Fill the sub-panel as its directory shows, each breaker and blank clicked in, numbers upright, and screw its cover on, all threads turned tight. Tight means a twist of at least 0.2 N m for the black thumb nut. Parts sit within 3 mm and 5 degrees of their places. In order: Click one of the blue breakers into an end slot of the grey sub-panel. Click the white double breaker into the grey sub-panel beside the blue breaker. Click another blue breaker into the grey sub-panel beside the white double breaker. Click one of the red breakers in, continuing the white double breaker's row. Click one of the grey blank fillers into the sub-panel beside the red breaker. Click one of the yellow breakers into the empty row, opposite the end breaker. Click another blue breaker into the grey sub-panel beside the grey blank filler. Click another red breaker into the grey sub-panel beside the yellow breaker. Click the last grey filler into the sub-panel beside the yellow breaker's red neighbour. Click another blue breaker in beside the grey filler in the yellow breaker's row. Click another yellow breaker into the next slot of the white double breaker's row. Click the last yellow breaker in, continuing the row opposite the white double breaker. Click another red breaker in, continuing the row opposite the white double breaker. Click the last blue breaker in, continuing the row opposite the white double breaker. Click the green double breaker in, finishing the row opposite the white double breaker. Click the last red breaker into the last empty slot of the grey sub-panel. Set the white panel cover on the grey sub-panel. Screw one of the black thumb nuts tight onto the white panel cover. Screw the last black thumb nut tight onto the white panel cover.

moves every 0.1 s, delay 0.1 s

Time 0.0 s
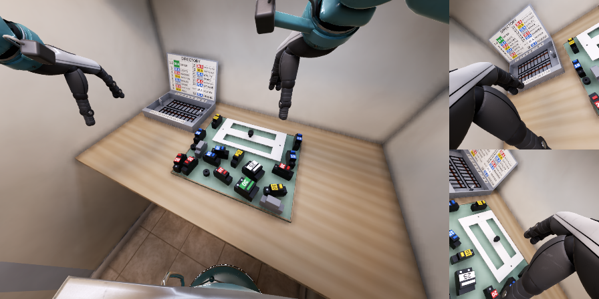C548 R529542326500600500507500600096t515488623i521606624m504606625e597510285 L426551332500600500493500400096t515512623i521394624m504394625e374541272 E504548

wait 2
L502501499499501500500
L504504498499504500500
L506506497498506500500e501507502
L508508496497508500500e503508504
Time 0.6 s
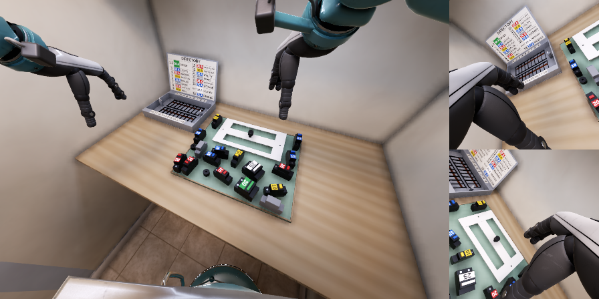C548 R529542326500600500507500600096t515488623i521606624m504606625e597510285 L427552331500600499489499401096t515512623i521394624m504394625e374541272 E504548

L510511494496510500500e503510504
L512512492496512499500e503512503
L514514491495515498500e504516504
L515516489495517498500e504518503
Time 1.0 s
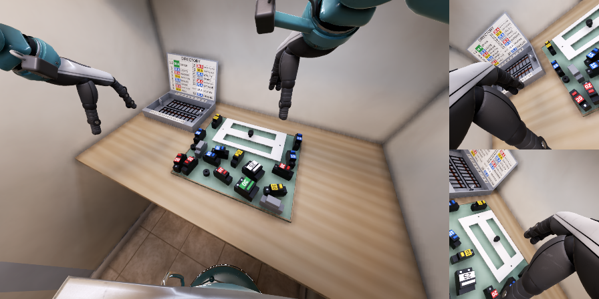C548 R529542326500600500507500600096t515488623i521606624m504606625e597510285 L431556329500600494476494403096t515512623i521394624m504394625e375545273 E504548

L515518487495518497500e505521502
L515518485495519496500e506523501
L514518484495520495500e506525499
L513518482496521494500e506527497
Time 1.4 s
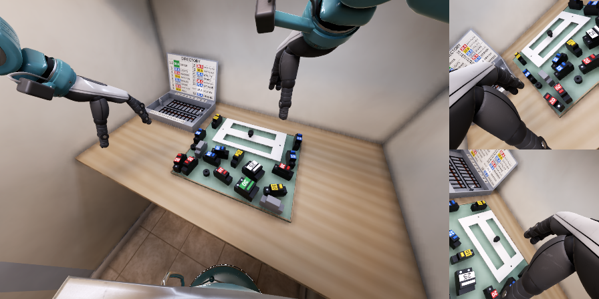C548 R529542326500600500507500600096t515488623i521606624m504606625e597510285 L438564322502599486448489415096t515512623i521394624m504394625e377554274 E504548

L512519480496521492500e506530493
L511519479497521490500e507532490
L508518478498520489500e507532486
L506517477499519488500e507533482
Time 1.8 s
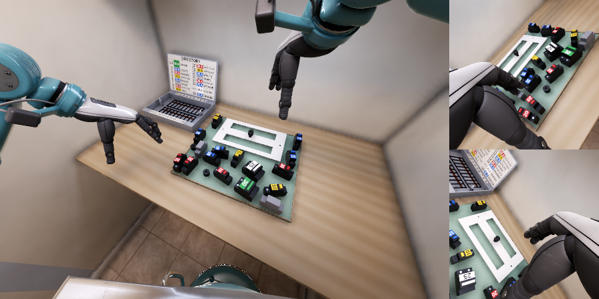C548 R529542326500600500507500600096t515488623i521606624m504606625e597510285 L443571315508598480426492433096t515512623i521394624m504394625e379566271 E504548

L503516477500518487500e507532478
L500516477502516486500e507531473
L497515476503514485500e507529468
L495515476504512485500
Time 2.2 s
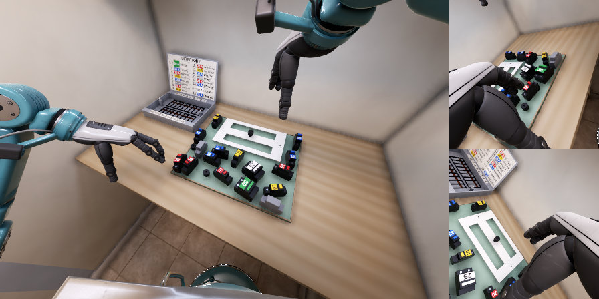C548 R529542326500600500507500600096t515488623i521606624m504606625e597510285 L445578305521595478411509455096t515512623i521394624m504394625e382580262 E504548

L492514476505510485500
L489513475505507486500e506519459
L487512475506504487500e504513455
L486511476507502488500e505509455
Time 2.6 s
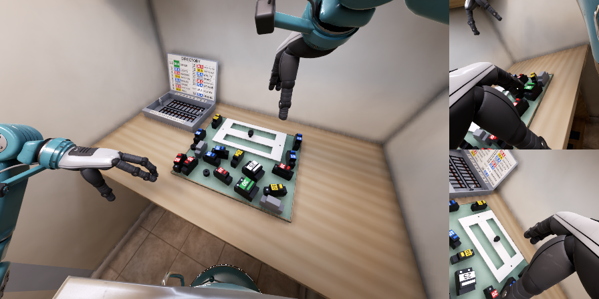C548 R529542326500600500507500600096t515488623i521606624m504606625e597510285 L442584293541589481411535470096t515512623i521394624m504394625e386591245 E504548

L485509475507501490500e506506455
L483508475507500492500e506502456
L483507476508498493500e506497456
L483506477508497495500e505494457
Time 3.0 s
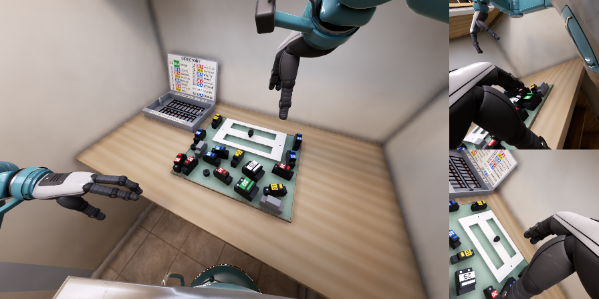C548 R529542326500600500507500600096t515488623i521606624m504606625e597510285 L436588283554584491417551475096t515512623i521394624m504394625e388594225 E504548

L483504477507497497500e505491461
L484502479506497498500e505489464
L485501480506496499500e505487467
L486500481506496500500e505486469
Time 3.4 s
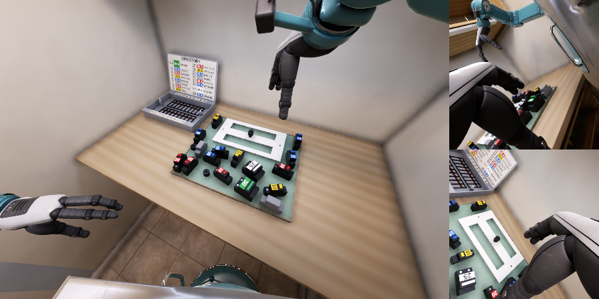C548 R529542326500600500507500600096t515488623i521606624m504606625e597510285 L429589274558581503421557477096t515512623i521394624m504394625e391591208 E504548

L488499483505497501500e504486474
L490498486504498501500e503487479
L491499488503498501500e503488482
L492499490503498501500e503489485
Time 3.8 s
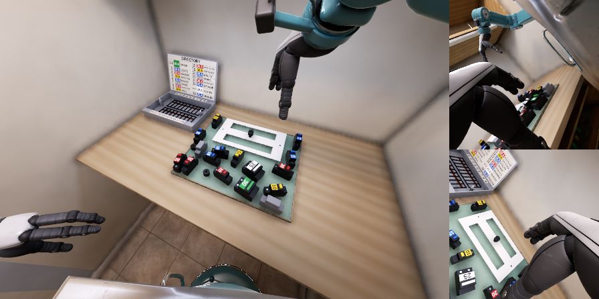C548 R529542326500600500507500600096t515488623i521606624m504606625e597510285 L424588268557581512422558478096t515512623i521394624m504394625e393585196 E504548

L494499492502499502500e502492489
L497499495501499501500e501495493
L499499498
hold
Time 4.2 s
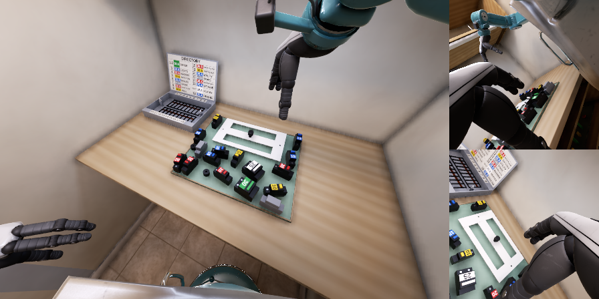C548 R529542326500600500507500600096t515488623i521606624m504606625e597510285 L421588265555582516421558477096t515512623i521394624m504394625e394581191 E504548

hold
hold
R499510496
R498521492
R497534487
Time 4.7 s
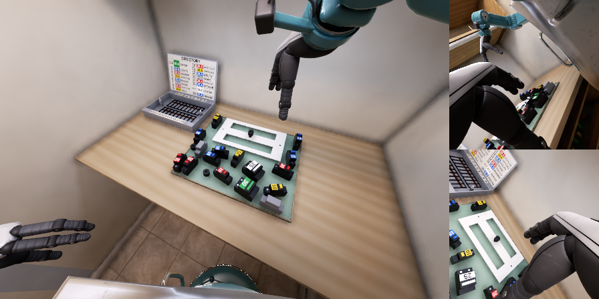C548 R528543325500600500507500600096t515488623i521606624m504606625e597511285 L421588265555582516421558477096t515512623i521394624m504394625e394581191 E504548

R495544483
R495549481
R495547482e499517506
R497538488
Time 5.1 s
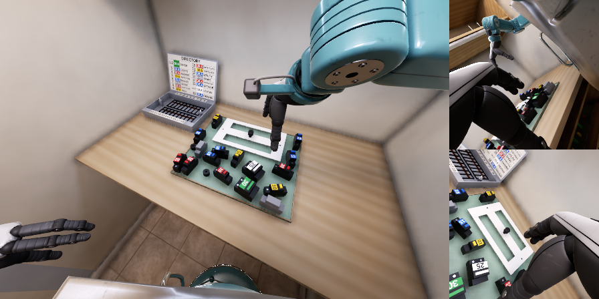C548 R527560318500600500507500600096t515488623i521606624m504606625e598518287 L421588265555582516421558477096t515512623i521394624m504394625e394581191 E504548

R498526494
R499514498
hold
hold
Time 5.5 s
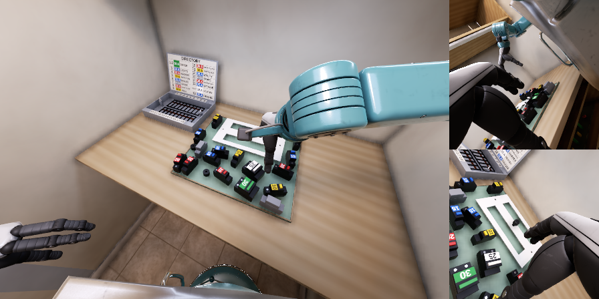C548 R526573315500600500507500600096t515488623i521606624m504606625e597523289 L421588265555582516421558477096t515512623i521394624m504394625e394581191 E504548

hold
B501501502
B504503509
B508505518
B512508527
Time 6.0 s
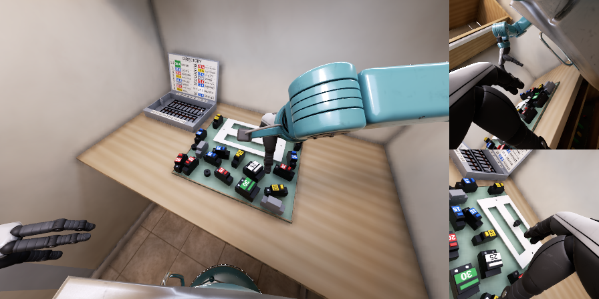C548 R526573315500600500507500600096t515488623i521606624m504606625e597524290 L421588265555582516421558477096t515512623i521394624m504394625e394581191 E504548

B517512536
B520515545
B523517552
B526519558
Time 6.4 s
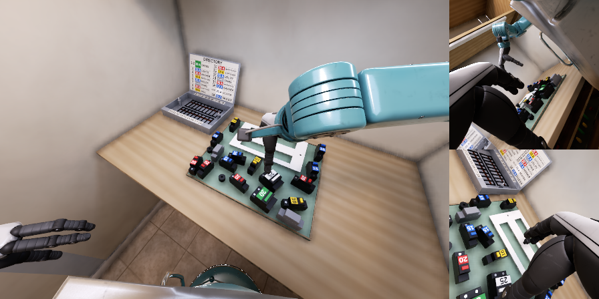C548 R526573315500600500507500600096t515488623i521606624m504606625e597523289 L421588265555582516421558477096t515512623i521394624m504394625e394581191 E504548

B529521564
B531523570
B532524574
B533525576
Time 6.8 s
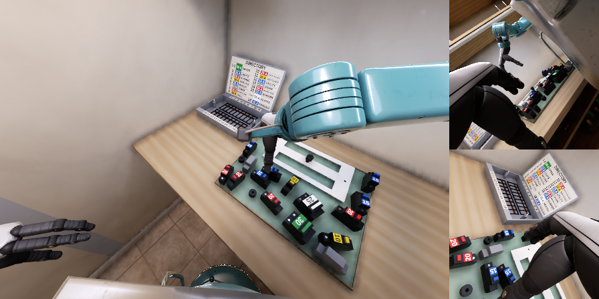C548 R526573315500600500507500600096t515488623i521606624m504606625e597523289 L421588265555582516421558477096t515512623i521394624m504394625e394581191 E504548

B534526578
B534527578
B534526578
B533525576
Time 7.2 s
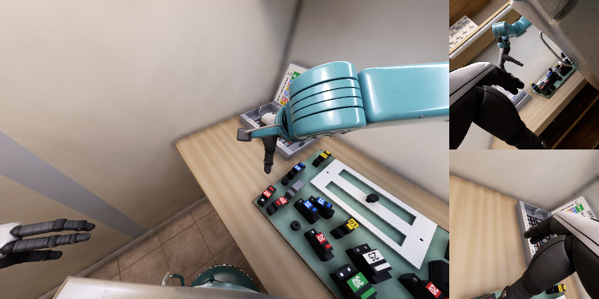C548 R526573315500600500507500600096t515488623i521606624m504606625e597523289 L421588265555582516421558477096t515512623i521394624m504394625e394581190 E504548

B532525573
B530523569
B528521565
B526519559
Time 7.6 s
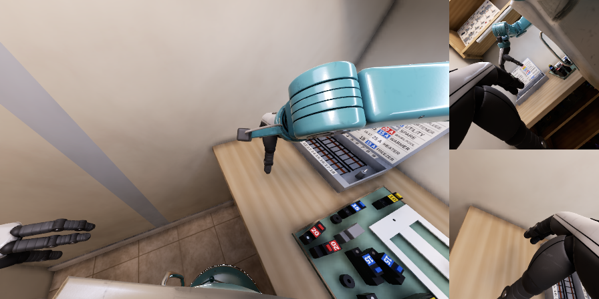C548 R526573315500600500507500600096t515488623i521606624m504606625e598523289 L421588265555582516421558477096t515512623i521394624m504394625e394581190 E504548

B523517552
B520514544
B516511536
B512509527
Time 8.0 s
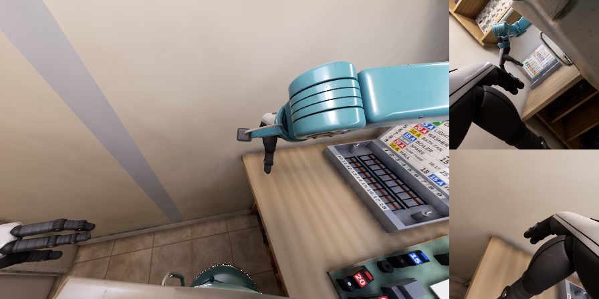C548 R526573315500600500507500600096t515488623i521606624m504606625e598523289 L422588265555582516422558477096t515512623i521394624m504394625e395581190 E504548

B508506518
B504503509
hold
hold
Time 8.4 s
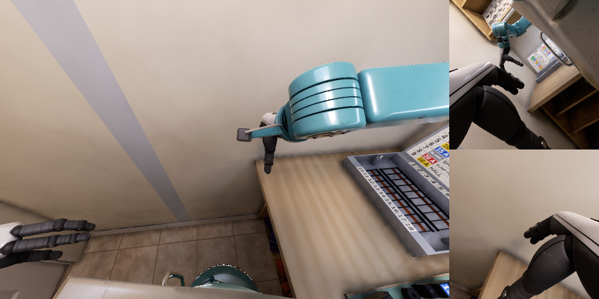C548 R526573315500600500507500600096t515488623i521606624m504606625e598523289 L422588265556582516422558477096t515512623i521394624m504394625e395581191 E504548

hold
hold
hold
E492499
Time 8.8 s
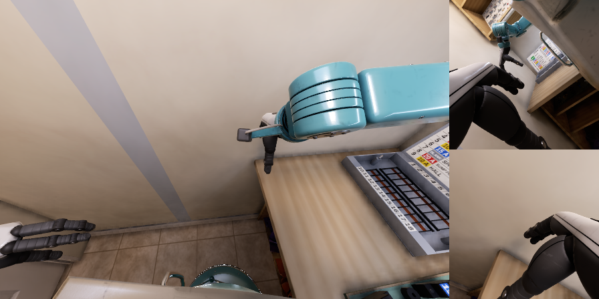C548 R526573315500600500507500600096t515488623i521606624m504606625e597523289 L421588265555582516421558477096t515512623i521394624m504394625e394581191 E504548

E472496
E443492
E412487
E384484
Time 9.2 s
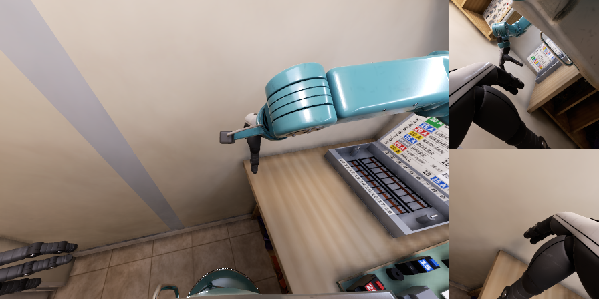C547 R513573318500600500492500600096t515488623i521606624m504606625e588524303 L417588252552582524426558466096t515512623i521394624m504394625e402582175 E496547

E363481
E351479
E348478
E356479
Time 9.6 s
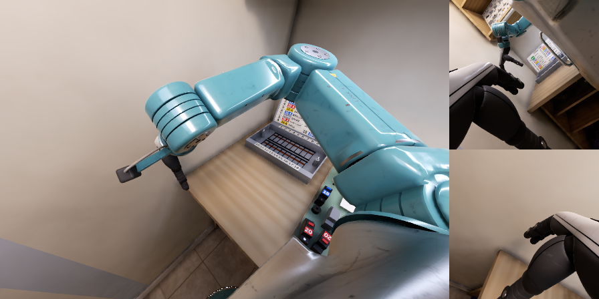C542 R461575309500600500437500578096t515488623i521606624m504606625e531525339 L420590201530582549458558430096t515512623i521394624m504394625e450583129 E461542

E373482
E398486
E429490
hold
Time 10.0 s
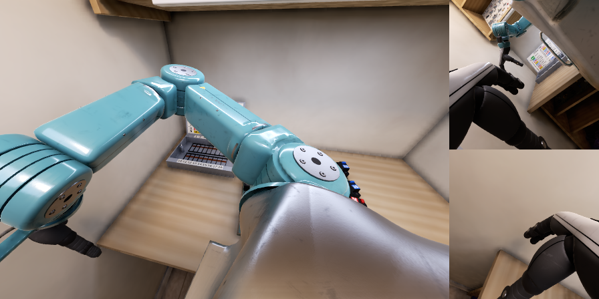C538 R426576277500600500406500534096t515488623i521606624m504606625e470527339 L446591163500582558500558418096t515512623i521394624m504394625e510585117 E430538

hold
hold
hold
hold
hold
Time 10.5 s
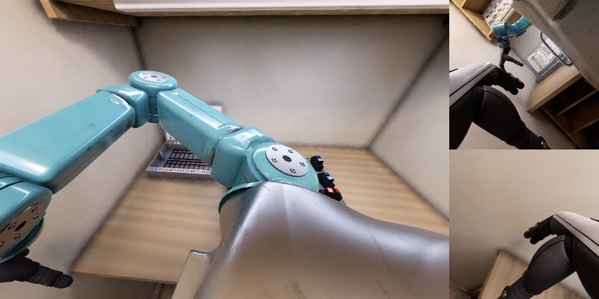C537 R422577270500600500403500525096t515488623i521606624m504606625e460527336 L452592159495582557508558419096t515512623i521394624m504394625e520585118 E425537

hold
R500499500 L500499500
R500495500e500502500 L500496500e498502503
R500490500e500503500 L500491500e496502505
R501485500e501499499 L501486500e496498505
R501481500e503494499 L501481500e496494504
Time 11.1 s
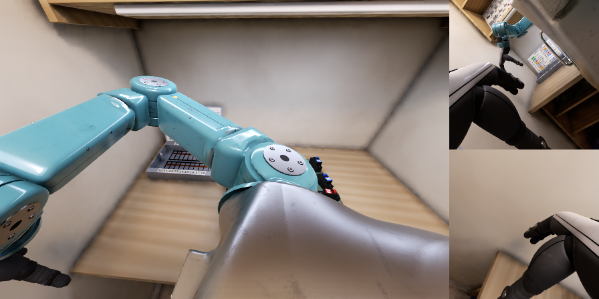C537 R421576270500600500403500525096t515488623i521606624m504606625e460530336 L452592159495582557508558419096t515512623i521394624m504394625e519588120 E425537

R500476499500500501500e503490498 L500476500e495489502
R500472500e504487497 L500472500e495486500
R500475500e504486498 L500475500e496485500
R500477500e504486498 L500477500e497485500
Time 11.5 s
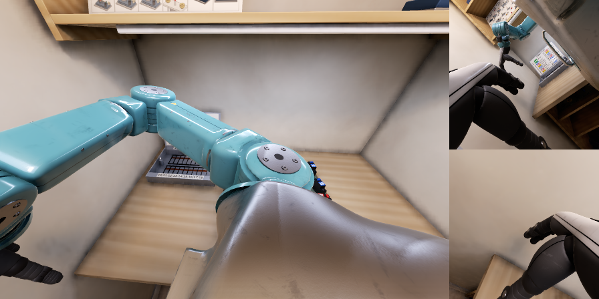C537 R418574271499600500403499525096t515488623i521606624m504606625e458536336 L448590160495582557508558419096t515512623i521394624m504394625e513593121 E425537

R500480500e504486498 L500480500e498485501
R500480500e504485498 L500480500e498484501
R500479500e504485498 L500479500e498483500
R500478500e503485498 L500477500500500501500e498483500
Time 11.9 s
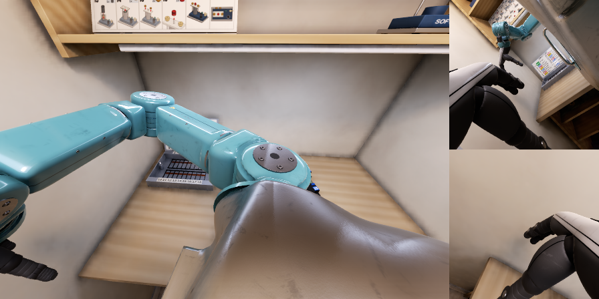C537 R415575272499600500403499525096t515488623i521606624m504606625e457539336 L446590160495582557508558419096t515512623i521394624m504394625e509596122 E425537

R500480500e503485498 L500479500e498483500
R500481500e503485498 L500481500e499483501
R500480500e503485498 L500480500e499482501
R500479500e503485498 L500479500e498481501
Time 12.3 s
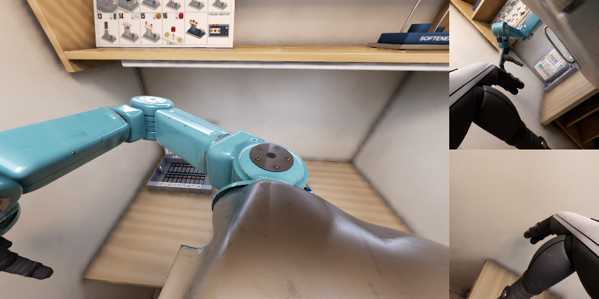C537 R413575273499600500403499525096t515488623i521606624m504606625e456541336 L443590161494582557507558419096t515512623i521394624m504394625e506597123 E425537

R500478500e502484498 L500478500e498481500
R500479500e502485497 L499478500e498482500
R499480500e502486498 L499480500e498482501
R499480500e502486497 L500479500e498482501
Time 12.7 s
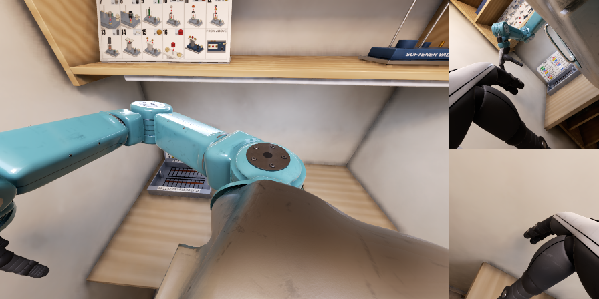C537 R411575273499600500403499525096t515488623i521606624m504606625e455544336 L441590161494582557507558419096t515512623i521394624m504394625e503599123 E425537

R500480500e502487497 L500480500500500499500e499482501
R500479500e502487497 L500479500e498481501
R500481500500500499500e502488497 L500480500e499481502
R500484500e502490497 L500484500e500482504
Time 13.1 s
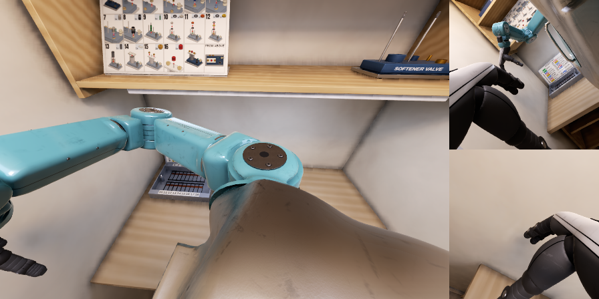C537 R409575273500600500403500525096t515488623i521606624m504606625e454548335 L439591162495582557508558419096t515512623i521394624m504394625e501600124 E425537

R500490500e501497497 L500490500e500488504
R500495500e500504497 L500495500e499495502
Re499506497
hold
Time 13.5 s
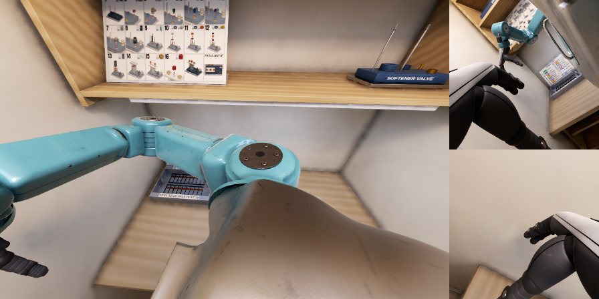C537 R408577274500600500403500525096t515488623i521606624m504606625e453551334 L439593162495582557508558419096t515512623i521394624m504394625e500601126 E425537

hold
hold
hold
hold
Ri501500500m501500500
Ri502500500m502500500
Ri502500500
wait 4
R502510505500494500500t500503501i501493501m500496500e510500513
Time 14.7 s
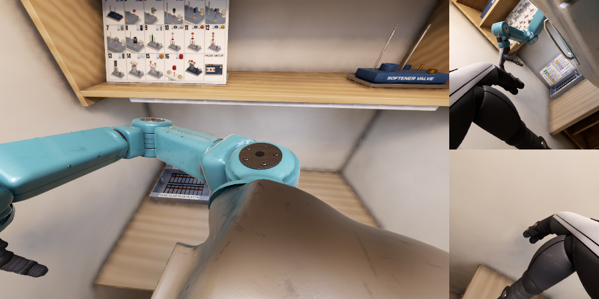C537 R408577274500600500403500525096t515488623i523606624m506606625e453552334 L439592162495582557508558419096t515512623i521394624m504394625e500601126 E425537

R505521511500487500500t500509501i501488501m500491500e521506524
R509531517500480500500t500511501i500486501m500488500 L500499501
R511538521500475500500t500512500i500488500m500488500
R512543522500473500500t500511500i500489500m500488500
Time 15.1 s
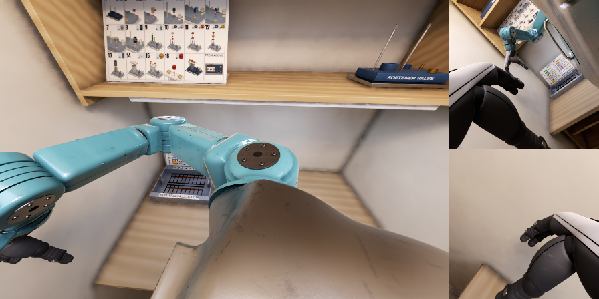C537 R411587279500600500400500504081t515498624i524592626m506596625e461555342 L439592162495582557508558419096t515512623i521394624m504394625e500600126 E425537

R512545523499472500500t500512500i500496500m500488500
R512545523499471500500t500506500i500496500m501495500
R512545523500471500500t500505500i500497500m501495500
R512545523500471500500i500498500m500499500
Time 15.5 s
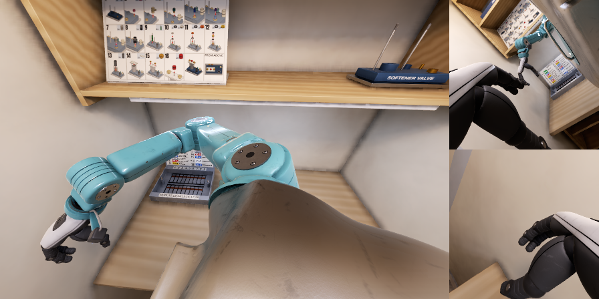C537 R416606289501600500407501463060t515509624i524584626m506585625e481562354 L439592162495582557508558419096t515512623i521394624m504394625e500600126 E425537

R511545523500472501500t500511499i500495499m500494499e525499509
R510543521500473501500t500501500i500499500m500499500
R509540518500475500500t500510499i500494499m500494499
R506532512500483500500t500496500i500502500m500501500
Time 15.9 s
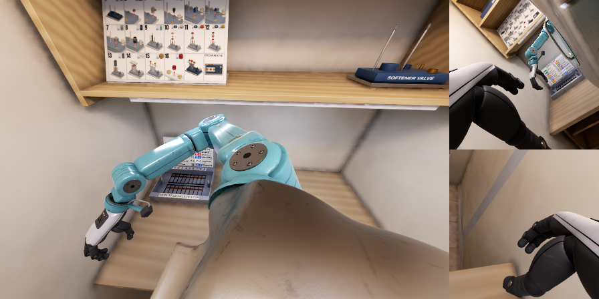C537 R420623297500600500426500433050t515516624i524580625m507581625e492562358 L439592162495582557508558419096t515512623i521394624m504394625e500600126 E425537

R503523507500492500500i500502500
R501512503
R501504500
hold
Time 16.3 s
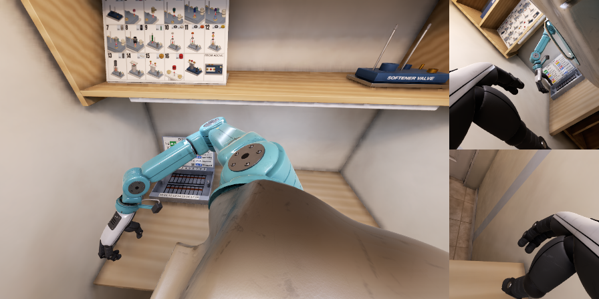C537 R422633301500600500437500422054t515512624i524582625m507581625e493565358 L439592162495582557508558419096t515512623i521394624m504394625e500600126 E425537

hold
hold
Re502504499
Re506513497
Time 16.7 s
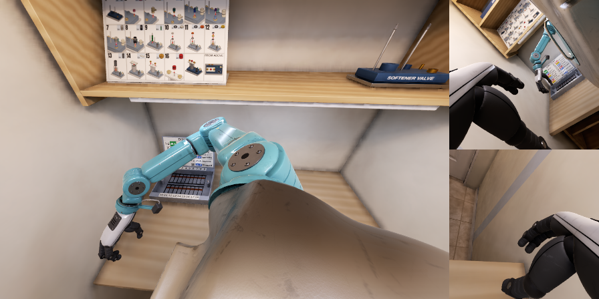C537 R422633300500600500437500422055t515512624i524582625m507581625e493565357 L439592162495582557508558419096t515512623i521394624m504394625e500600126 E425537

Re508520495
Re509523493
Re509523492
Re509525490
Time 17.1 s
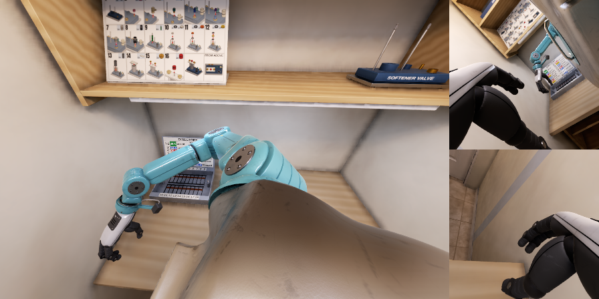C537 R422633300501600500437500422055t515512624i524582625m507581625e496572356 L439592162495582557508558419096t515512623i521394624m504394625e500601126 E425537

Re509526488
Re508527485
Re507528483
Re506529480
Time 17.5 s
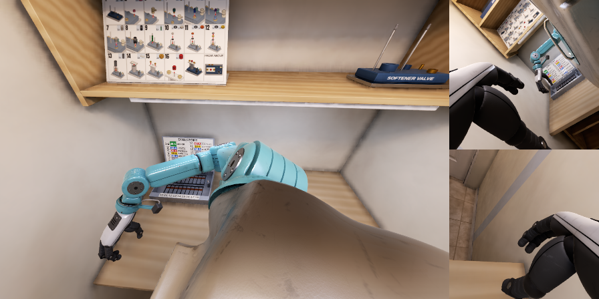C537 R422633300500600500437500422055t515512624i524582625m507581625e500583350 L439592162495582557508558419096t515512623i521394624m504394625e500600126 E425537

Re505529477
Re504529474
Re502530471
Re500529467
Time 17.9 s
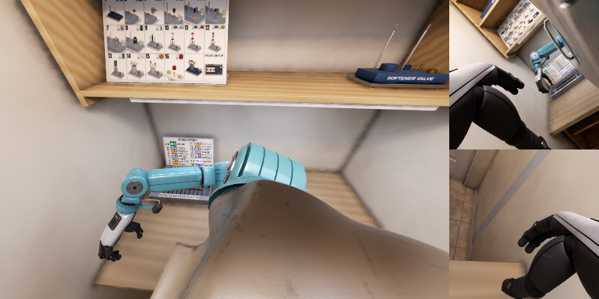C537 R422633300500600500437500422055t515512624i524582625m507581625e502595341 L439592162495582557508558419096t515512623i521394624m504394625e500600126 E425537

Re498527465
Re496524463
Re493522461
Re493515468
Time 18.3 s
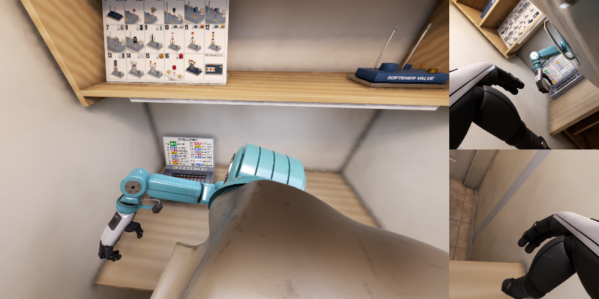C537 R422633300500600500437500422055t515512624i524582625m507581625e502607326 L439592162495582557508558419096t515512623i521394624m504394625e500600126 E425537

hold
hold
hold
hold
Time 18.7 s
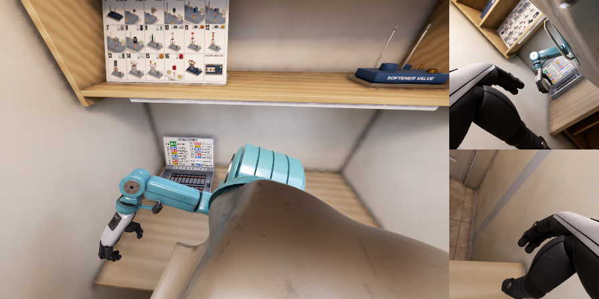C537 R422633300500600500437500422055t515512624i524582625m507581625e500611318 L439592162495582557508558419096t515512623i521394624m504394625e500600126 E425537

hold
R507502503500495500500
R515504506500490500500
R525508510500484500500
R534510513500478500500
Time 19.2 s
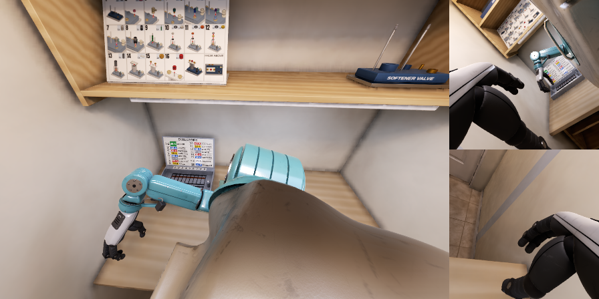C537 R425634302500600500443500418055t515512624i524582625m507581625e502610320 L439592162495582557508558419096t515512623i521394624m504394625e500600126 E425537

R541512515500474500500e524494516
R544513516499472500500e525491517
R545514516499471500500e526483526
R545514517500471499500e525479529
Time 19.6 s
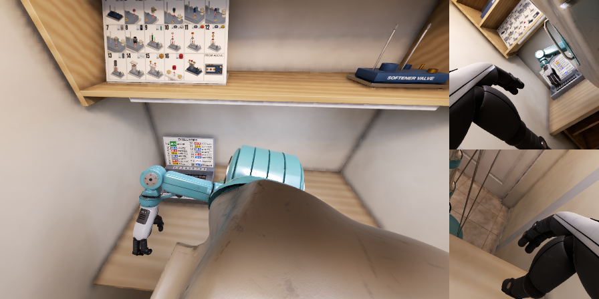C537 R441639308499600500476500403055t515512624i524582625m507581625e512607327 L439592162495582557508558419096t515512623i521394624m504394625e500600126 E425537

R545514518500471499500e523475530
R545514517500471499500e522476525
R545514517500472500500e520475523
R545513517500471500500e519473522
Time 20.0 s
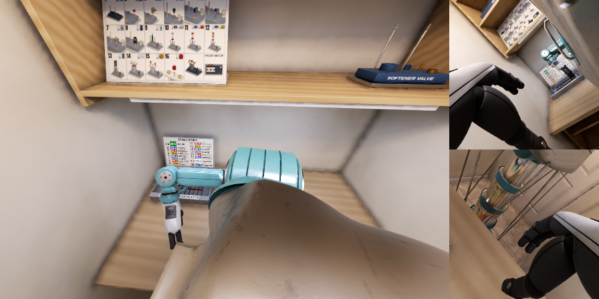C537 R461645315500600500518500402055t515512624i524582625m507581625e522598339 L439592162495582557508558419096t515512623i521394624m504394625e500601126 E425537

R545513517500471500500e517475518
R545514517500471499500
R545514517500471499500
R545513517500471500500
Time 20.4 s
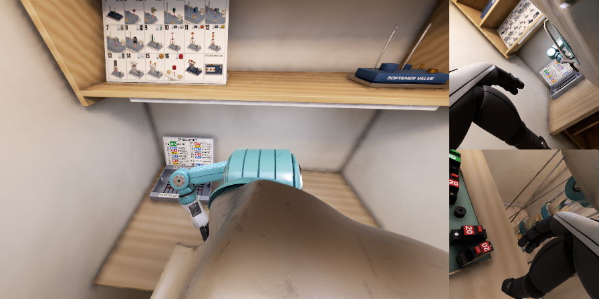C537 R480651322500600500557500418055t515512624i524582625m507581625e530587347 L439592162495582557508558419096t515512623i521394624m504394625e500600126 E425537

R545514517500471500500
R545514516501471500500
R543514516501472500500
R541514515500473500500
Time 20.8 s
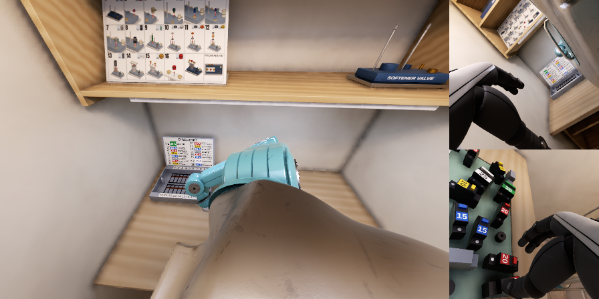C537 R499657329500600500586500449055t515512624i524582625m507581625e537577351 L439592162495582557508558419096t515512623i521394624m504394625e500600126 E425537

R538515514500475500500
R534515513500479499500
R525514510500487499500
R517512507
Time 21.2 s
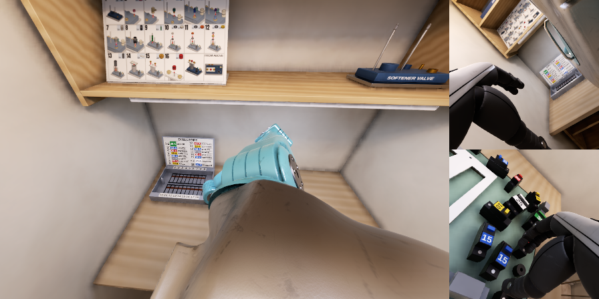C537 R516663335500600500599500483055t515512624i524582625m507581625e540569354 L439592162495582557508558419096t515512623i521394624m504394625e500600126 E425537

R509507503
hold
R500500500
hold
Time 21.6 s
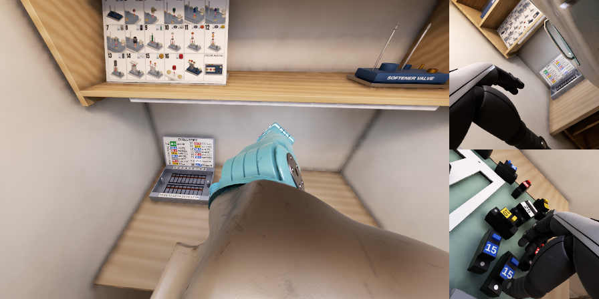C537 R520666337500600500599500487055t515512624i524582625m507581625e541568353 L439592162495582557508558419096t515512623i521394624m504394625e500600126 E425537

hold
Re507505495
Re514511489
Re519515484
Re519517481
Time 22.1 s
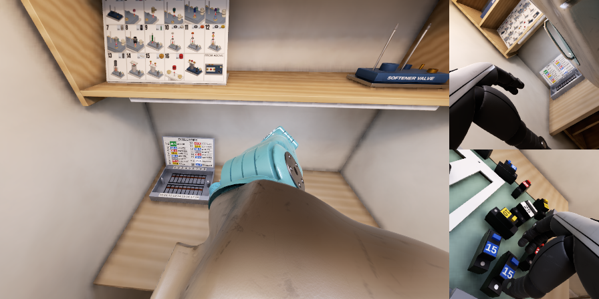C537 R520666337500600500599500487055t515512624i524582625m507581625e543571351 L439592162495582557508558419096t515512623i521394624m504394625e500600126 E425537

Re519518479
Re517518478
hold
hold
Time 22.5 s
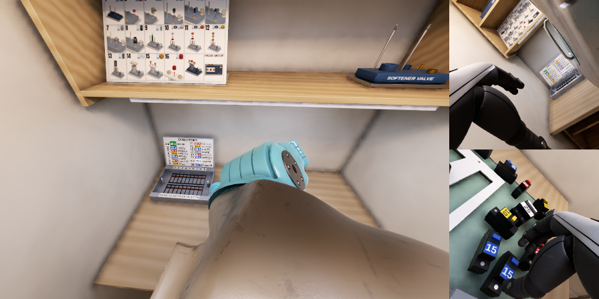C537 R520666337500600499599500487055t515512624i524582625m507581625e551578343 L439592162495582557508558419096t515512623i521394624m504394625e500601126 E425537

hold
R500502500
R500507498500501501500e498502501
R501513496e494503503
R500517497e491504504
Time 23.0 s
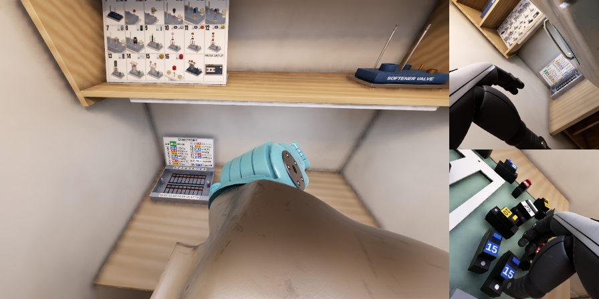C537 R520667337500600500599500487055t515512624i524582625m507581625e551579342 L439592162495582557508558419096t515512623i521394624m504394625e500601126 E425537

R500517499t500504500i500497500m500498500e489504504
R500514500t500509500i500492500m500492500
R500510501t500503500i500499500m500499500
R500505500t500510499i499496500m500496500
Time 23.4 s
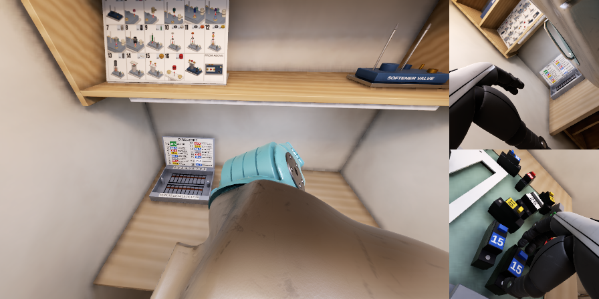C537 R521674336500600500599500486052t515513624i524580625m507580625e548581343 L439592162495582557508558419096t515512623i521394624m504394625e500600126 E425537

Rt500503500i500496500m500497500
Rt500503500
Rt500501500i500499500m500499500
Rt501512498i499496499m500496499
R500499500t502522495i499491498m499491497
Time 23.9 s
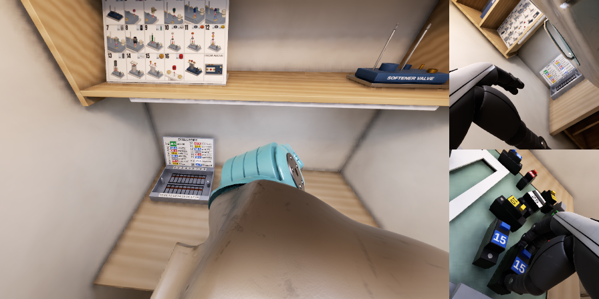C537 R520675336500600500599500486042t515519624i524575625m507576625e547582343 L439592162495582557508558419096t515512623i521394624m504394625e500600126 E425537

R500489500t502526494i499488498m499489497
R499476501t502524494
R496462504501501500500t502525493i499486497m500487496
R492456508500504500500e499467518
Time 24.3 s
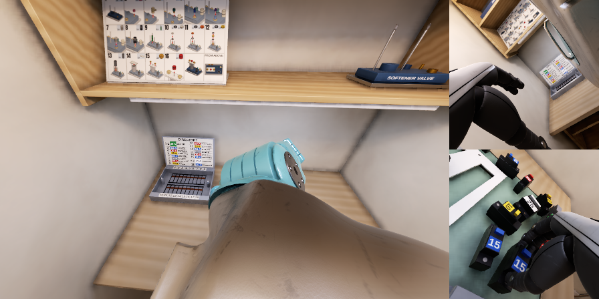C537 R520669337499600500599501486038t516522624i523575625m506575625e548578345 L439592162495582557508558419096t515512623i521394624m504394625e500600126 E425537

R490467510500514500500
R489484511500524499500
R488494512500529499500
R488496512500531500500
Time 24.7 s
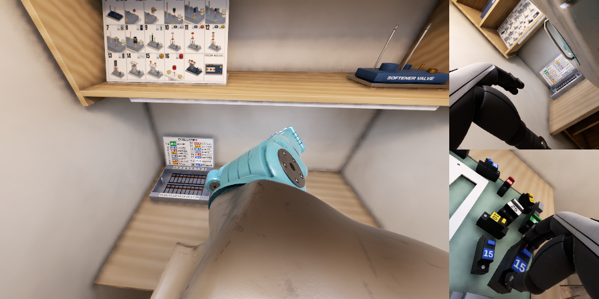C537 R517657340500600501595500467038t516522624i524575625m507575625e548569350 L439592162495582557508558419096t515512623i521394624m504394625e500600126 E425537

R488497512500531500500
R488499512500530500500
R487500512500530501500
R487500512500530501500
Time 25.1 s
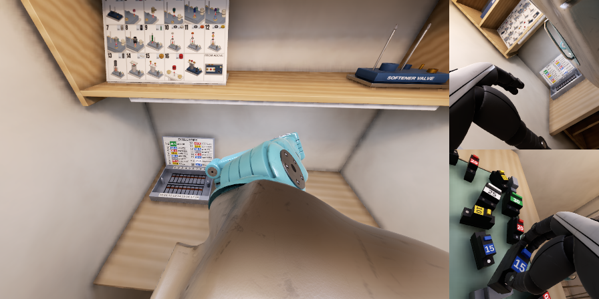C537 R511656346500600500567500425038t516522624i524575625m507575625e549572347 L439592162495582557508558419096t515512623i521394624m504394625e500600126 E425537

R488500512500530500500
R488500512500530500500
R487500512500530500500
R487500512500530500500
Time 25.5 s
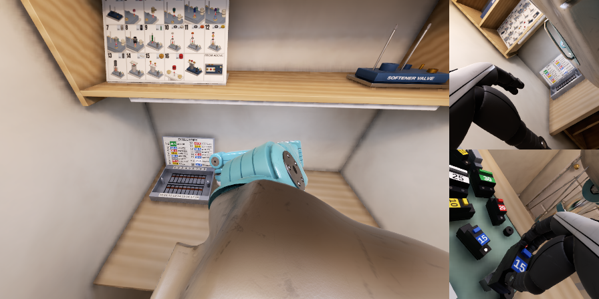C537 R505656351500600500528500404038t516522624i524575625m507575625e549577345 L439592162495582557508558419096t515512623i521394624m504394625e500600126 E425537

R488500512501531500500
R488499513501531500500
R488499512500530500500
R487500512500530500500
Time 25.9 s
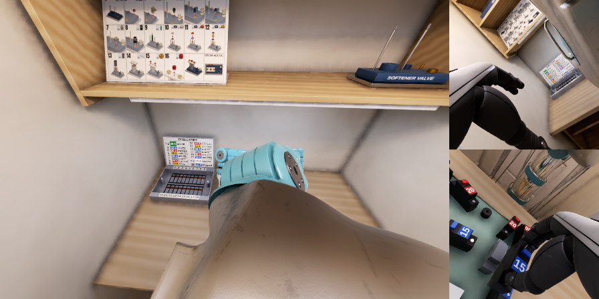C537 R500656356500600500482500402038t516522624i524575625m507575625e550581342 L439592162495582557508558419096t515512623i521394624m504394625e500600126 E425537

R487500512500530500500
R488500512501530501500
R488500512501530501500
R488500512500530500500
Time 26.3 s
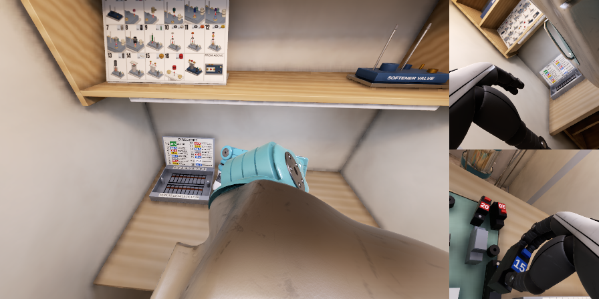C537 R495656361500600500441500419038t516522624i524575625m507575625e552585337 L439592162495582557508558419096t515512623i521394624m504394625e500600126 E425537

R487499513500530500500
R487499512500531500500
R487500512500531500500
R488500512501530501500
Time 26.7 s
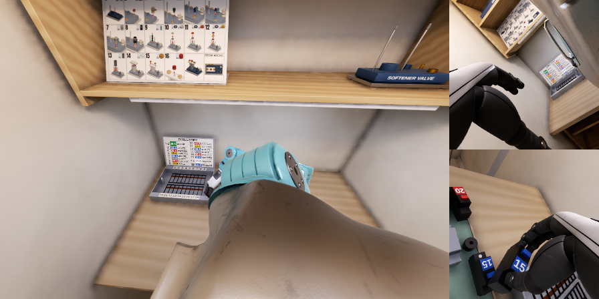C537 R489656367501600500412500453038t516522624i524575625m507575625e554588332 L439592162495582557508558419096t515512623i521394624m504394625e500600126 E425537

R488499512501530501500
R488499512500531500500
R487500512500531500500
R487500512500530500500
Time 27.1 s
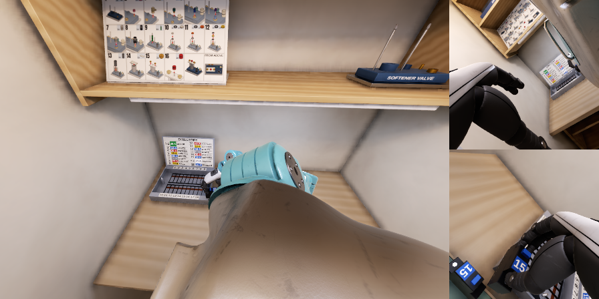C537 R485656371500600500400500490038t516522624i524575625m507575625e556591327 L439592162495582557508558419096t515512623i521394624m504394625e500600126 E425537

R487500511500530501500
R487499512500531501500e490517485
R487499512500531500500e484522483
R487499512500531500500
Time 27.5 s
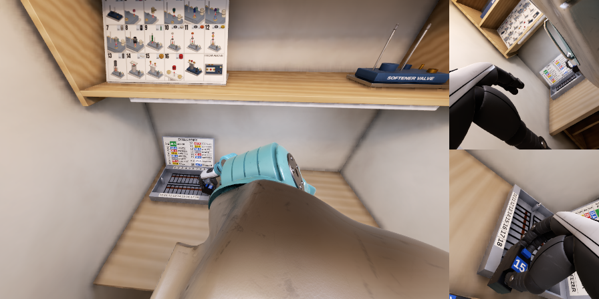C537 R478656377500600500408500540038t516522624i524575625m507575625e553597322 L439592162495582557508558419096t515512623i521394624m504394625e500601126 E425537

R488500512500531500500
R488500512501531500500
R488500512501531500500
R487500512500531500500
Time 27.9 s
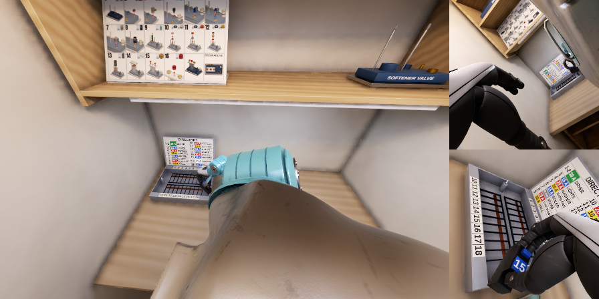C537 R473656382499600500435500576038t516522624i524575625m507575625e543607315 L439592162495582557508558419096t515512623i521394624m504394625e500600126 E425537

R488500512500530499500
R488500512500530499500
R488501512500530499500
R488503512500529500500
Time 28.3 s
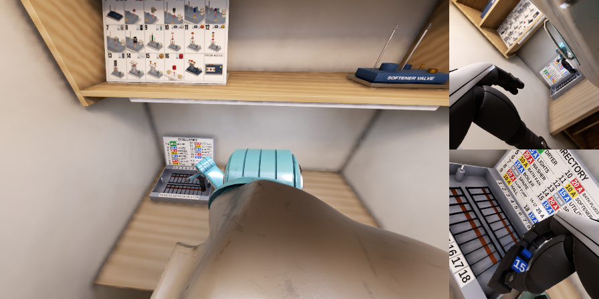C537 R468656387500600500469500595038t516522624i524575625m507575625e525614310 L439592162495582557508558419096t515512623i521394624m504394625e500600126 E425537

R486506513501524500500
R486510514501518499500
R491516509500510499500
R497519503
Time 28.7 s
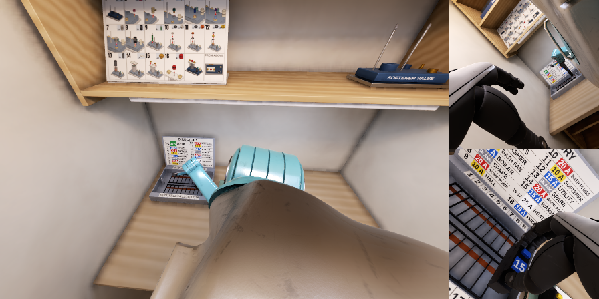C537 R463659392500600500504500600038t516522624i524575625m507575625e508615310 L439592162495582557508558419096t515512623i521394624m504394625e500600126 E425537

R500513500
hold
hold
hold
R501504498499501500500
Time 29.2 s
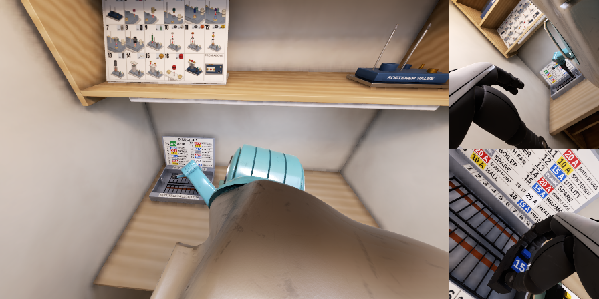C537 R462664393500600500507500600038t516522624i524575625m507575625e506614311 L439592162495582557508558419096t515512623i521394624m504394625e500600126 E425537

R501509496
R500512497499501499500
R500513498
R500512500
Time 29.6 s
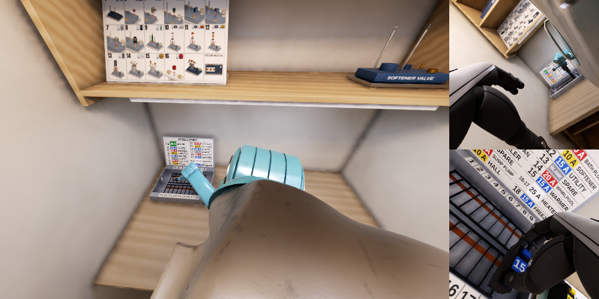C537 R462668392501600499509501600038t516522624i524575625m507575625e505614310 L439592162495582557508558419096t515512623i521394624m504394625e500600126 E425537

R500513500
R500512500
R500511500
R500511500
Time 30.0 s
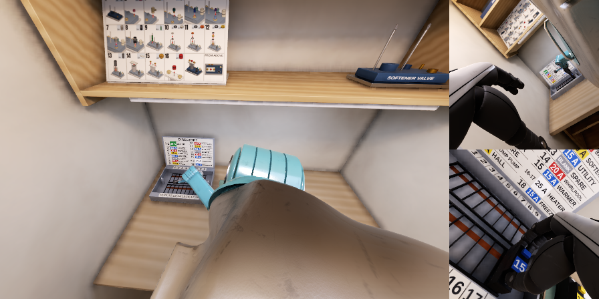C537 R462674392501600499509501600038t516522624i524575625m507575625e504614311 L439592162495582557508558419096t515512623i521394624m504394625e500600126 E425537

R500512500
R500512499
R501516499t501526493i499488498m500489498
R501516499t502525493m499488497
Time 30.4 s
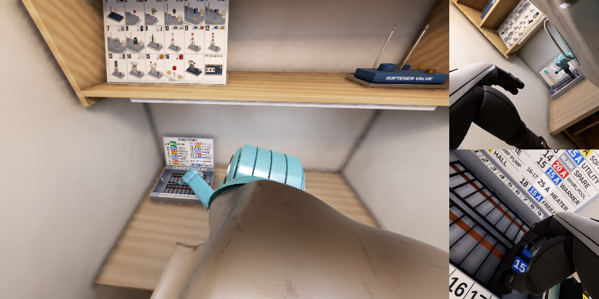C537 R461676393500600500509500600038t515521624i524574625m507574624e503614312 L439592162495582558508558419096t515512623i521394624m504394625e499601127 E425537

R501514498
R502506498
R502497498
R501496498
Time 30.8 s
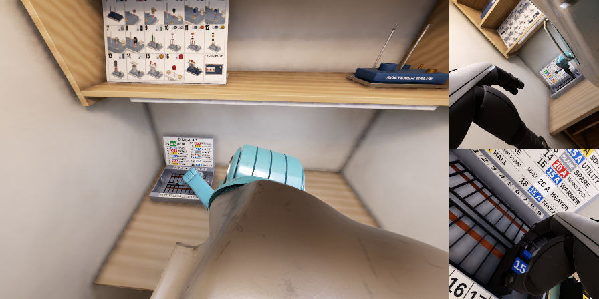C537 R462675393500600499509501600038t515520624i524574625m506574624e504614311 L439592162495582557508558419096t515512623i521394624m504394625e500600126 E425537

R500496499
R500496499
hold
hold
R500497499t501513498i499493499m500493499
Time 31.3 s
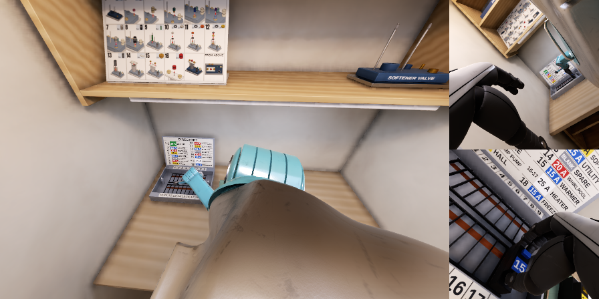C537 R462675392501600499509501600038t515521624i524574625m506575625e504614310 L439592162495582557508557419096t515512623i521394624m504394625e500600125 E425537

R500498499t500501500i500500501m500499500
R500499499t500499500i500501500m500501500
R500498500t500499500i500501500m500501500
R500489500t500498499i500502499m500502499
R502477499500501500500t500497500i500502500e507501499
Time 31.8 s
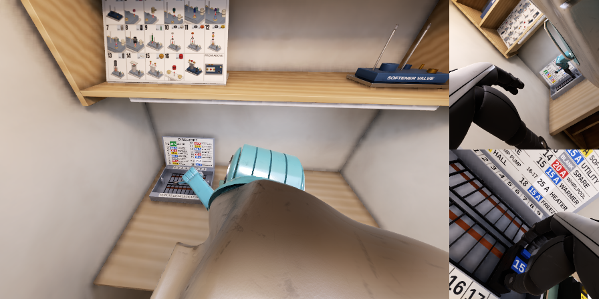C537 R462674392501600499509501600043t515519624i524577626m506577626e504614311 L439592162495582557508558419096t515512623i521394624m504394625e500600126 E425537

R513468493500505500500t500492500i500506500m500506500e519502498
R526466487500511500500i500504500m500504500e525504493
R538474480500519500500t500495500e530504489
R546485474500526500500e534502489
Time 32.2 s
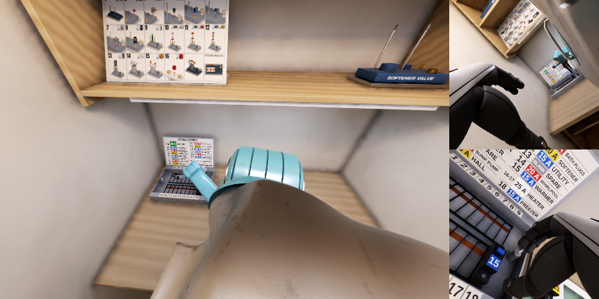C537 R469661389500600499520501598054t515512624i524582625m506582625e510615309 L439592162495582557508558419096t515512623i521394624m504394625e500600126 E425537

R551493472500529500500e538499490
R553498472499529500500e538497492
R553500472499529500500e536496491
R552500472500529499500e527497484
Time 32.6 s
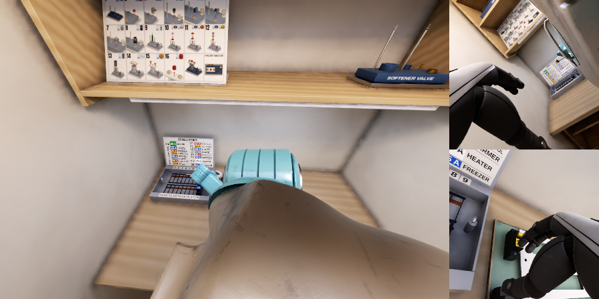C537 R490658377499600499557501582055t515512624i524582625m506582625e526615304 L439592162495582557508558419096t515512623i521394624m504394625e500600126 E425537

R553501472500530499500e517500476
R553501472500530499500e510501472
R553501472500530499500e508500472
R553501472500529499500e507499474
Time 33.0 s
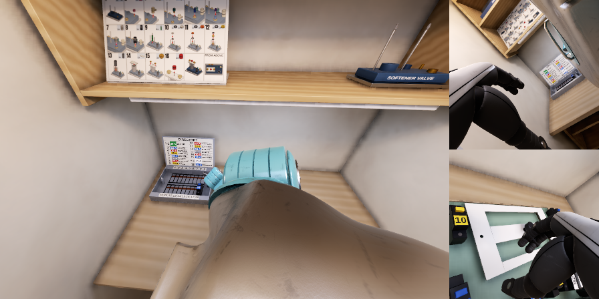C537 R513658365499600500586501551055t515512624i524582625m506582625e535615295 L439592162495582557508558419096t515512623i521394624m504394625e500601126 E425537

R553501472499529499500e508498476
R552500472499529500500e517494483
R551500472500529500500e527488489
R552501473500529499500e532485491
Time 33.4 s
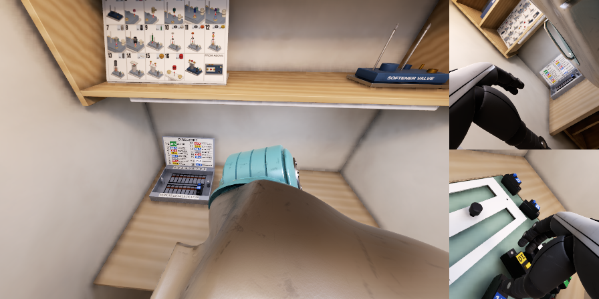C537 R535658353499600500599501510055t515512624i524582625m506582625e540613285 L439592162495582557508558419096t515512623i521394624m504394625e500600126 E425537

R551502473500529499500e531484492
R549504474500527499500e530482492
R545508476499523500500e529481493
R539512480499519500500e525482495
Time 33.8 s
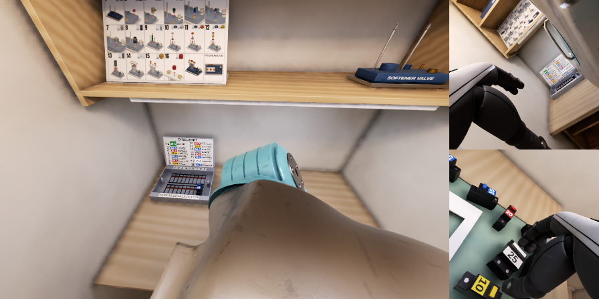C537 R554659343500600501597500474055t515512624i524582625m506582625e553607281 L439592162495582557508558419096t515512623i521394624m504394625e500600126 E425537

R524515487500511500500e515489498
R510517495e507494501
R502512499e503498503
R500504500
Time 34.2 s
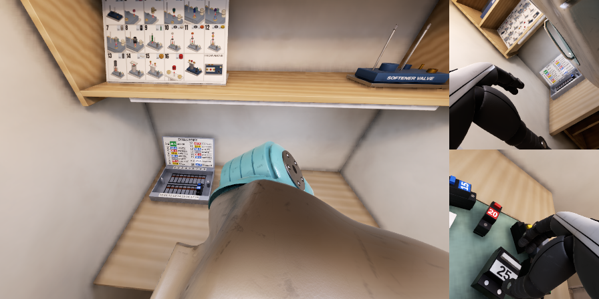C537 R565666337500600500590501457055t515512624i524582625m506582625e560601280 L439592162495582557508558419096t515512623i521394624m504394625e500601126 E425537

hold
hold
R500505501500500499500
R499511501
R499516501
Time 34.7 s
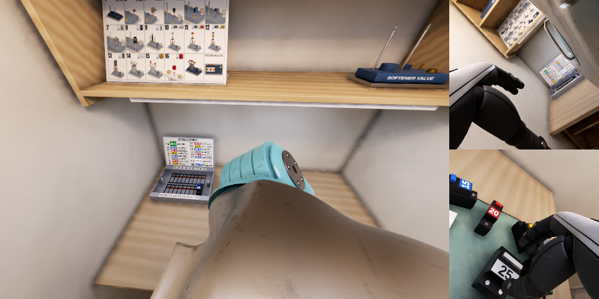C537 R565667337500600500590500457055t515512624i524582625m506582625e560601280 L439592162495582557508558419096t515512623i521394624m504394625e500600126 E425537

R499517501500499500500t500504500i500497500m500498500
R500514500t500506500i500492500m500492500
R500510500t500506500i500489500m500489500
Rt500505500i500495500m500496500
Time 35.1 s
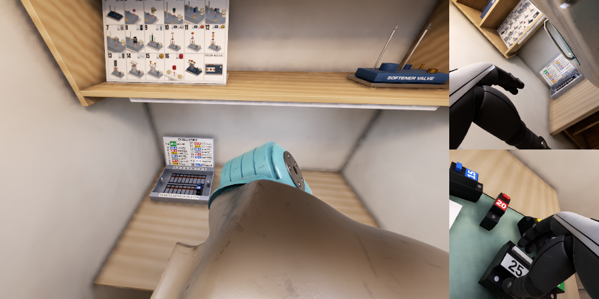C537 R565674338501600500591500458050t515514624i524579625m506579625e558603281 L439592162495582557508558419096t515512623i521394624m504394625e500600126 E425537

Rt500504500i500499500m500499500
Rt500504500i500498500m500498500
Rt501514498i499492499m500493498
Rt502523495i499487497m500488497
R500499500t502525494i499487497m499488496
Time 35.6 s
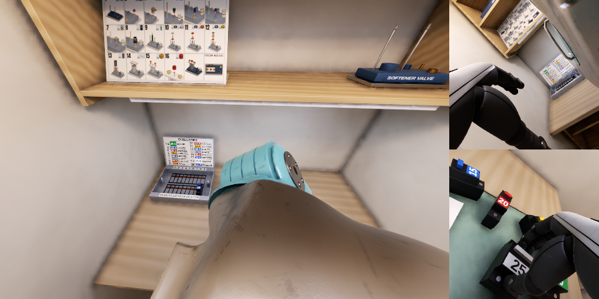C537 R565675338501600500591500458040t515518624i524573626m507573625e558603282 L439592162495582557508558419096t515512623i521394624m504394625e500600126 E425537

R500489500t502526493i499485496m499486496
R500476500i498486497
R498461501e512490498
R492451504500499500500e515488503
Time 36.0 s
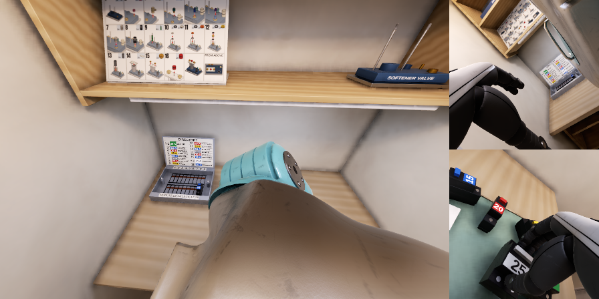C537 R565670337500600500591500458038t515519624i524572625m506572625e559602281 L439592162495582557508558419096t515512623i521394624m504394625e500600126 E425537

R474458514500490500500e527477527
R456473523500481500500e533468554
R445487525499475500500e518475565
R441496526498473500500e497489561
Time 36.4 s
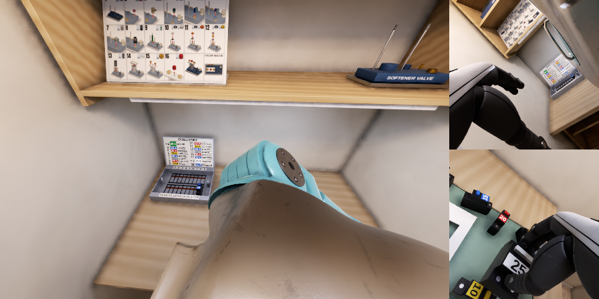C537 R551653344501600501597499476038t515519624i523572625m506572625e569593291 L439592162495582557508558419096t515512623i521394624m504394625e500600126 E425537

R440500527499471501500e484499554
R440500528500471501500e477503549
R441500528500472501500e472504545
R441499529500472501500e469502542
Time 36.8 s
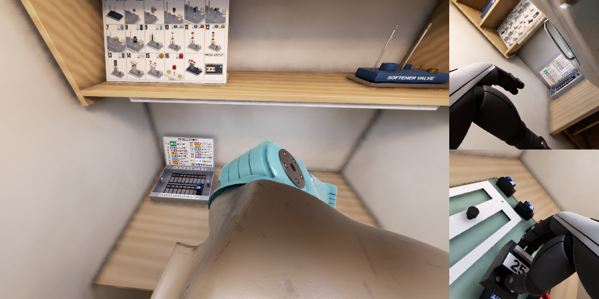C537 R526653356501600500599499517038t515519624i523572625m506572625e564591315 L439592162495582557508558419096t515512623i521394624m504394625e500600126 E425537

R441499529500471501500e467499539
R441499528500471500500e465498536
R441499528500472500500e464496533
R441499528500472501500e465495529
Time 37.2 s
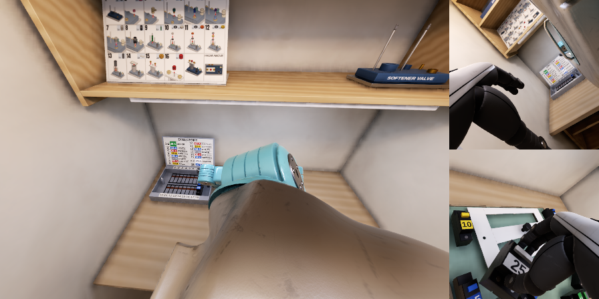C537 R501653368501600500583499556038t515519624i523572625m506572625e550592332 L439592162495582557508558419096t515512623i521394624m504394625e500600126 E425537

R441499528500472501500e465494525
R441499528500471501500
R441499528500471501500
R441499528499472501500
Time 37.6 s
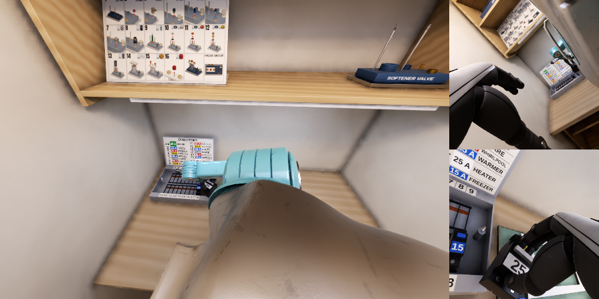C537 R476653380501600500553499585038t515519624i523572625m506572625e534590343 L439592162495582557508558419096t515512623i521394624m504394625e500601126 E425537

R441500527499472501500
R444503526500473502500
R460513521500479502500
R479523514500487501500
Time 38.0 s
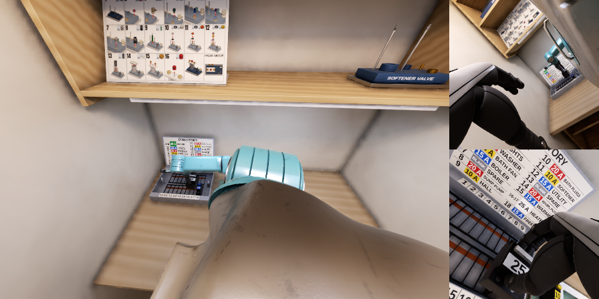C537 R453654392501600500516500599038t515519624i523572625m506572625e519590347 L439592162495582557508558419096t515512623i521394624m504394625e500601126 E425537

R496525506500494501500
R506521500
R507513498
hold
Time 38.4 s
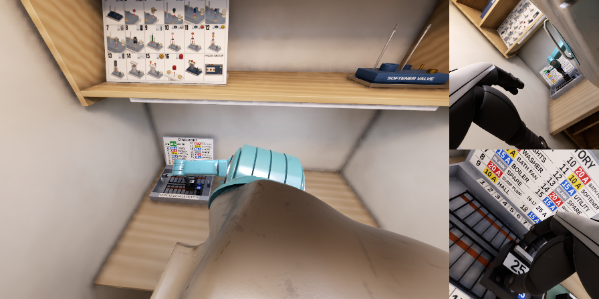C537 R451663394501600500508500600038t515519624i523572625m506572625e515592345 L439592162495582557508558419096t515512623i521394624m504394625e500600126 E425537

hold
hold
R503504499
R505508499
R503511499
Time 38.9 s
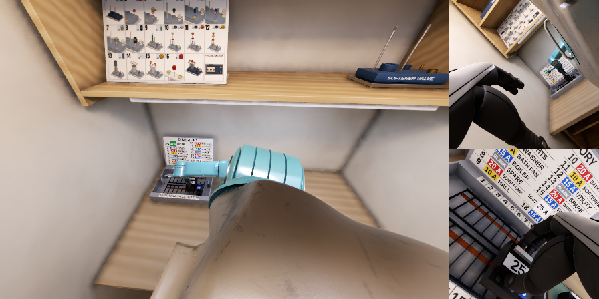C537 R452665394500600500508500600038t515519624i523572625m506572625e515593344 L439592162495582557508558419096t515512623i521394624m504394625e500601126 E425537

R500512499
R500513500
R500513500
R500512500
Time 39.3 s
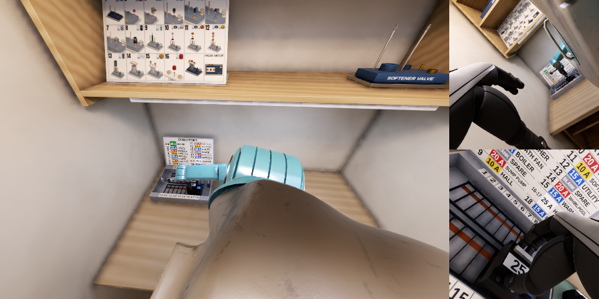C537 R453670394500600500508500600038t515519624i523572625m506572625e514595342 L439592162495582557508558419096t515512623i521394624m504394625e500601126 E425537

R500511500
R500511499
R500511499e494502499
R501513499
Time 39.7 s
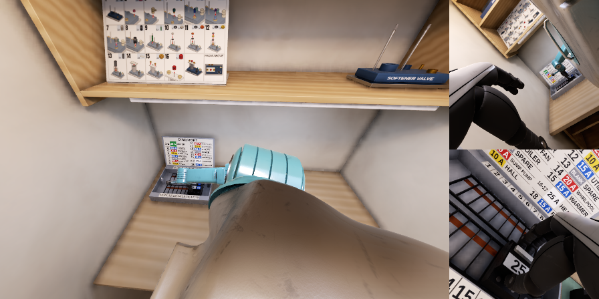C537 R452675394500600500508500600038t515519624i523572625m506572625e511597341 L439592162495582557508558419096t515512623i521394624m504394625e500601126 E425537

R501517499
R501516499499500499500
R501514498
R501506498
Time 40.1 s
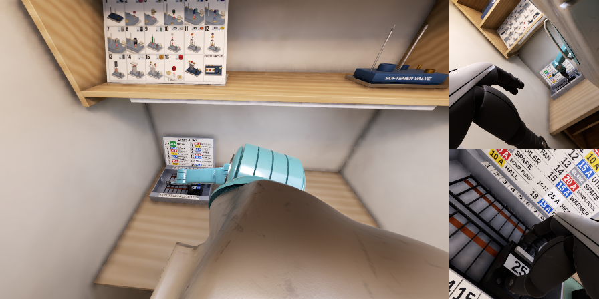C537 R452676395499600501509499600038t514517624i523570625m506570624e509597342 L438592162495582558508558419096t515512623i521394624m504394625e499601127 E425537

R501497498
R501496498
hold
R500497499
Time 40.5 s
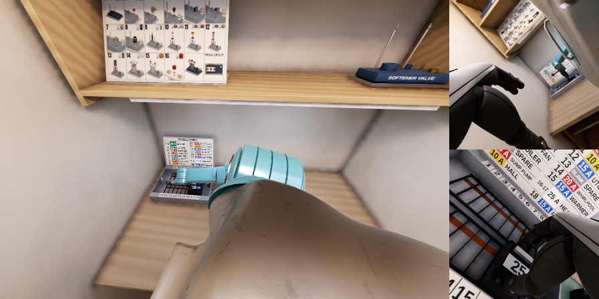C537 R453675393500600500508500600038t514518624i523571625m506571625e512596341 L439592162495582557508557419096t515512623i521394624m504394625e500600125 E425537

hold
hold
R500498499t501514498i499493499m500493498
R500499499t500501500i500500501m500499500
Rt500499500i500501500m500501500
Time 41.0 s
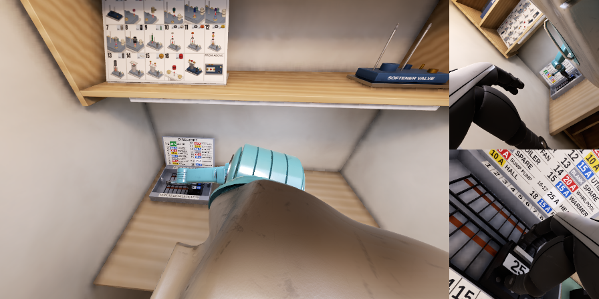C537 R453675394500600500508500600039t515518624i523572626m506572625e512596341 L439592162495582557508558419096t515512623i521394624m504394625e500600125 E425537

R500498500t500499500i500501500m500501500
R500489500t500498499i500502499m500502499
R503477498500501500500t500497500i500502500m500502500
R514468491500506500500t500493500i500509500m500508500
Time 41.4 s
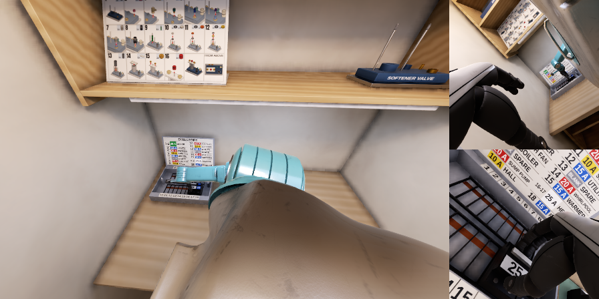C537 R452672394500600500508500600044t515516624i524574626m506574625e512596342 L439592162495582557508558419096t515512623i521394624m504394625e500600126 E425537

R528466483500513500500t500496500i500507499
R540474475500520500500i500505499e534489505
R549485469500526500500e533494498
R553494466499530499500e531500491
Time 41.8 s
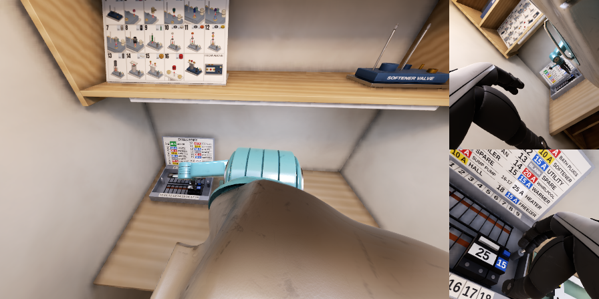C537 R465659386500600500530500595055t514511624i524581625m506582625e525591345 L439592162495582557508558419096t515512623i521394624m504394625e500600126 E425537

R555499465499531499500t501500501e530504486
R555501466500531499500
R555501466500530499500
R555501466499530500500t500501500
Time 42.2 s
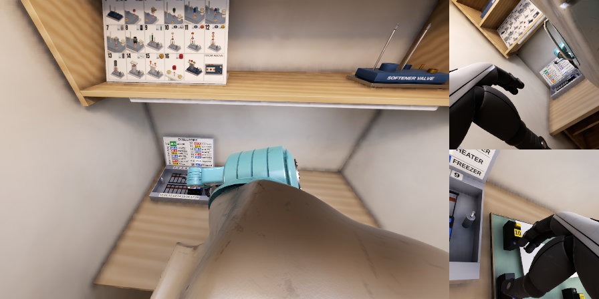C537 R488658371500600500568500574056t515511625i524582625m506582625e538591340 L439592162495582557508558419096t515512623i521394624m504394625e500600126 E425537

R555502465499531500500e532506470
R555503465500531499500e531504467
R553504467500529499500e530503464
R548508470500526499500e527502465
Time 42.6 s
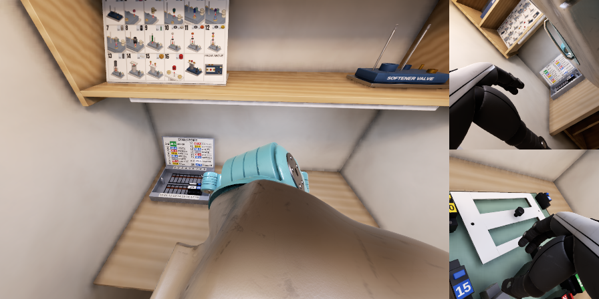C537 R511659357499600500593501538055t515512625i524582625m506582625e552594327 L439592162495582557508558419096t515512623i521394624m504394625e500601126 E425537

R541513474500521499500
R526517483500512499500
R512518493
R503512498
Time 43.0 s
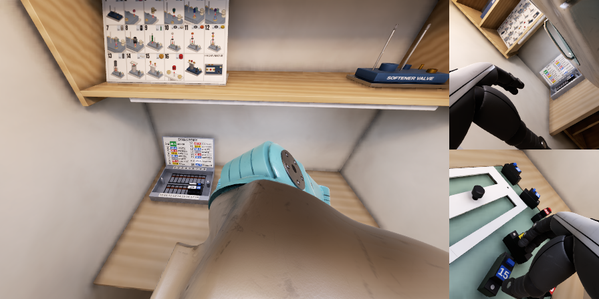C537 R525664348500600500599500514055t515512625i524582625m506582625e561595314 L439592162495582557508558419096t515512623i521394624m504394625e500600126 E425537

hold
hold
hold
R499506501
R499512501499499500500
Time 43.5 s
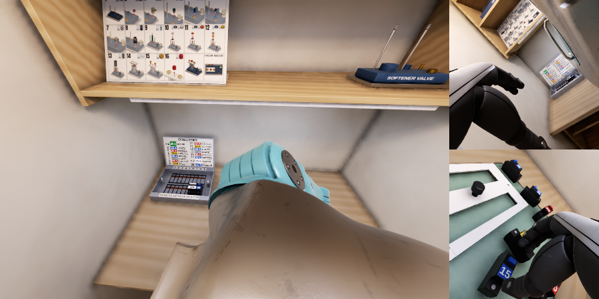C537 R526667347500600500599500514055t515512625i524582625m506582625e561595313 L439592162495582557508558419096t515512623i521394624m504394625e500600126 E425537

R499516501
R500517500t500503500i500497500m500497500
R500514500t500508500i500492500m500491500
R500510500t500502500i500499501m500499500
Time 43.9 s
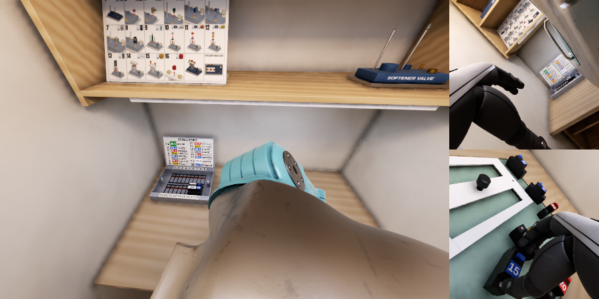C537 R525673348500600499599500515054t515512625i524581625m506582625e559597313 L439592162495582557508558419096t515512623i521394624m504394625e500600126 E425537

Rt500510499i500495500m500496499
Rt500503500m500496500
R500500500t500504500i500495500
Rt500503500i500498500m500499500
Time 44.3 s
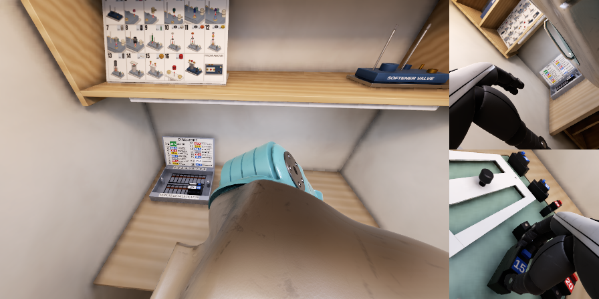C537 R525675348500600499599500515043t515519624i524576625m506577625e558598313 L439592162495582557508558419096t515512623i521394624m504394625e500600126 E425537

Rt501514497i499494499m500496498
R500498500t502524494i499490498m500492497
R500489500t502526493i499488498m500489497e505495503
R500478500t502526493i499486497m500487497e508491504
R496464502e508490506
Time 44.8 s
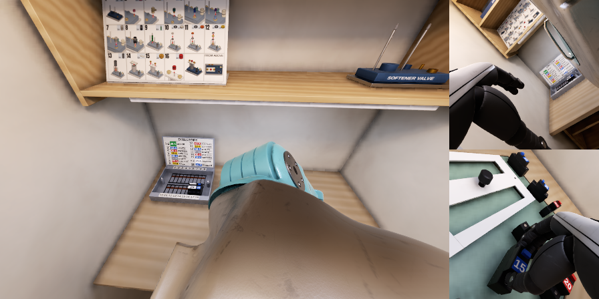C537 R525675347500600499599500515039t515521624i524575625m506575625e559598313 L439592162495582557508558419096t515512623i521394624m504394625e500601126 E425537

R489454506500499500500m499487496e505490511
R474455514500490500500e496484533
R460464522500481500500e485477553
R451478527500476500500e472482554
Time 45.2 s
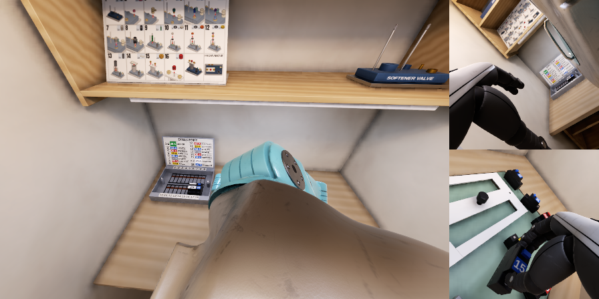C537 R522659349500600500599500517038t515521624i524574625m506574625e560592320 L439592162495582557508558419096t515512623i521394624m504394625e500600126 E425537

R446489529500475500500e464491543
R444496529500475500500e460496534
R444498529500475500500e460496528
R444499530500475501500
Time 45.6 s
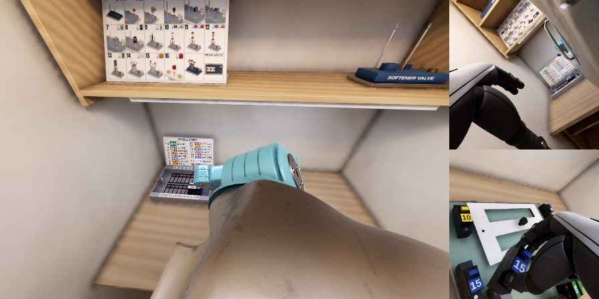C537 R498650362500600500584500554038t515521624i524574625m506574625e546587339 L439592162495582557508558419096t515512623i521394624m504394625e500600126 E425537

R443500530500475501500
R443500530500475501500
R444499530500475501500
R444500529500475501500
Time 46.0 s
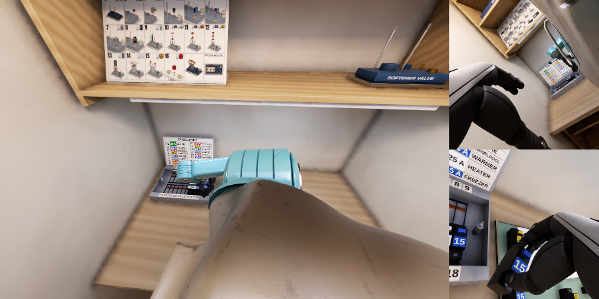C537 R474650375501600500560500580038t515521624i524574625m506574625e529587347 L439592162495582557508558419096t515512623i521394624m504394625e500600126 E425537

R443501529500475501500
R444505529500475501500
R449509528500476501500
R464521522500482501500
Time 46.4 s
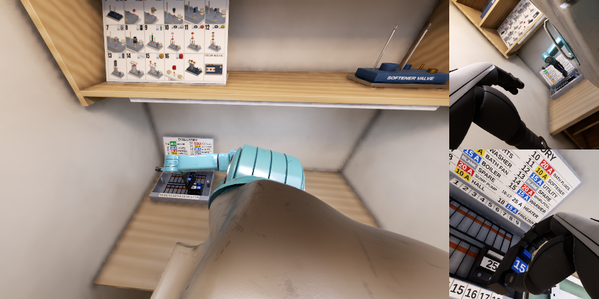C537 R451651388501600500527500596038t515521624i524574625m506574625e514588349 L439592162495582557508558419096t515512623i521394624m504394625e500600126 E425537

R480530515501488501500
R495530506
R504523500500498501500
R505514498
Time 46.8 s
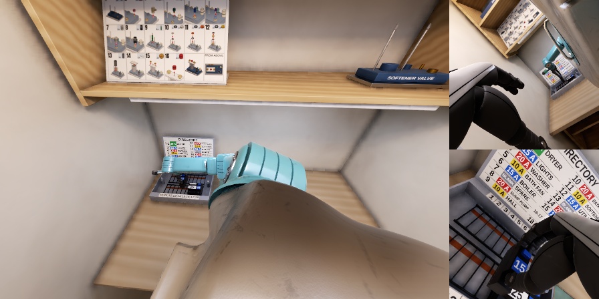C537 R441661395501600500509500600038t515521624i524574625m506574625e504591346 L439592162495582557508558419096t515512623i521394624m504394625e500600126 E425537

hold
R500501499
hold
hold
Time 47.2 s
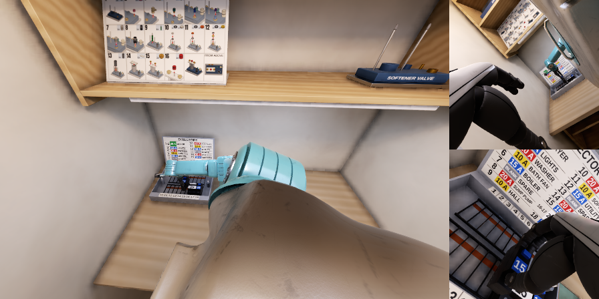C537 R442664395501600500508500600038t515521624i524574625m506574625e505592345 L439592162495582557508558419096t515512623i521394624m504394625e500600126 E425537

R501504498e500499501
R503509497500500499500
R503512498
R501513498
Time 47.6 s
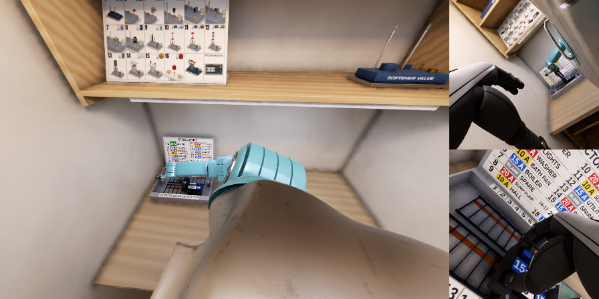C537 R443667394501600500508500600038t515521624i524574625m506574625e505592345 L439592162495582557508558419096t515512623i521394624m504394625e500600126 E425537

R500514499
R500514500
R500513500
R500511500
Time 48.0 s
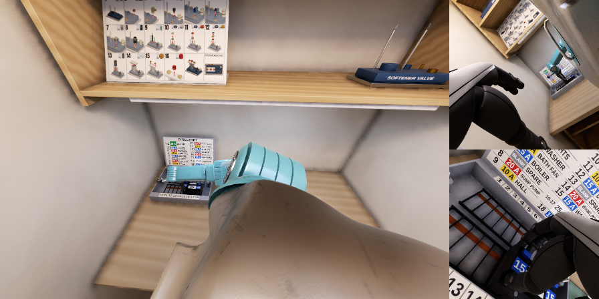C537 R443672394501600500508500600038t515521624i524574625m506574625e502594342 L439592162495582557508558419096t515512623i521394624m504394625e500600126 E425537

R500511500
R500511500
R501514499
R502517499
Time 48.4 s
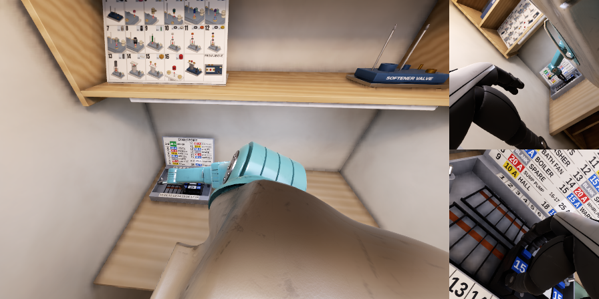C537 R442675395501600500508500600038t515521624i524574625m506574624e499595341 L439592162495582557508558419096t515512623i521394624m504394625e499601126 E425537

R502517499
R501516499
R501507498
R501499498
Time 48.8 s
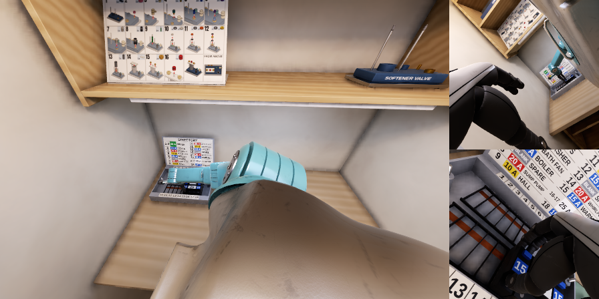C537 R442676395501600500508500600038t514520624i523573625m506573624e498595341 L438592162495582558508558419096t515512623i521394624m504394625e499601127 E425537

R501497498
R500497499
hold
hold
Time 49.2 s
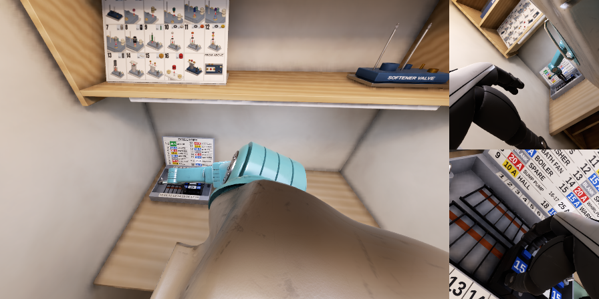C537 R443675394501600500508500600038t515521624i524574625m506574625e501595341 L439592162495582557508558419096t515512623i521394624m504394625e500600125 E425537

hold
Rt501513498i499493499m500494499
R499499499t500501500i500500501m500499500
R499500499t500499500i500501500m500501500
R500499499t500499500i500501500m500501500
R500488500t500498499i500502499m500502499
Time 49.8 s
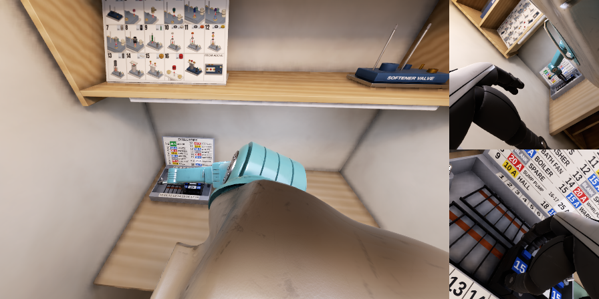C537 R443675394501600500508500600041t515519624i524576626m506576625e500595341 L439592162495582557508558419096t515512623i521394624m504394625e500600126 E425537

R501475499t500497500i500502500m500502500
R507464491t500493500i500506500m500507500e526486516
R515461479500499500500i500504500m500504500e536482518
R525473464500497500500i500503500
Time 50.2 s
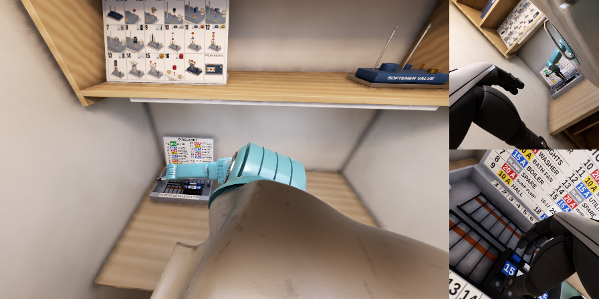C537 R444666392501600500508500600048t514516624i524579626m506579625e507592345 L439592162495582557508558419096t515512623i521394624m504394625e500600126 E425537

R533488451499496500500
R537497445499496500500t501499500
R538500444499496500500
R539502444499496499500e530489500
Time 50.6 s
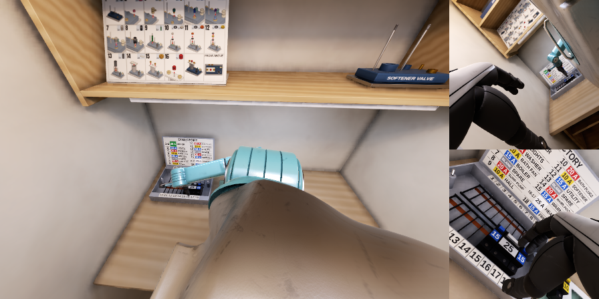C537 R456658374500600501503499600055t515512624i524582626m506581625e525586349 L439592162495582557508558419096t515512623i521394624m504394625e500601126 E425537

R539502444500496499500e526491499
R538501444500496500500
R538501444499496500500
R538501444499495500500
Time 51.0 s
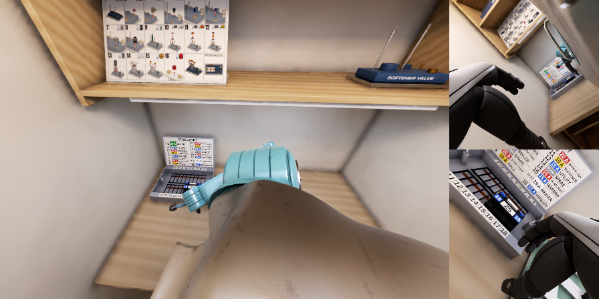C537 R472658350500600501497499600055t515512624i524582626m506581625e536583348 L439592162495582557508558419096t515512623i521394624m504394625e500600126 E425537

R537502445499496500500
R533506450500497500500
R528512458500497500500e514513481
R517518475
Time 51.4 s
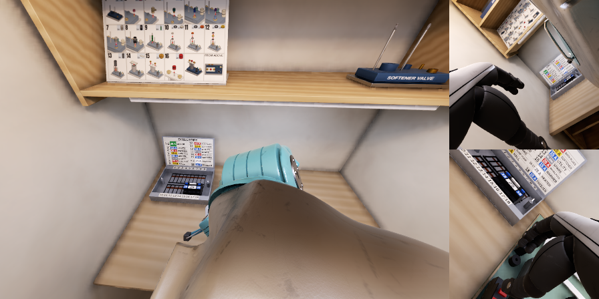C537 R487659327500600500491500600055t515512624i524582626m506581625e546585341 L439592162495582557508558419096t515512623i521394624m504394625e500600126 E425537

R506521491
R500514499
hold
hold
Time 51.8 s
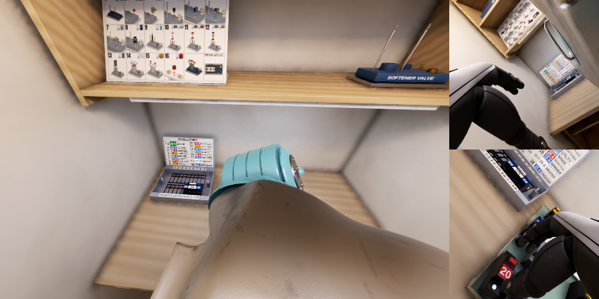C537 R492666321500600500489500599055t515512624i524582626m506581625e548589336 L439592162495582557508558419096t515512623i521394624m504394625e500600126 E425537

R500500501
hold
R501504501
R501510502499500499500
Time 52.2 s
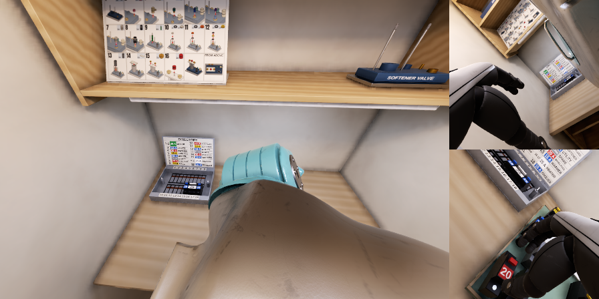C537 R492666321500600500489500599055t515512624i524582626m506581625e548589336 L439592162495582557508558419096t515512623i521394624m504394625e500600126 E425537

R501515502
R500517501500501500500
R500516500t500506500i500494500m500495500
R501512500t500511500i500489500m500489500
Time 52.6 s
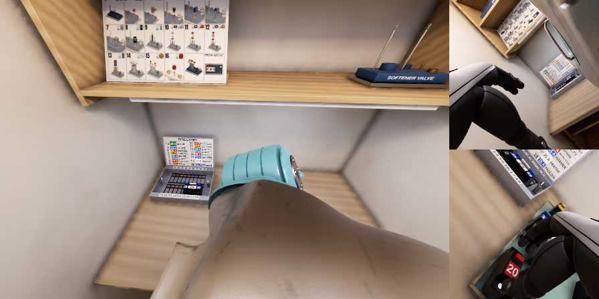C537 R492672322500600499489501599055t515512624i524582626m506581625e547591335 L439592162495582557508558419096t515512623i521394624m504394625e500600126 E425537

R500507500t500507500i500497500m500498500
R500503500t501514498i499495499m500495499
Rt502522495i499492498m500493497
Rt502523494i499489498m500490497
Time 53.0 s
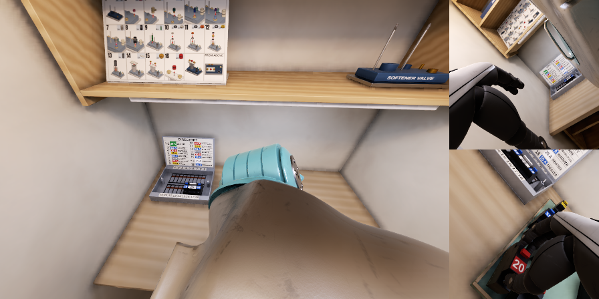C537 R492675322500600500490500599041t515519624i524576625m506576625e547593333 L439592162495582557508558419096t515512623i521394624m504394625e500600126 E425537

Rt502524494i499486498m500487497
Rt501524494i499486497
R499495501
R498485502
R492475509e496488515
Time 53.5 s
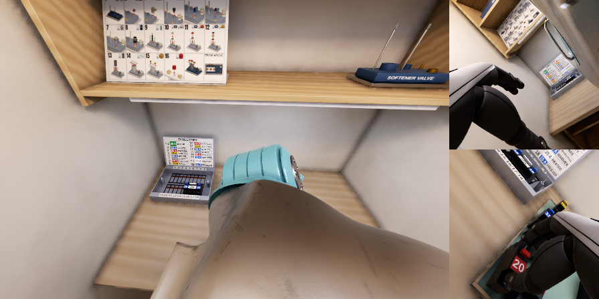C537 R492675322500600500490500599038t515521624i524574625m506574625e547593333 L439592162495582557508558419096t515512623i521394624m504394625e500600126 E425537

R484468519500501500500e490484521
R474469531500502500500
R466475539500503500500
R462482544500504500500
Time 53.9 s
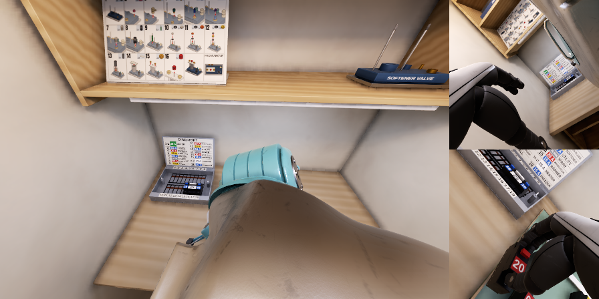C537 R486663329500600500491500600038t515521624i524574625m506574625e544587341 L439592162495582557508558419096t515512623i521394624m504394625e500601126 E425537

R461486546500504500500
R460489548501503500500e476497512
R460491547501503500500e474500509
R460492547500503500500e473504506
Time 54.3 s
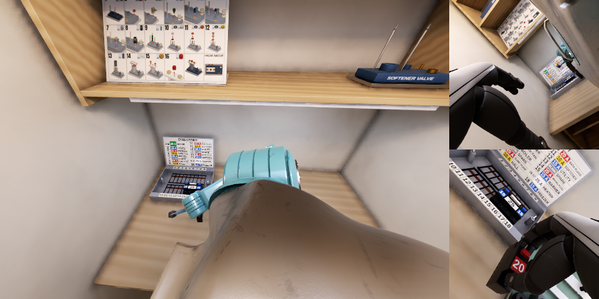C537 R471657346500600499496501600038t515521624i524574625m506574625e535585347 L439592162495582557508558419096t515512623i521394624m504394625e500600126 E425537

R460494547500503500500e472507503
R460495547501504501500e468508501
R460496547501504501500
R461498548501503501500
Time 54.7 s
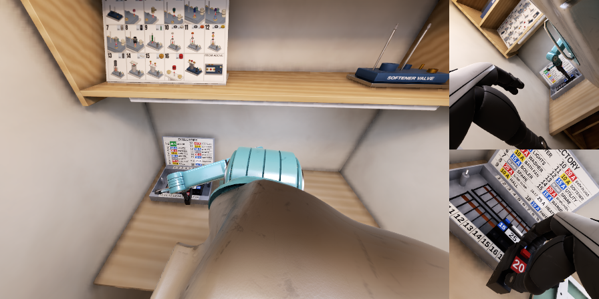C537 R452654369501600500502500600038t515521624i524574625m506574625e522587348 L439592162495582557508558419096t515512623i521394624m504394625e500600126 E425537

R461501548501503500500
R468509544501503500500
R478519537501502501500
R492525525501501501500
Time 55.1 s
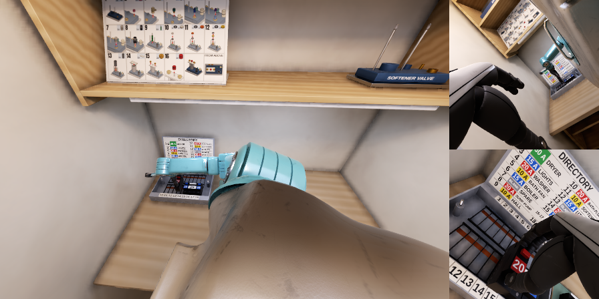C537 R436655389501600499507501600038t515521624i524574625m507574625e504590346 L439592162495582557508558419096t515512623i521394624m504394625e500600126 E425537

R503523511
R507516502501500500500
R505508500t503525493
hold
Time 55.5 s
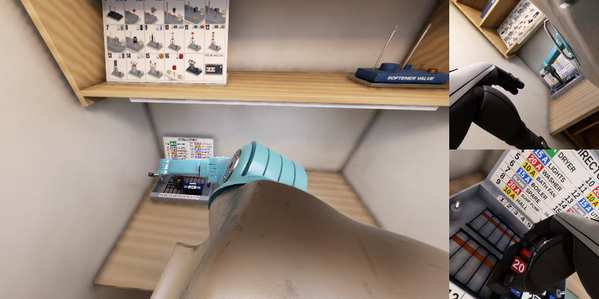C537 R435664395500600499508501600038t515521624i524574625m507574625e497592343 L439592162495582557508558419096t515512623i521394624m504394625e500600126 E425537

hold
hold
R503504498500501499500
R505508496499501498500
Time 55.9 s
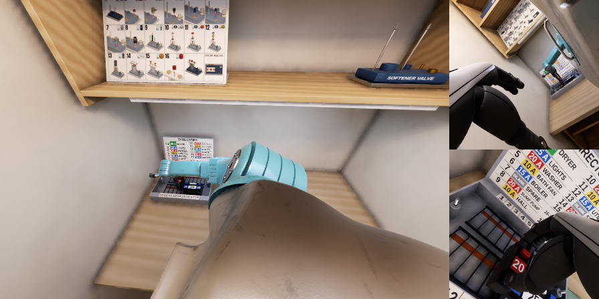C537 R436665395500600500508500600038t516521624i524574625m507574625e498592343 L439592162495582557508558419096t515512623i521394624m504394625e500600126 E425537

R504512497
R502513499500500499500
R500513500
R500513500
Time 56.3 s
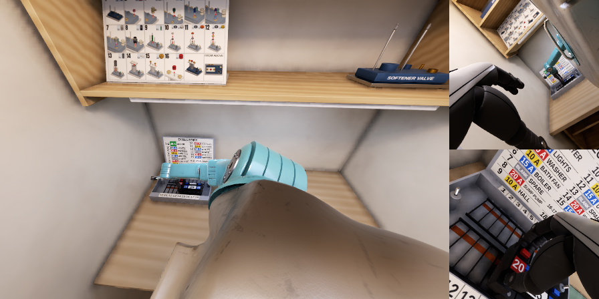C537 R437668394502600499509501600038t516521624i524574625m507574625e496594341 L439592162495582557508558419096t515512623i521394624m504394625e500600126 E425537

R500512500
R500511500
R500511500
R500511500
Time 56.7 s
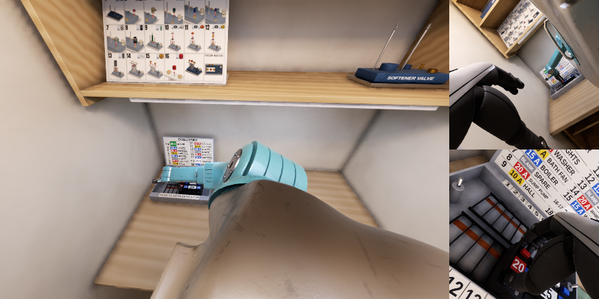C537 R437675394502600499509501600038t516521624i524574625m507574625e493595339 L439592162495582557508558419096t515512623i521394624m504394625e500600126 E425537

R501513499
R501517499
hold
R502515498
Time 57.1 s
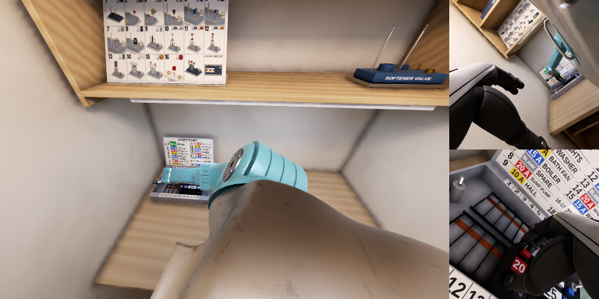C537 R436676396501600500509500600038t515520624i523573625m506573625e490595339 L438592162495582558508558419096t515512623i521394624m504394625e499601127 E425537

R502507498
R502498498
R501496499
R500497499
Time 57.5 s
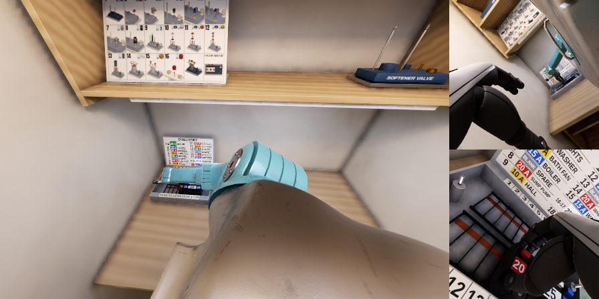C537 R437675395502600499509501600038t515520624i523573625m506574625e492595338 L439592162495582557508558419096t515512623i521394624m504394625e500600126 E425537

hold
hold
hold
Rt501513497i499494499m500494498
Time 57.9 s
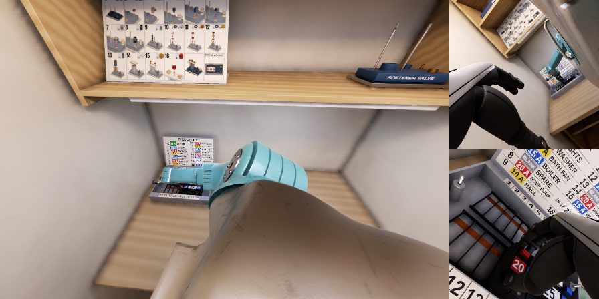C537 R437675394502600499509501600038t516521624i524574625m507574625e493595338 L439592162495582557508558419096t515512623i521394624m504394625e500600125 E425537

R500499500t500501500i500500501m500499500
Rt500499500i500501500m500501500
Rt500499500i500501500m500501500
Rt500498500i500502500m500502500
Rt500498500i500503500m500503500
Rt500492500i500507500m500506500
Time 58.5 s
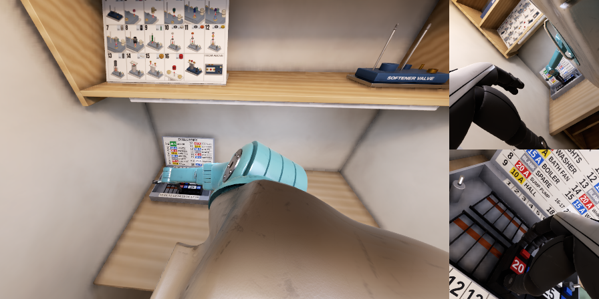C537 R437675394502600499509501600043t515518624i524576625m507576625e493595339 L439592162495582557508558419096t515512623i521394624m504394625e500600126 E425537

Rt500494500i500505500
Rm500503500
hold
hold
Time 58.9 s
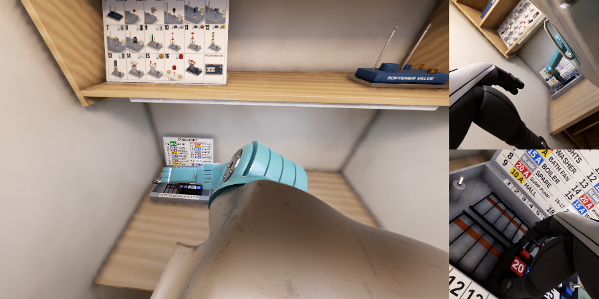C537 R437675394502600499509501600055t515512624i524582626m507582625e493595339 L439592162495582557508558419096t515512623i521394624m504394625e500600126 E425537

R500501500
R500495500
R500484499
R505473497e523492515
R512464491
R525467482
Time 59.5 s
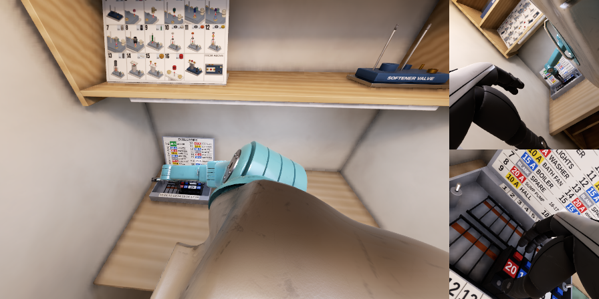C537 R438669394502600500509500600055t515512624i524582626m507582625e498594342 L439592162495582557508558419096t515512623i521394624m504394625e500600126 E425537

R538478472500499500500
R546490466
R549498464499499500500
R549502464499499501500e545477508
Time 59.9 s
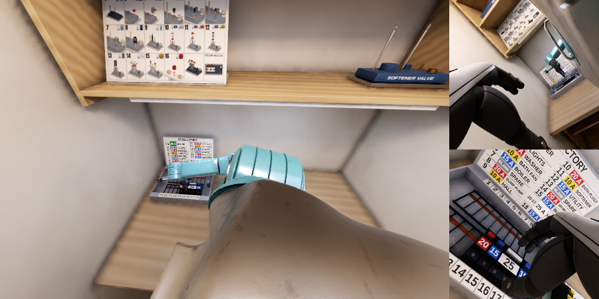C537 R452659384502600500508500600055t515512624i524582626m507582625e519588348 L439592162495582557508558419096t515512623i521394624m504394625e500600126 E425537

R549504464
R549505464500499500500
R550506464
R549507464499499500500
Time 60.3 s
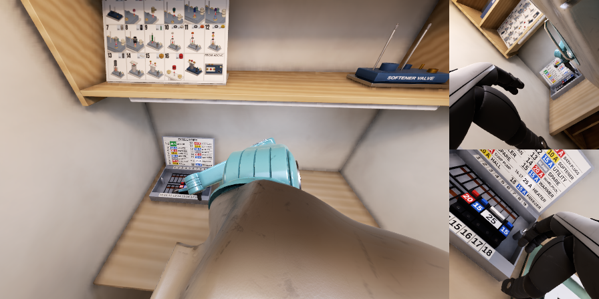C537 R473660368501600500506500600055t515512624i524582626m507582625e536579350 L439592162495582557508558419096t515512623i521394624m504394625e500600126 E425537

R549508464499499500500e522481499
R546508466500499500500e519486497
R541508470
R533509476
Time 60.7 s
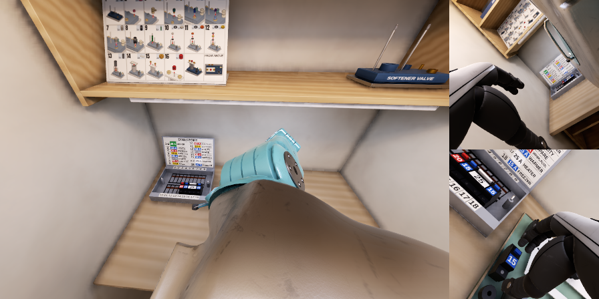C537 R493663353500600500505500600055t515512624i524582626m507582625e546571350 L439592162495582557508558419096t515512623i521394624m504394625e500601126 E425537

R522509484
R512507491
hold
hold
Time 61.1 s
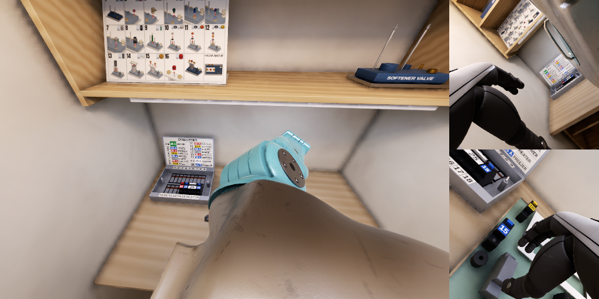C537 R503666346500600500505500600055t515512624i524582626m507582625e551572346 L439592162495582557508558419096t515512623i521394624m504394625e500601126 E425537

R500501500
hold
hold
Re509504492
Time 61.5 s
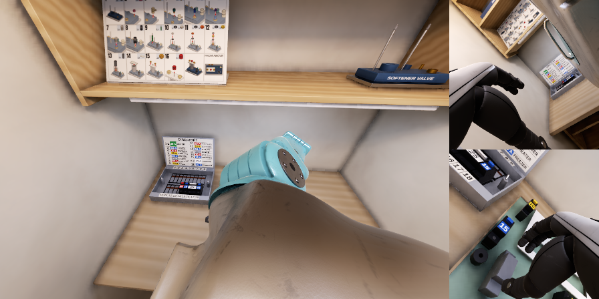C537 R504667345500600500505500600055t515512624i524582626m507582625e551572346 L439592162495582557508558419096t515512623i521394624m504394625e500600126 E425537

Re520510480
Re525513472
Re524514469
Re522516466
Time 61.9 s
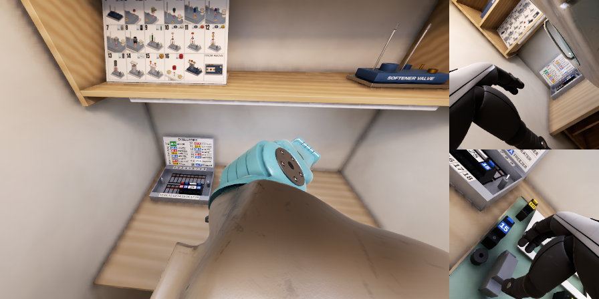C537 R504667345500600500505500600055t515512624i524582626m507582625e558576339 L439592162495582557508558419096t515512623i521394624m504394625e500600126 E425537

Re520517463
Re518517461
Re514518459
Re510518458
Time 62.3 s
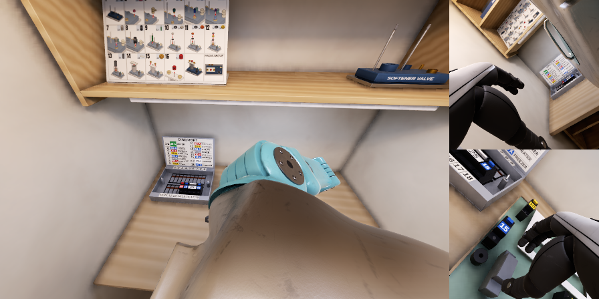C537 R504667345500600500505500600055t515512624i524582626m507582625e566583324 L439592162495582557508558419096t515512623i521394624m504394625e500601126 E425537

Re506515464
hold
hold
hold
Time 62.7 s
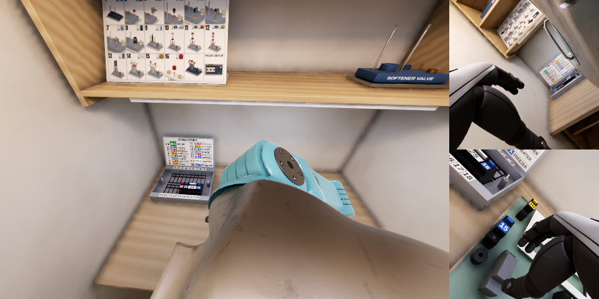C537 R504667345500600500505500600055t515512624i524582626m507582625e569588311 L439592162495582557508558419096t515512623i521394624m504394625e500600126 E425537

R500506501500499500500
R500512501500498500500
R500517500
R500518500t500504500i500497500m500497500
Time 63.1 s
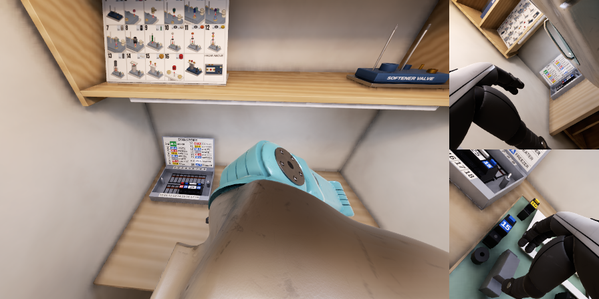C537 R504669346500600500503500600055t515512624i524582626m507582625e568589311 L439592162495582557508558419096t515512623i521394624m504394625e500601126 E425537

R500514500t500506500i500492500m500491500
R500509500t500506500i500489500m500489500
R500505499t500504500i500495500m500495500
Rt500504500i500496500
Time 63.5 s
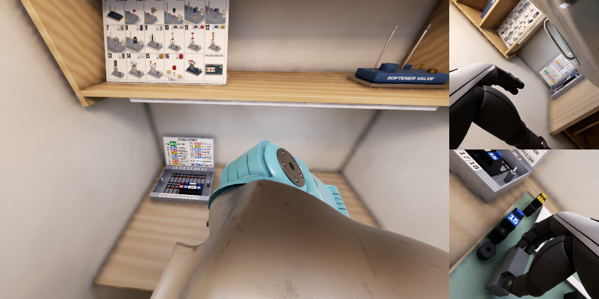C537 R504675346500600500503500600043t515516624i524575626m507574626e566592309 L439592162495582557508558419096t515512623i521394624m504394625e500600126 E425537

Rt500508499i500496499m500496499
Rt501518497i499491498m499490497
Rt502526494i499487497m499486496
R500499500t502525494
R500490500t502526494i499486497m500486496
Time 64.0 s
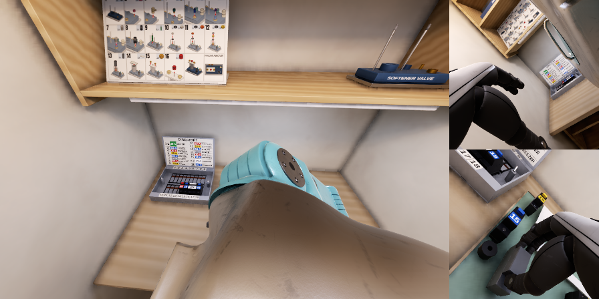C537 R504675346500600500503500600038t515519624i524572625m506572625e566592309 L439592162495582557508558419096t515512623i521394624m504394625e500600126 E425537

R498477501
R493463502t502527493e507488509
R486454503e503490514
R472453505e491501518
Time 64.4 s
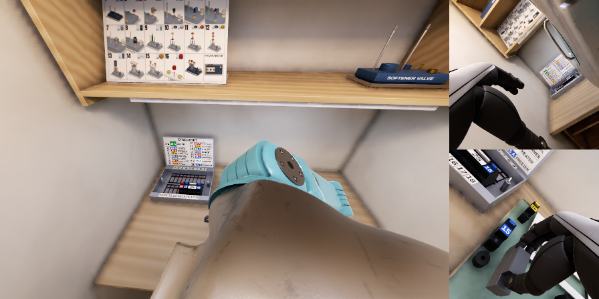C537 R502664346500600500503500600038t515518624i524571625m507572625e568589311 L439592162495582557508558419096t515512623i521394624m504394625e500600126 E425537

R459458506500501500500e475515522
R448469508e458527524
R441482509500501500500e446532523
R438492512t503525494i498487497m499487496e439530520
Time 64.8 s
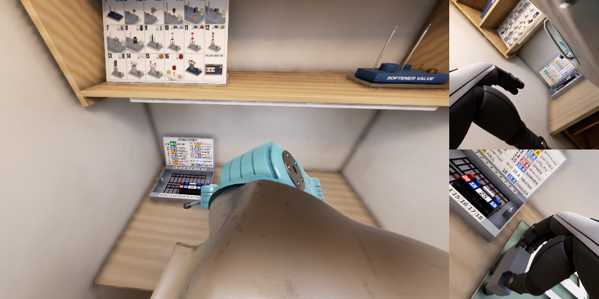C537 R483648349500600500504500600038t515519624i524572625m507572625e559594319 L439592162495582557508558419096t515512623i521394624m504394625e500600126 E425537

R439497516500501500500e437524517
R441499522e439517515
R443499529500501501500t502524494i499488497m499488496e442509514
R448499537500501501500e447502514
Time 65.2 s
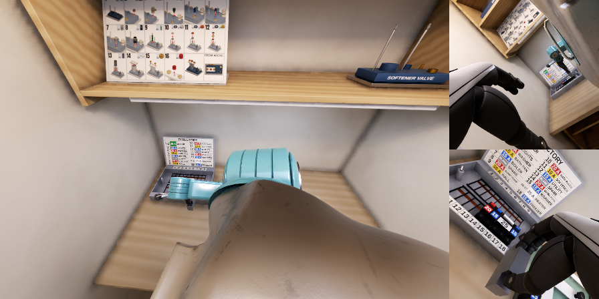C537 R458647357501600500505500600038t516518624i524572625m507572625e533604327 L439592162495582557508558419096t515512623i521394624m504394625e500600126 E425537

R453500543e451496514
R458501547500501501500t502525494e454492514
R461502550
R465508551
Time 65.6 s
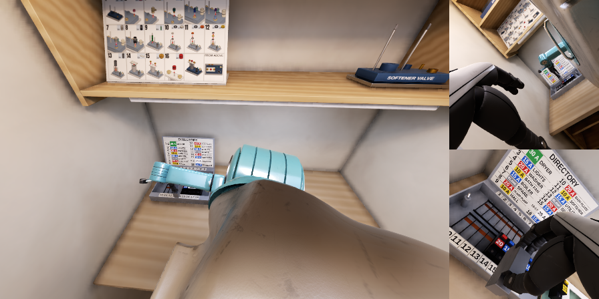C537 R441647372501600499507501600038t516518624i524572625m506572625e511603333 L439592162495582557508558419096t515512623i521394624m504394625e500600126 E425537

R471516549501501501500
R482527539
R492535528
R500533514
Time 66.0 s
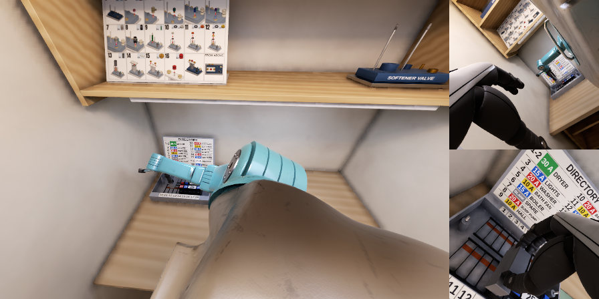C537 R428656393501600499509501600038t516518624i524572625m506572625e492597336 L439592162495582557508558419096t515512623i521394624m504394625e500600126 E425537

R505524505
R504514501
R502506500
hold
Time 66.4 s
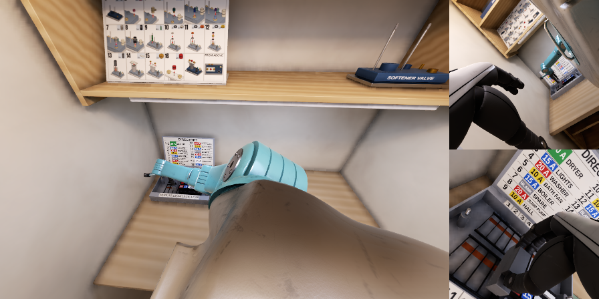C537 R429664396500600500508500600038t516518624i524572625m506572625e488597334 L439592162495582557508558419096t515512623i521394624m504394625e500600126 E425537

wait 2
R500499500
Re503504502 L500499500e498503498
R500499500e506509504 Le496507496
Re507514505 Le495510494
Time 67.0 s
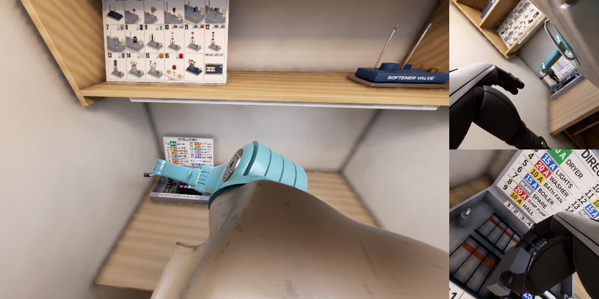C537 R429664396500600500508500600038t516518624i524572625m506572625e489597335 L439591162495582557508558419096t515512623i521394624m504394625e499600125 E425537

Re507517505 Le494512493
Re507518505 Le494512492
R500500500e506517505 L500500500e494512493
Re504514504 Le494510494
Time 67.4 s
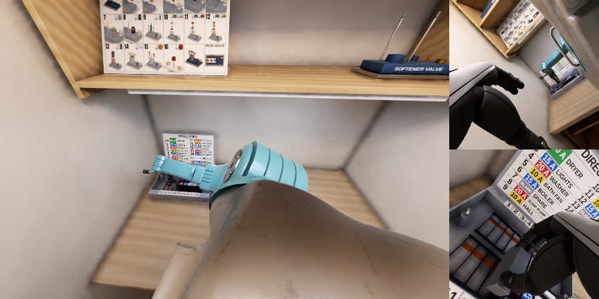C537 R430657396500600500508500600038t516518624i524572625m506572625e493597336 L440584162495582557508557419096t515512623i521394624m504394625e498598122 E425537

Re503510503 L500501500e496508496
Le498504498
hold
L500500500
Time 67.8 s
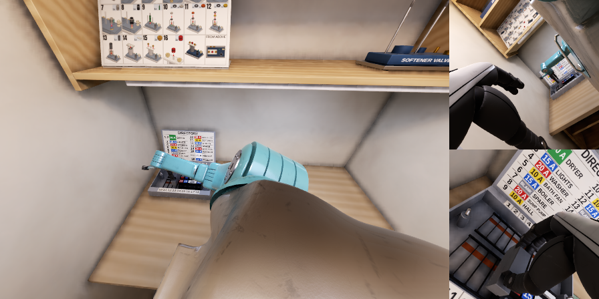C537 R431652395500600500508500600038t516518624i524572625m506572625e495597338 L441580162495582557508557419096t515512623i521394624m504394625e497597120 E425537

R500501500
Rt501524494
hold
R501501500
R503505499499499500500
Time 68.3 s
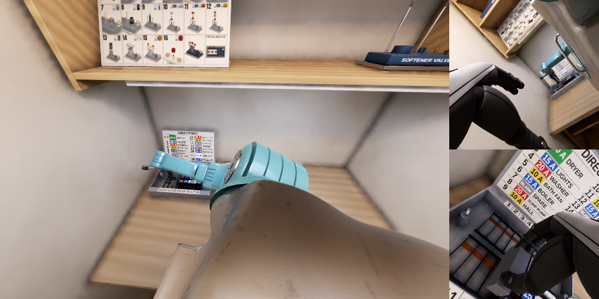C537 R431652395500600500508500600038t516518624i524572625m506572625e495597338 L441580162495582557508558419096t515512623i521394624m504394625e497597120 E425537

R506509499
R505511500
R502513500
R500514500
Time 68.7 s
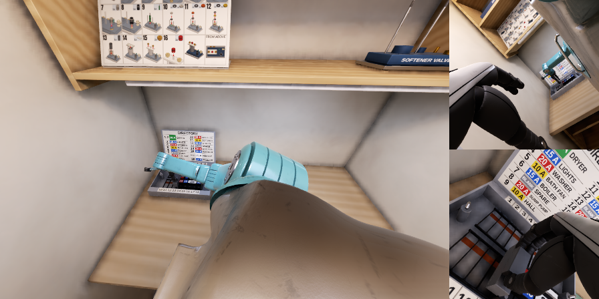C537 R433655395500600499507501600038t515518624i524572625m506572625e496597337 L441580162495582557508558419096t515512623i521394624m504394625e497597120 E425537

R500514500
R500513500
R500512500
R500511500
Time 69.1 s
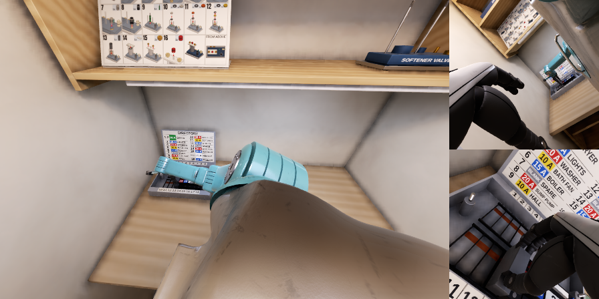C537 R433661395500600499507501600038t516518624i524572625m506572625e494598336 L441580162495582557508558419096t515512623i521394624m504394625e497597120 E425537

R500512500
R501515499t502526493i498488497
R502518499t502527493i498488497m500488496
R502519499
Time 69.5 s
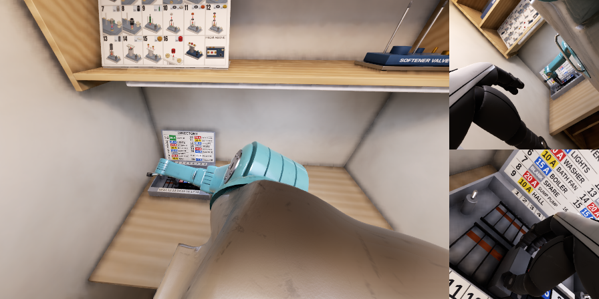C537 R432663396499600500507500600038t515517624i524571625m506571625e492598336 L440580162495582558508558419096t515512623i521394624m504394625e497597121 E425537

R502516499
R502508498499500499500
R503499498
R502497498
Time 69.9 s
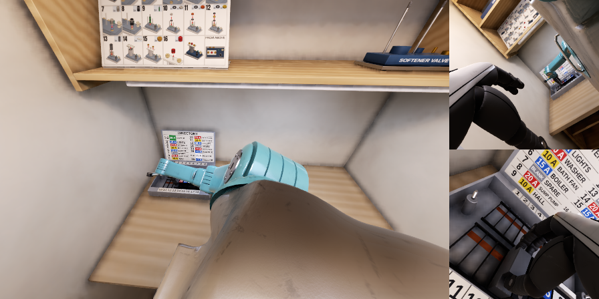C537 R432663396499600500507501600038t515517624i523570625m507570624e493598336 L440580162495582558508558419096t515512623i521394624m504394625e497597121 E425537

hold
hold
hold
Rt501526494i499486497m499486496
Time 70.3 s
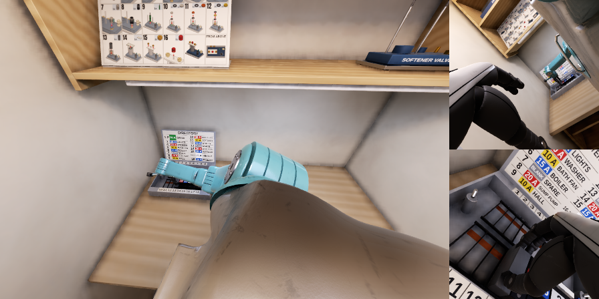C537 R433663395500600499507501600038t515518624i524571625m507571625e494598335 L441580162495582557508558419096t515512623i521394624m504394625e497597120 E425537

Rt500513498i499493499m499493498
R501499500t500501500i499500500m500499500
R501500500t500499500i500501500m500501500
Rt500499500i500502500m500502500
R501494500t500498500i500502500m500502500
R501482500t500498500i500502500m500502500
R508474497500496500500t500494500i500507500m500508500
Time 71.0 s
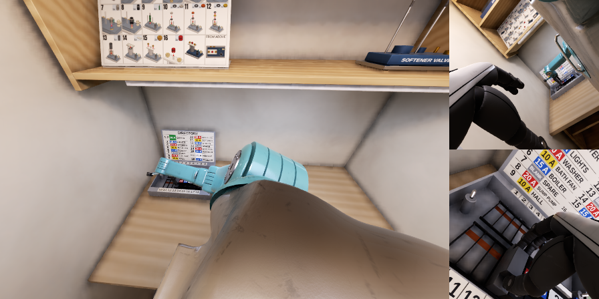C537 R433661395500600499507501600044t516515624i524574625m507574625e494598335 L441580162495582557508558419096t515512623i521394624m504394625e497597120 E425537

R521473492500488500500t500496500i500507500
R531478488500480500500
R536485485500474500500e568488514
R538492484499470500500
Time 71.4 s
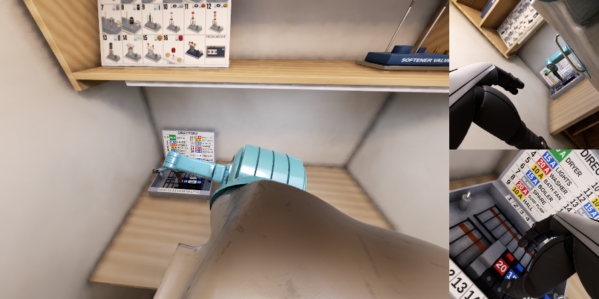C537 R442651391500600500487500599055t516511624i524581625m507582626e511598339 L441580162495582557508558419096t515512623i521394624m504394625e497597120 E425537

R539496483499469500500
R539498483500469500500t500501500
R538499483500469500500
R538500484499470500500
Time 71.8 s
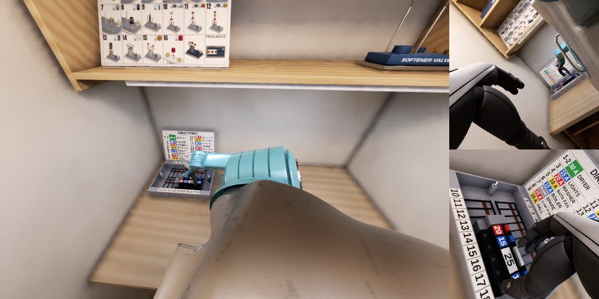C537 R459649384500600500444500583055t516512624i524581625m507582626e539588343 L441580162495582557508558419096t515512623i521394624m504394625e497597120 E425537

R539501484499470500500
R540501484499469500500e531455503
R540501483500469499500e524456503
R537501485500472499500e518468499
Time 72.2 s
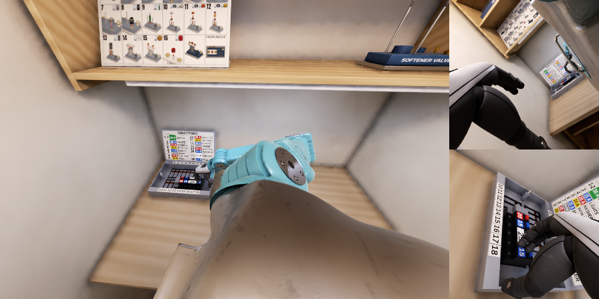C537 R473649378500600499417501555055t516512624i524581625m507582626e556570344 L441580162495582557508558419096t515512623i521394624m504394625e497597120 E425537

R531501488500477500500e517486491
R528500490500479500500e518502483
R530501488500477499500e519516475
R534501485500473500500e519526467
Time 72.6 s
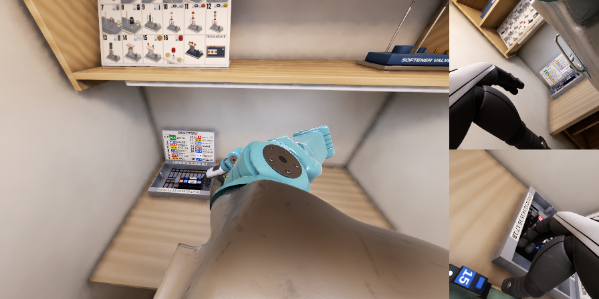C537 R489649372501600500402501518055t516512624i524581625m507582626e564562341 L441580162495582557508558419096t515512623i521394624m504394625e497597120 E425537

R536500483499470501500e515530465
R538500483499469500500e509528469
R538500483500468500500e504523476
R539501483500468500500e501520481
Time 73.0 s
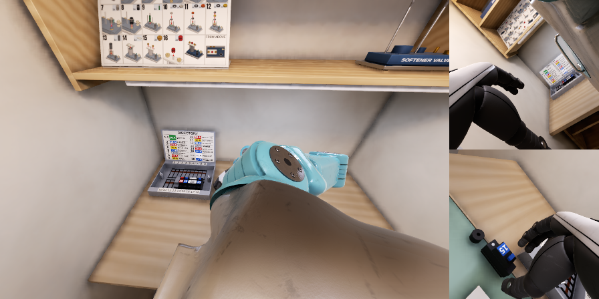C537 R504649365500600500403500476055t516512624i524581625m507582626e570574327 L441580162495582557508558419096t515512623i521394624m504394625e497597120 E425537

R539501483500469499500e499517484
R540501484500469499500e498515487
R540501484500469499500e498511490
R539501484500469498500e502501495
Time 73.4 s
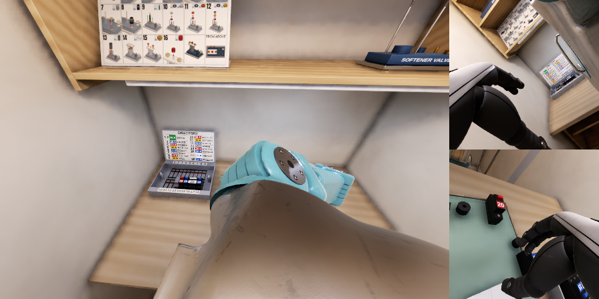C537 R518649359499600500420499440055t516512624i524581625m507582626e571581319 L441580162495582557508558419096t515512623i521394624m504394625e497597120 E425537

R539501484500469498500
R539502485500470499500
R537503485500471499500
R533505486500474499500
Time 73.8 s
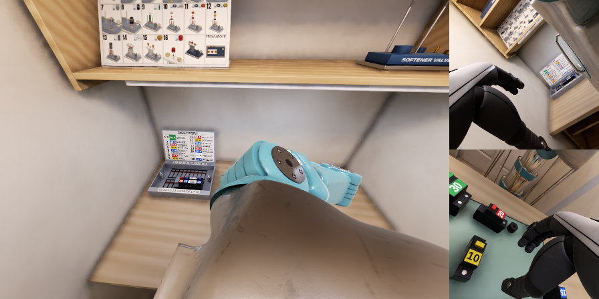C537 R537649351499600500458500409055t516512624i524581625m507582626e573579317 L441580162495582557508558419096t515512623i521394624m504394625e497597120 E425537

R526508489500481499500
R519512493500491499500
R511511496
R504506498500500500500
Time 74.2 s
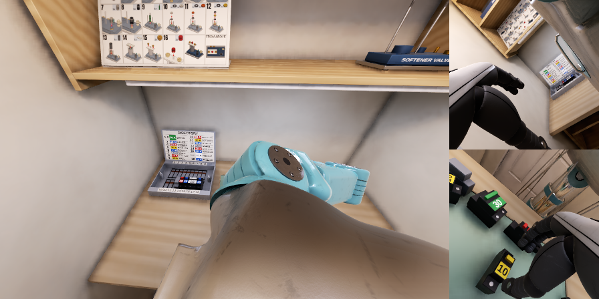C537 R547653347500600500480500402055t516512624i524581625m507582626e576575316 L441580162495582557508558419096t515512623i521394624m504394625e497597120 E425537

hold
hold
hold
R499506500
R498512500
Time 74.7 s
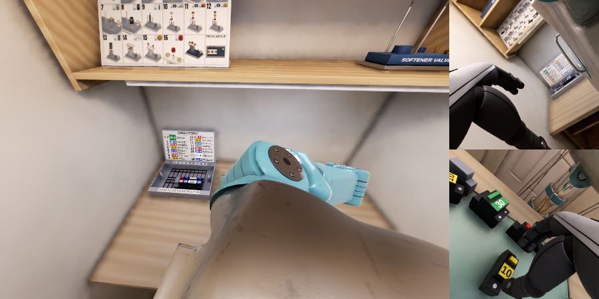C537 R548654347500600500480500402055t516512624i524581625m507582626e576576315 L441580162495582557508558419096t515512623i521394624m504394625e497597120 E425537

R498516500
R499517500t500503500i500497500m499497500
R500514500t500509500i500492500m499491500
R500510500t500503500i500499500m500498500
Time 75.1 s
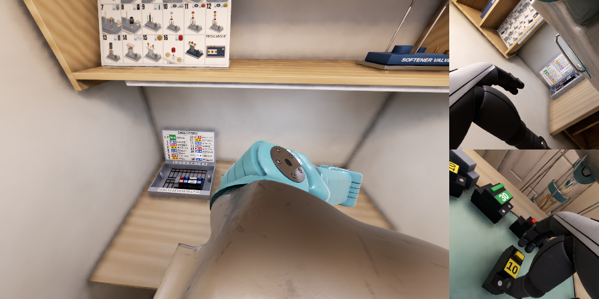C537 R547660347500600500480500402054t516513624i524581625m507582626e573579316 L441580162495582557508558419096t515512623i521394624m504394625e497597120 E425537

R500505500t500511499i500495500m500495499
Rt499502500i500496500m500496500
Rt499499500i500495500m500495500
Rt500505499i500497499m500497499
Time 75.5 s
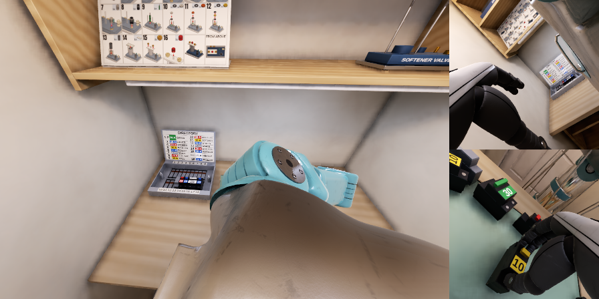C537 R547663347500600500480500402041t515520624i524576626m506576625e572580317 L441580162495582557508558419096t515512623i521394624m504394625e497597120 E425537

Rt501517497i499494499m500495498
R500498501t503528493i499490498m500491497
R498489502i499489498m500489497
R495479504500501500500t502526493i499486497m499487496
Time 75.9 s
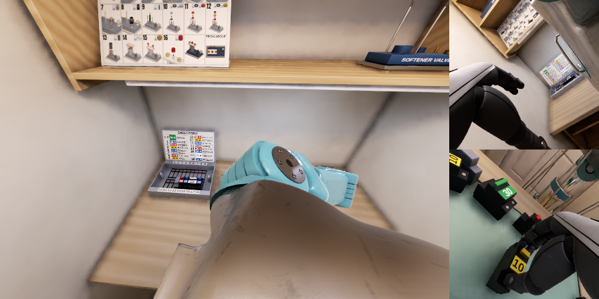C537 R547663347500600500480500402039t515520624i524574625m506575625e572580317 L441580162495582557508558419096t515512623i521394624m504394625e497597120 E425537

R489475509500509500500
R483476515499519500500
R478481519499526500500
R475485521500529500500
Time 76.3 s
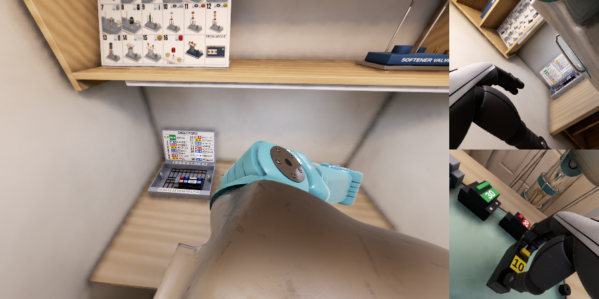C537 R543653351500600500467500406038t515521624i524574625m506574625e573578317 L441580162495582557508558419096t515512623i521394624m504394625e497597120 E425537

R474489522501530500500
R474492523500530500500
R473494524500530501500
R472495524500530500500
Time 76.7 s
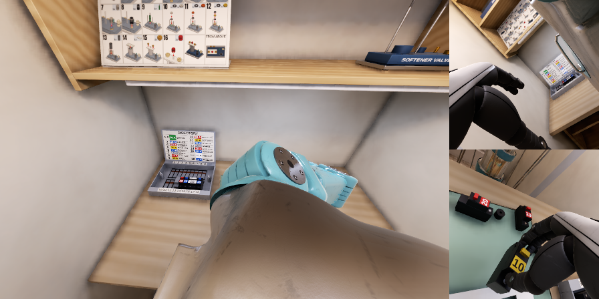C537 R532648360500600500430500429038t515521624i524574625m506574625e571582318 L441580162495582557508558419096t515512623i521394624m504394625e497597120 E425537

R472496523500530500500
R473497523501530500500
R473497523501530500500
R473496523500530500500
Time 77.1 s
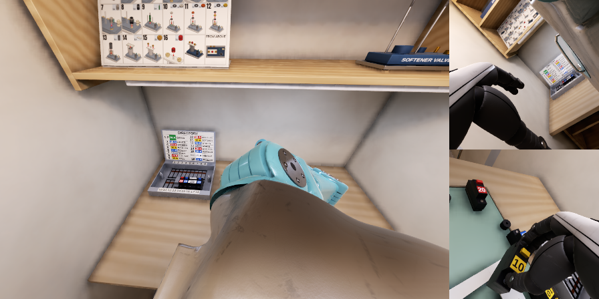C537 R520647370500600500406500466038t515521624i524574625m506574625e567586318 L441580162495582557508558419096t515512623i521394624m504394625e497597120 E425537

R472496524500530501500
R472497524501530500500
R473498523501530500500
R473497523500530500500
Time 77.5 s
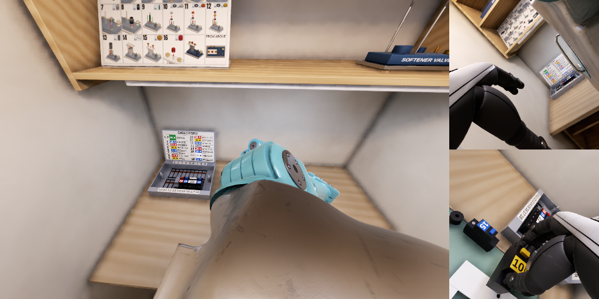C537 R510646379500600499400500504038t515521624i524574625m506574625e563591318 L441580162495582557508558419096t515512623i521394624m504394625e497597120 E425537

R472497523500531501500
R472498523500531500500
R472498523501530500500
R472498524501530500500
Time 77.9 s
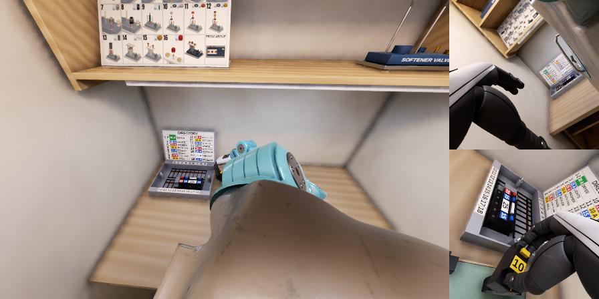C537 R497645390500600499414501551038t515521624i524574625m506574625e557595320 L441580162495582557508558419096t515512623i521394624m504394625e497597120 E425537

R472499524500530500500
R472499523500530500500
R473500523501531500500
R473501523501531500500
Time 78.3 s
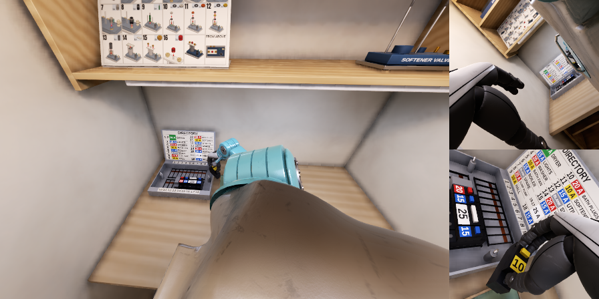C537 R485644400500600499444501583038t515521624i524574625m506574625e543602325 L441580162495582557508558419096t515512623i521394624m504394625e497597120 E425537

R473503523500530500500
R474505522500529500500
R476508520500527500500
R480511517500524500500
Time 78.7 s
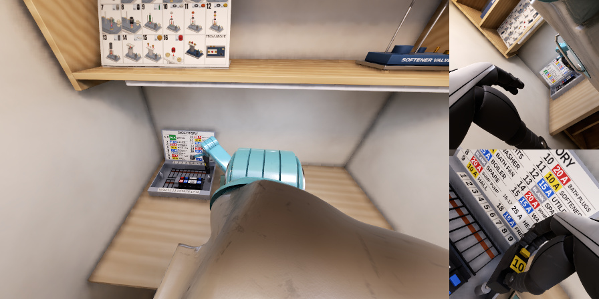C537 R473645410500600500485500599038t515521624i524574625m506574625e522605329 L441580162495582557508558419096t515512623i521394624m504394625e497597120 E425537

R486515512500515499500
R491517507
R496512503
hold
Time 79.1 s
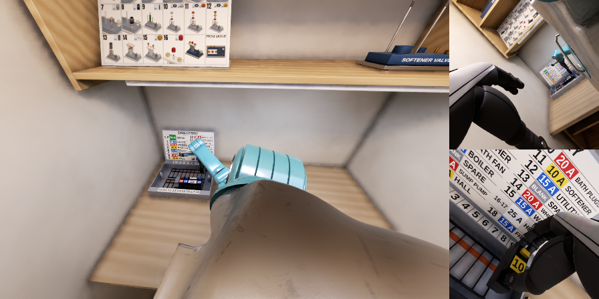C537 R467651416500600500508500600038t515521624i524574625m506574625e508604332 L441580162495582557508558419096t515512623i521394624m504394625e497597120 E425537

hold
hold
hold
R501504498500500501500
R502509497
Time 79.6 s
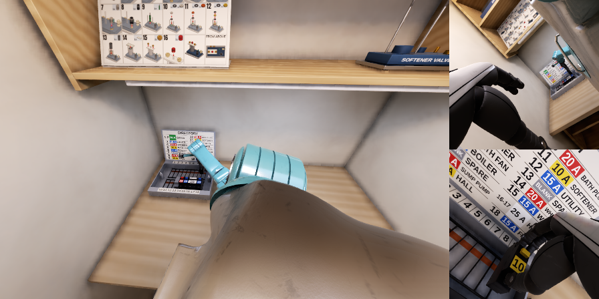C537 R466652416500600500508500600038t515521624i524574625m506574625e508604332 L441580162495582557508558419096t515512623i521394624m504394625e497597120 E425537

R501511498
R500511499
R499512500
R500513500
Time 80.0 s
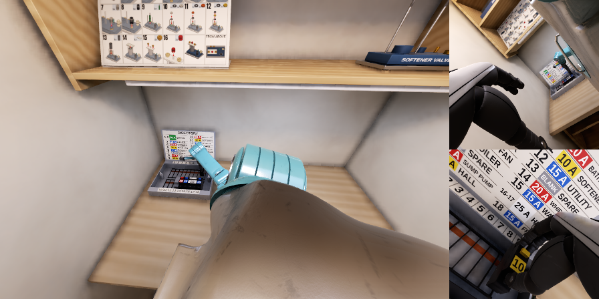C537 R467657415500600500508500600038t515521624i524574625m506574625e508604331 L441580162495582557508558419096t515512623i521394624m504394625e497597120 E425537

R500512500
R500512500t503526492
R500512500
R500511500
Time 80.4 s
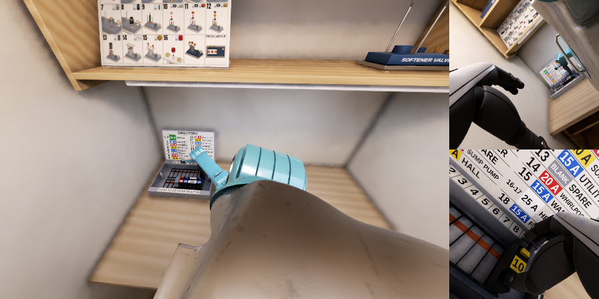C537 R466662415499600500508500600038t515521624i524574625m506574625e507604331 L441580162495582557508558419096t515512623i521394624m504394625e497597120 E425537

R501513499
R501517499
R501518499t502526493
R501516498
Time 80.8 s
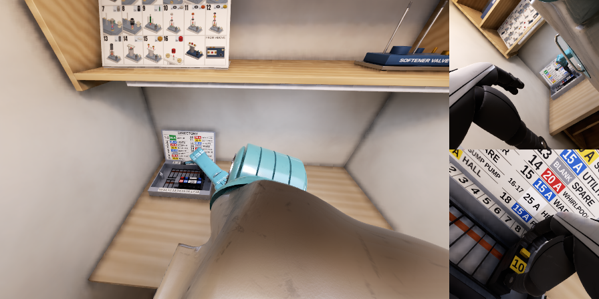C537 R466663417499600501508499600038t515520624i524573625m506573624e505604332 L440580162495582558508558419096t515512623i521394624m504394625e497597121 E425537

R501507498
R501498498
R501496499
R500496499500500500500
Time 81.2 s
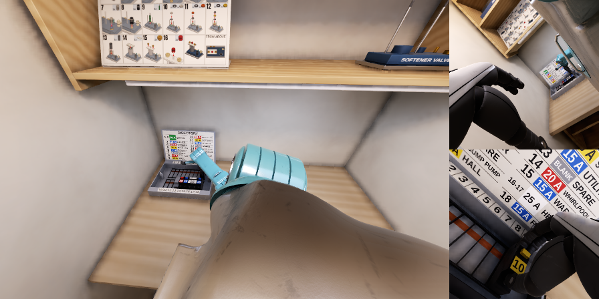C537 R467663415499600500508500600038t515520624i524573625m506573625e506604331 L441580162495582557508558419096t515512623i521394624m504394625e497597120 E425537

hold
hold
hold
R500498500t501513498i499493499m500493498
R500499500t500501500i500500501m500499500
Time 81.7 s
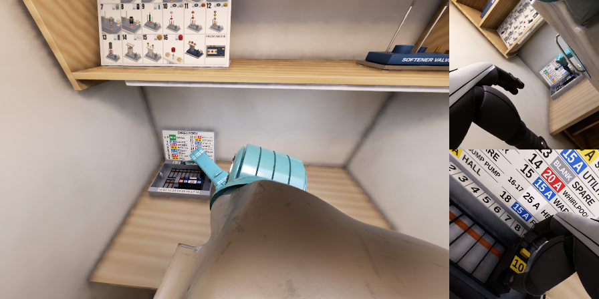C537 R467663415499600500508500600038t515521624i524574625m506574625e507604331 L441580162495582557508557419096t515512623i521394624m504394625e497597120 E425537

Rt500499500i500501500m500501500
Rt500499500i500502500m500502500
R500490499t500499500m500502500
R501479498t500498500i500503500m500503500
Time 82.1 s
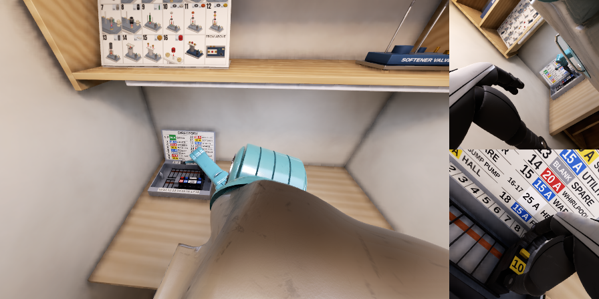C537 R467663415499600500508500600043t515518624i524576626m506576625e506604331 L441580162495582557508558419096t515512623i521394624m504394625e497597120 E425537

R504468493t500492500i500506500m500506500
R508464485t500494500i500505500m500505500
R515472472m500503500
R521484462
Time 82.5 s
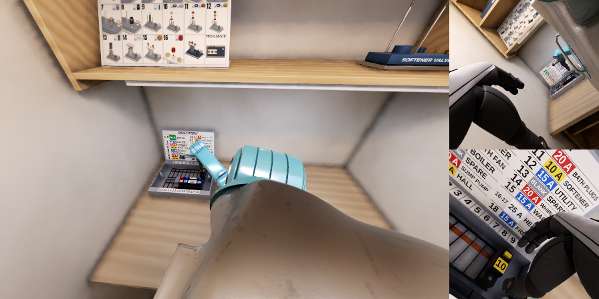C537 R469649411499600500508500600054t515512624i524581626m506582625e511606329 L441580162495582557508558419096t515512623i521394624m504394625e497597120 E425537

R524495456
R525501455
R525505455
R525507455499500499500
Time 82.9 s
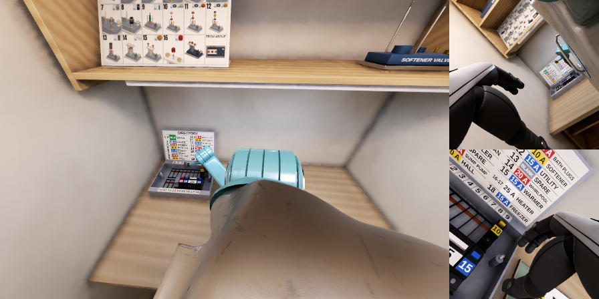C537 R479646393499600500508500600055t515512624i524582626m506582625e523612316 L441580162495582557508558419096t515512623i521394624m504394625e497597120 E425537

R525508455e537500465
R525509456e548491475
R523510458500499500500e553483483
R520510462e548479490
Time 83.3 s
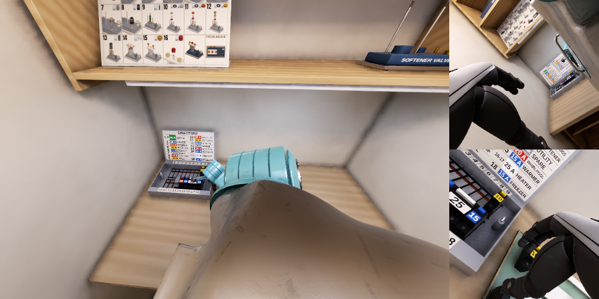C537 R490650374500600500508500600055t515512624i524582626m506582625e539612301 L441580162495582557508558419096t515512623i521394624m504394625e497597120 E425537

R515510472e534482495
R509510483e518489496
R504507492
hold
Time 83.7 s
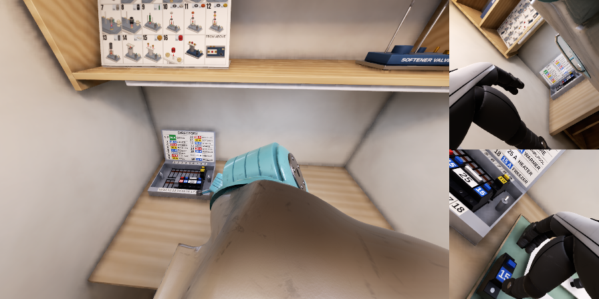C537 R495654363500600501507500600055t515512624i524582626m506582625e554606297 L441580162495582557508558419096t515512623i521394624m504394625e497597120 E425537

hold
hold
R500506501499500499500
R500513501
R499517500
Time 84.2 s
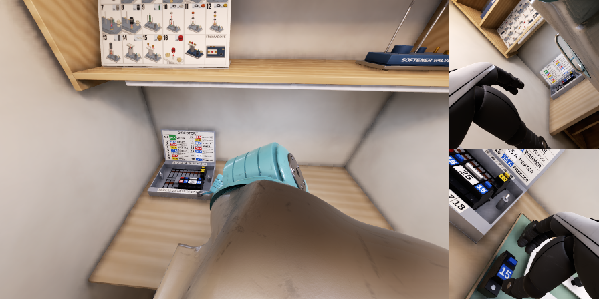C537 R495655363500600500507500600055t515512624i524582626m506582625e555605297 L441580162495582557508558419096t515512623i521394624m504394625e497597120 E425537

R500517500t500504500i500497500m500497500e500499503
R500514500t500506500i500492500m500492500e502498505
R501510500i500490500m500490500
R500505500t500504500i500495500m500495500
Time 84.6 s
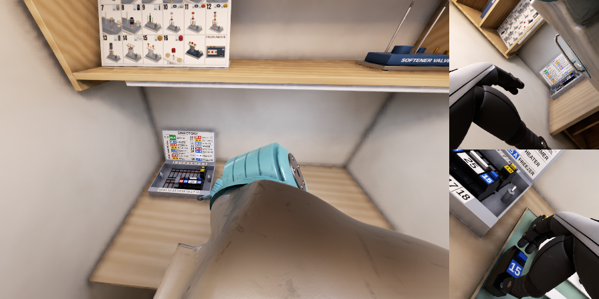C537 R495662363501600499507501600049t515515624i524579626m506579625e554606298 L441580162495582557508558419096t515512623i521394624m504394625e497597120 E425537

Rt500499500m501500500
Rt501510499i500496499m500497499
Rt502520496i499491498m500492497
Rt502526494i499487497m499488496
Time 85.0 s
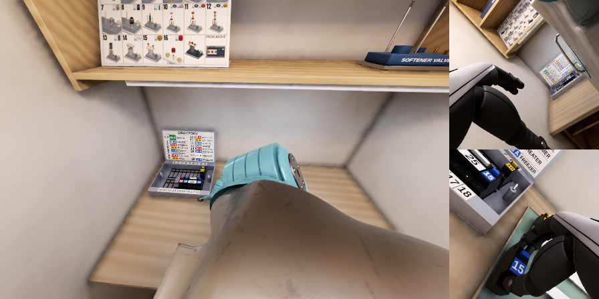C537 R495663363501600499507501600042t515517624i524573626m507574625e554606298 L441580162495582557508558419096t515512623i521394624m504394625e497597120 E425537

R500498500
R499490501t502526494i498486497m499487497
R495479502
R483468507
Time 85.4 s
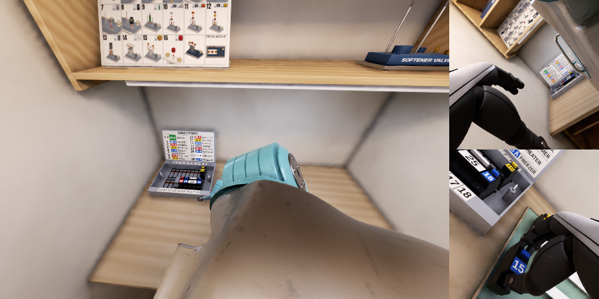C537 R495662363500600499507501600038t515519624i524573625m506573625e554606298 L441580162495582557508558419096t515512623i521394624m504394625e497597120 E425537

R470463513i499486497m500488496
R458467519e465510535
R450475522e454509539
R445481524e447506538
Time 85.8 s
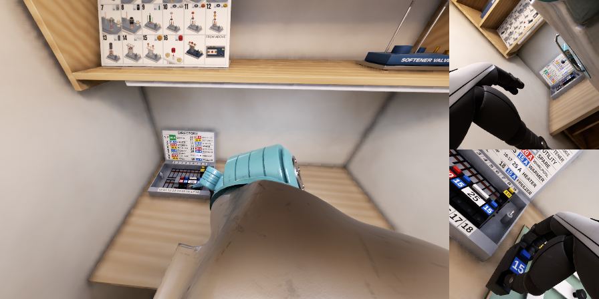C537 R483648368500600499507500600038t515519624i524572625m506572625e545608308 L441580162495582557508558419096t515512623i521394624m504394625e497597120 E425537

R443484525e444502534
R443486525e443498530
R442488525501501501500e443494525
R442490525
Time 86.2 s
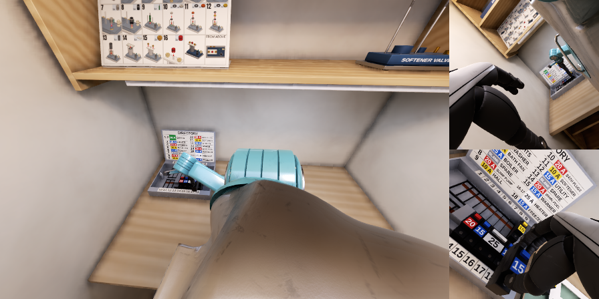C537 R460641378501600499507501600038t515519624i524572625m506572625e522609322 L441580162495582557508558419096t515512623i521394624m504394625e497597120 E425537

R442493525
R442499525
R445506524
R459519520
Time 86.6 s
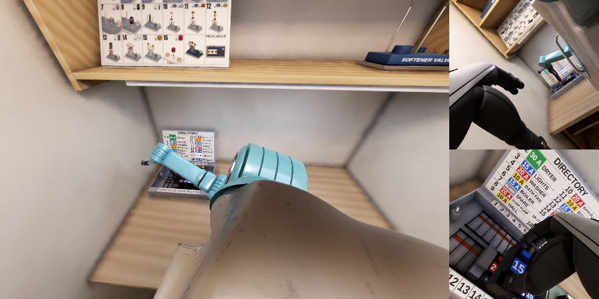C537 R435639389501600500508500600038t515519624i524572625m506572625e497603330 L441580162495582557508558419096t515512623i521394624m504394625e497597120 E425537

R476531514
R493532507
R502524501
R504513499
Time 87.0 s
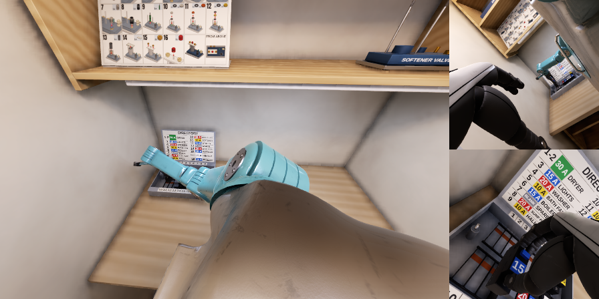C537 R424649396501600500508500600038t515519624i524572625m506572625e483597331 L441580162495582557508558419096t515512623i521394624m504394625e497597120 E425537

R502505499
hold
R500500500
hold
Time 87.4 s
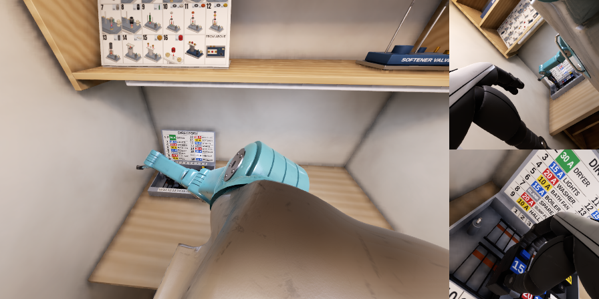C537 R425652396500600500508500600038t515519624i524572625m506572625e484598330 L441580162495582557508558419096t515512623i521394624m504394625e497597120 E425537

R502502500
R504506499500500499500
R505510499
R503512499
R501513500
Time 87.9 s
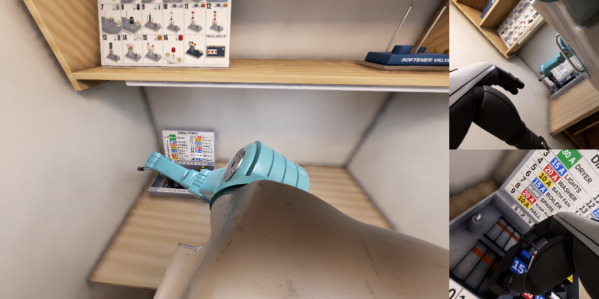C537 R426654396501600500508500600038t515519624i524572625m506572625e485599330 L441580162495582557508558419096t515512623i521394624m504394625e497597120 E425537

R500514500499500500500
R499513499
R499512499500500500500
R500511500
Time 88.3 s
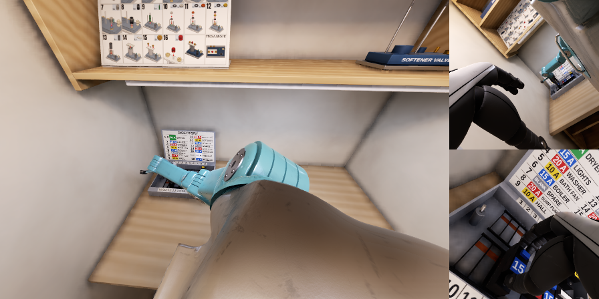C537 R426660395501600499508501600038t515519624i524572625m506572625e484598329 L441580162495582557508558419096t515512623i521394624m504394625e497597120 E425537

R500511500
R500512500
R501516499
R502518499
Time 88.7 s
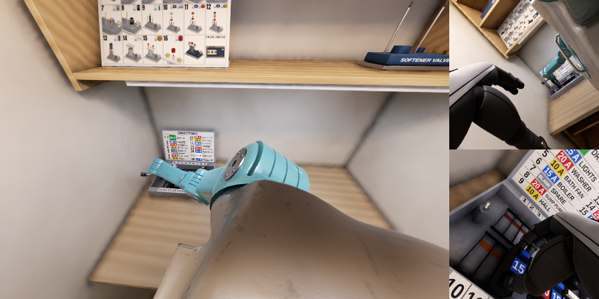C537 R426663396500600500508500600038t515519624i524572625m506572625e481597330 L440580162495582557508558419096t515512623i521394624m504394625e497597121 E425537

hold
R502512499
R502502499
R502497499
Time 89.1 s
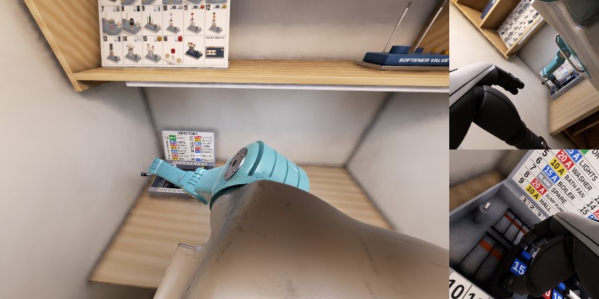C537 R425663397500600500508500600038t514518624i523571625m506571624e481597330 L440580162495582558508558419096t515512623i521394624m504394625e497597121 E425537

R501497499
hold
hold
hold
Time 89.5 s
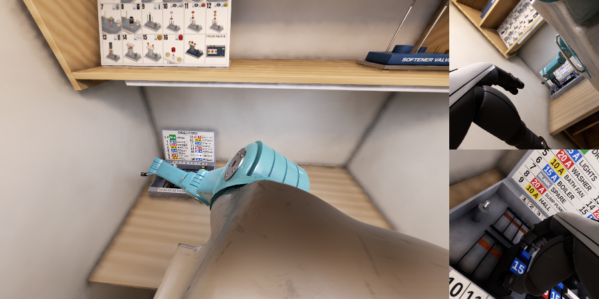C537 R427663395501600499508501600038t515519624i524572625m506572625e483598329 L441580162495582557508558419096t515512623i521394624m504394625e497597120 E425537

Rt501520496i499490498m500491497
Rt500507499i500497499m500497499
R500499500t500499500i500501500m500501500
Rt500499500i500501500m500501500
Rt500498500i500502500m500502500
Rt500498500i500502500m500502500
R500500500t500495500i500506500m500505500
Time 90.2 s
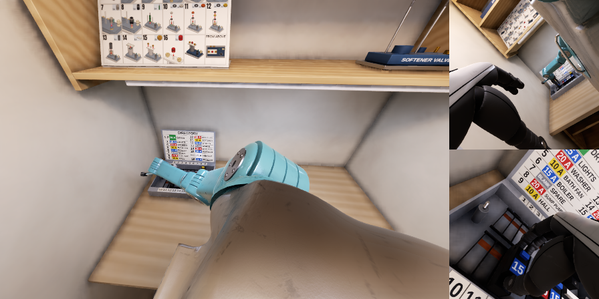C537 R426662396501600500508500600044t515516625i524574626m506574625e483598329 L441580162495582557508558419096t515512623i521394624m504394625e497597120 E425537

Rt500495500i500507500m500507500
Rt500497500
hold
hold
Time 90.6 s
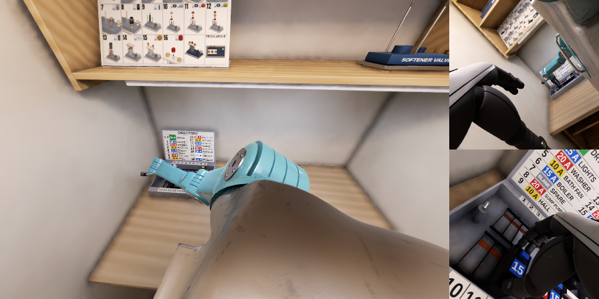C537 R426662396501600500508500600055t515512625i524581626m506582625e483598329 L441580162495582557508558419096t515512623i521394624m504394625e497597120 E425537

R500501500
R501499500
R503489499
R508478498500501500500
R521470494500505500500
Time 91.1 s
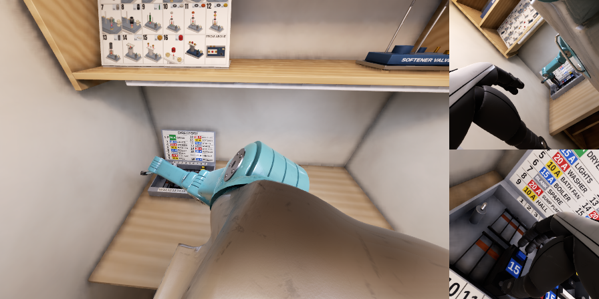C537 R427659395501600500508500600055t515512625i524581626m506582625e484599329 L441580162495582557508558419096t515512623i521394624m504394625e497597120 E425537

R537469489500510500500e537514500
R550475485500514500500
R558483483499517500500
R562491482499519499500
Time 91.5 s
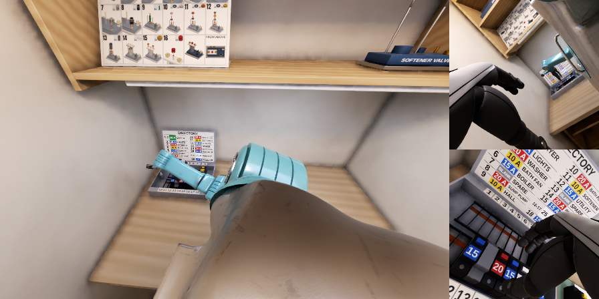C537 R444648390500600500523500597055t515511625i524581626m506582625e498605328 L441580162495582557508558419096t515512623i521394624m504394625e497597120 E425537

R563496482500519499500
R563499482500519499500
R563500482500520499500
R563501482499520500500e536506479
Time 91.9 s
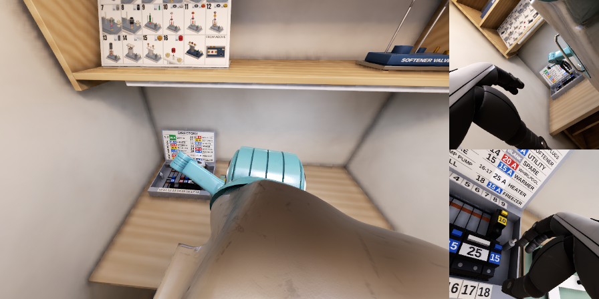C537 R470646383500600500549500587055t515511625i524581626m506582625e516611321 L441580162495582557508558419096t515512623i521394624m504394625e497597120 E425537

R563501481499520500500e536504478
R563501481500519499500e534503475
R563501482500519499500e531501473
R563501482500519499500e529499472
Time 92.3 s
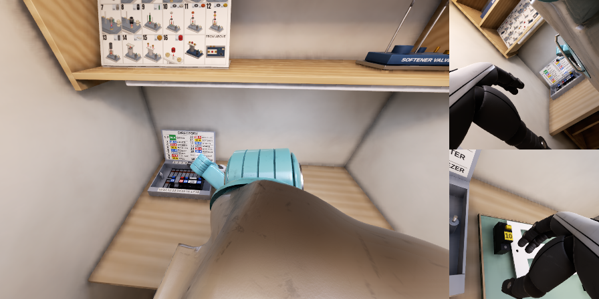C537 R497646375500600500571501570055t515511625i524581626m506582625e531612311 L441580162495582557508558419096t515512623i521394624m504394625e497597120 E425537

R563501482500519499500e527497472
R563501482500519499500e525496471
R562501482500519499500e522495472
R562500481500519499500e520494473
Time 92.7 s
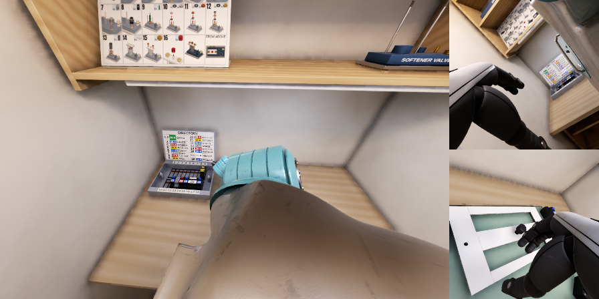C537 R523646367500600500588500548055t515512625i524581626m506582625e543612299 L441580162495582557508558419096t515512623i521394624m504394625e497597120 E425537

R562500481500519500500e518493474
R562500482500519500500e516492477
R562500482500519499500e514491480
R562501482500519499500e512491482
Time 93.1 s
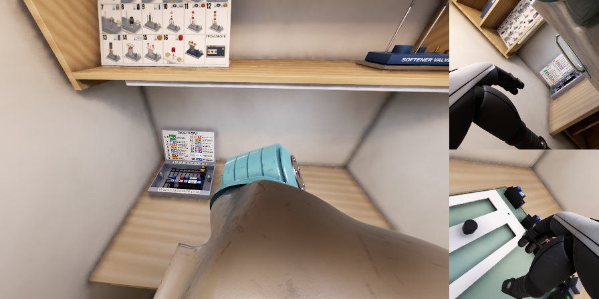C537 R550646360499600500598501522055t515512625i524581626m506582625e551608287 L441580162495582557508558419096t515512623i521394624m504394625e497597120 E425537

R562502482500518499500e518487486
R560503482500518500500e526481490
R558504483500517500500e527479493
R553508485500516499500e523480496
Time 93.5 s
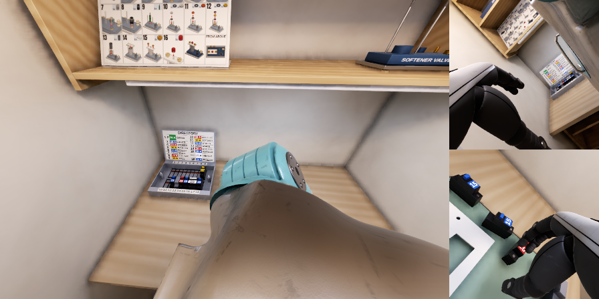C537 R576647352499600500600501495055t515511625i524581626m506582625e559603281 L441580162495582557508558419096t515512623i521394624m504394625e497597120 E425537

R546512487500513499500e517484498
R531515491500508500500e509491498
R517515495
R507510498
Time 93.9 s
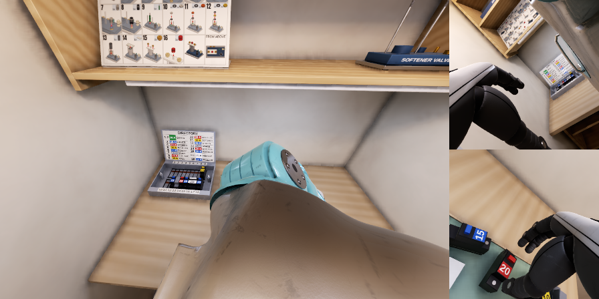C537 R593652347499600500598501479055t515512625i524581626m506582625e566596279 L441580162495582557508558419096t515512623i521394624m504394625e497597120 E425537

R502504499
hold
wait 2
L500499500
R500499500e501503500 Le498502498
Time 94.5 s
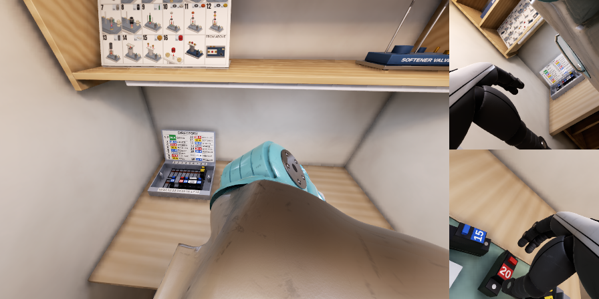C537 R594654347500600500598500479055t515512625i524581626m506582625e566596279 L441580162495582557508558419096t515512623i521394624m504394625e497597120 E425537

Re502506499 Le496506495
Re503509499 Le494509493
Re503511499 Le492510492
Re503512499 Le492510492
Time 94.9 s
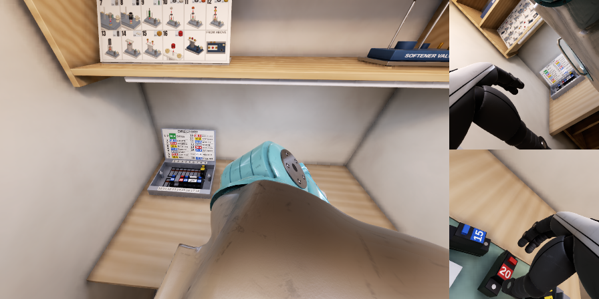C537 R594650347500600500598500479055t515511625i524581626m506582625e567595279 L441576161495582557508557419096t515512623i521394624m504394625e496595118 E425537

R500500500e503511500 Le492510493
Re502510500 L500500500e493509494
Re501508500 Le495507496
R500501500 L500501500
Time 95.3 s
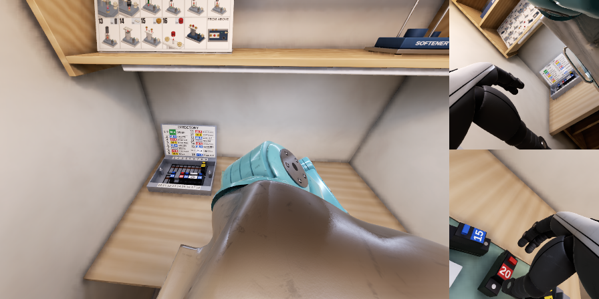C537 R596643346500600500598500479055t515511625i524581626m506582625e570593278 L443569161495582557508557419096t515512623i521394624m504394625e495592115 E425537

hold
hold
hold
hold
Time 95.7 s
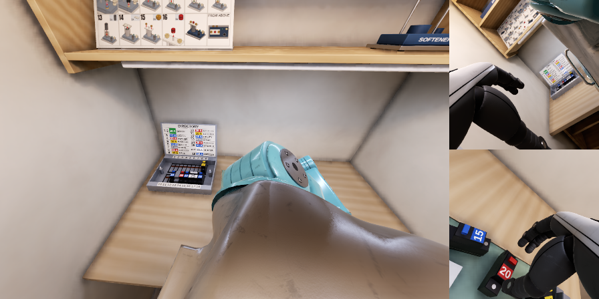C537 R596642346500600500598500479055t515511625i524581626m506582625e570592278 L443568161495582557508558419096t515512623i521394624m504394625e494591114 E425537

R499506501
R499512501500500499500 L500500500
R500517500
R500518500t501504500i500497500m500497500
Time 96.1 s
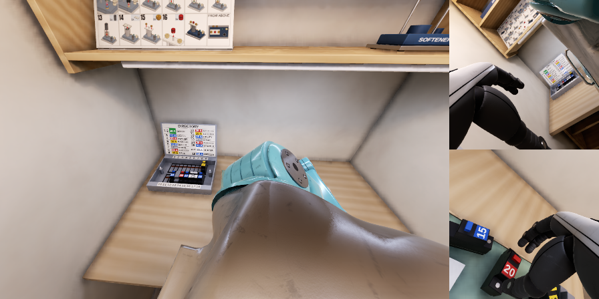C537 R596645346500600500598500479055t515511625i524581626m506582625e570593278 L443568161495582557508558419096t515512623i521394624m504394625e494591114 E425537

R500514500t501506500i500492500m500491500
R500510500i500490500m500490500
Rt500505500i500495500m500495500
Rt500504500i500496500m500501500
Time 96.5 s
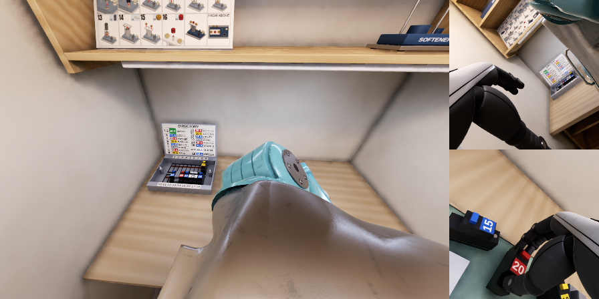C537 R596650346501600500598499479044t515516625i524575626m506575625e568595278 L443568161495582557508558419096t515512623i521394624m504394625e494591114 E425537

Rt500505499m500498499
Rt501515497i499492498m500492497
Rt502524494i498487497m500487496
R500499500t502525494i498487497
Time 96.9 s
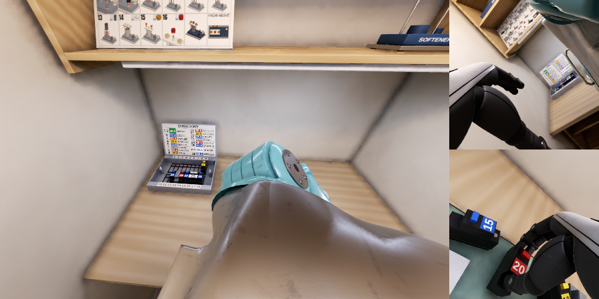C537 R596651346501600500598499479039t515518624i524572625m507573625e568595278 L443568161495582557508558419096t515512623i521394624m504394625e494591114 E425537

R500489500t502526494i499486497m499487497
R500475501
R498460503t502526493
R495451509500499500500e515486509
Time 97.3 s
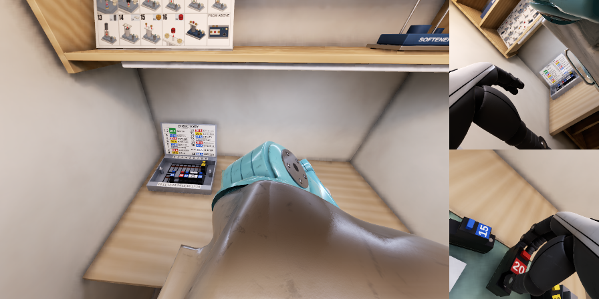C537 R596644346501600500598499479038t515519624i524572625m506572625e569594278 L443568161495582557508558419096t515512623i521394624m504394625e494591114 E425537

R483459526500492500500e514488522
R471474543499485500500
R464488553499481500500
R462497555500479500500
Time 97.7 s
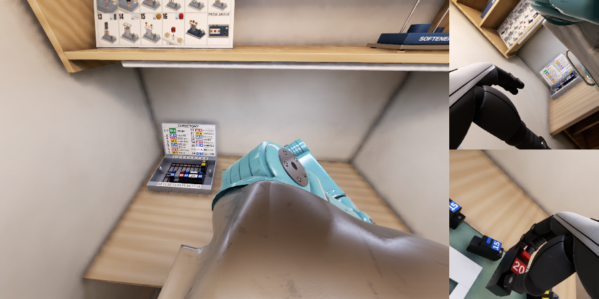C537 R588629359501600500600499493038t515519624i524572625m506572625e574589287 L443567161495582557508558419096t515512623i521394624m504394625e494591114 E425537

R459500552500479501500
R455500549500480501500e492498541
R451499545501480500500t502525494e490497539
R447500540501480500500e488498536
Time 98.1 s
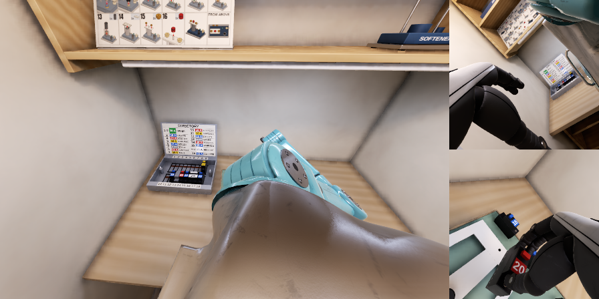C537 R569628381500600499597500524038t515519624i524572625m506572625e571589305 L443567161495582557508558419096t515512623i521394624m504394625e494591114 E425537

R443500533501479500500e485500532
R439499527500479501500t502523494i498487497m500489496e483500530
R437499522500480501500t502522495i498488497e482499529
R436500518500480501500e481499528
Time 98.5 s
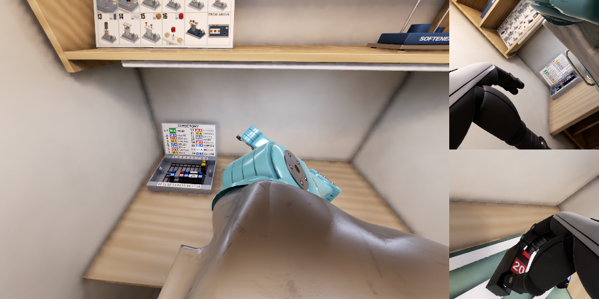C537 R544628395501600500586500552038t516519624i524572625m506572625e565589320 L443567161495582557508558419096t515512623i521394624m504394625e494591114 E425537

R435500516500480501500t502524494i499487497e479499527
R435499515500480501500t501526494m499488496e476497528
R435499515500479500500t502526493i499486497e474495528
R436500516500479500500e472493528
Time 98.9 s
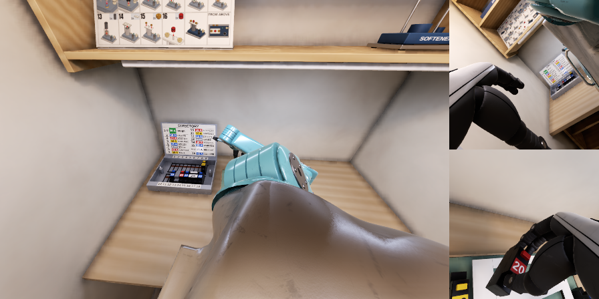C537 R520629401500600500570500572038t516519624i524572625m506572625e556588332 L443567161495582557508558419096t515512623i521394624m504394625e494591114 E425537

R435499516500480501500e470492528
R435499516500480501500e468490527
R435499516500480501500e465489525
R435500516500479501500e463489522
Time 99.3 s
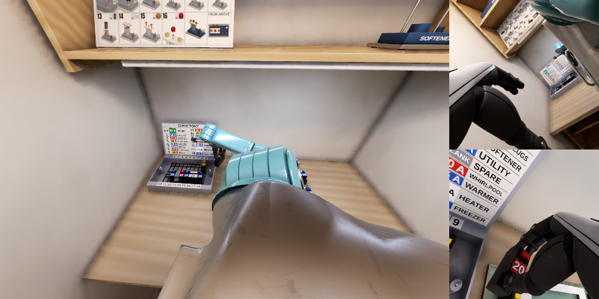C537 R493628407501600500545500589038t516519624i524572626m506572625e542584344 L443567161495582557508558419096t515512623i521394624m504394625e494591114 E425537

R435500515500479501500t501525494i498487497
R438502515500481501500
R454512512500485502500
R473523508500490502500
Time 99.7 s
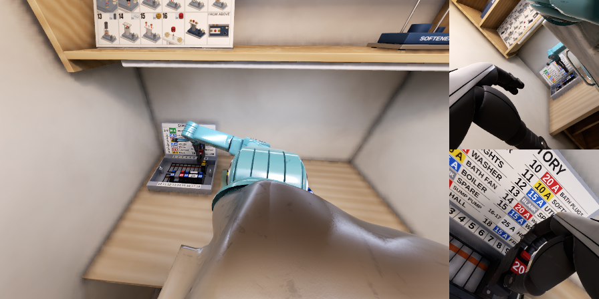C537 R463629415501600500514500599038t515519624i523572626m506572625e525580352 L443567161495582557508558419096t515512623i521394624m504394625e494591114 E425537

R493527503500495501500t501524495m500489497
R505522500
R507513499
Rt502523494i499488497
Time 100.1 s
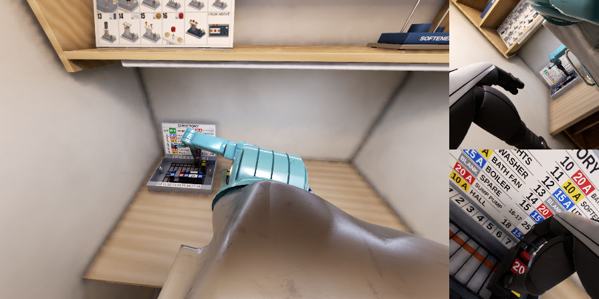C537 R461639416501600500508500600038t515519624i523572626m506572625e520583351 L443567161495582557508558419096t515512623i521394624m504394625e494591114 E425537

hold
Rt502522495
Rt502525494i499487497m500488496
R501503499t502526493
R503507498501501499500i499486497
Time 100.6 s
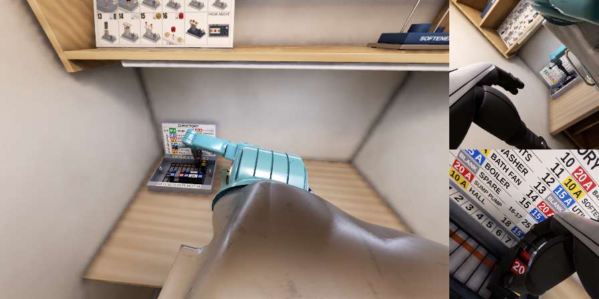C537 R461639416500600500508500600038t515519624i524572625m507572625e520584351 L443567161495582557508558419096t515512623i521394624m504394625e494591114 E425537

R504510498
R502512499500500499500
R500513500
R500513500t502524494i498487497
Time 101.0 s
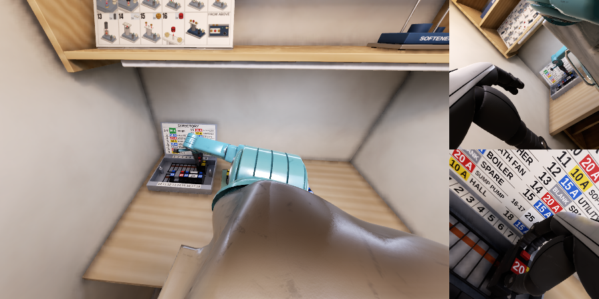C537 R462644416502600500508500600038t515519624i524572626m507572625e520585350 L443567161495582557508558419096t515512623i521394624m504394625e494591114 E425537

R500512500
R500512500t502523495i498488497m499489497
R500511500
R500511500t502522495
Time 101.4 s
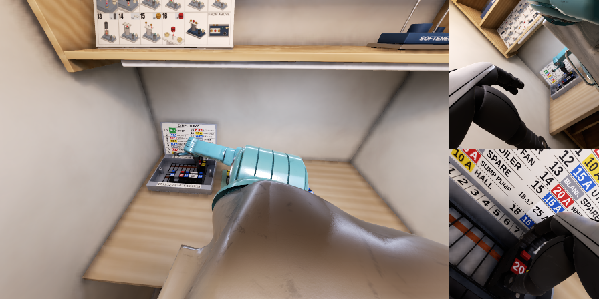C537 R462649416502600500508500600038t515519624i524572626m507572625e519587349 L443567161495582557508558419096t515512623i521394624m504394625e494591114 E425537

R500512500i499489497
R501516499t502524494i499488497
R501518499t502526494i499488497m500488496
Rt502527493i499488497
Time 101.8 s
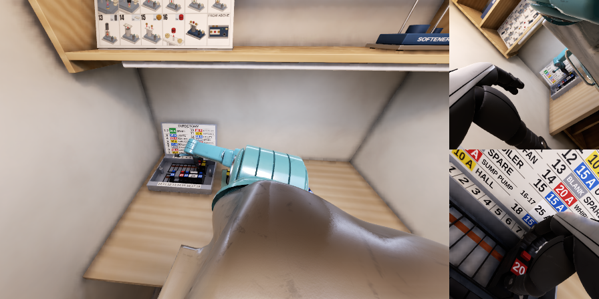C537 R462651417501600501508499600038t515517624i524570625m506571625e517588349 L443567161495582558508558419096t515512623i521394624m504394625e494591115 E425537

R501512499
R501502498t503528494
R501497498
R500497499
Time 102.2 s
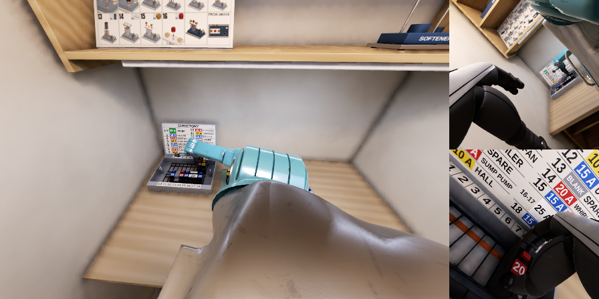C537 R462650416501600500508500600038t515518624i524571625m507571625e518588348 L443567161495582557508558419096t515512623i521394624m504394625e494591114 E425537

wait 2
Rt501525494
Rt501519496i499490498m499490497
Rt500507499i500497499m500497499
R500499500t500499500i500501500m500501500
R500500500t500499500i500501500m500501500
R500499500t500499500i500502500m500502500
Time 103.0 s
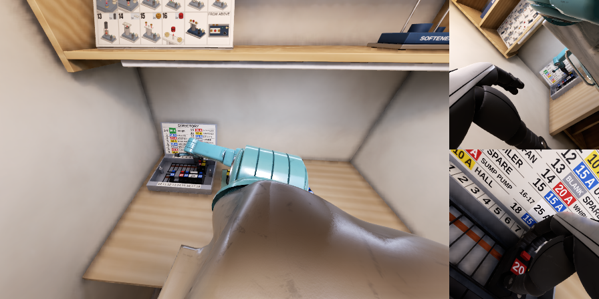C537 R462650416501600500508500600041t515516624i524573625m507573625e518588348 L443567161495582557508558419096t515512623i521394624m504394625e494591114 E425537

R500489499t500498500i500502500m500502500
R502477498t500495500i500506500m500506500e511489507
R513468491500497500500t500494500i500507500m500508500
R524466481500494500500t500497500m500506500
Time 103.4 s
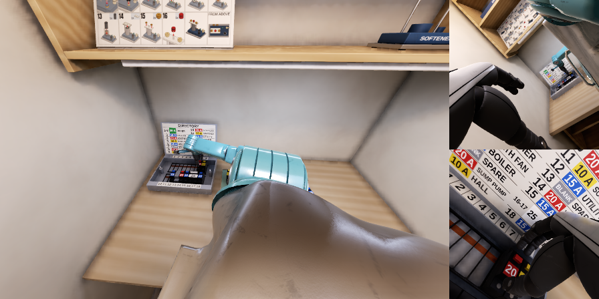C537 R463643415501600501508499600049t515513624i524577625m507577626e520586349 L443567161495582557508558419096t515512623i521394624m504394625e494591114 E425537

R533475470499489500500e553496487
R540485465499486500500e555513469
R548493463499485500500t500501500e559513461
R551497462500484500500e561502458
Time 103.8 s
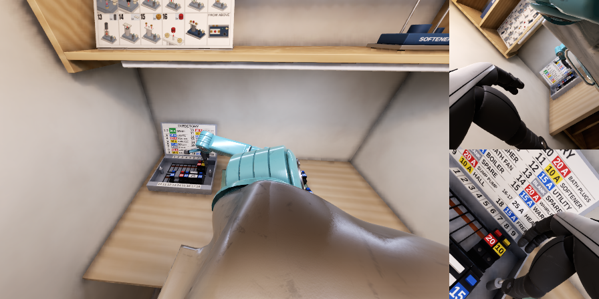C537 R477634402500600501491500600055t515511624i524581625m507582626e541584345 L443567161495582557508558419096t515512623i521394624m504394625e494591114 E425537

R552500460500483499500
R551500460500483499500
R551500460499483500500e546492442
R550500460499483500500e535500433
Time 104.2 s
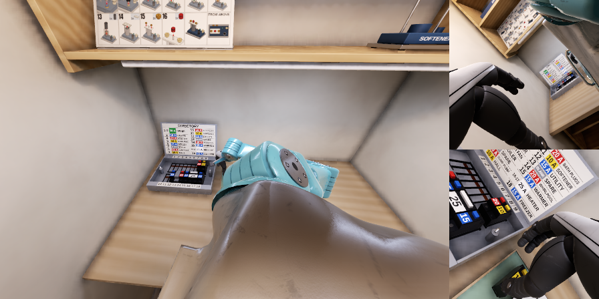C537 R499633386501600501467499594055t515512624i524581625m507582626e566583326 L443567161495582557508558419096t515512623i521394624m504394625e494591114 E425537

R550501459499483500500e525503427
R550501459500483500500e518497429
R550501460500483500500e514488436
R549501460500483499500e511482441
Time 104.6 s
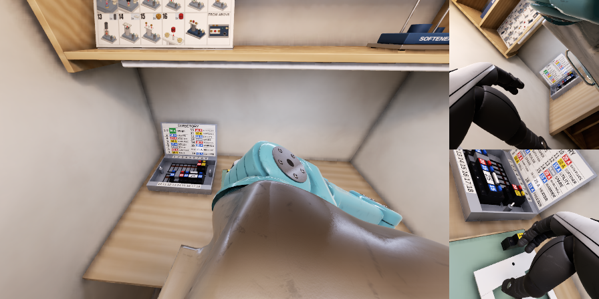C537 R520633368500600501444499583055t515512624i524581625m507582626e578582296 L443567161495582557508558419096t515512623i521394624m504394625e494591114 E425537

R549501460499482499500e512470451
R549500460499482500500e506473455
R550500460499483500500e497485457
R549501460500483500500e491494461
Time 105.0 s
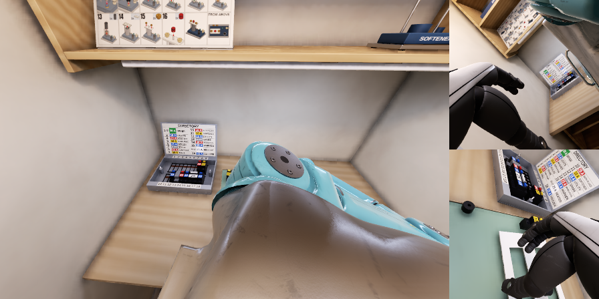C537 R541633351500600501426500567055t515512624i524581625m507582626e582572273 L443567161495582557508558419096t515512623i521394624m504394625e494591114 E425537

R549501460500482500500e491495469
R549501459499482500500e492496477
R549501459498482500500e493498482
R548501459499482500500e496498490
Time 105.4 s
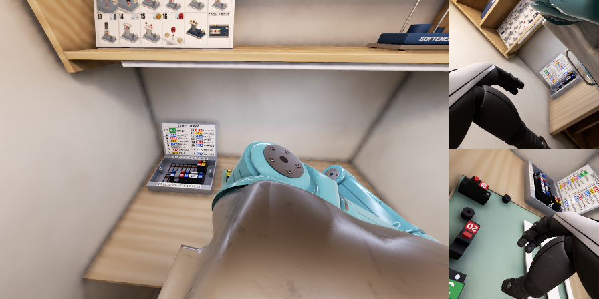C537 R562633334500600501411499546055t515512624i524581625m507582626e578570258 L443567161495582557508558419096t515512623i521394624m504394625e494591114 E425537

R548502460499482500500e498498494
R547503461499483499500e500499499
R543508464498485499500e502499503
R538513468498487499500e504499507
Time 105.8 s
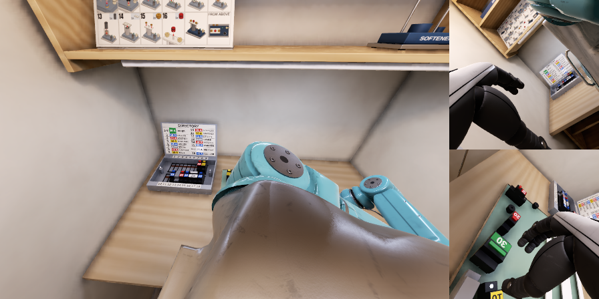C537 R582634318500600502403499524055t515512624i524581625m507582626e577569254 L443567161495582557508558419096t515512623i521394624m504394625e494591114 E425537

R526517479498492500500e502504508
R512519490499496500500
R503515497
hold
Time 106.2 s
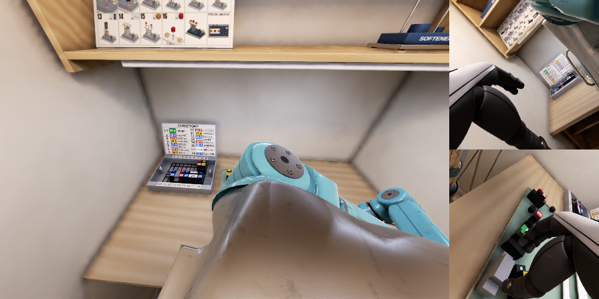C537 R591640310499600501401499515055t515512624i524581625m507582626e577570257 L443567161495582557508558419096t515512623i521394624m504394625e494591114 E425537

hold
hold
R499506502499500499500
R499513503e502502506
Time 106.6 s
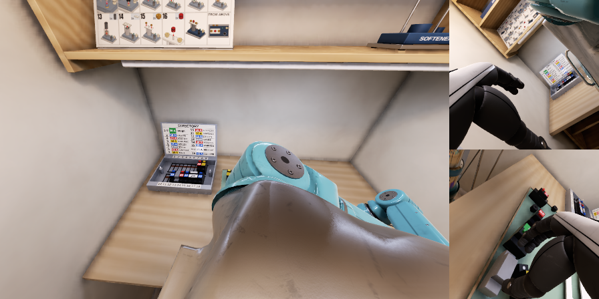C537 R592642310500600500401500514055t515512624i524581625m507582626e577571257 L443567161495582557508558419096t515512623i521394624m504394625e494591114 E425537

R499517502e504498507
R500517500t500503500i499497500m499497500e505496507
R500514499t500509500i499491500m499491500e503498505
R500510500t500503500i500499500m500498500e502501505
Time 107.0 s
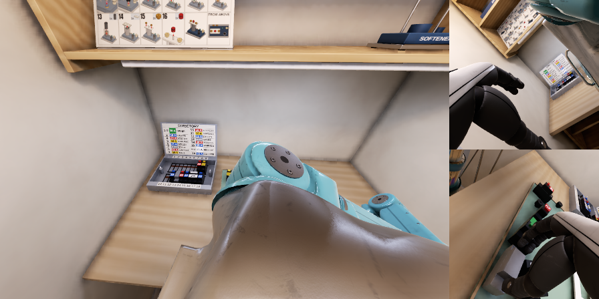C537 R591649310500600499401500514052t515513624i524580625m506580626e579570260 L443567161495582557508558419096t515512623i521394624m504394625e494591114 E425537

R500505500t501511499i500495500m500495499e501499502
Rt500503500i500496500m500496500
Rt500499500m500495500
Rt500505499i500498499m500498499
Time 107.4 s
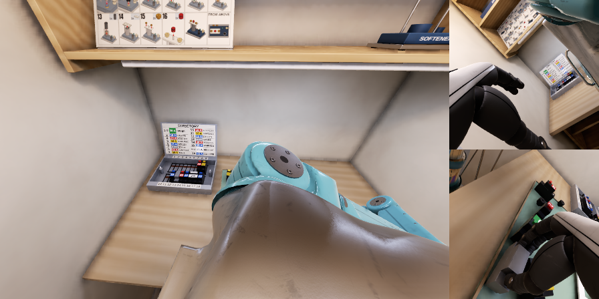C537 R591650310500600500401500514041t515519624i524575626m506575625e579570261 L443567161495582557508558419096t515512623i521394624m504394625e494591114 E425537

Rt501517497i499495499m500495498
R500499500t502527493i499491498m500491497
R500489500t502526493i499488498m500489497e499499496
R499475500t502526493i499486497m499487496e498497491
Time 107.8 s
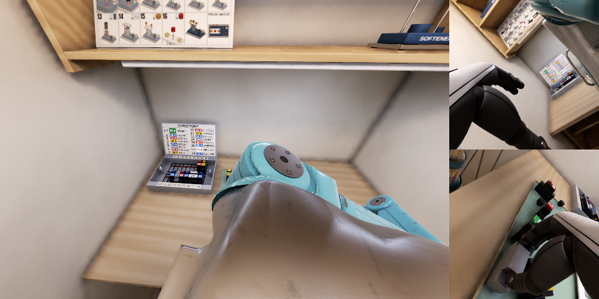C537 R591650310500600499401500514039t515521624i524575625m507575625e579570261 L443567161495582557508558419096t515512623i521394624m504394625e494591114 E425537

R494461503e496495486
R487452508500502500500e495495485
R472456516500508500500e493497484
R457466524500513500500e491502485
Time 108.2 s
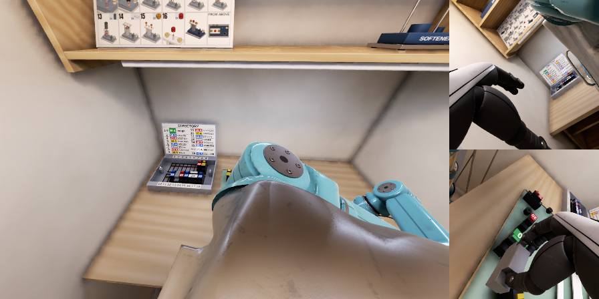C537 R589635312501600500401501515038t515521624i524574625m506574625e578568255 L443567161495582557508558419096t515512623i521394624m504394625e494591114 E425537

R446480529500516501500e493502489
R442490531500517501500e496502495
R441497532500517501500e500502502
R441500533501517501500e503503508
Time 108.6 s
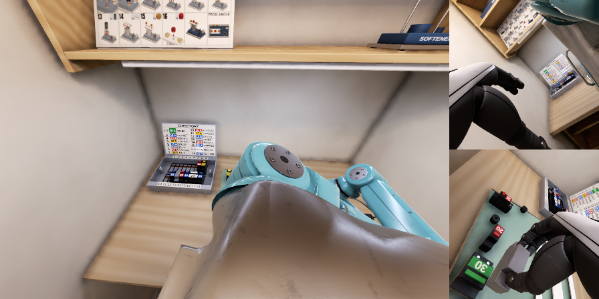C537 R565625325502600499408502539038t515521624i524574625m506574625e575569251 L443567161495582557508558419096t515512623i521394624m504394625e494591114 E425537

R440501534501517501500e507503514
R440500533501517501500e510504523
R441500534501516501500e513506533
R441500534501516501500e514508544
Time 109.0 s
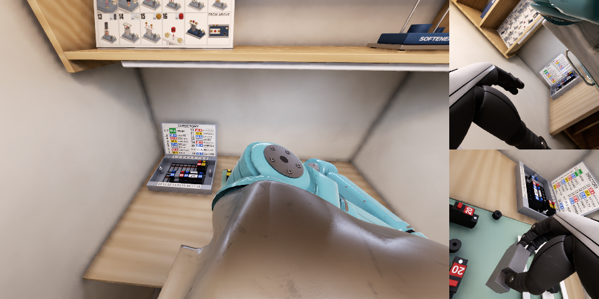C537 R540625339501600498420502560038t515521624i524574625m506574625e578569257 L443567161495582557508558419096t515512623i521394624m504394625e494591114 E425537

R441501535501516501500e506522552
R442501537501516501500e487548554
R444500540501517501500e472558558
R447499542501517500500e463553562
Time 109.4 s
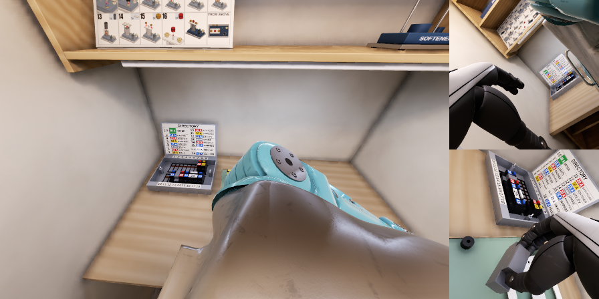C537 R516626354500600499436501577038t515521624i524574625m506574625e579580278 L443567161495582557508558419096t515512623i521394624m504394625e494591114 E425537

R449499544501517500500
R450499545501517500500
R451499546501517500500
R452499546501516500500
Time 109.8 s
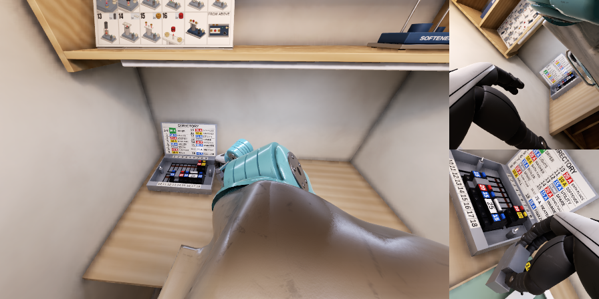C537 R494625372500600499457501590038t515521624i524574625m506574625e562599305 L443567161495582557508558419096t515512623i521394624m504394625e494591114 E425537

R452500546500516500500
R452500546500516500500
R452500546501516500500
R452501546501516500500
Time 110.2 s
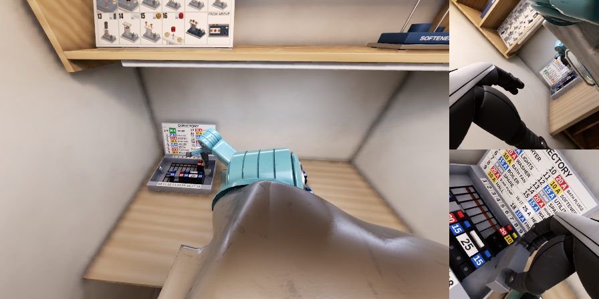C537 R474625392500600499480501598038t515521624i524574625m506574625e538603327 L443567161495582557508558419096t515512623i521394624m504394625e494591114 E425537

R453504546501516501500
R457509545501515501500
R469521537500511500500
R483531526500507500500
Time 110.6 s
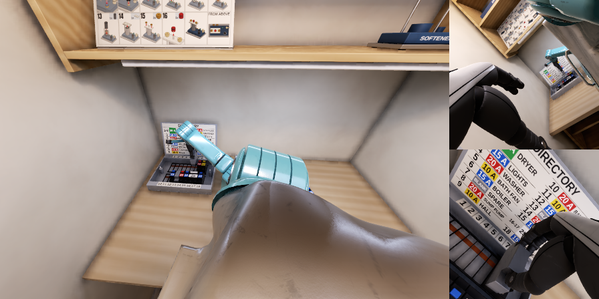C537 R456627412500600500503500600038t515521624i524574625m506574625e512597340 L443567161495582557508558419096t515512623i521394624m504394625e494591114 E425537

R497532513501503501500
R505526503
R505517498
R502507498500500500500
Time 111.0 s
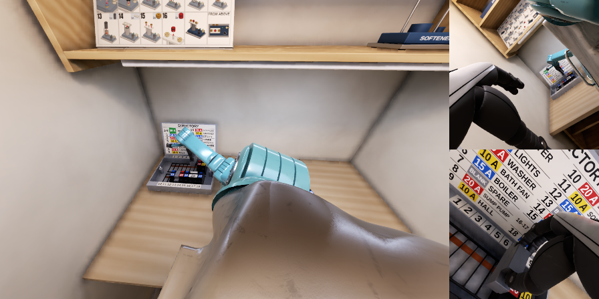C537 R455638417500600500508500600038t515521624i524574625m506574625e505595341 L443567161495582557508558419096t515512623i521394624m504394625e494591114 E425537

R500502499
hold
hold
R503505498499499501500
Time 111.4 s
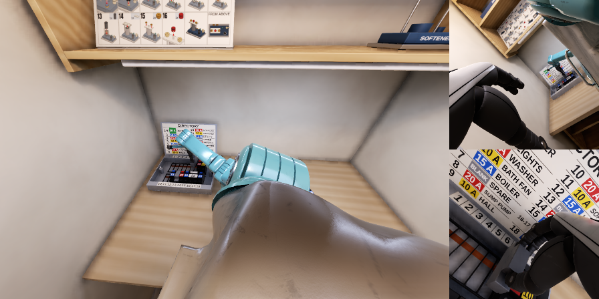C537 R455639417500600500508500600038t515521624i524574625m506574625e505596340 L443567161495582557508558419096t515512623i521394624m504394625e494591114 E425537

R507509496498499502500
R506512497
R502513499500500501500
R500514500
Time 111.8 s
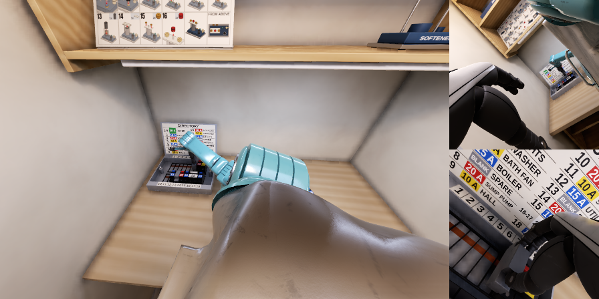C537 R457643416498600498507502600038t515521624i524574625m506574625e507597339 L443567161495582557508558419096t515512623i521394624m504394625e494591114 E425537

R500514500
R500512500
R500511500
R500512500
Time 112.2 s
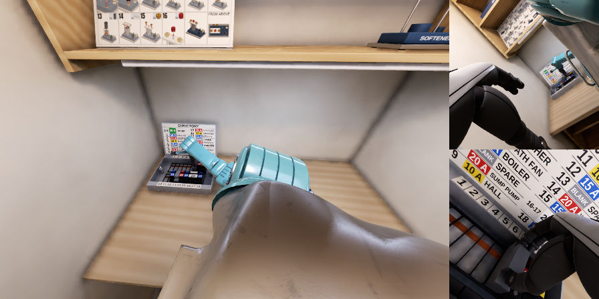C537 R457649416498600498507502600038t515521624i524574625m506574625e507598338 L443567161495582557508558419096t515512623i521394624m504394625e494591114 E425537

R500512500
R500514499
R500518499
hold
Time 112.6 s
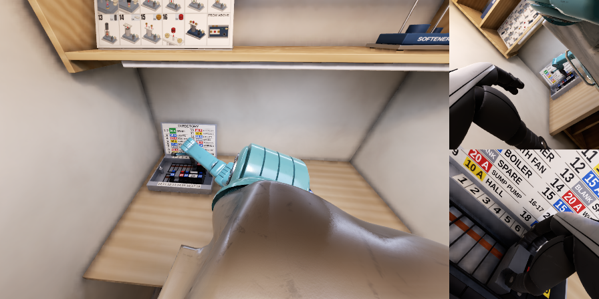C537 R456651417497600500508501600038t515520624i523573625m506573624e506599339 L443567161495582558508558419096t515512623i521394624m504394625e494591115 E425537

R500516499
R500507498
R501499498
R500497499
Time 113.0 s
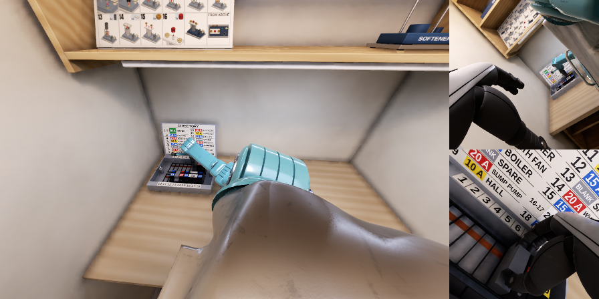C537 R456650416498600499508501600038t515520624i523573625m506573624e506598339 L443567161495582558508558419096t515512623i521394624m504394625e494591115 E425537

R500497499
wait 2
Rt502520495i499490498m500491497
R499499499t500507499i500497499m500497499
Rt500499500i500501500m500501500
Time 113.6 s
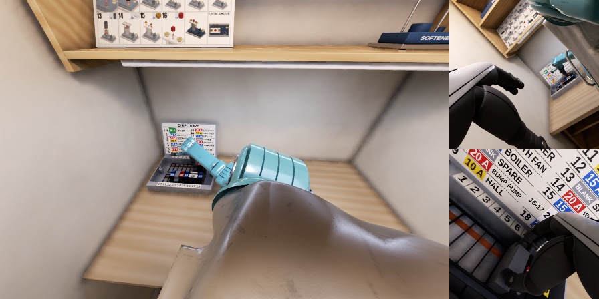C537 R457650415498600499508502600039t515520624i523574625m506574625e506599338 L443567161495582557508558419096t515512623i521394624m504394625e494591114 E425537

R500498500t500499500i500501500m500501500
R503489500t500498500i500501500m500501500e507497504
R508477499t500498500i500502500m500502500
R524469496t500493500i500505500m500505500
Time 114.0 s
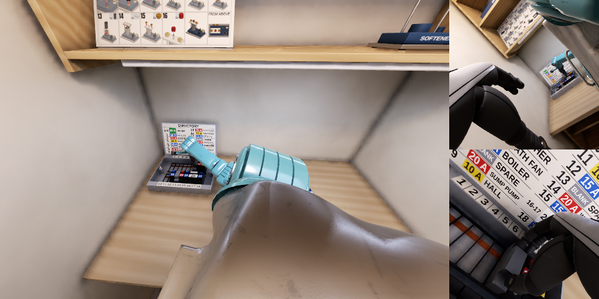C537 R458647416498600499508501600043t515518624i524576625m506576625e508598338 L443567161495582557508558419096t515512623i521394624m504394625e494591114 E425537

R540468494i500505500m500505500
R554474493500499500500
R562483492
R566491491499499499500
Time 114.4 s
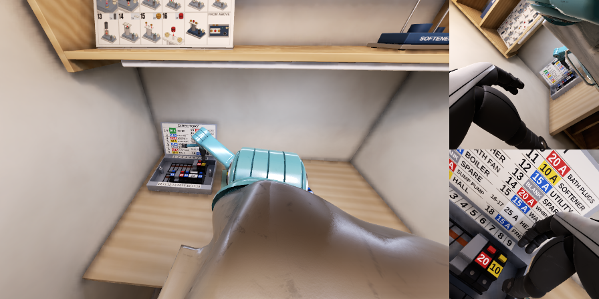C537 R472636413498600499507501600054t515512624i524581625m506581625e523599338 L443567161495582557508558419096t515512623i521394624m504394625e494591114 E425537

R566496491
R566499491500499499500
R566500491
R566500491e539494473
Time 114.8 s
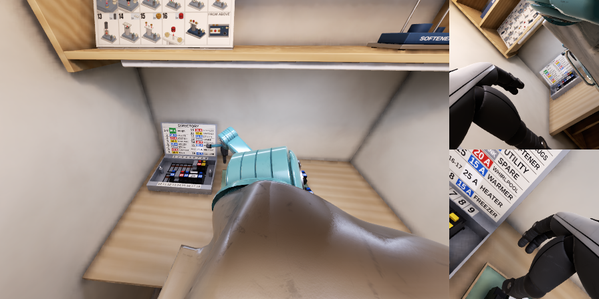C537 R503633409498600499505501600055t515512624i524581625m506581625e543600328 L443567161495582557508558419096t515512623i521394624m504394625e494591114 E425537

R566501491500500499500
R566500491500499499500
R565501491
R565501491
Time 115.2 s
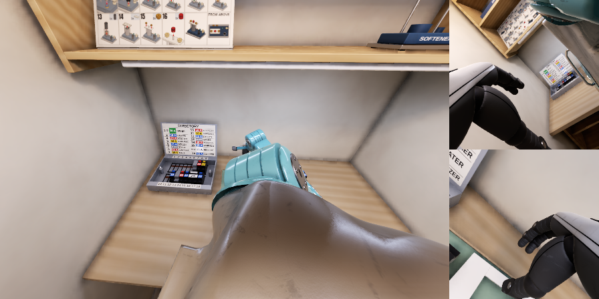C537 R532633405499600499504501600055t515512624i524581625m506581625e558597316 L443567161495582557508558419096t515512623i521394624m504394625e494591114 E425537

R566500490500499499500
R566500490
R566500491
R565501491
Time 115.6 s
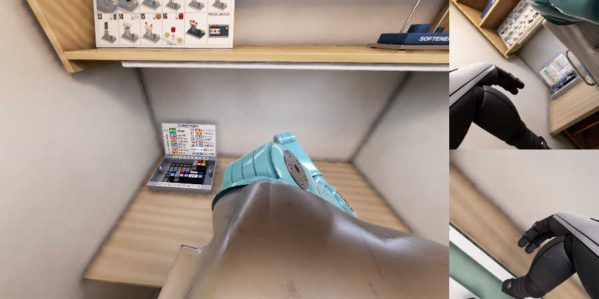C537 R560633401499600499503501600055t515512624i524581625m506581625e569592307 L443567161495582557508558419096t515512623i521394624m504394625e494591114 E425537

R565502491501499500500
R564503491
R562505491500499499500
R557508492
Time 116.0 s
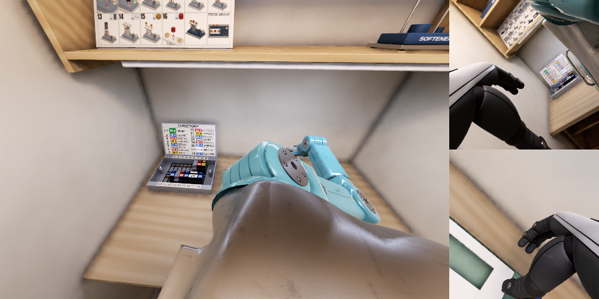C537 R587634397499600500502500600055t515512624i524581625m506581625e575585303 L443567161495582557508558419096t515512623i521394624m504394625e494591114 E425537

R549512493
R534516495
R519517497
R508511499
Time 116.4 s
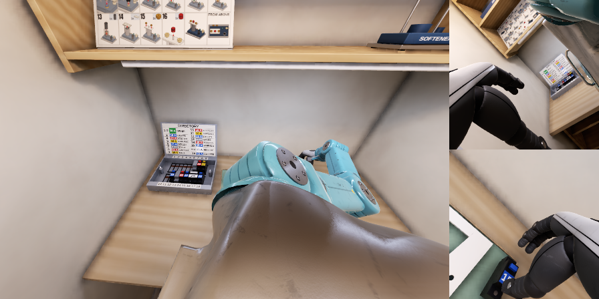C537 R605640395499600500501500600055t515512624i524581625m506581625e576581307 L443567161495582557508558419096t515512623i521394624m504394625e494591114 E425537

hold
hold
hold
R502507500
R503513500501499499500
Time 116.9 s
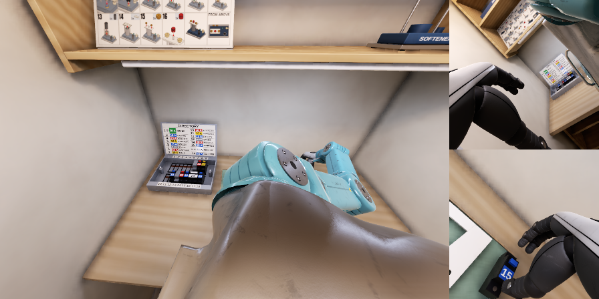C537 R606641395500600500501500600055t515512624i524581625m506581625e575582309 L443567161495582557508558419096t515512623i521394624m504394625e494591114 E425537

R502517500
R500517500t500504500i500497500m500498500
R500514500t500506500i500492500m500492500
R500510501i500493500m500490500
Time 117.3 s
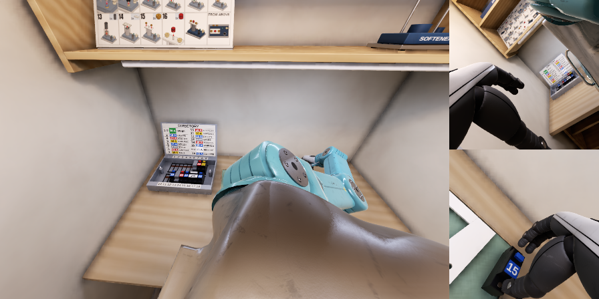C537 R607647395501600501501499600055t515512624i524581625m506581625e573584311 L443567161495582557508558419096t515512623i521394624m504394625e494591114 E425537

R500505500t500505500m501496500
Rt500504500i500496500m501496500
R500501499t501505500i500498500m500498500
Rt501514498i499494499m499493498
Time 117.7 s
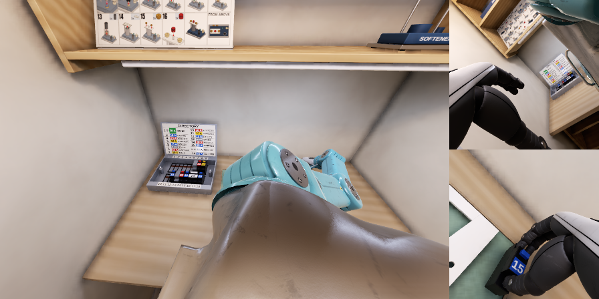C537 R607650395501600501500499600042t515517624i524574625m507574625e572584313 L443567161495582557508558419096t515512623i521394624m504394625e494591114 E425537

R500501500t502524495i499490498m499489497
R500499500t502525494i499489498m500488496
R499489500t502526493i499486497m500486496
R496478501
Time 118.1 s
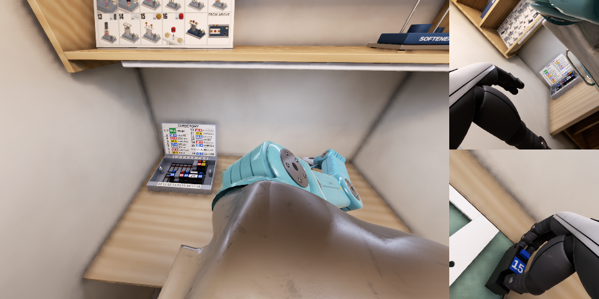C537 R607650395501600500500500600039t515519624i524573625m506573625e572584312 L443567161495582557508558419096t515512623i521394624m504394625e494591114 E425537

R482468503
R465465505t502526493
R450469507500501501500
R441476508
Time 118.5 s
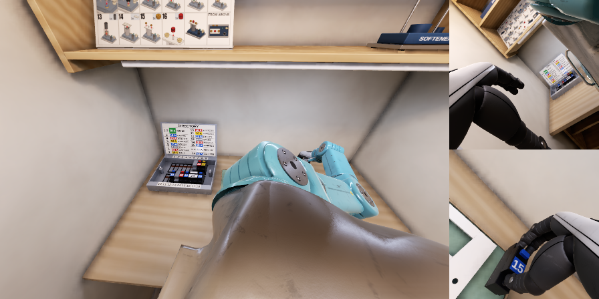C537 R600639396501600501501499600038t515519624i524572625m507572625e576583305 L443567161495582557508558419096t515512623i521394624m504394625e494591114 E425537

R437481509e495509498
R436484510500501500500
R435485510
R435485509500501501500
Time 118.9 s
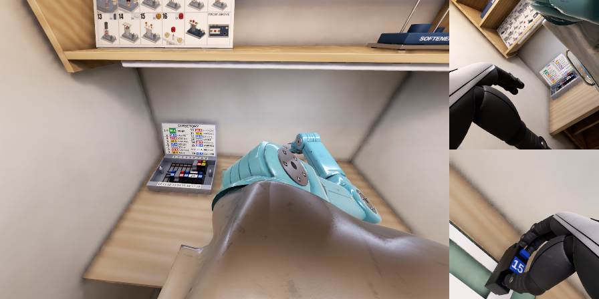C537 R577631399501600500502500600038t515519624i524572625m507572625e575585303 L443567161495582557508558419096t515512623i521394624m504394625e494591114 E425537

R435486509
R436488509
R435489510500501501500
R435489509
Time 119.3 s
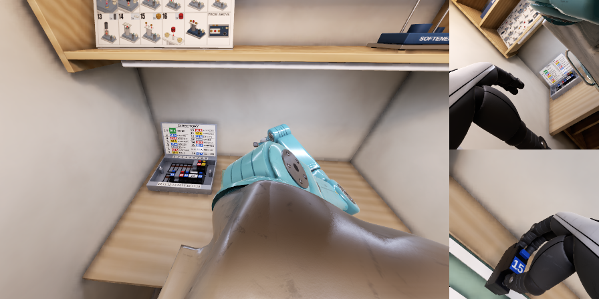C537 R546624403501600500503500600038t515519624i524572625m507572625e569589311 L443567161495582557508558419096t515512623i521394624m504394625e494591114 E425537

R435490509
R435491509499501500500
R435492509
R435493509e468495536
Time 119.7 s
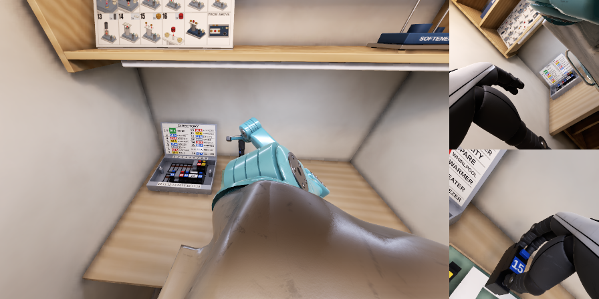C537 R519620407500600500505500600038t515519624i524572625m507572625e559591325 L443567161495582557508558419096t515512623i521394624m504394625e494591114 E425537

R435495509500501501500e466492535
R435496509
R434497509
R434498509
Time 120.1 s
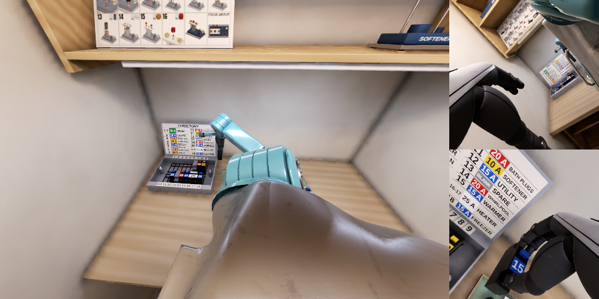C537 R494619410500600499506501600038t515519624i524572625m507572625e543588340 L443567161495582557508558419096t515512623i521394624m504394625e494591114 E425537

R435500509500501500500
R436503509
R441512508501501501500
R448523507
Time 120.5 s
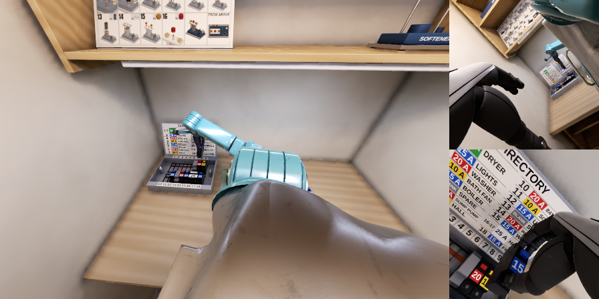C537 R463619415501600499508501600038t515519624i524572625m507572625e522583351 L443567161495582557508558419096t515512623i521394624m504394625e494591114 E425537

R465537503
R482544501
R494540499
R500529498
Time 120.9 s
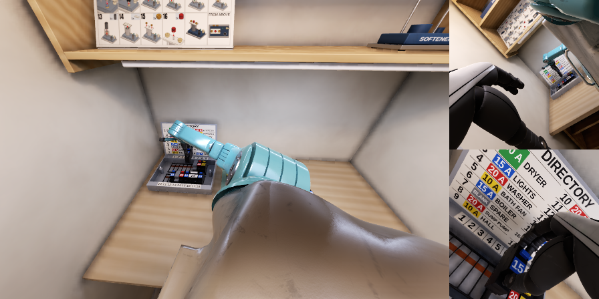C537 R449632417501600500509500600038t515519624i524572625m507572625e506586349 L443567161495582557508558419096t515512623i521394624m504394625e494591114 E425537

R501516498
hold
hold
hold
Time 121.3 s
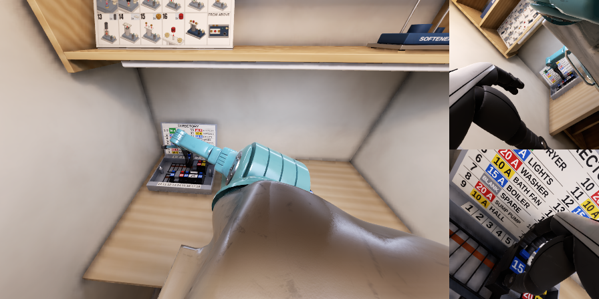C537 R448639417500600500508500600038t515519624i524572625m507572625e505588347 L443567161495582557508558419096t515512623i521394624m504394625e494591114 E425537

R504505499500500499500
R507509498500500498500
R505512499
R501512500
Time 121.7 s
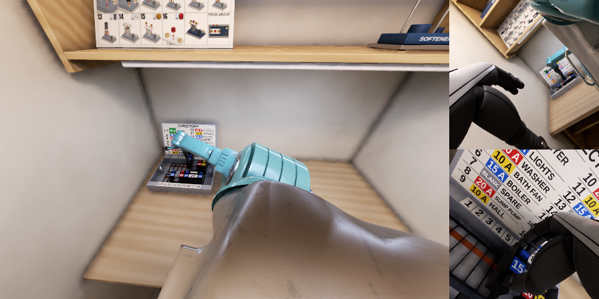C537 R450642417501600500508500600038t515519624i524572625m507572625e506589347 L443567161495582557508558419096t515512623i521394624m504394625e494591114 E425537

R500513499
R500513499
R500512500
R500511500
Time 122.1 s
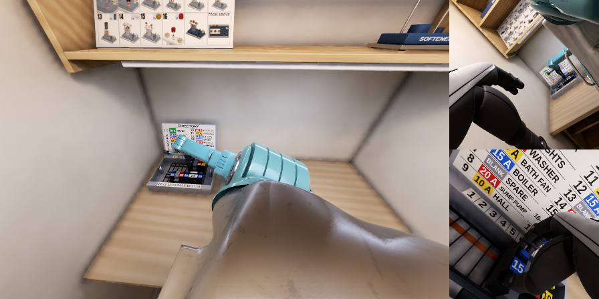C537 R450647416502600500508500600038t515519624i524572625m507572625e505590346 L443567161495582557508558419096t515512623i521394624m504394625e494591114 E425537

R500511500
R500512500
R500514499
R501518499
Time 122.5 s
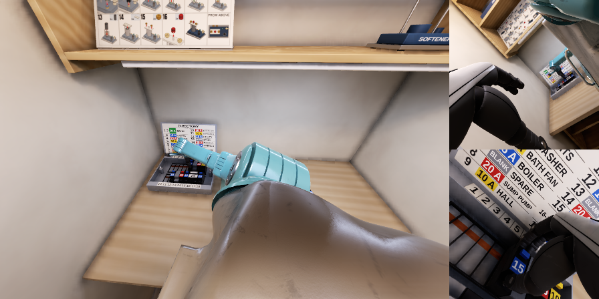C537 R450650417501600501508499600038t515519624i524572625m507572625e503591346 L443567161495582557508558419096t515512623i521394624m504394625e494591115 E425537

R501518499
R501516498
R501507498
R501499498
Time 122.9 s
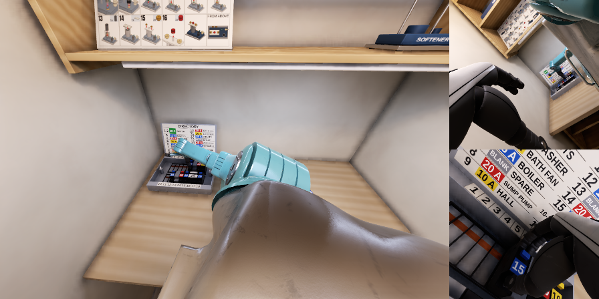C537 R449651418501600500508500600038t514518624i524571625m506571624e502591346 L443568161495582558508558419096t515512623i521394624m504394625e494591115 E425537

R500497499
hold
hold
hold
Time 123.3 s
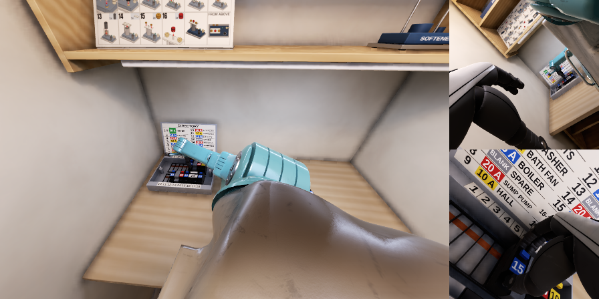C537 R450650416502600500508500600038t515518624i524571625m507571625e503591345 L443567161495582557508558419096t515512623i521394624m504394625e494591114 E425537

hold
R500499499t501514498i499494499m500493498
Rt500501500i500499500m500499500
R500500499t500499500i500501500m500501500
R500499499t500499500i500501500m500501500
R502489499t500498500i500502500m500502500
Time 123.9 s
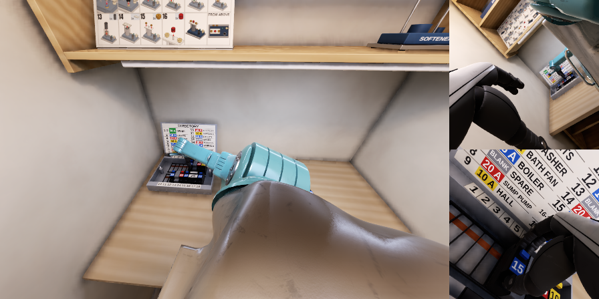C537 R450650417502600500508499600042t515517624i524573625m507574626e504591345 L443567161495582557508558419096t515512623i521394624m504394625e494591114 E425537

R506477498t500497500i500502500m500502500e517494508
R519468493t500494500i500508500m500508500e533493509
R533467488t500496500i500507500m500507500
R544474484499501500500
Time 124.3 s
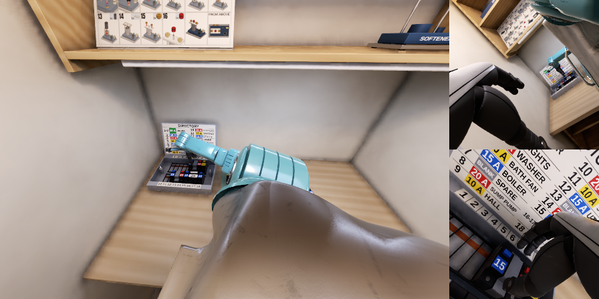C537 R456640414501600501508499600051t515513624i524579626m507579626e511589347 L443567161495582557508558419096t515512623i521394624m504394625e494591114 E425537

R550484482
R552492481
R553497481500501500500
R555501480
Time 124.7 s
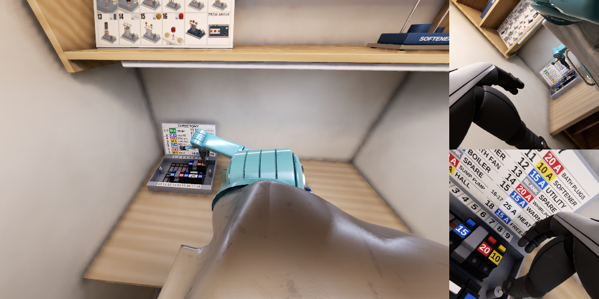C537 R476634407501600500509500600055t515512624i524582625m507582626e534587345 L443567161495582557508558419096t515512623i521394624m504394625e494591114 E425537

R555504481500501500500
R552508482500501500500e541501468
R546512484e534500470
R532516489499501500500e521501478
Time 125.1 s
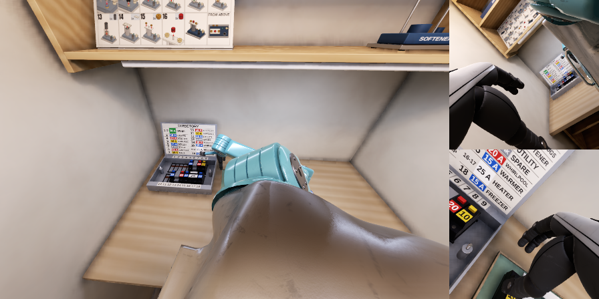C537 R498636399500600501510499599055t515512624i524582625m507582626e554589333 L443567161495582557508558419096t515512623i521394624m504394625e494591114 E425537

R517517494
R507512498
R502505499
hold
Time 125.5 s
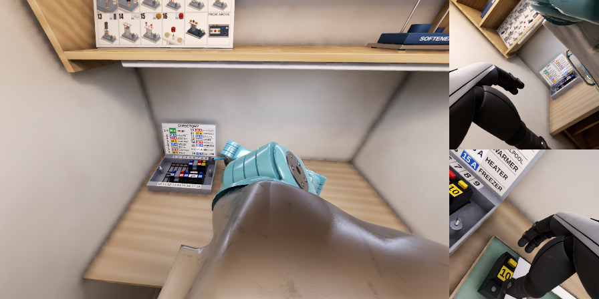C537 R505641396500600500511500599055t515512624i524582625m507582626e560589326 L443567161495582557508558419096t515512623i521394624m504394625e494591114 E425537

hold
R500506499
R501513499501500500500
R501517499
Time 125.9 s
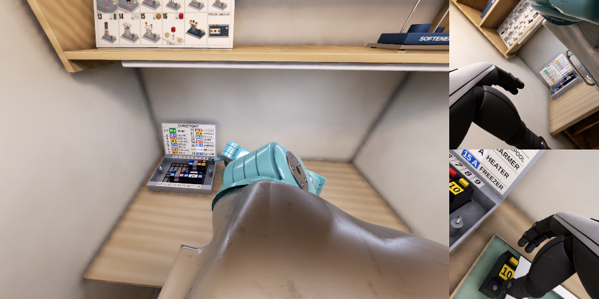C537 R505642396500600500511500599055t515512624i524582625m507582626e560590325 L443567161495582557508558419096t515512623i521394624m504394625e494591114 E425537

R500517500t500505500i500497500m500497500
R500514500t500507500i500492500m500491500
R500510500i500489500m500489500
R500505500t500505500i500495500m500494500
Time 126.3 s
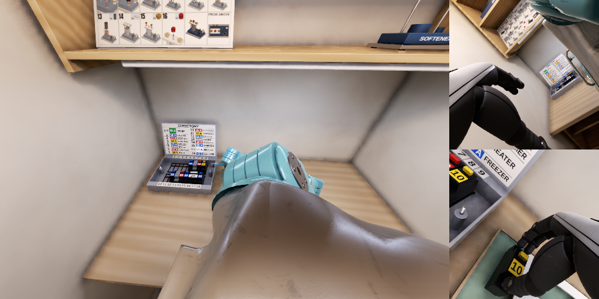C537 R506649396500600500511500599045t515516624i524577626m507576626e559592324 L443567161495582557508558419096t515512623i521394624m504394625e494591114 E425537

R500502500t500499500m500499500
Rt501510498i499497499m499496498
Rt502520496i499491498m499491497
Rt502527493i499488497m499487495
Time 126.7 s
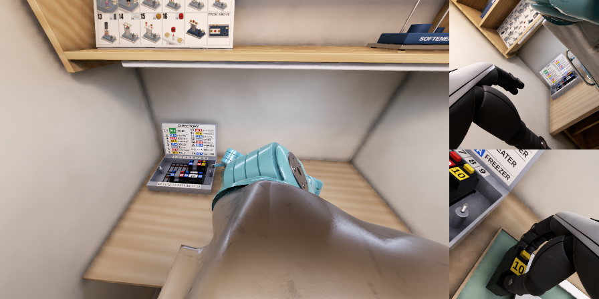C537 R505650396500600500511500599040t515518624i524573625m506573625e558593323 L443567161495582557508558419096t515512623i521394624m504394625e494591114 E425537

R500499500t502525494m500488496
R498490500t502526494i499487497m500486496
R494479500
R483469501m499487496e497492514
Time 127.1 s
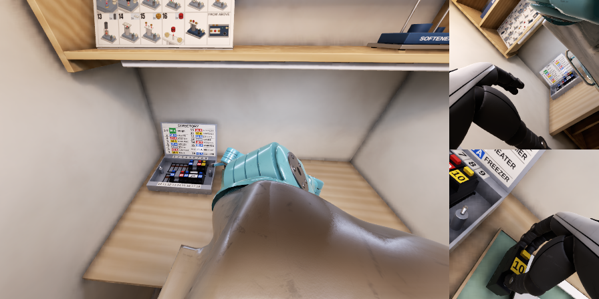C537 R505648396500600500511500599038t515519624i524572625m507572625e558592323 L443567161495582557508558419096t515512623i521394624m504394625e494591114 E425537

R471464501e488492523
R457465501500499500500e476495529
R447471500e466497532
R442476500e458496533
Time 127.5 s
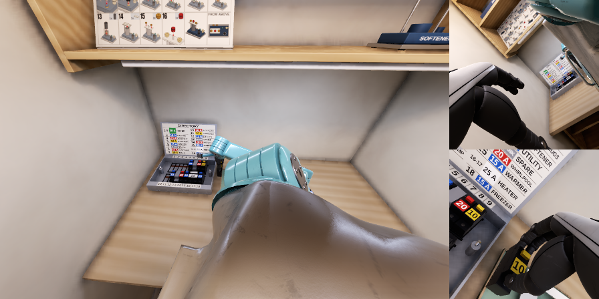C537 R491634396500600501510499599038t515519624i524572625m506572625e554590332 L443567161495582557508558419096t515512623i521394624m504394625e494591114 E425537

R440481500
R440484500
R440485500499499500500
R439487501
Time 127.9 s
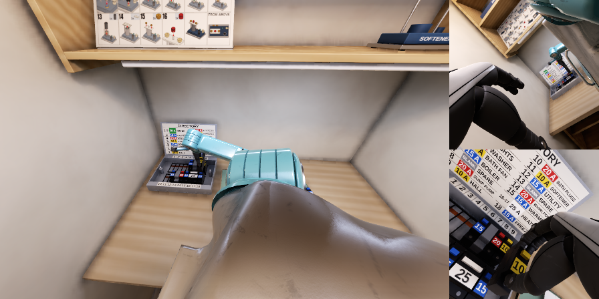C537 R466626396501600500510500599038t515519624i524572625m506572625e534588344 L443567161495582557508558419096t515512623i521394624m504394625e494591114 E425537

R438489501500499501500
R437492500
R437496499
R439504499
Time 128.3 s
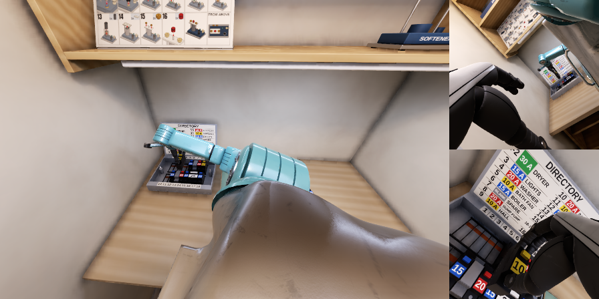C537 R440623396501600500510500600038t515519624i524572625m506572625e509587348 L443567161495582557508558419096t515512623i521394624m504394625e494591114 E425537

R444514499500499501500
R462527498
R482537498
R497535498
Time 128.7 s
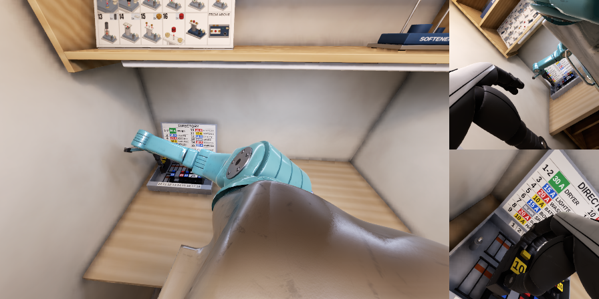C537 R421631396501600499509500600038t515519624i524572625m506572625e487586343 L443567161495582557508558419096t515512623i521394624m504394625e494591114 E425537

R504525499
R504513499
hold
hold
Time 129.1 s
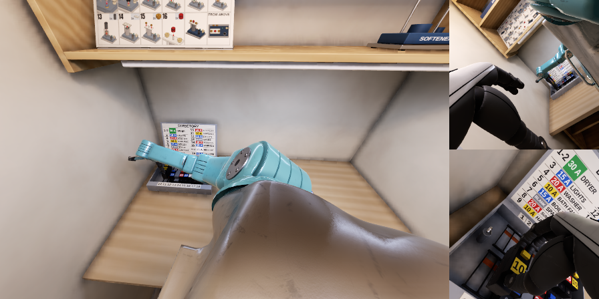C537 R421640396500600500509500600038t515519624i524572625m506572625e486589340 L443567161495582557508558419096t515512623i521394624m504394625e494591114 E425537

R503504499500499500500
R505509499500498499500
R504512499
R502512500
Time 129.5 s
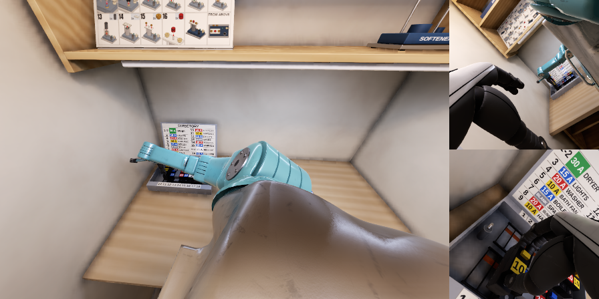C537 R422642395501600500507500600038t515519624i524572625m506572625e487590340 L443567161495582557508558419096t515512623i521394624m504394625e494591114 E425537

R500513499
R500513500
R500513500
R500512500
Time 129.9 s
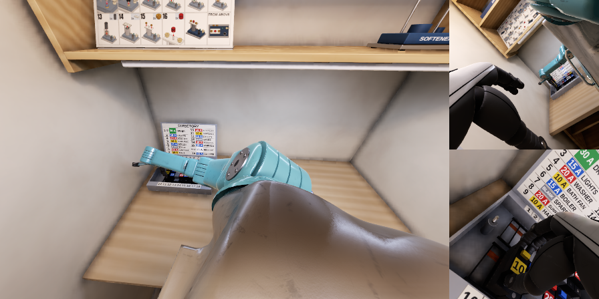C537 R423648395501600500507500600038t515519624i524572625m506572625e487591339 L443567161495582557508558419096t515512623i521394624m504394625e494591114 E425537

R500511499
R500511500
R500514500
R501517500
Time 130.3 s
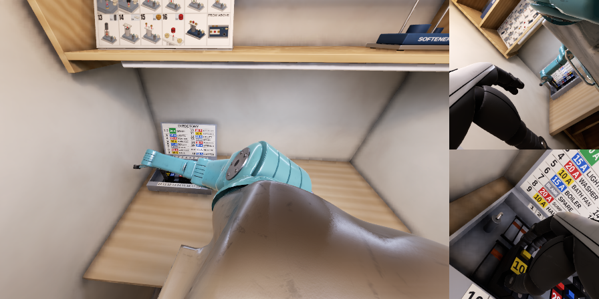C537 R422651396500600500507500600038t515519624i524572625m506572625e485592339 L443567161495582557508558419096t515512623i521394624m504394625e494591115 E425537

R502517500
R501516499
R501507499
R501499499
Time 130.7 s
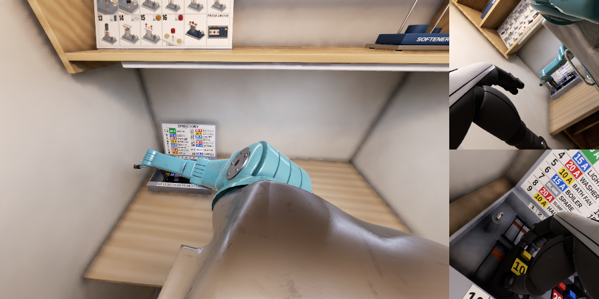C537 R422651396500600499507501600038t514518624i524571625m506572624e484591339 L443567161495582558508558419096t515512623i521394624m504394625e494591115 E425537

R501497499
hold
hold
R500498500
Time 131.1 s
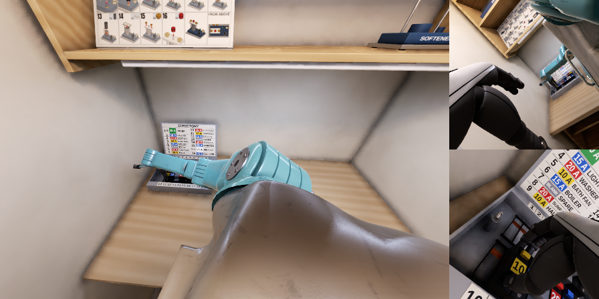C537 R423650395501600500507500600038t515519624i524572625m506572625e486592338 L443567161495582557508558419096t515512623i521394624m504394625e494591114 E425537

hold
Rt501513498i499493499m500493498
R500499500t500501500i500500501m500499500
Rt500499500i500501500m500501500
Rt500499500i500502500m500502500
Rt500499500m500502500
Rt500498500i500503500m500503500
Rt500493500i500507500m500507500
Rt500495500
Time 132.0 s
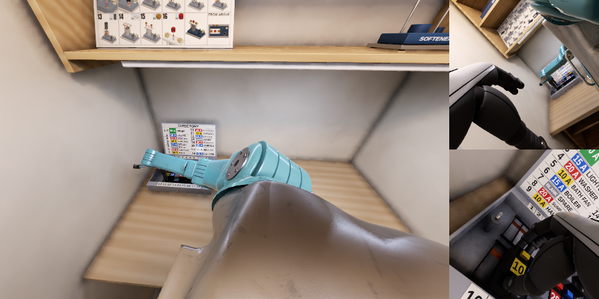C537 R423650395501600500507500600044t515516625i524575625m506575625e486592338 L443567161495582557508558419096t515512623i521394624m504394625e494591114 E425537

hold
Rt501500500
hold
R500501500
R500495500
R500482500e505495507
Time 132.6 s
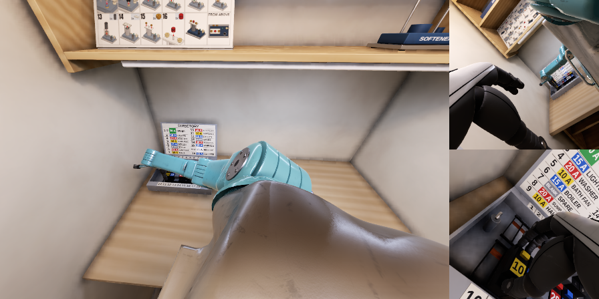C537 R423650395501600500507500600055t515512625i524581625m506582625e486592338 L443567161495582557508558419096t515512623i521394624m504394625e494591114 E425537

R504468497e513495511
R511459491e521497513
R522460483
R534469475
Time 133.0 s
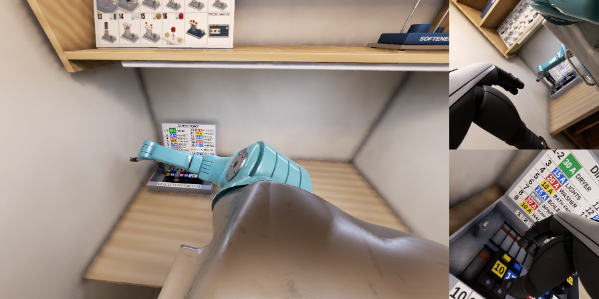C537 R426636393501600500507500600055t515512625i524581625m506582625e491590342 L443567161495582557508558419096t515512623i521394624m504394625e494591114 E425537

R542481469
R545491467
R546497466
R546500466
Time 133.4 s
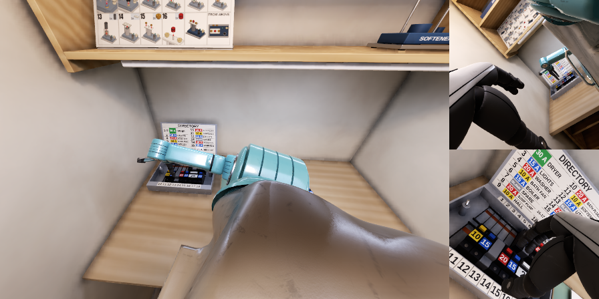C537 R443629380500600500507500600055t515512625i524581625m506582625e510593344 L443567161495582557508558419096t515512623i521394624m504394625e494591114 E425537

R545501466e546500494
R544502467
R538503472
R527506480
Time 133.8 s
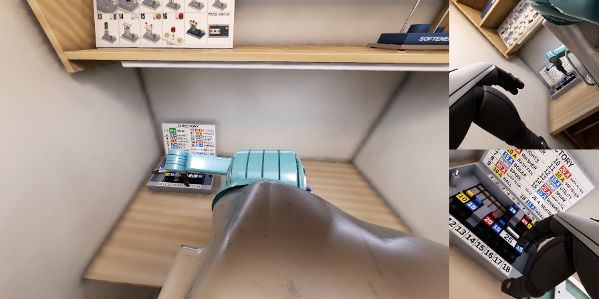C537 R461629366500600500507500600055t515512625i524581625m506582625e530593342 L443567161495582557508558419096t515512623i521394624m504394625e494591114 E425537

R515506489
R506504496
hold
hold
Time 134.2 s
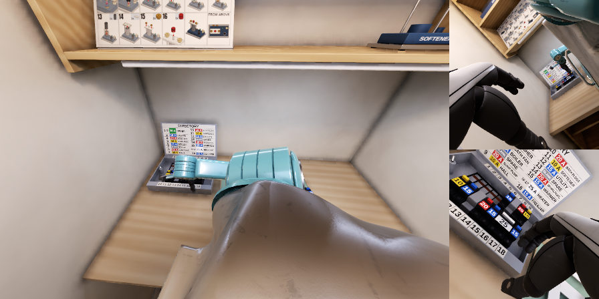C537 R467631362501600500507500600055t515512625i524581625m506582625e538594338 L443567161495582557508558419096t515512623i521394624m504394625e494591114 E425537

B501500499
B509502493
B523506481
B537509470
B546511463
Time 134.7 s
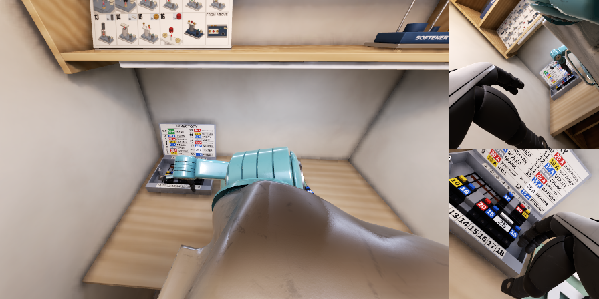C537 R467630362501600500507500600055t515512625i524581625m506582625e536594338 L443567161494582557508558419096t515512623i521394624m504394625e490591114 E425537

B549512461
B544511464
B533508472
B518504485
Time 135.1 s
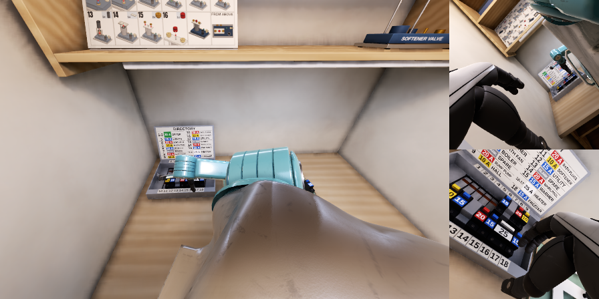C537 R467631362501600500507500600055t515512625i524581625m506582625e537594338 L443567161495582557508558419096t515512623i521394624m504394625e491591114 E425537

hold
hold
hold
hold
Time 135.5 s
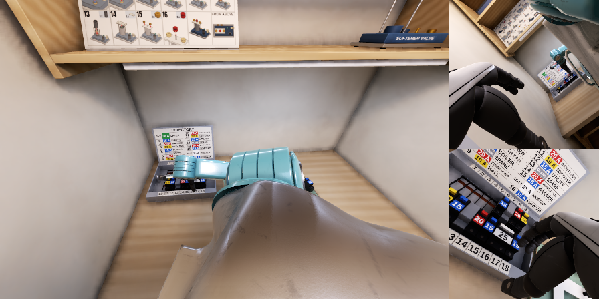C537 R467631362501600500507500600055t515512625i524581625m506582625e537594338 L443567161495582557508558419096t515512623i521394624m504394625e494591114 E425537

hold
hold
hold
R510500502500502500500
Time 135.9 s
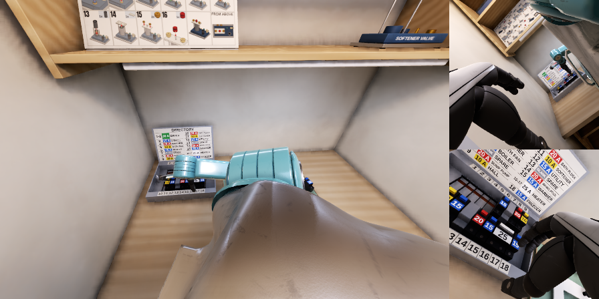C537 R467631362501600500507500600055t515512625i524581625m506582625e537594338 L443567161495582557508558419096t515512623i521394624m504394625e494591114 E425537

R523500504500504500500
R539500506500507500500
R552500507500510500500
R560501508500512500500e547489472
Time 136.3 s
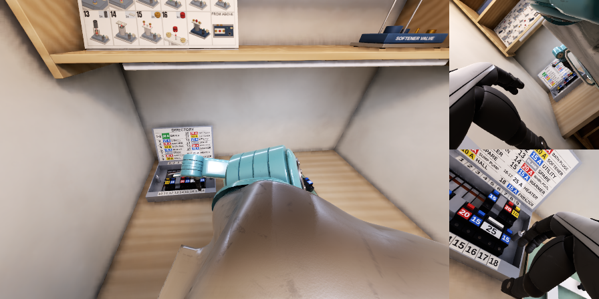C537 R476631363501600500513500599055t515512625i524581625m506582625e546592335 L443567161495582557508558419096t515512623i521394624m504394625e494591114 E425537

R565501509500513500500e548486467
R567500506500513500500e545485461
R567500503501513499500e541484456
R566499499501513499500e531493446
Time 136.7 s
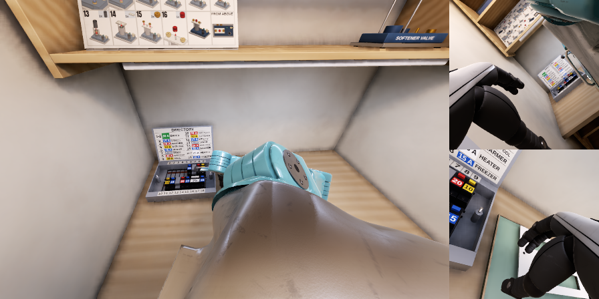C537 R503631366500600499530501595055t515512625i524581625m506582625e566587321 L443567161495582557508558419096t515512623i521394624m504394625e494591114 E425537

R566500495500513500500e518507433
R566501490500513500500e509510429
R566501486500513499500e508499437
R565500484500513499500e510487447
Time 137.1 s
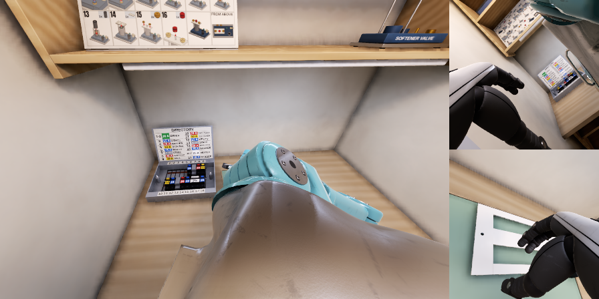C537 R531631365499600499548501588055t515512625i524581625m506582625e575587295 L443567161495582557508558419096t515512623i521394624m504394625e494591114 E425537

R564500482501513499500e512476454
R563501479501512499500e517460462
R563501477500513500500e512462464
R563500476500513500500e500478461
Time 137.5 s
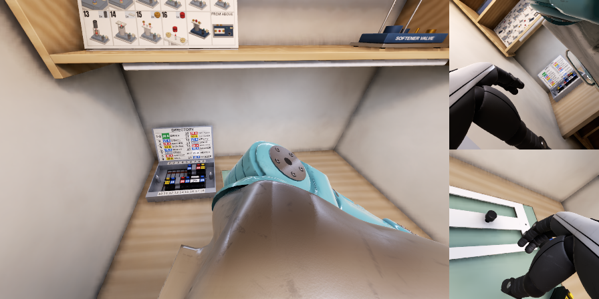C537 R559631357500600500563500577055t515512625i524581625m506582625e581576275 L443567161495582557508558419096t515512623i521394624m504394625e494591114 E425537

R562501475500513500500e491492461
R560504474500512500500e489496468
R558508475500512500500e490498475
R553513477500511499500
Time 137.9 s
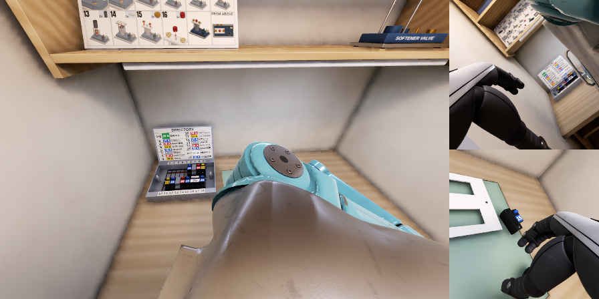C537 R585631347499600500577501564055t515512625i524581625m506582625e579570259 L443567161495582557508558419096t515512623i521394624m504394625e494591114 E425537

R544518481500509499500
R529521487e498501498
R515520494500502500500e501500502
R505512498e501500502
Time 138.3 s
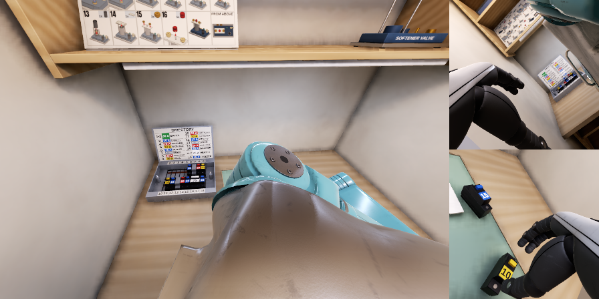C537 R604638338500600499584501554055t515512625i524581625m506582625e577570255 L443567161495582557508558419096t515512623i521394624m504394625e494591114 E425537

hold
R500500500
hold
hold
hold
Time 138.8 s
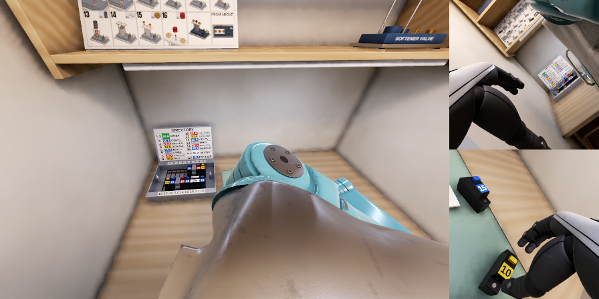C537 R605642338500600500584500554055t515512625i524581625m506582625e577570255 L443567161495582557508558419096t515512623i521394624m504394625e494591114 E425537

R500506501e501501503
R500513502501501499500e502502506
R501517501e503502508
R501517500t500503500i500497500m500497500e503501507
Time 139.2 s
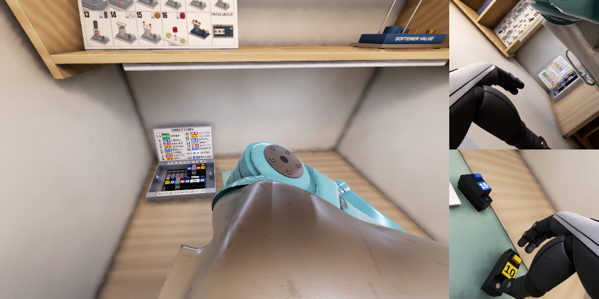C537 R605645338500600500585499553055t515512625i524581625m506582625e577570256 L443567161495582557508558419096t515512623i521394624m504394625e494591114 E425537

R500514500t500509500i500492500m500491500e502502506
R500510500t500503500i500499500m500499500e501502504
R500505500t500511499i499495500m500495499
Rt500503500i500496500m500496500
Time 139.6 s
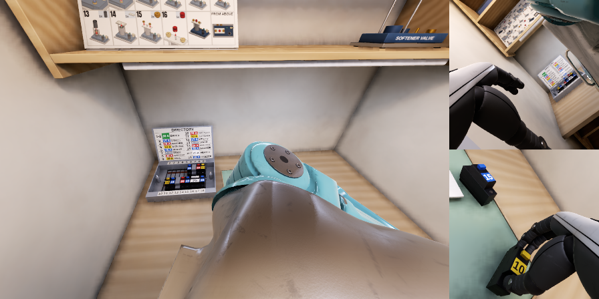C537 R606650338501600500585499553045t515517625i524577625m506577626e578571259 L443567161495582557508558419096t515512623i521394624m504394625e494591114 E425537

Rt500504500i500495500
Rt500505499m500498499
Rt501517497i499494499m500494498
R500499500t502526493i499489497m499490496
R500490500t502526493i499488497m499489497e499498496
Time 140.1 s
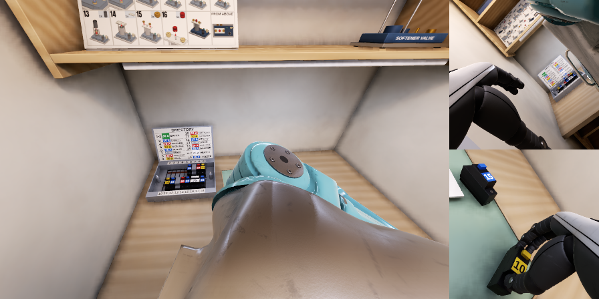C537 R606650338501600500585499553041t515519625i524574626m506575625e578571259 L443567161495582557508558419096t515512623i521394624m504394625e494591114 E425537

R499477500t502526493i499486497m499487496e497497491
R495463501e496497490
R489454505500499500500e497496491
R473456511500495500500e499497496
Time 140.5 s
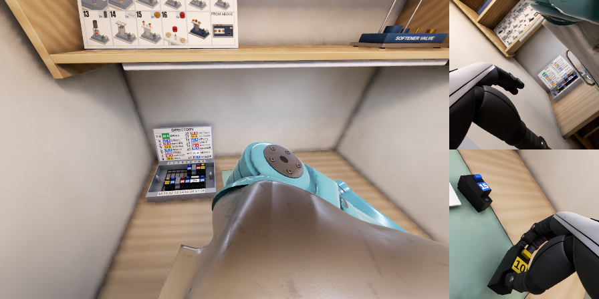C537 R605641339501600501585499553038t515521624i524574625m506574625e577570256 L443567161495582557508558419096t515512623i521394624m504394625e494591114 E425537

R458465517500491500500e502499504
R447478521499490500500e506502513
R443489523499489501500e509504522
R441496524500489501500e511504529
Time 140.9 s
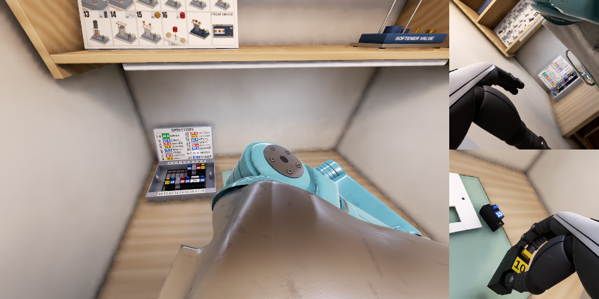C537 R589627345501600500579499561038t515521624i524574625m506574625e578570257 L443567161495582557508558419096t515512623i521394624m504394625e494591114 E425537

R441499524500489500500e513502538
R441500523500488500500e508509542
R441501523500488500500e493533539
R440500523500489501500e483544539
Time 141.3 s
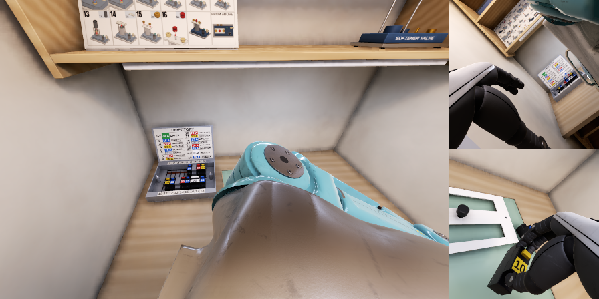C537 R564625355501600500568499574038t515521624i524574625m506574625e582572272 L443567161495582557508558419096t515512623i521394624m504394625e494591114 E425537

R440499524500489501500
R441500524500488501500
R441500524500488500500
R441500523500489500500e478515555
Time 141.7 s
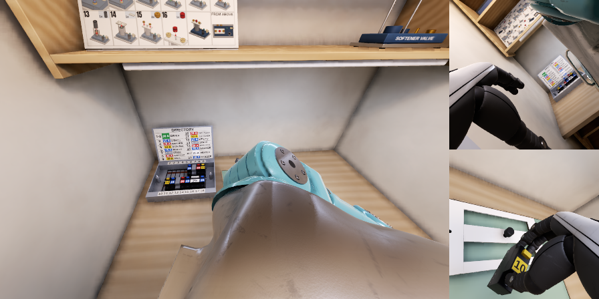C537 R538626365500600500554500584038t515521624i524574625m506574625e575587291 L443567161495582557508558419096t515512623i521394624m504394625e494591114 E425537

R441500523500489500500e478506558
R441500523500489501500e474503556
R441499523500489501500e468503551
R441499523500489501500e464502547
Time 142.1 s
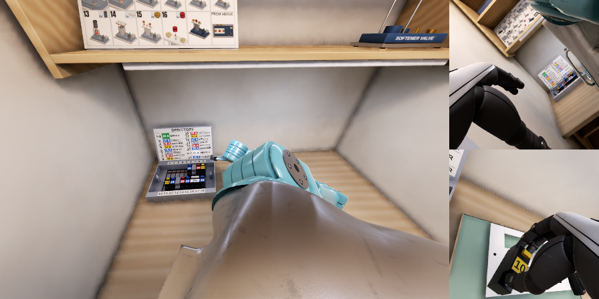C537 R513626375500600500540500592038t515521624i524574625m506574625e565591315 L443567161495582557508558419096t515512623i521394624m504394625e494591114 E425537

R441499523500488500500
R441500523500488500500
R441499523500489501500
R441499523500489501500e458491532
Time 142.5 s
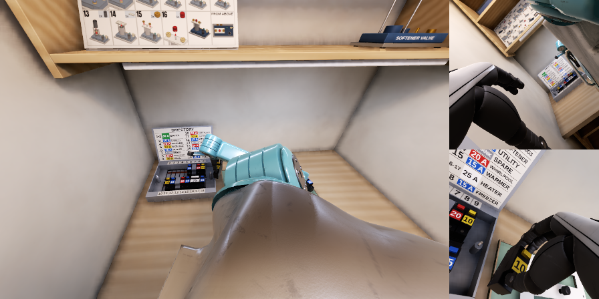C537 R488626385501600500524500597038t515521624i524574625m506574625e549591334 L443567161495582557508558419096t515512623i521394624m504394625e494591114 E425537

R440500523500488501500e456489529
R440500524500488501500
R441501524500489501500e451497515
R443504523500489501500e449500508
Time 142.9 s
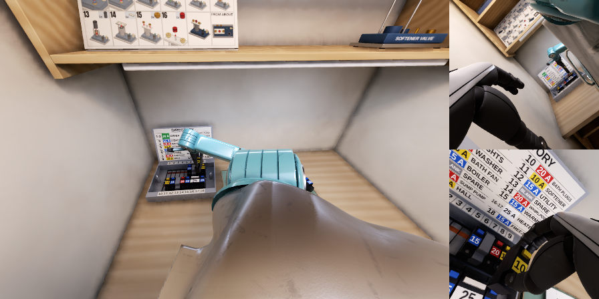C537 R463626395501600500508500600038t515521624i524574625m506574625e529588346 L443567161495582557508558419096t515512623i521394624m504394625e494591114 E425537

R447509521500489501500
R461520518500491502500
R477531513500494502500
R494531506
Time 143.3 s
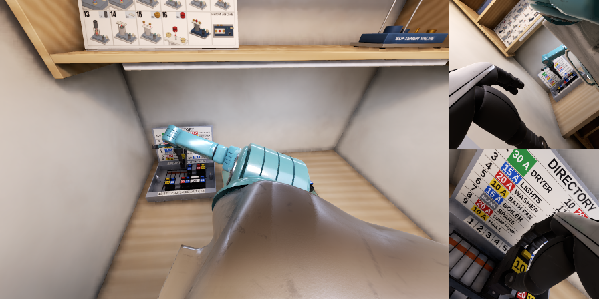C537 R442630405501600500494501600038t515521624i524574625m506574625e510587349 L443567161495582557508558419096t515512623i521394624m504394625e494591114 E425537

R503524501
R504514499
hold
hold
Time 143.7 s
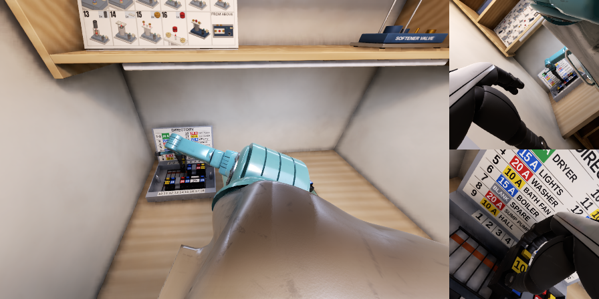C537 R441640406500600500491500600038t515521624i524574625m506574625e508590347 L443567161495582557508558419096t515512623i521394624m504394625e494591114 E425537

hold
hold
R502504498501500499500t503526492i498486497m500487496
R504509497501500498500
R503511497
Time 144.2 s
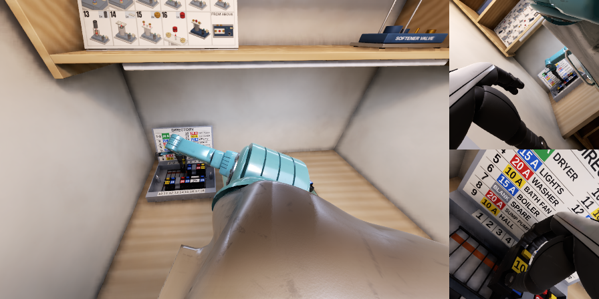C537 R442640406500600500491500600038t515521624i524574625m506574625e509590346 L443567161495582557508558419096t515512623i521394624m504394625e494591114 E425537

R502512499
R500513500
R500514500
R500512500
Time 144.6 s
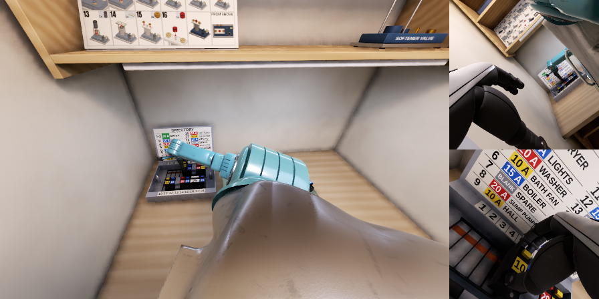C537 R443646406501600500491500600038t516521624i523574625m506574625e508592345 L443567161495582557508558419096t515512623i521394624m504394625e494591114 E425537

R500511500
R500511500
R500512500
R501514499
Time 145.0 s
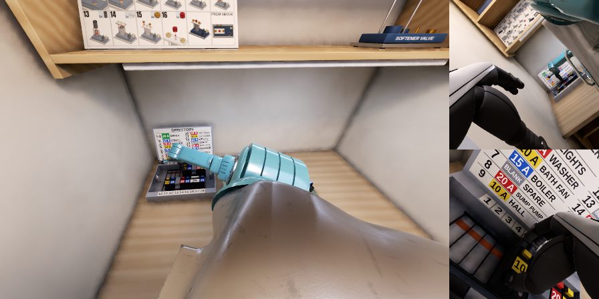C537 R442650406501600501491499600038t515521624i523574625m506574625e507593344 L443567161495582557508558419096t515512623i521394624m504394625e494591114 E425537

R501517499
R502518499
R501516499
R501507499
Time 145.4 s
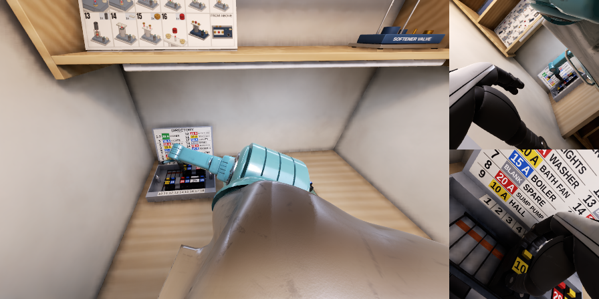C537 R442651407500600501491499600038t515520624i523573625m506573624e506593344 L443568161495582558508558419096t515512623i521394624m504394625e494591115 E425537

R501499499
R501497499
hold
R500497499
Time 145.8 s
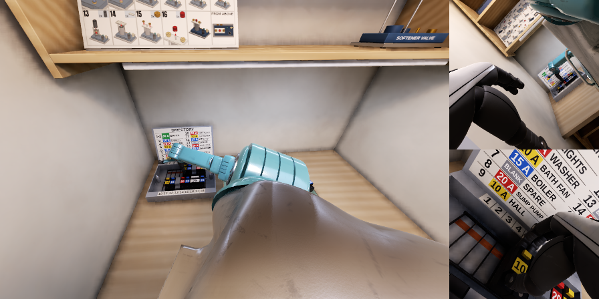C537 R443650405501600500491500600038t515520624i523573625m506573625e507593343 L443567161495582557508557419096t515512623i521394624m504394625e494591114 E425537

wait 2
R500498499t501514498i500493499m500493499
R500499499t500501500i500499500m500499500
Rt500499500i500501500m500501500
R500498500t500499500i500501500m500501500
R500489500t500498500i500502500m500502500
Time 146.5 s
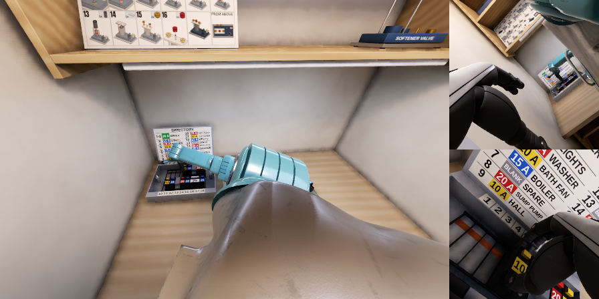C537 R443650406501600501491499600041t515519624i524575625m506575625e507593344 L443567161495582557508558419096t515512623i521394624m504394625e494591114 E425537

R501477498500499500500t500497500i500502500m500502500
R508470492500495500500t500492500i500507500m500507500e523490510
R515469485500489500500t500494500i500505500m500505500
R521475479499480500500
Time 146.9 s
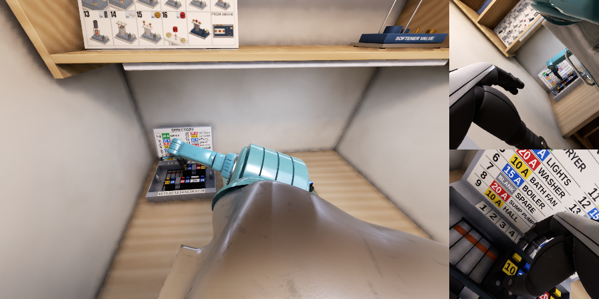C537 R444642404501600501488499599048t515515624i524579626m506579626e512591346 L443567161495582557508558419096t515512623i521394624m504394625e494591114 E425537

R524484475499473500500
R525491473499470500500
R525495472500470500500
R526497472500470500500
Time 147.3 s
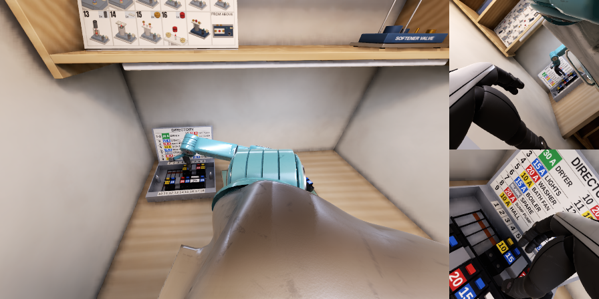C537 R453634394501600501455499589055t515512624i524582626m507582626e534583348 L443567161495582557508558419096t515512623i521394624m504394625e494591114 E425537

R526499473499471500500
R526500473499471500500
R526500473499471500500
R526500473500470499500e529486486
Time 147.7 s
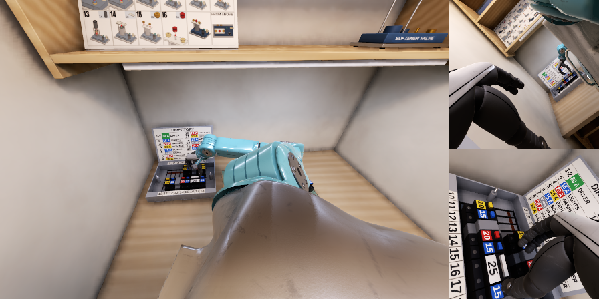C537 R464633383500600501422499562055t515512624i524582626m507582626e552576344 L443567161495582557508558419096t515512623i521394624m504394625e494591114 E425537

R526501474500470499500e524498481
R526501473499471500500e520509476
R527501473499471500500e516516473
R526500473500470500500e512513477
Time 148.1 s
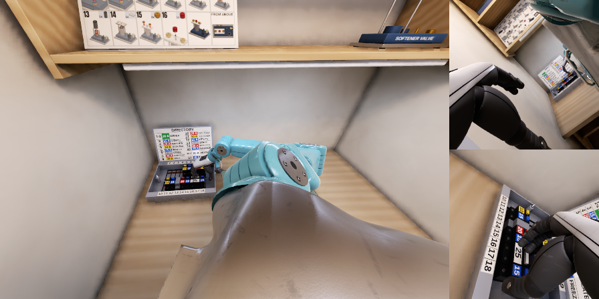C537 R475633371500600501403500524055t515512624i524582626m507582626e563575336 L443567161495582557508558419096t515512623i521394624m504394625e494591114 E425537

R525500472500469500500e509510481
R526501472499469499500e507508484
R526501472499470499500e505508485
R526501472499470499500e505506487
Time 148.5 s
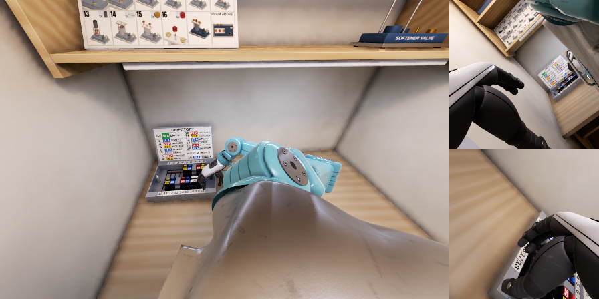C537 R486633360499600501402499480055t515512624i524582626m507582626e568579327 L443567161495582557508558419096t515512623i521394624m504394625e494591114 E425537

R526501472500470499500e505501491
R526501473500470499500e504503491
R526501473499470499500e503503491
R526501472499470499500e501506490
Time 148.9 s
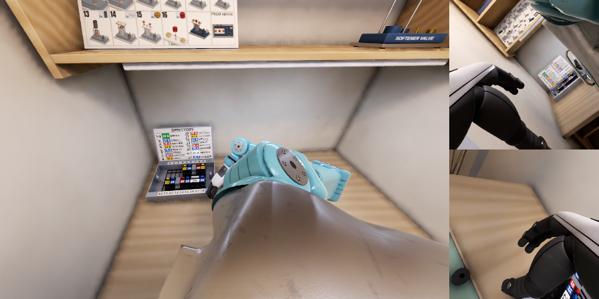C537 R497633348499600501420500441055t515512624i524582626m507582626e570581321 L443567161495582557508558419096t515512623i521394624m504394625e494591114 E425537

R526501472499470499500e504501492
R526501473500470499500e506494496
R526502473500470499500
R525503473500471499500
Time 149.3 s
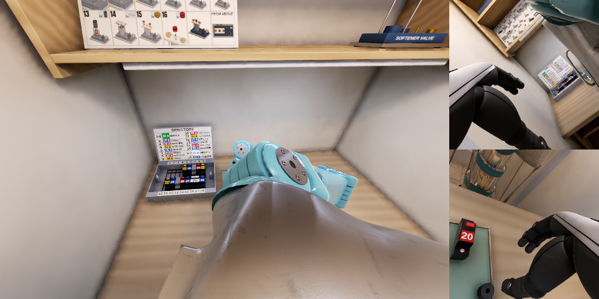C537 R508633336499600500452500412055t515512624i524582626m507582626e572581317 L443567161495582557508558419096t515512623i521394624m504394625e494591114 E425537

R524505474499473499500
R522507477500476499500
R520510479500481499500
R514515485500489499500
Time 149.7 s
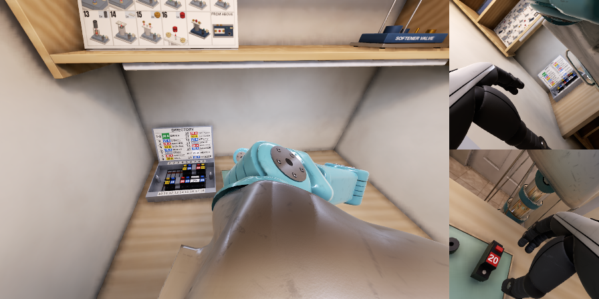C537 R518635325500600500490500400055t515512624i524582626m507582626e576576316 L443567161495582557508558419096t515512623i521394624m504394625e494591114 E425537

R507517492
R502512498
hold
hold
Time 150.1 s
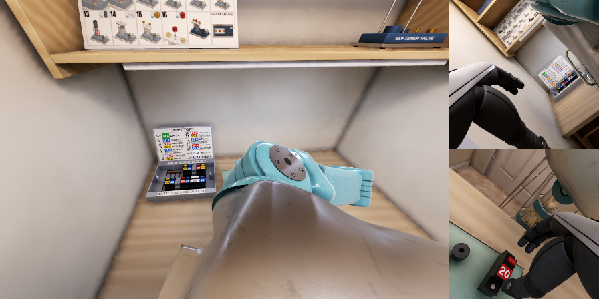C537 R522641321500600500500500400055t515512624i524582626m507582626e577575313 L443567161495582557508558419096t515512623i521394624m504394625e494591114 E425537

hold
R499506500
R499513500499500501500
R500517500
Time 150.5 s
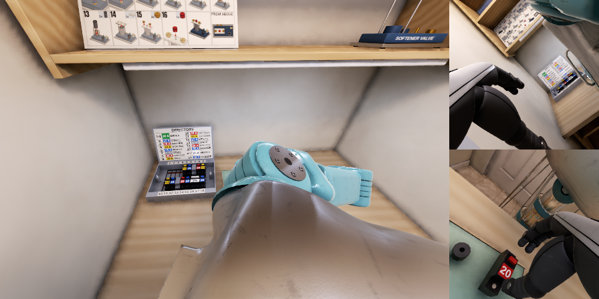C537 R522642321500600500500500400055t515512624i524582626m507582626e577576314 L443567161495582557508558419096t515512623i521394624m504394625e494591114 E425537

R500517500500500500500t500504500i500497500m500497500
R500514500t500506500i500492500m500491500
R500510500t500506500i500489500m500489500
R500505500t500505500i500495500m500495500
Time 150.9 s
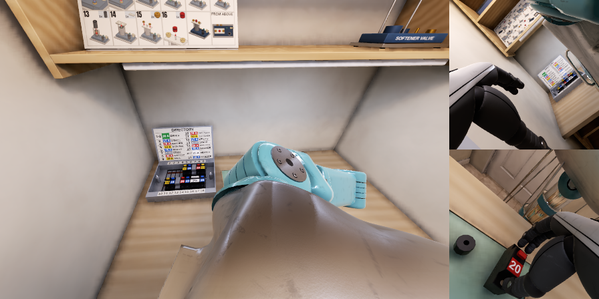C537 R522649321500600500500500400049t515514624i524579626m506579626e575578314 L443567161495582557508558419096t515512623i521394624m504394625e494591114 E425537

Rt500504500i500496500m500500499
Rt500508499i500496499m500496498
Rt501518497i499491498m500490497
Rt502525494i498487497m499486496
R500498500
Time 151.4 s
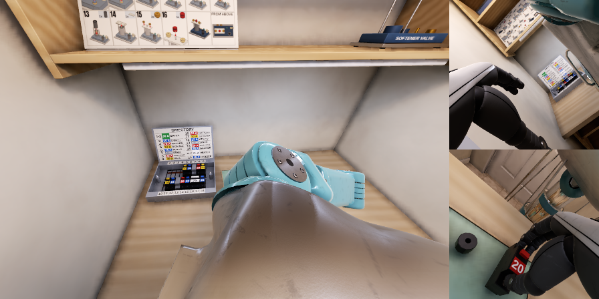C537 R522650321500600500500500400040t515518624i524573625m507573625e575579314 L443567161495582557508558419096t515512623i521394624m504394625e494591114 E425537

R498489502t502526493i499486497m499486496
R494479505500501500500
R487475512500509500500
R480476518500519500500
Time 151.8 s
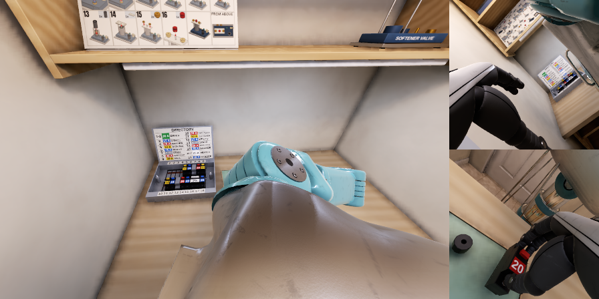C537 R520644323500600500498500400038t515519624i524572625m506572625e575578315 L443567161495582557508558419096t515512623i521394624m504394625e494591114 E425537

R474480523500526500500
R471485526500530500500
R469489528500531500500
R469492528500530500500
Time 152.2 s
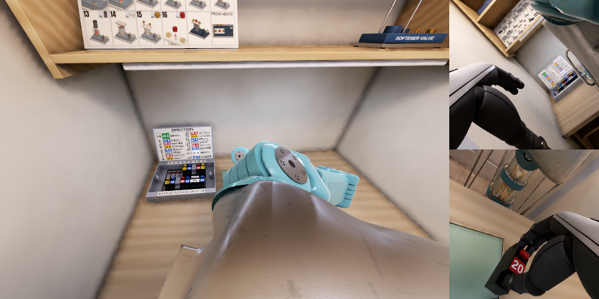C537 R509637333500600500460500408038t515519624i524572625m506572625e573581317 L443567161495582557508558419096t515512623i521394624m504394625e494591114 E425537

R469494528500530500500
R468496528500531501500
R468497528501531501500
R469496528501530500500
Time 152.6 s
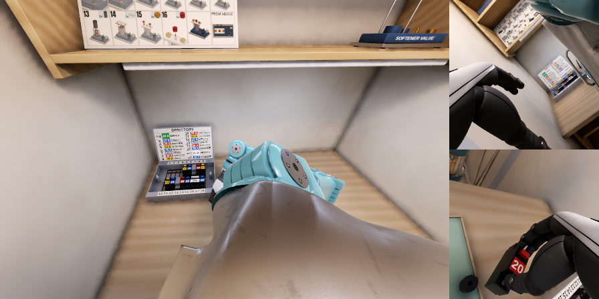C537 R496635345500600500424500435038t515519624i524572625m506572625e567586320 L443567161495582557508558419096t515512623i521394624m504394625e494591114 E425537

R469496528500530500500
R468497528500531500500e482515504
R468497528500531500500
R469497528501531500500
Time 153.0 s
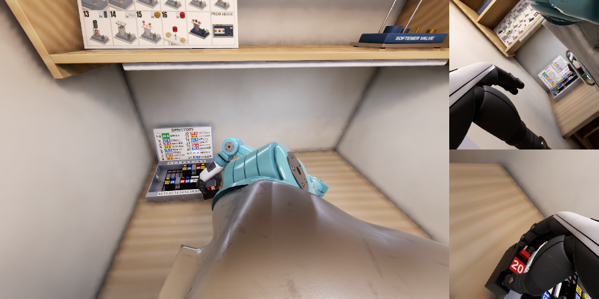C537 R482633357500600499403500474038t515519624i524572625m506572625e560592322 L443567161495582557508558419096t515512623i521394624m504394625e494591114 E425537

R469498528501530500500
R468498528501530500500
R468498528501531500500
R468498528501531500500
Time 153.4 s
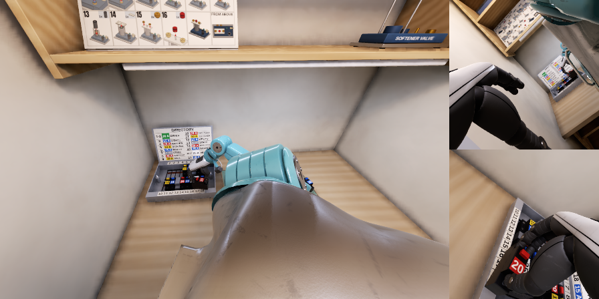C537 R469632369500600500402500519038t515519624i524572625m506572625e551596326 L443567161495582557508558419096t515512623i521394624m504394625e494591114 E425537

R468499528500530500500
R468499528500530500500e459513507
R469499528501531500500
R468499527501531500500
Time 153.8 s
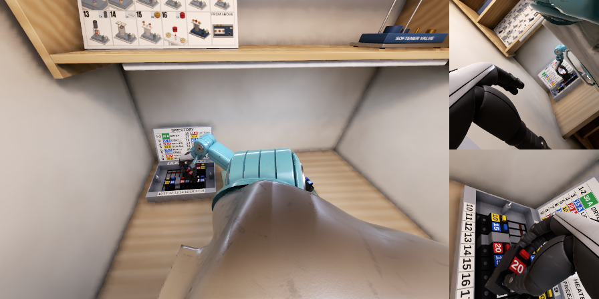C537 R455632381500600499420501560038t515519624i524572625m506572625e536601330 L443567161495582557508558419096t515512623i521394624m504394625e494591114 E425537

R468500528501531500500
R468501528501531499500
R469502528501530499500i498486497m500487497
R471504528501530500500
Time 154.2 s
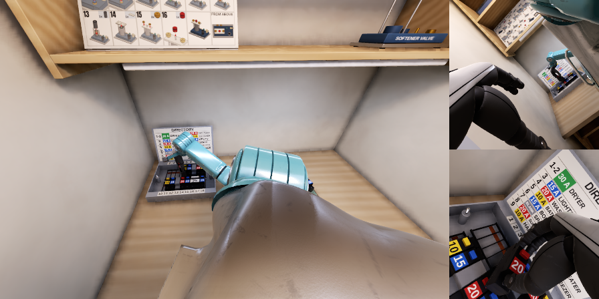C537 R443632392500600499449500586038t515519624i524572625m506572625e514603333 L443567161495582557508558419096t515512623i521394624m504394625e494591114 E425537

R477508527500528500500
R483512524500523499500
R495516516501514499500t501525494i498487497m499488496
R506517508
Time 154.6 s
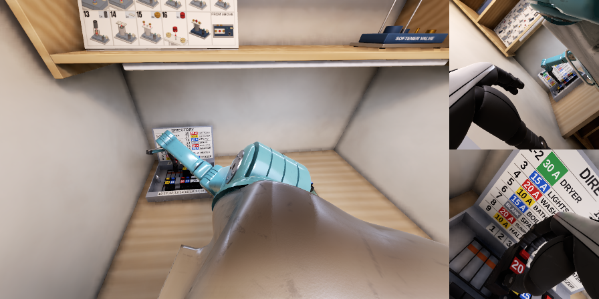C537 R433636405500600499490501599038t515519624i524572625m507572626e494598335 L443567161495582557508558419096t515512623i521394624m504394625e494591114 E425537

R508512502t501523494
Rt501522495i499488497m500489496
hold
hold
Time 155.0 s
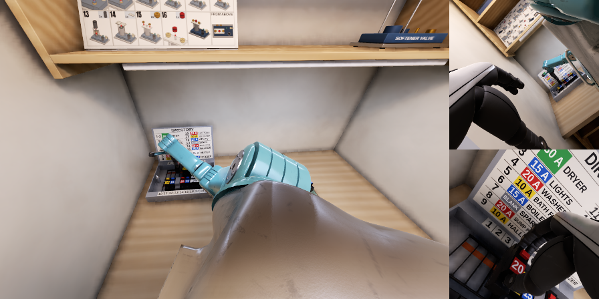C537 R435640406500600500492500600038t515519624i523572625m506572626e493599334 L443567161495582557508558419096t515512623i521394624m504394625e494591114 E425537

Rt502524494i499488497
R502502500t502526493i499487497m499488496
R505507500501499498500
R506510500
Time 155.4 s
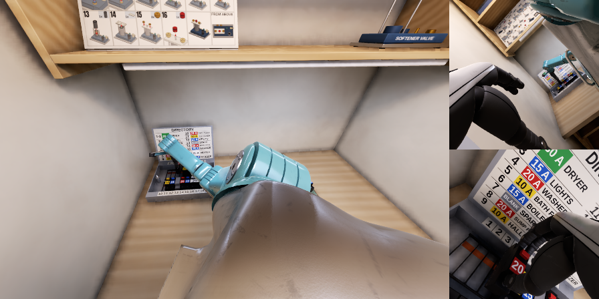C537 R435640406500600500491500600038t515519624i524572625m506572625e493599334 L443567161495582557508558419096t515512623i521394624m504394625e494591114 E425537

R504512500t502526493
R501513500500500499500
R500514500
R499513500500500500500
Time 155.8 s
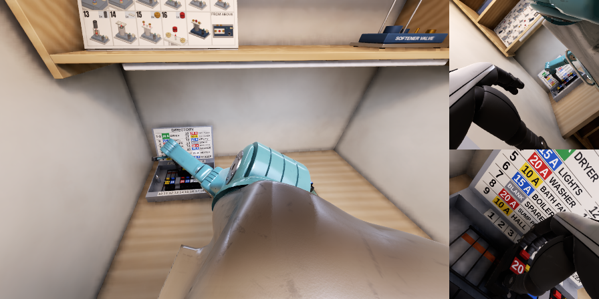C537 R437645406502600501491499600038t515519624i524572625m506572625e494600333 L443567161495582557508558419096t515512623i521394624m504394625e494591114 E425537

R500511500
R500510500
R500511500
R500512499
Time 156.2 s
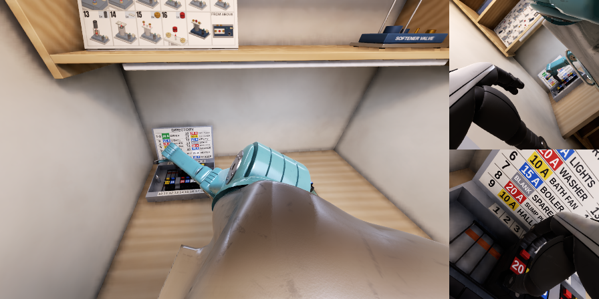C537 R437650406502600501491499600038t515519624i524572625m506572625e494600333 L443567161495582557508558419096t515512623i521394624m504394625e494591114 E425537

R501517499
R501519499
hold
R501512499
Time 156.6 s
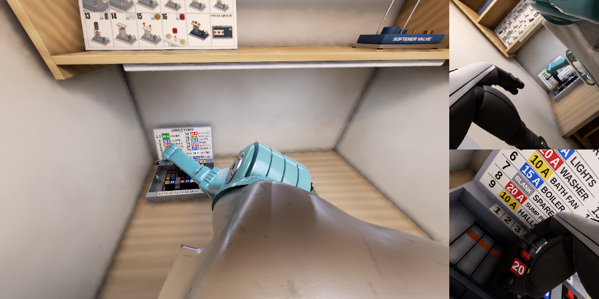C537 R436651407501600501491499600038t514517624i524571625m506571625e492600334 L443568161495582558508558419096t515512623i521394624m504394625e494591115 E425537

R502503499
R501498499
R501497499
hold
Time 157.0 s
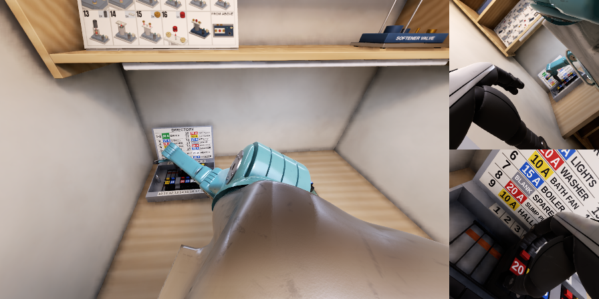C537 R437650406502600500491500600038t515518624i524571625m506571625e494600333 L443567161495582557508558419096t515512623i521394624m504394625e494591114 E425537

Rm500487496
hold
Rt501520496i499490498m500490497
R500499500t500507499i500497499m499497499
Rt500499500i500501500m499500500
Rt500499500i500501500m500501500
Rt500498500i500502500m500502500
R500500500t500498500i500502500m500502500
Rt500495500i500506500m500506500
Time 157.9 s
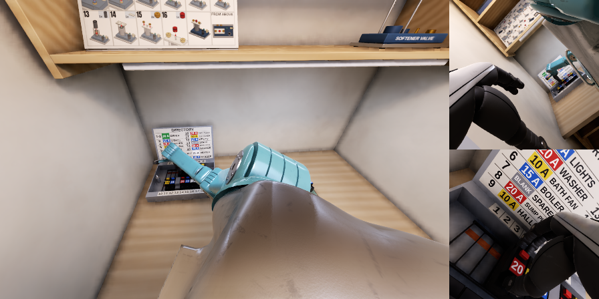C537 R437650406502600501491499600044t515515624i524574625m506574626e494600333 L443567161495582557508558419096t515512623i521394624m504394625e494591114 E425537

Rt500495500i500507500m500508500
Rt500497500i500506500
hold
hold
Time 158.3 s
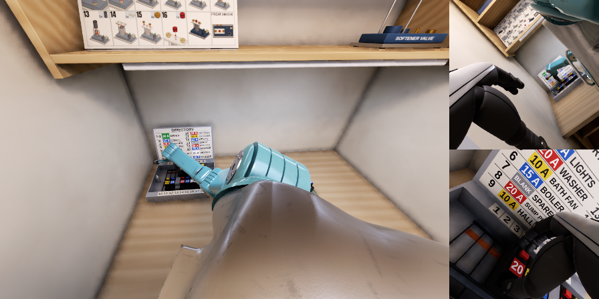C537 R437650406502600501491499600055t515511624i524581625m506582626e494600333 L443567161495582557508558419096t515512623i521394624m504394625e494591114 E425537

Rt500501500
R500499500
R503490499
R508478498
R523470497500499500500
R538469495
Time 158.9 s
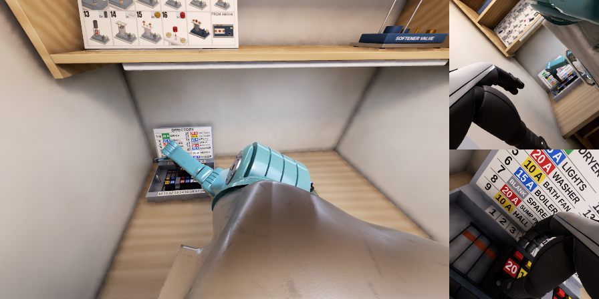C537 R438646405502600501491499600055t515512624i524581625m506582626e496600333 L443567161495582557508558419096t515512623i521394624m504394625e494591114 E425537

R551475493499498500500
R559483492499497500500
R564491492500497500500
R565496491500497500500
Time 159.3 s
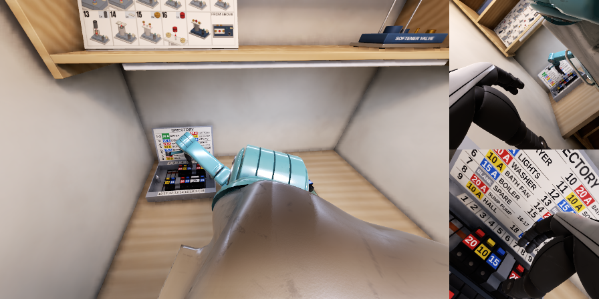C537 R458635403502600501487499599055t515512624i524581625m506582626e514604332 L443567161495582557508558419096t515512623i521394624m504394625e494591114 E425537

R564498491499497500500e554501482
R564500491499498499500
R564500491499498499500
R564500491500497500500
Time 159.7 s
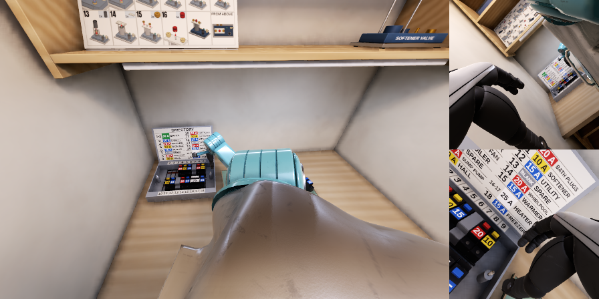C537 R485633399501600501483499599055t515512624i524581625m506582626e537605323 L443567161495582557508558419096t515512623i521394624m504394625e494591114 E425537

R564500491500497500500
R564501491500497500500
R564501491499497500500
R564501492499498500500
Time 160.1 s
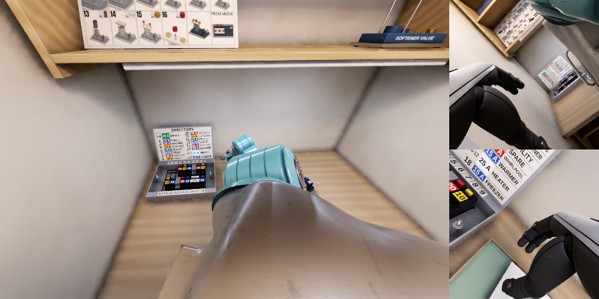C537 R512633395501600501479499598055t515512624i524581625m506582626e555602311 L443567161495582557508558419096t515512623i521394624m504394625e494591114 E425537

R564500492500498500500
R563500491500497500500
R563500491500497500500
R564501491500497500500
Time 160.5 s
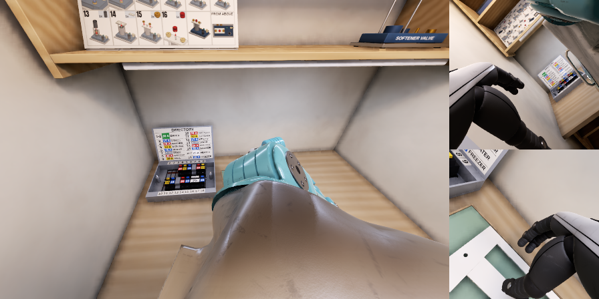C537 R540633391500600501475500597055t515512624i524581625m506582626e567595300 L443567161495582557508558419096t515512623i521394624m504394625e494591114 E425537

R564501491
R564501491499498500500
R563500491499497500500
R563501491500497500500
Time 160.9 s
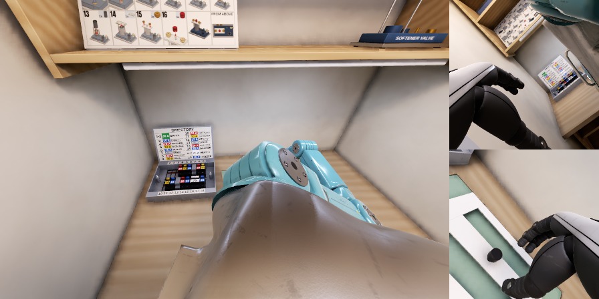C537 R567634388500600500471500596055t515512624i524581625m506582626e575587294 L443567161495582557508558419096t515512623i521394624m504394625e494591114 E425537

R561503491500497500500
R559505492500497499500
R554509493500497499500
R547513493
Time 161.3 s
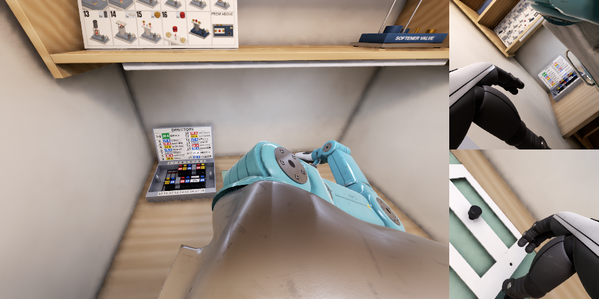C537 R593635384500600500467500594055t515512624i524581625m506582626e579581296 L443567161495582557508558419096t515512623i521394624m504394625e494591114 E425537

R533516495
R519516497
R508510499
R502504499
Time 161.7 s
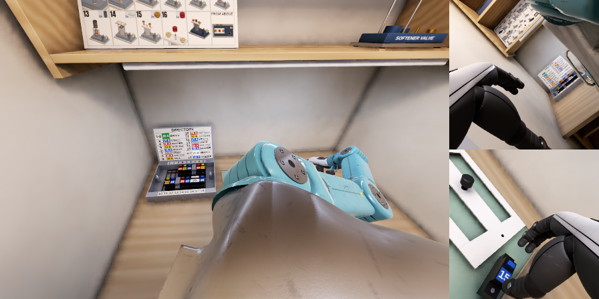C537 R608640382500600500465500594055t515512624i524581625m506582626e578579304 L443567161495582557508558419096t515512623i521394624m504394625e494591114 E425537

hold
hold
hold
R500506501500499500500
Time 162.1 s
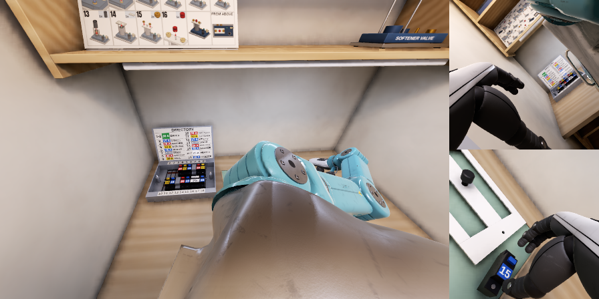C537 R608641382500600500466500594055t515512624i524581625m506582626e578579305 L443567161495582557508558419096t515512623i521394624m504394625e494591114 E425537

R500512501
R499517501
R499518500t500503500i500497500m500497500
R500514500t500509500i500491500m500491500
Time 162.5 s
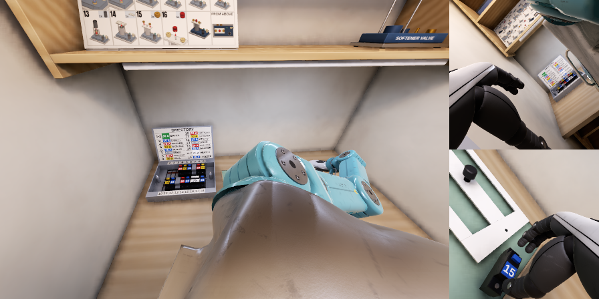C537 R608646382500600500465500594055t515512624i524581625m506582626e577581307 L443567161495582557508558419096t515512623i521394624m504394625e494591114 E425537

R500509500t500503500i500499500m500499500
R500505500t501511499i499495500m500495499
R500502500t502520496i499491498m500491497
Rt502527493i499486497m500487496
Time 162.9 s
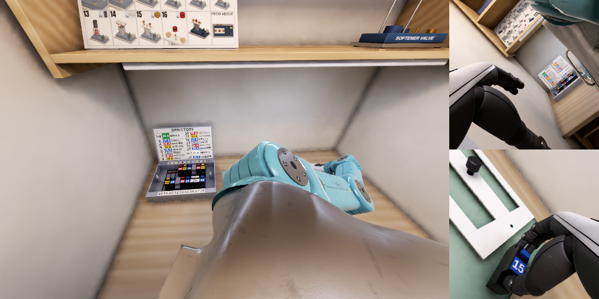C537 R608650382500600500465500594045t515518624i524577625m506578625e575582309 L443567161495582557508558419096t515512623i521394624m504394625e494591114 E425537

Rt502523494
Rt502524494i499487498m499488497
R500498500
R500488500
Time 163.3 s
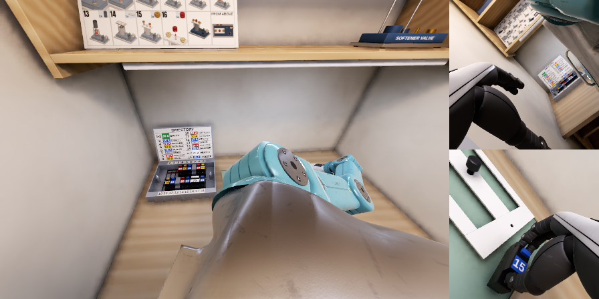C537 R608650382500600500465500594038t515521624i524575625m507575624e575582310 L443567161495582557508558419096t515512623i521394624m504394625e494591114 E425537

R498477500m500488497
R485469502
R467468504500501500500
R450476506500502501500
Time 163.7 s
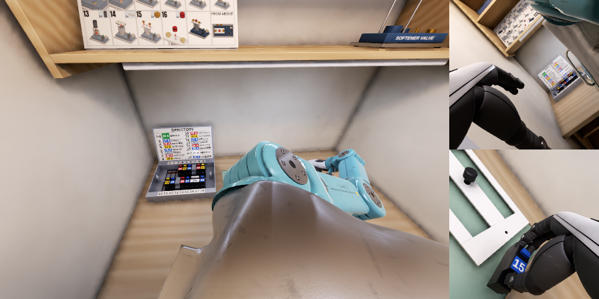C537 R605642382500600500465500594038t515521624i524574625m506575625e578580304 L443567161495582557508558419096t515512623i521394624m504394625e494591114 E425537

R438487508500502501500
R433493509500503501500e494512486
R432493509500503501500e492513493
R433493508500503501500e491513499
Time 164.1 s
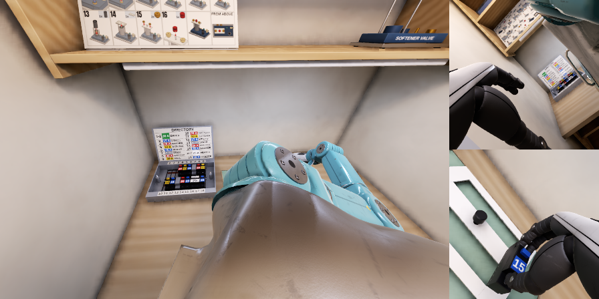C537 R582635385501600499468501595038t515521624i524574625m507575625e578583294 L443567161495582557508558419096t515512623i521394624m504394625e494591114 E425537

R433494508500503501500e490514505
R433494508500503501500e487515511
R433493509e484517516
R434494509501502501500e481517521
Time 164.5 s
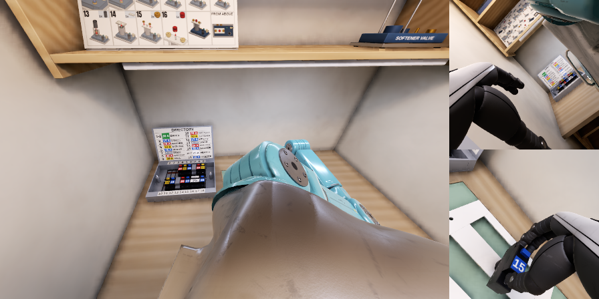C537 R553633388500600499472501596038t515521624i524574625m507575625e573589296 L443567161495582557508558419096t515512623i521394624m504394625e494591114 E425537

R434495508500503501500
R434495508500503500500
R434495508500503500500
R434496508500503500500
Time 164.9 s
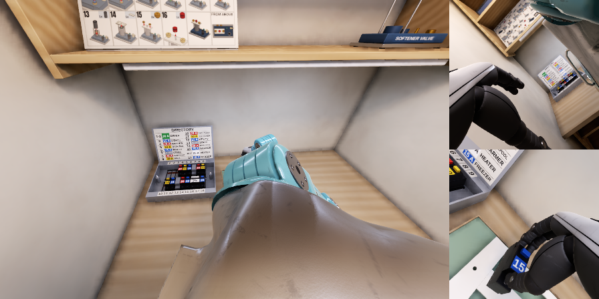C537 R525631392500600500476500597038t515521624i524574625m507575625e564597306 L443567161495582557508558419096t515512623i521394624m504394625e494591114 E425537

R433496508500503501500
R433497508500503501500
R434497508500503500500
R434498508500502500500
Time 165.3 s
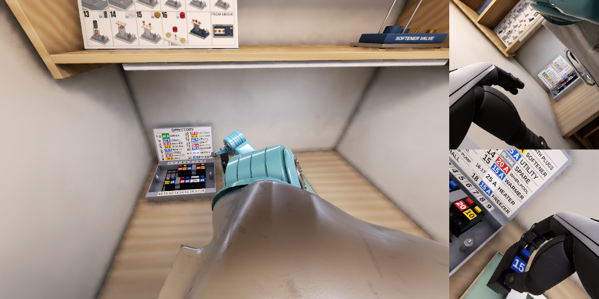C537 R497630395499600500481500598038t515521624i524574625m507575625e549602320 L443567161495582557508558419096t515512623i521394624m504394625e494591114 E425537

R434498508500502500500
R434498508500503500500
R434498508501503501500
R433499508501502501500
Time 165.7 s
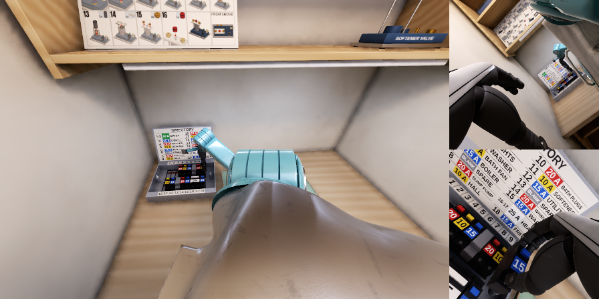C537 R472629399500600499484501599038t515521624i524574625m507575625e528602332 L443567161495582557508558419096t515512623i521394624m504394625e494591114 E425537

R433500508500502501500
R433500508500503501500
R436502507500503501500
R452512506
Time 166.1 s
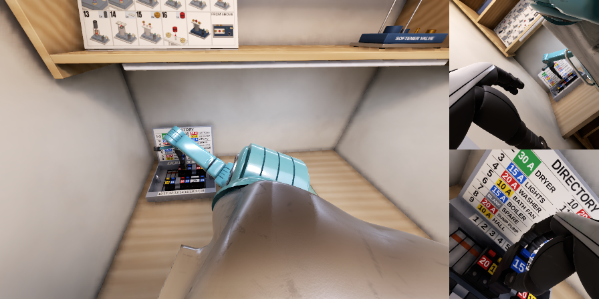C537 R440629403500600500489500599038t515521624i524574625m507575625e502598338 L443567161495582557508558419096t515512623i521394624m504394625e494591114 E425537

R472523505
R493527503500500501500
R505523501
R507514500
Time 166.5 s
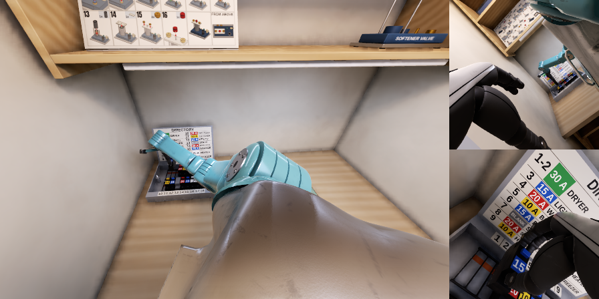C537 R427636405500600500491500600038t515521624i524574625m507575625e489594338 L443567161495582557508558419096t515512623i521394624m504394625e494591114 E425537

Rt503525493
hold
hold
hold
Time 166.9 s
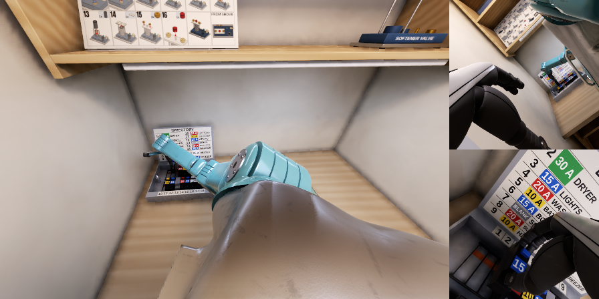C537 R429640405500600500491500600038t516521624i524574625m507575625e490595337 L443567161495582557508558419096t515512623i521394624m504394625e494591114 E425537

R503504498501501499500
R506508497
R505512497
R502513499500500499500
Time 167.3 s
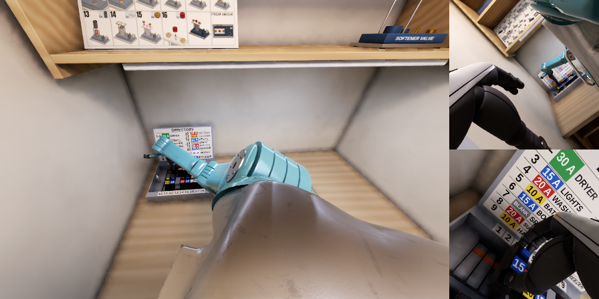C537 R430641405500600501492499600038t516521624i524574625m507575625e491596336 L443567161495582557508558419096t515512623i521394624m504394625e494591114 E425537

R500513500
R500513500
R500512500
R500511500
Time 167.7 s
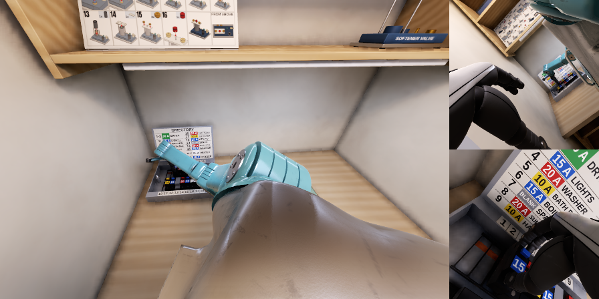C537 R431646404501600501492500600038t516521624i524574625m507575625e491597335 L443567161495582557508558419096t515512623i521394624m504394625e494591114 E425537

R500511500
R500512500
R501514499
R501518499
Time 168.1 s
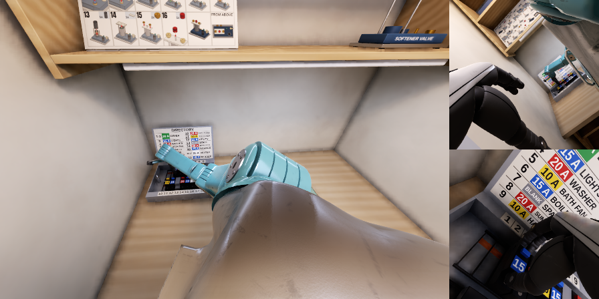C537 R430651405501600501492499600038t516521624i524574625m507574625e490597335 L443567161495582557508558419096t515512623i521394624m504394625e494591115 E425537

hold
R501516499
R501507499
R501499499
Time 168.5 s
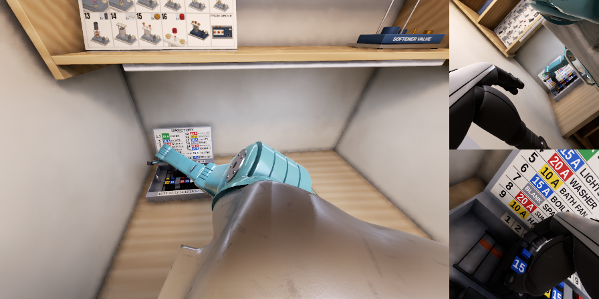C537 R430651406500600501492499600038t515520624i524573625m506574625e489596336 L443568161495582558508558419096t515512623i521394624m504394625e494591115 E425537

R501497499
R501497499
hold
Rt501524494
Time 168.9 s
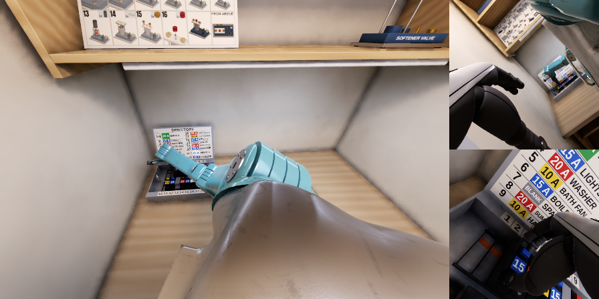C537 R431650404501600500492500600038t516521624i524574626m507574625e490597335 L443567161495582557508558419096t515512623i521394624m504394625e494591114 E425537

hold
Rt501513498i499493499m500494499
R500499499t501500500i500500501m500499500
Rt500499500i500501500m500501500
R500500500t500499500i500501500m500501500
R500494500t500498499i500502499m500502499
R500483500t500498500i500502500m500502500
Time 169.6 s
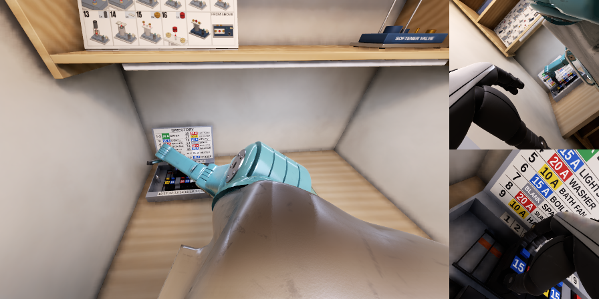C537 R431650405501600501492500600043t516519624i524577626m507577626e490597335 L443567161495582557508558419096t515512623i521394624m504394625e494591114 E425537

R506473497500501500500t500493500i500506500m500507500e512500505
R516467492500502500500i500505500m500505500
R531473484500507500500
R546487477500514500500
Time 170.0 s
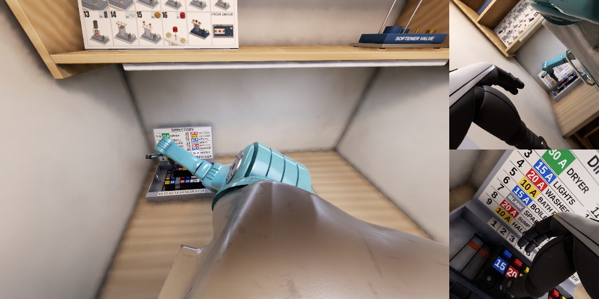C537 R435638402501600501494499600054t516513624i524582626m507582625e495597336 L443567161495582557508558419096t515512623i521394624m504394625e494591114 E425537

R555498472499519500500m500499500
R559501470499521500500i500499500
R560501469499521499500
R560501470499521499500
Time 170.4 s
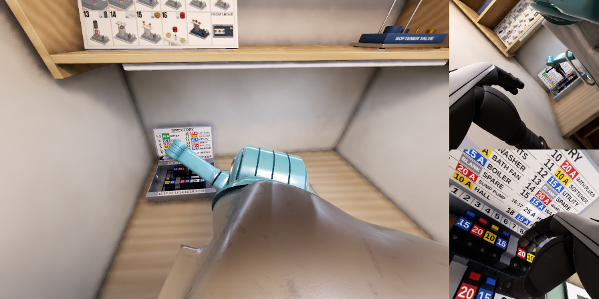C537 R458636391500600501521499598055t516512624i524582626m507582625e511606330 L443567161495582557508558419096t515512623i521394624m504394625e494591114 E425537

R559501470499521499500e535511475
R559502470500521499500e535509473
R559502470500521499500e533507470
R560501470499521499500
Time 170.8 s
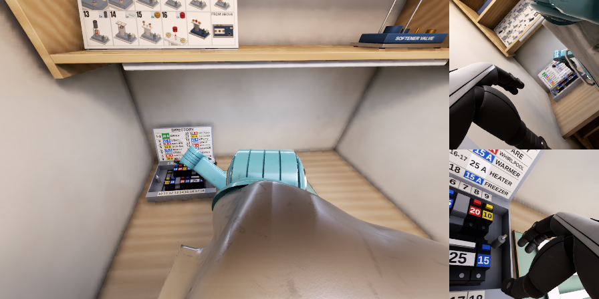C537 R482636378500600501549499587055t516512624i524582626m507582625e527611318 L443567161495582557508558419096t515512623i521394624m504394625e494591114 E425537

R560501470499521499500
R559501470499521499500
R559501470499521499500e517504455
R560501470500521499500e513503452
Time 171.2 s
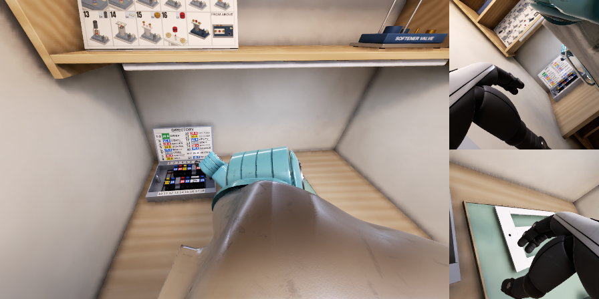C537 R504636367500600500569500572055t516512624i524582626m507582625e539612304 L443567161495582557508558419096t515512623i521394624m504394625e494591114 E425537

R560502470500521499500
R559502470500520500500e519492459
R559501470499520500500e527484465
R559500470499521499500e537476471
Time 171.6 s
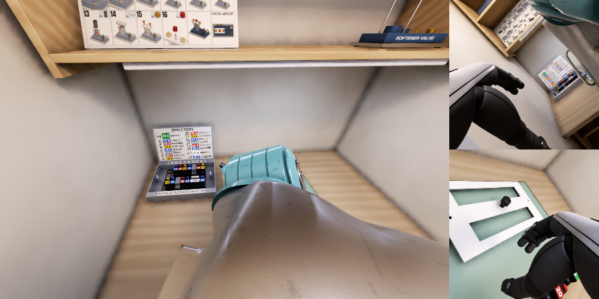C537 R532636353499600500589501545055t516512624i524582626m507582625e546611284 L443567161495582557508558419096t515512623i521394624m504394625e494591114 E425537

R559500470500521499500e544468474
R558500470500520499500e545462475
R558500470500520500500e541456476
R558500471500520500500e536452477
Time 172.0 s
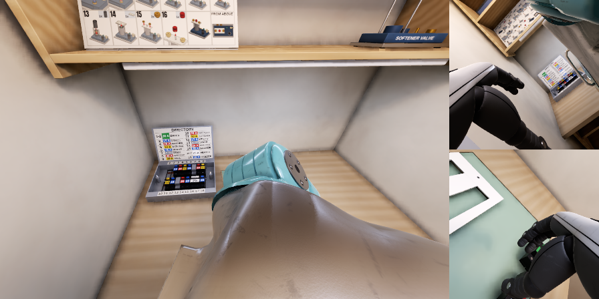C537 R554636341500600500598500520055t516512624i524582626m507582625e563599272 L443567161495582557508558419096t515512623i521394624m504394625e494591114 E425537

R556501472500519500500e531451479
R552501474500516500500e525453482
R538505481500511500500e518463490
R518513490e510480500
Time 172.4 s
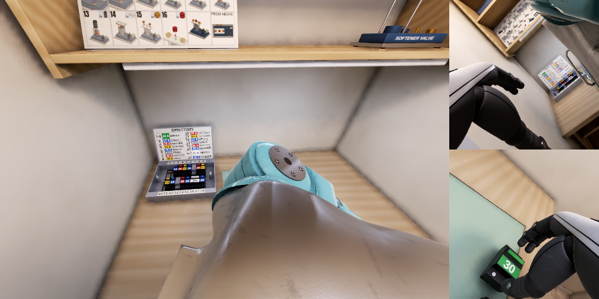C537 R580637329500600500600500491055t516512624i524582626m507582625e576578263 L443567161495582557508558419096t515512623i521394624m504394625e494591114 E425537

R505515497e505492505
hold
R500502500
R499500500500500500500
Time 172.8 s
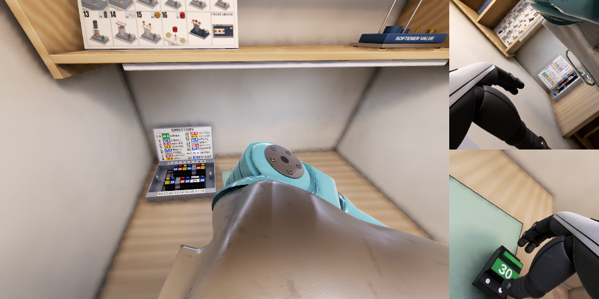C537 R582641327500600500599500489055t516512624i524582626m507582625e579573263 L443567161495582557508558419096t515512623i521394624m504394625e494591114 E425537

hold
R500501501
R500507501e503498506
R500513501e505496510
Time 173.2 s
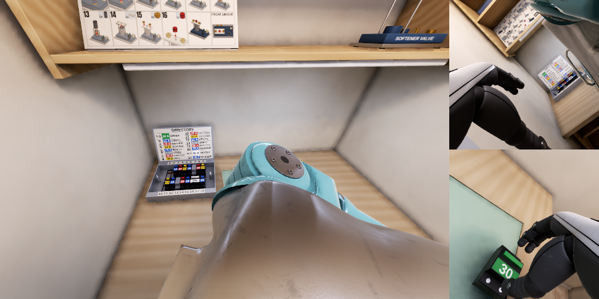C537 R582642327500600500599500489055t516512624i524582626m507582625e579573263 L443567161495582557508558419096t515512623i521394624m504394625e494591114 E425537

R501516500500500499500e504498510
R501516500t500503500i500497500m500497500e502501509
R500514500t500509500i500491500m500491500e502501507
R500510500t500503500i499499500m500499500e501501505
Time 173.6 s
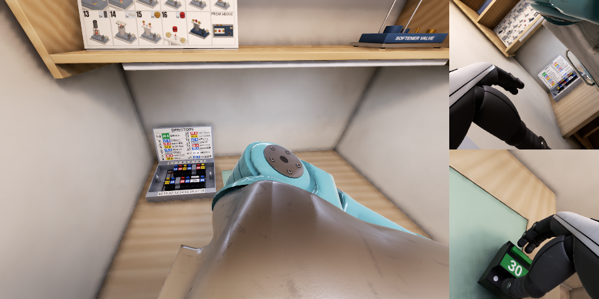C537 R583648327501600500599499489054t516512624i524581626m507581625e581572267 L443567161495582557508558419096t515512623i521394624m504394625e494591114 E425537

Rt500511499i499495499m499495499e501499503
Rt501520496i499491498m499491497
R500500500t502526493i499486497m499487496
Rt501523494m500488497
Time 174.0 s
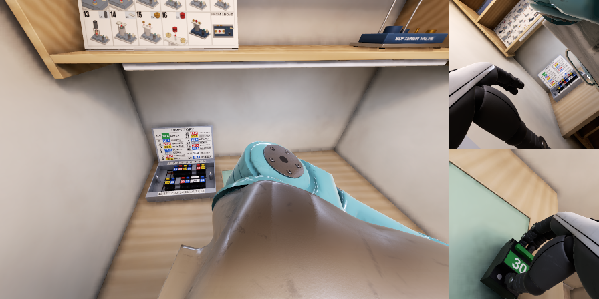C537 R583651327501600500599499489039t516521624i524575625m506575625e581572268 L443567161495582557508558419096t515512623i521394624m504394625e494591114 E425537

Rt501524494i499487498m500487497
R500498500
R500489500t502524494e498500495
R499476501e497500490
R496461504500498500500e498497489
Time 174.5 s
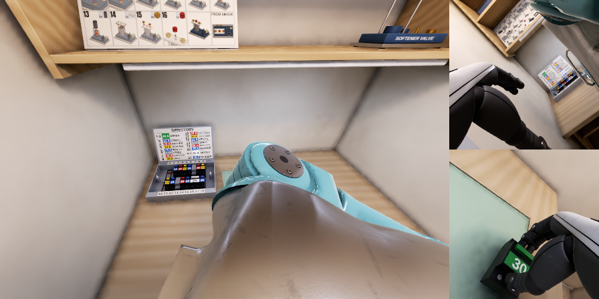C537 R583649327501600500599499489038t515521624i524574625m506574625e581572267 L443567161495582557508558419096t515512623i521394624m504394625e494591114 E425537

R492449509500495500500e500495494
R483449520500490500500e503498509
R472458530499485500500
R462475539499483500500
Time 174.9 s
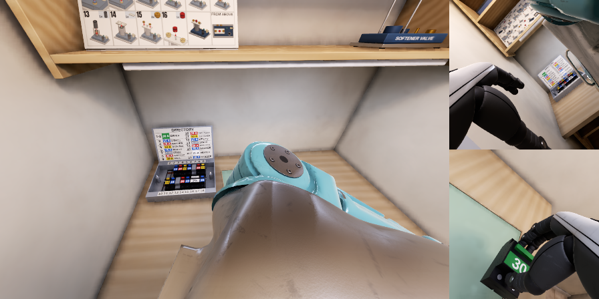C537 R579630332500600500600500496038t515521624i524574625m506574625e581571266 L443567161495582557508558419096t515512623i521394624m504394625e494591114 E425537

R455490543500483500500
R449498542500483500500
R447500539500483500500e494513560
R445500536500482501500e493498565
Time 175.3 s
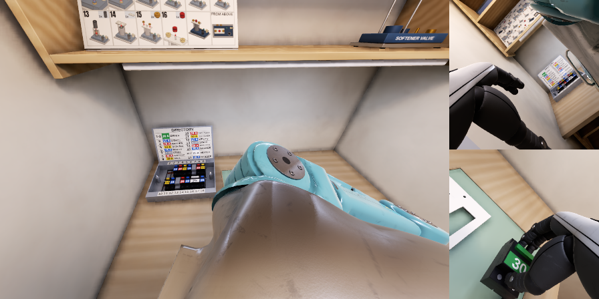C537 R560623349501600499598499521038t515521624i524574625m507574625e582576287 L443567161495582557508558419096t515512623i521394624m504394625e494591114 E425537

R444500534500482501500e489491567
R443500532500483501500e481493565
R442500531501483501500e473498559
R442499531501483500500e469499554
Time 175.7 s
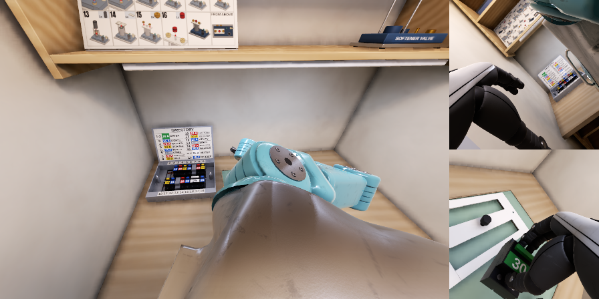C537 R537624363500600499589500546038t515521624i524574625m507574625e577575315 L443567161495582557508558419096t515512623i521394624m504394625e494591114 E425537

R442499530500483500500e466494552
R446500528500484501500e466490545
R452501524500485501500e470491535
R464503518500490501500e475494525
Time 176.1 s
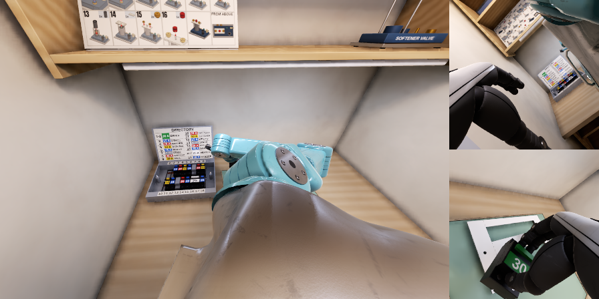C537 R515624375501600500577499564038t515521624i524574625m507574625e562573337 L443567161495582557508558419096t515512623i521394624m504394625e494591114 E425537

R476504512500495501500
R488502506
hold
hold
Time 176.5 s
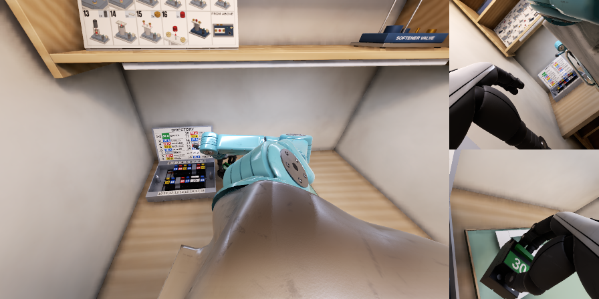C537 R501625382500600500568500573038t516521624i524574625m507574625e554571345 L443567161495582557508558419096t515512623i521394624m504394625e494591114 E425537

hold
hold
R500499500500499500500
R499499500500495500500e503504496
R498499499499489501500e507510489
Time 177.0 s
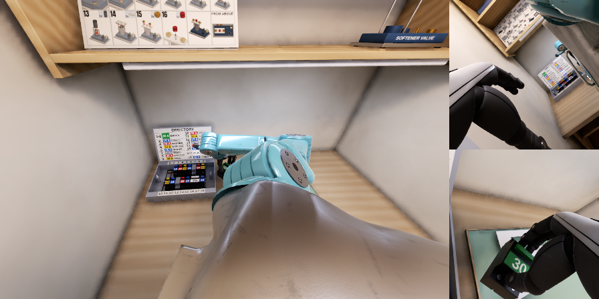C537 R501625382500600500568500573038t515521624i524574625m507574625e554571345 L443567161495582557508558419096t515512623i521394624m504394625e494591114 E425537

R497498499498483502500e511515483
R499496499499480502500e513519477
R501495500501479500500e513520475
R502494501502482499500e510517478
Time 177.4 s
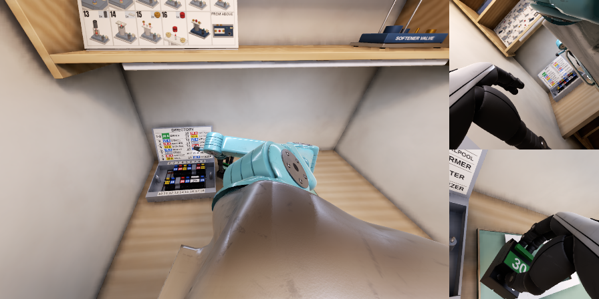C537 R500625381498600497550503586038t515521624i524574625m507574625e558577339 L443567161495582557508558419096t515512623i521394624m504394625e494591114 E425537

R502495501502488499500e506511485
R501497500502494499500e503506492
hold
R500500500500500500500
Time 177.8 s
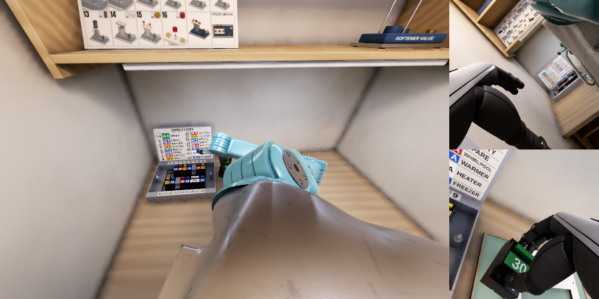C537 R501623382500600500533500594038t515521624i524574625m507574625e561582332 L443567161495582557508558419096t515512623i521394624m504394625e494591114 E425537

hold
hold
R490499502500499500500t503524493
R478499506500498500500
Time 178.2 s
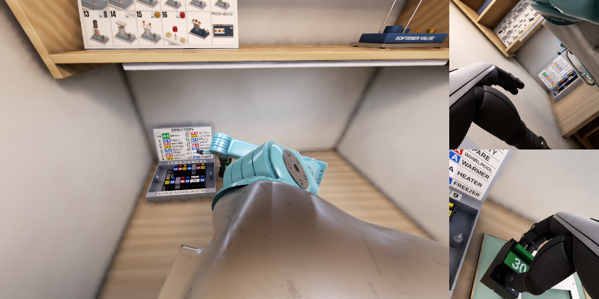C537 R501623382500600500533500594038t515521624i524574625m507574625e561582332 L443567161495582557508558419096t515512623i521394624m504394625e494591114 E425537

R463499510500496500500
R451499513500493500500e465493533
R442499515500491500500e458487536
R438499515500490500500e453485534
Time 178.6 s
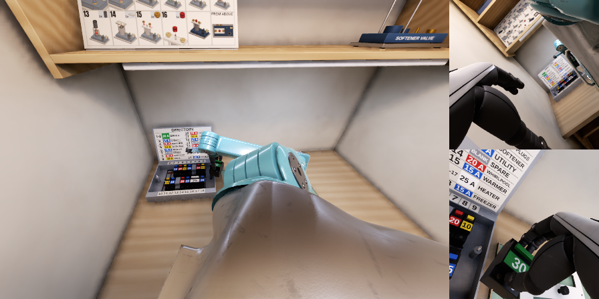C537 R487623386500600500527500596038t517521624i524574625m507574625e551581342 L443567161495582557508558419096t515512623i521394624m504394625e494591114 E425537

R438499516500491501500
R441499516500491501500
R443498516500491501500
R442499515500491501500
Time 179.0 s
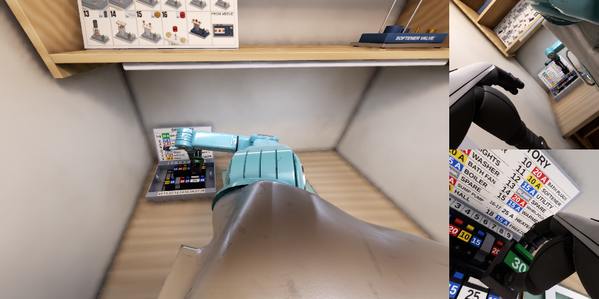C537 R461623392501600500514500599038t517521624i524574625m507574625e530576354 L443567161495582557508558419096t515512623i521394624m504394625e494591114 E425537

R439499515500491501500
R436499515500490501500
R435501515500490501500
R436503514500490501500
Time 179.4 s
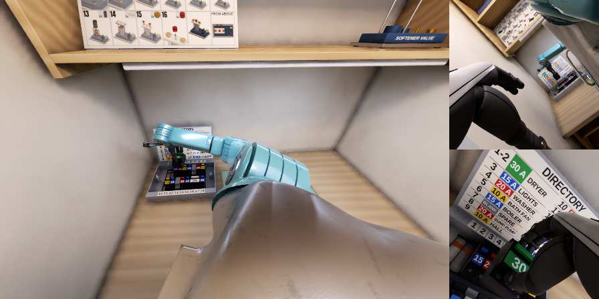C537 R437623400501600500502500600038t517521624i524575625m507574625e506580353 L443567161495582557508558419096t515512623i521394624m504394625e494591114 E425537

R453515510501492501500
R480533504
R499541500
R504534499
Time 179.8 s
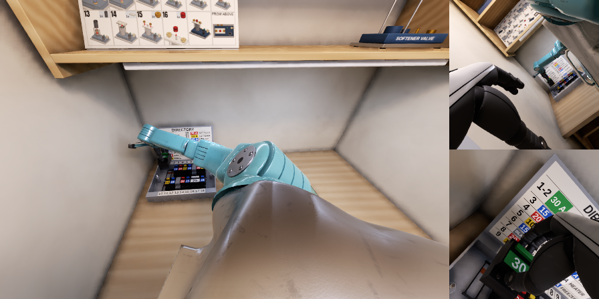C537 R419630405501600500492500600038t517521624i524575625m507574625e487580347 L443567161495582557508558419096t515512623i521394624m504394625e495591114 E425537

R502519499
R501508499
Rt500524493
hold
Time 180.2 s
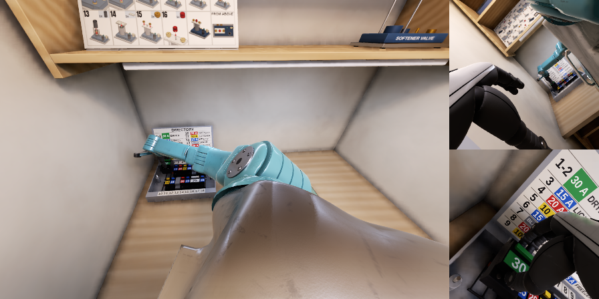C537 R419639404500600500491500600038t517521624i524575625m507574625e487583345 L443567161495582557508558419096t515512623i521394624m504394625e494591114 E425537

hold
R502503498500499500500
R504508497500498499500
R503511498
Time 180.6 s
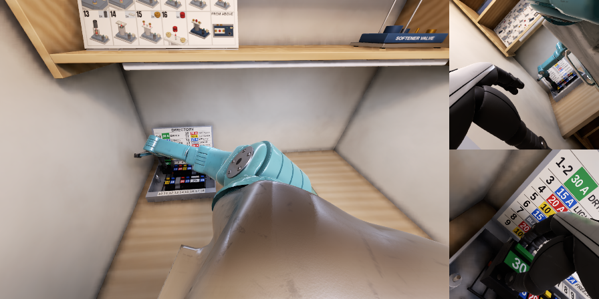C537 R420640404500600500491500600038t516521624i524574625m507574625e487584345 L443567161495582557508558419096t515512623i521394624m504394625e494591114 E425537

R501512499
R500512499
R500513499
R500512500
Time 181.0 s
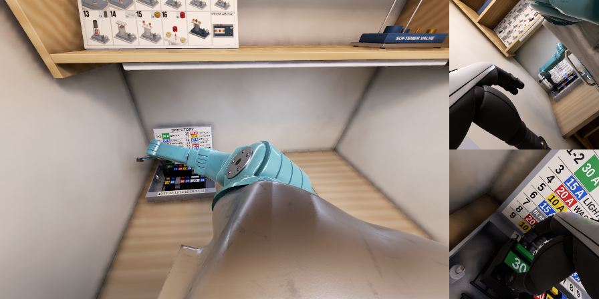C537 R421645404501600500489500599038t516521624i524574625m507575625e487585344 L443567161495582557508558419096t515512623i521394624m504394625e494591114 E425537

R500511500
R500511500
R500512499
R500513499
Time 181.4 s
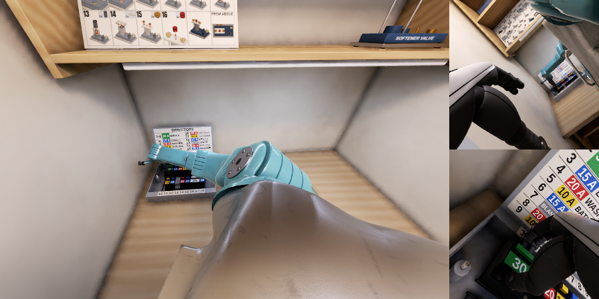C537 R421650404501600500490500599038t516521624i524574625m506574625e485586343 L443567161495582557508558419096t515512623i521394624m504394625e494591114 E425537

R500517499
R501517499
R501515499
R501506499
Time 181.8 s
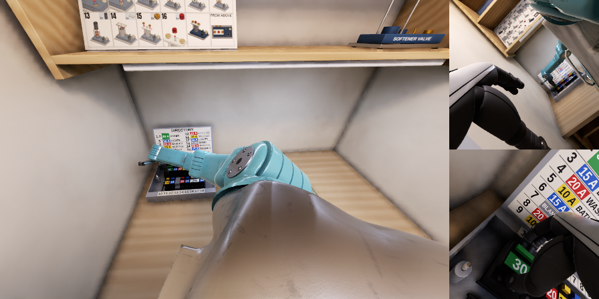C537 R420651405500600501490499599038t515520623i523573625m506573625e483586343 L443567161495582558508558419096t515512623i521394624m504394625e494591115 E425537

R501497499
R501496499
hold
R500496499
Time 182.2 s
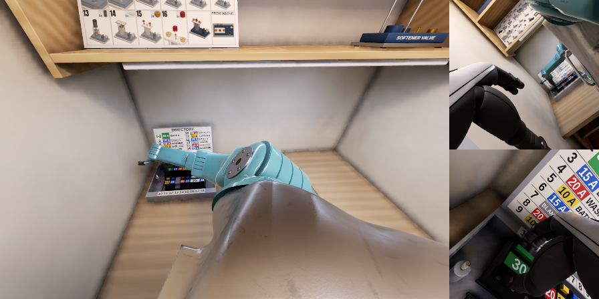C537 R421650404501600500490500599038t515520624i524574625m506574625e485586342 L443567161495582557508557419096t515512623i521394624m504394625e494591114 E425537

hold
hold
R500498499t501513498i499494499m500494498
Rt500501500i500500501m500499500
R500499500t500499500i500501500m500501500
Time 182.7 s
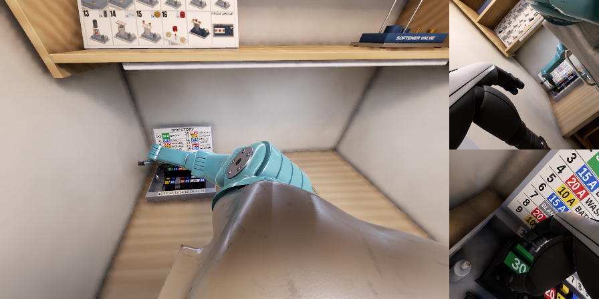C537 R421650404501600500490500599039t516520624i524574625m506574625e485586342 L443567161495582557508558419096t515512623i521394624m504394625e494591114 E425537

R500498500t500499500i500501500m500501500
R501491499t500498500i500502500m500502500
R502481498t500498500i500503500m500503500
R508470496500503500500t500493500i500507500m500507500e518495512
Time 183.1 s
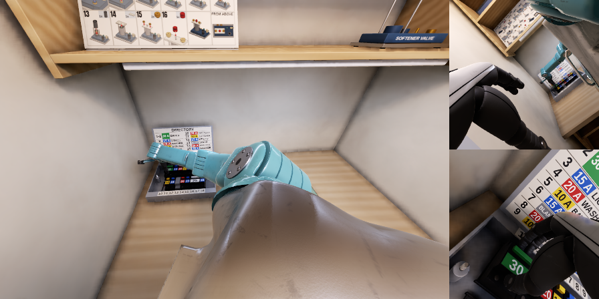C537 R421647403501600500490500599044t516518624i524577626m507577626e486586343 L443567161495582557508558419096t515512623i521394624m504394625e494591114 E425537

R514464493500507500500i500505499m500505499e523494514
R525468487500511500500e528497512
R533476482499514500500e532500509
R539486478499515499500e534502506
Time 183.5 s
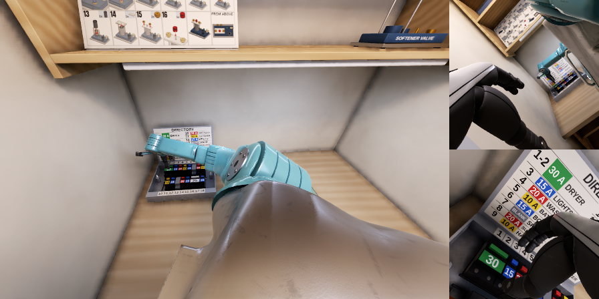C537 R426635400500600501499499600055t516512624i524582625m507582625e495584348 L443567161495582557508558419096t515512623i521394624m504394625e494591114 E425537

R542495477500515499500e534503504
R541501478500515499500
R537503481499514500500
R527505485499509500500
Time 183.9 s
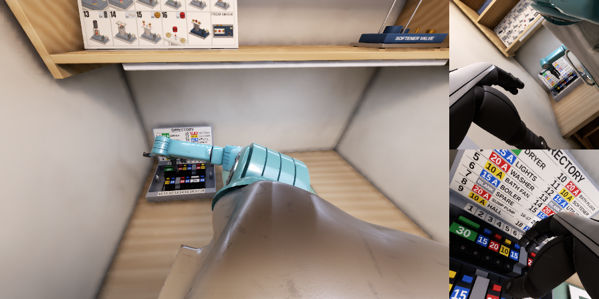C537 R445632390500600501522499597056t516512624i524582625m507582625e510585350 L443567161495582557508558419096t515512623i521394624m504394625e494591114 E425537

R518506490499505499500
R509505495
hold
hold
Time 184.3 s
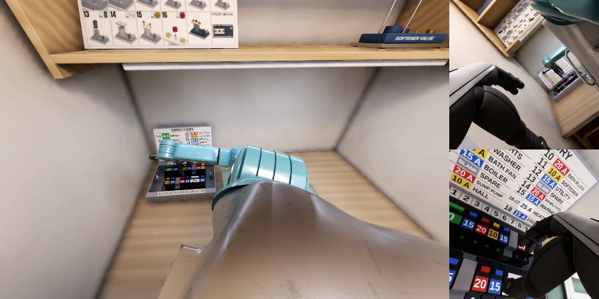C537 R451633387501600500529500596056t516512624i524582625m507582625e516586349 L443567161495582557508558419096t515512623i521394624m504394625e494591114 E425537

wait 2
R500501500e500497500 L500501500e502499502
Re500494499 Le504497503
Re500493497 Le506494505
Re499492495 Le507492506
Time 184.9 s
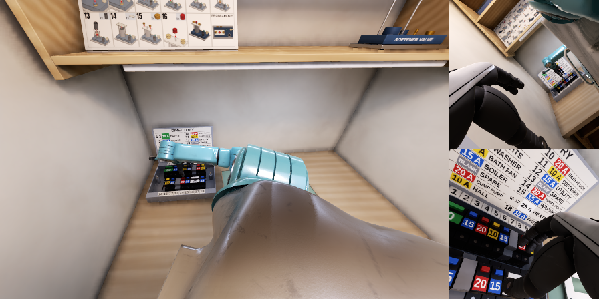C537 R451635387501600500529500596056t516512624i524582625m507582625e516586349 L443569161495582557508558419096t515512623i521394624m504394625e495592115 E425537

R501501500e499490494 Le508491508
Re499488494 Le508490509
Re498487494 Le509488509
Re497486493 Le509487509
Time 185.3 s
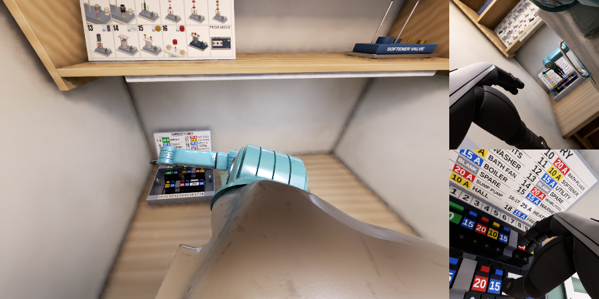C537 R450642387501600500529500596056t516512624i524582625m507582625e514589348 L441575161495582558508558419096t515512623i521394624m504394625e496595118 E425537

Re497486493 Le509486509
Re497486493 Le508486509
Re497487494 Le507487508
R500500500e497488494 Le506488507
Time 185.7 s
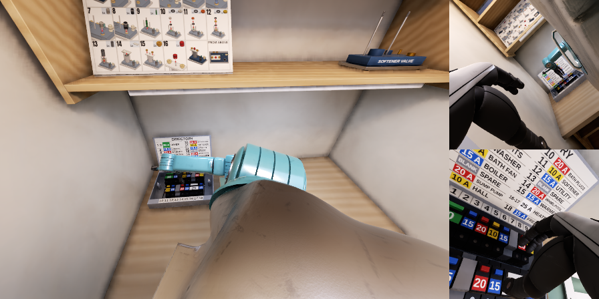C537 R448651388501600500529500596056t516512624i524582625m507582625e511592345 L440585162495582558508558419096t515512623i521394624m504394625e498598123 E425537

Re497490495 Le505489506
Re497492496 L500499500e504491505
Le502494503
R500499500
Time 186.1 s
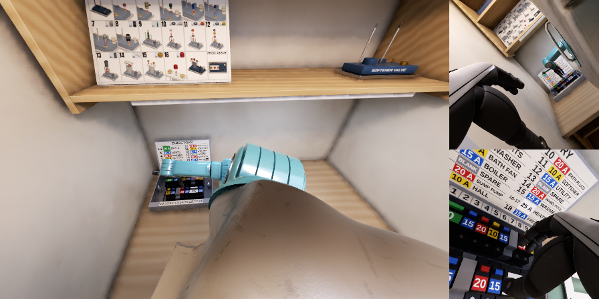C537 R447657388501600500529500596056t516512624i524582625m507582625e509594343 L439591162495582557508558419096t515512623i521394624m504394625e499600126 E425537

hold
hold
hold
R508499495500504500500
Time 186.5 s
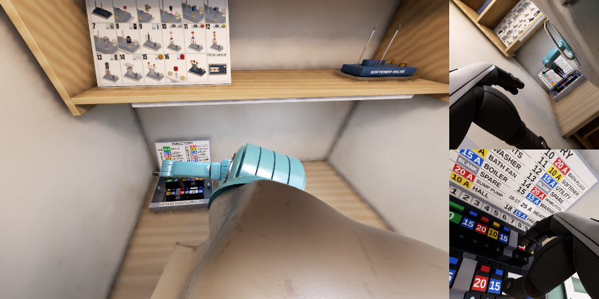C537 R447658388501600500529500596056t516512624i524582625m507582625e508594343 L439592162495582557508558419096t515512623i521394624m504394625e500601126 E425537

R518499490500507500500
R531500483500512500500
R541500478500516500500
R549500473500519500500e536501494
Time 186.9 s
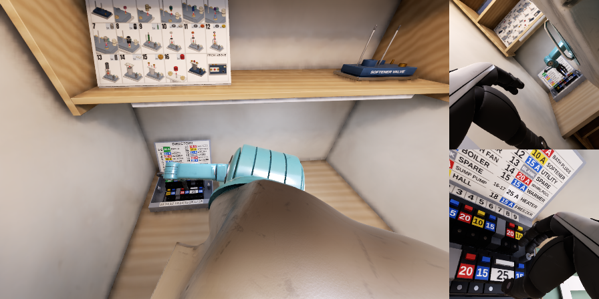C537 R456658382500600500541500591056t516512624i524582625m507582625e514595342 L439592162495582557508558419096t515512623i521394624m504394625e500601126 E425537

R554500471500521500500e538500492
R555500470500522500500e539501488
R555501469500522499500e538502484
R556501469499522499500e538501481
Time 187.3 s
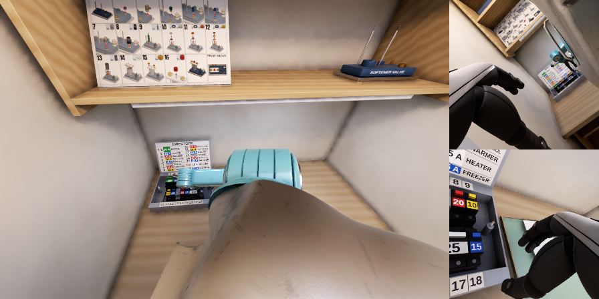C537 R479658370500600500566500575056t516512624i524582625m507582625e530596339 L439592162495582557508558419096t515512623i521394624m504394625e499601126 E425537

R556501469499522499500
R555500470500522499500
R555500470500522500500
R555500469500521500500e538495468
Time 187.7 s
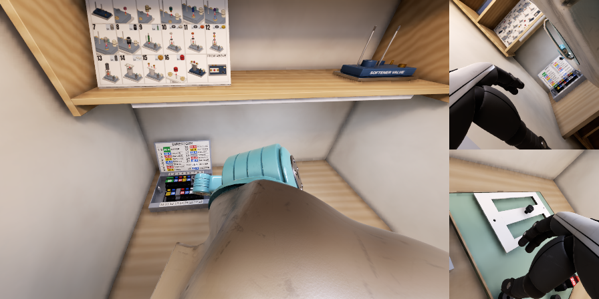C537 R499658359500600500584500553056t516512624i524582625m507582625e547597329 L439592162495582557508558419096t515512623i521394624m504394625e500601126 E425537

R555501469500521499500e537492466
R555501470500521499500e534490462
R554502470500522500500e532488459
R553503470500521500500e529486459
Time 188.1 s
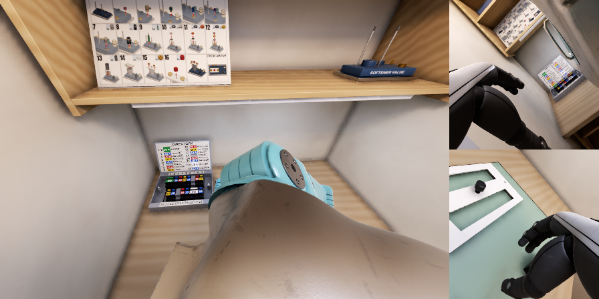C537 R526659344500600500598500521056t516512624i524582625m507582625e563594314 L439592162495582557508558419096t515512623i521394624m504394625e500601126 E425537

R551505472500520499500e522490453
R547509475499518499500e514494452
R540513477499514500500
R528515484500508500500
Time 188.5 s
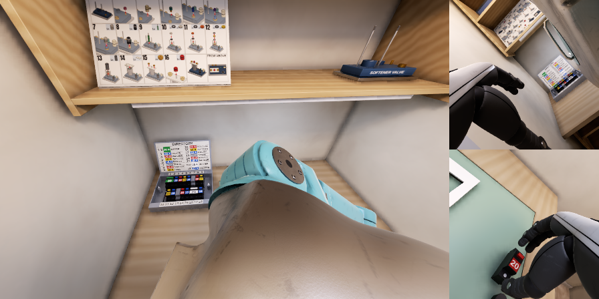C537 R546661333500600500600500493056t516512624i524582625m507582625e573589294 L439592162495582557508558419096t515512623i521394624m504394625e499601126 E425537

R515515492
R506510497
hold
hold
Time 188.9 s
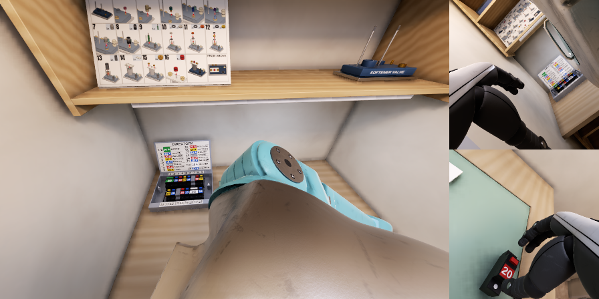C537 R553666329500600500599500488056t516512624i524582625m507582625e574587287 L439592162495582557508558419096t515512623i521394624m504394625e500601126 E425537

hold
R500506499500501499500
R500513498
R500517498
R500517500t500504500i500497500m500498500
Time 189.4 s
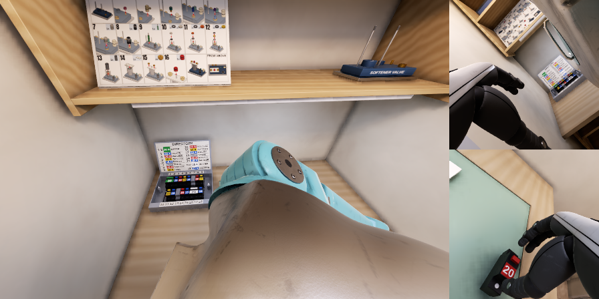C537 R553668329500600500599500487056t516512624i524582625m507582625e573589287 L439592162495582557508558419096t515512623i521394624m504394625e500601126 E425537

R500514500t500506500i500492500m500492500
R500510500i500489500m500489500
R500505500t499504500i500495500m500496500
Rt499504500i500496500m500496500
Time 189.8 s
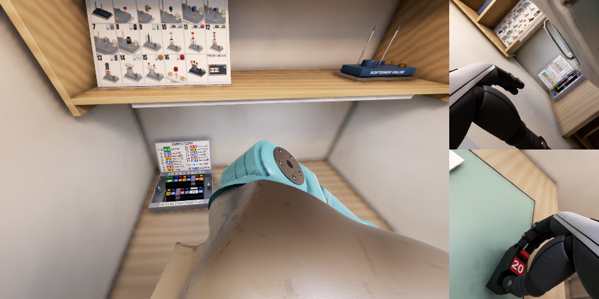C537 R553675329501600500599499487047t516515624i524577625m507578625e571592287 L439592162495582557508558419096t515512623i521394624m504394625e500601126 E425537

Rt500504500i500499500m500499500
Rt501513498i499494499m500494499
Rt502523495i499489498m499490497
R500498500t502525494i499488498m499488497
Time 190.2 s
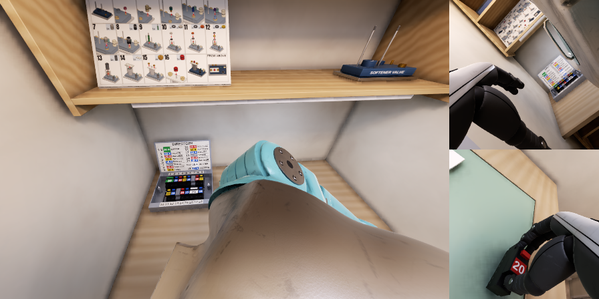C537 R553675329500600500599500487040t515518624i524573625m507573625e571592287 L439592162495582557508558419096t515512623i521394624m504394625e500601126 E425537

R500489500t502526493i499486497m499487496e506493501
R498478501500499500500e508490502
R486470506500496500500m500487496e505493507
R471468510500492500500e499501515
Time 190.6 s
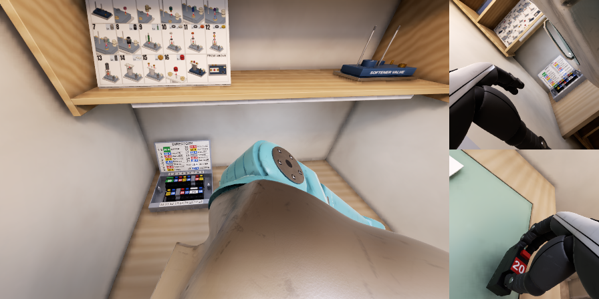C537 R552669329501600500599499488038t515519624i524572625m506573625e572590288 L439592162495582557508558419096t515512623i521394624m504394625e499601126 E425537

R454475516500486500500e490511527
R444486520500481500500e480518537
R442492522500479500500e475518541
R444494521500480500500e475506557
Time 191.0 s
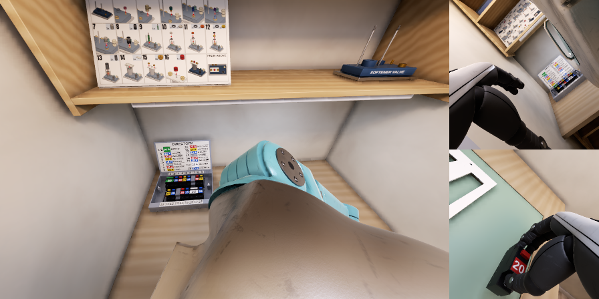C537 R535660335500600500600500507038t515519624i524572625m507573625e569593298 L439592162495582557508558419096t515512623i521394624m504394625e499601126 E425537

R443494520500480501500e471493574
R441494521499478501500e462489574
R439494522499478500500e455492560
R439493522500478500500e452495545
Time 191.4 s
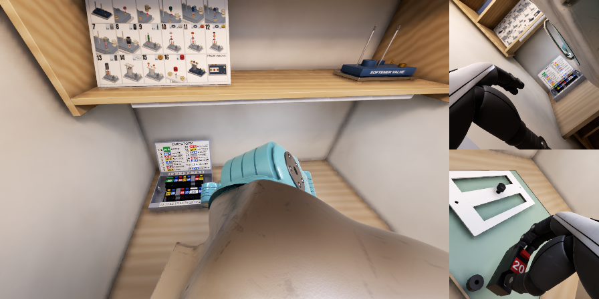C537 R507658345500600500591500541038t515519624i524572625m507573625e555593325 L439592162495582557508558419096t515512623i521394624m504394625e499601126 E425537

R439493522500478501500e454499531
R439495522499477501500e456503521
R438496523499477501500e456503515
R438496522500478501500t503525494i498486497e457502511
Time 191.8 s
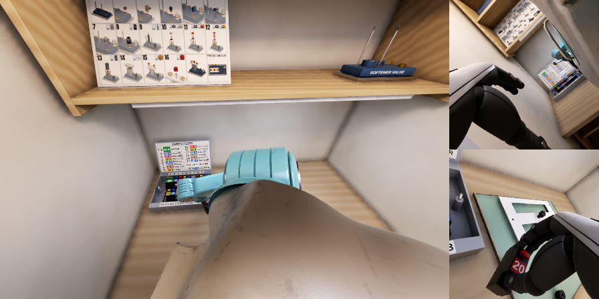C537 R481656355501600500573500569038t515519624i524572625m507573625e535593340 L439592162495582557508558419096t515512623i521394624m504394625e499601126 E425537

R438495522500478501500
R438496522500477501500
R437497522500477501500
R437498522500477501500
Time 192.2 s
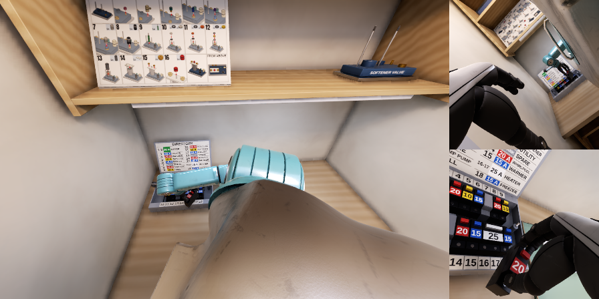C537 R455654364501600500547500588038t516519624i524572625m507572625e517594344 L439592162495582557508558419096t515512623i521394624m504394625e500601126 E425537

R437499521500477501500
R438499521500477501500
R438500521500477501500
R438501521500478502500
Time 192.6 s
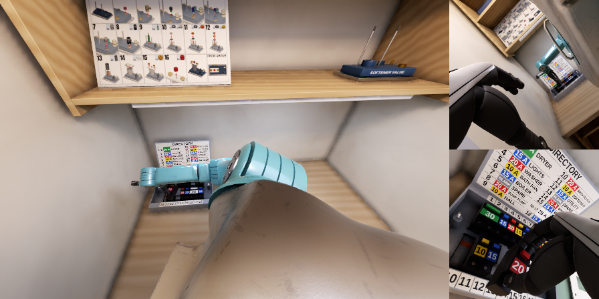C537 R429654374501600500515500599038t516519624i524572625m507572625e499593343 L439592162495582557508558419096t515512623i521394624m504394625e500601126 E425537

R451510519500482502500
R471522515500488501500
R491527508500493501500
R504524503
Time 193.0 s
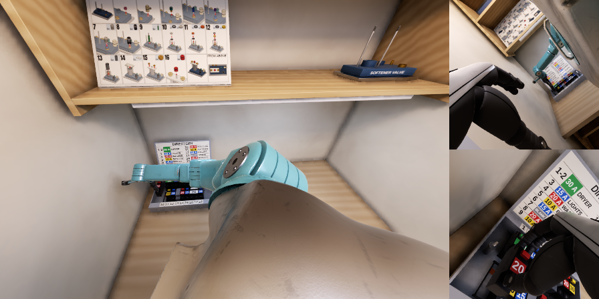C537 R412659382501600500493500600038t516519624i524572625m507572625e482590338 L439592162495582557508558419096t515512623i521394624m504394625e500601126 E425537

R508516500
hold
hold
hold
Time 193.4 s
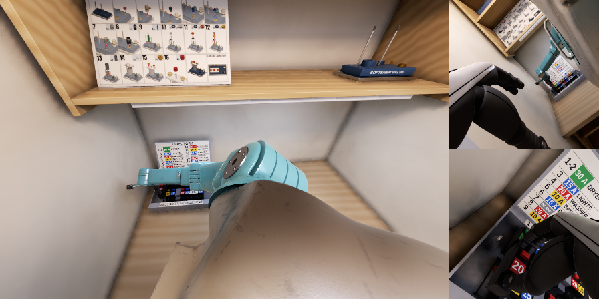C537 R413664382500600500491500600038t516519624i524572625m507572625e482592336 L439592162495582557508558419096t515512623i521394624m504394625e500601126 E425537

L500499500
R500499500e503504504 Le498504497
Re505509507 Le496508495
Re507512509 Le495511493
Re507513509 Le494511492
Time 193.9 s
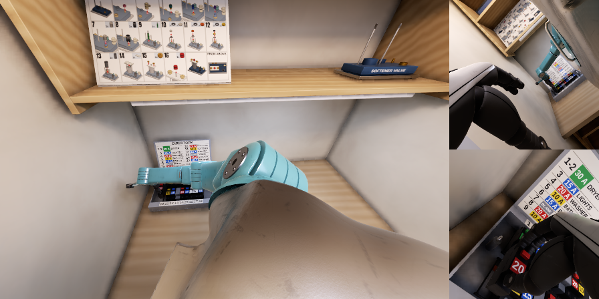C537 R414662382500600500491500600038t516519624i524572625m507572625e484591338 L439590162495582557508557419096t515512623i521394624m504394625e499600125 E425537

Re506514508 Le493512492
R500500500e505514507 Le493512493
R500500500e504512507 L500500500e494510494
Re502508505 L500501500e496507495
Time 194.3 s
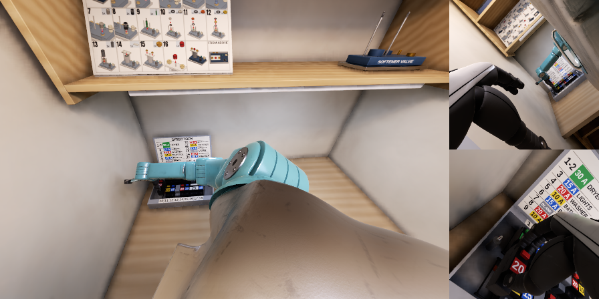C537 R415656382500600500491500600038t516519624i524572625m507572625e487591341 L440583162495582557508557419096t515512623i521394624m504394625e497599122 E425537

R500500500 Le498504498
hold
R500500500
hold
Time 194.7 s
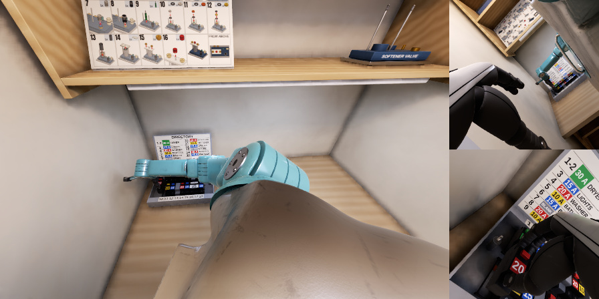C537 R416652381500600500491500600038t516519624i524572625m507572625e489589342 L441579162495582557508557419096t515512623i521394624m504394625e497597120 E425537

hold
R503504500
R505509499500499500500
R505512500
R502513500t501526493
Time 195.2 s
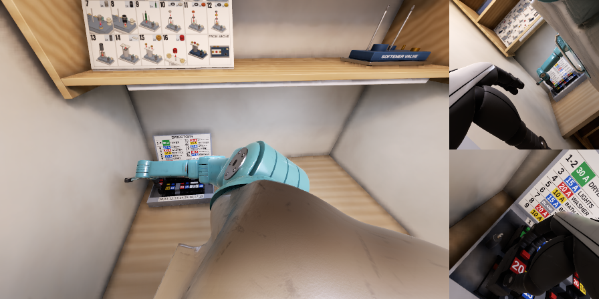C537 R417654381500600500491500600038t516519624i524572625m507572625e490590342 L441580162495582557508558419096t515512623i521394624m504394625e497597120 E425537

R500514499
R500514499
R500512500
R500511500
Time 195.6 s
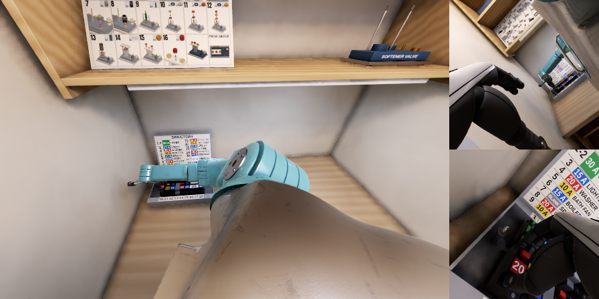C537 R417659381500600500490500600038t515519624i524572625m507572625e489592340 L441580162495582557508558419096t515512623i521394624m504394625e497597120 E425537

R500511500
R500512500
R501514500
R501518500
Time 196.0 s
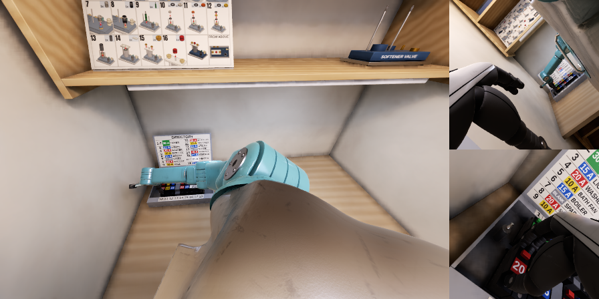C537 R417663382500600500491500600038t515519624i524572625m507572625e487592339 L441580162495582557508558419096t515512623i521394624m504394625e497597120 E425537

R502518500
R502516499
R502507499
R502498499
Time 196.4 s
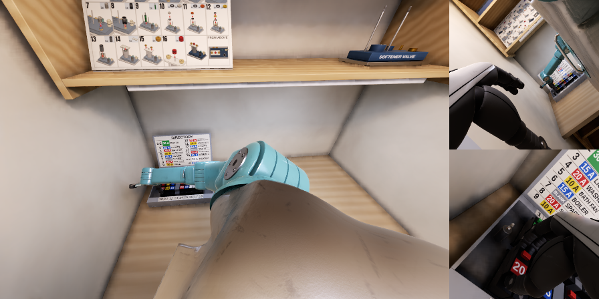C537 R416663383499600500491500600038t515518624i523571625m506571624e485592339 L440580162495582558508558419096t515512623i521394624m504394625e496597121 E425537

R502496499
hold
hold
hold
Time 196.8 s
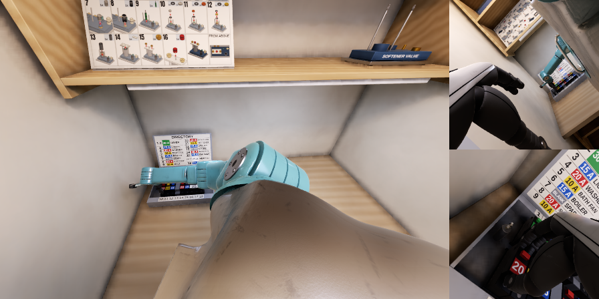C537 R417663381500600500490500600038t516518624i524571625m507572625e488592338 L441580162495582557508558419096t515512623i521394624m504394625e497597120 E425537

hold
R500499499t501514498i499493499m500494498
Rt500501500i500500501m500499500
R500500500t500499500i500501500m500501500
R500499500
R500490499
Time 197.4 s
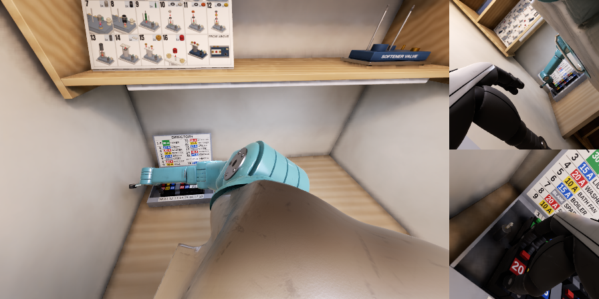C537 R417663381500600500490500600042t516516624i524573626m507573625e488592339 L441580162495582557508558419096t515512623i521394624m504394625e497597120 E425537

R500477500t500499500i500501500m500501500
R500465500t500497500i500503500m500503500
R501461500t500498500i500504500e509487515
R500466500t499500500
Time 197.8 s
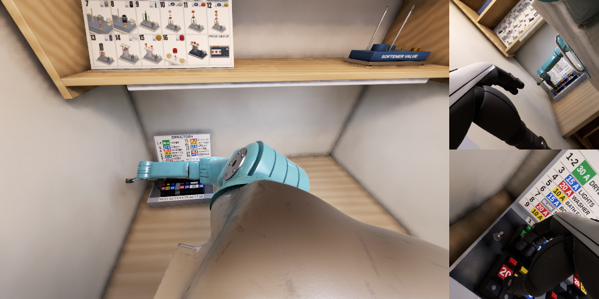C537 R417654381500600500490500600044t516516624i524574626m507575625e490591342 L441580162495582557508558419096t515512623i521394624m504394625e497597120 E425537

R500476500t500501500
R500488500
Rt500501500
hold
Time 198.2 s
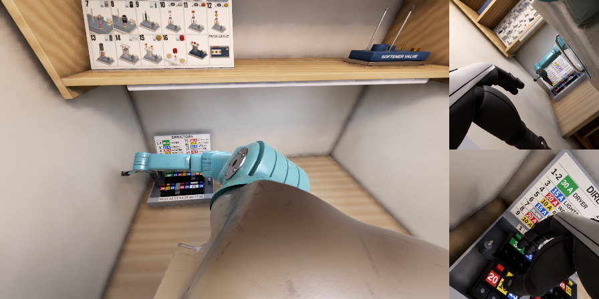C537 R417643381500600500490500600047t515515624i524577626m507577625e492587345 L441580162495582557508558419096t515512623i521394624m504394625e497597120 E425537

R500500500
hold
Re499504497
Re499510492
Re498515487
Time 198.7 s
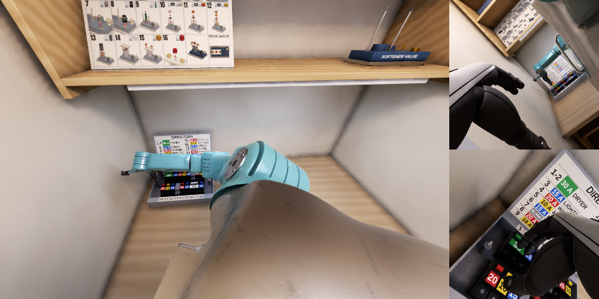C537 R417643381500600500490500600046t515516624i524577626m507577625e492587345 L441580162495582557508558419096t515512623i521394624m504394625e497597120 E425537

Re497516485
Re496516484
Re496515484
hold
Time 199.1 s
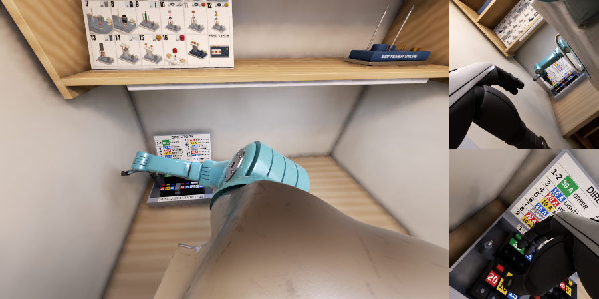C537 R417643381500600500490500600046t515516624i524577626m507577625e491594339 L441580162495582557508558419096t515512623i521394624m504394625e497597120 E425537

hold
hold
R510500501500498500500
R522500502500496500500
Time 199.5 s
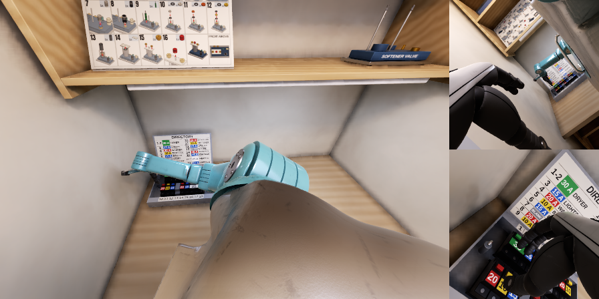C537 R417643381500600500490500600046t515516624i524577626m507577625e491596337 L441580162495582557508558419096t515512623i521394624m504394625e497597120 E425537

R538500504500494500500
R551501505500492500500
R560501506500490500500
R563500507500489500500
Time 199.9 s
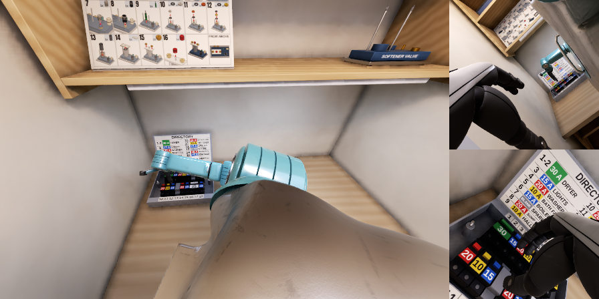C537 R435643383500600500480500598046t515516624i524577626m507577625e508596341 L441580162495582557508558419096t515512623i521394624m504394625e497597120 E425537

R565500506500488500500e571479504
R565501506500488499500
R566501506499489499500
R566501506499489499500
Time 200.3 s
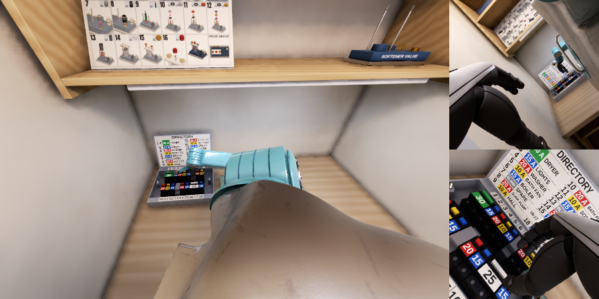C537 R462643386499600500463499593046t515516624i524577626m507577625e539588343 L441580162495582557508558419096t515512623i521394624m504394625e497597120 E425537

R567501506500489499500
R567501506500489499500e549479472
R567500507500489499500e541488465
R566500507500489500500e533495462
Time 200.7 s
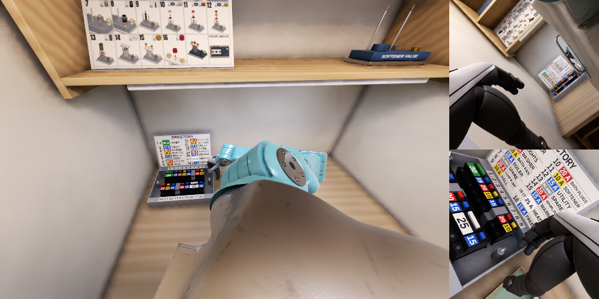C537 R490643388500600500448500585046t515516624i524577626m507577625e562578334 L441580162495582557508558419096t515512623i521394624m504394625e497597120 E425537

R566501507500489500500e526497464
R566501507500489499500e519499468
R566502507500489499500e511506471
R565503507500488499500e502517474
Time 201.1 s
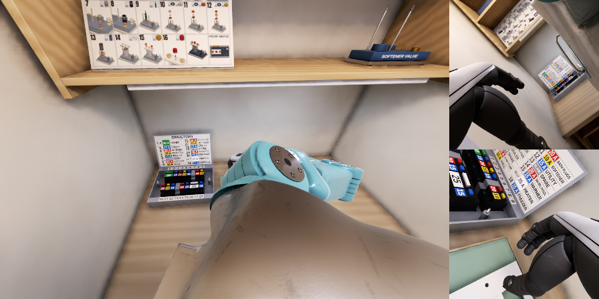C537 R518643391500600500435500576046t515516624i524577626m507577625e574576319 L441580162495582557508558419096t515512623i521394624m504394625e497597120 E425537

R562507506501488500500e492526481 L500500500
R557511504500489500500e488523492
R550519503500490499500e489514504
R542524504500492499500
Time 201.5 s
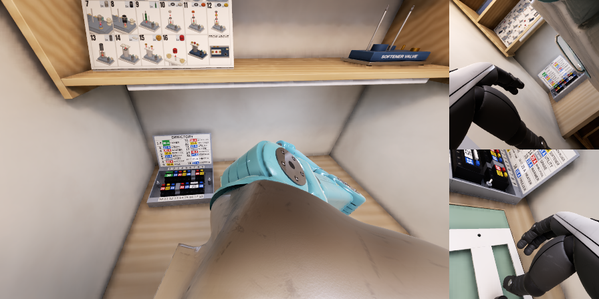C537 R544646394499600500424500565046t515516624i524577626m507577625e572585311 L441580162495582557508558419096t515512623i521394624m504394625e497597120 E425537

R527525503
R513522502
R504513501
hold
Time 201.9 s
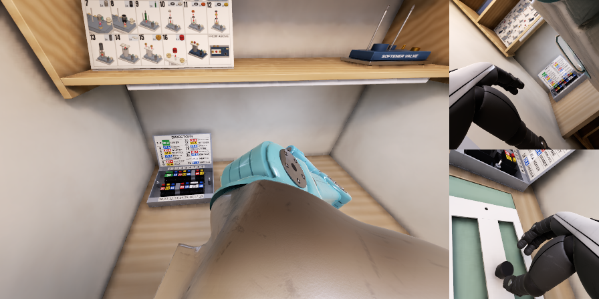C537 R554656395499600500421500561046t515516624i524577626m507577625e568587315 L441579162495582557508558419096t515512623i521394624m504394625e497597120 E425537

hold
hold
R502506499
R502512499
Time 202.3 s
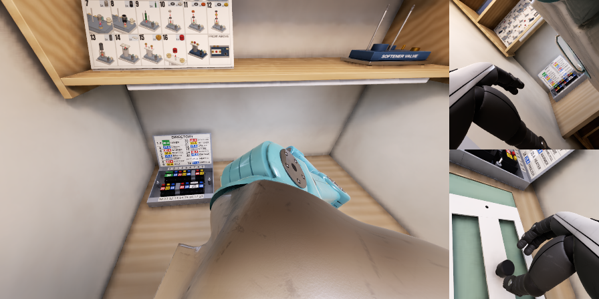C537 R554656395500600500421500561046t515516624i524577626m507577625e568588315 L441579162495582557508558419096t515512623i521394624m504394625e497597120 E425537

R501516500
R500517501t500503500i500497500m500497500
R500515501t500508500i500491500m500492500
R500510500t500512500i500488500m500488500
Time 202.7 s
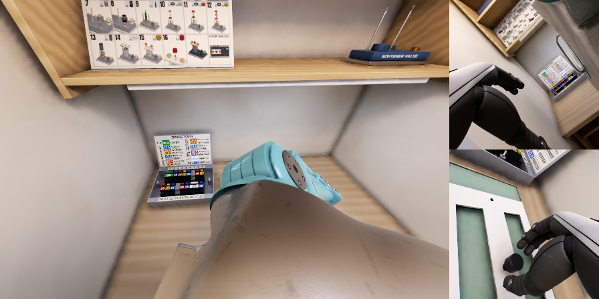C537 R554662395500600500421500561045t515516624i524577626m507576625e565590317 L441579162495582557508558419096t515512623i521394624m504394625e497597120 E425537

R500505500t500511500i500487500m500488500
Rt500510500i500494500m500495500
Rt500503500i500499500m500496500
Rt500503499i499496499m499498499
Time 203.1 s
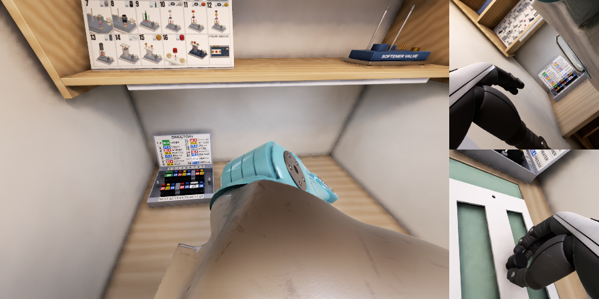C537 R554665395500600500421500561021t515528625i524565626m507564626e563591318 L441580162495582557508558419096t515512623i521394624m504394625e497597120 E425537

Rt501512496i499491497m499493497
R500499500t502520493i498487496m499489495
R499491500t502520493
R495480500t502521493i498487496m500490496
R484471500t502523492i498485496m500489496
R472465500i498485495
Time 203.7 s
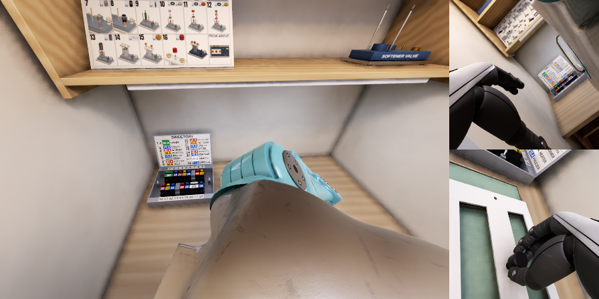C537 R553661395500600500421500561018t516530624i524563625m506562625e565590316 L441579162495582557508558419096t515512623i521394624m504394625e497597120 E425537

R457469500t502524491
R446477500
R440486500500501500500
R439491501
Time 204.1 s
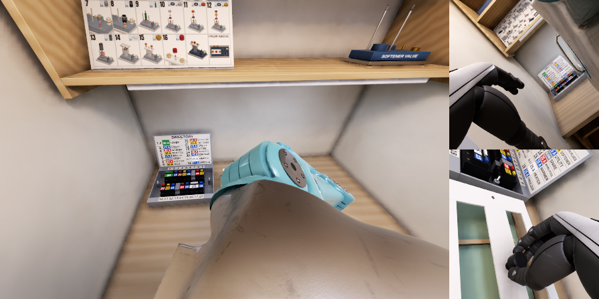C537 R537649395501600500421501561017t515530624i525562626m507561625e569587314 L441579162495582557508558419096t515512623i521394624m504394625e497597120 E425537

R438495500500501501500
R438498500t503522492i497487495m499490495
R438499500
R438499500t502521493i497487496m499490496
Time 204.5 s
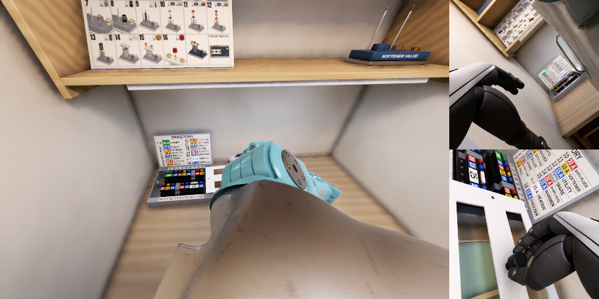C537 R514647395501600500422501562017t515530624i525562626m507561625e563590319 L441579162495582557508558419096t515512623i521394624m504394625e497597120 E425537

R438499500500501501500t502523492m500490496
R438499500t502524491i498486495
R439499500
R439499500500501500500t502523492
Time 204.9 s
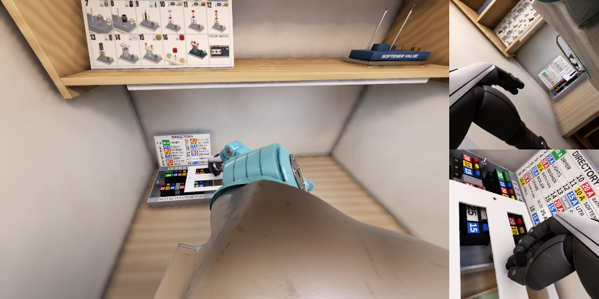C537 R484647395500600500422500563017t516530624i524563626m506561625e551595327 L441579162495582557508558419096t515512623i521394624m504394625e497597120 E425537

R439499500
R441499500t502522493
R446500500
R453502500t502521493i497488496m499491496
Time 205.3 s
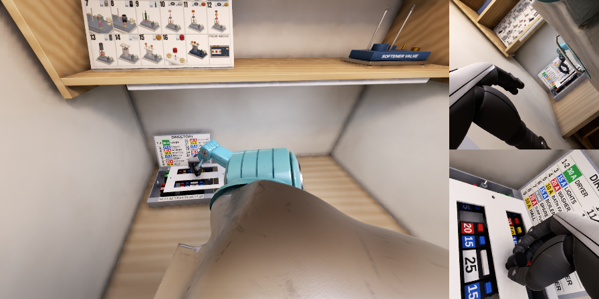C537 R459648395501600500423501564017t515529624i525562626m507561625e533598335 L441579162495582557508558419096t515512623i521394624m504394625e497597120 E425537

R465503500t502520493
R476503500m499492496
R488502500t502521493
Rt503523492i498486496m500490496
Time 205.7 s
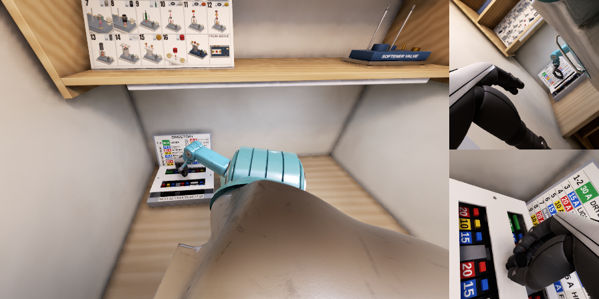C537 R443649395501600500423501564018t515529624i524563626m506561625e520599338 L441579162495582557508558419096t515512623i521394624m504394625e497597120 E425537

Rt503524491i498486495
hold
Rt502523492
R500502499500500501500t502521493i497487495m499491496
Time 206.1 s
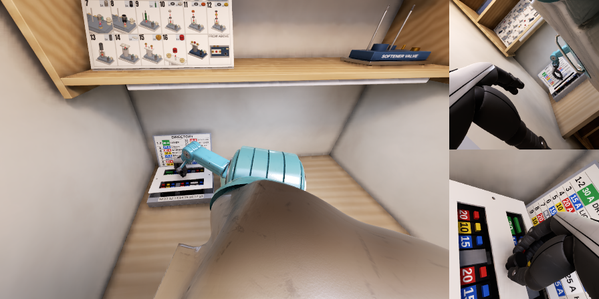C537 R442649395500600500423500564017t516530624i525562626m506561625e519599338 L441579162495582557508558419096t515512623i521394624m504394625e497597120 E425537

R500507499500499502500
R500509500501499502500t502520493i497488496
R500506500
R500502500500500501500t502521493i498487496
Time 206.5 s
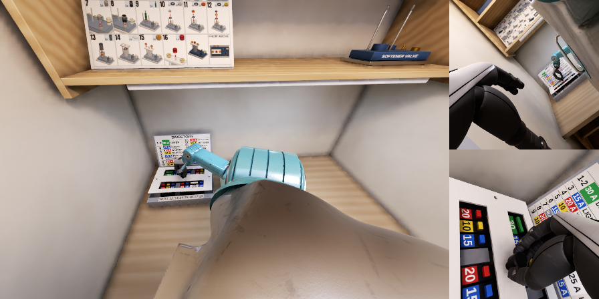C537 R442651395498600500422499563017t515529624i524563626m506561625e519600337 L441579162495582557508558419096t515512623i521394624m504394625e497597120 E425537

R500500500t502523492i498486495m500490496
Ri498485495
hold
hold
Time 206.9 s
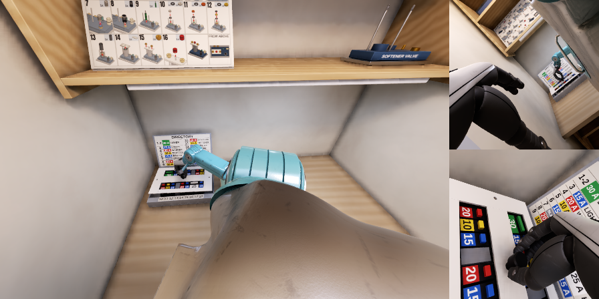C537 R442653395497600500422498563017t515530624i524563626m506561625e519600336 L441579162495582557508558419096t515512623i521394624m504394625e497597120 E425537

R499498500501498499500t502521493i497486495m500491496
R499497500
R500498500501499499500t502520493i498487495
R500501500
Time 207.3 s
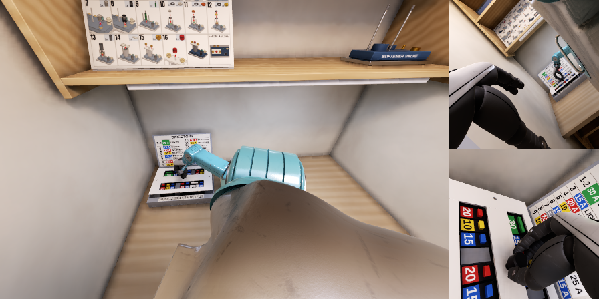C537 R441652395498600501421498562017t515529624i524563626m506561625e519600337 L441579162495582557508558419096t515512623i521394624m504394625e497597120 E425537

Rt502521493
Rt502523492i497486495
Rt502524491m500490495
hold
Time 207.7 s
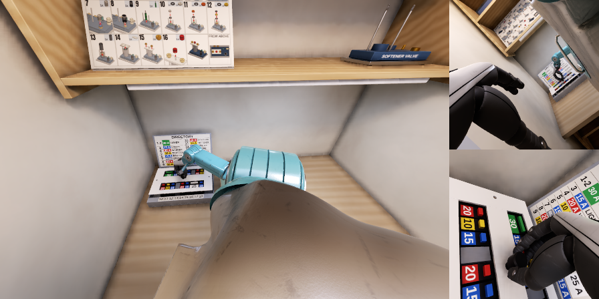C537 R441653395499600502421498562017t515529624i524562625m506561625e519600337 L441579162495582557508558419096t515512623i521394624m504394625e497597120 E425537

hold
hold
R500500500500500499500
R500501500
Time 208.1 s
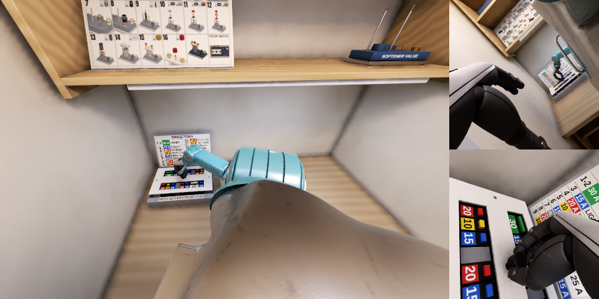C537 R441653395499600502421498562017t515529624i524563625m507561625e519600337 L441579162495582557508558419096t515512623i521394624m504394625e497597120 E425537

R500502500
R500503500
R500504500
hold
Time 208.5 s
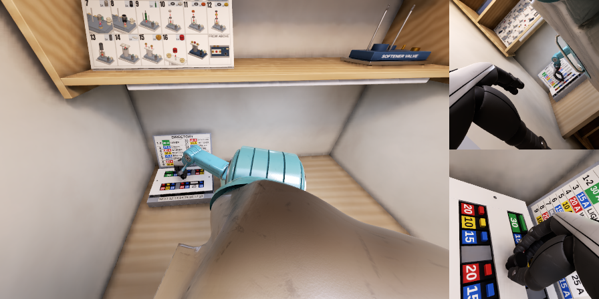C537 R441654395500600501421499562017t515529624i524563625m507561625e518600337 L441579162495582557508558419096t515512623i521394624m504394625e497597120 E425537

hold
hold
R500503500
R500506500
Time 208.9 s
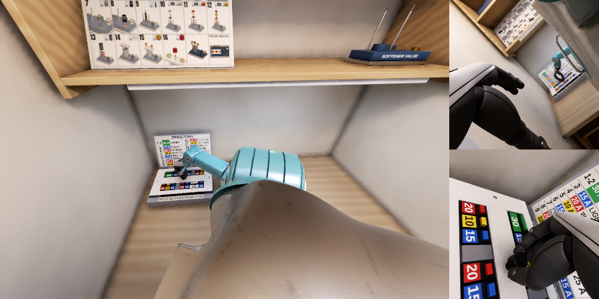C537 R441655395500600502421499562017t515529624i524563625m507561625e518600337 L441579162495582557508558419096t515512623i521394624m504394625e497597120 E425537

R500508499
R500508499t501518494i498489496m499492496
R500505500t500506499i499496499m500497499
Rt500499500i500501500m500501500
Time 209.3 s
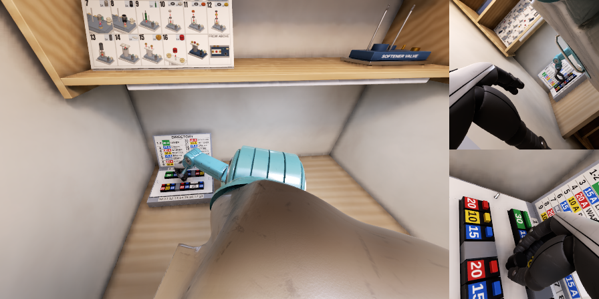C537 R441658395499600502421499562018t515529624i524563625m506561625e517601336 L441579162495582557508558419096t515512623i521394624m504394625e497597120 E425537

Rt500499500i500501500
Rt500499500i500502500m500502500
Rt500498500i500502500m500503500
Rt500495500i500506500m500508500
Rt500490500i500511500m500512500
Rt500493500i500509500
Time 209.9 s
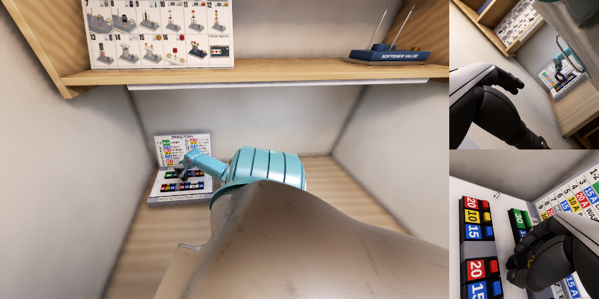C537 R441658395500600502421499562024t515526624i524566626m506564625e517601336 L441580162495582557508558419096t515512623i521394624m504394625e497597120 E425537

hold
hold
hold
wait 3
R500498500
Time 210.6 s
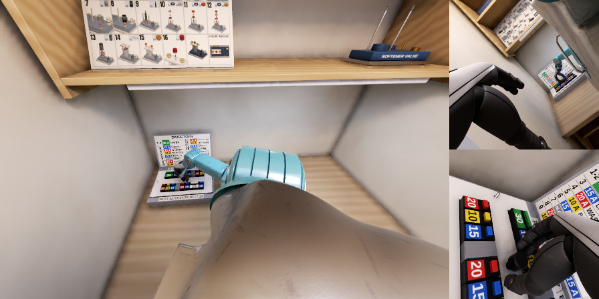C537 R441658395500600502421499562042t515518624i524576626m506575625e517601336 L441580162495582557508558419096t515512623i521394624m504394625e497597120 E425537

R500494499t500498500i500502500m500502500
R503485498
R508477495500499500500
R523478484500494500500
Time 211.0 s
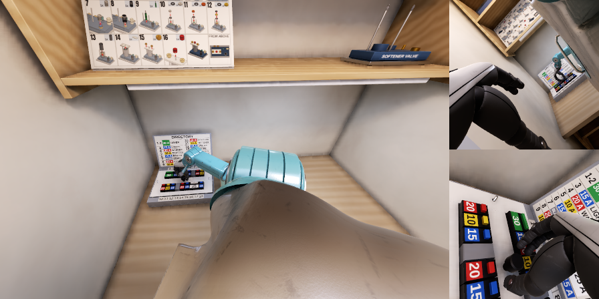C537 R442654394500600502421499561045t515517624i524577626m506577625e518601336 L441580162495582557508558419096t515512623i521394624m504394625e497597120 E425537

R538483472499488500500e550495491
R549490465499484500500e559492486
R553495462499482500500e560488482
R554499461499481500500
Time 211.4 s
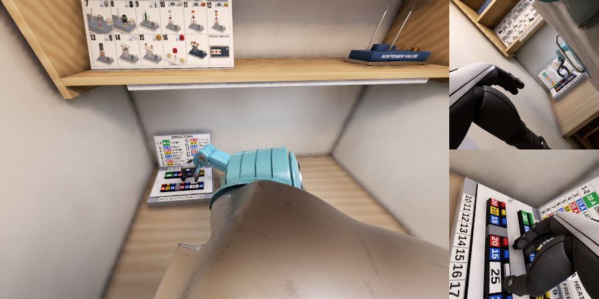C537 R456648385499600501413499549046t515516624i524577626m506577625e537598333 L441580162495582557508558419096t515512623i521394624m504394625e497597120 E425537

R555500461500481499500
R555500461500481499500
R555500461499481500500
R555501461499481500500e538479466
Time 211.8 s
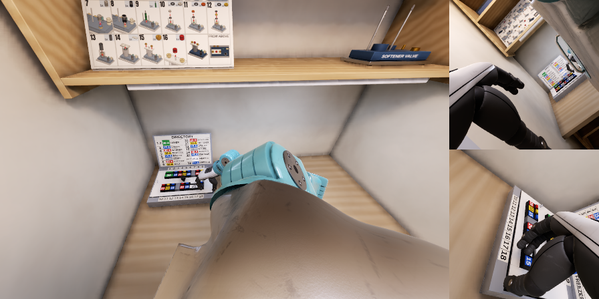C537 R479647368500600501403499524046t515516624i524577626m506577625e561590323 L441579162495582557508558419096t515512623i521394624m504394625e497597120 E425537

R555501462499481500500e527494453
R554501462499481499500e516507444
R554501461500481499500e509508443
R555501460499481500500e511496451
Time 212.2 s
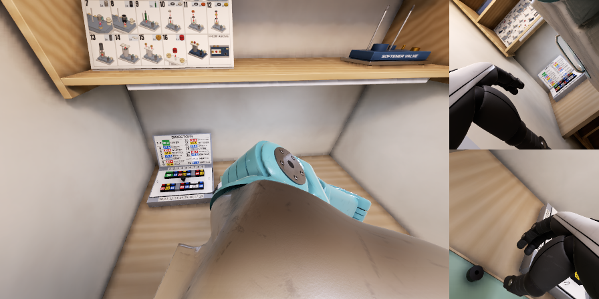C537 R504647350500600501400500493046t515516624i524577626m506577625e573586304 L441579162495582557508558419096t515512623i521394624m504394625e497597120 E425537

R555502460499481500500
R553505462499481499500
R550510464500482499500
R543520469499486499500
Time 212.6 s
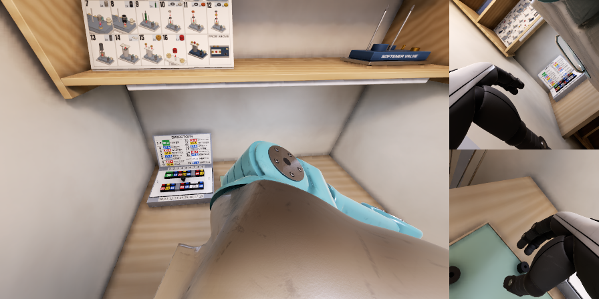C537 R527648334500600501406500466046t515516624i524577626m506577625e579581287 L441580162495582557508558419096t515512623i521394624m504394625e497597120 E425537

R532528476499491500500
R518529488
R506524496500498499500
R500514500500499499500
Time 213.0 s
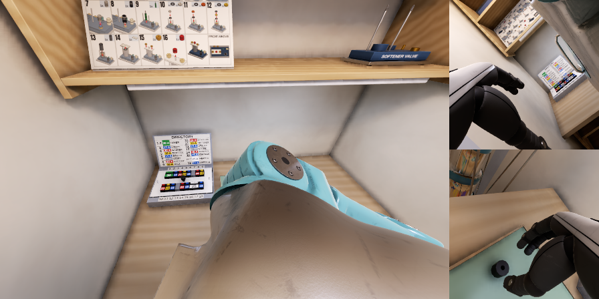C537 R538659325499600500410499456046t515516624i524577626m506577625e579579280 L441580162495582557508558419096t515512623i521394624m504394625e497597120 E425537

hold
hold
hold
R500506500
R500513500
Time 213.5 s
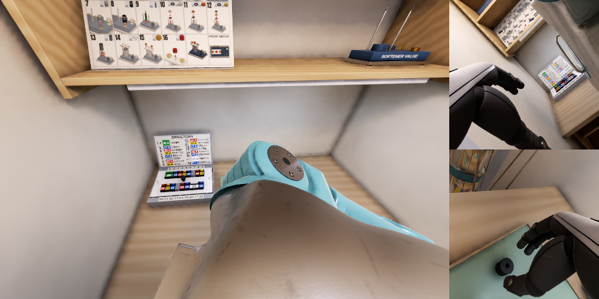C537 R538661325500600500411500455046t515516624i524577626m506577625e579581281 L441580162495582557508558419096t515512623i521394624m504394625e497597120 E425537

R499517499
R500518499t500503500i500497500m500497500
R500514500t500509500i500491500m500492500
R500510500t500512500i500487500m500488500
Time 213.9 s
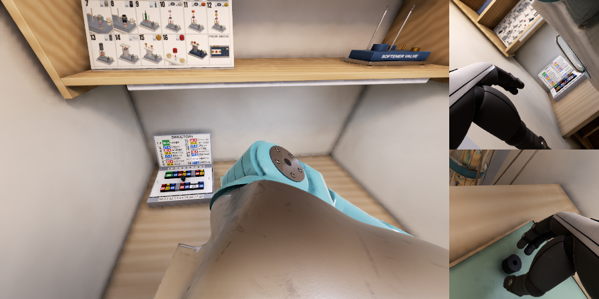C537 R538668325500600500411500455045t515517624i524577626m506577625e577584282 L441580162495582557508558419096t515512623i521394624m504394625e497597120 E425537

R500505500t500511500i500487500m500488500
Rt500509500i500493500m500495500
Rt500499500i500498499m500495500
Rt501507498i499494498m500497498
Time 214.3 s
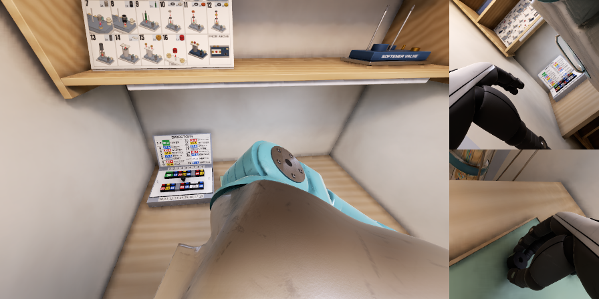C537 R538671325500600500411500455021t515528625i524564626m506564625e576585283 L441580162495582557508558419096t515512623i521394624m504394625e497597120 E425537

Rt502516494i498489496m499492496
R500498500t503525491i498487496m499491495
R499490501
R499480502t502520493i498487496m500492497
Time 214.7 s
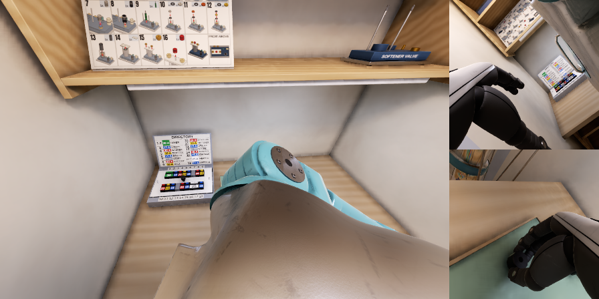C537 R538670325500600500411500455018t515529624i524563625m506562624e576585283 L441580162495582557508558419096t515512623i521394624m504394625e497597120 E425537

R496468506t501515496i498489497m500494499
R490461511500499500500
R483463520500498500500m500494498
R476471530500497500500t502518494i498488496m500493497
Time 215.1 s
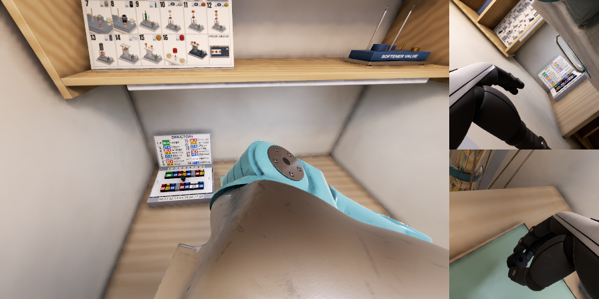C537 R537660327500600500411500455018t515530624i524564626m506562625e579580283 L441580162495582557508558419096t515512623i521394624m504394625e497597120 E425537

R470483536500496500500t502517495m500494498e490515537
R468493539500496500500t501516495i499489497e477531535
R469499538500497500500e472533534
R472502535500497500500e475522535
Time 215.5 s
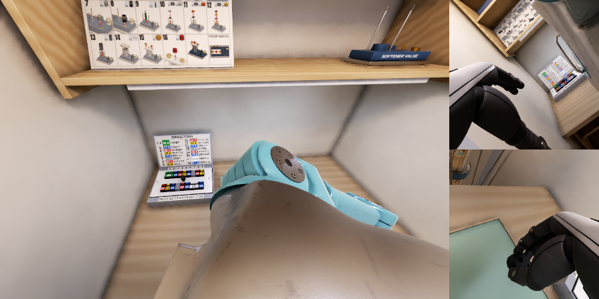C537 R524650342500600500413500450018t515530624i524563626m506562625e575585297 L441580162495582557508558419096t515512623i521394624m504394625e497597120 E425537

R479504526e482511529
R486505517e489505519
R493504508
hold
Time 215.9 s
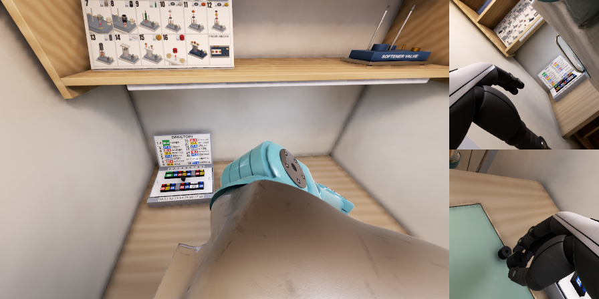C537 R515651353501600500415500448018t515530624i525563626m506562625e567591309 L441580162495582557508558419096t515512623i521394624m504394625e497597120 E425537

hold
hold
L500499500
R500499500e501502500 Le498502497
Re502506501 Le496505495
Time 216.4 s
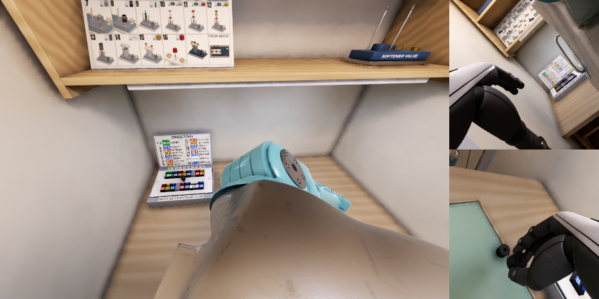C537 R514651354500600500415500448018t515530624i525563626m506562625e567592310 L441579162495582557508558419096t515512623i521394624m504394625e497597120 E425537

Re503509501 Le494509494
Re503510501 Le492510493
Re503511501 Le492510492
R500500500e502511501 Le492510492
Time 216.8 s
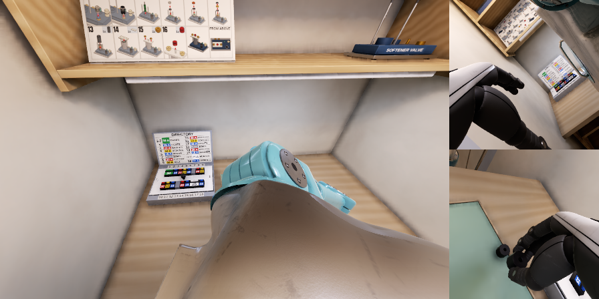C537 R516646354501600500415501448018t515530624i525563626m506562625e569589309 L442574161495582557508558419096t515512623i521394624m504394625e496594117 E425537

Re502510501 L500500500e493509494
R500501500e501507501 Le495507496
Re500504501 L500501500
Rt503516495i497489496m500494497
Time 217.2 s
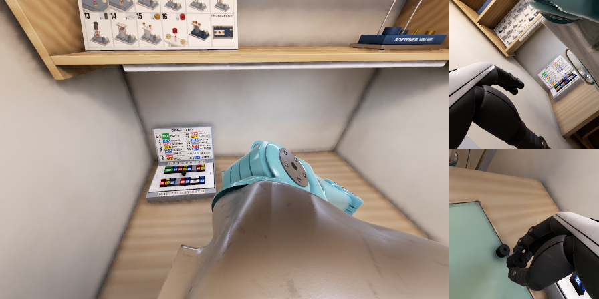C537 R517640353501600500415501448018t515530624i525563626m506562625e572587309 L443567161495582557508557419096t515512623i521394624m504394625e494591114 E425537

hold
hold
R495500507500499500500
R488500515500498500500 L500500500
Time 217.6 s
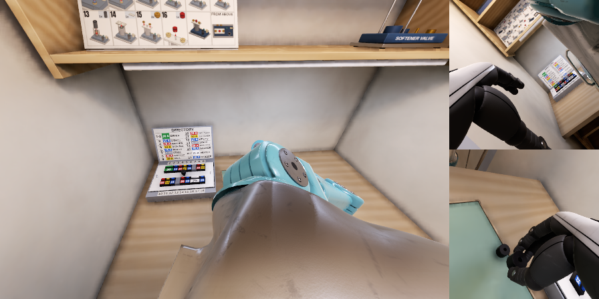C537 R517639353500600500415500448018t516529624i524563626m506561625e572587309 L443567161495582557508558419096t515512623i521394624m504394625e494591114 E425537

R480500524500498500500
R475500530500497500500
R471500535500496500500
R470500538500496500500t501517495i498488496
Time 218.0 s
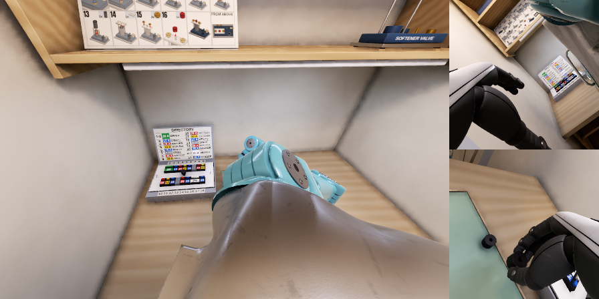C537 R511639361500600500416500446018t516529624i524563626m506561624e565588320 L443567161495582557508558419096t515512623i521394624m504394625e494591114 E425537

R469500539501497500500t501520493i498487495m500494497
R468500538501497500500t501522492i498486495m500493497
R468501538500496500500t502523492i498485495m499492497
R468501538500496500500t502523492
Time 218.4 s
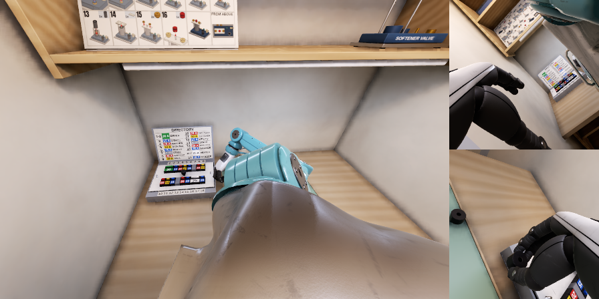C537 R498639376500600500419500441018t516530624i523563625m506561624e551586338 L443567161495582557508558419096t515512623i521394624m504394625e494591114 E425537

R470501536501497501500
R474502533501498501500
R481504525501499500500
R487504517
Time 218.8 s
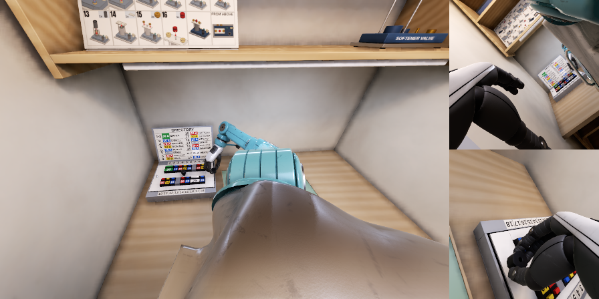C537 R485640392500600499423499437017t515530624i524563626m506561625e531580351 L443567161495582557508558419096t515512623i521394624m504394625e494591114 E425537

R493503508
Rt501516495i498488496m501495498
Rt501515495i498489496
Rm500496498
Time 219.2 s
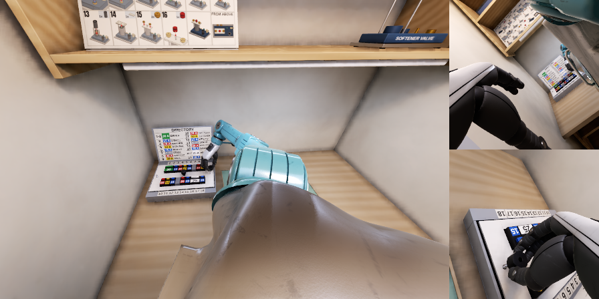C537 R480641398500600500423500436017t515530624i524563626m506561625e523578354 L443567161495582557508558419096t515512623i521394624m504394625e494591114 E425537

Rt501516495
R499502500
R497505498499499500500
R497507498
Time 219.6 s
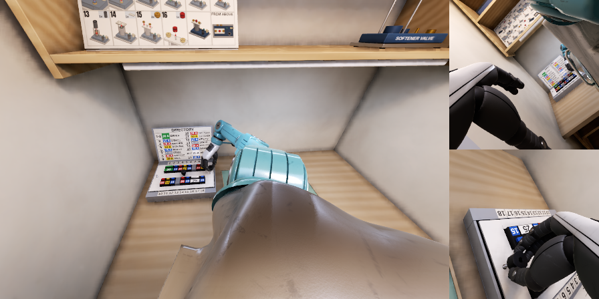C537 R480641398500600500423500436018t515529624i523563625m506562624e523578354 L443567161495582557508558419096t515512623i521394624m504394625e494591114 E425537

R498508499
R500508500
R500507500
R500507500
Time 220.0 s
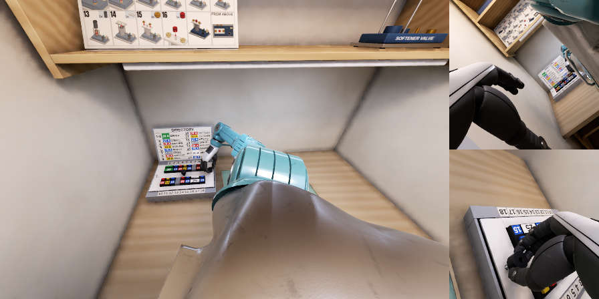C537 R479645398500600499424499435018t515529624i523563625m506562624e519579354 L443567161495582557508558419096t515512623i521394624m504394625e494591114 E425537

R500508500t501518494i499488496m500494498
R499505500500508500500t501516495m500495498
R499501499500522500500t501517495e531518486
R500500499501532500500t502520494i498488496m500494498
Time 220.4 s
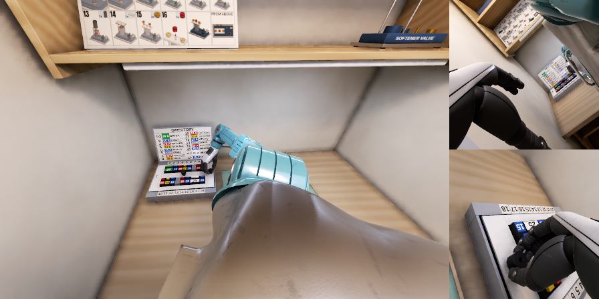C537 R480647398500600499421500439018t515529624i524562625m506561624e520580353 L443567161495582557508558419096t515512623i521394624m504394625e494591114 E425537

R500500500501538500500t503524492i498488496m500493497
R500500500501548500500t505525492i497487496
R500500499500557500500
R500500499500559501500e530523461
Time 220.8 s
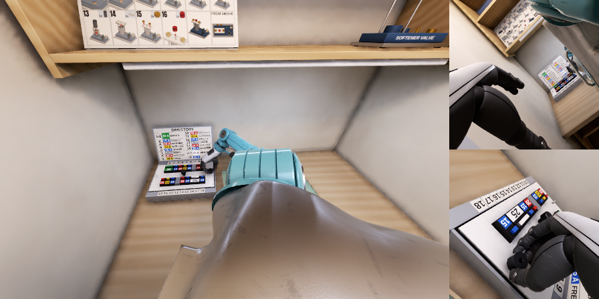C537 R480647398501600500401501489017t513529624i524561625m506561624e537589343 L443567161495582557508558419096t515512623i521394624m504394625e494591114 E425537

R500500499501557501500
R499500499501557501500e498530464
R498500499501558501500
R498500500501560501500
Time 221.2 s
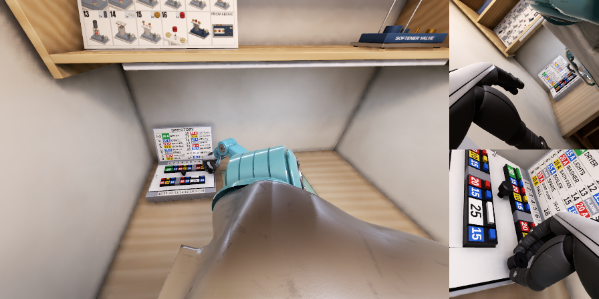C537 R480647398501600500419501558017t513529624i523562625m506562624e544599328 L443567161495582557508558419096t515512623i521394624m504394625e494591114 E425537

R498500500501561501500
R498500500501561500500
R498500500500562500500t507524491
R498500500500562500500
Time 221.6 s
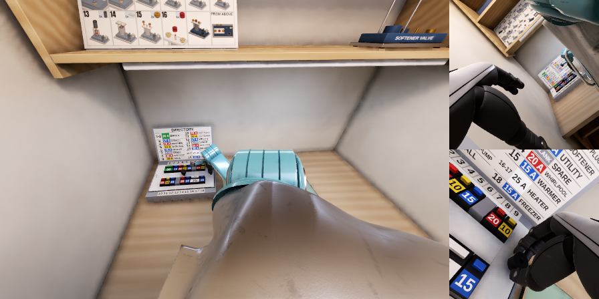C537 R480647398500600500502500600017t512529624i523562625m506562624e525611318 L443567161495582557508558419096t515512623i521394624m504394625e494591114 E425537

R497500501501562500500
R497500501501562499500
R498500501501561499500e444472526
R498500502500561500500
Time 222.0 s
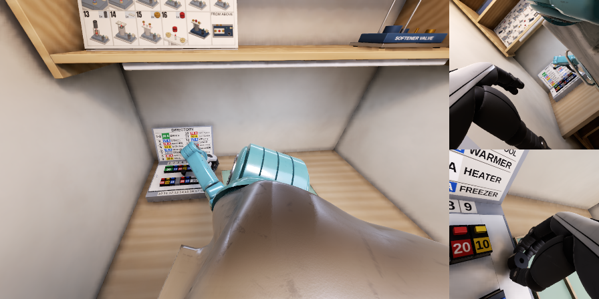C537 R480647397500600500580501560017t513530623i523562626m506562624e498609320 L443567161495582557508558419096t515512623i521394624m504394625e494591114 E425537

R498499502500560500500
R498498501501542500500t508523492i498485495m499491497
R498496502501518500500
R499496502
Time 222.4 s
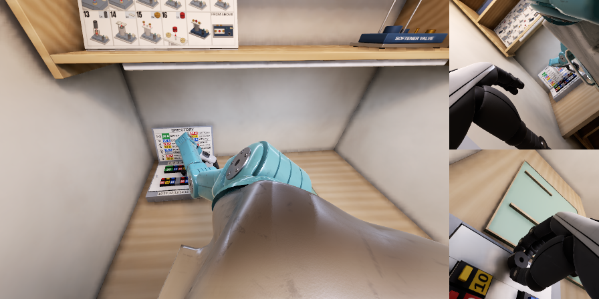C537 R480647397500600500599500487017t514531623i524563626m506563625e482594333 L443567161495582557508558419096t515512623i521394624m504394625e494591114 E425537

hold
hold
R500498503501504500500t503513496i498489497m500494498
R499500502t500502500i500498500m500499500
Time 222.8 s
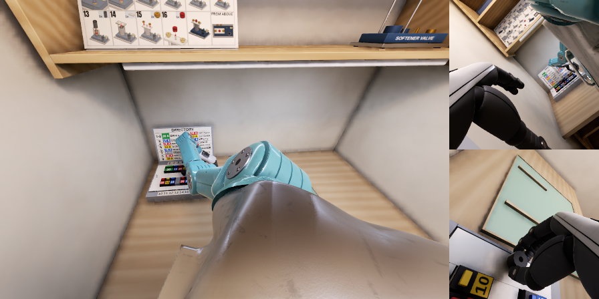C537 R480647397500600500599500484017t515531623i524564626m506562625e482593334 L443567161495582557508558419096t515512623i521394624m504394625e494591114 E425537

R499501503501483501500t500499500i500501500m500501500
R499501502500458501500t500499500i500501500m500501500
R499501501500443500500t501498499i500501499m500502499
R499501500500439500500t501497500i500502500e548539467
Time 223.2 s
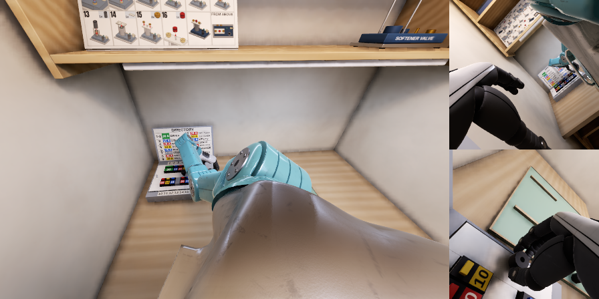C537 R479647397500600500600500508021t515529624i524566627m505565626e485599329 L443567161495582557508558419096t515512623i521394624m504394625e494591114 E425537

R500500500500439500500t500494500i500507499m500506499
R500500499500439501500t500495501i500506499m501506500
R501500499500439501500i500503499e565510488
R502500500500439500500m501501501
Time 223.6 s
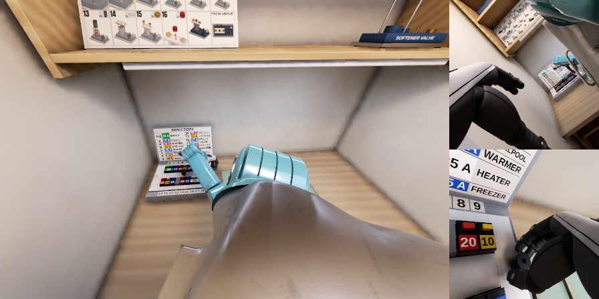C537 R479647397500600499556500583031t515525624i524572626m505570625e506612317 L443567161495582557508558419096t515512623i521394624m504394625e494591114 E425537

R502500501500439500500i500499500m500499500
R502500501500440501500m500499500
R502499501500440501500
R502499501499440501500
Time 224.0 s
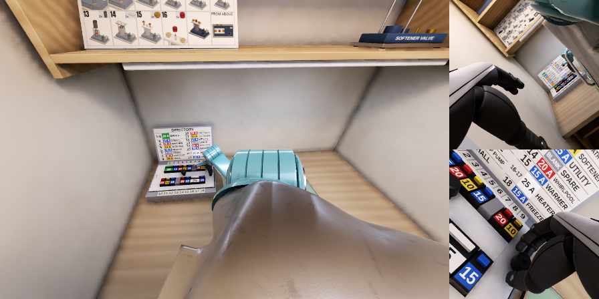C537 R479647397501600500470500595033t515523624i524572625m506571625e533609319 L443567161495582557508558419096t515512623i521394624m504394625e494591114 E425537

R502499502499442501500
R502499503499444501500e508467537
R502499503499444501500
R500499503499443501500
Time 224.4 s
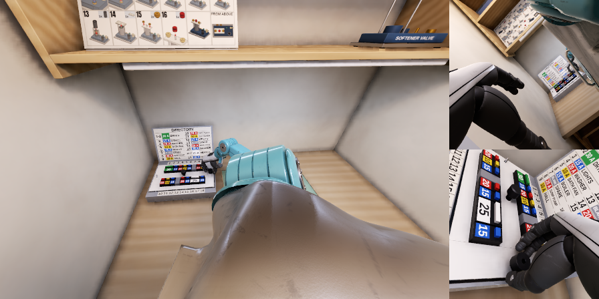C537 R480647397501600500408501540033t515523624i524571625m506571625e546594333 L443567161495582557508558419096t515512623i521394624m504394625e494591114 E425537

R499499503500447501500t500505500i500494500m500495500
R499499502500453501500i500490500
R500499501500457501500i500495500m500495500
R501498501500467500500t500504500i500495500m500495500
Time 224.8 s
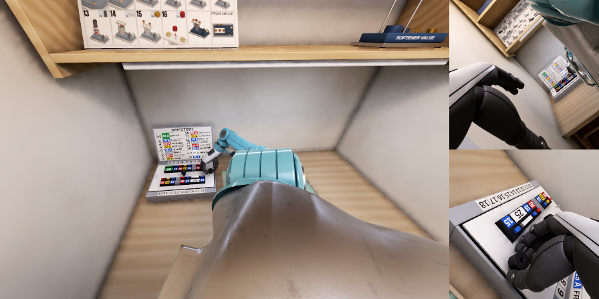C537 R480647397500600500406500465026t515526624i524566625m506568625e532585348 L443567161495582557508558419096t515512623i521394624m504394625e494591114 E425537

R501499501500481500500t500501500i499498500m500497500
R500500500500502500500t502520494i498488496m500491496e500504497
R500501499501523499500t503534485i497480492m499486492e529518484
R501501499501536499500t505540480i496478491m499484491
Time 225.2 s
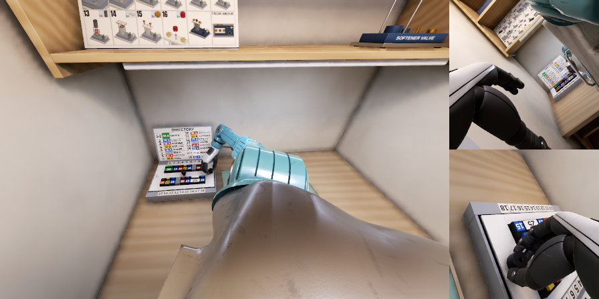C537 R480647398500600500420499441019t515529624i524564626m506562625e521581353 L443567161495582557508558419096t515512623i521394624m504394625e494591114 E425537

R501500499500545500500t506534485i496481493m499489495
R501500499500554500500t509537481i496479491m500486493
R500500499500558500500t510540478i497477490m500484492e535526460
R500500499500558501500t509538480
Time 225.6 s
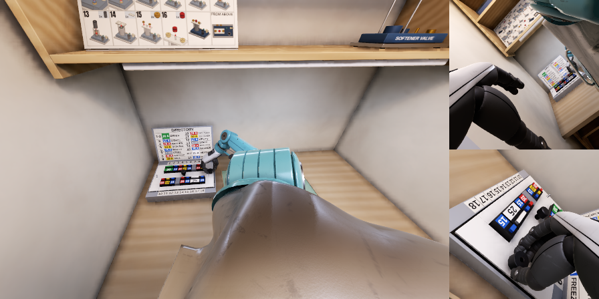C537 R480647398501600500400501500016t512531623i523563625m505561623e539590341 L443567161495582557508558419096t515512623i521394624m504394625e494591114 E425537

R499500498500557501500t509533484i497480492m499486494e506528462
R498500498501557500500t509530487i497482493m499488495
R498500498500559500500t508525490i497485495m500491496
R497500499500560501500t509522492i496487496m501493497
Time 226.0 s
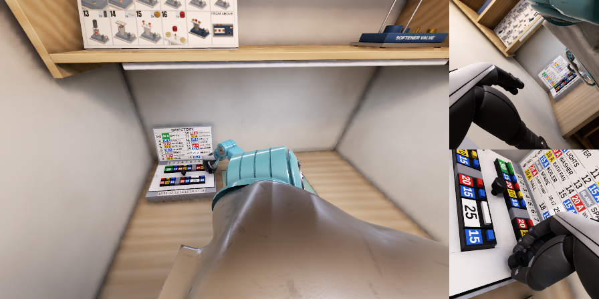C537 R480647397501600500432501574015t512532623i525563625m505561624e543602325 L443567161495582557508558419096t515512623i521394624m504394625e494591114 E425537

R497500499500561500500t508519493i497487496m501494497
R496499499500561500500t508519494m500494498
R496500500501561500500t507520492m500493497
R495500500501561499500t508524490i497484494m500491496
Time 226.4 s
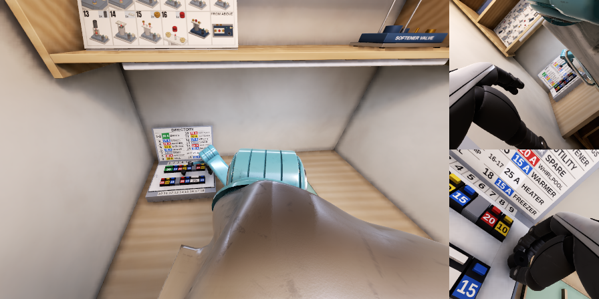C537 R480647397500600499514501599017t513531623i524564626m506561624e521613316 L443567161495582557508558419096t515512623i521394624m504394625e494591114 E425537

R495499501500562499500t508527489i497484494
R495499502500561500500t509532486i496481493m499488495
R495499502500561500500t510536482i496479491m499486493
R496499503500561500500t510535483
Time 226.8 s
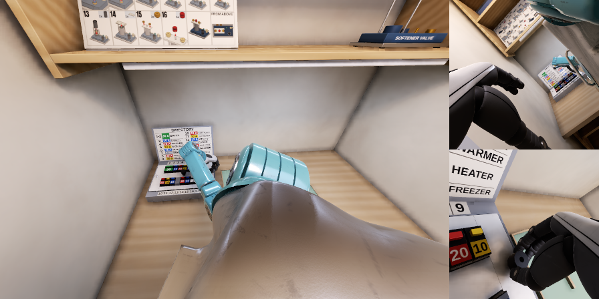C537 R480647397500600500586500551016t513531623i524563625m506561624e494608321 L443567161495582557508558419096t515512623i521394624m504394625e494591114 E425537

R496499503500553500500t506522492i498487496m500492497
R497499503501533500500t501503499i500497499m500498499
R497499502501508500500t500498500i500501500m500501500
R498499502500478500500t500498500
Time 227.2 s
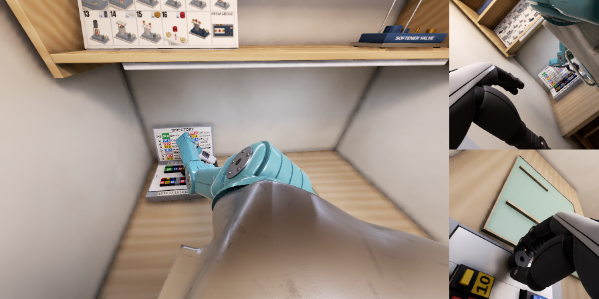C537 R480647397500600500599500485016t513532623i524564626m505562624e480592334 L443567161495582557508558419096t515512623i521394624m504394625e494591114 E425537

R498500502500456501500t501497500i500501500m500501500e522537468
R499500501500444501500t501497500i500501499m500501499
R499500500500439500500t501494501i500505500m501505500
R499500499500439500500t501495501m501507500e554530473
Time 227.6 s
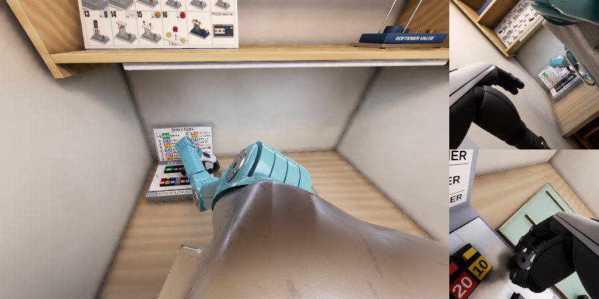C537 R480647398500600500595500532023t513528623i524567626m505565624e489604324 L443567161495582557508558419096t515512623i521394624m504394625e494591114 E425537

R500500499500439500500t502496501m501507501
R501500499500439500500i500501500m501502501
R501500499500439500500m500499501e565500497
R501500500500439500500
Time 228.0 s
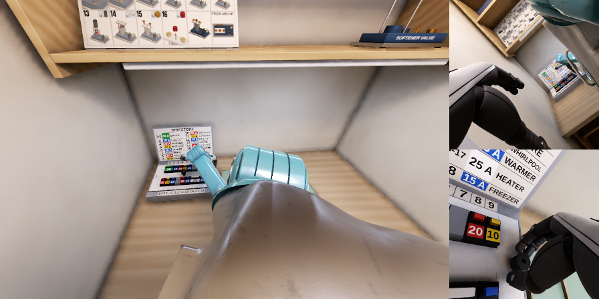C537 R479647397500600500534500594034t515523624i524571626m506573625e513613315 L443567161495582557508558419096t515512623i521394624m504394625e494591114 E425537

R501500501499440501500
R501500501499440501500
R502499502499440501500
R502499502499442501500e527463538
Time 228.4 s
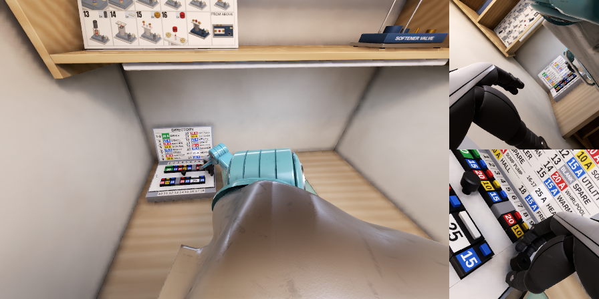C537 R479647397501600500448501585033t515523624i524571626m506571625e538606321 L443567161495582557508558419096t515512623i521394624m504394625e494591114 E425537

R501499503499444501500
R500500503499444501500
R500499503499443501500t500501500i500498500m500498500
R500499502500447501500t500505500i500494500m500495500
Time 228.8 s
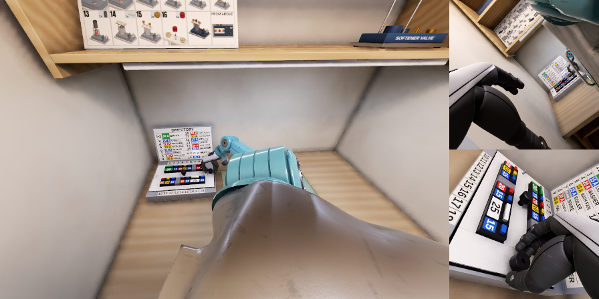C537 R480648397501600500402501518033t515523624i524571626m506571625e543592337 L443567161495582557508558419096t515512623i521394624m504394625e494591114 E425537

R499498502500452501500m500495500
R499499501500457500500t500504500i500494500m500495500
R500498502500469500500t500504500i500495500m500495500
R501499501500484500500t500506499i499496499m500497499
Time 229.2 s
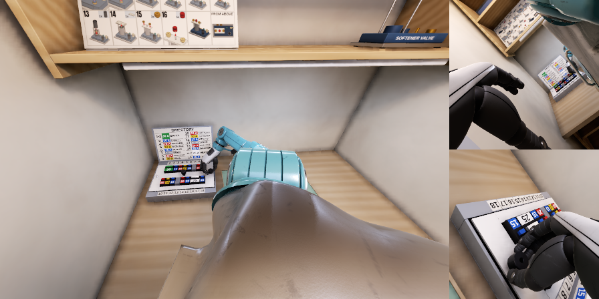C537 R480647398500600500410500455024t515527624i524566626m506566626e525582351 L443567161495582557508558419096t515512623i521394624m504394625e494591114 E425537

R500500500500507500500t502524492i498487496m500489495e506509494
R501501499500527499500t503534485i497482492m499485492
R501500499500538500500t504536483i497481492m499485492
R501500499500547500500t505533485i497483493m499487493e543526467
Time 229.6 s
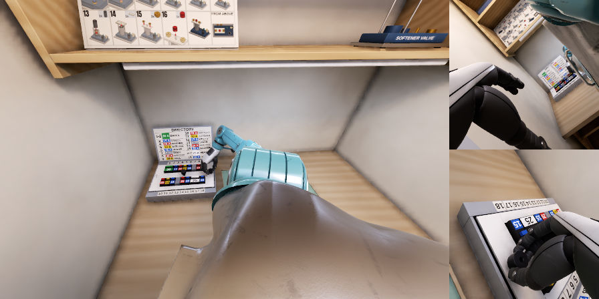C537 R480647398501600500412500453017t514530624i524563625m506562624e526584350 L443567161495582557508558419096t515512623i521394624m504394625e494591114 E425537

R500499499500555500500t507532486
R500499499501559500500t508534484i496482493m500485493
R499499499501559501500t509535482i496481492e517527459
R499499499501559501500t509533484i496482493m500486493
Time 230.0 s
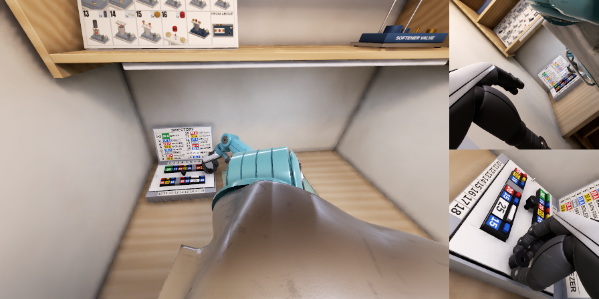C537 R480647397502600499403502526016t512531623i525562625m505562624e542595335 L443567161495582557508558419096t515512623i521394624m504394625e494591114 E425537

R498499499501561501500t509530486i496483493e479535461
R498499499501562500500t509528488i495484494m500487494
R497499499501562500500t508527489i496485494m500489495
R497499500501561500500t508526489
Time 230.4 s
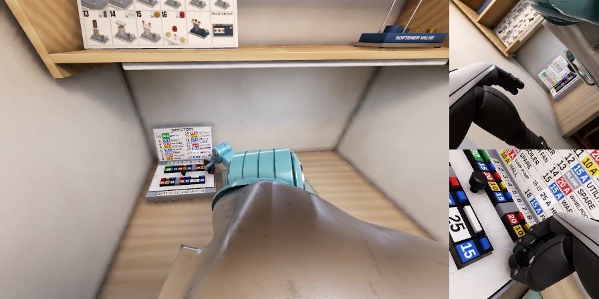C537 R480647397501600499457501591016t513531623i525563625m506562624e535608319 L443567161495582557508558419096t515512623i521394624m504394625e494591114 E425537

R497499500500561500500
R496499500500562500500
R496499501501562500500t507529488i496483494m500488495
R496499501501561499500t508531487i496482493m500487494e439480520
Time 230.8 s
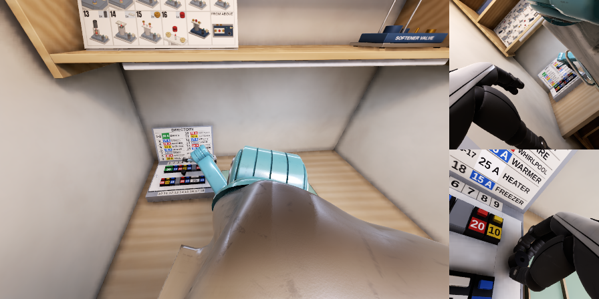C537 R480647397500600499544501590016t514531623i525563625m506562624e509613315 L443567161495582557508558419096t515512623i521394624m504394625e494591114 E425537

R496499502500561499500e446470530
R497499503500560500500
R497499503500558500500
R497498502500543499500
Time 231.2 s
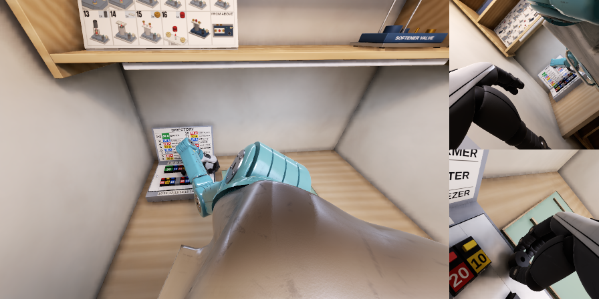C537 R480647397500600500597501522017t514531623i524564625m506562624e486602325 L443567161495582557508558419096t515512623i521394624m504394625e494591114 E425537

R497498502500520499500
hold
Rt507528488
hold
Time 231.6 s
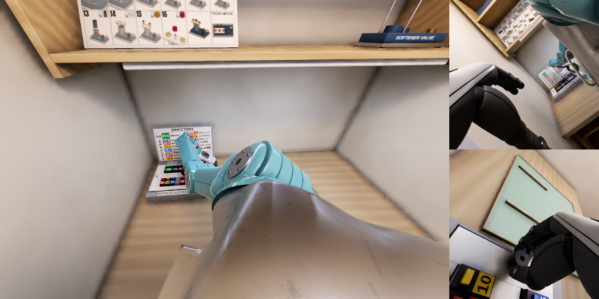C537 R479647397501600499599499484017t515532623i524565625m506562624e480592334 L443567161495582557508558419096t515512623i521394624m504394625e494591114 E425537

R499498503501501501500t504520492i498485495m500491496
R499498503501504501500t501506498i499496499m500497499
R499498503500502500500t500499500i500501500m500501500
R499499503500482500500t500499500i499501500m500501500
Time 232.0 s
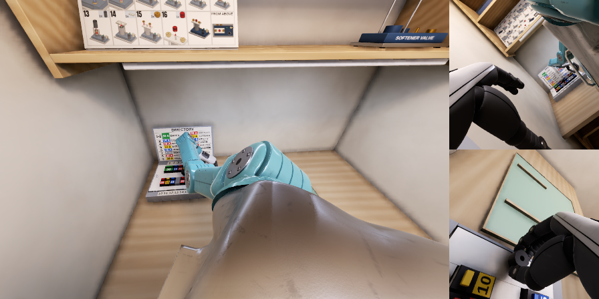C537 R479647397500600500598500481017t515531623i524565625m506563625e480592334 L443567161495582557508558419096t515512623i521394624m504394625e494591114 E425537

R499499502500459500500t501498500i500502500m500501500
R499500500500445500500t501498500i500502500m500501500
R499500500500440500500t501493501i500506500m501505500
R500500500500439500500t500494501i500504500m501506500e552532470
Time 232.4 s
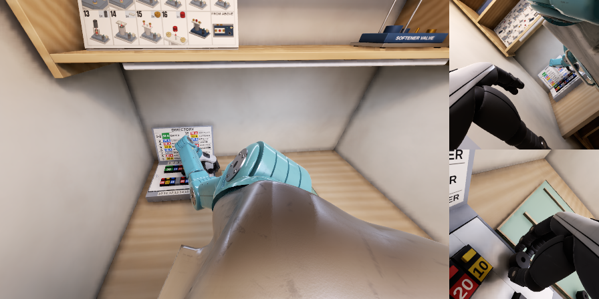C537 R479647397500600500598500518022t515529623i524568626m506566625e486603324 L443567161495582557508558419096t515512623i521394624m504394625e494591114 E425537

R500500499500439500500i500502500m501505500
R501500499500439500500i500499500m500502500
R501500499500439501500e565504495
R501500500500440501500m500499500
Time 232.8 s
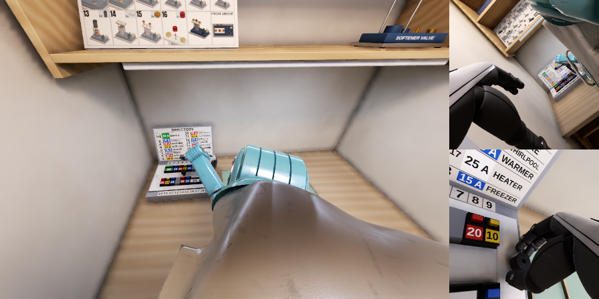C537 R479647397501600500548500588033t516524624i524572626m506572625e509613314 L443567161495582557508558419096t515512623i521394624m504394625e494591114 E425537

R502500500500440501500
R502500501499439501500
R501500501499439500500
R501500502499441501500e531464539
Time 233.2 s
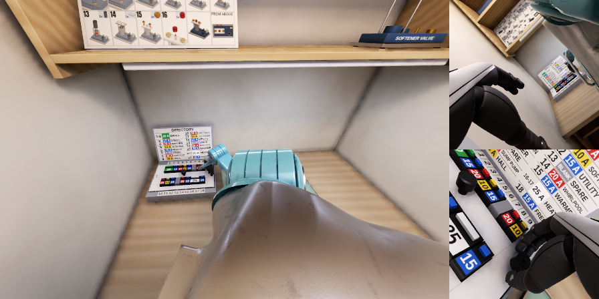C537 R480648397501600500452500588033t516523624i524571626m506571625e536608319 L443567161495582557508558419096t515512623i521394624m504394625e494591114 E425537

R501500502499442501500
R501499503499442501500
R501499503499441501500i500498500m500499500
R500499503499444501500t500504500i500494500m500495500
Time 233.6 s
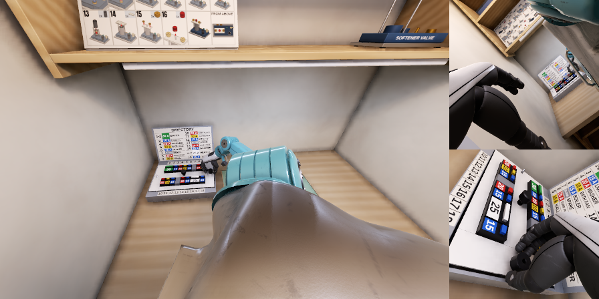C537 R480648397501600500405501530033t516523624i524571626m506571625e542593336 L443567161495582557508558419096t515512623i521394624m504394625e494591114 E425537

R499498502500450501500
R500498502500456501500t499504500i500494500m500495500
R501498501500469500500t499504500i500495500m500495500
R501499501500486500500t499500500i500499500m500499500
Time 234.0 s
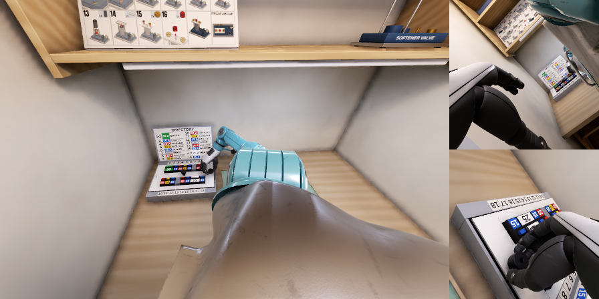C537 R480647397500600500414500448024t516527624i524565626m506566625e525583351 L443567161495582557508558419096t515512623i521394624m504394625e494591114 E425537

R501501500501509499500t501516495i498491497m500493497
R500501500501527499500t503527490i497485494m499488494
R501500499500537500500t503529489i497484494m499488494
R500500499500546501500t505531487i497482493m499487494e543523470
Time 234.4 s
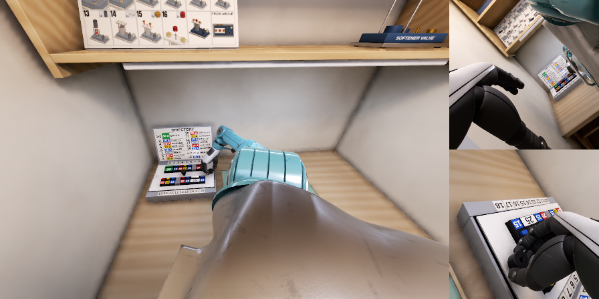C537 R480647398501600500412501453018t514530624i524563625m506563624e527583350 L443567161495582557508558419096t515512623i521394624m504394625e494591114 E425537

R500500500500554500500t506533485i497482493m500486493
R500499499500558500500t507537482i497480492m500484493e532524461
R500499499500557501500t508540479i496477490m499482491
R499499499501557501500t508541478m499481490e503528463
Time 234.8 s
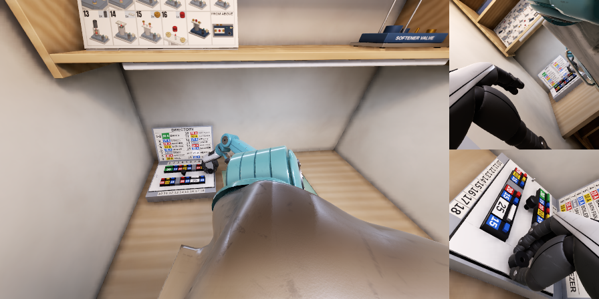C537 R480648397501600500401501515017t514531623i524563625m506562624e544593336 L443567161495582557508558419096t515512623i521394624m504394625e494591114 E425537

R498499499501557500500t508537481i496478491m499482491
R498499499500559500500t508533484i498480492m500485492
R498499499500560501500t508530486i497483493m499487493
R497499500500561500500t507527489i496484494m500488494
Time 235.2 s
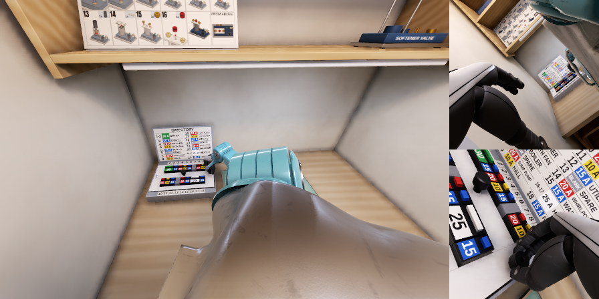C537 R480648397501600500454501589016t513531623i525562625m506562624e539605322 L443567161495582557508557419096t515512623i521394624m504394625e494591114 E425537

R496499500500561500500t507524490i496485494m499489495
R496499500500561499500t506524491i497485495
R496499501500561499500m500490496
R496499501500561499500t507527489i497484494m500489495
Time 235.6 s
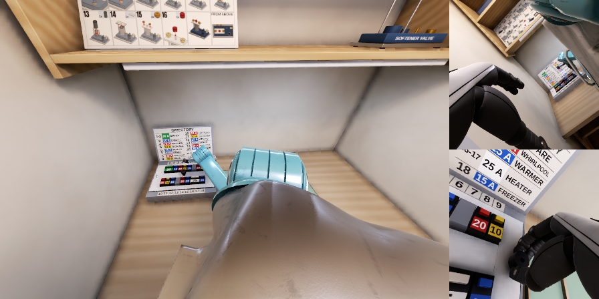C537 R480648397499600500540500592017t514531623i524563625m505562624e513613316 L443567161495582557508558419096t515512623i521394624m504394625e494591114 E425537

R496499501500561500500t507529488i497484494
R496499502500560500500t508530487i497483493m500488494
R497499502499559500500t508532486i496482493m500486494
R497499502499549499500t505518494i498490497m500492497
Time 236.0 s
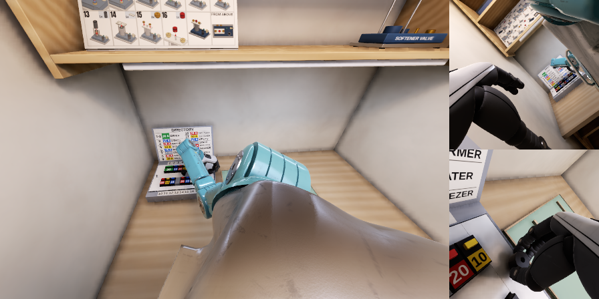C537 R480648397499600501593500537016t513531623i524563625m505562624e488604325 L443567161495582557508558419096t515512623i521394624m504394625e494591114 E425537

R497499502499530499500t501502500i500499500m500499500
R497499501500504500500t500499500i500501500m500501500
R498499501500475501500t501498500i500501500m500501500
R498499501499454501500t501498500i500501500m500501500e525540467
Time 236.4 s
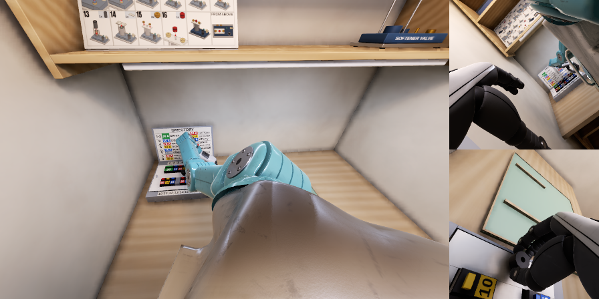C537 R479648397501600500598499482019t513530623i525564626m505564625e481592334 L443567161495582557508558419096t515512623i521394624m504394625e494591114 E425537

R498500500499444500500t501497500i500502499m500501499
R498500499499439500500t501494500i500506499m500505499
R499500499500438500500t501495501i499505500m501506500e556528474
R500500499500439500500
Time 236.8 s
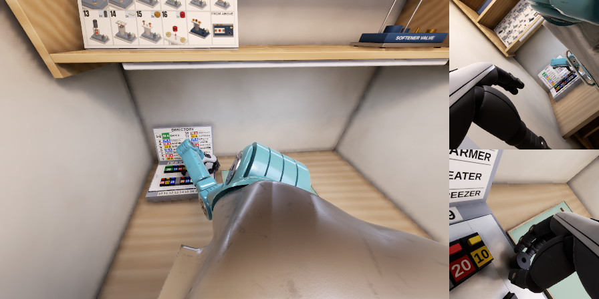C537 R479647397500600500590500544024t514527623i525566625m505567625e495608321 L443567161495582557508558419096t515512623i521394624m504394625e494591114 E425537

R501500499500440500500m501502501
R501499500500440501500e566498499
R501499500499439501500m500499500
R501500500499439501500
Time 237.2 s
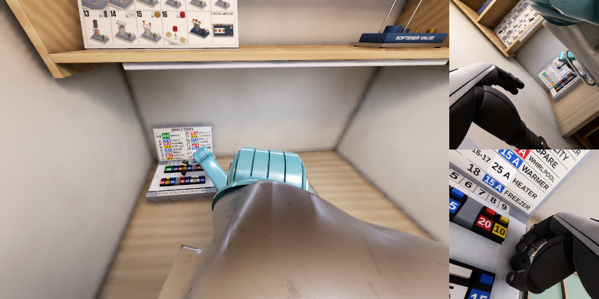C537 R480648397501600500510500599033t514523624i524571625m506572625e521613316 L443567161495582557508558419096t515512623i521394624m504394625e494591114 E425537

R501500501499439501500
R501499502499440501500
R501499502499442501500e523463538
R501499503499444501500
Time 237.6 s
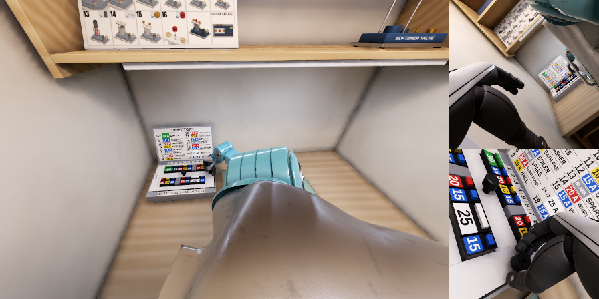C537 R480648397501600500429501570033t515523624i524571625m506571625e544600326 L443567161495582557508558419096t515512623i521394624m504394625e494591114 E425537

R500499503499444501500
R499498503499444501500t501502500i500498500m500499500
R499498502500448501500t501505500i500495500m500495500
R499498502500453501500i500495500
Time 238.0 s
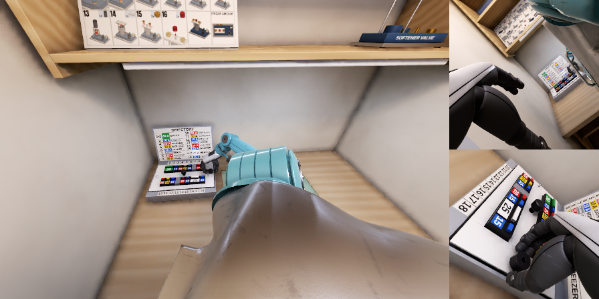C537 R480648397501600500400501496032t515523624i524570625m506571625e540588342 L443567161495582557508558419096t515512623i521394624m504394625e494591114 E425537

R499499501500458501500t500504500i500495500m500495500
R500499501500470500500t500504500i500495500m500495500
R501499501500485500500t499500500i500499500m501500500
R500500500500507499500t501516495i499492497m500494497e506508494
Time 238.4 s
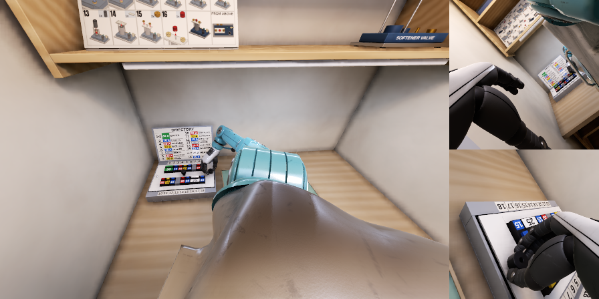C537 R480647398500600500419500441022t516527625i524565626m506564625e522581353 L443567161495582557508558419096t515512623i521394624m504394625e494591114 E425537

R500501499500527499500t503533486i497484494m499486493
R501501499501538500500t506545476i496477490m498480489
R501500499501547500500t507544475i496477490m499481490
R500500500500555500500t508544475i497475489m500480490e540526461
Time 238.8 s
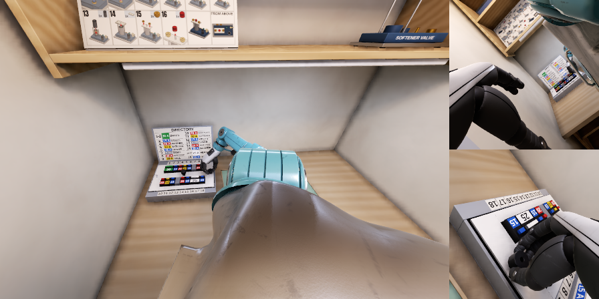C537 R480648397501600500409501459018t514530624i524563625m506562624e531586347 L443567161495582557508558419096t515512623i521394624m504394625e494591114 E425537

R499499500500558501500
R499499500501557501500t508543477e518525461
R498499500501556501500t506541478m505487493
R498499500501557500500t504538481i500476491m505489495e483532464
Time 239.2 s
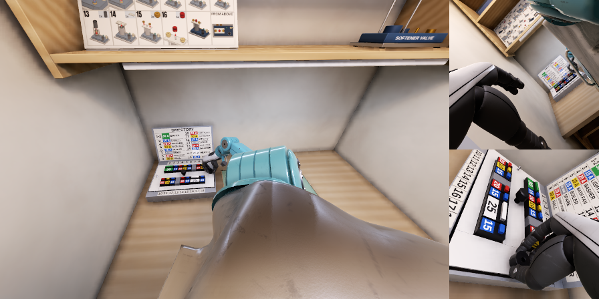C537 R480648397501600499410501544014t516532623i520565625m500557623e544597331 L443567161495582557508558419096t515512623i521394624m504394625e494591114 E425537

R497499500501559500500t502534484i501480493m505491495
R496500499500561500500t501531487i501481494m503491496
R496500500500561501500t500527489i499483494m502492496
R496500500500561501500t501523492i497486496m501493497
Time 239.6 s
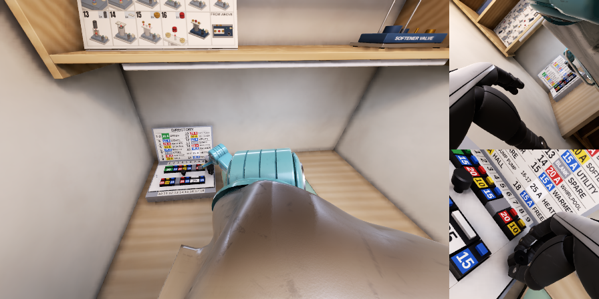C537 R480648397501600500475500597016t515531624i524564625m505560624e532610318 L443567161495582557508558419096t515512623i521394624m504394625e494591114 E425537

R496500500500561500500t503519494i497489497m501494498
R496500501500561499500t505517495i498491497m501494498
R497500501500561499500t506517495i498490497e438483519
R497500501500561500500t507517495
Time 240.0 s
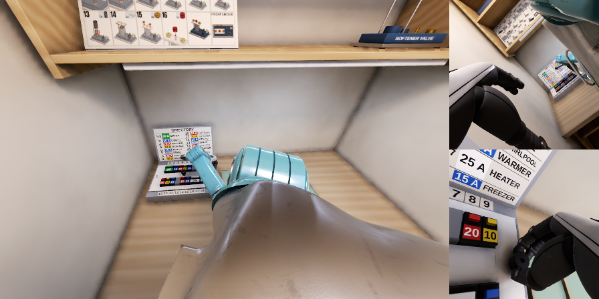C537 R480648397500600500559500580017t511531624i525563625m506562625e504612316 L443567161495582557508558419096t515512623i521394624m504394625e494591114 E425537

R497500502500560500500t507521493i497489496m500492496
R497500502499559500500t508524491i497487495m500490495
R497499502499547500500t509526490i496485494m500489495
R497499501499524499500t509529487i496483493m500487494
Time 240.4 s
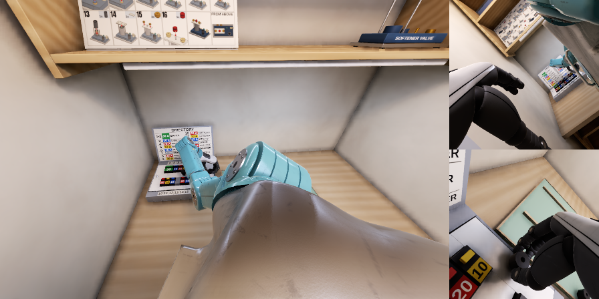C537 R480648398500600500600500505016t511531623i525563625m506562624e483599329 L443567161495582557508558419096t515512623i521394624m504394625e494591114 E425537

R498499501500507500500t510532486i496481492m500485493
Rt509533485i496479492m500484493
Rt509533485
R498499502500500500500t507526489i496483494m499487494
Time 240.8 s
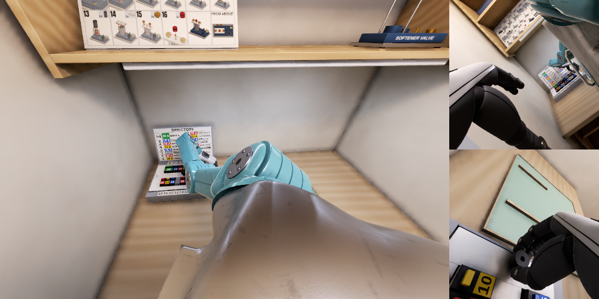C537 R479648397500600500599500483016t513532623i525563625m506563624e481593334 L443567161495582557508558419096t515512623i521394624m504394625e494591114 E425537

R498499502500503500500t503510497i498493498m500495498
R499499502500504501500t500499500i499500500m500501500
R499499502499486501500t500498500i500501500
R499500502499462500500t500498500i500502500m500502500
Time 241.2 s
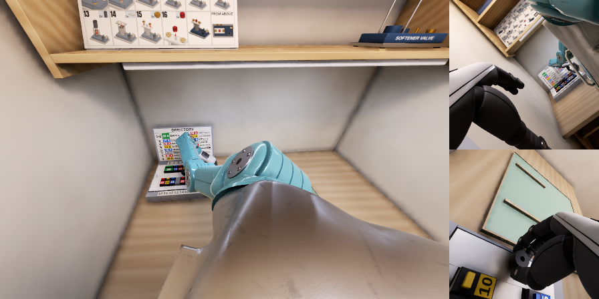C537 R479648397500600501598500479018t512531623i525564626m506563625e480591335 L443567161495582557508558419096t515512623i521394624m504394625e494591114 E425537

R499500500500447500500t500498500i500502500m500501500
R499500499500441500500t501494500i500505499m500504499e542541464
R499500499500439500500t502493501i499505500m501506500
R500500499500439500500t502495501m501506500
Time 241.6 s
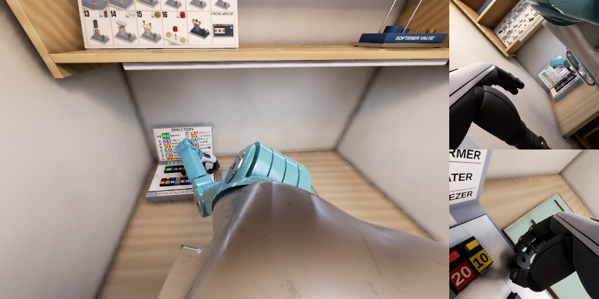C537 R479647397500600500590500544024t512528623i525567625m506567625e491606321 L443567161495582557508558419096t515512623i521394624m504394625e494591114 E425537

R501500499500439500500m501502500
R501500500500439500500t501499500i499500500e565505495
R501500501500439500500m500499500
R501500500499440501500
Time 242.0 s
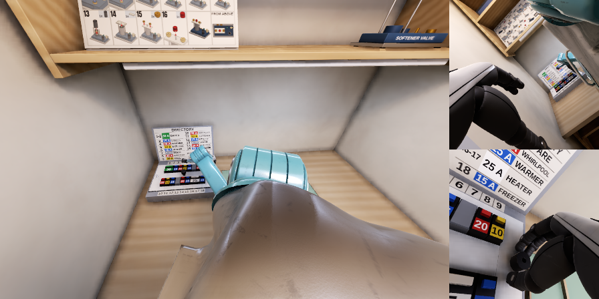C537 R480648397501600500521500598033t514523624i524571626m507572625e516614314 L443567161495582557508558419096t515512623i521394624m504394625e494591114 E425537

R501500500499440501500
R501499501499439501500
R502499502499441501500
R502499503499444501500e515465538
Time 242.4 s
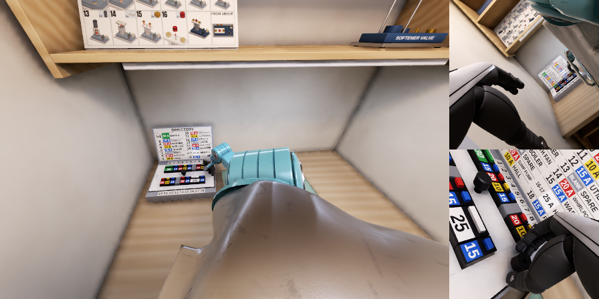C537 R480648397501600500437501578033t515523624i524571625m507571625e541604323 L443567161495582557508558419096t515512623i521394624m504394625e494591114 E425537

R501499503499445501500
R499499503499443501500
R499499503500444501500t501504500i500495500m500496500
R499499502500450501500t501510500m500491500
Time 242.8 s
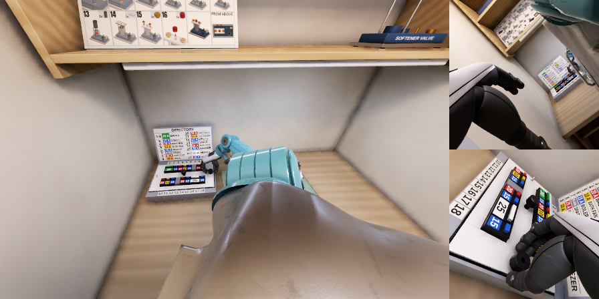C537 R480648397501600500400501506033t515523624i524571625m507571625e541591340 L443567161495582557508558419096t515512623i521394624m504394625e494591114 E425537

R499499501500455501500t500504500i500495500m500496500
R500498501500464500500t500504500i500495500m500495500
R500498501500477500500t500504499i500498500m500499500
R500500500500497500500t502523492i498490496m499490496e493501500
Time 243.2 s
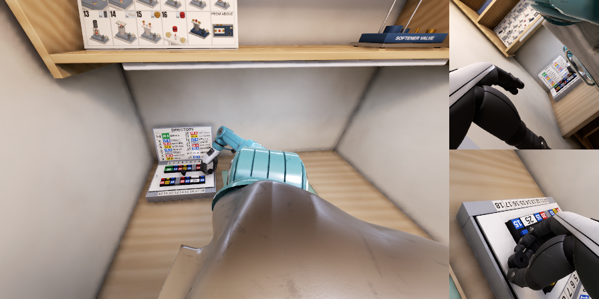C537 R480648398500600500417500444023t516527625i524565626m507565625e523582352 L443567161495582557508558419096t515512623i521394624m504394625e494591114 E425537

R500501500500519499500t504539481i497481492m499483491e522516486
R500500499500534499500t505546475i497477490m499479489
R500499499500544500500t506544476
R500499499500553500500t507544475i495477490m498479489e543528462
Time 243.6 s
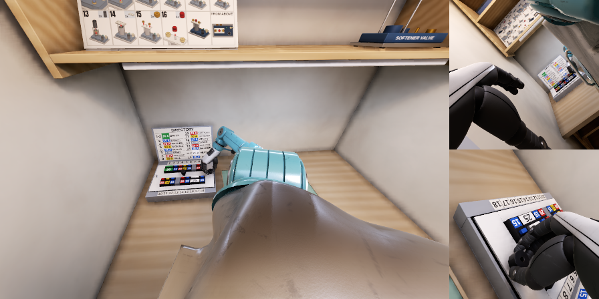C537 R480648398501600500408501460017t514531623i525563625m507562624e528586348 L443567161495582557508558419096t515512623i521394624m504394625e494591114 E425537

R501499498501558500500t509542477i493481492m495480490
R500499499501560501500t511537482i495484494m497482492e523527457
R499499501501559501500t511530487i498485495m503488495
R498499500501560501500t509528488i498486495m501489495e487532461
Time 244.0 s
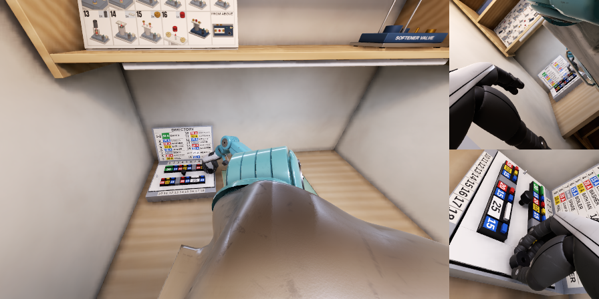C537 R480648397501600499407501538015t512532623i524563625m504561624e542597332 L443567161495582557508558419096t515512623i521394624m504394625e494591114 E425537

R498499499501561500500t508525491i497488496m501490496
R497499499501561500500t506521493i497489497m500492497
R497500500501561500500t506520493
R497500500501561500500m501493497
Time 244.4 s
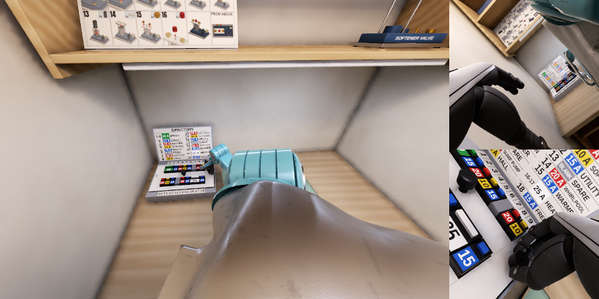C537 R480648397500600499470501595017t514531624i525563625m505561624e532610317 L443567161495582557508558419096t515512623i521394624m504394625e494591114 E425537

R496500500500561500500
R496500501500561500500t506524491i497487495m500491496
R496499501500561499500t506527490i497486495m500490495
R496499502500561499500t507528489i497485495m500489495
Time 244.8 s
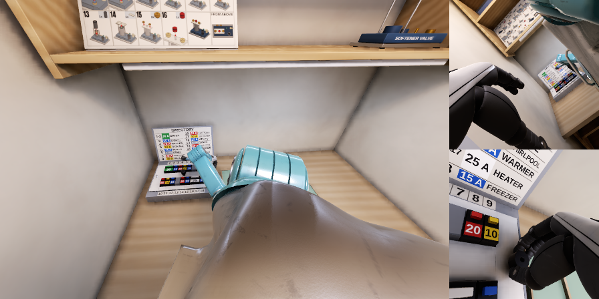C537 R480648397499600500555501583017t514531624i524563625m506562624e504613315 L443567161495582557508558419096t515512623i521394624m504394625e494591114 E425537

R497499502500561499500t507530487i497484494m500488494e451465535
R497499503500560500500t507529488
R498499503500552500500t505519493i498489496m500492496
R498499502500534500500t501504499i499497499m500498499
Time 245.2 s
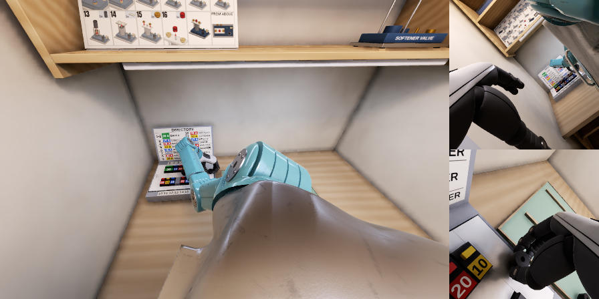C537 R480648397500600500600500509016t514532624i524564625m505562624e483599328 L443567161495582557508558419096t515512623i521394624m504394625e494591114 E425537

R498499502500510500500t500499500i500501500m501500500
R499499502500481500500t500498500m500501500
R499500501500458500500t501497500i500501500m500501500
R499500500499445500500t501497500i500502500m500501499
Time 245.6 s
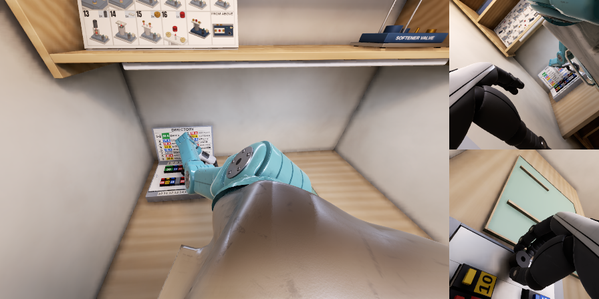C537 R479648398500600500600500491020t513530624i525566625m505565625e481594332 L443567161495582557508558419096t515512623i521394624m504394625e494591114 E425537

R500500499499440500500t501493501i499506500m501505500
R500501499500438500500m501505500e552532469
R500501499500439500500i499503500m501505500
R501500499500439500500m501501500
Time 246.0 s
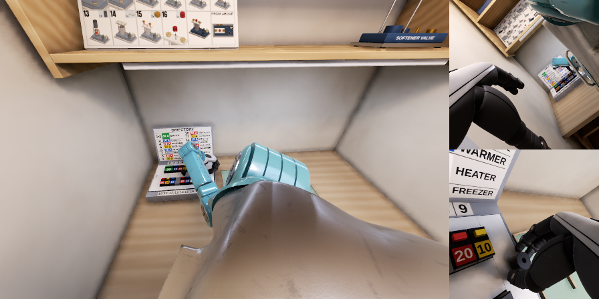C537 R479648397500600500573500569031t514525624i524571625m506570625e497610317 L443567161495582557508558419096t515512623i521394624m504394625e494591114 E425537

R501500499500439500500e566504496
R502500500500439501500m500499500
R502500500499440501500
R502500501499440501500
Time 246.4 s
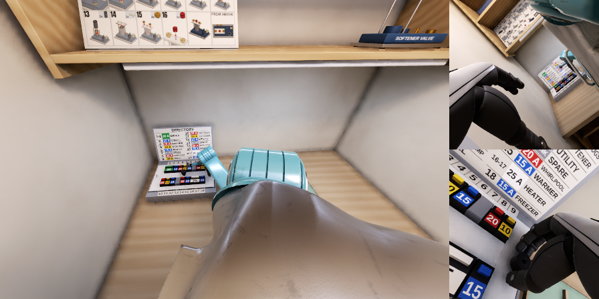C537 R479648397501600500492500600033t515523625i524571625m507571625e523613314 L443567161495582557508558419096t515512623i521394624m504394625e494591114 E425537

R501500501499439501500
R502499502499441501500e530464539
R502499503499442501500
R501499503499441501500
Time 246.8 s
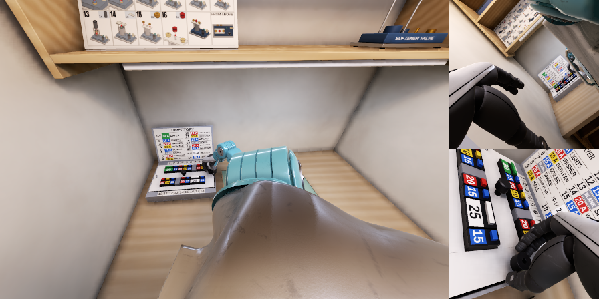C537 R480648397501600500418501557033t515523625i524571625m506571625e543600327 L443567161495582557508558419096t515512623i521394624m504394625e494591114 E425537

R500499503499441501500t501502500i500498500m500499500
R499499503500445501500t501506500i500495500m500493500
R499499502500452500500i500495500m500495500
R500498501500458500500t500505500i500495500m500495500
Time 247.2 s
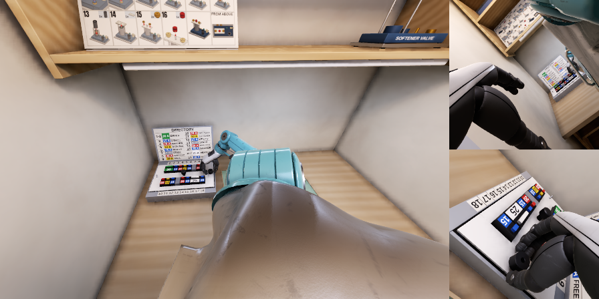C537 R480648397500600500403500477029t515525625i524569626m506569625e534588345 L443567161495582557508558419096t515512623i521394624m504394625e494591114 E425537

R501498501500470500500t499500500i500495500m500495500
R501499501500486500500t500505498i500498499m500498499
R500500500500508500500t502522492i499490496m500492496
R500500500500527499500t504535485i498484494m499486493
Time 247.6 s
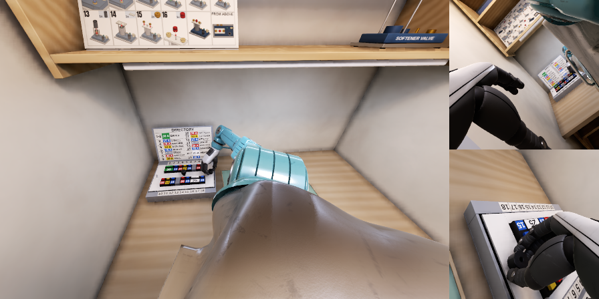C537 R480648398500600500421500439022t515527625i524565626m506564625e519581353 L443567161495582557508558419096t515512623i521394624m504394625e494591114 E425537

R500500499500536500500t504535485i497483494m499485493
R500499499500545500500t505536483i496482493m499485493e544524469
R500499499500554500500t507540480i496480492m500483492
R500499499501557500500t508544476i496477491m500481491
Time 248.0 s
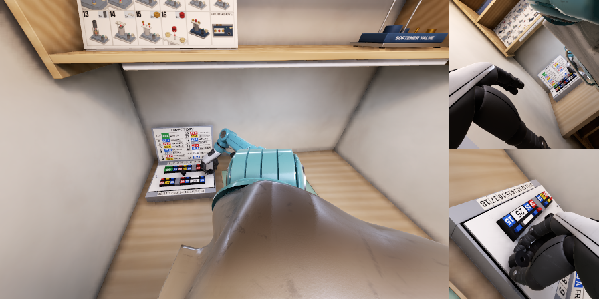C537 R480648397501600500402501482017t514531624i524564625m505562624e535588344 L443567161495582557508558419096t515512623i521394624m504394625e494591114 E425537

R499499499501556501500t508543476e521523462
R498499498501556501500t508541477i497478491m498481490
R498499498501556501500t509537481i499480492m497483491e486533464
R498499499501557500500t510531486i499484494m498486493
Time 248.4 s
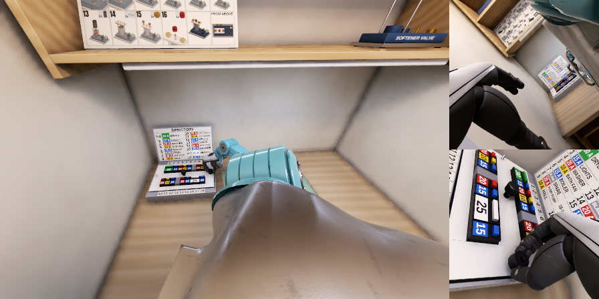C537 R480648397501600499414501551016t512532623i521564625m509562624e545598329 L443567161495582557508557419096t515512623i521394624m504394625e494591114 E425537

R497499499500559500500t510527489i498485495m500489495
R496499499500560500500t510525490i498486495m499490495
R496499500501561500500t509524491i498487496m499490496
R496499500501561499500t509523491m499491496
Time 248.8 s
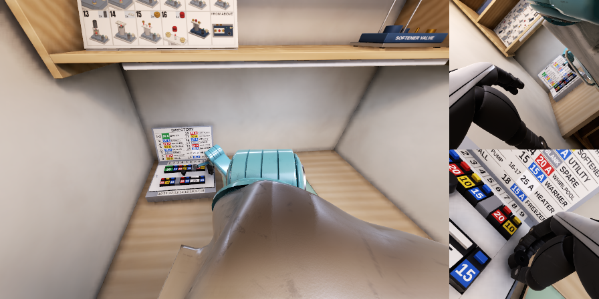C537 R480648397500600499492501600016t512532623i524564625m507562624e528611317 L443567161495582557508558419096t515512623i521394624m504394625e494591114 E425537

R496499501500560499500t510524491
R495499501500546499500t510526490i498486495m499490496
R496499501501523499500t510530487i498484494m499489495
R496499501501507500500t510532486i498482494m499487495
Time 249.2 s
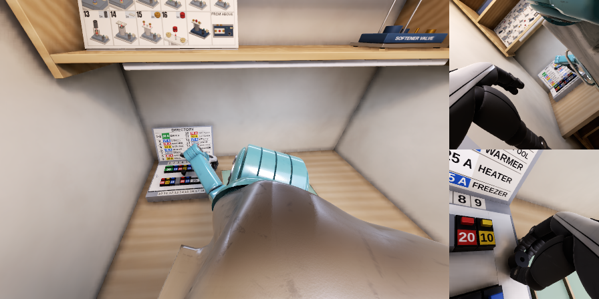C537 R480648397500600499562501579017t513531624i523564625m506562624e503611317 L443567161495582557508558419096t515512623i521394624m504394625e494591114 E425537

Rt511533485i498482493m500487494
hold
R496499502500503500500t511531486m500488494
R496499502500523500500m499489494
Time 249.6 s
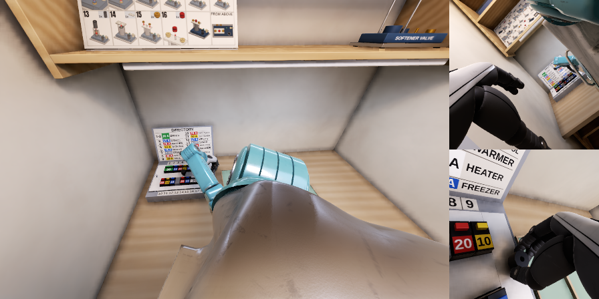C537 R480648397500600500571500570016t513532623i523564625m506561624e500611317 L443567161495582557508558419096t515512623i521394624m504394625e494591114 E425537

R496499503500542500500
R496498502500533500500
R496498502500513500500
Rt510533484i497480492m500488494
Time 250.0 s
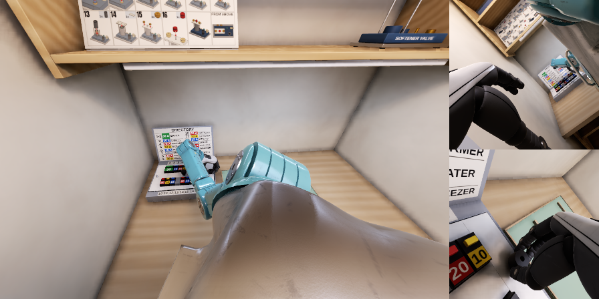C537 R480648397500600500593500536016t514532623i523565625m505561624e490605322 L443567161495582557508558419096t515512623i521394624m504394625e494591114 E425537

hold
Rt510534483i497479492m500487494
R497498503500512500500t510535483i498478492
R497499504500533500500t510536482i498477491
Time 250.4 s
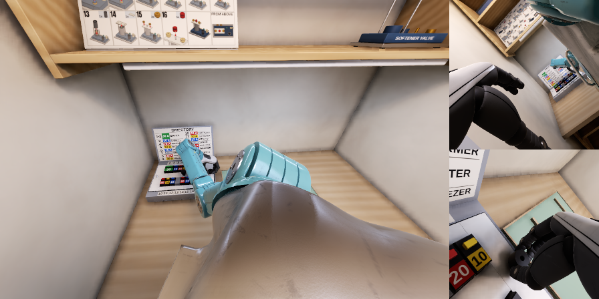C537 R480648397500600500594500534016t514532623i522565625m505561624e489605323 L443567161495582557508558419096t515512623i521394624m504394625e494591114 E425537

R497498503500537500500t510535482
R497498503500521500500t510534483i497478491
Rt510532485i497479492m501488495
hold
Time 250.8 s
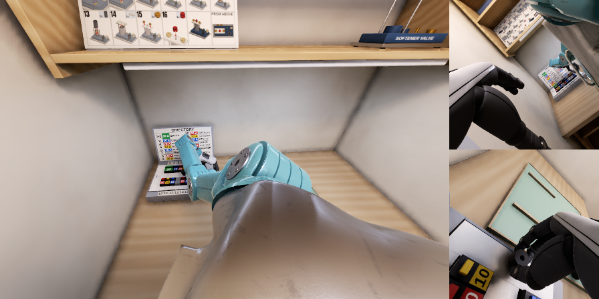C537 R479648397500600500600500494015t514533623i524565625m505561624e482596331 L443567161495582557508558419096t515512623i521394624m504394625e494591114 E425537

Rt510530486m501489495
Rt507523491i498484495m500491496
Rt502508498i499495499m500497499
Rt500499500i500501500m499500500
Rt500499500i500501500m499501500
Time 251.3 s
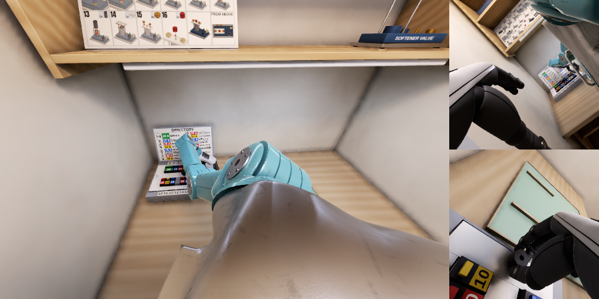C537 R479648397500600500600500494017t514532624i524566626m506562624e482596331 L443567161495582557508558419096t515512623i521394624m504394625e494591114 E425537

Rt501499500i500501500m500501500
Rt501498500i500502500m500502500
Rt501494500i500504500m501504500
Ri500504500m501505500
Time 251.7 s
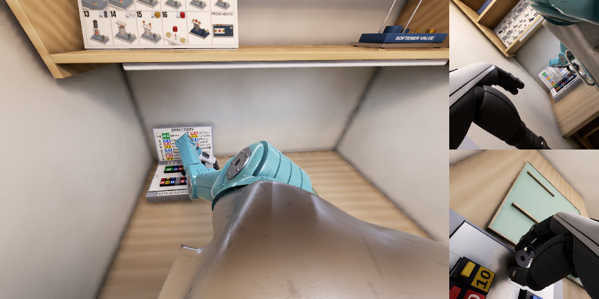C537 R479648397500600500600500494021t515530624i524569626m505565625e482595331 L443567161495582557508558419096t515512623i521394624m504394625e494591114 E425537

Ri500502500m501505500
Rt500498501i500499500m501504500
R500500500500496500500i500497500m501502500
R500500500500476500500m500499501e516522483
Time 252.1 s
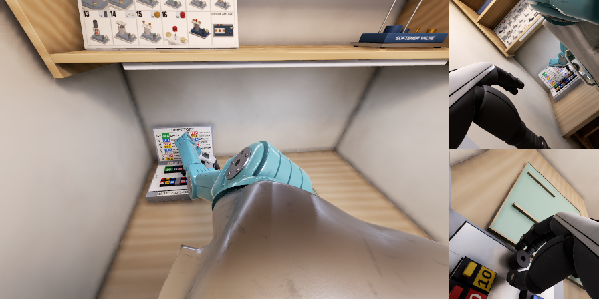C537 R479648398500600500600500495032t515524624i524571626m506571625e482595332 L443567161495582557508558419096t515512623i521394624m504394625e494591114 E425537

R501501500500453500500m500498500
R501501498500441500500
R500500498500439500500
R500500499500439500500
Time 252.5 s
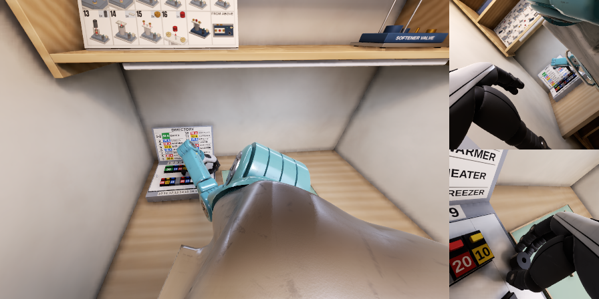C537 R479648397500600500581500558030t515524625i524569626m506569625e493607321 L443567161495582557508558419096t515512623i521394624m504394625e494591114 E425537

R501499500500440500500e564512487
R501499500500440500500
R501499500500443501500t500503500i500496500m500498500
R501499501500464501500t500506500i500494500m500496500
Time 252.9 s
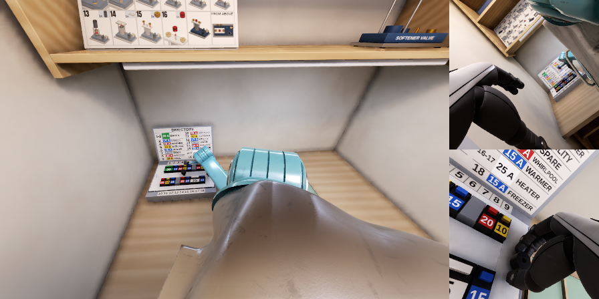C537 R479648397501600500507500600030t515524625i524569626m506569625e518613315 L443567161495582557508558419096t515512623i521394624m504394625e494591114 E425537

R501499501500487501500i500494500m500496500
Rt500505500i500495500m500495500
Rt501504499i499496499m500498499
Rt502520493i498490496m499491496
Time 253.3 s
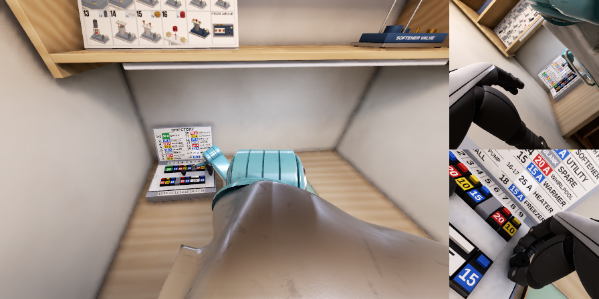C537 R480648397500600500485500599020t515529625i524563626m506566626e528611316 L443567161495582557508558419096t515512623i521394624m504394625e494591114 E425537

R500500500t504534484i497482492m499484492
Rt505539480i497479491m499481491
R500499501500504500500t506541477i496478491m499479490
R500499501500524500500t506542476i496478490m499478489
R499499501500542500500t505540478i496479491m500480490
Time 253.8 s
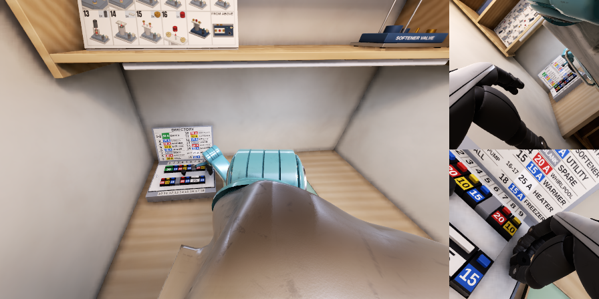C537 R480648397500600500486500599016t515533624i525562625m506565624e528612316 L443567161495582557508558419096t515512623i521394624m504394625e494591114 E425537

R499499501501533500500t504536481i496480492m502483492
R499499502501514500500t504531485i494484494m502487494
Rt505525489i495487495m501489495
R500499501t506522491i496488496m501490496
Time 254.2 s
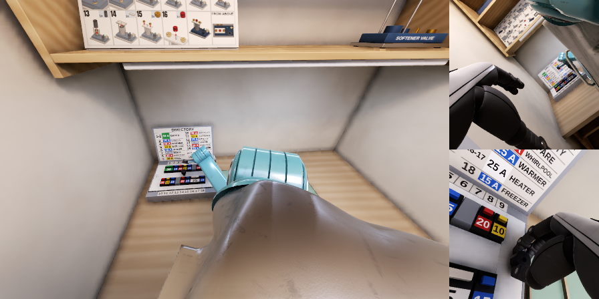C537 R480648397500600500528500596015t513533623i525562625m505564624e515614314 L443567161495582557508558419096t515512623i521394624m504394625e494591114 E425537

Rt505519493i497489497m501492497
R500499501500513500500t505518494i497490497e488498504
R499499502500536500500t505519493i497489496
R499499501500540500500t505520492i497488495m501491496
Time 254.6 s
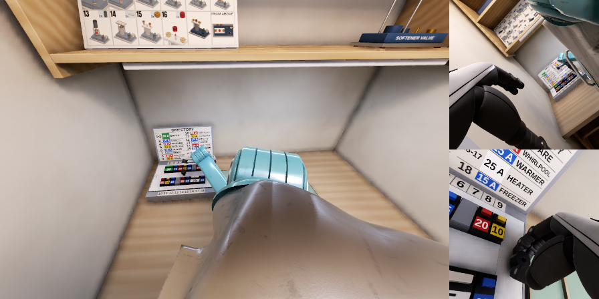C537 R479648397500600500535500594016t514532623i525562625m505564624e513613315 L443567161495582557508558419096t515512623i521394624m504394625e494591114 E425537

R499499500500523499500t505524491i497487495m501490496
Rt506529488i496484494m500487494
R499499500500501500500t507534483i495481492m500484492
Rt506528488i496484494m500487494
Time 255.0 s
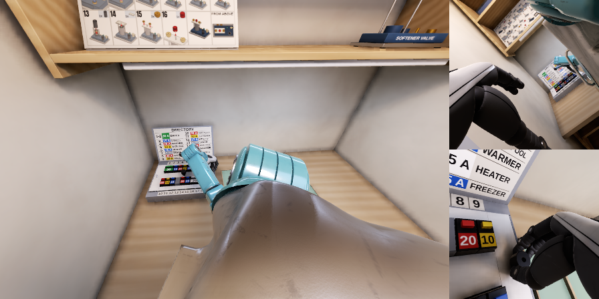C537 R479648397500600500566500575016t514533623i525562625m506565624e502611317 L443567161495582557508558419096t515512623i521394624m504394625e494591114 E425537

R500499501500504500500t505522491i497487495m501489496
R500499501500524500500t506524490i497486494m500488495
R499499501500542500500t506523491i496486495m500489496
R499499501500533500500
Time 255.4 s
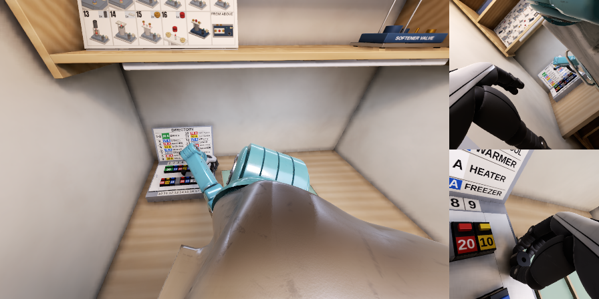C537 R479648397500600500576500565016t514532623i525562625m506564624e497610318 L443567161495582557508558419096t515512623i521394624m504394625e494591114 E425537

R499499500500514500500t506528488i496484494m501487494
Rt507531486i496481493m501485493
Rt506530486
Rt506527488i496483493m500486494
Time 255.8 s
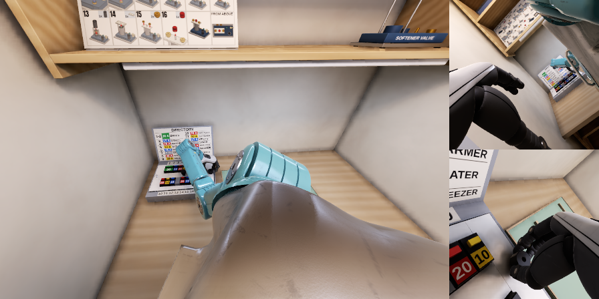C537 R479648397500600500592500540016t514533623i525563625m505565624e489606322 L443567161495582557508558419096t515512623i521394624m504394625e494591114 E425537

R500499501500513500500t505521492i496486495m500489496
R500499501500536500500t505523491i496484494m500488495
R499499501500540500500t505522491i496485494m501489495
R499499500500522500500t505523491
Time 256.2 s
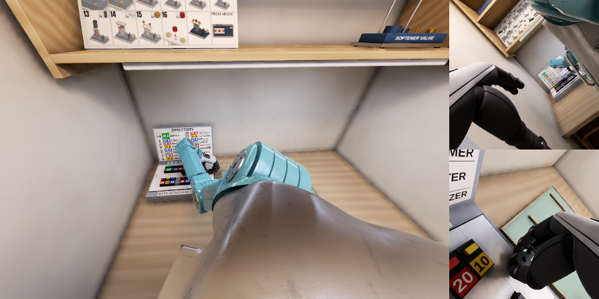C537 R479648398500600500599500517016t514533623i525563625m505564624e485601327 L443567161495582557508558419096t515512623i521394624m504394625e494591114 E425537

R499499499500506500500t506526489i496483493m501487494
Rt506530486i496480492m501485493
Rt506531486i496479492m500484493
Rt504524490i497484494m500488495
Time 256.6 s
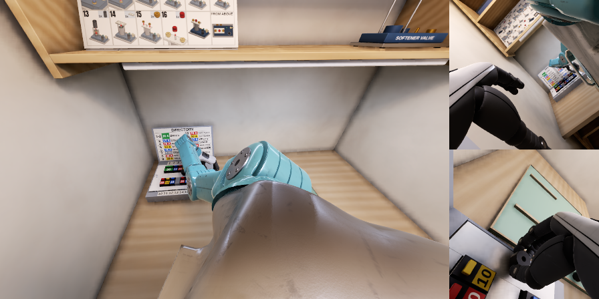C537 R479648397500600500600500497016t515533623i524563625m505565624e482596331 L443567161495582557508558419096t515512623i521394624m504394625e494591114 E425537

Rt501508497i499494498m500496498
Rt500499500i500501500m500501500
Rt500498500i499501500m500501500
R500499500t500498500i499502500m500502500
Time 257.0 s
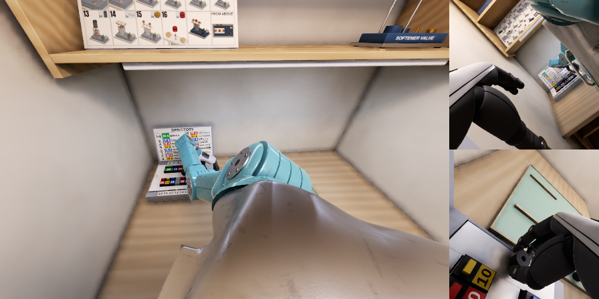C537 R479648397500600500600500497018t515532623i525565625m505566625e482596331 L443567161495582557508558419096t515512623i521394624m504394625e494591114 E425537

Rt500498500i499502500m501502500
Rt500496500i499503500m501504500
hold
Ri500502499
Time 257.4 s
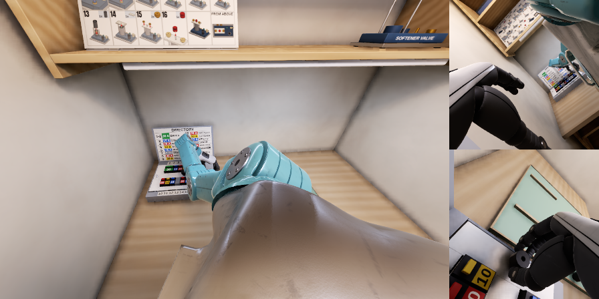C537 R479648397500600500600500498025t515529623i524569626m505570625e482596331 L443567161495582557508558419096t515512623i521394624m504394625e494591114 E425537

Rm500499500
R500500500500496500500t500498501i500500499m500498500
R500500500500476500500t500497501i500500501
R500501500500453500500e533536469
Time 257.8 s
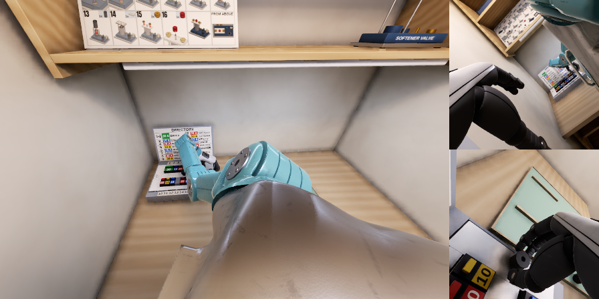C537 R479648397500600500600500500028t515527623i524570625m505570625e482596330 L443567161495582557508558419096t515512623i521394624m504394625e494591114 E425537

R501501498500442500500m501500500
R501500498500439500500
R500500499500439500500
R501500500500439500500e564511488
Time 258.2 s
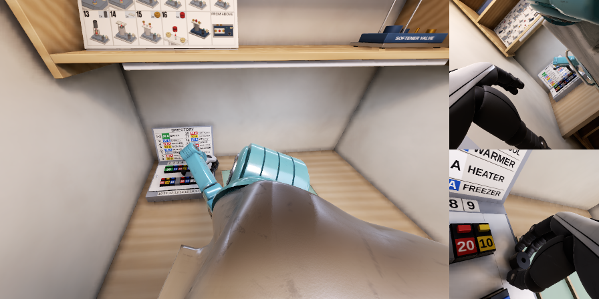C537 R479648397500600500572500569029t515525624i524570626m506569625e499611318 L443567161495582557508558419096t515512623i521394624m504394625e494591114 E425537

R501500500500440501500
R501499500500444501500t500502500i500495499m500498500
R501498501500464501500t500504500i500493499m500496500
Rt500504500
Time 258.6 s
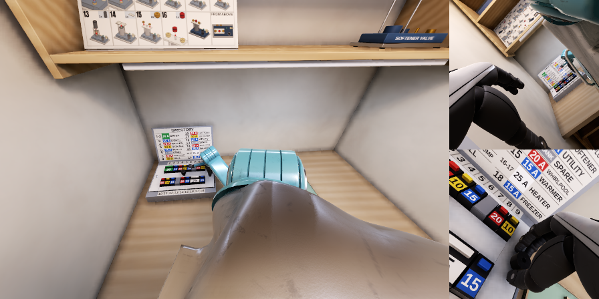C537 R479648397501600500494500600029t515525624i524569626m506569625e525612315 L443567161495582557508558419096t515512623i521394624m504394625e494591114 E425537

R500500501t500504500i499496500m500496500
Rt500504500i499501500m500501500
Rt501507498i499497499m500497499
R500500500500500500500t503525491i498488496m499488495
R500500501t505540479i497478491m499479490
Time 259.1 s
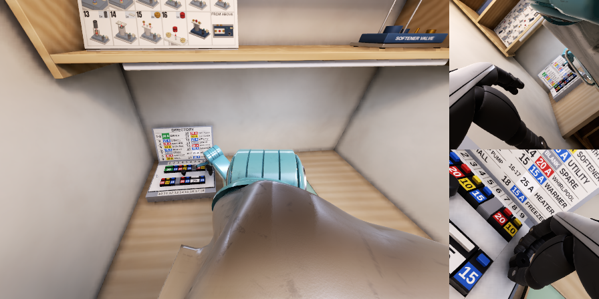C537 R480648397500600500482500598020t515530624i524564625m506566625e528611316 L443567161495582557508558419096t515512623i521394624m504394625e494591114 E425537

R500500501500504500500t506543475i496476490m499477488
R500500501500524500500t506543475m499477488
R500500501500542500500
R501500500500534500500t505543476i501476490m497478489
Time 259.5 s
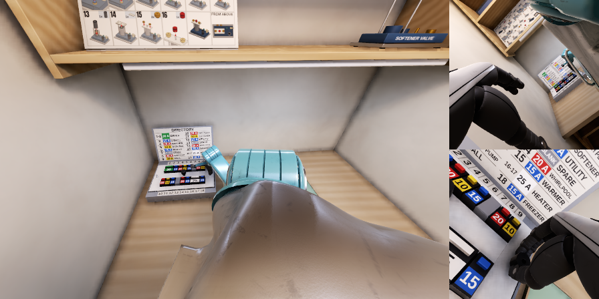C537 R479648397500600500495500600016t516532624i519562625m508564624e524612315 L443567161495582557508558419096t515512623i521394624m504394625e494591114 E425537

Rt504540478m500480490
Rt502537481i504476491m502482492
R501499499500500499500t499535483i504477491m502484493
Rt497533484i501481492m499485493
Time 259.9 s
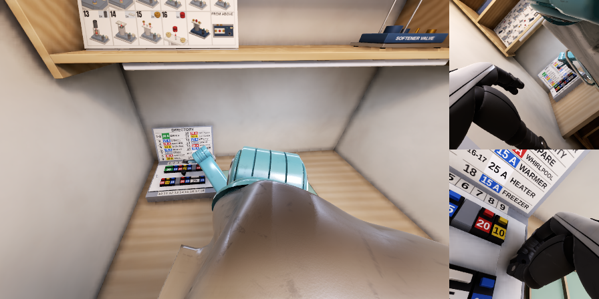C537 R479648397499600500525500597016t520532624i520563625m506563624e515614314 L443567161495582557508558419096t515512623i521394624m504394625e494591114 E425537

Rt496528488i497487495m498487494
R500500500499513500500t497520492i498491497m500490496e490499503
R501500500499536500500t496515495i499494498m501492497
R500500500500540500500t498514496
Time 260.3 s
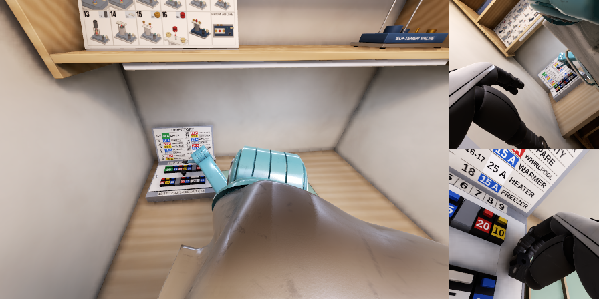C537 R479648397500600500527500596016t516532624i524561625m505564625e513613314 L443567161495582557508558419096t515512623i521394624m504394625e494591114 E425537

R500500499500523500500t500519494i499492498m500489496
Rt503525491i498490497m499485494
Rt504528489i498488496m499483493
Rt504527489
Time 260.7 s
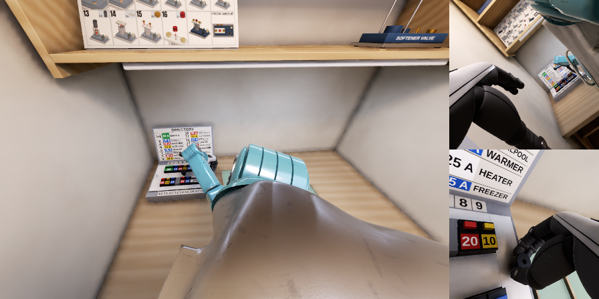C537 R479648397500600500564500577017t512532624i524561625m507566625e502612316 L443567161495582557508558419096t515512623i521394624m504394625e494591114 E425537

R501500498500504500500t503525490i498489496m499484493
R501500499500524500500t503524490i498490496m498485493
R501500499499542500500t504523491
R500500499499533499500m498485494
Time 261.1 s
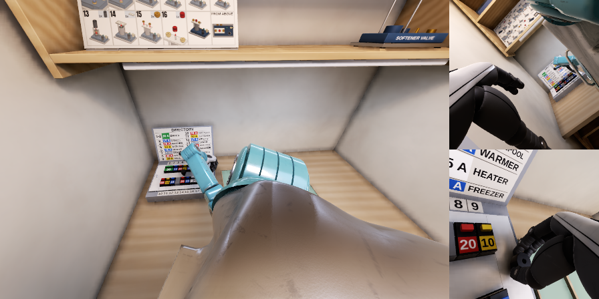C537 R479648397500600501574500568016t513532624i524561625m507566625e498610317 L443567161495582557508558419096t515512623i521394624m504394625e494591114 E425537

R500500498500514499500t504525490i498489496
R500500497500503500500t505528489i498488496m500483493
Rt505529487i497487495
R500500498t504528488
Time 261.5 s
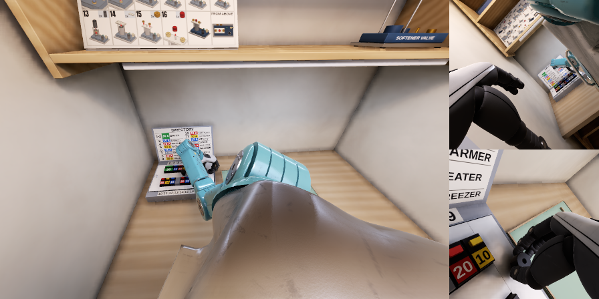C537 R479648398500600501590499543016t513532624i525561625m506566625e490606321 L443567161495582557508558419096t515512623i521394624m504394625e494591114 E425537

R500500499499513501500t504527489i497488496
R500500499499536501500t504526489
R499500499500540500500
R499500498500523500500t505524490i498489496m498484493
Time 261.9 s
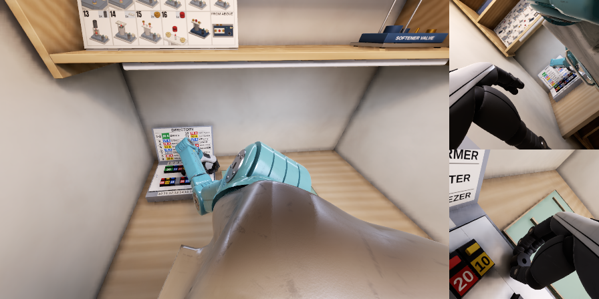C537 R479648398500600500598500521016t513532624i524561625m508566625e485601326 L443567161495582557508558419096t515512623i521394624m504394625e494591114 E425537

Rt506522492i498491497m498485494
Rt507521493i498492497
R499500497499501500500t506520493
Rt506520493
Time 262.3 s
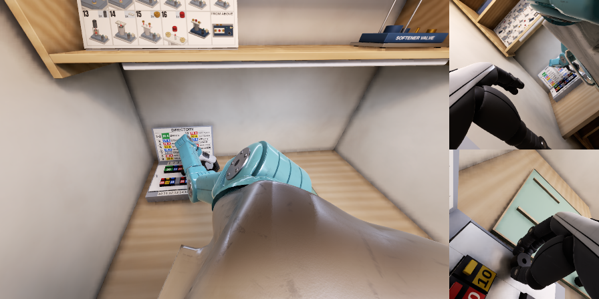C537 R479648398500600501600500502016t512532624i524560625m507566625e482597330 L443567161495582557508558419096t515512623i521394624m504394625e494591114 E425537

Rt506520493i498492497m498486494
Rt505516495i499494498m498489496
Rt501505499i500498500m500496499
Rt500499500i500501500m501500500
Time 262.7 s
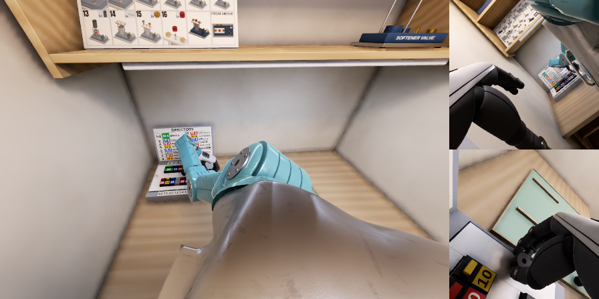C537 R479648398501600500600499501017t513532624i524561625m506566625e482597330 L443567161495582557508558419096t515512623i521394624m504394625e494591114 E425537

Rt500499500m501501500
Rt500498500i499502500m500502500
Rt500498500i499502500m500502500
Rt500495500i499505500m500504500
Rt501495500i499505499m499503499
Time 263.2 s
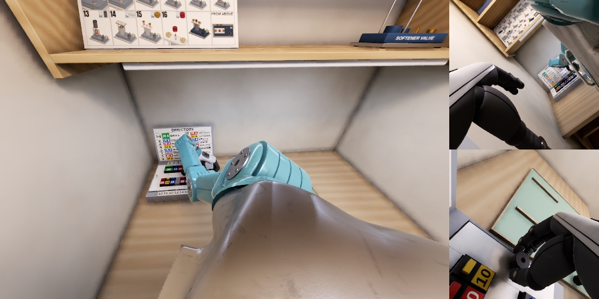C537 R479648398501600500600499501023t513529624i525565626m507569626e482597330 L443567161495582557508558419096t515512623i521394624m504394625e494591114 E425537

Ri499505499m499501499
Rt502498501m499498500
R500500500500496500500t501499500i500501500m500498500
R500500500500475500500t501500500i500499501
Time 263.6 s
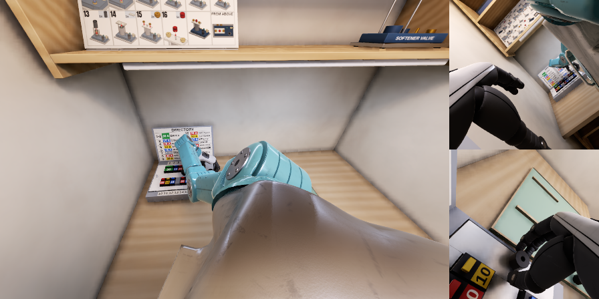C537 R479648397500600500600500501031t514524624i523570625m506571625e482597330 L443567161495582557508558419096t515512623i521394624m504394625e494591114 E425537

R500501500500453501500e533535470
R501500499500442500500
R501500499500439500500
R501500499500439500500e560520480
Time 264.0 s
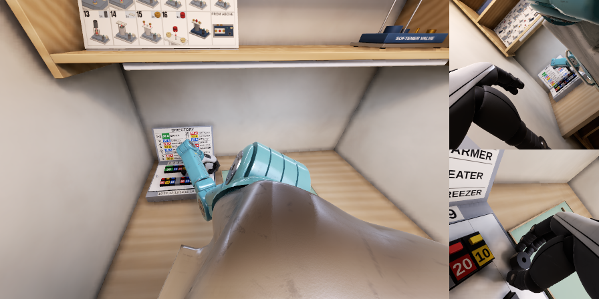C537 R479648397500600500584500554030t515524624i523570626m507570625e494608320 L443567161495582557508558419096t515512623i521394624m504394625e494591114 E425537

R501500500500439500500
R501499500500439501500
R501499501500444501500t500502500i500496500m500497500
R501499501500465501500t500504500i500494500m500495500
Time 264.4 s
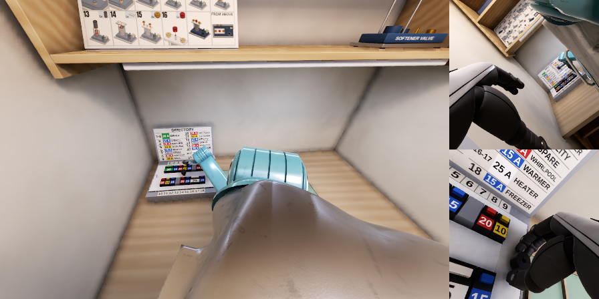C537 R479648397501600500510500600030t515524624i523569626m507570625e519613314 L443567161495582557508558419096t515512623i521394624m504394625e494591114 E425537

R501499501500487501500t500504500i500494500m500495500
Rt500504500i500495500m500495500
Rt500504500i500499500m500501500
Rt500504500
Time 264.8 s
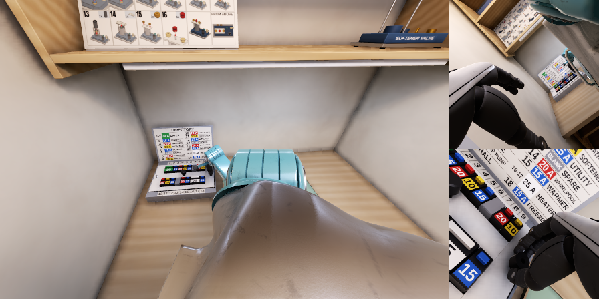C537 R480648397500600500478500598022t515528624i524564626m507566626e529611316 L443567161495582557508558419096t515512623i521394624m504394625e494591114 E425537

Rt502516495i499489496m499491496
R500500500500500500500t504532486i497480492m499482492
R500500501500504500500m499482493
R500500501500524500500
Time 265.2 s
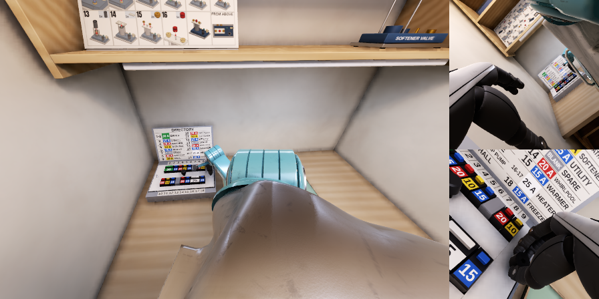C537 R480648397500600500479500598017t516531624i524562625m506564625e529611316 L443567161495582557508558419096t515512623i521394624m504394625e494591114 E425537

R499500501500542500500t503530487i497482494e457508494
R500499500500533500500t505533484i497482493m499482492
R501499499500514499500t509534485i498484494
R502500499t511531486i498486494m498482492
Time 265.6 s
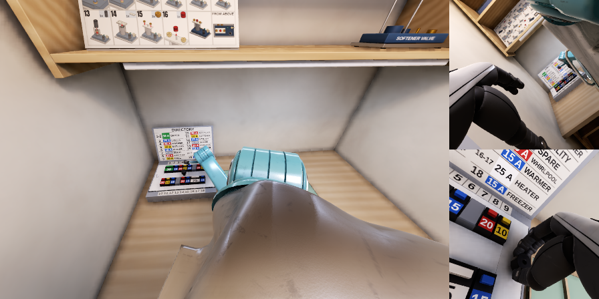C537 R479648397499600500519500598016t509531623i523559625m507565625e517614314 L443567161495582557508558419096t515512623i521394624m504394625e495591114 E425537

Rt511526490i498489496m498485494
R501500499500500500500t511521493i498492497m498487495
Rt510517495i498494498m499489496
R502500500500513500500t510513496i498495498m499491496
R501500500499536500500t510512497i498495499m500491497
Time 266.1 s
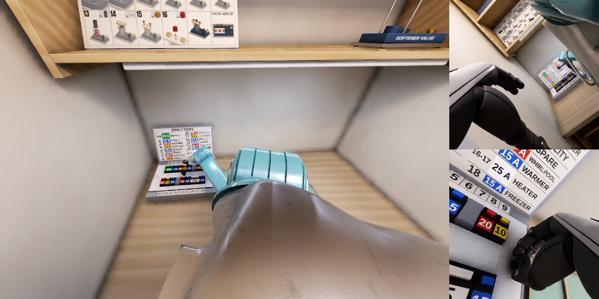C537 R479648397500600500522500598016t511531624i525559625m506566626e516614314 L443567161495582557508558419096t515512623i521394624m504394625e494591114 E425537

R500500500500540500500t510513496i498494498m500491497
R500500499500523499500t510519494i497491497m500487495
R502500498t506523491i497489496m499483493
Rt502525489i497488495m499480491
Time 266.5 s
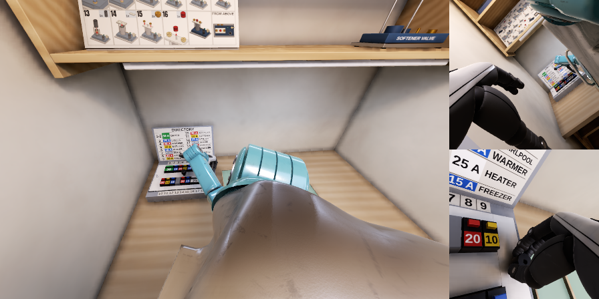C537 R479648397500600501560500580014t519534623i524558625m506566626e503612315 L443567161495582557508557419096t515512623i521394624m504394625e495591114 E425537

Rt502525489
R503500498499503500500i497487495m499479491
R503500498499516500500t501524490i497488495
R503500498500528500500t501521492i498490496m500483493
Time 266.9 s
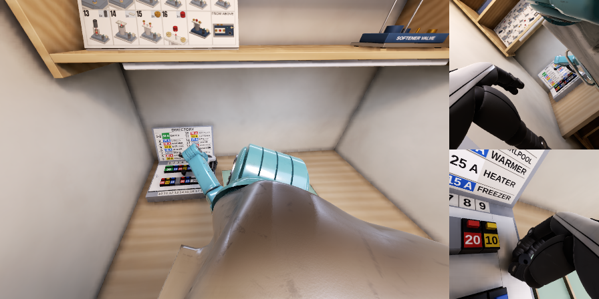C537 R479648397500600500561500579012t518535623i524557625m506566626e502612315 L443567161495582557508558419096t515512623i521394624m504394625e494591114 E425537

R503500497500522499500t501518493i498492497m501484494
Rt503515495i499495498m500486494
Rt503511497i498498499m499487495
R503500497499501500500t503508498i499499500m499488496
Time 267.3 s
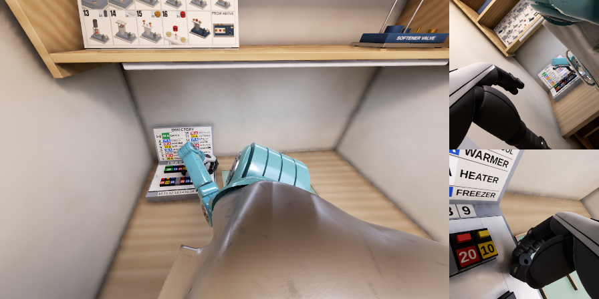C537 R479648398500600501580499560013t515534623i524556624m507567626e494609318 L443567161495582557508557419096t515512623i521394624m504394625e494591114 E425537

Rt503507498
R503500496t503508498
R503500496499506500500
R503500497499516500500
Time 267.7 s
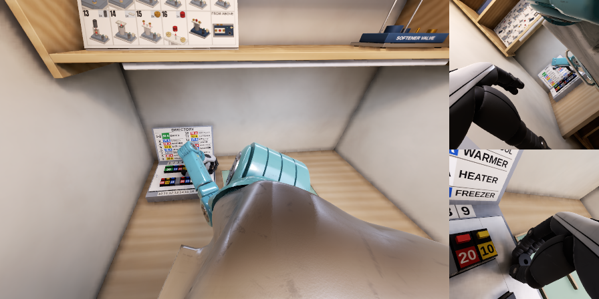C537 R479648398500600501580500560014t515533624i524557625m507567626e494609318 L443567161495582557508557419096t515512623i521394624m504394625e494591114 E425537

R503500497499520500500
R503500496499515499500t503507498i499501500m499488496
Rt499502499i500501500m499494498
R503500494499500500500t498498500m499500500
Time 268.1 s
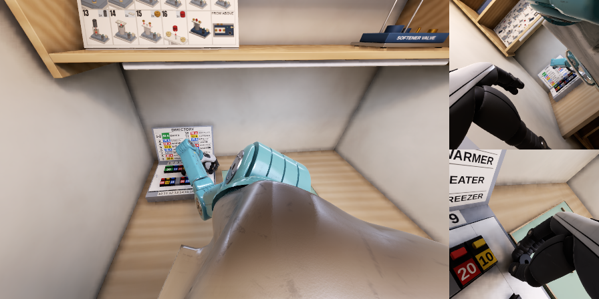C537 R479648398500600501591500542011t518535623i524555624m508568626e489605321 L443567161495582557508557419096t515512623i521394624m504394625e494591113 E425537

R503500494499497500500t498497501i501503501m500501500
Rt498496501i500503501m500501500
R503499496t498496500i500504500m500501499
R504496496t499496500i500504500m500501499
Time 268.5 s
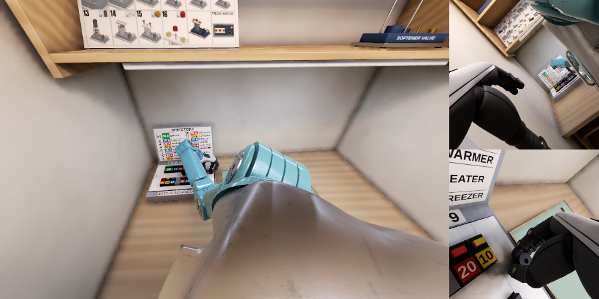C537 R478648398500600501590500543016t517533624i525556625m508571627e489606321 L443567161495582557508557419096t515512623i521394624m504394625e494591114 E425537

R506490494t499495500i500506500m500502499
R509483490499499500500t500490500i499517500m499506499e508505496
R508483486499492500500t500488500i498521499m499509499e515510490
R506488486500482500500i497517499m499505499
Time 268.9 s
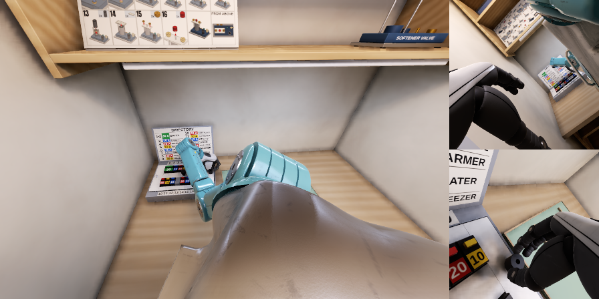C537 R480644396500600500590500544028t515526624i525566625m508574626e490607320 L443567161495582557508558419096t515512623i521394624m504394625e494591114 E425537

R507493487500475500500i499506500m499500499
R508495486500472500500i500498501m500498500
R509495485500471500500t500499501
R509496485500471500500
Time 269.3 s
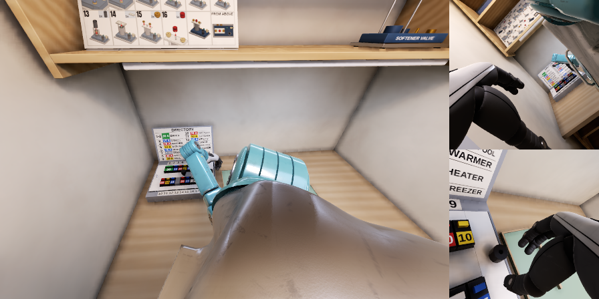C537 R483640390500600500571500570046t515517624i524580625m506578625e501613312 L443567161495582557508558419096t515512623i521394624m504394625e494591114 E425537

R509497485500471500500i500499500
R509498485500471500500e548502490
R509498485500471500500e562495500
R509499485499471500500e563489502
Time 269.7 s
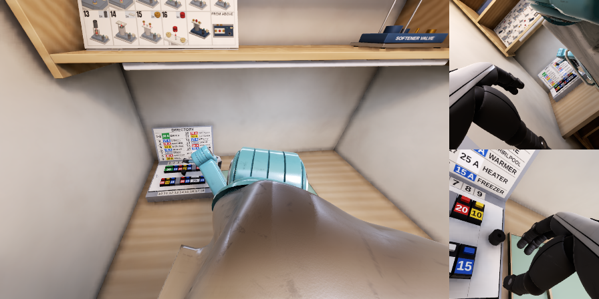C537 R487638384500600501535499594046t515517625i524578625m507577625e519616305 L443567161495582557508558419096t515512623i521394624m504394625e494591114 E425537

R508500484499471500500e553487496
R508499484499472500500e545486491
R509499485500472500500
R509500485500471501500
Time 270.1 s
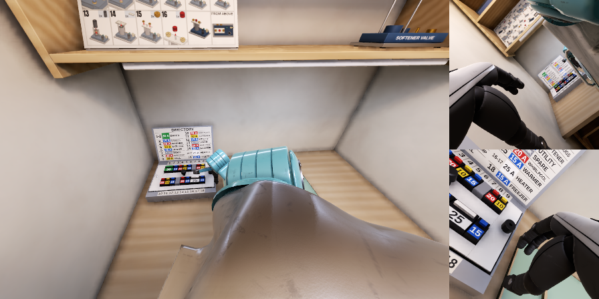C537 R490638377501600500493500600046t515517625i524578625m507577625e542611303 L443567161495582557508558419096t515512623i521394624m504394625e494591114 E425537

R509500485499471501500
R509500485499471500500
R509500484500472500500
R509501484500472501500e529476498
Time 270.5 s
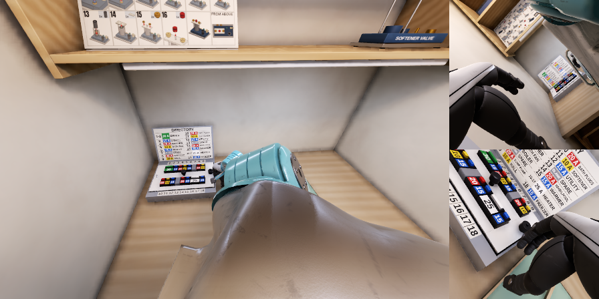C537 R494638370501600500452500588046t515517625i524578625m507577625e559602301 L443567161495582557508558419096t515512623i521394624m504394625e494591114 E425537

R508501485499471501500e526475501
R508501485499471500500
R509501484500471500500
R509502484500471500500e514482504
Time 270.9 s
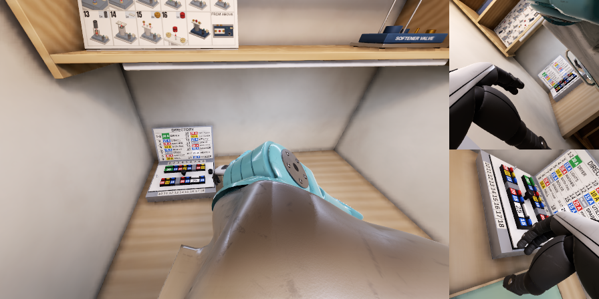C537 R498638364500600500420500561046t515517625i524578625m507577625e570591302 L443567161495582557508558419096t515512623i521394624m504394625e494591114 E425537

R509503484499471500500e505494501
R508503484499471500500e500501499
R508503485500471500500e499501501
R508504485500471500500e500497507
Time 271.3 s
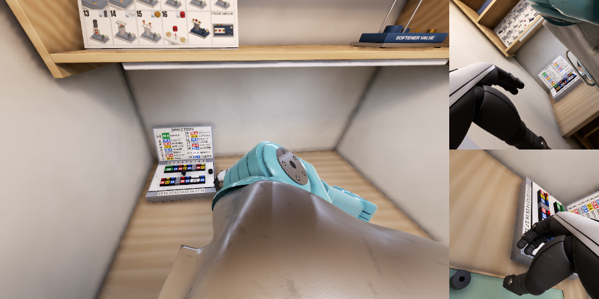C537 R502639357500600500403500522046t515517625i524578625m507577625e574586303 L443567161495582557508558419096t515512623i521394624m504394625e494591114 E425537

R508505485500470500500e498499508
R508506485500470500500e495503508
R508508486500473500500e496502508
R508512486500476500500
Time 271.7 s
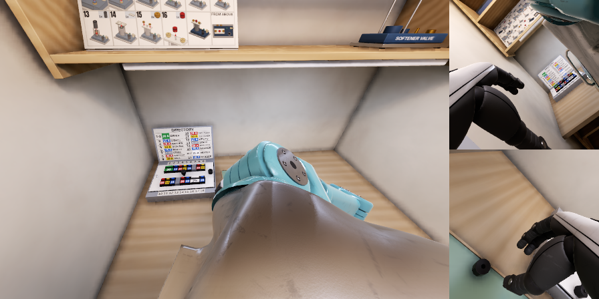C537 R505641350500600500402500479046t515517625i524578625m507577625e573587305 L443567161495582557508558419096t515512623i521394624m504394625e494591114 E425537

R507515488500482500500
R505518491
R503515494
hold
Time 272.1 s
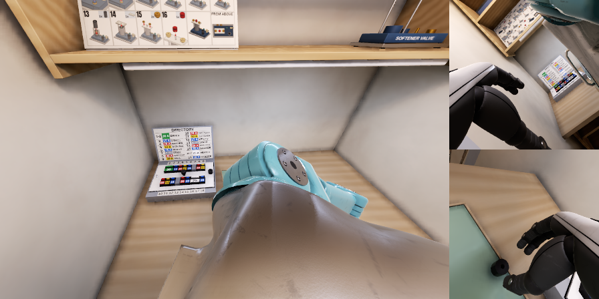C537 R508647345499600500411500455046t515517625i524578625m507577625e573587306 L443567161495582557508558419096t515512623i521394624m504394625e494591114 E425537

hold
hold
hold
hold
Re501503501 L500499500e497502497
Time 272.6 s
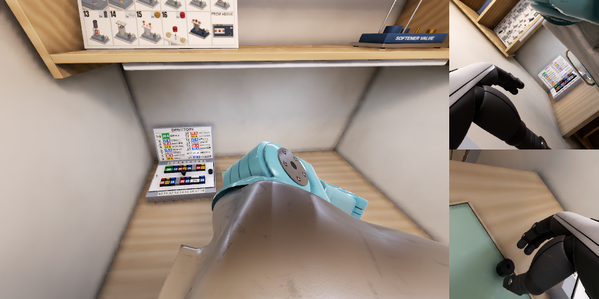C537 R508649345500600500410500455046t515517625i524578625m507577625e573587306 L443567161495582557508558419096t515512623i521394624m504394625e494591114 E425537

Re502505501 Le495505495
R500499500e502506501 Le494506495
Re502506501 Le493506495
Re502508501 Le492507494
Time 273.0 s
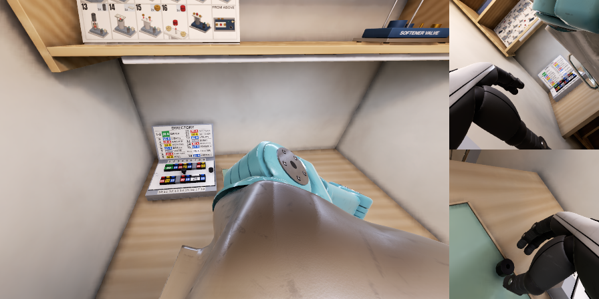C537 R509645345500600500410500455046t515517625i524578625m507577625e574585306 L444563161495582557508557419096t515512623i521394624m504394625e494589112 E425537

Re502510501 Le490508493
Re502510501 Le489509492
Re502511501 Le488509493
Re501511500 Le488509493
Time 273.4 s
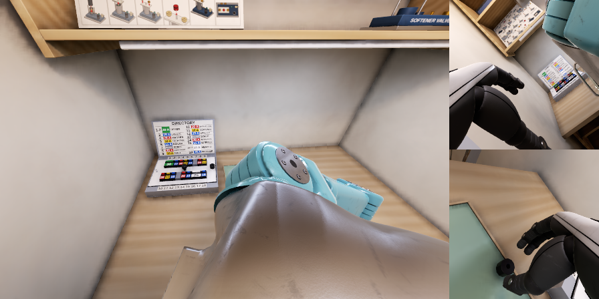C537 R511637344500600500410500456046t515517625i524578625m507577625e578580305 L447555160495582557508557418096t515512623i521394624m504394625e492584109 E425537

Re501511500 Le488508493
Re501511501 Le488508493
Re500511501 Le487509493
Re500511500 Le486509494
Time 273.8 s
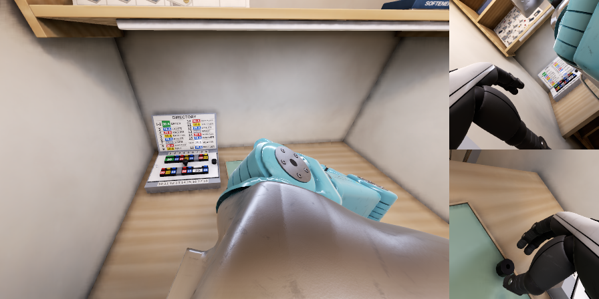C537 R515628343500600500410500455046t515517625i524578625m507577625e581576304 L450546159495582557508557419096t515512623i521394624m504394625e490579105 E425537

Re499511500 Le486508495
Re499510500 Le487507495
Re499510501 Le488507495
Re499509501 Le489506496
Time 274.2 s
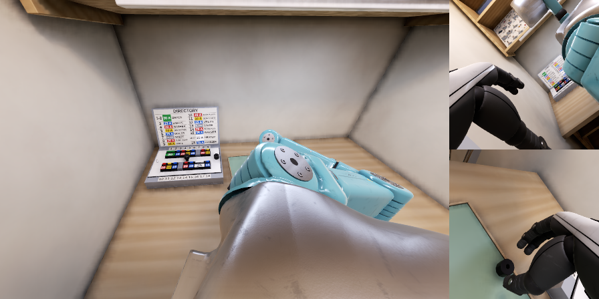C537 R517620342500600500410500455046t515517625i524578625m507577625e584572303 L453538158495582557508557418096t515512623i521394624m504394625e487574102 E425537

Re499507500 Le490505497
R500501500e499506500 L500501500e492505498
Re499505501 Le493504499
hold
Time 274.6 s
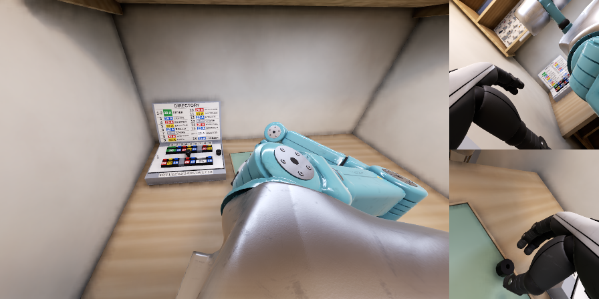C537 R521612341500600500410500456046t515517625i524578625m507577625e587568302 L456530158495582557508558419096t515512623i521394624m504394625e485568099 E425537

R501501500e499503501 Le497502500
R501501500
hold
hold
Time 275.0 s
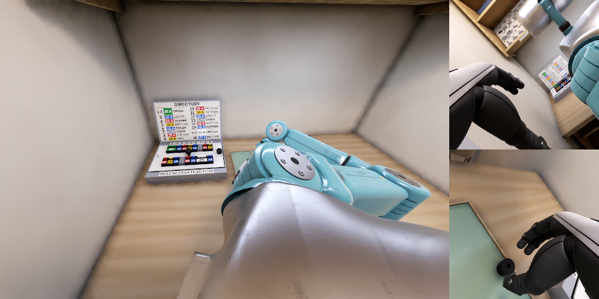C537 R521611341500600500410500456046t515517625i524578625m507577625e587568302 L456529158495582557508558419096t515512623i521394624m504394625e484568099 E425537

hold
R499507501e496510500
R499514501499500499500e492522498
R499518501e490526496
R500518500t500503500i500497500m500497500e489524495
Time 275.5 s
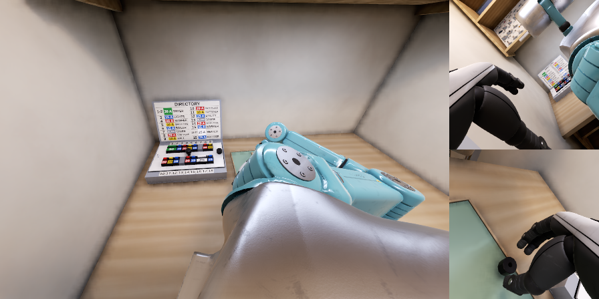C537 R521613342500600500410500455046t515517625i524578625m507577625e585572302 L456529158495582557508558419096t515512623i521394624m504394625e484568099 E425537

R500514500t500509500i500491500m500492500e493516495
R500510500t500513500i500488500m500488500
R500505500t500512500i500488500m500488500
Rt500503499i500498500m500498500
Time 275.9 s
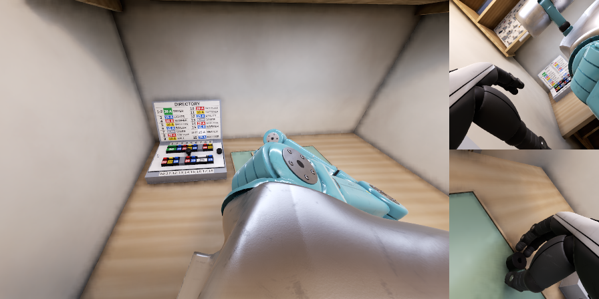C537 R521619342500600499410500456031t515524625i524570626m507570625e582579300 L456529158495582557508558419096t515512623i521394624m504394625e484568099 E425537

Rt501511496i499494498m499495498
Rt502520493i498490497m499492496
Rt502525491i498486496m499489495
R500499500t502522492m500490496
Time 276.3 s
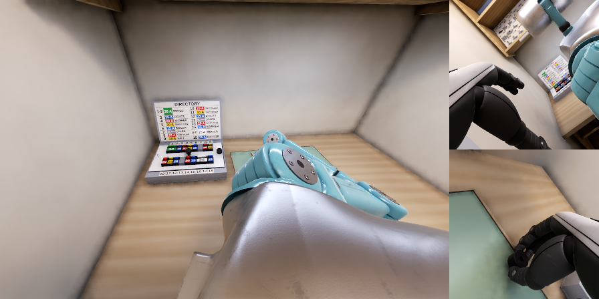C537 R521620342500600499410500456019t516531623i524566625m506564624e582579300 L456529158495582557508558419096t515512623i521394624m504394625e484568099 E425537

R499490500t502522492
R497479501i498486495
R490468505
R482462509500499500500
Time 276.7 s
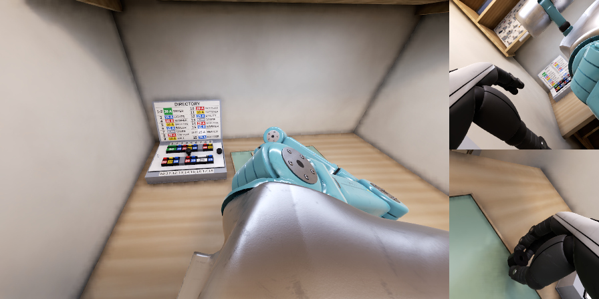C537 R521617342501600499410500456017t515532623i524565625m506563624e583577301 L456529158495582557508558419096t515512623i521394624m504394625e484568099 E425537

R471465514
R462472517
R456483520500499501500
R453491522
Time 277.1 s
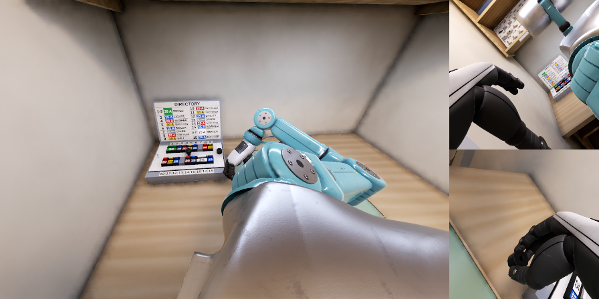C537 R509601347501600500411501455017t515532624i524565625m507563624e579573317 L456529158495582557508558419096t515512623i521394624m504394625e484568099 E425537

R451497523
R452500522501499500500e471486542
R454502521
R458503520
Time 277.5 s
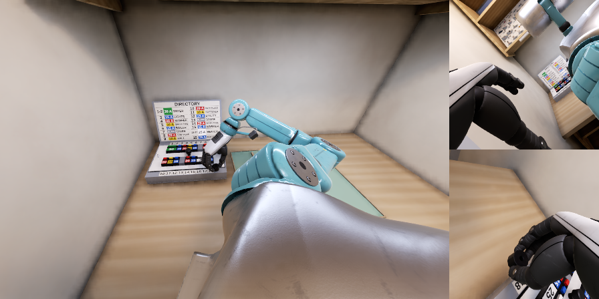C537 R489599356501600499412500453017t515532624i524565625m507563624e567569337 L456529158495582557508558419096t515512623i521394624m504394625e484568099 E425537

R468504516
R479505511
R490504505
hold
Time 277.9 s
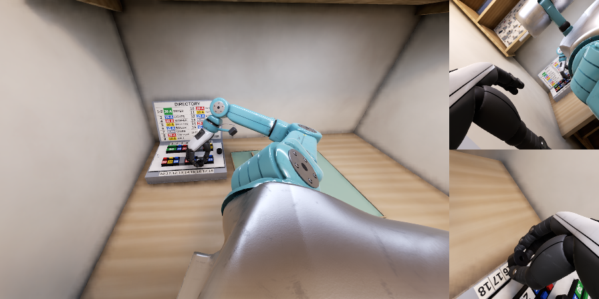C537 R475600363501600500412501453017t515532624i524565625m507563624e557564347 L456529158495582557508558419096t515512623i521394624m504394625e485568099 E425537

R500501500
hold
hold
Re499504499
Re495513498
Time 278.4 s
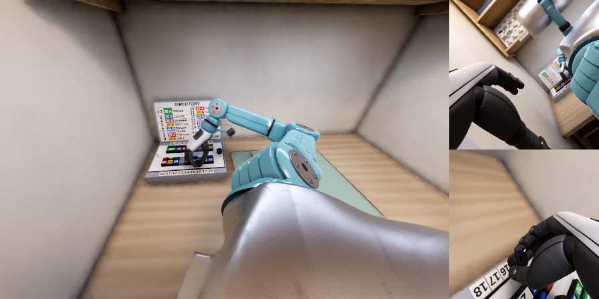C537 R474601363500600500412500453017t515532624i524565625m507563624e556564348 L456529158495582557508558419096t515512623i521394624m504394625e484568099 E425537

Re492522496
Re490525495
Re488524495
Re487523495
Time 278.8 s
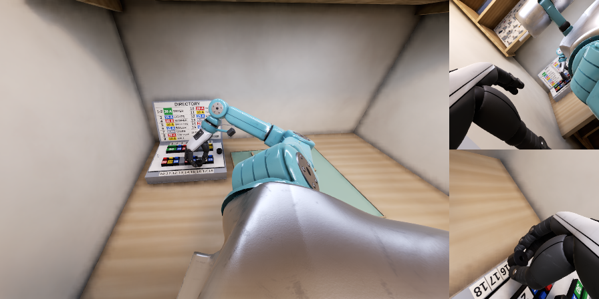C537 R474601363500600500412500453017t515532624i524565625m507563624e554572346 L456529158495582557508558419096t515512623i521394624m504394625e484568099 E425537

Re485524494
Re482525494
Re481524493
Re485517495
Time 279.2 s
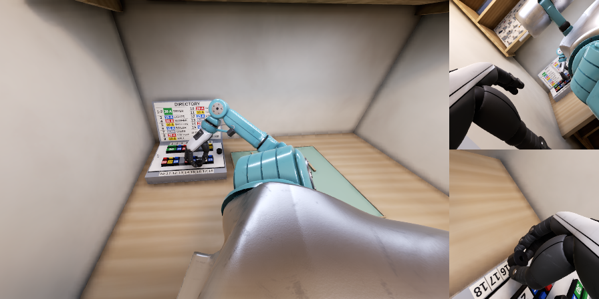C537 R474601363500600500412500453017t515532624i524565625m507563624e547582344 L456529158495582557508558419096t515512623i521394624m504394625e484568099 E425537

hold
R500500500
hold
hold
R492500504e500492506
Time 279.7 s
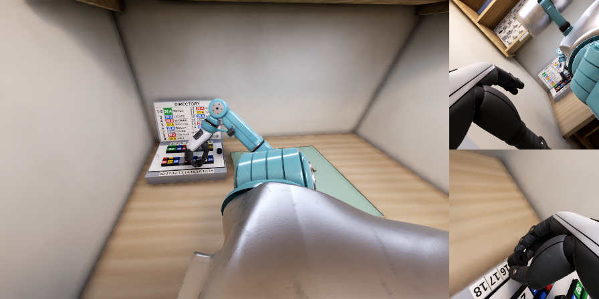C537 R474601363500600500412500453017t515532624i524565625m507563624e543587342 L456529158495582557508558419096t515512623i521394624m504394625e484568099 E425537

R483500508e497483513
R472500513500499500500e489479519
R464500516
R458500519
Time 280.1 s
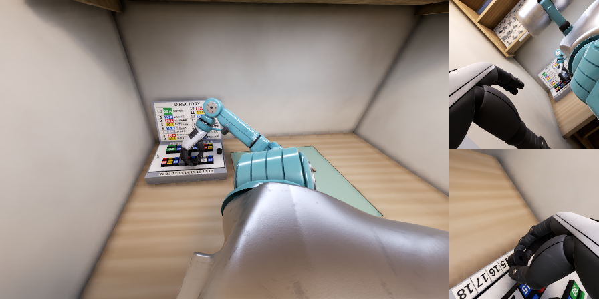C537 R467601367501600500412500452017t515532624i524565625m507563624e541581347 L456529158495582557508558419096t515512623i521394624m504394625e484568099 E425537

R455499521500499501500e465478520
R457499520e462481517
R459500519e461485512
R460501520e456491507
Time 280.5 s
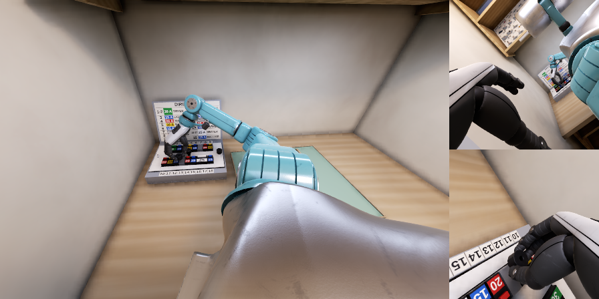C537 R451601374501600499413500451017t515532624i524565625m507563624e527571356 L456529158495582557508558419096t515512623i521394624m504394625e484568099 E425537

R459500520501499501500e449496501
R458501519
R458501518
R464502514
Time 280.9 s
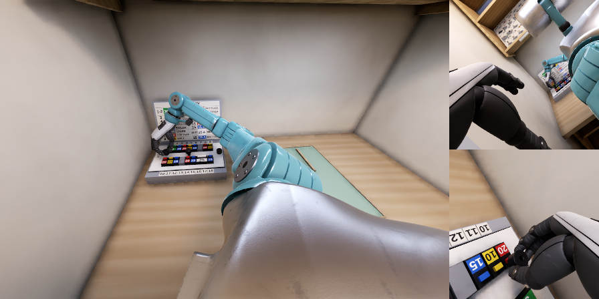C537 R433601383500600499413500451017t515532624i524565625m507563624e506568357 L456529158495582557508558419096t515512623i521394624m504394625e484568099 E425537

R473504509
R484504505501499500500
R493502502
hold
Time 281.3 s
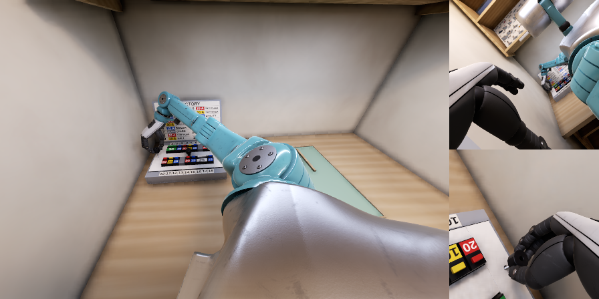C537 R421603388500600499413500450017t515532624i524565625m507563624e490564354 L456529158495582557508558419096t515512623i521394624m504394625e485568099 E425537

hold
R499504500
R499508500500500501500
R499510500
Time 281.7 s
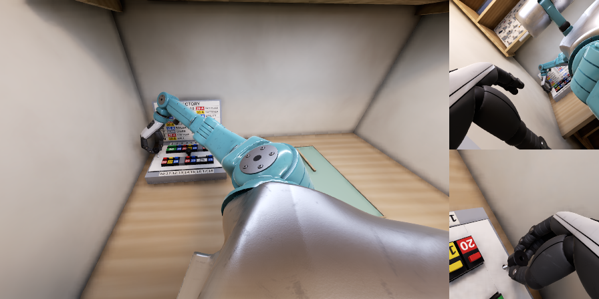C537 R421603388500600500413500450017t515532624i524565625m507563624e489563354 L456529158495582557508558419096t515512623i521394624m504394625e484568099 E425537

R499508500
R499507500
R500507500
R500509500
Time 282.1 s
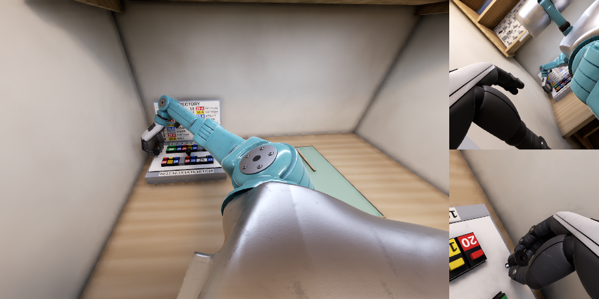C537 R420607388499600500413499450017t515531624i524564625m507563624e489565354 L456529158495582557508558419096t515512623i521394624m504394625e484568099 E425537

R500511500500503499500
R499507500500516499500
R499502500500530500500t502523492m499493498
R499502499500538500500
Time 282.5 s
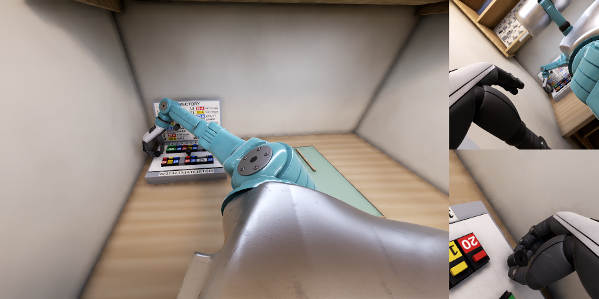C537 R421609388501600500407501464017t515531624i524564625m507562624e492568354 L456529158495582557508558419096t515512623i521394624m504394625e484568099 E425537

R498502498500545500500e529530493
R499502499500553500500e515537484
R499502499500559501500
R499502499500561501500
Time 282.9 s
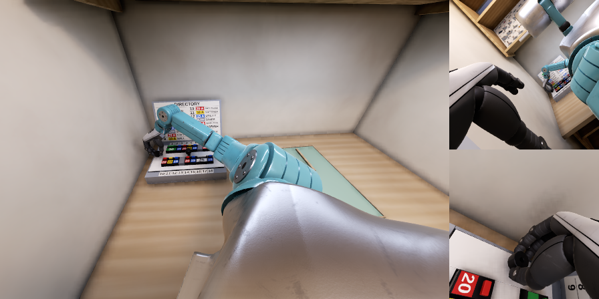C537 R421609388501600500405501531017t514530624i523563624m506562624e504579352 L456529158495582557508558419096t515512623i521394624m504394625e484568099 E425537

R498502499500561501500
R498502500500559501500
R497500500501541500500
R498498500501518500500
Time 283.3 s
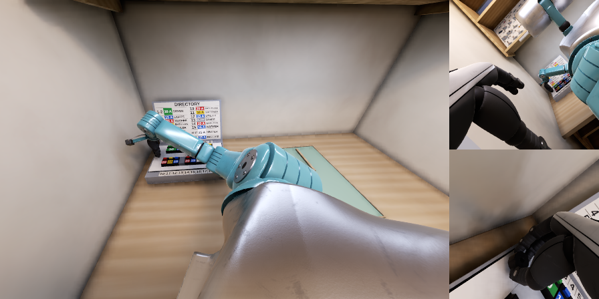C537 R421609388500600499459500591017t513530624i523563624m506562624e498586346 L456529158495582557508558419096t515512623i521394624m504394625e484568099 E425537

R498498500
Rt506524492
hold
hold
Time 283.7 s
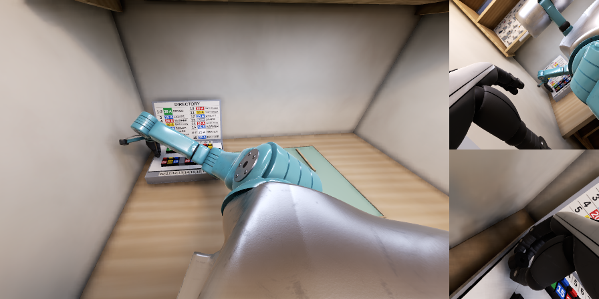C537 R421609387500600500467500594017t512530624i523563624m506562624e494586344 L456529158495582557508558419096t515512623i521394624m504394625e484568099 E425537

R498497500
Rt507524491
hold
hold
R498499500500505501500t503513496i499494498m500496498
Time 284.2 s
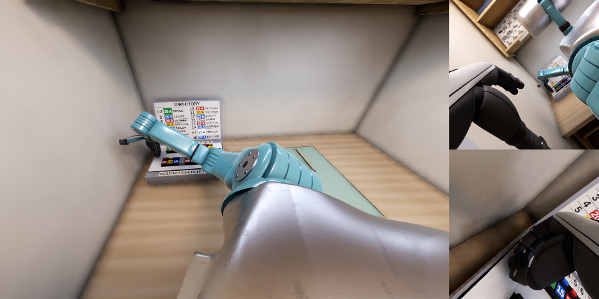C537 R421608387501600500467500594017t513530624i523563624m506562624e494586344 L456529158495582557508558419096t515512623i521394624m504394625e484568099 E425537

R498501500500504501500t499500500i500499500m500499500
R498501500500484500500t499499500i500501500m500501500
R499501500500461500500t500499500i500502500m500502500
R500500500500450500500t501499500i500502500m500502500
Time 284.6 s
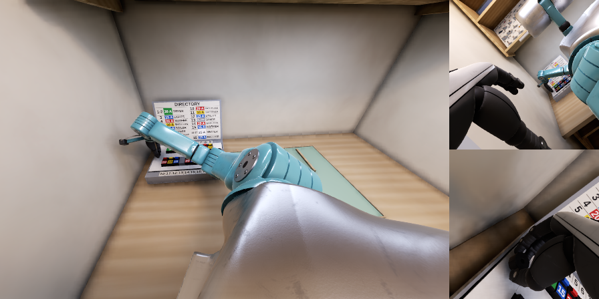C537 R421609388500600500462500592020t512528624i523564625m506563625e496586345 L456529158495582557508558419096t515512623i521394624m504394625e484568099 E425537

R501499501500447500500t500498500i500503500m500503500
R500499501500447500500t501494500i500505500m500506500
R500499502499447501500t502501500i500499501m501499501e498485509
R500499502499447501500t502501500m501497501
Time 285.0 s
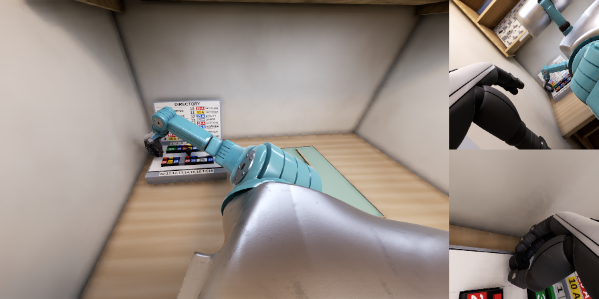C537 R421609388501600500409501541027t513525624i523567625m506567625e505582351 L456529158495582557508558419096t515512623i521394624m504394625e484568099 E425537

R500499501500450501500t501501500
R500499500500464501500t501501500i500497500
Rt502519495i499491497m499492496
R500501500500514499500t504537485i498482493m499483492
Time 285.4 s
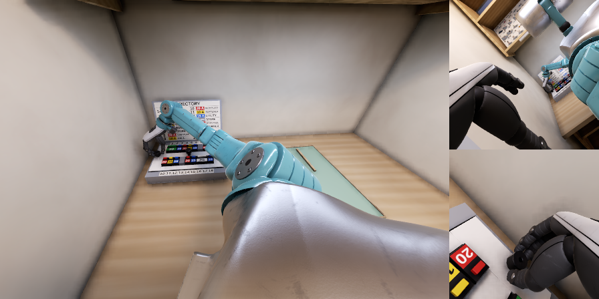C537 R421608388500600500402500480024t515526624i523566626m507565626e497574353 L456528158495582557508558419096t515512623i521394624m504394625e484568099 E425537

R500501500501539499500t507547474i497476489m499478488
R500500499501551500500t506542478i497478491m499482491e529521495
R499500498500553501500t507542477i496477490m501482490
R498499497500553501500t509542477i494475489m503488494
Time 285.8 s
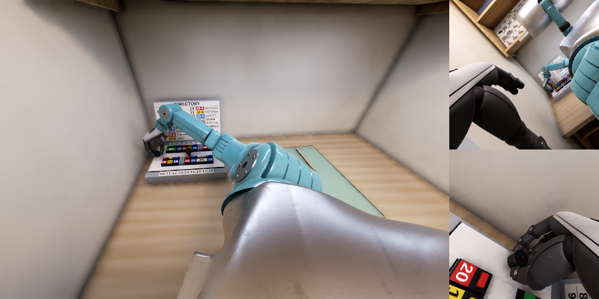C537 R421609388501600500402501518012t513532623i526563625m502556622e504579352 L456529158495582557508558419096t515512623i521394624m504394625e484568099 E425537

R497500496500553501500t509536482i493479492m501489495
R495499494499553501500t509529487i492482494m498493497
R494499496499550501500t506521492i496487496m500496498
R493499497500535501500t502508498i500495498m500499499
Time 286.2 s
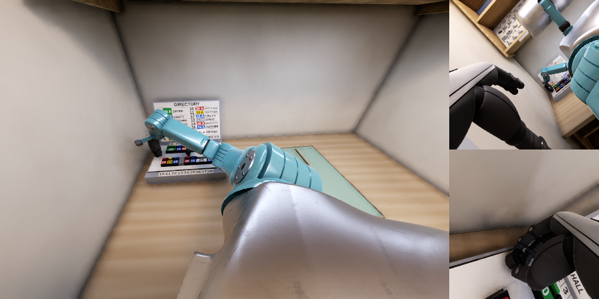C537 R421609388501600500442500582011t512534623i526564625m506555623e501585348 L456529158495582557508558419096t515512623i521394624m504394625e484568099 E425537

R494499498500515501500t500501500i501500500m501501500
R494500498499486500500t501500500i501501500m501501500
R495500498499461500500t502499500i501502500m501502500
R496500498499448500500t503499499i501503499m501502499
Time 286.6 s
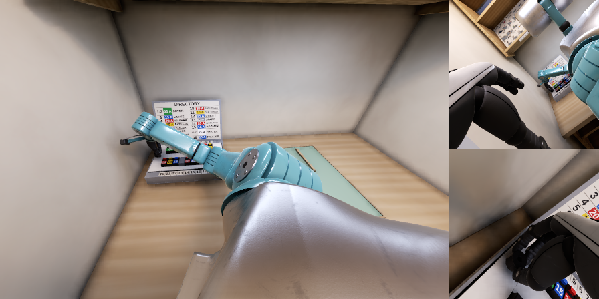C537 R421609388501600500463500593015t509531623i527564625m506558623e496586346 L456529158495582557508558419096t515512623i521394624m504394625e484568099 E425537

R497500498499446501500t504495500i500506500m501506500
R498500498499446501500t506492500i498506500m501511501
R498500498500446500500t506497502i496497501m500506503
R500499501500446500500t504498501m500504502
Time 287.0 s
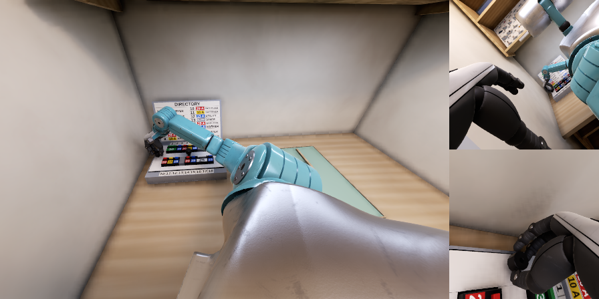C537 R421609388501600500409501542026t512526623i527570625m507565623e506581351 L456529158495582557508558419096t515512623i521394624m504394625e484568099 E425537

R500499502499450501500t501499501m500502501
R500499501500465501500t500502500m500499500
Rt501520495i499491497m499490497
R501500500500514500500t504538485i497482493m499481492
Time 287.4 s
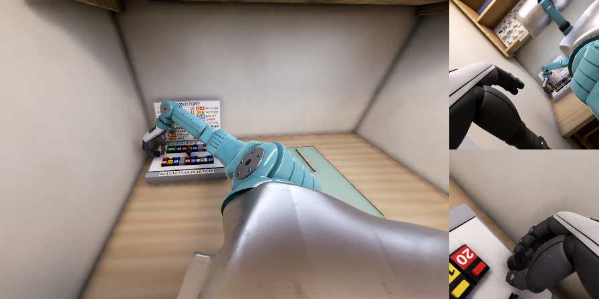C537 R421609388500600500403500476028t515524624i524565626m507569625e497573353 L456529158495582557508558419096t515512623i521394624m504394625e485568099 E425537

R500501500500538500500t505540481i497479491m499481491e527519498
R500500499500550500500t505537482m499486493
R499500499500553500500m499485493
R499500499500554500500t507540479i496479491m500483492
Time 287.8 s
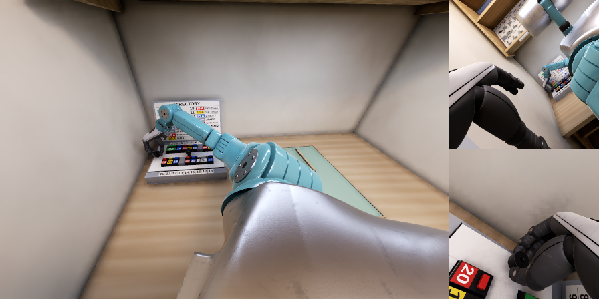C537 R421609388501600500402501518017t514531623i524562625m506563624e505578353 L456529158495582557508558419096t515512623i521394624m504394625e484568099 E425537

R498500500500553500500t508542477i496478490m500482491
R498500500500553501500t509540478
R498500500500551501500t507531486i497484494m500487494
R498499500500536500500t503511497i498495498m501496498
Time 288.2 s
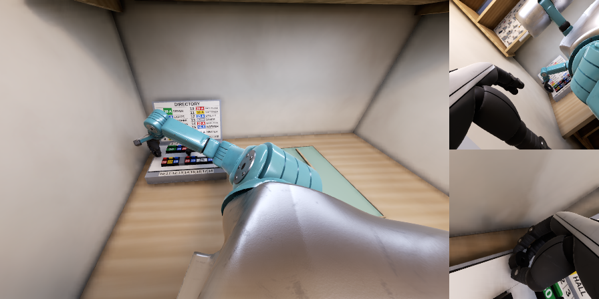C537 R421609387500600500442500581015t511532623i525562624m505562624e502584349 L456529158495582557508558419096t515512623i521394624m504394625e484568099 E425537

Rt501499500i499501500m501501500
R498500501499486500500t502498500i499502500m500501500
R499500501499462500500t502499500i500503500m500502500
R500500500500449500500t502499500i500503500m500502500
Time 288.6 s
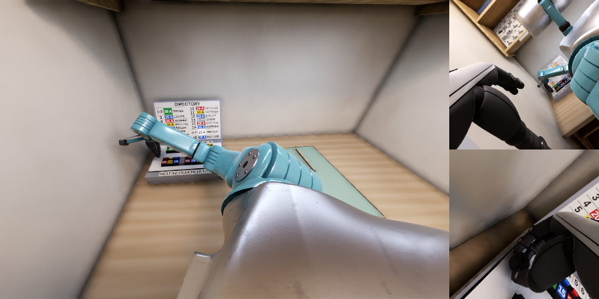C537 R421609388500600500462500593020t510528623i525563625m505564624e497584347 L456529158495582557508558419096t515512623i521394624m504394625e485568099 E425537

R501500500500446500500t501495500i500506500m500506500
R501500502499446500500t502495501i499505501m500506501
R501500502499447500500t503501501i499499501m501499502
R500500502500447500500t502504501m501496501
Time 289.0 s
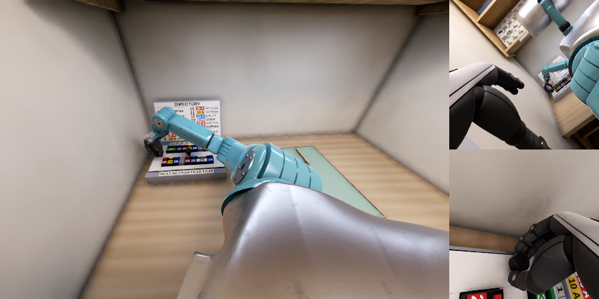C537 R421609388501600500409501541030t513524624i525569625m505569624e507579352 L456529158495582557508558419096t515512623i521394624m504394625e484568099 E425537

R500499501500450501500t501506500i500495500
R499499500500464501500t500506500i500495500m500494500
R500500500500484500500t500501500i500499500m500499500
R500500500500514499500t502518494i498491497m500492497
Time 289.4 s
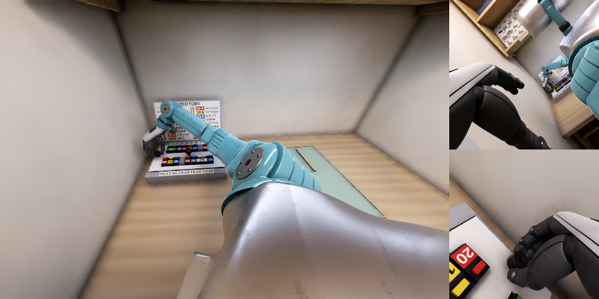C537 R421609388500600500403500476022t515528625i524565626m506565625e498573354 L456529158495582557508558419096t515512623i521394624m504394625e485568099 E425537

R501501500500539499500t504536484i497482493m499485492e529518499
R500500499500551500500t506544476i497477490m499481489
R499500498500553501500
R499499498500553501500t508543477i495476490m498480490
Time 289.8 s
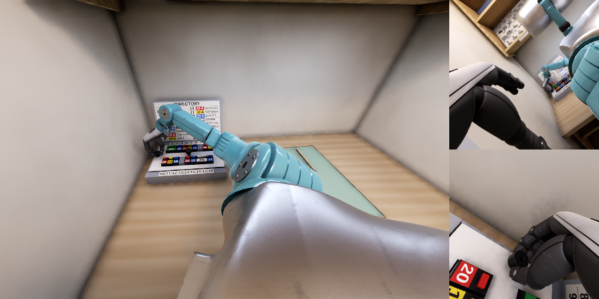C537 R421609388501600500402501518016t513532623i525563625m507562624e505577353 L456528158495582557508558419096t515512623i521394624m504394625e484568099 E425537

R498499498500553501500t510539480i494480492m497480491
R498499499500554500500t512534484i496482493m499483492
R498499500500551500500t508525490i500487495m502489495
R497499499501536500500t502509498i498496499m498495498
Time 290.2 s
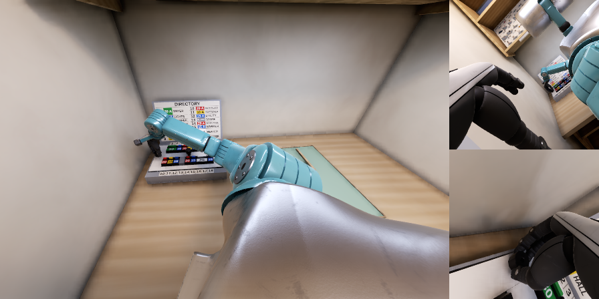C537 R421609388500600500442500582015t511532624i524562625m506561624e503582350 L456528158495582557508558419096t515512623i521394624m504394625e484568099 E425537

Rt498500500i499501500m498500500
R498500500500486500500t499500499i499502500m499501499
R499500500499461500500t500500499i499502500m499502499
R501500500500449499500t501500499i499503500m499502499
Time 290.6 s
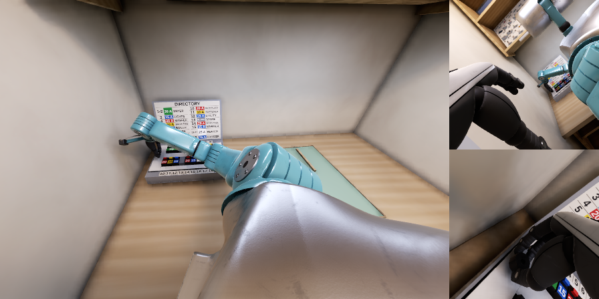C537 R421609388500600500462500593020t509529624i523564625m503562625e498583348 L456529158495582557508558419096t515512623i521394624m504394625e484568099 E425537

R501500501500446500500t501495500i499506500m499506500
R501500502499446500500t503493500i500506500m501509501
R500499502499447500500t505498501i502497500m504502502
R500499502500447501500t504500501i502496500
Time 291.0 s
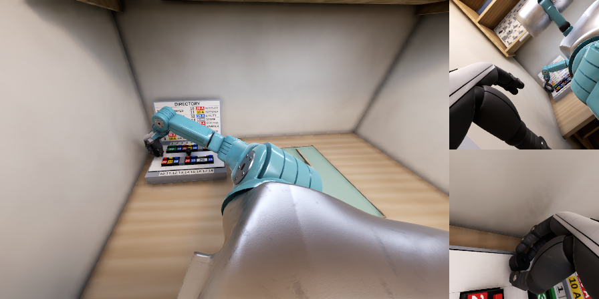C537 R421609387501600500413501550027t511526623i522568625m502566624e507578353 L456528158495582557508558419096t515512623i521394624m504394625e484568099 E425537

R500500501500450501500t502500500m503491500
R500500500500464501500i500495500m501494500
Rt500501500i499500500m500499500
R500500500500514499500t502520496i499492498m499494497
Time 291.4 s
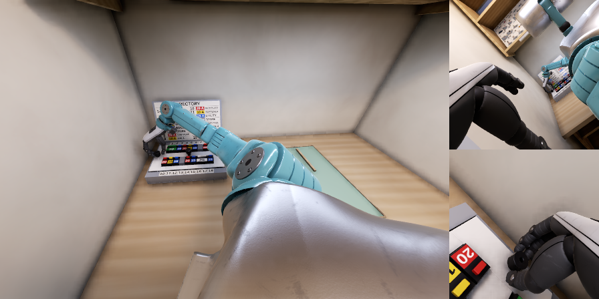C537 R421609388500600500403500476026t515523624i524565625m507563625e498572354 L456528158495582557508558419096t515512623i521394624m504394625e485568099 E425537

R501500500500539499500t504537486i498484494m499485492e529516499
R501500499500551500500t506546476i497477490m499479488
R499500499500553501500t506543477i496477490m499479489
R498499498500553501500t507543477i495475489m497477488
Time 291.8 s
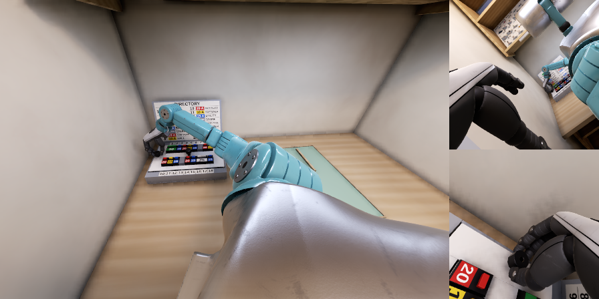C537 R421609388501600500402501518017t514531623i525563625m507562624e506576354 L456528158495582557508558419096t515512623i521394624m504394625e484568099 E425537

R498499497500553500500t509542477i495476490m496478489
R498499498500553500500t509540479i496477491m497479490
R498499498501550500500t509537482i497480492m498482491
R497499499501532500500t508533485i498482493m501486493
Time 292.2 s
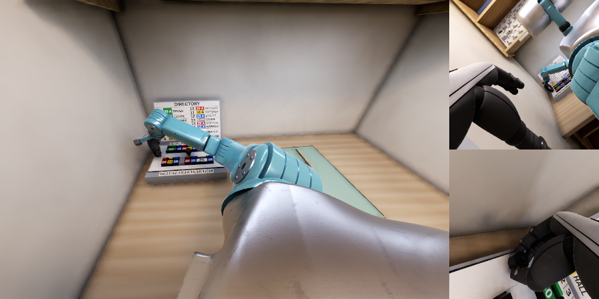C537 R421609388500600499442501582016t513531623i522563625m504560624e503581350 L456529158495582557508558419096t515512623i521394624m504394625e484568099 E425537

R497499499t507529488i499484494m502489494
R497499499500502500500t507525490i498486495m502490495
R497499499t507522492i498487495m501491496
Rt506521493i498488496m500491496
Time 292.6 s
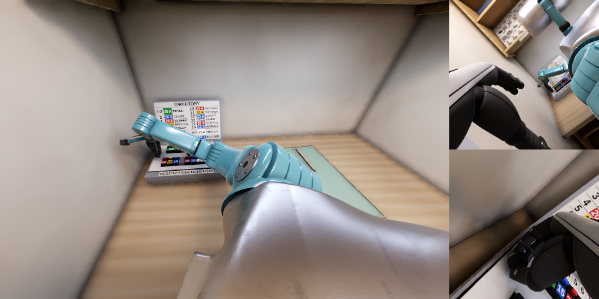C537 R421609388500600500468500595016t513530623i524563625m506561624e497583348 L456529158495582557508558419096t515512623i521394624m504394625e484568099 E425537

R497499499500501500500t503511497i499494498m500496498
R497499499500505500500t500501500i501500500m500499500
R497499499500495500500t500500499i500501500m500501500
R497500499500471500500t501500500i500502500m500501500
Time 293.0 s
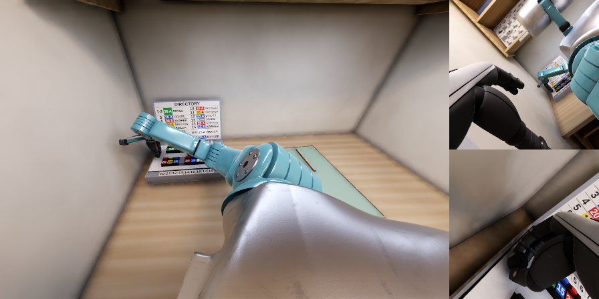C537 R421609388500600500471500596019t513528624i524563625m506562625e496583348 L456529158495582557508558419096t515512623i521394624m504394625e484568099 E425537

R499500499499453500500t501499499i500503500m500502499
R501500500499447500500t501499500i500503500m500502500
R501500501500447500500t501494500i500506500m500507500
R500499501500447501500t502495501m501508500
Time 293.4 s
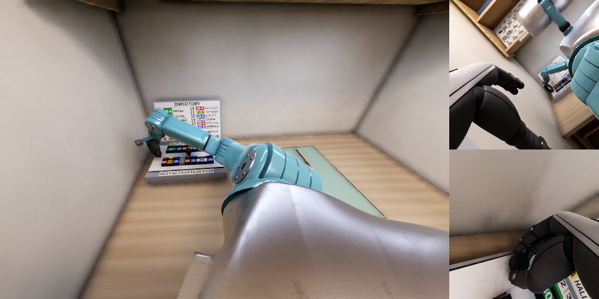C537 R421609387501600500424501565023t513527623i524566625m505565625e506580352 L456529158495582557508558419096t515512623i521394624m504394625e484568099 E425537

R500499501499447501500t502503501i499496500m501501500
R500500502500447500500t501505501i499496501m501501501
R500500501500457500500i500496500m500501500
R499499499500473500500t500505500i500500499
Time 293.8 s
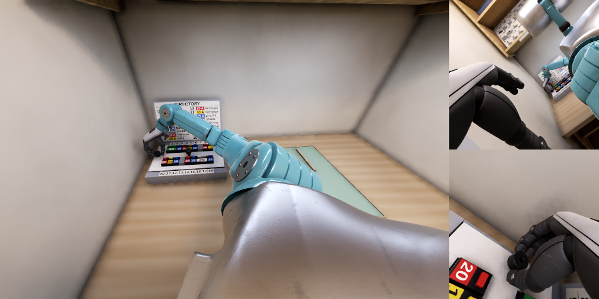C537 R421609388500600500400500504028t515525624i524567625m506570625e503574354 L456529158495582557508558419096t515512623i521394624m504394625e484568099 E425537

R500500499500499500500t501509498i499494499m500495499
R500501500500528500500t503527490i498486496m499485496
R500500499500546500500t505542479i497478492m499478492
R499500498501552500500t506541478i497477491m499483492e525513498
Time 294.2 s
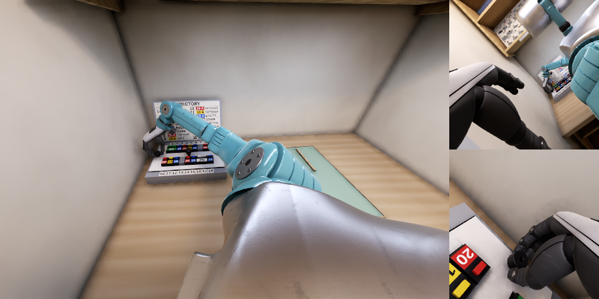C537 R421609388500600500402500482023t515529625i524564625m506568625e502573354 L456529158495582557508558419096t515512623i521394624m504394625e484568099 E425537

R499500499501553500500t508544475i496475489m500483491
R498500499500553501500
R497499499500553501500t512540478i492480491m499484492
R497499499500554500500t514534483i490487494m498487494
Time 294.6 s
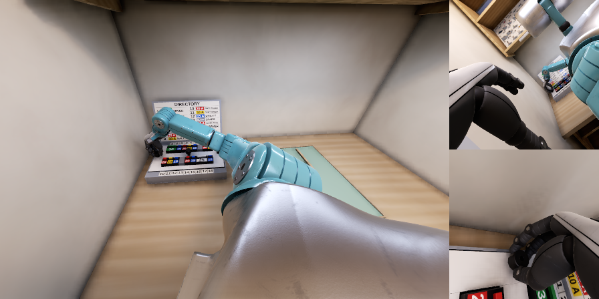C537 R421609388501600500421500561011t508534622i531557623m508563623e508578353 L456529158495582557508558419096t515512623i521394624m504394625e484568099 E425537

R497498500500545500500t509518494i494493497m499493497
R498498500500527500500t501500500i503498499m501500500
R498499501500501500500t501500500i503499499m501501500
R499499501500472500500t502499500i502501500m501502500
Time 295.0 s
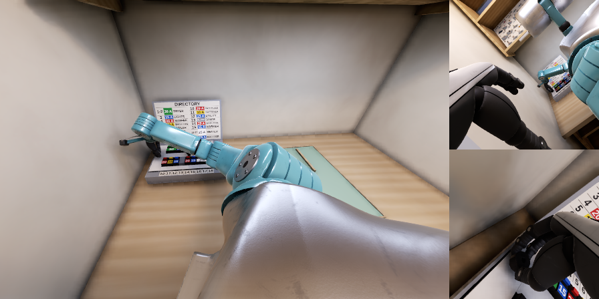C537 R421609387500600500470500596014t506533622i529559624m506563623e497582348 L456529158495582557508558419096t515512623i521394624m504394625e484568099 E425537

R500499500500453499500t502500500i502502500m501502500
R501499500500447499500t502499499i502504500m501503500
R500500501499446500500t505494500i500510501m500509501
R500500502499446500500t507493501i495510502m500509502
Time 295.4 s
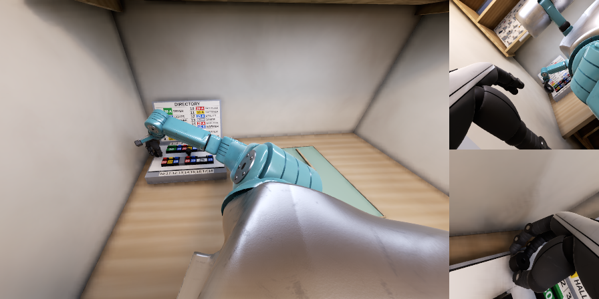C537 R421609387501600500425500566020t507528623i532560623m507567624e507579353 L456529158495582557508558419096t515512623i521394624m504394625e484568099 E425537

R500499502499446500500t507498502i492498502m499498502
R500500502500447501500t504499501i493495501m499489501
R500500501500457501500i496494500
R500500500500473501500t502520495i498491497m499494497
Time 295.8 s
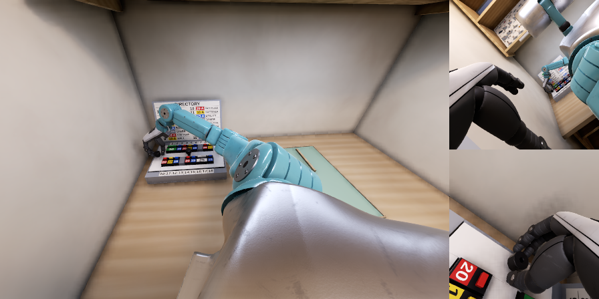C537 R421609388501600500400501494027t515524624i525564626m507568626e503573355 L456529158495582557508558419096t515512623i521394624m504394625e484568099 E425537

R500500500500499500500t504537486i497482493m499489493
R501500500500528499500t505541481i497480491m499486491
R500499500501546500500t504534485i497482492m500489494
R500499499501551500500t506537483i496478491m500486493
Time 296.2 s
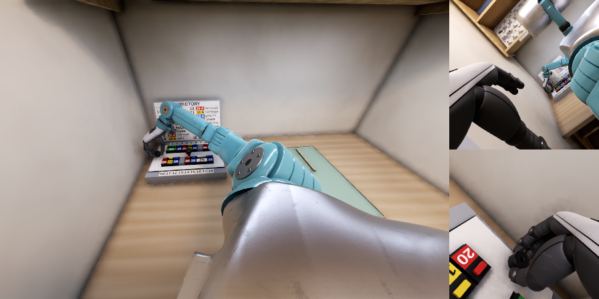C537 R421609388501600500401501490017t514530623i525562625m506562624e502573355 L456529158495582557508558419096t515512623i521394624m504394625e484568099 E425537

R499499499500551501500t509542478i494476490m499482491e511510497
R498499499500552501500t510542477
R498499500500553501500t512539480i493479491m499483492
R498499500500554501500t513534484i493483492m500486493
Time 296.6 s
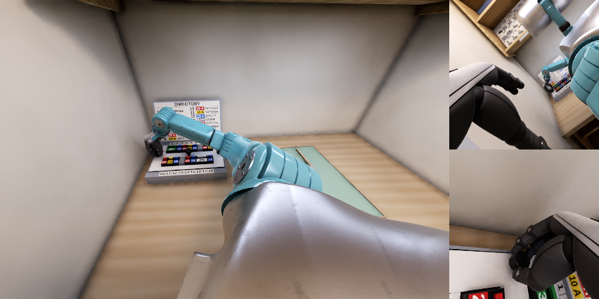C537 R421609387501600500414501552014t509532623i527560625m506562623e508577354 L456529158495582557508558419096t515512623i521394624m504394625e484568099 E425537

R498498500500546500500t508519494i495491497m500493497
R498498500500529500500t501502500i500499500m499499500
R499498500500504500500t500499500i501500500m500501500
R499499500500475500500i502501500m500501500
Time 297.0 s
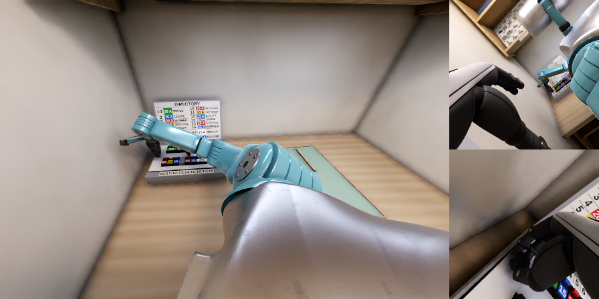C537 R421609387500600500470500595016t508531623i526561625m505563624e498581349 L456529158495582557508558419096t515512623i521394624m504394625e485568099 E425537

R500500500500455499500t501500499i501502499m500502499
R501500500500447499500t501500499i501503499m500502499
R500500501499447500500t503494500i499508500m500508500
R500500502499448500500t505493501i498508501m501510501
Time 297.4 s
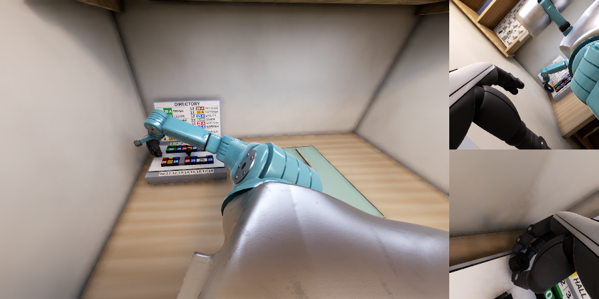C537 R421609387501600501426500567021t509528623i528562624m505565623e507578353 L456529158495582557508558419096t515512623i521394624m504394625e484568099 E425537

R501500502499449500500t506498502i496497501m502499502
R501500502499450500500t504499501i497496500m501491501
R500500501500455501500i498495500
R499500500500469501500t501508499i499497499m500500499
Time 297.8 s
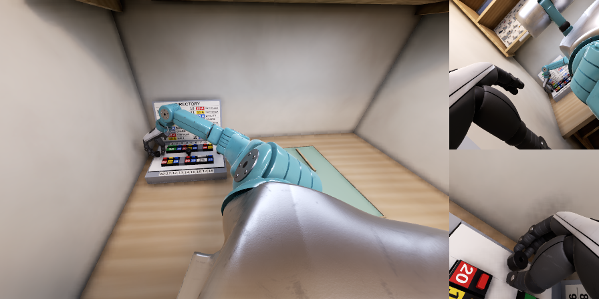C537 R421609388501600500400501499028t514523624i524565626m506568625e504572355 L456529158495582557508558419096t515512623i521394624m504394625e484568099 E425537

R500500499500490500500t502524493i498489496m500496496
R501500499500518499500t504539484i497481493m499488493
R501500499500540500500t505538482i497480492m499486493
R500500499501549500500t507537482i497477491m499486494
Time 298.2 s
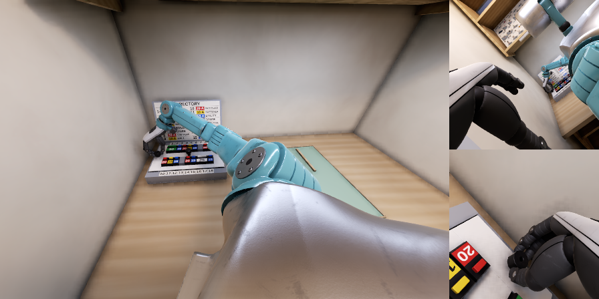C537 R421609388501600500401501484017t514531623i524564625m506562623e501571355 L456529158495582557508558419096t515512623i521394624m504394625e485568099 E425537

R499500498500550500500t508542477i496474489m500484492
R498500498500552501500
R498500498500553501500t511543476i493474489m499481492
R498500498500553500500t513541478i494477490m498482492
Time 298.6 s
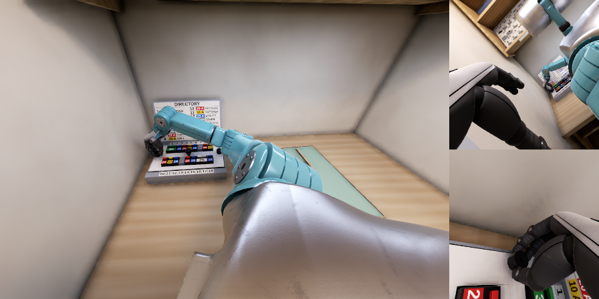C537 R421609388501600500416500554015t509532623i526561624m507562623e510574355 L456529158495582557508558419096t515512623i521394624m504394625e484568099 E425537

R498500499499551500500t511531487i495484494m499487495
R498499499500536500500t504511497i498494498m502497498
R498499499500516500500t501500500i501500499m503503500
R498500500499486500500t501499500i501501500m502503500
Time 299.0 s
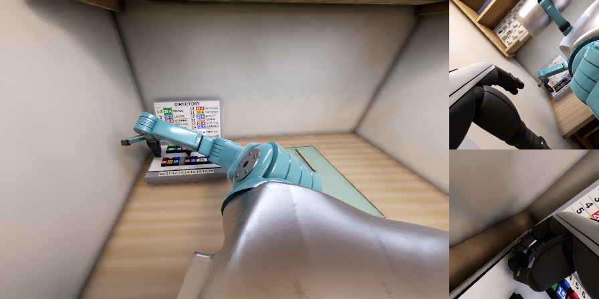C537 R421609388500600501468500595014t508532623i525561625m505561623e499579351 L456529158495582557508558419096t515512623i521394624m504394625e484568099 E425537

R498500500499461500500t501499500i501502500m501503500
R500500500499449499500t501499500i501502500m501502500
R501500500500447500500t502494500i500506500m501506500
R501500501500448500500t505493500i499507500m500509501
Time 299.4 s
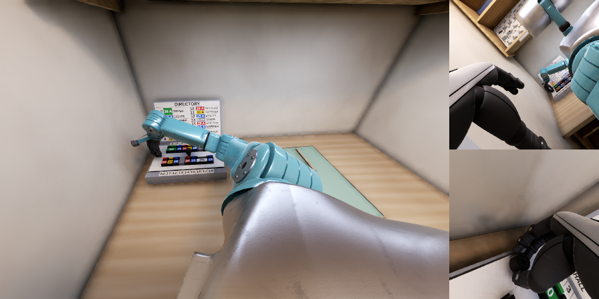C537 R420609387501600500431500573021t508528623i527563625m507565623e507577354 L456529158495582557508558419096t515512623i521394624m504394625e484568099 E425537

R500500502499449500500t508501502i497498501m499501502
R500499502499449500500t506504501i498496500m499494501
R500500502499451501500t503505501m500490501
R500500501500463501500t500506500i499496500m500495500
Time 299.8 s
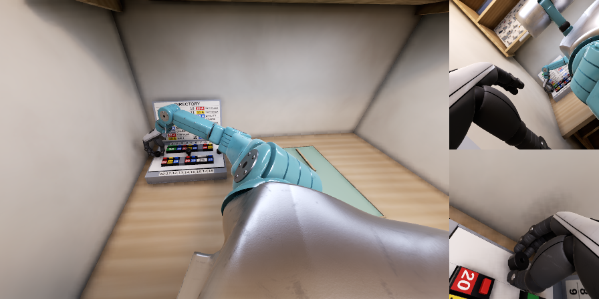C537 R421609388501600500400501506026t515526624i524565626m506568625e506572356 L456529158495582557508558419096t515512623i521394624m504394625e484568099 E425537

R500500499500479500500t500504499i499498499
R501500500501507499500t502523492i498488496m499492496
R500500500501533499500t505538482i497479492m499484492
R500500498500547500500t506544475i496475489m499481489e532514500
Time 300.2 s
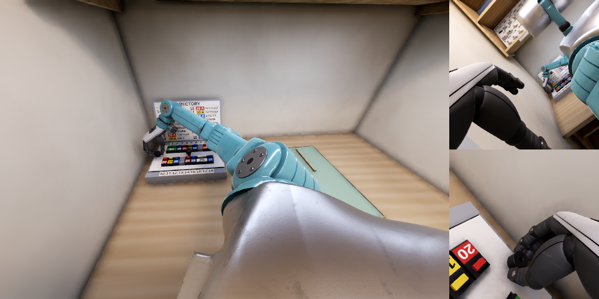C537 R421609388501600500402501478018t515530624i524564625m506562625e500570355 L456529158495582557508558419096t515512623i521394624m504394625e485568099 E425537

R499499498500550501500m499482490e520517495
R499499498500551501500t508543476i497474489m499481490
R498499499501553501500t508542477m500482491
R498499500501554500500t508540479i502474490m502484492
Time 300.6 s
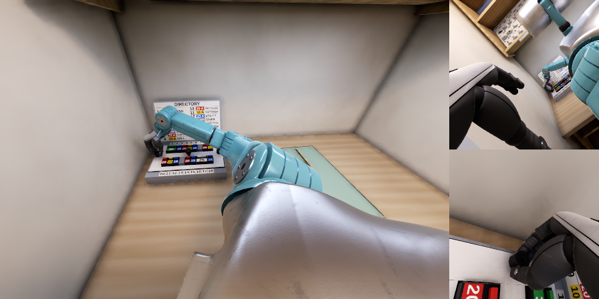C537 R421609388501600500412501547015t513532623i518565625m503560623e509576354 L456529158495582557508558419096t515512623i521394624m504394625e484568099 E425537

R497499500500553500500t507537482i501478492m502486493
R497499499500540501500t506532486i500481494m500488495
R497499499501519501500t507526490i498486496m499491496
R498499499500505500500t508520494i499489497m499493497
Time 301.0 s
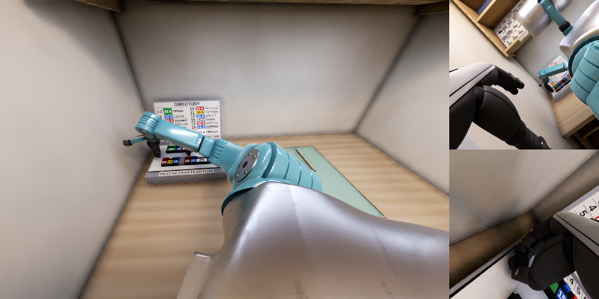C537 R421609388500600500463500593015t510531623i523562625m506561624e499581350 L456529158495582557508558419096t515512623i521394624m504394625e484568099 E425537

Rt509515496i499492497m500495498
Rt509511497i499494498m500497499
R497499499500501500500t506507499i499496499m500499500
R497499499500504500500t501503500i499499500
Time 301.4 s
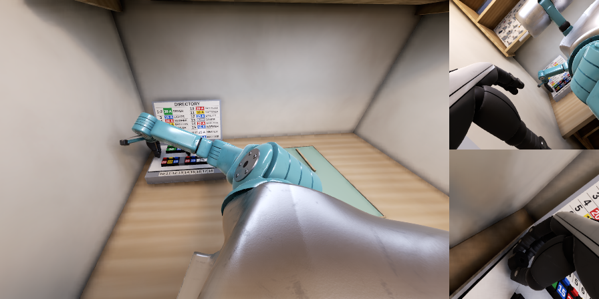C537 R421609388500600500468500595017t512530624i524563625m506561625e498581349 L456529158495582557508558419096t515512623i521394624m504394625e484568099 E425537

R497499499500501500500t499500500i499500500m500501500
R498500499499481500500i500501500
R499501499499459499500t500499500i500502500m500502500
R501500500500448499500t501499500i501503500m500502500
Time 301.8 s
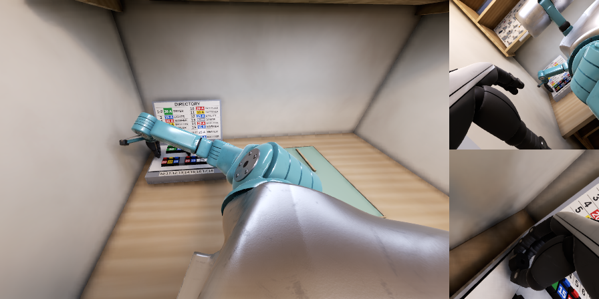C537 R421609388500600500461500592020t510528624i524564626m506563625e500581350 L456529158495582557508558419096t515512623i521394624m504394625e485568099 E425537

R501500500500447500500t501494499i500506499m500506499
R500500501499449501500t503493499i500506499m500509499
R500500502499450501500t504505500i500495500m501498500
R500499502500449500500t503505501i500496501m501497501
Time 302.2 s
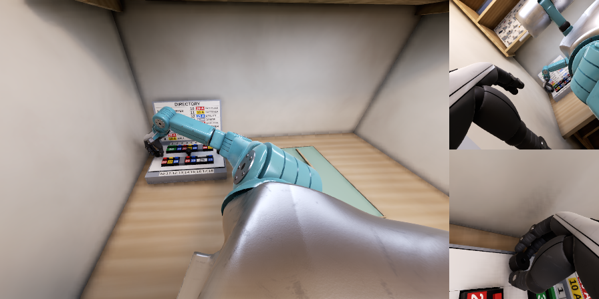C537 R421609387501600500412501548028t511525624i524568625m506567625e509575355 L456529158495582557508558419096t515512623i521394624m504394625e484568099 E425537

R500500501500451500500i500496500m501491500
R500500500500464501500t501505500m500495500
R500500499500482501500t501508498i499494499m500498499
R500500499501510499500t503527490i498485496m499491496
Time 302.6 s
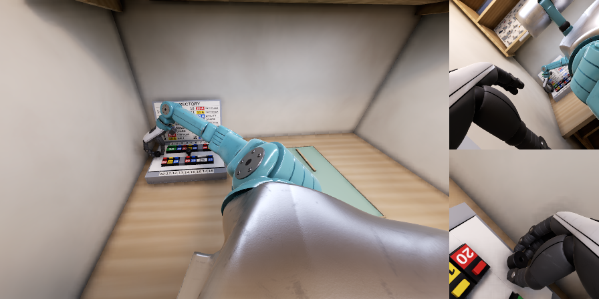C537 R421609388500600500403500477022t515527625i524565625m507563625e499571355 L456529158495582557508558419096t515512623i521394624m504394625e485568099 E425537

R500500499500535499500t505542479i496477491m499483491
R500500499500548500500t506544476i496476490m499481490
R499500498500550501500t507542478
R499499498500551500500t507539481m499483492e507510496
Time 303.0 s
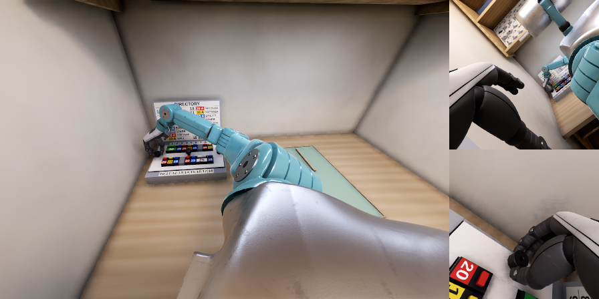C537 R421609388501600500401501514016t513531624i524563625m507562624e507573355 L456529158495582557508558419096t515512623i521394624m504394625e484568099 E425537

R498499498500552500500t509535483i496480492m498485493
R498499498500553500500t510529488i496484494m498488495
R498499498501553501500t510521493i496489497m498492497
R497499499501541500500t505510498i498495499m500496499
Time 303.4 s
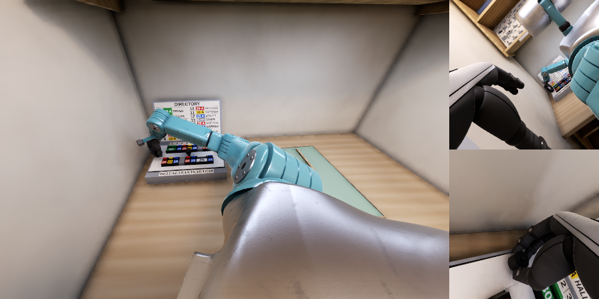C537 R421609388501600499437501578015t509532623i526561625m507562624e506578353 L456529158495582557508558419096t515512623i521394624m504394625e484568099 E425537

R497499499500523500500t499500500i501500500m501500500
R498500499500495500500t500500499m502501500
R499500499500468500500t501500499i501502499m501501499
R500500500500452499500t502500499m501501499
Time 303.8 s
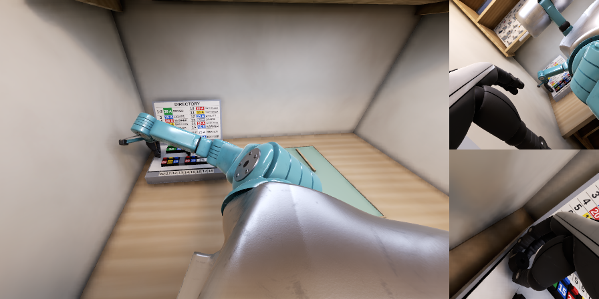C537 R421609388500600500466500594019t507529624i526562626m507564625e499580350 L456529158495582557508558419096t515512623i521394624m504394625e484568099 E425537

R500500501500447500500t501498500i500504500m500503499
R500500501499447500500t503492500i499507500m500508500
R501499501500449500500t506495501i498504501m499506501
R501499502500450500500t506499501i498496500m499498501
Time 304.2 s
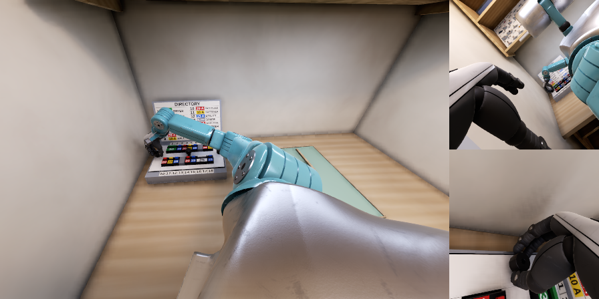C537 R420609387501600500411501547026t510526623i526566625m508568624e509575355 L456529158495582557508558419096t515512623i521394624m504394625e484568099 E425537

R500500502500450500500t504500501i499495500m499492501
R499500500499458501500i499494500m499495500
R500500499500473501500i499500500m499495500
R501500500501498500500t501510498i499496499m500496499
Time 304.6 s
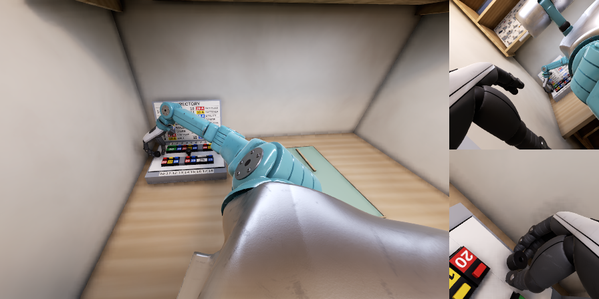C537 R421609388500600500402500480027t515523624i524565626m507565625e501571355 L456529158495582557508558419096t515512623i521394624m504394625e485568099 E425537

R501500500500527499500t502529491i498487495m499488495
R501500500500544499500t505543480i497478491m499481490
R500500499500550500500t506543477i496476489m499481489
R499499498500551501500t507543477i496474489m499480489
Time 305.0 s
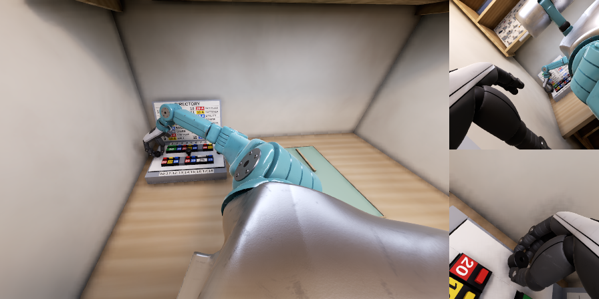C537 R421609388501600500400501506016t514531623i524564625m506561624e506572356 L456529158495582557508558419096t515512623i521394624m504394625e484568099 E425537

R499499498500552501500t508542477m498479489
R498499498500553501500
R498499498500553501500t508540479i501475490m498481490
R497499498500547501500t504526490i501483495m499488495
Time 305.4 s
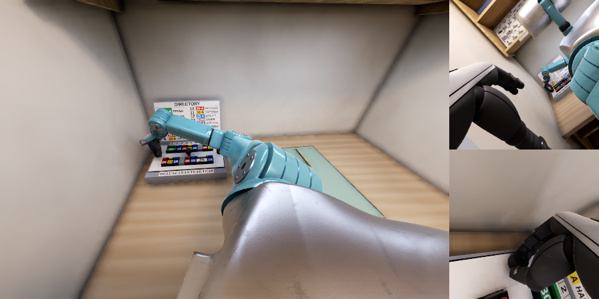C537 R421609388501600500432500573016t514531623i519563625m507560624e507575354 L456529158495582557508558419096t515512623i521394624m504394625e484568099 E425537

R497499498500531500500t501505499i499498499m499498499
R497499498500507500500t502500500i495503500m498500499
R498500499500477500500t503499500i498503500m499501499
R499500499499456500500t503499500i499503500m500501500
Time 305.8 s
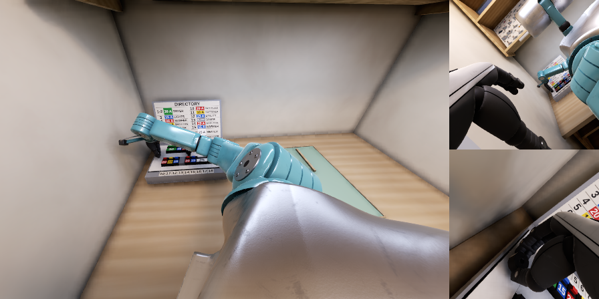C537 R421609388500600501469500595019t511529624i521564625m508562625e499579351 L456529158495582557508558419096t515512623i521394624m504394625e485568099 E425537

R500500499499448500500t502499500i499503500m500502500
R500500499499447500500t502495500i499506500m500507500
R500500500500448500500t502494500i501505500m499508500
R500499502500449500500t502503500i504497500m499502500
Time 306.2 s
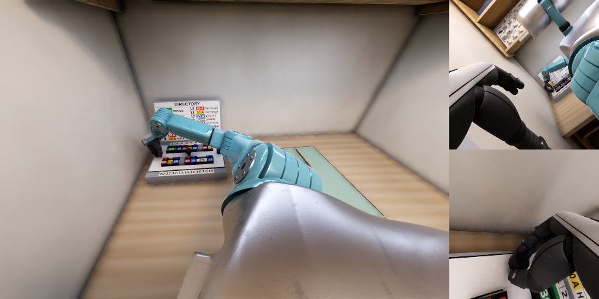C537 R421609388501600500421501561024t513527624i520567625m507565625e510574355 L456529158495582557508558419096t515512623i521394624m504394625e484568099 E425537

R500500502500450500500t501504501m499501501
R500501500499453500500i502496500m500501500
R499500500500467501500t500504500i500495500m500502500
R500499499500487501500t500505500i500499500
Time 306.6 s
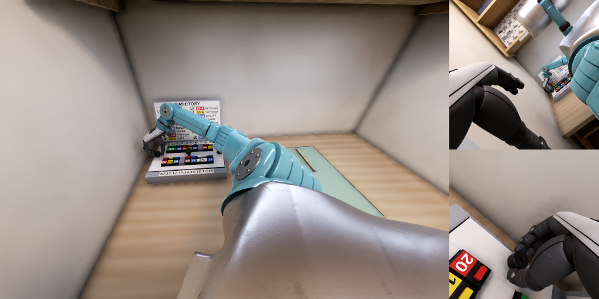C537 R421609388501600500401501485026t515527625i524566625m506570625e502570356 L456529158495582557508558419096t515512623i521394624m504394625e484568099 E425537

R501500500501516500500t501520494i499491497m500490497
R500500500500539499500t504537483i498483493m499481493e531510502
R499500499500548500500t506545474i496476489m499477490e527514499
R498499499500551501500i496476489m499483492
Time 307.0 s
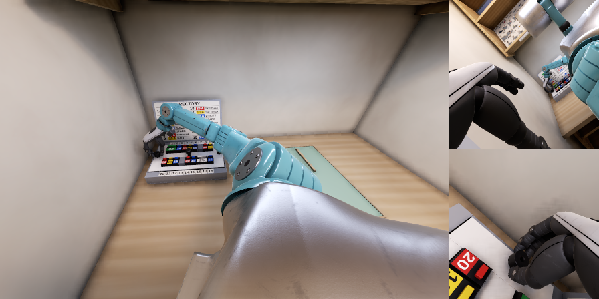C537 R421609388501600500400501490019t515531624i524565625m506566623e505571356 L456529158495582557508558419096t515512623i521394624m504394625e484568099 E425537

R498499499501552501500t508544475i496475489m499482492
R498499499500553500500
R497498500500553501500t511541476i492479491
R496498500501552500500t511532485i490486494m500486494
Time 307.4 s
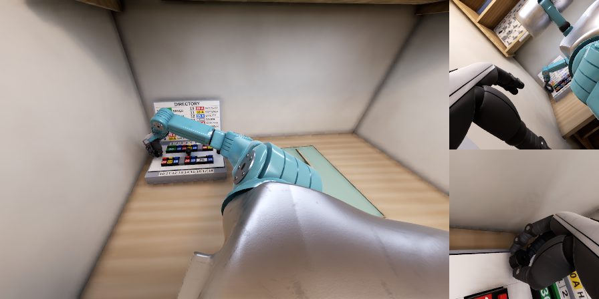C537 R421610387501600499426501567011t509534623i531557623m506563623e508576354 L456528158495582557508558419096t515512623i521394624m504394625e484568099 E425537

R497498501501538500500t506513496i497497499m500495498
R498498501501518500500t502500500i502501500m501500500
R499498501500489500500t502500500i504501499m500501500
R499499501500463500500t502500500m500502500
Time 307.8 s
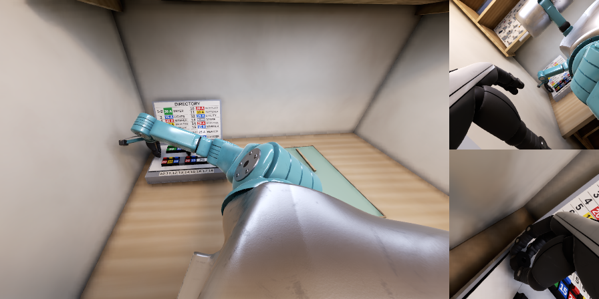C537 R421609387500600500471500596014t507532623i529558623m506564623e498580350 L456528158495582557508558419096t515512623i521394624m504394625e484568099 E425537

R500499501500450500500t502500500i502503500m500502500
R501499501500446500500t503496500i500507501m500506500
R500499502500447500500t505493500i497510502m500510501
R500499502500448501500t506499501i492502502m501502502
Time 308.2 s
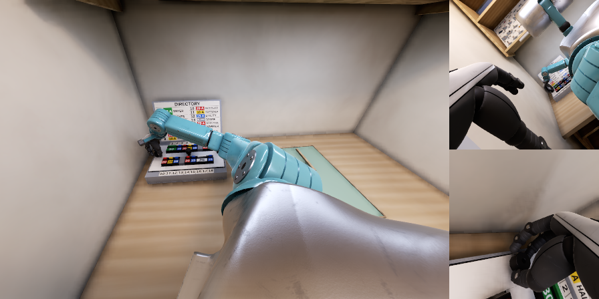C537 R421609387501600500420501560021t510528624i532562623m506567624e509575355 L456528158495582557508558419096t515512623i521394624m504394625e484568099 E425537

R500500502500449501500t504500501i493497502m501492502
R500500502500450500500t502500501i495496501
R500500501500461500500t500504500i498499500m500500499
R500500500500477501500t501517495i498492497m499498497
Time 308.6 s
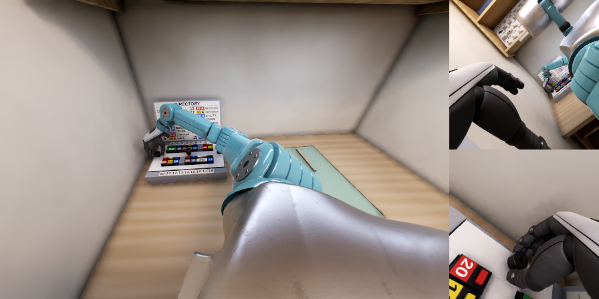C537 R421609388501600500400501490025t515525625i524565626m507565626e503571355 L456528158495582557508558419096t515512623i521394624m504394625e484568099 E425537

R501500500501505500500t503534487i498484494m499490494
R500500500501532499500t505540480i497479491m499484492
R500499499500546500500t505534484i497481492m499489495
R499499498500550501500t507537482i496479491m499487494e524507500
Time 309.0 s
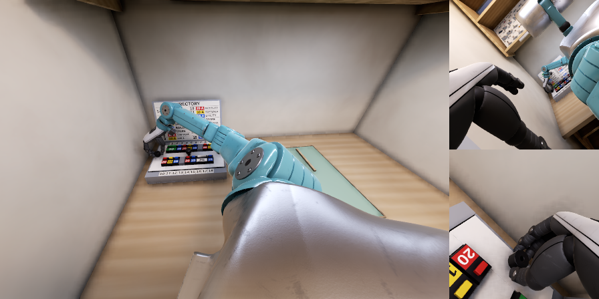C537 R421609388501600500400501493017t514531623i524564625m506563623e504571356 L456528158495582557508558419096t515512623i521394624m504394625e484568099 E425537

R498499498500551501500t509542476i496475489m499484492
R498499499500552501500
R497499499500553501500t510544475i495473488m500483492
R496499498500554500500t512541478i491475489m501487494
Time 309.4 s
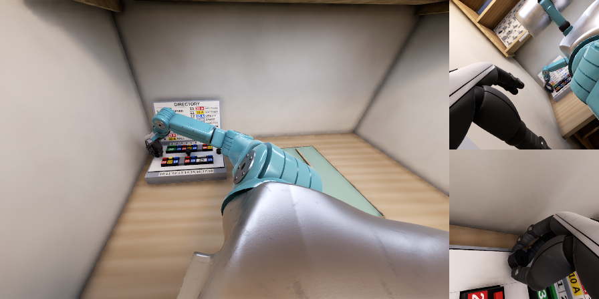C537 R421610388501600500416501554014t512533623i527563625m504560622e509575355 L456529158495582557508558419096t515512623i521394624m504394625e484568099 E425537

R496498499500542500500t513537482i492479492m502489496
R496498500500521500500t513533485i494481493m502491497
Rt514529488i493484494m501493497
R497499500500501500500t513522492i495486495m501495498
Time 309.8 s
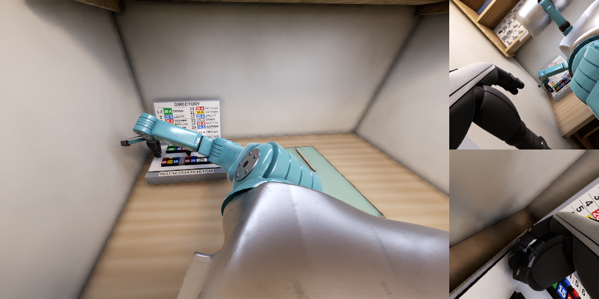C537 R421610387500600500467500594015t510532623i526562625m505561623e499579351 L456529158495582557508558419096t515512623i521394624m504394625e484568099 E425537

Rt512518495i496488496m501497499
Rt511515496i496489497m501499500
R497499500499500501500t507512497i498492498m501500500
R497499500499503501500t501505499i499497499
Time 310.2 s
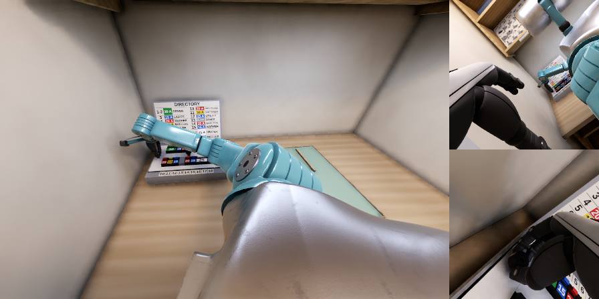C537 R421609388500600501468499595017t514530624i525563626m505561624e499579351 L456529158495582557508558419096t515512623i521394624m504394625e484568099 E425537

Rt497501500i501501500m500500499
R498500500500484499500t498500500i501502500m499501500
R499500500500461499500t499500499i500503500m499501500
R500500500499449500500t501499499i500503500m500502500
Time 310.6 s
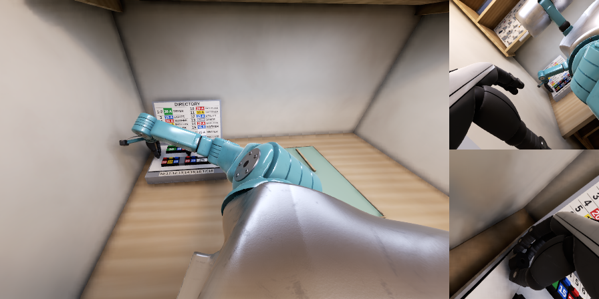C537 R421609388500600500462500593020t512528625i525564626m505563624e500579351 L456529158495582557508558419096t515512623i521394624m504394625e485568099 E425537

R500500500499447500500t501495499i500505500m500506500
R501500501500448500500t502493500i500505500m501510501
R501500502500449500500t503499501i499496500m502501502
R501500503499450500500t502500500i499493499m502496501
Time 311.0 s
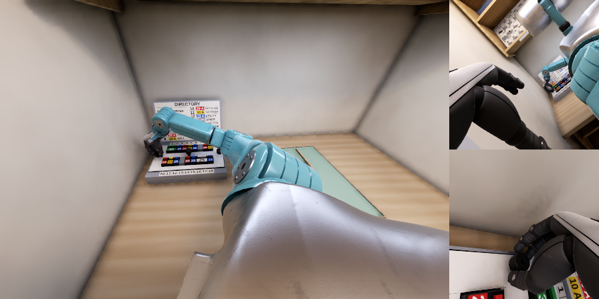C537 R421609387501600500409501542030t513524624i525569626m505569624e510573356 L456529158495582557508558419096t515512623i521394624m504394625e484568099 E425537

R500500502499451500500t501501500m501490500
R499500500500462501500t501510498i499495498m500498498
R500500499500479501500t502526492i498488496m499493496
R501500500501507499500t505541482i497481492m499487492
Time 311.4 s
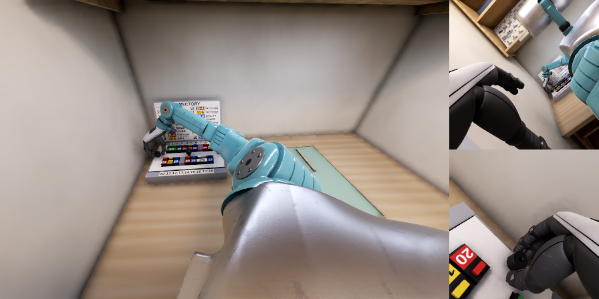C537 R421609388500600500403500477023t515525624i524564625m506563625e500570355 L456529158495582557508558419096t515512623i521394624m504394625e485568099 E425537

R500500499501533499500i497479492m499486494
R500500498500547500500t506538481i496476490m500486494e532514500
R499500498500550501500t507541478i495475489m500484493
R499500498500552501500t509541477m499483492e507513495
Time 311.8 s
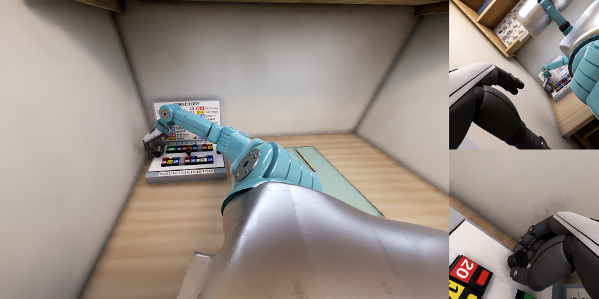C537 R421610388501600500401501512015t512532623i526562625m506562623e507573356 L456529158495582557508558419096t515512623i521394624m504394625e484568099 E425537

R499500498500553500500t512541478i494478490
R498500499500553500500t513538481i496478491m499484493
R498500499500553500500t512535484i495480492m501487494
R496499498500542501500t507516495i494491497m501497498
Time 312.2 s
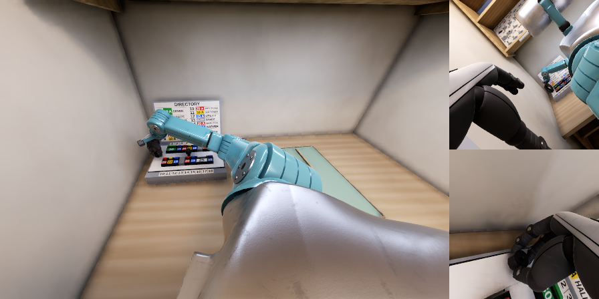C537 R421610388501600500436501577011t509533622i529560624m504558622e506578353 L456529158495582557508558419096t515512623i521394624m504394625e484568099 E425537

R496499499500525500500t500499500i498500500m500503501
R496499500500498500500t501498500i499501500m500503501
R497500500500470500500t502498500i499502500m500503501
R499500500500452500500t503499500i499503500m500503500
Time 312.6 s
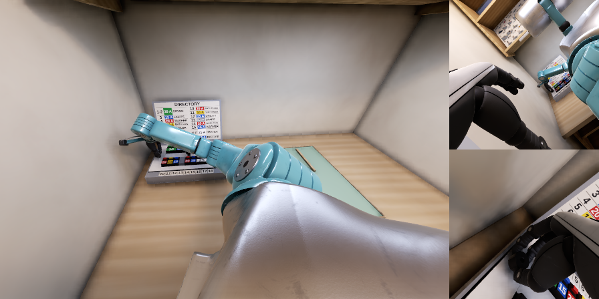C537 R421610388500600500467500594017t507530623i527562625m504562623e499581350 L456529158495582557508558419096t515512623i521394624m504394625e485568099 E425537

R500500500500447500500t502498500i500504500m500503500
R501500501500448500500t504494500i499506500m501508500
R501500502500448500500t505493501i499506500m502507501
R500499502499449500500t505498502i498496501m502499502
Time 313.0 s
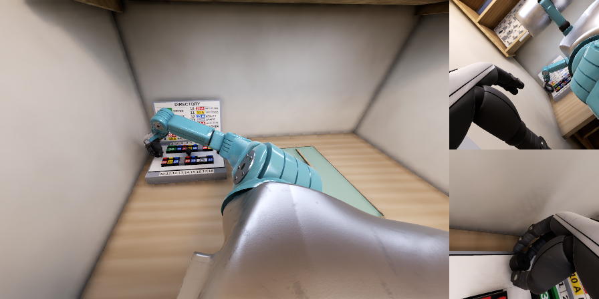C537 R421610387501600500413500549025t510526623i526566625m504566624e509576355 L456529158495582557508558419096t515512623i521394624m504394625e484568099 E425537

R500500502499450500500t503499501i498496500m502492501
R500500500500457500500i499495500
R500499500500472501500
R500499500500495500500t501512498i499494499m500498499
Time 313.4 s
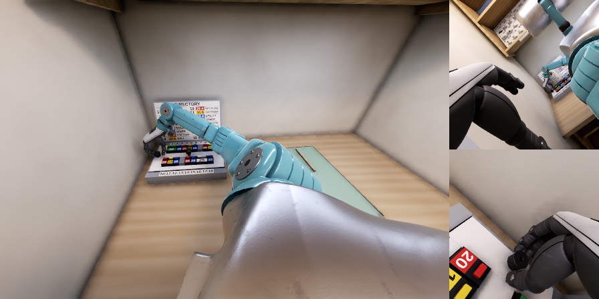C537 R421610388500600500402500481026t515523624i524565625m507563625e501571355 L456529158495582557508558419096t515512623i521394624m504394625e485568099 E425537

R501500500501524499500t502528491i498486495m499491495
R501500500501543499500t505542481i497478491m499483491
R500500498500549501500t506542478i496475489m499481490
R500499498500551501500t508542478i495474489m499480490
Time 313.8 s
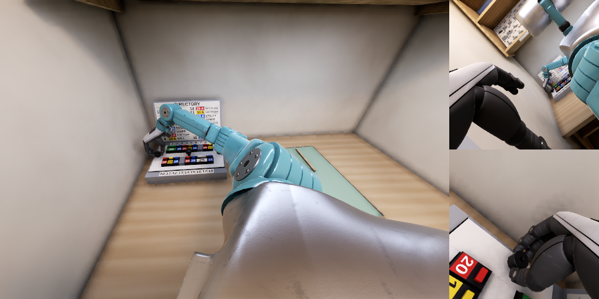C537 R421610388501600500400501505016t513531623i525563625m506561624e506572356 L456529158495582557508558419096t515512623i521394624m504394625e484568099 E425537

R499499497500552501500t510542478m496478489
R499499498500553500500t513540479i494477490m497479489
R499500500500553500500t512536483i498478492m503484492
R498499498500548500500t507524491i499486495m499490495
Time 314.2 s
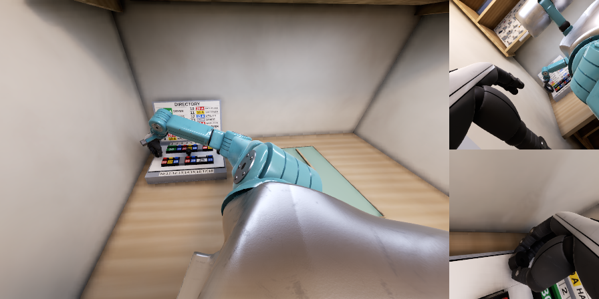C537 R421610388501600500430501572015t511531623i522562625m507560624e507576354 L456529158495582557508558419096t515512623i521394624m504394625e484568099 E425537

R497499497501532500500t500506498i499497499m497496498
R497500498500510500500t499500500i498501500m496500500
R498500499500480500500t500499500i499502500m498501500
R499500499499458500500t501499500i499502500m499501500
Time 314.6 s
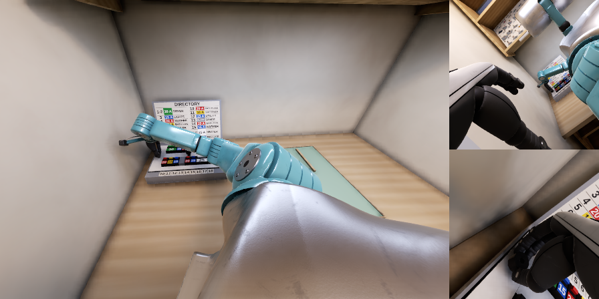C537 R421610388500600500470500595018t509529623i523563625m506561625e498579350 L456529158495582557508558419096t515512623i521394624m504394625e485568099 E425537

R500500499499448500500t501499500i499503500m499502500
R500500500499447500500t502494500i500507500m500507500
R500500501500448501500t504493501i501508500m501509500
R501500502500449501500t505498501i502496500m502502500
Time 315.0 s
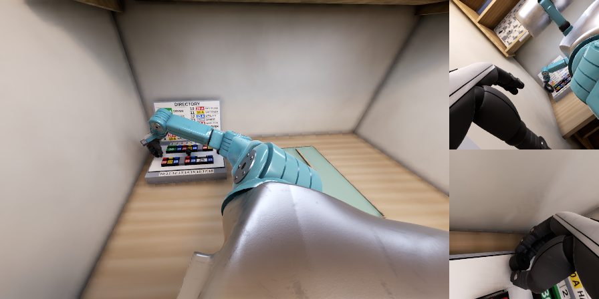C537 R421610387501600500416501555025t510526623i522567626m504565625e509574355 L456529158495582557508558419096t515512623i521394624m504394625e484568099 E425537

R501499502500450500500t504500501i501495500m502501500
R500500501500452500500i501494499m501501500
R499500499500465501500t501502500m501500500
Rt501520495i499490497m500491497
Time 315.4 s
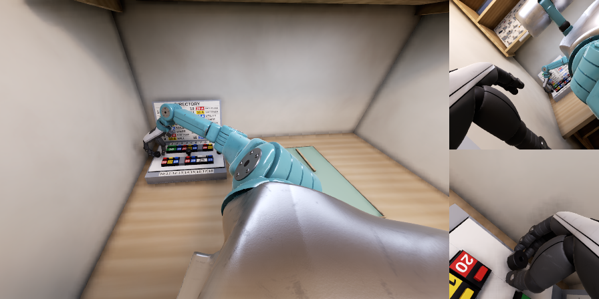C537 R421610388500600500401500486029t515523624i524566626m506569625e502571356 L456529158495582557508558419096t515512623i521394624m504394625e484568099 E425537

R501500500500513499500t504537485i497482494m499482493
R501500500500537499500t505540481i497480493m499481492e530510503
R500500499501548500500t504534484i497482493m499487494e529515499
R499499499501551501500t505539480i496478491m499484493
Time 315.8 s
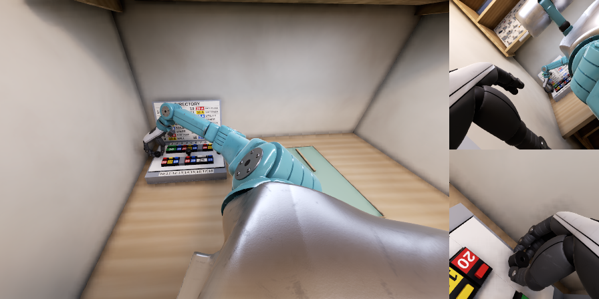C537 R421610388501600500400501497017t515531623i524563625m506563623e505572356 L456529158495582557508558419096t515512623i521394624m504394625e484568099 E425537

R498499499500552501500t507540478i495478490m499483492
R498500500500553500500t508543476i495476490m500480491
R498500500500553500500t509543476i496475489m500479490
R498500500500552500500t508538481i498478491m499482492
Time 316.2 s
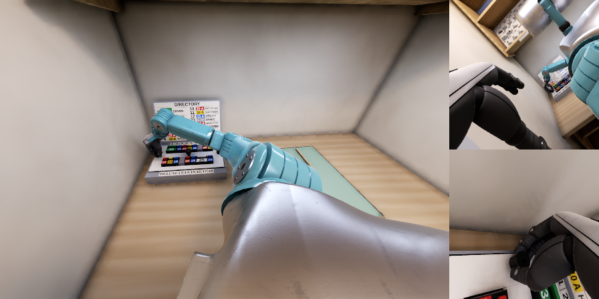C537 R421610387500600500425500566017t513531623i523562624m506563623e508577354 L456529158495582557508558419096t515512623i521394624m504394625e484568099 E425537

R499499500500539500500t503518494i500491497m497491497
R500499500500521500500t501501500i501501500m497500500
R500500500500492500500t501500499i498503500m498501499
R500500500500465499500t501500499i499503500m499502499
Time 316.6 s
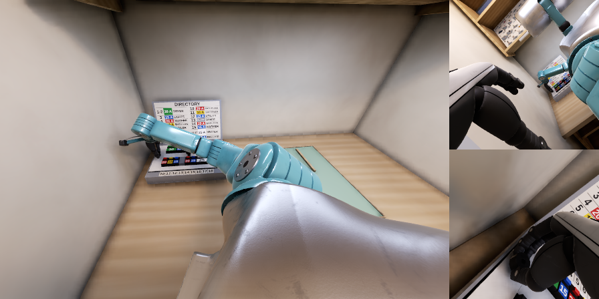C537 R420610387499600500469500595018t511530623i524561625m507564624e498581349 L456529158495582557508558419096t515512623i521394624m504394625e485568099 E425537

R501500501500451499500t501499500i500503500m500502500
R501500501500447500500t500497500i500505500m500504500
R501500501500447500500t501495500i501506500m500505501
R501500501499448500500t502499501i501501501m500502502
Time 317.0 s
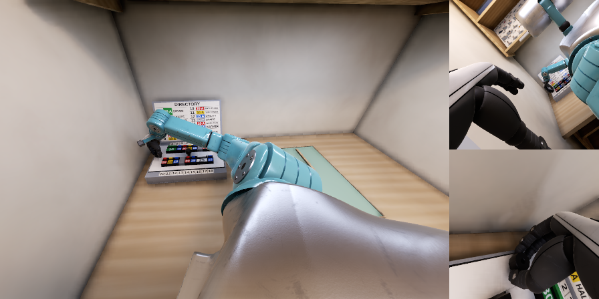C537 R420610388501600500428500569024t513527623i523565625m506566624e508576354 L456529158495582557508558419096t515512623i521394624m504394625e484568099 E425537

R500499502499449500500t502503501i501497501m501496502
R500500502499450501500m500492501
R499500501500460501500t501505500i500494500m500495500
R499499500501476501500t500505500m500496500
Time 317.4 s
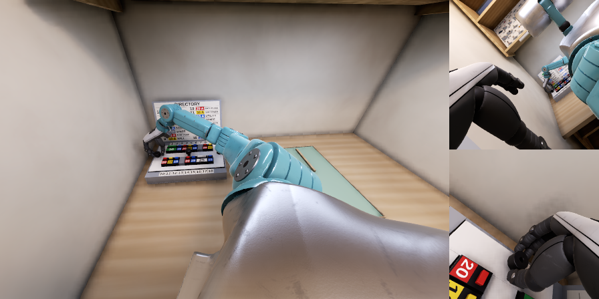C537 R421610388501600499400501492024t515527624i524566626m506566626e503572355 L456529158495582557508558419096t515512623i521394624m504394625e484568099 E425537

R500500499501501500500t500501499i500498499m500499499
R501501500500529499500t502521493i498490496m500490496
R501500499500545499500t504537483i497482492m499483491
R500499498500550500500t507544477i496477490m499479489e526508501
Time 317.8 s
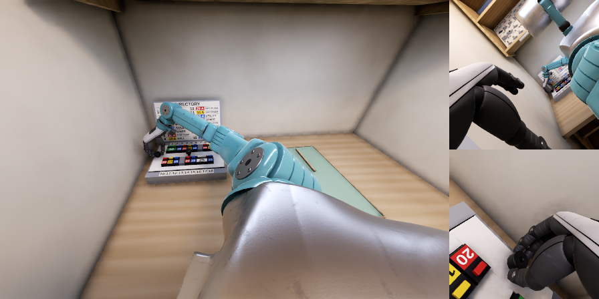C537 R421610388501600500400501491018t514529624i524564625m506561625e503572355 L456529158495582557508558419096t515512623i521394624m504394625e485568099 E425537

R499499498500551501500t508543476i496476490
R499499499500552501500t510544476i497475490m500480489
R498499499501553501500t510542477m504485492
R496499498501553501500t509538480i495478491m503489494
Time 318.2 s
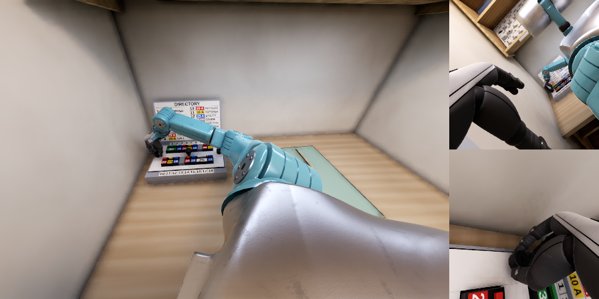C537 R421610388501600500420501560012t512533623i526563625m502555623e509575355 L456529158495582557508558419096t515512623i521394624m504394625e484568099 E425537

R495498496500543501500t511530486i488485494m500490495
R496498498500524500500t514523491i490489496m501493497
Rt515516495i494490496m501495498
Rt514509498i496492498m501499500
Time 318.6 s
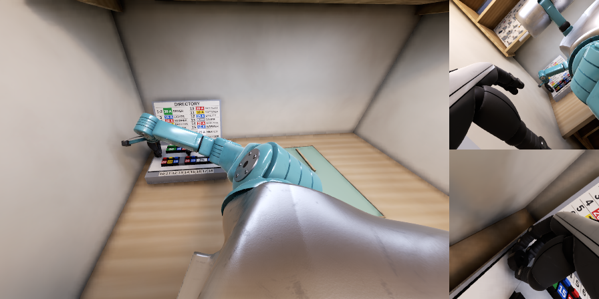C537 R421610388500600500467500594011t508534622i526562625m505557624e499579351 L456529158495582557508558419096t515512623i521394624m504394625e484568099 E425537

Rt511505499i497494498m501502501
Rt506504500i498495499
R494499499500503501500t501503499i500498499m500501500
R494499498500504501500t498501500i501500500
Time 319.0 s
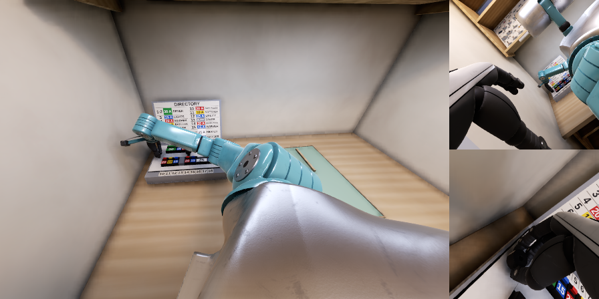C537 R421610388501600500468500595015t512531624i524564626m505557624e499579350 L456529158495582557508558419096t515512623i521394624m504394625e484568099 E425537

R495499498499485500500t499501499i501501500m500501500
R496500499499462500500t501500500i500502500m500502500
R497500498499449500500t502499500i500503500m500502500
R498500498500446500500t503496500i500505500m500506500
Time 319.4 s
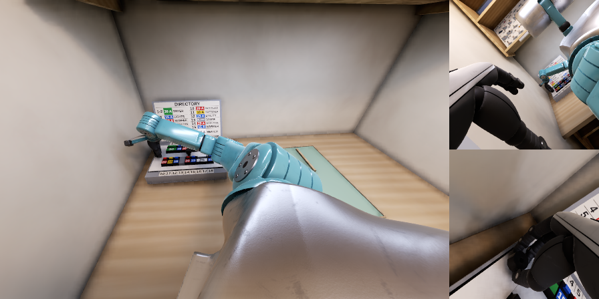C537 R421610388501600500449500586018t508529624i525565626m505559624e503578352 L456529158495582557508558419096t515512623i521394624m504394625e484568099 E425537

R498500499499447501500t505492500i500506500m501511500
R499499500499448501500t507499501i499497500m502504501
R500499502500449501500t504500501i499494500m502503501
R500499503500450500500t502500501m501502501
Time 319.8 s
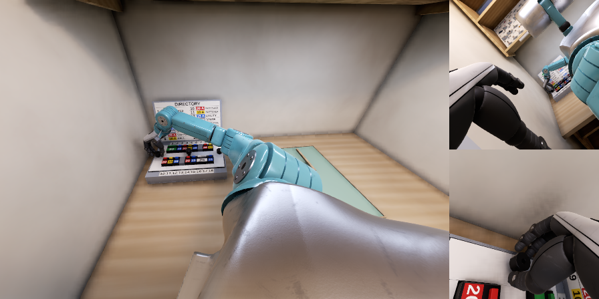C537 R421610388501600500403501526030t514524624i525570626m506568625e509573356 L456529158495582557508558419096t515512623i521394624m504394625e484568099 E425537

R500500501500461500500t500504499i499497499m500499499
R500500499500478501500t502524493i498489496m499488496
R501500499501505500500t504540482i497480492m499480491
R500500500501531499500t505540481i497479492m499482492
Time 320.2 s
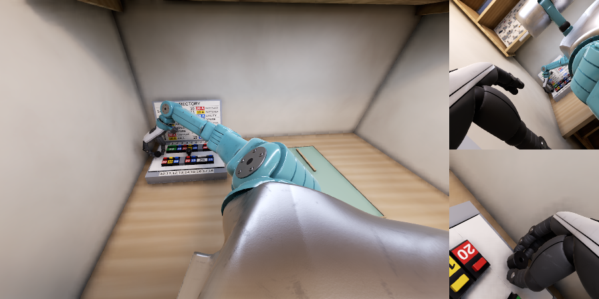C537 R421610388500600500404500472021t515528624i524564625m506565624e499570355 L456529158495582557508558419096t515512623i521394624m504394625e485568099 E425537

R500500499500546500500t505540479i496478491m499484492e530514500
R499499499500550501500t507542476i495476489m499482491
R499499499500551501500e508513495
R498499500500552500500i498475489
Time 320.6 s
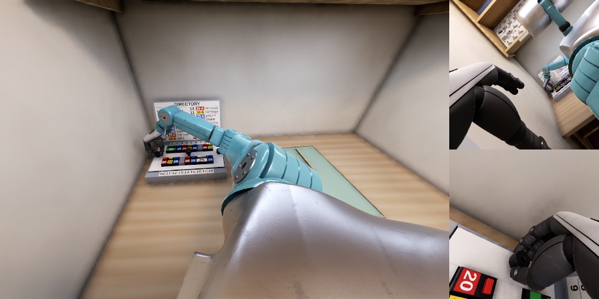C537 R421610388501600500404501528017t513531623i522564625m505562623e509574355 L456529158495582557508558419096t515512623i521394624m504394625e484568099 E425537

R498499500500553500500i502473489
R498499499501554500500
R498499499501545501500t504524491i503484495m500491496
R498498500500527500500t500501500i501500500m501500500
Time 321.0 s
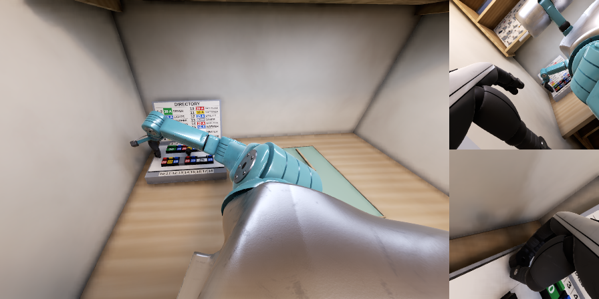C537 R421610388500600499442501581017t513531623i515564624m505561623e502580351 L456529158495582557508558419096t515512623i521394624m504394625e484568099 E425537

R498499500500501500500t500499500i501501500m501501500
R498499500500472500500t501499500i499502500m500502500
R500500500500453499500t502500500i499502500m500502500
R500500500500447499500t501499500i499503500m500502500
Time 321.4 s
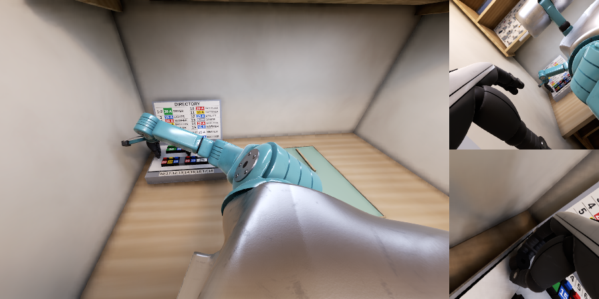C537 R421610388500600500455500589022t512528624i517566625m505563624e501580350 L456529158495582557508558419096t515512623i521394624m504394625e484568099 E425537

R501500501500447500500t501494499i501505500m501504500
R501499502499448501500t501494500i503504500m501505501
R501500502499449500500t502499501i507497501m502498502
R500500502500450500500t501499501i506491500m501497501
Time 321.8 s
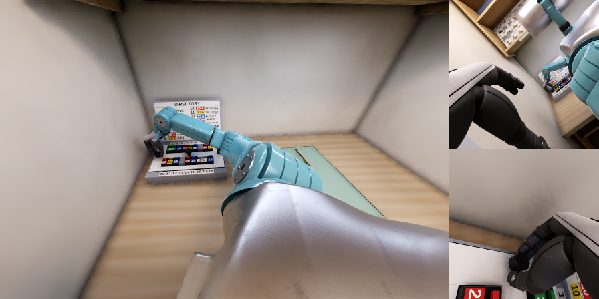C537 R421610388501600500406500533031t514523623i518570625m505568624e509575355 L456529158495582557508558419096t515512623i521394624m504394625e484568099 E425537

R500500501500456500500i503491500m501496500
R499500500500471501500m500496500
R500500499500493500500t501511498i499497499m500496499
R501501499500522499500t503528492i498489496m499489495
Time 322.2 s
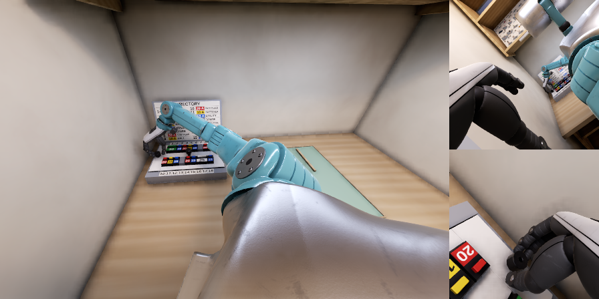C537 R421609388500600500403500474027t515522624i524564626m507564625e499571355 L456529158495582557508558419096t515512623i521394624m504394625e485568099 E425537

R501500499501543499500t505542482i497482492m499483491e529522496
R500500498501553500500t506543477i497477489m499480489e521528491
R500499499500556501500t507543477i496475489m498478489
R499499499500556501500i495475489
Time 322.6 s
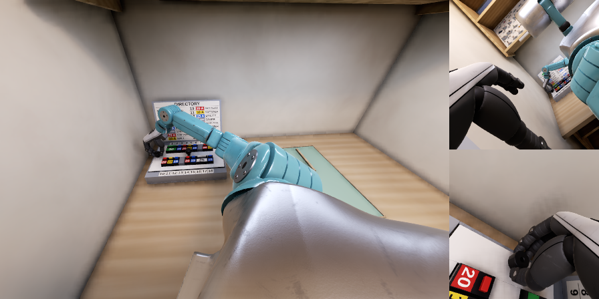C537 R421610388501600500403501524015t513531623i525562625m504560624e506577353 L456529158495582557508558419096t515512623i521394624m504394625e484568099 E425537

R497499497500550501500t507528488i492483493m503490495
R496499495500533501500t505504499i493498499m497497498
R495499495500510501500t504495501i497502500m496501500
R496499497499479500500t505495501i497503500m498502500
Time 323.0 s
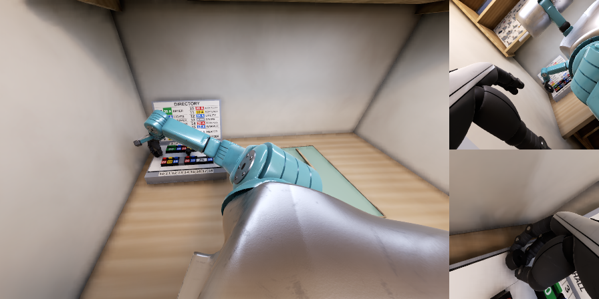C537 R421610388501600500437500578008t508536622i530561625m506556623e503582350 L456528157495582557508558419096t515512623i521394624m504394625e484568099 E425537

R497500498499455500500t505496501i499503500m499504500
R499500499499446500500t503498500i499503500m499503500e509488508
R499499500499446501500t505499502i497497501m503504502
R499499500500447501500t505510499i496496499m504501501
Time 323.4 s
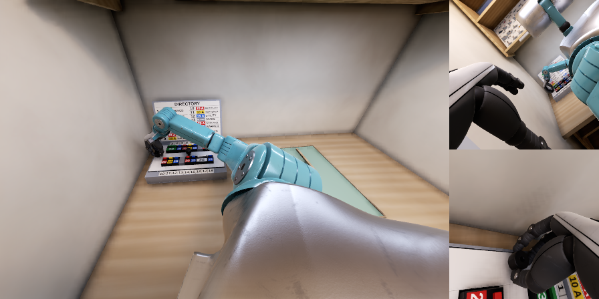C537 R421610388501600500409501541018t511529623i527565625m502559622e507579352 L456528157495582557508558419096t515512623i521394624m504394625e484568099 E425537

R499500501500450501500t506529491i496487496m503491497
R499500500500464500500t506543478i496479491m500481490
Rt506544475i496476490m499480489
R499500499501514500500t505544475i496475490m501480490
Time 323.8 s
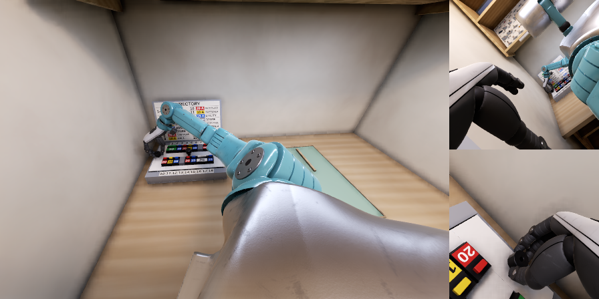C537 R421610388500600500403500476016t515531624i524564625m504560624e498572354 L456529158495582557508558419096t515512623i521394624m504394625e484568099 E425537

R499499499500535500500t505543476m501481490
R500499498500529501500t504541479i500477491m499482491
R499499499t502536483i502480493m501486493
Rt500530487i501484494m499488493
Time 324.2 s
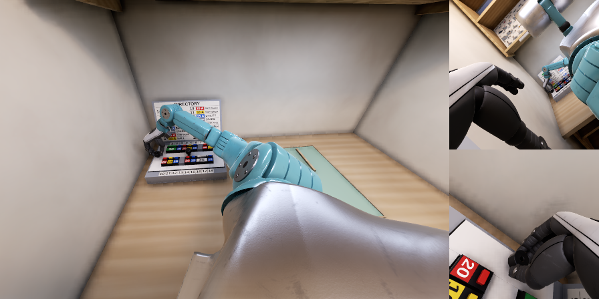C537 R421610388500600500400500505015t515532624i521564625m506559624e505576354 L456528158495582557508558419096t515512623i521394624m504394625e484568099 E425537

Rt500524491i498490497m498490495
Rt501516495i499494498m501494497
R498500498500513500500t502510497i499497499m501496498e499512493
R499500498500536499500t502509497e498526484
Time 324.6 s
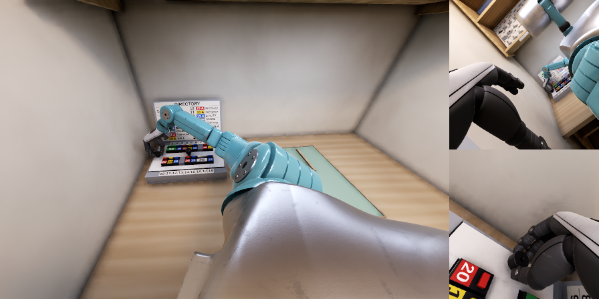C537 R421609388500600500400500507016t511531624i525563625m506561624e505576354 L456528158495582557508558419096t515512623i521394624m504394625e484568099 E425537

R499499499500541500500t503513496i499496499m499493497
R499499499501524501500t505521494i499492498m499489496
Rt507533487i498487496m499484493
Rt509539481i497483493m500481490
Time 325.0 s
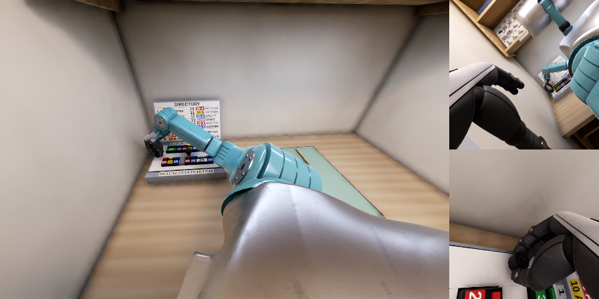C537 R421610388500600500412500547017t510530624i524562625m505561624e505584349 L456529158495582557508558419096t515512623i521394624m504394625e484568099 E425537

R499499499500501500500t509537483i497485494m500482491
Rt508534485i497486495m498483492
Rt508530488i497490497
R499499499500504500500t509524492i498493498m498487494
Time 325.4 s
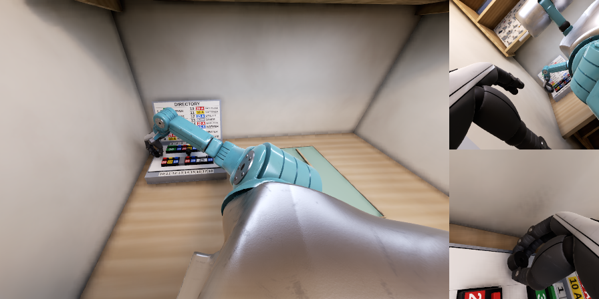C537 R421610388500600500413500549015t509531624i525561625m508561624e505584349 L456529158495582557508558419096t515512623i521394624m504394625e484568099 E425537

R499500499500524500500t508517495i499495499m500491497
R498500498500542500500t507514496i499496499m500494498
R498499498501534500500t506512497i499497499m500495498
Rt506511498m500495498
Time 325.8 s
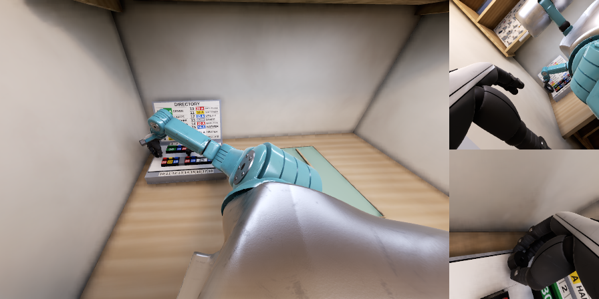C537 R421610388500600499432501573016t511530624i525563625m505561625e502586347 L456529158495582557508558419096t515512623i521394624m504394625e484568099 E425537

Rt506514496i499495498m500493497
Rt506519494i499493498m500491496
hold
Rt503510498i499497499m500496498
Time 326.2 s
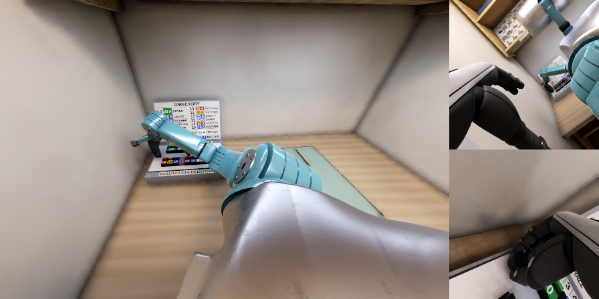C537 R421610388501600500441501581017t512530624i525563625m506561624e500586346 L456529158495582557508558419096t515512623i521394624m504394625e484568099 E425537

Rt500499500i499500500m500500501
Ri500501500m500501500
Rt500498500i500502500m500502500
Rt501498500i500503500m500502500
Rt501498500i500503500m500503500
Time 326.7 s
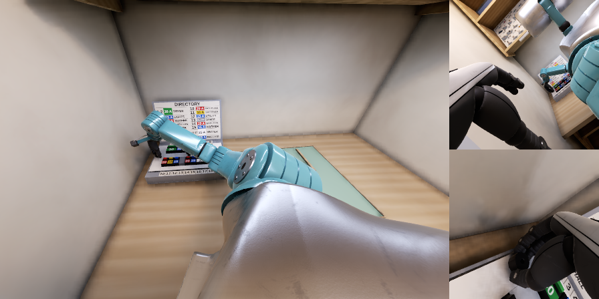C537 R421610388501600500441500581021t511527624i524565625m506563625e500586346 L456529158495582557508558419096t515512623i521394624m504394625e484568099 E425537

Rt503496500i500504500m500506500
R500500500t503497500m501506500
Rt502499500m501504500
Rt501500500
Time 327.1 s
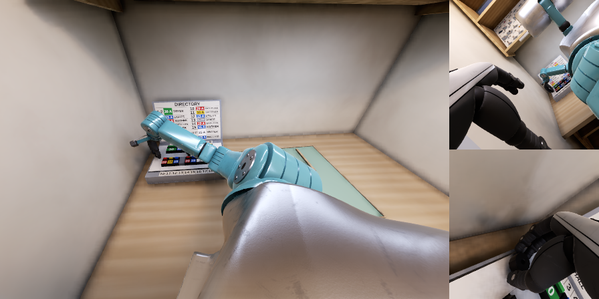C537 R420610388500600500441500581030t514524624i524569625m506569625e500586346 L456529158495582557508558419096t515512623i521394624m504394625e485568099 E425537

R500500500500488500500
R501501500500466500500t501500500
R502501501500449500500
R501499502499443500500e504484511
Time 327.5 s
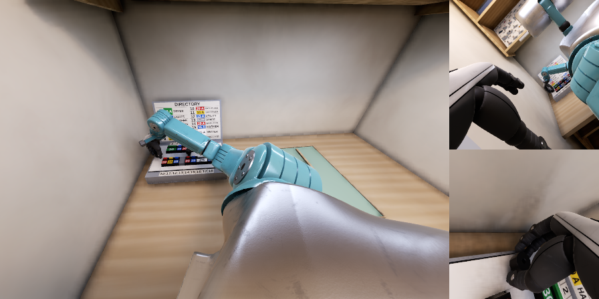C537 R421610387501600500419501558030t515524624i524569625m507570625e503585348 L456529158495582557508558419096t515512623i521394624m504394625e485568099 E425537

R500499502499443501500
R499499501500444501500
R500499501500455501500t500505500i500495500m500495500
R500499500500476501500
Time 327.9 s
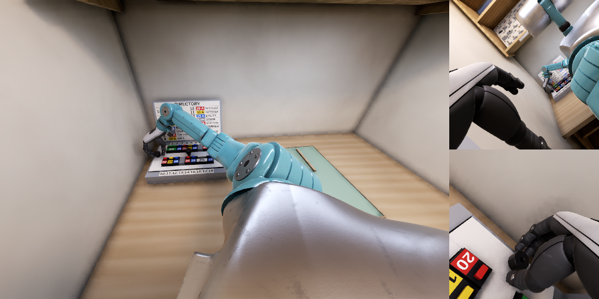C537 R421610388500600500402500481030t515524624i524569625m507570625e499577352 L456529158495582557508558419096t515512623i521394624m504394625e484568099 E425537

R500500500t500505500i500495500
Rt501500500i499496500m500495500
Rt501512496i499494498m500495498
Rt502523492i498489496m499491496
R500500500500510500500t503528489i498487495m499490495
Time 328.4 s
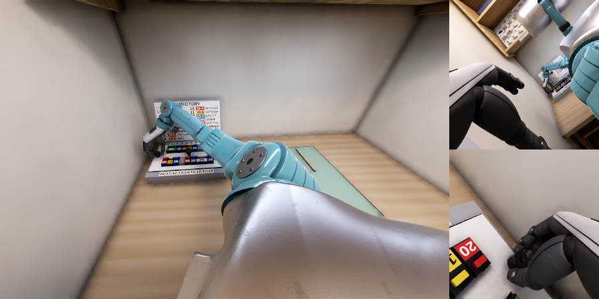C537 R421609388500600500405500469021t515528624i524564626m507563625e494573352 L456529158495582557508558419096t515512623i521394624m504394625e484568099 E425537

R500500500500531500500t503531487i497485494m499488494
R500500500500541500500t505536483i497482493m500486493
R499499500500527501500t506539480i496479492m500484492
Rt507543476i496477490m499481490
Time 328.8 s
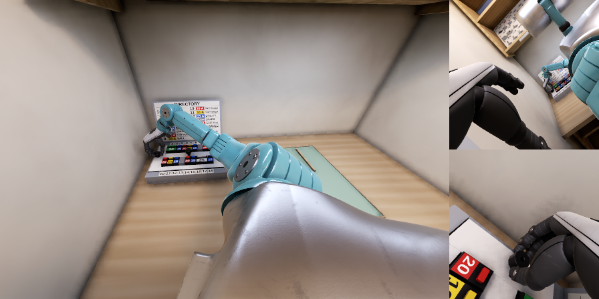C537 R421610388500600500400500497017t514531623i524563625m506562624e502578352 L456529158495582557508558419096t515512623i521394624m504394625e484568099 E425537

hold
R499499500t507541478i496479491m500483491
Rt507537481i496480492m503487494
R498499500500501500500t506533484i496482493m502490495
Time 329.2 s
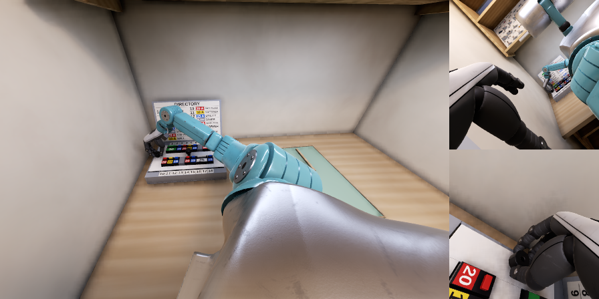C537 R421610388500600500401500512014t514532623i525563625m502559623e504579352 L456529158495582557508558419096t515512623i521394624m504394625e484568099 E425537

R498499499500516499500t504529487i496484494m500491495
R498499498500538499500t504526490i496486495m500492496e504513493
R498499499500538501500t504523492i497488496m501494497
R498499499500520501500t504522492i497487496
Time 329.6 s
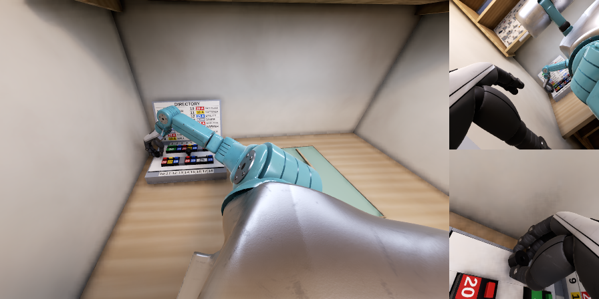C537 R421610388501600500407501537016t514531623i525563625m505561624e505581351 L456529158495582557508558419096t515512623i521394624m504394625e484568099 E425537

hold
Rt505524492
Rt506527489i496485494m500491496
R498499499500505500500t506530487i496484494m500490495
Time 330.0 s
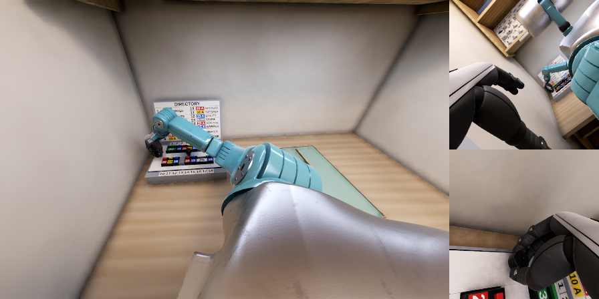C537 R421610388500600500415500553016t513531623i525563625m506561624e505583350 L456529158495582557508558419096t515512623i521394624m504394625e484568099 E425537

R498500499500526500500
R497499499500542500500i496483494
R497499499501531500500t507531487
R497499499501512501500
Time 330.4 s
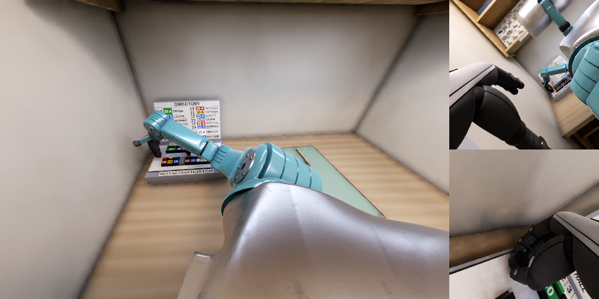C537 R421610388500600500442500581016t513531623i525563625m506561624e502585347 L456529158495582557508558419096t515512623i521394624m504394625e484568099 E425537

R498499500t508530487i496484494
R498499500500500500500t508528488i496485494
Rt508527489m500491496
Rt507525491i497486495m500492497
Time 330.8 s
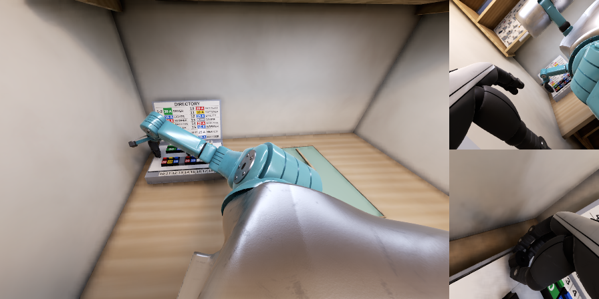C537 R421610387500600500446500584016t513531623i525563625m506561624e500586346 L456529158495582557508558419096t515512623i521394624m504394625e484568099 E425537

Rt503512496i498493498m500496498
Rt499500500i500499500m501500500
Rt500499500i500501500m500501500
Rt500499500i500502500m500502500
Rt501499500i500503500m500503500
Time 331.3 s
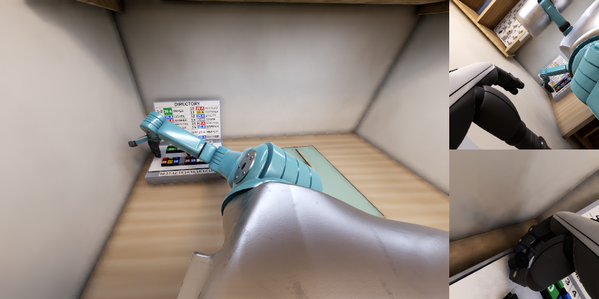C537 R421609388500600501446499584019t512528624i525564625m506562624e500586346 L456529158495582557508558419096t515512623i521394624m504394625e484568099 E425537

Rt501498500i500504500m500504500
Rt502496500m501506500
Ri499503500m501506501
Rm501503501
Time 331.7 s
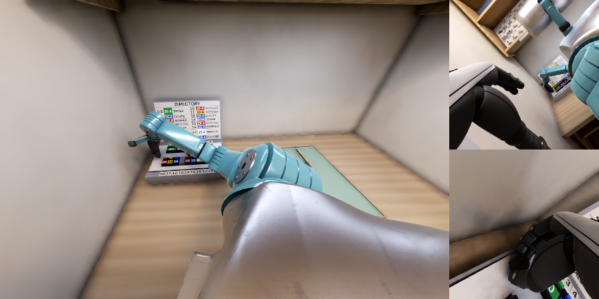C537 R421609387500600501446499584025t513527624i525567625m505566624e500586346 L456529158495582557508558419096t515512623i521394624m504394625e484568099 E425537

R500500500t501500500
R500500500499485500500m500499500
R500501500499461499500
R502500502500446500500
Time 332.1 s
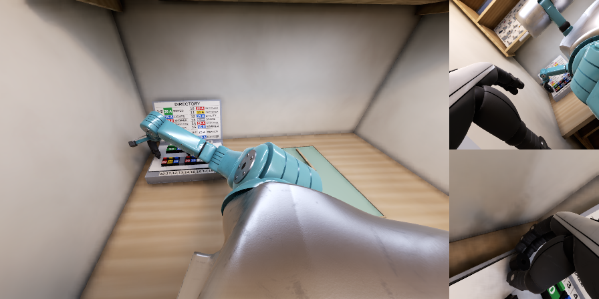C537 R420609387500600500439500579030t515524624i524569625m506570625e501586347 L456529158495582557508558419096t515512623i521394624m504394625e485568099 E425537

R501500502500443501500
R500499502500443501500
R500499502500443500500
R500499501500453501500t500504500i500496500m500495500
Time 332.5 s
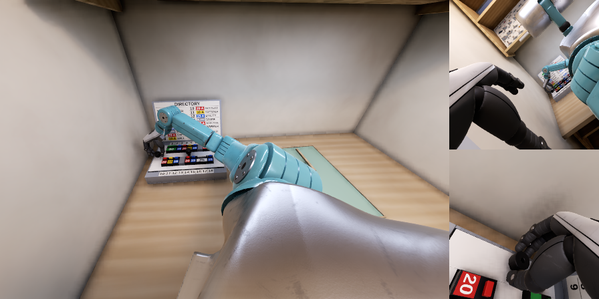C537 R421610388501600500401501511030t515524624i524569625m506569625e504578352 L456529158495582557508558419096t515512623i521394624m504394625e484568099 E425537

R500499500500475501500
Ri500496500m500495500
Rt500503500i500495500m500496500
R500500500t500503500
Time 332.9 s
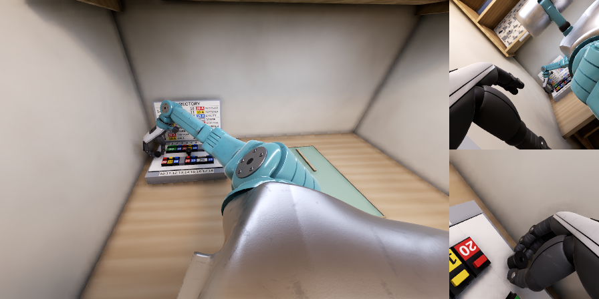C537 R421609388500600500405500469023t515527624i524566625m506565625e495572353 L456529158495582557508558419096t515512623i521394624m504394625e485568099 E425537

R500500500500500500500t500499500i499500500m500499500
Rt502516496i498493498m500493497
Rt504534486i497484494m499485492
Rt505538482i497480492m499482491
Rt504531486i498483494m499485493
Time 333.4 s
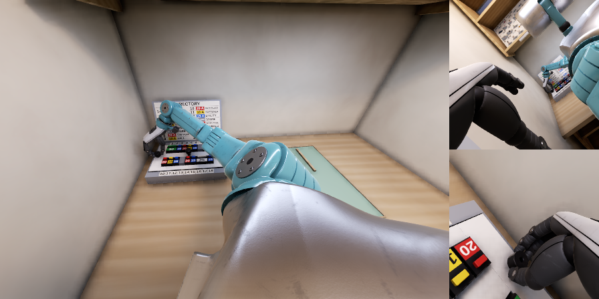C537 R421609388500600500405500469017t515530624i523564625m506562625e495572353 L456529158495582557508558419096t515512623i521394624m504394625e484568099 E425537

R499500500500510500500t504531486i498482493m499484493
R499500499500531500500t504529488i498483494m499485494e522520496
R500500499500541500500t504529488i497484494m499486494e523527492
R500500499500527501500t504527490i497486496m500488495
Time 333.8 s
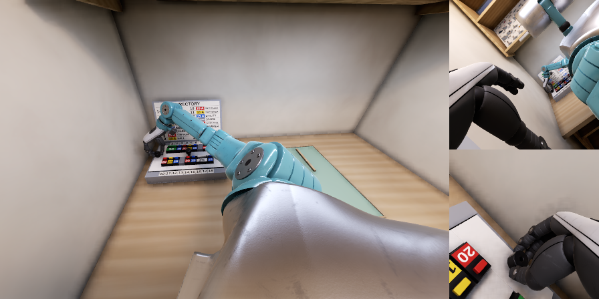C537 R421610388500600500401500488016t514531624i524563625m506561625e499576352 L456529158495582557508558419096t515512623i521394624m504394625e484568099 E425537

Rt504526490i498486495
hold
Rt504524491i498487495m500489495
R499500499500501500500t503520493i498489497m499491496
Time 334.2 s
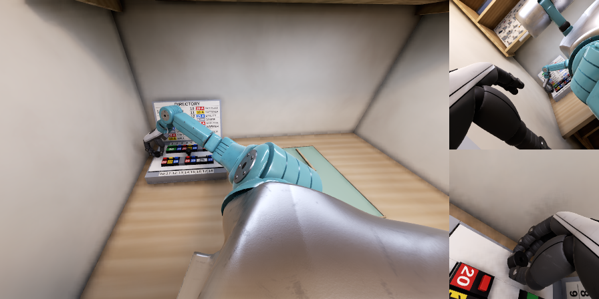C537 R421609388500600500401499512016t514530624i524563625m506561625e503581351 L456529158495582557508558419096t515512623i521394624m504394625e484568099 E425537

R499500499500517499500t503519494i498490497m499492496
R499500498500538499500t503519494
R499500499500538500500m500492497
R499500499500520501500t504521493m500491496
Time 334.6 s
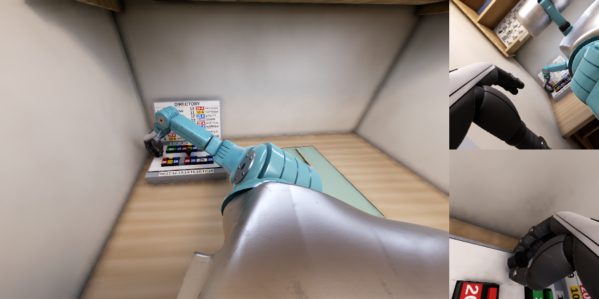C537 R421610388501600500410500544017t513530624i524563625m506561625e504583350 L456529158495582557508558419096t515512623i521394624m504394625e484568099 E425537

Rt505525491i498488496m500489496
Rt506527490i498487496m499488495
Rt506528489i498487495
R499500499500506500500
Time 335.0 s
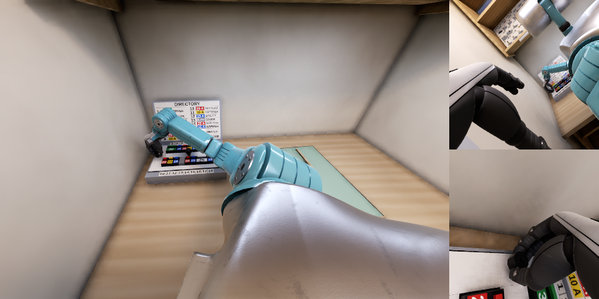C537 R421609388500600500415500553017t513530624i524562625m506561625e504584349 L456529158495582557508558419096t515512623i521394624m504394625e484568099 E425537

R499500499500526500500t506526490m500489495
R498500498500542500500i498488496
R498500498500532500500
Rt506525491
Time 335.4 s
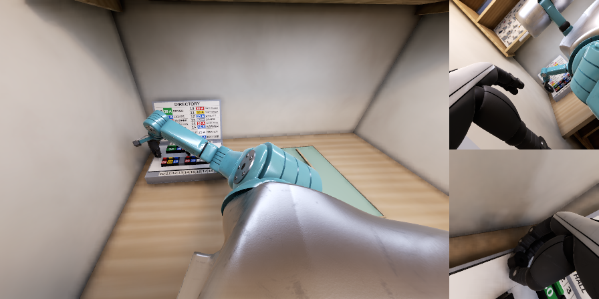C537 R421610388500600500442500581017t513530624i524562625m506561625e501586346 L456529158495582557508558419096t515512623i521394624m504394625e484568099 E425537

Rt506524491m500490495
R498500499t506523492i498489496
Rt505522493m500491496
Rt503511497i499495498m499495498
Rt500500499i501500500m499500500
Rt500499500i500501500m500501500
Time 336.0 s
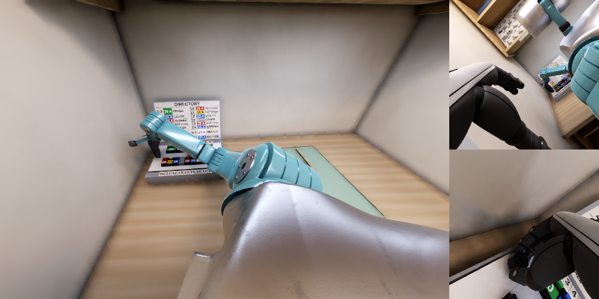C537 R421610388500600500446500584018t513529624i524563625m506561625e499587345 L456529158495582557508558419096t515512623i521394624m504394625e484568099 E425537

Rt500499500i500502500m500502500
Rt501499500i500502500m500502500
Rt501498500i500504500m500503500
Rt502496500i500504500m501506500
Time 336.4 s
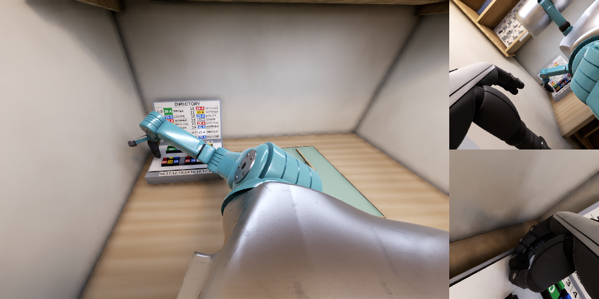C537 R420610387500600500445500584023t513527624i524565625m506564625e499587345 L456529158495582557508558419096t515512623i521394624m504394625e484568099 E425537

Rm501507500
Rt501499500i500502500m500504500
Rm500501500
R500500500500485500500m500499500
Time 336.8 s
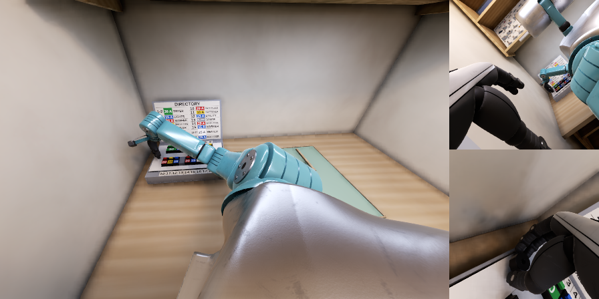C537 R420610387500600500445500584031t514524624i524569625m506570625e499587345 L456529158495582557508558419096t515512623i521394624m504394625e484568099 E425537

R501500501500462500500
R502500502500447500500e517488513
R501500501500443500500
R500500501500443500500
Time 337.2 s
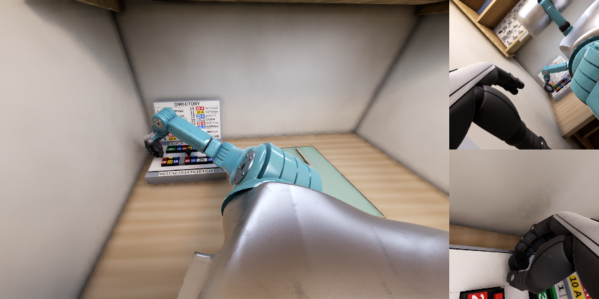C537 R421610388501600500409501541030t514524624i524569625m507570625e504584349 L456529158495582557508558419096t515512623i521394624m504394625e484568099 E425537

R500499502500443501500
R500499501499453501500t501504500i500496500m500495500
R499498500500475501500
R500499499500492500500i500496500m500495500
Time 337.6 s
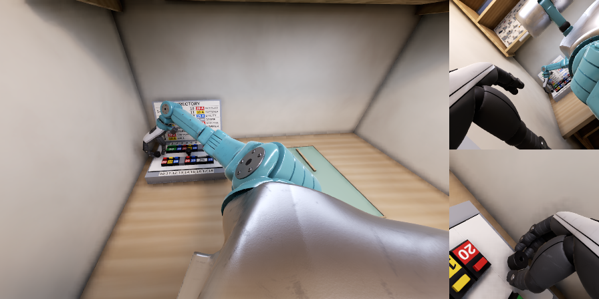C537 R421609388500600500404500472026t515526624i524567625m507567625e496574352 L456529158495582557508558419096t515512623i521394624m504394625e485568099 E425537

R500500499500499500500t500498500i500496500m500495500
R500501500t500504499i499498499m500497499
R500501500t502524492i498489496m499489495
Rt505540482i497481493m499482490
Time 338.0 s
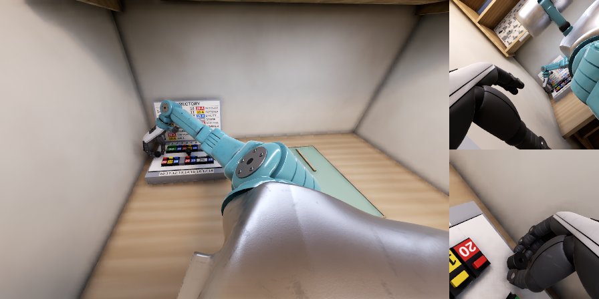C537 R421609388500600500405500469021t515527624i524564625m506563625e494573352 L456529158495582557508558419096t515512623i521394624m504394625e485568099 E425537

Rt506545476i497478491m499479488
R500500500500510500500t506543477
R500500500500532499500t506543476i496477490m500479489
R499500500500541500500i494476489m505486493
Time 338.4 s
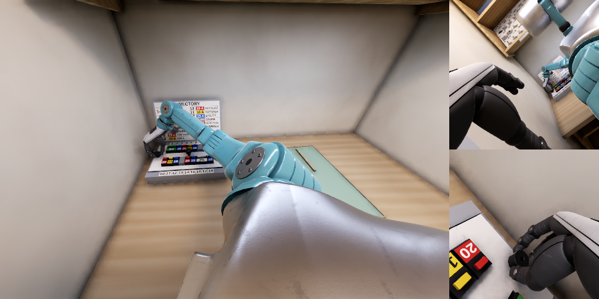C537 R421610388500600500402500480013t515532623i526563625m501556622e496574352 L456529158495582557508558419096t515512623i521394624m504394625e484568099 E425537

R499500498500526501500t506540478i493477490m503486493
Rt505536483i489482493m498485494
R499500496499501500500t505529487i489485494m498488495
Rt505522492i495486496m501491497
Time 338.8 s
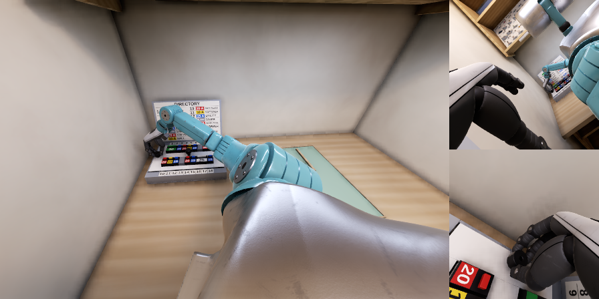C537 R421609388500600501401500512014t514532623i526563625m504559624e504579352 L456529158495582557508558419096t515512623i521394624m504394625e484568099 E425537

R498500498499501500500t504515495i495490496m502495498
R498501498499513499500t503512497i496491497m501497499e500507496
R498501498499526499500t502511497i496491497
R498500498500523500500t502518494i496488496m501496498
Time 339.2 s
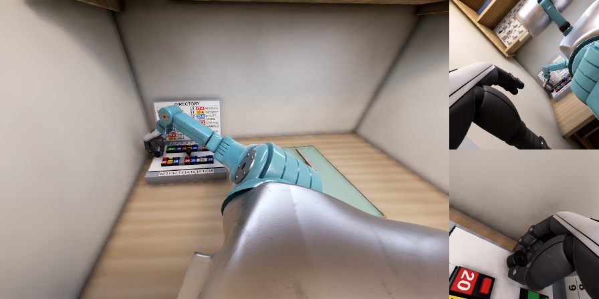C537 R421609388500600500403500524017t515530624i525564625m505559624e505580351 L456528158495582557508558419096t515512623i521394624m504394625e484568099 E425537

R498500498500511501500t504528489i496484494m501491496
Rt506537483i496479492m500486494
Rt507539481i496478491m500485493
hold
R499501499499509499500t506536483i495481492m500486493
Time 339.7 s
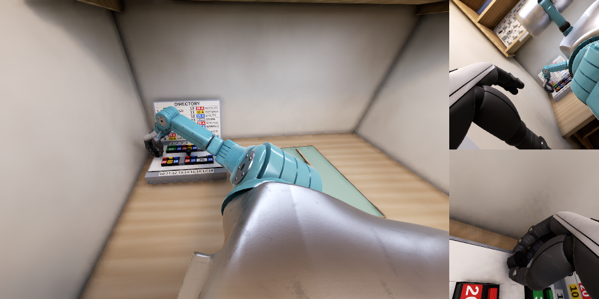C537 R421609388500600501408499539016t514530624i525562625m505560624e506582350 L456528158495582557508558419096t515512623i521394624m504394625e484568099 E425537

R498501498499531499500t506532486i496483493m500488494
R498501498499541500500t505528489i496485495m501490496
R498500499500527501500t504525491i497486496m502492497
Rt504523492i497487496m501493497
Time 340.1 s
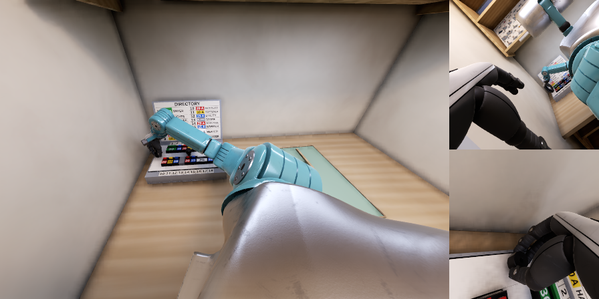C537 R421609388500600500427500568016t514530624i524563625m505560624e503585348 L456528158495582557508558419096t515512623i521394624m504394625e484568099 E425537

R498501499499502500500t504520494i497488496m501494498
Rt504517495i498489496m501496498
Rt504516495i498490496
R498501498500501500500i498489496m501497499
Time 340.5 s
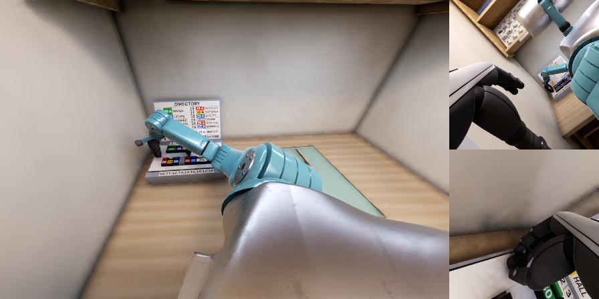C537 R421609388500600500433500575017t514530624i524563625m506560625e502585348 L456528158495582557508558419096t515512623i521394624m504394625e484568099 E425537

R497501498500513500500t504521493i497487495m500495498
R497501498499527500500t505531487i496481493m500489495
R497500498499524500500t507535484i496480492m500487494
R497500498500511500500t508536484i496479492
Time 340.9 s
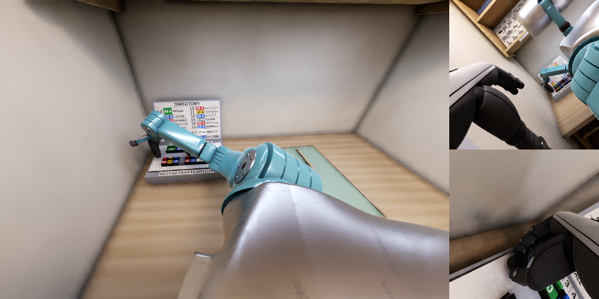C537 R421609388500600500449500586017t513530624i524563625m506560624e499586346 L456528158495582557508558419096t515512623i521394624m504394625e484568099 E425537

Rt509535484
Rt509533485i497481492m499488494
Rt508529488i498484494m499489496
Rt505518495i499490497m500494498
Rt501503500i499498500m501499500
Rt500499500i499501500m501501500
R498501499t500499500i499501500m501502500
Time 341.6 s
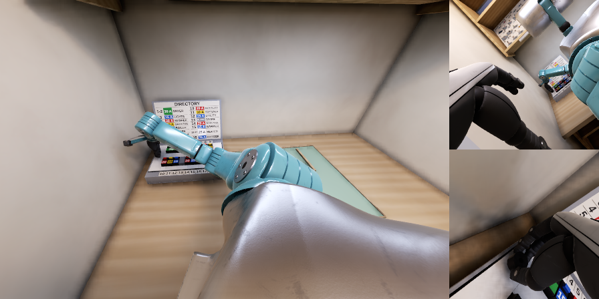C537 R421609388500600501458500591018t512529624i524563625m506560625e497587345 L456528158495582557508558419096t515512623i521394624m504394625e484568099 E425537

Rt501499500i499502500m500502500
Rt501498500i500502500m500502500
Rt502495500i500505500m500506500
Rt503496500m500507500
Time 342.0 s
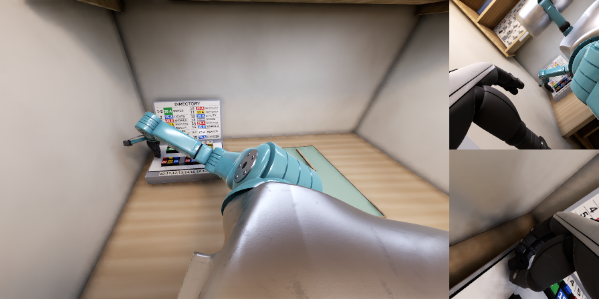C537 R421609388500600500458500591023t512527624i523566626m506564625e497587345 L456528158495582557508558419096t515512623i521394624m504394625e484568099 E425537

Rt502498500i501502500m500507500
R500500500t502500500m500502500
R500500500500493500500
R500500500500474500500
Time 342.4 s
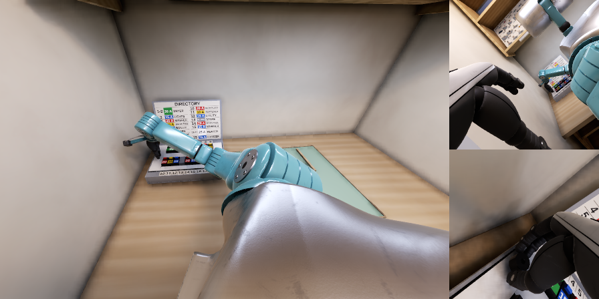C537 R421609387500600500457500590031t514524624i524569626m506571625e497587345 L456528158495582557508558419096t515512623i521394624m504394625e484568099 E425537

R501500501500458500500m500499500
R502500501500452500500
R501500501499451500500
R500499501499450500500
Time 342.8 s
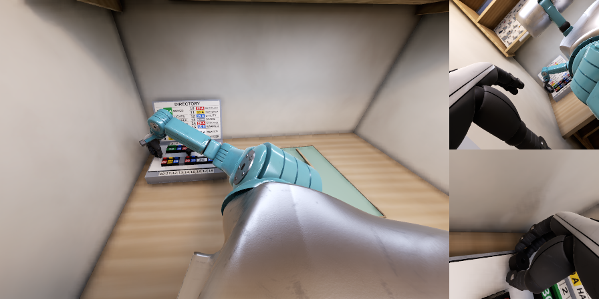C537 R421610387501600500419500558030t515524624i524569626m506570625e504584349 L456528158495582557508558419096t515512623i521394624m504394625e484568099 E425537

R500499502500450501500
R500500502500451501500
R500500501500458501500t500504500i500495500m500496500
R499499499500476501500i500494500m500495500
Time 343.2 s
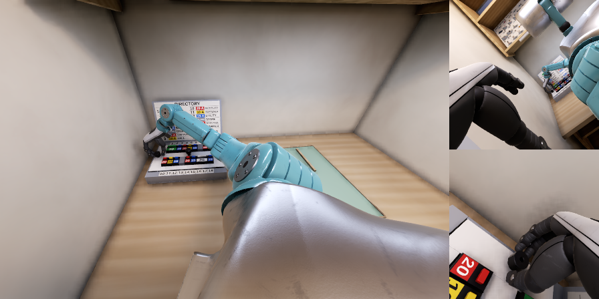C537 R421610388501600500401501490030t515524624i524569626m506569625e500576353 L456528158495582557508558419096t515512623i521394624m504394625e484568099 E425537

Rt500504500i500494500m500495500
R501500500t500501500i500496500m500495500
Rt501513497i499493498m500495498
Rt504531488i497484494m499487494
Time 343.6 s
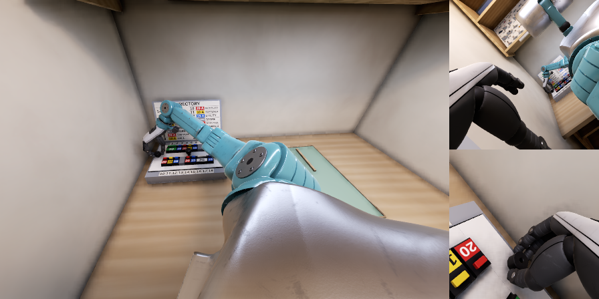C537 R421609388499600500405499469022t515527624i524564626m506564625e495573353 L456528158495582557508558419096t515512623i521394624m504394625e484568099 E425537

Rt506545476i496476489m499481489
Ri496476489m499481490
R500500500500508500500t506540479i495476490
R500500499500529499500t507534485i493481493m499484493e522517497
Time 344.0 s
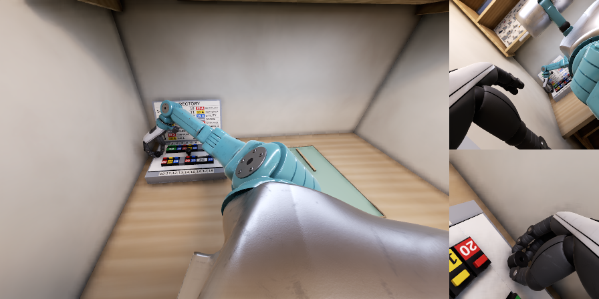C537 R421609388500600500405500469015t513531623i528561625m506561624e495573353 L456528158495582557508558419096t515512623i521394624m504394625e484568099 E425537

R499499498500541500500t509525490i491485495m501490496e525524494
R499499498500529501500t511521492i491487495m502493497
Rt510516495i493487495m502495498
Rt508511497i495489496m502498499
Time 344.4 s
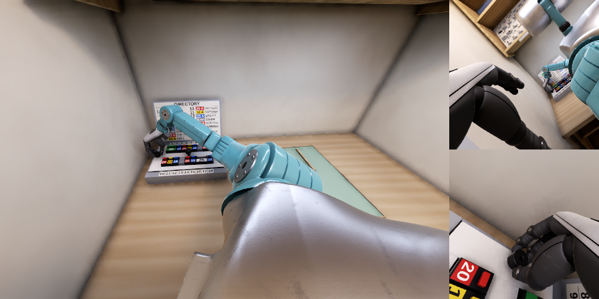C537 R421610388500600500401500511013t512533623i527563626m504559624e503580351 L456529158495582557508558419096t515512623i521394624m504394625e484568099 E425537

Rt506508498i496490497m501501500
R498499497500501500500t505506499i497492498m501503501
R498500497500516500500t504508498i497489496
R498500496499538500500t505515496i497486496m501499500
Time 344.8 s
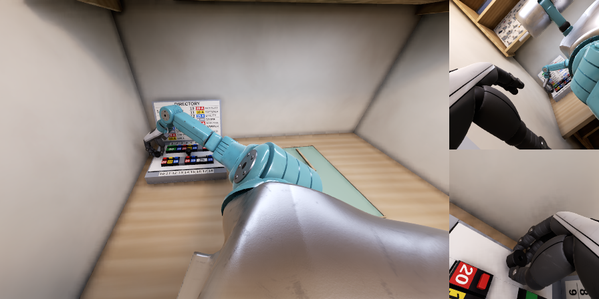C537 R421609388500600500401500513016t515530624i525564626m505559624e503580351 L456529158495582557508558419096t515512623i521394624m504394625e484568099 E425537

R499500497499538500500t506524492i497483494m500494498
R498500497500520501500t506527489i497481493m500492496
Rt506527490
Rt507525491i496483493m500494497
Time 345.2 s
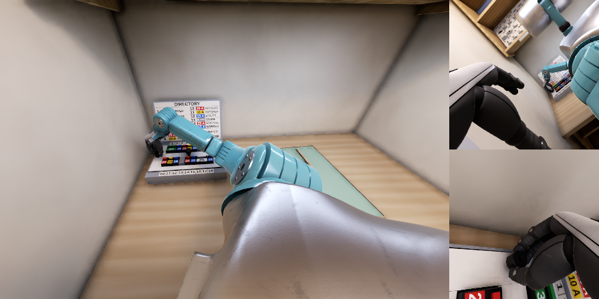C537 R421609388500600500415500552015t514530624i525563626m505559624e505583349 L456529158495582557508558419096t515512623i521394624m504394625e484568099 E425537

Rt507523492i496483494m501495498
R497499497499506500500t507520493i496486495m501497499
R497500497499526500500t507518494i497487495m501498499
R497500496500542500500t506516495i497488496m500499499
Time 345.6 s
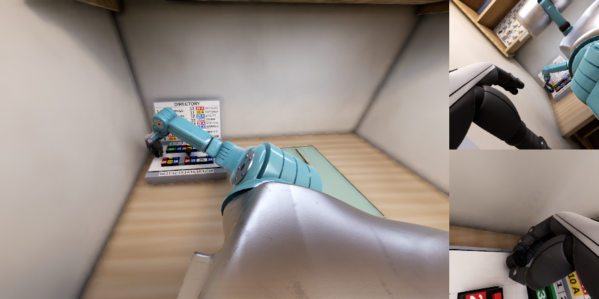C537 R421609388500600500417500556016t514530624i525563626m506559624e505584349 L456528158495582557508558419096t515512623i521394624m504394625e484568099 E425537

R496499496500531501500t506515496m501500500
R496499497500512501500t506516495i497486495m501499499
Rt507519494i497485495m501497499
R496499498500500501500
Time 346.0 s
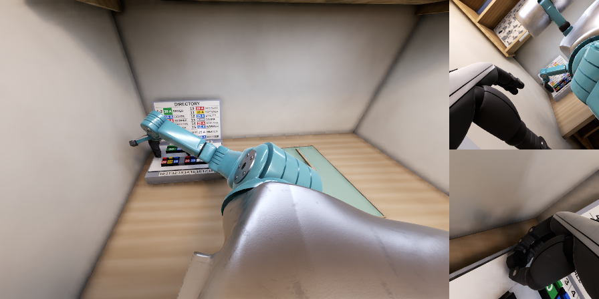C537 R421609388501600500445500584016t514530624i524563626m506559624e500586346 L456529158495582557508558419096t515512623i521394624m504394625e484568099 E425537

Rt507522492i497484494m500495498
Rt503511497i498492498m500498499
Rt500499500i500501500m500501500
hold
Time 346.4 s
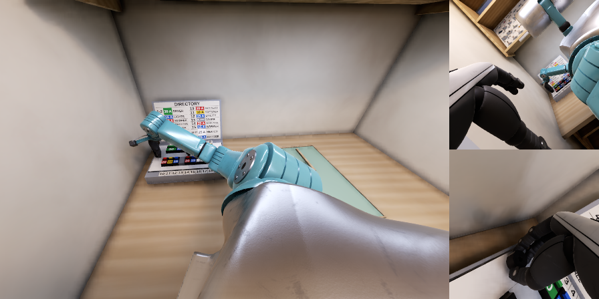C537 R421610388501600500446500584016t514530624i524563626m505559624e500586346 L456529158495582557508558419096t515512623i521394624m504394625e484568099 E425537

Rt501498500i500502500m500503500
Rt501499500i500502500m500503500
R497500498t502497500i500504500m500504500
Rt502496500i500505500m501506501
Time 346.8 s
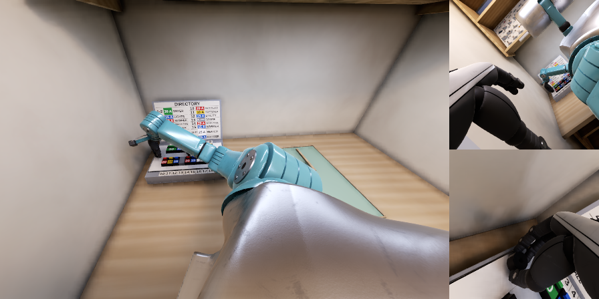C537 R421609388500600500446500584022t512527624i524566626m505562624e500586346 L456529158495582557508558419096t515512623i521394624m504394625e484568099 E425537

Rt503496500i500503500m501507501
Rt501499500
Rm501502500
R500500500500485500500
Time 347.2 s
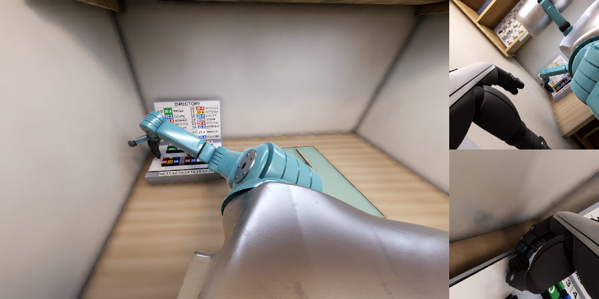C537 R420609388500600500445500584032t515523624i524570626m506570625e499586346 L456529158495582557508558419096t515512623i521394624m504394625e484568099 E425537

R501501500500461500500m500499500
R502500501500447500500
R501499501500443500500e504484511
R500499502500443500500
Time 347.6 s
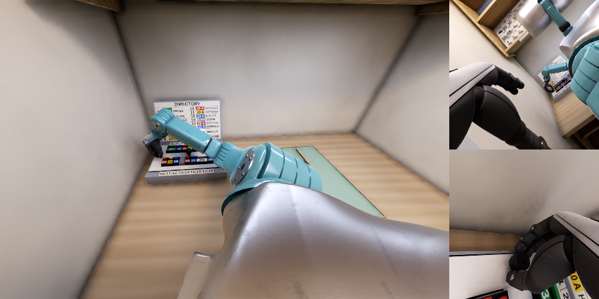C537 R421610387501600500414501551031t515524624i524570626m506569625e505583350 L456529158495582557508558419096t515512623i521394624m504394625e484568099 E425537

R499500502499443501500
R500499501500453501500t500504500i499493499m500495500
R499498499500475501500
Rt500504500i500493499m500495500
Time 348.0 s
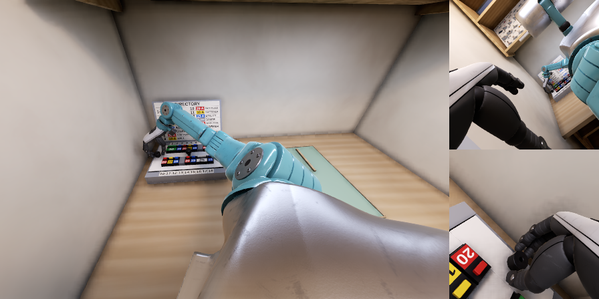C537 R421610388500600499402500482030t515524624i524569626m506569625e496574352 L456529158495582557508558419096t515512623i521394624m504394625e484568099 E425537

R501500500500499500500t500504500i501500500m500496500
Rt501511497i499495498m500495498
Rt502523492i498488496m499490495
R500501500500511500500t504530487i497483494m499486493
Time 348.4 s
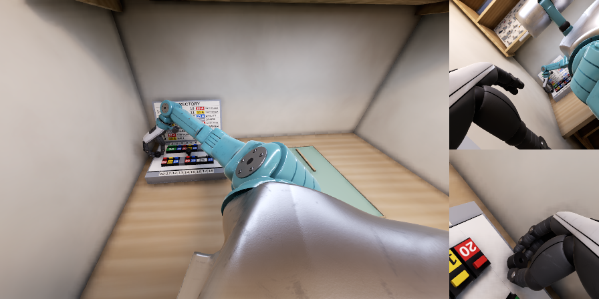C537 R421609388500600500405500469020t515528624i524564625m506563625e495573352 L456529158495582557508558419096t515512623i521394624m504394625e484568099 E425537

R500501500500533499500t504531487i497482494
R500500500500541500500t504533485i497482493m500486493
R499500500500526501500t505536482i496480492m500484492
R499500500t506540479i496478491m500482491
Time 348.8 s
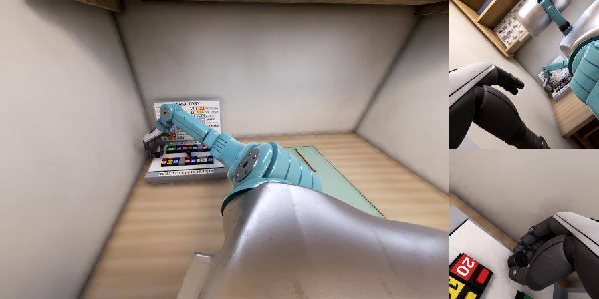C537 R421610388500600500400500505017t515531623i524563625m506562624e503578352 L456529158495582557508558419096t515512623i521394624m504394625e484568099 E425537

R499500500500501500500t506536483i496480492m499484492
Rt506536482
R499500499500501500500t506534483i496481492
R499500500500518499500t505529487i496484494m500487494
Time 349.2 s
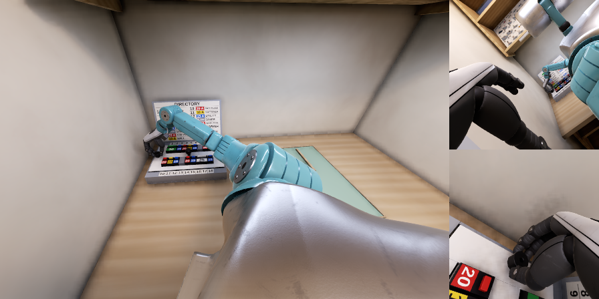C537 R421610388500600500401500512016t514531623i525563625m506562624e504579352 L456529158495582557508558419096t515512623i521394624m504394625e484568099 E425537

R499500500500540499500t505527489i497485495m500488495e504513493
R499500499500537500500t505527489m500489495
R499500499500518501500
R499500500t506526490i497486495
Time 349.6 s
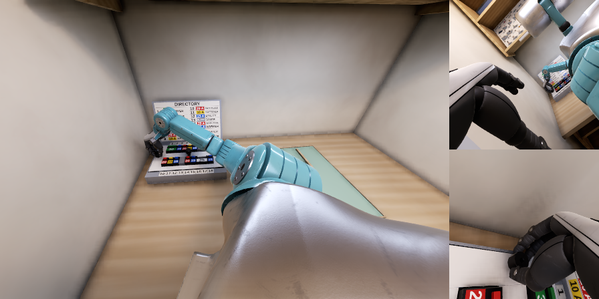C537 R421610388500600500411500546017t514530623i525563625m506562624e506583350 L456529158495582557508558419096t515512623i521394624m504394625e484568099 E425537

Rt506525490m500490495
Rt506525491
R499500500499507500500t507525490
R498500499499529499500t507527489i496485494m500489495
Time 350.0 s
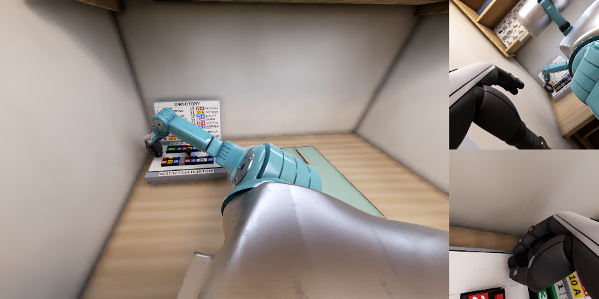C537 R421610388500600500416500554017t514530623i525562625m506562624e506583350 L456529158495582557508558419096t515512623i521394624m504394625e484568099 E425537

R498500499500542499500
R498500499500529500500t507531487i496483493m499487494
R499500499500511501500t508533485
Rt510534485i497483493m499486493
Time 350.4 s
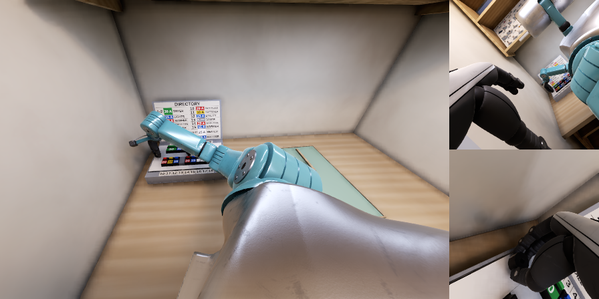C537 R421610388500600500445500584017t512530623i524562625m506562624e500586347 L456529158495582557508558419096t515512623i521394624m504394625e484568099 E425537

Ri497482493
Rt510531487i497484494m500487494
Rt505514496i499493498m500494498
Rt500499500i500501500m500501500
Ri500501500
Rt500499500i500502500m500502500
Rt501499500i500502500m500502500
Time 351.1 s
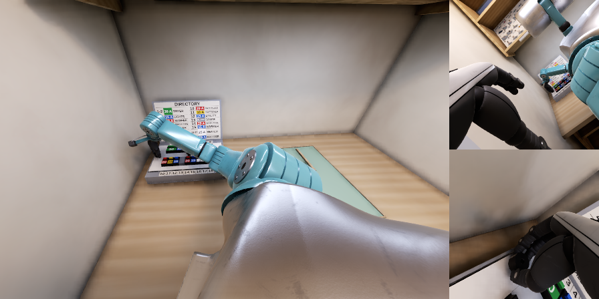C537 R421609388499600500446500584021t511528623i524564625m505563624e500586347 L456529158495582557508558419096t515512623i521394624m504394625e484568099 E425537

Rt501497500i500504500m500504500
Rt503495500i500505500m500506500
Rm501505500
Rt503498501m501503501
R500500500500499500500
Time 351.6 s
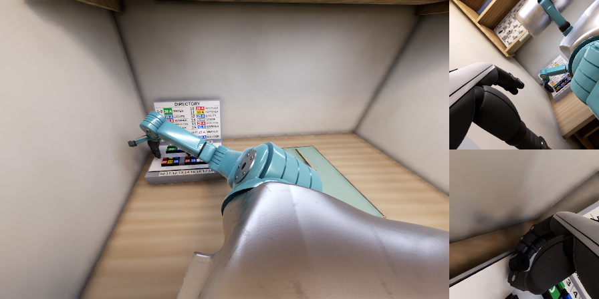C537 R421610387500600500446500584030t513524624i524569625m505569625e500586347 L456529158495582557508558419096t515512623i521394624m504394625e484568099 E425537

R501500501500482499500
R502500501500459499500
R503500502500446500500
R502500502500443501500
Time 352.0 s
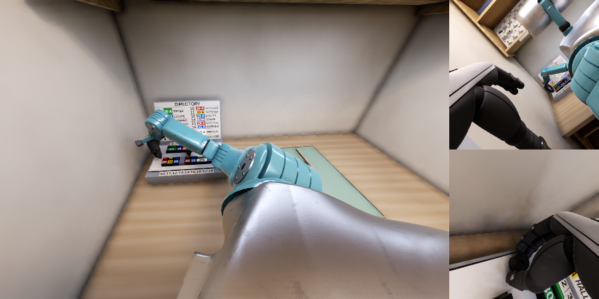C537 R421610388501600500424501566032t515523624i524570625m506570625e504584349 L456529158495582557508558419096t515512623i521394624m504394625e485568099 E425537

R500500502499443501500
R499499502499443500500
R499498501500455501500t500506500i500496500m500495500
R500499499500477502500
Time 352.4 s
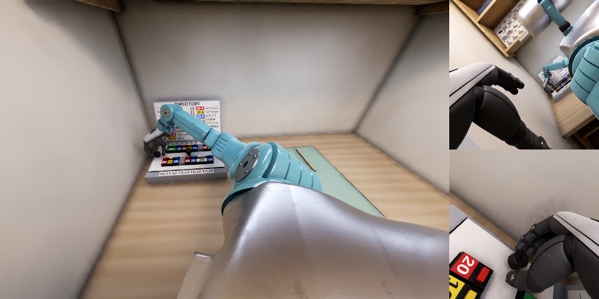C537 R421610388501600499401501489032t515523624i524570625m506570625e500575353 L456529158495582557508558419096t515512623i521394624m504394625e484568099 E425537

R501500499t500506500i500496500m500495500
Rt500505500i500496500m500495500
Rt500500499i500501500m500499500
Rt502518494i499492498m500491496
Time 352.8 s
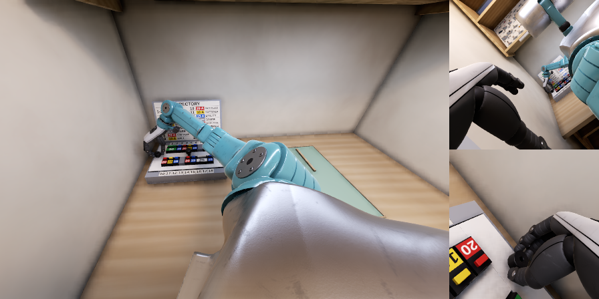C537 R421609388499600499405499469021t515529625i524566625m506565626e496572353 L456529158495582557508558419096t515512623i521394624m504394625e484568099 E425537

Rt504535484i497483494m499483491
Rt505540480i497480492m499480490
R500500500501511499500t505534485i497483494m499483492
R500500500501530499500t507537482i497481493m499481491
R500500500500544500500t508541477i497479491m499479489e530520497
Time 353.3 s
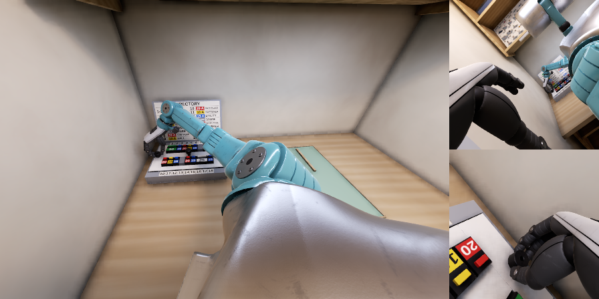C537 R421610388500600500403500474017t513532623i524564625m506563625e497573353 L456529158495582557508558419096t515512623i521394624m504394625e485568099 E425537

R500500500500548501500
R499500499500549501500t510540479i495477491m503484492
R498500499500550500500t511536482i494478492m505489496
R497500500500550500500t512532485i494481493m504492497
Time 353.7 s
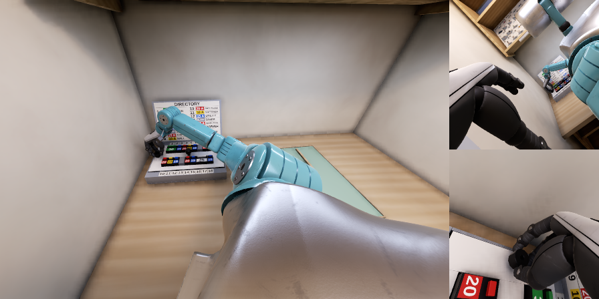C537 R422610388500600500408500539010t509535622i527564625m501556622e507581352 L456529158495582557508558419096t515512623i521394624m504394625e484568099 E425537

R496500497499549501500t512523490i495481494m501495498
R496499496500539501500t509516494i497488496m500498499
R496499497500520500500t510508498i497493498m500501500
R496499497t511503500i498495499m501503501
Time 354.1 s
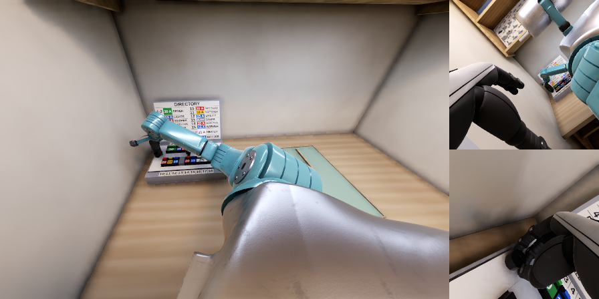C537 R422610388500600501452499588004t505540621i525563625m505554622e501585347 L456529158495582557508558419096t515512623i521394624m504394625e484568099 E425537

Rt511500501i498497499m501504501
Rt510498502i499498500m501504502
Rt510498502
Rt510496502i500500499m500504501
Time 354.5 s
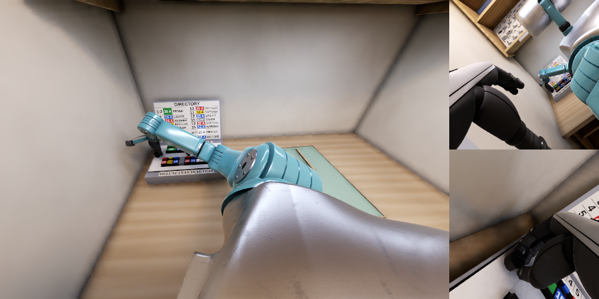C537 R422609388500600501457499590009t505537622i523564625m506559624e499585347 L456529158495582557508558419096t515512623i521394624m504394625e484568099 E425537

Rt510491502i500504500m500508501
Rt510488502i500506500m500510501
Rt510490502i500506501m500508501
Rt506494500
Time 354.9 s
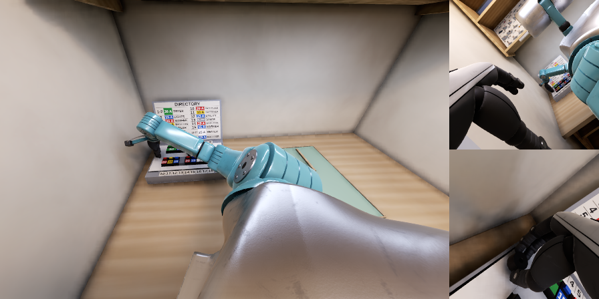C537 R421609388499600501456499590027t513526624i523568625m507568625e499585347 L456529158495582557508558419096t515512623i521394624m504394625e484568099 E425537

Rt502497500
Rt500499500
R500500500500496500500t499501500
R500501500499475500500t499501500
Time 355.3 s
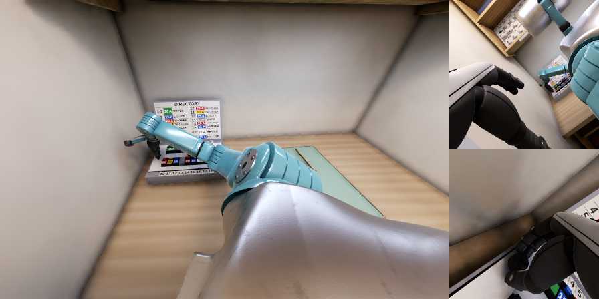C537 R421609388500600500456500590033t516522624i523571626m506570625e499585347 L456529158495582557508558419096t515512623i521394624m504394625e484568099 E425537

R501501500499453499500
R502500501500444500500
R501499501500445501500t500501500i500497500m500498500
R500499501500462501500t500505500i500493500m500495500
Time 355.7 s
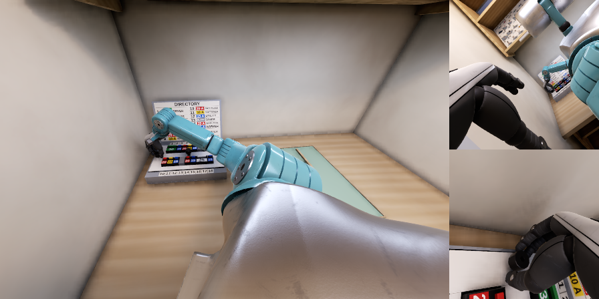C537 R421610388501600500411501545032t515523624i523571626m506570625e506581351 L456529158495582557508558419096t515512623i521394624m504394625e484568099 E425537

R499499501500484501500m500495500
Rt500504500i500493499m500495500
Rt500504500i500498499m500495500
R501500500t501510497i499493498m500495498
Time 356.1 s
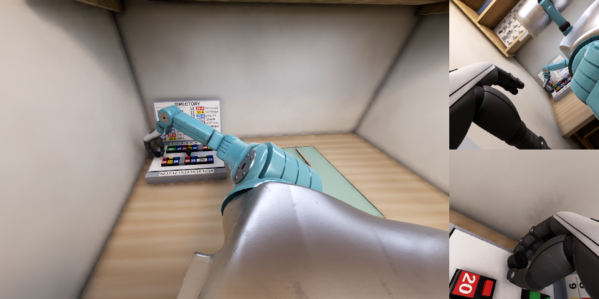C537 R421610388500600500402500522022t515527624i524564626m506564626e507578353 L456529158495582557508558419096t515512623i521394624m504394625e484568099 E425537

Rt502522493i498488496m499491496
Rt503532487i497482494m499486493
R500500500500501500500t503532486i497481493m499485492
R500499500500514500500t503533486i497480493m499484493
R500499500500530500500t503532486e501510495
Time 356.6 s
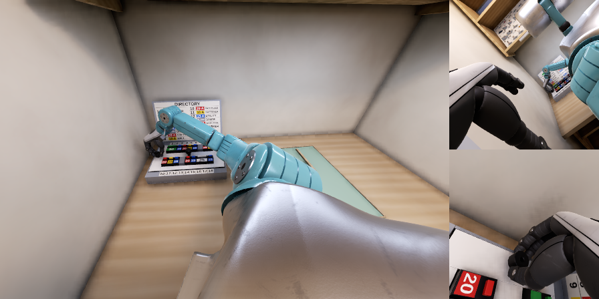C537 R421610388500600500403500525018t516531624i523563625m506563625e507578353 L456529158495582557508558419096t515512623i521394624m504394625e484568099 E425537

R500500500500539500500t504531487
R500500501500541500500t507530487i498482493m501486493
R500499501500542500500
R501499501500541500500t513527489i497486495m500487494
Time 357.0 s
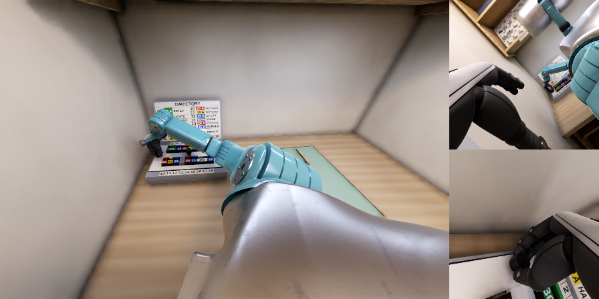C537 R421610387500600500430500572015t507532623i525560625m506563625e505583350 L456529158495582557508558419096t515512623i521394624m504394625e485568099 E425537

R501499501501529500500t515524491i496488496m499487495
Rt517520494i496491497m499489496
R502499502500503499500t518517495i496492497m499491496
Rt518514496i496493497m499492497
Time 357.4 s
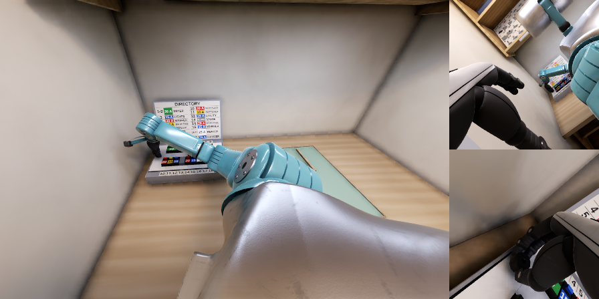C537 R421610387499600501457499590015t506532623i525560625m507563625e499585347 L456529158495582557508558419096t515512623i521394624m504394625e485568099 E425537

Rt514511497i497492497m500495498
Rt507507498i499494498m500498499
Rt500502500i500498500m501500500
Rt499500500i501500500m500501500
Rt499499500i500501500m500502500
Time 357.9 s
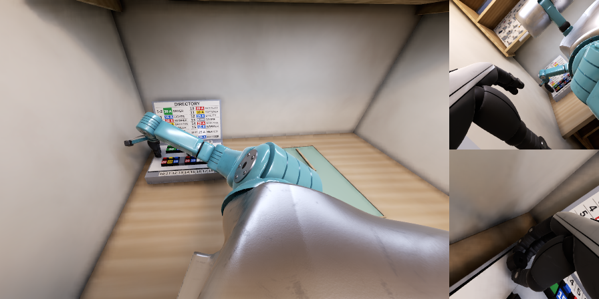C537 R421609388500600500457500591018t509530623i525563626m506562624e499585347 L456529158495582557508558419096t515512623i521394624m504394625e484568099 E425537

Rt500499500i500502500m500503500
Rt501498500i500503500m500503500
Rt503494500i500507499m500507500
Rt505494501i499506500m500506501
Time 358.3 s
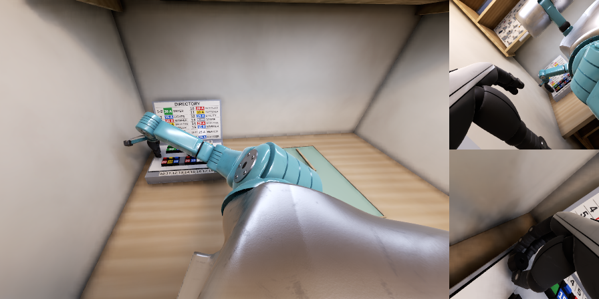C537 R421609388500600500458500591023t509528623i525565626m506565624e499585347 L456529158495582557508558419096t515512623i521394624m504394625e484568099 E425537

R500500500t505496501i499504500m500504501
hold
R500500500500493500500t502500500
R500500500500474500500
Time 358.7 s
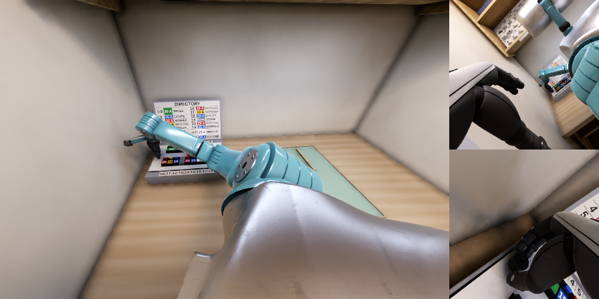C537 R421609388500600500456500590033t514523624i524570626m506570625e498585347 L456529158495582557508558419096t515512623i521394624m504394625e484568099 E425537

R501500501500458500500
R502500501500452500500
R501500501500450500500
R500500501499450500500
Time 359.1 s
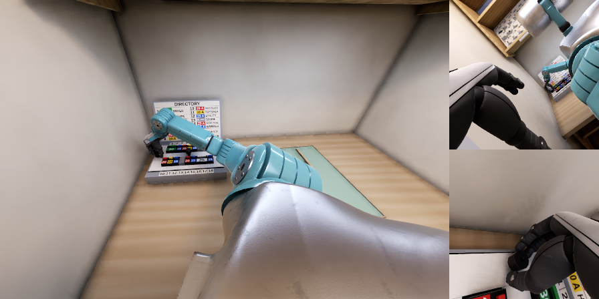C537 R421610388501600500414501551032t515523624i524570626m506570625e506581351 L456529158495582557508558419096t515512623i521394624m504394625e484568099 E425537

R500499501499451501500
R500499501500451501500
R500499501500458501500t501504500i500495500m500495500
R499499500500476501500t501505500i500494500
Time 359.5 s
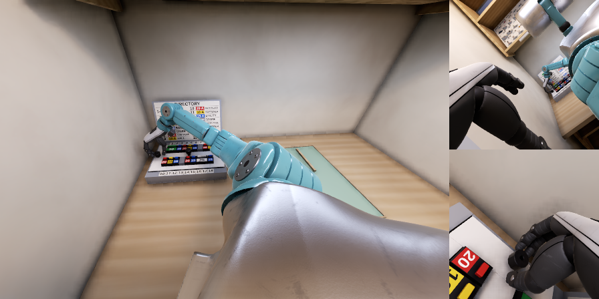C537 R421609388500600500402500482032t515523624i524570626m506570625e502575354 L456529158495582557508558419096t515512623i521394624m504394625e484568099 E425537

Ri500494500m500495500
Rt500504500i500494500m500495500
Rt500503500i500499500
Rt500501500m500500499
Rt501514496i498490497m500493497
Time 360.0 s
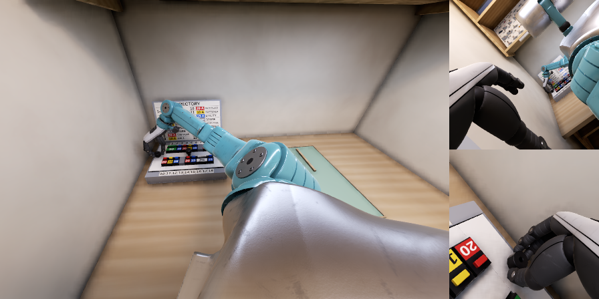C537 R421609388500600500405499469022t515528624i524565626m506564626e496572354 L456529158495582557508558419096t515512623i521394624m504394625e485568099 E425537

Rt503531488i497481494m499485493
Rt505540480i496476490m499479490
Rt505542477i496475489m499478489
R500500500500508500500e506507498
R501501499500529499500t504539480i494478491m497480490e519521495
R502500498500540499500t502534483i491483493m495482491
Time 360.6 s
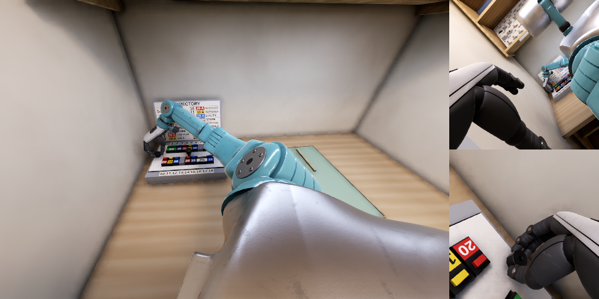C537 R421609388499600500403499474016t517531624i530561625m510563625e497573353 L456529158495582557508558419096t515512623i521394624m504394625e485568099 E425537

R501500499500528501500t504527488i493487495m496485493
Rt509519493i497489496m500489495
Rt512512497i498493498m501492497
Rt512511497
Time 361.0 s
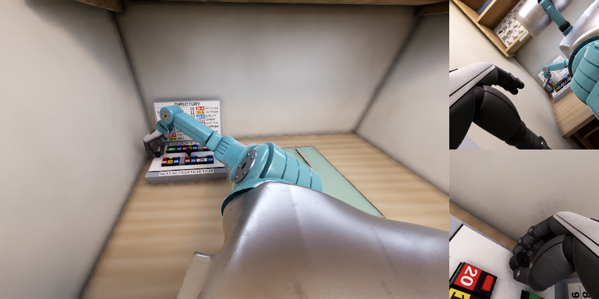C537 R421610387499600499401499511015t508532623i525561625m505563625e504579352 L456529158495582557508558419096t515512623i521394624m504394625e484568099 E425537

R500500503501502499500t512513497m500491497
R500500502501513499500t511516495i497491497m499490496
R500500502500527500500t511523492i496488496m499487495
R500500503500525501500t511528489i496486495m499485493
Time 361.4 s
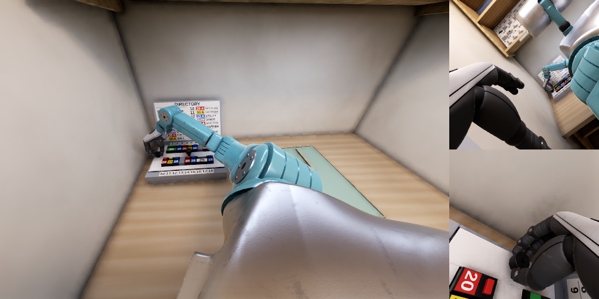C537 R421610387500600500403500522016t511531623i525561625m506564625e505580352 L456529158495582557508558419096t515512623i521394624m504394625e485568099 E425537

R501500503501513500500t512529488m499484493
R501500504501505500500t514529488i496487495
Rt515527489i496488495
Rt515526490m500485494
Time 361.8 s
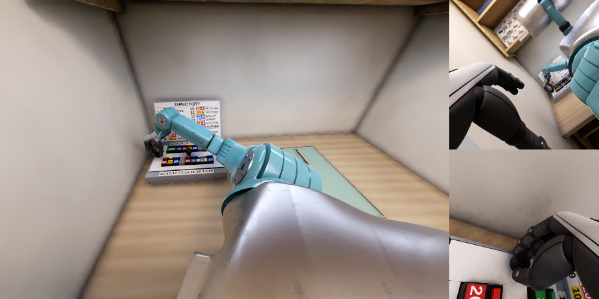C537 R421610387500600500407500538015t509532623i525560625m505564625e506582351 L456529158495582557508558419096t515512623i521394624m504394625e485568099 E425537

R501500504500506500500t516522492i496490496m500487494
R501500504500518499500t516520493i496491497m500488495
R501500503500525499500t516519494i496492497m500489495
R501500503501518500500t515518494
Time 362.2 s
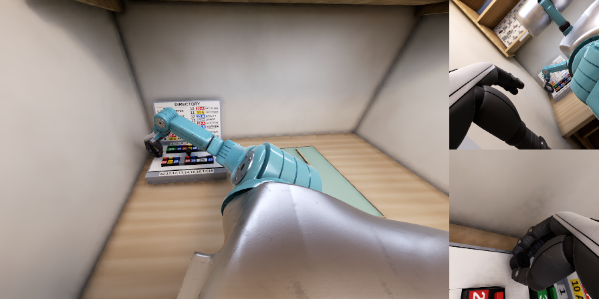C537 R421610387500600499414500550016t510531623i525560625m506564625e506582351 L456529158495582557508558419096t515512623i521394624m504394625e485568099 E425537

R501500503
R500500500500503500500t514520493i498488496
Rt514524490i497485494m499489495
Rt513525490
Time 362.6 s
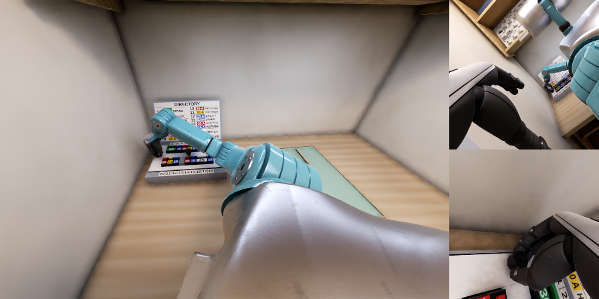C537 R421610388500600500420500559017t513531624i524563626m506562624e505583350 L456529158495582557508558419096t515512623i521394624m504394625e485568099 E425537

R500500500500499500500t506511497i498493498m500495498
R500500500500496500500t500499500i500501500m501501500
R500500500500496500500t500499500i500501500m501502500
Rt501498500i500502500m500502500
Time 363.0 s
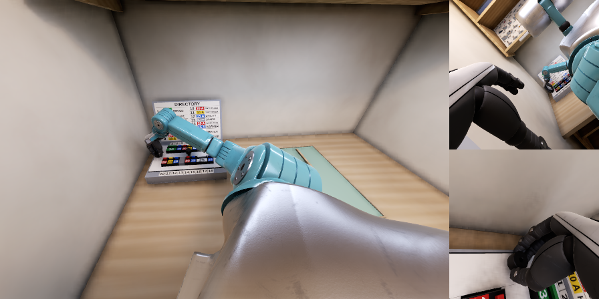C537 R421610388500600500417500556019t512529624i524564626m506563624e506583350 L456529158495582557508558419096t515512623i521394624m504394625e484568099 E425537

R500498499t501498500i500502500m500502500
R500495499t501496500i500504500m500504500
R500487500t502491501i500510500m500510501
R501480501t502491501
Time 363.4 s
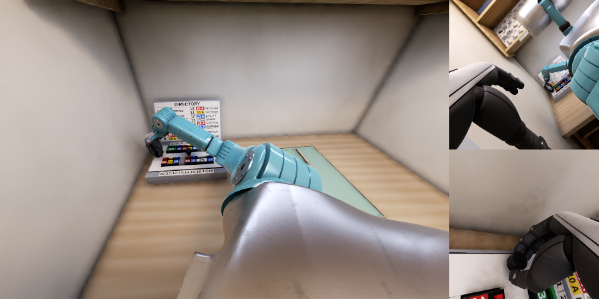C537 R421608388500600500417500556026t513526624i524568626m506567624e506583350 L456529158495582557508558419096t515512623i521394624m504394625e485568099 E425537

R513476502500499500500
R530474503500496500500t501497500
R546480504500494500500m500501500e539495506
R555488505500492500500e545500501
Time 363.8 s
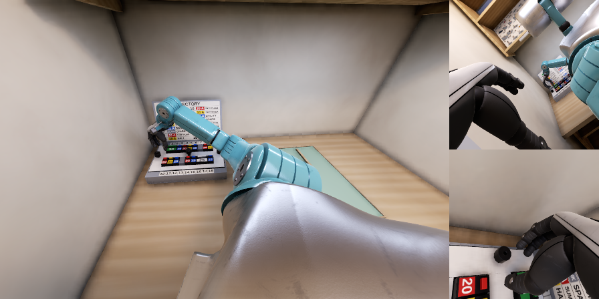C537 R429598389499600500415499553041t515519624i524576626m506575625e510579353 L456529158495582557508558419096t515512623i521394624m504394625e485568099 E425537

R559495505499491499500e545506495
R560498505499490499500e539511489
R560501505500491499500
R560501506500491499500
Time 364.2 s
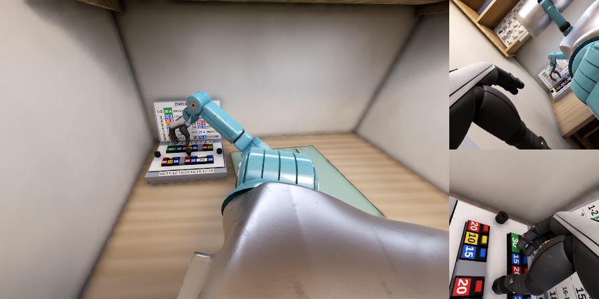C537 R454595391499600500409499541042t515518624i524576626m506575625e528581351 L456529158495582557508558419096t515512623i521394624m504394625e484568099 E425537

R561502506500491499500
R561502506500491499500
R557504505499491499500
R550507504499492499500
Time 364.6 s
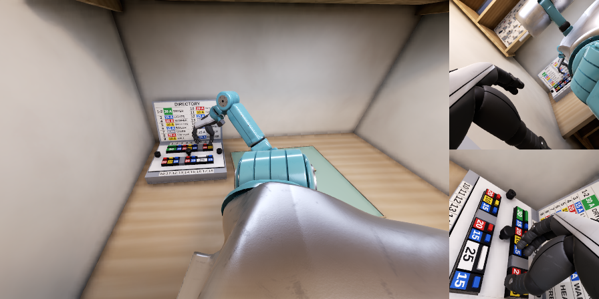C537 R479596393499600501404499529042t515518624i524576626m506575625e540587344 L456529158495582557508558419096t515512623i521394624m504394625e484568099 E425537

R536511503
R520514502
R509511501
hold
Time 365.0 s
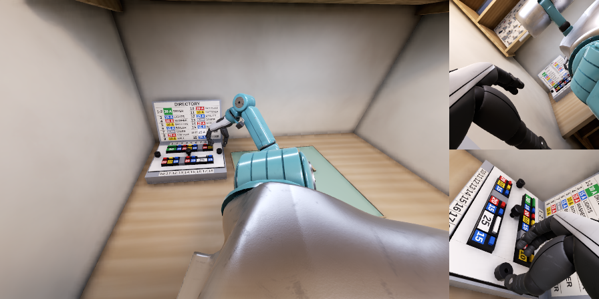C537 R492600394500600500403500524042t515518624i524576626m506575625e545589340 L456529158495582557508558419096t515512623i521394624m504394625e484568099 E425537

hold
hold
R501508500
R502516500t500503500i500496500m500497500
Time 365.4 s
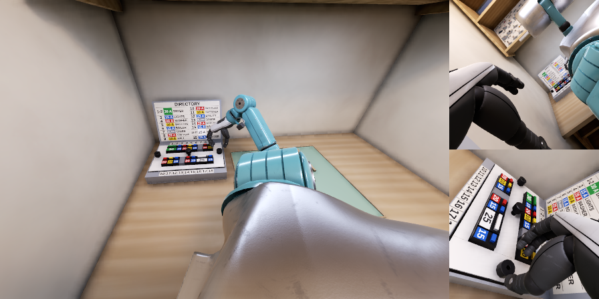C537 R493601394500600500403500524042t515518624i524576626m506575625e546589339 L456529158495582557508558419096t515512623i521394624m504394625e484568099 E425537

R502518500t500505500i500494500m500495500
R501516500t500508500i500492500m500493500
R500512500t500511500i500489500m500489500
R500507500t501511498i499494499m500494499
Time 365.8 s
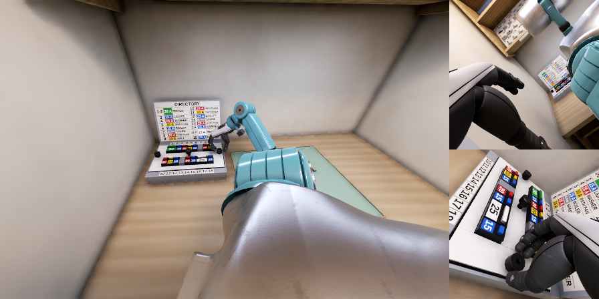C537 R493607394500600500403500524032t515523624i524570626m506570625e546592336 L456529158495582557508558419096t515512623i521394624m504394625e484568099 E425537

R500503500t501500500i500497500m500499500
R500502500500503500500t500502499i499496499m500498499
R500501500500524500500t502521493i498487496m499489496
R500501500500542500500t504538483i497479492m499481491
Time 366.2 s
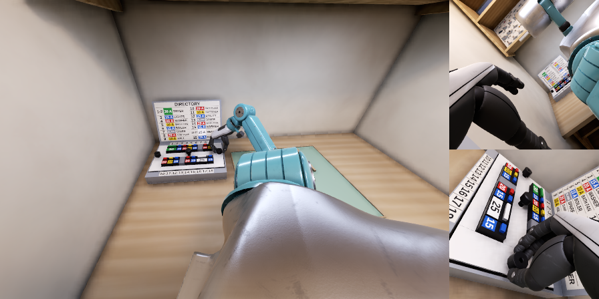C537 R493609394500600500404500529021t515528624i524564626m506564625e546593335 L456529158495582557508558419096t515512623i521394624m504394625e484568099 E425537

R500500500501533500500t505536484m499484493
Rt508532487i497483494m500486494
R500499501500503501500t511533485i496483494m499485493
Rt512535483i496483493m499484492
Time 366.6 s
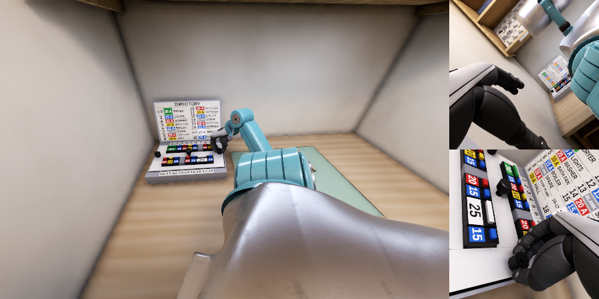C537 R493610394500600500422500562015t510531623i525561625m506562624e546598330 L456529158495582557508558419096t515512623i521394624m504394625e484568099 E425537

R500499501500500500500t512534484
R499500501500512499500t512530487i496485494m500486493
R499500501500536499500t512527490i497486495m501488495e487512492
R499499500500540500500t513524491i497488495m500489495
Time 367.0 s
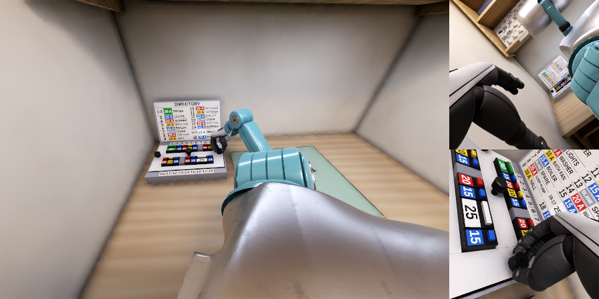C537 R493610394500600500431500572015t509532623i524561625m505562624e546598329 L456529158495582557508558419096t515512623i521394624m504394625e484568099 E425537

R500499500500523501500t514521493i497490497m500490496
Rt516518494i497492497m499491496
R500499500500502500500t517516495i498493498
hold
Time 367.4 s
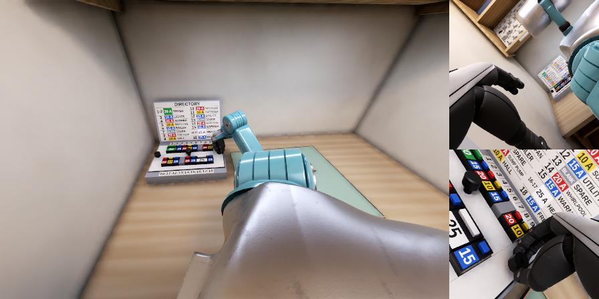C537 R493610394499600500454500589015t507532623i524561625m506563625e542602327 L456529158495582557508558419096t515512623i521394624m504394625e484568099 E425537

Rt518519494i498491497m499490496
R499500500500503500500t518523492i497488496m500489496
R498500499500518500500t518525490i496487495m500489495
R498500499500531500500t518524491m500491496
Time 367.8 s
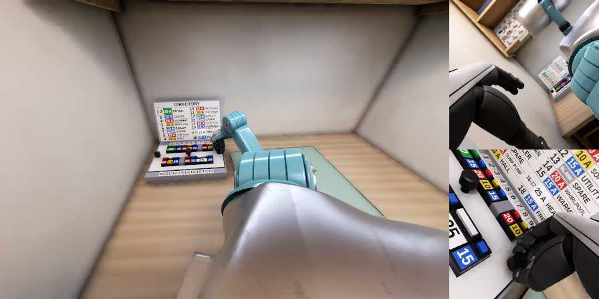C537 R493610394500600500459500591015t509532623i525562625m506561624e542602327 L456529158495582557508558419096t515512623i521394624m504394625e484568099 E425537

R497500499500525500500
Rt519523491
Rt519522492i497488495m500492496
Rt519521493i497489496
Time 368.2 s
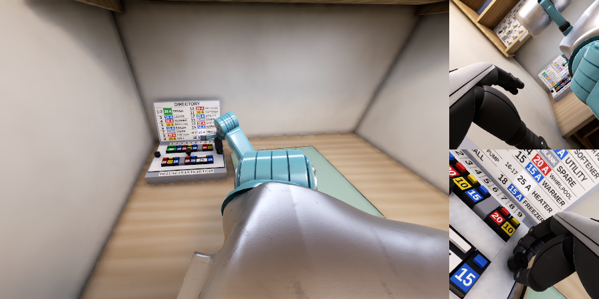C537 R493610394500600501484499599015t507532623i524561625m506561624e537604327 L456529158495582557508558419096t515512623i521394624m504394625e484568099 E425537

hold
R498499499500499500500t510510498i498494499m500496499
R498499499499497500500t500500499i500499500m500499500
R498500499499496500500t500499500i500501500m500501500
R498500499t501498500i500501499m500501499
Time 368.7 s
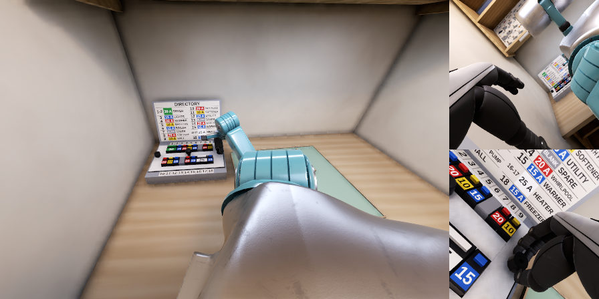C537 R493609394500600500481500598016t506530622i524562626m506562625e538603327 L456529158495582557508558419096t515512623i521394624m504394625e484568099 E425537

R499495499t502498501i500502500m500502500
R498487500t502497500i500503500m500503500
R499477498t504491501i499509500m500509500
R500470495t507488501i499511500m500514500
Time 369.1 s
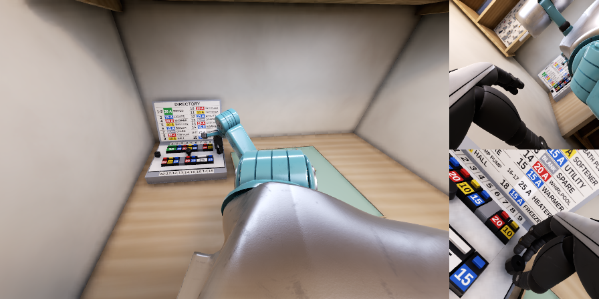C537 R493606394500600500480500598023t507527623i525565625m506565624e538602328 L456529158495582557508558419096t515512623i521394624m504394625e485568099 E425537

R501468490t506492501m501509501
R502469484i500504500e506486515
R502474482t502500500e512484513
R502480485e515483511
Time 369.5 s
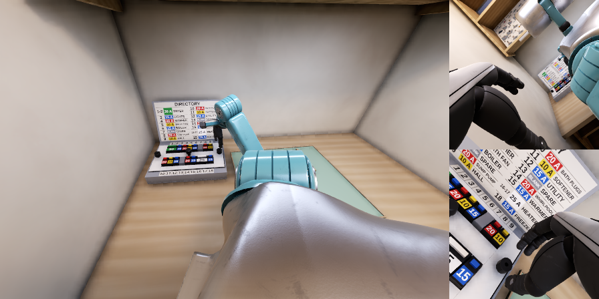C537 R493593389500600500480500598043t514518624i524575625m507576625e537598334 L456529158495582557508558419096t515512623i521394624m504394625e485568099 E425537

R500487490e515485508
Re509491505
R500499499
hold
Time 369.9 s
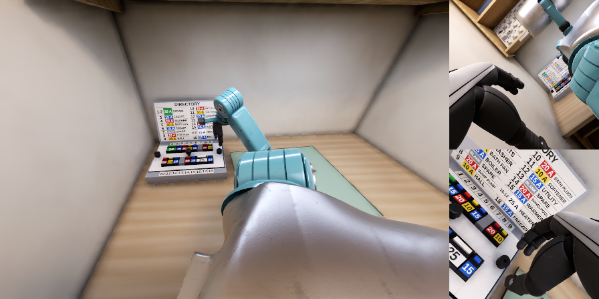C537 R493588385500600500480500598042t514518624i524575625m507576625e543592338 L456529158495582557508558419096t515512623i521394624m504394625e485568099 E425537

hold
Rt501500500
hold
hold
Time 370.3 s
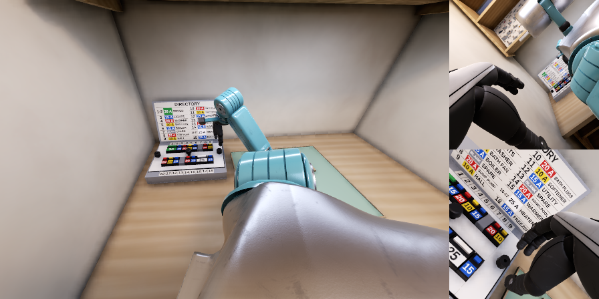C537 R493588385500600500480500598042t515518624i524575625m507576625e543592338 L456529158495582557508558419096t515512623i521394624m504394625e484568099 E425537

hold
hold
hold
hold
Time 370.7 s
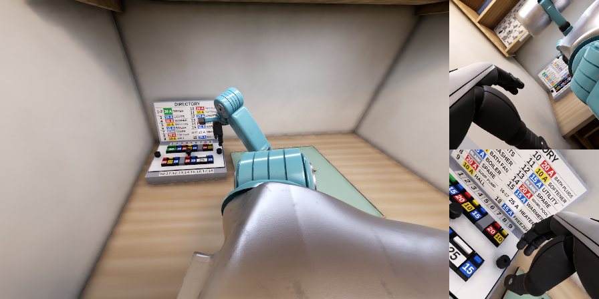C537 R493588385500600500480500598042t515518624i524575625m507576625e543592338 L456529158495582557508558419096t515512623i521394624m504394625e484568099 E425537

done
